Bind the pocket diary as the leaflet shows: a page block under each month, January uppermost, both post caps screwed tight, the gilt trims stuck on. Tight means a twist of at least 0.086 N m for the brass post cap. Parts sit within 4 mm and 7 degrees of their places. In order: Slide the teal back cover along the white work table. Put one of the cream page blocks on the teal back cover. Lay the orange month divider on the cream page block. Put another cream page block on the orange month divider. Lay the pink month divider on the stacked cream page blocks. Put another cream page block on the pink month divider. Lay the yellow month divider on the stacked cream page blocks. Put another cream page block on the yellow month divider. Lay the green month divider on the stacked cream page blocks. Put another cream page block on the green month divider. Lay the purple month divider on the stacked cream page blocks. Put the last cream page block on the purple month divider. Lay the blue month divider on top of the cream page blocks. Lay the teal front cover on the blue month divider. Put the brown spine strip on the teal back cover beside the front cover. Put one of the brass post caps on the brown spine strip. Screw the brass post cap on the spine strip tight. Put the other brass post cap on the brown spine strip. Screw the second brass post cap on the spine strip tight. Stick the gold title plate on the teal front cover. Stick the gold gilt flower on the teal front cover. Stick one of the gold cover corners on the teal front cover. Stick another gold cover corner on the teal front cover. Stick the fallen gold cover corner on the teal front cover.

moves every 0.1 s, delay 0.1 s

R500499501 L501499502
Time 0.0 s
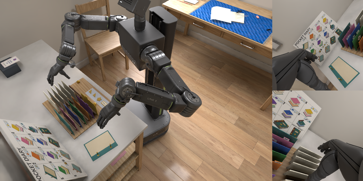C551 R389699431500600500413500450081t513490603i518589604m503590605r489590602l476588586e399658519 L468690363500600500587500550081t513510603i518411604m503410605r489410602l476412586e558675374

Lt506497501i500497499m500499500
Lt531478501i501492497m500492499r500497499
R501500502 Lt548452489i503480488m500478494r499490496l498496498
Lt541431472i504474481m500472489r497477488l495492494
Lt508427461i504477481m500476487r496475483l492487489
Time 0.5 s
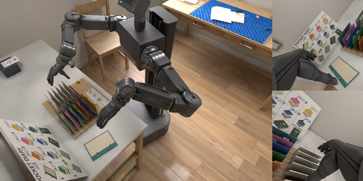C551 R389699431500600500413500450081t513490603i518589604m503590605r489590602l476588586e400658519 L468690363500600500587500550076t545489604i519402600m503400604r489406601l476411585e558675374

Lt487449470i502487487m500483487r497483487l492488488
Lr499491491
Lt489492496i500496496m500495495
Lt493496499r500498498
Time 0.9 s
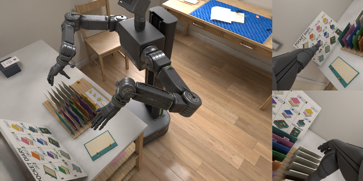C551 R390700431500600500413500450081t513490603i518589604m503590605r489590602l476588586e399658519 L468690363500600500587500550027t554417564i522383585m503373588r485381584l468399575e558675374

R500496501 L501496501m501499498
R500489501e500491499 L501489501m501499498e500488500
R500480501e500481499 L500480501t499499499i501498498e500479500
R501471502e500473499 L500472501m500499498e500470500
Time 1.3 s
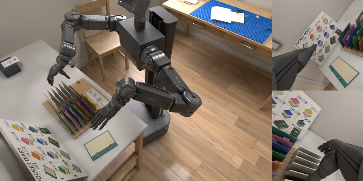C551 R389699431500600500413500450081t513490603i518589604m503590605r489590602l476588586e400657519 L468689363500600500587500550025t547413563i522380583m504372587r486379582l467399575e558674374

R501468502e500470500 L501468502i500498497e500466500
R501468502e500470499 L501468502i500499499e500467500
R500474501e500474499 L501474502i500501501e500473500
R500483501e500483499 L501483501
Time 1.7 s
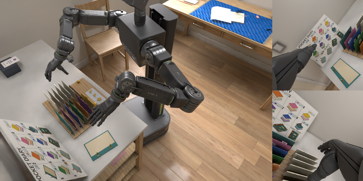C551 R390689431500600500413500450081t513490603i518589604m503590605r489590602l476588586e400648519 L468680363500600500587500550024t547413562i523378580m504373589r486379582l467399574e558665374

Li500501501
hold
L500498502
hold
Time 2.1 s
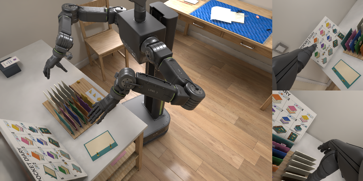C551 R389685431500600500413500450081t513490603i518589604m503590605r489590602l476588586e400644519 L468676363500600500587500550024t547413562i523379581m504373589r486379582l467399574e558661374

R501499502
hold
L501500502
L500511503499500501500
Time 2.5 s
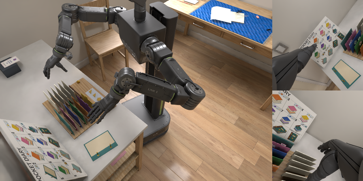C551 R389685431500600500413500450081t513490603i518589604m503590605r489590602l476588586e400644519 L468676363500600500587500550024t547413562i523379581m504373589r486379582l467399574e558660374

L499525505498500503500e504525504
L498542507497500505500e508533508
L497553508497501506500e515534512
L498560509496501506500e517535515
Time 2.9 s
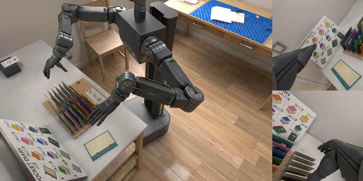C551 R389685431500600500413500450081t513490603i518589604m503590605r489590602l476588586e399643519 L467685364497600498587504550024t547413562i523379581m504373589r486379582l467399574e559667375

L497562510496501507500e516535517
L497564511496500507500e514535518
L497564511496500507500e512539521
L497564511496501506500e509542523
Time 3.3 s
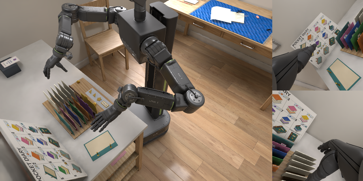C551 R390685431500600500413500450081t513490603i518589604m503590605r489590602l476588586e399644519 L465705366490599494587512549024t547413562i523379581m504373589r486379582l467399574e564678380

L497564510496501506500e508542525
L496565510497501507500e506542527
L496565510497501507500
L496564510496501507500
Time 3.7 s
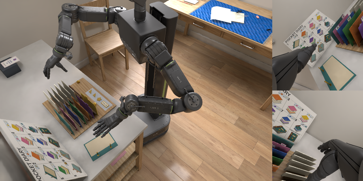C551 R390685431500600500413500450081t513490603i518589604m503590605r489590602l476588586e399644519 L464725368483598491586520547024t547413562i523379581m504373589r486379582l467399574e566691388

L497563510496500506500
L497556510497500505500
L498546509497500504500
L499530506498501503500
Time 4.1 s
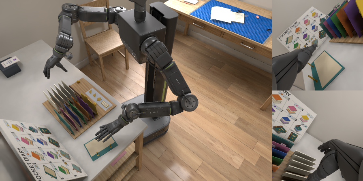C551 R390685431500600500413500450081t513490603i518589604m503590605r489590602l476588586e400644519 L462745371476596487584527546024t547413562i523379581m504373589r486379582l467399574e567704398

hold
L500506502
hold
hold
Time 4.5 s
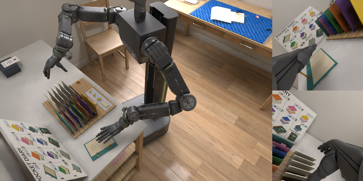C551 R389685431500600500413500450081t513490603i518589604m503590605r489590602l476588586e400644519 L462751372474596486584529545024t547413562i523379581m504373589r486379582l467399574e566709403

hold
hold
hold
L501498501
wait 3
L500510501
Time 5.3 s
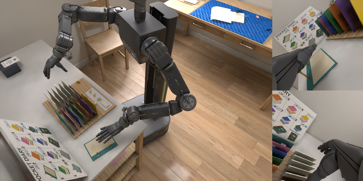C551 R390685431500600500413500450081t513490603i518589604m503590605r489590602l476588586e400644519 L462751372474596486584529545024t547413562i523379581m504373589r486379582l467399574e566709403

L499522501500499500500
L498530500
L498530500
L499526501
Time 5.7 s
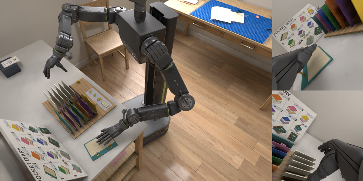C551 R390685431500600500413500450081t513490603i518589604m503590605r489590602l476588586e400644519 L461757372475596486584529546024t547413562i523379581m504373589r486379582l467399574e565711405

L500521501
L500517501
L502514503
L508509511
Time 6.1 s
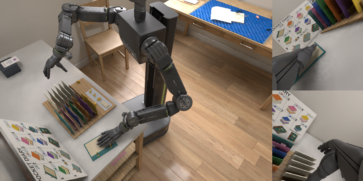C551 R390685431500600500413500450081t513490603i518589604m503590605r489590602l476588586e400644519 L461764371474596486584529546024t547413562i523379581m504372587r486379582l467399574e563714407

L515507520m500499499
L521504528501501499500m501500500
L525503534501502499500
L527502537m501501501l500499498
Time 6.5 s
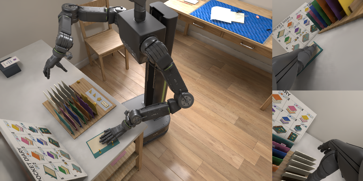C551 R389685431500600500413500450081t513490603i518589604m503590605r489590602l476588586e400644519 L465765377473595485584531546027t547412562i522378579m503368582r485377580l467398573e566715412

L528502538501502499500m501502502r500502503
L528502538i500502503m501503502r500503503l500498497
L528502538501502498500m501503503r500503503
L529502539i500502502m501503502r500503503
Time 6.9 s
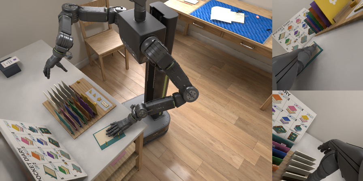C551 R389685431500600500413500450081t513490603i518589604m503590605r489590602l476588586e400644519 L473765389472595486584531544027t547412562i522378580m503369583r485377580l467398573e575713422

L529503539501502498500i500503503m502503502r500503504
L529503539m502502501
L528502537501502498500i501503503m502502500
L523495531i501502502m502501500
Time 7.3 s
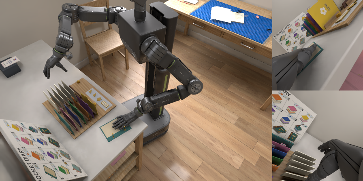C551 R389685431500600500413500450081t513490603i518589604m503590605r489590602l476588586e400644519 L482765400472595486585531543026t547413562i522379581m503369584r485377581l467398573e582709433

L518485523i501503503m502500498r501502503
L511474514i501502501m501502500
L505465507i501501499m499502502r500501500
L502463503i500497497m499501503r500500499e511482488
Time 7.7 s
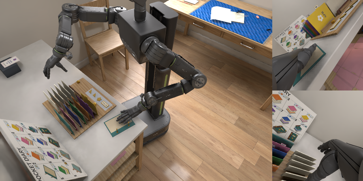C551 R389685431500600500413500450081t513490603i518589604m503590605r489590602l476588586e400644519 L487760407474596487586530542023t547413562i523383586m505371583r485379584l467397573e588704440

L501466502r500500499
L501476502m500501502r500497496
Li500498497m500500501l500499499
Li500498497
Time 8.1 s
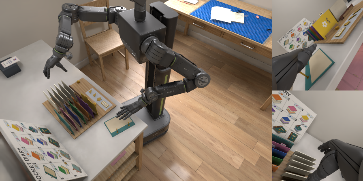C551 R389685431500600500413500450081t513490603i518589604m503590605r489590602l476588586e399644519 L487750408474596487586529542024t547413562i523380583m504371586r486381585l467397572e591698437

Ll499499498
Lm500499499l499499498
Lm500499498r500501500
Lr500498497l500499499 B500501500
Ll500498498 B497507504
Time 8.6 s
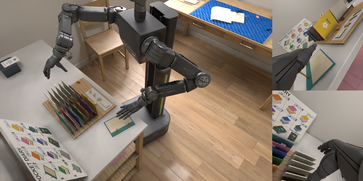C551 R389685431500600500413500450081t513490603i518589604m503590605r489590602l476588586e399644519 L487750408474596487586529542024t547413562i522381583m504371585r486381586l466397573e591698437

Lm500499498 B493518511
Lm500499499l500499498 B488530519
Lm500498497 B483541526
B480549531
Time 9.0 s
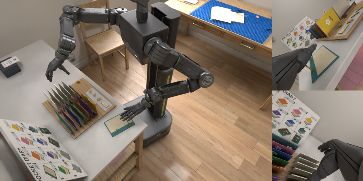C551 R397686424501600500415500448081t513490603i518589604m503590605r489590602l476588586e405644510 L495750403475596486585529544023t547413562i522381583m504372588r486381586l466396571e599698435

Ll500499499 B478554534
Ll500499499 B477556536
Lm500498497 B477555535
Ll499499498 B479551532
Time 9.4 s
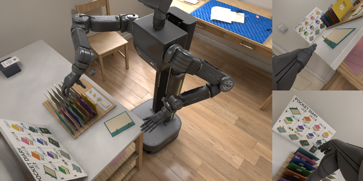C551 R426685396500600500421500439081t513490603i518589604m503590605r489590602l476588586e424644484 L526750386476596484580529553023t547413562i522381583m504373588r486381585l467397572e625698429

B482544528
B486534522
Ll500499499 B491522514
Ll500499499 B496510506
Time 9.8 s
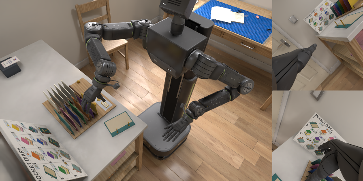C551 R453685376500600501426500433081t513490603i518589604m503590605r489590602l476588586e442644464 L553750374477596482575529560023t547413562i522381583m504373588r486381585l466397572e647698426

hold
Ll500499498
hold
hold
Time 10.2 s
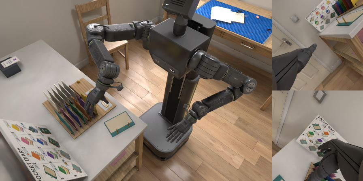C551 R454685375500600500427500432081t513490603i518589604m503590605r489590602l476588586e445644462 L555750374478596481574529560023t547413562i522381583m504373588r486381585l466396571e650699426

Ll500499499
Ll500499499
hold
Ll500499498
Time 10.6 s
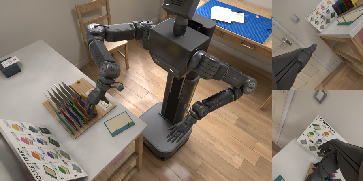C551 R455685374500600500427500432081t513490603i518589604m503590605r489590602l476588586e445644462 L556750373477596482574529560023t547413562i522381583m504373588r486381585l467397572e650698425

hold
Li500499498
Ll500499499
Li500498497
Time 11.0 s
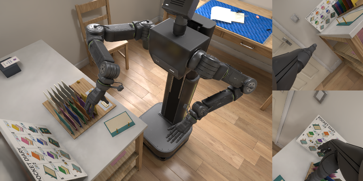C551 R455685374500600500427500432081t513490603i518589604m503590605r489590602l476588586e445644462 L556750373477596482574529560023t547413562i522381583m504373588r486381585l467397572e650698425

hold
Ll499499498
Rr500495501l500499500
Ri501500500m501500500r500472498l501485506
Ri502500500m502500500r501448478l504459500 Ll500499499
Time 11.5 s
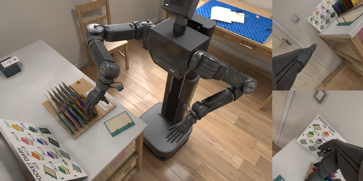C551 R455685374500600500427500432081t513490603i518589604m503590605r489586603l477586587e445644462 L556750374477596482574529560023t547413562i522381583m504373588r486381585l466397572e650698425

Rr502455460l506448478 Lr500501500l500499499
Rr500477459l504465462 Lr499498497
Rr501495479l502488468 Ll500499498
Rr500499492l500501485
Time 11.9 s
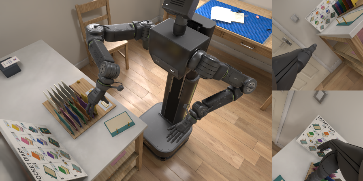C551 R455685374500600500427500432081t513489603i520589604m505590605r491534561l482532560e445644462 L556750374477596482574529560023t547413562i522381583m504373588r485382586l466396571e650698425

Rr501500496l500500495
Rl500500498 Lr500497496l500499499
R502501502499501497500 Ll500499499
R505504503497503490500l500500499e497503505
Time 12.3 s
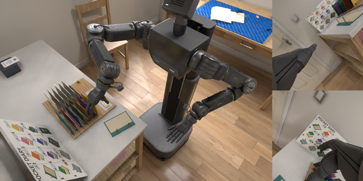C551 R455685374500600500427500432081t513489603i520589604m505590605r492534556l482533551e445644462 L556750374477596482574529560023t547413562i522381583m504373588r485381585l467397572e650698425

R510507504495506482500e496502508 Ll500499498
R514509504493511472500e494503513
R519508505491515463500e492504518
R523504505489521453500e490507523 Ll499499499
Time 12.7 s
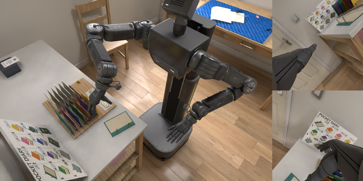C551 R459688375521598494423513437081t513489603i520589604m505590605r492534556l482533551e444644464 L556750374477596482574529560023t547413562i522381583m504373588r485381585l467397572e650698425

R525497504488528443500e489508528
R522486503488535433500e488510534
R514473501488542425500e488511539 Ll500499499
R501460499489549417500e489512543
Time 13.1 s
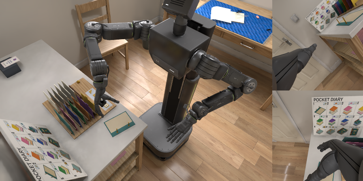C551 R468686375568567469428554457081t513489603i520589604m505590605r492534556l482533551e440647472 L556750374477596482574529560023t547413562i522381583m504373588r485381585l466396571e650698425

R482450499491555409500e491511544
R457444501493560403500e493512548
R430445507495563397500e495513551
R405454517496564393500e497516551
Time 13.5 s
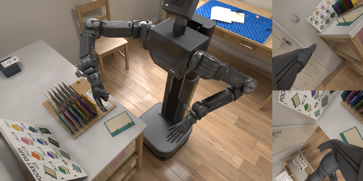C551 R463668372562490422489597478081t513489603i520589604m505590605r492534556l482533550e437650485 L556750374477596482574529560023t547413562i522381583m504373588r485381585l466396570e650698425

R386471530495564390500e501515552
R375493546494564389500
R374516563492564390500
R383536577490563393500
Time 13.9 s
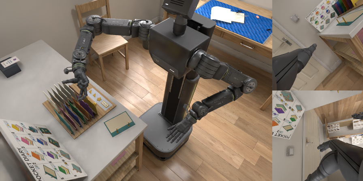C551 R424659381464469412568555452081t513489603i520589604m505590605r492534556l482533550e437654501 L556750374478596482574529560023t547413562i522381583m504373588r485381585l466396570e650698425

R400553588488562398500
R421564594487561405500
R444569595487559412500
R465569591488555421500
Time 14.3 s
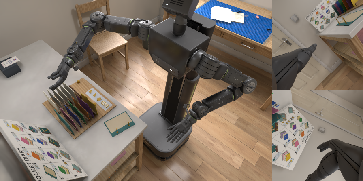C551 R391677408417537458537478410081t513489603i520589604m505590605r492534556l482533550e439656517 L556750374478596482574529560023t547413562i522381583m504373588r485381585l466396570e650698425

R484564583489550431500
R498555573491545441500
R506545561493538451500
R510534548495531461500
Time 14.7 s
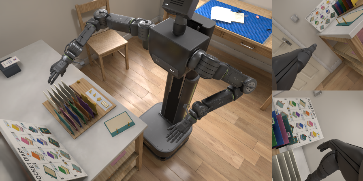C551 R385698435452587487464467413081t513489603i520589604m505590605r492534556l482533550e444658528 L556750374478596482574529560023t547413562i522381583m504373588r485381585l466396570e650698425

R510524534497523472500
R508514521498515482500
hold
hold
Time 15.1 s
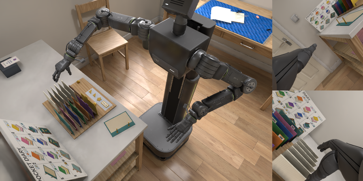C551 R388706446478597492435479426081t513489603i520589604m505590605r492534556l482533550e446659532 L556750374478596482574529560023t547413562i522381583m504373588r485381585l466396570e650698425

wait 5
R502499500
hold
hold
Rt500501500i500497501m500499500 L492495497500505499500
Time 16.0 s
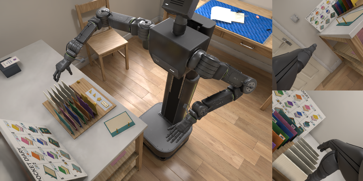C551 R389707446480598493434481428081t513489603i520589604m505590605r492534556l482533550e447659533 L556750374478596482574529560023t547413562i522381583m504373588r485381585l466396570e650698425

R501500500t500506501i500491501m500493500 L481490495500510498500
R501502500t500511501i500486501m500488500 L466483491501517497500
R501503499t500515501i500488500m500488500 L455478488501523496500
R501505499t500513500i500489500m500488500 L447474485501528495500
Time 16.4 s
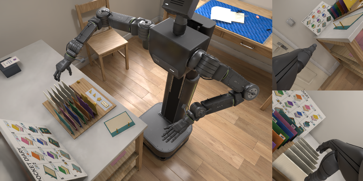C551 R389707446480598493434481428068t513498604i520577606m505580605r492534556l482533550e447659533 L549747372478596484581527551023t547413562i522381583m504373588r485381585l466396570e649700415

R501506499t500512500i500489500m500488500 L442471483501531494500
R501508500t500513500i500489500m500488500 L440470482501532493500
R501509501t500512500i500488500m500488500 L440470480501532493500e438482409
R501510501t500510500i500487500m500488500 L440470479501532493500e433493432
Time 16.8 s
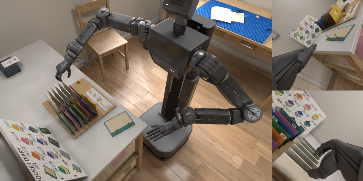C551 R389709446480598493434481428037t513514605i520563606m505565605r492534556l482533550e446659533 L530739368480598493595521521023t547413562i522381583m504373588r485381585l466395570e638698378

R502510501t500510500i500494500m500489500 L439471480501533494500e427505450
R502510500t500503500i500495500m500494500 L441472483502532495500
R502510500t500504500m500496500 L444474486502530496500
R501510500t500503499i500496499m500498499 L454478490502525497500
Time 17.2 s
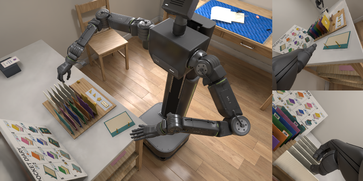C551 R389713446480598493434481428017t513524605i520553606m505553605r492534556l482533550e446660532 L511731361488599500599512488023t547413562i522381583m504373588r485381585l466395570e616698360

R501510500t501512496i499493497m500493497r500500498l501500498 L464482493501519498500
R502510500t500501500i500501500m501500500r499500500l501500500 L478488496
R502510500m500502501 L489493498500506500500
R502509500501500501500r500500501 L497497500
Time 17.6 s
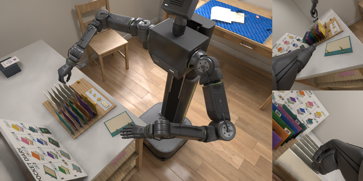C551 R389717446480598493434481428008t513529603i519550605m506550604r492534555l482533550e446661532 L500726358491600503595510469023t547413562i522381583m504373588r485381585l466395570e599700354

R502508500i500501500
R501507500
R501506500500500500500
R501504500
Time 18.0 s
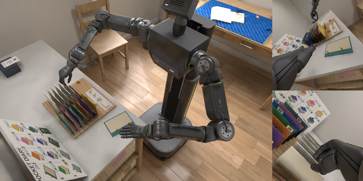C551 R389719446479598494434481427013t513526604i520552605m505552605r492534555l482533550e446662531 L500726358491599503594510468023t547413562i522381583m504373588r485381585l466395570e597700354

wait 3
L501500500
hold
hold
L502501500
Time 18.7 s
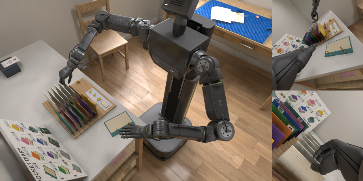C551 R389720446479598494434481427013t513526605i520552605m505552605r492534555l482533550e446662531 L500726358491599503594510468023t547413562i522381583m504373588r485381585l466395570e597700354

hold
hold
hold
R501507500
R500515500
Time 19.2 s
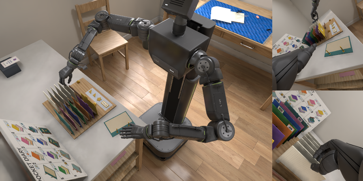C551 R389720446479598494434481427013t513526605i520552605m505552605r492534555l482533550e446662531 L500726358490599503594510468023t547413562i522381583m504373588r485381585l466395570e597700354

R500519500
R500518500t500503500i500498500m500497500
R501512500t500505500i500496500m500495500
Rt500505500i500496500m500495500
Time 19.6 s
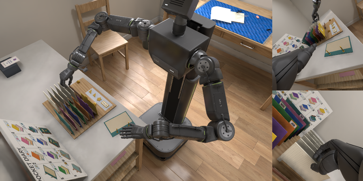C551 R389725446479598494434481428012t513527605i520552605m505552605r492534555l482533550e445664530 L500726358491599503594510468023t547413562i522381583m504373588r485381585l466395570e597700354

Rt500505500i500495500m500495500
Rt500505500i500495500m500495500
Rt500505500i500495500m500495500
Rt500507497i499496499m500496498
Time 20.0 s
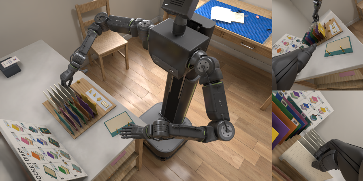C551 R389727446479598494434481427001t513532605i520546606m505546606r492534555l482533550e445664530 L500726358490599503594510468023t547413562i522381583m504373588r485381585l466395570e597700354

Rt503523488i498490495m499489493r500500498l500500498
Rt506536477i496483490m498483488
Rt506539473i495481489m498481487r500500497l501500498
R501497500t506537475l501500498
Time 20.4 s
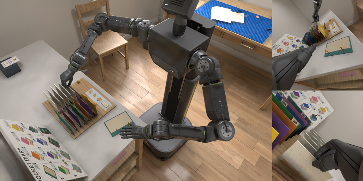C551 R389727446479598494434481427000t513535604i520544605m506544605r492534554l482533549e445664530 L500726358491599503594510468023t547413562i522381583m504373588r485381585l466395570e597700354

R501487500m498480487r500500498e500494501
R501474500r500500498l500500498e500490502
R501458500r500500498l500500498
R502445500500500499500
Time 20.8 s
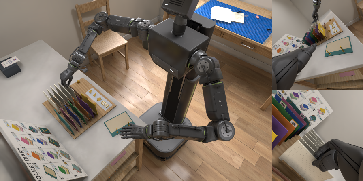C551 R389724446479598493434481428000t513535604i520544605m505544605r492534551l483533547e445663530 L500726358491599503594510468023t547413562i522381583m504373588r485381585l466395570e597700354

R505434499500502497500r500500498l500500498 L501499500
R510429496499505494500
R521443488499511486500
R533462481498518478500r500501499l500501499
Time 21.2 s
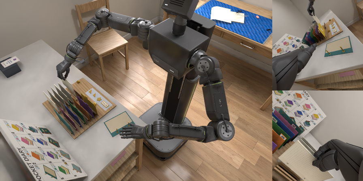C551 R390706445482598494432483429000t513535604i520544605m505544605r492534549l482533544e446659532 L500726358491599503594510468023t547413562i522381583m504373588r485381585l466395570e597700354

R542480476498524472500
R546491474498527469500e487491472
R548501474498528467500r499501499l500501499e488492473
R548510475498528467500
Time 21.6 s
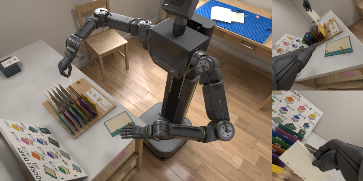C551 R402697439506600492416501446000t513535604i520544605m505544605r492534548l482534544e443656527 L500726358491599503594510468023t547413562i522381583m504373588r485381585l466395570e597700354

R548519475498528467500
R548527475498528467500
R549532475498528467500
R549536476497528467500
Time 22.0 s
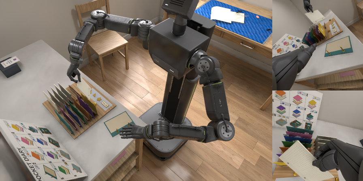C551 R418701430538591483409532473000t513535604i520544605m505544605r491535547l482535543e440655519 L500726358490599503594510468023t547413562i522381583m504373588r485381585l466395570e597700354

R549538476497528467500
R549539476497528467500e496517484
R550540476497528467500e497519485
R550542477497528467500e498521485
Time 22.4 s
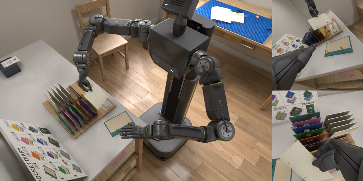C551 R434712422560573466422563498000t513535604i520544605m505544605r491535547l482535543e439660513 L500726358490599503594510468023t547413562i522381583m504373588r485381585l466395570e597700354

R550544477497528467500
R550546477497528467500
R548546478497527469500
R544544481498525471500
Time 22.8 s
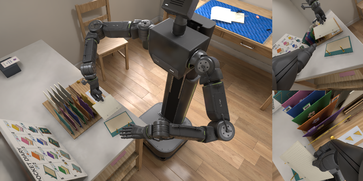C551 R450725414568548444452586516000t513535604i520544605m505544605r491535547l482535543e438667508 L500726358490599503594510468023t547413562i522381583m504373588r485381585l466395570e597700354

R537537484498520477500
R528528489498515482500
R517517493
R509509497499505495500
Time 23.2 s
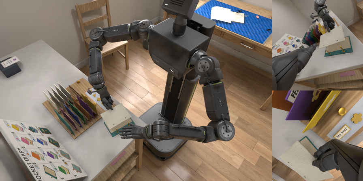C551 R462737407563528428483596523000t513535604i520544605m505544605r491535547l482535543e439677505 L500726358490599503594510468023t547413562i522381583m504373588r485381585l466395570e597700354

hold
hold
hold
hold
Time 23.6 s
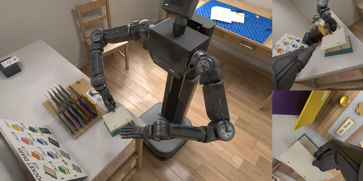C551 R464740406561525425488597523000t513535604i520544605m505544605r491535547l482535543e440679504 L500726358490599503594510468023t547413562i522381583m504373588r485381585l466395570e597700354

R504502497497499501500
R507504494495498501500
R506506495
R504506497497499501500
R502507499
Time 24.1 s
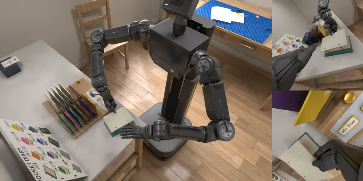C551 R466741405562523425487597519000t513535604i520544605m505544605r491535547l482535543e440680504 L500726358490599503594510468023t547413562i522381583m504373588r485381585l466395570e597700354

R501508500500500501500t507537475i495480489m498480486r500501499l500501500
R501507500503500502500
R501506500506500504500e497495488
R502505499508500505500
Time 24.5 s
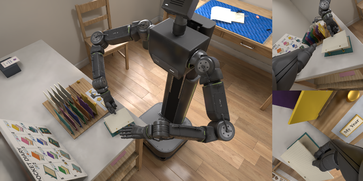C551 R466743405562523425486597519000t513535604i519545605m505544605r491536547l481535543e441681503 L500726358490599503594510468023t547413562i522381583m504373588r485381585l466395570e597700354

R502504499509500506500
R502504499509500506500
R501503499508500506500
R501503499507500505500
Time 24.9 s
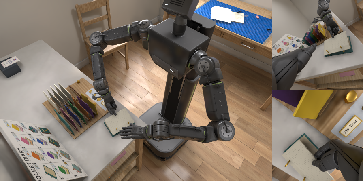C551 R466745404561533428481594527000t513535604i519545605m505544605r491536547l481535543e439679499 L500726358490599503594510468023t547413562i522381583m504373588r485381585l466395570e597700354

R501502499506500504500
hold
hold
R501500501
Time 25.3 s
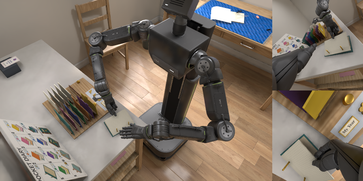C551 R466746404559541430476591534000t513535604i519545605m505544605r491536547l481535543e439678496 L500726358490599503594510468023t547413562i522381583m504373588r485381585l466395570e597700354

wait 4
R501500501
hold
hold
R501500501t502520490i498489495m499489494
Rt500499500i500499500m500499500
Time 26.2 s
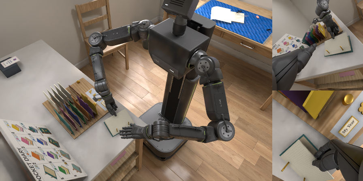C551 R466747404559542431476591534000t513535604i519545605m505544605r491536547l481535543e439678495 L500726358490599503594510468023t547413562i522381583m504373588r485381585l466395570e597700354

Ri500501500m500501500
Rt500499500i500502500m500502500
Rt500500499i500502499m500502499
Rt500498500i500503500m500502500
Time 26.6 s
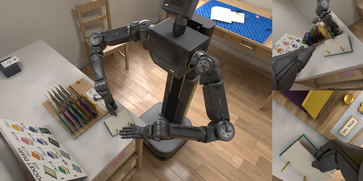C551 R467747404559542431476591534002t513532604i519546605m505546605r491536547l481535543e439678495 L500726358490599503594510468023t547413562i522381583m504373588r485381585l466395570e597700354

Rt500495500i500505500m500506500r500499503l501498502
Rm500505500l500499502
Rr500499506l500499503
Ri501501500r500499504
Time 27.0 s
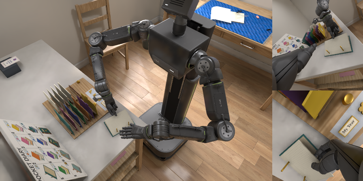C551 R467747404559542431476591534010t513528604i519551605m505551605r491535549l482534544e439678495 L500726358490599503594510468023t547413562i522381583m504373588r485381585l466395570e597700354

R498499506r500500503l501498503
R492499514r500500502l501499503
R488493520l501499502
R487482521r500500501l500500502
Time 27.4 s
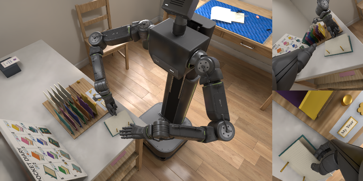C551 R466747405559542431476591534013t513527604i520552605m505552605r492534554l482533548e439678497 L500726358490599504594510468023t547413562i522381583m504373588r485381585l466395570e597700354

R485469517501495505500r500500501
R480459511501488511500
R476453505502481518500r500499501e495471501
R471451501502476523500e495469494
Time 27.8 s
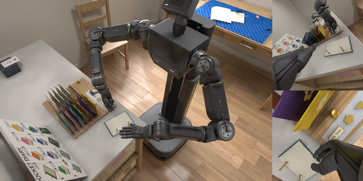C551 R461739411560545433470589534013t513527604i520552605m505552605r492534555l482533550e438673503 L500726358490599503594510468023t547413562i522381583m504373588r485381585l466395570e597700354

R469452498503473526500e495469490
R468456498503471528500e496472488
R468462498503470528500e497475488
R468469498503470528500e497477488
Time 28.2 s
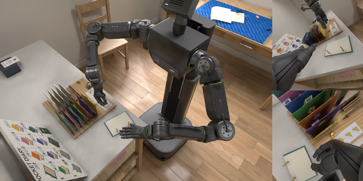C551 R451725411561562451441577523013t513527604i520552605m505552605r492533556l482533550e437664502 L500726358490599503594510468023t547413562i522381583m504373588r485381585l466395570e597699354

R468476498503470529500
R469482498503470529500
R470486498503470529500
R470489498503470529500
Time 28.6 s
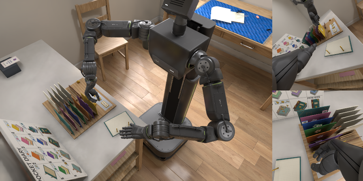C551 R440718411552581472416554500013t513527604i520552605m505552605r492533556l482533550e436657499 L500726358490599503594510468023t547413562i522381583m504373588r485381585l466395570e597700354

R470492499503471529500
R470495499503471528500
R471498500502471528500
R471502500502471528500
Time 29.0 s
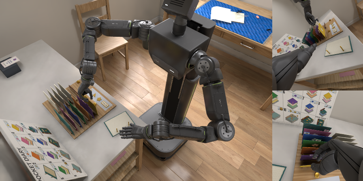C551 R430715411530595489408526472013t513527604i520552605m505552605r492533556l482533550e436655498 L500726358490599503594510468023t547413562i522381583m504373588r485381585l466395570e597700354

R471506500502471528500e500501506
R472509501502471528500e500502506 Le499500500
R475509501502474526500
R480509501502478522500
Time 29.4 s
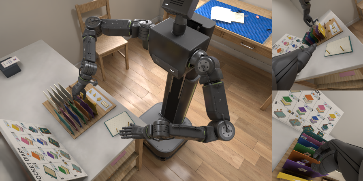C551 R419717411503600497417501444013t513527604i520552605m505552605r492533556l482533550e436655500 L500726358490599503594510468023t547413562i522381583m504373588r485381585l466395570e598699354

R486506501501484515500
R492504501
R497501501500496504500
hold
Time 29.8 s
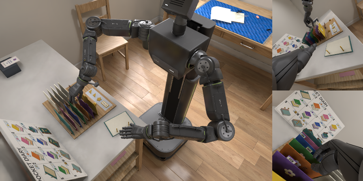C551 R413719411484599497432487428013t513527604i520552605m505552605r492533556l482533550e437656502 L500726358490599503594510468023t547413562i522381583m504373588r485381585l466395570e597700354

hold
hold
R501508500
R500516500
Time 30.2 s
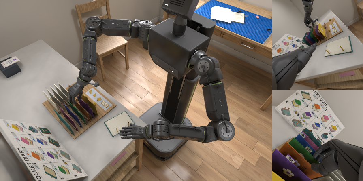C551 R413719411483598497433486427013t513527604i520552605m505552605r492533556l482533550e437656502 L500726358490599503594510468023t547413562i522381583m504373588r485381585l466395570e597700354

R501521500
R501521501t500501500i500498500m500497500
R501514501t500503500i500496500m500495500
Ri500496500m500495500
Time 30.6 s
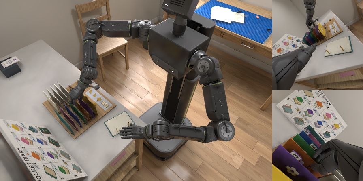C551 R413726411483598497433486427011t513528604i520551605m505551605r492533556l482533550e437659501 L500726358490599503594510468023t547413562i522381583m504373588r485381585l466395570e597700354

Rt500503500i500496500m500495500
Rt500503500i500495500m500495500
Rt500503500i500495500m500495500
Rt500503501i500495500
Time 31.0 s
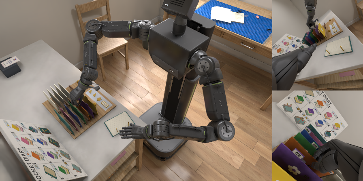C551 R413727411483598497433486428001t513531604i520546605m505544605r492533556l482533550e437660501 L500726358490599503594510468023t547413562i522381583m504373588r485381585l466395570e597700354

Rt499500500i499499500m500499499
Rt502515493i498493496m499493495r500500499l500500499
Rt504530483i496487493m498486491r500500497l501500498
R501498501t506537474i495482489m498481487
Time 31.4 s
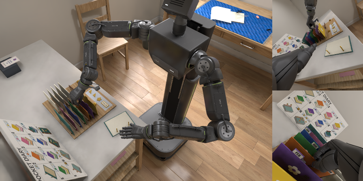C551 R413727411483598497433486428000t513533604i520543605m505543605r492533555l482533549e437660501 L500726358490599503594510468023t547413562i522381583m504373588r485381585l466395570e597700354

R501488501t506535476r500500497l501501498
R501475501i494482490l501500498
R501460500t506534477r500500498l500500498e501479505
R501447500r500500498l500500498
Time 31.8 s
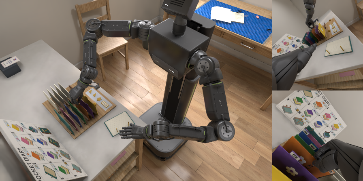C551 R413723411483598497433486428000t513535603i520543605m505543604r492533552l483533546e437659502 L500726358490599503594510468023t547413562i522381583m504373588r485381585l466395570e597700354

R503435500500501498500
R506428500500504495500m498481487r500500498l500501498
R515433500499511487500
R523444500499519479500e503472492
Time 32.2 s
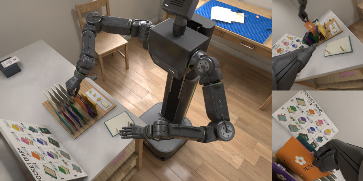C551 R414703411485599497430487429000t513535603i520543605m505543604r492533549l482534544e437651504 L500726358490599503594510468023t547413562i522381583m504373588r485381585l466395570e597700354

R530464499498524473500i494481489r500501499l500501499
R533482499498527470500
R534502499498528469500
R534517500498528469500e499498489
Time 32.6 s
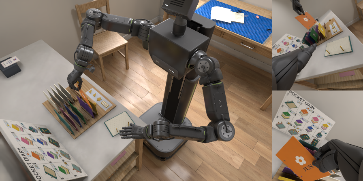C551 R423692410512599494414508449000t513535603i520543605m505543604r492534548l482535543e438644502 L500726358490599503594510468023t547413562i522381583m504373588r485381585l466395570e597700354

R535529500498528468500r500501499e498504490
R535535501498528468500e498508493
R535540501498529468500
R535541501498529469500
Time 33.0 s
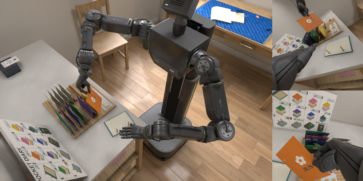C551 R435701410542589484411538476000t513535603i520543605m505542604r492535547l482535543e437645499 L500726358490599503594510468023t547413562i522381583m504373588r485381585l466395570e597700354

R535542501498529469500
R535543502498528469500r499501499
R536544502497528469500
R536544502497528469500
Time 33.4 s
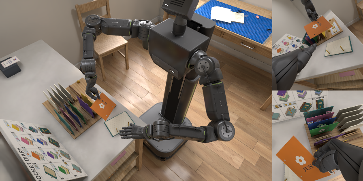C551 R447714409562571465425566502000t513535603i520543605m505542604r491536547l482535543e437652499 L500726358490599503594510468023t547413562i522381583m504373588r485381585l466395570e597700354

R537544502497528469500
R537544502497528469500
R536543503497528470500
R534541503498526472500
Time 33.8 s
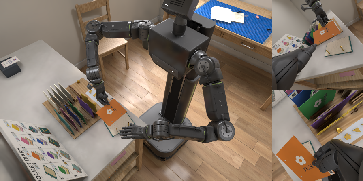C551 R459727409568547443455587519000t513535603i520543605m505542604r491536547l482535543e437662501 L500726358490599503594510468023t547413562i522381583m504373588r485381585l466395570e597700354

R529534502498522477500
R523526502498516482500
R515516501499510489500
hold
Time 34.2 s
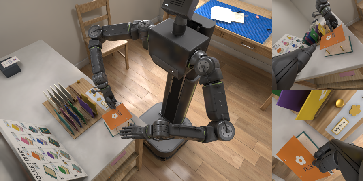C551 R467737409562529427483596524000t513535603i520543605m505542604r491536547l482535543e438671504 L500726358490599503594510468023t547413562i522381583m504373588r485381585l466395570e597700354

hold
hold
hold
R503505498497500505500
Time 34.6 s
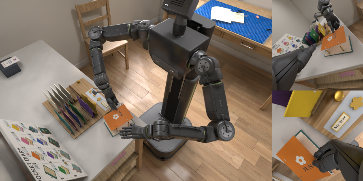C551 R468739409561527426487596525000t513535603i520543605m505542604r491536547l482535543e438673504 L500726358490599503594510468023t547413562i522381583m504373588r485381585l466395570e597700354

R505509495494500509500t505534478m498481488
R506510495494500508500
R505509498
R502508500
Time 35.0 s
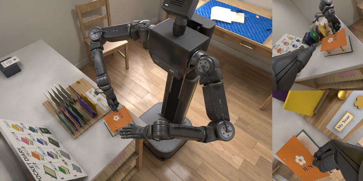C551 R469741407559528424480596520000t513535603i520543605m505542605r491536547l482535543e438674503 L500726358490599503594510468023t547413562i522381583m504373588r485381585l466395570e597700354

R501508501
R501507500502500503500
R501506500505500504500
R501505499507500505500
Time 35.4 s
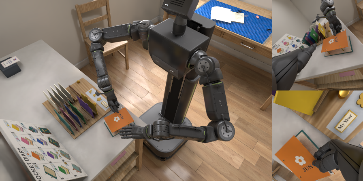C551 R469744407558529424478596520000t513535603i520543605m505542605r491536547l482535543e439675502 L500726358490599503594510468023t547413562i522381583m504373588r485381585l466395570e597700354

R502505499508501505500e498495484
R501504499508501505500
R501503499507500505500
R501503500506500504500
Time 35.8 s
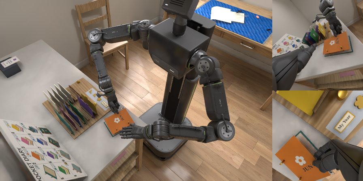C551 R470746407556538427474592528000t513535603i520543605m505542605r491536547l482535543e438674498 L500726358490599503594510468023t547413562i522381583m504373588r485381585l466395570e597700354

R501503500505500503500
R501502500
hold
R501500500501500501500
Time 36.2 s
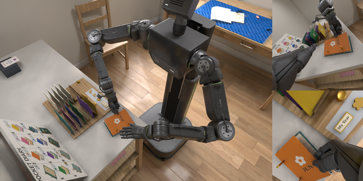C551 R470747407555544429471590533000t513535603i520543605m505542605r491536547l482535543e438673495 L500726358490599503594510468023t547413562i522381583m504373588r485381585l466395570e597700354

hold
hold
hold
Rt503527485i496485492m498485490
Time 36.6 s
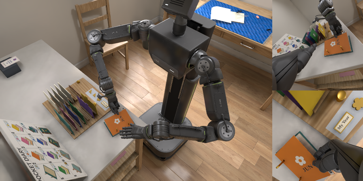C551 R470747407555545429470589533000t513535603i520543605m505542605r491536547l482535543e438673495 L500726358490599503594510468023t547413562i522381583m504373588r485381585l466395570e597700354

Rt501510496i499495498m499495497
Rt500499500i500501500m500501500
Rt500499500i500501500m500501500
Rt500499500i500502500m500502500
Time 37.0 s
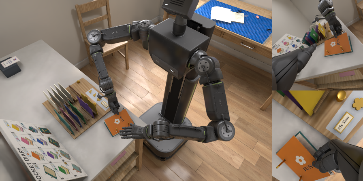C551 R470747407555545429470589533000t513533603i520545605m505544605r491536547l482535543e438673495 L500726358490599503594510468023t547413562i522381583m504373588r485381585l466395570e597700354

Rt500499500i500502500m500502500
Rt500495500i500506500m500507500r500499501l500500501
Rt500494500m500507500l501498502
Rt500496501i500504500r500499505l500498504
Ri500502500r500499504l500499503
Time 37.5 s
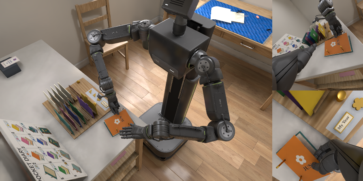C551 R470747407555545429470589533009t513528604i520550605m505550605r491535548l482534544e438673495 L500726358490599503594510468023t547413562i522381583m504373588r485381585l466395570e597700354

R500499503
R495499510r500500502l501500501
R490497518l501500501
R487487522r500500502l500500501
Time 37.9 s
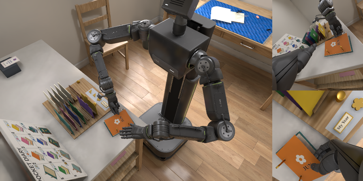C551 R469747407555545429470589533013t513527605i520552605m505552605r491534552l482533547e438673496 L500726358490599503594510468023t547413562i522381583m504373588r485381585l466395570e597700354

R485475521500498502500l500500501
R478465518501492507500r500500502l500500501
R468459517502485514500l501500501e499472519
R459456516503479520500l500500501e499468516
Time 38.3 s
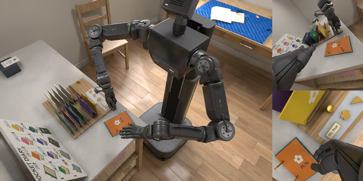C551 R464741414555546430467589533013t513527605i520552605m505552605r491534554l482533548e438669504 L500726358490599503594510468023t547413562i522381583m504373588r485381585l466395570e597700354

R452455517504474525500r500500501l500500501
R448454517504472528500
R446454517504471529500
R446457518504470529500
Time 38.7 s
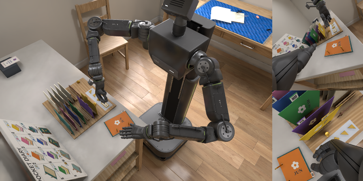C551 R450728419558562446440576523013t513527605i520552605m505552605r491534555l482533550e438659509 L500726358490599504594510468023t547413562i522381583m504373588r485381585l466395570e597700354

R446463518505470529500
R446473518505470530500
R446482518505470530500e503490509
R447492518505470530500
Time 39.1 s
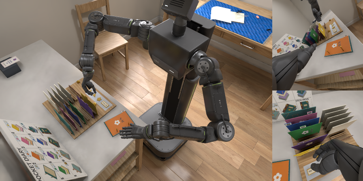C551 R432717425549581467415552501013t513527605i520552605m505552605r491534555l482533550e439654514 L500726358490599503594510468023t547413562i522381583m504373588r485381585l466395570e597700354

R447498518505470530500
R447503519505471530500
R447505519504471530500
R448507520504470530500
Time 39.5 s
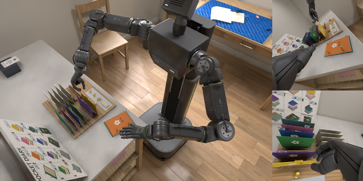C551 R415715431529594484407524473013t513527605i520552605m505552605r491534555l482533550e440653518 L500726358490599503594510468023t547413562i522381583m504373588r485381585l466395570e597700354

R448508520504470530500
R451508519504471530500e504506511
R454508518504474528500e503505508
R462508516503478523500e502503505
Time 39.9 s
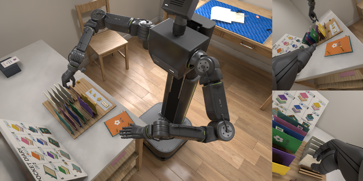C551 R397718437502600492417497445013t513527605i520552605m505552605r491534555l482533550e441655522 L500726358490599503594510468023t547413562i522381583m504373588r485381585l466395570e597700354

R471506512503483518500
R482503508502489512500
hold
R497500502
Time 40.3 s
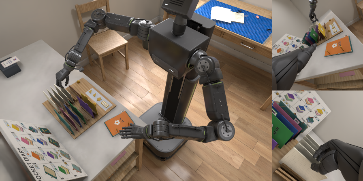C551 R386720441482598494432483429013t513527605i520552605m505552605r491534555l482533550e442656524 L500726358490599503594510468023t547413562i522381583m504373588r485381585l466395570e597700354

hold
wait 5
R501498500
hold
hold
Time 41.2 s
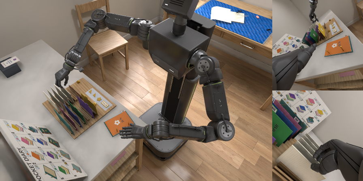C551 R385720441479598494434481427013t513527605i520552605m505552605r491534555l482533550e442656524 L500726358490599503594510468023t547413562i522381583m504373588r485381585l466395570e597700354

R501499500
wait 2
R501507499499500500500
R501514499
R501519500
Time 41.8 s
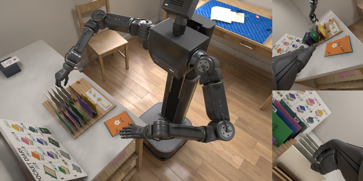C551 R385721441479598493434481427013t513527605i520552605m505552605r491534555l482533550e442656524 L500726358490599503594510468023t547413562i522381583m504373588r485381585l466395570e597700354

R502518500t500503500i500498500m500497500
R502513500t500505500i500495500m500495500
Rt500505500m500495500
Rt500505500i500495500m500495500
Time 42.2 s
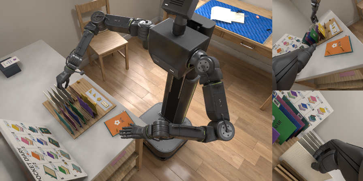C551 R385727441480598493434481427006t513530605i520549605m505549605r491534555l482533550e441659522 L500726358491599503594510468023t547413562i522381583m504373588r485381585l466395570e597700354

Rt500505500i500495500m500495500
Ri500495500m500495500
Rt501509496i499496498m500496497
Rt503525487i497490494m499489492r500500498l501500499
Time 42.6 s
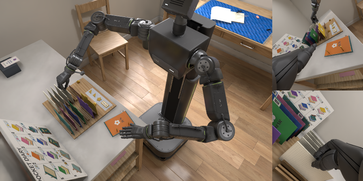C551 R385727441479598493434481427000t513532605i521545606m505545606r491534555l482533550e441659522 L500726358490599503594510468023t547413562i522381583m504373588r485381585l466395570e597700354

Rt506537476i495483490m498483488l501500498
Rt506538474i495481490m498481488r500500497
R501496501i495480489m498481487l501500498
R501486501t506536475r500500498l501500498
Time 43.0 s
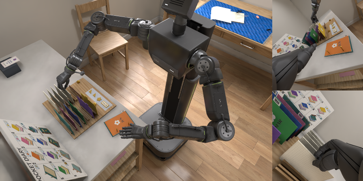C551 R385727441480598493434481427000t513536603i520545605m505545605r491534553l482533548e441659522 L500726358491599503594510468023t547413562i522381583m504373588r485381585l466395570e597700354

R501474501m498480487r500500498
R501459500r500500498l500500498
R502445500500501499500
R505433498500502497500r500500498l500500498
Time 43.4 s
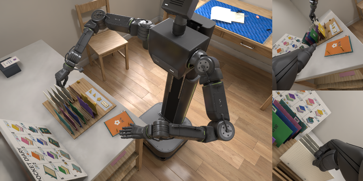C551 R385719441479598493434481428000t513536603i519545605m505545605r492534551l483533545e442657524 L500726358491599503594510468023t547413562i522381583m504373588r485381585l466395570e597700354

R510429496500505494500e503478503
R523443490499512486500
R536462484498519478500t506535476r500501498l500501499
R545479479498524472500
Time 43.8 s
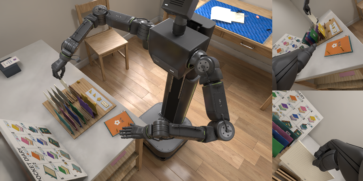C551 R389699439488599493427486433000t513536603i519545605m505545605r492534549l482533544e443651526 L500726358491599503594510468023t547413562i522381583m504373588r485381585l466395570e597700354

R549488477498527469500
R551495477498528467500
R552502477498528467500
R552513478497528467500e493494476
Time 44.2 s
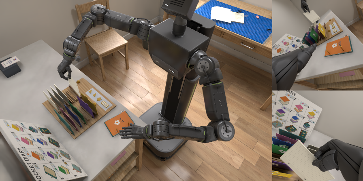C551 R404695432518598490411512457000t513536603i519545605m505545605r492535548l482534543e442647520 L500726358491599503594510468023t547413562i522381583m504373588r485381585l466395570e597700354

R552522478497528467500
R552531479497529466500
R553538479498529466500
R553543479498529466500
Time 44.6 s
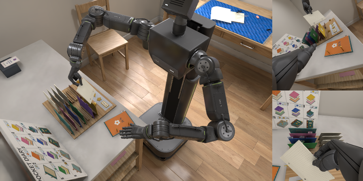C551 R422702425547585477412544484000t513536603i519545605m505545605r492535548l482534543e440646514 L500726358490599503594510468023t547413562i522381583m504373588r485381585l466395570e597700354

R553545479498528467500
R554546480497528467500
R554547480497529467500e495524483
R555549480497529466500e496526484 Le499501501
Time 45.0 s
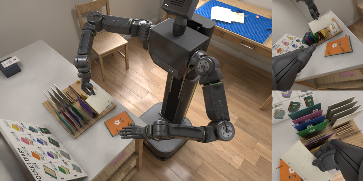C551 R439715417564564458431573507000t513536603i519545605m505545605r492535548l482534543e438652509 L500726358490599503594510468023t547413562i522381583m504373588r485381585l466395570e597700354

R555549480497529466500
R552549481498527468500
R548545483498525471500
R540537487498521477500
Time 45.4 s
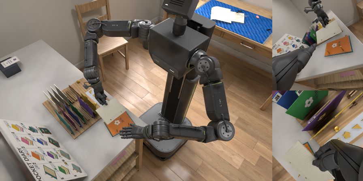C551 R455730410566539436465592520000t513536603i519545605m505545605r492535548l482534543e437660504 L500726358490599503594510468023t547413562i522381583m504373588r485381585l466395570e597700354

R531528491498516482500
R520518495499510489500
hold
hold
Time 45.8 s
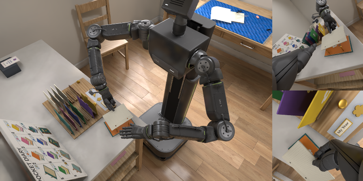C551 R464738407561526425487596523000t513536603i519545605m505545605r492535548l482534543e437668501 L500726358490599503594510468023t547413562i522381583m504373588r485381585l466395570e597700354

hold
hold
hold
R503504497495501503500
R504508495490502506500
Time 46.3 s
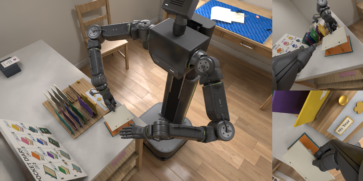C551 R465739406561526425488596523000t513536603i519545605m505545605r492535548l482534543e437669500 L500726358490599503594510468023t547413562i522381583m504373588r485381585l466395570e597700354

R504510495490502506500t505534477r500501499l500501500
R503509497
R502508500
R501508500500500501500e500502494
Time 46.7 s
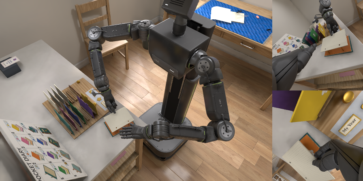C551 R466741405558522422483597515000t513536603i519545605m505545605r492535547l482535543e438671500 L500726358490599503594510468023t547413562i522381583m504373588r485381585l466395570e597700354

R502508500503500502500e498495489
R502507500506500504500e498493483
R502506499508500505500e498491481
R501505499509500506500e498490482
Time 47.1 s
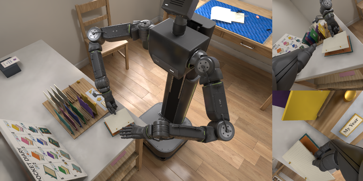C551 R466744405558525422481597517000t513536603i519545605m505545605r492535547l482535543e437670498 L500726358491599503594510468023t547413562i522381583m504373588r485381585l466395570e597700354

R501505499508500505500e499492482
R501504499507500505500
hold
hold
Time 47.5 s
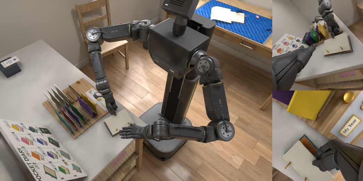C551 R466746404556535425476594525000t513536603i519545605m505545605r492535547l482535543e437667493 L500726358490599503594510468023t547413562i522381583m504373588r485381585l466395570e597700354

hold
Rt504534478r500501500
hold
hold
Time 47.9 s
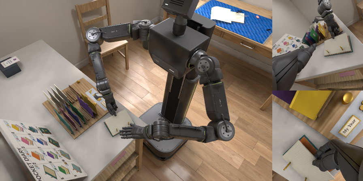C551 R466747404555537426474593527000t513536603i519545605m505545605r492536547l482535543e437667491 L500726358490599503594510468023t547413562i522381583m504373588r485381585l466395570e597700354

Rt501519491i498489495m499489494
Rt501500500i500499500m500499500r500499500
Rt500499500i500501500m501501500
Rt500499500i500502500m501502500
Rt500499499i500502499m500502499
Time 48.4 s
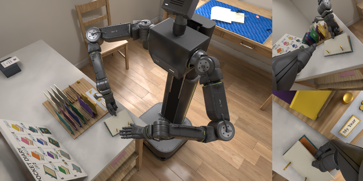C551 R466747404555537426474593527001t513533604i520547606m505546606r492535547l482535543e437667491 L500726358490599503594510468023t547413562i522381583m504373588r485381585l466395570e597700354

Rt500498499i500502499m500502499
Rt500494500i500505500m500505500r500500502l500500501
Rr500499503l500498504
Rr500499506l500499503
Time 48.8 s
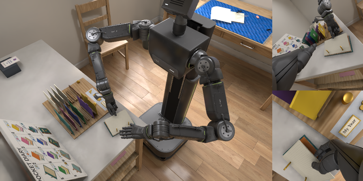C551 R466747404555537426474593527009t513529604i520551605m505551605r492535548l482535544e437667491 L500726358490599503594510468023t547413562i522381583m504373588r485381585l466395570e597700354

hold
R498499506r500500504l501499503
R493499514
R489492520t499499501
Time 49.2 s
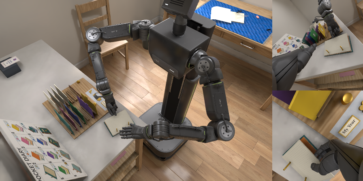C551 R466747405555537426474593527013t513527604i520553605m505552605r492534554l482533548e437667492 L500726358490599503594510468023t547413562i522381583m504373588r485381585l466395570e597700354

R487481522r500500501l500500501
R484466516501496504500l500500501
R480454506501490510500i500499500
R473446496503483517500
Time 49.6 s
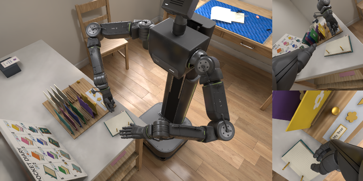C551 R461740410556539427472592527014t512526605i520553605m505552605r492534555l482532549e437664500 L500726358490599503594510468023t547413562i522381583m504373588r485381585l466395570e597700354

R467441489504477522500e499464494
R462443486504473526500e500464485
R461449484505471528500e501466480
R460459484505471530500e502471476
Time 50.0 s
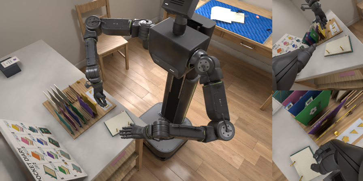C551 R451724408561555442445581520014t512526605i520552605m505552605r492534555l482532550e436654500 L500726358490599503594510468023t547413562i522381583m504373588r485381585l466395570e597699354

R460468483505471530500
R460477483505471530500
R461485484505470530500
R461491484505470530500
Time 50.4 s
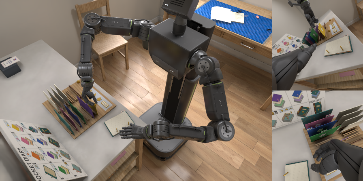C551 R438715403555576465419559501014t512526605i520552605m505552605r492534555l482532550e437646493 L500726358490599503594510468023t547413562i522381583m504373588r485381585l466395570e597700354

R461495484504470531500
R462498484504471531500
R462500484504471531500e503497478
R462502485504471530500e503498479
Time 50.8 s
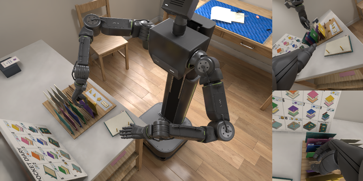C551 R425714399535592483408531474014t512526605i520552605m505552605r492534555l482532550e438644486 L500726358490599503594510468023t547413562i522381583m504373588r485381585l466395570e597700354

R462505485504470530500
R463508485505471530500
R464510486504471530500e500515487
R468510488504474527500e499519490
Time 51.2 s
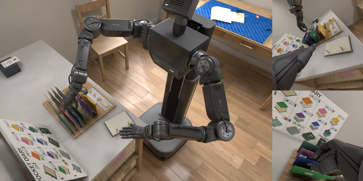C551 R412716394508600495416504447014t512526605i520552605m505552605r492534555l482532550e439644480 L500726358490599503594510468023t547413562i522381583m504373588r485381585l466395570e597700354

R474509490503479523500e499518492
R481507494502485516500e500511494
R490504497501491510500
hold
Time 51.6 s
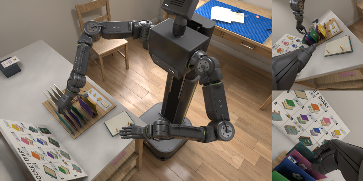C551 R403719391486599498430488429014t512526605i520552605m505552605r492534555l482532550e439648478 L500726358490599503594510468023t547413562i522381583m504373588r485381585l466395570e597700354

hold
hold
hold
hold
hold
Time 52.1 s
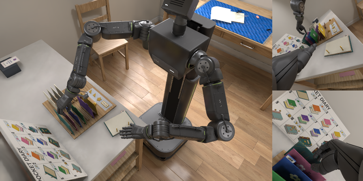C551 R402719391483598498433487427014t512526605i520552605m505552605r492534555l482532550e439649477 L500726358490599503594510468023t547413562i522381583m504373588r485381585l466395570e597700354

hold
R500500501
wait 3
R501508501
R501516500499500500500
R501521500
R500520500t500504500i500498500m500497500
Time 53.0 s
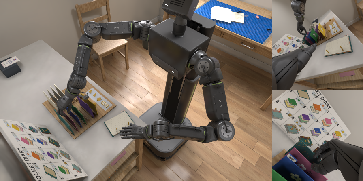C551 R402721390483599497433486427014t512526605i520552605m505552605r492534555l482532550e439650477 L500726358490599503594510468023t547413562i522381583m504373588r485381585l466395570e597700354

R500514501t500506500i500495500m500495500
R501508501t500506500m500495500
Rt500506500i500495500m500495500
Rt500506500i500495500m500495500
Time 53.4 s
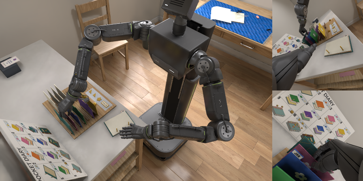C551 R402727390483599497433486427005t512531605i520548605m505548605r492534555l482532550e439654476 L500726358490599503594510468023t547413562i522381583m504373588r485381585l466395570e597700354

Ri500495500m500495500
Rt501509496i499496498m500496497
Rt504525487i497490495m499489493r500500498l500501499
Rt506538475i496483490m498483488l501500498
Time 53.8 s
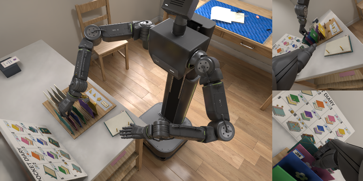C551 R402727390483598497433486427000t512534605i520544606m505545606r492534555l482532550e439654476 L500726358490599503594510468023t547413562i522381583m504373588r485381585l466395570e597700354

Rt507538473i496481489m498481487r500500497l501500498
R501497501i496480489l501500498
R501487501m498480487r499500498l500500498
R501474501r499500498l500500498
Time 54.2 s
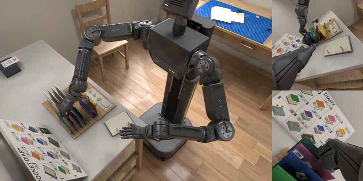C551 R402727390483598497433486427000t513537604i520545605m506545605r492534552l483533547e439654476 L500726358490599503594510468023t547413562i522381583m504373588r485381585l466395570e597700354

R500458501t506536475r500500498l500500498e501476506
R501446501e502470506
R503433502500502498500m498479485r500500498l500501498e504464509
R508427503500505494500e505464508
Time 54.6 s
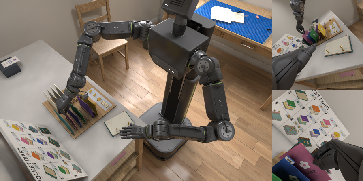C551 R402716390483598497433486428000t513538603i520545605m505545606r492534550l482533545e439648478 L500726358490599503594510468023t547413562i522381583m504373588r485381585l466395570e597700354

R518432505499512486500e506467507
R528443508498519478500r500501498l500501499e506472505
R535460510498525472500e505480503
R538475511498528469500e504487502
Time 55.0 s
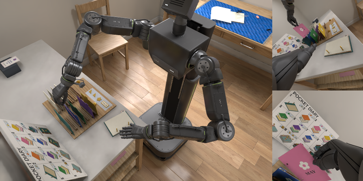C551 R406695391494600497424493435000t513538603i520545605m505545606r492534548l482534543e440637481 L500726358490599503594510468023t547413562i522381583m504373588r485381585l466395570e597700354

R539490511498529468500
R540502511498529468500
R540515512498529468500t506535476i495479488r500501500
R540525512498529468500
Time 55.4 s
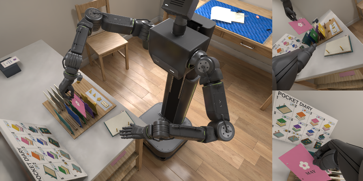C551 R419690394525596491410520461000t513538603i520545605m505545605r492535547l482535543e441634483 L500726358490599504594510468023t547413562i522381583m504373588r485381585l466395570e597700354

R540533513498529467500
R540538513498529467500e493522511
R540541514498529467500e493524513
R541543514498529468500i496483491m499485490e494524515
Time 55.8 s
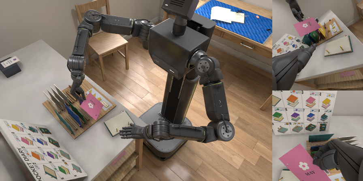C551 R432698398552582476414550488000t513543601i519542604m505541603r492536547l482535543e439639486 L500726358490599503594510468023t547413562i522381583m504373588r485381585l466395570e597700354

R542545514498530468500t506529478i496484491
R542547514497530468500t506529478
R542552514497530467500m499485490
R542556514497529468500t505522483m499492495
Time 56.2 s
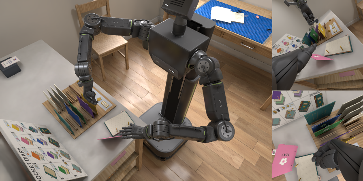C551 R445712401566561455437577511000t513550598i519539603m504534599r492536547l482535543e437647492 L500726358490599504594510468023t547413562i522381583m504373588r485381585l466395570e597700354

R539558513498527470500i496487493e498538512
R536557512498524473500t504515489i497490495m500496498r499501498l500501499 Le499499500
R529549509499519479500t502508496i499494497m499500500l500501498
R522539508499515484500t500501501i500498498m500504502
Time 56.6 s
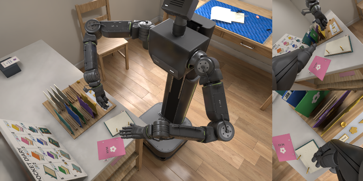C551 R458728404565537434470593523000t513551598i519539603m504534599r492536547l482535543e436658496 L500726358490599503594510468023t547413562i522381583m504373588r485381585l466395570e597700354

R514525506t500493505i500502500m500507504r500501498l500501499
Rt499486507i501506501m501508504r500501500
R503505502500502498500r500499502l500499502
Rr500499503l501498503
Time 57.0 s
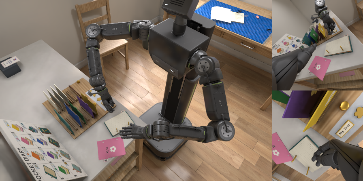C551 R463738405561528426486596525000t513551600i520541603m504537601r491537545l481536541e437665497 L500726358490599503594510468023t547413562i522381583m504373588r485381585l466395570e597700354

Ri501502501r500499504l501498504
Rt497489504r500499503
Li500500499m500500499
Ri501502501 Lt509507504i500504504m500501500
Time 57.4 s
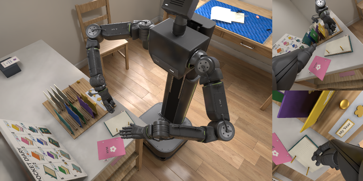C551 R463739405561528425487596525000t514550600i521542603m504538601r491535550l482534545e437665497 L500726358490599503594510468023t547413562i522381583m504373588r485381585l466395570e597700354

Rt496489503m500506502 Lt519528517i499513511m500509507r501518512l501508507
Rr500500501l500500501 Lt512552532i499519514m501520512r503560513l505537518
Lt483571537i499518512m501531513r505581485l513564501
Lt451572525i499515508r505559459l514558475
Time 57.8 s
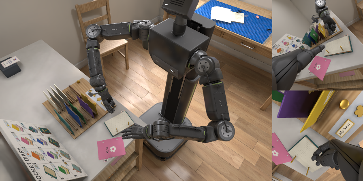C551 R463739405561528425487596525000t514550600i522542603m504538601r491535550l482534546e437665497 L500726358490599503594510468035t564438579i521396597m504385598r487407600l468409582e597700354

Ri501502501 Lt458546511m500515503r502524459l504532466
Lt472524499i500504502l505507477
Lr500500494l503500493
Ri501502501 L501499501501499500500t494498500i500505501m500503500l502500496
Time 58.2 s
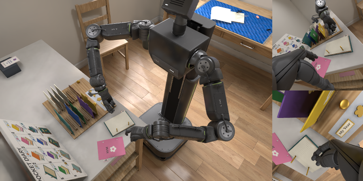C551 R463739405561528425487596525000t514549599i522542603m504538600r491535551l482534546e437665497 L500726358490599503594510468081t519506605i520411604m505410605r491466557l481467554e597700354

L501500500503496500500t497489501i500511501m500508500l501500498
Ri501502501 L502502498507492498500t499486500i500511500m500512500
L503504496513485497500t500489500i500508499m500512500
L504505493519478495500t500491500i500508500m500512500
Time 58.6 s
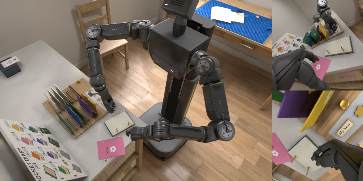C551 R463739405561528425487596525000t514549600i522543604m504538600r491535551l482534546e437665497 L500726358491599506595511471066t513498605i520422606m505418605r491466556l482467551e598700354

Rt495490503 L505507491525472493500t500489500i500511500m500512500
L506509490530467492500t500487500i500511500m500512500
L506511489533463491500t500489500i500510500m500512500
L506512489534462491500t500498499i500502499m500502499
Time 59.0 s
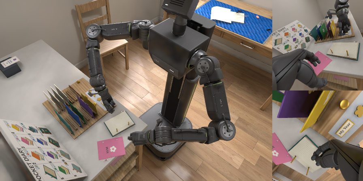C551 R463739405561528425487596525000t514548599i522543604m504538600r491535551l482534546e437665497 L501728356492596528600508501039t513485605i520434606m505434606r491466556l482467551e600701356

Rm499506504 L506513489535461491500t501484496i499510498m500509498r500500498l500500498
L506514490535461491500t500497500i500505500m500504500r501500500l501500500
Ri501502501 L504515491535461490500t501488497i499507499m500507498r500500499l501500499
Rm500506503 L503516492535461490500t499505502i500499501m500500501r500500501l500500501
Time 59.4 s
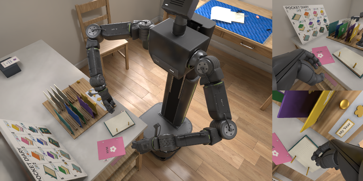C551 R463739405561528425487596525000t513548600i522543604m504538600r491535551l482534546e437665497 L503732353482580558590490542017t513473603i519444605m505443604r492466555l482467550e603704359

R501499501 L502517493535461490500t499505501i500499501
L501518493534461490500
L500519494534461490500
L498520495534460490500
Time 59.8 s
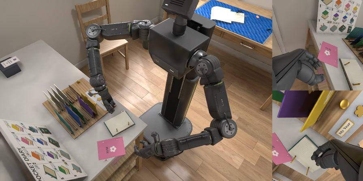C551 R463738405561528425487596525000t514547600i523544604m504538601r491535551l482534546e437665497 L503736351461557573564460565021t512477604i519443606m505443605r492466556l482467550e605707362

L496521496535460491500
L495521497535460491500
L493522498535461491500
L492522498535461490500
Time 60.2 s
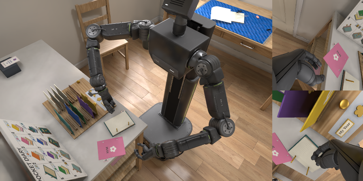C551 R463738405561528425487596525000t514547600i523544604m504538601r491535551l482534546e437665497 L501742349435534568529429564022t512478604i519444606m505443605r492466556l482467550e606712367

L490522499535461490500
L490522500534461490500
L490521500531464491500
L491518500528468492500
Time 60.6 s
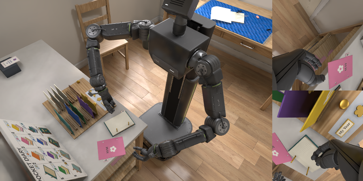C551 R463738405561528425487596525000t514547600i523544604m504538601r491535551l482534546e437665497 L497749348413520545498407537022t512478604i519444606m505443605r492466556l482467550e603717372

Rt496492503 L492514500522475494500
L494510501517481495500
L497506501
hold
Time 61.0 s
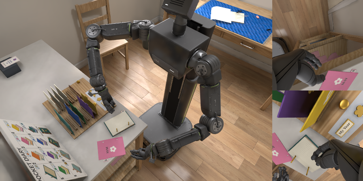C551 R463738405561528425487596525000t514547600i523544604m504538601r491535551l482534546e437665497 L494754347404517522484402508022t512478604i519444606m505443605r492466556l482467550e598721376

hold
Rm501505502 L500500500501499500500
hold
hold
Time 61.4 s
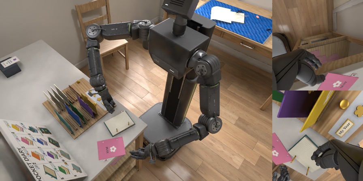C551 R463738405561528425487596525000t514547600i523544604m504538601r491535551l482534546e437665497 L493755347403518518482402503022t512478604i519444606m505443605r492466556l482467550e597722377

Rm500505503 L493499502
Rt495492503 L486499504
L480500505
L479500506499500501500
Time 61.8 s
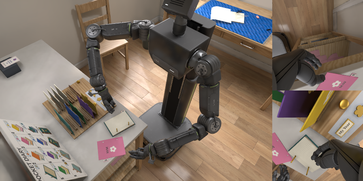C551 R463738405561528425487596525000t514547600i523544604m504539600r491535551l482534546e437665497 L491755347403518518482402503022t512478604i519444606m505443605r492466556l482467550e596722377

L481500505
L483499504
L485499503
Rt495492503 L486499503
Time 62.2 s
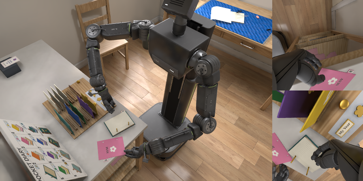C551 R463738405561528425487596525000t514547600i523544604m504538600r491535551l482534546e437665497 L485755348403517518483401503022t512478604i519444606m505443605r492466556l482467550e590723377

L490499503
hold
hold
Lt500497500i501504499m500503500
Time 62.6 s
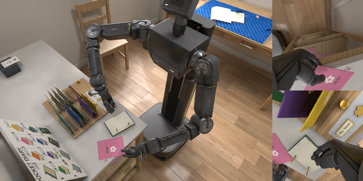C551 R463738405561528425487596525000t514547600i523544604m504538600r491535551l482534546e437665497 L481755349403517517483401503022t512478604i519444606m505444605r492466556l482467550e587724378

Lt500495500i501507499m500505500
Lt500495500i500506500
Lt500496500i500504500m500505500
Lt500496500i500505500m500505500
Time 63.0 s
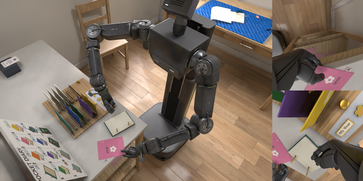C551 R463738405561528425487596525000t514547600i523544604m504538600r491535551l482534546e437665497 L481756349403517517483402503014t512474604i520449605m505446605r492466556l482467550e587724378

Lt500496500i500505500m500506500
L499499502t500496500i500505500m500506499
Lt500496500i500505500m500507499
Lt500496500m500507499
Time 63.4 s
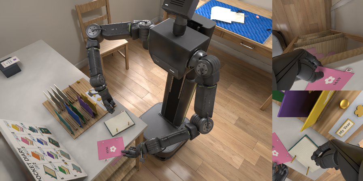C551 R463738405561528425487596525000t514547600i523544604m504538600r491535551l482534546e437665497 L481756349403517517483402504005t513469604i520455606m506449606r492466556l482467550e587724378

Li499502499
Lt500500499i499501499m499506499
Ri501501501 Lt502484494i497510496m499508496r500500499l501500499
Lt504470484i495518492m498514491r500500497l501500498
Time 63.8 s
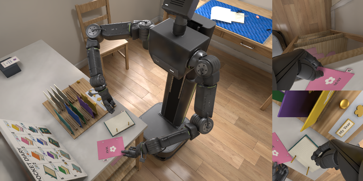C551 R463738405561528425487596525000t514547600i523544604m504538600r491535551l482534546e437665497 L482756349403518517483402504001t512468605i520456606m506453606r492466556l482467550e587724378

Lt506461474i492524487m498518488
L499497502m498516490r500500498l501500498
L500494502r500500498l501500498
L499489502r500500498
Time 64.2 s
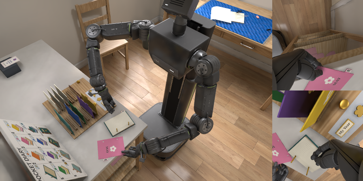C551 R463738405561528425487596525000t514546600i524544605m504538600r491535551l482534546e437665497 L481756349403517517483402503000t512464604i521457606m505456604r492466553l483467548e586724378

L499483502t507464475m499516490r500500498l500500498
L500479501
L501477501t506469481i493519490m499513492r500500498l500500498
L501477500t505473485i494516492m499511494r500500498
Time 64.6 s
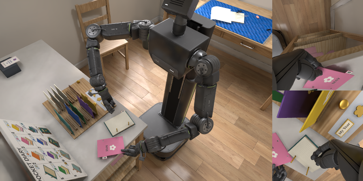C551 R463738406561528425487596525000t514546600i524544605m504538600r491535551l482534546e437665497 L481751349403517517483401503000t512465604i520458605m505456604r492466551l482467546e587723377

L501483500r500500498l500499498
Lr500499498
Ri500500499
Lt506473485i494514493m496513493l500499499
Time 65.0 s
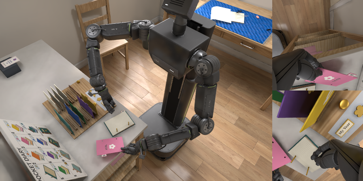C551 R463738406561528425487596525000t514546600i524544605m504538600r491535551l482534546e437665497 L481746349403517517483402503000t511465604i521459605m508455605r492466548l482466544e587722376

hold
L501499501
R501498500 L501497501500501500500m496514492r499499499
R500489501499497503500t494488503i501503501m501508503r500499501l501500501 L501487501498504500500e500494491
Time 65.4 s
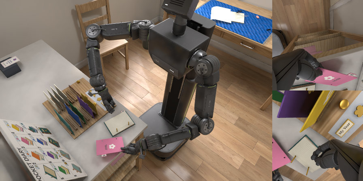C551 R463738405561528425487596525000t514546600i523543604m504538600r491535551l482534546e437665497 L481745349403517517483401503000t511465604i521459605m508455605r492466548l482465543e587722375

R499477503499493506500t494482504i501507501m500513503r500500502l501499502 L500475500496507499500
R498467504498490508500t494477504i501510501m501516504l500499503 L499465500493510499500
R497462503498488510500r500500502l500499502 L498460501491513499500e495480474
R496459502497485511500t499491500i499504500 L495457503489516499500e495472467
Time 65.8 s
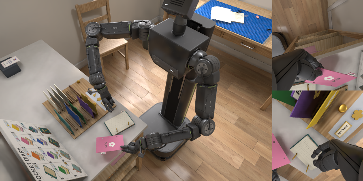C551 R462733406563530429481595523004t510533603i524550605m505549603r492535553l482533548e436662499 L481740349404519522483402508000t511465604i521459605m506454605r491465547l482465543e587720372

R493459500497483513500t501497500r500500501l501500501 L493458505488518498500e493465461
R491462497497482514500i498501500r500500501 L491461507487520498500t508469481i494517491m498516490r500499500e490461462
R490466494497481515500t502500500i498500500l500500501 L489464508486521498500t509466478i493518490m498518489e487459464
R489469492497481515500t502501500i498500500 L488467509485522498500t509463474i492521488m498519487e484458468
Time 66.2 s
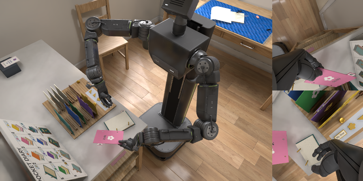C551 R461721407570537439465592516018t510524604i523554605m505554604r492535554l482533550e436655500 L479727351410524537484404523000t511465604i520459605m506454605r491465547l482465543e585710361

R488471490497481515500r500499501 L487469510485522498500m498519488e481458472
R488472490496481516500m500500501 L487471510485522497500e479459476
R487473489496481516500 L487474510486522497500e478459479
R488474489496480516500i499500500 L487477511486522498500e477461483
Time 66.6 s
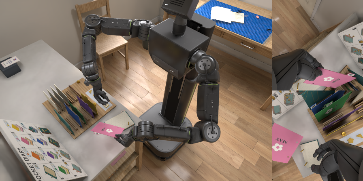C551 R457712404575547453448585503017t511524604i521554605m505554605r492534555l482533550e437650497 L474717354422534552489410542000t511464603i520459605m506455605r491464547l482465543e580697351

R488475488497481515500t501501500m500499500 L486480511486521498500e477461486
R490478486497481515500 L486484511485521498500e476462489
R491481485497481516500 L486487511485521498500e476462491
R492485482496481516500 L487490511485522498500e475468495
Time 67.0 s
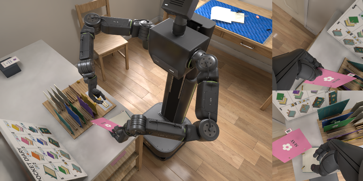C551 R453705401574558467436575487016t512525604i520554605m505554605r492534556l482533550e437646493 L470711358436545563499418557000t511464603i520459605m506455605r491464547l482465543e573685346

R493488480496481516500 L487493511485522498500e474471498
R494492477496481516500 L487494512485522498500e474473500
R495495476497481516500 L486495512485521498500t510469481i494517491m498516491l500499500e473478503
R496498474497481516500 L487496511486520498500t509471483i494516491m498514491e474479504
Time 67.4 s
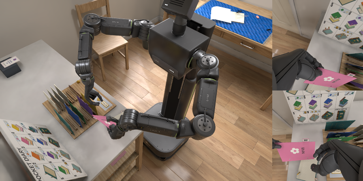C551 R450701395569570480428563470016t512525604i520554605m505554605r492534556l482533550e438644486 L466709362454557568512428569000t511464603i520459605m506455605r491464547l482465543e565675345

R496500473497481516500 L489496510488518498500t509473485i495515492m498514492e476481505
R497501472496481515500 L492497507491512498500e482484504
R497501473496481515500 L496498505495507499500i495516492
R498501475496482514500 L499499502
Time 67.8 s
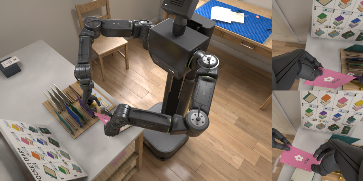C551 R448701386559580491427549452016t512525604i520554605m505554605r492534556l482533550e440643477 L462709365469567567525438574000t512465604i520458605m507455605r491464547l481464543e558669346

R498501478497485513500
R499501485498490509500
hold
hold
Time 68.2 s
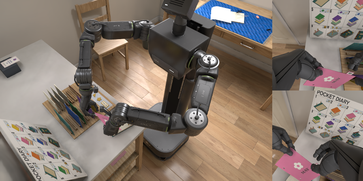C551 R447702379549587498431537438016t512525604i520554605m505554605r492534556l482533550e441644470 L462709365471569567527439575000t512465604i520458606m507455605r491464547l481464543e557667346

R501499500
hold
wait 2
L501499501
hold
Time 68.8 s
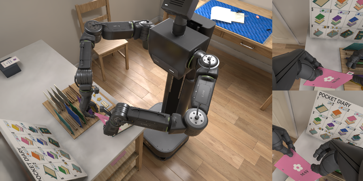C551 R447702378547588498431536437016t512525604i520554605m505554605r492534556l482533550e442644470 L462709365471569567527439575000t512465604i520458606m507455605r491464547l481464543e557667346

L501498502
hold
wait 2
R502508501500498496500
R504515500501496492500
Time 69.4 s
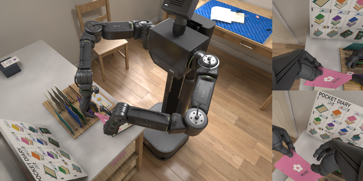C551 R447702378547588498431536437016t512525604i520554605m505554605r492534556l482533550e442644470 L462708365471569567527439575000t512465604i520458606m507455605r491464547l481464543e557667346

R506521500502495490500
R507521500502495490500
R508519501
R509516501
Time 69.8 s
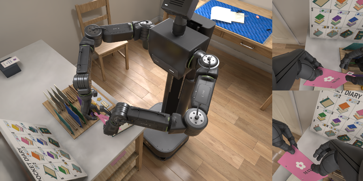C551 R448708378556583503439544434016t512525604i520554605m505554605r492534556l482533550e441649468 L462708365471569567527439575000t512465604i520458606m507455605r491464547l481464543e557667346

R510514501
R510513502
R508509501
R505505501
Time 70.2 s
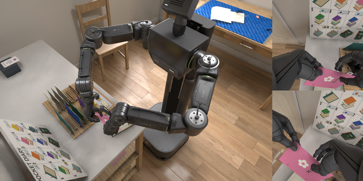C551 R451713378557582504440545434016t512525604i520554605m505554605r492534556l482533550e441652467 L462708365471569567527439575000t512465604i520458606m507455605r491464547l481464543e557667346

hold
Ri500498500m500498500
Rt500503500i500496500m500496500
Ri500496500m500495500
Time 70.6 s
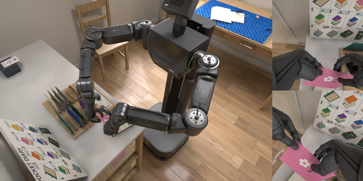C551 R452714378558582503440545434015t512526604i520553605m505552605r492534556l482533550e441653467 L462708365471569567527439575000t512465604i520458606m507455605r491464547l481464543e557667346

Ri500496500m500495500
Rt500503500i500496500m500495500
Rt500503501i500495500m500495500
Ri500495500m500495500
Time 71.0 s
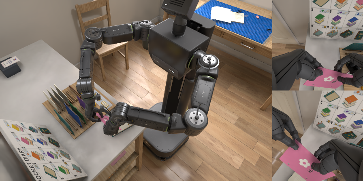C551 R452714378558582503440545434005t512529604i520548605m505546605r492534556l482533550e441653467 L462708365471569567527439575000t512465604i520458606m507455605r491464547l481464543e557667346

Rt500504500i500495500
Rt500506500
Rt500503500i499499500
Rt501509497i498496498m499495497r500500499l500500499
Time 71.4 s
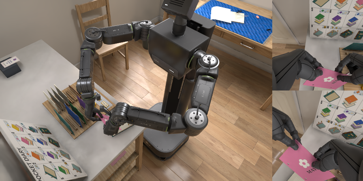C551 R452714378558582503440545434000t512532605i521544606m505543606r492534556l482533550e441653467 L462708365471569567527439575000t512465604i520458605m507455605r491464547l481464543e557667346

Rt502517493i497491496m499491495r500500497l501500498
Rt503522489i497489495m499488493
Rr500500497l501501498
Ri497488495m499488493l501500498
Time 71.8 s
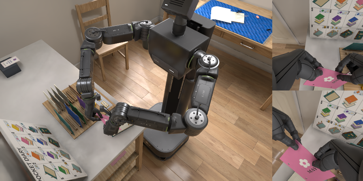C551 R452714378558582503440545434000t512534604i519543605m505543605r492534553l482533548e441653467 L462708365471569567527439575000t512465604i520458605m507455605r491464547l481464543e557667346

Rt503520491r500500498 Lt506479490i497512495m498511494
Rr500500498l500500498 Lt502493497i499504498m499504498
Lt499500500i499499500m499500500
Rt503521491r500500498l500500498 Lt500500499m499498500
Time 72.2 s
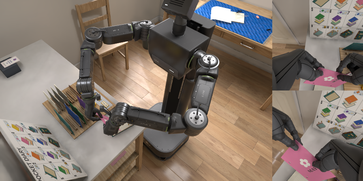C551 R452714378558582503440545434000t512533604i516542605m505542605r492534551l482533546e441653467 L462708365471569567527439575000t512467604i521459605m507455605r491464547l481464543e557667346

Lt501500500i500497501m500498500
Lt501501500i500493502m500497500
Rt502522490m499489494r500501499l500501499 Lt501504500i500491500m500495500r500501501l500501501
Lt500510500i499487500m499490500r500500503l501502504
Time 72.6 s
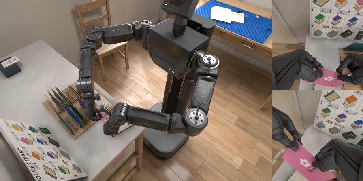C551 R452714378558582503440545434000t512533604i516542605m505542605r492533549l482533544e441653467 L462708365471569567527439575003t512469604i520454607m507451605r491464547l481464543e557667346

Lt500510500i500488499m499490500r500501503l500501503
Lt500508500r500503504l501501504
Rm500490495r500501499l500501499 Lm499498500r500502503l501501503
Lr500501503
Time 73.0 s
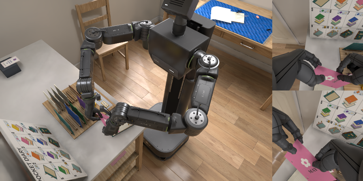C551 R452714378558582503440545434000t511533604i516542605m504541605r492534548l482534544e441653467 L462708365471569567527439575025t512479604i520442606m506441605r491467551l482466547e557667346

L501498499
L504492493r500500502l500500502
Rt501522490m500490494r499501499 L508485486t500503500i500497499m500497500e507488496
L512481481498502501500t500508500i500492499m500492500l500500501
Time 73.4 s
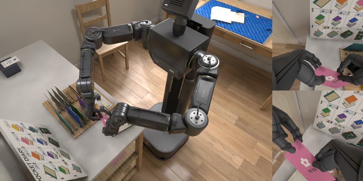C551 R452714378558582503440545434000t511533604i516542605m504541605r492535547l482535543e441653467 L462707364471569567527439575026t512480604i520441606m505441605r491467554l482467550e558667346

L517482480496506502500t500513500i500487500m500487500r500499501
L523490483492515505500t500516500i500484500m500484500
R501499502500501499500 L528499487488523507500t500518500i500485500m500483500
R503502506501506496500 L532507490485528509500t500518499i500486500m500483500
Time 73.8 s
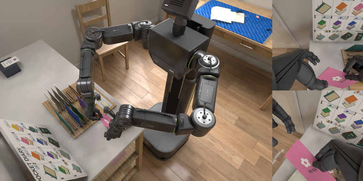C551 R452714378558582503440545434000t511533604i516542605m503541605r491536547l482535543e441653467 L468703358475571565535444575058t512495604i520425605m505425605r491466555l482467550e563664344

R505504511502512492500 L535510492483531510500i500490500m500488500
R506507515503518488500e496501512 L535512493482532510500i500494499
R507508517503521485500t500522490i501488494m501491494 L535512495482533510500i500497499
R508509518503523484500 L532514496482533510500
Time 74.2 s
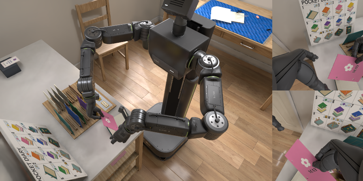C551 R453715381565576497436552443000t511533604i516542605m503541605r491536547l482535543e440653470 L479706355487581557564463567081t512510603i520413605m505411605r491466555l482467550e575666341

R508509519504523484500 L530514498482533510500e532504499
R508510520504523484500 L526516501483532510500
R508510520504523484500 L523517504483532510500
R509510520503523484500 L520518506482532510500
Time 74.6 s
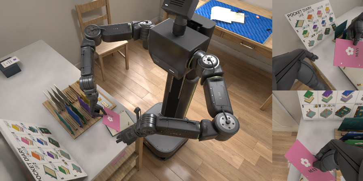C551 R456718386574564482434565462000t511533604i516542605m504541605r491536547l482535543e438654476 L489711354496590543588483545081t512510603i520413605m505410605r491466555l482467550e586667341

R509510520503523484500 L518519508482533511500
R509511520503523484500 L516519508482533511500
R509512520504523484500 L516520509482533511500
R510512519504523484500 L516520509482532510500
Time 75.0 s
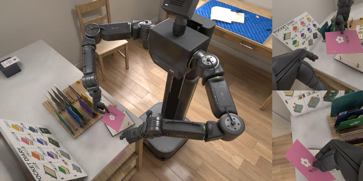C551 R459721392578552464440577481000t511533604i516542605m504541605r491536547l482535543e437656484 L494718355497597525599499512081t512510603i520413605m505410605r491466555l482467550e592670342

R510513519504523484500t499521490i501488495 L516520509483532510500
R510515520504523484500e499506518 L514517508485528509500
R511518520504523484500 L512514507487523507500
R511520519503523484500 L508509505492515505500
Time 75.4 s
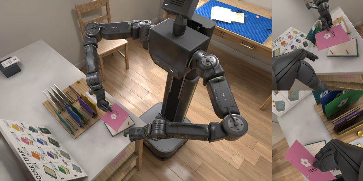C551 R461725397574541447452587499000t510533604i516542605m504541605r491536547l482535543e436659490 L499724357493599509597509478081t512510603i520413605m505410605r491466555l482467550e597672343

R511524520503523484500
R511526519503522484500i501489495
R511527519503522485500 L501500501499501500500
R510525517503520486500i499493497m500489494
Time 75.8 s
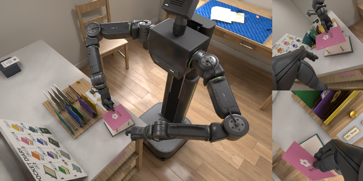C551 R464733402565531430469594513000t510533604i521540605m504542605r491536547l482535543e436662496 L500726358490599504594511468081t512510603i520413605m505410605r491466555l482467550e599673343

R509521515503517488500t501522490i498503501
R506514510502511492500
R504507506501506496500i498496498
Rt501519491i497490496
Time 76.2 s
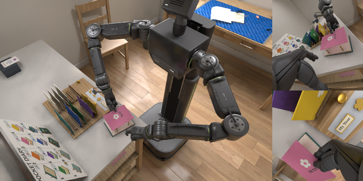C551 R466739406555525421484597520000t510535604i521544606m504543606r491536547l482535543e437665499 L500726358490599504594510468081t512510603i520413605m505410605r491466555l482467550e599673343

hold
hold
hold
Lt501500500i500497499
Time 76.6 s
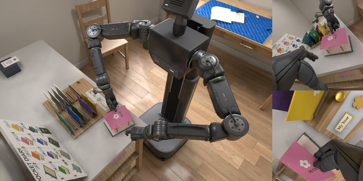C551 R466739406554525420485597520000t510534604i520542605m504543606r491536547l482535543e437665499 L500726358490599504594510468081t512510603i520413605m505410605r491466555l482467550e599673343

Lt515491502i500495498m500497500r500501501
Lt539469498i501481491m499490498r500502512l500501505
Rt502520492i498492497 Lt549444484i502476485m499478493r497480539l497494525
Lt531428467i502471478m499471486r494437540l489464536
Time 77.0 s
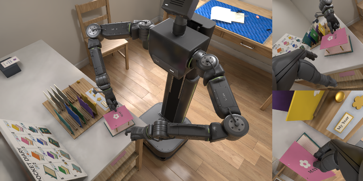C551 R466739406554525420485597520000t510534604i520542605m504543606r491536547l482535543e437665499 L500726358490599504594510468077t542492604i520402600m505403604r492468564l482468554e599673343

Lt497433463m499475485r494413509l481437518
Lt483458475i501491491l487442497
Rt503521491i497493497m500487493 Lt484481489i501497496m499493493l495467486
Lt491493496r500493493l500487490
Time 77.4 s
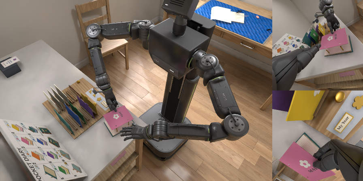C551 R466739406554525420485597520000t510534604i521542605m504543606r491536547l482535543e437665499 L500726358490599504594510468028t553418565i522381583m504374589r485382586l465406579e599673343

R501500500500500499500 Lt495497498i500498497m500498498l502494495
R502504497502501495500m499486492 Lt497498499
R504508495503502491500 Li500498497l501499499
R504510495502502491500
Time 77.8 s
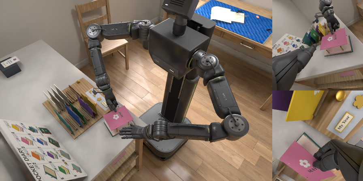C551 R467740406554525420487597521000t510534604i520542605m505542606r491536547l482535543e437666499 L500726358490599504594510468024t547413562i522381584m504371586r485379582l467397572e599673343

R503509497
R502508499t503521491i497491496m499487492
R501508501501500500500
R501507500503500502500e499496489
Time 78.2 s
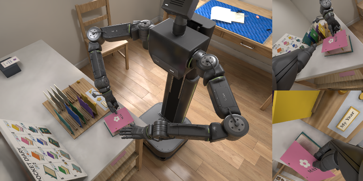C551 R467743405555522419494597523000t511533604i519542605m505542606r491536547l482535543e437670498 L500726358490599504594510468024t547413562i522382584m504371586r485379582l467397572e599673343

R501507500506500504500
R501506499507500505500m498486491
R501506500508500505500
R501505500507500505500
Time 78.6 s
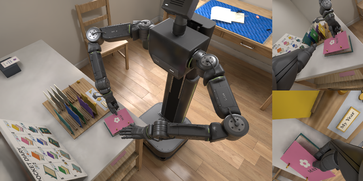C551 R467746404554529421490595528000t511533604i519542605m505542605r491536547l482535543e437668494 L500726358490599504594510468024t547413562i522382584m504371586r485379582l467397572e599673343

R501504500506500504500
R501502500504500503500
hold
Rt504521490
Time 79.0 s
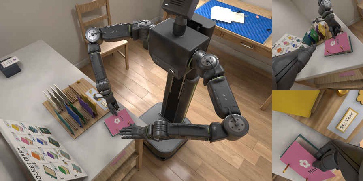C551 R467747404553536423486593534000t511533604i519542605m505542605r491536547l482535543e437665490 L500726358490599504594510468024t547413562i522382584m504371586r485379582l467397572e599673343

hold
hold
Rt503516494i499493497m499490494
Rt501506498i500498499m500496498
Rt500499500i500501500m500501500
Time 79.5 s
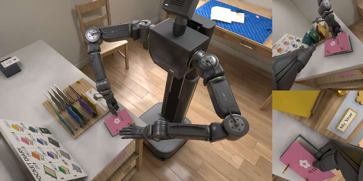C551 R467747404553536423486593534000t511533604i520542605m505542605r491536547l482535543e437665489 L500726358490599504594510468024t547413562i522382584m504371586r485379582l467397572e599673343

Rt500499500i499501500
Rt500499500i499502500m500502500
Rt500498500i499503500m500502500
Rt500495500i500507500m500507499r500499501l500500501
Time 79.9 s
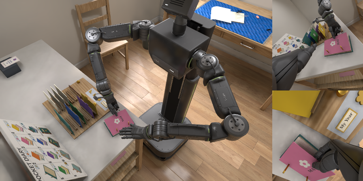C551 R467747404553536423486593534001t511531605i519544605m505545606r491536547l482535543e437665489 L500726358490599504594510468024t547413562i522382584m504371586r485379582l467397572e599673343

Rt501495500i501507500m500508499l501498502
Rt501497500m500506500r500499505l501498504
Rr500499504l500499503
R500500503t501500500m500504501l500500502
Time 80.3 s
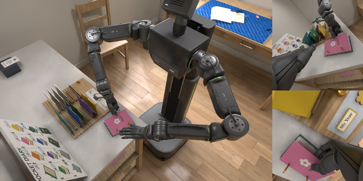C551 R468747404553536423486593534011t512526605i520551605m505549604r491534550l482533546e437665489 L500726358490599504594510468024t547413562i522382584m504371586r485379582l467397572e599673343

R495500510m500505501r500500502l500500501
R490500519l500500501
R485497525m501505502r500500502l500500501
R484491527m500500501l501500501
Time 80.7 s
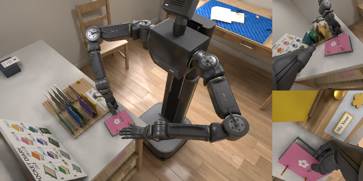C551 R465747407552537423486593535014t512526605i520552605m505554605r491534553l482533548e437665492 L500726358490599504594510468024t547413562i522382584m504371586r485379582l467397572e599673343

R482478524501498502500m500498500r500500502l501500501
R480465520501494506500l501500501e501478526 Le499501500
R471454515502486513500l500500502
R462448513503479520500r500500501
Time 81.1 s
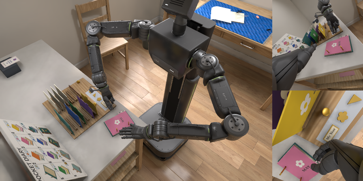C551 R459740415554539425481592535013t512526605i520552605m505552606r491534555l482533549e437662502 L500726358490599504594510468024t547413562i522382584m504371586r485379582l467397572e599673343

R454446512503474525500
R450445512503471528500
R448450513504470530500
R448456513504470531500e504474505
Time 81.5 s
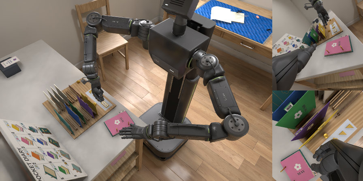C551 R445724419559556442449582527013t512526605i520552605m505552606r491534555l482533550e437652507 L500726358490599504594510468024t547413562i522382584m504371586r485379582l467397572e599673343

R448466513504470531500 Le498497499
R449476513504470531500
R449486513505469530500
R449494513505469531500
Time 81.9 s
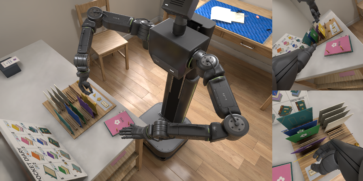C551 R428715423553577463420559508013t512526605i520552605m505552606r491534556l482533550e439646509 L500726358490599504594510468024t547413562i522382584m504371586r485379582l467397572e599673343

R449499513504469531500e500508505
R450503514504470531500
R450505514504470531500
R450507514504470531500
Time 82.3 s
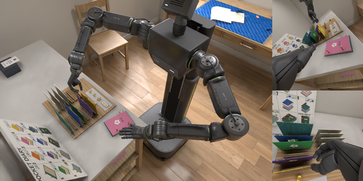C551 R412715428534592482407530480013t512526605i520552605m505552606r491534556l482533550e439647511 L500726358490599504594510468024t547413562i522382584m504371586r485379582l467397572e599673343

R450508514504470531500
R451509515504470531500e501515510
R453509515503470531500
R455508515503472529500
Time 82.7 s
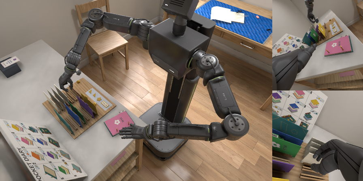C551 R395718432507599492413502450013t512526605i520552605m505552606r491534556l482533550e439650514 L500726358490599504594510468024t547413562i522382584m504371586r485379582l467397572e599673343

R462507513503476525500
R471505510502482519500
R482503506501488513500
hold
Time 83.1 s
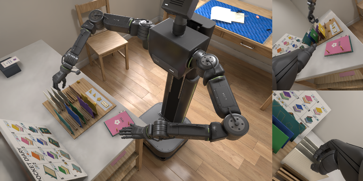C551 R382721436483598494430483430013t512526605i520552605m505552606r491534556l482533550e440654517 L500726358490599504594510468024t547413562i522382584m504371586r485379582l467397572e599672343

hold
hold
hold
hold
R501506500
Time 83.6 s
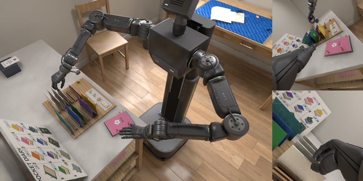C551 R380721436479598493434481428013t512526605i520552605m505552606r491534556l482533550e440654517 L500726358490599504594510468024t547413562i522382584m504371586r485379582l467397572e598672343

R500513500
R500517500
R501517501t500503500i500497500m500496500
R501511501500500500500t500505500i500495500m500494500
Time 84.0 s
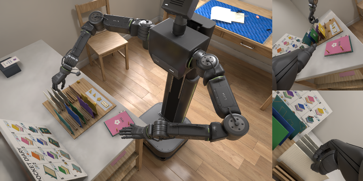C551 R380724436479598493434481428013t512526605i520552605m505552606r491534556l482533550e439656516 L500726358490599504594510468024t547413562i522382584m504371586r485379582l467397572e598672343

R502506501t500505500i500495500m500494500
Rt500505500i500495500m500494500
Rt500505500i500495500m500495500
R501500500t500503500m500498499
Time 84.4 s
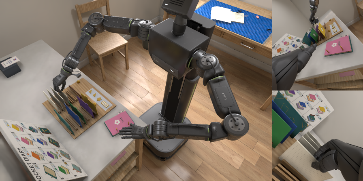C551 R380727436479598493434481428002t513531605i520546606m505546606r491534556l482533550e439657515 L500726358490599504594510468024t547413562i522382584m504371586r485379582l467397572e598672343

Rt502516493i498493496m499492495r500500499l500500499
Rt504531483i496486492m498485490r500500497l501500498
R501498500t507539472i495481488m498480486
R501487500t506537474i494481489r500500498l501500498
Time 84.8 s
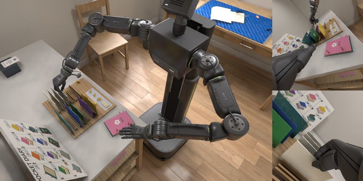C551 R380727436479598493434481428000t513534604i521544605m505544605r491534554l482533549e439657515 L500726358491599504594510468024t547413562i522382584m504371586r485379582l467397572e598672343

R501474500i493482490r500500498l501500498
R501458501t506536475i494481489r500500498
R502445500500500499500r500500498l500500498
R505433499500502497500
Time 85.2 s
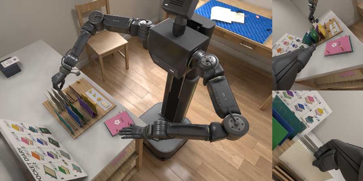C551 R380721436479598493434481428000t512535603i520544605m505544605r492534552l483533547e440655517 L500726358491599504594510468024t547413562i522382584m504371586r485379582l467397572e599672343

R511429496500505494500r500500498l500500498
R525443491499512486500
R539463486498519477500r500501498l500501498
R549479482498524471500
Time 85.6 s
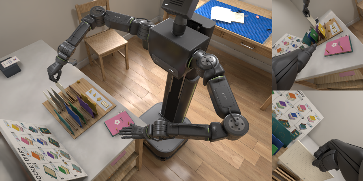C551 R383701435485599494429484431000t512535603i520544605m505544605r492534550l482533545e441649520 L500726358491599504594510468024t547413562i522382584m504371586r485379582l467397572e598672343

R553487480498527468500
R554490480498528467500
R555494480498528467500r500501499l500501499e497488481
R555503481498528467500e496492479
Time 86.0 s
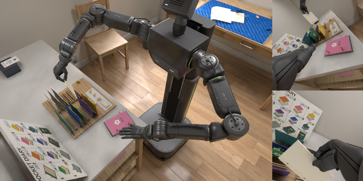C551 R399696429515598491412509454000t512535603i520544605m505544605r492535548l482534543e440645516 L500726358491599504594510468024t547413562i522382584m504371586r485379582l467397572e598672343

R555515481498529466500e496498482
R556527481498529466500e495505483
R556536482497529466500e495511486
R556542482497529466500
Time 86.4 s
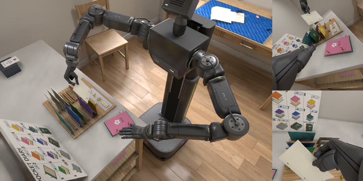C551 R417698423544587479411541481000t512535603i520544605m505544605r492536547l482535543e439644510 L500726358490599504594510468024t547413562i522382584m504371586r485379582l467397572e598672343

R557545482497529466500
R557547482498529466500
R558548482498529467500
R558552483497529467500
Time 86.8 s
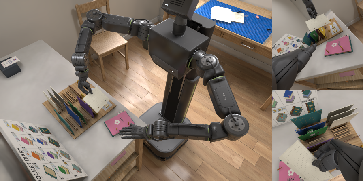C551 R436711416563566460429570505000t512535603i520544605m505544605r492536547l482535543e438649507 L500726358490599504594510468024t547413562i522382584m504371586r485379582l467397572e599672343

R558554483497528467500e497532486
R555553485497527469500e498532484
R549549487498524472500
R541541490498520477500
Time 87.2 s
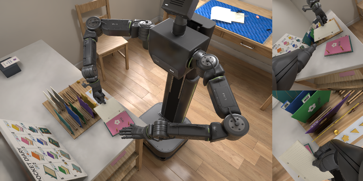C551 R454727410567542439462590519000t512535603i520544605m505544605r492536547l482535543e437658502 L500726358490599504594510468024t547413562i522382584m504371586r485379582l467397572e599672343

R531531492498515482500
R520519496499510489500
R511510498
R505504500
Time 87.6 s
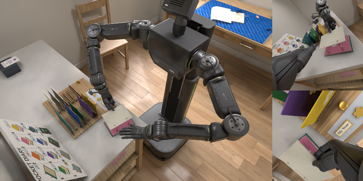C551 R464737406562527426486596523000t512535603i520544605m505544605r492536547l482535543e437666499 L500726358490599504594510468024t547413562i522382584m504371586r485379582l467397572e599673343

hold
hold
Rt507535476i494480489m498480486
R501500500
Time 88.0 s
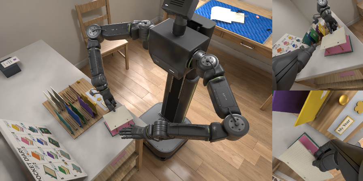C551 R465739406561526425488597523000t513535603i520544605m505544605r492536547l482535543e437667499 L500726358490599504594510468024t547413562i522382584m504371586r485379582l467397572e599673343

R503504498498499501500
R505509496496498503500
R504510496
R503509498
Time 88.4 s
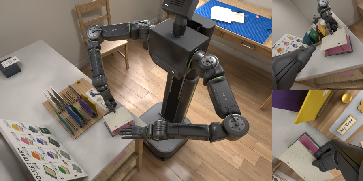C551 R466740405561525425486597521000t513535604i520544605m505544605r492536547l482535543e437668498 L500726358490599504594510468024t547413562i522382584m504371586r485379582l467397572e599673343

R501508500
R501508500
R501508500503500502500
R502506500506500504500
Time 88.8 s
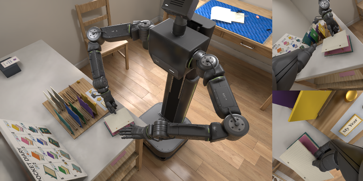C551 R466743405561525425485597520000t513535604i520544605m505544605r492536547l482535543e437670497 L500726358490599504594510468024t547413562i522382584m504371586r485379582l467397572e599673343

R502505500508500505500
R502504500508500505500
R501503499507500505500
R501502499506500504500
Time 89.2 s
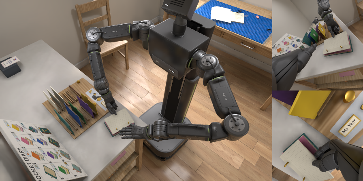C551 R467745405560533427481594527000t513535604i520544605m505544605r492536547l482535543e437668493 L500726358490599504594510468024t547413562i522382584m504371586r485379582l467397572e599673343

R501502500504500503500
hold
hold
hold
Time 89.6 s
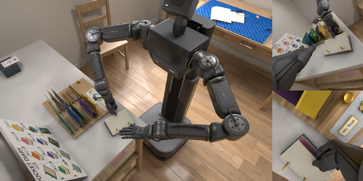C551 R467746404559538429478592531000t513535604i520544605m505544605r492536547l482535543e437666490 L500726358490599504594510468024t547413562i522382584m504371586r485379582l467397572e599673343

R500499501
hold
Rt505528484i495484492m498484490
Rt501510496i498494498m500494497
Rt500499500i500501500m500501500
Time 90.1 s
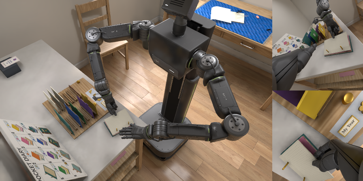C551 R466746404559539429477592531000t513534604i521544605m506544605r492536547l482535543e437666490 L500726358490599504594510468024t547413562i522382584m504371586r485379582l467397572e599673343

Ri500502500
Rt500499500i500502500m499502500
Rt500499500i500502500m500502500
Rt500495500i500505500m500506500r500500501l500500501
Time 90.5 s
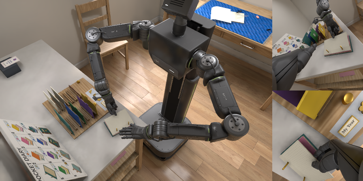C551 R466746404559539429477592531002t513532604i521547605m505547606r492536547l482535543e437666490 L500726358490599504594510468024t547413562i522382584m504371586r485379582l467397572e599673343

Rt500495500i499505500r500499504
Rr500499503l500499503
Rr500499506l501497504
R500500502r500499504l501499505
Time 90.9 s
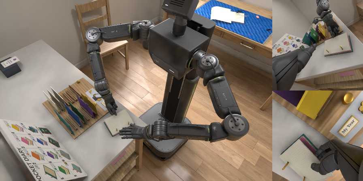C551 R466746404559539429477592531012t513527604i520552605m506552606r492535551l482534545e437666490 L500726358490599504594510468024t547413562i522382584m504371586r485379582l467397572e599673343

R496499509r500499504
R491497517l500500502e499495516
R488488521l500500501
R487477521500498502500l500500501
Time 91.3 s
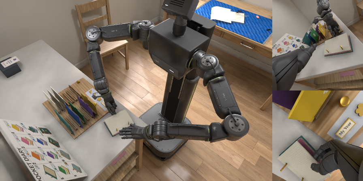C551 R465746407559539429477592531013t513527604i520552605m506552606r492533555l482533549e437665492 L500726358490599504594510468024t547413562i522382584m504371586r485379582l467397572e599673343

R485468515501492508500
R482464510502484516500
R480464506503477522500
R478466503503473526500
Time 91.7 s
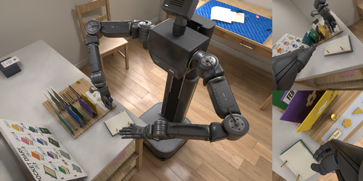C551 R459737412561545435465589529013t513527604i520552605m506552606r492533556l482533550e436659499 L500726358490599504594510468024t547413562i522382584m504371586r485379582l467397572e599673343

R478468502503472527500
R478469502503471528500e502470492
R478470502503471529500e502473493
R478472502503471529500
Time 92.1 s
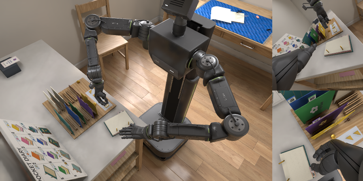C551 R452727413562565456434574516013t513527604i520552605m506552606r492533556l482533550e437651498 L500726358490599504594510468024t547413562i522382584m504371586r485379582l467397572e599673343

R479476502503471529500e502486497
R479480502503471529500e501492500
R480485503503471529500e501494500
R480489503503471529500e502491498
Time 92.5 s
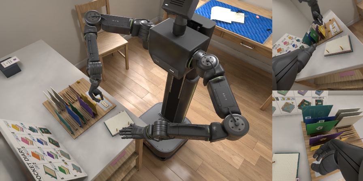C551 R445721415549584476413549492013t513527604i520552605m506552606r492533556l482533550e437645498 L500726358490599504594510468024t547413562i522382584m504371586r485379582l467397572e598672343

R481493503503471529500e501496500
R481495503503471529500e500503504
R481495503503472528500
R481497504503472528500e499509510
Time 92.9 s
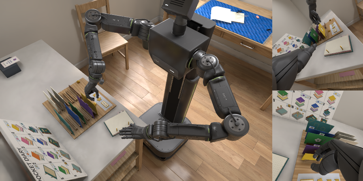C551 R438719416525596491409520464013t513527604i520552605m506552606r492533556l482533550e438643498 L500726358490599504594510468024t547413562i522382584m504371586r485379582l467397572e599673343

R481499504502472528500e499512512
R482501505502472527500e500512512
R485502504502476524500e500511511
R488502504502481520500e500510510
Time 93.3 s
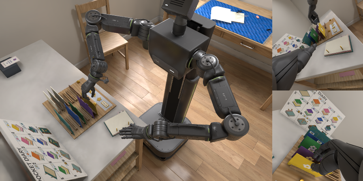C551 R430719417497600497422496438013t513527604i520552605m506552606r492533556l482533550e437646502 L500726358490599504594510468024t547413562i522382584m504371586r485379582l467397572e599673343

R493501503501488513500e500509506
Re500506503
R499500501
hold
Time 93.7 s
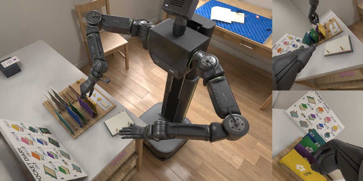C551 R428719418483599497432486428013t513527604i520552605m506552606r492533556l482533550e437649505 L500726358490599504594510468024t547413562i522382584m504371586r485379582l467397572e599673343

hold
hold
R501509501
R501517502
R501522502
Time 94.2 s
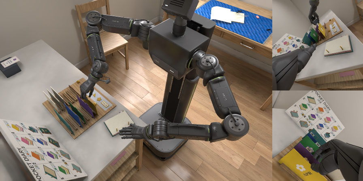C551 R427721418483598497433486427013t513527604i520552605m506552606r492533556l482533550e437650505 L500726358490599504594510468024t547413562i522382584m504371586r485379582l467397572e599673343

R501521502t500501501i500497500m500496500
R501515501t500504501i500495500m500494500
R501508501i500495500m500494499
Rt500506500i500494500m500494500
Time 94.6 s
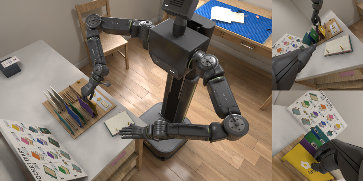C551 R427727418483598497432486428007t513529605i520549606m506548606r492533556l482533550e437653504 L500726358490599504594510468024t547413562i522382584m504371586r485379582l467397572e599673343

Rt500507500i500494500m500495500
Rt500504499i500497499m500499499
Rt501512495i499495497m499495496r500501499l500500499
Rt502521490i498492495m499491494r500500497l500500498
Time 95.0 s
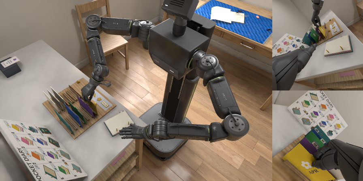C551 R428727418483598497432486428000t513533605i520544606m506544605r492533556l482533550e437654503 L500726358490599504594510468024t547413562i522382584m504371586r485379582l467397572e599673343

R500498500t503525488i497489495m499488494
R501488500r500500498l501500498
R501475500t503523489m500488493r500500498l501501498
R501461501i497489495r500500498e503480507
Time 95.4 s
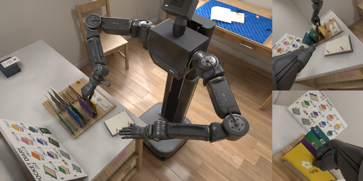C551 R427726418483598497433486427000t512535604i520543605m501543605r492534553l482533547e437653504 L500726358490599504594510468024t547413562i522382584m504371586r485379582l467397572e599673343

R501450501r500500498l500500498e504475510
R502441501500502497500e506470509
R505440499500505494500r500500498l500500498
R509461497499512486500
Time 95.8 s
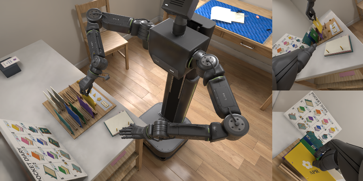C551 R428710418484599497432487428000t512535604i520544605m501543604r492533550l482534545e438646507 L500726358490599504594510468024t547413562i522382584m504371586r485379582l467397572e599672343

R515488495498519479500
R518509493498524473500t503524488r499501498l500501499
R520520492498526471500
R520522493498527470500
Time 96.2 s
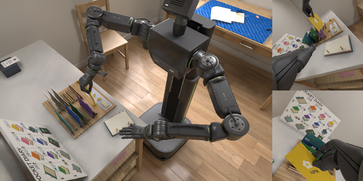C551 R433706416506600496417503444000t512535604i520544605m501543604r492534548l482534544e439642505 L500726358490599504594510468024t547413562i522382584m504371586r485379582l467397572e598673343

R521523493497528470500
R521523494497528470500i497488494m503489494r500501499l500500499e497510486
R521523494497528470500e497513489
R521524494497528470500e497516492
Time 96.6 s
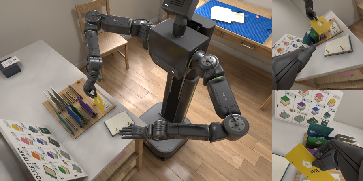C551 R440713413536592487410531470000t512534604i522542604m502543604r491535547l482535543e437646500 L500726358490599504594510468024t547413562i522382584m504371586r485379582l467397572e599673343

R521525494497527469500e497519494
R521526494497527469500
R521526495497527470500
R522527495498528470500i494489494r500501500
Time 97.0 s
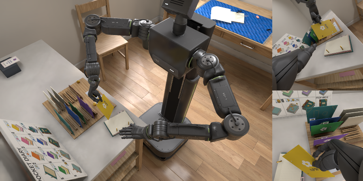C551 R447721411559576471420560495000t512534604i523541604m503543605r491535547l482535542e437651498 L500726358490599504594510468024t547413562i522382584m504371586r485379582l467397572e598672343

R523527495498528470500
R523528495497528470500i496489495
R523528495497528470500i502490496
R523527496497527470500
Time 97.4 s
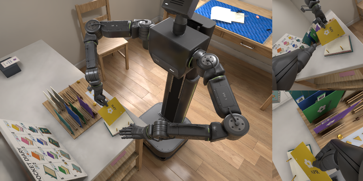C551 R455729408568553449446583514000t512534604i514544605m503541604r492536547l482535542e436659498 L500726358490599504594510468024t547413562i522382584m504371586r485379582l467397572e598672343

R523526496497526471500
R520523497498522475500t501524488i497487494e502522502
R516518498498518481500e502517502
R510512499499511488500
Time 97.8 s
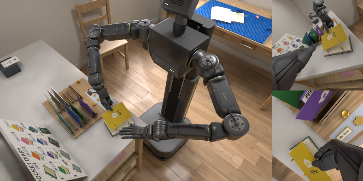C551 R462737406564531430478595523000t512534604i516544605m503541604r492536547l482535542e437668499 L500726358490599504594510468024t547413562i522382584m504371586r485379582l467397572e598672343

Rt501524488i503489495m501491495
hold
R502500501500501499500i501488495m500493496
Rt499524488m498495498
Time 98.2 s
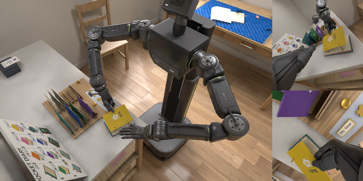C551 R463739405561526425488596524000t513534604i519543605m507542605r492536547l482535542e437670500 L500726358490599504594510468024t547413562i522382584m504371586r485379582l467397572e599672343

Rm498494497
Rm500491495
R500499501499500500500
R500500501495499501500
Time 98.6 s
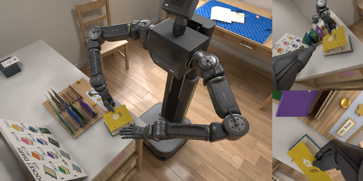C551 R463739405561526425488596524000t512535604i517544605m507543605r492536547l482535542e437670500 L500726358490599504594510468024t547413562i522382584m504371586r485379582l467397572e599673343

R501501500490498501500i500489495m497493496
R501502500487497501500
R501502500485497501500
R500502501485497501500m499490494
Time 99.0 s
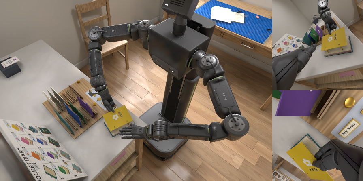C551 R463739405563519424487598514000t511535604i518544605m504544605r492536547l482535542e438673502 L500726358490599504594510468024t547413562i522382584m504371586r485379582l467397572e599673343

R500502501486497501500
R500501501490498501500m501488493
Rm503487492
Rm501488493
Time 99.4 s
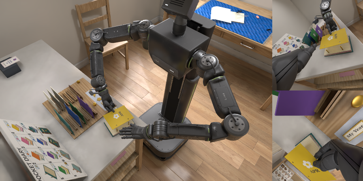C551 R463739405565509424486599500000t511535604i518543605m505543605r492536547l482535542e440678506 L500726358490599504594510468024t547413562i522382584m504371586r485379582l467397572e599673343

Rm499491495
hold
hold
R504503497507501495500
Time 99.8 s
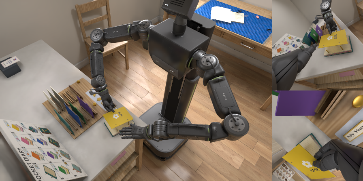C551 R463739405565508424486599499000t511535604i518543605m507544605r492536547l482535542e440678506 L500726358490599504594510468024t547413562i522382584m504371586r485379582l467397572e598673343

R506506494513502492500
R505508494512502492500
R503508496
R502508499
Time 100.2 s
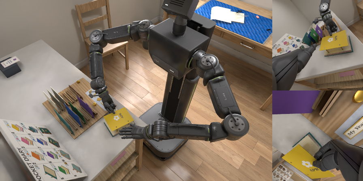C551 R464741403564512424493599509000t511535604i518543605m507544605r492536547l482535542e439678502 L500726358490599504594510468024t547413562i522382584m504371586r485379582l467397572e598673343

R501508500502500500500
R501506500504500502500
R502505500506500504500
R502504500507500505500t502523488i499490495m497489494
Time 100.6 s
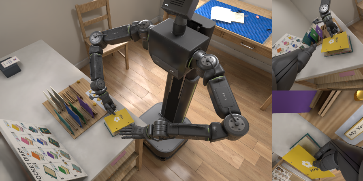C551 R465744403564515425493599513000t511535604i518543605m507544605r492536547l482535542e439679500 L500726358490599504594510468024t547413562i522382584m504371586r485379582l467397572e599673343

R501503499508500505500
R501502500507500505500
R501501500506500504500t502523488i498491496
R501500500504500503500
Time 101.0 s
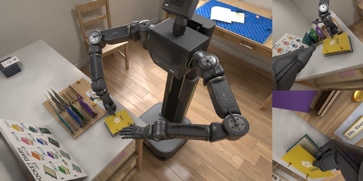C551 R465745403563524426488597521000t512535604i519543604m507544605r492536547l482535542e438676497 L500726358490599504594510468024t547413562i522382584m504371586r485379582l467397572e598673343

hold
hold
hold
R500500501
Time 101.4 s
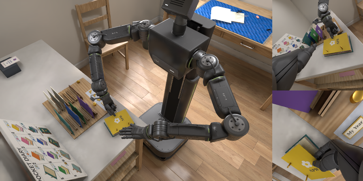C551 R465746403563527427486596523000t512535604i519543605m507544605r492536547l482535542e438674495 L500726358490599504594510468024t547413562i522382584m504371586r485379582l467397572e599673343

Rt503523489i498491496m497488493
Rt502518492i499493497m497490495
Rt500506498i500498499m500497499
Rt500499500i500501500m502500500
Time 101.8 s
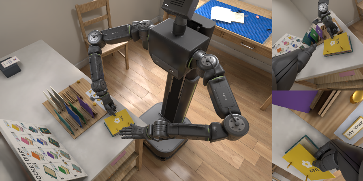C551 R465746403562527427486596524000t512535604i520543605m505544605r492536547l482535542e438674495 L500726358490599504594510468024t547413562i522382584m504371586r485379582l467397572e599673343

Rt500499500m502501500
Rt500499500i500502500m501502500
Rt500499500i500502500m501503500
Rt500495500i500506500m501507500r500499501l500500501
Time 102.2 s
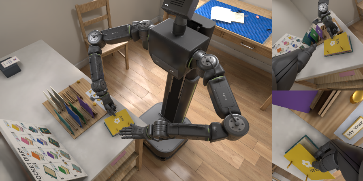C551 R465746403562527427486596524001t512532604i520546605m507546605r492536547l482535542e438675495 L500726358490599504594510468024t547413562i522382584m504371586r485379582l467397572e599673343

Rt500495500i500506500m499506500l500499503
Rr500499505l501498505
Rr500499504l500499503
R500500502m499505501l500500502
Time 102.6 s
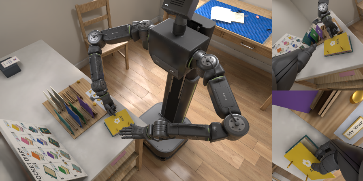C551 R465746403562527427486596523010t512528604i520552605m506549604r492535550l482533546e438674495 L500726358490599504594510468024t547413562i522382584m504371586r485379582l467397572e599672343

R496500509m499505501r500499503l500500501e500498507
R490500518t500499500m499506501l501500501e500496514
R486497525m499504501r500499502l501500501
R484492527m500499500r500500502l500500501
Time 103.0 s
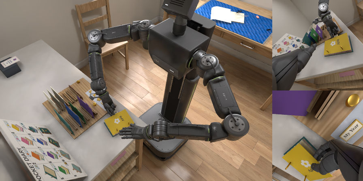C551 R463746406562527427486596524014t512527604i520552605m505554605r492533554l482533548e438674497 L500726358490599504594510468024t547413562i522382584m504371586r485379582l467397572e598672343

R482480524500498503500l500500501
R479468519501495506500l500500501
R469461514501488514500l500500501
R460460512502481521500
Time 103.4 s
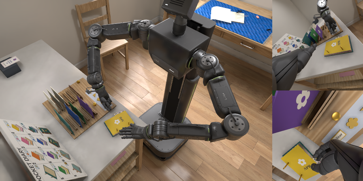C551 R457740413563530429481595523013t512527604i520552605m505553605r492533555l482533549e438670505 L500726358490599504594510468024t547413562i522382584m504371586r485379582l467397572e598672343

R452460511502476527500
R448461510502474530500
R447462510503473532500
R447463510503472532500e499475497 Le499501500
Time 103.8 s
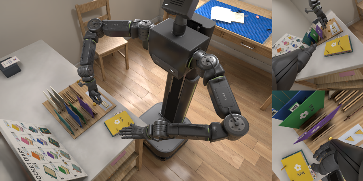C551 R442728417568550446450585516013t512527604i520552605m505553605r492533555l482533549e438663508 L500726358490599504594510468024t547413562i522382584m504371586r485379582l467397572e598672343

R447467511503472532500
R448473511503472532500
R448481511503473533500
R448487511503473533500
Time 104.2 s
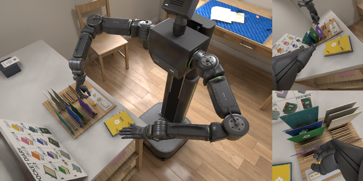C551 R425719421560573467422563498013t512527604i520552605m505553605r492533555l482533549e437656508 L500726358490599504594510468024t547413562i522382584m504371586r485379582l467397572e599672343

R449493511503473533500
R449496511503472533500
R449499512503472533500e501500504
R449502512503472533500e501500504
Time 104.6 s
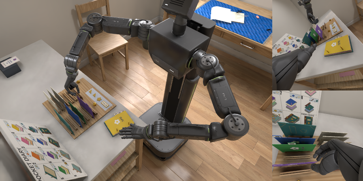C551 R407718424538591484409533473013t512527604i520552605m505553605r492533555l482533550e438654508 L500726358490599504594510468024t547413562i522382584m504371586r485379582l467397572e599673343

R449503513502473533500
R450505513502473532500
R452505513502474531500
R456506512502475530500
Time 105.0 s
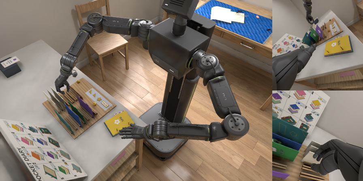C551 R390719428508599493415503447013t512527604i520552605m505553605r492533555l482533550e438655510 L500726358490599504594510468024t547413562i522382584m504371586r485379582l467397572e599672343

R463504510502479526500
R471504508502484520500
R482501505501490513500
R491501503
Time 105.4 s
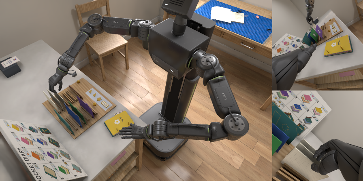C551 R378721431483598494431484430013t512527604i520552605m505553605r492533555l482533550e438657512 L500726358490599504594510468024t547413562i522382584m504371586r485379582l467397572e599672343

hold
hold
hold
hold
R501506500
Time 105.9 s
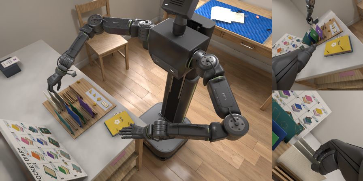C551 R376721432480598493433481428013t512527604i520552605m505553605r492533555l482533550e438658512 L500726358490599504594510468024t547413562i522382584m504371586r485379582l467397572e599672343

R501512500500499501500
R501517500
R501516500t500502500i500498500m500497500
R501511500t500504500i500496500m500495500
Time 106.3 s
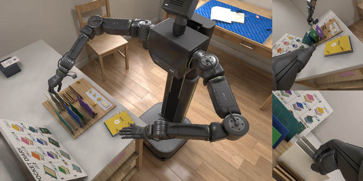C551 R376725431479598493434481427013t512527604i520552605m505552605r492533555l482533550e438659511 L500726358490599504594510468024t547413562i522382584m504371586r485379582l467397572e599672343

Rt500504500m500495500
Rt500504500i500496500m500495500
Rt500504500i500496500m500495500
Rt500504500i500496500m500495500
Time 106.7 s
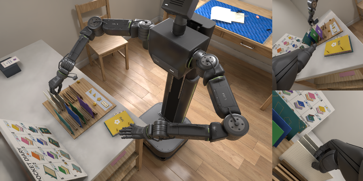C551 R376727431479598493434481427003t512531604i520547605m505546605r492533555l482533550e438661510 L500726358490599504594510468024t547413562i522382584m504371586r485379582l467397572e599672343

R501500501t501500500i500495500m500499500
Rt501508498i499497499m499496498
R501500501t503524489i497490495m499488493r500501498l501500499
Rt506537477i496484490m498482488r500500497l501500498
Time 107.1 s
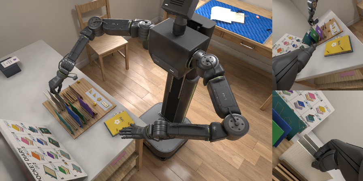C551 R376727431479598493434481427000t513532605i520544605m505544606r492533555l482533549e438661510 L500726358490599504594510468024t547413562i522382584m504371586r485379582l467397572e599672343

R501497500t507538474i496481489m499480486
R501487500r500500498l500500498
R501474500t506536475m498479486r500500498l500500498e500487503
R502458501r500500498e502481506
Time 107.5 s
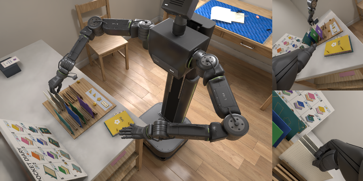C551 R376725431479597493434481427000t513535604i519545605m505544605r492534552l482533547e438660510 L500726358491599504594510468024t547413562i522382584m504371586r485379582l467397572e599673343

R502445501500501499500r500500498l501501498e503477509
R505434499500502497500e504474509
R511429497499505494500i496480489r500500498l500500498
R526442493499512486500
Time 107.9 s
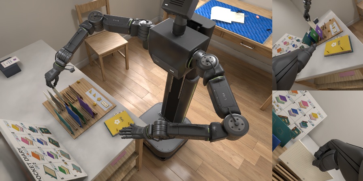C551 R376708431480598493433481428000t513535604i519545605m505544605r492534550l483534545e439654513 L500726358491599504594510468024t547413562i522382584m504371586r485379582l467397572e599673343

R540461488498519478500
R551478484498524472500t505535476r500501499l500501499
R555489483498526468500
R557497483498527467500e498489484
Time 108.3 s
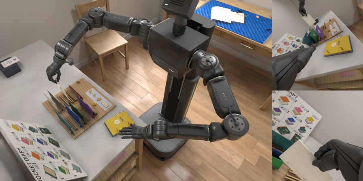C551 R389696428501600493418497443000t513535603i519545605m505544605r492534548l482534543e439648513 L500726358491599504594510468024t547413562i522382584m504371586r485379582l467397572e599673343

R558503484498528467500
R558511484498528467500r499501499
R559520484498528466500
R559529485498528466500
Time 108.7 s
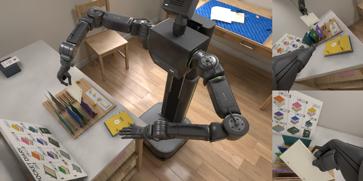C551 R407697422533593485409527470000t513535603i519545605m505544605r492535548l482535543e439645509 L500726358491599504594510468024t547413562i522382584m504371586r485379582l467397572e599673343

R559536485498529466500
R559542485498529466500e496515487
R560545485498529466500
R560548485498528466500
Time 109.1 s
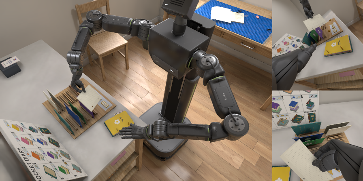C551 R427708417557576468419559496000t513535603i519545605m505544605r491535547l482535543e438649506 L500726358491599504594510468024t547413562i522382584m504371586r485379582l467397572e599673343

R561550486497528466500
R561551486497529466500
R561550487497529467500
R558547488498527469500e500531490
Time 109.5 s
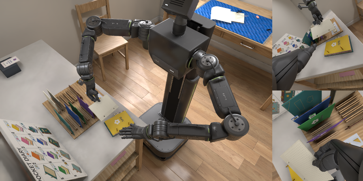C551 R446723411567552447447584515000t513535603i519545605m505544605r491535547l482535543e437656504 L500726358490599504594510468024t547413562i522382584m504371586r485379582l467397572e599673343

R553543489498524471500e501530490
R544536491498520476500
R534527493499516482500
R522517496499510489500
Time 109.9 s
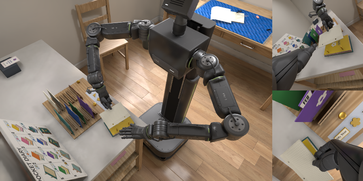C551 R461735407564531430479595522000t513535604i519545605m505544605r491535547l482535543e437665501 L500726358490599504594510468024t547413562i522382584m504371586r485379582l467397572e599672343

R512509499t504535477r500501499
hold
hold
hold
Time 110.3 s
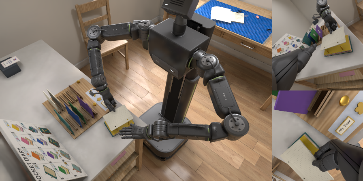C551 R465738406562526426487596523000t513535604i519545605m505544605r491536547l482535543e437669500 L500726358490599504594510468024t547413562i522382584m504371586r485379582l467397572e599672343

hold
R503505498496498504500
R504509495493497507500
R504511496493497507500
R503510498496498505500
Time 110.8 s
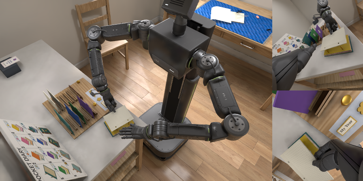C551 R466740405562526426484597520000t513535604i519545605m505544605r491536547l482535543e437670499 L500726358490599504594510468024t547413562i522382584m504371586r485379582l467397572e599672343

R502509499
R501508500
R501506500504500503500
R501504500508500505500
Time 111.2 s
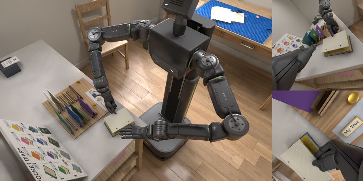C551 R466743404562526426480597516000t513535604i519545605m505544605r491536547l482535543e438671498 L500726358490599504594510468024t547413562i522382584m504371586r485379582l467397572e599672343

R502503499510500507500
R502502498510500507500
hold
Rt503535477m498479485
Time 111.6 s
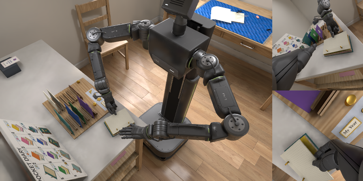C551 R466745404560536429474593525000t513535604i519545605m505544605r491536547l482535543e437669494 L500726358490599504594510468024t547413562i522382584m504371586r485379582l467397572e599672343

hold
hold
hold
Rt502528485i497485493m499484490
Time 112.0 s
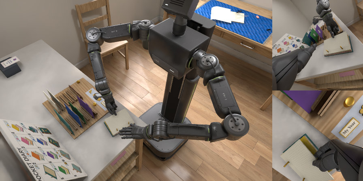C551 R467745404560539430472592528000t512535604i519545605m505544605r491536547l482535543e437668492 L500726358490599504594510468024t547413562i522382584m504371586r485379582l467397572e599672343

Rt500510496i499495498m500494497
Rt500499500i499500500m500501500
Ri499501500
Rt500499500i500502500m500502500
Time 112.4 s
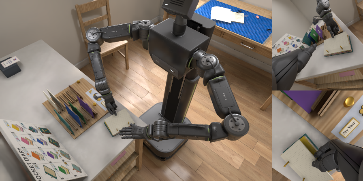C551 R466745404560539430472592528000t513533604i519546605m505545606r491536547l482535543e437668492 L500726358490599504594510468024t547413562i522382584m504371586r485379582l467397572e599672343

Rt500499500i500502500m500502500
Rt500495500i500506500m500506500r500499501l500500501
Rt500495500l501498502
Rt500496500r500500504l500499504
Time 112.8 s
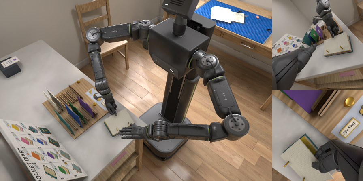C551 R467745404560539430472592528008t513530604i519551605m505550606r491535547l482535543e437668492 L500726358490599504594510468024t547413562i522382584m504371586r485379582l467397572e599672343

Rm500502500r500499503l500499503
R500500503i501499500r500499506
R495500510m500502500l500500501e499496508
R489497519r500500504l500500501
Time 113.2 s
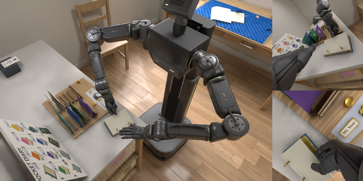C551 R466745404560539430472592528012t513527604i520552605m505551605r492534553l482533547e437668492 L500726358490599504594510468024t547413562i522382584m504371586r485379582l467397572e599672343

R485485522500499501500m500503500l501500501
R484471520500497503500l501500501
R478462512501490510500m501500500l500500501
R472458504502482518500m500499500l500500501
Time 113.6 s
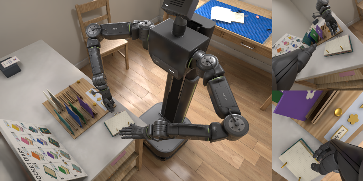C551 R462740410560541431469591527013t513527604i520552605m505553605r492534555l482533548e437665499 L500726358490599504594510468024t547413562i522382584m504371586r485379582l467397572e599673343

R466457497504475525500l500500501
R463457494504471529500l500500501e500467488
R462457493504469531500l500500501e500467486 Le498500500
R462458494504469532500
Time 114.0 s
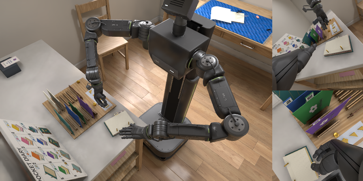C551 R451728410563559449441579518012t513527604i520552605m505552605r492534556l482533549e436656500 L500726358491599504594510468024t547413562i522382584m504371586r485379582l467397572e599673343

R461462494504469532500
R462468494504469532500
R462475493504469532500
R463482493504469532500
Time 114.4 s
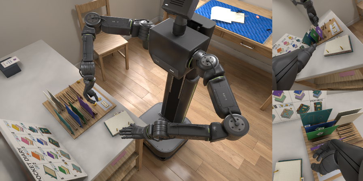C551 R438717409552580471416553495012t513527604i520552605m505552605r492534556l482533550e437648496 L500726358490599504594510468024t547413562i522382584m504371586r485379582l467397572e599673343

R463490494504469532500e502489488
R463496494504469532500
R464502495504469532500
R464505495504469532500
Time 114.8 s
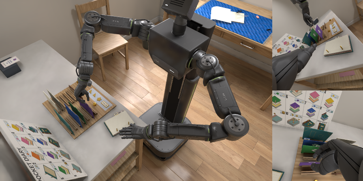C551 R426714407529595489409524466012t513527604i520552605m505552605r492534556l482533550e438644493 L500726358490599504594510468024t547413562i522382584m504371586r485379582l467397572e599673343

R465509496504469532500
R466511496503470531500e497516501
R471510497503474527500
R477509498502480521500
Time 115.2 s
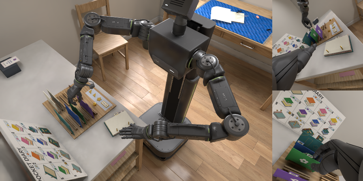C551 R413717406498600497421497438012t513527604i520552605m505552605r492534556l482533550e437645493 L500726358490599504594510468024t547413562i522382584m504371586r485379582l467397572e599673343

R486506499501487514500
hold
hold
hold
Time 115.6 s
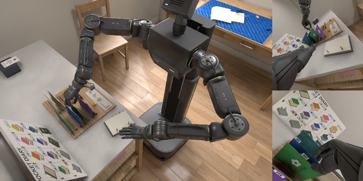C551 R408719405483599497432487428012t513527604i520552605m505552605r492534556l482533550e437649493 L500726358490599504594510468024t547413562i522382584m504371586r485379582l467397572e599672343

hold
hold
R500508501
R500517501
R500522501
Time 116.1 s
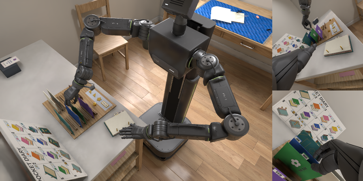C551 R408720405483598497433486427012t513527604i520552605m505552605r492534556l482533550e437649493 L500726358490599504594510468024t547413562i522382584m504371586r485379582l467397572e599672343

R501521501t500502500i500497500m500498500
R501514501t500504500i500495500m500495500
R501508501i500495500
Rt500504500i500494500m500495500
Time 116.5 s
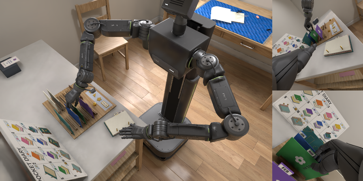C551 R408727405483598497433486427008t513529604i520549606m505550605r492534556l482533550e436653492 L500726358490599504594510468024t547413562i522382584m504371586r485379582l467397572e599672343

Rt500504500i500494500m500495500
Rm500495500
R501498501t500501500i499498499m500498500
R501488501t501509497i498494498m500497498r500500499
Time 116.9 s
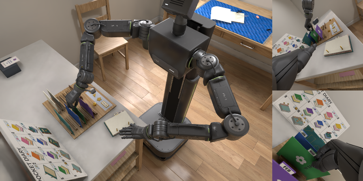C551 R408727405483598497433486427000t513532605i521544606m505544606r492534556l482533550e436654492 L500726358490599504594510468024t547413562i522382584m504371586r485379582l467397572e599672343

R501476501t502519492i497491496m499493495r500500497l501500498e501486502
R501460501t503525488i497489495m499490494e502478504
R501448501e504470507
R503435501500502498500i496488494r500500498l501500498
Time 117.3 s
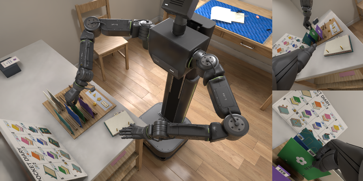C551 R408721405483598497433486427000t512534604i521542605m504543604r492534553l482533548e437650493 L500726358491599504594510468024t547413562i522382584m504371586r485379582l467397572e599673343

R507429501500505494500i495489495m501490494r500500498
R517438501499512486500t504524488r500500498l500500498
R526452501498519478500
R533470502498524473500m503490494r500500498l500500498
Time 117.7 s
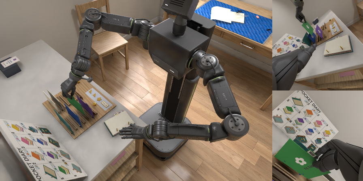C551 R410701406488599497428489431000t512533604i523541605m501543604r492534551l483533546e438640496 L500726358490599504594510468024t547413562i522382584m504371586r485379582l467397572e599673343

R536484502498526470500e503489492
R537499502498527469500i494489494r500500498l500501498
R538513503498528468500
R538525503498528468500
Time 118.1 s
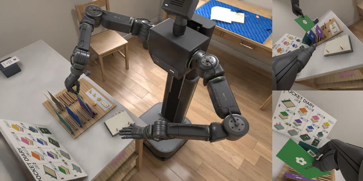C551 R421694406517598494413512453000t512534604i520542605m501543604r492534549l482533544e439636495 L500726358490599504594510468024t547413562i522382584m504371586r485379582l467397572e599673343

R538534504498528468500t504523489i500485494r500501499l500501499
R538538504498528468500
R538540504498528468500t502522489i500483493m502492496
R539541505498528468500e496522502
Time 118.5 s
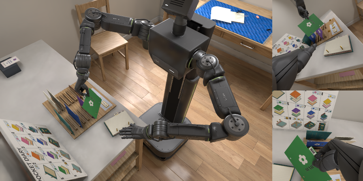C551 R434703406546587482412542480000t513534604i519544606m502541603r492534548l482535543e438641495 L500726358490599504594510468024t547413562i522382584m504371586r485379582l467397572e599673343

R539542505498528468500i496485493r499501499e496525503
R539542505498528469500e497526505
R539543505498528469500 Le498499500
R540543505497528469500
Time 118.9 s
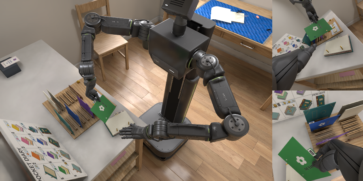C551 R447716407565567463429570503000t513533604i521541605m502542604r491535547l482535543e437648496 L500726358490599504594510468024t547413562i522382584m504371586r485379582l467397572e599673343

R540543505497528469500t501524488i495488494m503490494r500501500
R539542506497527470500
R537540505498526472500
R531533505498521476500
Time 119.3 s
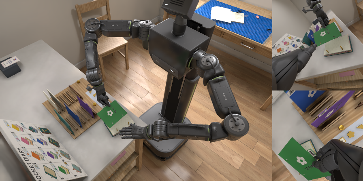C551 R459729407568543441460590519000t512533604i518542605m502542604r491536547l482535543e436658498 L500726358490599504594510468024t547413562i522382584m504371586r485379582l467397572e599673343

R525526504498517482500
R516516503499510488500
hold
hold
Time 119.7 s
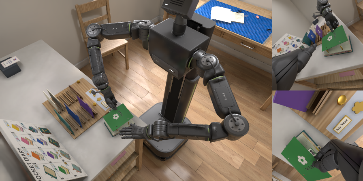C551 R468738408563527427486596523000t511534604i517543606m502542604r491536547l482535543e437666500 L500726358490599504594510468024t547413562i522382584m504371586r485379582l467397572e599673343

Rt501523489
hold
hold
R502506498491503505500
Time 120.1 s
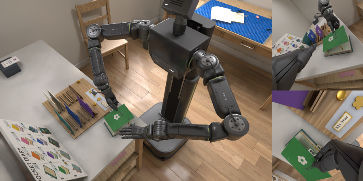C551 R468739408562525426488597523000t511534604i517543606m502542604r491536547l482535543e437667500 L500726358490599504594510468024t547413562i522382584m504371586r485379582l467397572e599673343

R504511496484506508500
R505512496484505508500
R504509498t500523489
R503508499495501502500
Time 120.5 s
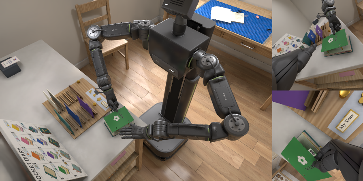C551 R469742407557519420482598511000t511534604i517543605m502542604r491536547l482535543e437668501 L500726358490599504594510468024t547413562i522382584m504371586r485379582l467397572e599673343

R502508501499500501500
R502506500504500503500e499500494
R502503500508500505500e499498491
R502501499510500506500
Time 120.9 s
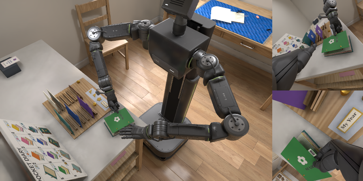C551 R469744406557520420480597511000t511534604i517543605m502542604r491536547l482535543e437670500 L500726358490599504594510468024t547413562i522382584m504371586r485379582l467397572e599673343

R501500499510501506500e499498492
R501500499507501505500
Rt499524489
hold
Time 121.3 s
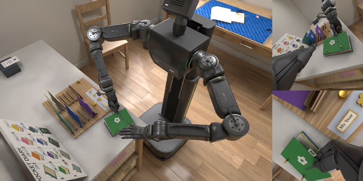C551 R469745406554531422475595520000t511534604i517543605m502542604r491536547l482535543e437669497 L500726358490599504594510468024t547413562i522382584m504371586r485379582l467397572e599673343

hold
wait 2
Rt499512495i500492497m502494497
Rt500499500i500499500m500499500
Ri500501500m500501500
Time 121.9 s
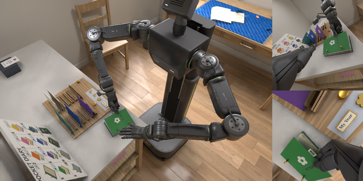C551 R469745406554532422474594521000t510534604i517543606m502542604r491536547l482535543e437669497 L500726358490599504594510468024t547413562i522382584m504371586r485379582l467397572e599673343

Rt500499500i499501500m499502500
Rt499499500i500503500m499502500
Rt500498500i500504500m499503500
Rt501495499i501512500m501507500r500500503l500499501
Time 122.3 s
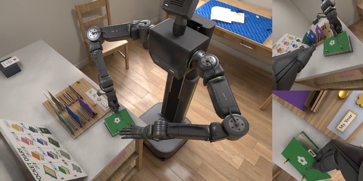C551 R469745406554532422474594521001t511530605i517543606m501544605r491536547l482535543e437669497 L500726358490599504594510468024t547413562i522382584m504371586r485379582l467397572e599673343

Rt502495499i501509498m502506500r500499504l500498504
Rt502497500i503508499m503505501r500498506l500499503
Rt501500501i502502500m503505502r500499503l501499505
R497500505
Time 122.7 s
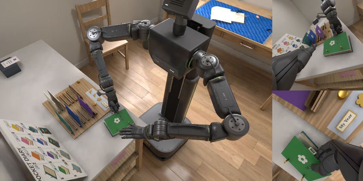C551 R469745406554532422474594521013t512526604i519553605m503549604r491534552l482533546e437669497 L500726358490599504594510468024t547413562i522382584m504371586r485379582l467397572e599673343

R492500513t500501500m502505501r500500502l501500503
R487499522m502505501
R484497527m502505501l500500501
R482488526500499501500i501500500m501503500r500500501
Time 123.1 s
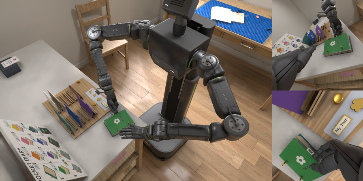C551 R467745410554532422474594521013t513527604i519552605m506553606r491534554l482533549e437668500 L500726358490599504594510468024t547413562i522382584m504371586r485379582l467397572e599673343

R482474521500497503500m499499500
R475465515501492509500m499498499r500499501
R463463510503485516500
R452464507504479523500m500499500e500476506
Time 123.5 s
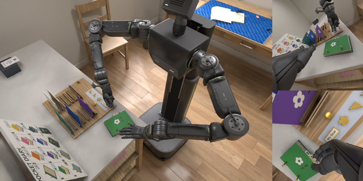C551 R458736417556538427465591520013t512527604i520552605m506553605r491534556l482533550e438663511 L500726358490599504594510468024t547413562i522382584m504371586r485379582l467397572e599673343

R444465506505475527500e500475500
R441465505506473530500
R440466505506473531500
R440467505506473531500
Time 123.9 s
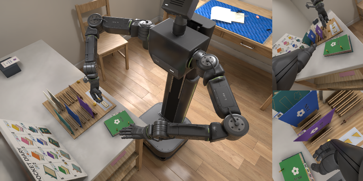C551 R442727419560556443438578512013t513527604i520552605m506553606r491534556l482533550e438657511 L500726358491599504594510468024t547413562i522382584m504371586r485379582l467397572e598673343

R440470506506473531500
R441475506506473531500
R441481506506473531500
R441488506506473531500e499492491
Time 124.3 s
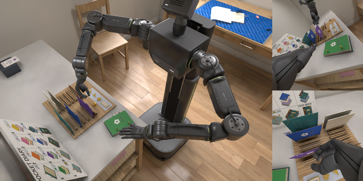C551 R423719421552578464416553493013t512527604i520552605m506552606r491534556l482533550e438652510 L500726358490599504594510468024t547413562i522382584m504371586r485379582l467397572e599673343

R441493506506473532500e499494491
R442498506506473532500e498498489
R442501507506473532500e498501490
R442503507506473532500
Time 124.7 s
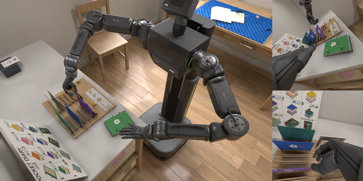C551 R404718423531593481408524469013t512527604i520552605m506552606r491534556l482533550e438650508 L500726358490599504594510468024t547413562i522382584m504371586r485379582l467397572e599673343

R442504507506473532500
R444505507505474532500
R447505507505475530500
R454505507505478526500
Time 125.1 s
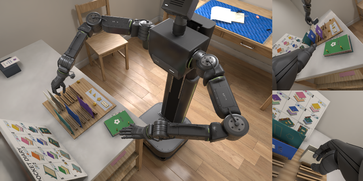C551 R385719425502600491418497443013t512527604i520552605m506552606r491533556l482533550e437652506 L500726358490599504594510468024t547413562i522382584m504371586r485379582l467397572e599673343

R463504506504482521500
R475503504502488516500
R486501502501493510500
R494500501
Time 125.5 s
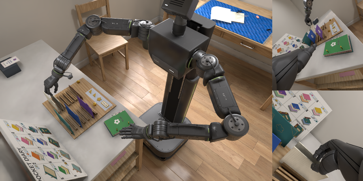C551 R372721427482598494432483429013t512527604i520552605m506552606r491533556l482533550e437655504 L500726358490599504594510468024t547413562i522382584m504371586r485379582l467397572e599673343

hold
hold
hold
R501507500
R501513500
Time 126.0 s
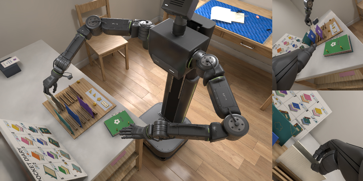C551 R371721427479598494434481427013t512527604i520552605m506552606r491533556l482533550e437655503 L500726358490599504594510468024t547413562i522382584m504371586r485379582l467397572e599673343

R502517500
R502516500t500502500i500497500m500497500e499506493
R502512501t500504500i500494500m500494500e499504494
R501506501499500500500t500504500
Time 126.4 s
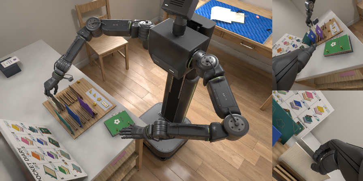C551 R371726427479598494434481427012t513527604i520552606m506552606r491533556l482533550e437657502 L500726358490599504594510468024t547413562i522382584m504371586r485379582l467397572e599673343

Rt500504500i500494500m500494500
Rt500504500i500494500m500494500
Rt500504500
Rt501508497i498495498m499496497
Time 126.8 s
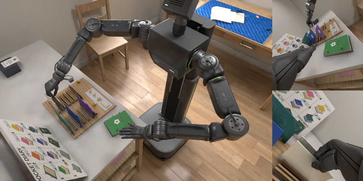C551 R371727427479598493434481428001t513531605i521545606m506545606r491533556l482533550e437658502 L500726358490599504594510468024t547413562i522382584m504371586r485379582l467397572e599673343

Rt503524488i496489494m498489492r500500498l500500498
Rt506536477i494482490m498483488l501500498
Rt506538474i495480488m497481487r500500497
R502497501t506537475i494479489l501500498
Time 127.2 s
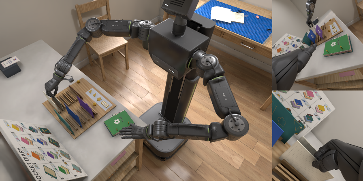C551 R371727427480598493434481428000t513534604i520543605m507544605r491533554l482533548e437658502 L500726358491599504594510468024t547413562i522382584m504371586r485379582l467397572e599673343

R502487501m497480487r500500498
R502474501r500500498l500500498
R501458500i494479488r500500498l500500498
R502445500
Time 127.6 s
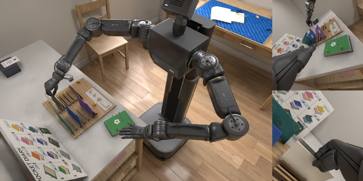C551 R371724427479598493434481428000t512534604i520543606m506544605r492533552l483533546e437657503 L500726358491599504594510468024t547413562i522382584m504371586r485379582l467397572e599673343

R506433499500501498500r500500498l500501498e504471510
R512428498500504494500
R527441494499512486500
R542460490499519477500r500501499l500501499
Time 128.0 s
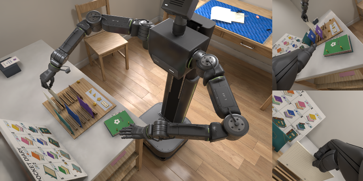C551 R372706427481598493432482429000t512534604i520543605m506544605r492533549l482534544e438649507 L500726358491599504594510468024t547413562i522382584m504371586r485379582l467397572e599673343

R553477488498524471500
R559487486498527468500e502483490
R561494486498528467500
R562500487498528467500m497480486r500501499
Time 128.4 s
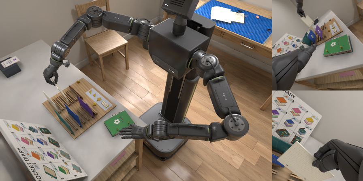C551 R387696423506599492416501446000t512534604i520543605m506544605r492534548l482535543e439642506 L500726358491599504594510468024t547413562i522382584m504371586r485379582l467397572e599673343

R562508487498528466500
R562515487498528466500
R562526488498528466500e497506490
R562535488498528466500e497509492
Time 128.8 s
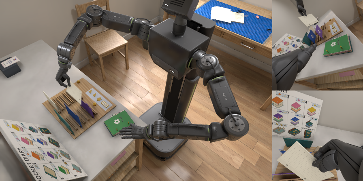C551 R407697419537591483409532473000t512534604i520543605m506544605r492535548l482535543e439640504 L500726358490599504594510468024t547413562i522382584m504371586r485379582l467397572e599673343

R562543488498528466500
R562548488498529466500
R563551489498529466500
R564553489498529466500
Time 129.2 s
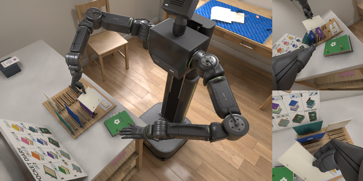C551 R427708414559573466422563498000t512534604i520543605m506544605r492535548l482535543e438644502 L500726358490599504594510468024t547413562i522382584m504371586r485379582l467397572e599673343

R565554490498528466500
R565554490497528466500e497534491
R561550490497527468500
R555546491498525471500
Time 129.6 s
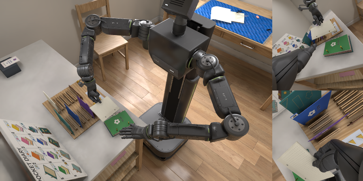C551 R448724409568548445452586516000t512534604i520543605m506544605r492535548l482535543e437654500 L500726358490599504594510468024t547413562i522382584m504371586r485379582l467397572e599673343

R545537494498520477500
R534528496499515483500
R522517498499509489500
R512509499
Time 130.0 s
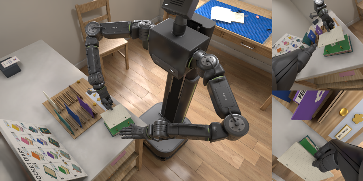C551 R462736406563529428482596522000t512534604i520543605m506544605r492535548l482535543e436663498 L500726358490599504594510468024t547413562i522382584m504371586r485379582l467397572e599673343

hold
R502502501500501499500
hold
hold
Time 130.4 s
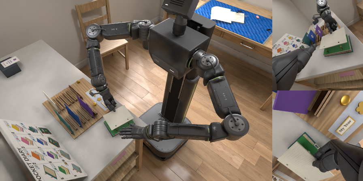C551 R465739406562525426488597523000t512534604i520543605m506544605r492535548l482535543e437665497 L500726358490599504594510468024t547413562i522382584m504371586r485379582l467397572e599673343

R502504498502500499500
R504509495503500499500
R504510495
R503509497
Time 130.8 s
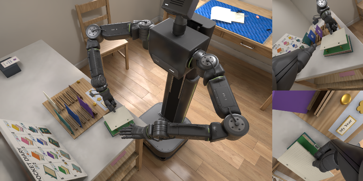C551 R465740405562526426488596524000t512534604i520543605m506544605r492535548l482535543e437666496 L500726358490599504594510468024t547413562i522382584m504371586r485379582l467397572e599673343

R501508499
R501508500501500500500
R502505500504500503500
R502502500508500505500e499484480
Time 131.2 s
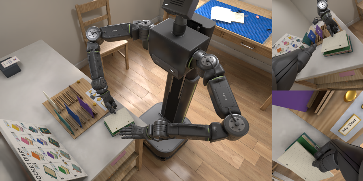C551 R466743404562527426489596525000t512534604i520543605m506544605r492535548l482535543e437667494 L500726358490599504594510468024t547413562i522382584m504371586r485379582l467397572e599673343

R502500499510500507500
R502499499510500507500t508536475i494481489m497479485r500501499l500501500
hold
hold
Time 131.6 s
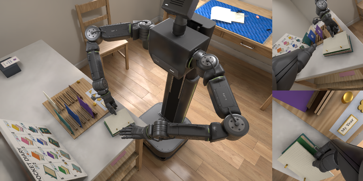C551 R466744404560537429483593534000t512534604i520543605m506544605r492535547l482535543e437662488 L500726358490599504594510468024t547413562i522382584m504371586r485379582l467397572e599673343

hold
R500499501
hold
hold
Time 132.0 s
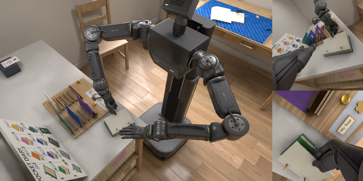C551 R466744404559540430481591537000t512534603i521543605m506544605r492536547l482536543e437660486 L500726358490599504594510468024t547413562i522382584m504371586r485379582l467397572e599673343

Rt503520491i497490496m498488494
Rt500499500i500499500m500499500
Ri500501500m499501500
Rt499499500i500502500m498502500
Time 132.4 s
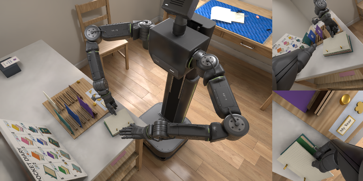C551 R466744404559540430481591537000t513532604i522543606m507544606r492536547l482536543e437660486 L500726358490599504594510468024t547413562i522382584m504371586r485379582l467397572e599673343

Rt500500499i500502499m499502499
Rt500499499i500503499m500502499
Rt500494500i500508500m500507500r500500502l500498502
Ri499507500m500506500r500499503l500499502
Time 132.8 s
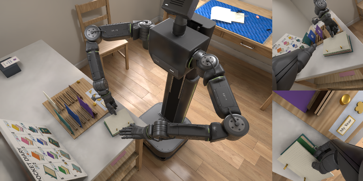C551 R466744404559540430481591537004t512531603i521547605m506548605r492536547l482535543e437660486 L500726358490599504594510468024t547413562i522382584m504371586r485379582l467397572e599673343

Rt500497501i499504500r500498506l501498504
Ri499501500
R498499506m500499500r500500503l500500502
R492499514r500500502l500500501
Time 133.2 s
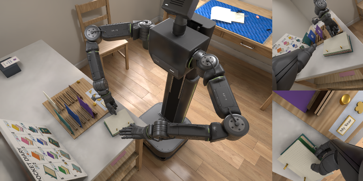C551 R466744404559540430481591537014t512526604i520552605m506553605r492534553l482533547e437660486 L500726358490599504594510468024t547413562i522382584m504371586r485379582l467397572e599673343

R488493520l500500501e499505525
R487482521r500500502l500500501e499500531
R485472518501495505500l500500501
R481468512501487513500l500500501
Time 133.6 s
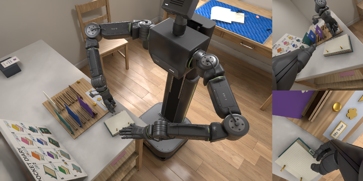C551 R463741409559541430481591537013t512526604i520552605m506552605r492534555l482533548e436660492 L500726358490599504594510468024t547413562i522382584m504371586r485379582l467397572e599672343

R478468506502479520500l500500502
R475470501502473524500
R474472499502471527500
R474474499502470528500
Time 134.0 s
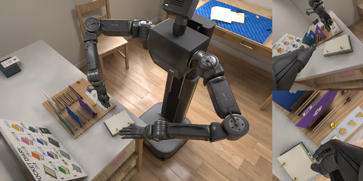C551 R456732412563554445455584531013t512526604i520552605m506552605r492534555l482533550e436654496 L500726358490599504594510468024t547413562i522382584m504371586r485379582l467397572e599673343

R474475500502470529500e502483493
R474475500502470529500e502485494
R474475500502470529500
R475476499502470528500
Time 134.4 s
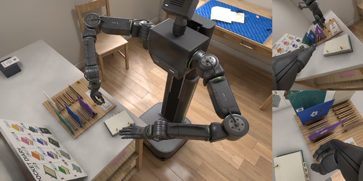C551 R447725412558574466425565512013t512526604i520552605m506552605r492534555l482533550e437647494 L500726358490599504594510468024t547413562i522382584m504371586r485379582l467397572e599673343

R475478499502470529500
R476480500502470529500e502490500
R477482501502470529500e501496504
R477486501502470528500
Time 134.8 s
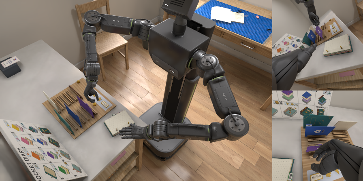C551 R438719412540590484409538485013t512526604i520552605m506552605r492534555l482533550e438643494 L500726358490599504594510468024t547413562i522382584m504371586r485379582l467397572e599673343

R477491501502470528500
R477495501502470528500e499505507
R477500502502470528500e498512511
R478505502502471528500e498513511
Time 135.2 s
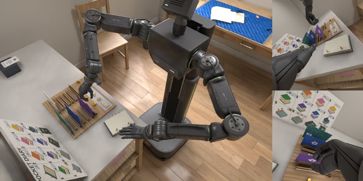C551 R430716413514599496412511454013t512526604i520552605m506552605r492534555l482533550e438642496 L500726358490599504594510468024t547413562i522382584m504371586r485379582l467397572e599673343

R480508503501474526500e498515512
R483508503501478521500e499517510
R488507502501484515500e499515509
Re499511506
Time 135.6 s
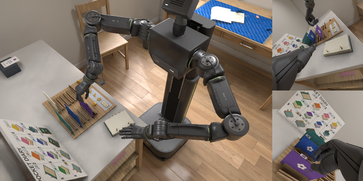C551 R422718413488599498428490431013t512526604i520552605m506552605r492534555l482533550e437647500 L500726358490599504594510468024t547413562i522382584m504371586r485379582l467397572e599673343

R498501501500496505500
R500500501
hold
hold
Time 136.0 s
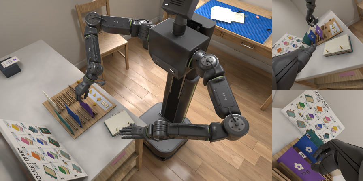C551 R421719413483598497433486428013t512526604i520552605m506552605r492534555l482533550e437650502 L500726358490599504594510468024t547413562i522382584m504371586r485379582l467397572e599673343

hold
R501508502
R501517502500499499500
R500522502
R500521502t500503500i500498500m500497500
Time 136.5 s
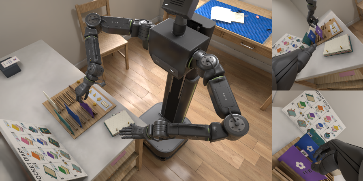C551 R421722414483598497433486427013t512526604i520552605m506552605r492534555l482533550e437651502 L500726358490599504594510468024t547413562i522382584m504371586r485379582l467397572e599673343

R501515502t500505500i500496500m500494500
Ri500495500
R501503501t500505500i500495500m499494500
Rt500504500i500495500m499495500
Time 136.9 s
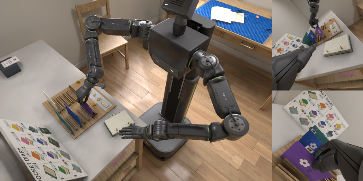C551 R421727414483599497433487427004t513531604i520548605m506546606r492534555l482533550e437654501 L500726358490599504594510468024t547413562i522382584m504371586r485379582l467397572e599673343

Rt500504500i500495500
Rt501504498i499498499m500497498
Rt502514494i498495497m500493495r500500498l501500498
Rt503522489i497492495m499489493
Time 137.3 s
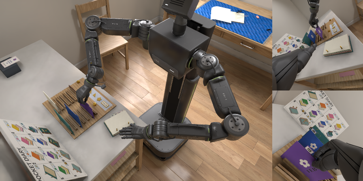C551 R421727414483599497433487427000t513533604i520544605m505544606r492534555l482533550e437654501 L500726358490599504594510468024t547413562i522382584m504371586r485379582l467397572e599673343

Rt503523488i498490495m499488493r500500497l501500498
R501497501t503522489l500500498
R501488501r500500498l500500498
R501475501i497491496r500500498l500500498e501486504
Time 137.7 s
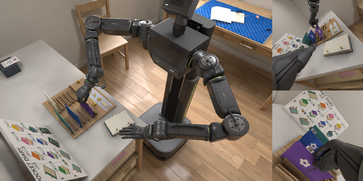C551 R421727414483599497433487427000t513535604i521543604m503543605r492534552l482533547e437654501 L500726358490599504594510468024t547413562i522382584m504371586r485379582l467397572e599673343

R501461500r500500498l500500498e503478505
R501450500
R503441500500503498500t503522489i496491496r499500498l500501498
R506439500499506494500
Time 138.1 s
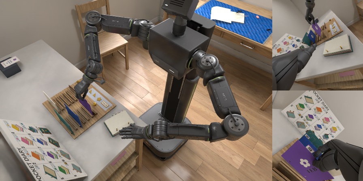C551 R421715414483599497433486427000t513535604i521544604m503543605r492534550l482533545e437649503 L500726358490599504594510468024t547413562i522382584m504371586r485379582l467397572e599673343

R512461498499512486500
R519488497498519478500t502521490i498489495r500501498l500501499
R523510496498524473500e498497481
R524519495498526471500e497503481
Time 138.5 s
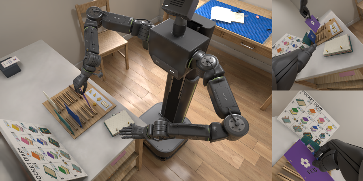C551 R425704413499600496422497438000t513535603i520544605m503542605r491535548l482535544e439643504 L500726358490599504594510468024t547413562i522382584m504371586r485379582l467397572e599673343

R525522496498527470500
R526523497498527469500
R526523497498528469500t501522489r500501500
R526524497498528469500
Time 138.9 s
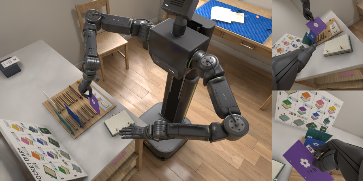C551 R434711412530595490410524463000t513535604i521544604m503542605r492535547l482535543e438644499 L500726358490599504594510468024t547413562i522382584m504371586r485379582l467397572e599673343

R527524497498528470500
R527525497498527470500
R527526498497527470500e498520499
R527526498497527469500e499519499
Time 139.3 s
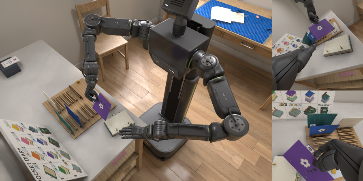C551 R443719410554580476416553489000t512535604i521544604m503542605r492536547l482535543e437650497 L500726358490599504594510468024t547413562i522382584m504371586r485379582l467397572e599673343

R527526498497528469500e499521501 Le498500500
R528527498498528469500
R528527498498528470500
R529529499497527470500
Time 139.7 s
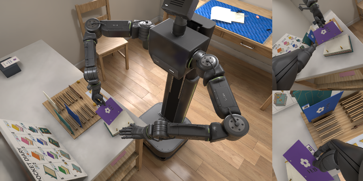C551 R452727408567558455439578510000t512535604i521544604m503542605r492536547l482535543e436656497 L500726358490599504594510468024t547413562i522382584m504371586r485379582l467397572e599673343

R528528499497527470500
R528527499497526471500
R524523499498522476500
R519518499498517481500
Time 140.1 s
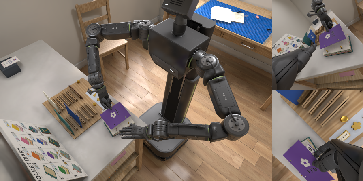C551 R461735407566535434472594521000t512535604i521544604m503542605r492536547l482535543e437665499 L500726358490599504594510468024t547413562i522382584m504371586r485379582l467397572e599673343

R512511500499511488500
hold
hold
Rt500522490i496489495m501488493
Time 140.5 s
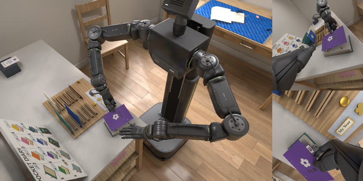C551 R465739406561526426488596523000t512535604i521544604m503542605r492536547l482535543e438671501 L500726358490599504594510468024t547413562i522382584m504371586r485379582l467397572e599673343

hold
Rm500489494
R501501500498500500500t500522489m499491495
R504505498492500502500i499490495m498492496
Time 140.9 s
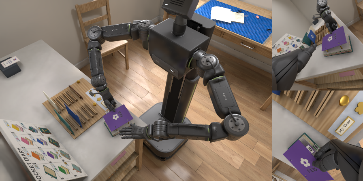C551 R465739406561526425488597523000t512534604i518543604m507543605r492536547l482535543e438671501 L500726358490599504594510468024t547413562i522382584m504371586r485379582l467397572e599673343

R506510495485499504500
R506511496486499505500
R504510498m498490494
R502509500
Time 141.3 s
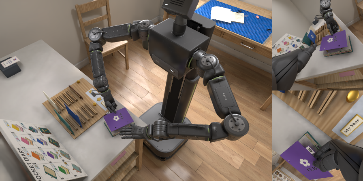C551 R466741405561518423484598511000t511535604i519543604m507544606r492536547l482535543e438674502 L500726358490599504594510468024t547413562i522382584m504371586r485379582l467397572e599673343

R501508500
R501505500504500502500e497493489
R502501499508500505500e495485484
R502498499510500507500t502521490i498491496m497489494
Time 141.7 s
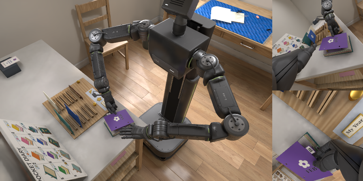C551 R466744404561519423483598511000t511535604i519543604m508544605r492536547l482535543e439676501 L500726358490599504594510468024t547413562i522382584m504371586r485379582l467397572e599673343

R502497499510500507500
hold
hold
Rm496488493
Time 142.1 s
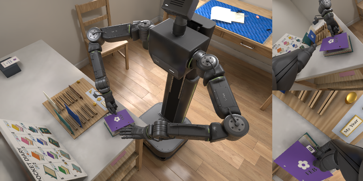C551 R467743404559530426476595520000t512535603i519544604m508544606r492536547l482535543e437670497 L500726358490599504594510468024t547413562i522382584m504371586r485379582l467397572e599673343

hold
hold
R500493501501500500500
R499487502503500500500
R498485503506500498500
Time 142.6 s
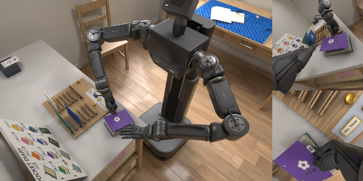C551 R467743404559531426476595521000t512535604i519544604m508544605r492536547l482535543e437670496 L500726358490599504594510468024t547413562i522382584m504371586r485379582l467397572e599673343

R498488504509499497500t503521490i498491496m496487492
R497492505511499496500
R497495505511499496500
hold
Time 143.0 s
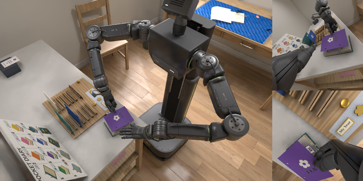C551 R466740405561536429478593528000t512535604i519544604m507544605r492536547l482535543e437667496 L500726358490599504594510468024t547413562i522382584m504371586r485379582l467397572e599673343

hold
R500499501502500499500
hold
hold
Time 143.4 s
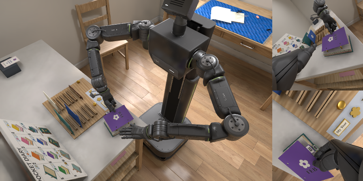C551 R465739406562539432480592534000t512535604i518544604m507544605r492536547l482535543e437666495 L500726358490599504594510468024t547413562i522382584m504371586r485379582l467397572e599673343

hold
R502504499493501499500m497486492
R504508497487502497500
R504510497487502497500
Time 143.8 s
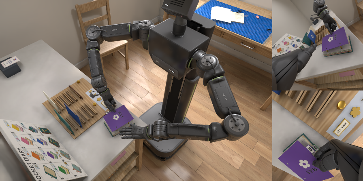C551 R465739406562538431481592534000t512535604i518544605m506544605r492536547l482535543e437667495 L500726358490599504594510468024t547413562i522382584m504371586r485379582l467397572e599673343

R502509498
R501508499
R501508500
R502507501
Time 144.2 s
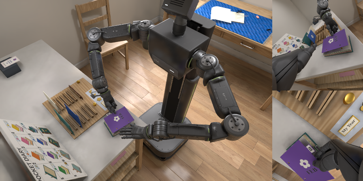C551 R466742404562528426484596524000t512535604i518544605m505543605r492536547l482535543e437671497 L500726358490599504594510468024t547413562i522382584m504371586r485379582l467397572e599673343

R502506502
R501505502
R500504502
R499503501i499491497
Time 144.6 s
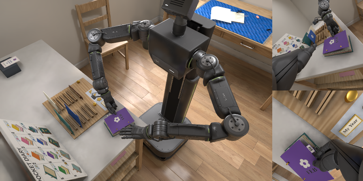C551 R466744405562528426484596523000t512535604i518544605m505543605r492536547l482535543e438673497 L500726358490599504594510468024t547413562i522382584m504371586r485379582l467397572e599673343

R500502500
R501502500
R502501499501500501500e499496494
R502498499504500503500
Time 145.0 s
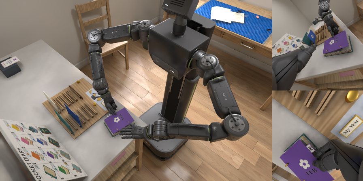C551 R466745405561528426484596523000t512535604i519544605m505543605r492536547l482535543e438673497 L500726358490599504594510468024t547413562i522382584m504371586r485379582l467397572e599673343

R502494499508500505500
R502492499510500506500
R502492499510500506500
R502494500507500505500
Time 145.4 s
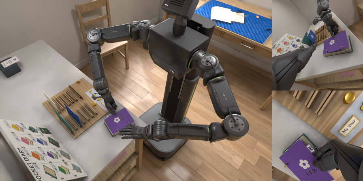C551 R466744404560535428480594529000t512535604i519544605m505543605r492536547l482535543e437669494 L500726358491599504594510468024t547413562i522382584m504371586r485379582l467397572e599673343

hold
hold
hold
hold
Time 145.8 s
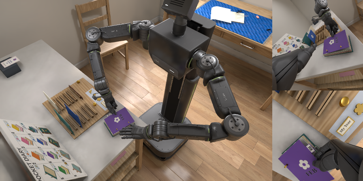C551 R466743404558542430477591535000t512535604i519544605m505543605r492536547l482535543e437666491 L500726358490599504594510468024t547413562i522382584m504371586r485379582l467397572e599673343

hold
Rt501511496i500496498m499493496
Rt500499500i500499500m500499500
Ri500501500m500501500
Rt500499500i499501500m500501500
Rt500499500i500502500m500502500
Rt500498500i500503500m500502500
Rt500493500i500506500m500507499r500500501l500499502
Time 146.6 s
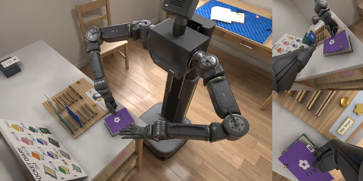C551 R466743404558542431476591535001t512532604i519547606m505546606r492536547l482535543e437666491 L500726358490599504594510468024t547413562i522382584m504371586r485379582l467397572e599673343

Rt500495500i500505500r500498505l500499503
Rl500498504
Ri501501500r500499502l500500503
R497499505r500500502l500500501
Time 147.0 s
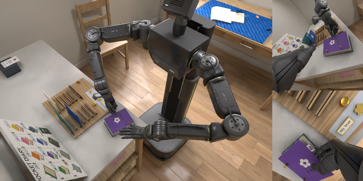C551 R466743404558542431476591535012t512527604i519552606m505552605r492534552l482533547e437666491 L500726358490599504594510468024t547413562i522382584m504371586r485379582l467397572e599673343

R492499514l501500501
R487493520l500500501
R486481522500499501500r500500502l500500501
R479472519500495505500l500500501
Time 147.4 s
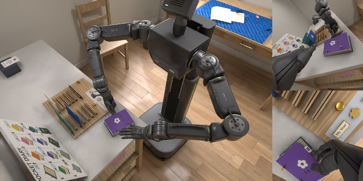C551 R464742408558542431476591535013t512527604i520552606m505552605r492534553l482534548e437666494 L500726358490599504594510468024t547413562i522382584m504371586r485379582l467397572e599673343

R466471514501487512500r500500502e500481514
R453474509502480519500e499478504
R444478507503474525500
R439481506503472528500
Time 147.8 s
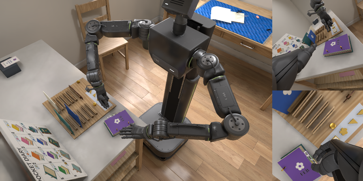C551 R452734412561551439460586531013t512527604i520552606m505552605r492534555l482534549e437661500 L500726358491599504594510468024t547413562i522382584m504371586r485379582l467397572e598672343

R437481505503471529500
R437482506503470530500
R437482506503470530500
R437483506503470531500
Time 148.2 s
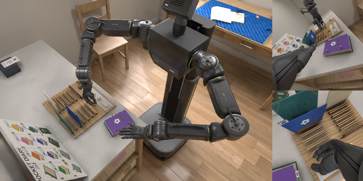C551 R433729415558571460428568515013t512527604i520552606m505552605r492534556l482534549e436656499 L500726358490599504594510468024t547413562i522382584m504371586r485379582l467397572e599673343

R436484506503470531500e500490493
R437485506503470531500e500492494
R437486507503470531500e500493495
R438488507503470531500
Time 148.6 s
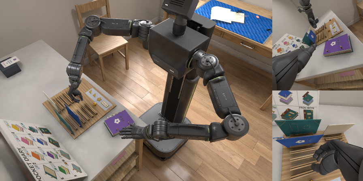C551 R412725417542588479409540489013t512527604i520552606m505552605r492534556l482534549e436652498 L500726358490599504594510468024t547413562i522382584m504371586r485379582l467397572e599673343

R438489507503470531500
R439491508503470531500
R439493508502470531500
R440495508502471530500
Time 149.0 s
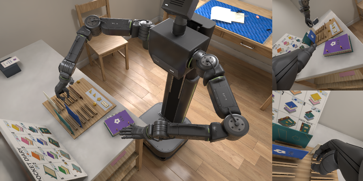C551 R391722419516598492410511459013t512527604i520552606m505552605r492534556l482534549e437652498 L500726358490599504594510468024t547413562i522382584m504371586r485379582l467397572e599673343

R443496508502472529500
R450497507502476526500
R460498506502480521500
R473498504501486515500e499507493
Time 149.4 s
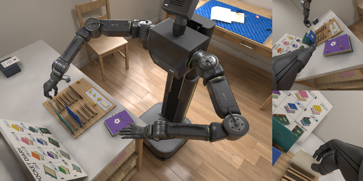C551 R373721421489599494426488434013t512527604i520552606m505552605r492534556l482534549e436655497 L500726358490599504594510468024t547413562i522382584m504371586r485379582l467397572e599673343

R484498503e500504495
Re500501497
hold
hold
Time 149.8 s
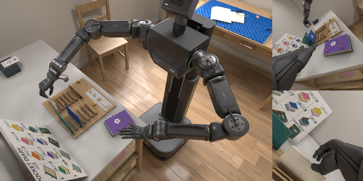C551 R367721422480598494434482427013t512527604i520552606m505552605r492534556l482534549e436657496 L500726358491599504594510468024t547413562i522382584m504371586r485379582l467397572e599672343

R501499500500500501500
hold
hold
hold
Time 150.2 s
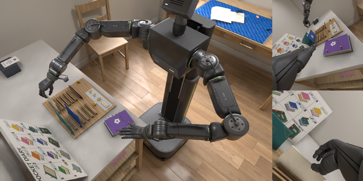C551 R367721422479598494434481427013t512527604i520552606m505552605r492534556l482534549e436657496 L500726358491599504594510468024t547413562i522382584m504371586r485379582l467397572e599672343

R502507501
R503514502
R503518502
R502517501t500502500i500497500m500498500l501499501
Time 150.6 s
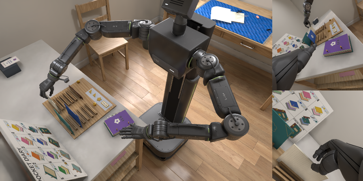C551 R367723422479598494434481427013t512527604i520552606m505552605r492534556l482534549e436658496 L500726358490599504594510468024t547413562i522382584m504371586r485379582l467397572e599672343

R502512500t500504500i500494500m500496500
Rm500496500
Rt500504500i500494499m500495500
Rt500504500i500494499m500495500
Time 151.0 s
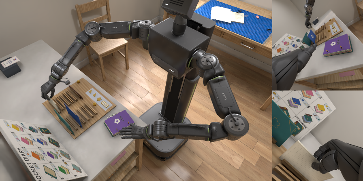C551 R367727422479598494434481427005t512530604i520547606m505548605r492534556l482533550e436660495 L500726358490599504594510468024t547413562i522382584m504371586r485379582l467397572e599672343

Ri500496500m500495500
Rt501501500i499499500m500500499
Rt502516493i497492496m499494496r500500499l500500499
R501500501t505531483i496485492m499487492r500500497l500500498
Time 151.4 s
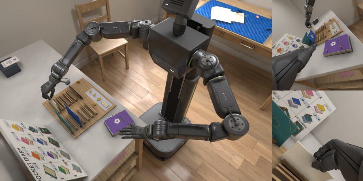C551 R367727422479598494434481427001t512531605i520544606m505545605r492534556l482533550e436660495 L500726358490599504594510468024t547413562i522382584m504371586r485379582l467397572e599672343

Rt506538474i495480488m498482488
R501497501t507535476i496479488l501500498
R502487501r500500498l501500498
R502474501t506534477r500500498
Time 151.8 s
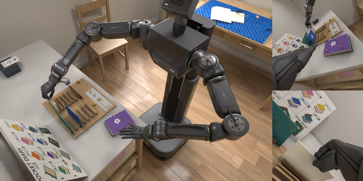C551 R367727422479598494434481427000t513535603i519544605m505545604r492534553l483533548e436660495 L500726358491599504594510468024t547413562i522382584m504371586r485379582l467397572e599672343

R502458501r500500498l500500498e500481507
R502446500500500499500e501476508
R507435500499502497500r500500498l500500498e502469510
R515431498499506493500
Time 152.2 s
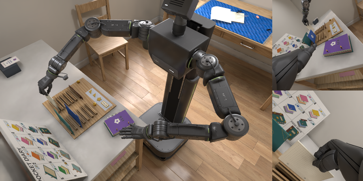C551 R367715422479598493434481428000t513535603i520544605m506545604r492533551l482533545e436655497 L500726358490599504594510468024t547413562i522382584m504371586r485379582l467397572e599673343

R530446495499513485500
R545468493498519477500r500501498l500501499
R556491491498524471500
R561506490498527468500
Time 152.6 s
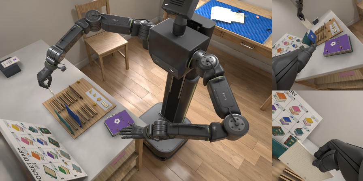C551 R377699420495600493422492438000t512535603i520544605m506545604r492534548l482533544e437646501 L500726358490599504594510468024t547413562i522382584m504371586r485379582l467397572e599673343

R563517490498528467500
R563524490498528467500e499499490
R564528490498528467500r499501499l500501499
R564531491498528467500
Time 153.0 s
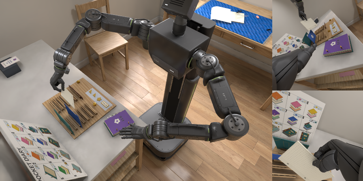C551 R397704417527596487409520463000t512535603i520544605m506545604r492534548l482534543e438644500 L500726358491599504594510468024t547413562i522382584m504371586r485379582l467397572e599673343

R564533491498528466500
R565534492498528466500
R565535491498528466500
R565535492498528466500e498516497
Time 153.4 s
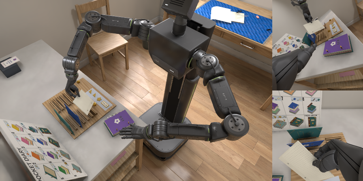C551 R418714414553581473415552490000t512535603i520544605m506545604r491535547l482535543e437647499 L500726358490599504594510468024t547413562i522382584m504371586r485379582l467397572e599673343

R566536492498528466500
R566537492498528466500
R567537492498528467500
R566537493497528467500
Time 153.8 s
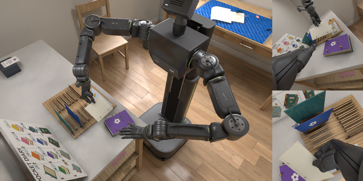C551 R439725410567558453439579511000t512535603i520544605m506545604r491535547l482535543e437652498 L500726358490599504594510468024t547413562i522382584m504371586r485379582l467397572e599673343

R563535493497526469500
R558532494498524471500
R548526495498520476500
R537520497499516481500e501518496
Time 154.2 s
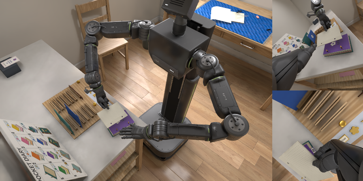C551 R458735407566535433473594521000t512535603i520544605m506545604r491535547l482535543e436661498 L500726358490599504594510468024t547413562i522382584m504371586r485379582l467397572e599673343

R524513498499510488500
hold
hold
R502500501
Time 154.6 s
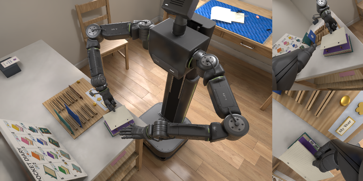C551 R465739406562526426487597523000t512535603i520544605m506545604r491535547l482535543e437665497 L500726358490599504594510468024t547413562i522382584m504371586r485379582l467397572e599673343

hold
hold
R502504497499499500500t505534478m498482489r500501500
R503508494498498499500
R503510495
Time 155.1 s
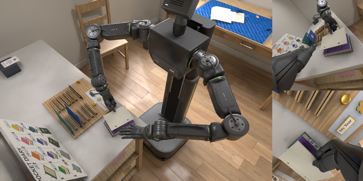C551 R466739405562525426488597522000t512535603i520544605m505545604r491536547l482535543e437666497 L500726358490599504594510468024t547413562i522382584m504371586r485379582l467397572e599673343

R502509497
R501508499500499500500
R501508500
R501504500504500503500
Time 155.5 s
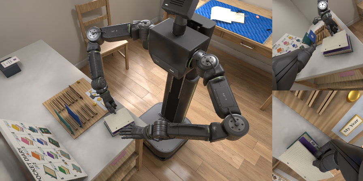C551 R466742404564524427488597521000t512535603i520544605m505545605r491536547l482535543e437669495 L500726358490599504594510468024t547413562i522382584m504371586r485379582l467397572e599673343

R501500500508500506500
R502497499510500507500
R502496499510500507500
hold
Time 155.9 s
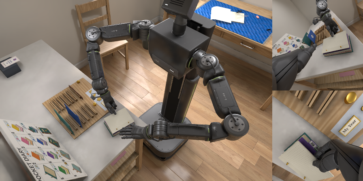C551 R466743404562533429483594529000t512535603i520544605m505545605r491536547l482535543e437666492 L500726358490599504594510468024t547413562i522382584m504371586r485379582l467397572e599673343

hold
hold
hold
hold
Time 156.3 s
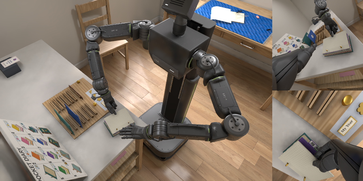C551 R466743404561538430480592533000t512535603i520544605m505545605r491536547l482535543e437662489 L500726358490599504594510468024t547413562i522382584m504371586r485379582l467397572e599673343

Rt503526486i496484492m499486492
Rt501510497i499494498m500495498
Rt500499500i500501500m500501500
Ri500501500
Rt500499499i500502499m500502499
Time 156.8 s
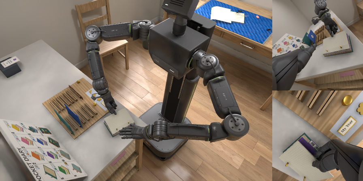C551 R466743404561538430480592533000t512533604i520545606m505545605r491536547l482535543e437662489 L500726358490599504594510468024t547413562i522382584m504371586r485379582l467397572e599673343

Rt500499500i500502500m500502500
Rt500496500i500506500m500505500r500499501l500500501
Rt500495500r500499504l501498502
Rt500496500m500503500r500499503l500499503
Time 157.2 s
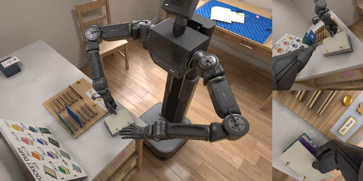C551 R466743404561538430480592533005t512531604i520548605m505549605r491536547l482535543e437662489 L500726358490599504594510468024t547413562i522382584m504371586r485379582l467397572e599673343

Rt501498501r500499506
R500499502l500500505
R495499509
R490497517r500500502
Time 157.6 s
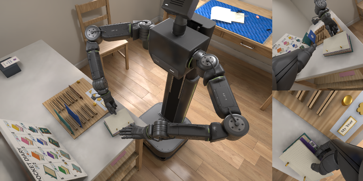C551 R466743404561538430480592533013t513527604i520552605m505552605r492534554l482533547e437662489 L500726358490599504594510468024t547413562i522382584m504371586r485379582l467397572e599673343

R487487521
R485477520500498502500e499485522
R480472512501491509500e499480512
R473473502502483517500e500477499
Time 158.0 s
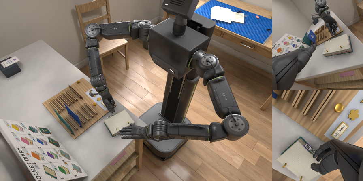C551 R462740409561538430480592533013t513527605i520552605m505552605r492534555l482533550e436661495 L500726358490599504594510468024t547413562i522382584m504371586r485379582l467397572e599673343

R468476495502476523500e500479488
R465480491502473526500e501479481
R464482489502471528500
R463484489502471529500
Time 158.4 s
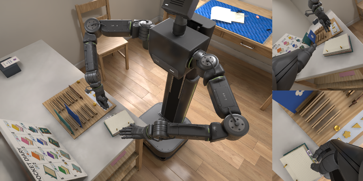C551 R453732409565552445455585527013t513527605i520552605m505552605r492534555l482533550e436654494 L500726358490599504594510468024t547413562i522382584m504371586r485379582l467397572e599673343

R463484489502471529500
R464485489502471529500e502491483
R464485489502471530500e502493484
R465486489502471530500
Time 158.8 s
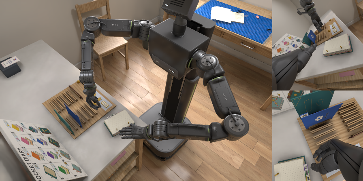C551 R441728406560573467425566508013t513527605i520552605m505552605r492534555l482533550e437648488 L500726358490599504594510468024t547413562i522382584m504371586r485379582l467397572e599673343

R465487489502471530500
R466487489502471530500
R466488490502470530500e501499493
R466489490502470530500e500503495
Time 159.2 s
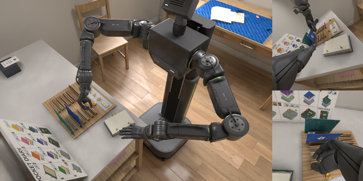C551 R429725403542590485410539482013t513527605i520552605m505552605r492534555l482533550e438646484 L500726358490599504594510468024t547413562i522382584m504371586r485379582l467397572e599673343

R466490491502470529500e500503496
R466490491501471529500
R467491491501471529500e499507501
R469491492501472528500e498510502
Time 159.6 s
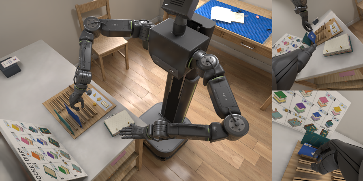C551 R417722400514599496412511453013t513527605i520552605m505552605r492534555l482533550e438646483 L500726358490599504594510468024t547413562i522382584m504371586r485379582l467397572e599673343

R474493493501476524500e499507503
R479494495501481519500e499505501
R487497497500488512500
hold
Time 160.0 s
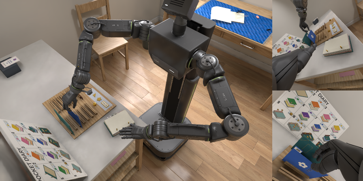C551 R407719398488599498428490431013t513527605i520552605m505552605r492534555l482533550e438648484 L500726358490599504594510468024t547413562i522382584m504371586r485379582l467397572e599673343

hold
hold
R501499501500500501500
hold
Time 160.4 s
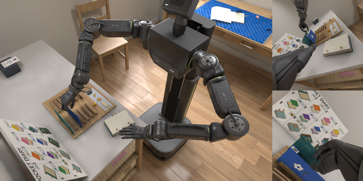C551 R405719397483599497433486427013t513527605i520552605m505552605r492534555l482533550e437648485 L500726358490599504594510468024t547413562i522382584m504371586r485379582l467397572e599673343

hold
R502508503
R502517504
R502523504
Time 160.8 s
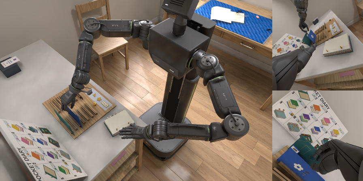C551 R406720397482598497433486427013t513527605i520552605m505552605r492534555l482533550e437649485 L500726358490599504594510468024t547413562i522382584m504371586r485379582l467397572e599673343

R502522503t500503500i500497500m500498500
R501515502t500505500i500495500m500496500
Rt500505500i500495500m500496500
Rt500505500i500494500m500496500
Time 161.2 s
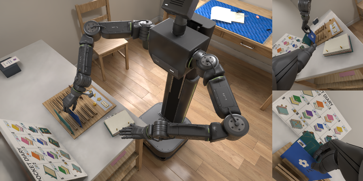C551 R406726398483598497433486427008t513529605i520550605m505550605r492534555l482533550e437653484 L500726358490599504594510468024t547413562i522382584m504371586r485379582l467397572e599673343

Rt500505500i500494500m500496500
R501500501t500505500m500496501
Rt500501499i499499499m500495500
Rt500507497i498495498m500498498
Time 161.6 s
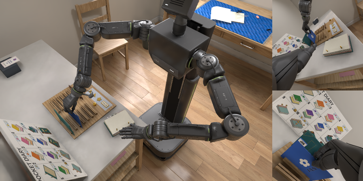C551 R406727398482598497433486427000t513534605i521545606m505546606r492534555l482533550e437653484 L500726358490599504594510468024t547413562i522382584m504371586r485379582l467397572e599673343

Rt501517493i497490496m499495496r500500498l501500499
Rt503525488i496486494m499491493l501500498
R501497501t503525488i496486494m499490494r500500497
R501488501l500500498
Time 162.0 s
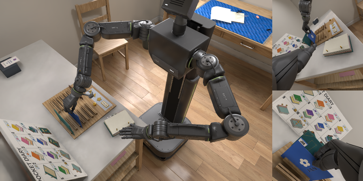C551 R406727398483598497433486427000t512535604i519544606m505545604r492534554l482533549e437653484 L500726358490599504594510468024t547413562i522382584m504371586r485379582l467397572e599673343

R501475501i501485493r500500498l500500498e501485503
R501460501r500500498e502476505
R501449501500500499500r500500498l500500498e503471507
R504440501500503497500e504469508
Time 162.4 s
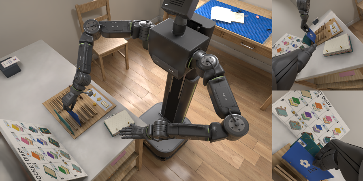C551 R406721398482598497433486427000t512536604i516544606m504545604r492534551l482533546e437650485 L500726358490599504594510468024t547413562i522382584m504371586r485379582l467397572e599673343

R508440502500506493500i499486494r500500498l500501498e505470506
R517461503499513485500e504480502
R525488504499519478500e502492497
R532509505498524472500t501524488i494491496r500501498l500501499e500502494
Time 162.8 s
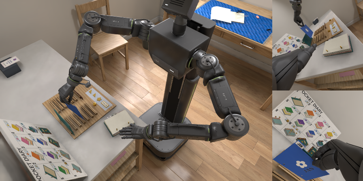C551 R408704398489599497428490432000t513535604i523542605m504544604r492534549l482534544e438640488 L500726358490599504594510468024t547413562i522382584m504371586r485379582l467397572e599673343

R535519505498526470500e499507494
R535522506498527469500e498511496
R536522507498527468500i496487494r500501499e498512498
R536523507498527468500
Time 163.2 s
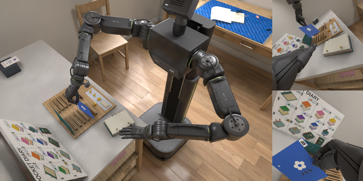C551 R419708400519598494413514453000t513536604i519544606m504544604r492535548l482535543e438642487 L500726358490599504594510468024t547413562i522382584m504371586r485379582l467397572e599673343

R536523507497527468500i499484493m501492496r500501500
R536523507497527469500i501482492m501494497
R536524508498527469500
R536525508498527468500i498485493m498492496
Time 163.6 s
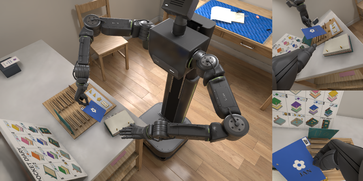C551 R432715401548586481413544479000t512536604i518544606m506543604r492536547l482535543e437646488 L500726358490599504594510468024t547413562i522382584m504371586r485379582l467397572e599673343

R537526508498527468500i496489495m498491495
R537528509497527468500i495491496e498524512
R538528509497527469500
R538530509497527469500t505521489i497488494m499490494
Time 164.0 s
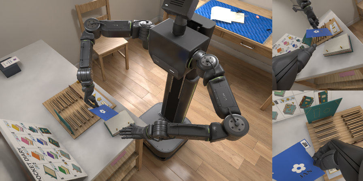C551 R444723403566565462430572502000t510538603i519543606m505545604r492536547l482535543e436654492 L500726358490599504594510468024t547413562i522382584m504371586r485379582l467397572e599673343

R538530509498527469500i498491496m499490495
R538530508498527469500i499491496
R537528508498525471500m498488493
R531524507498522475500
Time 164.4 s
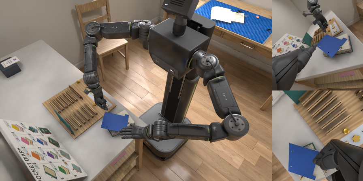C551 R456732405569541440461591517000t509543601i516538604m507547606r492536547l482535543e436662496 L500726358490599504594510468024t547413562i522382584m504371586r485379582l467397572e599673343

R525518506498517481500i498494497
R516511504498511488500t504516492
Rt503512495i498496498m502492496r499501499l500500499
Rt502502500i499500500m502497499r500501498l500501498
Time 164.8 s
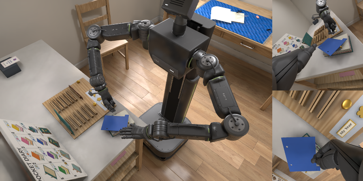C551 R464738406563524426487597520000t512546600i520536603m503543603r492536547l482535543e437669500 L500726358490599504594510468024t547413562i522382584m504371586r485379582l467397572e599673343

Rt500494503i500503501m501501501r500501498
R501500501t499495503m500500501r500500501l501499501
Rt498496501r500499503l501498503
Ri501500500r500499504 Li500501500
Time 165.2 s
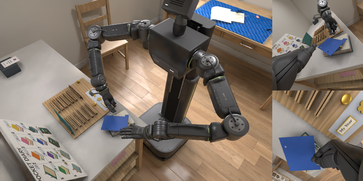C551 R465738406562522425490597520000t513545602i521540605m505543604r492537546l482536542e437670501 L500726358490599504594510468024t547413562i522382584m504371586r485379582l467397572e599673343

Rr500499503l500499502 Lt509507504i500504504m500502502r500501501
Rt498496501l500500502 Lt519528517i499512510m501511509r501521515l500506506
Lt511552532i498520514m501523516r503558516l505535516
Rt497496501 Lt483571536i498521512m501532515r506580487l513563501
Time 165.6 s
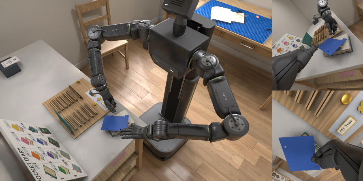C551 R465739406562522425490597520000t513544601i521540604m505543605r492535550l482534545e437670501 L500726358490599504594510468027t556421568i522389592m504375590r485385588l467398573e599673343

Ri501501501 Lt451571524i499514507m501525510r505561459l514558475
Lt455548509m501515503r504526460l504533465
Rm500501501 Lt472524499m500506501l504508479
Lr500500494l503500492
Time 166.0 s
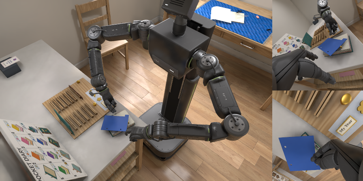C551 R465739406562522425490597520000t513543601i522540605m505543605r492535550l482534546e437670501 L500726358490599504594510468079t523502606i520411605m505408605r492466562l479467559e599673343

Ri501501500m499501500 Lt496497500i500503501m500504500l502499496
R499497501499497503500t496492501i501504501m499504501r500500501l500500501 L500499501503497499500t498490501i500508501m500509500
R498493501497494507500t496485502i502510502m499509501r500500502l501499502 L501499500506493497500t499488501i500512501m500512500
R496487502493490513500t496481502i502513502m500511502l500499503e499489502 L501499499511486495500t500489500i500511500m500512500
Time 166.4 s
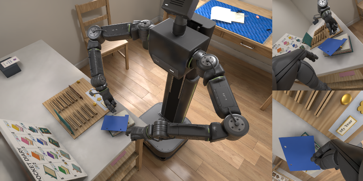C551 R465738406562522425489597520000t513543601i522540605m504543605r492535551l482534546e437670501 L500726358491599504594510469077t513504605i520415606m505414605r492466556l482467550e599673343

R494482502490486519500t498485502i501511501m500509501r500500502 L501498498515481493500t500490499i500510499m500512500
R493477502487482525500t501493501i500506500m501504500 L502498498519474491500t500490499i500510499m500512500
R492474503486479529500i499502500r500500502l500500501 L502498498523470489500t500488500i500511500m500512500
R491472502484477532500i498500499 L502499498525467488500t500488500i500512500m500512500
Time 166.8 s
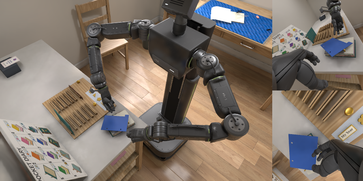C551 R463734407568527432470595508017t510525603i524554607m504554606r492535553l482533549e437666502 L500726358495598518599507488048t513490604i520430605m505430605r492466556l482467550e598672343

R491471502483476534500t501500500i498500499 L501500499526466488500t500490500i500512500m500511500
R491471501483475534500i498500499r500499501 L501502499526465488500t500497500i500502500m500502500
R492471501483475534500m501499500e501485512 L501503500527465488500t502483495i499508498m500508497r500500498l500500498
R493472500483475534500i499500500 L501505501527465487500t500498500i500502500m500503500r500500499l500501500e499499499
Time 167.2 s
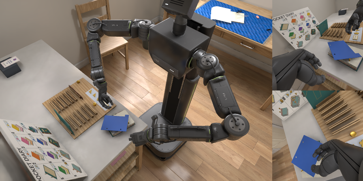C551 R460726407572541444440577480017t511524604i522554605m504554606r492535555l482533550e437661507 L501726358496590543597492525023t513479604i520443605m505443605r492466556l482467550e599673343

R495474499483475534500t501501501i499500500m501499499 L500506503527465487500t500493498i500505499m500505499l501500500e499499499
R495475498483475534500 L499507504527464487500t502483493i499510497m500510496r500500498l500500499e499502500
R496477497483475534500 L498508506527464487500t500500501i501500500m500501500r500500501l500500501e498505501
R497478497483475534500 L498510507527464487500t499510503i501496502m500495502l500500501e497506501
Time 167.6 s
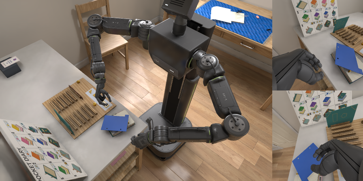C551 R458718407567558454426544449016t512525604i520554605m505553605r492534555l482533550e438657510 L500727359487574565578468553004t514466601i519450604m505450603r492466554l482467549e599673343

R498479496483475534500 L497512509527465488500i501494502m500493503e496507501
R498481495483475534500 L496514510527465488500
R499482494483475534500 L495515512527465488500
R499484493483475534500 L495517513527465487500
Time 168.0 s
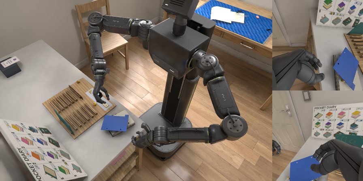C551 R456712406554573459435505424016t512525605i520554605m506553605r492534555l482533550e439655513 L498730362467556576549441564017t513475604i520446605m505446605r492466556l482467550e598675344

R500485493483475534500 L494518515527465487500
R500486493483475534500 L493518516527465487500
R501487492483476533500 L493519517526465487500
R501488493484478530500 L493517516524468488500
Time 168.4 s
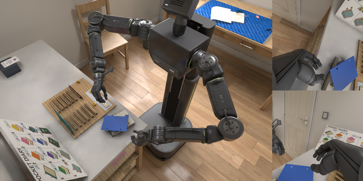C551 R455707403536582456463470412016t512525605i520554605m506553605r492534555l482533550e439655514 L495735366445539574515418555018t513476604i520446605m505445605r492466556l482467550e597679344

R501490493486480527500 L494516516521472490500
R501492495489484522500 L495512512517477492500e492508502
R501494496492488516500 L497509510513483494500
R501496498495493510500 L498505506508490496500
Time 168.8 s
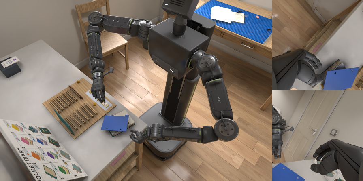C551 R454704401521584450496449414016t512525605i520554605m506553605r492534555l482533550e438654513 L492740370426530561490406534018t513476604i520446605m505445605r492466556l482467550e594683345

R501498499 L499503503504495498500
L500501501
hold
hold
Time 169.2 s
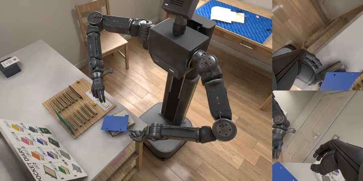C551 R454703400517583447506446416016t512525605i520554605m506553605r492534555l482533550e438654512 L492742371422528556484405526018t513476604i520446605m505445605r492466556l482467550e593684345

L495501505
L489502510
L484503513
L483504514500499500500
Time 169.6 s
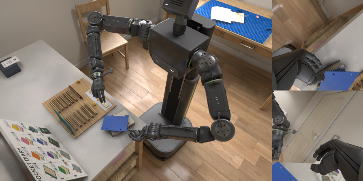C551 R455703400517583447506445416016t512525605i520554605m506553605r492534555l482533550e438654512 L490742373422528556485405526018t513476604i520446605m505445605r492466556l482467550e592684345

L485503512
L487503511
L488502510
L489502509
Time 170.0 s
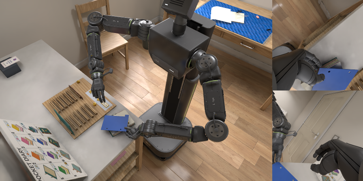C551 R454703400517583447506445416016t512525605i520554605m506553605r492534555l482533550e438654512 L484743376422528556484405526018t513476604i520446605m505445605r492466556l482467550e586687346

hold
L496501504
L499500502
Lt500498500i500502500m500502500
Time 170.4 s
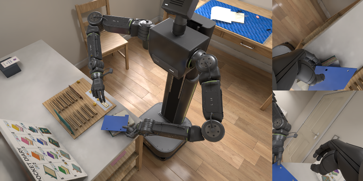C551 R454703400517583447506445416016t512525605i520554605m506553605r492534555l482533550e438654512 L482744378422528556484405526018t513476604i520446605m505445605r492466556l482467550e583688347

Lt500496500i500504500m500505500
Li500504500
Lt500496500i500505500m500505500
Lt500497500i500505500m500505500
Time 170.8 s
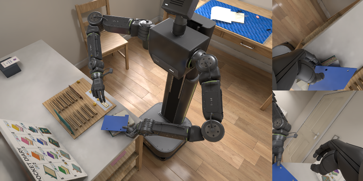C551 R454703400517583447506445416016t512525605i520554605m506553605r492534555l482533550e438654512 L482744378422528556484405526010t513473604i520449605m505450605r492466556l482467550e583688347

Lt500497500i500505500m500505500
Lt500497500i500505500m500505500
Lt500496500i500505500m500504500
L501499501t500496500m500503500
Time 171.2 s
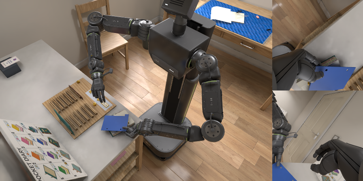C551 R454703400517583447506445416016t512525605i520554605m506553605r492534555l482533550e438654512 L482744378422528556484405526001t513469604i520455606m505456605r492466556l482467550e583688347

L501495501t500497499m500502499
L501491501t501488495i498506497m499506496r500500498l500500499
L501487500t502480491i497510495m499509494l501500498
L501484500t503478490i497511495m499510494r500500497
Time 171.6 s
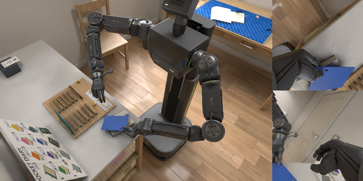C551 R454703400517583447506445416016t512525605i520554605m506553605r492534555l482533550e438654512 L482743378422528555484405526000t513467604i520457605m505458605r492466555l482467549e583688347

L501482501l501500498e500491496
L501482501r500500498l500500498e499490496
L501486501i495509496r500500498l500500498
Lt503478490r500500498l500500498
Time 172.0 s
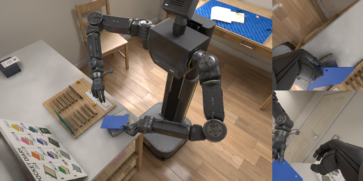C551 R454703400517583447506445416016t512525605i520554605m506553605r492534555l482533550e438654512 L482737378422528555484405526000t513467604i522459605m506458605r492466552l482467547e584685346

hold
Li497510495r500500498l500499498
hold
hold
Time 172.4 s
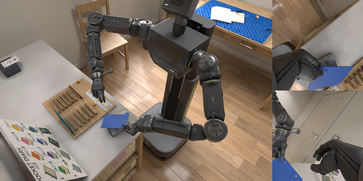C551 R454703400517583447506445416016t512525605i520554605m506553605r492534555l482533550e438654512 L482736378422528556484405526000t513467604i521458605m506458605r492467550l482466545e584684345

L500497501507498500500r500499499l500499499
L499495503514496501500
L499494504519494501500
L498493505522494501500r500499499l500499499
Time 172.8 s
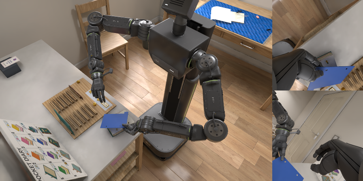C551 R454703400517583447506445416016t512525605i520554605m506553605r492534555l482533550e438654512 L482735379420523556484403517000t513467604i521458605m506458605r492466548l482465544e584685345

L498493505523493501500
L498493506523493501500
L499493506523493501500
L499493506523493501500r499499499
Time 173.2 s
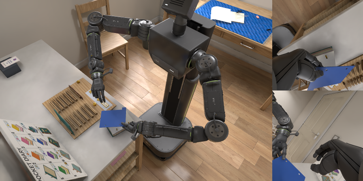C551 R454703400517583447506445416016t512525605i520554605m506553605r492534555l482533550e438654512 L481733380416509554484402492000t513467604i521458605m506458605r492465547l482465543e586687346

L499494506523493501500
L498494506523493501500
L498495506523493501500
L498496507523493501500
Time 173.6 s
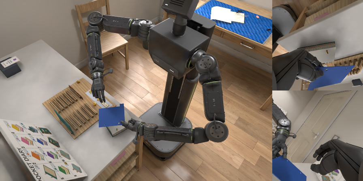C551 R454703400517583447506445416016t512525605i520554605m506553605r492534555l482533550e438654512 L480730382412495547487407466000t513467604i521459605m506458605r491464547l482464543e588692348

L499498507523493501500
L499498507523493501500
L498499507523493502500
L498499507523493502500
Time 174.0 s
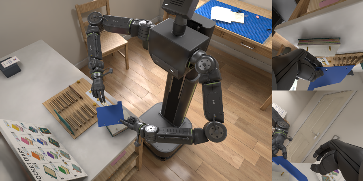C551 R454703400517583447506445416016t512525605i520554605m506553605r492534555l482533550e438654512 L479729384409484538491418443000t513467604i521459605m506458605r491464547l482464543e589698352

L498500506523493501500
L499499507523493501500
L499499507522493501500
L498499507522493501500t504478489
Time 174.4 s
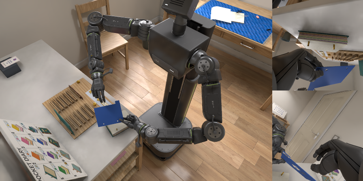C551 R454703400517583447506445416016t512525605i520554605m506553605r492534555l482533550e438654512 L478729385407474525497435424000t513467604i521459605m506458605r491464547l482464543e591705357

L498499507522493501500
L498499506520493501500e503523522
L499499505514495501500e503518518
hold
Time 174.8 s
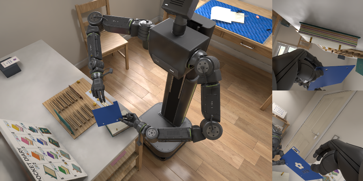C551 R454703400517583447506445416016t512525605i520554605m506553605r492534555l482533550e438654512 L477729387406469512504455411000t514467604i521458605m506458605r491464547l482464543e592711363

hold
hold
L501500500501500500500
hold
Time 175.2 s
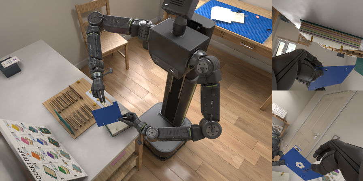C551 R454703400517583447506445416016t512525605i520554605m506553605r492534555l482533550e438654512 L477729387406468509505458409000t514467604i521458605m506458605r491464547l482464543e592714365

hold
R502505496498498498500
R502511491497496496500
R502515488497496495500
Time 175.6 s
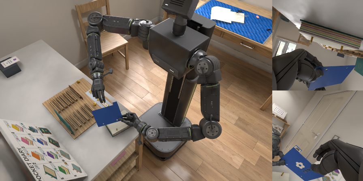C551 R455704399518582446506445417016t512525605i520554605m506553605r492534555l482533550e438655512 L477729387405469509505459409000t514467604i521458605m506458605r491464547l482464543e592714365

R502516487497496496500
R504514489
R505513491
R505512492
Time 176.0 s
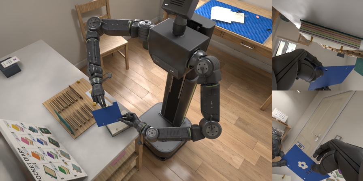C551 R455709395524580445507442419016t512525605i520554605m506553605r492534555l482533550e437659507 L477729387405469509505459409000t514467604i521458605m506458605r491464547l482464543e592714365

R504511492
R503508494
hold
hold
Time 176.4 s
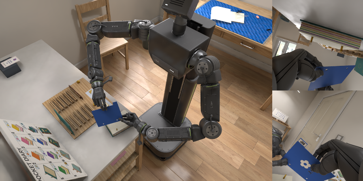C551 R456712393524580445507442419016t512525605i520554605m506553605r492534555l482533550e437663504 L477729387405469509505459409000t514467604i521458605m506458605r491464547l482464543e592714365

Rt501503500i500497500m500498500
Rt501506500i500495500m500496500
Ri500495500m500496500
Rt500505500i500495500m500496500
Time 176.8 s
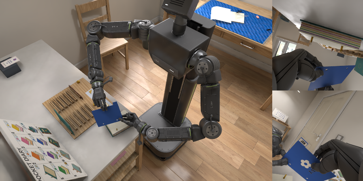C551 R457712393524580445507442419009t513529605i520550605m506551605r492534555l482533550e437664504 L477729387405469509505459409000t514467604i521458605m506458605r491464547l482464543e592714365

Rt500505500i500495500m500496500
Rt500505500i500494500m500495500
Rt500505500i500495500m500495501
Rt500502499i499498499m500499500
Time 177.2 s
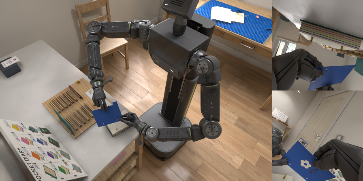C551 R456712393524580445507442419000t513533605i521545606m506546605r492534555l482533550e437664504 L477729387405469509505459409000t514467604i521458605m506458605r491464547l482464543e592714365

Rt501510496i498495498m499497498r500500499l501500500 L501499501
Rt502518492i497492496m499494495r500500497l501500498
Rt503524489i498491495m499492495
hold
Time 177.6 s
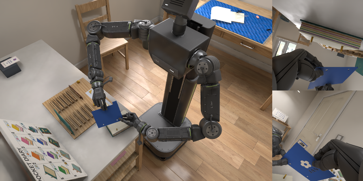C551 R456712393524580445507442419000t512534605i519543606m505544604r492534553l482533548e437664504 L477729387405469509505459409000t513466604i521459605m506457605r491464547l482464543e592714365

Rt503522490r500500498l500500498
Rt503521491r500500498 Lt504483493i496507497m498509495
Rt503520491r500500498l500500498 Lt501494498i499502499m499503499
Lt500501500i501500500m500499500
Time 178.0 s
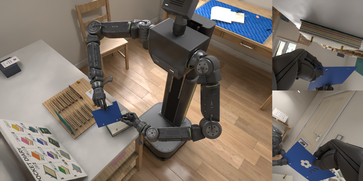C551 R456712393524580445507442419000t513535604i521544605m505545605r492534551l482533546e437664504 L477729387405469509505459409000t513467604i520458605m506457605r491464547l482464543e592714365

Rr500500498l500501498 Lt500501500i501499500m500499500
Lt500501500i500498500m500498500
Lt500502500i500497500m500498500
Ri496490496r500501499l500501499 Lt500505500i501493500m501493500r500501501l500501501
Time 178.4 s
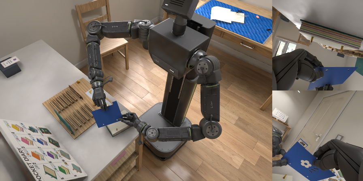C551 R456712393524580445507442419000t513535604i521544605m505545605r492534549l482534544e437664504 L477729387405468509505459409001t513469604i521456605m506455606r491464547l482464543e592714365

Lt500511500i501488500m500488499l501502504
Lt500508500i500489500m499490500r500501505l500501503
Ri498489495r499501499l500500499 Li499493500r500501504l501501504
Li498497500l500501503
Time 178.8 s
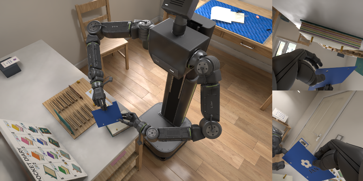C551 R456712393524580445507442419000t512536604i519545606m505545605r492535548l482535543e437664504 L477729387405468509505459409022t513478604i522444605m506443605r491466550l482466546e592714365

Lr500500502l501501503
L502500500
L508500501r500500502
L516501502l500500501
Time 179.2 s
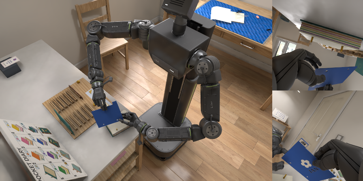C551 R456712393524580445507442419000t512536604i519544605m505545605r491535547l482535543e437664504 L477729387405468509505459409024t513479604i520443605m506443605r491466553l482467549e592714365

L524502503r500500502
L529502503499500501500e526501508
L530501501496502503500e525502508
L527500498493505507500e519501506
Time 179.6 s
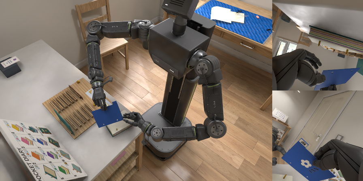C551 R456712393524580445507442419000t512536604i519544605m505545605r491535547l482535543e437664504 L484729388406468509505459409024t513479604i520443605m506443605r491466555l482467550e598714366

R501499501501502498500 L520498493487509512500
R501498502502503495500 L514496489482513517500t500504500i500496500m500496500
R501498503504506492500 L509493484476517523500t500509500i500491500m500491500
R501497504505508489500 L508491481471520528500t500514501i500486501m500486500
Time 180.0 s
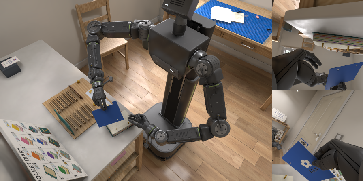C551 R457712393525580446504443418000t512536604i519544605m505545605r491535547l482535543e437664504 L491729386412459524503446416028t513481604i520440605m506440605r491466555l482467550e603714367

R502496505507510485500 L508489478467523531500t500517500i500484500m500484500
R502495506509512482500 L508489477465524533500t500518500i500483500m500483500
R502495507511514479500 L507488477464525533500t500517499i499487500m500483500e466479476
R501495507512516477500 L507488478464526534500t500512499i499492500m500488500e466467469
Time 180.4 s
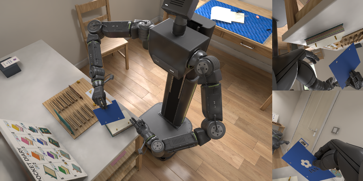C551 R457711394533580449485451414000t512536604i519544605m505545605r491535547l482535543e437664506 L494725380438449560507421439070t513502605i520419606m506420606r491466555l482467550e595712364

R502496507512517476500 L506488478464526534500i500494499e467457464
R502497508513517475500t502519491r500501499 L505488479463525534500e470450464
R502498508513517475500 L505488480463525534500e473447467
R502498508513518475500 L505489481463525534500e477449473
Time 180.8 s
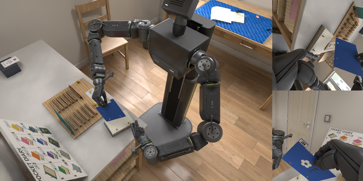C551 R457710397544576453459471414000t512536604i519544605m505545605r491536547l482535543e438664509 L496722375477463590527408470081t513510603i520413605m506411606r491466555l482467550e585701354

R503500508513518476500 L505490482463525534500e481454479
R503501508513517476500 L504491484463525534500e487457483
R503503507513517475500 L503492485463526534500e491458486
R503505507512517475500 L503494487463526534500e497465489
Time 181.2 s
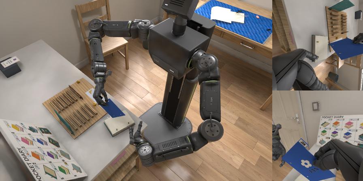C551 R458710399555569454438497422000t512536604i519544605m505545605r491536547l482535543e438665510 L499721370510501599555417495081t513510603i520413605m506411606r491466555l482467550e579686346

R503507507512518475500 L502495488463526534500e503472492
R503508507513518475500 L502497490463525534500e509480494
R504510507513518475500 L502498491463525534500e514484495
R504512506513517475500e499500495 L502500492463525534500e518492497
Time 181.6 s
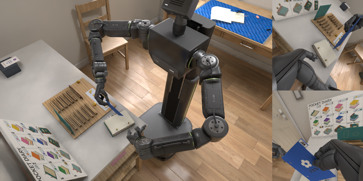C551 R459712401564559451427526437000t512536604i519544605m505545605r491536547l482535543e438665511 L500721365527547584582443505081t513510603i520412605m506411606r491466555l482467550e580676343

R505514506513517475500 L502501493463525534500
R504515505513517475500 L502502494464525534500
R505517505513518475500 L502503495464525533500
R505519505513518475500 L503504495465524532500
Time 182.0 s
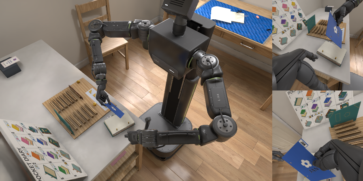C551 R460716402569548446428555457000t512536604i519544605m505545605r491536547l482535543e438666510 L500723361521584549597478496081t513510603i520412605m506411606r491466555l482467550e587673342

R505520505513517475500 L503504496469522529500
R505522505513517475500 L503505497473519525500
R506523505513517475500 L502504498479515520500
R506524505513518475500 L501503499485511515500
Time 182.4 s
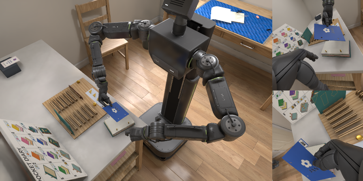C551 R462722404570537439441578479000t512536604i519544605m505545605r491536547l482535543e438668508 L500725359500599514597503476081t513510603i520412605m506411606r491466555l482467550e595674343

R506525505513518476500 L501502499491507509500
R506526505513517476500e500508492 L501501500
R506525505513516477500e501511492
R506524504512515478500e501510493
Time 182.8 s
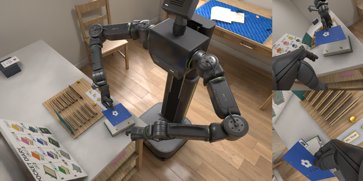C551 R463730405566528430462593501000t512536604i519544605m505545605r491536547l481535543e439672507 L500726358491599504594510468081t513510603i520412605m506411606r491466555l482467550e599674343

R506521503510514481500
R505517503508512484500
R503514503506509487500
R503510502505507491500
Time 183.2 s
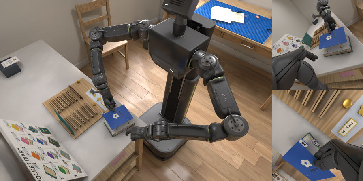C551 R465737405560523424484597516000t512536604i519544605m505545605r491536547l482535543e439675505 L500726358490599504594510468081t513510603i520412605m506411606r491466555l482467550e599674343

R502506502503504494500
hold
hold
hold
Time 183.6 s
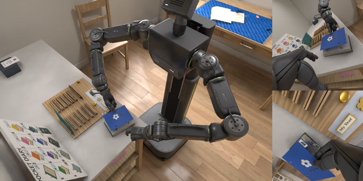C551 R465739406558521422491598520000t512536604i519544605m505545605r491536547l482535543e439677505 L500726358490599504594510468081t513510603i520412605m506411606r491466555l482467550e599674343

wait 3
Lt514496501i500495498m500497499r500500501
Lt538469498i501486493m499487497r500502513l501502504
Lt549443484i502473483m499478493r498481539l497494524
Rt501519491i499490496 Lt532426467i502473480m498471486r493437540l489465537
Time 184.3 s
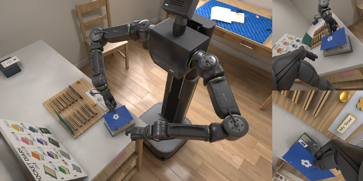C551 R465739406558521422491598520000t512536604i519544605m505545605r491536547l482535543e439677505 L500726358490599504594510468081t531502605i520408603m505406605r492467559l482468551e599674343

Lt497432463i502480482m499476485r494413509l480437520
Li501492491l487439496
Ri497492496m500491495 Lt484481489m500493493l495466486
Lt491493496i500497496r500493493l500488490
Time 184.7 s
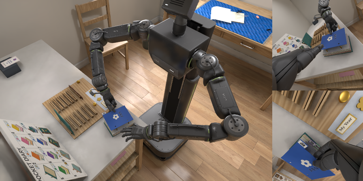C551 R465739406558521422491598520000t512535604i521543605m505545605r491536547l482535543e439677505 L500726358491599504594510468029t556420567i522382585m504375589r485386589l465410583e599674343

R501500500 Lt495496498l502495495
R502504496499498496500
R504507493499497493500
R503509494499497493500 Lt498499500
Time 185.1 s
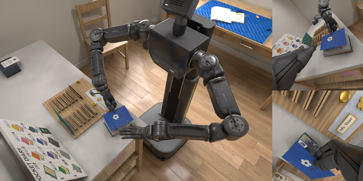C551 R465739405559521422492598520000t512536604i519544605m507545604r491536547l482535543e439677504 L500726358490599504594510468024t547413563i522382584m504371585r485379582l466397572e599674343

R502508497 Lt497499500
R502508500
R501507500500500500500 Lt499500500
R501503500504501503500t502519492i499491497m498490495 Lt502501500
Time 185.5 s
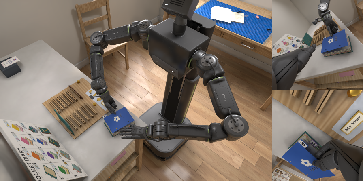C551 R466742404562517423497598519000t512536604i519544605m507545604r491536547l482535543e440681502 L500726358491599504594510468023t545412563i522382584m504371585r485379582l467397572e599674343

R501499500508500505500
R502496499510500507500
R502495499510500506500
R501496499507500505500
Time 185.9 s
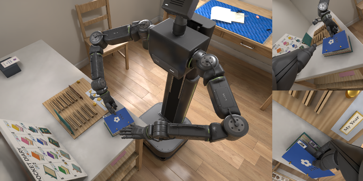C551 R466743403561524424494597525000t512535604i521543605m507544604r491536547l482535543e439679500 L500726358491599504594510468024t546413563i522382584m504371585r485379582l467397572e599674343

Rt502520491i497493497m497490494
hold
hold
R501499501t503520491m499491495
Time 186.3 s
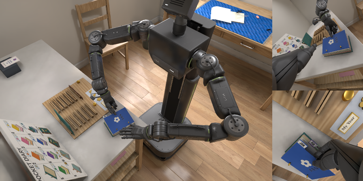C551 R466742403560531426489595531000t512535604i520544605m505545604r491536547l482535542e439676497 L500726358490599504594510468024t547413563i522382584m504371585r485379582l467397572e599674343

hold
Rt502515494i498494498m500493497
Rt501505498i500498499m500498499
Rt500499500i500500499m501500500
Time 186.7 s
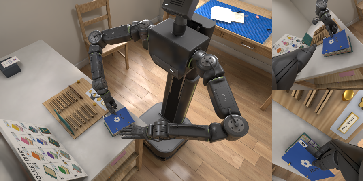C551 R466742403560531426489595531000t512535604i520544606m504545605r491536547l482535542e439676497 L500726358490599504594510468024t547413563i522381584m504371585r485379582l467397572e599674343

Rt500499500i500501500m500501500
Rt500499500i500502500m500502500
Rt500498499i500503500m500502499
Rt500494500i500506500m500506500r500499501l500500501
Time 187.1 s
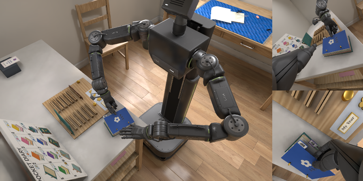C551 R466742403560531426489594531001t512533605i520546605m505547605r491536547l482535543e439676497 L500726358490599504594510468024t547413563i522381584m504371585r485379582l467397572e599674343

Rt501494500i500506500m500506500
Rr500498505l500499503
Rm501504501r500499504l501498505
R500500502m501504501
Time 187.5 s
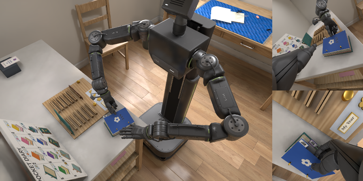C551 R466742403560531426489595531012t512527604i520552605m505551604r491534550l481534545e439676497 L500726358490599504594510468024t547413563i522381584m504371585r485379582l467397572e599674343

R495500510m501505501r500500502l500500503
R489497518l500500501
R486486521m500504501r500500502l500500501
R484474519500497503500m500498500l501500501e498482518
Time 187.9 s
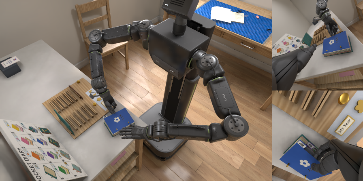C551 R464742406560531426489594531015t513527604i520552605m506556605r491534553l482533548e439676500 L500726358491599504594510468024t547413563i522381584m504371585r485379582l467397572e599674343

R476470508500490510500m500496500r500500502 Li500499499
R468473497501482518500l501500501
R461477488502475525500l500500501
R458480484502472528500r500500501 Li500499499
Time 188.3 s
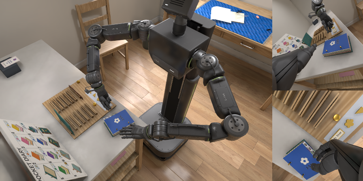C551 R456734409564538433475592529013t513527604i520552605m506552605r491534555l482533550e438670503 L500726358490599504594510468025t547413563i522380583m504371585r485379582l467397572e599674343

R457481483502471530500 Li500499499
R456482482502470531500
R457483482502470531500 Li500499499
R457484482502470531500e500481468
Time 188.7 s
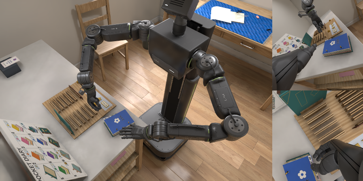C551 R443729404566561456440578516013t513527604i520552605m506552605r491534555l482533550e437665494 L500726358491599504594510468025t547413563i522379582m504371585r485379582l467397572e599674343

R458485482502470532500e501483469
R458485482502470532500
R458485483502470532500
R459485483502470532500
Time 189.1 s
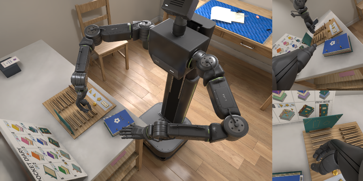C551 R429725399553582477416553493013t513527604i520552605m506552605r491534555l482533550e437660485 L500726358491599504594510468025t547413563i522379581m504371585r485379582l467397572e599675343

R459487483502470532500
R459488483502470532500
R459489483502470531500
R460489484501470531500e503494488
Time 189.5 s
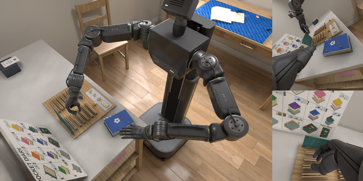C551 R414721393528596493410524464013t513527604i520552605m506552605r491534555l482533550e438657479 L500726358490599504594510468025t547413563i522379581m504371585r485379582l467397572e599675343

R461490485501471531500
R463490486501472530500
R469492489501476525500
R476494491501481520500
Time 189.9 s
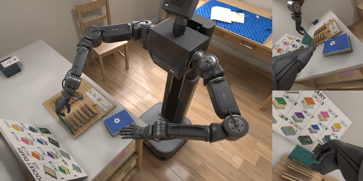C551 R401718389497600498422497437013t513527604i520552605m506552605r491534555l482533550e438656476 L500726358490599504594510468025t547413563i522379581m504371585r485379582l467397572e599674343

R485497494500488513500
hold
R497499499500497503500
hold
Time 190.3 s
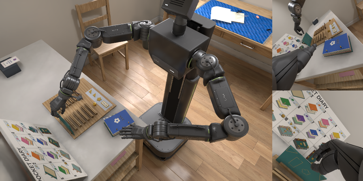C551 R395717386484599497432487428013t513527604i520552605m506552605r491534555l482533550e439656475 L500726358490599504594510468025t547413563i522379581m504371585r485379582l467397572e599674343

hold
hold
R501508502499500501500
R501517503
R501522503
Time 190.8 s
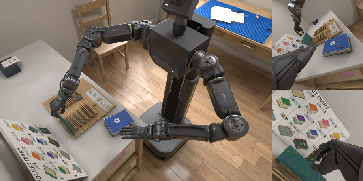C551 R395718386483599497433487427013t513527604i520552605m506552605r491534555l482533550e439657475 L500726358490599504594510468025t547413563i522379581m504371585r485379582l467397572e599674343

R501521502t500502500i500497500m500497500
R501514501t500505500i500495500m500495500
Ri500495500m500495500
R501503501t500505500i500494500m500495500
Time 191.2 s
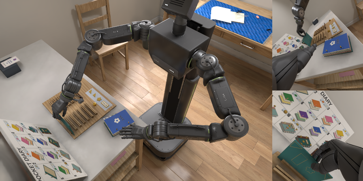C551 R395724387483598497433486427008t513528604i520550605m506549605r491534555l482533550e439660474 L500726358491599504594510468025t547413563i522379581m504371585r485379582l467397572e599674343

Rt500504500i500494500m500495500
Rt500504500m500495500
Rt501509497i498496498m499496498
Rt503525488i496489494m498490493r500500498l500500498
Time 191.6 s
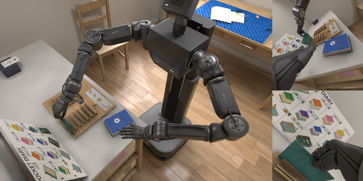C551 R395725387483598497433486427000t513532605i521544606m506544606r491534555l482533550e439661474 L500726358490599504594510468025t547413563i522379581m504371585r485379582l467397572e599674343

Rt506537476i495482490m498483488l501500498
Rt507537474i496480489m499481487r500500498l501500498
R501496501i496479488m500480486r500500498l501500498
R501486501t506536475r500500498
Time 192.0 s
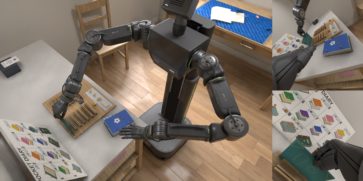C551 R395726387483598497433486427000t513535604i519544605m505544605r492534554l482533548e439661474 L500726358491599504594510468025t547413563i522379581m504371585r485379582l467397572e599674343

R501474501r500500498l500500498e499486503
R501464501m498480487r500500498l500500498e499480504 Le498501500
R501457502e499478503
R501450502r500500498l500500498e500476505
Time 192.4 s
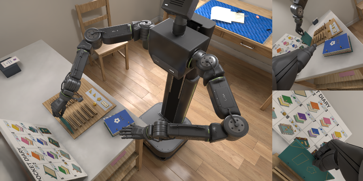C551 R395719387483598497433486427000t513535604i519544605m505544605r492534551l482533546e439657475 L500726358491599504594510468025t547413563i522379581m504371585r485379582l467397572e599674343

R502447502500501499500e501475506
R510455503499505494500
R518468506499511487500r500501498l500501499
R525487509499516482500
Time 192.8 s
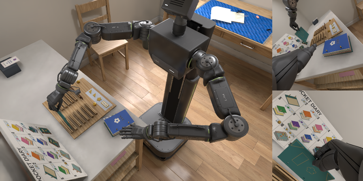C551 R396704387484599497432486428000t513535604i519544605m505544605r492534549l482533544e439650478 L500726358490599504594510468025t547413563i522379581m504371585r485379582l467397572e599674344

R529501510499519478500
R532510511499521477500
R533514511498521476500
R534514511498522476500
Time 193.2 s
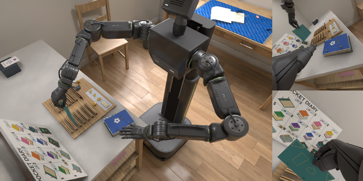C551 R405702390505600496418502443000t513535604i519544605m505544605r492535548l482534543e438648479 L500726358490599504594510468025t547413563i522379581m504371585r485379582l467397572e599674344

R533514512498522475500e499504505
R533514512499522475500
R533514512499521475500
R534515512499521475500
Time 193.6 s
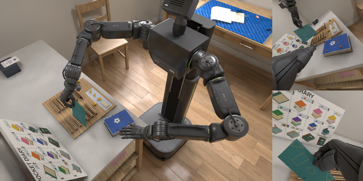C551 R416706393529595490410523463000t513535604i519544605m505544605r492535548l482534543e438649481 L500726358491599504594510468025t547413563i522379581m504371585r485379582l467397572e599675343

R534515512498522475500
R534516513498522476500
R534517513498522476500
R534518513498522475500t505536476r500501499l500501499
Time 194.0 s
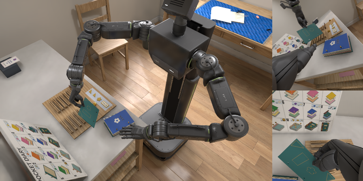C551 R427711396549584479413547483000t513535604i519544605m505544605r492535548l482534543e437652485 L500726358490599504594510468025t547413563i522379581m504371585r485379582l467397572e599675343

R535520513499521475500
R535522513499521475500
R535524513499521475500e499515515
R535526513498522475500e500517517 Le498496499
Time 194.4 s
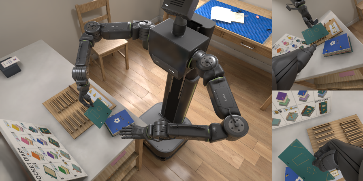C551 R438717399563569464427568502000t513535604i519544605m505544605r492536547l482535542e436657490 L500726358490599504594510468025t547413563i522379581m504371585r485379582l467397572e599675343

R535527513498522476500
R536529514498522476500
R536531514498521476500
R536531514498521475500
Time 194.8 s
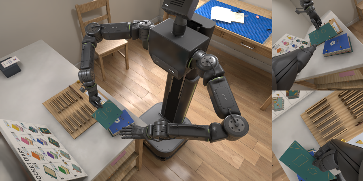C551 R449724403568551447449585515000t512535603i519544605m505544605r492536547l482535542e436663496 L500726358490599504594510468025t547413563i522379581m504371585r485379582l467397572e599674343

R536531513498521476500
R531527511498519479500
R526522509499515483500
R517514507499510489500
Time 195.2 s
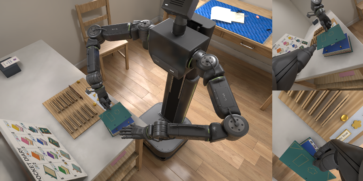C551 R460734406565532431477595522000t512535603i519544605m505544605r492536547l482535542e438671502 L500726358490599504594510468025t547413563i522379581m504371585r485379582l467397572e599674343

Rt506535476m498479485
hold
R502501501500500499500
hold
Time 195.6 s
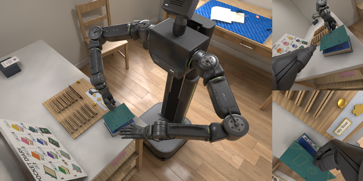C551 R464737407562525425488597523000t512535603i519544605m505544605r492536547l482535542e438673504 L500726358490599504594510468025t547413563i522379581m504371585r485379582l467397572e599674343

hold
R503506498497503501500
R505512496495506501500
R505514496495505501500
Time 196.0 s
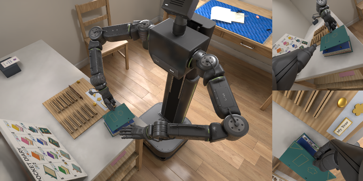C551 R464738407561525425488597523000t512535603i519544605m505544605r492536547l482535542e439674504 L500726358490599504594510468025t547413563i522379581m504371585r485379582l467397572e599674343

R504512498
R502509500
R501507500500501501500
R501502500504501503500
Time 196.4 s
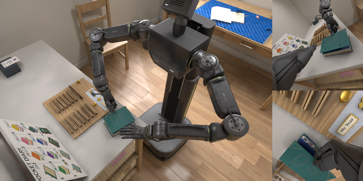C551 R465742406558522422488597519000t512535603i519544605m505544605r492536547l482535542e439676503 L500726358491599504594510468025t547413563i522379581m504371585r485379582l467397572e599674343

R501496499508501505500e496488487
R502492499510500506500e495484485
R502492499509500506500e495483485
R501494499506500505500e497489489
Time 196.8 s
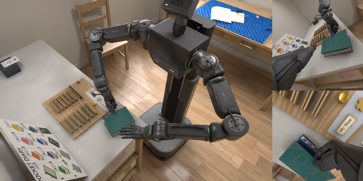C551 R466742406556529423485596525000t512535603i519544605m505544605r492536547l482535542e438674501 L500726358491599504594510468025t547413563i522379581m504371585r485379582l467397572e599673343

hold
hold
hold
hold
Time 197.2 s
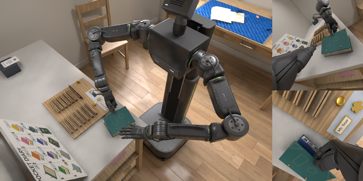C551 R466741405555536424481593530000t512535603i519544605m505544605r492536547l482535542e438671499 L500726358490599504594510468025t547413563i522379581m504371585r485379582l467397572e599673343

hold
Rt502519491i498489495m499488493
Rt500499500i500499500m500499500
Ri499501500m501501500
Rt500500499i500502500m501502500
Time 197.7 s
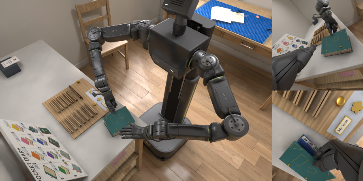C551 R466741405555536425480593530000t512533604i520544605m504544605r492536547l482535542e438671498 L500726358490599504594510468025t547413563i522379581m504371585r485379582l467397572e599673343

Rt500500499i500502499m500502499
Rt500498500i500503500m500502500
Rt500494501i500506500m500506500r500500502l500499503
Rm500505500r500499503
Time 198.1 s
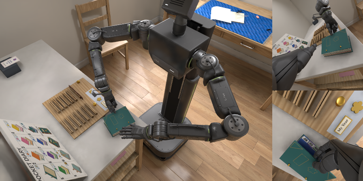C551 R466741405555536425480593530003t512532603i520547605m505547605r492536547l482535542e438671498 L500726358490599504594510468025t547413563i522379581m504371585r485379582l467397572e599673343

Ri500503500r500498506l501498505
Rt501499500l500500503
R498499506r500500503l500500502
R492499514r500500503l500500501
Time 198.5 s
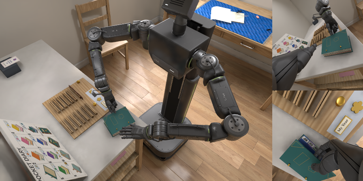C551 R466741405555536425480593530013t512527604i520552605m505553605r492534552l482533547e438671498 L500726358490599504594510468025t547413563i522379581m504371585r485379582l467397572e599673343

R488493520l501499502
R486482522501499501500
R482476522501495505500
R474478523501487512500l500500501
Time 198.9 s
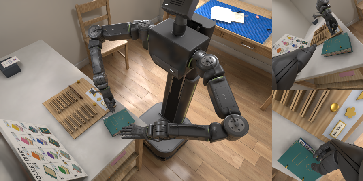C551 R462739410555536425480593530013t513527604i520552605m505552605r492534555l482533549e438670504 L500726358490599504594510468025t547413563i522379581m504371585r485379582l467397572e599673343

R466485523501480519500
R460492524502475524500
R457496525502472527500
R457498525502471529500
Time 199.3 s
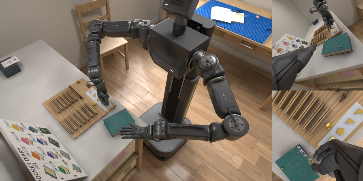C551 R453734417560547435460588526013t513527604i520552605m505552605r492534555l482533550e438665510 L500726358490599504594510468025t547413563i522379581m504371585r485379582l467397572e599673343

R457499526502471529500e502490511
R457500525502471529500e502491510 L501499501
R457501526502471529500e503493512
R457501525502471530500e503494511
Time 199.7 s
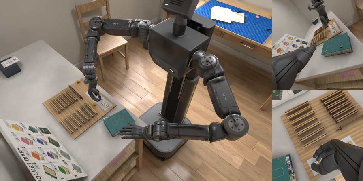C551 R439734426560566455429570509013t513527604i520552605m505552605r492534555l482533550e439662514 L500726358490599504594510468025t547413563i522379581m504371585r485379582l467397572e599673343

R457501526502471530500
R459502526503471530500
R459503526503471529500
R459503526502471529500
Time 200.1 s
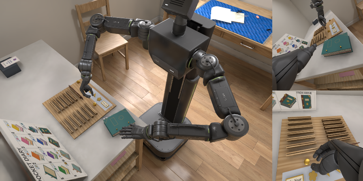C551 R424735434547585474412544484013t513527604i520552605m505552605r492534555l482533550e440661519 L500726358491599504594510468025t547413563i522379581m504371585r485379582l467397572e599674343

R459504527502471529500
R460504527502471529500
R461505527502472529500
R462505526502473528500
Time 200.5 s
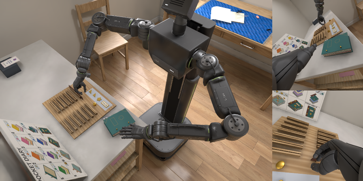C551 R410737443524596488412516455013t513527604i520552605m505552605r492534555l482533550e443661525 L500726358491599504594510468025t547413563i522379581m504371585r485379582l467397572e599674343

R467505523502476525500
R473504519501480520500
R482502514501486514500
hold
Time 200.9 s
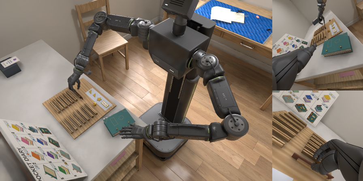C551 R398739450499600492426494433013t513527604i520552605m505552605r492534555l482533550e445662529 L500726358491599504594510468025t547413563i522379581m504371585r485379582l467397572e599674343

R496500504
hold
hold
hold
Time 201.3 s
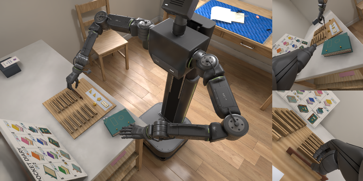C551 R395739452493599493432490428013t513527604i520552605m505552605r492534555l482533550e445662530 L500726358491599504594510468025t547413563i522379581m504371585r485379582l467397572e599674343

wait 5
R502507500
R502514500
R501519501
R501518501t500502500i500497500m500497500e495505490
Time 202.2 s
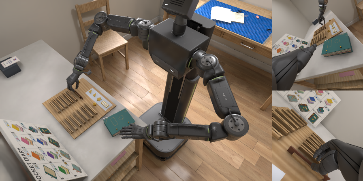C551 R395742452493599493432490428013t513527604i520552605m505552605r492534555l482533550e445663530 L500726358491599504594510468025t547413563i522379581m504371585r485379582l467397572e599674343

R501512501t500504500i500495500m500495500
Ri500495500m500495500
R501502500t500504500i500494500m500495500
Rt500504500i500494500m500495500
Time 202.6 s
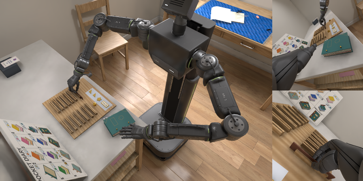C551 R395746452493599493432490428005t513531604i520548606m505548606r492534555l482533550e444664528 L500726358491599504594510468025t547413563i522379581m504371585r485379582l467397572e599674343

Ri500499499m500500499
R501498501t500504500m500501499
R501488501t500507498i498493498m500494498
R501476501t502522489i496484494m499486493r500500498l500500498
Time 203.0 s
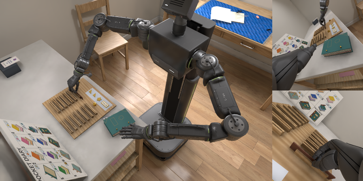C551 R395746452493599493432490428001t513534605i520547605m505547605r492534555l482533550e444664528 L500726358491599504594510468025t547413563i522379581m504371585r485379582l467397572e599674343

R501465500t505534478i494477489m498480488
R502459500t506537474i494477488m498480487r500500497l501500498
R501453500l501501498
R503451499499501499500r500500498
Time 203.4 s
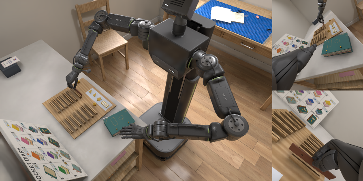C551 R395736452493599493431490428000t512535604i520544606m505545605r492534553l482533548e446661531 L500726358491599504594510468025t547413563i522379581m504371585r485379582l467397572e599674343

R513454491499506495500r500500498l500500498
R525463481499514490500t507536475r500500498l500500498
R538480469498521484500e491492483
R548496461498527479500m498479486r500500498l500500498e484493470
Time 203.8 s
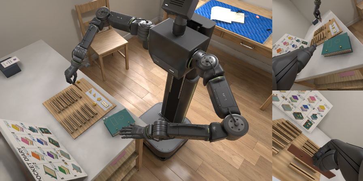C551 R400722449498600492425493434000t512535603i520544606m505545605r492533550l482534545e447658534 L500726358491599504594510468025t547413563i522379581m504371585r485379582l467397572e599674343

R553506457498531477500e480494460
R555509455498532476500
R557509455498533476500r499501499l500501499
R558510456498533475500
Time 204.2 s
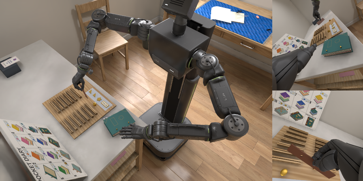C551 R416724435520597487408513462000t512535603i521543606m506545605r492533549l482533544e442657524 L500726358491599504594510468025t547413563i522379581m504371585r485379582l467397572e599673343

R558510456498533475500e485504448
R558512456498533475500e488504447
R558512456498534475500r500501499l500501499
R558513456498534475500
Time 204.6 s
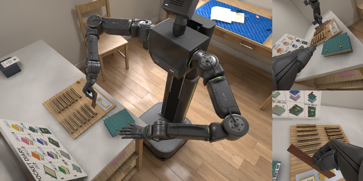C551 R435727420538589474408539496000t512535603i521543606m506545605r491534548l482534543e437657508 L500726358491599504594510468025t547413563i522379581m504371585r485379582l467397572e599673343

R558513456497534475500
R559515456497533475500e501519450
R559516457497533475500e504522452
R559518457497533475500e507524453
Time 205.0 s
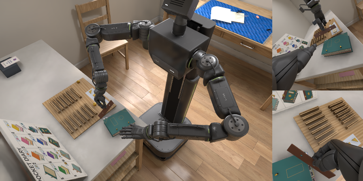C551 R454731406548576456426562526000t512535603i521543606m506545605r491535547l482535542e436662492 L500726358491599504594510468025t547413563i522379581m504371585r485379582l467397572e599674343

R555519461498531477500
R549519465498527479500
R540516472498522483500
R530512479498516488500e511535486
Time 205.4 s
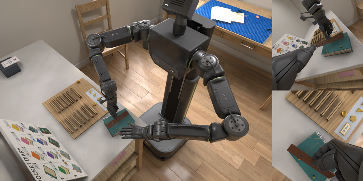C551 R471737392548563439455577545000t512535603i521543606m506545605r491535547l482535542e439670478 L500726358490599504594510468025t547413563i522379581m504371585r485379582l467397572e599673343

R518508488499510493500e509531494
R509504495499506496500e506522499
Re503511501
hold
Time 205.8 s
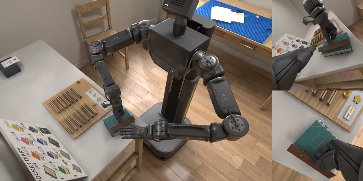C551 R477739388545558433468581549000t512535603i521543606m506545605r491535547l482535542e442679475 L500726358490599504594510468025t547413563i522379581m504371585r485379582l467397572e599674343

hold
hold
R500501500507503501500e509522494
R500502499514505502500e518538487
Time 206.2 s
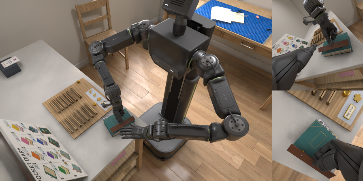C551 R477739388545558432468581549000t512535603i521543606m506545605r491535547l482535542e442680475 L500726358490599504594510468025t547413563i522379581m504371585r485379582l467397572e599673343

R500504500514505502500e519537487
R500505501509504501500
R500505501
R500505502
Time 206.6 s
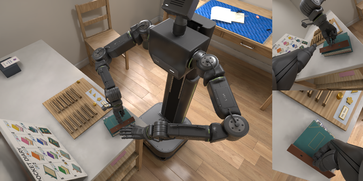C551 R477741388541567438469574560000t512535603i521543606m506545605r491535547l482535542e447689472 L500726358490599504594510468025t547413563i522379581m504371585r485379582l467397572e599674343

R500504501t508536475r500501500
R500504501e500499498
R501503501e499497498
Re499498499
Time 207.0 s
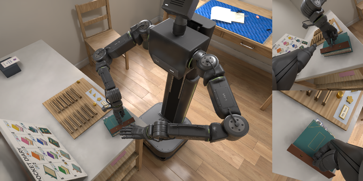C551 R477743388540568439470573561000t513535603i521543606m506545605r492536547l482535542e448691472 L500726358490599504594510468025t547413563i522379581m504371585r485379582l467397572e599674343

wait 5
R499500502
hold
hold
hold
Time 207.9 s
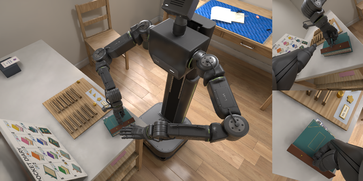C551 R477743388540568439470573561000t513535604i521543606m506545605r492536547l482535542e447690472 L500726358490599504594510468025t547413563i522379581m504371585r485379582l467397572e599674343

R500499502
R499498502t506529483i495483491m498484490
Rt502511496i498494498m499494497
Rt500499500i500501500m500501500
Rt500499500i501501500m500501500
Rt500499500i500502500m500502500
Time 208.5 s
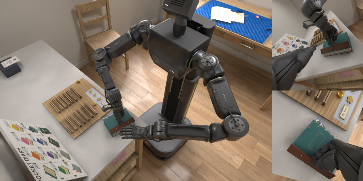C551 R477743388540568439470573561000t512534604i520545606m505546606r492536547l482535542e447690472 L500726358490599504594510468025t547413563i522379581m504371585r485379582l467397572e599674343

Rt500499499
Rt500495499i500507499m500506499r500499501l500499501
R501499501t500493500i500507499m500507499r500499504
Rt500495501i500505500m500507500r500499503l500498504
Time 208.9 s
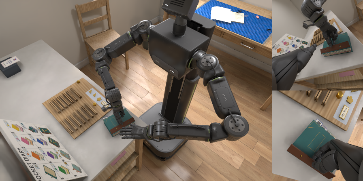C551 R477743388540568439470573561004t512531603i520547606m505548605r492536547l482535543e447690472 L500726358490599504594510468025t547413563i522379581m504371585r485379582l467397572e599674343

Rt500498501m500507501r500499506
R500500502r500499504l501499505
R497498506m500506502r500499504
R495495510m500506502r500500502l501500503
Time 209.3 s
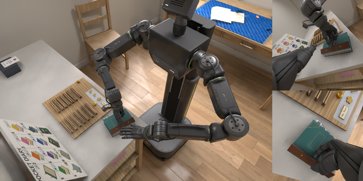C551 R477742388540568439470573561013t512526604i520553606m505551603r492534553l482533547e447690472 L500726358490599504594510468025t547413563i522379581m504371585r485379582l467397572e599674343

R492491514m500506503e493492512
R490487516500499500500t500497500i500503500m500508502l500500501e490485514
R487480519500496502500t500492500i500508499m500508500e486474515
R484476522500492505500t500492500i500508499m500505499e483463516
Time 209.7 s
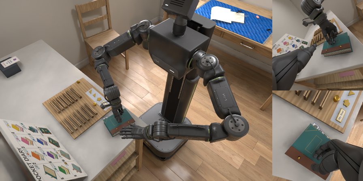C551 R475740391540568439470573561017t512525605i520553606m505558606r492534555l482533550e445688475 L500726358490599504594510468025t547413563i522379581m504371585r485379582l467397572e599674343

R481480523501481512500m500501499e483451509
R479487521501471520500e486444501
R477494519502462526500e490441495
R476497518503458528500e494442493
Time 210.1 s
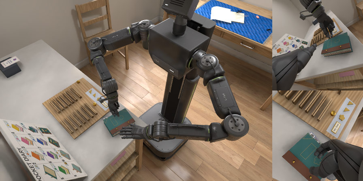C551 R469734398542572445452569554031t512518604i520561605m505562605r492534556l482533550e440674479 L500726358490599504594510468025t547413563i522379581m504371585r485379582l467397572e599673343

R476498518503456530500e497453495
R477498519503456530500
R477499519503456530500
R478500519503455531500
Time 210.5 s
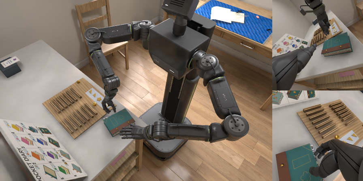C551 R461734404538586466414546523031t512518604i520561605m505562605r492534556l482533550e438659478 L500726358490599504594510468025t547413563i522379581m504371585r485379582l467397572e599674343

R479500518503455531500
R479501519503455531500
R480501519502455530500
R480502519502455529500e496512539
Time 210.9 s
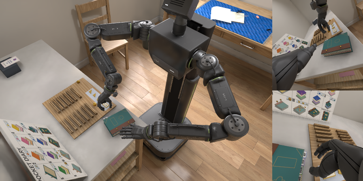C551 R453735410519597483404514477031t512518604i520561605m505562605r492534556l482533550e437655483 L500726358490599504594510468025t547413563i522379581m504371585r485379582l467397572e599674343

R480503519501453525500e499521554 Le499501500
R480503520502452520500e502520560
R479503520502449514500e505509562
R479504519503448509500e507501552
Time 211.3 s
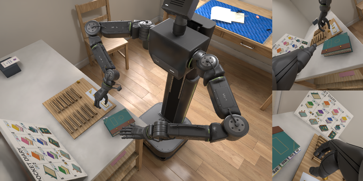C551 R446736415498599489427491432031t512518604i520561605m505562605r492534556l482533550e436659498 L500726358490599504594510468025t547413563i522379581m504371585r485379582l467397572e599674343

R480504518504448504500e507492537 Le499500500
R482503516504449501500e503477514 Le498500500
R485500511502458500500e500466492
R487497506500471500500e499463482
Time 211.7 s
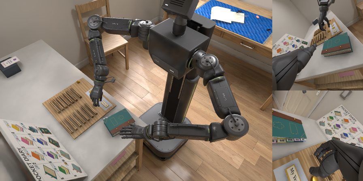C551 R440738422496600494477493403031t512518604i520561605m505562605r492534556l482533550e438657511 L500726358490599504594510468025t547413563i522379581m504371585r485379582l467397572e599674343

R488496503500481500500e499472480
R490497502501486501500e499494492
R492498502501486501500
R494499504501486500500
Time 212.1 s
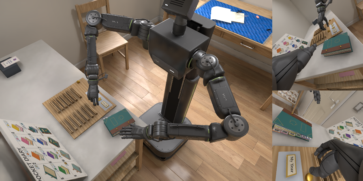C551 R437738424498600494505494400031t512518604i520561605m505562605r492534556l482533550e438648507 L500726358490599504594510468025t547413563i522379581m504371585r485379582l467397572e599674343

R496499505501485499500
R494500506502481499500
R491501508503472500500
R489502510504465500500
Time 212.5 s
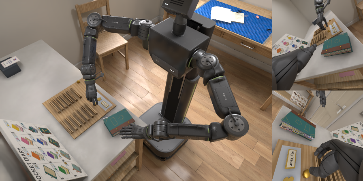C551 R434738425499600496522496402031t512518604i520561605m505562605r492534556l482533550e438656511 L500726358490599504594510468025t547413563i522379581m504371585r485379582l467397572e599673343

R490501510503466499500
R492500507502472499500
hold
hold
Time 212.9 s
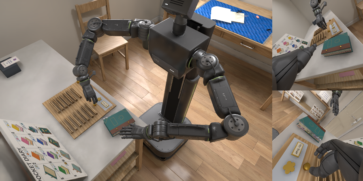C551 R431739428500600500554500416031t512518604i520561605m505562605r492534556l482533550e438662509 L500726358491599504594510468025t547413563i522379581m504371585r485379582l467397572e599673343

hold
hold
hold
R501508501
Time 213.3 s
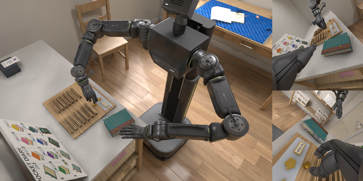C551 R430739428500600500560500420031t512518604i520561605m505562605r492534556l482533550e438663507 L500726358490599504594510468025t547413563i522379581m504371585r485379582l467397572e599673343

R501517500500500501500
R501523500
R501524500
R501520500
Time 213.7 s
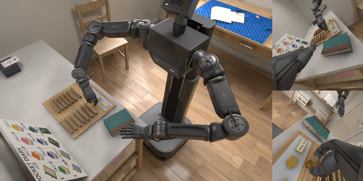C551 R430744428500600500560500420031t512518604i520561605m505562605r492534556l482533550e438665506 L500726358491599504594510468025t547413563i522379581m504371585r485379582l467397572e599673343

R502517500
R501514500
R501512501
R501508501
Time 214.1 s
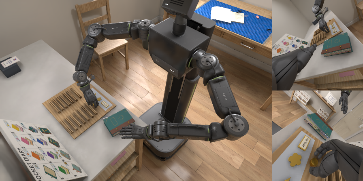C551 R430750428500600500560500420031t512518604i520561605m505562605r492534556l482533550e438668504 L500726358491599504594510468025t547413563i522379581m504371585r485379582l467397572e599673343

hold
hold
Rt501499500
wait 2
R500501501
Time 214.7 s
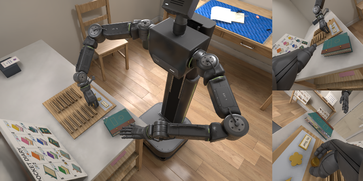C551 R431751428499600500560501420031t512517604i520561605m505561605r492534556l482533550e438669504 L500726358490599504594510468025t547413563i522379581m504371585r485379582l467397572e599673343

R500500501t501502500i500499500m500498500
Rt501505500i500496500m500496500
hold
R501500501499500500500t500505500i500496500m500496500
Rt500505500i500496500m500496500
Rt500505500m500496500
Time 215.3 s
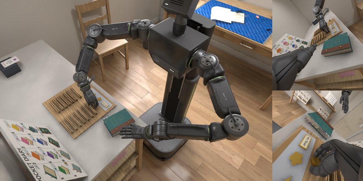C551 R430751428499600500560501420025t513519605i520557605m505557605r492534556l482533550e438669504 L500726358491599504594510468025t547413563i522379581m504371585r485379582l467397572e599673343

R501500500t500506499i500496500m500496500
R501500500500500500500t500506499i500496500m500496500
Ri500496500m500495500
Rt500502500i499500500m500499500
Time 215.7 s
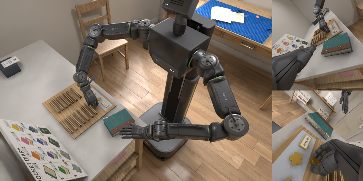C551 R430751428499600500560500420017t512522605i521552605m505552605r492534556l482533550e438669504 L500726358491599504594510468025t547413563i522379581m504371585r485379582l467397572e599673343

Rt501508498i499498499m500498498r500500499l500500499
Rt501513496i499496498m500496497r500500497l500500498
R501498501t501515496i499495499m500495498l501500498 L500501501
R501489501i499494498m500494498r500500498l501500498e498492499 L497508504500505501500
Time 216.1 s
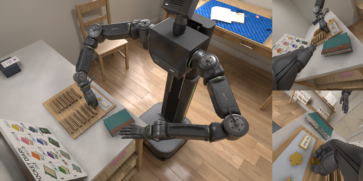C551 R430751428499600500560500420016t513524604i520552605m505552605r492534554l482533549e438669504 L500726358491599504594510468025t547413563i522379581m504371585r485379582l467397572e599673343

R502479499500499500500t501512497r500500498l501500498 L493516507500512501500
R511476494500494500500i499493498r500500498 L490524510501518502500
R523478486500488500500r500500498l500500498 L487529513501522503500
R537482477500480500500 L486533514502523503500
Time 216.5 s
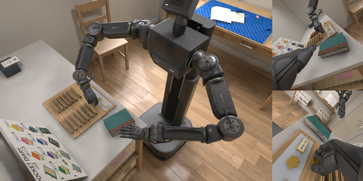C551 R432745427499600500562500422015t512524604i520552605m505552605r492534551l483533546e437666505 L498731360490599506589511456025t547413563i522379581m504371585r485379582l467397572e595676343

R548484469500474500500r500500498l500500498e497497466 L485534514502524503500
R556485464500469500500e498498456 L485534514502524503500
R560487462500467500500e500498448 L485533514502524503500
R561488461500466500500r500501498l500501499e503498442 L488531513501520503500
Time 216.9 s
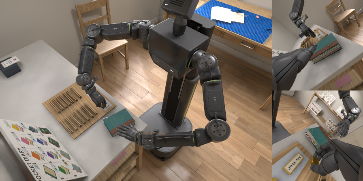C551 R447740417499600500582501442015t512524604i520552605m505552605r492534549l482533544e437665496 L492742364489599511574515434025t547413563i522379581m504371585r485379582l467397572e586684345

R562490461500466499500e508501438 L491527510501515502500
R562492461500466499500e513503434 L495523507500509501500
R563493461500466499500 L498520503
R561495462500468500500 L500517502
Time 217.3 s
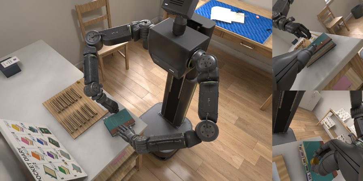C551 R466738404500600500597500476015t512524604i520552605m505552605r492534548l482534544e438664478 L489751367490598514562517423025t547413563i522379581m504371585r485379582l467397572e577690348

R557496465500470500500r499501499l500501499 L501514501
R548497471499475500500e525506448 L501512501
R536498478499480500500e522504460 L500513502i500502502m499501502
R522498487 L500512502m499504505
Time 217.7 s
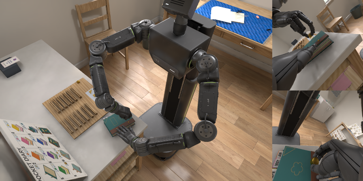C551 R484737393500600500600500508015t512524604i520552605m505552605r491535547l482535543e446667458 L489755367488598515561519423028t547413563i522377579m504368581r485375578l467397572e576693350

R511499494 Li500503503
Li500504504m500506508r500504505
Lm500507509
Li500505506m500508510r500505506
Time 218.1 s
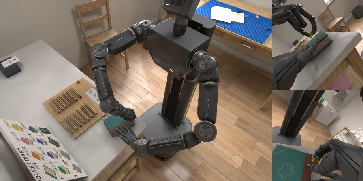C551 R488736391500600499599500516015t512524604i520552605m505552605r491535547l482535543e450667452 L489756367486598516561521424029t547413563i522376577m504366579r485374576l467397572e576695350

Li500506507r500506507
R499499501500499500500 Li500506508m499508510
Li500507508m499509510r500506508
R499503501 Lr500507508
R499508500 Li501506507m499509511r500508509
R499513500 Lm499511512r500510511
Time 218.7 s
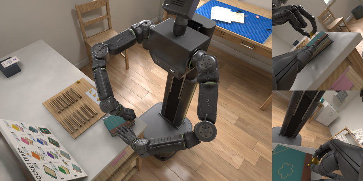C551 R488736391500600499599500517015t512524604i520552605m505552605r491535547l482535543e450667452 L489756367485598517561522424028t547413563i522377578m504368581r485375578l467397572e576695350

R499514500 Lm499510511r500509510
R499513500 Li500506507m499512513r500509510
R499511501 Li500507508r500510511
R499507501 Lm499512513r500511511
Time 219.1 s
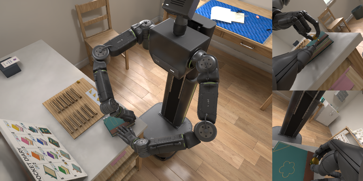C551 R488741391500600499599500517015t512524604i520552605m505552605r491535547l482535543e451670451 L489755367485597517561523424027t547413563i523378579m504369582r485376579l467397572e577695350

R499504501 Li500507508m499512513r500511511
Lm499513513r500511511
Lm499513513r500511511
Li501506506
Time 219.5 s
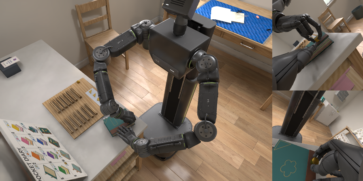C551 R487743391500600499599500517015t512524604i520552605m505552605r491535547l482535543e451671451 L489755367485597517560523424026t547413563i522379581m504369584r485378582l467397572e576695351

Lm499513513
hold
Li500507506m499514513
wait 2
Li500506506r501509508
Li500505506r501508508
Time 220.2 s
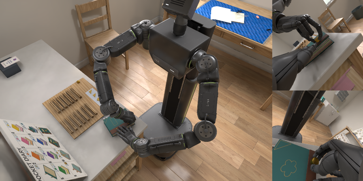C551 R487743391500600499599501517015t512524604i520552605m505552605r491535547l482535543e451671451 L489755367485597517560523424025t547413563i523380581m504370585r485379583l467397572e576695350

R499500500 Lm500514513
Li500506507
Lm499515513r501508508
Lm499515514
Lr501508507
Li500506506m499515514
Rt502514496i499493498m499493497r500501500
Rt502516495i499492497m499492497e500507502 Lm499516514
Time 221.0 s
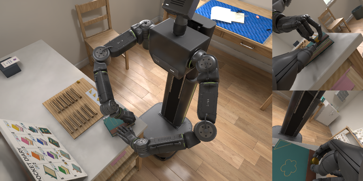C551 R487743391500600499599500517015t512524604i520552605m505552605r491535547l482535543e451671451 L489755367485597517560523424025t547413563i523380582m504370584r485379582l467397572e576695350

Rt502517495i498491497m499491497e500515506 Lr501507507
Re501524508
R500501501e502526508 Lm499516515
R499502500500501500500e503522506
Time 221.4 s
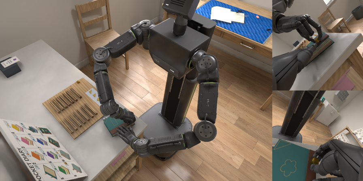C551 R487743391500600499599500517014t513525604i520552605m504551605r491536547l482535543e451675452 L489755367485597517560523424025t547413563i523380582m504371585r485379583l467397572e576695350

R499503500500505500500e501515507
R499502500500516500500 Lm499517515
R499501500500529500500
R499501500500542500500
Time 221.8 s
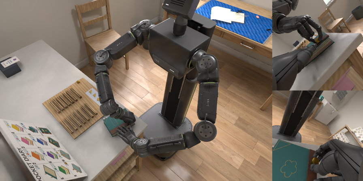C551 R487743391500600500599500511014t513524604i520552605m504551605r491536547l482535543e451681455 L489755367485597517560523424025t547413563i523380582m504370585r485379582l467397572e576695350

R499501500499551500500e480495537 Lm499517515
R499501501499557499500t500517495
R499500501499559499500 Li500505505m500518515
R499500501499560499500
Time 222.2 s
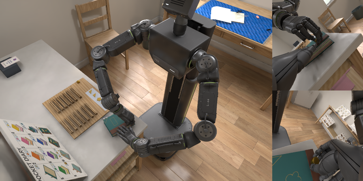C551 R487744391498600500592502462014t513525604i520552605m504551605r491536547l482535543e446680465 L489755367485597517560523424025t547413563i522380582m503371585r485379583l467397572e576695351

R500500501499559498500 L502510500
R500500501498559498500
R501500501498559498500t499515495i498489496 Lm500518516r501506507
R500499500497560499500
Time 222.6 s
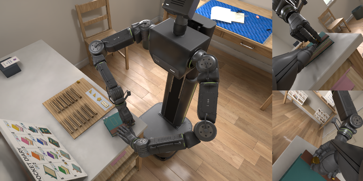C551 R487744391498600502550503414013t513526604i520553605m504552605r491536547l482535543e442677472 L489755367485597517560523424025t547413563i522380582m504371585r485379583l467397572e576695350

R499499500497561500500e514538501 Lr500506506
R499499500498562501500e517532489 Li500505505m499519516r500507507
R499499500498560501500e516519476
R500499500499555500500e512493461 Lm499519516r500505506
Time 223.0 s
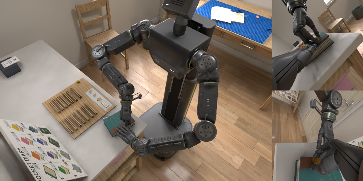C551 R487744391500600502488502401013t511526604i520552605m504552605r491536547l482535543e445688474 L489755367485597517560523424025t547413563i523380582m504371585r485379583l467397572e576695350

R501499500499550500500t502515495m501490496e508449439 Lm499519516
R500499500499546501500e513421426
R498499501500543502500t503514495i499491497e523413425 Lr500505505
R497499502501534502500t503507498i500496499m500494498e528433441
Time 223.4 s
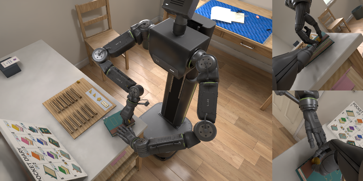C551 R488744391502600500436502423014t509526604i520552605m505553606r491536547l482535543e448678458 L489755367485597517560523424025t547413563i523380582m504371585r486379583l467397572e577695350

R496498502501522502500t502499500i500501500m499499500e522455463 Lr500505504
R497496501t501499500i499502500m499500500e515472479 Li499504505m499519517r500504504
R498494501t501500500i499500500m499499500e509480488
R499491500500492501500t501500500i499500500m500500499e501479498 Li500504505m499520517
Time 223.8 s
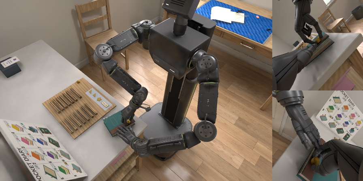C551 R487743391501600500417501445017t510524604i520554605m505554606r491536547l482535543e455661444 L489755367485597517560523424025t547413563i522380581m504370585r485379582l467397572e576695350

R499490500500475501500t500499500i500501500m500501500e495476507 Li500504504
R499492500500456500500t501495500i500505499m500506499r500499502l500499502e481484525
R499495501501440500500t502495501i500504500m500505500r500499503l500499503 Lr500505504
R500497502501430500500t502497500i500503500r500497504l501498503e472490542 Li500505505
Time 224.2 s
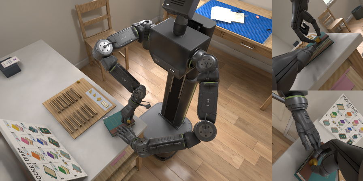C551 R487741390500600500430500429021t510523604i520556605m504556606r491536547l482535543e454654445 L489755367485597517560523424026t547413563i522379581m503370585r485379582l467397572e576695350

R500498502500424500500m501501500r500499505l501499504e481479533
R500499502499421500500t501500500l500500503e495467516 Lm500521517r501504504
R499499501498420499500r500501503l500500503 Li500504504m500521517
R499498500498423499500r500500502
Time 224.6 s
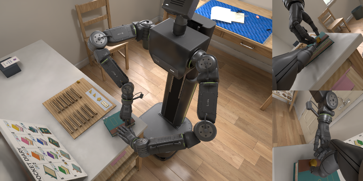C551 R488740391499600501501501400027t512520604i520559605m505560605r491534553l482533548e448648455 L489755367485597517560523424025t547413563i522380582m503371585r485379582l467397572e576695350

R498497501499426499500e523476475 Lr501503504
R498497502500427499500e515499479 Lm500521518
R498499505502425500500r500500501e505522486
R496503507503427502500t500505500i500496500m500495500l500500501e500541488 Lm500522518
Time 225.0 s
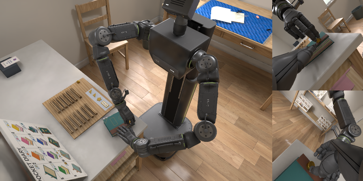C551 R489739389501600497574497433027t513520605i520559605m505560605r492534555l482533549e454639449 L489755367485597517560523424025t547413563i522380581m503370585r485379582l467397572e576695350

R493506505502433503500e500549490
R493509504501447503500t500505500i500496500m500494500e501549491 Li501504505
R494511502501466502500t500504500i500496500m500494500e502538493
R496510501t500504500i500496500m500494500e502528497 Lm500523518
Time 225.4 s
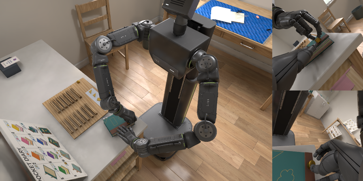C551 R488740391501600498600499502018t513524605i520555605m505555606r492534556l482533550e454652446 L489755367485597517560523424025t547413563i523380581m504370585r485379582l467397572e576695350

R498509501t500503500i500496500m500494500e500519500
Rt500503500i500496500m500499499e499515501 Li500504504
Ri500495500 Li500504504
Rt500503500i500501500 Li500503503
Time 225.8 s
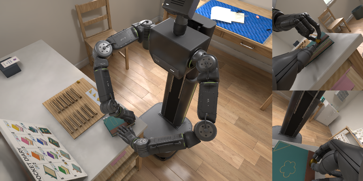C551 R487741391499600499599501516010t513528604i520551605m505551606r492534556l482533550e454658445 L489755368485597517561523424025t547413563i522380582m504371585r485379583l467397572e576695350

Rm500499500 Li500504504r501503503
Rt500503501m500499500
Rm500499500 Lm500523518r501502503
Rt500504500 Li500503503
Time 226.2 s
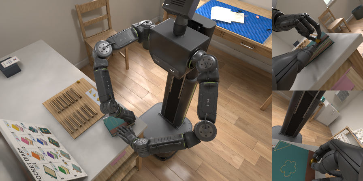C551 R487741391499600499599501517010t512529605i520552606m505552606r492534556l482533550e454659446 L489755367485597517561523424025t547413563i522380582m504371585r485379583l467397572e576695350

R500506500t500498500i500498500
R500499500m500498499e498504503 Lr501505505
R501495501t500494500i500502500m500501499e496505505 Lr501506506
R500494501t500488499i500509499m500508499 Lm500523519r500502502
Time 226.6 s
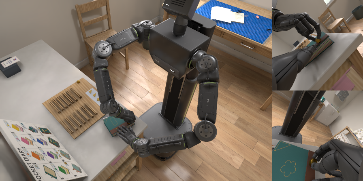C551 R487741391499600499599501517011t512528605i520551606m505552606r492534556l482533550e454659446 L489755367485597517560523424025t547413563i522380581m504371585r485379583l467397572e576695350

Rt500485499i500511500m500511500 Lr500503502
Rt500492500i500507500m500508500 Li500503504
R500499500t500498500m500503500 Lr500502502
Lr500503503
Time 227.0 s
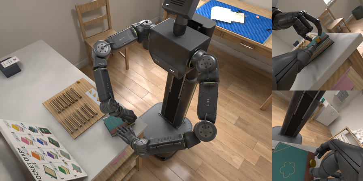C551 R487740391500600499599501517034t512515604i520561605m505562605r492534556l482533550e452659447 L489755367485597517560523424026t547413563i522379581m504370585r485379582l467397572e576695350

Rt500501500 Li500503503
Lr500503503
Lr500502503
Li500504504
Lm500524519r500503503
Lr500503503
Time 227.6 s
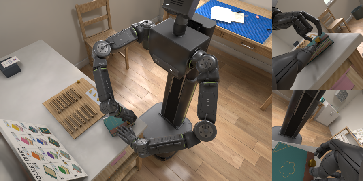C551 R487739391500600499599500517033t512516604i520561605m505562605r492534556l482533550e453659447 L489755367485597517560523424025t547413563i522380581m504370585r485379582l467397572e576695350

hold
R500502501t500503500i500498500m500497500 Lm500524519
R500506501t500505500i499497500m500498500r500500499l501500499 Lm500525519
R500509501t500500501i500499500m500499500r500500499l501500500e500510501 Lr500502502
R499510500t500503500i500495500m500496500r501500500
R499509500t500504500i500495500r500500501
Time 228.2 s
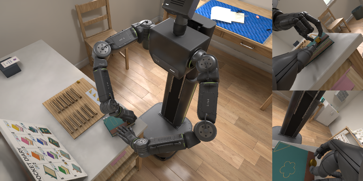C551 R487741391500600499599500517027t513519604i520559605m505560605r492534555l482533550e453660447 L489755367485597517560523424025t547413563i522380581m504371585r485379582l467397572e576695350

Rt500505500i500494500m500496500 Lr500502503
Rt500504500i500494500m500495500
Rt500499500i500494500 Lr500502502
R500501501i500499500m500495500 Li501503503r500501501
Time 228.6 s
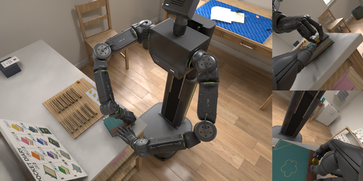C551 R487743391500600499599500517019t513523605i520553606m505555605r492534556l483533550e453663447 L489755367485597517560523424025t547413563i522380581m504371585r485379583l467397572e576695350

Rt500504499i499497499m500499500
Rt501514497i499493498m500496498r500500498l500500498 Lm500525519
Rt502520494i498490497m500494497 Li500503504
Rt502518495m500493497r500500497l500500498
R500501500500505500500l501500498
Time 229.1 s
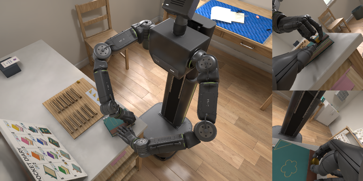C551 R487743391500600499599500517015t512524604i520551606m505552605r492534554l482533549e453663447 L489755367485597517560523424025t547413563i523380581m504371585r485378582l467397572e576695350

R500501500500518500500m499493497r500500498e490504515 Lm500526519
R500501500500533500500r500500498l500500498 Li500502503
R500501500500548500500t502520493i498489496m499492497r500500498l500500498 Li500503503
R500500500500558499500t503522492i498488495m500491496r500500498l500500498 Li500504504m500526520
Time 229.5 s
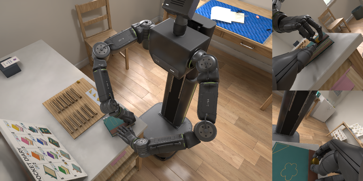C551 R487743391499600500600501501015t512524604i520551606m505552605r492534552l483533547e450663450 L489755367485597517560523424025t547413563i523379581m504371585r485378582l467397572e576695350

R501500500499564499500t503524491i498487495m500490496r500500498l500500498
R501500500499561499500r500500498 Li500503503m500526520
R500500500499546498500r500501498l500501499
R500500500499531498500m500491496l500501499
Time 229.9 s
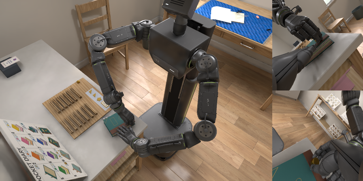C551 R488743391498600500580502440014t512524604i520550605m505551604r492534549l482533544e447653455 L489755367485597517561523424025t547413563i522380582m504371585r485379582l467397572e576695350

R500500501499520499500 Lr500501501
R500500501500515500500
R500500500500513500500r500501499l500501499
R500500499500513500500e509491491
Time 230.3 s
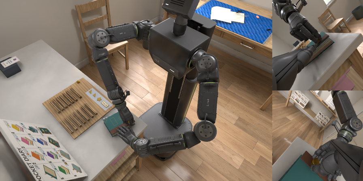C551 R488743391500600500559500419014t511524604i520549605m505552605r492534548l482534544e451643451 L489755367485597517560523424025t547413563i523380581m504371585r485378582l467397572e576695350

R500500500500513500500e504497496
R500501501500513501500
R499501501501512501500
R500501500501513501500 Lr499501501
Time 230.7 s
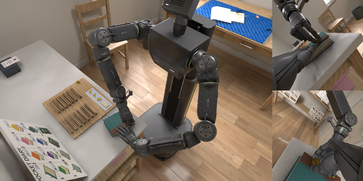C551 R488743391500600499546499411014t511524604i520549605m505552605r492535547l482535543e453640449 L489755367485597517560523424025t547413563i523380581m504371585r485378582l467397572e577695350

R500500499500526500500t505519494i498491497m500493497r499501499e504499495
R500500499499543500500t505518494i498492497e499508498
R500500499499557500500t505521493i498491497e491526503
R500501500501564500500t504524491i498490496m499492497e486545507 Li500502503
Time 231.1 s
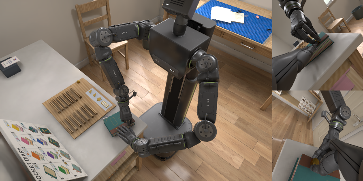C551 R488743390500600499522499402015t512523605i520549605m505551605r491536547l482535543e454640448 L489755367485597517560523424025t547413563i522380581m504371585r485379582l467397572e576695350

R499501501502566500500t504527490i498490496m499492496 Lr500501500
R499501502502567500500t504526490e506540486
R499501502501562500500t505526490 Lm500526520r500501501e494496499
R499500502501554501500t504522492i498491496m500493497 Lr500499500
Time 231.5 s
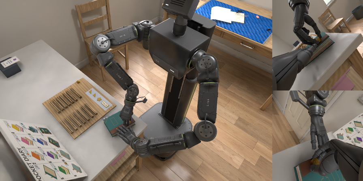C551 R487743390500600500453500412014t512524604i521549605m504551604r491536547l482535543e452652448 L489755367485597517560523424025t547413563i522379582m504371585r485379581l467397572e577695350

R500500501500538501500t501509498i499496499m500497499 Li501502502r500499500
R500500501500522500500t499499500i500499500m500499500 Li501503503r500501502
R500500501500510500500t499498500i499500500m500501500 Li501502502r500501501
Rt500498500i499501500m500501500
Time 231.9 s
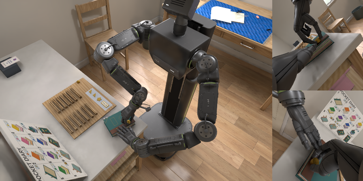C551 R487743390500600501418500443016t513523605i521551606m504552605r491536547l482535543e456658442 L489755367485597517560523424026t547413563i523379581m504370585r485378582l467397572e576695350

R500500501t500498500m500502500 Li500503502
Rt500496500i500504499m500504499
Rt500494500i500511499m500509500r500500501l500499501 Li500503503
Rt500496500i500512499m501507500r500498505l500498504 Li500502502r500502502
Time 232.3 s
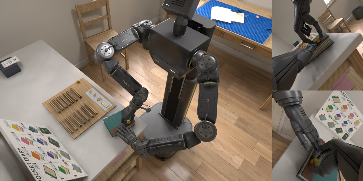C551 R487743390500600501416500446021t512520604i520553606m504555605r491536547l482535543e457659442 L489755367485597517561523424025t547413563i523379580m504370585r485378581l467397572e576695350

Ri500506500r500499504l500499503
Rt501501500i500499500m501500500r500499505l501499505
R499498501r500499504e500495498 Li500501502
R499495501500499500500t500503500i499499500r500499504l501500504e502489498
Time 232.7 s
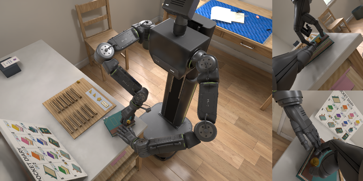C551 R487743390500600501416500446033t512517604i520563605m505562605r491534551l482533547e457659442 L489755367485597517561523424025t547413563i523380580m504370585r485378581l467397572e576695350

R499492501500487500500l500500502e498483503 Li500502503m500527521
R499491501500472500500t501509498i499497499m500496499r500501500l500501500e489483514 Li500503504
R499492501500453499500t500501500i500500501m499500500r500500501l501500500e473497535
R499495501500438500500t501507499i500497500m500497500r500500499l500500499 Li500504504r500502503
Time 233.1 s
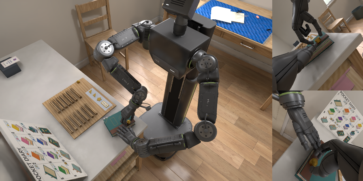C551 R487741390500600501423500437027t513521604i519561605m506560605r491534555l482533550e456655443 L489755367485597517560523424026t547413563i523379581m503370585r485378581l467397572e576695350

R499497502500428500500t500496501i501501501m500500501r500500501l500499500e470493545 Li500503503
R500498502499423500500i500499500 Lm500528521
R500499502499421499500l500500501 Li500503503r500501501
R500499502498421499500
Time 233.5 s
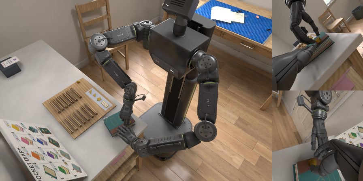C551 R487740390499600502483502401025t513521604i520560606m505559605r491534555l482532550e447652455 L489755367485597517560523424025t547413563i523380581m503371585r485379582l467397572e577695350

R499497500498432498500
R498496500498446498500e524471475
R497497501500458499500e517486482
R497500503501464500500
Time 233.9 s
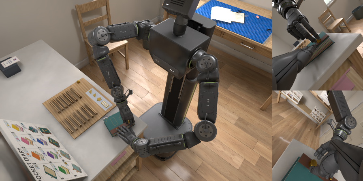C551 R488740390499600499557499418027t513519605i520559605m505559605r491534556l482533550e453639451 L489755367485597518560523424025t547413563i522380581m503371585r485378582l467397572e576694350

R497501504502465501500e503508493 Li500503504
R499501502501455500500e499521494
R500501501500442500500e496538494 Lm501528520
R498503502500438501500e497548492 Li500502503
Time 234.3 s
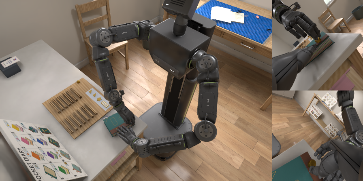C551 R488740390500600499586499448027t513519605i520559605m505559605r491534556l482533550e454641448 L489755367485597517560523424025t547413563i522379582m503371585r485378582l467397572e576694350

R495507503501443502500t500503500i500497500m500497500e500552491 Li500502502
R494509503501460502500t500506500i500495500m500495500e502541492
R496510502501477501500i500495500m500495500e503532495 Li500503503m500528520
R498508501t500505500i500494500m500495500e501520499 Li500503502
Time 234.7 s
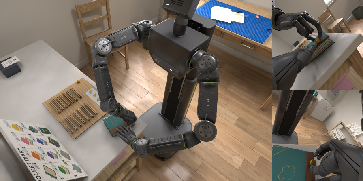C551 R488741391500600499600500508022t513522605i520556605m505556605r491534556l482533550e454655445 L489755367485597517560523424025t547413563i523379581m504371585r485379582l467397572e576694350

R499505500500497500500t500499500i500494500m500495500e500513500 Li500503503
Ri500494500m500499500e499509501 Lm500527520r499501500
Rt500509497i500497498m500496498r500500499l501500499
Rt501520494i499494497m500493496r500500497l501500498
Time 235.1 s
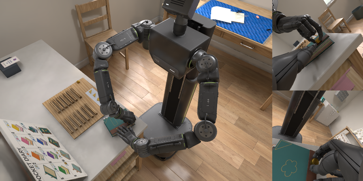C551 R488743391500600500599500517017t513522605i520551606m505553606r491534556l482533550e454660445 L489755367485597517561523424025t547413563i523380581m504371585r485379582l467397572e576694350

Rt502527490i498490496m499489495
Rt501521493i498491497m499490496l501500498 Lr500499500
R500501501t502522492i498489496m499489495r500500498l501500498 L501510501495500495500m501526520
Rt502523491m500488495r500500498 Lr500500501
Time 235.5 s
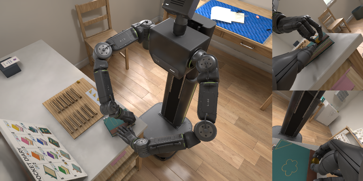C551 R487743391500600499599500516014t513526604i520551605m505553605r491534553l483533548e454661446 L489755367485597517560523424025t547413563i523380581m503371585r485379582l467397572e576694350

Ri498489496r500500498l500500498 L501510501
R500501500500502500500r500500498l500500498 Lr500500499
R500501500500512500500 Lr500500499
R500501500500526500500r500500498l500500498
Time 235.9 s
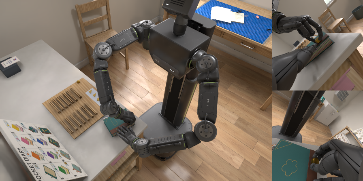C551 R487743391500600499599500516013t514526604i520551605m505553605r492534551l482533546e454661446 L489755367484597517561523424025t547413563i523380581m504371585r485378582l467397572e577695350

R500501501500542500500 Li499502503r500501501
R500501500500555500500
R500501500499563499500t501523491r500501498l500501499
R501501500499566499500 Li500502502
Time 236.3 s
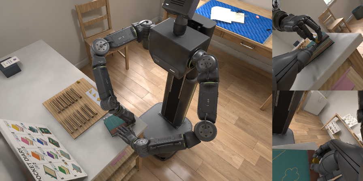C551 R487743391498600500598502479013t514526604i520551605m505553605r492534549l482533544e450657451 L489755367484597517561523424026t547413563i522379581m504371585r485378581l467397572e576695350

R500501501499556498500 Li500503503
R499501501499543499500 Li500502502
R499501500499532499500 Li500503502
R499500500499527499500e512482489 Li500503503r500501502
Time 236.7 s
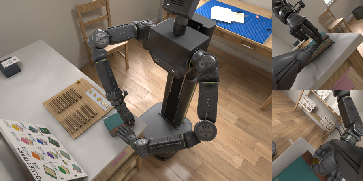C551 R488743391499600500567500426013t513525604i520550605m505552605r492534548l482534543e450645452 L489755367484597517561523424025t547413563i522379581m504371585r485378582l467397572e576695350

R499501500500524500500e510488491
R499501501500525500500 Li499504504
R499501500500536501500e506495494 Li499503504m500527520r500501501
R499501500500549500500e500508497
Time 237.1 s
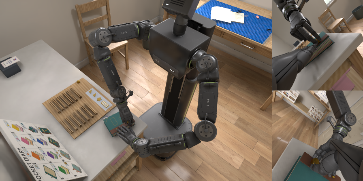C551 R488743390500600499544499410013t513525604i520550605m505552605r492535548l482534543e454640449 L489755367484597517561523424025t547413563i522380581m504371585r485378582l467397572e577695350

R499501500501560500500e491526503
R498501501502566500500i498492497m500491496r500501499l500501500e490539502 Li500503503
R498502503503568501500 Li500502502
R498501503502567501500e509533482 Lr501500500
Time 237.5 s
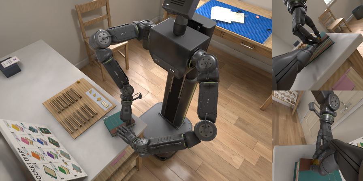C551 R488743390501600498487499401014t513524605i520549605m505551605r492535547l482534543e452645449 L489755367484597517561523424025t547413563i522380582m503371586r485379583l467397572e577695350

R498501503502562501500
R499501503501553501500t502521493i499493498m499492497r500501500e517522478 Le493496500
R499501503500537501500t501508498i500497499m500497499 Lm501526520
R499500503500521501500t500499500i500500499m500500499r500499500
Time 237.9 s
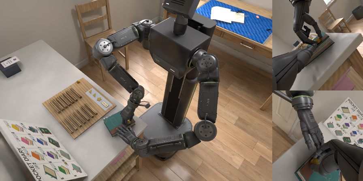C551 R488743390500600500427501431014t512524605i520550605m506552605r492536547l482535543e456655443 L489755367484597517560523424025t547413563i522380581m503371585r485378582l467397572e576694351

Rt500498500i499501500m500501500r500499500
Rt500498500i499501500m500501500 Li500503503
R500500502t500498500i499501500m500502500
Rt500495500i500505500m500504500r500500501l500500501
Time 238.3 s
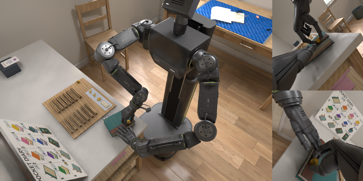C551 R487743390500600500416500446019t513522605i520552605m506554605r492535547l482535543e457657441 L489755367484597517560523424026t547413563i523379581m504370585r486378582l467397572e576694350

Rt500494500i500509500m500507500r500500503
Rt500496500i500510500r500499503l501498504
Ri500505500r500499505l500499503
Ri500501500l501498503
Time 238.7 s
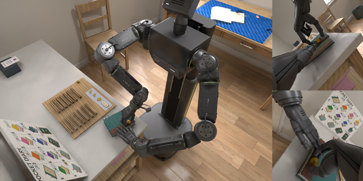C551 R487743390499600501416500446031t513517605i520561605m506560605r492535550l482534545e458657441 L489755367484597517561523424025t547413563i523379581m504371585r485378582l467397572e576694350

Ri500499500r500500503l501499502 Lm500527521r500501501
Rt500501500i500498500m500499500r500500503l500500503
R499498501 Lm500528521
R499495501500498500500t500503500i500498500m500498500 Lm500527520
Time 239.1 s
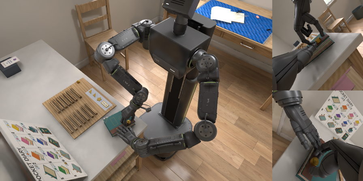C551 R487743390499600501416500446032t513517605i520561605m506561605r492534555l482533549e458657441 L489755367484597517561523424025t547413563i523380581m504371585r485378582l467397572e576694350

R499492501500486500500t500504500
R499491500500470499500t501511498i500495499m499495499r500500498l501500499 Lm500528520
R499493501500451499500t500501500i500499500m500499500r499500500l501500500e472496536 Li500503504
R499496501500437500500t500497500m500501500e468495544
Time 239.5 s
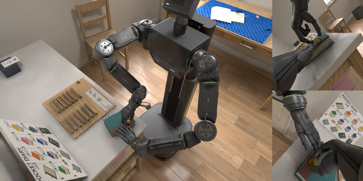C551 R487741390500600501428500431021t513524604i520558605m505557605r492534554l482533549e456655443 L489755367484597517560523424025t547413563i523380581m504371585r485378582l467397572e576694350

R500498502500427500500r500500501l500500501e472492543
R500499502499423500500 Li500502502
R500499502499421499500 Li499503503
R500498501499422499500 Lm500527520
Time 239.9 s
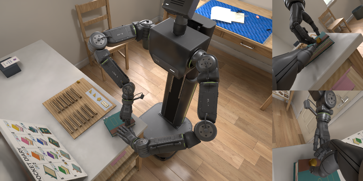C551 R488741390499600502496502400027t513519604i520559605m505559605r492534555l482533550e447651455 L489755367484597517561523424025t547413563i523380582m504371585r485379582l467397572e577694350

R498497500498433499500
R497496500499447499500e523473477 Li500502502
R497497502500458499500 Lr499500500
R497500504501464500500 Lm500527520
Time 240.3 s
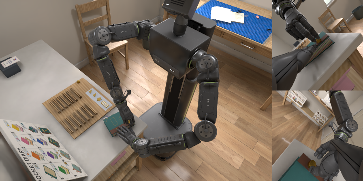C551 R488740389499600498562499422027t513519604i520559605m505559605r492534555l482533550e453639450 L489755367484597518560524424025t547413563i522380581m504371585r485379582l467397572e576694350

R498501504501463500500e503510492
R499500502501452500500e498524494 Lm500526520
R499501502501440500500e496539494
R497504502501438501500e498550491
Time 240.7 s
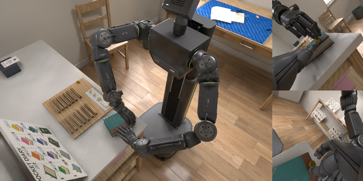C551 R489739390501600498591499458027t513519604i520559605m505559605r492534555l482533550e455641447 L489755367484597517560523424025t547413563i522379581m503371585r485378582l467397572e577694350

R494508502501446502500t500503500i500497500m500497500e501550491 Lr501500500
R494510502501464501500t500505500i500495500m500495500e502541493 Lr500500501
R496510502500480501500i500495500m500495500e502530497
R499508501500492500500t500504500i500495500m500495500e500518501
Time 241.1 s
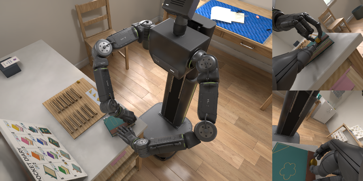C551 R488742391500600499599500512020t513522604i520555605m505556605r492534555l482533550e454655445 L489755367484597517560523424026t547413563i522379581m503370585r485378582l467397572e577694350

Rt500499500i500495500m500495500e499512502 Lm501527521r500502502
Ri500495500m500499500 Li500503504
Rt500506499i500498499m500498499 Lr500502501
Rt501516496i499496498m500494497r500500498l500500498 Lr500500499
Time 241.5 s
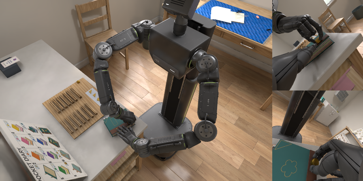C551 R488743391500600499599500516018t513522604i520551606m505553605r492534555l482533550e454660445 L489755367484597517561523424025t547413563i522379581m504371585r485378582l467397572e577694350

Rt502522493i499493497m499491496 Li500502502
Rt501517495i499494498m499493497r500500497l501500498
Rt501518494i499492497m499491496l501500498
R500500501500503500500t502521493i498491497m500489496r500500498 Li500503503r500499500
R500500501500515500500t502523491i498490496m500489495r500500498l500500498e492499510 Lm500528521
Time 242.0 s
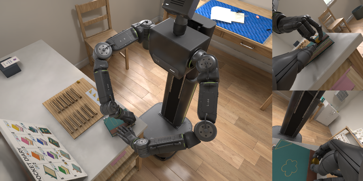C551 R487743391500600499599500516014t513525604i520551605m505552605r492534553l483533548e454660445 L489755367484597517560523424026t547413563i522379581m504370585r485378581l467397572e576694350

R500501501500529500500r500500498l500500498 Lr500500501
R500501500500545500500t501520493i498492497m500491496r500500498 Lr500500499
R500501500500557500500t500516495i499494498m500492497r500500498l500500498
R501500500500564500500t501519494i499493498m500491497r500501498
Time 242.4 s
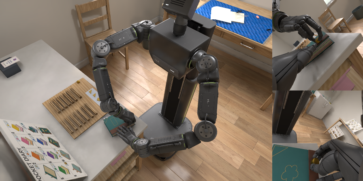C551 R488743391499600500600501491014t514525604i520550605m505552605r492534550l482533545e451659450 L489755367484597517561523424025t547413563i522379581m504370585r485378582l467397572e577694350

R501500500499564499500t501521492i499491497m499490496l500501499 Lr500501500
R500500500499553499500t501524491i498490497m499489495l500501499 Li500503503r500500499
R499500501499540499500i498492497r499501499 Lr500499499
R500500500499531499500l500501499 Li500503503r500499498
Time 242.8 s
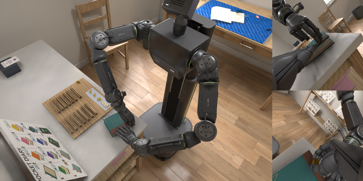C551 R488743390499600500573501431014t512524604i520549605m505552605r492534548l482534544e450647452 L489755367484597517561523424025t547413563i522380581m504371585r485379583l467397572e577695350

R499500500500527499500t503524491i498492497e512484489 Li500503504
R499500500500525500500 Lr500500498
R499500500500530501500e507494493 Lr500500498
R499500499500542501500e503502495 Li500503503m501527520r500500498
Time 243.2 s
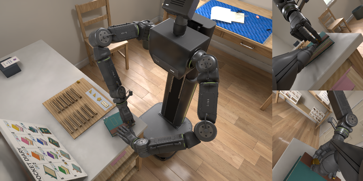C551 R488743390500600500546499411014t512524604i520549605m504552605r491535547l482535543e454640449 L489755367484597517560523424025t547413563i522380582m504371585r485378582l467397572e577694350

R499501499500555500500e495517500 Li500502502r500499497
R499501500501563500500e489535504 Lr500498496
R498501501502566500500 Lr500498495
R498501501503567500500e505535486 Lr500497494
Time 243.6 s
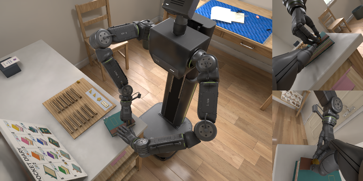C551 R488743390501600498495498400014t513524605i519549605m504551605r491535547l482535543e453643448 L489755367484597517561523424025t547413563i522380582m504371586r485378582l467397572e576694350

R498501501502564501500 Lr499497493
R499501501501558501500e517525477
R500500502500545501500t501514496i499496499m500495498 Lr499496491
R500500502500528501500t500501500i500499500m500499500 Lr500499498
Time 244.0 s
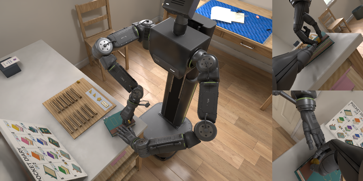C551 R488743390500600500432500427014t513524604i520549605m504551605r491535547l482535543e455654444 L489755367484597517561523424025t547413563i522379581m504371585r485376578l467397572e576694350

R500500501t500499500i500500499m500501500 Lr501502504
Rt500498500i500501500 Li500503503m500527520r501503506
R500500501t500498500i500502500m500501500
Rt500497500i499502500m500502500 Lr500502503
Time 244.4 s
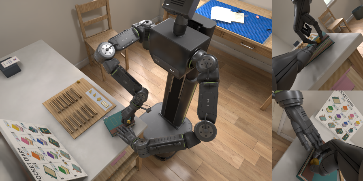C551 R488743390499600500416500446018t513522605i520551605m504554605r491535547l482535543e458657441 L489755367484597518560523424025t547413563i523379581m504371585r485376578l467397572e576694350

Rt500493500i500509500m500508500r500500501l500499502 Lm500527520r500502503
Rt500495500i500510500r500499503l501498503 Lr500502503
Ri500507500m501505500l500499504 Lr500501501
Ri500502500r500499505 Lm500527520r500502502
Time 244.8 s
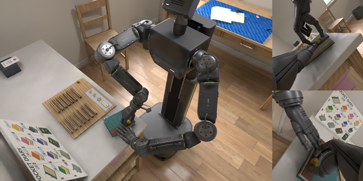C551 R488743390499600501416500446030t513517605i520560605m504560605r491535549l482534545e458657441 L489755367484597517560523424025t547413563i523380581m504371585r485377580l467397572e576694350

R499499501t500501500i500499500m501499500l500500501 Lr500502503
R499496501t500502500m500499500r500500504l500500501 Lr500501502
R499493502500493499500i501500500l501499503 Lm500528520r500502503
R499491501500478499500t500508499i500497500m500497499r500500501
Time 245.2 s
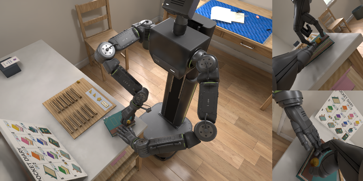C551 R488743390499600501416500446031t513517605i520561605m505561605r491534554l482533547e458657441 L489755367484597517560523424025t547413563i523380581m504371585r485377581l467397572e576694350

R499492501500460499500t500502500i500499500m500498500r500500501e477492528
R499494501500444500500t500505499i499497500m500497499e469498541 Lr500501502
R499497502500432500500t500498500i500499500m500501500e470492543 Li500502503
R499499502500425500500m500501500e476488539 Lm501527520r500502502
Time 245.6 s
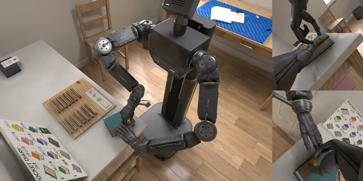C551 R488740390500600501439501421024t513522604i520559605m505558605r491534556l482532550e452654447 L489755367484597518560524424025t547413563i522380581m503371585r485378581l467397572e576695350

R499499502499421500500i500501500
R500500502499420499500 Li500502502r500502502
R499497501498427499500 Lr500501501
R498496500498440498500e526463474
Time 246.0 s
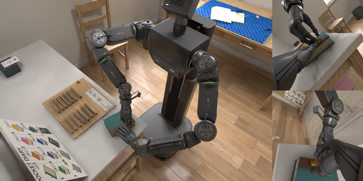C551 R488741390498600502518502402027t513520604i520559605m505559605r491534556l482532550e448647455 L489755367484597517560523424025t547413563i522380582m504371586r485379583l467397572e577694350

R497496500499452499500e520481479 Lm500526520
R497499503501459500500e511497486 Lr500501500
R497501504502461500500 Lr500501500
R499501503501452500500e500522492 Lr500501499
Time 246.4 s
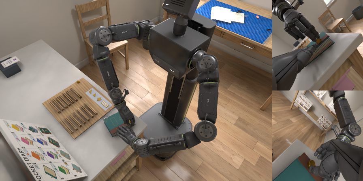C551 R488740390500600498571499429027t513520604i520559605m505559605r491534556l482532550e454639449 L489755367484597517560524424025t547413563i522380582m504371585r485379583l467397572e576694350

R500501502501441500500e497537493 Lr500501499
R498503502501438501500e497549492 Lr500501499
R494507503501443502500t500502500i500498500m500498500e500551492 Lr500500498
R494510502501460502500t500505500i500495500m500496500e502542492 Lr500499497
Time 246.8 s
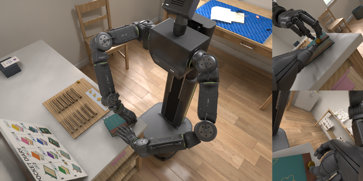C551 R489740390501600499598499481027t513520604i520559605m505559605r491534556l482532550e454648446 L489755367484597517560523424025t547413563i522380582m504371585r485379583l467397572e577694350

R496510502500477501500m500496500e503531495 Lr500499496e494499500
R498508501t500504500i500495500m500496500e501518499 Lm501527520r500498496
R499505501500497500500t500499500i500495500m500496500e499514501 Lr500498495
Ri500495500m500496500 Lr500500498
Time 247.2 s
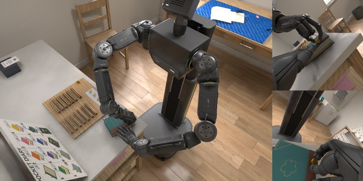C551 R488743390500600499599500516018t513523604i520554605m505555605r491534556l482532550e454659445 L489755367484597517560523424025t547413563i522379581m504371585r485377580l467397572e577695350

Rt500503499i500499499m500499499 Lr500501500
Rt501514496i499496498m500496498r500500498l500501499 Lr500499500
Rt502522493i499492497m500493497l501500498 Lr500501504
Rt502524491i498490496m499491496r500500497l501500498 Lr500499501
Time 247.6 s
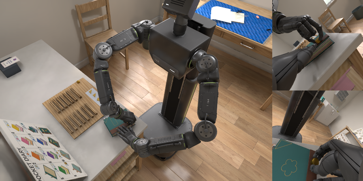C551 R488743390500600500599500516016t513524604i520552605m505553605r491534555l482533550e454660445 L489755367485597517561523424025t547413563i522379581m504371585r485377578l467397572e576694350

Rt502522492i498489496m499490496l501500498 Lm500527520r500502503
R500500501500501500500r500500498l500500498 Lr500502503
R500500500500512500500r500500498l500500498
R500501500500526500500r500500498l500500498
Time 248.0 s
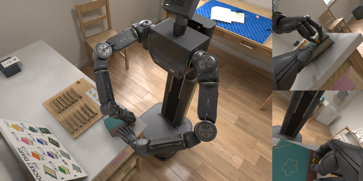C551 R487743390500600500599500516014t513525604i520551605m505552604r492534552l483533547e454660445 L489755367484597517561523424025t547413563i523379581m504371585r485377581l467397572e577694350

R500501500500543500500 Lr500503503
R500501500499555500500r500500498l500501498 Lr500504504
R500500500499563499500 Lr500503503
R500500500499565499500 Lr500502501
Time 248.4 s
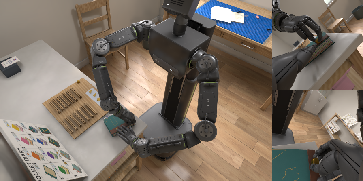C551 R488743390499600500598501478014t513525604i520551605m505552604r492534550l482533545e450656451 L489755367484597517561523424025t547413563i522380582m504371586r485378581l467397572e577694350

R499500500499555499500r500501498l500501499 Lr500502502
R499500500499543499500
R499500500499532499500 Lr500502502
R499500500500527499500e512483489 Lr500503503
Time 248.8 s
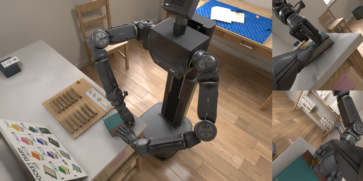C551 R488743390499600500566500425014t513525604i519551605m504552604r492534548l482535543e451645451 L489755367484597518560524424025t547413563i522380582m504371586r485378581l467397572e577695350

R499500500500525500500 Li500502502
R499500500500530500500e508491493
R499500500500542501500e504500495
R498500500500554501500t501523491i499491497r500501499e495515501
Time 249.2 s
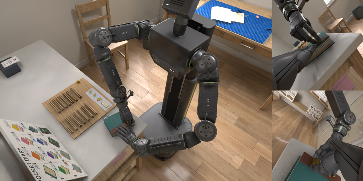C551 R488743390500600499540499408014t513525604i519551605m504552604r492534548l482535543e454640448 L489755367484597518560524424025t547413563i522380582m504371586r485378581l467397572e577695350

R498501500501562501500e488534505 Lr501503504
R497501502502565501500
R498501503502567500500e503535488 Li500502501
R498501503502565500500
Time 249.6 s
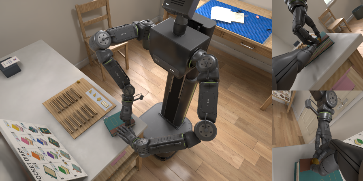C551 R488743390500600499479499402014t512524604i520550605m505551604r492535547l482535543e452647449 L489755367484597517561523424025t547413563i522380582m503371586r485378581l467397572e576694350

R499501502501558500500 Li500502502
R499500502501546501500t501514495i499495498m500495498e516520481 Li500500501e494498499
R499500502501529501500t500502500i500499500m500499500 Lm501526520
R499499502500515501500t500499500i500501500m500501500 Li500501502
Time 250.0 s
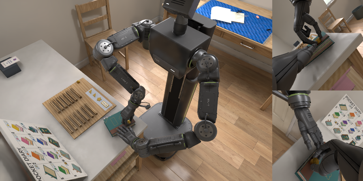C551 R487743390500600500424501435014t513525604i520551605m505552604r492535547l482535543e456656443 L489755367484597517560523424025t547413563i522380581m504371585r485378581l467397572e576694350

Rt500498500i500501500 Li500502502r500503504
Rt500498500i500502500m500502500 Lr500504504
Rt499498500i500502500m500503500 Lr500503504
Rt500494500i500508500m500507500r500500501l500500501 Lm500527520r500504504
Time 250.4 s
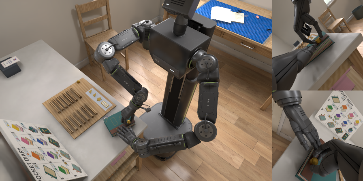C551 R487743390500600500416500446019t513522604i521554605m505553605r492535547l482535543e458657441 L489755367484597517560523424025t547413563i522379581m504371585r486378581l467397572e576694350

Rt500495500i499507500m500506500r500499503l501498502 Li500502503r500503503
Rm500505500l500499504
Rr500499506l500499503 Lr500504504
Rt500501500i500499500m501500500 Li500502502
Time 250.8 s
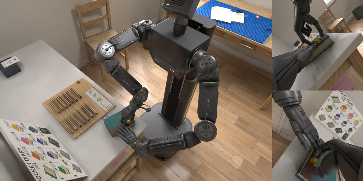C551 R487743390499600500416500446031t513517604i520561605m505560605r492534550l482533545e458657441 L489755367484597517560524424025t547413563i522379582m504371585r485378582l467397572e576694350

R500497500i500499500l500500501 Li500501501
R500494500500494500500i500501500m500500501r500500502l501500503
R500491500500480500500t500506499i500498500m500498500 Li500502502
R500491501500462499500t500501500i500499500m500499500e478494527
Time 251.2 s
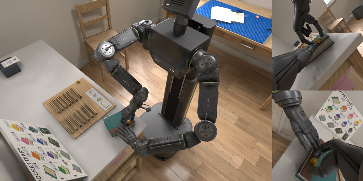C551 R487742390499600500417500445030t513518604i520561605m505561605r492534554l482533548e458656441 L489755367484597517560524424025t547413563i522379581m504371586r485378582l467397572e576694350

R499494501500445499500t500505499i500497499m500497499e469499541
R499497501500432500500t500499500i500499500m500499500e470493543 Lr500504504
R499498502500425500500e474487542
R499499502499422500500t500498501i500501501
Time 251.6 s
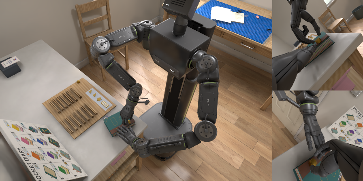C551 R488740390500600501454501411024t513522604i520558605m505559605r492534555l482533550e450654451 L489755367484597517560524424025t547413563i522380582m504371586r485378582l467397572e577695350

R500499502499421499500 Li500501501
R499498501498426499500 Lr500504505
R498496500498439498500e527460473
R497496500499451498500e521479477
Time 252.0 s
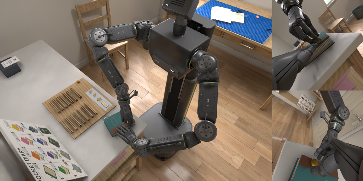C551 R488741390498600501536502407027t513520605i520559606m505559605r492534555l482533550e449644454 L489755367484597517560524424025t547413563i522380581m504371586r485378582l467397572e577695350

R496498503501459499500e513492485
R496501505502463501500e506504490 Lr499503503
R498501503501455501500e501516493
R500501502501443500500e497535493
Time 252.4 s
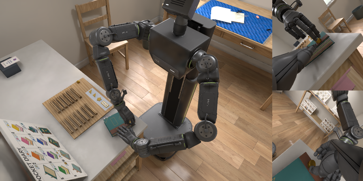C551 R488740390500600499577499436027t513520605i520559606m505559605r492534555l482533550e455639448 L489755367484597517560524424025t547413563i522380581m504371586r485378582l467397572e577694350

R498503502501438501500e497545493
R495506503501441501500t500502500i500498500e500552490 Lr500504504
R494509502501456501500t500506500i500494500m500496501e502544492
R495510502501474501500i500494500e503534495
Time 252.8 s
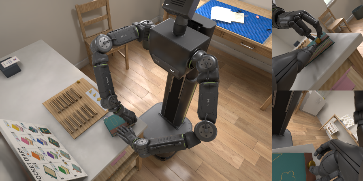C551 R488740390501600499600499500025t513521605i520558606m505559605r492534555l482533550e454654445 L489755367484597517560524424025t547413563i522380581m504371586r485378582l467397572e577694350

R498509501t500505500i500493500m500495500e501522499
R499506501t499500500i500493500m500494500e499514502 Li501501501
Ri500493499m500494499
Rt500509498i499496499m500497499
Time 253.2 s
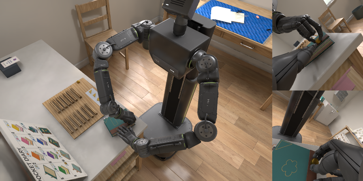C551 R488743391500600500599500516016t513523605i520551606m505554606r492534555l482533550e454659445 L489755367484597517560524424025t547413563i522380581m504371586r485378582l467397572e577694350

Rt502519494i498494497m500494497r500500498l500500498 Li500501502
Rt503527490i498491496m499490495
Ri498489496m499489495r500500497l500500498
Ri498489496l500500498 Li500503503
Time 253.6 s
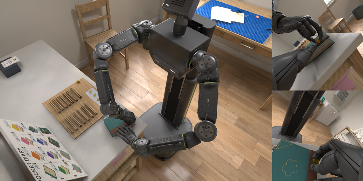C551 R487743391500600500599500516013t513525605i520550605m505553605r492534554l482533548e454660445 L489755367484597517560524424025t547413563i523379581m504371586r485378582l467397572e577695350

Rm500489495r500500498 Li500504504
R500501500499510500500r500500498l501500498 Li500503503m501526519
R500501500499524500500e488498515 Li501500500
R500501500499540500500t502524490r500500498l500500498
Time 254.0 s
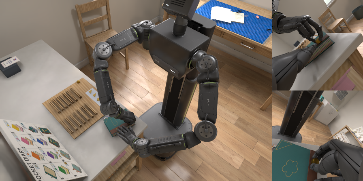C551 R487743391499600500599501512013t513526605i520550605m505553605r492534551l483533546e454660446 L489755367484597518560524424025t547413563i523380582m504371586r485378582l467397572e577695350

R500501500499553499500 Lm501525519
R500501500499562499500r500500498 Li500501500
R501501499500566499500 Li499500500
R500501499499559499500 Li500501500
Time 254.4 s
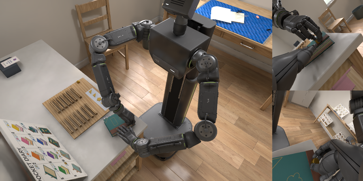C551 R488743391498600500590501457013t514526604i520550605m505553605r492534549l482533544e449655453 L489755367484597517561524424025t547413563i523380581m504371586r485378582l467397572e577694350

R499500500499546499500r499501499l500501499 Li500501501
R499500500499535499500
R499500500499529499500e513481488
R498501500500526500500 Li500501502
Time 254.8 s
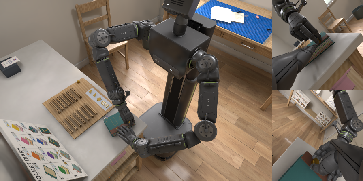C551 R488743390499600500559500419013t513525604i520549605m505552605r491534548l482534543e452643451 L489755367484597517560524424025t547413563i523379581m504371585r485378582l467397572e577694350

R498501500500528500500t501525490r500501499l500501499e508491493 Lr499504505
R498501500500539500500e505496495
R498501500500552500500e498510499 Li500501500
R498501500501561501500e490528504 Li499500500
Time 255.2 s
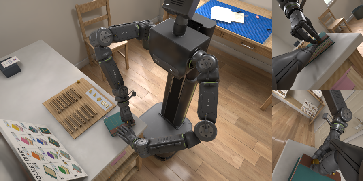C551 R488743390501600499528499404013t513525605i520548605m505552605r491535547l482535543e455640448 L489755367484597517561524424025t547413563i523379581m504371586r485378582l467397572e577694350

R497501501502566501500 Li500501501m500525519r500505505
R496501503503568501500 Li500501501
R497501504502567501500 Lr500504505
R497501504502561501500e516529478 Li500501501r500503503
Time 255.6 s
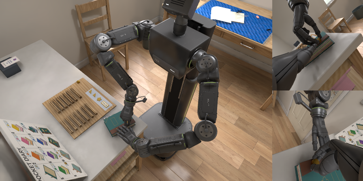C551 R488743389501600500459500409013t512524605i520548605m505552605r491535547l482535542e453648448 L489755367484597517561524424025t547413563i522379581m503371586r485378582l467397572e577694350

R498501504501553501500t502520493i499494497m500493497r500501500e515523480 Lr500503503
R498500504501536501500t501507498i499498499m500497499e513514485 Lm501525520r500502502
Rt500499500i499500500m500499500r500499500 Lr500503503
Rt500498500i499500500m499500500r500499500
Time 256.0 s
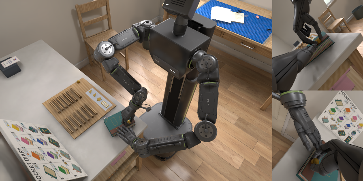C551 R488743389500600500418500442015t513525604i520550605m506554605r492536547l482535542e457656442 L489755367484597517560523424026t547413563i522379581m504370585r485378582l467397572e576694350

Rt499498500i500500499m500501500 Li500502502m501525520
Rt499497500i500501500m500502500 Lm501526520
Rt499495500i500506500m500505500r500500501l500500501
Rt500494500i500511500m500508500r500499503l500499503 Li500502503m501526520
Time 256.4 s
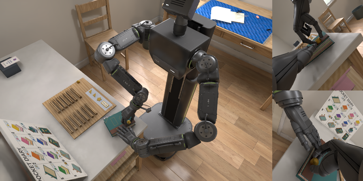C551 R488743390500600501416500446020t512521605i520553606m505555606r492535547l482535542e458657441 L489755367484597517560523424025t547413563i522379581m504371585r485379582l467397572e577694350

Rt500496500i499511499m500505500r500501504l501497504 Li500502503
Ri500505500r500499505l500499503
Rl500500502
Ri500498500r500499503l500500501 Li500501502
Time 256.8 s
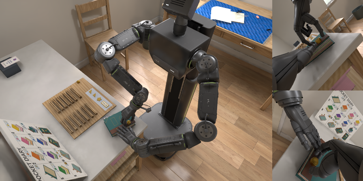C551 R488743390500600501416500446033t512517604i520563605m505561606r492534552l482533546e458657441 L489755367484597517561523424025t547413563i522379581m504371585r485379582l467397572e577694350

Rt500501500i500498500m500499500r500500503l501499503
R499497501i500498500r500500502l500500501 Li500503503
R499495501500497500500t500503500i500498500m500498500l500500502 Li500502502m501525519r500502502
R499492501500485500500t501504499m500497499 Li500505505
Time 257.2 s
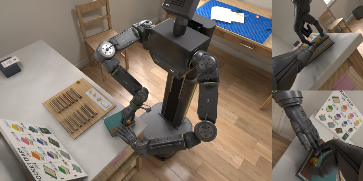C551 R488743390500600501416500446031t512517604i520561605m505561606r492534555l482533549e458656441 L489755367484597518560524424025t547413563i522380582m504371586r485379582l467397572e577694350

R500491501500468500500t501511498i499495499m500494498r500500498l501500500e483490520 Li500501501
R499493501500450500500t500501500i500499500m501500500r500500501l501500501e470499538 Li500501500
R499496501500435499500t500497501m500502501r500500501e469496543 Li500501499
R499498501500427499500e472490543 Li500501499
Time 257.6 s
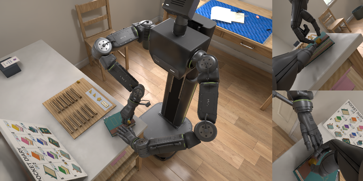C551 R488740390500600501440501420022t513523604i520558605m506557605r492533555l482533550e454654446 L489755367484597518560524424025t547413563i522380582m504371586r485379583l467397572e576694350

R499498502499422500500 Li501501499m501524518
R500499502498421499500 Li501501499r500501501
R500498502498423499500 Li500501499
R499497500498434498500e527459473 Li500501498
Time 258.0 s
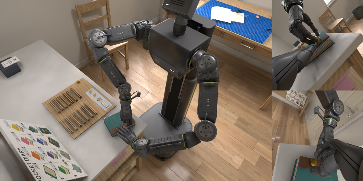C551 R488741390498600501520502402027t513519605i520559605m505559605r492534556l482533550e447649456 L489755367484597518561524424025t547413563i523380582m504371586r485379582l467397572e577694350

R497497500499446499500e524474475 Li500500497m500524518
R497498503501455500500 Li500501498
R497500505502460500500e508503488 Li500500498
R498500504501453500500e501517492 Li500501501
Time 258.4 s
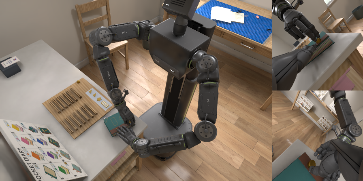C551 R488740390500600498572499431027t513519605i520559605m505559605r492534556l482533550e454639449 L489755367484597517561523424025t547413563i523380579m504370584r485378581l467397572e576694350

R499501503501442500500e496535494 Li500500502r500502503
R498503503501437501500e497546492 Lm501525520
R495507503501440502500t500502500i500499500m500498500e500553490
R494509502501456502500t500506500i500495500m500495500e502545491 Li500501502m501526520r500501502
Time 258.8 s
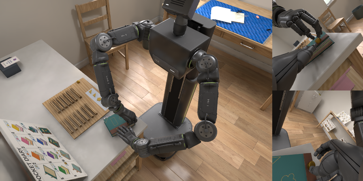C551 R489740390501600499599499485027t513519605i520559605m505559605r492534556l482533550e454646446 L489755367484597517561523424026t547413563i523379580m504370584r485378582l467397572e577694350

R495510502501474501500m500495500e503534494 Lr500501501
R498508501t500505500i500495500m500494500e501523499 Li500500501r500502502
R499506501t499500500i500495500m500494500e500514500 Li500501502m500527521r500502503
Ri500495500m500499500e499509502 Lr500501501
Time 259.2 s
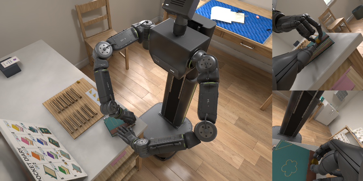C551 R488743390500600500599500516017t513524605i520553605m505554606r492534556l482533550e454658445 L489755367484597517561523424026t547413563i523378580m504371585r485378582l467397572e577694350

Ri500495500
Li500500501r500501500
Rt501510498i499497499m500494498r500500499l500500499
Rt502518494i498493497m500489496r500500498l500500498 Li500501502r500502502
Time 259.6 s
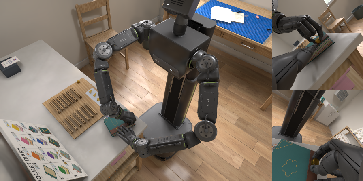C551 R488743391500600500599500516016t512523605i520550606m505554606r492534556l482533550e454660445 L489755367484597517561523424026t547413563i523378580m504370585r485378581l467397572e577694350

Rt503526490i498489495m499486494r500500497 Li500502502r500502503
Rl501500498 Li500501501r500503503
R500500500499510500500t502523491r500500498l501500498 Lr500502502
R500500500499523500500t502523491r500500498e488498515
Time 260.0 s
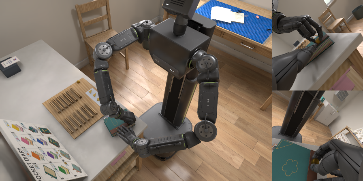C551 R488743391500600500599500516013t513525604i521548605m504552606r492534553l483533548e454660445 L489755367484597517561523424026t547413563i523379581m504371585r485379582l467397572e577694350

R500500500500540500500r500500498l500500498 Lr500502503
R500500500500553500500
R500500500500562499500t501523491i497490496r500500498l500500498 Li500502501r500502502
R501500500499565499500
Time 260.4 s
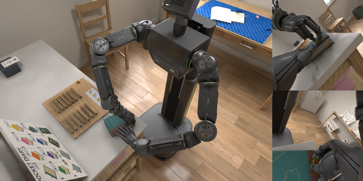C551 R488743390498600500596502473013t514525604i521549605m504552606r492533551l482533546e450658451 L489755367484597517561523424026t547413563i523379581m503371585r485379582l467397572e577694350

R500500500499558499500r500500498l500501498 Li500502502
R499500500499546499500 Li500503503
R499500500499535499500
R499500500499529499500r500501499l500501499e514481487
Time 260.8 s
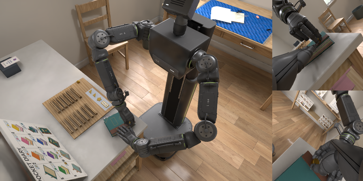C551 R488743390499600500564500423013t513525604i520549605m504552605r492533549l482534544e451645451 L489755367484597517561523424025t547413563i523380581m503371585r485379582l467397572e577694350

R499500500500526500500e511487490 Lm501526520
R499500500500530501500e508492492 Li500502502
R498500499500542501500e505499494
R498500499500554501500t500524491r499501499e497514499
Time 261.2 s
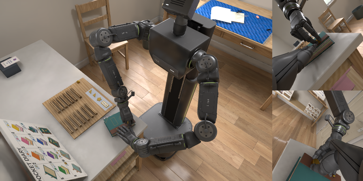C551 R488743390500600499536499407013t513525604i520548605m504552605r492534548l482535543e454640448 L489755367484597517561523424025t547413563i523380581m504371585r485379582l467397572e577694350

R498500499501562500500e489533504 Li499502503
R497501501502566500500 Lr501502503
R497501502502567500500e504535487
R498501502502565500500 Li500502503r501501502
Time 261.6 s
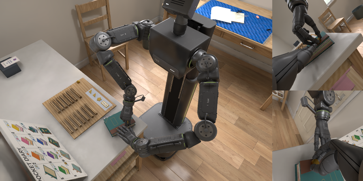C551 R488743389500600499470500405013t513524605i520548605m504551605r491535547l482535543e453646448 L489755367484597517561523424025t547413563i522380581m504371585r485379582l467397572e576694350

R498500502501558501500e518526477 Lr500501501
R499500502500547501500t500516495i499495498m500493497r500501500
R499500502500530501500t500502500i500499500m500498500r500501500 Li500502502
R499500502t500499500i499500500m500500499r500499500 Li500501502
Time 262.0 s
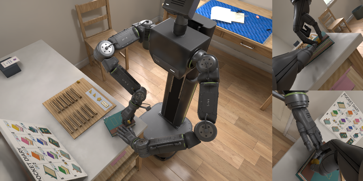C551 R488743389500600501420500439013t512524605i520549605m504552606r491535547l482535543e457655442 L489755367484597517560523424025t547413563i522379581m504371585r485379582l467397572e576694350

Rt500498500i500501500m500500499r500499500
Rt500498499i500501499m500501499 Lm501527520
Rt500497500i500501500m500502500 Lr500501500
Rt500494500i500508500m500507500r500500502l500500501
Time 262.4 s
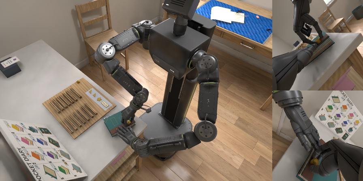C551 R488743390500600501415500447018t513522604i521551605m504554605r492535547l482535543e458657440 L489755367484597517560523424025t547413563i523379581m504371585r485379583l467397572e576694350

Ri500512500m501508500r500499503l500499503 Lm501526520r500501500
Rt500497500i499510500m501505500r500499506l501498504 Li499502502r500501499
Ri499504500m501502500l500499504 Lr500501499
Lr500501499
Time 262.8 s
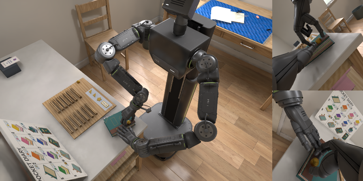C551 R488743390500600501416500446033t513517605i520563605m505561605r492533552l482533546e458657440 L489755367484597517560523424025t547413563i522379581m504371585r485379583l467397572e576694350

Ri500499500r500500502l500500502 Li500502502r500500498
R499498501t500501500i500498500m500499500l501499502 Lr500499497
R499496501r500500502l500500501 Lr499499496
R499493502500494500500t500501500i501500500l500500501 Lr499498495
R499491502500479500500t500507499i500498500m500497499r500501500e492485510 Lr499498495
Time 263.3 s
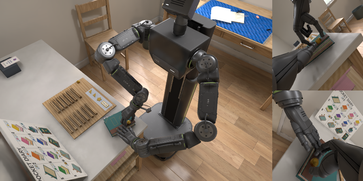C551 R488743390500600501416500446031t513517605i520561605m505561605r492533555l482532549e458657441 L489755367484597517561523424025t547413563i523379581m504371585r485377581l467397572e576694350

R500492502500462500500t500502500i500499500m500499500e479491525 Lr500500499
R499494501500445500500t500505499i500497499m500497499e469498540 Lr501502504
R499497501500433500500t500499500i500499500m500500501e469494543 Li500503503
R499498502500425500500r500500501e474490541
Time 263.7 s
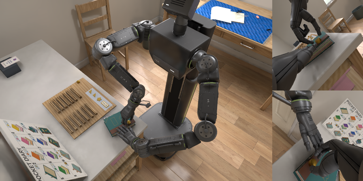C551 R488740390500600501438501422025t513521604i520559605m505559605r492534555l482533550e453654447 L489755367485597517561523424026t547413563i523379581m504370585r485377579l467397572e576694350

R500499502499421499500m500501500 Lm500527521r500502503
R500499502499420499500 Li499503503r500501502
R499498501498425498500
R498496500498437498500e527462473 Li499503504m500527520r500502502
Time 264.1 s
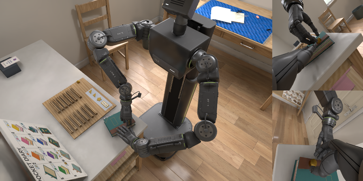C551 R488741390498600502516502401026t513520604i520559605m505559605r492534556l482533550e448648455 L489755367484597517561523424025t547413563i522380581m504371585r485377581l467397572e577694350

R497496500499448499500e522479477 Li500504504r499500500
R497499503501455500500e513495485 Li500503504m501528520r500501501
R497501505502454501500e505510490 Li500503503r500502502
R498501504501444500500e499527492
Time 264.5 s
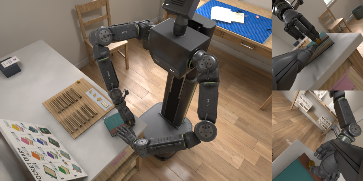C551 R488740389500600498572499430026t513520604i520559605m505559605r492534556l482533550e455639448 L489755367484597517560523424025t547413563i522380581m503371585r485377581l467397572e576694350

R498502503501437501500e497542492
R496505503501438501500e499551490 Lm501527520
R495508502501449502500t500504500i500496500m500496500e501549492
R495510502501467501500e503538493 Lr500502502
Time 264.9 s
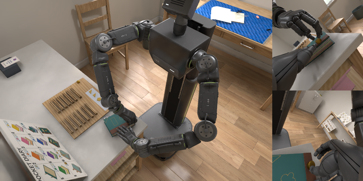C551 R489740390501600498599499487026t513520604i520559605m505559605r492534556l482533550e454649446 L489755367484597517560524424025t547413563i522380582m504371586r485378581l467397572e577694350

R497510501t500504500i500495500m500496500e502527497 Lm501527520e494499500
Rt500503500i500495500m500496500e500516501 Lr500502503
Rt500498500i500495500m500496500
Ri500495500m500495500 Lm500526520
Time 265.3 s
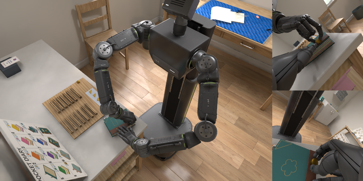C551 R488743390500600500599500516018t513523604i520553605m505554605r492534556l482533550e455659445 L489755367484597517561524424025t547413563i522380581m504371585r485378581l467397572e577695350

Rt500504499i500499499m500499499 Lr500501501
Rt501515496i499496498m500496498r500500498l501500499 Lr500502502
Rt502523493i498492497m500493497l501500498 Lr500501501
Rt502524492i498490497m499490496r500500497 Li500503504r500502502
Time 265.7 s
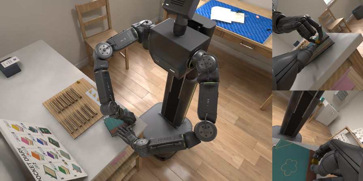C551 R488743390500600500599500516015t513524604i520551605m505552605r492534555l482533549e454660445 L489755367484597517561523424025t547413563i522380581m503371585r485377581l467397572e577694350

Ri498489496l501500498 Lm501527520
R500501501500505500500r500500498l501500498e496505505 Lr500503503
R500501500500517500500r500500498l500500498 Li500502503
R500501500500533500500t502523491r500500498l500500498 Li500503503
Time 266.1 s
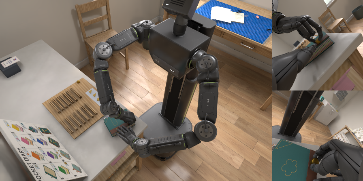C551 R488743390500600500599500513013t513525604i520551605m504552605r492534552l483533547e454660445 L489755367484597517560524424025t547413563i522380582m504371585r485378581l467397572e577694350

R500501500500548500500 Li500504504r500503504
R500501500500559500500r500500498l500500498
R501501500499565499500 Li500502502
R501501500499563499500 Lr500502502
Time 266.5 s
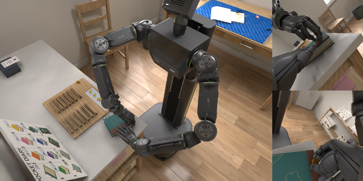C551 R488743390498600500593502464013t513525604i520551605m504552605r492534550l482533545e449656452 L489755367484597517561524424025t547413563i522380582m504371586r485378582l467397572e577694350

R500500500499552499500t501523491r500501498l500501499
R499500500499541499500
R499500499499532499500e515478486 Lm501526520r500503503
R499501500500529500500e512485489 Lr500504503
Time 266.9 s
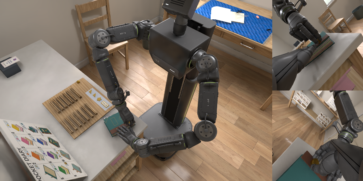C551 R488743390499600500560500420013t512525604i519550605m504551605r492535548l482534543e452643451 L489755367484597518561524424025t547413563i522380582m504371586r485378581l467397572e577694350

R499501500500530500500
R499501499500541500500i499491497r499501499l500501500e507498492 Lr500504504
R498501499500553500500e500510497 Lm501526519r500502502
R498501499501562501500e491529503
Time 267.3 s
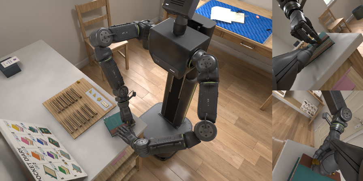C551 R488743390501600499526499404013t511524604i520549604m504551605r491535547l482534543e455640448 L489755367484597517560524424025t547413563i522380582m504371586r485378581l467397572e577694350

R498501501502566501500 Li500501502r500502503
R497501502503568501500t504525491i499494498
R497501503502567500500e512532480 Li500501501m501525519r501502503
R498501503501561501500 Li500504504r501504505
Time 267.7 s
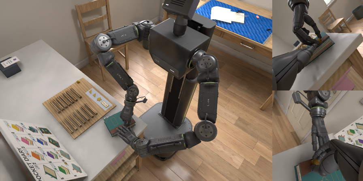C551 R488743389500600500457500410013t511524604i520548605m504551605r491536547l482535543e453648447 L489755367484597518561524424025t547413563i522379582m504371586r485378581l467397572e577695350

R498501503500551501500t503518494i498495498m500494497 Li500501501
R499501502500534501500t500505499i499498499m500498499
R499500502t499499500i500499500m500499500 Li500501500
Rt499498500i500500499m500500499 Li500501500r500503503
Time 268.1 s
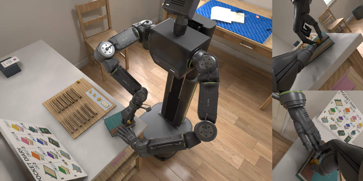C551 R488743389500600500418500443015t511524604i520550605m504553605r491536547l482535543e457656441 L489755367484597518561524424025t547413563i522380582m504371586r485378582l467397572e576694350

Rt500498500i500501500m500501500 Li500501499
Rt500497500i500502500m500502500 Li500501499
Rt501494500i500507500m500506500r500500501l500500501 Li500501499
Ri500511500m500508500r500500503 Li500501499
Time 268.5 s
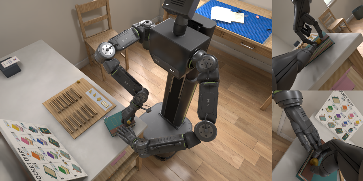C551 R488743389500600500416500446020t511521604i521553605m504555605r491536547l482535543e458657441 L489755367484597518560524424025t547413563i523380582m504371586r485378582l467397572e577694350

Rt501497500i499509500m501506500r500499503l500498504 Li500500498m500525519
Ri499504500r500499505l500499503 Li500500497
Rt501501500i499499500m501500500l501498503 Li500499496
R499497501r500501503l501499502
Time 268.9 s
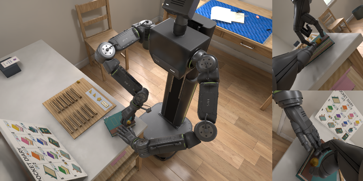C551 R488743390500600500416500446032t512517604i520562605m505562605r491534552l481533547e458657441 L489755367484597518560524424025t547413563i523379581m504371586r485378582l467397572e577694350

R499495501500496500500t501503500i500498500m500498500r500499503l501500503e498492502 Li500499499r500504504
R499492501500483500500t500505500r500499502e493484508 Li500498500
R499491501500466500500t501513497i500495499m500495498r500500499l500501500e482487521 Li500499501
R499493501500448500500t500503500i500499500m500498500r501500500l500500501e470499538 Li500502503
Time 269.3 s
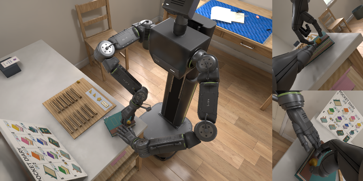C551 R488741389499600500421500438026t513521604i520560605m505560605r491534555l482533550e458655441 L489755367484597517560524424026t547413563i523377578m504371585r485378581l467397572e577694350

R499496502500435500500t500496501m500501501r500500501e467496545
R499499502500426500500m500502501e471493544
R499499502500422500500
R500499502499421499500
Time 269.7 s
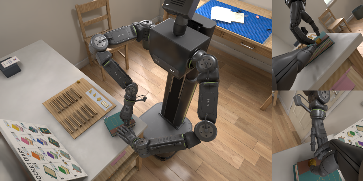C551 R488740389499600502479501402026t513520605i520559605m505559605r491534556l482533550e449653452 L489755367484597517561524424025t547413563i523379581m504371586r485378581l467397572e577694350

R499498501498423499500
R499496500498434498500e527459474 Lr500504505
R497496501499446498500e523474477
R497498504501455499500e515492483
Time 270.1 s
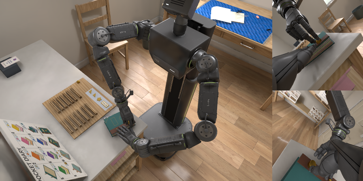C551 R489740389499600498555499417027t513520605i520559605m505559605r491534556l482533551e451641451 L489755367484597517560524424025t547413563i523379581m504371585r485378582l467397572e577694350

R497501505502457500500e507506489 Li500501501r500504504
R498501503501448501500e501522491 Lr500503503
R499501502501439501500e497538493
R497504502501437501500e499547491 Li500501502r500504504
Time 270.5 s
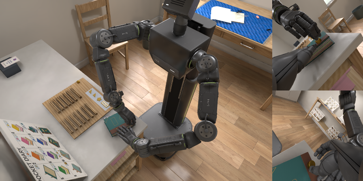C551 R489740389501600498590498456027t513520605i520559605m505559605r491534556l482533551e455641447 L489755367484597517561524424025t547413563i523379581m504371585r485378582l467397572e577695350

R494507503501444502500t500505499i500498500m500498500e501551490
R494510503501461502500t500507499i500496500m500495500e502542492
R496510502t500506500i500496500e502530497 Li499503503
R498508501i500496500m500495500e500520500 Li499504504
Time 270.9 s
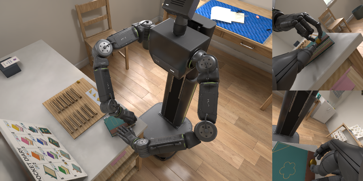C551 R488742390500600499599500512019t513525604i520556605m505556605r491534556l482533551e455655445 L489755367484597517560524424025t547413563i523379581m504371585r485378581l467397572e577694350

Rt500497500i500496500m500495500 Li499503502r500504505
Ri500496500m501500500 Li500501500
Ri500496500m500501500 L501510501
Rt500505499i500499500m500497499l500500499 Li500500501
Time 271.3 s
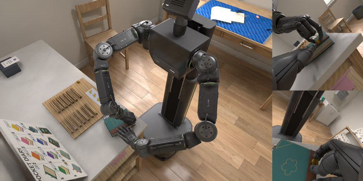C551 R488743390499600499599501516018t513522604i520552605m506554605r491534556l482533551e454660445 L489755367484597517561524424025t547413563i522380581m503371585r485378582l467397572e577695350

Rt501514497i499495498m499493498r500500498l500500498 Li500500501r500505505
Rt501518495i499493497m499491497l501500498 Li500501502
Rr500500497l501500498 Li500501501
R500501500500502499500i499493497m500491496l501500498 Lr500504504
R500501500500514499500r500500498l501500498e492502511
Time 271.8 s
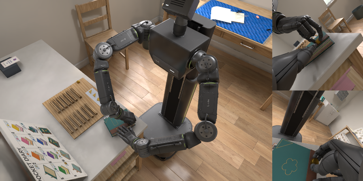C551 R488743390499600499599501516014t513525604i520551605m505553605r491534554l482533548e454660445 L489755367484597517560524424025t547413563i522379581m503371586r485378582l467397572e577695350

R500501500500528500500i498493498r500500498l500500498
R500501500500544500500t501519494i498492498r500500498l500500498
R500501500500556500500t502521492i498491497m500490495r500500498l500500498 Lm501525519
R501500500499563499500t502523491i498490496m499489495r500500498
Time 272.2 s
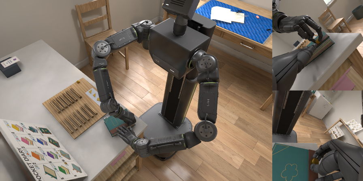C551 R488743390499600500600501492014t513525604i520551605m505552605r492534551l482533546e451659449 L489755367484597517560523424025t547413563i522379581m503371586r485378582l467397572e577694350

R501500500499565499500r500501498l500501498 Li501501501
R501500500499556499500r500501498
R500500500499544499500t503524491i499492497
R500500499499535499500
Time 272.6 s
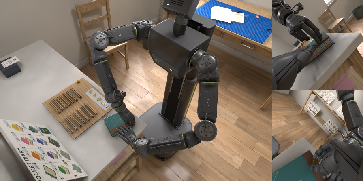C551 R488743390499600500573501432013t511524604i519549604m504551604r492534548l482534544e450647452 L489755367484597517561524424025t547413563i523379581m504371586r485378582l467397572e577694350

R499500499499530500500e513481489
R499500499500530500500 Lt499499500
R499500499500540500500e507496493
R499500498500552500500t506525490i498495498r500501499l500501499e501508496 Lt500500499i500501501
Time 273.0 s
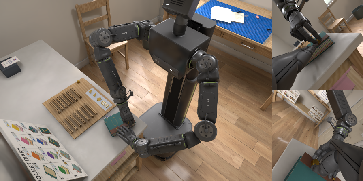C551 R489743390500600499544499410013t510524604i520548604m504552605r492534548l482534543e455640448 L489755367484597517560524424025t546413563i523379581m504371585r485378582l467397572e577695350

R499501498501561501500e491527502 Lt501500500
R498501501502566501500 Li500501501r500505504
R497501502503568501500 Li500501501
R497501503502567501500 Lr500504504
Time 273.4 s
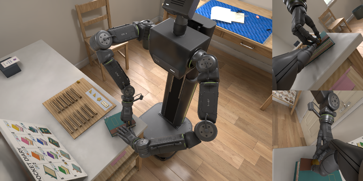C551 R489743388501600499485499401013t510524604i519548604m504551605r492535547l482535542e454645447 L489755367484597517561524424024t547413562i523380581m504371586r485379582l467397572e577694350

R497501502501561501500e515527479 Lr500502503
R498501502501552501500t504518494i499494498m500491497r500501500 Li500501502
R498500502501535501500t501506499i500498500m500497499 Lr501503504
Rt500499500i499500500m500500499r500499500 Li500501501
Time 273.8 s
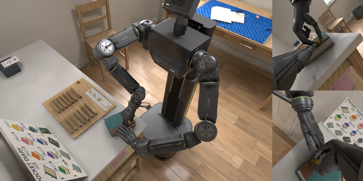C551 R488743388500600500426500433013t511525604i520550604m504552605r492535547l482535542e457654442 L489755367484597517561524424025t547413563i522379581m504371585r485379582l467397572e576694350

R499500502500508500500t501499500i499501500m500501500r500499500 Li500502502
Rt501498500i499501500m500502500 Lr500503503
Ri500501499m500503500 Li500501501
Rt501495500i500505500m500506500r500500501l500500501
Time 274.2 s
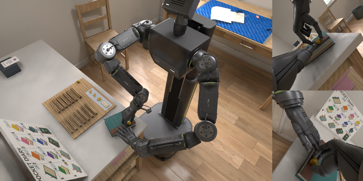C551 R488743389500600501416500446018t511523604i519553605m504554605r492535547l482535542e459656440 L489755367484597517560524424025t547413563i523380582m504371586r485379583l467397572e577694350

Rt501494500i500509500m500507500r500498502l500499503 Lr500502502
Ri500508500m501505500r500499505l500498505
Rt501498500i500504500l500499503
R499499501t501501500i501500500m501500500r500500503
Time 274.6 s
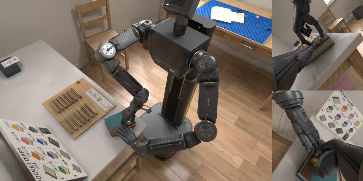C551 R488743389500600501416500446031t512517604i519561605m504561605r492533550l482534545e459656440 L489755367484597517561524424025t547413563i523380581m504371586r485379583l467397572e577694350

R499497502i500499500r500500502l501500501 Lr500502502
R498495502500497500500t500503500m500498500r500500503l501499503
R498492502500484500500t500503500m500499500e493485508
R498491501500468500500t501511498i500496500m500496499r499500500l500500501e484489519 Lr500501501
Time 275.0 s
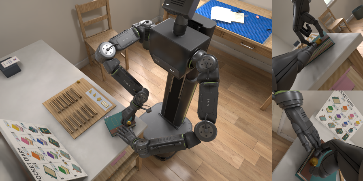C551 R488742389500600501416500446030t512518604i520561605m505560605r492534554l482533548e459656440 L489755367484597517561524424025t547413563i523380581m504371586r485379583l467397572e577694350

R499493501500450500500t500501500i500500501m500499500r500500501l500500501e470498537
R499496501500436500500t501508498i500496499m500495499r500500499l500501500e468498543
R499497502500427500500t500495501i501500500m500501501r500500501l500500501e471493543
R499498502499422500500i501500500
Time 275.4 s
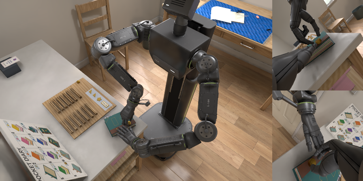C551 R488741389499600501448501415021t513524603i520559605m505557605r492534555l482533550e452654448 L489755367484597518561524424025t547413563i523379581m504371585r485379582l467397572e577695350

R500499502499421499500i500501501
R500499501498422498500 Lm500525519
R499497500498431498500e527459474
R498496501499442498500e524476475 Li499501501
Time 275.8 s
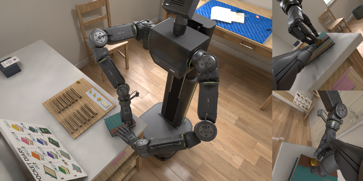C551 R488741389498600501530502405026t513520604i520559606m505559605r492534555l482533550e449645454 L489755367484597517561523424025t547413563i523380581m504371585r485379582l467397572e577694350

R497498504501450500500e516492482
R497500505502449501500e507509488
R498500504501440501500e500528491 Li500501501
R498502503501435501500e497544492
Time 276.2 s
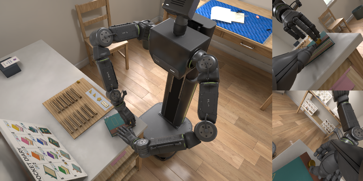C551 R489740389500600498580499439026t513520604i520559606m505559605r492534555l482533550e455640447 L489755367484597517561523424025t547413563i522379581m503371585r485379582l467397572e577694350

R495506503501437501500e499551492
R493509503501450502500t500505500i500494500m500495500e502549490
R494511502501469501500e503538493 Le494498500
R497510501501485501500t500505500i500493500m500494500e502527497
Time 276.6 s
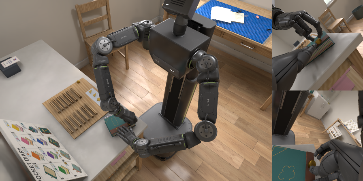C551 R489741389501600498600499503024t513521604i520557606m505558606r492534555l482533550e455653445 L489755367484597517560523424025t547413563i522380581m503371585r485379582l467397572e577694350

Rt500504500i500493500m500494500e500516501 Li500501502m501525520
Rt500499500i500493500m500499500
R499502501t500504499i499497499m500497499
Rt501514496i498494497m500493497r500500498l500501498 Li500503503m501525519r501501502
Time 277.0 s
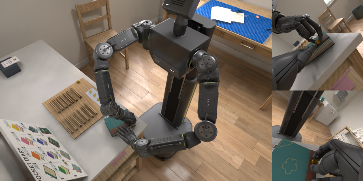C551 R488743389500600499599500516016t513524605i521550607m505553606r492534555l482533550e455660444 L489755367484597517561523424025t547413563i522379581m503371585r485379582l467397572e577694350

Rt502522492i498491495m499489495l501500498 Li500504504
Rt502523491i498489495m499488494r500500497l501500498 Li500503502r501501501
Rm500487494l501500498 Li501501500m501525519r501502502
Rr500500498 Lr501501501
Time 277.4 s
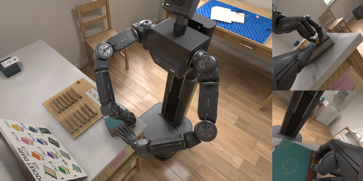C551 R488743390500600500599500516012t514526604i520549605m504553605r492534553l482533548e455660444 L489755367484597517561524424025t547413563i522380582m504371586r485379583l467397572e577694350

Rt500512496i499494498m500493497r500500499 Li500502502r501500500
Rt500501500i500499500m499499500r500500501l500500501 Li500501502
Rt500499500i500501500m499501500
Rt500499500i500501500m499501500 Lr500500501
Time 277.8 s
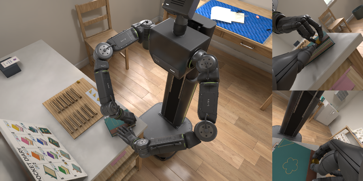C551 R488743390500600499599500516015t514525604i521550605m505554606r492533552l482533547e455660444 L489755367484597517561524424025t547413563i523380581m504371585r486379582l467397572e577694350

Rt500499500i500502500m499502500 Li500501501
Rt500498500i500502500m500502500 Lr499500500
Rt499492500i500510500m500507500r500500501l500500501 Lr500501501
Ri499511500m501506500
Rt499496500i499507500r500500502l500500501 Lr500501500
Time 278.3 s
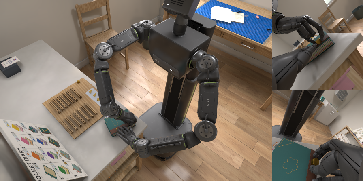C551 R488743389500600499599500516027t513519604i521558606m504560606r492533554l482533548e455660444 L489755367484597518561524424025t547413563i523379581m504371585r486378582l467397572e577694350

Rl500500501 Li499501502r500499499
R499499501 Lr499500500
R499497501l500500501e498502503
R500494501e497502504 Lr499499499
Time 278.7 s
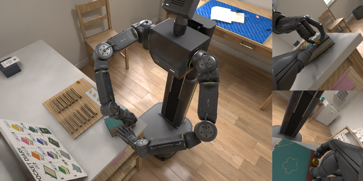C551 R488743389500600499599500516032t513517604i520562605m505562606r492533555l482533550e455660444 L489755367484597518561524424025t547413563i522379581m504371585r485378582l467397572e577694350

R500491501e496501506 Li500501501r499500500
R499491501 Lm501526519r500499499
R499493501 Lr500501500
hold
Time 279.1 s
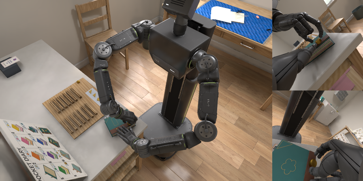C551 R488740389500600499599500516032t513517604i520562605m505562606r492533555l482533550e454660446 L489755367484597518561523424025t547413563i522380582m504371585r485378582l467397572e577694350

Li500501501r500500499
hold
Li500500499m501526519r500501501
Li500500499
R500502500t500501500i500499500m500499500 Li500500499
R500506499 Li500500499
R500510499t500501500i500499500e502512498 Li500500498m500526520
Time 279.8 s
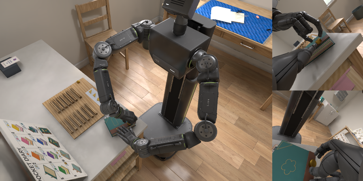C551 R488740389500600499599500516032t513517604i520562605m505562606r492533555l482533550e453660446 L489755367484597518561524424025t547413563i522380582m504371586r485379582l467397572e577694350

R500511499t501509498i500495499m500495498r500500499l500500499e502514498 Li501500497
R500510500t500502500i500498500m500498500r500501500l501500500 Li501499496
R499506501500500500500t500509498i500495499m500495499r500501499l500500499 Li501499496m501526520r500500501
Rt499497501i500501500m500501501r500500501l500500501 Li500501500
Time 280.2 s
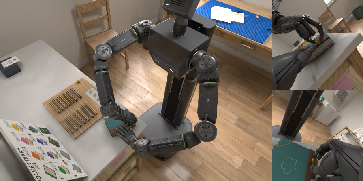C551 R488743389500600500599500516023t513523604i520558605m505558605r492534555l482533550e454663445 L489755367484597518561523424025t547413563i523379580m503371585r485379581l467397572e577694350

Li500501502
R500501501i500497501m500496501 Li499501503
Ri500496500m500495500
Ri500495500m500494500 Lr499500500
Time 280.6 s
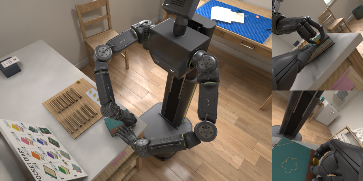C551 R488744389500600500599500516025t512520604i520558605m505558606r492534556l482533550e454664445 L489755367484597517561523424025t547413563i523379580m504371585r485378582l467397572e577694350

Ri500495500m500494500
Ri500495500m500495500 Li500501501
Ri500495500m500500499 Li500501502
Rt501505499i500498499m500497498l500500499 Lr500500499
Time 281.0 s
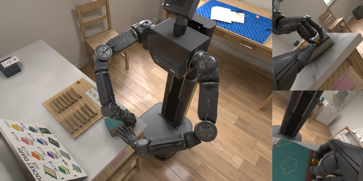C551 R489744389500600500599500516019t512520605i520551606m505552606r492534556l482533551e454664445 L489755367484597517561523424025t547413563i522379580m503371585r485378582l467397572e577694350

Rt501514497i499494498m500493497r500500498l500500498
Rt502522494i498490496m499489496l501500498 Lr501500500
Rt502522492i498488495m499488494r500500497l501500498 Li500501501m501527521
Rt502522492i498487495m499487494l501500498
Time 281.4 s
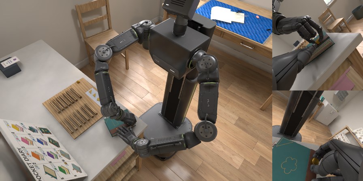C551 R488744389500600500599500516014t513524604i520551605m505551605r492534554l482533549e454664445 L489755367484597517561523424025t547413563i523379581m503371585r485378581l467397572e577694350

Rr500500498 Lr500500501
R499500501t502519493i497489496m500489495r500500498l500500498
Rt501518494m501490496r500500498l500500498 Li500501502
Rt501515496i498491497m501491497r500500498
Rr500500498l500500498 Li500501501m501528520
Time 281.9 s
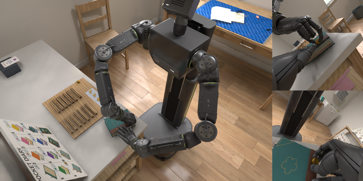C551 R488744389500600500599500516014t512524604i520551605m504550605r492533551l482533546e454664445 L489755367484597517561523424026t547413563i523379581m504371585r485378582l467397572e577694350

Rt501516495i499490497m500490496r500500498 Li500502502
R499500501500504500500t502520493i498488496m500488494r500501498l500501498
R499500501500512499500t502522492i497487495m500487493
R499500501500521499500e488502516 Li500500499m501527520r500499499
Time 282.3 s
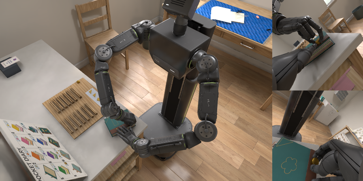C551 R488744389500600500599500515014t512524604i521550605m505550606r492534548l482533544e454664446 L489755367484597518561524424024t547413563i523380582m504372586r485378583l467397572e577694350

R499500501500530500500r499501499l500501500 Lr500500499
R499500501500534500500 Lr500499498
R499500501500533500500 Li500500499m501527520
R498500500500527499500t507522492r500501499 Li500500499r500500499
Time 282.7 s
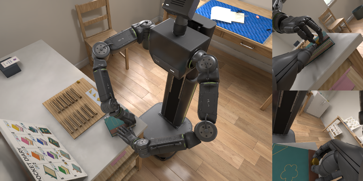C551 R488744389499600500599501488014t509524604i519550605m506551605r491535547l482535543e450663451 L489755367484597518561524424024t547413563i522380582m504371586r485378582l467397572e577695350

R498500500500518499500t509522492i499489496m498485493 Li500500499m501526520
Li500500498r500501500
Rt511522492i498490496r500501500 Li500500498
Li500499497r500501501
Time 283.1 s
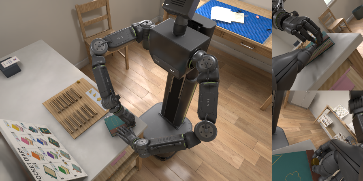C551 R488744389500600500594500465012t508525604i521549605m503550605r492536547l482535543e448661454 L489755367484597518561524424025t547413563i522380582m504371585r485379581l467397572e577695350

Ri496488495 Li500499497r500500501
Li500499497
R499500501499503500500 Li500499496r500501502
R499500501499510500500 Li500497494m501527520
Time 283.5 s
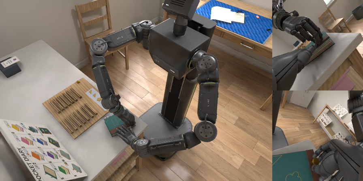C551 R488744389500600500593500464013t509525604i520550605m502549605r492536547l482535543e448660454 L489755367484597518561523424025t547413563i522379581m504371585r485378581l467397572e577695350

R499500501500516500500 Li500498496m501528520
R499500501500520500500 Li500501502r500500501
R499500501500518500500
R499500501500513500500
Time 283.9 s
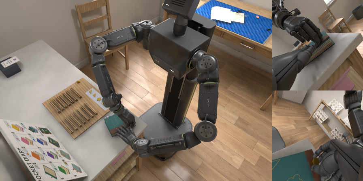C551 R488744389500600500588500452013t510524604i520550605m502549605r492536547l482535543e447658455 L489755367484597517561523424026t547413563i522377577m504371585r485378582l467397572e577695350

Li500501502m501528521r501502502
Rt510522492 Lr501503503
Li500501501m501527520r500502502
Lr500500499
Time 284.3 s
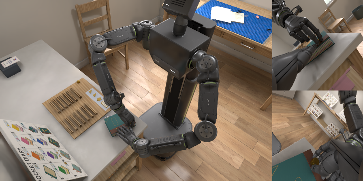C551 R488744389500600500582500443013t510525604i520550605m502549605r492536547l482535543e447655455 L489755367484597517561523424025t547413563i522379580m504371585r485378582l467397572e577695350

hold
Rt505512497i498492498m502493497 Li500501501
Rt500501500i500499500m500499500 Lr500501501
Rt500499500i500501500m499501500 Li500501502m501527520
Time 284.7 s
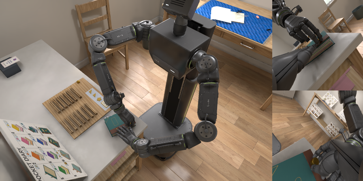C551 R488744389500600500582500443014t510524604i520551606m503550605r492536547l482535543e447655455 L489755367484597517561523424025t547413563i522379580m504371585r485378581l467397572e577695350

Rt500499500i500501500
Rt501498499i500502499m500502499 Lm501526520
Rt501498500i500503500 Li500501500
Rt501493500i500510499m500510499r500500501l500499502 Li500501501r500501502
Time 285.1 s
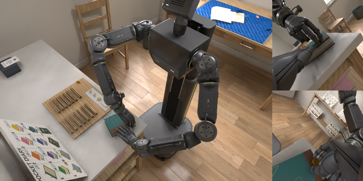C551 R488744389500600500582500443018t510522604i520553605m502552605r492536547l482535543e447655455 L489755367484597517561523424025t547413563i522379581m504371585r485379581l467397572e577695350

Rt502495501i500511500m501512500r500498505l500499503 Li500501500
Rm503508500r500499503l500499502 Li500502502
Ri500501500m503502500r500499505l501498503 Lr500500501
Rm502499500r500499504 Li500502503
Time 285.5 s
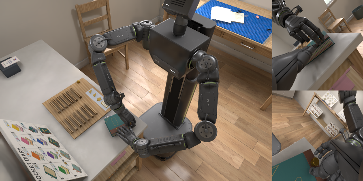C551 R488744389500600500582500443034t512516605i520564605m504563605r492535551l482534546e447655455 L489755367484597517561523424025t547413563i522379581m504371585r485378582l467397572e577695350

Rr500499504l501499502 Lr499500500
Rt501501500l500500501 Lr499501501
Rl500500501 Lm501525520
Rl500500501 Li500502502
Lr499500500
hold
Rl500501501
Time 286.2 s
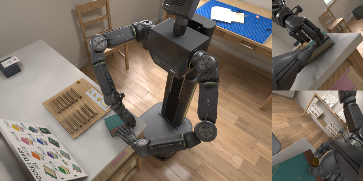C551 R488744389500600500582500443032t513517605i520562605m505562605r492534555l482532549e447655455 L489755367484597517561523424025t547413563i522379581m504370585r485378582l467397572e577695350

hold
R499495501 Lm500526520
R497486503
R491481509500501500500
R480482519500502500500 Lm501527520
R468487531500504500500
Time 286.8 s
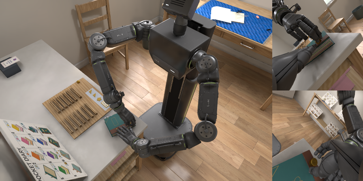C551 R487741390500600500582500442032t513517605i520562605m505562605r492534555l482533550e447652456 L489755367484597517561523424025t547413563i522379581m503371585r485378582l467397572e577695350

R456492542500505500500 Li501503503r500501499
R448496550500506499500e478502564
R444498554500507499500 Lr499500499
R442500556500507499500e485512575 Lr499500500
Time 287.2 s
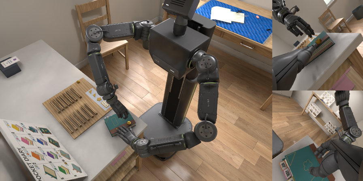C551 R475737401500600500579500438032t513517605i520562605m505562605r492534555l482533550e441649471 L489755367484597518561524424025t547413563i523380582m504371586r485379581l467397572e577695350

R441500557500508500500e491516574 Li500502503
R441501557501508500500e496520573
R440501557501508500500 Lr500500501e493499500
R440502558501507501500 Li500502502
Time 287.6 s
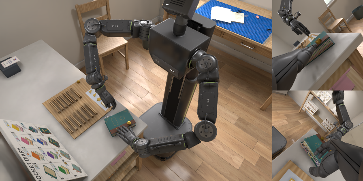C551 R457737418501600499573499432032t513517605i520562605m505562605r492534555l482533550e436654494 L489755367484597518561524424025t547413563i523380582m504371586r485379581l467397572e577694350

R440502558501507501500e509509551 Li500503503
R441501557501507500500e509505543 Li500502502
R441502557501508500500e510504536
R441503557501508500500 Lr500499499
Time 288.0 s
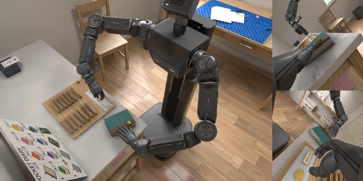C551 R438737435500600499568499426032t513517605i520562605m505562605r492534555l482533550e438658513 L489755367484597518561524424024t547413563i523380582m504371586r485379582l467397572e577695350

R441503557501508500500
R440503557501507500500 Li500502501
R440503557501507500500
R442503556501507501500
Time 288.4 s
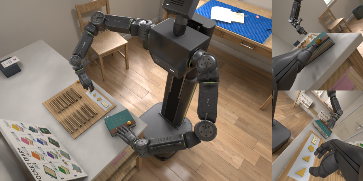C551 R419738453501600499561499421032t513517605i520562605m505562605r492534555l482533550e441659522 L489755367484597517561524424025t547413563i523380582m504371586r485379582l467397572e577695350

R444503553500507501500 Li500502503
R450503547500506501500 Li500502502m500525519
R460502538500505501500 Li500502503r500499499
R471502527501504501500
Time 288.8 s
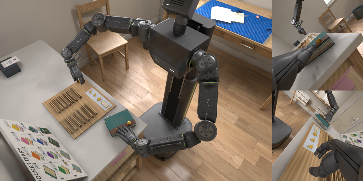C551 R401739470500600499555499417032t513517605i520562605m505562605r492534555l482533550e442662522 L489755367484597517561524424024t547413563i523380582m504371586r485379582l467397572e577695350

R483501515
Li500501502
hold
Li500501501
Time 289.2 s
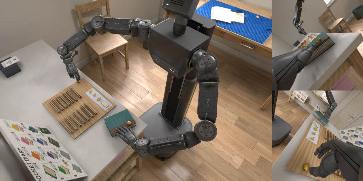C551 R394739477500600499552500415032t513517605i520562605m505562605r492534555l482533550e441664520 L489755367484597517561524424025t547413563i523380582m504371586r485379582l467397572e577695350

R500500500500500500500 Lr500498498
Li500502502
R500504500 Li500501500
R499513501 Lr500500499
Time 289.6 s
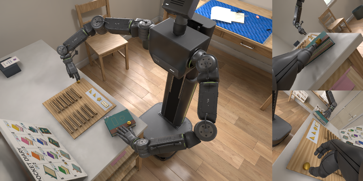C551 R394739477500600500552500415032t513517605i520562605m505562605r492534555l482533550e441664519 L489755367484597518561524424025t547413563i522380582m504371586r485379583l467397572e577695350

R499521502 Lm500524519r501500500
R498524502 Li500500499r500499498
R499524501 Li500500499r500498497
R499522501 Li500500499
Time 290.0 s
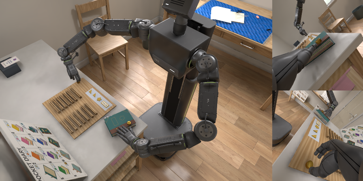C551 R394744477500600500552500415032t513517605i520562605m505562605r492534555l482533550e440667517 L489755367484597518561524424025t547413563i522380582m504371586r485378582l467397572e577695350

R500517501 Li500500499
R501511500 Li500500499r500499499
R500505500 Li500501499
Li500499497r501499500
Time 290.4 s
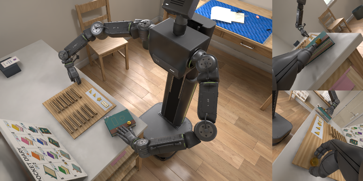C551 R393750478500600500552500415032t513517605i520562605m505562605r492534555l482533550e440671514 L489755367484597518561523424025t547413563i522380582m504371585r485378581l467397572e577695350

Rt500505500i500495500m500496500 Li500499496m500525520
Li500498495r501499499
Rt500505500i500495500m500496500 Li501498494m500525520
Rt500505500i500495500m500496500 Li500501501m500526520
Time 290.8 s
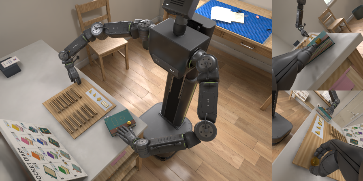C551 R393751477500600500552500415025t513521605i520558605m505559605r492534555l482533550e440671514 L489755367484597517561523424026t547413563i522379579m504370584r485378582l467397572e577695350

Rt500500499i500495500m500496500 Li500502504
Rt500500499i500495500m500496500 Li500502504r500499498
Ri500495500m500496500 Li500502503m500526520r500499499
Ri499495500m500496500 Li500501501r500498497
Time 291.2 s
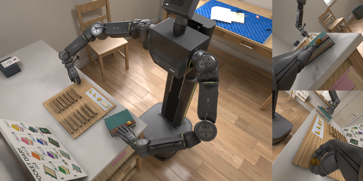C551 R393751478500600500552500415019t513522604i520553605m505554605r492534555l482533550e440671514 L489755367484597517561523424025t547413563i523379580m504371585r485378582l467397572e577695350

Rt500499500i499500500m500496500 Li500499500
Rm500495500 Lr500499497
Rt500505499i500497499m500499499 Li500501501r500499497
Rt501511498i500494498m500498498r500500498l500500498 Li500501501r500500498
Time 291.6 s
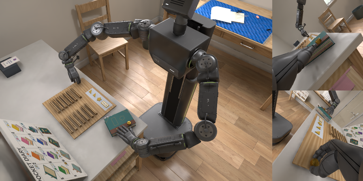C551 R393751478500600500552500415019t513519604i520551606m505550605r492534555l482533550e440671514 L489755367484597517561523424026t547413563i523378580m504371585r485378582l467397572e577695350

R501496500t500508499i500495499m500500499 L501506501i500501501r500499497
R500486500t501508499i499496499m500498499r500500497l501500498 L501498501m500526519r500500497
R504479495500499500500t501508499i499495499m500496499l501501498e500484510 L501489501r500498495
R512479486500496500500t501509498r500500498e500482510 L501482501r500496493
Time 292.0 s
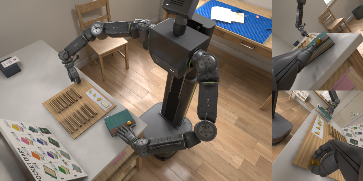C551 R393749477500600500552500415016t512521604i520550605m505551605r492534553l482533548e440671515 L489754367485597517561523424025t547413563i523379581m504372586r485378582l467397572e577694350

R522484473500493500500t501511497i499493498m499495498r500500498l500500498e499481505 L504480504496501496500m500521515r500499498
R533487460500490500500m499494498r500500498l500500498e498484501 L510483511497502497500m500519512r500500501
R540489451500487500500t502512497i498492498r500500498 L515487520498503498500m501509506
R544491447500486500500t502513496i498492497m500493497r500500498l500500498 L520492529499505499500m501501501r500500502
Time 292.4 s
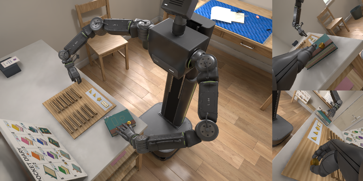C551 R398744471500600500557500418015t512522604i521549606m505551605r492534551l482534546e440664517 L489749369488598514561519423015t547413563i523379581m503390601r485376578l467397572e578691348

R545492445500485500500t502514496i498492497r500501498 L521497533499505499500m502495497r500502503
R545493444500485499500l500501498 L519502531500505499500m500485490
R545493444499486499500 L515508524500504499500m500482486r500502502
R545493444499486499500r500501499 L509514515
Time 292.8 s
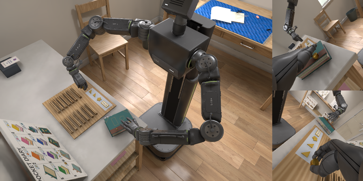C551 R412742454499600501570501428015t513522604i520548606m505550605r492534548l482534543e439661514 L495747378490599513557517420017t547413563i523379581m504386599r485378581l467397572e582689347

R545493444499486500500 L505518508m500493492
R545494444499485500500 L503518504
R545494444500485500500e495495453 L502516502m500498498
R545495444500485500500 L501514500
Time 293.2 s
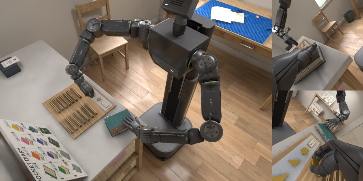C551 R426740436500600500580500440015t513522604i520548606m505550605r492535547l482535543e437660504 L497752382491599514555517418024t547413563i523379581m504372587r485378582l467397572e583692348

R545495444500486500500 L501512500
R545495445499486500500 L501512500m500501501
R545496445499486500500 L501512501e496503502
R545496444499485499500 L501510501m499503504e495501501
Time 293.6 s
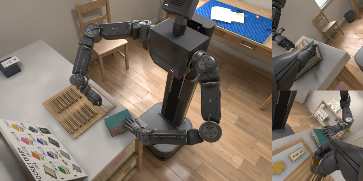C551 R440738418500600500589500454015t513522604i520548606m505550605r492535547l482535543e437659488 L497756382489598515555519419027t547413563i523378579m504368581r485377579l467397571e582694349

R544497444500485499500 Lm499504505r500502503
R544497444500485500500 Li500504504l500501501
R544497445499486500500 Li500504505m499507509r500503504
R544497446499486500500 Lm499508510r500504505
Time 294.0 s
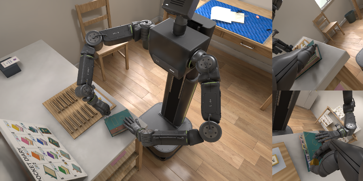C551 R454737400500600501595500469015t513522604i520548606m505550605r492535547l482535543e441661469 L497756382488598517555521419028t547413563i523377578m504367580r485375578l467396571e582694350

R540497451499488500500 Li499505507m499509511r500505506l499501502
R533497459499490500500 Lm499508509r500505506
R524498470499492500500 Li500506507m499508509r500506507
R514499483 Li500507507m500509510l500501501
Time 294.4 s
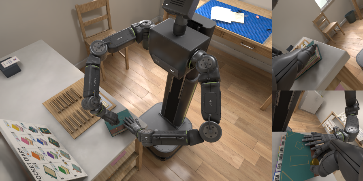C551 R467737384500600500598500483015t513522604i520548606m505550605r492535547l482535543e449664452 L497756382487598517555521419028t547413563i522377579m503367581r485376579l466397571e582694350

Lr501507508
Lm500509510
Lm500509510r501507508
Lm500510511
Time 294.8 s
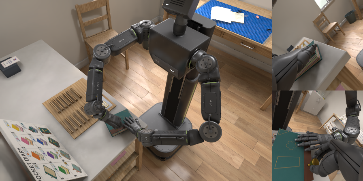C551 R471736379500600500599500487015t513522604i520548606m505550605r492535547l482535543e453665447 L497756382487598517554521419027t547413563i522378580m504368582r485377580l466398573e583694350

Lr501507508l500499499
R500502501 Lm500510511
R501507501 Li500506507m499511512l500499498
R501512500 Lm499512512r501508508l500498497
R502514500 Li500507507m499513513l500499498
R501513500i498491497m500494498r499501499 Li500507507m499513514
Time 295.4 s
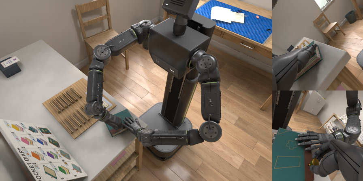C551 R471738379500600500599500487015t513522604i520548606m505550605r492535547l482535543e453666447 L497756382487598517554522419026t547413563i523379580m504369583r485377581l467397572e583694350

R501511500
R501508501 Li500507507m500514514
Rt502510498i498493497m500496498 L502509499496500496500i500507507
R500502500 Li500507507m500514514
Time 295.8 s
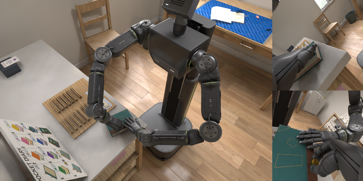C551 R471742379500600500599500487015t513522604i520548606m505550605r491536547l482535543e454669446 L497756382487598518554522419026t547413563i523380581m504369584r485378582l467398573e583694350

Li500507508m500514514r501507507
Ri499494498 Lm499515514
Li500507507
Li500506506
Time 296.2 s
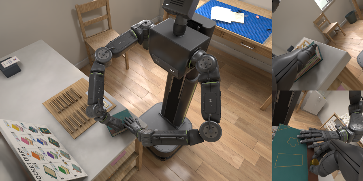C551 R471743379500600500599500487015t513521605i520548605m506550605r491536547l482535543e454669446 L497756382487597518554522419026t547413563i523379582m504370584r485379582l467398573e583695350

hold
hold
Rt501514496i498492497
Rm499495498e499511504 Lm500515514
Re499520507 Li499506507m500516514
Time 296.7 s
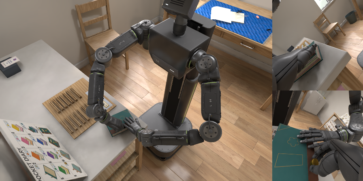C551 R471743379500600500599500487015t513521604i520549606m506550605r491536547l482535543e454669446 L497756382487597518554522419025t547413563i523380581m504370584r485379582l467397573e583695350

Rt502516496i498490497m500494498e500528509 Lr501506506
Rt502518495i498490496m500494497e502530509 Li500506506
Rt502520494i498489496m500493497e504531508 Li499506506m499517515
Re506531507 Ll500499499
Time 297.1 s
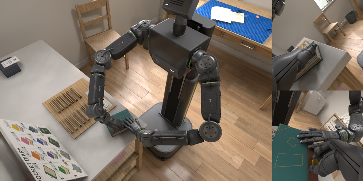C551 R471743379500600500599499487015t513522604i520548606m505550605r491536547l482535543e454676449 L497756382487597518554523419025t547413563i523379582m504370584r485379582l467397572e583695350

R499501501 Li500506505
R499502501500502500500 Ll500499498
R499502501500510500500t501517495i497490496m500494497 Li500506506l500499498
R499502500500521500500 Lm500518516
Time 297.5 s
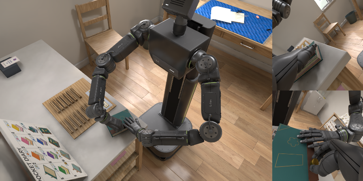C551 R471743379500600500599499487014t513522604i521548606m505550605r491536547l482535543e455684451 L497756382486597518554523419025t547413563i522380581m503370584r485379582l467397572e583695350

R499502500500535501500t502519494m499493497 Ll500499499
R499502500500546500500t503519494 Ll499499498
R498501500500553500500i497489495
R498501500499556499500m500492496 Lr502505506
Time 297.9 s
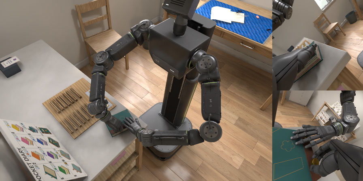C551 R471743379499600500590501457014t512523604i521548606m505550605r491536547l482535543e451685458 L497756382486597518554523419025t547413563i522380581m503370584r485379582l467397572e583695350

R499500500499547499500 Lm500519516
R500500500498534498500
R500500500498522498500 Lm500519517
R500500500499516499500 Lr502506506
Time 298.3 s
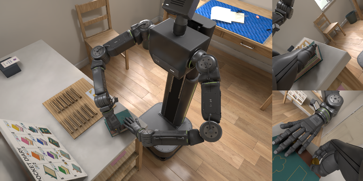C551 R471743379499600501556501417014t513523604i520549606m505551605r491536547l482535543e445682467 L497756382486597518554523419025t547413563i522380582m504371585r485378582l466398573e583695350

R499500500500514499500
R507499497499511499500e506521506
R505499497499512500500t502515496m500492498e523558513 Li500505505r501504505
R500500500499513500500t502514496i498490496m500494498e534574516
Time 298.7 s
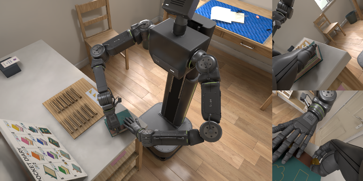C551 R471743378500600500542500409014t513523604i520548605m505551605r491536547l482535543e445683469 L497756382486597518554523419025t547413563i523380582m504371585r485379583l466398573e583695350

R496501501500516500500t504518495i499495498e542574513 Lr501505505
R495501501500522501500t504522493e562579506 Li499504505m499519516r501508507
R496501501500529501500i499495498m499494497e584580496 Lr501507506
R495501502500535500500t502521494i499494498e601573487 Lr501504503l500498498
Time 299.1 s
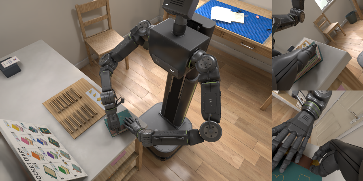C551 R472743378500600499528499404014t513521605i519545604m506549605r491536547l482535543e457706473 L497756382486597518554523419025t547413563i523380582m504371585r485379583l466398573e583695350

R494502504501538499500e603555481 Li499504504m500519516r501503503
R494503505502529499500e576532483
Re544515489 Li500504504l500499498
R496503504t499517495 Li500504504m500520516
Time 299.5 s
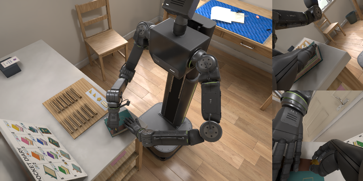C551 R471743378501600498493498400013t515522605i520547605m505550605r491536547l482535543e486725469 L497756382486597518554523419025t547413563i522380582m503371585r485379582l466396571e583695350

R496503503501503501500t498517494i497490496m500492497
Ri497489496 Li501504504m501521517l500499499
hold
hold
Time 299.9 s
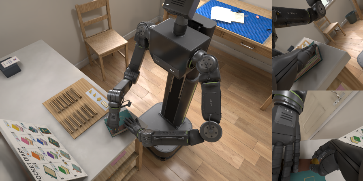C551 R471743378500600499486499401014t515523604i520548606m506551605r491536547l482535543e491727468 L497756382486597518554523419025t547413563i522379581m503370584r485379582l467397572e583695350

R497503504t498515495i498490496m499493497 Lm501521518l500499498
R497504506t499506499i499496499m500497499
Rt500499500i499500500m501500500 Lm501522518
R497503505t500498500i499501500m500501500 Ll499499499
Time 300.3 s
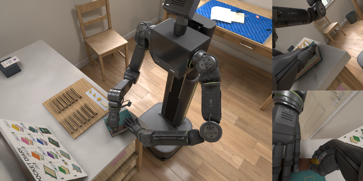C551 R471743379500600499486499401015t516524604i521550606m506552606r491536547l482535543e491727468 L497756382486597518555523419025t547413563i522379581m503370584r485378582l467397572e582695350

R498502503501499500500t500497500i499499499
Rt500497500i499499499m499501499 Lr501504505
Rt500495500i499500499m500504499 Lm500523519l500499498
Rt499494500i499507498m500509499r500500501l501498502 Li500504505
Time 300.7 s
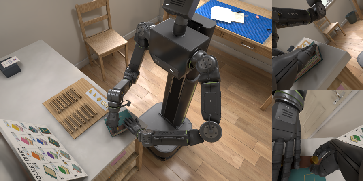C551 R470744379500600500486500401021t515521604i521555607m506554605r491536547l482535543e491727469 L497756382486597518554523419025t547413563i523380581m504370585r486378582l466396571e583695350

Rt498497500i499507498m500507500r500498505l500498504
Rt498500500i499506498m499503500r500499504l500499503 Lr500503504l500499499
R500500501i500501500r500499506l500500505 Li500503504r500503503l500499499
Rt499501500i500499501 Lm500523519
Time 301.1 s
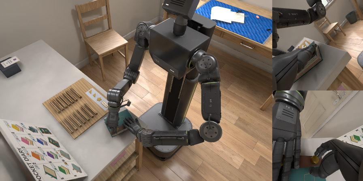C551 R470743380500600500487500401032t514517604i520562604m505561605r491535551l482533546e490727469 L497756382486597518554523419025t547413563i523380582m504371585r485378582l467397572e583695350

R501498501500496500500t499500500i500499501m500501500r500499503e492497501 Lr501504504l500499499
R502495499500488500500e479493503 Li500503503m500523518r501503503
R503491499500479500500r500500501e462486505 Lm500522517
R502488499500470500500e448477505
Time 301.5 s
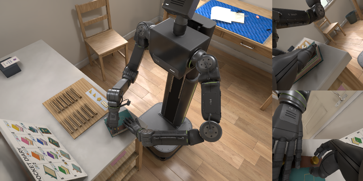C551 R470743379500600500494500400032t513518604i520561605m505562605r491534555l482533549e488726469 L497755382486597518554523419024t547413563i522381583m504372587r485379583l466396570e583695350

R500485500499464499500e440469505 Li500502501
R499482501498461496500e440462503 Li500502501r501502501
R498480502498460494500e444457499 Li500502500m500521516
R497478502498460492500e451453493 Lr502502501
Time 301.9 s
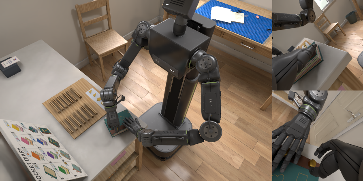C551 R471738379501600499532499405032t513518604i520561605m505562605r491534555l482533550e471718471 L497755382486597518554523419024t547413563i522381584m504372587r485379583l466396570e583695350

R497478501498460492500e459452487 Li500501499r502502500
R497477501499460491500e467451480 Li500503500m500521516r502501500
R497477500500460491500e475449473 Li500501500m500521517r501501499
R498477500500460491500e478441467 Lr501503501
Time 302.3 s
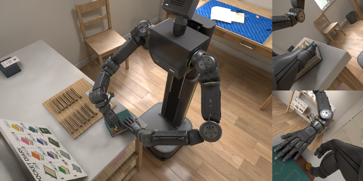C551 R471732379509600501569494428032t513518604i520561605m505562605r491534555l482533550e458704467 L497756382486597518554523419025t547413563i523381580m504370584r486378581l466396570e583695350

R499478499501462492500e482431463 Lr500501499
R498479499501466492500e488424461 Li500502503m500523519r500502501
R495482499501475494500e496435467 Lr500501502
Re500457478 Lm501524519r500501503
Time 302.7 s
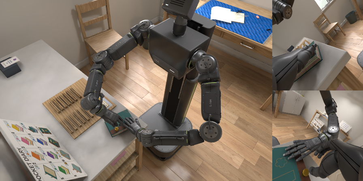C551 R472726379516598508592488462032t513518604i520561605m505562605r491534555l482533550e451684457 L497756382487597518554522419025t547413563i522380580m503370584r486379580l466396570e583695350

Li500502503
Lm501525520r500502503
Li500502504r499500501
Li500503505r499501501
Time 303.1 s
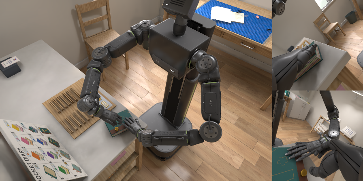C551 R471723379517598509594486469032t513518604i520561605m505562605r491534555l482533550e451673452 L497756382487597518554523419025t547413563i522380580m504370584r486378581l466396570e583695350

Li500503504r499501502
R500499500499500500500 Li500503503m501525520r500503503
R503498497496501498500 Lm501526520
R509495490491502495500e499502502
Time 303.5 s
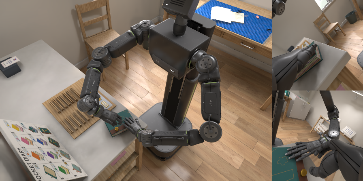C551 R471723379517598508594486469032t513518604i520561605m505562605r491534555l482533550e451673452 L497756382487597518554523419025t547413563i522379581m504370584r485378581l466396570e583695350

R517491481484505490500e498505505 Lm501526520
R524484471477508486500e497506507 Lm501526521r499501502
R527476464470513482500e495509511
R526467458466519480500e494511515 Lr499502503
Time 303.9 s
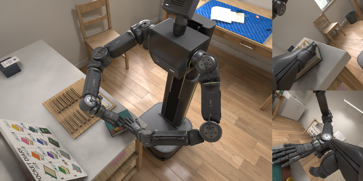C551 R477720372528596490590470468032t513518604i520561605m505562605r491534555l482533550e450674453 L497756382486597518554523419025t547413563i522380581m504370585r485378581l466396570e583695350

R519459456464526478500e493513518 Lm501526520r500503503
R509455456466533477500e493514520
R495457461471540478500e492515523
R481465469479545480500e492515525 Lm501526520
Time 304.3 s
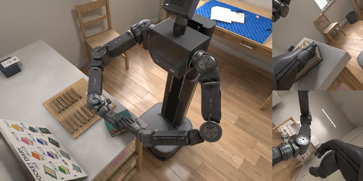C551 R483706356540576448569438463032t513518604i520561605m505562605r491534555l482533550e448677458 L497756382486597518554523419025t547413563i522380581m504371585r485379582l466396570e583695350

R469480480490549482500e493516526
R463498493502549485500
R463519508515545489500e495516527
R470536522525539492500e496515526
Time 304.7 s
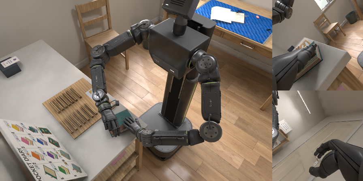C551 R474700349519563425532424444032t513518604i520561605m505562605r491534555l482533550e446681466 L497756382486597518554523419025t547413563i522380581m504371585r485379582l466396570e583695350

R480548536533531494500e496512525
R492554547537523496500e497511523
R501553553538515498500e497508521
R508547555536508499500e498506517
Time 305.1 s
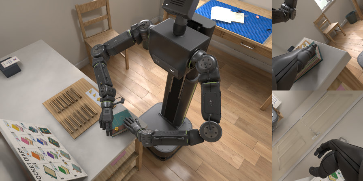C551 R467714360501584446503446416032t513517604i520561605m505562605r491534555l482533550e444685474 L497756382486597518554523419025t547413563i522380581m504371585r485379582l466396570e583695350

R512538551532503499500e498503514
R512528542526500499500e499502510 Lm501526519
R509518530518499499500e500501504 Li501502503
R506510518511499500500
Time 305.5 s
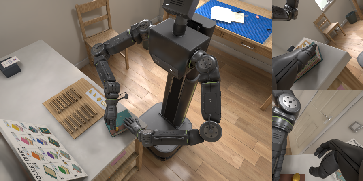C551 R470726376500597476499476403032t513517604i520561605m505562605r491534555l482533550e444687479 L497756382486597518554523419025t547413563i522380582m504371585r485379582l466396570e583695350

hold
Li500503503
R500500501 Li500503504
Li500503503
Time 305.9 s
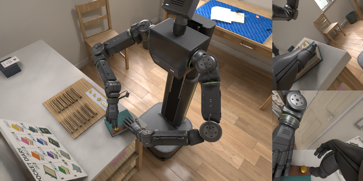C551 R471728379499598482499482402032t513517604i520561605m505562605r491534555l482533550e444687480 L497756382486597518554523419025t547413563i523380582m504371585r485379582l466396570e583695350

Li500502503m501526520r499502503
R500500500501499500500i500499500m500498500
R500503499506489500500t500504500i500498500 Lr499502502
R500507498512477501500t500501500i500499500m500499500 Li500503504r500501501
R500510497516462503500 Li500504504r500501501
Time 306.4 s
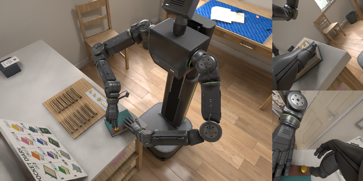C551 R471729379500599484502484401030t513518604i520560605m505561605r491534555l482533550e443686479 L497756382486597518554523419025t547413563i523379582m504371585r485378582l466396570e583695350

R500512497518451505500i500501500 Lr500502502
R501512497515444506500t500499500 Li500501501
R502513498511441505500
R502514500505439502500 Li500501500m501526520
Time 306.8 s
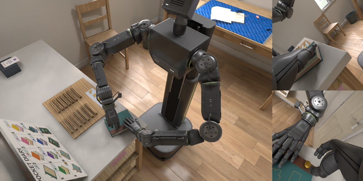C551 R470733379497600503547504412029t513519604i520561605m505561605r491534555l482533550e444679469 L497756382486597519554523419025t547413563i523380582m504371585r485379582l466396570e583695350

R502514501500439497500 Li500501500
R501513502497444493500e522505463 Li500501500m501527520
R501512501496452491500e521496463 Li500501500r500501502
R500511500497467493500t500504500i500498500m500498500e517493470 Li500501499
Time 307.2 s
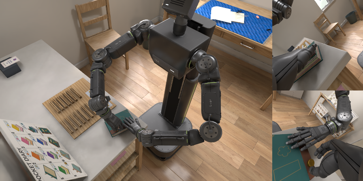C551 R471737379495600504591507458030t512518604i520561605m505561605r491534555l482533550e450682457 L497756382486597518554523419025t547413563i522380582m504371585r485379582l466396570e583695350

R499511500t500501500i500499500m500499500e512496480 Li500501499
R499511500499492499500t500499500e508499489 Li500501499r500501501
R499510501t500498500m500501500e504499494 Li500501498r501502502
R500508501 Li500500497
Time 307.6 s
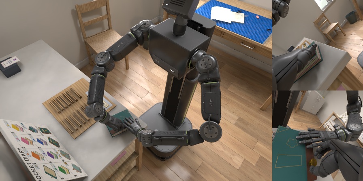C551 R471741379500600501599500486028t512519604i520560605m505560605r491534555l482533550e455680450 L497756382486597518554523419025t547413563i522380582m504371586r485378582l466396570e583695350

Rt500502500i500498500m500498500 Li500501498
R500502500t500504500i500495500m500495500 Li500501500r501502502
Rt500504500 Li500499501r501501501
Rt500504500i500495500m500495500 Lr501502502
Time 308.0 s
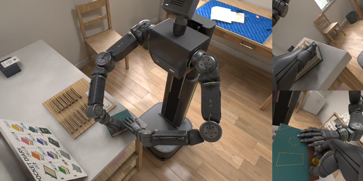C551 R471743379500600501599500487025t513520604i520558605m505558605r491534555l482533550e455680449 L497755382486597518554523419024t547413563i523381580m504371586r485378582l466396570e583695350

Rt500504500i500495500m500495500 Li500501502r501501501
Rt500501500i500495500m500495500 Li500500501r502502502
Ri500499500m500499500 Li500501501r502501500
Rt501509497i499496498m500497498r500500499 Li500500501r502502501
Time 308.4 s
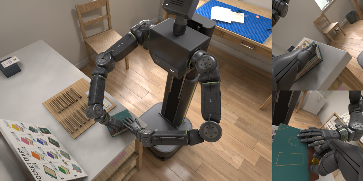C551 R471743379500600501599500487018t512522605i520552606m505553606r491534555l482533550e455680449 L497755382486597518554523419025t547413563i523379581m504371586r485378582l466396570e583695350

Rt502518494i498492497m500493496r500500497l501500498 Lr502501500
Rt502524491i498489496m499490495 Lr502502501
Rt502522492l501500498 Li500502502r501501499
Ri498488496m499490496r500500498l500500498 Li500503502r501501500
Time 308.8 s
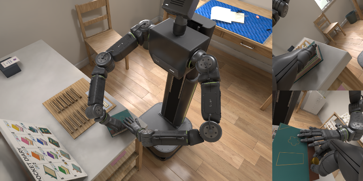C551 R471743379500600501599500487014t512525604i520552605m505552604r491534553l482533548e455680449 L497755382486597518554523419025t547413563i523379581m504371586r485378582l466396570e583695350

Rr500500498 Li500502501r501500498
Rr500500498l500500498 Li500500499m500526519r501500498
Li500501500r501499496
Rt503522492r500500498l500501498 Li500501501
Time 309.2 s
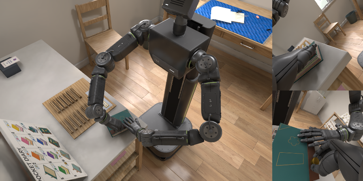C551 R471743379500600501599500487014t512525604i519552605m504552605r492534551l482533546e455680449 L497756382486597518554523419025t547413563i523380581m504371586r485377581l466396570e583695350

Li499500500m500526520r501498495
R500500500500502500500 Li500501501m500527521r500501501
R500500500500512500500r500501498l500501499 Li500501502r499502504
R500500500500526500500 Lr499503505
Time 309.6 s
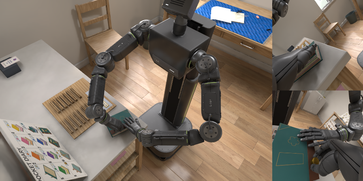C551 R471743379500600501599500485014t512525604i519552605m504551605r492534549l482534544e455680449 L497756382486597518554523419026t547413563i522379580m503370584r486377579l466396570e583695350

R500500500500543500500e476495535 Li500502503
R500500500499555500500 Li500501502r500501501
R500500500499560500500 Lr500501501
R500500500498560499500t501521492r500501499 Li501501502r500500501
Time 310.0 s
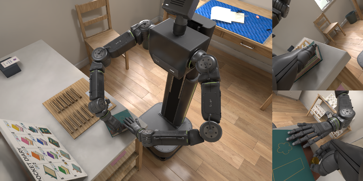C551 R470744379498600502582503443014t513525604i519552605m504551604r492535547l482535543e449679458 L497756382486597518554523419026t547413563i522379581m503370585r485378581l466396570e583695350

R501499501498558498500 Lm501528521
R501499501498555498500 Li501503503r500501502
R502499501498554497500 Li501504504r500500501
R502499500498557498500 Li501503503r500501501
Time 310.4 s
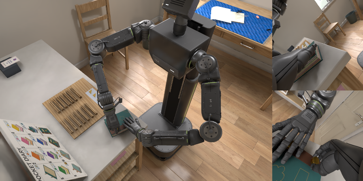C551 R470744379498600502532503405013t513526604i520552605m504551605r492536547l482535543e443671465 L497756382486597518554523419025t547413563i522379581m503371585r485377580l466396570e583695350

R501499499497562499500 Li501501501r500502503
R500498498497567500500 Li500501501
R499498498497570501500e518531480
R499499498498571501500e522513464 Lr500501501
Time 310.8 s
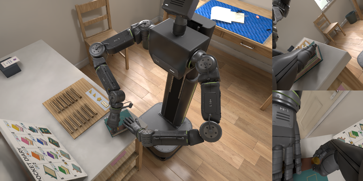C551 R471744379501600502467502406013t510526603i520552605m504552605r492536547l482535543e444676466 L497756382486597518554523419025t547413563i523379581m504371585r485377581l466396570e583695350

R500499498499569501500e525484447 Lr500502502
R500499499500563502500e528457438 Lr500501501
R499498499500555502500t504516495i499490497m500491497r500501500e532445438
R498497500500538503500t502506499i500496499m500496499r500501500e528454453 Lr500502501
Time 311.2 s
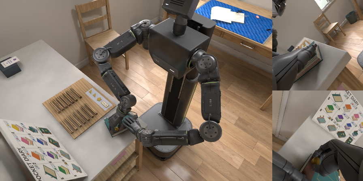C551 R471744379503600500413502451013t509526603i519552605m504553605r492536547l482535543e451675453 L497756382486597518554523419025t547413563i523379581m504371585r485378581l466396570e583695350

R497497500500522502500t501499500i500501500m500499500r500499500
Rt501499500i499502500m500500499r500499500e510484487 Lm501528521
Rt501499500i499503500m500501499 Li500502502r501503502
R499499501t501499500i500503500m500502500 Lr501502502
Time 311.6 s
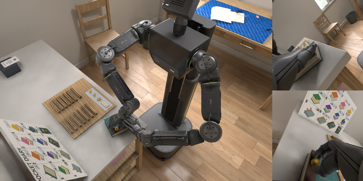C551 R470743378501600499403500474018t509523604i519553605m504553605r492535547l482535543e457663442 L497756382486597518554523419025t547413563i523379581m503371585r485379581l466396570e583695350

R500500501501501500500t502497500i500506500m500505500r500500501l500500501 Lr501502502
Rt503494500i500507500m501507500r500500503l501498502
Ri500505500r500499503l500499502
Rt501498500r500499505l500499504 Li500502503r500502503
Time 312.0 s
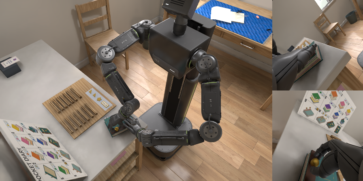C551 R470743378501600499403500475029t511518604i519560605m504559605r492535549l482534545e458662441 L497756382486597518554523419025t547413563i523379581m504371585r485379581l466396570e583694350

Rt501501500
R500497501i500499500
R500494501500498500500t501502500i500498500m501498500r500500503l501499503e500492499 Li500501502r500503503
R499491501501487497500t501504500l501500502e494483505 Li500501501r500503504
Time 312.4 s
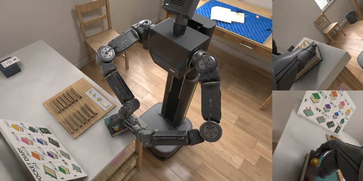C551 R471743378501600500403500475030t512518604i519561605m505561605r492534553l482533548e458662441 L497756382486597518554523419025t547413563i523379581m504371585r485379582l466396570e583694350

R499490500503474494500t500500501m500499500 Li500502502
R498491500506458490500t500504499i500497499m500498499e476490527 Li500503503
R498494499508445488500t500499500i501500500m500500501e473497533 Li500501501r500501502
R498496499509437489500m500500501e478496530 Li500501501m501528520e495499500
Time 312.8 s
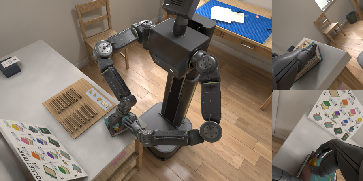C551 R471740378507600505415509448024t513521604i519558605m505559605r492534555l482533550e455658444 L497756382486597518554523419025t547413563i522380582m504371586r485379583l466396570e583695350

R499497498509433491500
R500497498507432494500 Li500501500r501501501
R501497498505431496500 Li500501500r501502502
R501498498501431498500 Li500501499
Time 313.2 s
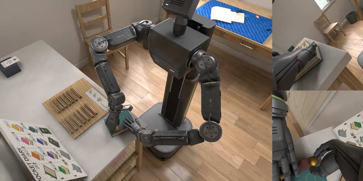C551 R471739379506597523471523407027t513519604i520559605m505559606r492534555l482533550e449656452 L497755382486597518554523419024t547413563i523380583m504372586r485378582l466396570e583695350

R501499499498431499500 Li500501499r501501501
R501500500494431497500 Li500500498m501526519
R501501502492431495500 Li500499497
R500501503490431492500 Li500498496
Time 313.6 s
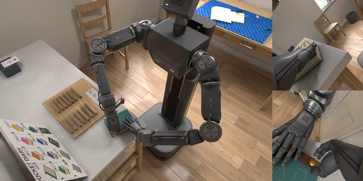C551 R471739378491597520543522413027t513519604i520559605m505559606r492534555l482533550e447661455 L497755382486597518554523419024t547413563i523380583m504372586r485379583l466396570e583695350

R498502503490432489500e510537495 Li500498495r501500500
R499505503491437486500 Li500497494m500526519
R499507501493446486500t500502500i500498500m500497499e524524473 Li500498496m500526519r501501499
R500509501495462489500t500504500i500495500m500494499e522518476 Li500501502m500526519r501501500
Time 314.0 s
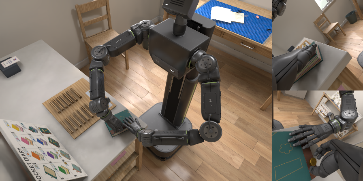C551 R470740379493600505592508462027t513519604i520559605m505559606r492534555l482533550e449673454 L497755382486597518554523419025t547413563i523378578m504371586r485378582l466396570e583695350

R501509500t500504500e516511483 Li500501502r501501499
R501508501t500504500i499495500m500495500e508505491 Li500502503r501502500
Rt500503500i499495500m500496500e504502496 Lr501500498
Rt500499500i500495500m500501500 Lm500526520r501499497
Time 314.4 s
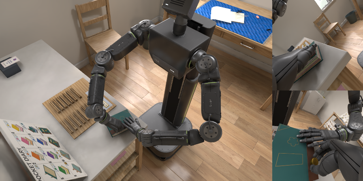C551 R471743379500600501599500486018t513523604i520553605m505553605r492534555l482533550e455678449 L497756382486597518554523419025t547413563i523379580m504371585r485378581l466396570e583695350

Rt500503499i500498499m500499499 Lr500501499
Rt501513497i499495498m500495498r500500498l500500499 Lr500500501
Rt501518495i498493497m500492497l500500498 Li500501502r499500501
Rr500500497 Lm501527521
Rt502518494i499491497m499492497l501500498 Li500502503r500501502
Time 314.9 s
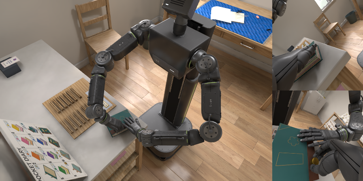C551 R471743379500600501599500487015t513524604i520552605m506552605r492534554l482533549e455678448 L497756382487597518554523419026t547413563i523378580m503370584r486377580l466396570e583695350

R500501500500502500500t502519494m499491497r500500498l501500498 Li500501501r500501502
R499501500500512500500t502520493i499490497r500500498 Li500501501r500500501
R499501501500526500500t503522492i498489496m500490496r500500498l500500498 Lr500501502
R499501501500543500500r500500498l500500498
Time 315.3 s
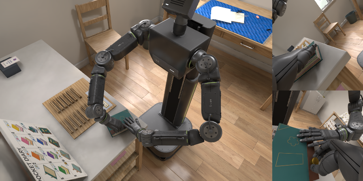C551 R471743379500600501599500483014t513525604i521552605m505551605r492534551l483533547e454678449 L497756382486597518554523419026t547413563i523378580m503370584r485377580l466396570e583695350

R499501501499555500500r500500498e472486541 Li500502502r500503503
R499501501499560500500r499500498l500500498 Lm501527521r500504504
R500501501499560499500e482461519 Li500502503r500503503
R500500501498555499500 Lr500502502
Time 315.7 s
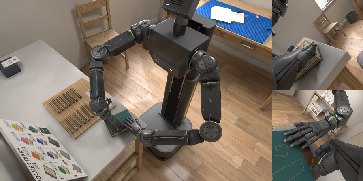C551 R470743378498600502577503437014t513525604i521552605m506552605r492534549l482533544e446674460 L497756382486597518555523419026t547413563i522379580m503370584r485378581l466396570e583695350

R500500502498548498500e498450494 Li500502502
R502500503498542497500r500501499l500501499e499474498 Li500502502e494498499
R502501502498538497500e497506507 Lm502527521
R501501502499544499500 Li500502502
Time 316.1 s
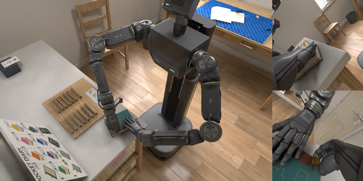C551 R470743379499600502531502405014t514525604i521552605m506551605r491534548l482534543e444660460 L497756382486597518554523419025t547413563i522379582m503370585r485378581l466396570e583695350

R500501501499554500500 Li500501501m501528521
R499500500498563501500t504520492m499487494r500501500l500501500e506539499 Lr500502502
R499499499497568501500 Li499501500
R499499499497570501500e520522470 Li499501500r500502502
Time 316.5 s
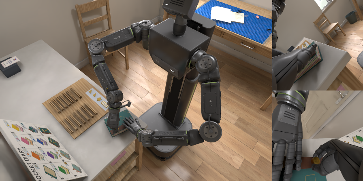C551 R471744379501600503479503402013t511527603i521552605m506554606r492535547l482535543e444669463 L497756382486597518554523419025t547413563i523380582m504371585r485378582l466396570e583695350

R500499500498570501500e525500456 Li500501500r500502503
R500499500499565502500e529481448 Li500501499
R500499500500557502500t503518494m499489495r500501500e533466445 Li500500498r501502502
R500498500500541502500t502508498i499495499m500495498e528465457 Li500499497r501501502
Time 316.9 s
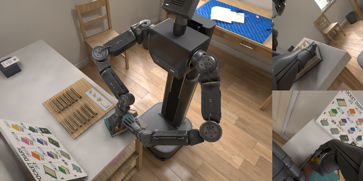C551 R471744379502600500418502442013t512526603i521552605m505553605r492535547l482535543e450672452 L497756382486597518554523419025t547413563i522380582m504371585r485378582l466396570e583695350

R499497500500524502500t500499500i500501500m501500500r500499500e520472472 Li500499497
Rt500499500m501501500r500499500 Li500499497r500502502
Rt500499500i500501500m500501500 Li500498495r500501501
R499499501500502501500t501499500i500502500m500501500 Li500498495m501527520
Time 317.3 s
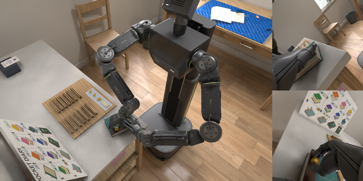C551 R471743379501600500404501474018t512524604i521554605m506555606r492535547l482535543e457663442 L497756382486597518554523419025t547413563i523379581m504371585r485378582l466396570e583694350

Rt501497500i500504500m500503500 Li500497494r500502502
Rt501493500i499507500m500506499r500500503l501498502
Rr500499503l500499502 Li500499498
Rt500497501r500499506l500499505 Li501500500
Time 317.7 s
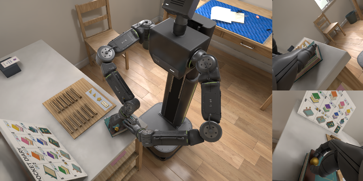C551 R471743379500600500403500475025t513520604i521558605m506558606r492535548l482535543e458662441 L497756382486597518554523419026t547413563i522377579m504370585r485378581l466396570e583694350

Ri499500500l500499503
R500498500t500501500i500499500l500500502e501494499 Li500501501
R500496500500499500500t500502500i500498500m500499500r500500502l501499503e502491497
R499492500501490497500t500504499e496485503
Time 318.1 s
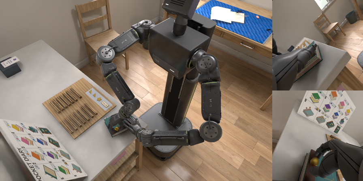C551 R471743379500600500403500475031t513517605i520561605m506561605r492534554l482533547e458662441 L497756382486597518554523419026t547413563i523379581m504370585r485378581l466396570e583694350

R499490500502477494500t500501500m500500501e487483514 Lm501528520r500502503
R498490499505461490500t500503500i500498500m500499500e476489528
R498493499507447488500t500499500i500500499e473496534 Li500501500
R498496499509438489500i500501500e477496531 Li500500499e494499500
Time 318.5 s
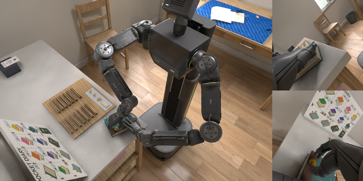C551 R471740379505600503410506457027t513520604i520559605m506561605r492534555l482532550e455658444 L497756382486597518554523419025t547413563i522379582m504371585r485378582l466396570e583695350

R499497498509433491500t500499500i500501500e484494523 Lm501527520
R500497498508432494500 Li500500498
R501497498506431496500 Li500500498r501502502
R501498498502431498500 Li500499497r501502501
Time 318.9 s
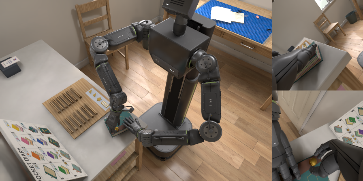C551 R471739379508598520460522411028t513519604i520560605m506560605r492534555l482532550e449656452 L497755382486597518554523419025t547413563i522380582m504371586r485378582l466396570e583694350

R501499499499431498500 Li500499496m501527520
R501500500495431497500 Li500499497m501527520r501502501
R501501501492431495500 Li500498495r500503503
R500501502490431492500 Li500501501r500503503
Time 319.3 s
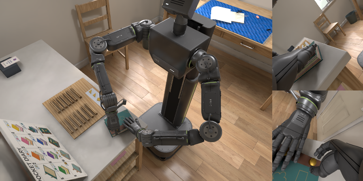C551 R471739379492597523532524408027t513520604i520560605m506560605r492534555l482532550e447660455 L497756382486597518554523419025t547413563i522379579m504371585r486378581l466396570e583694350

R499502503489432489500 Li500502503m501527521
R499504503490436486500e515533487 Li500502503
R499507503492444486500i500499500e521525475 Li500502503
R500509502495459489500t500504500i500495500m500496500 Lm501527521
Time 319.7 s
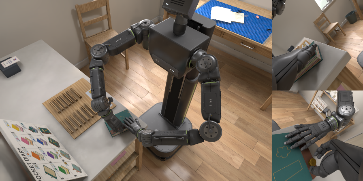C551 R471740379491599507587511452027t513520604i520560605m506560605r492534555l482532550e449673455 L497756382486597518554523419025t547413563i522379580m504370585r485379581l466396570e583694350

R500509501497476493500 Li500502503
R500508501t500504500i500495500m500496500 Li500501502
Rt500504500i500495500m500496500 Lr500502503
Rt500499500i500495500m500496500 Li500501501m501528521
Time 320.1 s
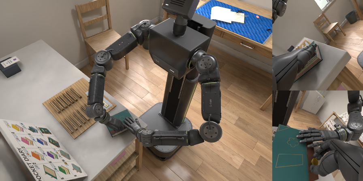C551 R471742379500600501599500485020t513523604i520554605m506556605r492534555l482532550e454677449 L497756382486597518554523419025t547413563i522379581m504370585r485379581l466396570e583695350

Ri500499500m500496500
Rt500506498i499497499m500498499
Rt501516496i499494498m499495498r500500498l500500498 Lr500502502
Rt502524492i498490496m499492496 Li500501502
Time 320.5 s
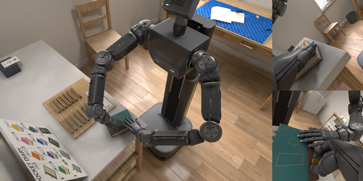C551 R471743379500600501599500487017t513523604i520552605m506553605r492534555l482532550e455678449 L497756382486597518555523419025t547413563i522379581m504370585r485378582l466396570e583695350

Rt503524492i498489496m499490496r500500497l501500498
Ri498488496l501500498 Lm501529521r500502503
R500501500500510500500m500490496r500500498 Li500503503
R500501500500523500500r500500498l500500498 Li500503504
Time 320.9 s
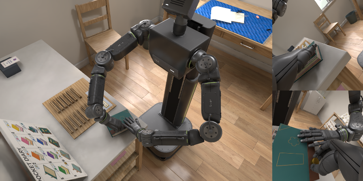C551 R471743379500600501599500486014t513525604i520551605m505552605r492534552l483532547e455678449 L497756382486597518554523419025t547413563i522379581m504371585r485378582l466396570e583695350

R500502500500540500500r500500498l500500498e478495532 Li500502502r500501502
R500502500500553500500
R500501500499559500500t502523491r500500498l500501498 Lr500502502
R500501500499560500500e480466525 Li501500500r500502502
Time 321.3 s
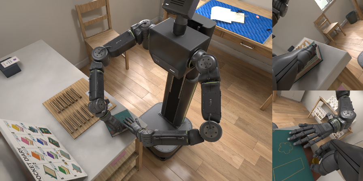C551 R471743379499600502584502446014t513525604i520551605m505552605r492533550l483533545e449676456 L497755382486597518555523419025t547413563i522380582m504371586r485378582l466396570e583695350

R500501500498556499500e489449506 Lm501527520r501502503
R500501500498549498500r500501499l500501499e498444492 Lr501502502
R501501501498542498500e500464494 Lr501501501e494499500
R501501501499538498500e498497504 Li499500500r501500499
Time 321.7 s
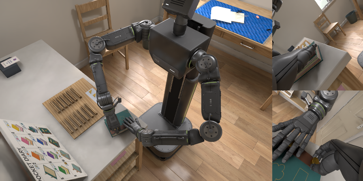C551 R471743379499600502539502408014t514525604i520552605m505552604r492534548l482534543e444663460 L497756382486597518555523419025t547413563i523379581m504371585r485378582l466396570e583695350

R501501501499541498500 Lr501501500
R500501500499551499500i498488495r499501499l500501500 Lr501502502
R499501500498560501500 Lr501503502
R498500499498567502500e511537490 Lr501503503
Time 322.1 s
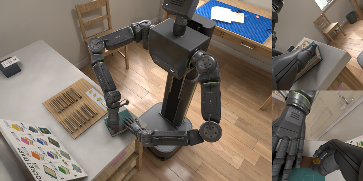C551 R471743379501600503493503400014t511526604i520551605m505554605r492535547l482535543e443665462 L497756382486597518554523419026t547413563i523379580m504370585r485378581l466396570e583695350

R498500499498569502500t505521492m500488495r500501499e518528476 Lr500501501
R499501500498570501500e524507460 Li500501501
R499501500498567501500e528490451
R500501501499560502500e532472446 Li500502501
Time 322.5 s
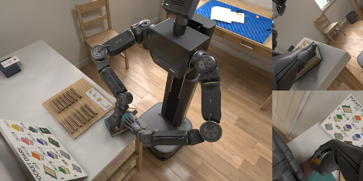C551 R471743379502600501428502431014t512526604i521551605m506553605r492536547l482535543e448674457 L497756382486597518555523419026t547413563i522379581m504370585r485378581l466396570e583695350

R499500501500547502500t502512496i498494498m499493498e531466452 Li500502502m501529521
R499499501500529502500t500501500i500499500m500499500e523471467 Li500502502
Rt500499500i500501500m500501500 Li500501501
Rt500499500i500501500m500501500 Li500503502
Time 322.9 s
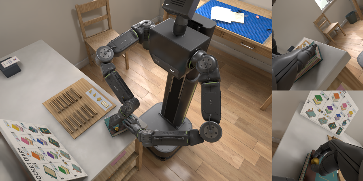C551 R471743379501600499404501472016t511524604i521552605m506554605r492536547l482535543e456665443 L497756382486597518554523419025t547413563i523379581m504371585r485378581l466396570e583695350

Rt501498500i500502500m500502500 Li500502502
Rt501498500i500502500m500502500 Li500501501
Rt501493500i500508500m500507500r500500501l500500501 Li500500501
Ri499507500m500505500r500498505l500498504
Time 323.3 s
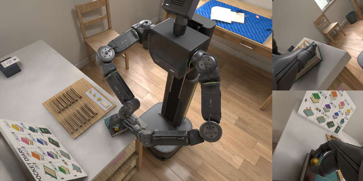C551 R471743379500600499403500475021t512522604i521555605m506557605r492536547l482535543e458663441 L497756382486597518554523419025t547413563i523380581m504371585r485379581l466396570e583695350

Rt500496500r500499504l500499503 Li500501502
Rt500499500r500499506l501499504 Li500503503r500501502
R500499500t500501500m500499500l501499503e501496499 Li500502503
R500496501i500499500r500499503e502492497 Lr500501503
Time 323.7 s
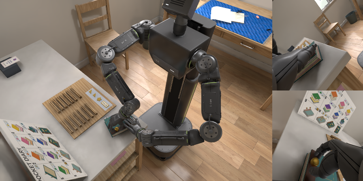C551 R471743379500600499403500475032t512517604i520561605m506561605r492534553l482534548e458663441 L497756382486597518554523419025t547413563i523380581m504371585r485378582l466396570e583695350

R499493500501494498500t500502500r500500502l500500502e499486500
R499490500502481495500t501509499i500495499m500496499r499500500l500500501 Li500502502
R498490500504466492500t500502500i500499500m500499500r500500501 Lr501505506
R498492499507451489500t501509498i499495499m499495499r500500499l500500499e474493532 Li500501500r501502502
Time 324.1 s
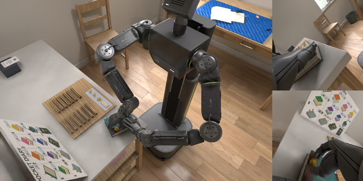C551 R471741378503600501407503465024t513522604i520558605m506558605r491534555l482533550e457659441 L497755382486597518554523419025t547413563i523380582m504371586r485378582l466396570e583695350

R498495499509441488500t500497501i500501501m500501501r500500501l500500501e475495534 Li500501501r501505505
R499497498510434490500l500500501e482494526 Lm500527520r501501501
R499497498508432493500 Lr501501501
R501497498506431495500i500501500m500501500 Li499501501
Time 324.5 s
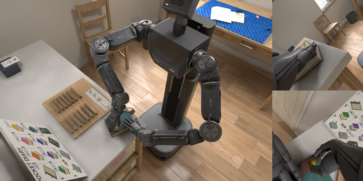C551 R471740379509598517446519418025t513521605i520559606m505559606r491534556l482533550e450656450 L497755382486597518554523419024t547413563i523380582m504372586r485379583l466396570e583694350

R501498498503431497500 Lr501501500
R501498499500431498500
R501499500496431498500 Li500501500m500526519r501501500
R501500501493431496500 Lr501501500
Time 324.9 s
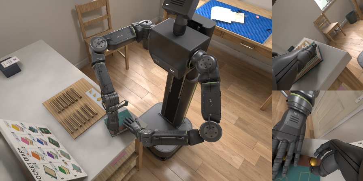C551 R471739379496597524517525405027t513520605i520559606m505559605r491534556l482533550e448657453 L497755382486597518554523419024t547413563i522380582m504372586r485379582l466396570e583695350

R501501502491431493500 Li500501501r501501500
R499502503490431490500 Li500499500r501501499
R499504503490434487500e514537489 Lr501501499
R499506502491441486500e520527478 Li500501501r501501499
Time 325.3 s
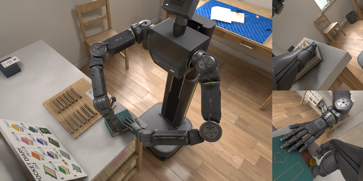C551 R471739379489599510580515441027t513520605i520559606m505559605r491534556l482533551e447669456 L497755382486597518554523419025t547413563i522379581m504372586r485378582l466396570e583695350

R500508501493454487500t500507500i500494500m500494500e522519474 Li500501501r501501498
R500509500496471492500e519515479 Lr501500497
R500509500t500506500i500494500m500494500e513510487 Lm500526519
R500506501t500501500i500494500m500494500e506505494 Li500501501m500526520r501500498
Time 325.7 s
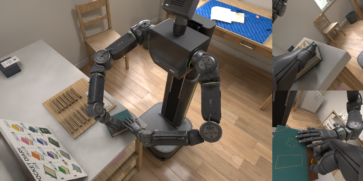C551 R471742379499600501599501484017t513524605i520554606m505554606r491534556l482533551e453677450 L497756382486597518554523419025t547413563i522379581m504371585r486379580l466396570e583695350

Rt500503499i500498499m500499499 Li500501501r500500502
R500503501500500500500t501513496i499496498m500496498r500500499l501500499 Lm500527521
Rt502522492i499493497m499493496r500500497l501500498 Lr499501503
Rt503527489i498489496m499490495 Lr499502503
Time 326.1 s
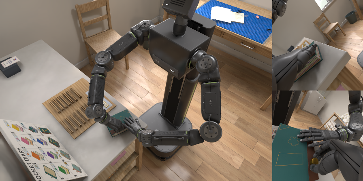C551 R471743379500600500599500487015t513524605i520552605m505552605r491534555l482533550e455678449 L497756382486597518554523419026t547413563i522379580m503370584r486378581l466396570e583695350

Rr500500497l501500498 Li500502502r499501501
Rt502525490m500490496l501500498 Lr499501501
Ri498488496r500500498l500500498 Li501502502m501527521
R501501501500506500500r500500498l500500498 Li501502503r499501502
R501502501500519500500 Lm501528521
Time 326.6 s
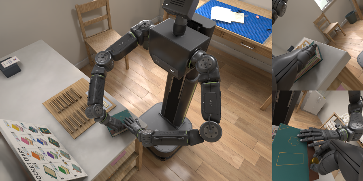C551 R471743379500600500599500487014t513526605i520552605m505552605r491534552l483533547e455678449 L497756382486597518554523419025t547413563i522379580m503370585r485378581l466396570e583695350

R500502501500535500500i498489496r500500498l500500498
R500502500500550500500e475491537 Lr499500500
R500502500500558500500r500501498l500501498 Lr500501501
R500502500499560500500e479469526 Li500501502
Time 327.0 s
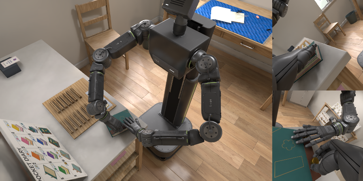C551 R471743379499600501591501458014t513526605i520552605m505552605r492533550l482533545e450677456 L497756382486597518554523419025t547413563i523379581m504371585r484377581l466396570e583695350

R501502500498558499500e487451509 Lr501500500
R501501501498552499500e495445496 Li500503503r501501501
R501501502498545498500i498488496r500501499l500501499e500458493 Li501502502e495500500
R502502502499539497500e498490504 Li500505505
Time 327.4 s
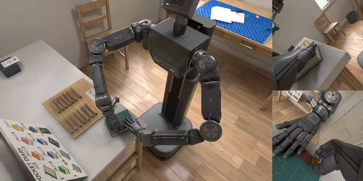C551 R471743379498600502548502412014t514525605i520552605m505551604r492534548l482534543e444664461 L497756382486597518555523419025t547413563i522379582m503371585r485378581l466396570e583695350

R502502501499539498500 Li501501501r501502502
R501502501499547499500
R500501500498557500500 Li500501500m501528520
R499501499497565501500e509540494 Li500501500
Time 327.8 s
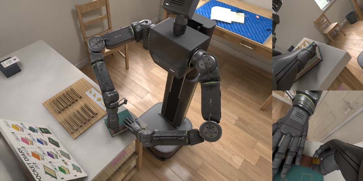C551 R471743379500600503505503400014t511526604i520552605m505553605r492535547l482535543e444664462 L497756382486597518554523419025t547413563i523380582m504371585r486378582l466396570e583695350

R499501499497569501500 Li500501500
R500501500498570501500e522514464 Li500501499
R500501500498568501500e526494454 Li500501499r500501501
R500501500499562501500e530474447 Li500501498
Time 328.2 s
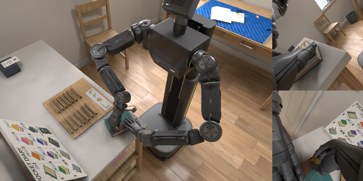C551 R471743379501600501439502421014t511526604i520552605m505553605r492535547l482535543e447674458 L497756382486597518555523419025t547413563i523380582m504371586r485379582l466396570e583695350

R500501500499551502500t504517494i498491497m500492497e532465449 Li500500498
R499500500500534502500t501505499i500498499m500497499e526468462
R499500501500519502500t500499500i500501500m500501500 Li500501499m500527521
R499500501t500499500i500501500m500501500e509486489 Li500502502
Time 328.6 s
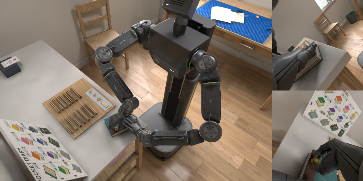C551 R471743379501600500405501468015t511526604i520552605m505553605r492535547l482535543e456666443 L497756382486597518554523419025t547413563i523380580m504371585r485378581l466396570e583695350

Rt500499500i500502500m500502500 Li500500501r500502502
Rt500498500i500503500m500502500
Rt501494500i500506500m500506500r500500501l500500501 Li500500501r500502503
Rt501492500i500507500m500506500r500498503l500499503 Li500501502
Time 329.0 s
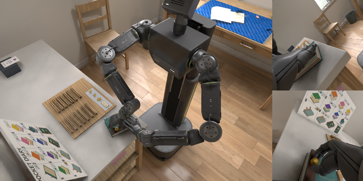C551 R471743379500600500403500475020t511523605i520555605m505555605r492535547l482535543e458662441 L497756382486597518554523419025t547413563i523379580m504370584r485378581l466396570e583695350

Rt501495500r500499505 Lm501528521
Rl501499504
R500499500t501501500i500499500m501500500r500500502l500500503 Li500501502m501528521
R500497500m500499500r500500502
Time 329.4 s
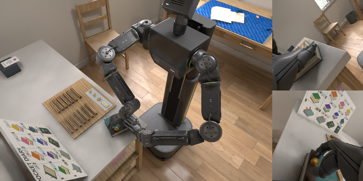C551 R471743379500600500403500475032t512517605i520562605m505561605r492534552l482534546e459662440 L497756382486597518554523419025t547413563i523379581m504370585r485378582l466396570e583695350

R500494500500497499500t501503500i499498500m500498500r500500503l500499503e498489502
R499491501501485496500t501507499i499498500m500497500r500500502l501499502e491484508 Lm500528521
R498490500503470492500t500501500i499500500m500500501r500500502
R498492500506455489500i500499500m500500501e474492530
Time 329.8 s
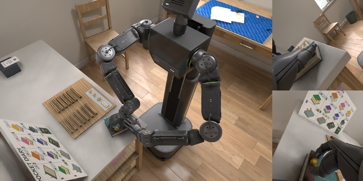C551 R471742378501600500404501471027t513520604i520560605m505559605r492534555l482533550e458660441 L497756382486597518554523419025t547413563i523379581m504371585r485378582l466396570e583695350

R498494499508443488500m500500499 Li499501501
R499496499509436489500t500499500m500499499
R499497498509432492500 Lr500502502
R500497498507431495500 Li500501501
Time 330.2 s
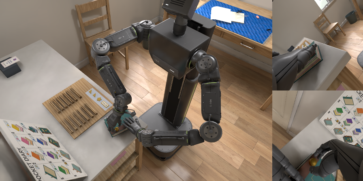C551 R471740379510599513434516426027t513519604i520559605m505559605r492534556l482533550e451657450 L497756382486597518554523419025t547413563i522379581m503371585r485378582l466396570e583695350

R501498498504431497500 Lm501528520r500501501
R501498498501431498500 Lr500502502
R501499500497431498500
R501500501494431497500
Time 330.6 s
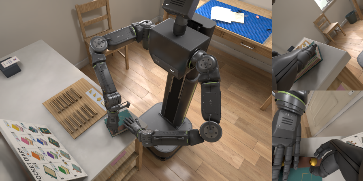C551 R471739379499597525503525403027t513519604i520559605m505559605r492534556l482533550e448657453 L497756382486597518554523419025t547413563i522379581m504371585r485378582l466396570e583695350

R501501502491431494500 Li500501502
R499501503490431491500e504539503 Lm501528521
R498502503490433488500 Li500501501
R499505502491439486500e519530480 Li500503503
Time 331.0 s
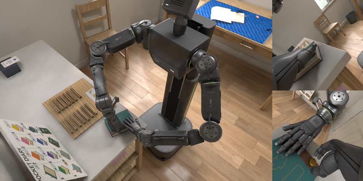C551 R471739379488598514570518430027t513519604i520559605m505559605r492534556l482533550e447668456 L497756382486597518554523419025t547413563i522379581m504371585r485378582l466396570e583695350

R500508502493449486500t500503500i500497500m500497500e523524474 Li500502501
R501510501495466490500t500505500i500495500m500496500 Lm501527520
R500509501m500496500 Li500501500
R500507500499492498500t500504500i500495500m500496500 Li500501500
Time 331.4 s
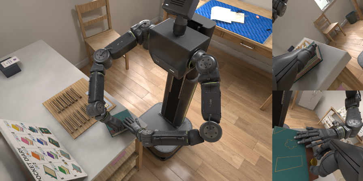C551 R471742379498600501598502480022t513522604i520556605m505556605r492534556l482533550e453677450 L497756382486597519554523419025t547413563i522380582m504371585r485379582l466396570e583695350

Rt500499500i500495500m500496500 Li500501500
Ri500495500m500496500 Li500501499
Rt500502500i500499500m500501500 Li500501499
R499501501t501513497i499496498m500498499r500500499l500500499 Li500501499
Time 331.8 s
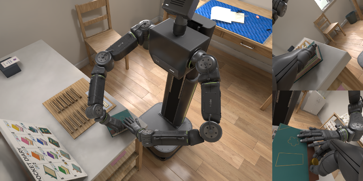C551 R471743379500600500599500487018t513521605i520551606m505552605r492534556l482533550e455678448 L497756382486597518554523419025t547413563i522380582m504371585r485379582l466396570e583695350

Rt502522493i499492497m500493497r500500497l500500498 Li500501498
Rt502525491i498489496m499490496 Li500500498r500501501
Rm499490495r500500498l501500498
R500500501500504500500i498488495m499489495r500500498l501500498 Li500501499
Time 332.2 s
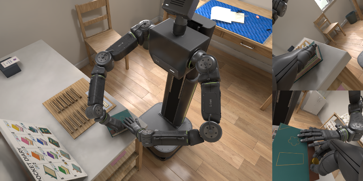C551 R471743379500600501599500487014t513525604i520551605m505552605r492534553l482533548e455678448 L497756382486597518554523419025t547413563i522380580m504371585r485378582l466396570e583695350

R500501500500515500500r500500498 Li500501502
R500501500500530500500i498488496m500490496r500500498l500500498
R500501500500546500500e476493535 Li500499501
R500501500499557500500r500500498l500500498 Li500501502
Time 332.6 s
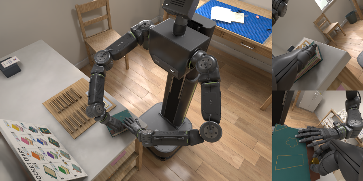C551 R471743379500600501597500474014t513525604i521551605m504551604r492534551l483533546e452678452 L497756382486597518554523419025t547413563i522380581m504371585r485378581l466396570e583695350

R500500501499560500500e476473533 Li500501501
R500500500498559499500e484457515 Li500501501r500502502
R500500500498553499500r500501498l500501499 Lm501526520
R500500501498546498500e500450490 Li500501502
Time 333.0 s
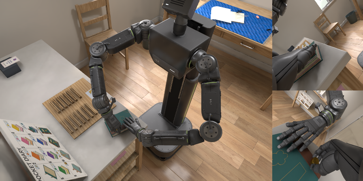C551 R471744379498600502563503423014t513525604i521551605m504551604r492534549l482533544e445670461 L497756382486597518555523419025t547413563i522379581m504371585r485378582l466396570e583695350

R501500502498540498500e499477498 Lr501502503e495500500
R501501502499537498500
R501501501499544499500
R500500500499554500500r499501499l500501499 Lr500502502
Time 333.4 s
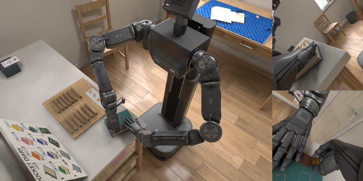C551 R471743379500600502521502402013t512525604i521551605m504552605r492534548l482534543e444660460 L497756382486597518554523419026t547413563i522379581m504370585r485378581l466396570e583695350

R499500499498563501500i497487495m501488495e506538498
R498499499497568501500t506520492m500486494e513531484
R498499499498570501500e520519469 Li500501501
R499499500498570501500e526501456 Lm500527521r500502503
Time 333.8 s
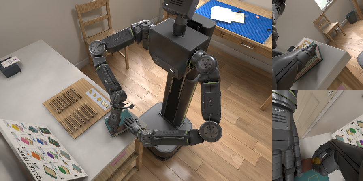C551 R471744379501600502460502408013t510526604i521551605m505553605r491535547l482535543e445671461 L497756382486597518554523419026t547413563i522379581m504370585r485378582l466396570e583695350

R500499500499564502500t506522492m501488494r500501500e531485448
R500499501500556502500t504519494i498489496m501490496e533471448 Lr500502502
R500498501500539502500t502508498i499495498m500496498e528470459 Lr500504505
R499498501500523502500t500499500i499500500m499500500r500499500 Li500501501m500527520r501506506
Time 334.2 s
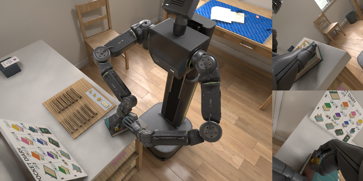C551 R471744379502600500410502456013t512526604i521551605m505553605r491536547l482535543e453669447 L497756382486597518554523419025t547413563i523379581m504371585r485378581l466396570e583695350

Ri499501500m499500500e511485486 Li500501501r501502502
Rt500498500i500501500m499501500 Lr501504504
Rt500498500i500501500m499502500 Lr501501501
Rt500496500i500504500m500504500 Lr501502501
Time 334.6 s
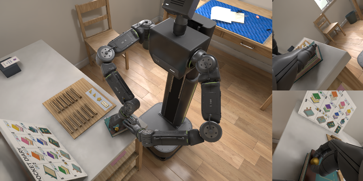C551 R471743379500600499403500475018t511523604i520554606m504554606r492535547l482535542e458663441 L497756382486597518554523419025t547413563i523379581m504371585r485378582l466396570e583695350

Rt501493500i500509499m501507500r500498502l500500502
Rt501495500i499507499r500499505l500499503
Rl501498505 Lr500501501
Rt500501500i499500500m501500499r500500503l500499503 Li500502502
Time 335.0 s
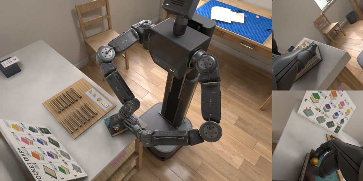C551 R471743379500600499403500475031t512518604i520561605m504561606r492533549l482535544e458662441 L497756382486597518554523419025t547413563i523379581m504371585r485379581l466396570e583695350

R500498500i500499500r500501503 Lr500500501
R500495500500499500500m501498500r500500504l500500503e500492500
R499492500501489497500t501502500m500499500r500500503e494485505 Lr500502502
R499490500503475494500t501509499i500497500m500496499r500500501l501500501 Lr500502503e493497498
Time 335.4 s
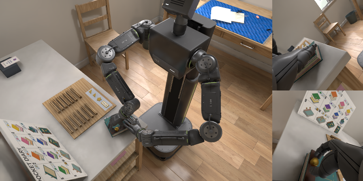C551 R471743379500600499403500475030t512518604i520561605m505560605r492534554l482533548e458662441 L497756382486597518554523419025t547413563i523379581m504370585r485378581l466396570e583695350

R498491500506459490500t501500500i500501500m500499500l501500501e476490527
R498493499508446488500t500507499i500496500m500496500r500500499l500500499e472496534
R498495499509438489500t500497501i500499501m500501501r500500501l500500501e477496531 Lr501502502e494497499
R499497498509433491500i500499500r500500501e485492522 Li500502502
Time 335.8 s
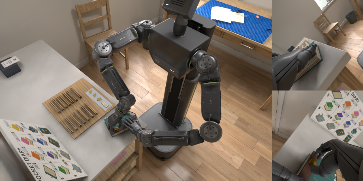C551 R471740378508599507419510443023t513523604i520560605m505558605r492534555l482533550e453657447 L497756382486597518554523419025t547413563i522379581m504371585r485378581l466396570e583695350

R500497498508431494500i500501500
R501497498505431496500 Li500502503
R501498499502431498500 Lr501502502
R501499499498431498500r500500499
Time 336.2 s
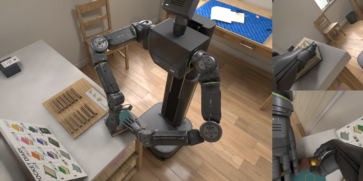C551 R471740379504597524479524405026t513520605i520559605m505559605r492534556l482533550e449656452 L497756382486597518554523419025t547413563i523379581m504371585r485378582l466396570e583695350

R501500500495431497500 Li500502502
R500500502492431495500 Lr500502502
R500501503490431492500
R499502503489432488500
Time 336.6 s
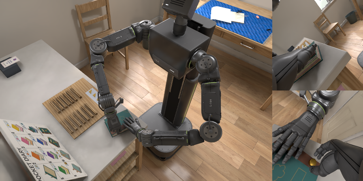C551 R471739379490598519550522416026t513520605i520559605m505559605r492534555l482533550e447663455 L497756382486597518554523419025t547413563i523379581m504371585r485378582l466396570e583695350

R499505503490437486500e516532484
R499507502492445486500t500503500i500499500m500498500e522523474
R500509501495461489500t500506500i500495500m500495500e522517475
R500509500497477494500m500495500
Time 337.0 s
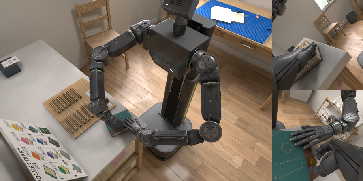C551 R471741379495600504594506468025t513521605i520559605m505558605r492534555l482533550e451675453 L497756382486597518554523419025t547413563i523379581m504371585r485378582l466396570e583695350

R500508501t500506500i500495500m500494500
Rt500501500i500495500m500494500
R500503501500499500500i500495500m500499500
Rt500504499i500498500m500498499
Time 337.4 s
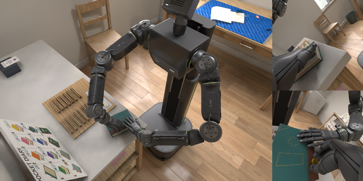C551 R471743379500600500599500487017t513523605i520553605m505552606r492534555l482533550e455678449 L497756382486597518554523419025t547413563i522379581m504371585r485379582l466396570e583695350

Rt501513497i499497499m500495498l500500499 Lm501527520
Rt502522493i499493497m499491496r500500498l500500498
Rt503528489i498489496m499488495
Rr500500498l501500498
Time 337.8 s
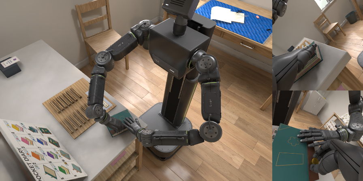C551 R471743379500600500599500487014t513524605i520551605m505551605r492534554l482533549e455678448 L497756382486597518554523419025t547413563i523379581m504371585r485378582l466396570e583695350

R500501501500501500500t502526490i498489496m500488495r500500498l501500498
R500502501500511500500r500500498
R500503501500525500500r500500498l500500498
R500503500500542501500e477494533
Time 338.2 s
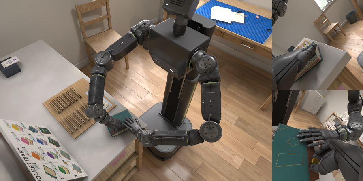C551 R471743379500600500598500482014t513525605i520551605m505551605r492534552l482533547e454678449 L497756382486597518554523419025t547413563i523379581m504371585r485378582l466396570e583695350

R500503501500555501500r500500498l500500498
R500502501500560500500
R500502500499560499500r500500498l500501498e481464523
R500502500498556499500 Li500502502
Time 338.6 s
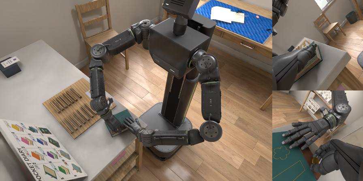C551 R471743379498600502573503432014t513525605i520551605m505551605r492534550l482533545e447674459 L497756382486597518555523419025t547413563i522380581m503371585r485379582l466396570e583695350

R500502501498549498500
R501502502498542498500m500489495r500501499l500501499e500467494 Le494499500
R502502502498537497500
R502503502499541498500
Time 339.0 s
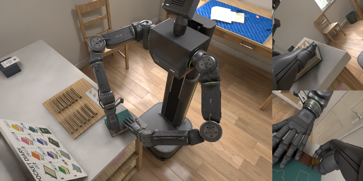C551 R471743379499600501528502404014t514525605i520551605m505551605r492534548l482535543e445660459 L497756382486597518554523419025t547413563i522380581m503371585r485379582l466396570e583695350

R501502501499551499500 Lr500502503
R500502500498561500500r499501499e504542503
R499502500498567501500e511536489
R499501500497570501500t506525491m498485494r500501499e518524474
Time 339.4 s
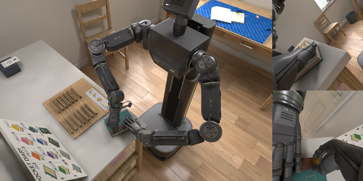C551 R471743379501600502474502403014t510526605i520551605m506553606r491535547l482535543e444668462 L497756382486597518554523419025t547413563i523380581m504371585r485378582l466396570e583695350

R499502500498570501500e524506460
R500502501498566501500e529490451
R500502501499559501500e533475447
R500501501500545502500t501513496i499494498m501494497e529471457
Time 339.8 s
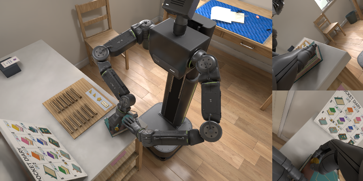C551 R471743379502600500416502446013t514526605i520551605m504552605r492536547l482535543e450671452 L497756382486597518554523419025t547413563i522380581m504371585r485378582l466396570e583695350

R500501501500528502500t499500500i500499500m501500500e522475470
Rt499499500i500501500m500501500
R499501501t500498500i500501500m499501500
Rt500498500i500502500m500501500
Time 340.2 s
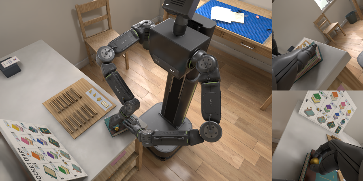C551 R471743379500600500403500474017t513523605i521553606m505554606r492536547l482535543e458664441 L497756382486597518554523419025t547413563i523380581m504371585r485378582l466396570e583695350

Rt500498500i500502500m500502500
Rt500492499i499508500m500508500r500500502l500499502
Rm500507500r500499503l501498503
Rt500496500m501505500r500498506l500498504 Li500501502
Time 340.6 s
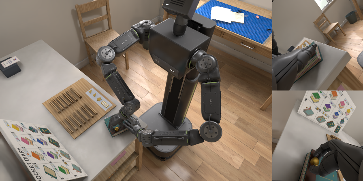C551 R471744379500600500403500475028t513518605i520559606m504559606r492535548l482534544e458663441 L497756382486597518554523419025t547413563i523380581m504371585r485378582l466396570e583695350

Lr501503502
R500498500t500502500i500499500m501499500r500500503l500500502e500496500
R500496501r500500503e502491497 Li500501501r500502501
R500493500500492498500t500505499i500498499m500498499l501500503e497487502 Li500502502
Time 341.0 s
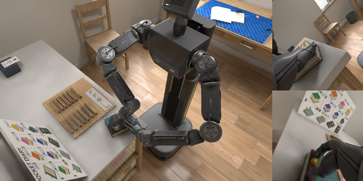C551 R471743379500600500403500475032t513517605i520561606m505561606r492534553l482533548e458663441 L497756382486597518554523419025t547413563i523379581m504371585r486379582l466396570e583695350

R499490500502479494500t500510498i500496499m500496498r500500501l501500501e488482512 Li500501501r500501501
R498490500505464491500t500502500i500499500m500498500r500500501l500500501e479486524 Li500502502m501528520r500500501
R498492500507450488500t500506499i500496500m500496500r500500499e473493531 Li500501501
R499495499509440488500t500496501i500501501m500501501r500500501l500500501 Li500501500r500501502
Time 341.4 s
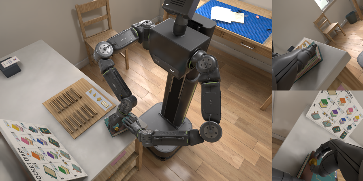C551 R471741378506600504412507453023t513523604i520558605m505558605r492534555l482533549e456658443 L497756382486597518554523419025t547413563i522380582m504371586r485378582l466396570e583695350

R499497498509434490500 Lr500502502
R499497497508432493500i500502500
R500497498506431496500 Li500500499m500527520
R501498498503431498500 Li500500499r500501501
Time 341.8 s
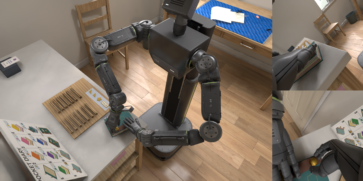C551 R471740379507597521464523409026t513520604i520559605m505559605r492534556l482533550e449657451 L497756382486597519554523419024t547413563i522380582m504371586r485379582l466396570e583695350

R502499499499431498500 Li500500499
R501500500496431497500 Li500500499
R500500501492431496500e496533511 Li500500498
R500501502490431493500 Li500499497
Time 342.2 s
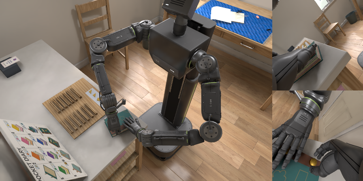C551 R471740379492597522537524410027t513520605i520559605m505559605r492534556l482533550e447660454 L497756382486597519554523419025t547413563i522380582m504371585r485379582l466396570e583695350

R499501503489431489500 Li500499496
R499504503490435487500e514535488
R499506503492442486500e521528477 Li501498495
R500508502494455488500t500506500i500495500m500495500e523520474 Li500499500
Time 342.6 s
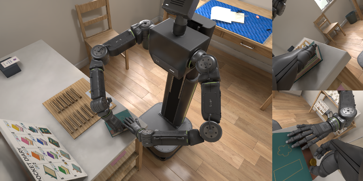C551 R471740379492600506590510457027t513520605i520559605m505559605r492534556l482533550e449672455 L497756382486597518554523419025t547413563i522379579m504371585r485378582l466396570e583695350

R500509501496472492500e518514480 Li500499500
R500509501t500506500i500495500m500495500 Li500501503
Rt499500500i500495500m500495500 Li500502503
R500504501500499500500t500499500i500495500m500494500
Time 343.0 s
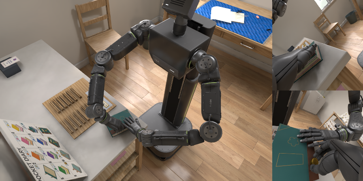C551 R471743379500600500599500486018t513523605i520554605m505554606r492534556l482533550e454677449 L497756382486597518554523419026t547413563i523377579m504371585r485378582l466396570e583695350

R500502500i500495500m500500499
Rt501511497i499497499m500497498r500500499l500500499
Rt502521493i499494497m499493496r500500497l500500498 Li500501501
Rt502527490i498490496m499489496 Lm501528521
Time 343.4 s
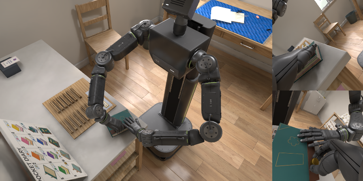C551 R471743379500600500599500487016t513523605i520551606m506552605r492534555l482533550e455678448 L497756382486597518554523419025t547413563i523379580m503371585r485378582l466396570e583695350

Rt502525491r500500497l501500498
Rt502524491i498489496m500489495l501501498 Lr500501502
R500501501500507500500r500500498 Li500501502
R500501501500520500500r500500498l500500498
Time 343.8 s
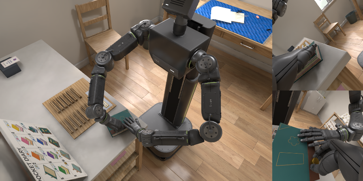C551 R471743379500600500599500486014t513525604i520551605m505552605r492534552l483534547e455678448 L497756382486597518554523419025t547413563i523379581m504371585r485378582l466396570e583695350

R500501501500537500500 Lr500503504
R500501500500551500500i498490496r500500498l500500498e474489538 Lr500504504
R500501501499558500500 Lr501505505
R500501500499559499500r500501498l500501498 Lm501528520r501505505
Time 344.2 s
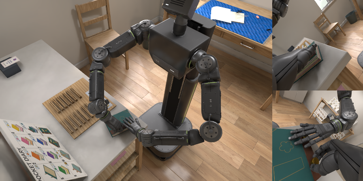C551 R471744379498600501586502449014t513525604i520551605m506552605r492534550l482534545e449677456 L497755382486597518554523419025t547413563i523379582m504371586r484379583l466396570e583695350

R500500500498556499500e488452508 Lr501501501
R500500500498550498500e497444493 Li499500500m501527519r501500500e494499500
R501500501498543498500r499501499l500501499e501456491 Li500499498m501526518r501500499e495499500
R502500502499538497500
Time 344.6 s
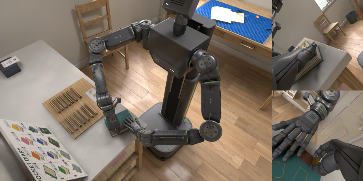C551 R471744379498600501542502409014t514525604i521551605m506552605r492535548l482534543e444664460 L497755382486597518554523419024t547413563i522380582m504372587r485379583l466396570e583695350

R502501501499539498500 Li500499499m501526519r501501500
R501501501499547499500 Lr501501500
R499500500498558500500 Lm500526519r501501499
R498500499498565501500e508541496 Li500499498r501501499
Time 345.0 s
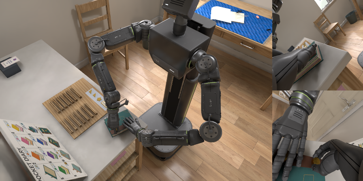C551 R471744379501600502498502400014t510526604i520551605m506554605r491535547l482535543e444663461 L497755382486597518554523419025t547413563i523379581m505372586r485378582l466396570e583695350

R498500499498569501500t507521492i498489496r500501499e515530481 Lr501501499
R499500500498570501500m498485494e522514465 Lm500525519r501501498
R500500500499568501500e528495452 Li500500499r501500498
R500500500500562502500t504523491i497489496m499487495e532480447 Lr501501498
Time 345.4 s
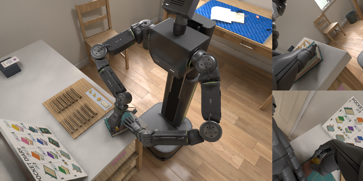C551 R471744379502600500431502427014t513526604i521551605m504552605r491536547l482535542e447673458 L497756382486597518554523419025t547413563i522379581m504371585r486378582l466396570e583695350

R500500500500551502500t502516495i498492497m500492497e533470449 Lm500526520r500501499
R500499501500534502500t501505499i500498499m501498499e526472463 Lr500501502
R499499501500519502500t500499500i501500500m501501500 Lr499500502
R499499501t501499500i500501500m500501500 Li501500499
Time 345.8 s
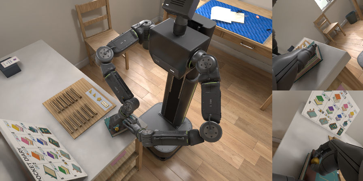C551 R471744379501600499404500471015t512525604i521552605m504554605r491536547l482535542e456665443 L497756382486597518554523419025t547413563i522379581m504371585r486379581l466396570e583695350

Rt501498500i500502500m500501500 Li501500499m500527520r499501502
Rt501498500i500503500m500502500 Li501501499
Rt500494500i500507500m500506500r500500501l500500501 Li501500498
Rt500494500i499507500m500506500r500499503l500499503 Li501500498r500500501
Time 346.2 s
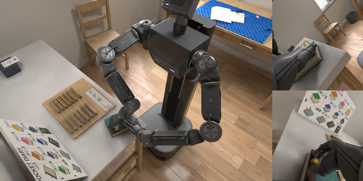C551 R471744379500600499403500475021t513522604i521555605m504556605r491536547l482535542e458663441 L497756382486597518554523419025t547413563i522379581m504371585r485378582l466396570e583695350

Rt500496500m501505500r500498506l501498505 Li501500498m500527520
Rr500500504l500499503 Li501499497
R500499501t500501500m501500500r500500502l501498503 Li501498496r500502502
R500497501t500501500m500499500r500500502l500499502e502493497 Li501498496r500503503
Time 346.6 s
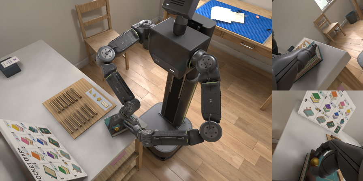C551 R471744379500600499403500475032t513517604i520561605m505562605r492535552l482534547e458663441 L497756382486597518554523419025t547413563i522379581m504371585r485377581l466396570e583695350

R500494501500497499500t500502500i500498500m500498500r500499503l500500503e500486499 Li501497494
R499491500502485496500t500507499i499497500m500497499 Li501497494r500501501
R498490500504470492500t500501500i500498500m500499500 Li501497495
R498492499506455489500t500506499i500498500m500496499l501500500e473495533 Li500500499
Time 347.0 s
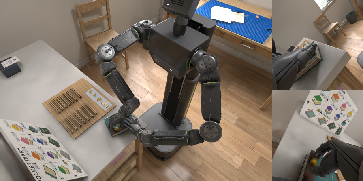C551 R471742378502600501406502467025t513521604i520559605m505559605r492534555l482533550e458660441 L497756382486597518554523419026t547413563i523377579m503370585r485378581l466396570e583695350

R498494499508443488500t500498500i500501500m500500501e471505538 Li500500501
R499496499509436489500i500501500m500501500e476506533
R499497498509432492500 Lr501502502
R500497498507431495500 Li499501501
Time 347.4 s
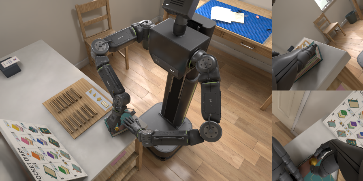C551 R471740379510598515442518421026t513521604i520559605m505559605r492534555l482533550e450659450 L497756382486597518554523419026t547413563i523378579m503370585r485378581l466396570e583695350

R501497498504431497500 Li499502502
R501498499501431498500
R501499500497431498500 Lr500502503
R501500501494431497500
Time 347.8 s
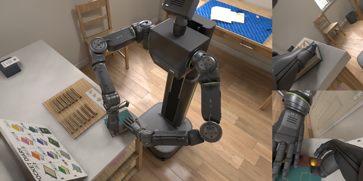C551 R471740379497597525512525404027t513520604i520559605m505559605r492534555l482533550e448660454 L497756382486597518554523419026t547413563i522379580m503370585r485378581l466396570e583695350

R500501502491431494500 Li500501502
R499502503490431491500e506537500 Lr501501501
R499503503490433487500
R499505502491439486500e520528480
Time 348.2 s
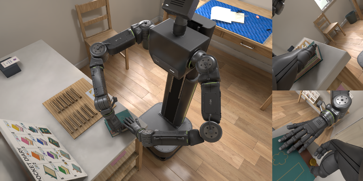C551 R471740379489599511576516437027t513520604i520559605m505559605r492534555l482533550e447670457 L497756382486597518554523419026t547413563i523379581m504371585r485378581l466396570e583695350

R500508502493449486500t500502500i500498500m500497500e524523474 Lr501502502
R500509501495466490500t500504500i500496500m500496500e520514477
R500509501i500496500m500496500
Rt500503500i500496500m500495500 Lr500502503
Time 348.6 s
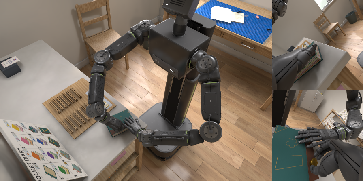C551 R471742379499600501599501483022t513522604i520557605m505556605r492534555l482533550e453677450 L497756382486597518554523419026t547413563i523379581m504371585r485378581l466396570e583695350

R500504501t500498500i500496500m500496500
Ri500496500m500495500 Li500501501
Ri500496500m500501500
Ri500496500m500501500 Li500501500r501503502
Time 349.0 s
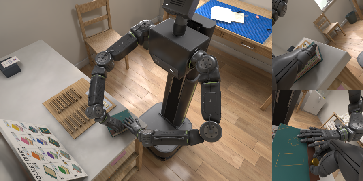C551 R471744379500600500599500487019t513521604i520552605m505552605r492534555l482533550e455679449 L497756382486597518554523419025t547413563i522379581m504371585r485378581l466396570e583695350

Ri499500500m500499500 Li500502500m501526520
Rt501509498i499496498m500494498r500500499l500500499 Li500501499r501501501
Rt501514497i499494498m500492497r500500497l500500498 Li500501499r501503503
Rt501510498i499495499m499494498 Li500502500r500503503
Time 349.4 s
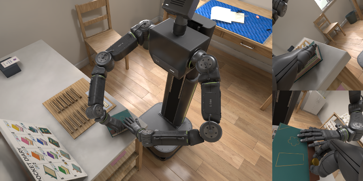C551 R471744379500600501599500487016t513522604i520551605m506552605r492534554l482533549e455679449 L497756382486597518554523419025t547413563i523380580m504370585r485378581l466396570e583695350

R499500501500502500500t501512497i499494498m499493497r500500498l501500498
R500500501500510500500t501514496i499492497m499492497r500500498l501500498
R500500500500520500500t501515496r500500498 Li500501502r500502502
R499500500500532500500t501516495i498492497m500491496r500500498l500500498
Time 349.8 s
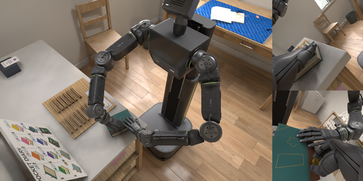C551 R471744379500600501598500481015t513523604i520550605m505551605r492534551l483533547e454679449 L497756382486597518554523419025t547413563i522381580m504370585r485378581l466396570e583695350

R499500500500540500500t501516496r500500498l500500498
R499500500499545500500t501518495i498491497m500490496r500500498e479490531 Li500501502
R499500500499547500500t501520493i498489496m500489495r500501498l500501498
R499500501499548500500t501522492i498488496m499488495e484474519 Li500501502
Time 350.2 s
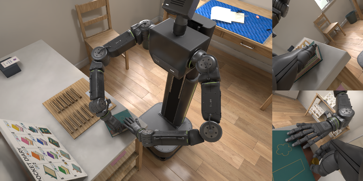C551 R471744379499600501582502442015t513524604i520551605m505551605r492534549l482533544e448677458 L497756382486597518555523419025t547413563i522380581m504370585r485378581l466396570e583695350

R499500500499548499500 Li500502503
R500500501499547499500r500501499l500501499e493464502 Li500503504r500502503
R500500501498545498500e495476503 Li500502503
R500500501498541498500
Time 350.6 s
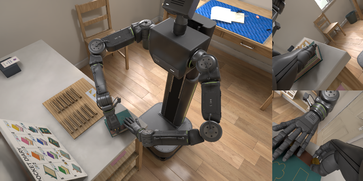C551 R471744379499600502542502409014t513524604i520551605m504551605r492535547l482535543e444668462 L497756382486597518555523419025t547413563i522380581m503371585r485378582l466396570e583695350

R500500501498535499500 Lr500503504
R500500500498524500500 Li500501502
R500500500499514500500 Lm500527521r500503503
Rm501487493r499501500 Lr500504504
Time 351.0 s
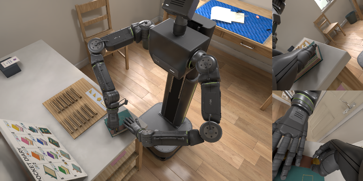C551 R471744379500600500507500400014t512524604i520550605m504551606r492535547l482535543e443667464 L497756382486597518554523419025t547413563i523379581m504371585r485378582l466396570e583695350

Rt501517494i498490496m501489494 Li500501501r500503503
Rt501514496i499492497m500490496 Li500502502
R500500501
R500500501500502500500t502519494i499491497m499489496 Li500501501m500527520
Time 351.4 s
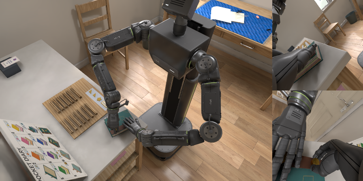C551 R471744378501600500504500400014t512523604i520550605m505551605r491536547l482535543e443668464 L497756382486597518554523419025t547413563i522380582m504371586r485379582l466396570e583695350

R500500501500511500500t502520493i498490496m500488494 Lr500502502
R500500501500523500500t502521493
R499500501500537500500t503522492i498489496m500487493e505520498 Li500500499
R499500501500548500500 Li500500499
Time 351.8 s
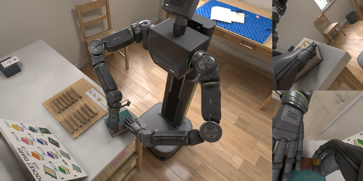C551 R471744378501600501490501401014t511524604i520549605m506552606r491536547l482535543e443670465 L497756382486597519554523419025t547413563i522380582m504371586r485379583l466396570e583695350

R499500501499554500500t504521492 Li500500499r500501502
R500500501499557501500e518517473 Li500500499m501526519
R500500501499558501500e521499461 Li500500499r501501501
R501500501500557501500e524478451 Li500500498r501501501
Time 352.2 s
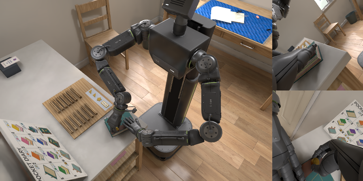C551 R471744378501600500438501422013t511525604i521549605m506552605r491536547l482535543e447677461 L497756382486597518554523419025t547413563i522380582m504371586r485378582l466396570e583695350

R501500501500552501500e528463446 Li500499497
R500500501500544501500t504515495i497492497m499489495e530458449 Li500499496r501502502
R500499501500530501500t502505499i499497499m500495499e523465465 Li500498495r500501501
R499499502500517501500t501499500i500501500m500499500 Lr500502502
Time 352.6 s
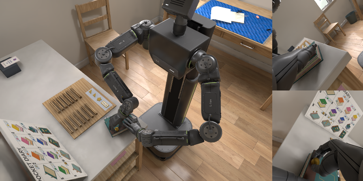C551 R471744378501600499406501465014t510525604i521550605m506553605r491536547l482535543e454669446 L497755382486597518554523419025t547413563i523379581m504372586r485378582l466396570e583695350

Rt501499500m500501500e508487490 Li500501502m500525518r500502501
Rt501498500i500501500m500501500 Li500501503r501501500
Rt501498500i500502500m500501500 Li500502503m499525518r501501500
Rt501495500i500507499m500505499r500499501l500499501 Li500500501m499525519r501501500
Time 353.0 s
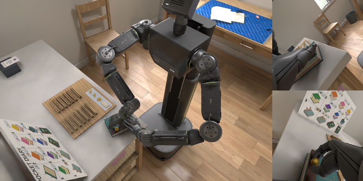C551 R471744379500600499403500475019t511522604i521552606m506555606r491536547l482535543e458663441 L497755382486597518554523419025t547413563i523379581m504372586r485378582l466396570e583694350

Rt501494500i500511499m499507499r500499504 Lr501501500
R500500500t501496501i499509500m499505500r500499503l500499504 Lr501502500
Ri499504500r500499505 Lr501501499
R500499500t501501500i499499500m500499500r500499504 Li500501501r501499497
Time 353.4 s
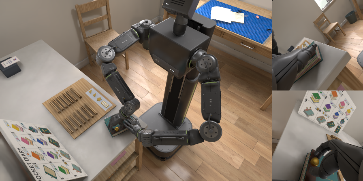C551 R471744379500600499403500475032t512517604i521563605m505561605r491535550l482534545e458663441 L497756382486597518554523419026t547413563i523378580m504371585r485378581l466396570e583694350

R500497501i499498500m500499500r500499504l501499503 Lr500501498
R500494501501498500500t500502500m500498500l501499503e501490498 Lr500502502
R499491500502487497500t500503500i500500501e494484505 Lm500527521r500501502
R498490500503472493500t501510498i500497499m500495498r500501499l500501500e485481516 Li500501501r500500503
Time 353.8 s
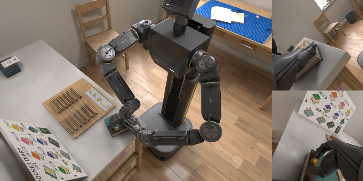C551 R471743378500600500404500473029t513519604i520561605m505560605r491533555l482533549e458662441 L497756382486597518554523419026t547413563i522378580m503370584r486379580l466396570e583695350

R498491500506456489500t500502500i500499500m500498500r500501500l500500501e474492530 Lr499500501
R498494500508444488500t500498500i500499500m500501500r500500501e470506539 Lr499500501e494499500
R499496499509436489500t499495501m500502501 Li500502502
R499497498509433491500 Lr500501502
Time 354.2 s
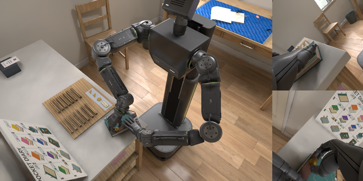C551 R471740378509599510427514433025t513521604i520560605m505558605r491534556l482533550e452658447 L497756382486597518554523419026t547413563i522378580m503370584r485377581l466396570e583695350

R499498498507431494500
R500498498505431497500 Li500502502r500500501
R501498499501431498500 Lr500501502
R501499499497431498500 Li500502503m501527521r500502503
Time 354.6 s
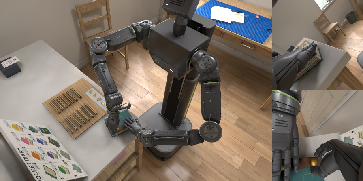C551 R471740379502597525492525403027t512520604i520559605m505559605r491534556l482533550e448659454 L497756382486597518554523419025t547413563i522379581m503371585r485377580l466396570e583695350

R501500501494431497500 Li500503503r501502502
R500501502491431495500 Li500502503
R499501503490432491500e505536501 Lm500527520r501502502
R499502503490433488500 Li500502502r501501501
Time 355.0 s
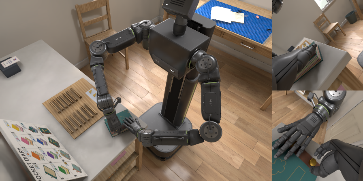C551 R471740379489598516561520423027t512520604i520559605m505559605r491534556l482533550e447666456 L497755382486597518554523419025t547413563i523380582m504371586r485378582l466396570e583695350

R499505502491438486500e519528480 Lr501502502
R500508501492447486500t500503500i500498500m500497500e524523473 Lr501502501
R500509501495464490500t500505500i500495500m500495500 Li500501501r501501500
R501509500497480494500t500505500m500495500 Lr501501499
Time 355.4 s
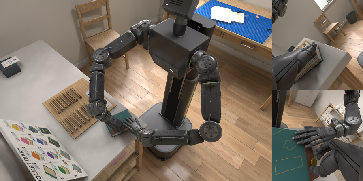C551 R471741379497600502597503476024t512521604i520558605m505557605r491534556l482533550e451676452 L497755382486597518554523419024t547413563i523380582m504372586r485379583l466396570e583695350

R500507501t500504500i500495500m500495500 Lr501501499
Rt500499500i500495500m500495500 Li500501501m500525519r501501499
R500502500i500495500m500494500 Lr501500498
Ri500495500m500500499 Lr501499497
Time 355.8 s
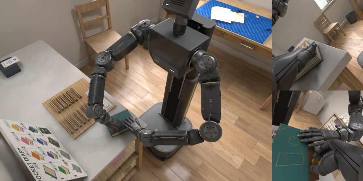C551 R471743379501600500599499487018t512522605i520552605m505552606r491534556l482533550e455679449 L497755382486597518554523419024t547413563i523380582m504372586r485378582l466396570e583695350

Rt501507498i499498499m500497498 Lm500525519r501499497
Rt501516496i499495498m499494497r500500498l500500498 Lm500525519r501499497
Rt502524492i498491496m499489495l501500498 Lr501498496
Rt501518495i499493497m499492497r500500497 Lr501498496
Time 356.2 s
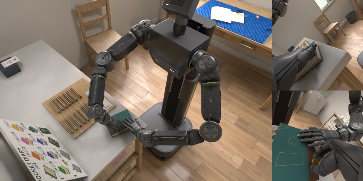C551 R471744379500600500599500487015t513523604i520551605m505551605r491534555l482533549e455679448 L497756382486597518554523419025t547413563i523380581m504371586r485377581l466396570e583695350

R500501501500502500500t501520493i498491496m500490496l501501498 Li499501501r501498494
R500501500500508500500t502522492i498490496m500489495r500500498
R500501500500517500500t502523491i498489496r500500498l500500498 Lr500500498
R500501500500526500500r500500498l500500498 Lm500526519r499502504
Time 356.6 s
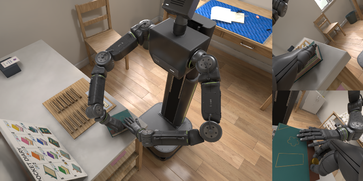C551 R471744379500600500598500483014t513524604i520551605m505551605r492534552l483533547e455679449 L497756382486597518554523419025t547413563i522379581m504370585r486375576l466396570e583695350

R500501501500533500500r500500498e481496527 Li500502502r499503506
R500501500500538500500 Li500502503
R500501500499540499500i498490497m499488495r500500498l500501498 Lm500526520
R500501500499541499500e484486523
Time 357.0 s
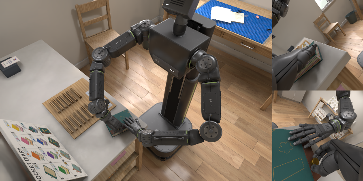C551 R471744379499600501586501450014t511524604i520550605m505552605r492534550l482533545e449678456 L497756382486597518554523419025t547413563i522379581m503371584r485378581l466396570e583695350

R500501500499540499500 Lm500527520
R500500500499537499500t506523492r500501499l500501499
R500500500499531499500 Li501502502m501527521r500501502
R500500501499521499500
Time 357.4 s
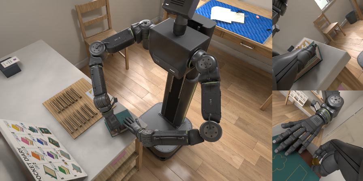C551 R471744379499600501558501419013t510525604i521550605m505552605r492534548l482535543e445672463 L497756382486597518554523419025t547413563i522379581m503371585r485378581l466396570e583695350

hold
R500501500500505499500i497490496r500501499 Lr501503503
Lr501504504
Lr501503502
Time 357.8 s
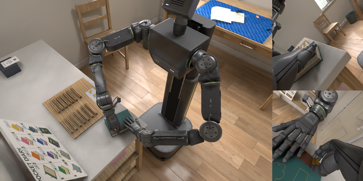C551 R471744379501600500547500411013t510525604i520550605m505552605r492535548l482535543e443668463 L497756382486597518554523419025t547413563i523379581m504371585r485378582l466396570e583695350

Rt508523491r500501499 Lr500501501
R500501500500501500500 Lr500501501
R500501500500506500500e501491495 Lr500502502
R499501500500512500500 Li500502503r500502502
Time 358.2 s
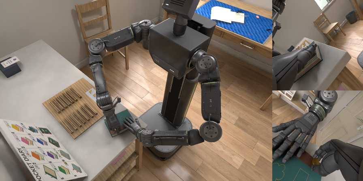C551 R471744379501600500546500411014t510524604i520550605m505551605r492536547l482535543e444668463 L497756382486597518554523419025t547413563i523379581m504371585r485378581l466396570e583695350

R500501500500518500500
R500501501500522500500 Li500502502r500502503
R500501501500522500500
R500501501500520500500 Li500503503r500502502
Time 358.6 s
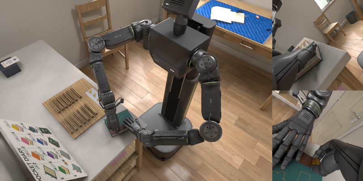C551 R471744379500600500528500404014t511525604i520550605m505552605r492536547l482535543e444663462 L497756382486597518554523419025t547413563i523379582m504371585r485378582l466396570e583695350

R499501500500514500500 Li500502502
Rt509523492 Li500501501m500527520
R500501500500504500500
Lr500502502
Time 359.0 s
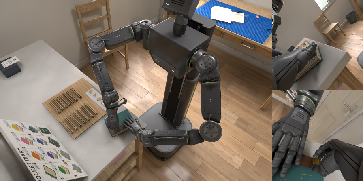C551 R471744379501600500514500401014t511525604i520550605m505552605r492536547l482535543e443663462 L497756382486597518554523419025t547413563i522380582m504371586r485379582l466396570e583695350

Li500501500
Li500501500r500502503
R500501501500501500500 Li500501499
R500501501500506500500 Li500500498r500501502
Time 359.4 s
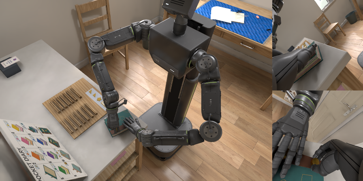C551 R471744379500600500513500401014t511525604i520550605m505552605r492536547l482535543e443664463 L497756382486597519554523419025t547413563i522380582m504371586r485379582l466396570e583695350

R500501501500512500500 Li500500498
R500501501500516500500 Li500499497r500501501
R499501500500517500500 Li500498496
R499501500500513500500 Li501498495
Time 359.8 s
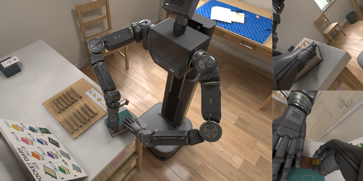C551 R471744379500600500502500400014t511525604i520550605m505552606r492536547l482535543e443666464 L497756382486597518554523419025t547413563i522380582m504371586r485378582l466396570e583695350

Li501497494r501502502
R500501501500504500500 Li501498495r501501501
Rt509523491i498489495 Li500498497r501502502
Li500499499r501501501
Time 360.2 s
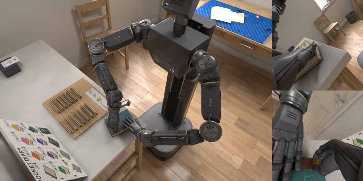C551 R471744379500600500493500400014t511525604i520550605m505552606r492536547l482535543e443669464 L497755382486597518554523419025t547413563i523378580m504371586r485378582l466396570e583695350

Lr502502501
Rt507518494i498491497m500490496 Lr502501500
Rt503506499i499497499m500496499 Lr501502501
Rt500499500i500501500m500501500 Lr501501500
Rt500499500i500501500 Lr501502501
Rt500498500i500502500m500501500 Lr501501499
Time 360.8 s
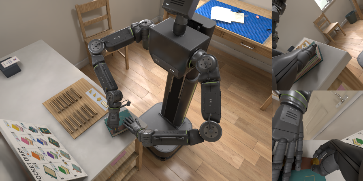C551 R471744379500600500492500400016t511524604i520551605m505553606r492536547l482535543e443669465 L497755382486597518554523419026t547413563i523377579m504371586r485378582l466396570e583695350

Rt501498500i500502500m500502500 Lr501501499
Rt501495500i500506500m500506499r500499501l500499501 Lr501499497
Rt501494500i499508500m500509499l500500502 Lr501500497
Rt501496500r500500504l500499503 Lm499526520r501498496
Rm500503500r500499503l501499505 Lm499527520r501498495
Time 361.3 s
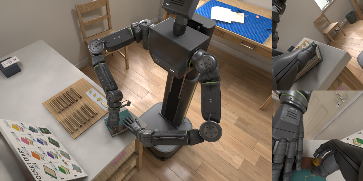C551 R471744379500600500492500400028t511519604i520558605m505560605r492535547l482535544e443669465 L497756382486597518554523419026t547413563i523377579m504371585r485377581l466396570e583695350

Ri500501500m500499500r500499506 Lr500501501
Rm500499500l500500502 Lr499502503
Rr500499504l500500501 Lm500528521r499504506
Rr500500502l500500501 Lr500502503
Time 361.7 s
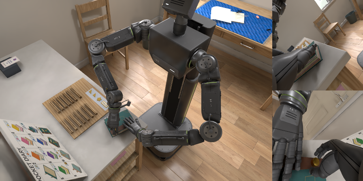C551 R471744379500600500492500400032t512517604i520561605m505562605r492534554l482534548e443669465 L497756382486597518554523419027t547413563i523377579m503370584r486378580l466396570e583695350

Lm500529521r500499500
Lr500501501
Rl500499501
Lr500501501
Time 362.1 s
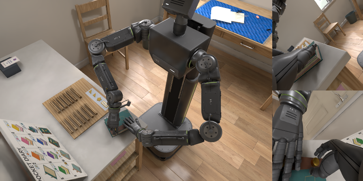C551 R471744379500600500492500400032t512517604i520561605m505562605r492534556l482534549e443669465 L497756382486597518554523419026t547413563i523377579m503370584r485377581l466396570e583695350

Lr500501502
R500498500 L502507500
R500491500e499490498 L501500500
R500483500 L501492500m501528521r500502502
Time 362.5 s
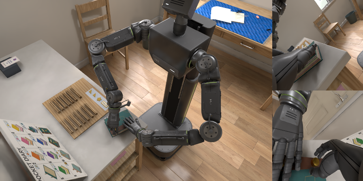C551 R471744379500600500492500400032t512517604i520561605m505562605r492534556l482533550e443669465 L497756382486597518554523419026t547413563i523377579m503371585r485377581l466396570e583695350

R500479501 L502484500r500503503
R500478500 L502479499r500500499
R501483501 L502476498m501524515
R501490500 L502477499m500517509r500498498
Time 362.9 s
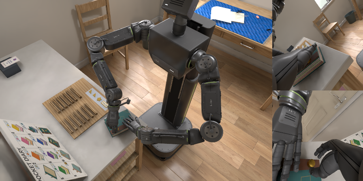C551 R471738379501600500492500400032t512517604i520561605m505562605r492534556l482533550e443665465 L497751382489598516555520419020t547413563i523377579m504383597r485380584l466396570e583692349

L501482500m500508504
Lm500490494
Lm500479487
Lm500480486
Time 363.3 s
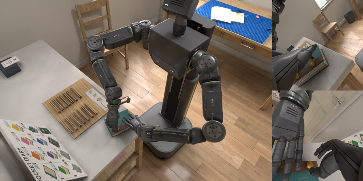C551 R471736378501600500492500400032t512517604i520561605m505562605r492534556l482533550e442663465 L498745382490598514555518418014t547413563i523377579m504395604r485378582l466396570e584689347

hold
Lm500492492
hold
hold
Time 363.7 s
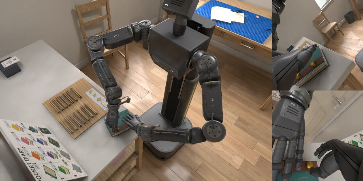C551 R471736378501600500492500400032t512517604i520561605m505562605r492534556l482533550e442663465 L497745382490598514555517418024t547413563i523377579m504375589r485378582l466396570e584689347

L500500501
R501500502
hold
L500500501
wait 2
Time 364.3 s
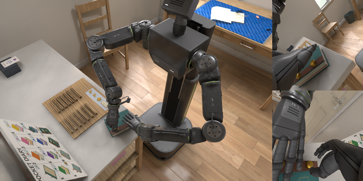C551 R471736379501600500492500400032t512517604i520561605m505562605r492534556l482533550e442663465 L497745382490598514555517418026t547413563i523377579m504372586r485378582l466396570e584689347

Ri500502500m500499500
Rt500494501i499509502m499492497
Rt500484501i496518501m499482483
Rt501477500i496522499m500477467
Rt501479498i495518497m501485464
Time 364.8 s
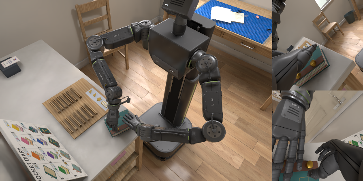C551 R471736379501600500492500400043t512506606i517576607m504547593r492534556l482533550e442663465 L497745382490598514555517418026t547413563i523377579m504372586r485378582l466396570e584689347

hold
Rm500499491
Rm500500497
Ri499500500m500500499
R498500507500503500500t500508501i499495502 L500496498500498500500
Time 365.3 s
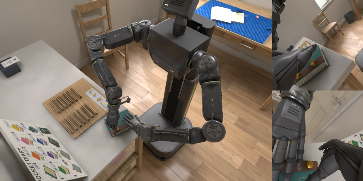C551 R471736379501600500492500400061t513489603i513589604m505537563r492534556l482533550e442663465 L497745382490598514555517418026t547413563i523377579m504372586r485378582l466396570e584689347

R493501517500507500500t500512497i499490499 L501490491499494500500e504491496
R485503533500512500500t500515491i500489496 L501482482499488499500
R478506548500518500500t500512487i500489489 L501475474498482498500
R472509561500523500500t500511490i500490488e488510555 L501470466498477498500
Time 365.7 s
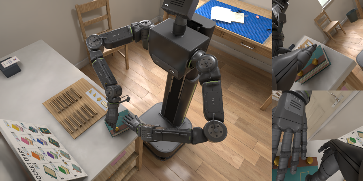C551 R469736383501600500486500401042t513502601i513578603m505537563r492534556l482533550e441664469 L497743379490599513559517421026t547413563i523377579m504372586r485378582l466396570e585687346

R469511568500526500500t500508495i501490492e491511560 L502467460498473498500
R467513572500528500500t500503498i500497497e494509565 L502467459498472498500
R466515574500529500500t500503499i500497499e499510566 L502470460498473498500
R467516572501528500500i500498499e503509563 L501475465498477498500
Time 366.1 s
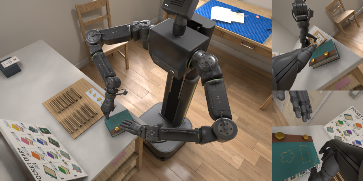C551 R459740402501600499461499408026t513513591i513566592m505537563r492534556l482533550e437668488 L498733367490599508579513440026t547413563i523377579m504372586r485378582l466396570e592680344

R470517567501526500500t500506499i501493498m500500498r500500498l501500498e506507556 L501480472499482498500
R476520554501521500500t500499500i500499500m501500500r499500500l501500500 L501486481499487499500
R484524537501514500500t501504499i501495499m500500499r500500499l500500499 L501492489
R491523521t500498500i499502501m500500501r500500501l500500501
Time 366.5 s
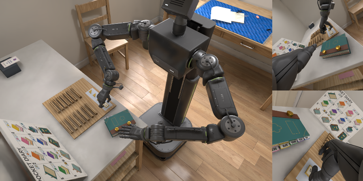C551 R449745423501600499436500423020t513517590i514562590m505537562r492534555l482533549e438670507 L498726357490599505590511459026t547413563i523377579m504372586r485378582l466396570e596675343

Ri500502501
R499508505
R500502502500501501500i500501500
hold
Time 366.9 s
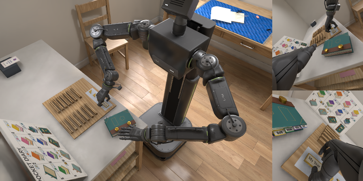C551 R447751428501600500432500427022t513515590i514564592m505537562r492534555l482533550e439673510 L498726355490599504592511462026t547413563i523377579m504372586r485378582l466396570e596674343

hold
hold
R501503501
R501506502
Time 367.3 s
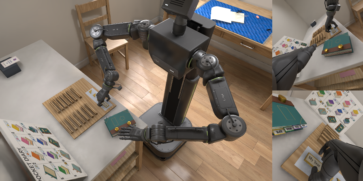C551 R447751428500600500431500428023t513515590i514564591m505537562r492534556l482533550e439673510 L498726355490599504592511462026t547413563i523377579m504372586r485378582l466396570e596674343

R501509502
R501510501
R500507501
hold
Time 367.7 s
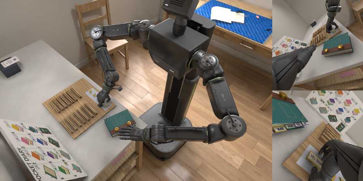C551 R447754429500600500431500427023t513515590i514564591m505537562r492534556l482533550e440674510 L498726356490599504592511461026t547413563i523377579m504372586r485378582l466396570e596674343

hold
Rt500502500i500497500
Rt500504500i500495500
Rt501504500
Ri501495500
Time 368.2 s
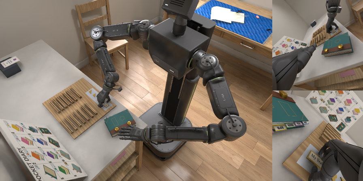C551 R447754429500600500431500427020t513517590i514561591m505537562r492534556l482533550e440675509 L498726355490599504592511462026t547413563i523377579m504372586r485378582l466396570e596674343

Rt501503500i501496500
Ri500496500
Rt500503500i500500501
hold
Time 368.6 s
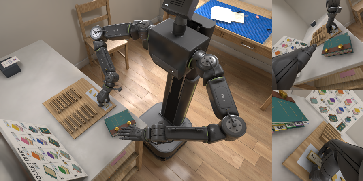C551 R447754429500600500431500427013t514521590i514556591m505537562r492534556l482533550e440675509 L498726355490599504592511461026t547413563i523377579m504372586r485378582l466396570e596674343

Rt500501500i501498500m500500499
Rt500502499i501495498m500500497r500500497l500500498
hold
R501498500t500504499i500495499m500500497l501500498
R501496501m500500497r500500498l501500498
R501493501r500500498
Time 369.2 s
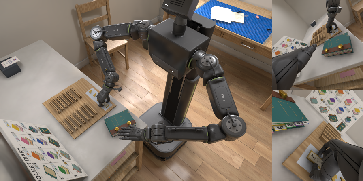C551 R447754429500600500431500427012t514522590i515556591m505537559r492534553l482533548e440675509 L498726355490599504592511461026t547413563i523377579m504372586r485378582l466396570e596674343

R501489501i501494498m500500497r500500498l500500498
R501482500r500500498l500500498
R502476497500501500500e498489498
R508476487500504500500m500501498r500501498l500501498e495490485
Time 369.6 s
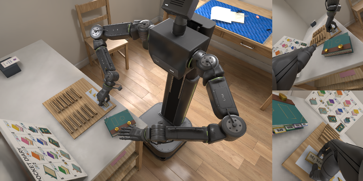C551 R447751429500600500431500427012t514522591i514555592m505537556r492534550l482533546e440674510 L498726356490599504592511461026t547413563i523377579m504372586r485378582l466396570e596674343

R514479475500506500500
R521482463500509500500
R525485454500511500500
R528488449500512500500r499501499l500501499e500504430
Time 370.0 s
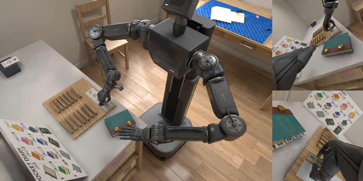C551 R450745423500600500427500431012t514522591i514555592m505538554r492535549l482534544e438672503 L498726356490599504592511462026t547413563i523377579m504372586r485378582l466396570e596674343

R529492448500512500500e504494422
R529495448500512500500e510487418
R528498450500512500500e516484420
R525500457500510501500e518484432
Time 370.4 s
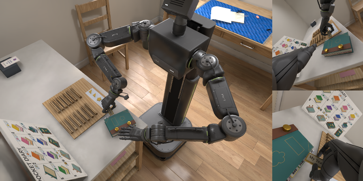C551 R459742406501600500419500442012t514522591i514555592m505538554r491535548l482535543e439672480 L498726355490599504592511461026t547413563i523377579m504372586r485378582l466396570e596674343

R520500466500508501500e518486446 L500499501
R513500479e513491466
R507499490500503500500e507495483
Re503498493
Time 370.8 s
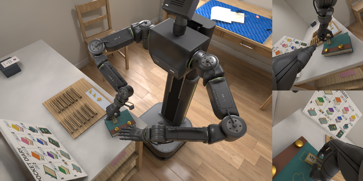C551 R466742394500600500413500450012t514521591i514555592m505538554r491535548l482535543e444667461 L498726355490599504592511462026t547413563i523377579m504372586r485378582l466396570e596674343

hold
R500500501499500500500
hold
hold
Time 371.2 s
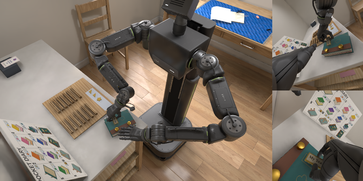C551 R466742393500600500413500451012t514521591i514555592m505538554r491535548l482535543e445667460 L498726355490599504592511461026t547413563i523377579m504372586r485378582l466396570e596674343

hold
R499506501e502496495
R499512500e504495491
R499515500e505494489
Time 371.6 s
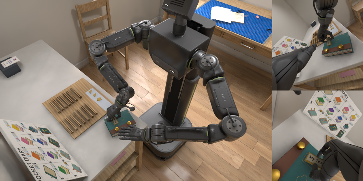C551 R466743393500600500413500451012t514521591i514555592m505538554r491535548l482535543e445666460 L498726355490599504592511462026t547413563i523377579m504372586r485378582l466396570e596674343

R500513500e505496490
R500511501e504497492
R500509501e505498491
R500507501
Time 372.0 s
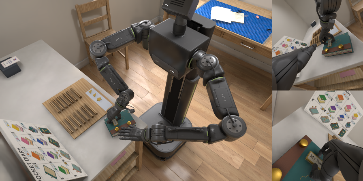C551 R466747392500600500413500451013t514521591i514555592m505538554r491535548l482535543e447665456 L498726355490599504592511462026t547413563i523377579m504372586r485378582l466396570e596674343

hold
R500505501501500500500
hold
hold
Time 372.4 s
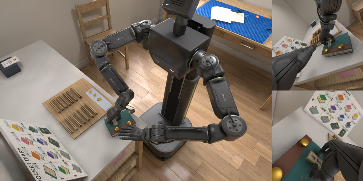C551 R466748393500600500413500451013t514522590i514556591m505538554r491535548l482535543e447664455 L498726355490599504592511461026t547413563i523377579m504372586r485378582l466396570e596674343

hold
R499504501t500502499i500497499
R499503501t500500501i500499500
Rt500499500i500501500
R499501501t500498500i500502500
R500492502t500497500i500503500
R499482504t500499500i500501500
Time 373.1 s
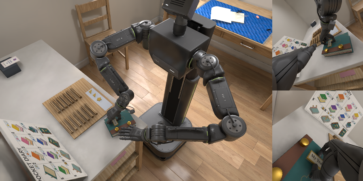C551 R466748392500600500413500451014t514520590i514557591m505538554r491535548l482535543e447664455 L498726355490599504592511462026t547413563i523377579m504372586r485378582l466396570e596674343

R494479512t499494500i499506500m500500501r500500501l500500501
R487482523i499507500m500499504r500500503l501498502e488485522
R477489538500501500500m500499506r500499503l500499504e483485535
R468495551m500499506r500498503l500499503e480488550
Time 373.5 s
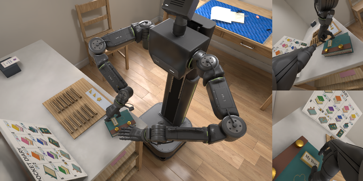C551 R464743395500600500413500451022t514515590i514563591m505537555r491535549l482534544e445660459 L498726355490599504592511462026t547413563i523377579m504372586r485378582l466396570e596674343

R462500561500502500500m500500504r500498503e479491562
R459503566500502500500r500499503l500500501e482494569
R458506569500503500500m500500501l501500501e486497576
R459507568m500500501r500500502l501500501e493510585 Le498501500
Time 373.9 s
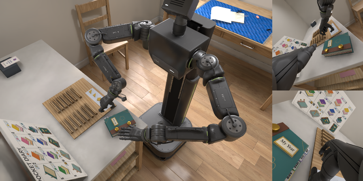C551 R453742412500600500412500452025t513514590i513565591m505537561r491533553l482533547e438657476 L498726355490599504592511461026t547413563i523377579m504372586r485378582l466396570e596674343

R461509564l500500501e500520590
R465512558501502500500r500501501l500500501e507525583
R473517544l500500501e510526559
R483521529l500500501
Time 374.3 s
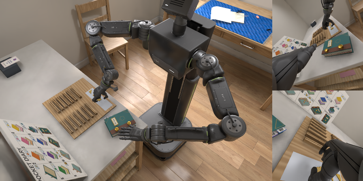C551 R440745432500600500411500454025t513514590i513565591m505537562r491533555l482533549e437662503 L498726355490599504592511461026t547413563i523377579m504372586r485378582l466396570e596675343

R492518515
hold
Rl501500501
hold
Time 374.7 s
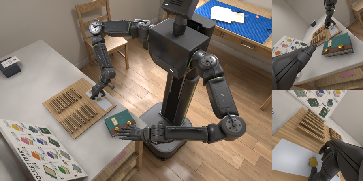C551 R436751439500600501411500455025t513514590i513565591m505537562r491534555l482533549e439667512 L498726355490599504592511462026t547413563i523377579m504372586r485378582l466396570e596674343

hold
R501503501499500500500
R502506501
R502509501
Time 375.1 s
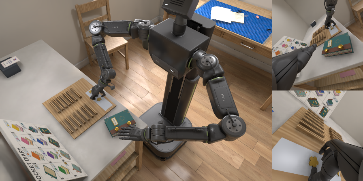C551 R436752439500600500411500455025t513514590i513565591m505537562r491534555l482533550e439667512 L498726355490599504592511461026t547413563i523377579m504372586r485378582l466396570e596674343

R501509501t500502500i500498500
R501507501t500504500i500496500
Ri500496500
Rt500503500i500496500
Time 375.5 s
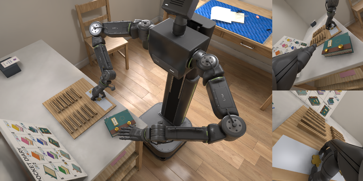C551 R436754439500600500411500455021t513516590i514562591m505537562r491534555l482533550e439669511 L498726355490599504592511461026t547413563i523377579m504372586r485378582l466396570e596674343

Ri500496501
Rt501502500i501496501
Rt501503500i500501500
Rt501503500i500501500
Rt500501500i500499500
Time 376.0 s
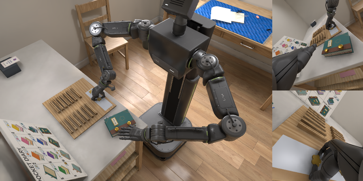C551 R436754439500600500411500455016t514520590i514560591m505537562r491534555l482533550e439669511 L498726355490599504592511461026t547413563i523377579m504372586r485378582l466396570e596674343

Ri501496500l500500499
Rt500502499i501494499m500500497r500500497l500500498
hold
Rt500504499l501500498
R501498500m500500497r500500498l501500498
R501496500r500500498
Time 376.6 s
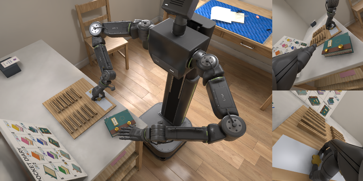C551 R436754439500600500411500455015t514520590i514558591m505537559r492534553l482533548e439669511 L498726355490599504592511461026t547413563i523377579m504372586r485378582l466396570e596674343

R501493500i500495499m500500497r500500498l500500498
R501489500m500500497r500500498
R502482499500498500500t501504499i501495499r500501498l500500498
R505476496500496500500
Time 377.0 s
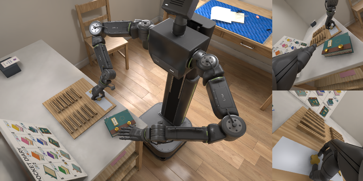C551 R436752439500600500411500455014t514521590i514557592m505537555r492534550l482533545e439668512 L498726355490599504592511461026t547413563i523377579m504372586r485378582l466396570e596674343

R513477489500489500500
R522481480500481500500t500505498i501495498m500501499r500501499l500501499e497490491
R531486471500473500500e495491483
R537489464500468500500e494492474
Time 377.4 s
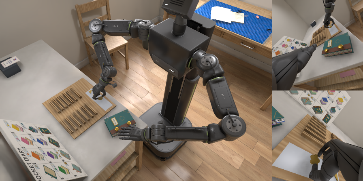C551 R440745435500600500418500443014t514521591i515557592m505537554r492535549l482534544e439665513 L498726356490599504592511461026t547413563i523377579m504372586r485378582l466396570e596674343

R540491461500465500500e494493471
R542492459500463500500e494492467
R543493459500463500500e495492464
R544494459499462499500e497492460
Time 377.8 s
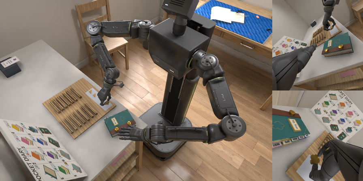C551 R452743423500600500445500417014t514521591i515557592m505538554r492535548l482534544e437663504 L498726355490599504592511462026t547413563i523377579m504372586r485378582l466396570e596674343

R543496459499462499500e499490455
R543498459499463499500e501487450
R541499461499464500500
R539500464500467500500
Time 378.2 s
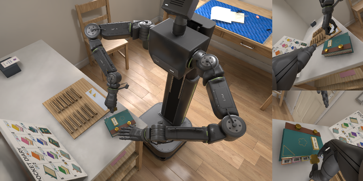C551 R466742410500600500482500402014t514521590i515557592m505538554r492535548l482534544e436660490 L498726355490599504592511462026t547413563i523377579m504372586r485378582l466396570e596674343

R532500470499472500500
R525500477499479499500
R515499486499487499500t500503500i500497500r500501499l500501500
R508499493t500499502i499500502m500499509r500498507l500499506
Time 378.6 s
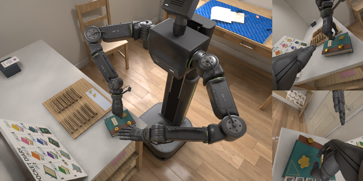C551 R476742400500600500512500401007t514526589i515552590m505538554r492536548l482534544e439655476 L498726355490599504592511461026t547413563i523377579m504372586r485378582l466396570e596674343

R503500498500497500500t500502502i500497502
Rt500503501i500496501
Rt500504500i501495500
Rt500504500i501495500
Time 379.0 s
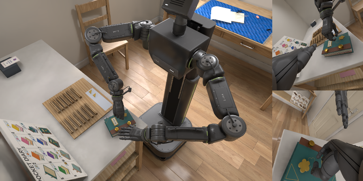C551 R477742399500600500516500401002t514528591i515549592m505537562r492533555l482533549e439654473 L498726355490599504592511461026t547413563i523377579m504372586r485378582l466396570e596674343

Rt500504500i501495500
Ri500496500
R501500502500502500500t500496500i499507500
R501500504500510500500t500490500i498514499
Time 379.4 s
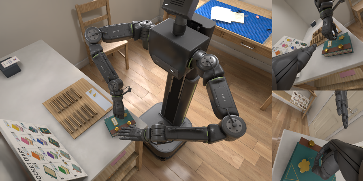C551 R477742399500600500516500401000t514532591i516544592m505537563r492533555l482533550e439654473 L498726355490599504592511462026t547413563i523377579m504372586r485378582l466396570e596674343

R502501506500518500500t499485500i498518499
R503502507500524500500t499488501i498513500
R503502508499527500500t499492501i499507500
R503502508499529500500t500497499e501525503
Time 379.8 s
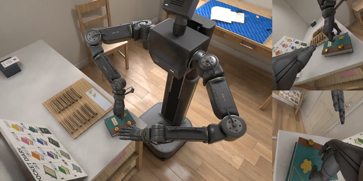C551 R478743400500600501497501400020t514517591i514563592m505537563r492533555l482533550e439659475 L498726355490599504592511461026t547413563i523377579m504372586r485378582l466396570e596674343

R503502508499530501500t500499499e502523499
R503502508500530501500e504520493
R503502508500529501500e505519491
R503502508500529500500e506518489
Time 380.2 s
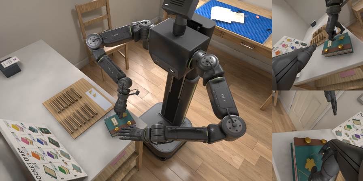C551 R479744403500600500465500406022t514515591i513564591m505537563r492533555l482533550e439667476 L498726355490599504592511462026t547413563i523377579m504372586r485378582l466396570e596674343

R503503507499526500500e506517489
R503506506500519500500
R502509504500512501500
R501511503
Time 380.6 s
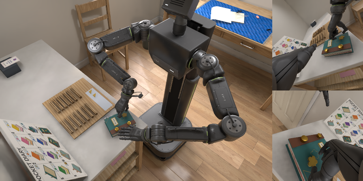C551 R479745405501600500442500418022t514515591i513564591m505537563r492533555l482533550e441672473 L498726355490599504592511461026t547413563i523377579m504372586r485378582l466396570e596674343

R500511502t500504500i500496500
Rt501505500i501495500
Ri501495500
R501501501i500495500
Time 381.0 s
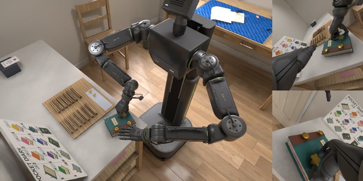C551 R479748405500600500439500421017t514519591i514560591m505537563r492533555l482533550e442675472 L498726355490599504592511461026t547413563i523377579m504372586r485378582l466396570e596674343

Rt500502500i500495500
Rt500502500i500497500
Rt499500499i500499499m500500499
Rt500502498i501497498m500500497r500500498l501500498
Rt500502499
R500498501t501503499i501496499m500500497r500500497
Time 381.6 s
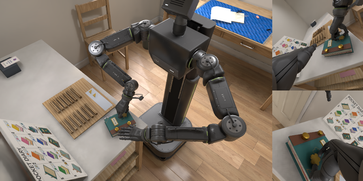C551 R479748405500600500439500421014t514520590i514557591m505537561r492533555l482533549e442676471 L498726355490599504592511462026t547413563i523377579m504372586r485378582l466396570e596674343

R500495501m500500497l500500498
R500493501t500501500i500497500r500500498
R500492500500498500500t500501500i500497500m500500498r500501498
R498493497500491500500t500501500i500498500m500500499l500501499
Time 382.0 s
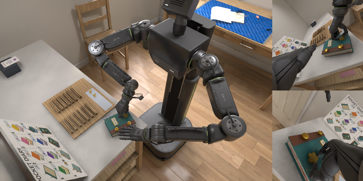C551 R479747405500600500439500420011t515522590i515554590m505537558r492533552l482533547e442675472 L498726355490599504592511461026t547413563i523377579m504372586r485378582l466396570e596674343

R497496495500484500500t500502500i500498500
R496498493499480500500t500503501i500498501m500500506r500500505l500499504e495485507
R497499495499485500500t500504501i500496501e497489504
Rt500504500e498494503
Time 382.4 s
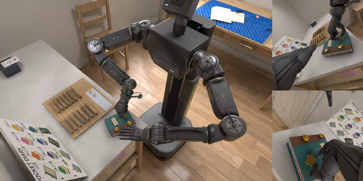C551 R479746403500600500450500413008t515524590i515552591m505537558r492534552l482534547e441672473 L498726355490599504592511462026t547413563i523377579m504372586r485378582l466396570e596674343

Rt500504500i501495500
Ri501495500
Rt500503500i501495500
R500499501t500503500i500496500
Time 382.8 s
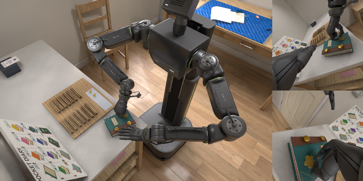C551 R478746402500600500457499410000t515528591i516546592m505537562r492534556l482533550e440671474 L498726355490599504592511461026t547413563i523377579m504372586r485378582l466396570e596674343

R501499501t500496500i499509500
R503499501500499500500t500490501i498516500
R505499501500498500500t499485500i498519499
R506498502t499488500i498513499
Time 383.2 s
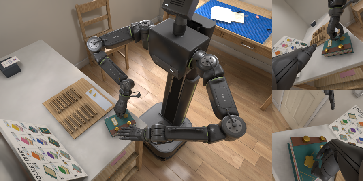C551 R478746402500600500457499410006t515526591i515552592m505537563r492534556l482533550e440671474 L498726355490599504592511462026t547413563i523377579m504372586r485378582l466396570e596674343

R507498502500498500500t499492500
R507498502500498500500t499497499
R507498501500497500500
R507499501
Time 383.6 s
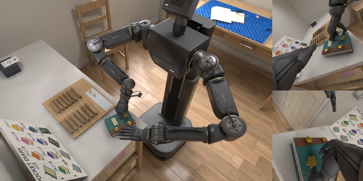C551 R480745403500600500459500409025t513514591i513565591m505537563r492534556l482533550e440671473 L498726355490599504592511462026t547413563i523377579m504372586r485378582l466396570e596674343

R506500501500498500500
R505503501500498500500
R503506501
R502509502
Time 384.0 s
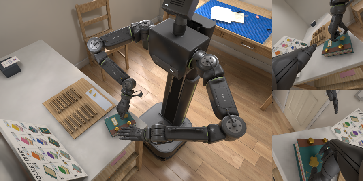C551 R482745403500600500461500408025t513514590i513565591m505537563r492534556l482533550e441671473 L498726355490599504592511462026t547413563i523377579m504372586r485378582l466396570e596674343

R501509502
hold
hold
hold
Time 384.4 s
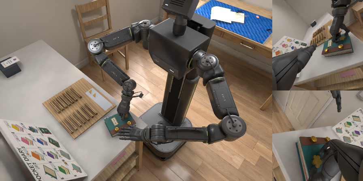C551 R482748403500600500462500407025t513514590i513565591m505537563r492534556l482533550e441673473 L498726355490599504592511461026t547413563i523377579m504372586r485378582l466396570e596674343

Rt501504500i501495500
hold
hold
Ri500496501
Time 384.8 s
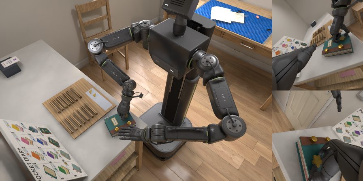C551 R482748403500600500462500407020t514517590i514561591m505537563r492534556l482533550e441673473 L498726355490599504592511462026t547413563i523377579m504372586r485378582l466396570e596674343

Rt500501501i500496501
Rt500502500i500496500
Rt500504500i500495500
Rt500501500i500499500
Rt500503499i500497499m500500498r500500498l500501499
Ri501496498m500500497l501500498
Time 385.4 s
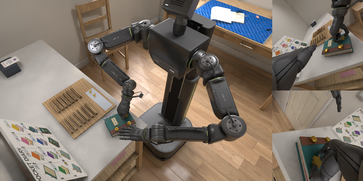C551 R482748403500600500462500407016t514519591i514557592m505537563r492534556l482533550e441673473 L498726355490599504592511462026t547413563i523377579m504372586r485378582l466396570e596674343

R500499501t500504499i501495499r500500497l501500498
R500498501i501494498m500500497l501500498
R500495500t500504498r500500498l500500498
R500493500m500500497r500500498l500500498
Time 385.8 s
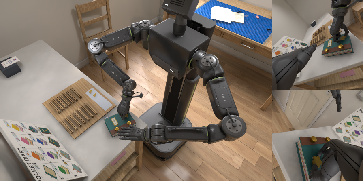C551 R482748403500600500462500407015t514519591i514557592m505537559r492534552l483533547e441673473 L498726355490599504592511462026t547413563i523377579m504372586r485378582l466396570e596674343

R500492500500497500500
R498494499500491500500m500500497r500500498l500500498e497489503
R496496498500485500500e496484504
R494498497500481500500m500500498r500500498l500501499
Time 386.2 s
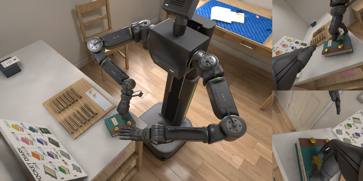C551 R482746402500600500467500406015t514520591i514558592m505537555r492534550l482533545e441671473 L498726355490599504592511461026t547413563i523377579m504372586r485378582l466396570e596674343

R493498496500479500500
R493498495500478500500
R494499496500477499500m500501499r499501499l500501499
R494499495500477499500
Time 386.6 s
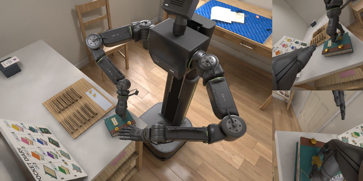C551 R480746401500600500489500401015t514520591i514558592m505537554r492534549l482534544e439666474 L498726355490599504592511462026t547413563i523377579m504372586r485378582l466396570e596674343

R494499496500478500500
R494498496499480500500
R495498497499484500500
hold
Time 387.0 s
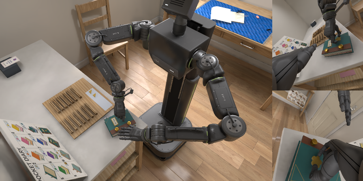C551 R478746399500600500513500401015t514520591i514558592m505538553r491535548l482535544e439660473 L498726355490599504592511462026t547413563i523377579m504372586r485378582l466396570e596674343

R498499500500495500500t500503499i501495498r500501499
Rt500501499i500496499m500499501r500501500
R500499501m500499502r500500501l500500501
Rm500499503r500500502l500499502
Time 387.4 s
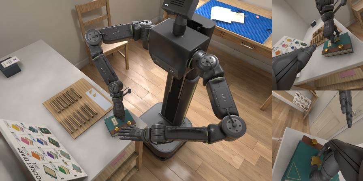C551 R477745399500600500520500402015t514520591i514557592m505537554r491535548l482535543e440657472 L498726355490599504592511461026t547413563i523377579m504372586r485378582l466396570e596674343

hold
R501500500500501500500
R501502500500503500500
R501505500500504500500
R501506500
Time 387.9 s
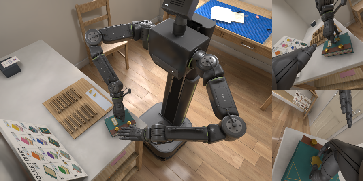C551 R478746398500600500519500402015t514520591i514557592m505537556r491535550l482534545e440657472 L498726355490599504592511462026t547413563i523377579m504372586r485378582l466396570e596674343

R501507501i501496498m500500501r500499501l501500501e501506497
R501507501
R500506501
R500505501
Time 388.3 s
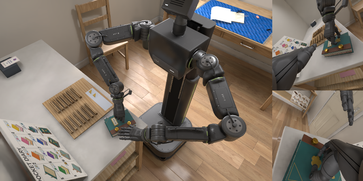C551 R478748398500600500516500401015t514519591i514557591m505537557r491535550l482534546e440659472 L498726355490599504592511461026t547413563i523377579m504372586r485378582l466396570e596674343

hold
Rt500503500
Ri501495500m500500499r500501499l500500499
Ri501495499m500500498
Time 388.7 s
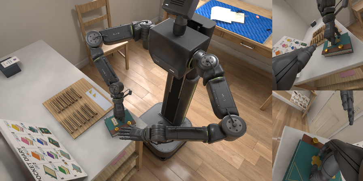C551 R478748398500600500516500401015t514519590i515558591m505537557r492534551l482534546e440660471 L498726356490599504592511461026t547413563i523377579m504372586r485378582l466396570e596674343

Rt500504499i501494499r500501498l500501498
Ri500494499m500500498
Rm500501498r500500498
Rt500502500i500497500m500500499r500500499
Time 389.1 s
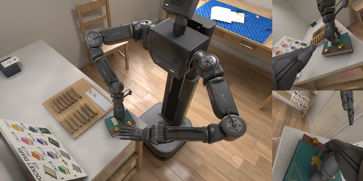C551 R478748398500600500516500401015t514519591i514557591m505537554r492536548l482535544e440660471 L498726356490599504592511461026t547413563i523377579m504372586r485378582l466396570e596675343

R501503501t501500500i501500500m500500501r500500501l500500501
Rt500499500i500501500
Rt500498500i500502500
R500497501t500497500i500502500
R500487502t500496500i500503500
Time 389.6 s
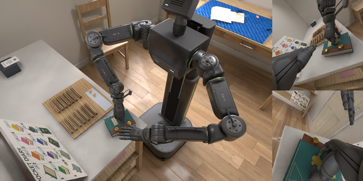C551 R478748398500600500516500401017t514518590i515558590m505537555r492535549l482535545e440660471 L498726355490599504592511462026t547413563i523377579m504372586r485378582l466396570e596675343

R498481504505497503500t500502500i500499501m500500507r500498506l501498505
R493480508515493510500t500506499i500496500m500499505r500499504l501498503e511454476
R485485515522486517500t499501500i499500501m500500505r500499505l500499504e517450468
R476491524524479521500t499500501r500500502e514459478
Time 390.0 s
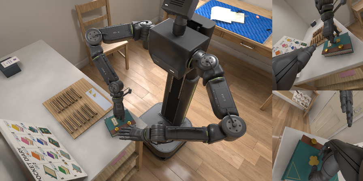C551 R477744399497600505519505402016t514519590i515558591m505536560r492534553l482533548e441653469 L498726355490599504592511462026t547413563i523377579m504372586r485378582l466396570e596674343

R467495535520471521500t500499501e503477502
R459499545513465518500e490494531
R453501553505460513500e482507558
R448503557499457508500e481514577
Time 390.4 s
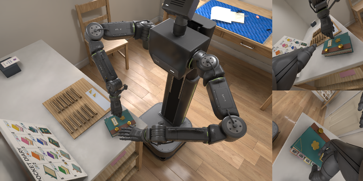C551 R467742408471593521539532414017t514519591i514560592m505537562r492534555l482533550e442644468 L498726355490599504592511462026t547413563i523377579m504372586r485378582l466396570e596674343

R447504558496456503500e486520586
R448505556494456500500e493529589
R449505554493457496500e501541587
R448506554493456492500e508544573
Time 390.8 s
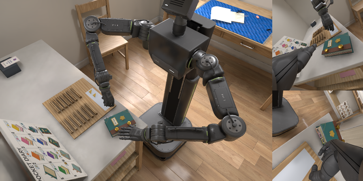C551 R449743425460591502573533440017t514519591i514560592m505537562r492534555l482533550e437649494 L498726356490599504592511461026t547413563i523377579m504372586r485378582l466396570e596675343

R448507553494456489500e508535548
R452507548496459485500
R460509539498465483500
R472514525500474480500
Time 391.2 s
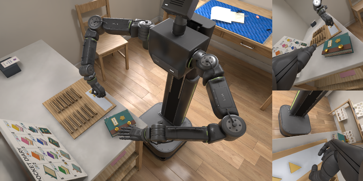C551 R433745441474595481595522478017t514519591i514560592m505537562r492534555l482533550e439661513 L498726356490599504592511462026t547413563i523377579m504372586r485378582l466396570e596674343

R483518514502483481500
R493514506503491486500
R498508502502496493500
hold
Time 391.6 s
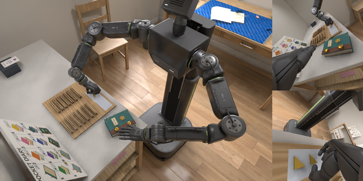C551 R426750447498598478600502501017t514519591i514560592m505537562r492534555l482533550e438668506 L498726355490599504592511462026t547413563i523377579m504372586r485378582l466396570e596674343

hold
hold
hold
hold
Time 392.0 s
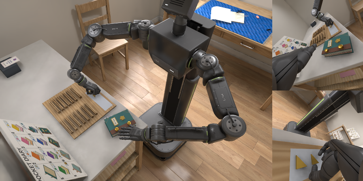C551 R426751447501598479600500503017t514519591i514560592m505537562r492534555l482533550e438669504 L498726356490599504592511461026t547413563i523377579m504372586r485378582l466396570e596674343

hold
R501499500
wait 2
R501502500
R501506501
R501509501
R501509501t500503500i500497500
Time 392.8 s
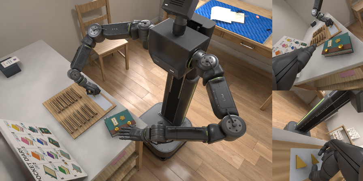C551 R426752447501598479600500503017t514519591i514560592m505537562r492534555l482533550e438669504 L498726355490599504592511461026t547413563i523377579m504372586r485378582l466396570e596674343

R501506500t501505500i501495500
Rt500505500i500495500
Ri501495500
Ri501495500
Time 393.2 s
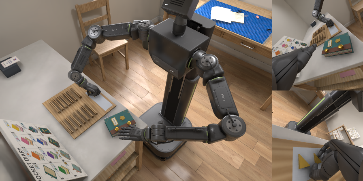C551 R427754447501598479600500503011t515523591i514556591m505537562r492534555l482533550e438670503 L498726355490599504592511461026t547413563i523377579m504372586r485378582l466396570e596674343

Rt500498500i501495501
Rt499496500i500496501
Rt500501499i500499499
Rt500504498i500497498m500500498r500500498l501500498
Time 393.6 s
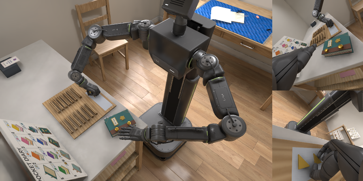C551 R427754447501598479600500503010t514522591i515551592m505537562r492534555l482533550e438670503 L498726355490599504592511461026t547413563i523377579m504372586r485378582l466396570e596674343

Rm500500497
Rt501504499i501496499r500500497l501500498
Rm500500497l500500498
Rr500500498l500500498
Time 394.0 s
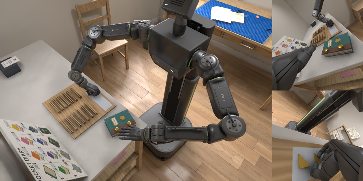C551 R427754447501598479600500503007t514524590i515552591m506537559r492534553l483533548e438670503 L498726355490599504592511461026t547413563i523377579m504372586r485378582l466396570e596674343

R501499501t500503499m500500497r500500498l500500498
R501497501r500500498l501501498
R501493501
R501488500t500502499i500497498m500501498r500501498l500501499
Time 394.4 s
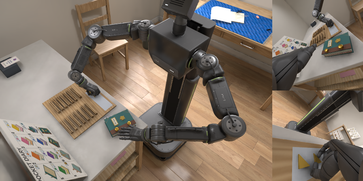C551 R427754447501598479600500503007t515525590i515552592m506537556r492534550l483533545e438670503 L498726355490599504592511462026t547413563i523377579m504372586r485378582l466396570e596674343

R502480498500502500500t500501499i500497499m500500499r500501499
R505475495501505501500m500500501e499486507
R513477486503515505500r500500501l500500501e499482509
R521483476506526509500e499479507
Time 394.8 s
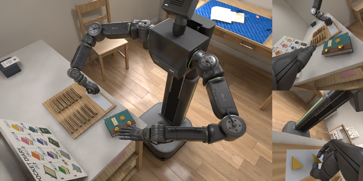C551 R427748446499598480600501499007t515525590i515552592m506537556r492535549l482534545e438668505 L498726356490599504592511461026t547413563i523377579m504372586r485378582l466396570e596674343

R528488467509535512500t500503499i501496498e499479502
R533491463510540512500e497479492
R536492461510542510500t500504499i501495498r500501499l500500499e496482484
R537493462509542508500m500500499e496487479
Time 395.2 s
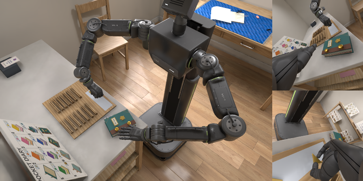C551 R435745437481598494592516465007t515524591i515551591m506537556r492535550l482534546e437661507 L498726356490599504592511461026t547413563i523377579m504372586r485378582l466396570e596674343

R538493464508542505500t500505498i501495498m500500498r499501498e497492476
R540494466506542503500l500501499e497495473
R541495469504542502500e498500475
R543496472501541500500e499502476
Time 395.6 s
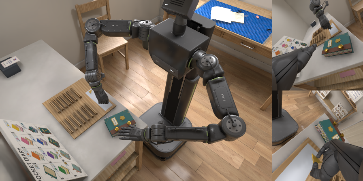C551 R446743426476596514566527430007t514524591i516551592m506537554r491536548l482535544e436657499 L498726355490599504592511461026t547413563i523377579m504372586r485378582l466396570e596674343

R545497475498541500500e500506479 Le499503500
R547497478495540500500
R549498482492539501500
R550499484489539503500
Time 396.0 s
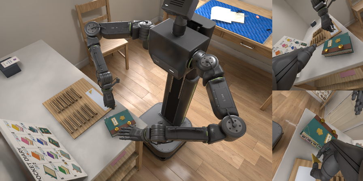C551 R461742419484596523529527408007t514525591i516551592m506537554r491536548l482535544e436658492 L498726355490599504592511462026t547413563i523377579m504372586r485378582l466396570e596675343

R550501486486538505500
R548501487484536507500e508539470
R542502489482529508500e511536467
R534501492483522509500
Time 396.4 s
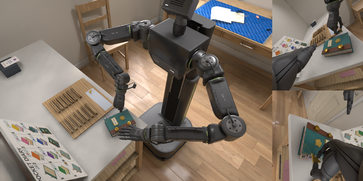C551 R476743414486598516490515402007t514525591i516551592m506537554r491536548l482535544e437668485 L498726355490599504592511462026t547413563i523377579m504372586r485378582l466396570e596675343

R523501496487514507500
Rt500504499i500497499m500501499r500500499l500500499
hold
Rt500501501i500498502m500499508r501498507l501498506
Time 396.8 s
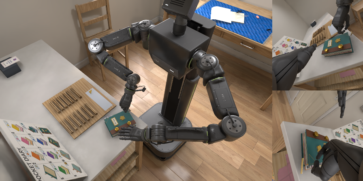C551 R483743412481598506474501403000t515530589i516545589m506538554r491536548l481535543e440677478 L498726355490599504592511461026t547413563i523377579m504372586r485378582l466396570e596675343

Rt500502502i500498502
Rt500503501i500497501r500499506
Rt500504501i500498500
Rt500504500l500500501
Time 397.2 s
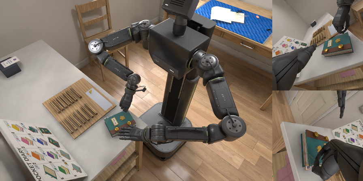C551 R483743412480598506473500404000t515532590i516543592m506536562r492534555l482533549e441677477 L498726355490599504592511461026t547413563i523377579m504372586r485378582l466396570e596675343

Rt500500499
Rt501502498i501496498m500500499r500500499l500500499
Rm500500498r500500498l500500498
R498499502t500502499i500497498
R488496506499498499500t500498500i500503500
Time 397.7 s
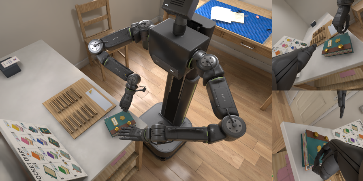C551 R483743412480598506473500404000t515533590i516542591m506536560r492534554l482533549e441677478 L498726355490599504592511462026t547413563i523377579m504372586r485378582l466396570e596675343

R477493511499497497500t499491501i498512500m500500501r500500501l500500501
R467491515499495496500t499487500i498516500m500500502r500500502
R461490518499494495500t499489500i498513500
R458489519499494495500l501500501e494473553
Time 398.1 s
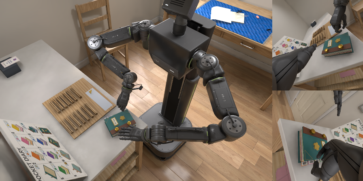C551 R477742415482598505476500403007t514525591i515553591m506536561r492534554l482533549e438674485 L498726355490599504592511462026t547413563i523377579m504372586r485378582l466396570e596675343

R458489519498494495500e498474551
R462489517498495495500
R469491514498496496500
R479493509
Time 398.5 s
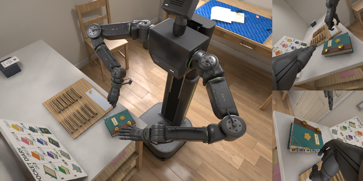C551 R464739420488599502483500401016t513520590i514559591m506536562r492534555l482533550e437666502 L498726355490599504592511462026t547413563i523377579m504372586r485378582l466396570e596675343

R489496505
hold
hold
hold
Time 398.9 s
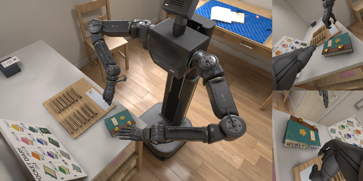C551 R459737422490599501485499401016t513519590i514559591m506536562r492534555l483533550e438663507 L498726355490599504592511462026t547413563i523377579m504372586r485378582l466396570e596675343

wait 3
R500500501501499500500
hold
hold
R501500501500500500500
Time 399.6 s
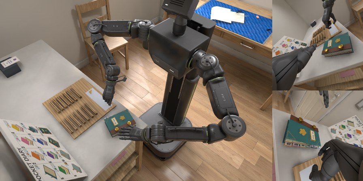C551 R459737422490599502485500401016t513519590i514559591m506536562r492534555l483533550e438663507 L498726355490599504592511461026t547413563i523377579m504372586r485378582l466396570e596675343

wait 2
R500500502500501500500
R494500506499507500500
R486501512499514499500
R476502520498523499500
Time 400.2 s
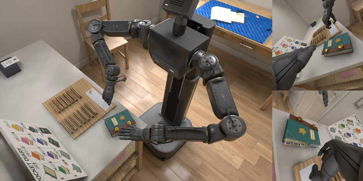C551 R457738424490600502479500402016t513519590i514559591m506536562r492534555l483533550e438664509 L498726355490599504592511462026t547413563i523377579m504372586r485378582l466396570e596675343

R468504528498531499500
R460505534498540498500e508506527
R454507539497546498500e508503525
R450508541497549498500
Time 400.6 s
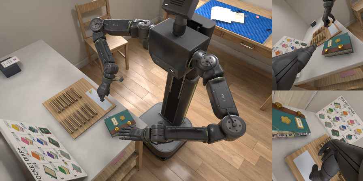C551 R448739431493600503449499414016t513519590i514559591m506536562r492534555l483533550e440665516 L498726356490599504592511461026t547413563i523377579m504372586r485378582l466396570e596675343

R448510543497551498500
R448511543497551498500
R449512543497550498500
R454513539498546499500
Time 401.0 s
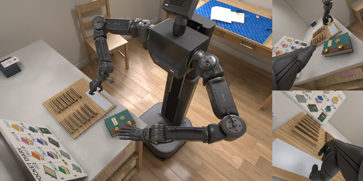C551 R431742444498600502412499453016t513519590i514559591m506536562r492534555l483533550e442666523 L498726355490599504592511462026t547413563i523377579m504372586r485378582l466396570e596675343

R461514534498539499500
R473518524499528499500
R483521515499518500500e497506490
R492517507500509500500
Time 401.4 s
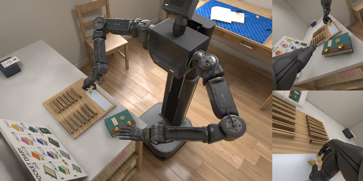C551 R419747454500600500400500492016t513519590i514559591m506536562r492534555l483533550e443668524 L498726356490599504592511461026t547413563i523377579m504372586r485378582l466396570e596675343

R497510503
hold
hold
hold
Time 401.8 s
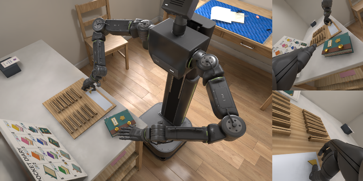C551 R418751455500600500400500497016t513519590i514559591m506536562r492534555l483533550e442669522 L498726355490599504592511461026t547413563i523377579m504372586r485378582l466396570e596675343

hold
R500503501500501500500
R500506501
R500508501
R501509501500501501500
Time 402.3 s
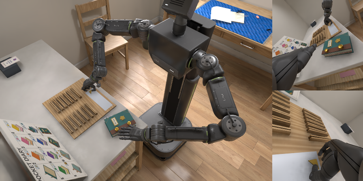C551 R418752455500600500400500498016t513519590i514559591m506536562r492534555l483533550e442670522 L498726355490599504592511462026t547413563i523377579m504372586r485378582l466396570e596675343

hold
hold
R501501500500500500500
hold
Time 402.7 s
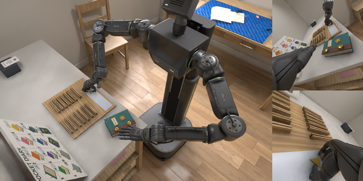C551 R418754455500600500400500498016t513519590i514559591m506536562r492534555l483533550e442671521 L498726356490599504592511461026t547413563i523377579m504372586r485378582l466396570e596675343

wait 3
Rt501503500i500498501
R501501500t501505500i500496501
Ri501495500
R501501501i500495500
Rt500498500i501495500
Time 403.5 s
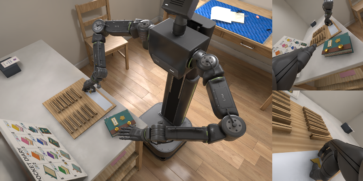C551 R418754455500600500400500498010t514523590i514556591m506536562r492534555l483533550e442671521 L498726355490599504592511461026t547413563i523377579m504372586r485378582l466396570e596675343

Rt500496500i501496501
Ri501496500
Rt500501500i500499500
Rt500504499i500499499m500500498r500500498l500500498
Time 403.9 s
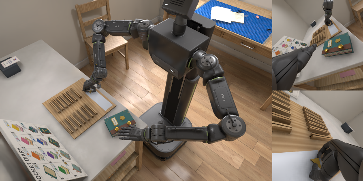C551 R418754455500600500400500498011t514521590i516551591m506536562r492534555l483533550e442671521 L498726355490599504592511461026t547413563i523377579m504372586r485378582l466396570e596675343

Rm500500497
Rt500504499i500497499r500500497l500500498
Rt500502500m500500497l500500498
Rr500500498
Rm500500498r500500498l500500498
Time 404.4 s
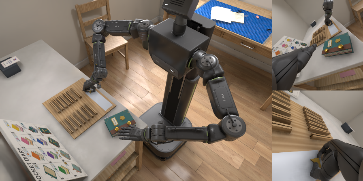C551 R418755455500600500400500498007t514524590i515552591m506536559r492534552l482533547e442671521 L498726355490599504592511462026t547413563i523377579m504372586r485378582l466396570e596675343

Rm500501498r500501498l500501498
R501499501
R501497501
R501495501
R501492501
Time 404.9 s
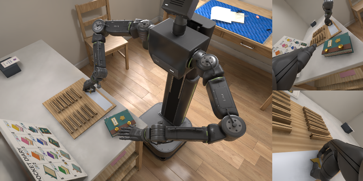C551 R418754455500600500400500498008t514524590i515552591m506537556r492534550l482534545e442671521 L498726355490599504592511462026t547413563i523377579m504372586r485378582l466396570e596675343

R501488499
R505483491500502500500
R512480481500503500500
R522481463500506500500e488498464
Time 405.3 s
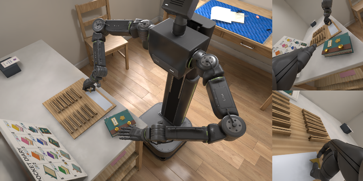C551 R419750454500600500400500499008t514524591i515552591m506537556r492534550l482534545e442670521 L498726356490599504592511461026t547413563i523377579m504372586r485378582l466396570e596675343

R533485446500507499500e481485433
R539488434500509499500e481469403
R541489430501510500500e489459388
R541490429501511501500e503460384 Le499500500
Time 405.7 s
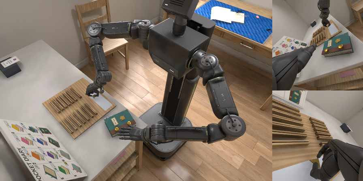C551 R429746437501600499400501507008t514524591i515551591m506537556r492534550l482534545e437667505 L498726356490599504592510462026t547413563i523377579m504372586r485378582l466396570e596675343

R541491429501512501500e518466387
R542493428501511501500e532470391
R543495429501511501500e543474399
R539497436500510500500t500503499i501496499r500501499e546483415
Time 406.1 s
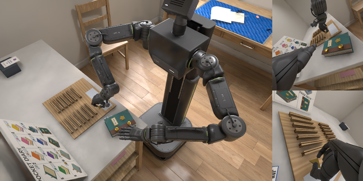C551 R442744414500600500402500519007t514524591i515551591m506537556r492534550l482534545e441655469 L498726355490599504592511461026t547413563i523377579m504372586r485378582l466396570e596675343

R534498445500508500500e540497437
R524504462499506500500e529506459
R515509477e518512476
R507509490
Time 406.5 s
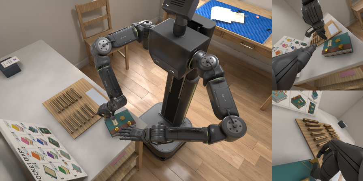C551 R452745398500600501404500528007t514524591i515551592m506537556r492535549l482534545e454652446 L498726355490599504592511462026t547413563i523377579m504372586r485378582l466396570e596675343

R503506496
hold
Ri500497499m500500501r500500501
Rl500500501
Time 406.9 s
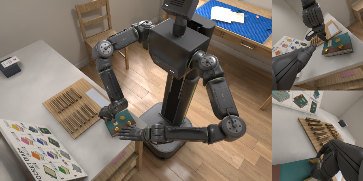C551 R453747396500600500404500529007t514524591i515551592m506537556r492535549l482534545e456654443 L498726355490599504592511461026t547413563i523377579m504372586r485378582l466396570e596675343

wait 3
R500499502
R499499502
hold
hold
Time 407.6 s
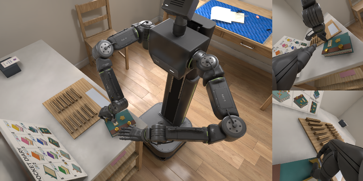C551 R453747396500600500404500529007t514524591i515551592m506537557r492535550l482534546e456654443 L498726355490599504592511462026t547413563i523377579m504372586r485378582l466396570e596675343

hold
R500500502500504500500
R500500502500508500500
R500502502500510500500
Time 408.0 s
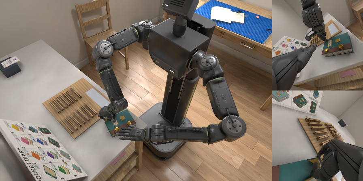C551 R453747396500600500405500531007t514524591i515551592m506537557r492535550l482534546e456654443 L498726355490599504592511462026t547413563i523377579m504372586r485378582l466396570e596675343

R500503502500509500500
R500505501
R500506501
hold
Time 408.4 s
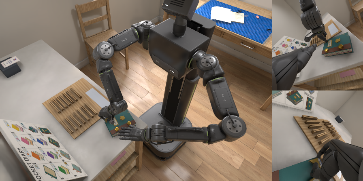C551 R453747396500600500408500539007t514524591i515551592m506537557r492535550l482534546e456656442 L498726355490599504592511462026t547413563i523377579m504372586r485378582l466396570e596675343

R500505502
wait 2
Rt500502499i500497499
R499503502t500501500i500499500
Rt500499500i500501500
R499501502t500498500
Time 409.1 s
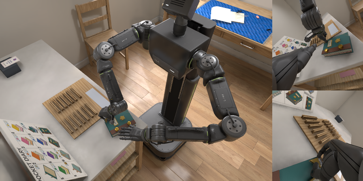C551 R453748396500600500408500539007t514525590i515552591m506537557r492535550l482534546e457657442 L498726355490599504592511462026t547413563i523377579m504372586r485378582l466396570e596675343

R500493502t500497500i500502500
R501484502t500499501i500501501
R504476505499498500500t499496501i499505501m500500501r500500501l500500501e497479505
R509473509499496500500t500497500i499506500m500499503r500499502l500499502
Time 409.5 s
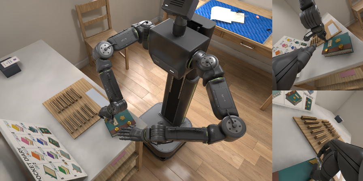C551 R453745396500600500408500539011t514522590i515554591m506537557r492535550l482534546e456656443 L498726355490599504592511461026t547413563i523377579m504372586r485378582l466396570e596675343

R518476518497491499500m500499504r500498503l501499502
R528480527496486499500m500500504r500499503l501499502
R537484535495482498500i500501500e491474518
R543485541494479498500r500500502l500500502e492475518
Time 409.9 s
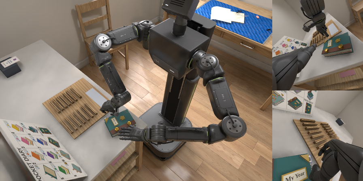C551 R459738401501600497404502529016t514519590i514559591m506537561r492534554l482533548e454647446 L498726355490599504592511462026t547413563i523377579m504372586r485378582l466396570e596675343

R546485544494477497500e494478517
R548485545494476497500e495482515
R546486543494477497500e496486512
R543487540494479497500e498490508
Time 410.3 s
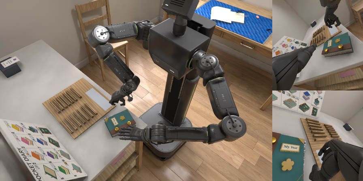C551 R473733414504599490400505504016t514519590i514560591m506537562r492534555l482533550e452640452 L498726355490599504592511461026t547413563i523377579m504372586r485378582l466396570e596675343

R535490534495482498500
R527492526497486498500
R517495516
R509497509499496499500
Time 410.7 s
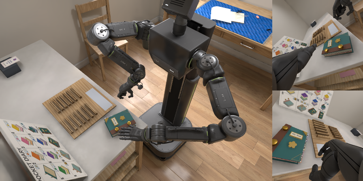C551 R484730424508599486401506485016t514519590i514560591m506537562r492534555l482533550e451637454 L498726355490599504592511461026t547413563i523377579m504372586r485378582l466396570e596675343

hold
hold
hold
hold
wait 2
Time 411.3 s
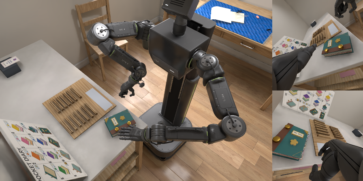C551 R485730426510599486402507483016t514519590i514560591m506537562r492534555l482533550e451637454 L498726355490599504592511462026t547413563i523377579m504372586r485378582l466396570e596675343

hold
R501500501
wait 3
B497501500
B488505500
B475511500
R504498502 B463517500
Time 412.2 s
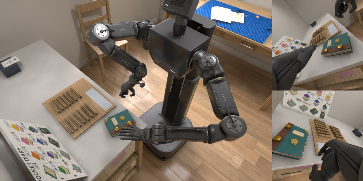C551 R487730426510599486402508483016t514519590i514560591m506537562r492534555l482533550e453637454 L499726356491599504592510462026t547413563i523377579m504372586r485378582l466396570e599675344

B453521499
B448523499
B446523500
B448523500
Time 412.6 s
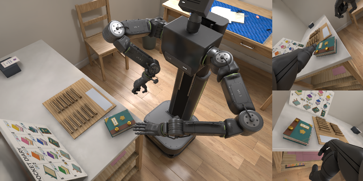C551 R508730433509599486402507483016t514519590i514560591m506537562r492534555l482533550e473637461 L520725363490599504592511461026t547413563i523377579m504372586r485378582l466396570e619675351

B453521499
B462517499
B473511500
B486506500
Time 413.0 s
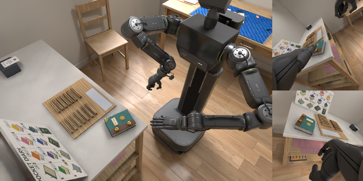C551 R529730441509599486402507483016t514519590i514560591m506537562r492534555l482533550e494637469 L542725371490599504592511461026t547413563i523377579m504372586r485378582l466396570e639675358

hold
hold
hold
hold
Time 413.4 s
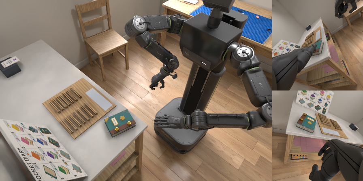C551 R531730442510599486402507483016t514519590i514560591m506537562r492534555l482533550e498637470 L544726372490599504592511461026t547413563i523377579m504372586r485378582l466396570e642675359

hold
hold
hold
hold
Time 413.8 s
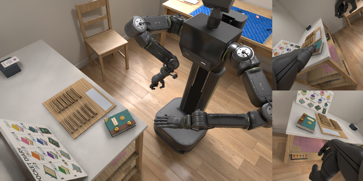C551 R532730442509599486402507483016t514519590i514560591m506537562r492534555l482533550e498637470 L545726372490599504592511461026t547413563i523377579m504372586r485378582l466396570e643675359

R500501501 L500500501
R501503501e500503500 L501502502e499504500
R501506502e500507501 L501506502e499507500
R500510501e500511501 L500511501e499512500
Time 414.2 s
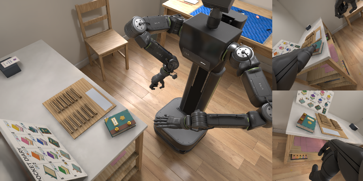C551 R532730442509599486402507483016t514519590i514560591m506537562r492534555l482533550e498638470 L544726372490599504592511461026t547413563i523377579m504372586r485378582l466396570e643675359

R500515501e499515501 L500515501e499516500
R500519501e500520501 L500519501e499521500
R500524501e500524501 L500523501e499525500
R500528501e500528501 L500527501e499528500
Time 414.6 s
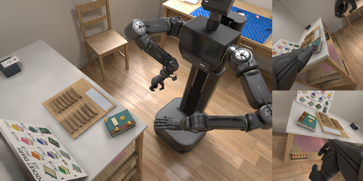C551 R532735442509599486402507483016t514519590i514560591m506537562r492534555l482533550e498642470 L544731372490599504592511461026t547413563i523377579m504372586r485378582l466396570e643679359

R500531501e499532500 L500531501e499531500
R500535501e499535498 L500534501e498532501
R500531502e499532499 L500531502e499530501
R500529502e500529499 L500528502e499527500
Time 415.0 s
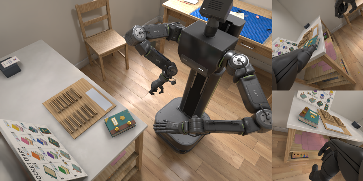C551 R532744442509599486402507483016t514519590i514560591m506537562r492534555l482533550e498652470 L544740372490599504592511461026t547413563i523377579m504372586r485378582l466396570e643689359

R501527502e500527500 L501526501e499527500
R501527501e500527500 L501526501e499528500
R500527501e500528501 L500527501e499528500
R500528501e500528501 L500528501e499529500
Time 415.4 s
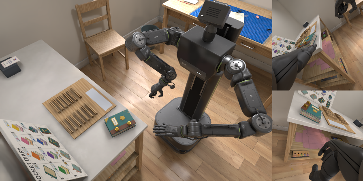C551 R532754442509599486402507483016t514519590i514560591m506537562r492534555l482533550e498661469 L545749372490599504592511461026t547413563i523377579m504372586r485378582l466396570e643697359

R500529501e500529501 L500529501e499530500
R500530501e500530500 L500529501e499531500
R500529501e500529501 L500528501e499530500
R500529501e499530501 L500529501e499530500
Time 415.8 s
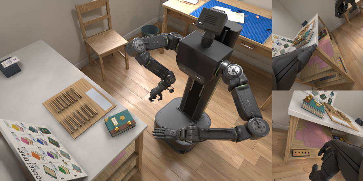C551 R532763442509599486402507483016t514519590i514560591m506537562r492534555l482533550e498670469 L544759372490599504592511461026t547413563i523377579m504372586r485378582l466396570e642707359

R500528501e499529501 L500528501e499529500
R500527501e499528500 L500527501e499528500
R500525501e500526500 L500525501e499526500
R500525501e500526500 L501525502e499526500
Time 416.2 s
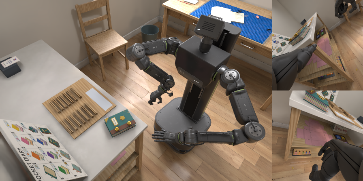C551 R532772442509599486402507483016t514519590i514560591m506537562r492534555l482533550e498679469 L544768372490599504592511461026t547413563i523377579m504372586r485378582l466396570e642716359

R501524501e500525501 L501524502e499525500
R501527501e500527500 L501526501e499527500
R500527501e500527500 L500526501e499528500
R500526501e500526501 L500525501e499527500
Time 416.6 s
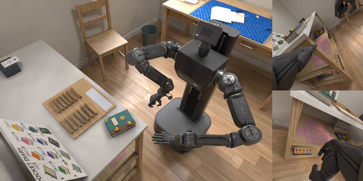C551 R532780442509599486402507483016t514519590i514560591m506537562r492534555l482533550e498688469 L545776372490599504592511461026t547413563i523377579m504372586r485378582l466396570e643724359

R500527501e500527501 L500526501e499528500
R500528501e500529501 L500528501e499529500
R500528501e500529501 L500528501e499530500
R500529501e500530500 L500529501e499530500
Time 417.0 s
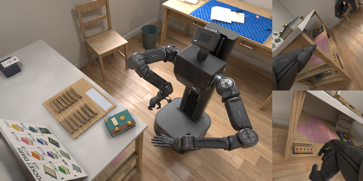C551 R532789442509599486402507483016t514519590i514560591m506537562r492534555l482533550e498696469 L545785372490599504592511461026t547413563i523377579m504372586r485378582l466396570e643733359

R500528501e500528500 L500528501e499529500
R500528501e500529500 L500528501e499528500
R500527501e500528500 L500527501e499528500
R500526501e500527501 L500525501e499527500
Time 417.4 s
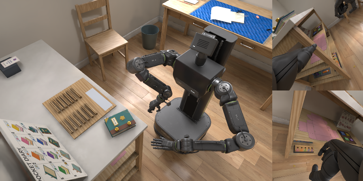C551 R532798442509599486402507483016t514519590i514560591m506537562r492534555l482533550e498705469 L545794372490599504592511461026t547413563i523377579m504372586r485378582l466396570e642742359

R500527501e500528500 L500527501e499528500
R501526501e500527501 L500526501e499527500
R501527501e500528500 L500527501e499528500
R500526501e500527501 L500526501e500528500
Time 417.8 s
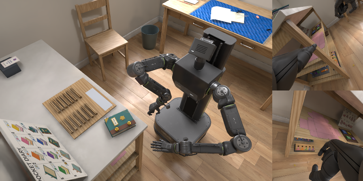C551 R532807442509599486402507483016t514519590i514560591m506537562r492534555l482533550e498714469 L544802372490599504592511461026t547413563i523377579m504372586r485378582l466396570e642750359

R500527501e500527501 L501526501e500528500
R500529501e500529500 L501528501e500529500
R500529501e500529500 L500528501e499529500
R500528500e500529500 L500527500e499529500
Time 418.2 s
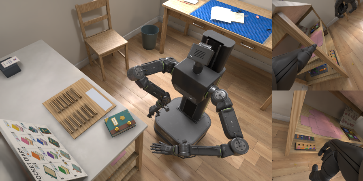C551 R532815442509599486402507483016t514519590i514560591m506537562r492534555l482533550e498723470 L545811372490599504592511461026t547413563i523377579m504372586r485378582l466396570e643759359

R500527500e500528501 L500526500e499528500
R500525501e500526502 L500525501e499528500
R500522501e500523503 L500522501e500527499
R500518501e500519502 L500518501e500522500
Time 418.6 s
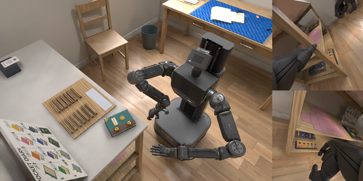C551 R532824442509599486402507483016t514519590i514560591m506537562r492534555l482533550e498732470 L545820372490599504592511461026t547413563i523377579m504372586r485378582l466396570e642768359

R500514501e500515501 L500513501e500517500
R500509500e501509500 L500509501
Re501506500
hold
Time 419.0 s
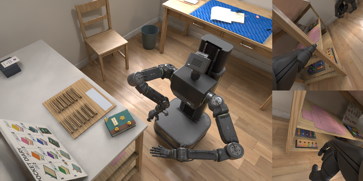C551 R532829442509599486402507483016t514519590i514560591m506537562r492534555l482533550e498737470 L545825372490599504592511461026t547413563i523377579m504372586r485378582l466396570e643774359

R501501501
hold
hold
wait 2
R500504501e499505501 L500504501e499503500
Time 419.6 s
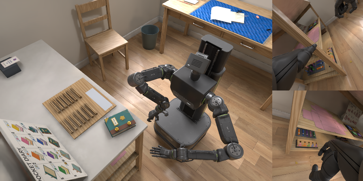C551 R532830442509599486402507483016t514519590i514560591m506537562r492534555l482533550e498737470 L544826372490599504592511461026t547413563i523377579m504372586r485378582l466396570e643775359

R500511501e499511501 L500510501e499510500
R500519501e499520501 L500519500e499519500
R500527500e500527499 L500526500e499526500
R500533500e499534498 L500533500e499530500
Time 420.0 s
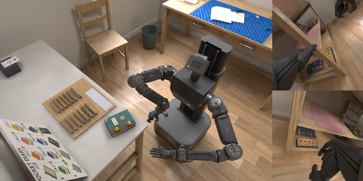C551 R532834442510599486402507483016t514519590i514560591m506537562r492534555l482533550e498740470 L544829372490599504592511461026t547413563i523377579m504372586r485378582l466396570e642777359

R500533500e500533498 L500533501e499530500
R500532501e500533499 L500532501e499531500
R500530501e500530500 L500529501e500530500
R500530501e500531500 L500530501e500531500
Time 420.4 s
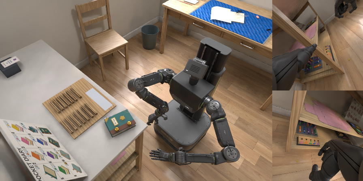C551 R532844442509599486402507483016t514519590i514560591m506537562r492534555l482533550e498750470 L544840372490599504592511461026t547413563i523377579m504372586r485378582l466396570e642787359

R500529501e500529500 L500528501e500530500
R500529501e500529500 L500528500e500530500
R500529501e500530500 L500528500e500530500
R500528500e500529501 L501528500e500529500
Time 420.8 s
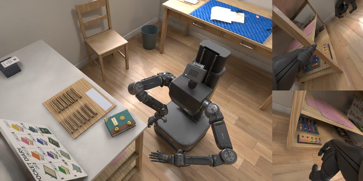C551 R532854442509599486402507483016t514519590i514560591m506537562r492534555l482533550e498760469 L544849372490599504592511461026t547413563i523377579m504372586r485378582l466396570e642796359

R500527500e500528501 L501527501e500529500
R500523500e500524502 L500523501e500527500
R500517501e500518503 L500517501e500521500
hold
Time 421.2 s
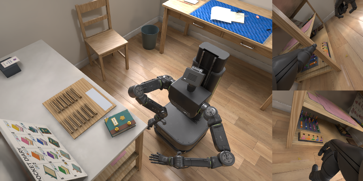C551 R532862442509599486402507483016t514519590i514560591m506537562r492534555l482533550e498769470 L545858372490599504592511461026t547413563i523377579m504372586r485378582l466396570e642805359

hold
hold
hold
R496513497501500501500
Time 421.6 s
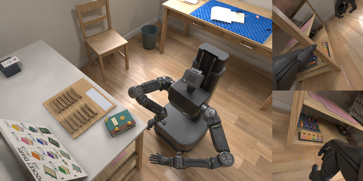C551 R532863442509599486402507483016t514519590i514560591m506537562r492534555l482533550e498771470 L545859372490599504592511461026t547413563i523377579m504372586r485378582l466396570e643808359

R491527494e499518492
R484545490502500502500e496537492
R479557489503500502500e493549496
R476566487504500503500e491563503 Le499501500
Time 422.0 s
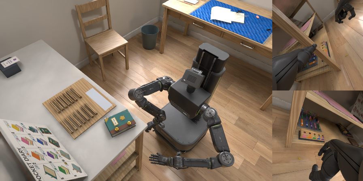C551 R529873440508599488402506484016t514519590i514560591m506537562r492534555l482533550e498776468 L545859372490599504592511461026t547413563i523377579m504372586r485378582l466396570e643808359

R474570487504501503500e495565503
R474572486504501503500e498568507
R473572486504500503500e503567508
R473572486504500503500e506568512
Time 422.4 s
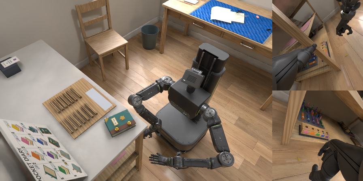C551 R521895435506600493401504485016t514519590i514560591m506537562r492534555l482533550e496796469 L545859372490599504592511461026t547413563i523377579m504372586r485378582l466396570e643809359

R473572486504500503500e510570516
R474572487503500503500e515572520
R475570488503500503500e521570520
R479562491502500503500e525560515
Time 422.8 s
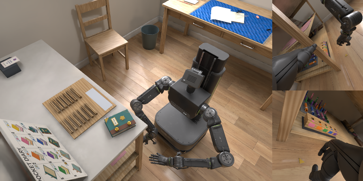C551 R513918430503600498401503485016t514519590i514560591m506537562r492534555l482533550e498817473 L545859372490599504592511461026t547413563i523377579m504372586r485378582l466396570e643808359

R483554494e526552513
R487546495500500502500e527545512
R490541496e527541512
R492538498500500501500e528536509
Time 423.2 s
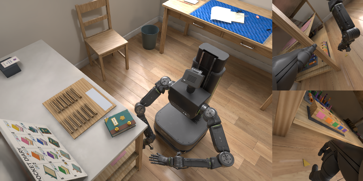C551 R507935427501600500401501485016t514519590i514560591m506537562r492534555l482533550e506835477 L545859372490599504592511461026t547413563i523377579m504372586r485378582l466396570e643808359

R494534499
R496523500
hold
R499505500
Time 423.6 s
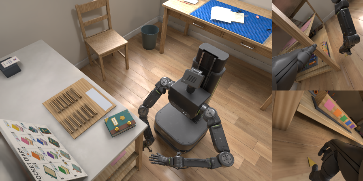C551 R505945427500600500401500485016t514519590i514560591m506537562r492534555l482533550e514844479 L545859372490599504592511461026t547413563i523377579m504372586r485378582l466396570e643808359

hold
hold
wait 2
R500501500
R500504500
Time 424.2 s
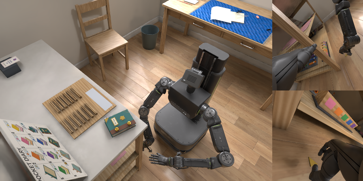C551 R505946427500600500401500485016t514519590i514560591m506537562r492534555l482533550e515845479 L545860372490599504592511461026t547413563i523377579m504372586r485378582l466396570e643809359

R500506500500499500500
R500507500
R500507500500498500500
R500507500
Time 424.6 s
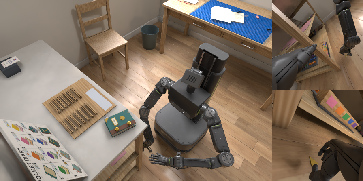C551 R505947427500600500401500484016t514519590i514560591m506537562r492534555l482533550e517846478 L545860372490599504592511461026t547413563i523377579m504372586r485378582l466396570e643809359

R500507501500498500500
R500507501
R500507500
R500506500
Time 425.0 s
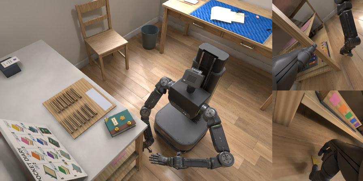C551 R505950427500600500402500482016t514519590i514560591m506537562r492534555l482533550e519848478 L545860372490599504592511461026t547413563i523377579m504372586r485378582l466396570e643809359

R500506500
R500506500
R500506500
R500499500
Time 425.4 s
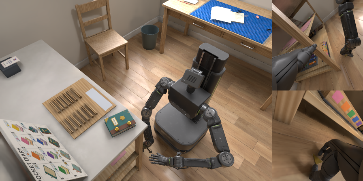C551 R505952427500600500402500482016t514519590i514559591m506537562r492534555l482533550e521849478 L545859372490599504592511461026t547413563i523377579m504372586r485378582l466396570e643808359

Rt500500501
Ri499501502
hold
hold
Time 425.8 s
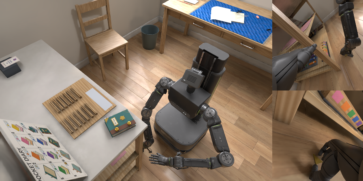C551 R505952427500600500402500482016t514519591i514559591m506537562r492534555l482533550e521849478 L545860372490599504592511461026t547413563i523377579m504372586r485378582l466396570e642809359

Ri500501501
Rt501501500i500500501
Rt501505500i501495501
Ri501495500
Ri500495500
Rt500502500i500495500
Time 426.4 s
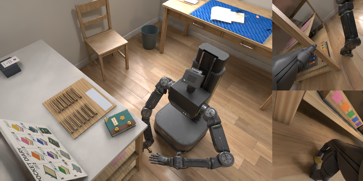C551 R505952427500600500402500482011t515523591i515556592m506537562r492534555l482533550e521849478 L545860372490599504592511461026t547413563i523377579m504372586r485378582l466396570e643809359

Ri501495500
Rt500502500i501495500
Rt500503500i501495500
Rt500503500i500495500
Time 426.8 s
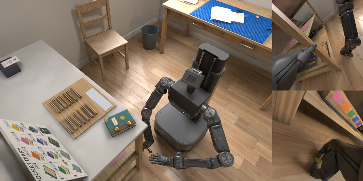C551 R505952427500600500402500482006t515525591i515551592m506537562r492534555l482533550e521849478 L545860372490599504592511461026t547413563i523377579m504372586r485378582l466396570e643809359

R500501500t500499499i500499499
Rt500502498i500497498m500499499r500500499l500500499
Rm500500497r500500498l500500498
Rr500500497
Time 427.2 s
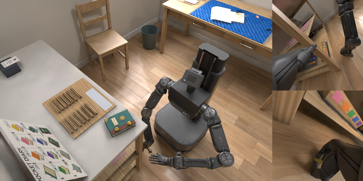C551 R505952427500600500402500482005t515525590i515549591m506537562r492534555l482533550e521849478 L545860372490599504592511461026t547413563i523377579m504372586r485378582l466396570e643809359

Rm500500497l501500498
Rt500503499m500500498r500500498l501500498
Rm500500498r500501498
hold
R500499500
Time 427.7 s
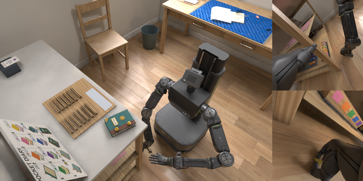C551 R505952427500600500402500482004t514526590i515549591m506537557r492534551l483533547e521849478 L545860372490599504592511461026t547413563i523377579m504372586r485378582l466396570e643809359

Rt500501500i500499500
Rt500499500i500501500m500500501r500499501
R500498501t500498500i500502500
R500497501t500497500i500503500
Rt500493501i499509501m500500502r500500502l500500501
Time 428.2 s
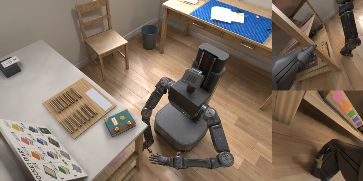C551 R505952427500600500402500482004t514526590i515549591m506537557r492534552l483533546e521849478 L545860372490599504592511461026t547413563i523377579m504372586r485378582l466396570e643809359

R500497500t499493501i498510501m500500503
Rm500500504r500500503l500500501
Rl500500501
Rl500500501
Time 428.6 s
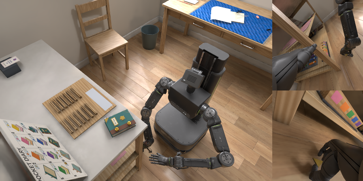C551 R505951427500600500402500482016t514519591i514559592m506537561r492533554l482533547e520849478 L545860372490599504592511461026t547413563i523377579m504372586r485378582l466396570e643809359

Rl500500501
Rl500500502
hold
hold
R500500499
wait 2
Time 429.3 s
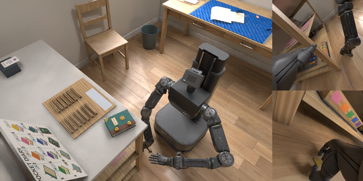C551 R505951427500600500402500482017t513518591i514560592m506537562r492533555l482533550e520849478 L545860372490599504592511461026t547413563i523377579m504372586r485378582l466396570e643809359

R500499499
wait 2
R500499502500493500500t500501500
R500499503500486500500
R500499505500480501500e487499516
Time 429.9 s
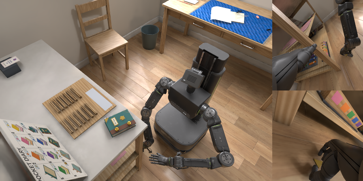C551 R505951426500600500402500480017t513518591i514560592m506537562r492533555l482533550e520849478 L545860372490599504592511461026t547413563i523377579m504372586r485378582l466396570e643809359

R500500505499477500500
R501500506499477500500
R501500505499479500500
R501499504500485500500
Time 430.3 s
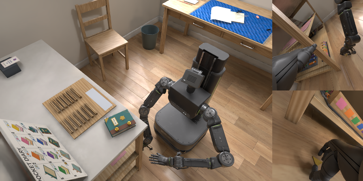C551 R505951428500600500409500459017t513519591i514560592m506537562r492533555l482533550e516848483 L545860372490599504592511461026t547413563i523377579m504372586r485378582l466396570e643809359

hold
hold
hold
R500500500
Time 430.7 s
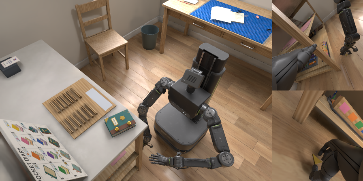C551 R505951429500600500415500447017t513519591i514560592m506537562r492533555l482533550e513847485 L545860372490599504592511461026t547413563i523377579m504372586r485378582l466396570e643809359

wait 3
R500500500t501502500i501497500
Rt501505500i501494500
hold
Ri500495500
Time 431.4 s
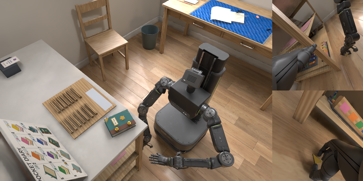C551 R505951429500600500415500447012t514522591i515556592m506537562r492533555l482533550e513847485 L545860372490599504592511461026t547413563i523377579m504372586r485378582l466396570e643808359

Ri500495500
Rt500502500i501495500
Rt500502500i501494500
Rt500500498i500497498
Rt500501498m500500498r499501498l500500498
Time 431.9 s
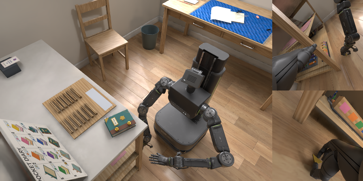C551 R505951429500600500415500447007t514524591i515551593m506537562r492533555l482533550e513847485 L545859372490599504592511461026t547413563i523377579m504372586r485378582l466396570e643808359

R501498500m500500497r500500498
R500495500r500500498l500500498
R500492500m500500498r500500498l500500498
R499490500t500502500i501496499m500500498l500501498
R500492500r500501499
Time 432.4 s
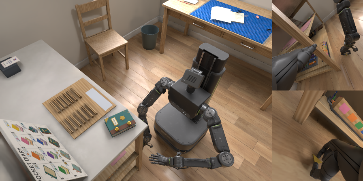C551 R505950429500600500415500447007t515524590i515551592m506537559r492534552l482533547e512846485 L545860372490599504592511461026t547413563i523377579m504372586r485378582l466396570e643809359

Rt500502499r500501499
hold
hold
R500499500
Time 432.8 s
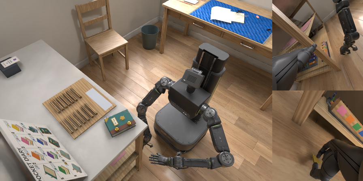C551 R505948429500600500415500447007t515524591i515551592m506537557r492535551l482534546e511845486 L545860372490599504592511461026t547413563i523377579m504372586r485378582l466396570e643809359

hold
R500499501500499500500
R500499503500492500500t500501499i500497498
R501500505500485500500
R502500507500478500500m500500501r500500501
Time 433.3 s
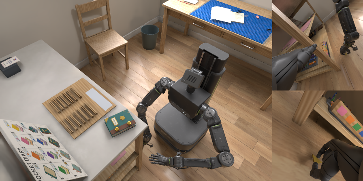C551 R505948429500600500416500445007t515524591i515551592m506537557r492535551l482534546e510845486 L545860372490599504592511461026t547413563i523377579m504372586r485378582l466396570e643808359

R502500509499473500500l500500501
R502500510499471500500i500498499
R503500511500470500500
R503500511500470499500
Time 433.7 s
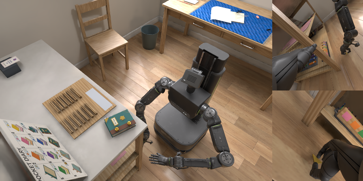C551 R506948431499600499434499425007t515524591i515551592m506537558r492535552l482534547e507843490 L545860372490599504592511461026t547413563i523377579m504372586r485378582l466396570e643809359

R503500511500470499500
R502500510500473499500l501499500
R502500508500478500500
R501500506500485500500
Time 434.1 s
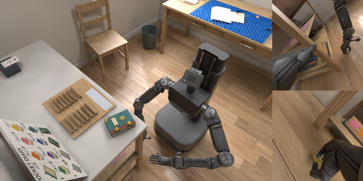C551 R507948434500600500461500408007t515524591i515551592m506537558r492535552l482534547e504842494 L545860372490599504592511461026t547413563i523377579m504372586r485378582l466396570e643809359

hold
R500499501
hold
hold
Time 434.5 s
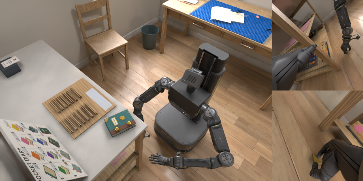C551 R507948436500600500473500404007t515524591i515551592m506537558r492535552l482533547e503841496 L545860372490599504592511461026t547413563i523377579m504372586r485378582l466396570e643809359

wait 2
R500503500
R500506500
R500508500
R501507500t499500500m500500501
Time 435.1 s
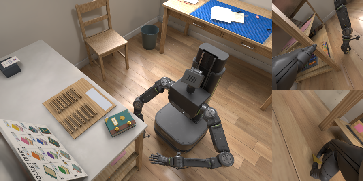C551 R507950436500600500473500404007t515524591i515551592m506537558r492535552l482533547e504843496 L545860372490599504592511461026t547413563i523377579m504372586r485378582l466396570e643809359

Ri500499500m500500501
R501502500t500499500i500501500m500500499
Ri500502500m500500499
Rt500498500i499503500
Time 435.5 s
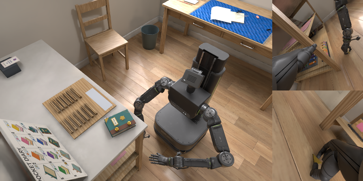C551 R507951436500600500473500404008t515524591i515551592m506537558r492535552l482533547e505844496 L545859372490599504592511461026t547413563i523377579m504372586r485378582l466396570e643808359

Rt500497500i499503500
Ri500505500m500500502r500500501l500500501
Rt500499500m500500503r500500502
Rt500501500i500502500l500500501
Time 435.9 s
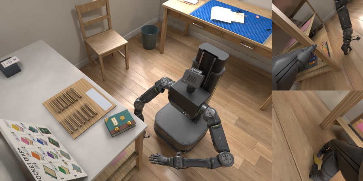C551 R507951436500600500473500404013t515521591i514556592m506537559r492535553l482533548e505844496 L545860372490599504592511461026t547413563i523377579m504372586r485378582l466396570e643809359

R501499500m499500502r500500502l500500501
R502499499l500500502
hold
Rm500500501r500499501
R501499500
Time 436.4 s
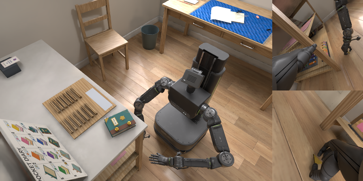C551 R507951435500600500473500404013t515522591i514557592m505537562r492534555l482533550e505844496 L545860372490599504592511461026t547413563i523377579m504372586r485378582l466396570e643809359

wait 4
Rt500503500i500497500
Rt500505500i501495500
Ri501495500
Rt500498500i501494500
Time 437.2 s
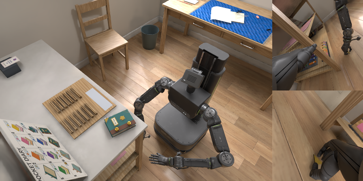C551 R508951435500600500473500404009t515524591i515555592m505537562r492534556l482533550e505844496 L545860372490599504592511461026t547413563i523377579m504372586r485378582l466396570e643809359

Ri500495500
Rt500500499i500498499
Rt500502499i500499498m500500498r500500498l500500499
R500498501l500500498
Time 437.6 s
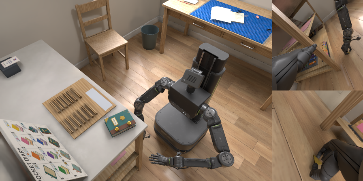C551 R508951435500600500473500404008t515523591i515551592m505537562r492534556l482533550e505844496 L545860372490599504592511461026t547413563i523377579m504372586r485378582l466396570e643808359

R500496500t500502499i500498499m500500497r500500498
R500492500i500497499r500501498
R500490500l500500499
R500492500t500501500
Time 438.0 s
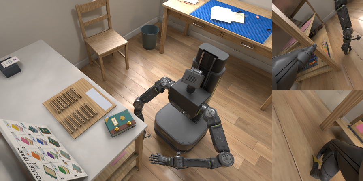C551 R508950435500600500473500404005t515525590i515549591m505537559r492534553l482533548e504843496 L545860372490599504592511461026t547413563i523377579m504372586r485378582l466396570e643809359

R500495500t500502501i500499501m500500503r500499503l500500502
Rt500504501i500496501
Rt500505501m500500503
R500499500t500505500i501495500
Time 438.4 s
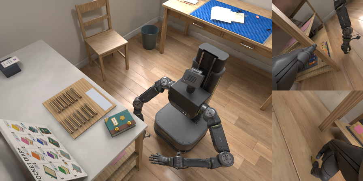C551 R508948435500600500473500404000t515529591i515546592m505536562r492533555l482533550e503841497 L545860372490599504592511461026t547413563i523377579m504372586r485378582l466396570e643809359

Rt500504500i501496500
Rt500497500i499507500
Rt499490501i498514499
R500500501500501500500t499489500i498513499
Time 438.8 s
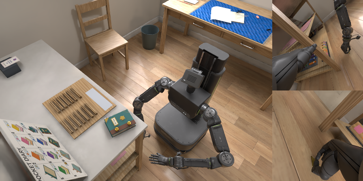C551 R508948435500600500473500404000t515530591i516548592m505536562r492533555l482533550e503841497 L545860372490599504592511461026t547413563i523377579m504372586r485378582l466396570e643808359

hold
R500501502t500497499
R500503501500501500500
R500506501
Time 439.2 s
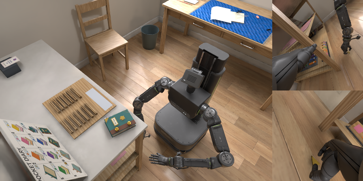C551 R508948436500600500472500404014t514521590i514558591m505536562r492533555l482533550e503841497 L545860372490599504592511461026t547413563i523377579m504372586r485378582l466396570e643809359

R500508500
R499507500
R500505500
hold
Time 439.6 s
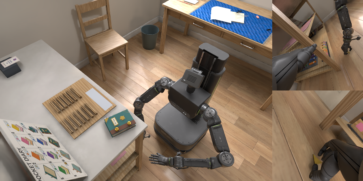C551 R507951436500600500472500404014t514520590i514558591m505536562r492533555l482533550e505843497 L545860372490599504592511461026t547413563i523377579m504372586r485378582l466396570e643809359

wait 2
R500499500
Rt500503500i500498500
R499499500t501505500i501495500
hold
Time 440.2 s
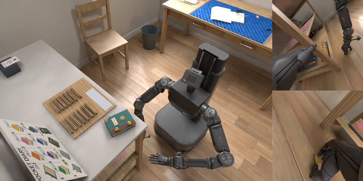C551 R507951436500600500472500404012t514522590i514557591m505536562r492533555l482533550e505844497 L545860372490599504592511461026t547413563i523377579m504372586r485378582l466396570e643809359

Rt500503500i500495500
R500499500i500495500
Ri500498500
Rt500500499i500499499m500500499r500501499
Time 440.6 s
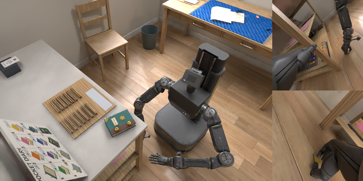C551 R507951436500600500472500404007t514525591i515552592m505536562r492533555l482533550e505844497 L545860372490599504592511461026t547413563i523377579m504372586r485378582l466396570e643808359

Rm500500498r500500498l501500498
Rt500502499i500497499m500500497r500500498
Rm500500497r500500498
Rr500500498l500500498
R500498500m500500498
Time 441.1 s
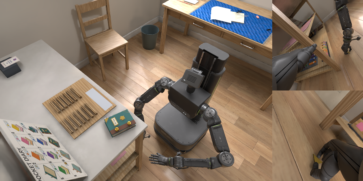C551 R507951436500600500472500404007t514525590i515552592m505536559r492534553l483533548e505844497 L545860372490599504592511461026t547413563i523377579m504372586r485378582l466396570e643809359

R500496500r499501499l500501499
R500492500
R500490500i501496499r500501499
R500492500t500502500
R500495500t500501501i500499501m500500505r500499504l500499504
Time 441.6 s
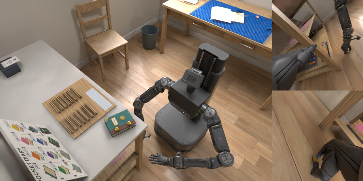C551 R507949436500600500472500404004t514526590i515549591m505536557r492534551l482534547e504842497 L545860372490599504592511461026t547413563i523377579m504372586r485378582l466396570e643808359

Rt500504501i500496501
Rt500504500
R500499500t500505500i501495500
Rt500504500
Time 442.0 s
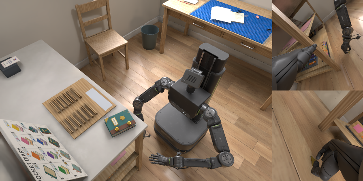C551 R507948436500600500472500404000t514530591i516546592m505536562r492533555l482533550e503841497 L545860372490599504592511461026t547413563i523377579m504372586r485378582l466396570e643809359

Rt500497500i499507500
R500500501t500490501i498513500
Rt500488500i498514500
hold
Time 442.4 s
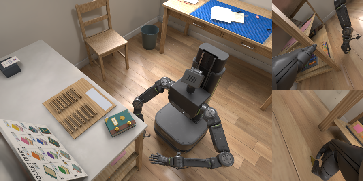C551 R507948436500600500472500404003t514528591i515551592m505536562r492533555l482533550e503841497 L545860372490599504592511461026t547413563i523377579m504372586r485378582l466396570e643809359

R500500501i499504499
hold
R500501501
R500503500
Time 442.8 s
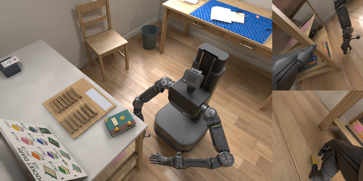C551 R507948436500600500472500404015t514520591i514559591m505536562r492533555l482533550e503842497 L545860372490599504592511461026t547413563i523377579m504372586r485378582l466396570e643809359

R500504500
R500505500
R500506500
R500506500
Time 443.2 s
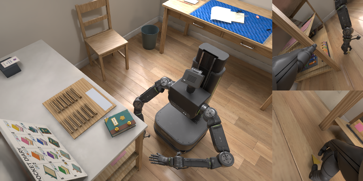C551 R507950436500600500472500404015t514520591i514559591m505536562r492533555l482533550e504843497 L545860372490599504592511461026t547413563i523377579m504372586r485378582l466396570e643809359

R500505500
R500504500
R500503500
R500503500
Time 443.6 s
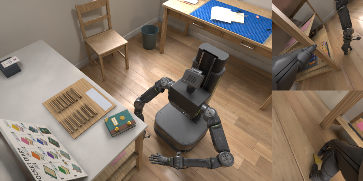C551 R507952436500600500472500404015t514520591i514559591m505536562r492533555l482533550e506844497 L545860372490599504592511461026t547413563i523377579m504372586r485378582l466396570e643808359

R500503500
R500499500i500500501
Rt499499500
hold
hold
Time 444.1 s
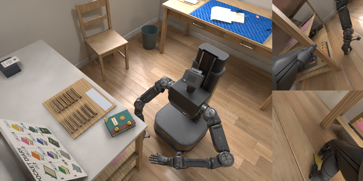C551 R507952436500600500472500404015t514520591i514559591m505536562r492533555l482533550e506845497 L545860372490599504592511461026t547413563i523377579m504372586r485378582l466396570e643809359

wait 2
Ri500501500
Rt500503500i500497500
Rt501505500i501495500
hold
Rt501503500i501495500
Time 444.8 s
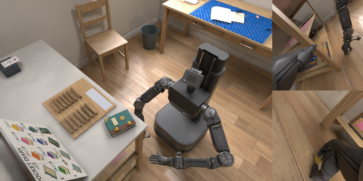C551 R507952436500600500472500404011t514522590i515556592m505536562r492533555l482533550e506845497 L545860372490599504592511461026t547413563i523377579m504372586r485378582l466396570e643809359

Rt500502500i500495500
Rt500502500i500495500
Rt500499499i500499499l500500499
Rt500500499i500499499m500500498r500501498l500500498
R500499501t500503499i500497499m500500497r500500498
R500497501t500503500r500500497l501500498
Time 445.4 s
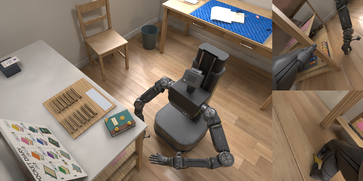C551 R507952436500600500472500404008t514523590i515552591m505536562r492534555l482533549e506845497 L545860372490599504592511461026t547413563i523377579m504372586r485378582l466396570e643809359

R500495500m500500498r500500498l501500498
R500492500i501496498m500500498
R500490500t500501499r500501499l500501499
Rt500502499r500501499
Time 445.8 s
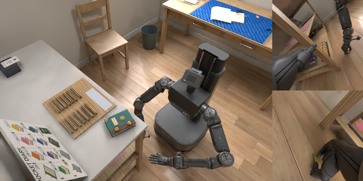C551 R507951436500600500472500404007t514525591i515551592m505537559r492534552l482533547e505844498 L545860372490599504592511461026t547413563i523377579m504372586r485378582l466396570e643809359

R500495500
Ri500497499
hold
hold
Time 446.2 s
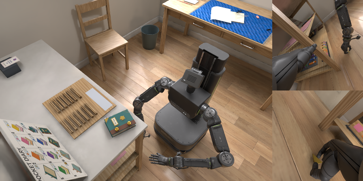C551 R507949436500600500472500404007t515524591i515551592m505536558r492535551l482534547e503842498 L545860372490599504592511461026t547413563i523377579m504372586r485378582l466396570e643809359

R500500500
hold
R500501500i500498499
Rt500501499m500500501r500500501
R500501500l500499501
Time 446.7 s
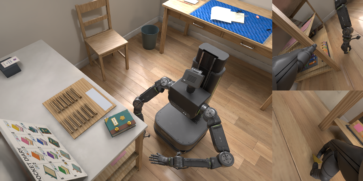C551 R507949436500600500472500404007t515524591i515551592m505536558r492535551l482534547e503842498 L545860372490599504592511461026t547413563i523377579m504372586r485378582l466396570e643808359

R500501500
Rm500500501r500500501
R500501500
R500501501m500500501
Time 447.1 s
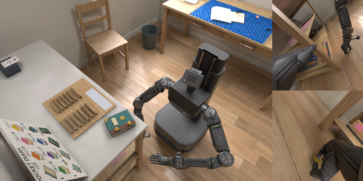C551 R507949436500600500472500404007t515524591i515551592m505536559r492534553l482533547e504843498 L545860372490599504592511461026t547413563i523377579m504372586r485378582l466396570e643808359

R501501501
Rl501500501
R500500500
hold
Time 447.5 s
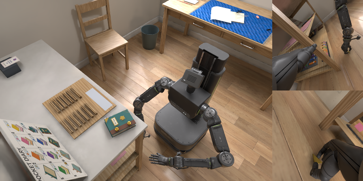C551 R507950436500600500472500404007t515524591i515551592m505536560r492534553l482533548e504843498 L545860372490599504592511461026t547413563i523377579m504372586r485378582l466396570e643809359

hold
R500500500
hold
R500497500
R500483500
R500465500
R500444500500499500500
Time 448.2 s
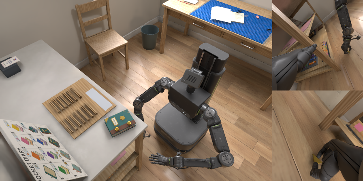C551 R507949436500600500472500404007t515524591i515551592m505536560r492535553l483533548e503842498 L545860372490599504592511461026t547413563i523377579m504372586r485378582l466396570e643809359

R501426502e463447518
R502404503500498500500e461435527
R503386503501497500500e464427536
R503373503501496499500e471422540
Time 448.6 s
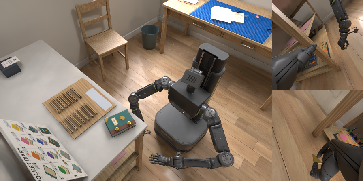C551 R507928436499600499472499404007t515525590i515551592m505536560r492535553l483533548e492827503 L545860372490599504592511461026t547413563i523377579m504372586r485378582l466396570e643808359

R504367504501496499500e480422544
R505364504500495499500i500499500m500500501r500500501e488418542
R506364504500495499500
R506383504501495499500t500504501i501496501m500500503r500499502l500500502
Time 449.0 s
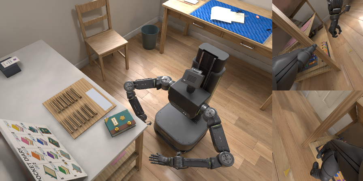C551 R507887437499600499475499403005t515525590i515549591m505536560r492535553l483533548e484802516 L545860372490599504592511461026t547413563i523377579m504372586r485378582l466396570e643809359

R506423504
Rt500504500i501495500
R502485501t500504500i500496499
Rt500504500
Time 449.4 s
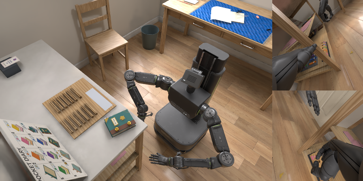C551 R509858438500600500479500402000t515529591i516545592m505536563r492534555l482533550e485785524 L545859372490599504592511461026t547413563i523377579m504372586r485378582l466396570e643809359

Rt500504500i500498500
Rt500504500
Rt500501500i500503500
R501507500500504500500t500494500i499509500
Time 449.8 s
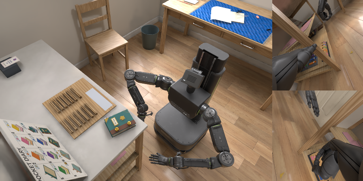C551 R509857438500600500479500402000t515533591i516543592m505536563r492534555l482533550e485784524 L545859372490599504592511461026t547413563i523377579m504372586r485378582l466396570e643809359

R502517500500509500500t500491501i499510500
R502533501500516500500t500493500
R503546501500522500500
R504558501499527500500t500499499e498547473
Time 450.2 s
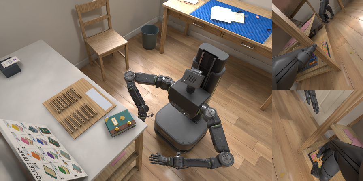C551 R509862438500600501472501404006t515526592i515553592m505536563r492534555l482533550e484788522 L545859372490599504592511461026t547413563i523377579m504372586r485378582l466396570e643809359

R504565500499531501500e501553467
R505569500499533501500e505557465
R505571500499535501500e511561464
R506572501499535501500e516561465
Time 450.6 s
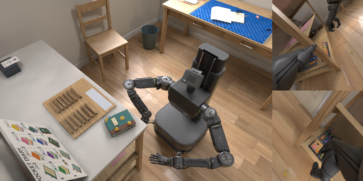C551 R510881438501600501444501417007t515525591i515554592m505536563r492534555l482533550e484803513 L545859372490599504592511461026t547413563i523377579m504372586r485378582l466396570e643809359

R506572501499535501500e522561467
R505572501499535501500e527560469
R505572501500535501500e532558471
R505572501500535501500e536556473
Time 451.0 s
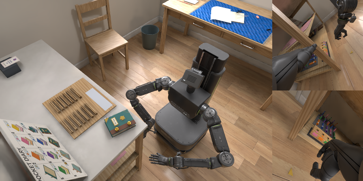C551 R511904438501600500417501445007t515525590i515554592m505536563r492534555l482533550e490822502 L545859372490599504592511461026t547413563i523377579m504372586r485378582l466396570e643809359

R506571501500534501500e541554474
R505567501500531501500e542548476
R504561501500527501500e541541479
R503552501499521501500e537533482
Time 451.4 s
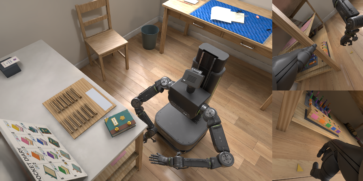C551 R513927438500600501402501479007t515525590i515554592m505536563r492534555l482533550e502839494 L545860372490599504592511461026t547413563i523377579m504372586r485378582l466396570e643809359

R502544501499514501500
R502537501500508500500
R501532501500504500500
R501523500
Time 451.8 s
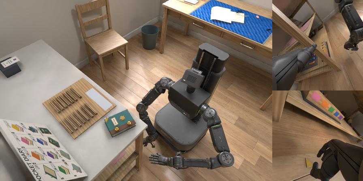C551 R513942438500600500400500497007t515525590i515554592m505536563r492534555l482533550e512849489 L545859372490599504592511461026t547413563i523377579m504372586r485378582l466396570e643809359

R500514500
hold
hold
hold
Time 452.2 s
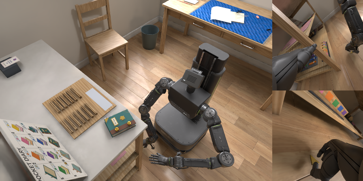C551 R513948438500600500400500499007t515525590i515554592m505536563r492534555l482533550e517852488 L545860372490599504592511461026t547413563i523377579m504372586r485378582l466396570e643809359

hold
R501501499499497500500
R501503499499495500500
R501505499499495500500
R501506499
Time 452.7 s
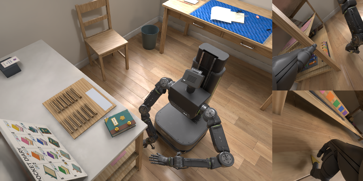C551 R514949438500600500400500496007t515525590i515554592m505536563r492534555l482533550e517852488 L545860372490599504592511461026t547413563i523377579m504372586r485378582l466396570e643809359

R500505500
R500504500
hold
R500501500
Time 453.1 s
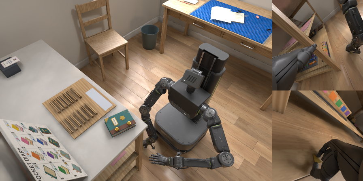C551 R514951438500600500400500494007t515525590i515554592m505536563r492534555l482533550e518852488 L545860372490599504592511461026t547413563i523377579m504372586r485378582l466396570e643809359

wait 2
Rt500503500i500497500
Rt500505500i500495500
Rt500500499i500499500
Rt500503498i500497498m500500499r500500499l500500499
Rt501504498i501496497m500500497r500500497l500500498
hold
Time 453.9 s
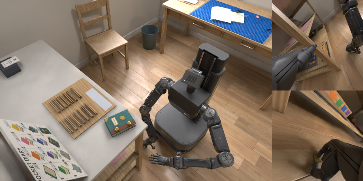C551 R514951438500600499400500494006t514525590i515553592m506536562r492534555l482533550e518853488 L545860372490599504592511461026t547413563i523377579m504372586r485378582l466396570e643809359

Rm500500497r500500497l501500498
R500499500t500503499i500497499m500500497l500500498
Rr500501498
R500498500l500501499
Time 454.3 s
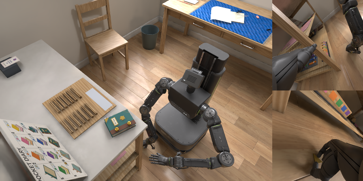C551 R514951438500600499400500494006t515526591i515553592m506536558r492534551l482533547e518853488 L545860372490599504592511461026t547413563i523377579m504372586r485378582l466396570e643809359

hold
R500497500
R500497500
R500496500
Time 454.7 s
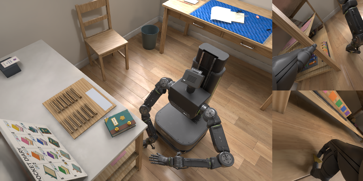C551 R514951438500600499400500494006t515526591i515553592m506536557r492534550l482534546e518852488 L545860372490599504592511461026t547413563i523377579m504372586r485378582l466396570e643809359

R500495500
R500494500
R500494500
hold
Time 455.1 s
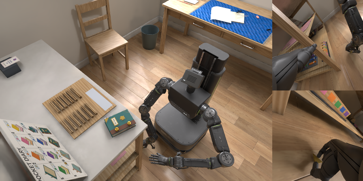C551 R514949438500600499400500494006t515526591i515553592m506536557r492534550l482534546e517852488 L545860372490599504592511461026t547413563i523377579m504372586r485378582l466396570e643809359

R500497500
hold
hold
hold
R500485500e489492501
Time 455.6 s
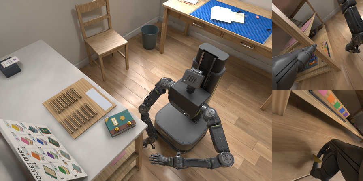C551 R514948438500600499400500494006t515526591i515553592m506536557r492534550l482534546e516851489 L545860372490599504592511461026t547413563i523377579m504372586r485378582l466396570e643809359

R500470500500499500500e479485505
R500454500500497500500e470477510
R500443500500493500500e464470511
R499431500500488500500t500500501i500499501m500500505r500499505l500499504e456452501
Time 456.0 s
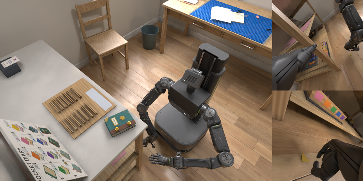C551 R514941438500600499400500493002t515528590i515550591m506536557r492534550l482534546e511848490 L545860372490599504592511461026t547413563i523377579m504372586r485378582l466396570e643809359

R499444500500488500500t500502501i501496501e464455495
Rt500503501
R500486502t500504500i501495500
Rt500504500i500495500
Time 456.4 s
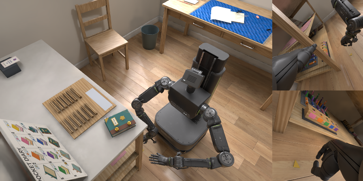C551 R513924437500600498402499481000t515530591i516547592m506536562r492533555l482533550e500835490 L545860372490599504592511461026t547413563i523377579m504372586r485378582l466396570e643809359

Rt500504500
Rt500504500
R500500500t500504499i500499499
R501507498500504500500t500501499i500501499
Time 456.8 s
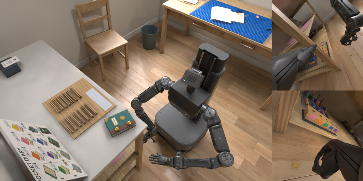C551 R513923438500600499402500480000t515534591i516544593m506536562r492533555l482533550e499834490 L545860372490599504592511461026t547413563i523377579m504372586r485378582l466396570e643809359

R501518495500509500500t499494500i499507500
R502530493500515500500t500489501i499512500
R502539491500519500500t500488500i499511500
R502543489500522500500i499507499e538530478
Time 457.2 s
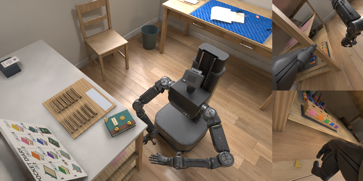C551 R514929436500600499400500491005t514527591i515553592m506536562r492533555l482533550e502837488 L545860372490599504592511461026t547413563i523377579m504372586r485378582l466396570e643809359

R503545489500523500500e544529475
R503541491500520500500
R503534494500515500500
R502527496500510500500
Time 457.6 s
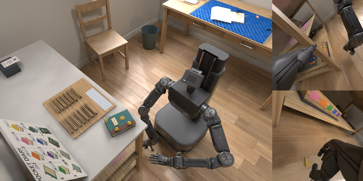C551 R514943433500600500401500514013t514521591i514557591m506536562r492533555l482533550e515847481 L545860372490599504592511461026t547413563i523377579m504372586r485378582l466396570e643809359

R501522498
R501517499
R500512500
R501507500
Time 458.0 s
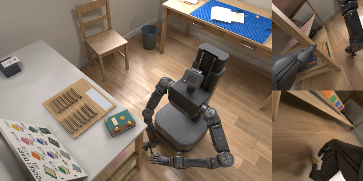C551 R515950432500600500402500520013t514521591i514557591m506536562r492533555l482533550e524851477 L545860372490599504592511461026t547413563i523377579m504372586r485378582l466396570e643809359

hold
R500501500
hold
R500500500
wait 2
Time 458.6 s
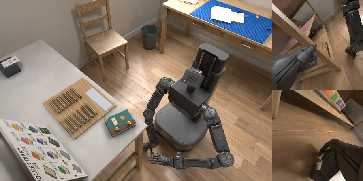C551 R515951432500600500402500520013t514521591i514557591m506536562r492533555l482533550e527852477 L545860372490599504592511461026t547413563i523377579m504372586r485378582l466396570e643809359

R500500500500499500500
R501500499
hold
hold
R500500500
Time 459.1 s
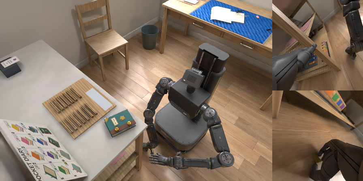C551 R515951432500600500402500520013t514521591i514557591m506536562r492533555l482533550e527852477 L545860372490599504592511461026t547413563i523377579m504372586r485378582l466396570e643809359

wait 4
R500501500
hold
hold
hold
Rt500501500i500500501
hold
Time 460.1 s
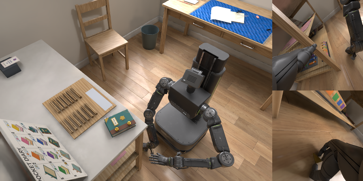C551 R515952432500600500402500520012t514522591i514557591m506536562r492533555l482533550e527852477 L545860372490599504592511461026t547413563i523377579m504372586r485378582l466396570e643809359

hold
hold
R500500500t500502500i500498501
Rt500501500i500499500l500500499
Rm500500499r500500499
Rl500500499
Rm500500498
Rr500501499
Ri500499500l500500499
hold
hold
Rt500501500
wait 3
R500499501
hold
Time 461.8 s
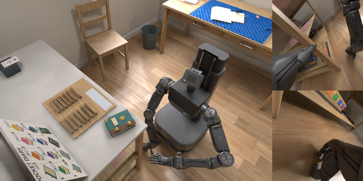C551 R515952432500600500402500520010t514524590i514556591m506536560r492534554l482533548e527852477 L545860372490599504592511461026t547413563i523377579m504372586r485378582l466396570e643809359

hold
R500499500
hold
Rt500504500i500496501m500500502r500499502l500500502
hold
Ri500495500
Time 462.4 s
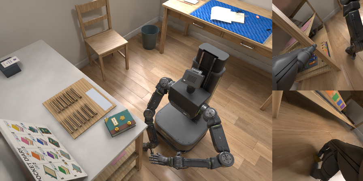C551 R515952432500600500402500520007t514525591i515554592m506536561r492534555l482533549e527852477 L545860372490599504592511461026t547413563i523377579m504372586r485378582l466396570e643809359

Rt500499499i500499499r499500500l501500500
Rm500500499r499501499l501500499
Rr500501498l500500498
Rm500500498
R500499500
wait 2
Rt500501500
Ri500498500r500500499
R500499500
R500498500i500498499m500500499
R500496500t500501500
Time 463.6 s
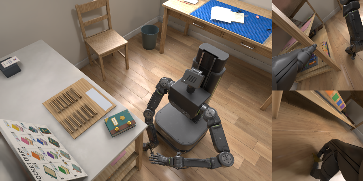C551 R515951432500600500402500520007t514525590i515553592m506536560r492534553l482533548e527852477 L545860372490599504592511461026t547413563i523377579m504372586r485378582l466396570e643809359

R500495500l501500499
hold
hold
Rt500501500
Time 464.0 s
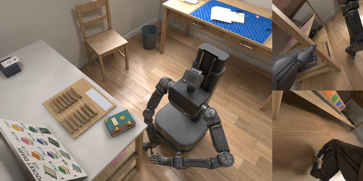C551 R515950432500600500402500520006t514526590i515552591m506536559r492534553l482533547e526852477 L545860372490599504592511461026t547413563i523377579m504372586r485378582l466396570e643809359

Ri500499501m500500504r500500503l500500503
Rt500504500i500496501
hold
Rt500504500i500495500
Rt500503500i501495500
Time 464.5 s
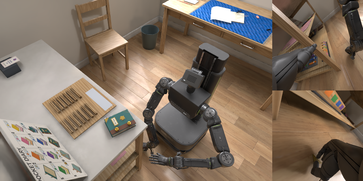C551 R515950432500600500402500520001t514529590i515549592m506536563r492534555l482533550e525852477 L545860372490599504592511461026t547413563i523377579m504372586r485378582l466396570e643809359

Rt500503500i501495499
Rt500503500
Rt500503500i500498500
Rt500504500
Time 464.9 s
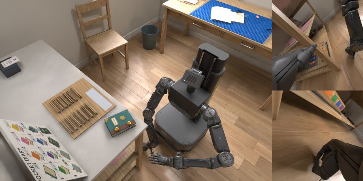C551 R515950432500600500402500520000t514532590i516544591m506536563r492534555l482533550e525852477 L545860372490599504592511461026t547413563i523377579m504372586r485378582l466396570e643809359

Rt500502500i499500500
Rt500501499i500497499m500500499r500500499l500500499
Ri501497498m500500498r500500498l500500498
Rt501501499
Rm500500498r500500498
Ri500498499l500500499
Rt500502499
Rm500500499
hold
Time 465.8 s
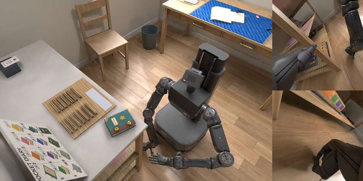C551 R515950432500600500402500520000t514533590i516543591m506536559r492534553l482533548e525852477 L545860372490599504592511461026t547413563i523377579m504372586r485378582l466396570e643809359

hold
Rt500501499i500499499
R500499500t500497500i499504500m499500501r500500501
R500499500500502500500t500492501i499511500m499500502r500500502l500500501
R500499500500504500500t500489501i498513500
R500499500500505500500t500491501i499510500m500500502r500500502l500500501
R500499500499505500500t500495499l500500501
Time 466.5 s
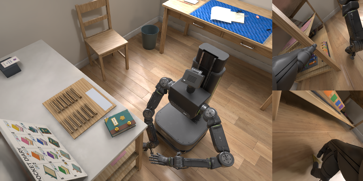C551 R515950432500600500402500522008t514524591i515554591m505536561r492534554l482533549e526852477 L545860372490599504592511461026t547413563i523377579m504372586r485378582l466396570e643809359

R501499500499504500500
R501500500l501500501
R501501500
R500502500
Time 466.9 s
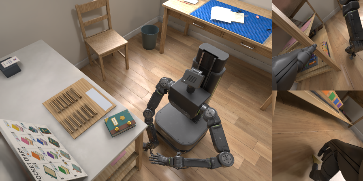C551 R515950432500600500403500526013t514522590i514557591m505536562r492534555l482533550e526852477 L545860372490599504592511461026t547413563i523377579m504372586r485378582l466396570e643809359

R500502500
R500502500
R500502500
R500501500
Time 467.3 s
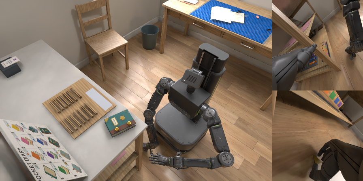C551 R515951432500600500403500526013t514521590i514557591m505536562r492534555l483533550e527852476 L545860372490599504592511461026t547413563i523377579m504372586r485378582l466396570e643809359

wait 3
R500499501t500502500i500497500
Rt500505500i500495500
hold
Ri500495500
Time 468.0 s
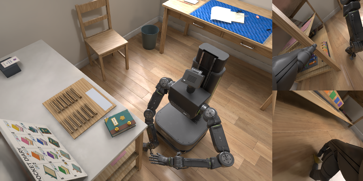C551 R515951432500600500403500526009t514523590i515555591m505536562r492534555l483533550e528853476 L545860372490599504592511461026t547413563i523377579m504372586r485378582l466396570e643809359

Ri500495500
Rt500499499i500498499
Rt501503498i501496497m500500498r500500497l500500498
Rm500500497
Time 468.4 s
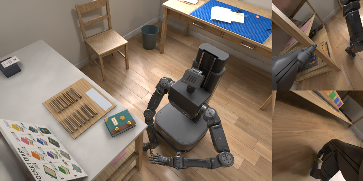C551 R515951432500600500403500526007t514525591i515552592m505536562r492534555l483533550e527852476 L545860372490599504592511461026t547413563i523377579m504372586r485378582l466396570e643809359

Rt501505498i501495498l500500498
Rm500500497r499500498l500500498
Rr499500498
Rm500500497r500500498l500500498
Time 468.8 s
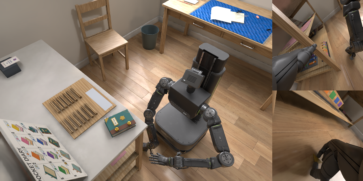C551 R515951432500600500403500526007t515525590i515552591m505536559r492534552l482533547e528853476 L545860372490599504592511461026t547413563i523377579m504372586r485378582l466396570e643809359

hold
R500499500m500500497r500500498l501501498
R500498500
R500497500
R500496500t500504498m500501499r500501499l500501499
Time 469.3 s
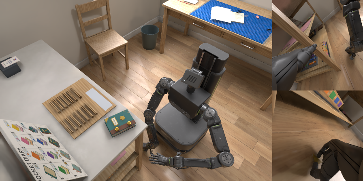C551 R515951432500600500403500526007t515525590i515552592m505536554r492534549l483534544e527852476 L545860372490599504592511461026t547413563i523377579m504372586r485378582l466396570e643809359

R500496500
R500495500
hold
R500497500r500501499
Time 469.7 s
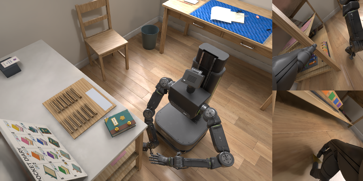C551 R515950432500600500403500526007t515525590i515552592m505537553r492535549l482535544e526852477 L545860372490599504592511461026t547413563i523377579m504372586r485378582l466396570e643809359

hold
hold
hold
R500495500500493500500
R500492500500486500500
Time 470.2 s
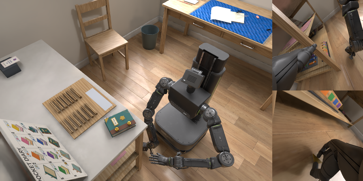C551 R515949432500600500403500526007t515525590i515552592m505537553r492536548l482535543e526852477 L545860372490599504592511461026t547413563i523377579m504372586r485378582l466396570e643809359

R500488500500480500500
R500487500500478500500
R500487500500477500500e476487509
R500487501500476500500
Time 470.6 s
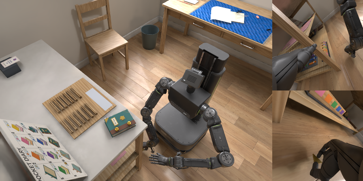C551 R515946432500600500400500509007t515525590i515552592m505537553r492536548l482535543e520850480 L545860372490599504592511461026t547413563i523377579m504372586r485378582l466396570e643809359

R500487501500476500500
R501487501500476500500
R500487501500478500500
R500489501500480499500
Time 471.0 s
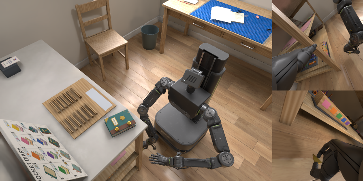C551 R515942432500600500402500482007t515525590i515552592m505537553r492536548l482535543e512846483 L545860372490599504592511461026t547413563i523377579m504372586r485378582l466396570e643809359

R500492501500486499500
R500495500
hold
hold
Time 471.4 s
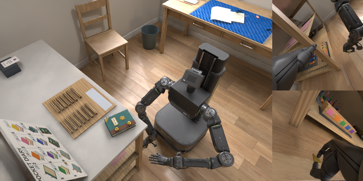C551 R515939432500600500406500465007t515525590i515552592m505537553r492536548l482535543e508842485 L545860372490599504592511461026t547413563i523377579m504372586r485378582l466396570e643809359

hold
R500507500e505503496
R500515500e510507494
R500522500e515511493
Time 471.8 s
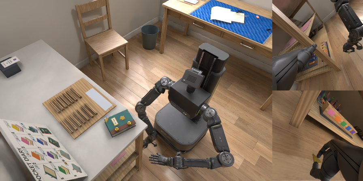C551 R515940432501600500407501464007t515525590i515552592m505537553r492536548l482535543e508842485 L545859372490599504592511461026t547413563i523377579m504372586r485378582l466396570e643809359

R500523500
R500521500
R501518500
R500514500e513512503
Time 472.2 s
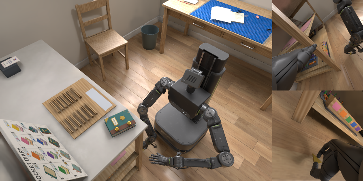C551 R515947432501600500407501464007t515525590i515552592m505537553r492536548l482535543e513846483 L545860372490599504592511461026t547413563i523377579m504372586r485378582l466396570e643809359

R500511500e511511505
hold
Rt499503499i500496498
Rt500501500i500499500
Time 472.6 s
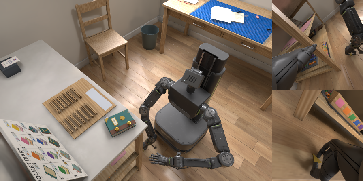C551 R515951432501600500407501464007t515525590i515552592m505537553r492536548l482535543e516849484 L545860372490599504592511461026t547413563i523377579m504372586r485378582l466396570e643809359

Rt500499500i500501500
R500500501t500498500i500502500
Rt500497500i500503500
Ri500504500m500500502r500500501l500500501
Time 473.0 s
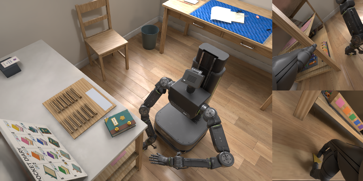C551 R515951432501600500407501465009t515524590i515553592m505537553r492536548l482535543e516850485 L545860372490599504592511461026t547413563i523377579m504372586r485378582l466396570e643809359

Rt500499500m500500505r500498503l500498502
Rm500499506r500498505l500498504
Rm500500505l500500503
R501500499m500500504r500500503l500500502
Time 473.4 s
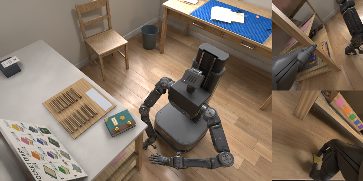C551 R515951432501600500407501465012t515522590i515556592m505536559r492534552l482533547e516850485 L545860372490599504592511461026t547413563i523377579m504372586r485378582l466396570e643809359

R501500498r500500503l500500501
Rr500500502l500500501
Rl500500501
Rl500500501
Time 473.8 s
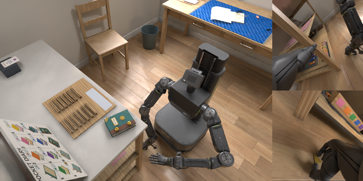C551 R515951431501600500407501465012t515522590i515556592m505537562r492534555l482533549e517850484 L545860372490599504592511461026t547413563i523377579m504372586r485378582l466396570e643809359

Rl500500501
Rl501500501
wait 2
R500499499500501501500
R500499498500502501500
R501499498500502500500
hold
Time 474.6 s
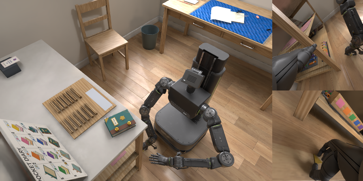C551 R515951431500600500406500466012t515522590i515556592m505537562r492534555l483533550e517850484 L545860372490599504592511461026t547413563i523377579m504372586r485378582l466396570e643809359

R500500500
hold
Rt500503500i500497500
Rt500505500i500495500
Ri500495500
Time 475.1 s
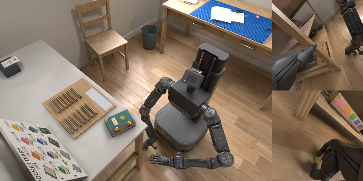C551 R515951431500600500406500466010t515524590i515555592m505537562r492534555l483533550e518850484 L545860372490599504592511461026t547413563i523377579m504372586r485378582l466396570e643809359

Ri500495500
Rt500499499i500498499
Rt500502498i501496498m500500499r500500499l500500499
Rt500504498m500500497r500500497l500500498
hold
Rt501505498i501495498m500500497l500500498
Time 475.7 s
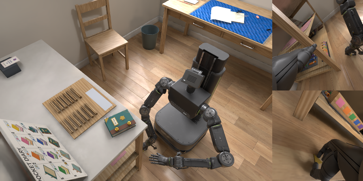C551 R515951431500600500406500466007t515524590i515552592m505537561r492534554l482533549e518850484 L545860372490599504592511461026t547413563i523377579m504372586r485378582l466396570e643809359

Rt500505498m500500497r500500498l500500498
R500499500r500500498
Rm500500497r500500498l500500498
R500498500
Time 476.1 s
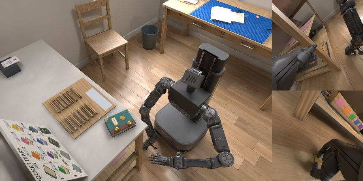C551 R515951431500600500406500466007t515525590i515552592m505537557r492534551l482533546e517850484 L545860372490599504592511461026t547413563i523377579m504372586r485378582l466396570e643809359

R500497500m500500498r500501498l500501498
R500496500
R500495500
R500495500
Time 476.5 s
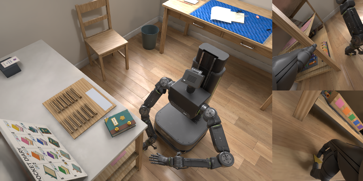C551 R515950431500600500406500466007t514525590i515552592m505537554r492534549l482534544e517850484 L545860372490599504592511461026t547413563i523377579m504372586r485378582l466396570e643809359

R500496500t501505498m500501499r499501499
hold
hold
hold
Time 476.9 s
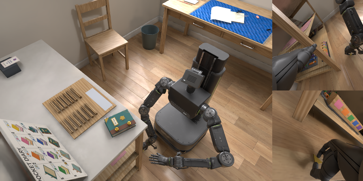C551 R515949431500600500406500466007t515525590i515552592m505538553r491535548l482534544e516849484 L545860372490599504592511461026t547413563i523377579m504372586r485378582l466396570e643809359

R500488500
R500477500
R500466500499498500500e475482507
R499459501500496500500e471477509
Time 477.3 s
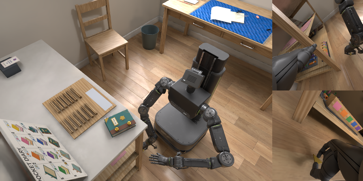C551 R515946431500600500406500466007t515525590i515552592m505538553r491535548l482534544e514848485 L545860372490599504592511461026t547413563i523377579m504372586r485378582l466396570e643809359

R498450503500492500500e466471512
R498441504500489500500e463465515
R498433504500487500500e462459518
R497428504500485500500e463454519
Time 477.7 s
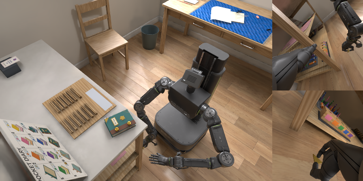C551 R515932431500600500408500460007t515525590i515552592m505538553r491535548l482534544e504839489 L545860372490599504592511461026t547413563i523377579m504372586r485378582l466396570e643809359

R497425505500484500500e466452520
R498424505500484500500e469450521
R498424505500484500500e473449522
R498424505500484500500e477448522
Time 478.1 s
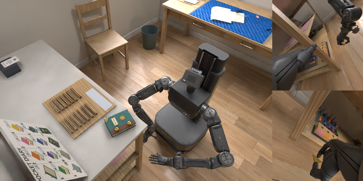C551 R514909432500600499416499445007t515525590i515552592m505538553r491535548l482534544e492825495 L545860372490599504592511461026t547413563i523377579m504372586r485378582l466396570e643809359

R498423505500484500500e480447525
R498423505501484500500e483447527
R498423505501483499500e488448529
R498423505501483499500e491446531
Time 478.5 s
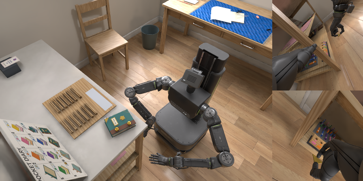C551 R513885434500600499427499432007t515525590i515552592m505538553r491535548l482534544e485808502 L545860372490599504592511461026t547413563i523377579m504372586r485378582l466396570e643809359

R498423505500483500500e495448532
R498423505500484500500e499449534
R498423505500484500500e503452534
R498423505500484500500e506455536
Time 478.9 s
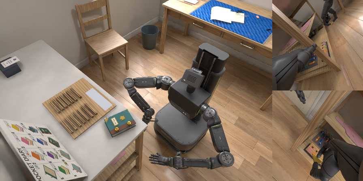C551 R512861435500600500440500420007t515525590i515552592m505538553r491535548l482534544e483792512 L545859372490599504592511461026t547413563i523377579m504372586r485378582l466396570e643808359

R498422505500483500500e509459536
R498422505500483500500e512463532
R498422504500484499500e512467531
R498422504500485499500e513470525
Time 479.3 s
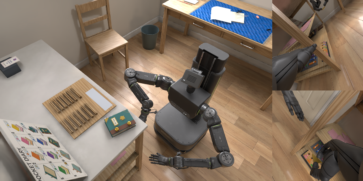C551 R511837437500600500455500411007t515525590i515551592m505538553r491535548l482534544e485778523 L545859372490599504592511461026t547413563i523377579m504372586r485378582l466396570e643809359

R498422503500486499500i500496499r500501499
R498422503500487500500t500502500
R499433502500490500500t499501502i500498502m500499509r500498508l500498506
R500455501t499502502i500497502
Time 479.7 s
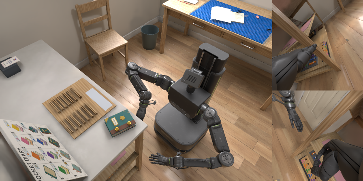C551 R510813438500600500469500405000t515530589i516546590m505538553r491536547l482534544e489770531 L545860372490599504592511461026t547413563i523377579m504372586r485378582l466396570e643809359

Rt499503501i500497501r500499506
Rt500504501i500497500
Rt500504500
Rt500504500
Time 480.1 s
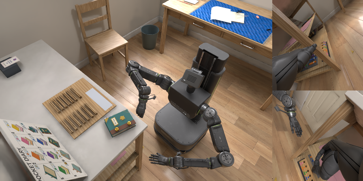C551 R510802438500600500475500403000t514533591i516544592m505537562r491534555l482532550e490767531 L545860372490599504592511461026t547413563i523377579m504372586r485378582l466396570e643809359

Rt501502498i501496498
R500502501t501502498m500500498r500500498l501501498 L500502500
R501508501m500500497e500509500 L500508500e499509500
R501517500r500500497e500518499 L500517501e499518500
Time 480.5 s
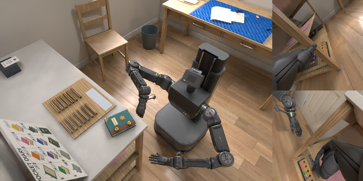C551 R510802438500600500475500403000t515534590i516542592m505537561r492534554l482533548e490767531 L544860372490599504592511461026t547413563i523377579m504372586r485378582l466396570e642809359

R500526500m500500498l500500498e500526499 L500525501e500526500
R500532500m500500498r500501498e499531499 L500532500e499531500
R500535501t500503499e499532500 L501534500e499532501
R501531501e499530500 L501531500e500530500
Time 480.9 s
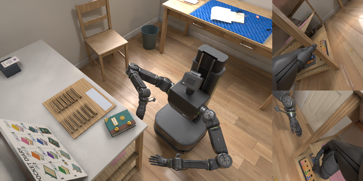C551 R510810438500600500475500403000t515534590i516542592m505537558r492534551l482533546e490773531 L544868372490599504592511461026t547413563i523377579m504372586r485378582l466396570e642815359

R501529501t500502499i500498498e500529500 L500529500e500529500
R501528500e500529499 L500528500e500529500
R500529500e500529499 L500529500e499530500
R500528500e500529499 L500528500e500529500
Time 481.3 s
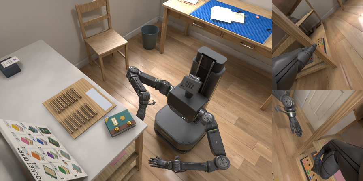C551 R510820438500600500475500403000t514534590i516543591m505537557r492535551l482533546e490783531 L544878372490599504592511461026t547413563i523377579m504372586r485378582l466396570e642825359

R500526500e500528500 L500526501e500528500
R501521501e501526499 L500521501e500526500
R501513501
hold
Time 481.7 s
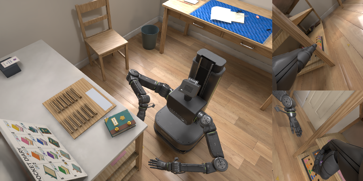C551 R510828438500600500475500403000t514534590i516543591m505537557r492535551l482533546e490792531 L544886372490599504592511461026t547413563i523377579m504372586r485378582l466396570e642834359

Ri501498499
L501501500
Rt500501499
R500500500
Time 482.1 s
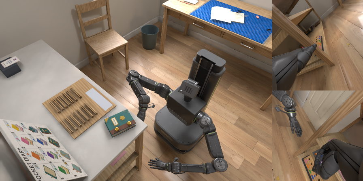C551 R510829438500600500475500403000t514534590i517543591m505537557r492535551l482533546e490794531 L545887372490599504592511461026t547413563i523377579m504372586r485378582l466396570e642836359

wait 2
L501501502494504504500
L503502504488508508500
L504504506481512512500
L504506508476514515500
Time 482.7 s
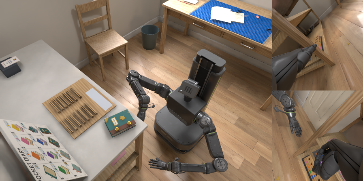C551 R510829438500600500475500403000t514533590i517542591m505537557r492535551l482533546e490794531 L545887372487599499590512458026t547413563i523377579m504372586r485378582l466396570e644836359

L502508509473516518500
L501508511470517520500
Rt501502499 L499508513467518522500
L498508515465519524500
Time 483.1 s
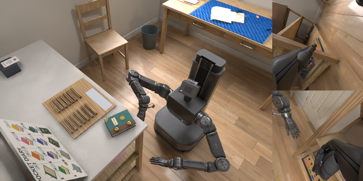C551 R510829438500600500475500403000t514533590i517542591m505537557r492535551l482533546e490794531 L545890374468592476579512440026t547413563i523377579m504372586r485378582l466396570e648837361

L496507519463520527500
Rt500502499 L496507521462520529500
L495505525461520531500
L495505528460520532500
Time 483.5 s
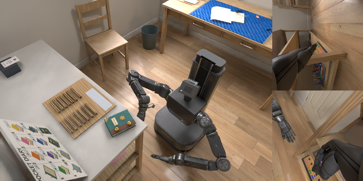C551 R510829438500600500475500403000t515533590i517542591m505537557r492535551l482533546e490794531 L543891378439564454563504422026t547413563i523377579m504372586r485378582l466396570e653844364

L495504532459519534500
L496505533459517535500
L498506534459515536500
L499508534459514537500
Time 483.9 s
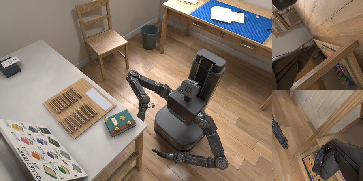C551 R510829438500600500475500403000t514533590i517542591m505537557r492535551l482533546e490794531 L539891388413516453545487412026t547413563i523377579m504372586r485378582l467396570e658862376

L497509532460512537500e497560575
L494510529461511537500
L492510527464510537500
L492511527466510537500
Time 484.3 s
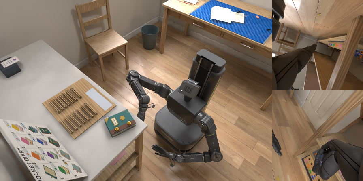C551 R510829438500600500475500403000t514533590i517542591m505537557r492535551l482533546e490794531 L538891399412462472541465416026t547413563i523377579m504372586r485378582l466395570e659882398

L493511527468509536500e458523528
L494512527470508534500e457514510
L495512525472507532500e457507497
L496512523474506530500e458502490
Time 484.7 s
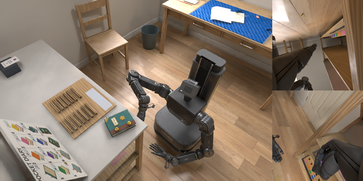C551 R510829438500600500475500403000t514533590i517542591m505537557r492535551l482533546e490794531 L536894408432426502549454426026t547413563i523377579m504372586r485378582l466395570e646890409

L497512521477505528500e460499487
L497512518480504524500e463497487
L498509512486502517500e473497490
hold
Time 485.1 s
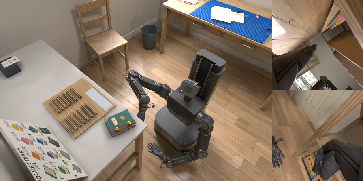C551 R510829438500600500475500403000t514533590i517542591m505537557r492535551l482533546e490794531 L535898416459413526560452435026t547413563i523377579m504372586r485378582l466395570e634891406

L500501503
hold
hold
hold
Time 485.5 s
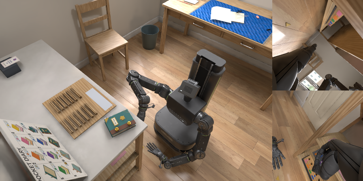C551 R510829438500600500475500403000t514533590i517542591m505537557r492535551l482533546e490794531 L535899418466412533563453438026t547413563i523377579m504372586r485378582l466395570e630890404

hold
hold
L500499499
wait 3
R500513501500502500500
R500528502500505500500t500499500i500501500m500500501r500500501l500500501
R499547503500508500500t500493500i499509500m500500503r500500502
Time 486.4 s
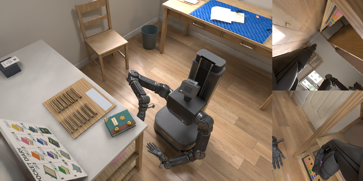C551 R510830438500600500474500403000t514533590i517542591m505537557r492535551l482533546e490794531 L535899417466412533563453438026t547413563i523377579m504372586r485378582l466395570e630890404

R498561504500510500500t500488501i499514500m500500504r500499503l500500501
R498572505500512500500i498513500m500500504r500499503l500500501e492524496
R498578505500513500500i498507500r500500502l500500501
R499580505500514500500t500498500l500500501
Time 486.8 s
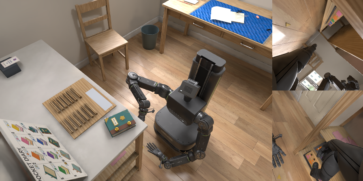C551 R509847439500600500464500407010t514523591i516555591m505536562r492534554l482533547e488801531 L535899417466412533563453438026t547413563i523377579m504372586r485378582l466395570e630890404

R499581505500514500500l500500501
R500582506500514501500l501500501e491540480
R500582505499513501500l501500501e492541479
R502582504499511501500e495544477
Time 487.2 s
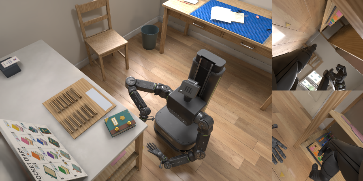C551 R508873440501600501450501413013t514521591i514558591m505537563r492534555l482533549e485811526 L535899418466412533563453438026t547413563i523377579m504372586r485378582l466395570e630890404

R503581503499509500500l500500501e497545478
R505580503500507500500e500547477
R507579502500505500500e503548477
R509577501e506548477
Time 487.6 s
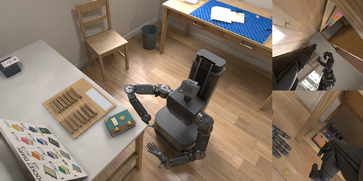C551 R508899441501600500441501419013t514521591i514558591m505537563r492534555l482533550e484825519 L535899417466412533563453438026t547413563i523377579m504372586r485378582l466395570e630890404

R510577500e509548477
R511575500499501501500e512548478
R511573500e515547479
R510564499e515542482
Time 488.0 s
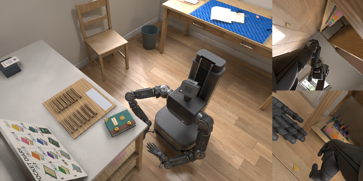C551 R511924441501600500439501421013t514521591i514558591m505537563r492534555l482533550e486840512 L535899417466412533563453438026t547413563i523377579m504372586r485378582l466395570e630890404

R508554498e515536485
R506544498e513528487
R504536497
R503527498
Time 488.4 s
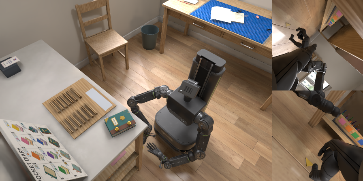C551 R514942441500600500439500421013t514521591i514558591m505537563r492534555l482533550e491852506 L535899418466412533563453438026t547413563i523377579m504372586r485378582l466396570e630890404

R502520499
R501512500
hold
hold
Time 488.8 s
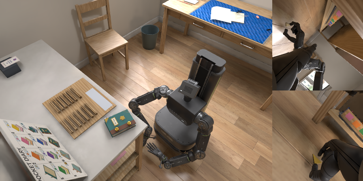C551 R515950441500600500439500421013t514521591i514558591m505537563r492534555l482533550e493857504 L535899417466412533563453438026t547413563i523377579m504372586r485378582l466396570e630890404

hold
hold
R500501499500499500500t500501500
R500502498i500499500
hold
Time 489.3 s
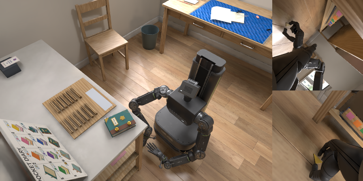C551 R515951441500600500439500421013t514521591i514558591m505537563r492534555l482533550e494857504 L535899417466412533563453438026t547413563i523377579m504372586r485378582l466396570e630890404

hold
hold
Rt500502500i500497500
Rt500504500i500495500
Rt500504500
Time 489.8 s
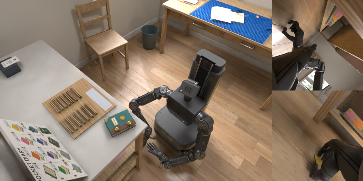C551 R515951440500600500439500421011t514522591i514556591m505537563r492534555l482533550e494858504 L535899417466412533563453438026t547413563i523377579m504372586r485378582l466396570e630890404

Rt500503500i501495500
Rt500498500i500499500
Rt500501498i500497498m500500499r500500499l500500499
Rt500503498i500496498m500500497r500500497l500500498
hold
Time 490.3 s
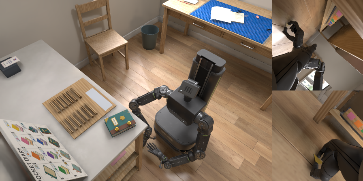C551 R515951440500600500439500421007t514524590i515552591m505537562r492534555l482533549e494858504 L535899417466412533563453438026t547413563i523377579m504372586r485378582l466395570e630890404

Rt501504498i501495498m500500497r500500498l501500498
Rm500500497r500500498l501501498
R500499501r500500498
R500498500m500500497r500500498l500500498
R500498500r500500498l500500498
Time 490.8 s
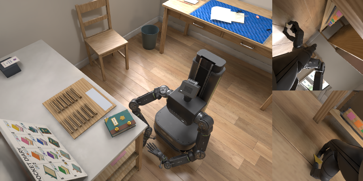C551 R515951440500600500439500421007t515525590i515552591m505537558r492534551l482534546e494858504 L535899417466412533563453438026t547413563i523377579m504372586r485378582l466396570e630890404

R500497500m500500497r500500498
R500496500
R500495500
R500495500m500501499r500501499l500501499
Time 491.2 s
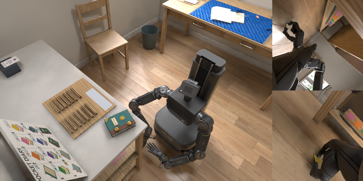C551 R515950440500600500439500420007t515525590i515552591m505537554r492534549l482534544e493857504 L535899417466412533563453438026t547413563i523377579m504372586r485378582l466395570e630890404

R500496500
hold
hold
Rr499501499
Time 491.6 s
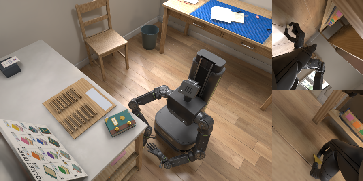C551 R515949440500600500439500421008t515525590i515552591m505538553r492535548l482535544e493857504 L535899417466412533563453438026t547413563i523377579m504372586r485378582l466395570e630890404

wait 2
R500490500
R500480500
R500472500e491483504
R500469500
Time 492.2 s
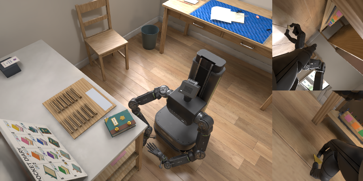C551 R515947440500600500439500421008t515525590i515552591m505538553r491536547l482535544e492855505 L535899417466412533563453438026t547413563i523377579m504372586r485378582l466396570e630890404

R500468500
R500468500
R500468500500499500500
R500468500e492480505
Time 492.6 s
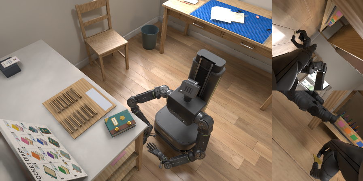C551 R515937440500600500439500420008t515525590i515552591m505538553r491536547l482535543e489850507 L535899417466412533563453438026t547413563i523377579m504372586r485378582l466395570e630890404

R500468500
R500467500
R500467500
R500467500
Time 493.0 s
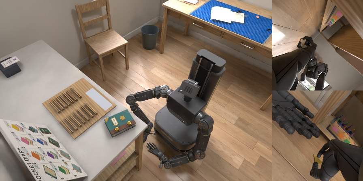C551 R515927440500600500440500420008t515525590i515552591m505538553r491536547l482535543e487844509 L535899417466412533563453438026t547413563i523377579m504372586r485378582l466395570e630890404

R500468500e494481506
R500468500t499504499e495481504
R501468499e495480502
R502469499
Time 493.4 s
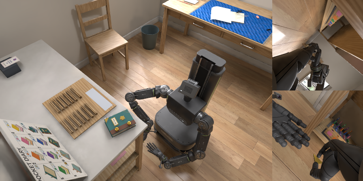C551 R515917440500600500440500420008t515525590i515552591m505538553r491536547l482535543e485838511 L535899417466412533563453438026t547413563i523377579m504372586r485378582l466395570e630890404

R502477499501499500500 Le498496490
Le497491481
Le495488475
R500498500500500500500 Le494486473
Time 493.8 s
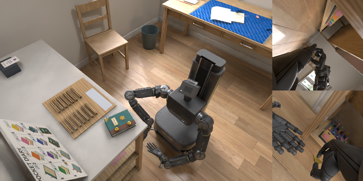C551 R515909440500600500440500420008t514524591i515552591m505538553r491536547l482535543e484833511 L535899418466412533563453438026t547413563i523377579m504372586r485378582l466395570e630889402

R503497497 L497500502e490488479
R508492492 L490500508e486494490
R513491487 L482500516e481500501
R518494482 L474500523500501500500
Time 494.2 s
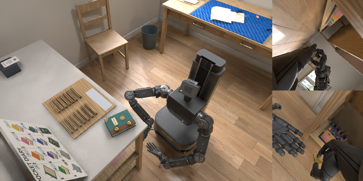C551 R516908439500600500440500420008t514524591i515552591m505538553r491536547l482535543e484833510 L534899418466412533563453438026t547413563i523377579m504372586r485378582l466395570e627886395

R520499480 L469499527
R521503480 L467499528
R518506482 L471499526
R513509487 L478499520499500500500
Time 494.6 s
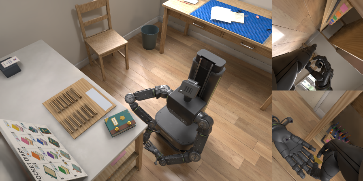C551 R522907433500600500440500420008t514524591i515552591m505538553r491536547l482535543e485835502 L525899426467412533563453438026t547413563i523377579m504372586r485378582l466395570e619887399

R508509493 L486499513e484499505
R504506497 L492499507
R502503499
hold
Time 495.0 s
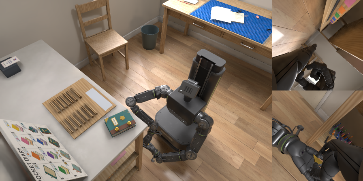C551 R525910430500600500440500420008t514524591i515552591m505538553r491536547l482535543e487838497 L519899431467412533563453438026t547413563i523377579m504372586r485378582l466395570e613887402

hold
hold
R501502499
R502504498
R502506498t501505498
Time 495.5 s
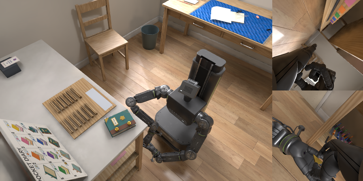C551 R525910430500600500440500420008t514524591i515552591m505538553r491536547l482535543e487839497 L519899431467412533563453438026t547413563i523377579m504372586r485378582l466396570e613887402

R501506499
R501505500
R501504500
hold
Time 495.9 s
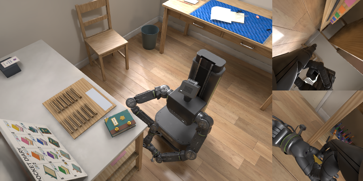C551 R526912429500600500440500420008t514524591i515552591m505538553r491536547l482535543e487840496 L519899431467412533563453438026t547413563i523377579m504372586r485378582l466395570e613887401

Rt500504498i500497499
Rt500501500i500499500
Rt500499500i500501500
Rt500498500
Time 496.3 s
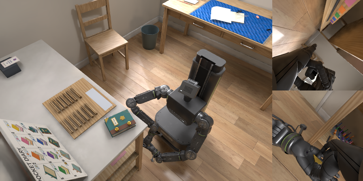C551 R526913429500600500440500420008t514524591i515552592m505538553r491536547l482535543e488840496 L519899431467412533563453438026t547413563i523377579m504372586r485378582l466396570e613887402

Rt500498500i500502500
Rt500499500i500502500
Ri500502500
hold
Ri500502500
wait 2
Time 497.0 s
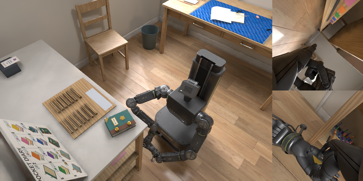C551 R526913429500600500440500420011t514522591i515554591m505538553r491536547l482535543e488841496 L519899431467412533563453438026t547413562i523377579m504372586r485378582l466395570e613887402

hold
R500499500e499496498
R500497500i499501501e499494498 L500496500
R500493500e500491498 L500493500e499494500
R500488500e500488499 L500488500t499500500e499489500
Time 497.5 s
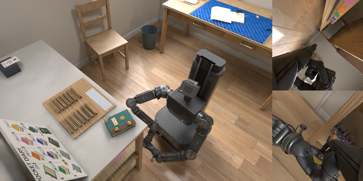C551 R526912429500600500440500420011t514522591i515555591m505538553r491536547l482535543e487840495 L519899431467412533563453438026t547413562i523377579m504372586r485378582l466395570e613887402

R500484500e500484500 L501484500e499484501
R500480500i500499500e500480500 L501480500e499480501
R500476500e500476500 L501476500t499499500e499476501
R500472500e500473500 L500472500t501500500e499473500
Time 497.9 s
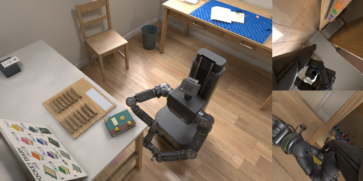C551 R526907429500600500440500420011t514522591i515555592m505538553r491536547l482535543e487835495 L519894431467412533563453438026t546413562i523377579m504372586r485378582l466395570e613882402

R500468500e500470500 L500468500t500499500e501471499
R500465500e499468501 L500464500t501500500e502470497
R500465500e499468501 L500465500t501500500e502470498
R500467500e499469500 L500466500e501470498
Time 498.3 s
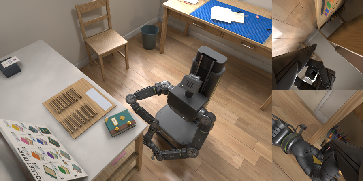C551 R526897429500600500440500420011t514522591i515554592m505538553r491536547l482535543e487826495 L519883431467412533563453438026t547413562i523377579m504372586r485378582l466395570e613873401

R500470500e500470500 L500469500t499500500e500471500
R500471501e500471500 L501470500t501500500e499471500
R501469501e500471500 L501469500t499500500e500471500
R501471501e500471500 L501470500e499471500
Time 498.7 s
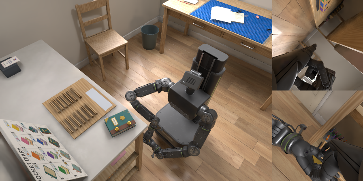C551 R526887429500600500440500420011t514522591i515554592m505538553r491536547l482535543e487816495 L519874431467412533563453438026t547413562i523377579m504372586r485378582l466396570e614864401

R500470500e500471500 L500470500e499471500
R500470500e500471500 L500470501t499500500e499471500
R500471500e500471500 L500470501e499471501
R500470500e500471500 L501469500t501500500e499471500
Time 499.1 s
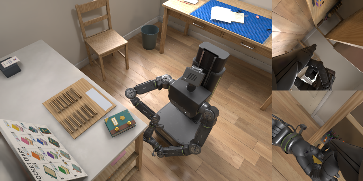C551 R526878429500600500440500420011t514522591i515554592m505538553r491536547l482535543e487807496 L519864431467412533563453438025t545413562i523377579m504372586r485378582l466395570e614855401

R500471500e500471500 L501470500t501500500e499471501
R501470500e500470500 L500469500e499470500
R501471500i500500499e500471499 L500470500e498470501
R501469500e500470500 L500469500e499470500
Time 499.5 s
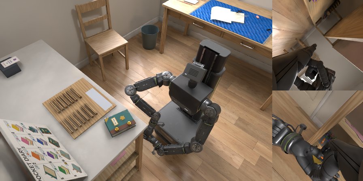C551 R526868429500600500440500420011t514522591i515554591m505538553r491536547l482535543e487798496 L519855431467412533563453438026t546413562i523377579m504372586r485378582l466396570e614845401

R500470500e500470500 L501470500e499470500
R500469500i500501500e500470500 L501469501e499470500
R500469500e500469500 L501468501e499470500
R500470500e500470500 L500469500e498470501
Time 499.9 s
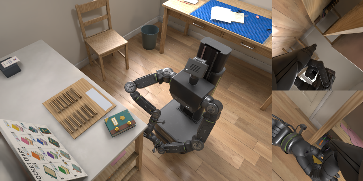C551 R526859429500600500440500420011t514522591i515554591m505538553r491536547l482535543e487788496 L519845431467412533563453438026t546413562i523377579m504372586r485378582l466395570e614836401

R500469500i500501501e500470500 L500469500e499470501
R500469500e500470500 L500469500e499470500
R501470500e500470500 L501470501e499471500
R501470500e500470499 L501470500e499471500
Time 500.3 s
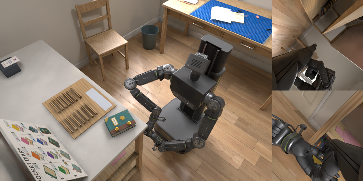C551 R526849429500600500440500420011t514522591i515554591m505538553r491536547l482535543e487778496 L519836431467412533563453438026t546413562i523377579m504372586r485378582l466396570e614826401

R501471500e500471499 L501470500e499471500
R500470500e500471500 L500470500e499471500
R500471501e500471500 L500470501e499471500
R500471501i500500501e500471500 L500471501e498471501
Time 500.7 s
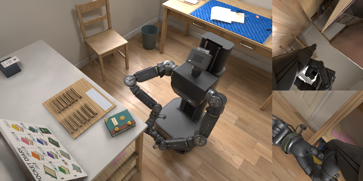C551 R526840429500600500440500420011t514522591i515555591m505538553r491536547l482535543e487769495 L519826431467412533563453438026t546413562i523377579m504372586r485378582l466395570e614817401

R501471500e500471500 L501470500t500500501e499471501
R501469500e500470500 L501469500e499470500
R501470500e500470500 L501469500e499470500
R500469500i500500499e500469500 L501469501t501500500e499470500
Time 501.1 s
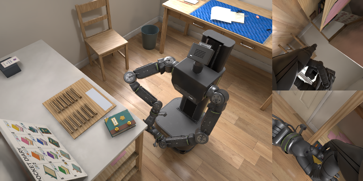C551 R526831429500600500440500420011t514522591i515554592m505538553r491536547l482535543e487760496 L519817431467412533563453438026t547413563i523377579m504372586r485378582l466395570e614807401

R500469500e500470500 L500469501e499470500
R500470500e500470500 L500470500e499471501
R501472500e500472500 L500471500t498499500e498471501
R501475500e501473499 L501474500t497499500e497471502
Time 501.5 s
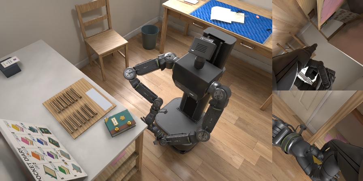C551 R526821429500600500440500420011t514522591i515554591m505538553r491536547l482535543e487750496 L519808431467412533563453438026t548413563i523377579m504372586r485378582l466396570e614798401

R501478500e501475499 L501477500t497499500e496473503
R501482501i500501501e501479499 L501481500t499500500e496478503
R501486501e500485500 L501486500t501500500e497484502
R501490500e500491500 L501490501
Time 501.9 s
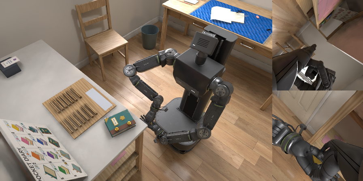C551 R526815429500600500440500420011t514522591i515554592m505538553r491536547l482535543e487742495 L519801431467412533563453438025t545412563i523377579m504372586r485378582l466396570e613789401

R500494500e500495500
R500497500 Lt501500499
L500498500
hold
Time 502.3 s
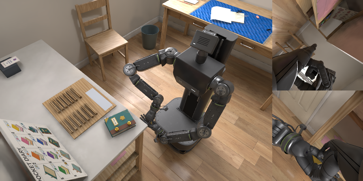C551 R526813429500600500440500420011t514522591i515554592m505538553r491536547l482535543e487740495 L519799431467412533563453438026t547413562i523377579m504372586r485378582l466396570e613787402

hold
Ri500500499
Lt500500501
Ri500499499 L501498500
R501496500 L501495500
R501491500e500492500 L501491500e499492500
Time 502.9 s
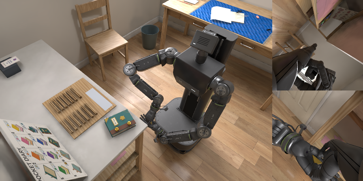C551 R526813429500600500440500420011t514522591i515554591m505538553r491536547l482535543e487740495 L519799431467412533563453438026t548413562i523377579m504372586r485378582l466395570e613787402

R501485500i500500501e500486500 L501485501t497499500e498486501
R501480500e500479499 L501480501e497479501
R501475501e500475500 L501475501e498475501
R500470501e499471500 L500469500t501501500e500472499
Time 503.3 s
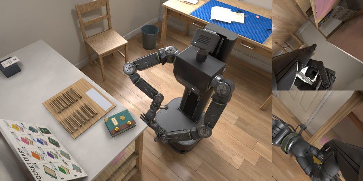C551 R526809429500600500440500420011t514522591i515554591m505538553r491536547l482535543e487736495 L519795431467412533563453438025t545412562i523377579m504372586r485378582l466396570e613783401

R500465500i500501500e499468501 L500464500t502501500e502471497
R500466500e499469500 L501465500e501471498
R501467500e499469500 L501467500t500500501e501470498
R501469501e500470500 L501469500e499470500
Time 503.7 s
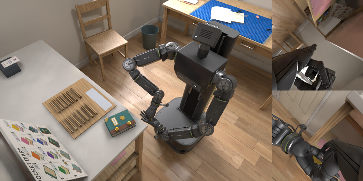C551 R526799429500600500440500420011t514522591i515554591m505538553r491536547l482535543e487727496 L519785431467412533563453438026t546413562i523377579m504372586r485378582l466396570e614774401

R501470501e500470500 L501469500t501500500e498470500
R500470500e500470500 L501469501e498470501
R500470500e500470500 L501469501t502500499e498470501
R500469500e500469500 L501469501t500500499e499470500
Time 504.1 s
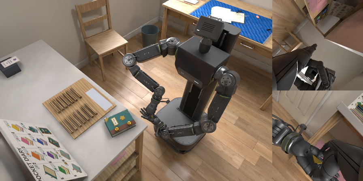C551 R526789429500600500440500420011t514522591i515554591m505538553r491536547l482535543e487717496 L519776431467412533563453438026t547413563i523377579m504372586r485378582l466395570e614765401

R501469500e500470500 L501469500e499470500
R501469500e500469500 L501468500t499500500e499470500
R501468500i500499500e500469500 L501468500e499470500
R501468501e500469500 L501468500t499499500e499470500
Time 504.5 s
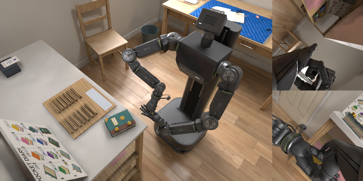C551 R526778429500600500440500420011t514522591i515554591m505538553r491536547l482535543e487705496 L519765431467412533563453438026t548413562i523377579m504372586r485378582l466396570e614753401

R501469501e500469500 L500468500t500500501e499470500
R501471501e500471500 L500470500t501500500e498470500
R501472500e500471500 L501471501e498471501
R501470500i500501500e500471500 L501470501t502501500e498470500
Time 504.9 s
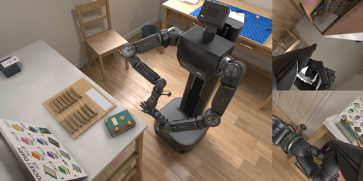C551 R526770429500600500440500420011t514522591i515554591m505538553r491536547l482535543e487698496 L519756431467412533563453438026t547413562i523377579m504372586r485378582l466395570e614745401

R501469500e500469500 L501469501t501501500e499470500
R501469500e500469500 L501469500t499500500e499470500
R500470500e500470500 L501470500e498470500
R500470500e500470500 L501469500e498470500
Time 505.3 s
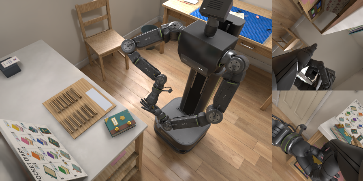C551 R526760429500600500440500420011t514522591i515555591m505538553r491536547l482535543e487688496 L519747431467412533563453438026t548413562i523377579m504372586r485378582l466395570e614736401

R501470501e500470500 L501470501t499499500e498470500
R501471501e500471500 L501471501e498470501
R501475501i500499500e501472499 L501474500e496471503
R501479500e501476499 L501478500e495474503
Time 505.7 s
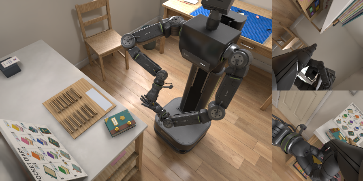C551 R526751429500600500440500420011t514522591i515555591m505538553r491536547l482535543e487679496 L519738431467412533563453438026t547413562i523377579m504372586r485378582l466395570e614726401

R501485500e501482499 L501484500e496481503
R501490500 Le497489501
Lt501501500
Ri500501500
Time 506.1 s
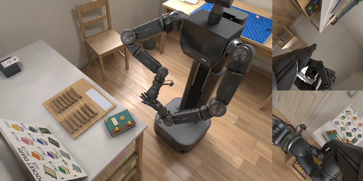C551 R526746429500600500440500420011t514522591i515554591m505538553r491536547l482535543e488673495 L519732431467412533563453438025t547413562i523377579m504372586r485378582l466396570e613720402

Lt500500501
hold
hold
R501496501
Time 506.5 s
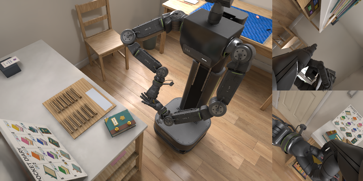C551 R526745429500600500440500420011t514522591i515554591m505538553r491536547l482535543e487672495 L519732431467412533563453438026t547413563i523377579m504372586r485378582l466396570e613719402

R500493501 L500498501
R498492500500498500500i500501500m500500501r500500501l500500501 L497498500500499500500
R494493500500496500500m500499505r500499504l500498502 L494499500500497500500
R490496500500494500500t500501500m500499506r500499503l500499502 L490499499500494500500
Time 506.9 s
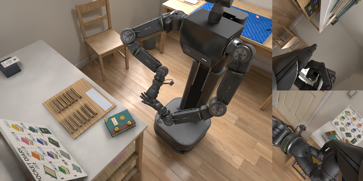C551 R525744429500600500441500419011t514522591i515555591m505538553r491536548l482535544e487671496 L519732431466412533563453438026t547413563i523377579m504372586r485378582l466396570e613719402

R487497501500493500500m500499506r501498503l501498503 L487499499500493500500
R484498501500492500500m500500504r501498503 L485499499500491500500
R482498501500491500500l501499502 L483498499500490500500
R481498500500489500500r500500502 L481498499500489500500
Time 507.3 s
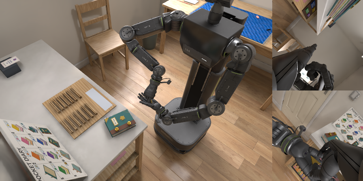C551 R522743429500600500447500415010t514523591i515555591m505536561r492533552l482532547e486668499 L515732430464412531567453443026t547413563i523377579m504372586r485378582l466395570e611720404

R480498500500489500500m500500501l500500501 L480498498500489500500
R479499500500489500500l500500501 L479498498500489500500
R479498500499489500500r500500501l500500501e497485512 L480499498500488500500
R479498500499489500500l500500501 L480498498500488500500
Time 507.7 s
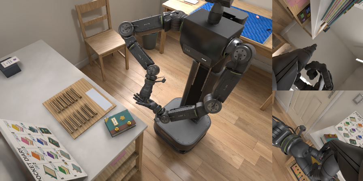C551 R515743429500600500457501410010t514523591i515555591m505536562r492533554l482532548e484664504 L508731430461412527573453451026t547413563i523377579m504372586r485378582l466395570e607720408

R480498500500489500500 L481499498501489499500
R482498500500490500500r499501501 L483498498501490499500
R483499500500491501500l500501501 L484499499501491499500
R486500500500492501500 L487498499500492500500
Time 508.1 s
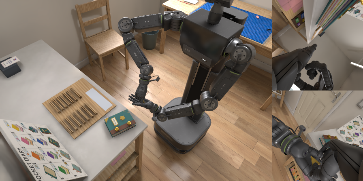C551 R508743429500600500468500405010t514523591i515555591m505536562r492533555l482532549e483660508 L501731429458412522579453460026t547413563i523377579m504372586r485378582l466395570e604721413

R489502501500493500500 L489499499500493500500e488496507
R493503500
R497505500 L497499499
hold
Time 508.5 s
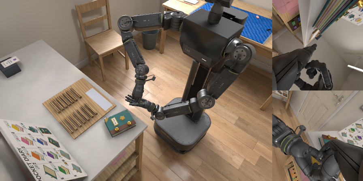C551 R504743429500600500476500403010t514523591i515555591m505536562r491534556l482533550e483658509 L497731428457412518582453467026t547413563i523377579m504372586r485378582l466396570e600720416

hold
R501500500
hold
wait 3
R502499500 L502499500
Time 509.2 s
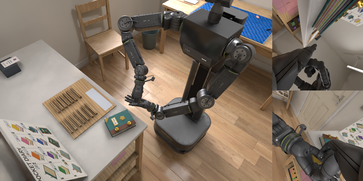C551 R504744429500600500476500403010t514523591i515555591m505536562r491534556l482533550e483658509 L497731428456412518582453467026t547413563i523377579m504372586r485378582l466396570e600720416

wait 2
R502500500501499503500
R503501501501497506500
R503502501501497507500
R503502501501497507500
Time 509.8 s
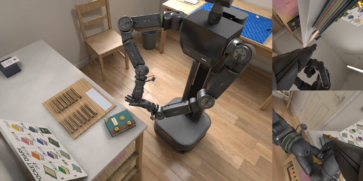C551 R504745429497600501478500402010t514523591i515556591m505536562r491534556l482533550e483659509 L497731428456412518582453467026t547413563i523377579m504372586r485378582l466395570e600720415

L502498500t500500499
Ri499500501
hold
Lt501500500
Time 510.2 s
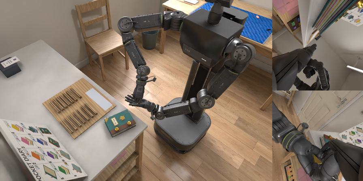C551 R504745429492600501480499402010t514523591i514556592m505536562r491534556l482533550e483659508 L497731428456412518582453467026t546413562i523377579m504372586r485378582l466396570e600720415

Lt502500500
hold
Ri500499500 Lt499500500
Lt499500500
Ri500499499 Lt499500500
Lt499500500
hold
R502501501498500500500 Lt499500501
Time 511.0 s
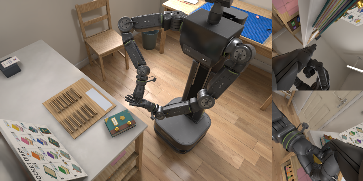C551 R504745429492600501480499402010t514523591i514556591m505536562r491534556l482533550e483659508 L497731428457412517582453467025t546412562i523377579m504372586r485378582l466395570e600720416

R502501501496500501500 Lt500500501
R502501502494499501500
R502500501493499502500 Lt501500500
R502500501 Lt501500500
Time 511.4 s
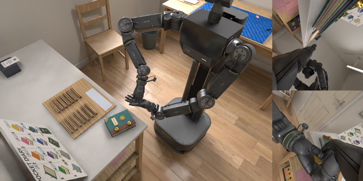C551 R504745430491600496481495402010t514523591i514555591m505536562r491534556l482533550e484661510 L497731428456412518582453467025t546412563i523377579m504372586r485378582l466396570e600720415

L501499500t502500500
Ri500500501 Lt502501500
hold
hold
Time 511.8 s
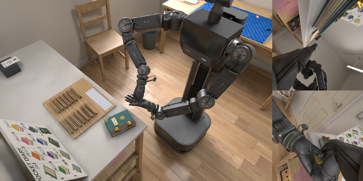C551 R504745430490599493481491402010t514523591i514555592m505536562r491534556l482533550e484663512 L497731428456412518582453467027t548414563i523377579m504372586r485378582l466395570e600720415

hold
Lt499499499
Rt500503500i500496500
Rt500505500i501494500
hold
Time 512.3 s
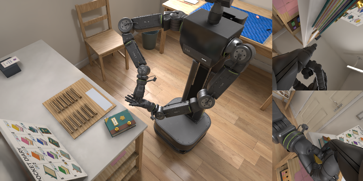C551 R504745430490599493481491402009t514524591i514555592m505536562r491534556l482533550e484663512 L497731428456412518582453467026t547413562i523377579m504372586r485378582l466395570e600720415

Ri501494500 Lt499500500
Ri500494500
Rt500501499i500494499
Rt500503500i501495499
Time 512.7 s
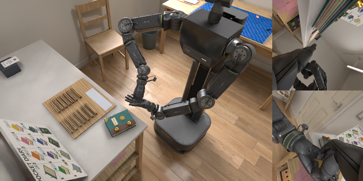C551 R504745430490599493481491402001t514528591i515547592m505536562r491534556l482533550e484663512 L497731428456412518582453467025t546412562i523377579m504372586r485378582l466395570e600720415

Rt500504500
Rt500504500
Rt500505500
Rt500505500
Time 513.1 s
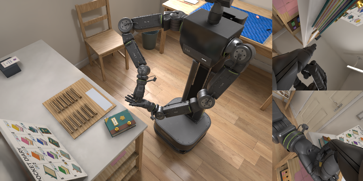C551 R504745430490599493481491402000t514532591i516543592m506536562r491534556l482533550e484663512 L497731428456412518582453467025t546412562i523377579m504372586r485378582l466395570e600720415

Rt500501499i500498499
Rt501504497i501495497m500500498r500500498l500500498
Rt501502498i501496498m500500497
Rt501503498i500497498r500500497l501500498
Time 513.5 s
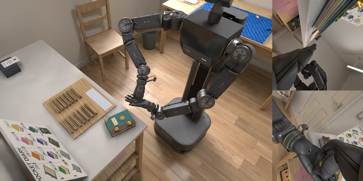C551 R504745430490599493481491402000t514533591i516542592m506536562r491534555l482533550e484663512 L497731428456412518582453467025t546412562i523377579m504372586r485378582l466395570e600720415

Ri500497498m500500497l501500498
Rt500504498i500496498r500500498
Rt501504498i501496498m500500497r500500498l500500498
Rt501505497i501496497r500500498l500500498
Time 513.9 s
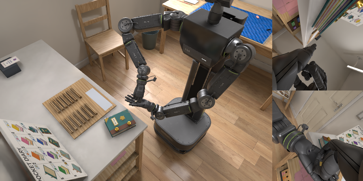C551 R504745430490599493481491402000t514533590i516542591m506537558r491534552l482533547e484663512 L497731428456412518582453467025t546412562i523377579m504372586r485378582l466396570e600720415

R501498500m500500498r500500498
Rt501503499i500498499m500501498r500501498l500501499
R502497500m500501500r500501499
R502496500t500502499i500498499m500500501r500501500
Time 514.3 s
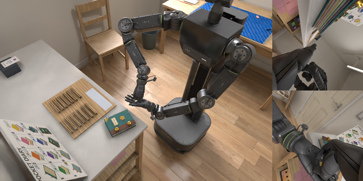C551 R504745430490599493481491402000t514534590i516542591m506537555r491534550l482534545e484663512 L497731428456412518582453467025t546412562i523377579m504372586r485378582l466396570e600720415

R502495500r500500501l501500501
R502495500m500500501r500500501
R502496500i501498499m500500501
Rt501502499
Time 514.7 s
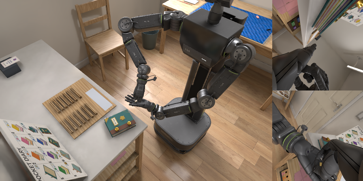C551 R505744430490599493481491402000t514533590i516542591m506537556r492535550l482534546e484662512 L497731428456412518582453467025t546412562i523377579m504372586r485378582l466395570e600720415

hold
hold
R501492500t500501499i500499499
R500485500500500499500i499500499m500500502r500500501l500500501
R498480501502500497500t500495500i499506500m500500504r500499502l501499502
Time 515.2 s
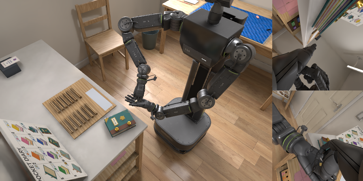C551 R505743430490599493481491402000t514533590i517542591m506537557r492535551l482534546e484662513 L497731428456412518582453467025t546412562i523377579m504372586r485378582l466395570e600720415

R495480501504500495500t500488501i498515501m500500505r500498503l500499503
R493482501505500493500t500485501i498518500r500499503l500499502
R492485501506501492500t499489501i498512500e499480500
Rt500495499l500500502
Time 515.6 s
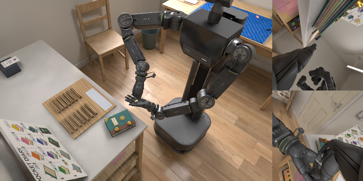C551 R503737430495600496481495402011t514523591i515556592m506537562r492533554l482533548e483656513 L497731428456412518582453467025t546412562i523377579m504372586r485378582l466396570e600720415

R497494500t500499499r500501501
R500497500501500498500l500500501
hold
R501499500
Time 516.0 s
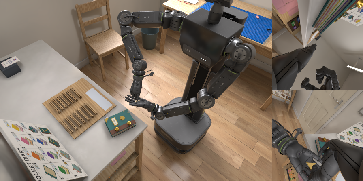C551 R502735430500600500480500402018t514518590i514561592m506537562r492534555l482533550e483653514 L497731428456412518582453467025t546412562i523377579m504372586r485378582l466395570e600719415

hold
hold
hold
Rt500498503i500503504m499500503
Rt500491511i501512512m499503519
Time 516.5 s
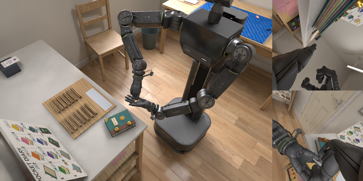C551 R502735430501600500480500402018t514518590i514561592m506537562r492534555l482533550e483652514 L497731428456412518582453467025t546412562i523377579m504372586r485378582l466395570e600719415

Rt500481513i501521512m499522536
Rt500477509i503522506m500544537
Rt499482502i505512501m500546521
Rt499491499i505505500m502531505
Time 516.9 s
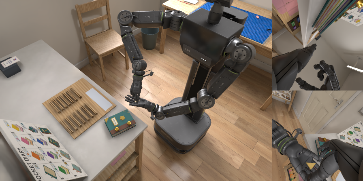C551 R502735430501600500480500402068t514496605i516586604m504568604r492534555l482533550e483652514 L497731428456412518582453467025t546412562i523377579m504372586r485378582l466396570e600719415

Rt499496499i503502500m501514500
hold
Rm500502500
R501498500500499500500t500507501i500498501m500497500
R500494498499493501500t500513501i500492501m500492500 L501498499
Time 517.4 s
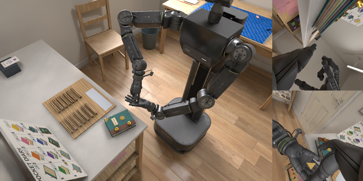C551 R502735430501600500480500402081t513490603i520589604m505590606r492534555l482533550e483652514 L497731428456412518582453467025t546412562i523377579m504372586r485378582l466396570e600719415

R498489496499487501500t500515501i500488501m500489500e500487500 L500497498
R497485494498481501500t500512500i500489500m500489500e500482499 L498495495
R496482492497479501500t500512500i500490500m500489500e501478495 L497493493e497498495
R496481492497477501500t500512500i500489500m500488500e502471489 L496491491
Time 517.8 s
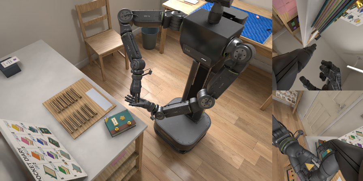C551 R501732429500600499491499400059t513505605i520577606m505578605r492534555l482533550e483649514 L497730427456412518582453467025t546412562i523377579m504372586r485378582l466395570e600719415

R497481492497477500500t500508500i500489500m500488500e504463482 L495490489
R496483492497478501500t500505500i500494500m500495500e506459475 L495489488
R494485491497480502500i500495500m500494500e502484490 L494489487
R493488491496481502500t500503499i500498499m500498499e498515507 L493488486
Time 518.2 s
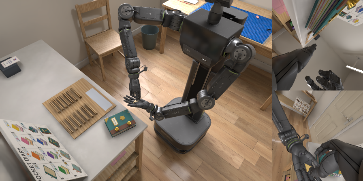C551 R500727427501600496517496402036t513516605i520564606m505565606r492534555l482533550e484639510 L495728424456412518582453467025t546412562i523377579m504372586r485378582l466396570e599719413

R494492492496479501500t500508499i500495499m500495499r500500498l500500498 L492487486
R495495494497477500500t500501500i500498500m500499500r500499500l501500500 L492486486
R495498494497476501500t500503500i500497500m500497500r500500499l500500499 L492485485
R495499493496476501500t500496500i500501500m500501500r500500501l500500501 L493487485
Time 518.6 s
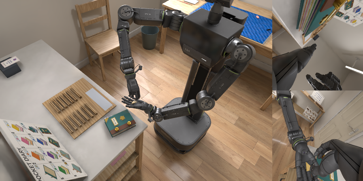C551 R497724424500600493538494408026t513522604i520560605m505561605r492534554l482533549e483646512 L492724420456412518582453467025t546412562i523377579m504372586r485378582l466395570e598717410

R496501492496476501500t500496500m500501500 L494490485
R495501492496476501500m500501500 L494493487
R495502492496476501500 L495496489
R495501492496476501500 L496497492
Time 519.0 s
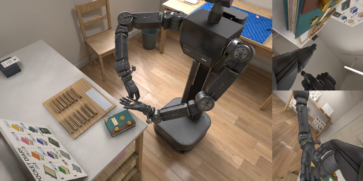C551 R495725421501599490561491421030t513518604i520561605m505561605r492534555l482533550e483655511 L490721415456412518582453467025t546412562i523377579m504372586r485378582l466395570e595715408

R495501492497477501500e502513478 L498498494
R496501491497477501500e503512475 L499499496
R496501492497477501500e503510472
R496503492497477501500e504510471
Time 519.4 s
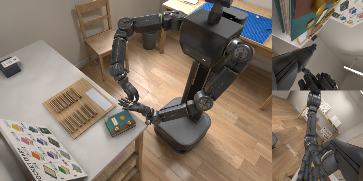C551 R493725419504599487579489440031t513517604i520561605m505561605r492534555l482533550e484660505 L488720413456412518582453467025t546412562i523377579m504372586r485378582l466396570e593713408

R497507494497479501500
R498506495498484501500
hold
R501502499
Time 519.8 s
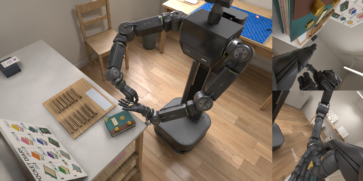C551 R492727416506599485591488460031t513517604i520561605m505561605r492534555l482533550e485663498 L488720412456412518582453467025t546412562i523377579m504372586r485378582l466395570e593714407

hold
R501500501500499500500
hold
hold
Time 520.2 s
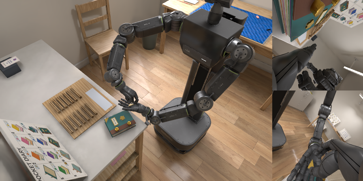C551 R492728416507599485593488464031t513517604i520561605m505561605r492534555l482533550e485664496 L488720413456412518582453467025t546412562i523377579m504372586r485378582l466395570e593714407

R502500500
R501505500501501500500
R501510499501502500500
R500512499
R500512499501501500500
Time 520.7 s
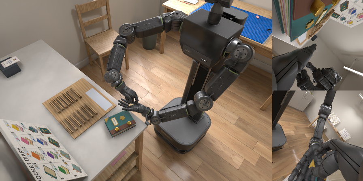C551 R492729416507599485592488463031t513517604i520561605m505561605r492534555l482533550e486665496 L488720413456412518582453467025t546412562i523377579m504372586r485378582l466395570e593714407

R500510499
R501508500
R501504500
hold
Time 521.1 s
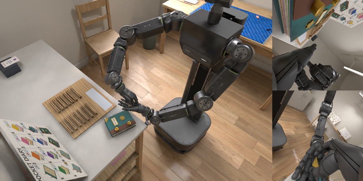C551 R491733416507599486592488463031t513518604i520561605m505561605r492534555l482533550e486667494 L488720412456412518582453467026t546412562i523377579m504372586r485378582l466395570e593714407

Lm499500500
Rt500499501
hold
hold
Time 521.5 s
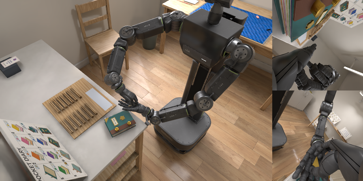C551 R491733416507599486592488462030t513518604i520561605m505561605r492534555l482533550e486667494 L488721412456412518582453467026t546412562i523377579m504371585r485378582l466396570e593714407

hold
R502501500501501502500
R502501500502501504500t500502500i500498500m500498500 Lm499501501
Rt500505500i500496500m500495500
Lm499501502
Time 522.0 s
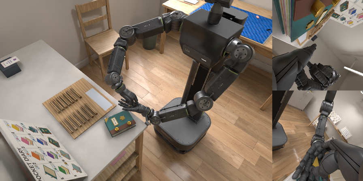C551 R491733416505599487592490462029t513519605i520561605m505561605r492534555l482533550e486666494 L488721412456412518582453467026t546412562i523377579m504371585r485378582l466395570e593714407

Rt500505500i500496500m500495500 Lm499501502
Rt500506500i500495500m500495500
Ri500495500m500494500 Lm499500500
Rt499507499i500494500m500494499
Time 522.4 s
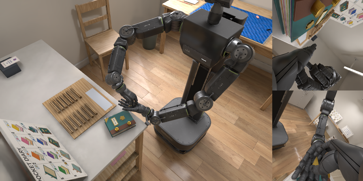C551 R491733416503599488592492461023t513522605i520558605m505557606r492534555l482533550e486666494 L488721412456412518582453467026t546412562i523377579m503371586r485378582l466396570e593714407

Rt499508499i500494500m500493499
Rt499507499i500493499m500492499
Rt500501499i500492499m500498499 Lm500500499
Ri499492499
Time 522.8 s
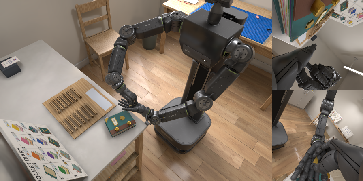C551 R491733416504599487592492462015t513527605i521554606m506555607r492534555l482533550e486666494 L488721413457411518582454467026t546412562i523377579m503371585r485378582l466395570e593713408

Ri499492499 Lm501501500
Rt499500500i499491499
Rt499499500i499490498 Lm501500501
Rt500503500i498493498m500497499
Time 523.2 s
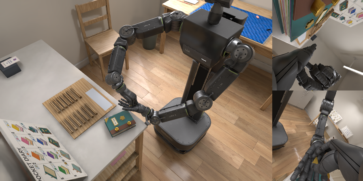C551 R492733416504599487592492462014t513526604i521551607m506555606r492534555l482533550e486666494 L488720413458411518583454467025t546412562i523377579m503372585r485378582l466395570e593713408

Rt501508498i497491497m499494498r500500498l500500498
Rt501509498l501500498
Rr500500497l501500498
Ri498490497m500495499l501500498 Lm500500499
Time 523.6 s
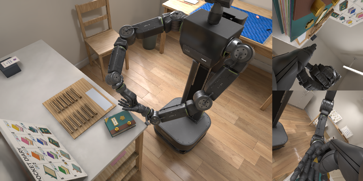C551 R492733416504599487592491462008t513531603i521550607m505553605r492534554l482533549e486666494 L488720413458411518583454467026t546412562i523377579m504371586r485378582l466395570e592713408

R500502501r500500498
R500501501r500500498l500500498
R500500501t500505499m500494498r500500498l500500498 Lm499500500
R500499501r500500498
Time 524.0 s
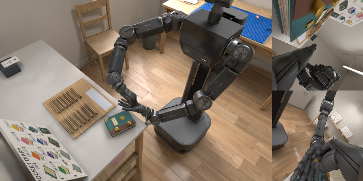C551 R492733416504599487592491462007t513531604i521550607m505553606r492534551l483533546e486666494 L488720413458411518583454467026t546412562i523377579m504371585r485378582l466395570e592713408

R499497501t500506498r500501498l500501498
R499496501 Lm501500500
R500494501 Lm501500500
R500493501500500501500
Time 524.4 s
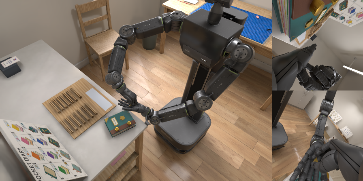C551 R492732416504599488592492462007t513531604i520549607m505552605r492534549l482534544e486665494 L488720413458411518583454467026t546412562i523377579m503371585r485378582l466395570e592713408

Rt500508497i500497499m500495498r499501499l500501499
R501495500
hold
Rt501507498i500499500
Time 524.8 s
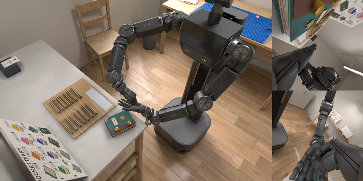C551 R491730416503599488592492462004t512531604i520543605m505551605r491535548l482535543e486665495 L488720413457412518582453467026t546412562i523377579m504371585r485378582l466395570e593714407

Rt501506498i500500501r500501500
Rt501505498l500500501
R502499500500501500500t501505499r500500501
R502496500501505500500m500496499e499495500
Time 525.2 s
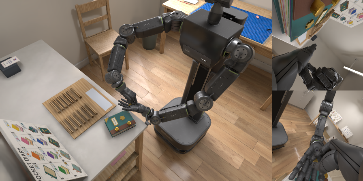C551 R491730416503599488592492462005t513531604i520544606m505551605r491536548l482535543e486664495 L488720413456412518582453467026t546412562i523377579m504371585r485378582l466395570e593714407

R501493500502509500500l501499501e498492503
R500490499503513500500t501507498i500499499m500495498r500500501e498490506 L502499502
R497488498503515500500e498490507 L503500504500500499500
R494488496503516500500e498491502 L504503507500500497500
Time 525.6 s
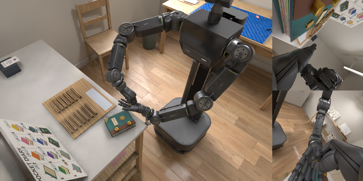C551 R491729416502599489589493454004t513530604i520544606m505551605r491535549l482534545e485662496 L488720413456412518582453467026t546412562i523377579m504371585r485378582l466395570e593713407

R491490494502516499500e499493501 L505505510501500495500
R489494492502516499500 L507508515501500493500
R487498491502516500500 L508510520501501491500
R489503492503515500500 L510513523501501489500
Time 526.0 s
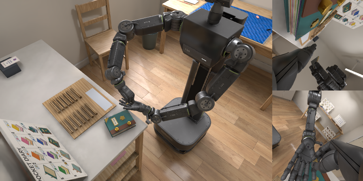C551 R488726414501600492579494439004t513530604i521544605m505551605r491535549l482534545e485659497 L489722415452414517580449467026t546412562i523377579m504371585r485378582l466395570e596715408

R492508494503515500500 L511514526502501489500
R495513496503516500500 L511514525502501489500
R497519498503516500500 L511513524502501489500
R499523499503516500500 L510512522501501490500
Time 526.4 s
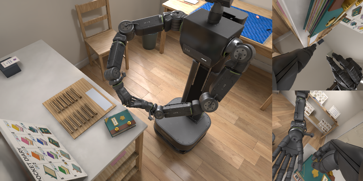C551 R485728412501600495568496427004t513530604i521544605m505551605r491535549l482534545e485660496 L491727423443420516573441465026t546412562i523377579m504371585r485378582l466395570e603719409

R500525500503516500500 L510511519501501492500
R501523500502516500500e501502498 L508508514501500494500
R502520500502515500500t501509497i499498500m500494498e501500497 L506506510501500495500
R502516500501511500500t501507498 L504503507
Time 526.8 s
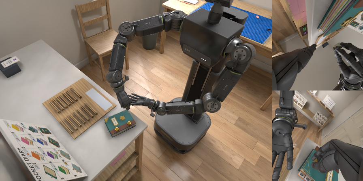C551 R484735412500600499554499416004t513530604i521544605m505551605r491535549l482534545e485662496 L493731429435426515566435464026t546412562i523377579m504371585r485378582l466395570e608721410

R502513500501506500500
R501509500
R501506500
hold
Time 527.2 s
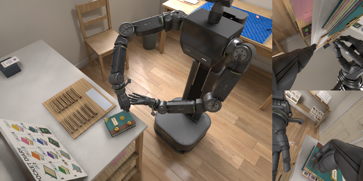C551 R484740412501600500546500411004t513530604i520543606m505550605r491535549l482534545e485662495 L494732431433427515565433463026t546412562i523377579m504371585r485378582l466395570e609721410

hold
hold
hold
R500502500502499498500t501509497
R500504500503499495500
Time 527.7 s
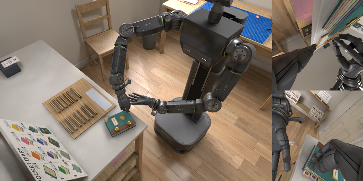C551 R484741412501600500546500411004t513530604i520543606m505550605r491535549l482534545e486663495 L494732431433427515564433463026t546412562i523377579m504371585r485378582l466395570e609721410

R500506501503499494500r500500499
R501505501503499494500
R501503501
R501502501t501506498m500496498
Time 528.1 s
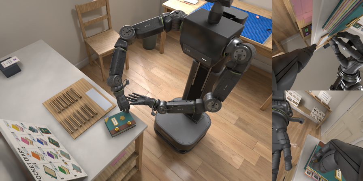C551 R484743412507600503547500412004t513530604i520543606m505550605r491535549l482534545e486666493 L494732431433427515564433463026t546412562i523377579m504371585r485378582l466396570e609721410

Rt500502500i500499500m500499500
Rt500499500i500501500m500501500
Rt500499500i500502500m500501500
Rt500498500m500502500
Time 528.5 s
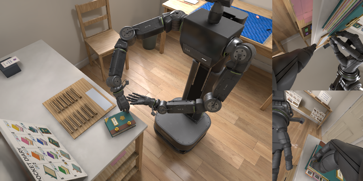C551 R484744412508600504547500412005t513529605i520542606m505551605r491535549l482534545e487667493 L494732431433427515564433463026t546412562i523377579m504371585r485378582l466395570e609721410

Rt500497500i501507501m500503500
Rt500495500i500507500m500505500r500500501l500500501
Rt500495500i500515500m500505500r500499504l500499502
Rt500498500i500510499m500502500l500498502
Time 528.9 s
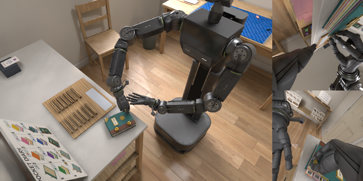C551 R484744412508600504547500412013t513525605i520547606m505555605r492535550l482534545e487667493 L494732431433427515564433463026t546412562i523377579m504371585r485378582l466395570e609721410

Rt500501500i500505499m500499500r500499504l501499502
Rt500501500m500497500l500500501
Ri500499500l500500501
Rr500500501l500500501
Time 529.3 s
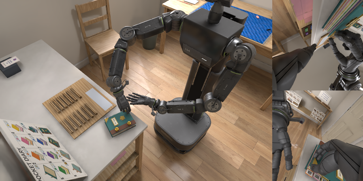C551 R484744412508600504547500412017t513525605i520554605m505555605r492534554l482532548e487667493 L494732431433427515564433463026t546412562i523377579m504371585r485378582l466396570e609721410

Rr500500501l501500501
Rl501500501
Rl500500501
hold
Rl500500501
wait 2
R499496500500500501500
R495493501499500502500
R487493502498500504500
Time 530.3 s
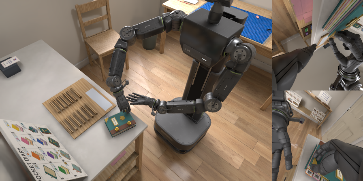C551 R484743412507600504547500412017t513525605i520554605m505554605r492534555l482532550e487667493 L494732431433427515564433463026t546412562i523377579m504371585r485378582l466396570e609721410

R480495503497500506500
R475497503497500507500
R475499504497500507500
R481503503497500505500
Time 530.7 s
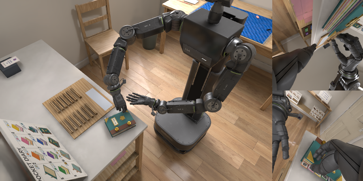C551 R477742413502600501547500412017t513525605i520554605m505554605r492534555l482532550e486666494 L494732431433427515564433463026t546412562i523377579m504371585r485378582l466396570e609721410

R488506502498500504500
R494506501
hold
R502501501
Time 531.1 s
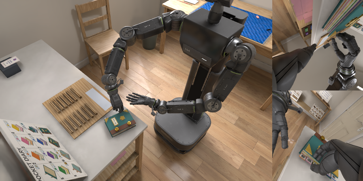C551 R472744413498600499547500412017t513525605i520554605m505554605r492534555l482532550e487668494 L494732431433427515564433463026t546412562i523377579m504371585r485378582l466396570e609721410

R504500501
R505499501
R506499501
hold
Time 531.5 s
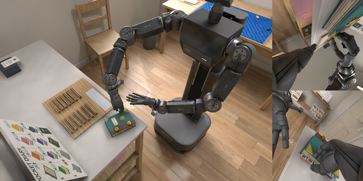C551 R473744413497600499547500412017t513525605i520554605m505554605r492534555l482532550e487668495 L494732431433427515564433463026t546412562i523377579m504371585r485378582l466395570e609721410

hold
hold
hold
hold
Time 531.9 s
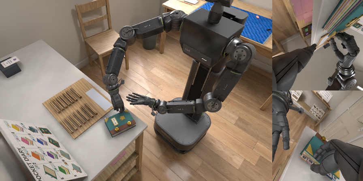C551 R474744413497600499547500412017t513525605i520554605m505554605r492534555l482532550e486668495 L494732431433427515564433463026t546412562i523377579m504371585r485378582l466395570e609721410

R501497500
R501495499t500503500i500497500m500497500
R504492499t500505500i500495500m500495500
R508492499t500505500i500495500m500495500e498492499
R513493498500500499500t500505500i500495500m500495500
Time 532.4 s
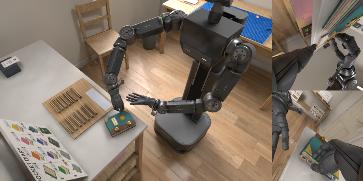C551 R474743413497600499547500412012t513527605i520551605m505551605r492534555l482532550e486667495 L494732431433427515564433463026t546412562i523377579m504371585r485378582l466396570e609721410

R517495496501500498500t500505500i500495500m500495500
R519498495t500505500i500494500m500495500
R520499495501500498500t500505500i500495500m500495500
R516502496t500504499i500497499m500498499
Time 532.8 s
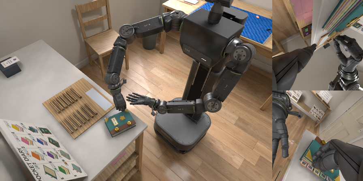C551 R478741412499600499547500412000t513533605i520545606m505545606r492534555l482532550e486665495 L494732431433427515564433463026t546412562i523377579m504371585r485378582l466395570e609721410

R512504498t501510497i499494498m499495498r500500499l500501499
R507506499t501512496i498493498m499493497r500500497l501500498
R504506500t501507498i499498499m500496499l501500498
R502505500t501503499i500500499m500498499r500500498l501500498
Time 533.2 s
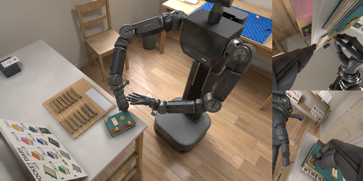C551 R482743411500600500547500412000t512536604i520541605m505542605r492534554l482533549e486665494 L494732431433427515564433463026t546412562i523377579m504371585r485378582l466396570e609721410

R502504500i500499499r500501499l500501499
Rt501506498i499497499m500497498
Rt502514494i498493497m499493496r500501499l500501499 L501500500
Rt502519492i497491496m499491495r500500498l500500498
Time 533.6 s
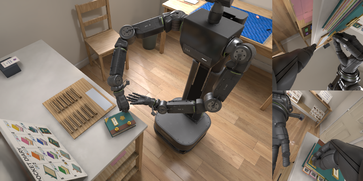C551 R482743411500600500547500412000t512536604i520542605m505542605r492534552l482533547e486666494 L494732431433427515565433463026t546412562i523377579m504371585r485378582l466395570e609721410

Rr500500498l500500498
Ri497492497r500500498
Rt502516493r500500498l500501498
Rt502514494i498493498m499493497r500501498
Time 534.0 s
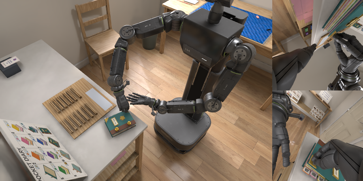C551 R482744411500600500547500412000t512539604i520541605m505541605r492535550l482534545e486666494 L494732431433427515565433463026t546412562i523377579m504371585r485378582l466396570e609721410

Rt502512495i498494498m499494497
Rt501509497i499496498m500496498
Rt501508497l500500501
Rt501507497i499497498m501497498r500500501
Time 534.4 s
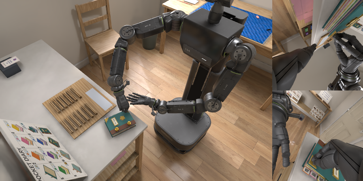C551 R482744411500600500547500412000t512538604i520540605m505541605r492535548l482535543e486666494 L494732431433427515565433463026t546412562i523377579m504371585r485378582l466395570e609721410

Rt501506498i499498499m500498499r500499502l500499502
Rm500497498r500499503
R501504501t501509497i499497499m499496498r500500501
R501505501t501508497
Ri499497499
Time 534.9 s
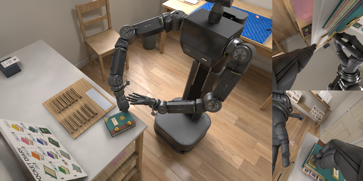C551 R482744411500600500547500412000t513538604i520541605m505541605r492535550l482534545e486666494 L494732431433427515565433463026t546412562i523377579m504371585r485378582l466395570e609721410

hold
Rt501508497i498496498
Rt501509497
Rt501510496i498495498m500495497
Rt502513495i498493498m500494497r500500499l501501499
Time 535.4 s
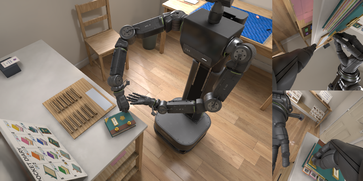C551 R482744411500600500547500412000t512538604i520541605m505541605r492535550l482534545e486666494 L494732431433427515565433463026t546412562i523377579m504371585r485378582l466395570e609721410

Rt502512495
Rt501508497i498496498m500497498
Rt500504498i499498499m500498499r500500501l500500501
R502501500t500505498l500499502
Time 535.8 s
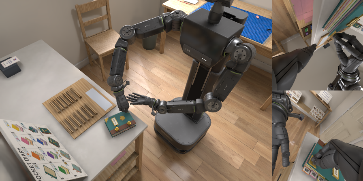C551 R482744411500600500547500412000t513538604i520541605m505541605r492535550l482534545e486666494 L494732431433427515565433463026t546412562i523377579m504371585r485378582l466396570e609721410

R501497501t501506498i499497499 L502500500
R501488501t500501500i500503501m500502500r500500502 L510499505
R500479503t500500499i500502500m500501500l500500501e496485503 L519499510
R497470505t500492500i500508500m500508500r499500503l500500503 L528499514
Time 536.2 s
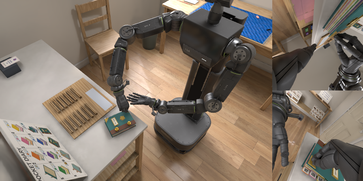C551 R482742411500600500547500412000t513537604i520542606m505543605r492535551l482533547e486665494 L495732432433428515564433463026t546412562i523377579m504371585r485378582l466395570e610722410

R492467509t500486500i500513500m500513500 L531499516
R484466516t500482501i501517500m500516500r500500502 L531499516
R476466522t500481500i500519500m500518500 L527499514
R471467526t500481500i500519500m500518500r500499501 L520499510
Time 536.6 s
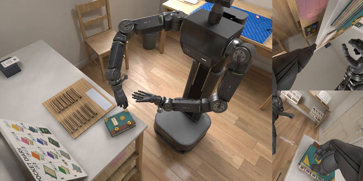C551 R479732414500600500547500412023t513522605i521557606m506557605r492535554l482533549e484659498 L504732437433428515564433463026t546412562i523377579m504371585r485378582l466395570e619725412

R470468527t500484500i499516499m500515500l500499501
R472472524m500509500e498489516
R477477520
R486485513i500501500
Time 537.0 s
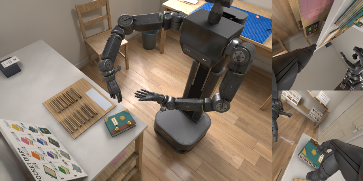C551 R469723422500600500547500412059t513504605i520575605m506575605r491534555l482533550e483655506 L508732439433427515564433463026t546412562i523377579m504371585r485378582l466396570e623726413

hold
R499496503
hold
hold
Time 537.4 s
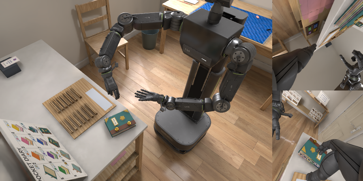C551 R466720425500600500547500412060t513503605i520576605m506575605r491534555l482532550e483654508 L508732439433427515564433463026t546412562i523377579m504371585r485378582l466396570e624725413

hold
hold
hold
hold
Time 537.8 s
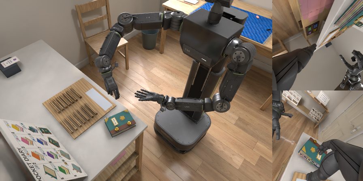C551 R466720425500600500547500412060t513503605i520576605m506575605r491534555l482532550e483654508 L508732439433427515564433463026t546412562i523377579m504371585r485378582l466395570e624725413

hold
hold
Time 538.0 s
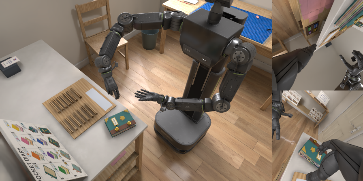C551 R466720425500600500547500412060t513503605i520576605m506575605r491534555l482532550e483654508 L508732439433427515564433463026t546412562i523377579m504371585r485378582l466395570e624725413

hold
hold
hold
hold
hold
hold
R501499500
done
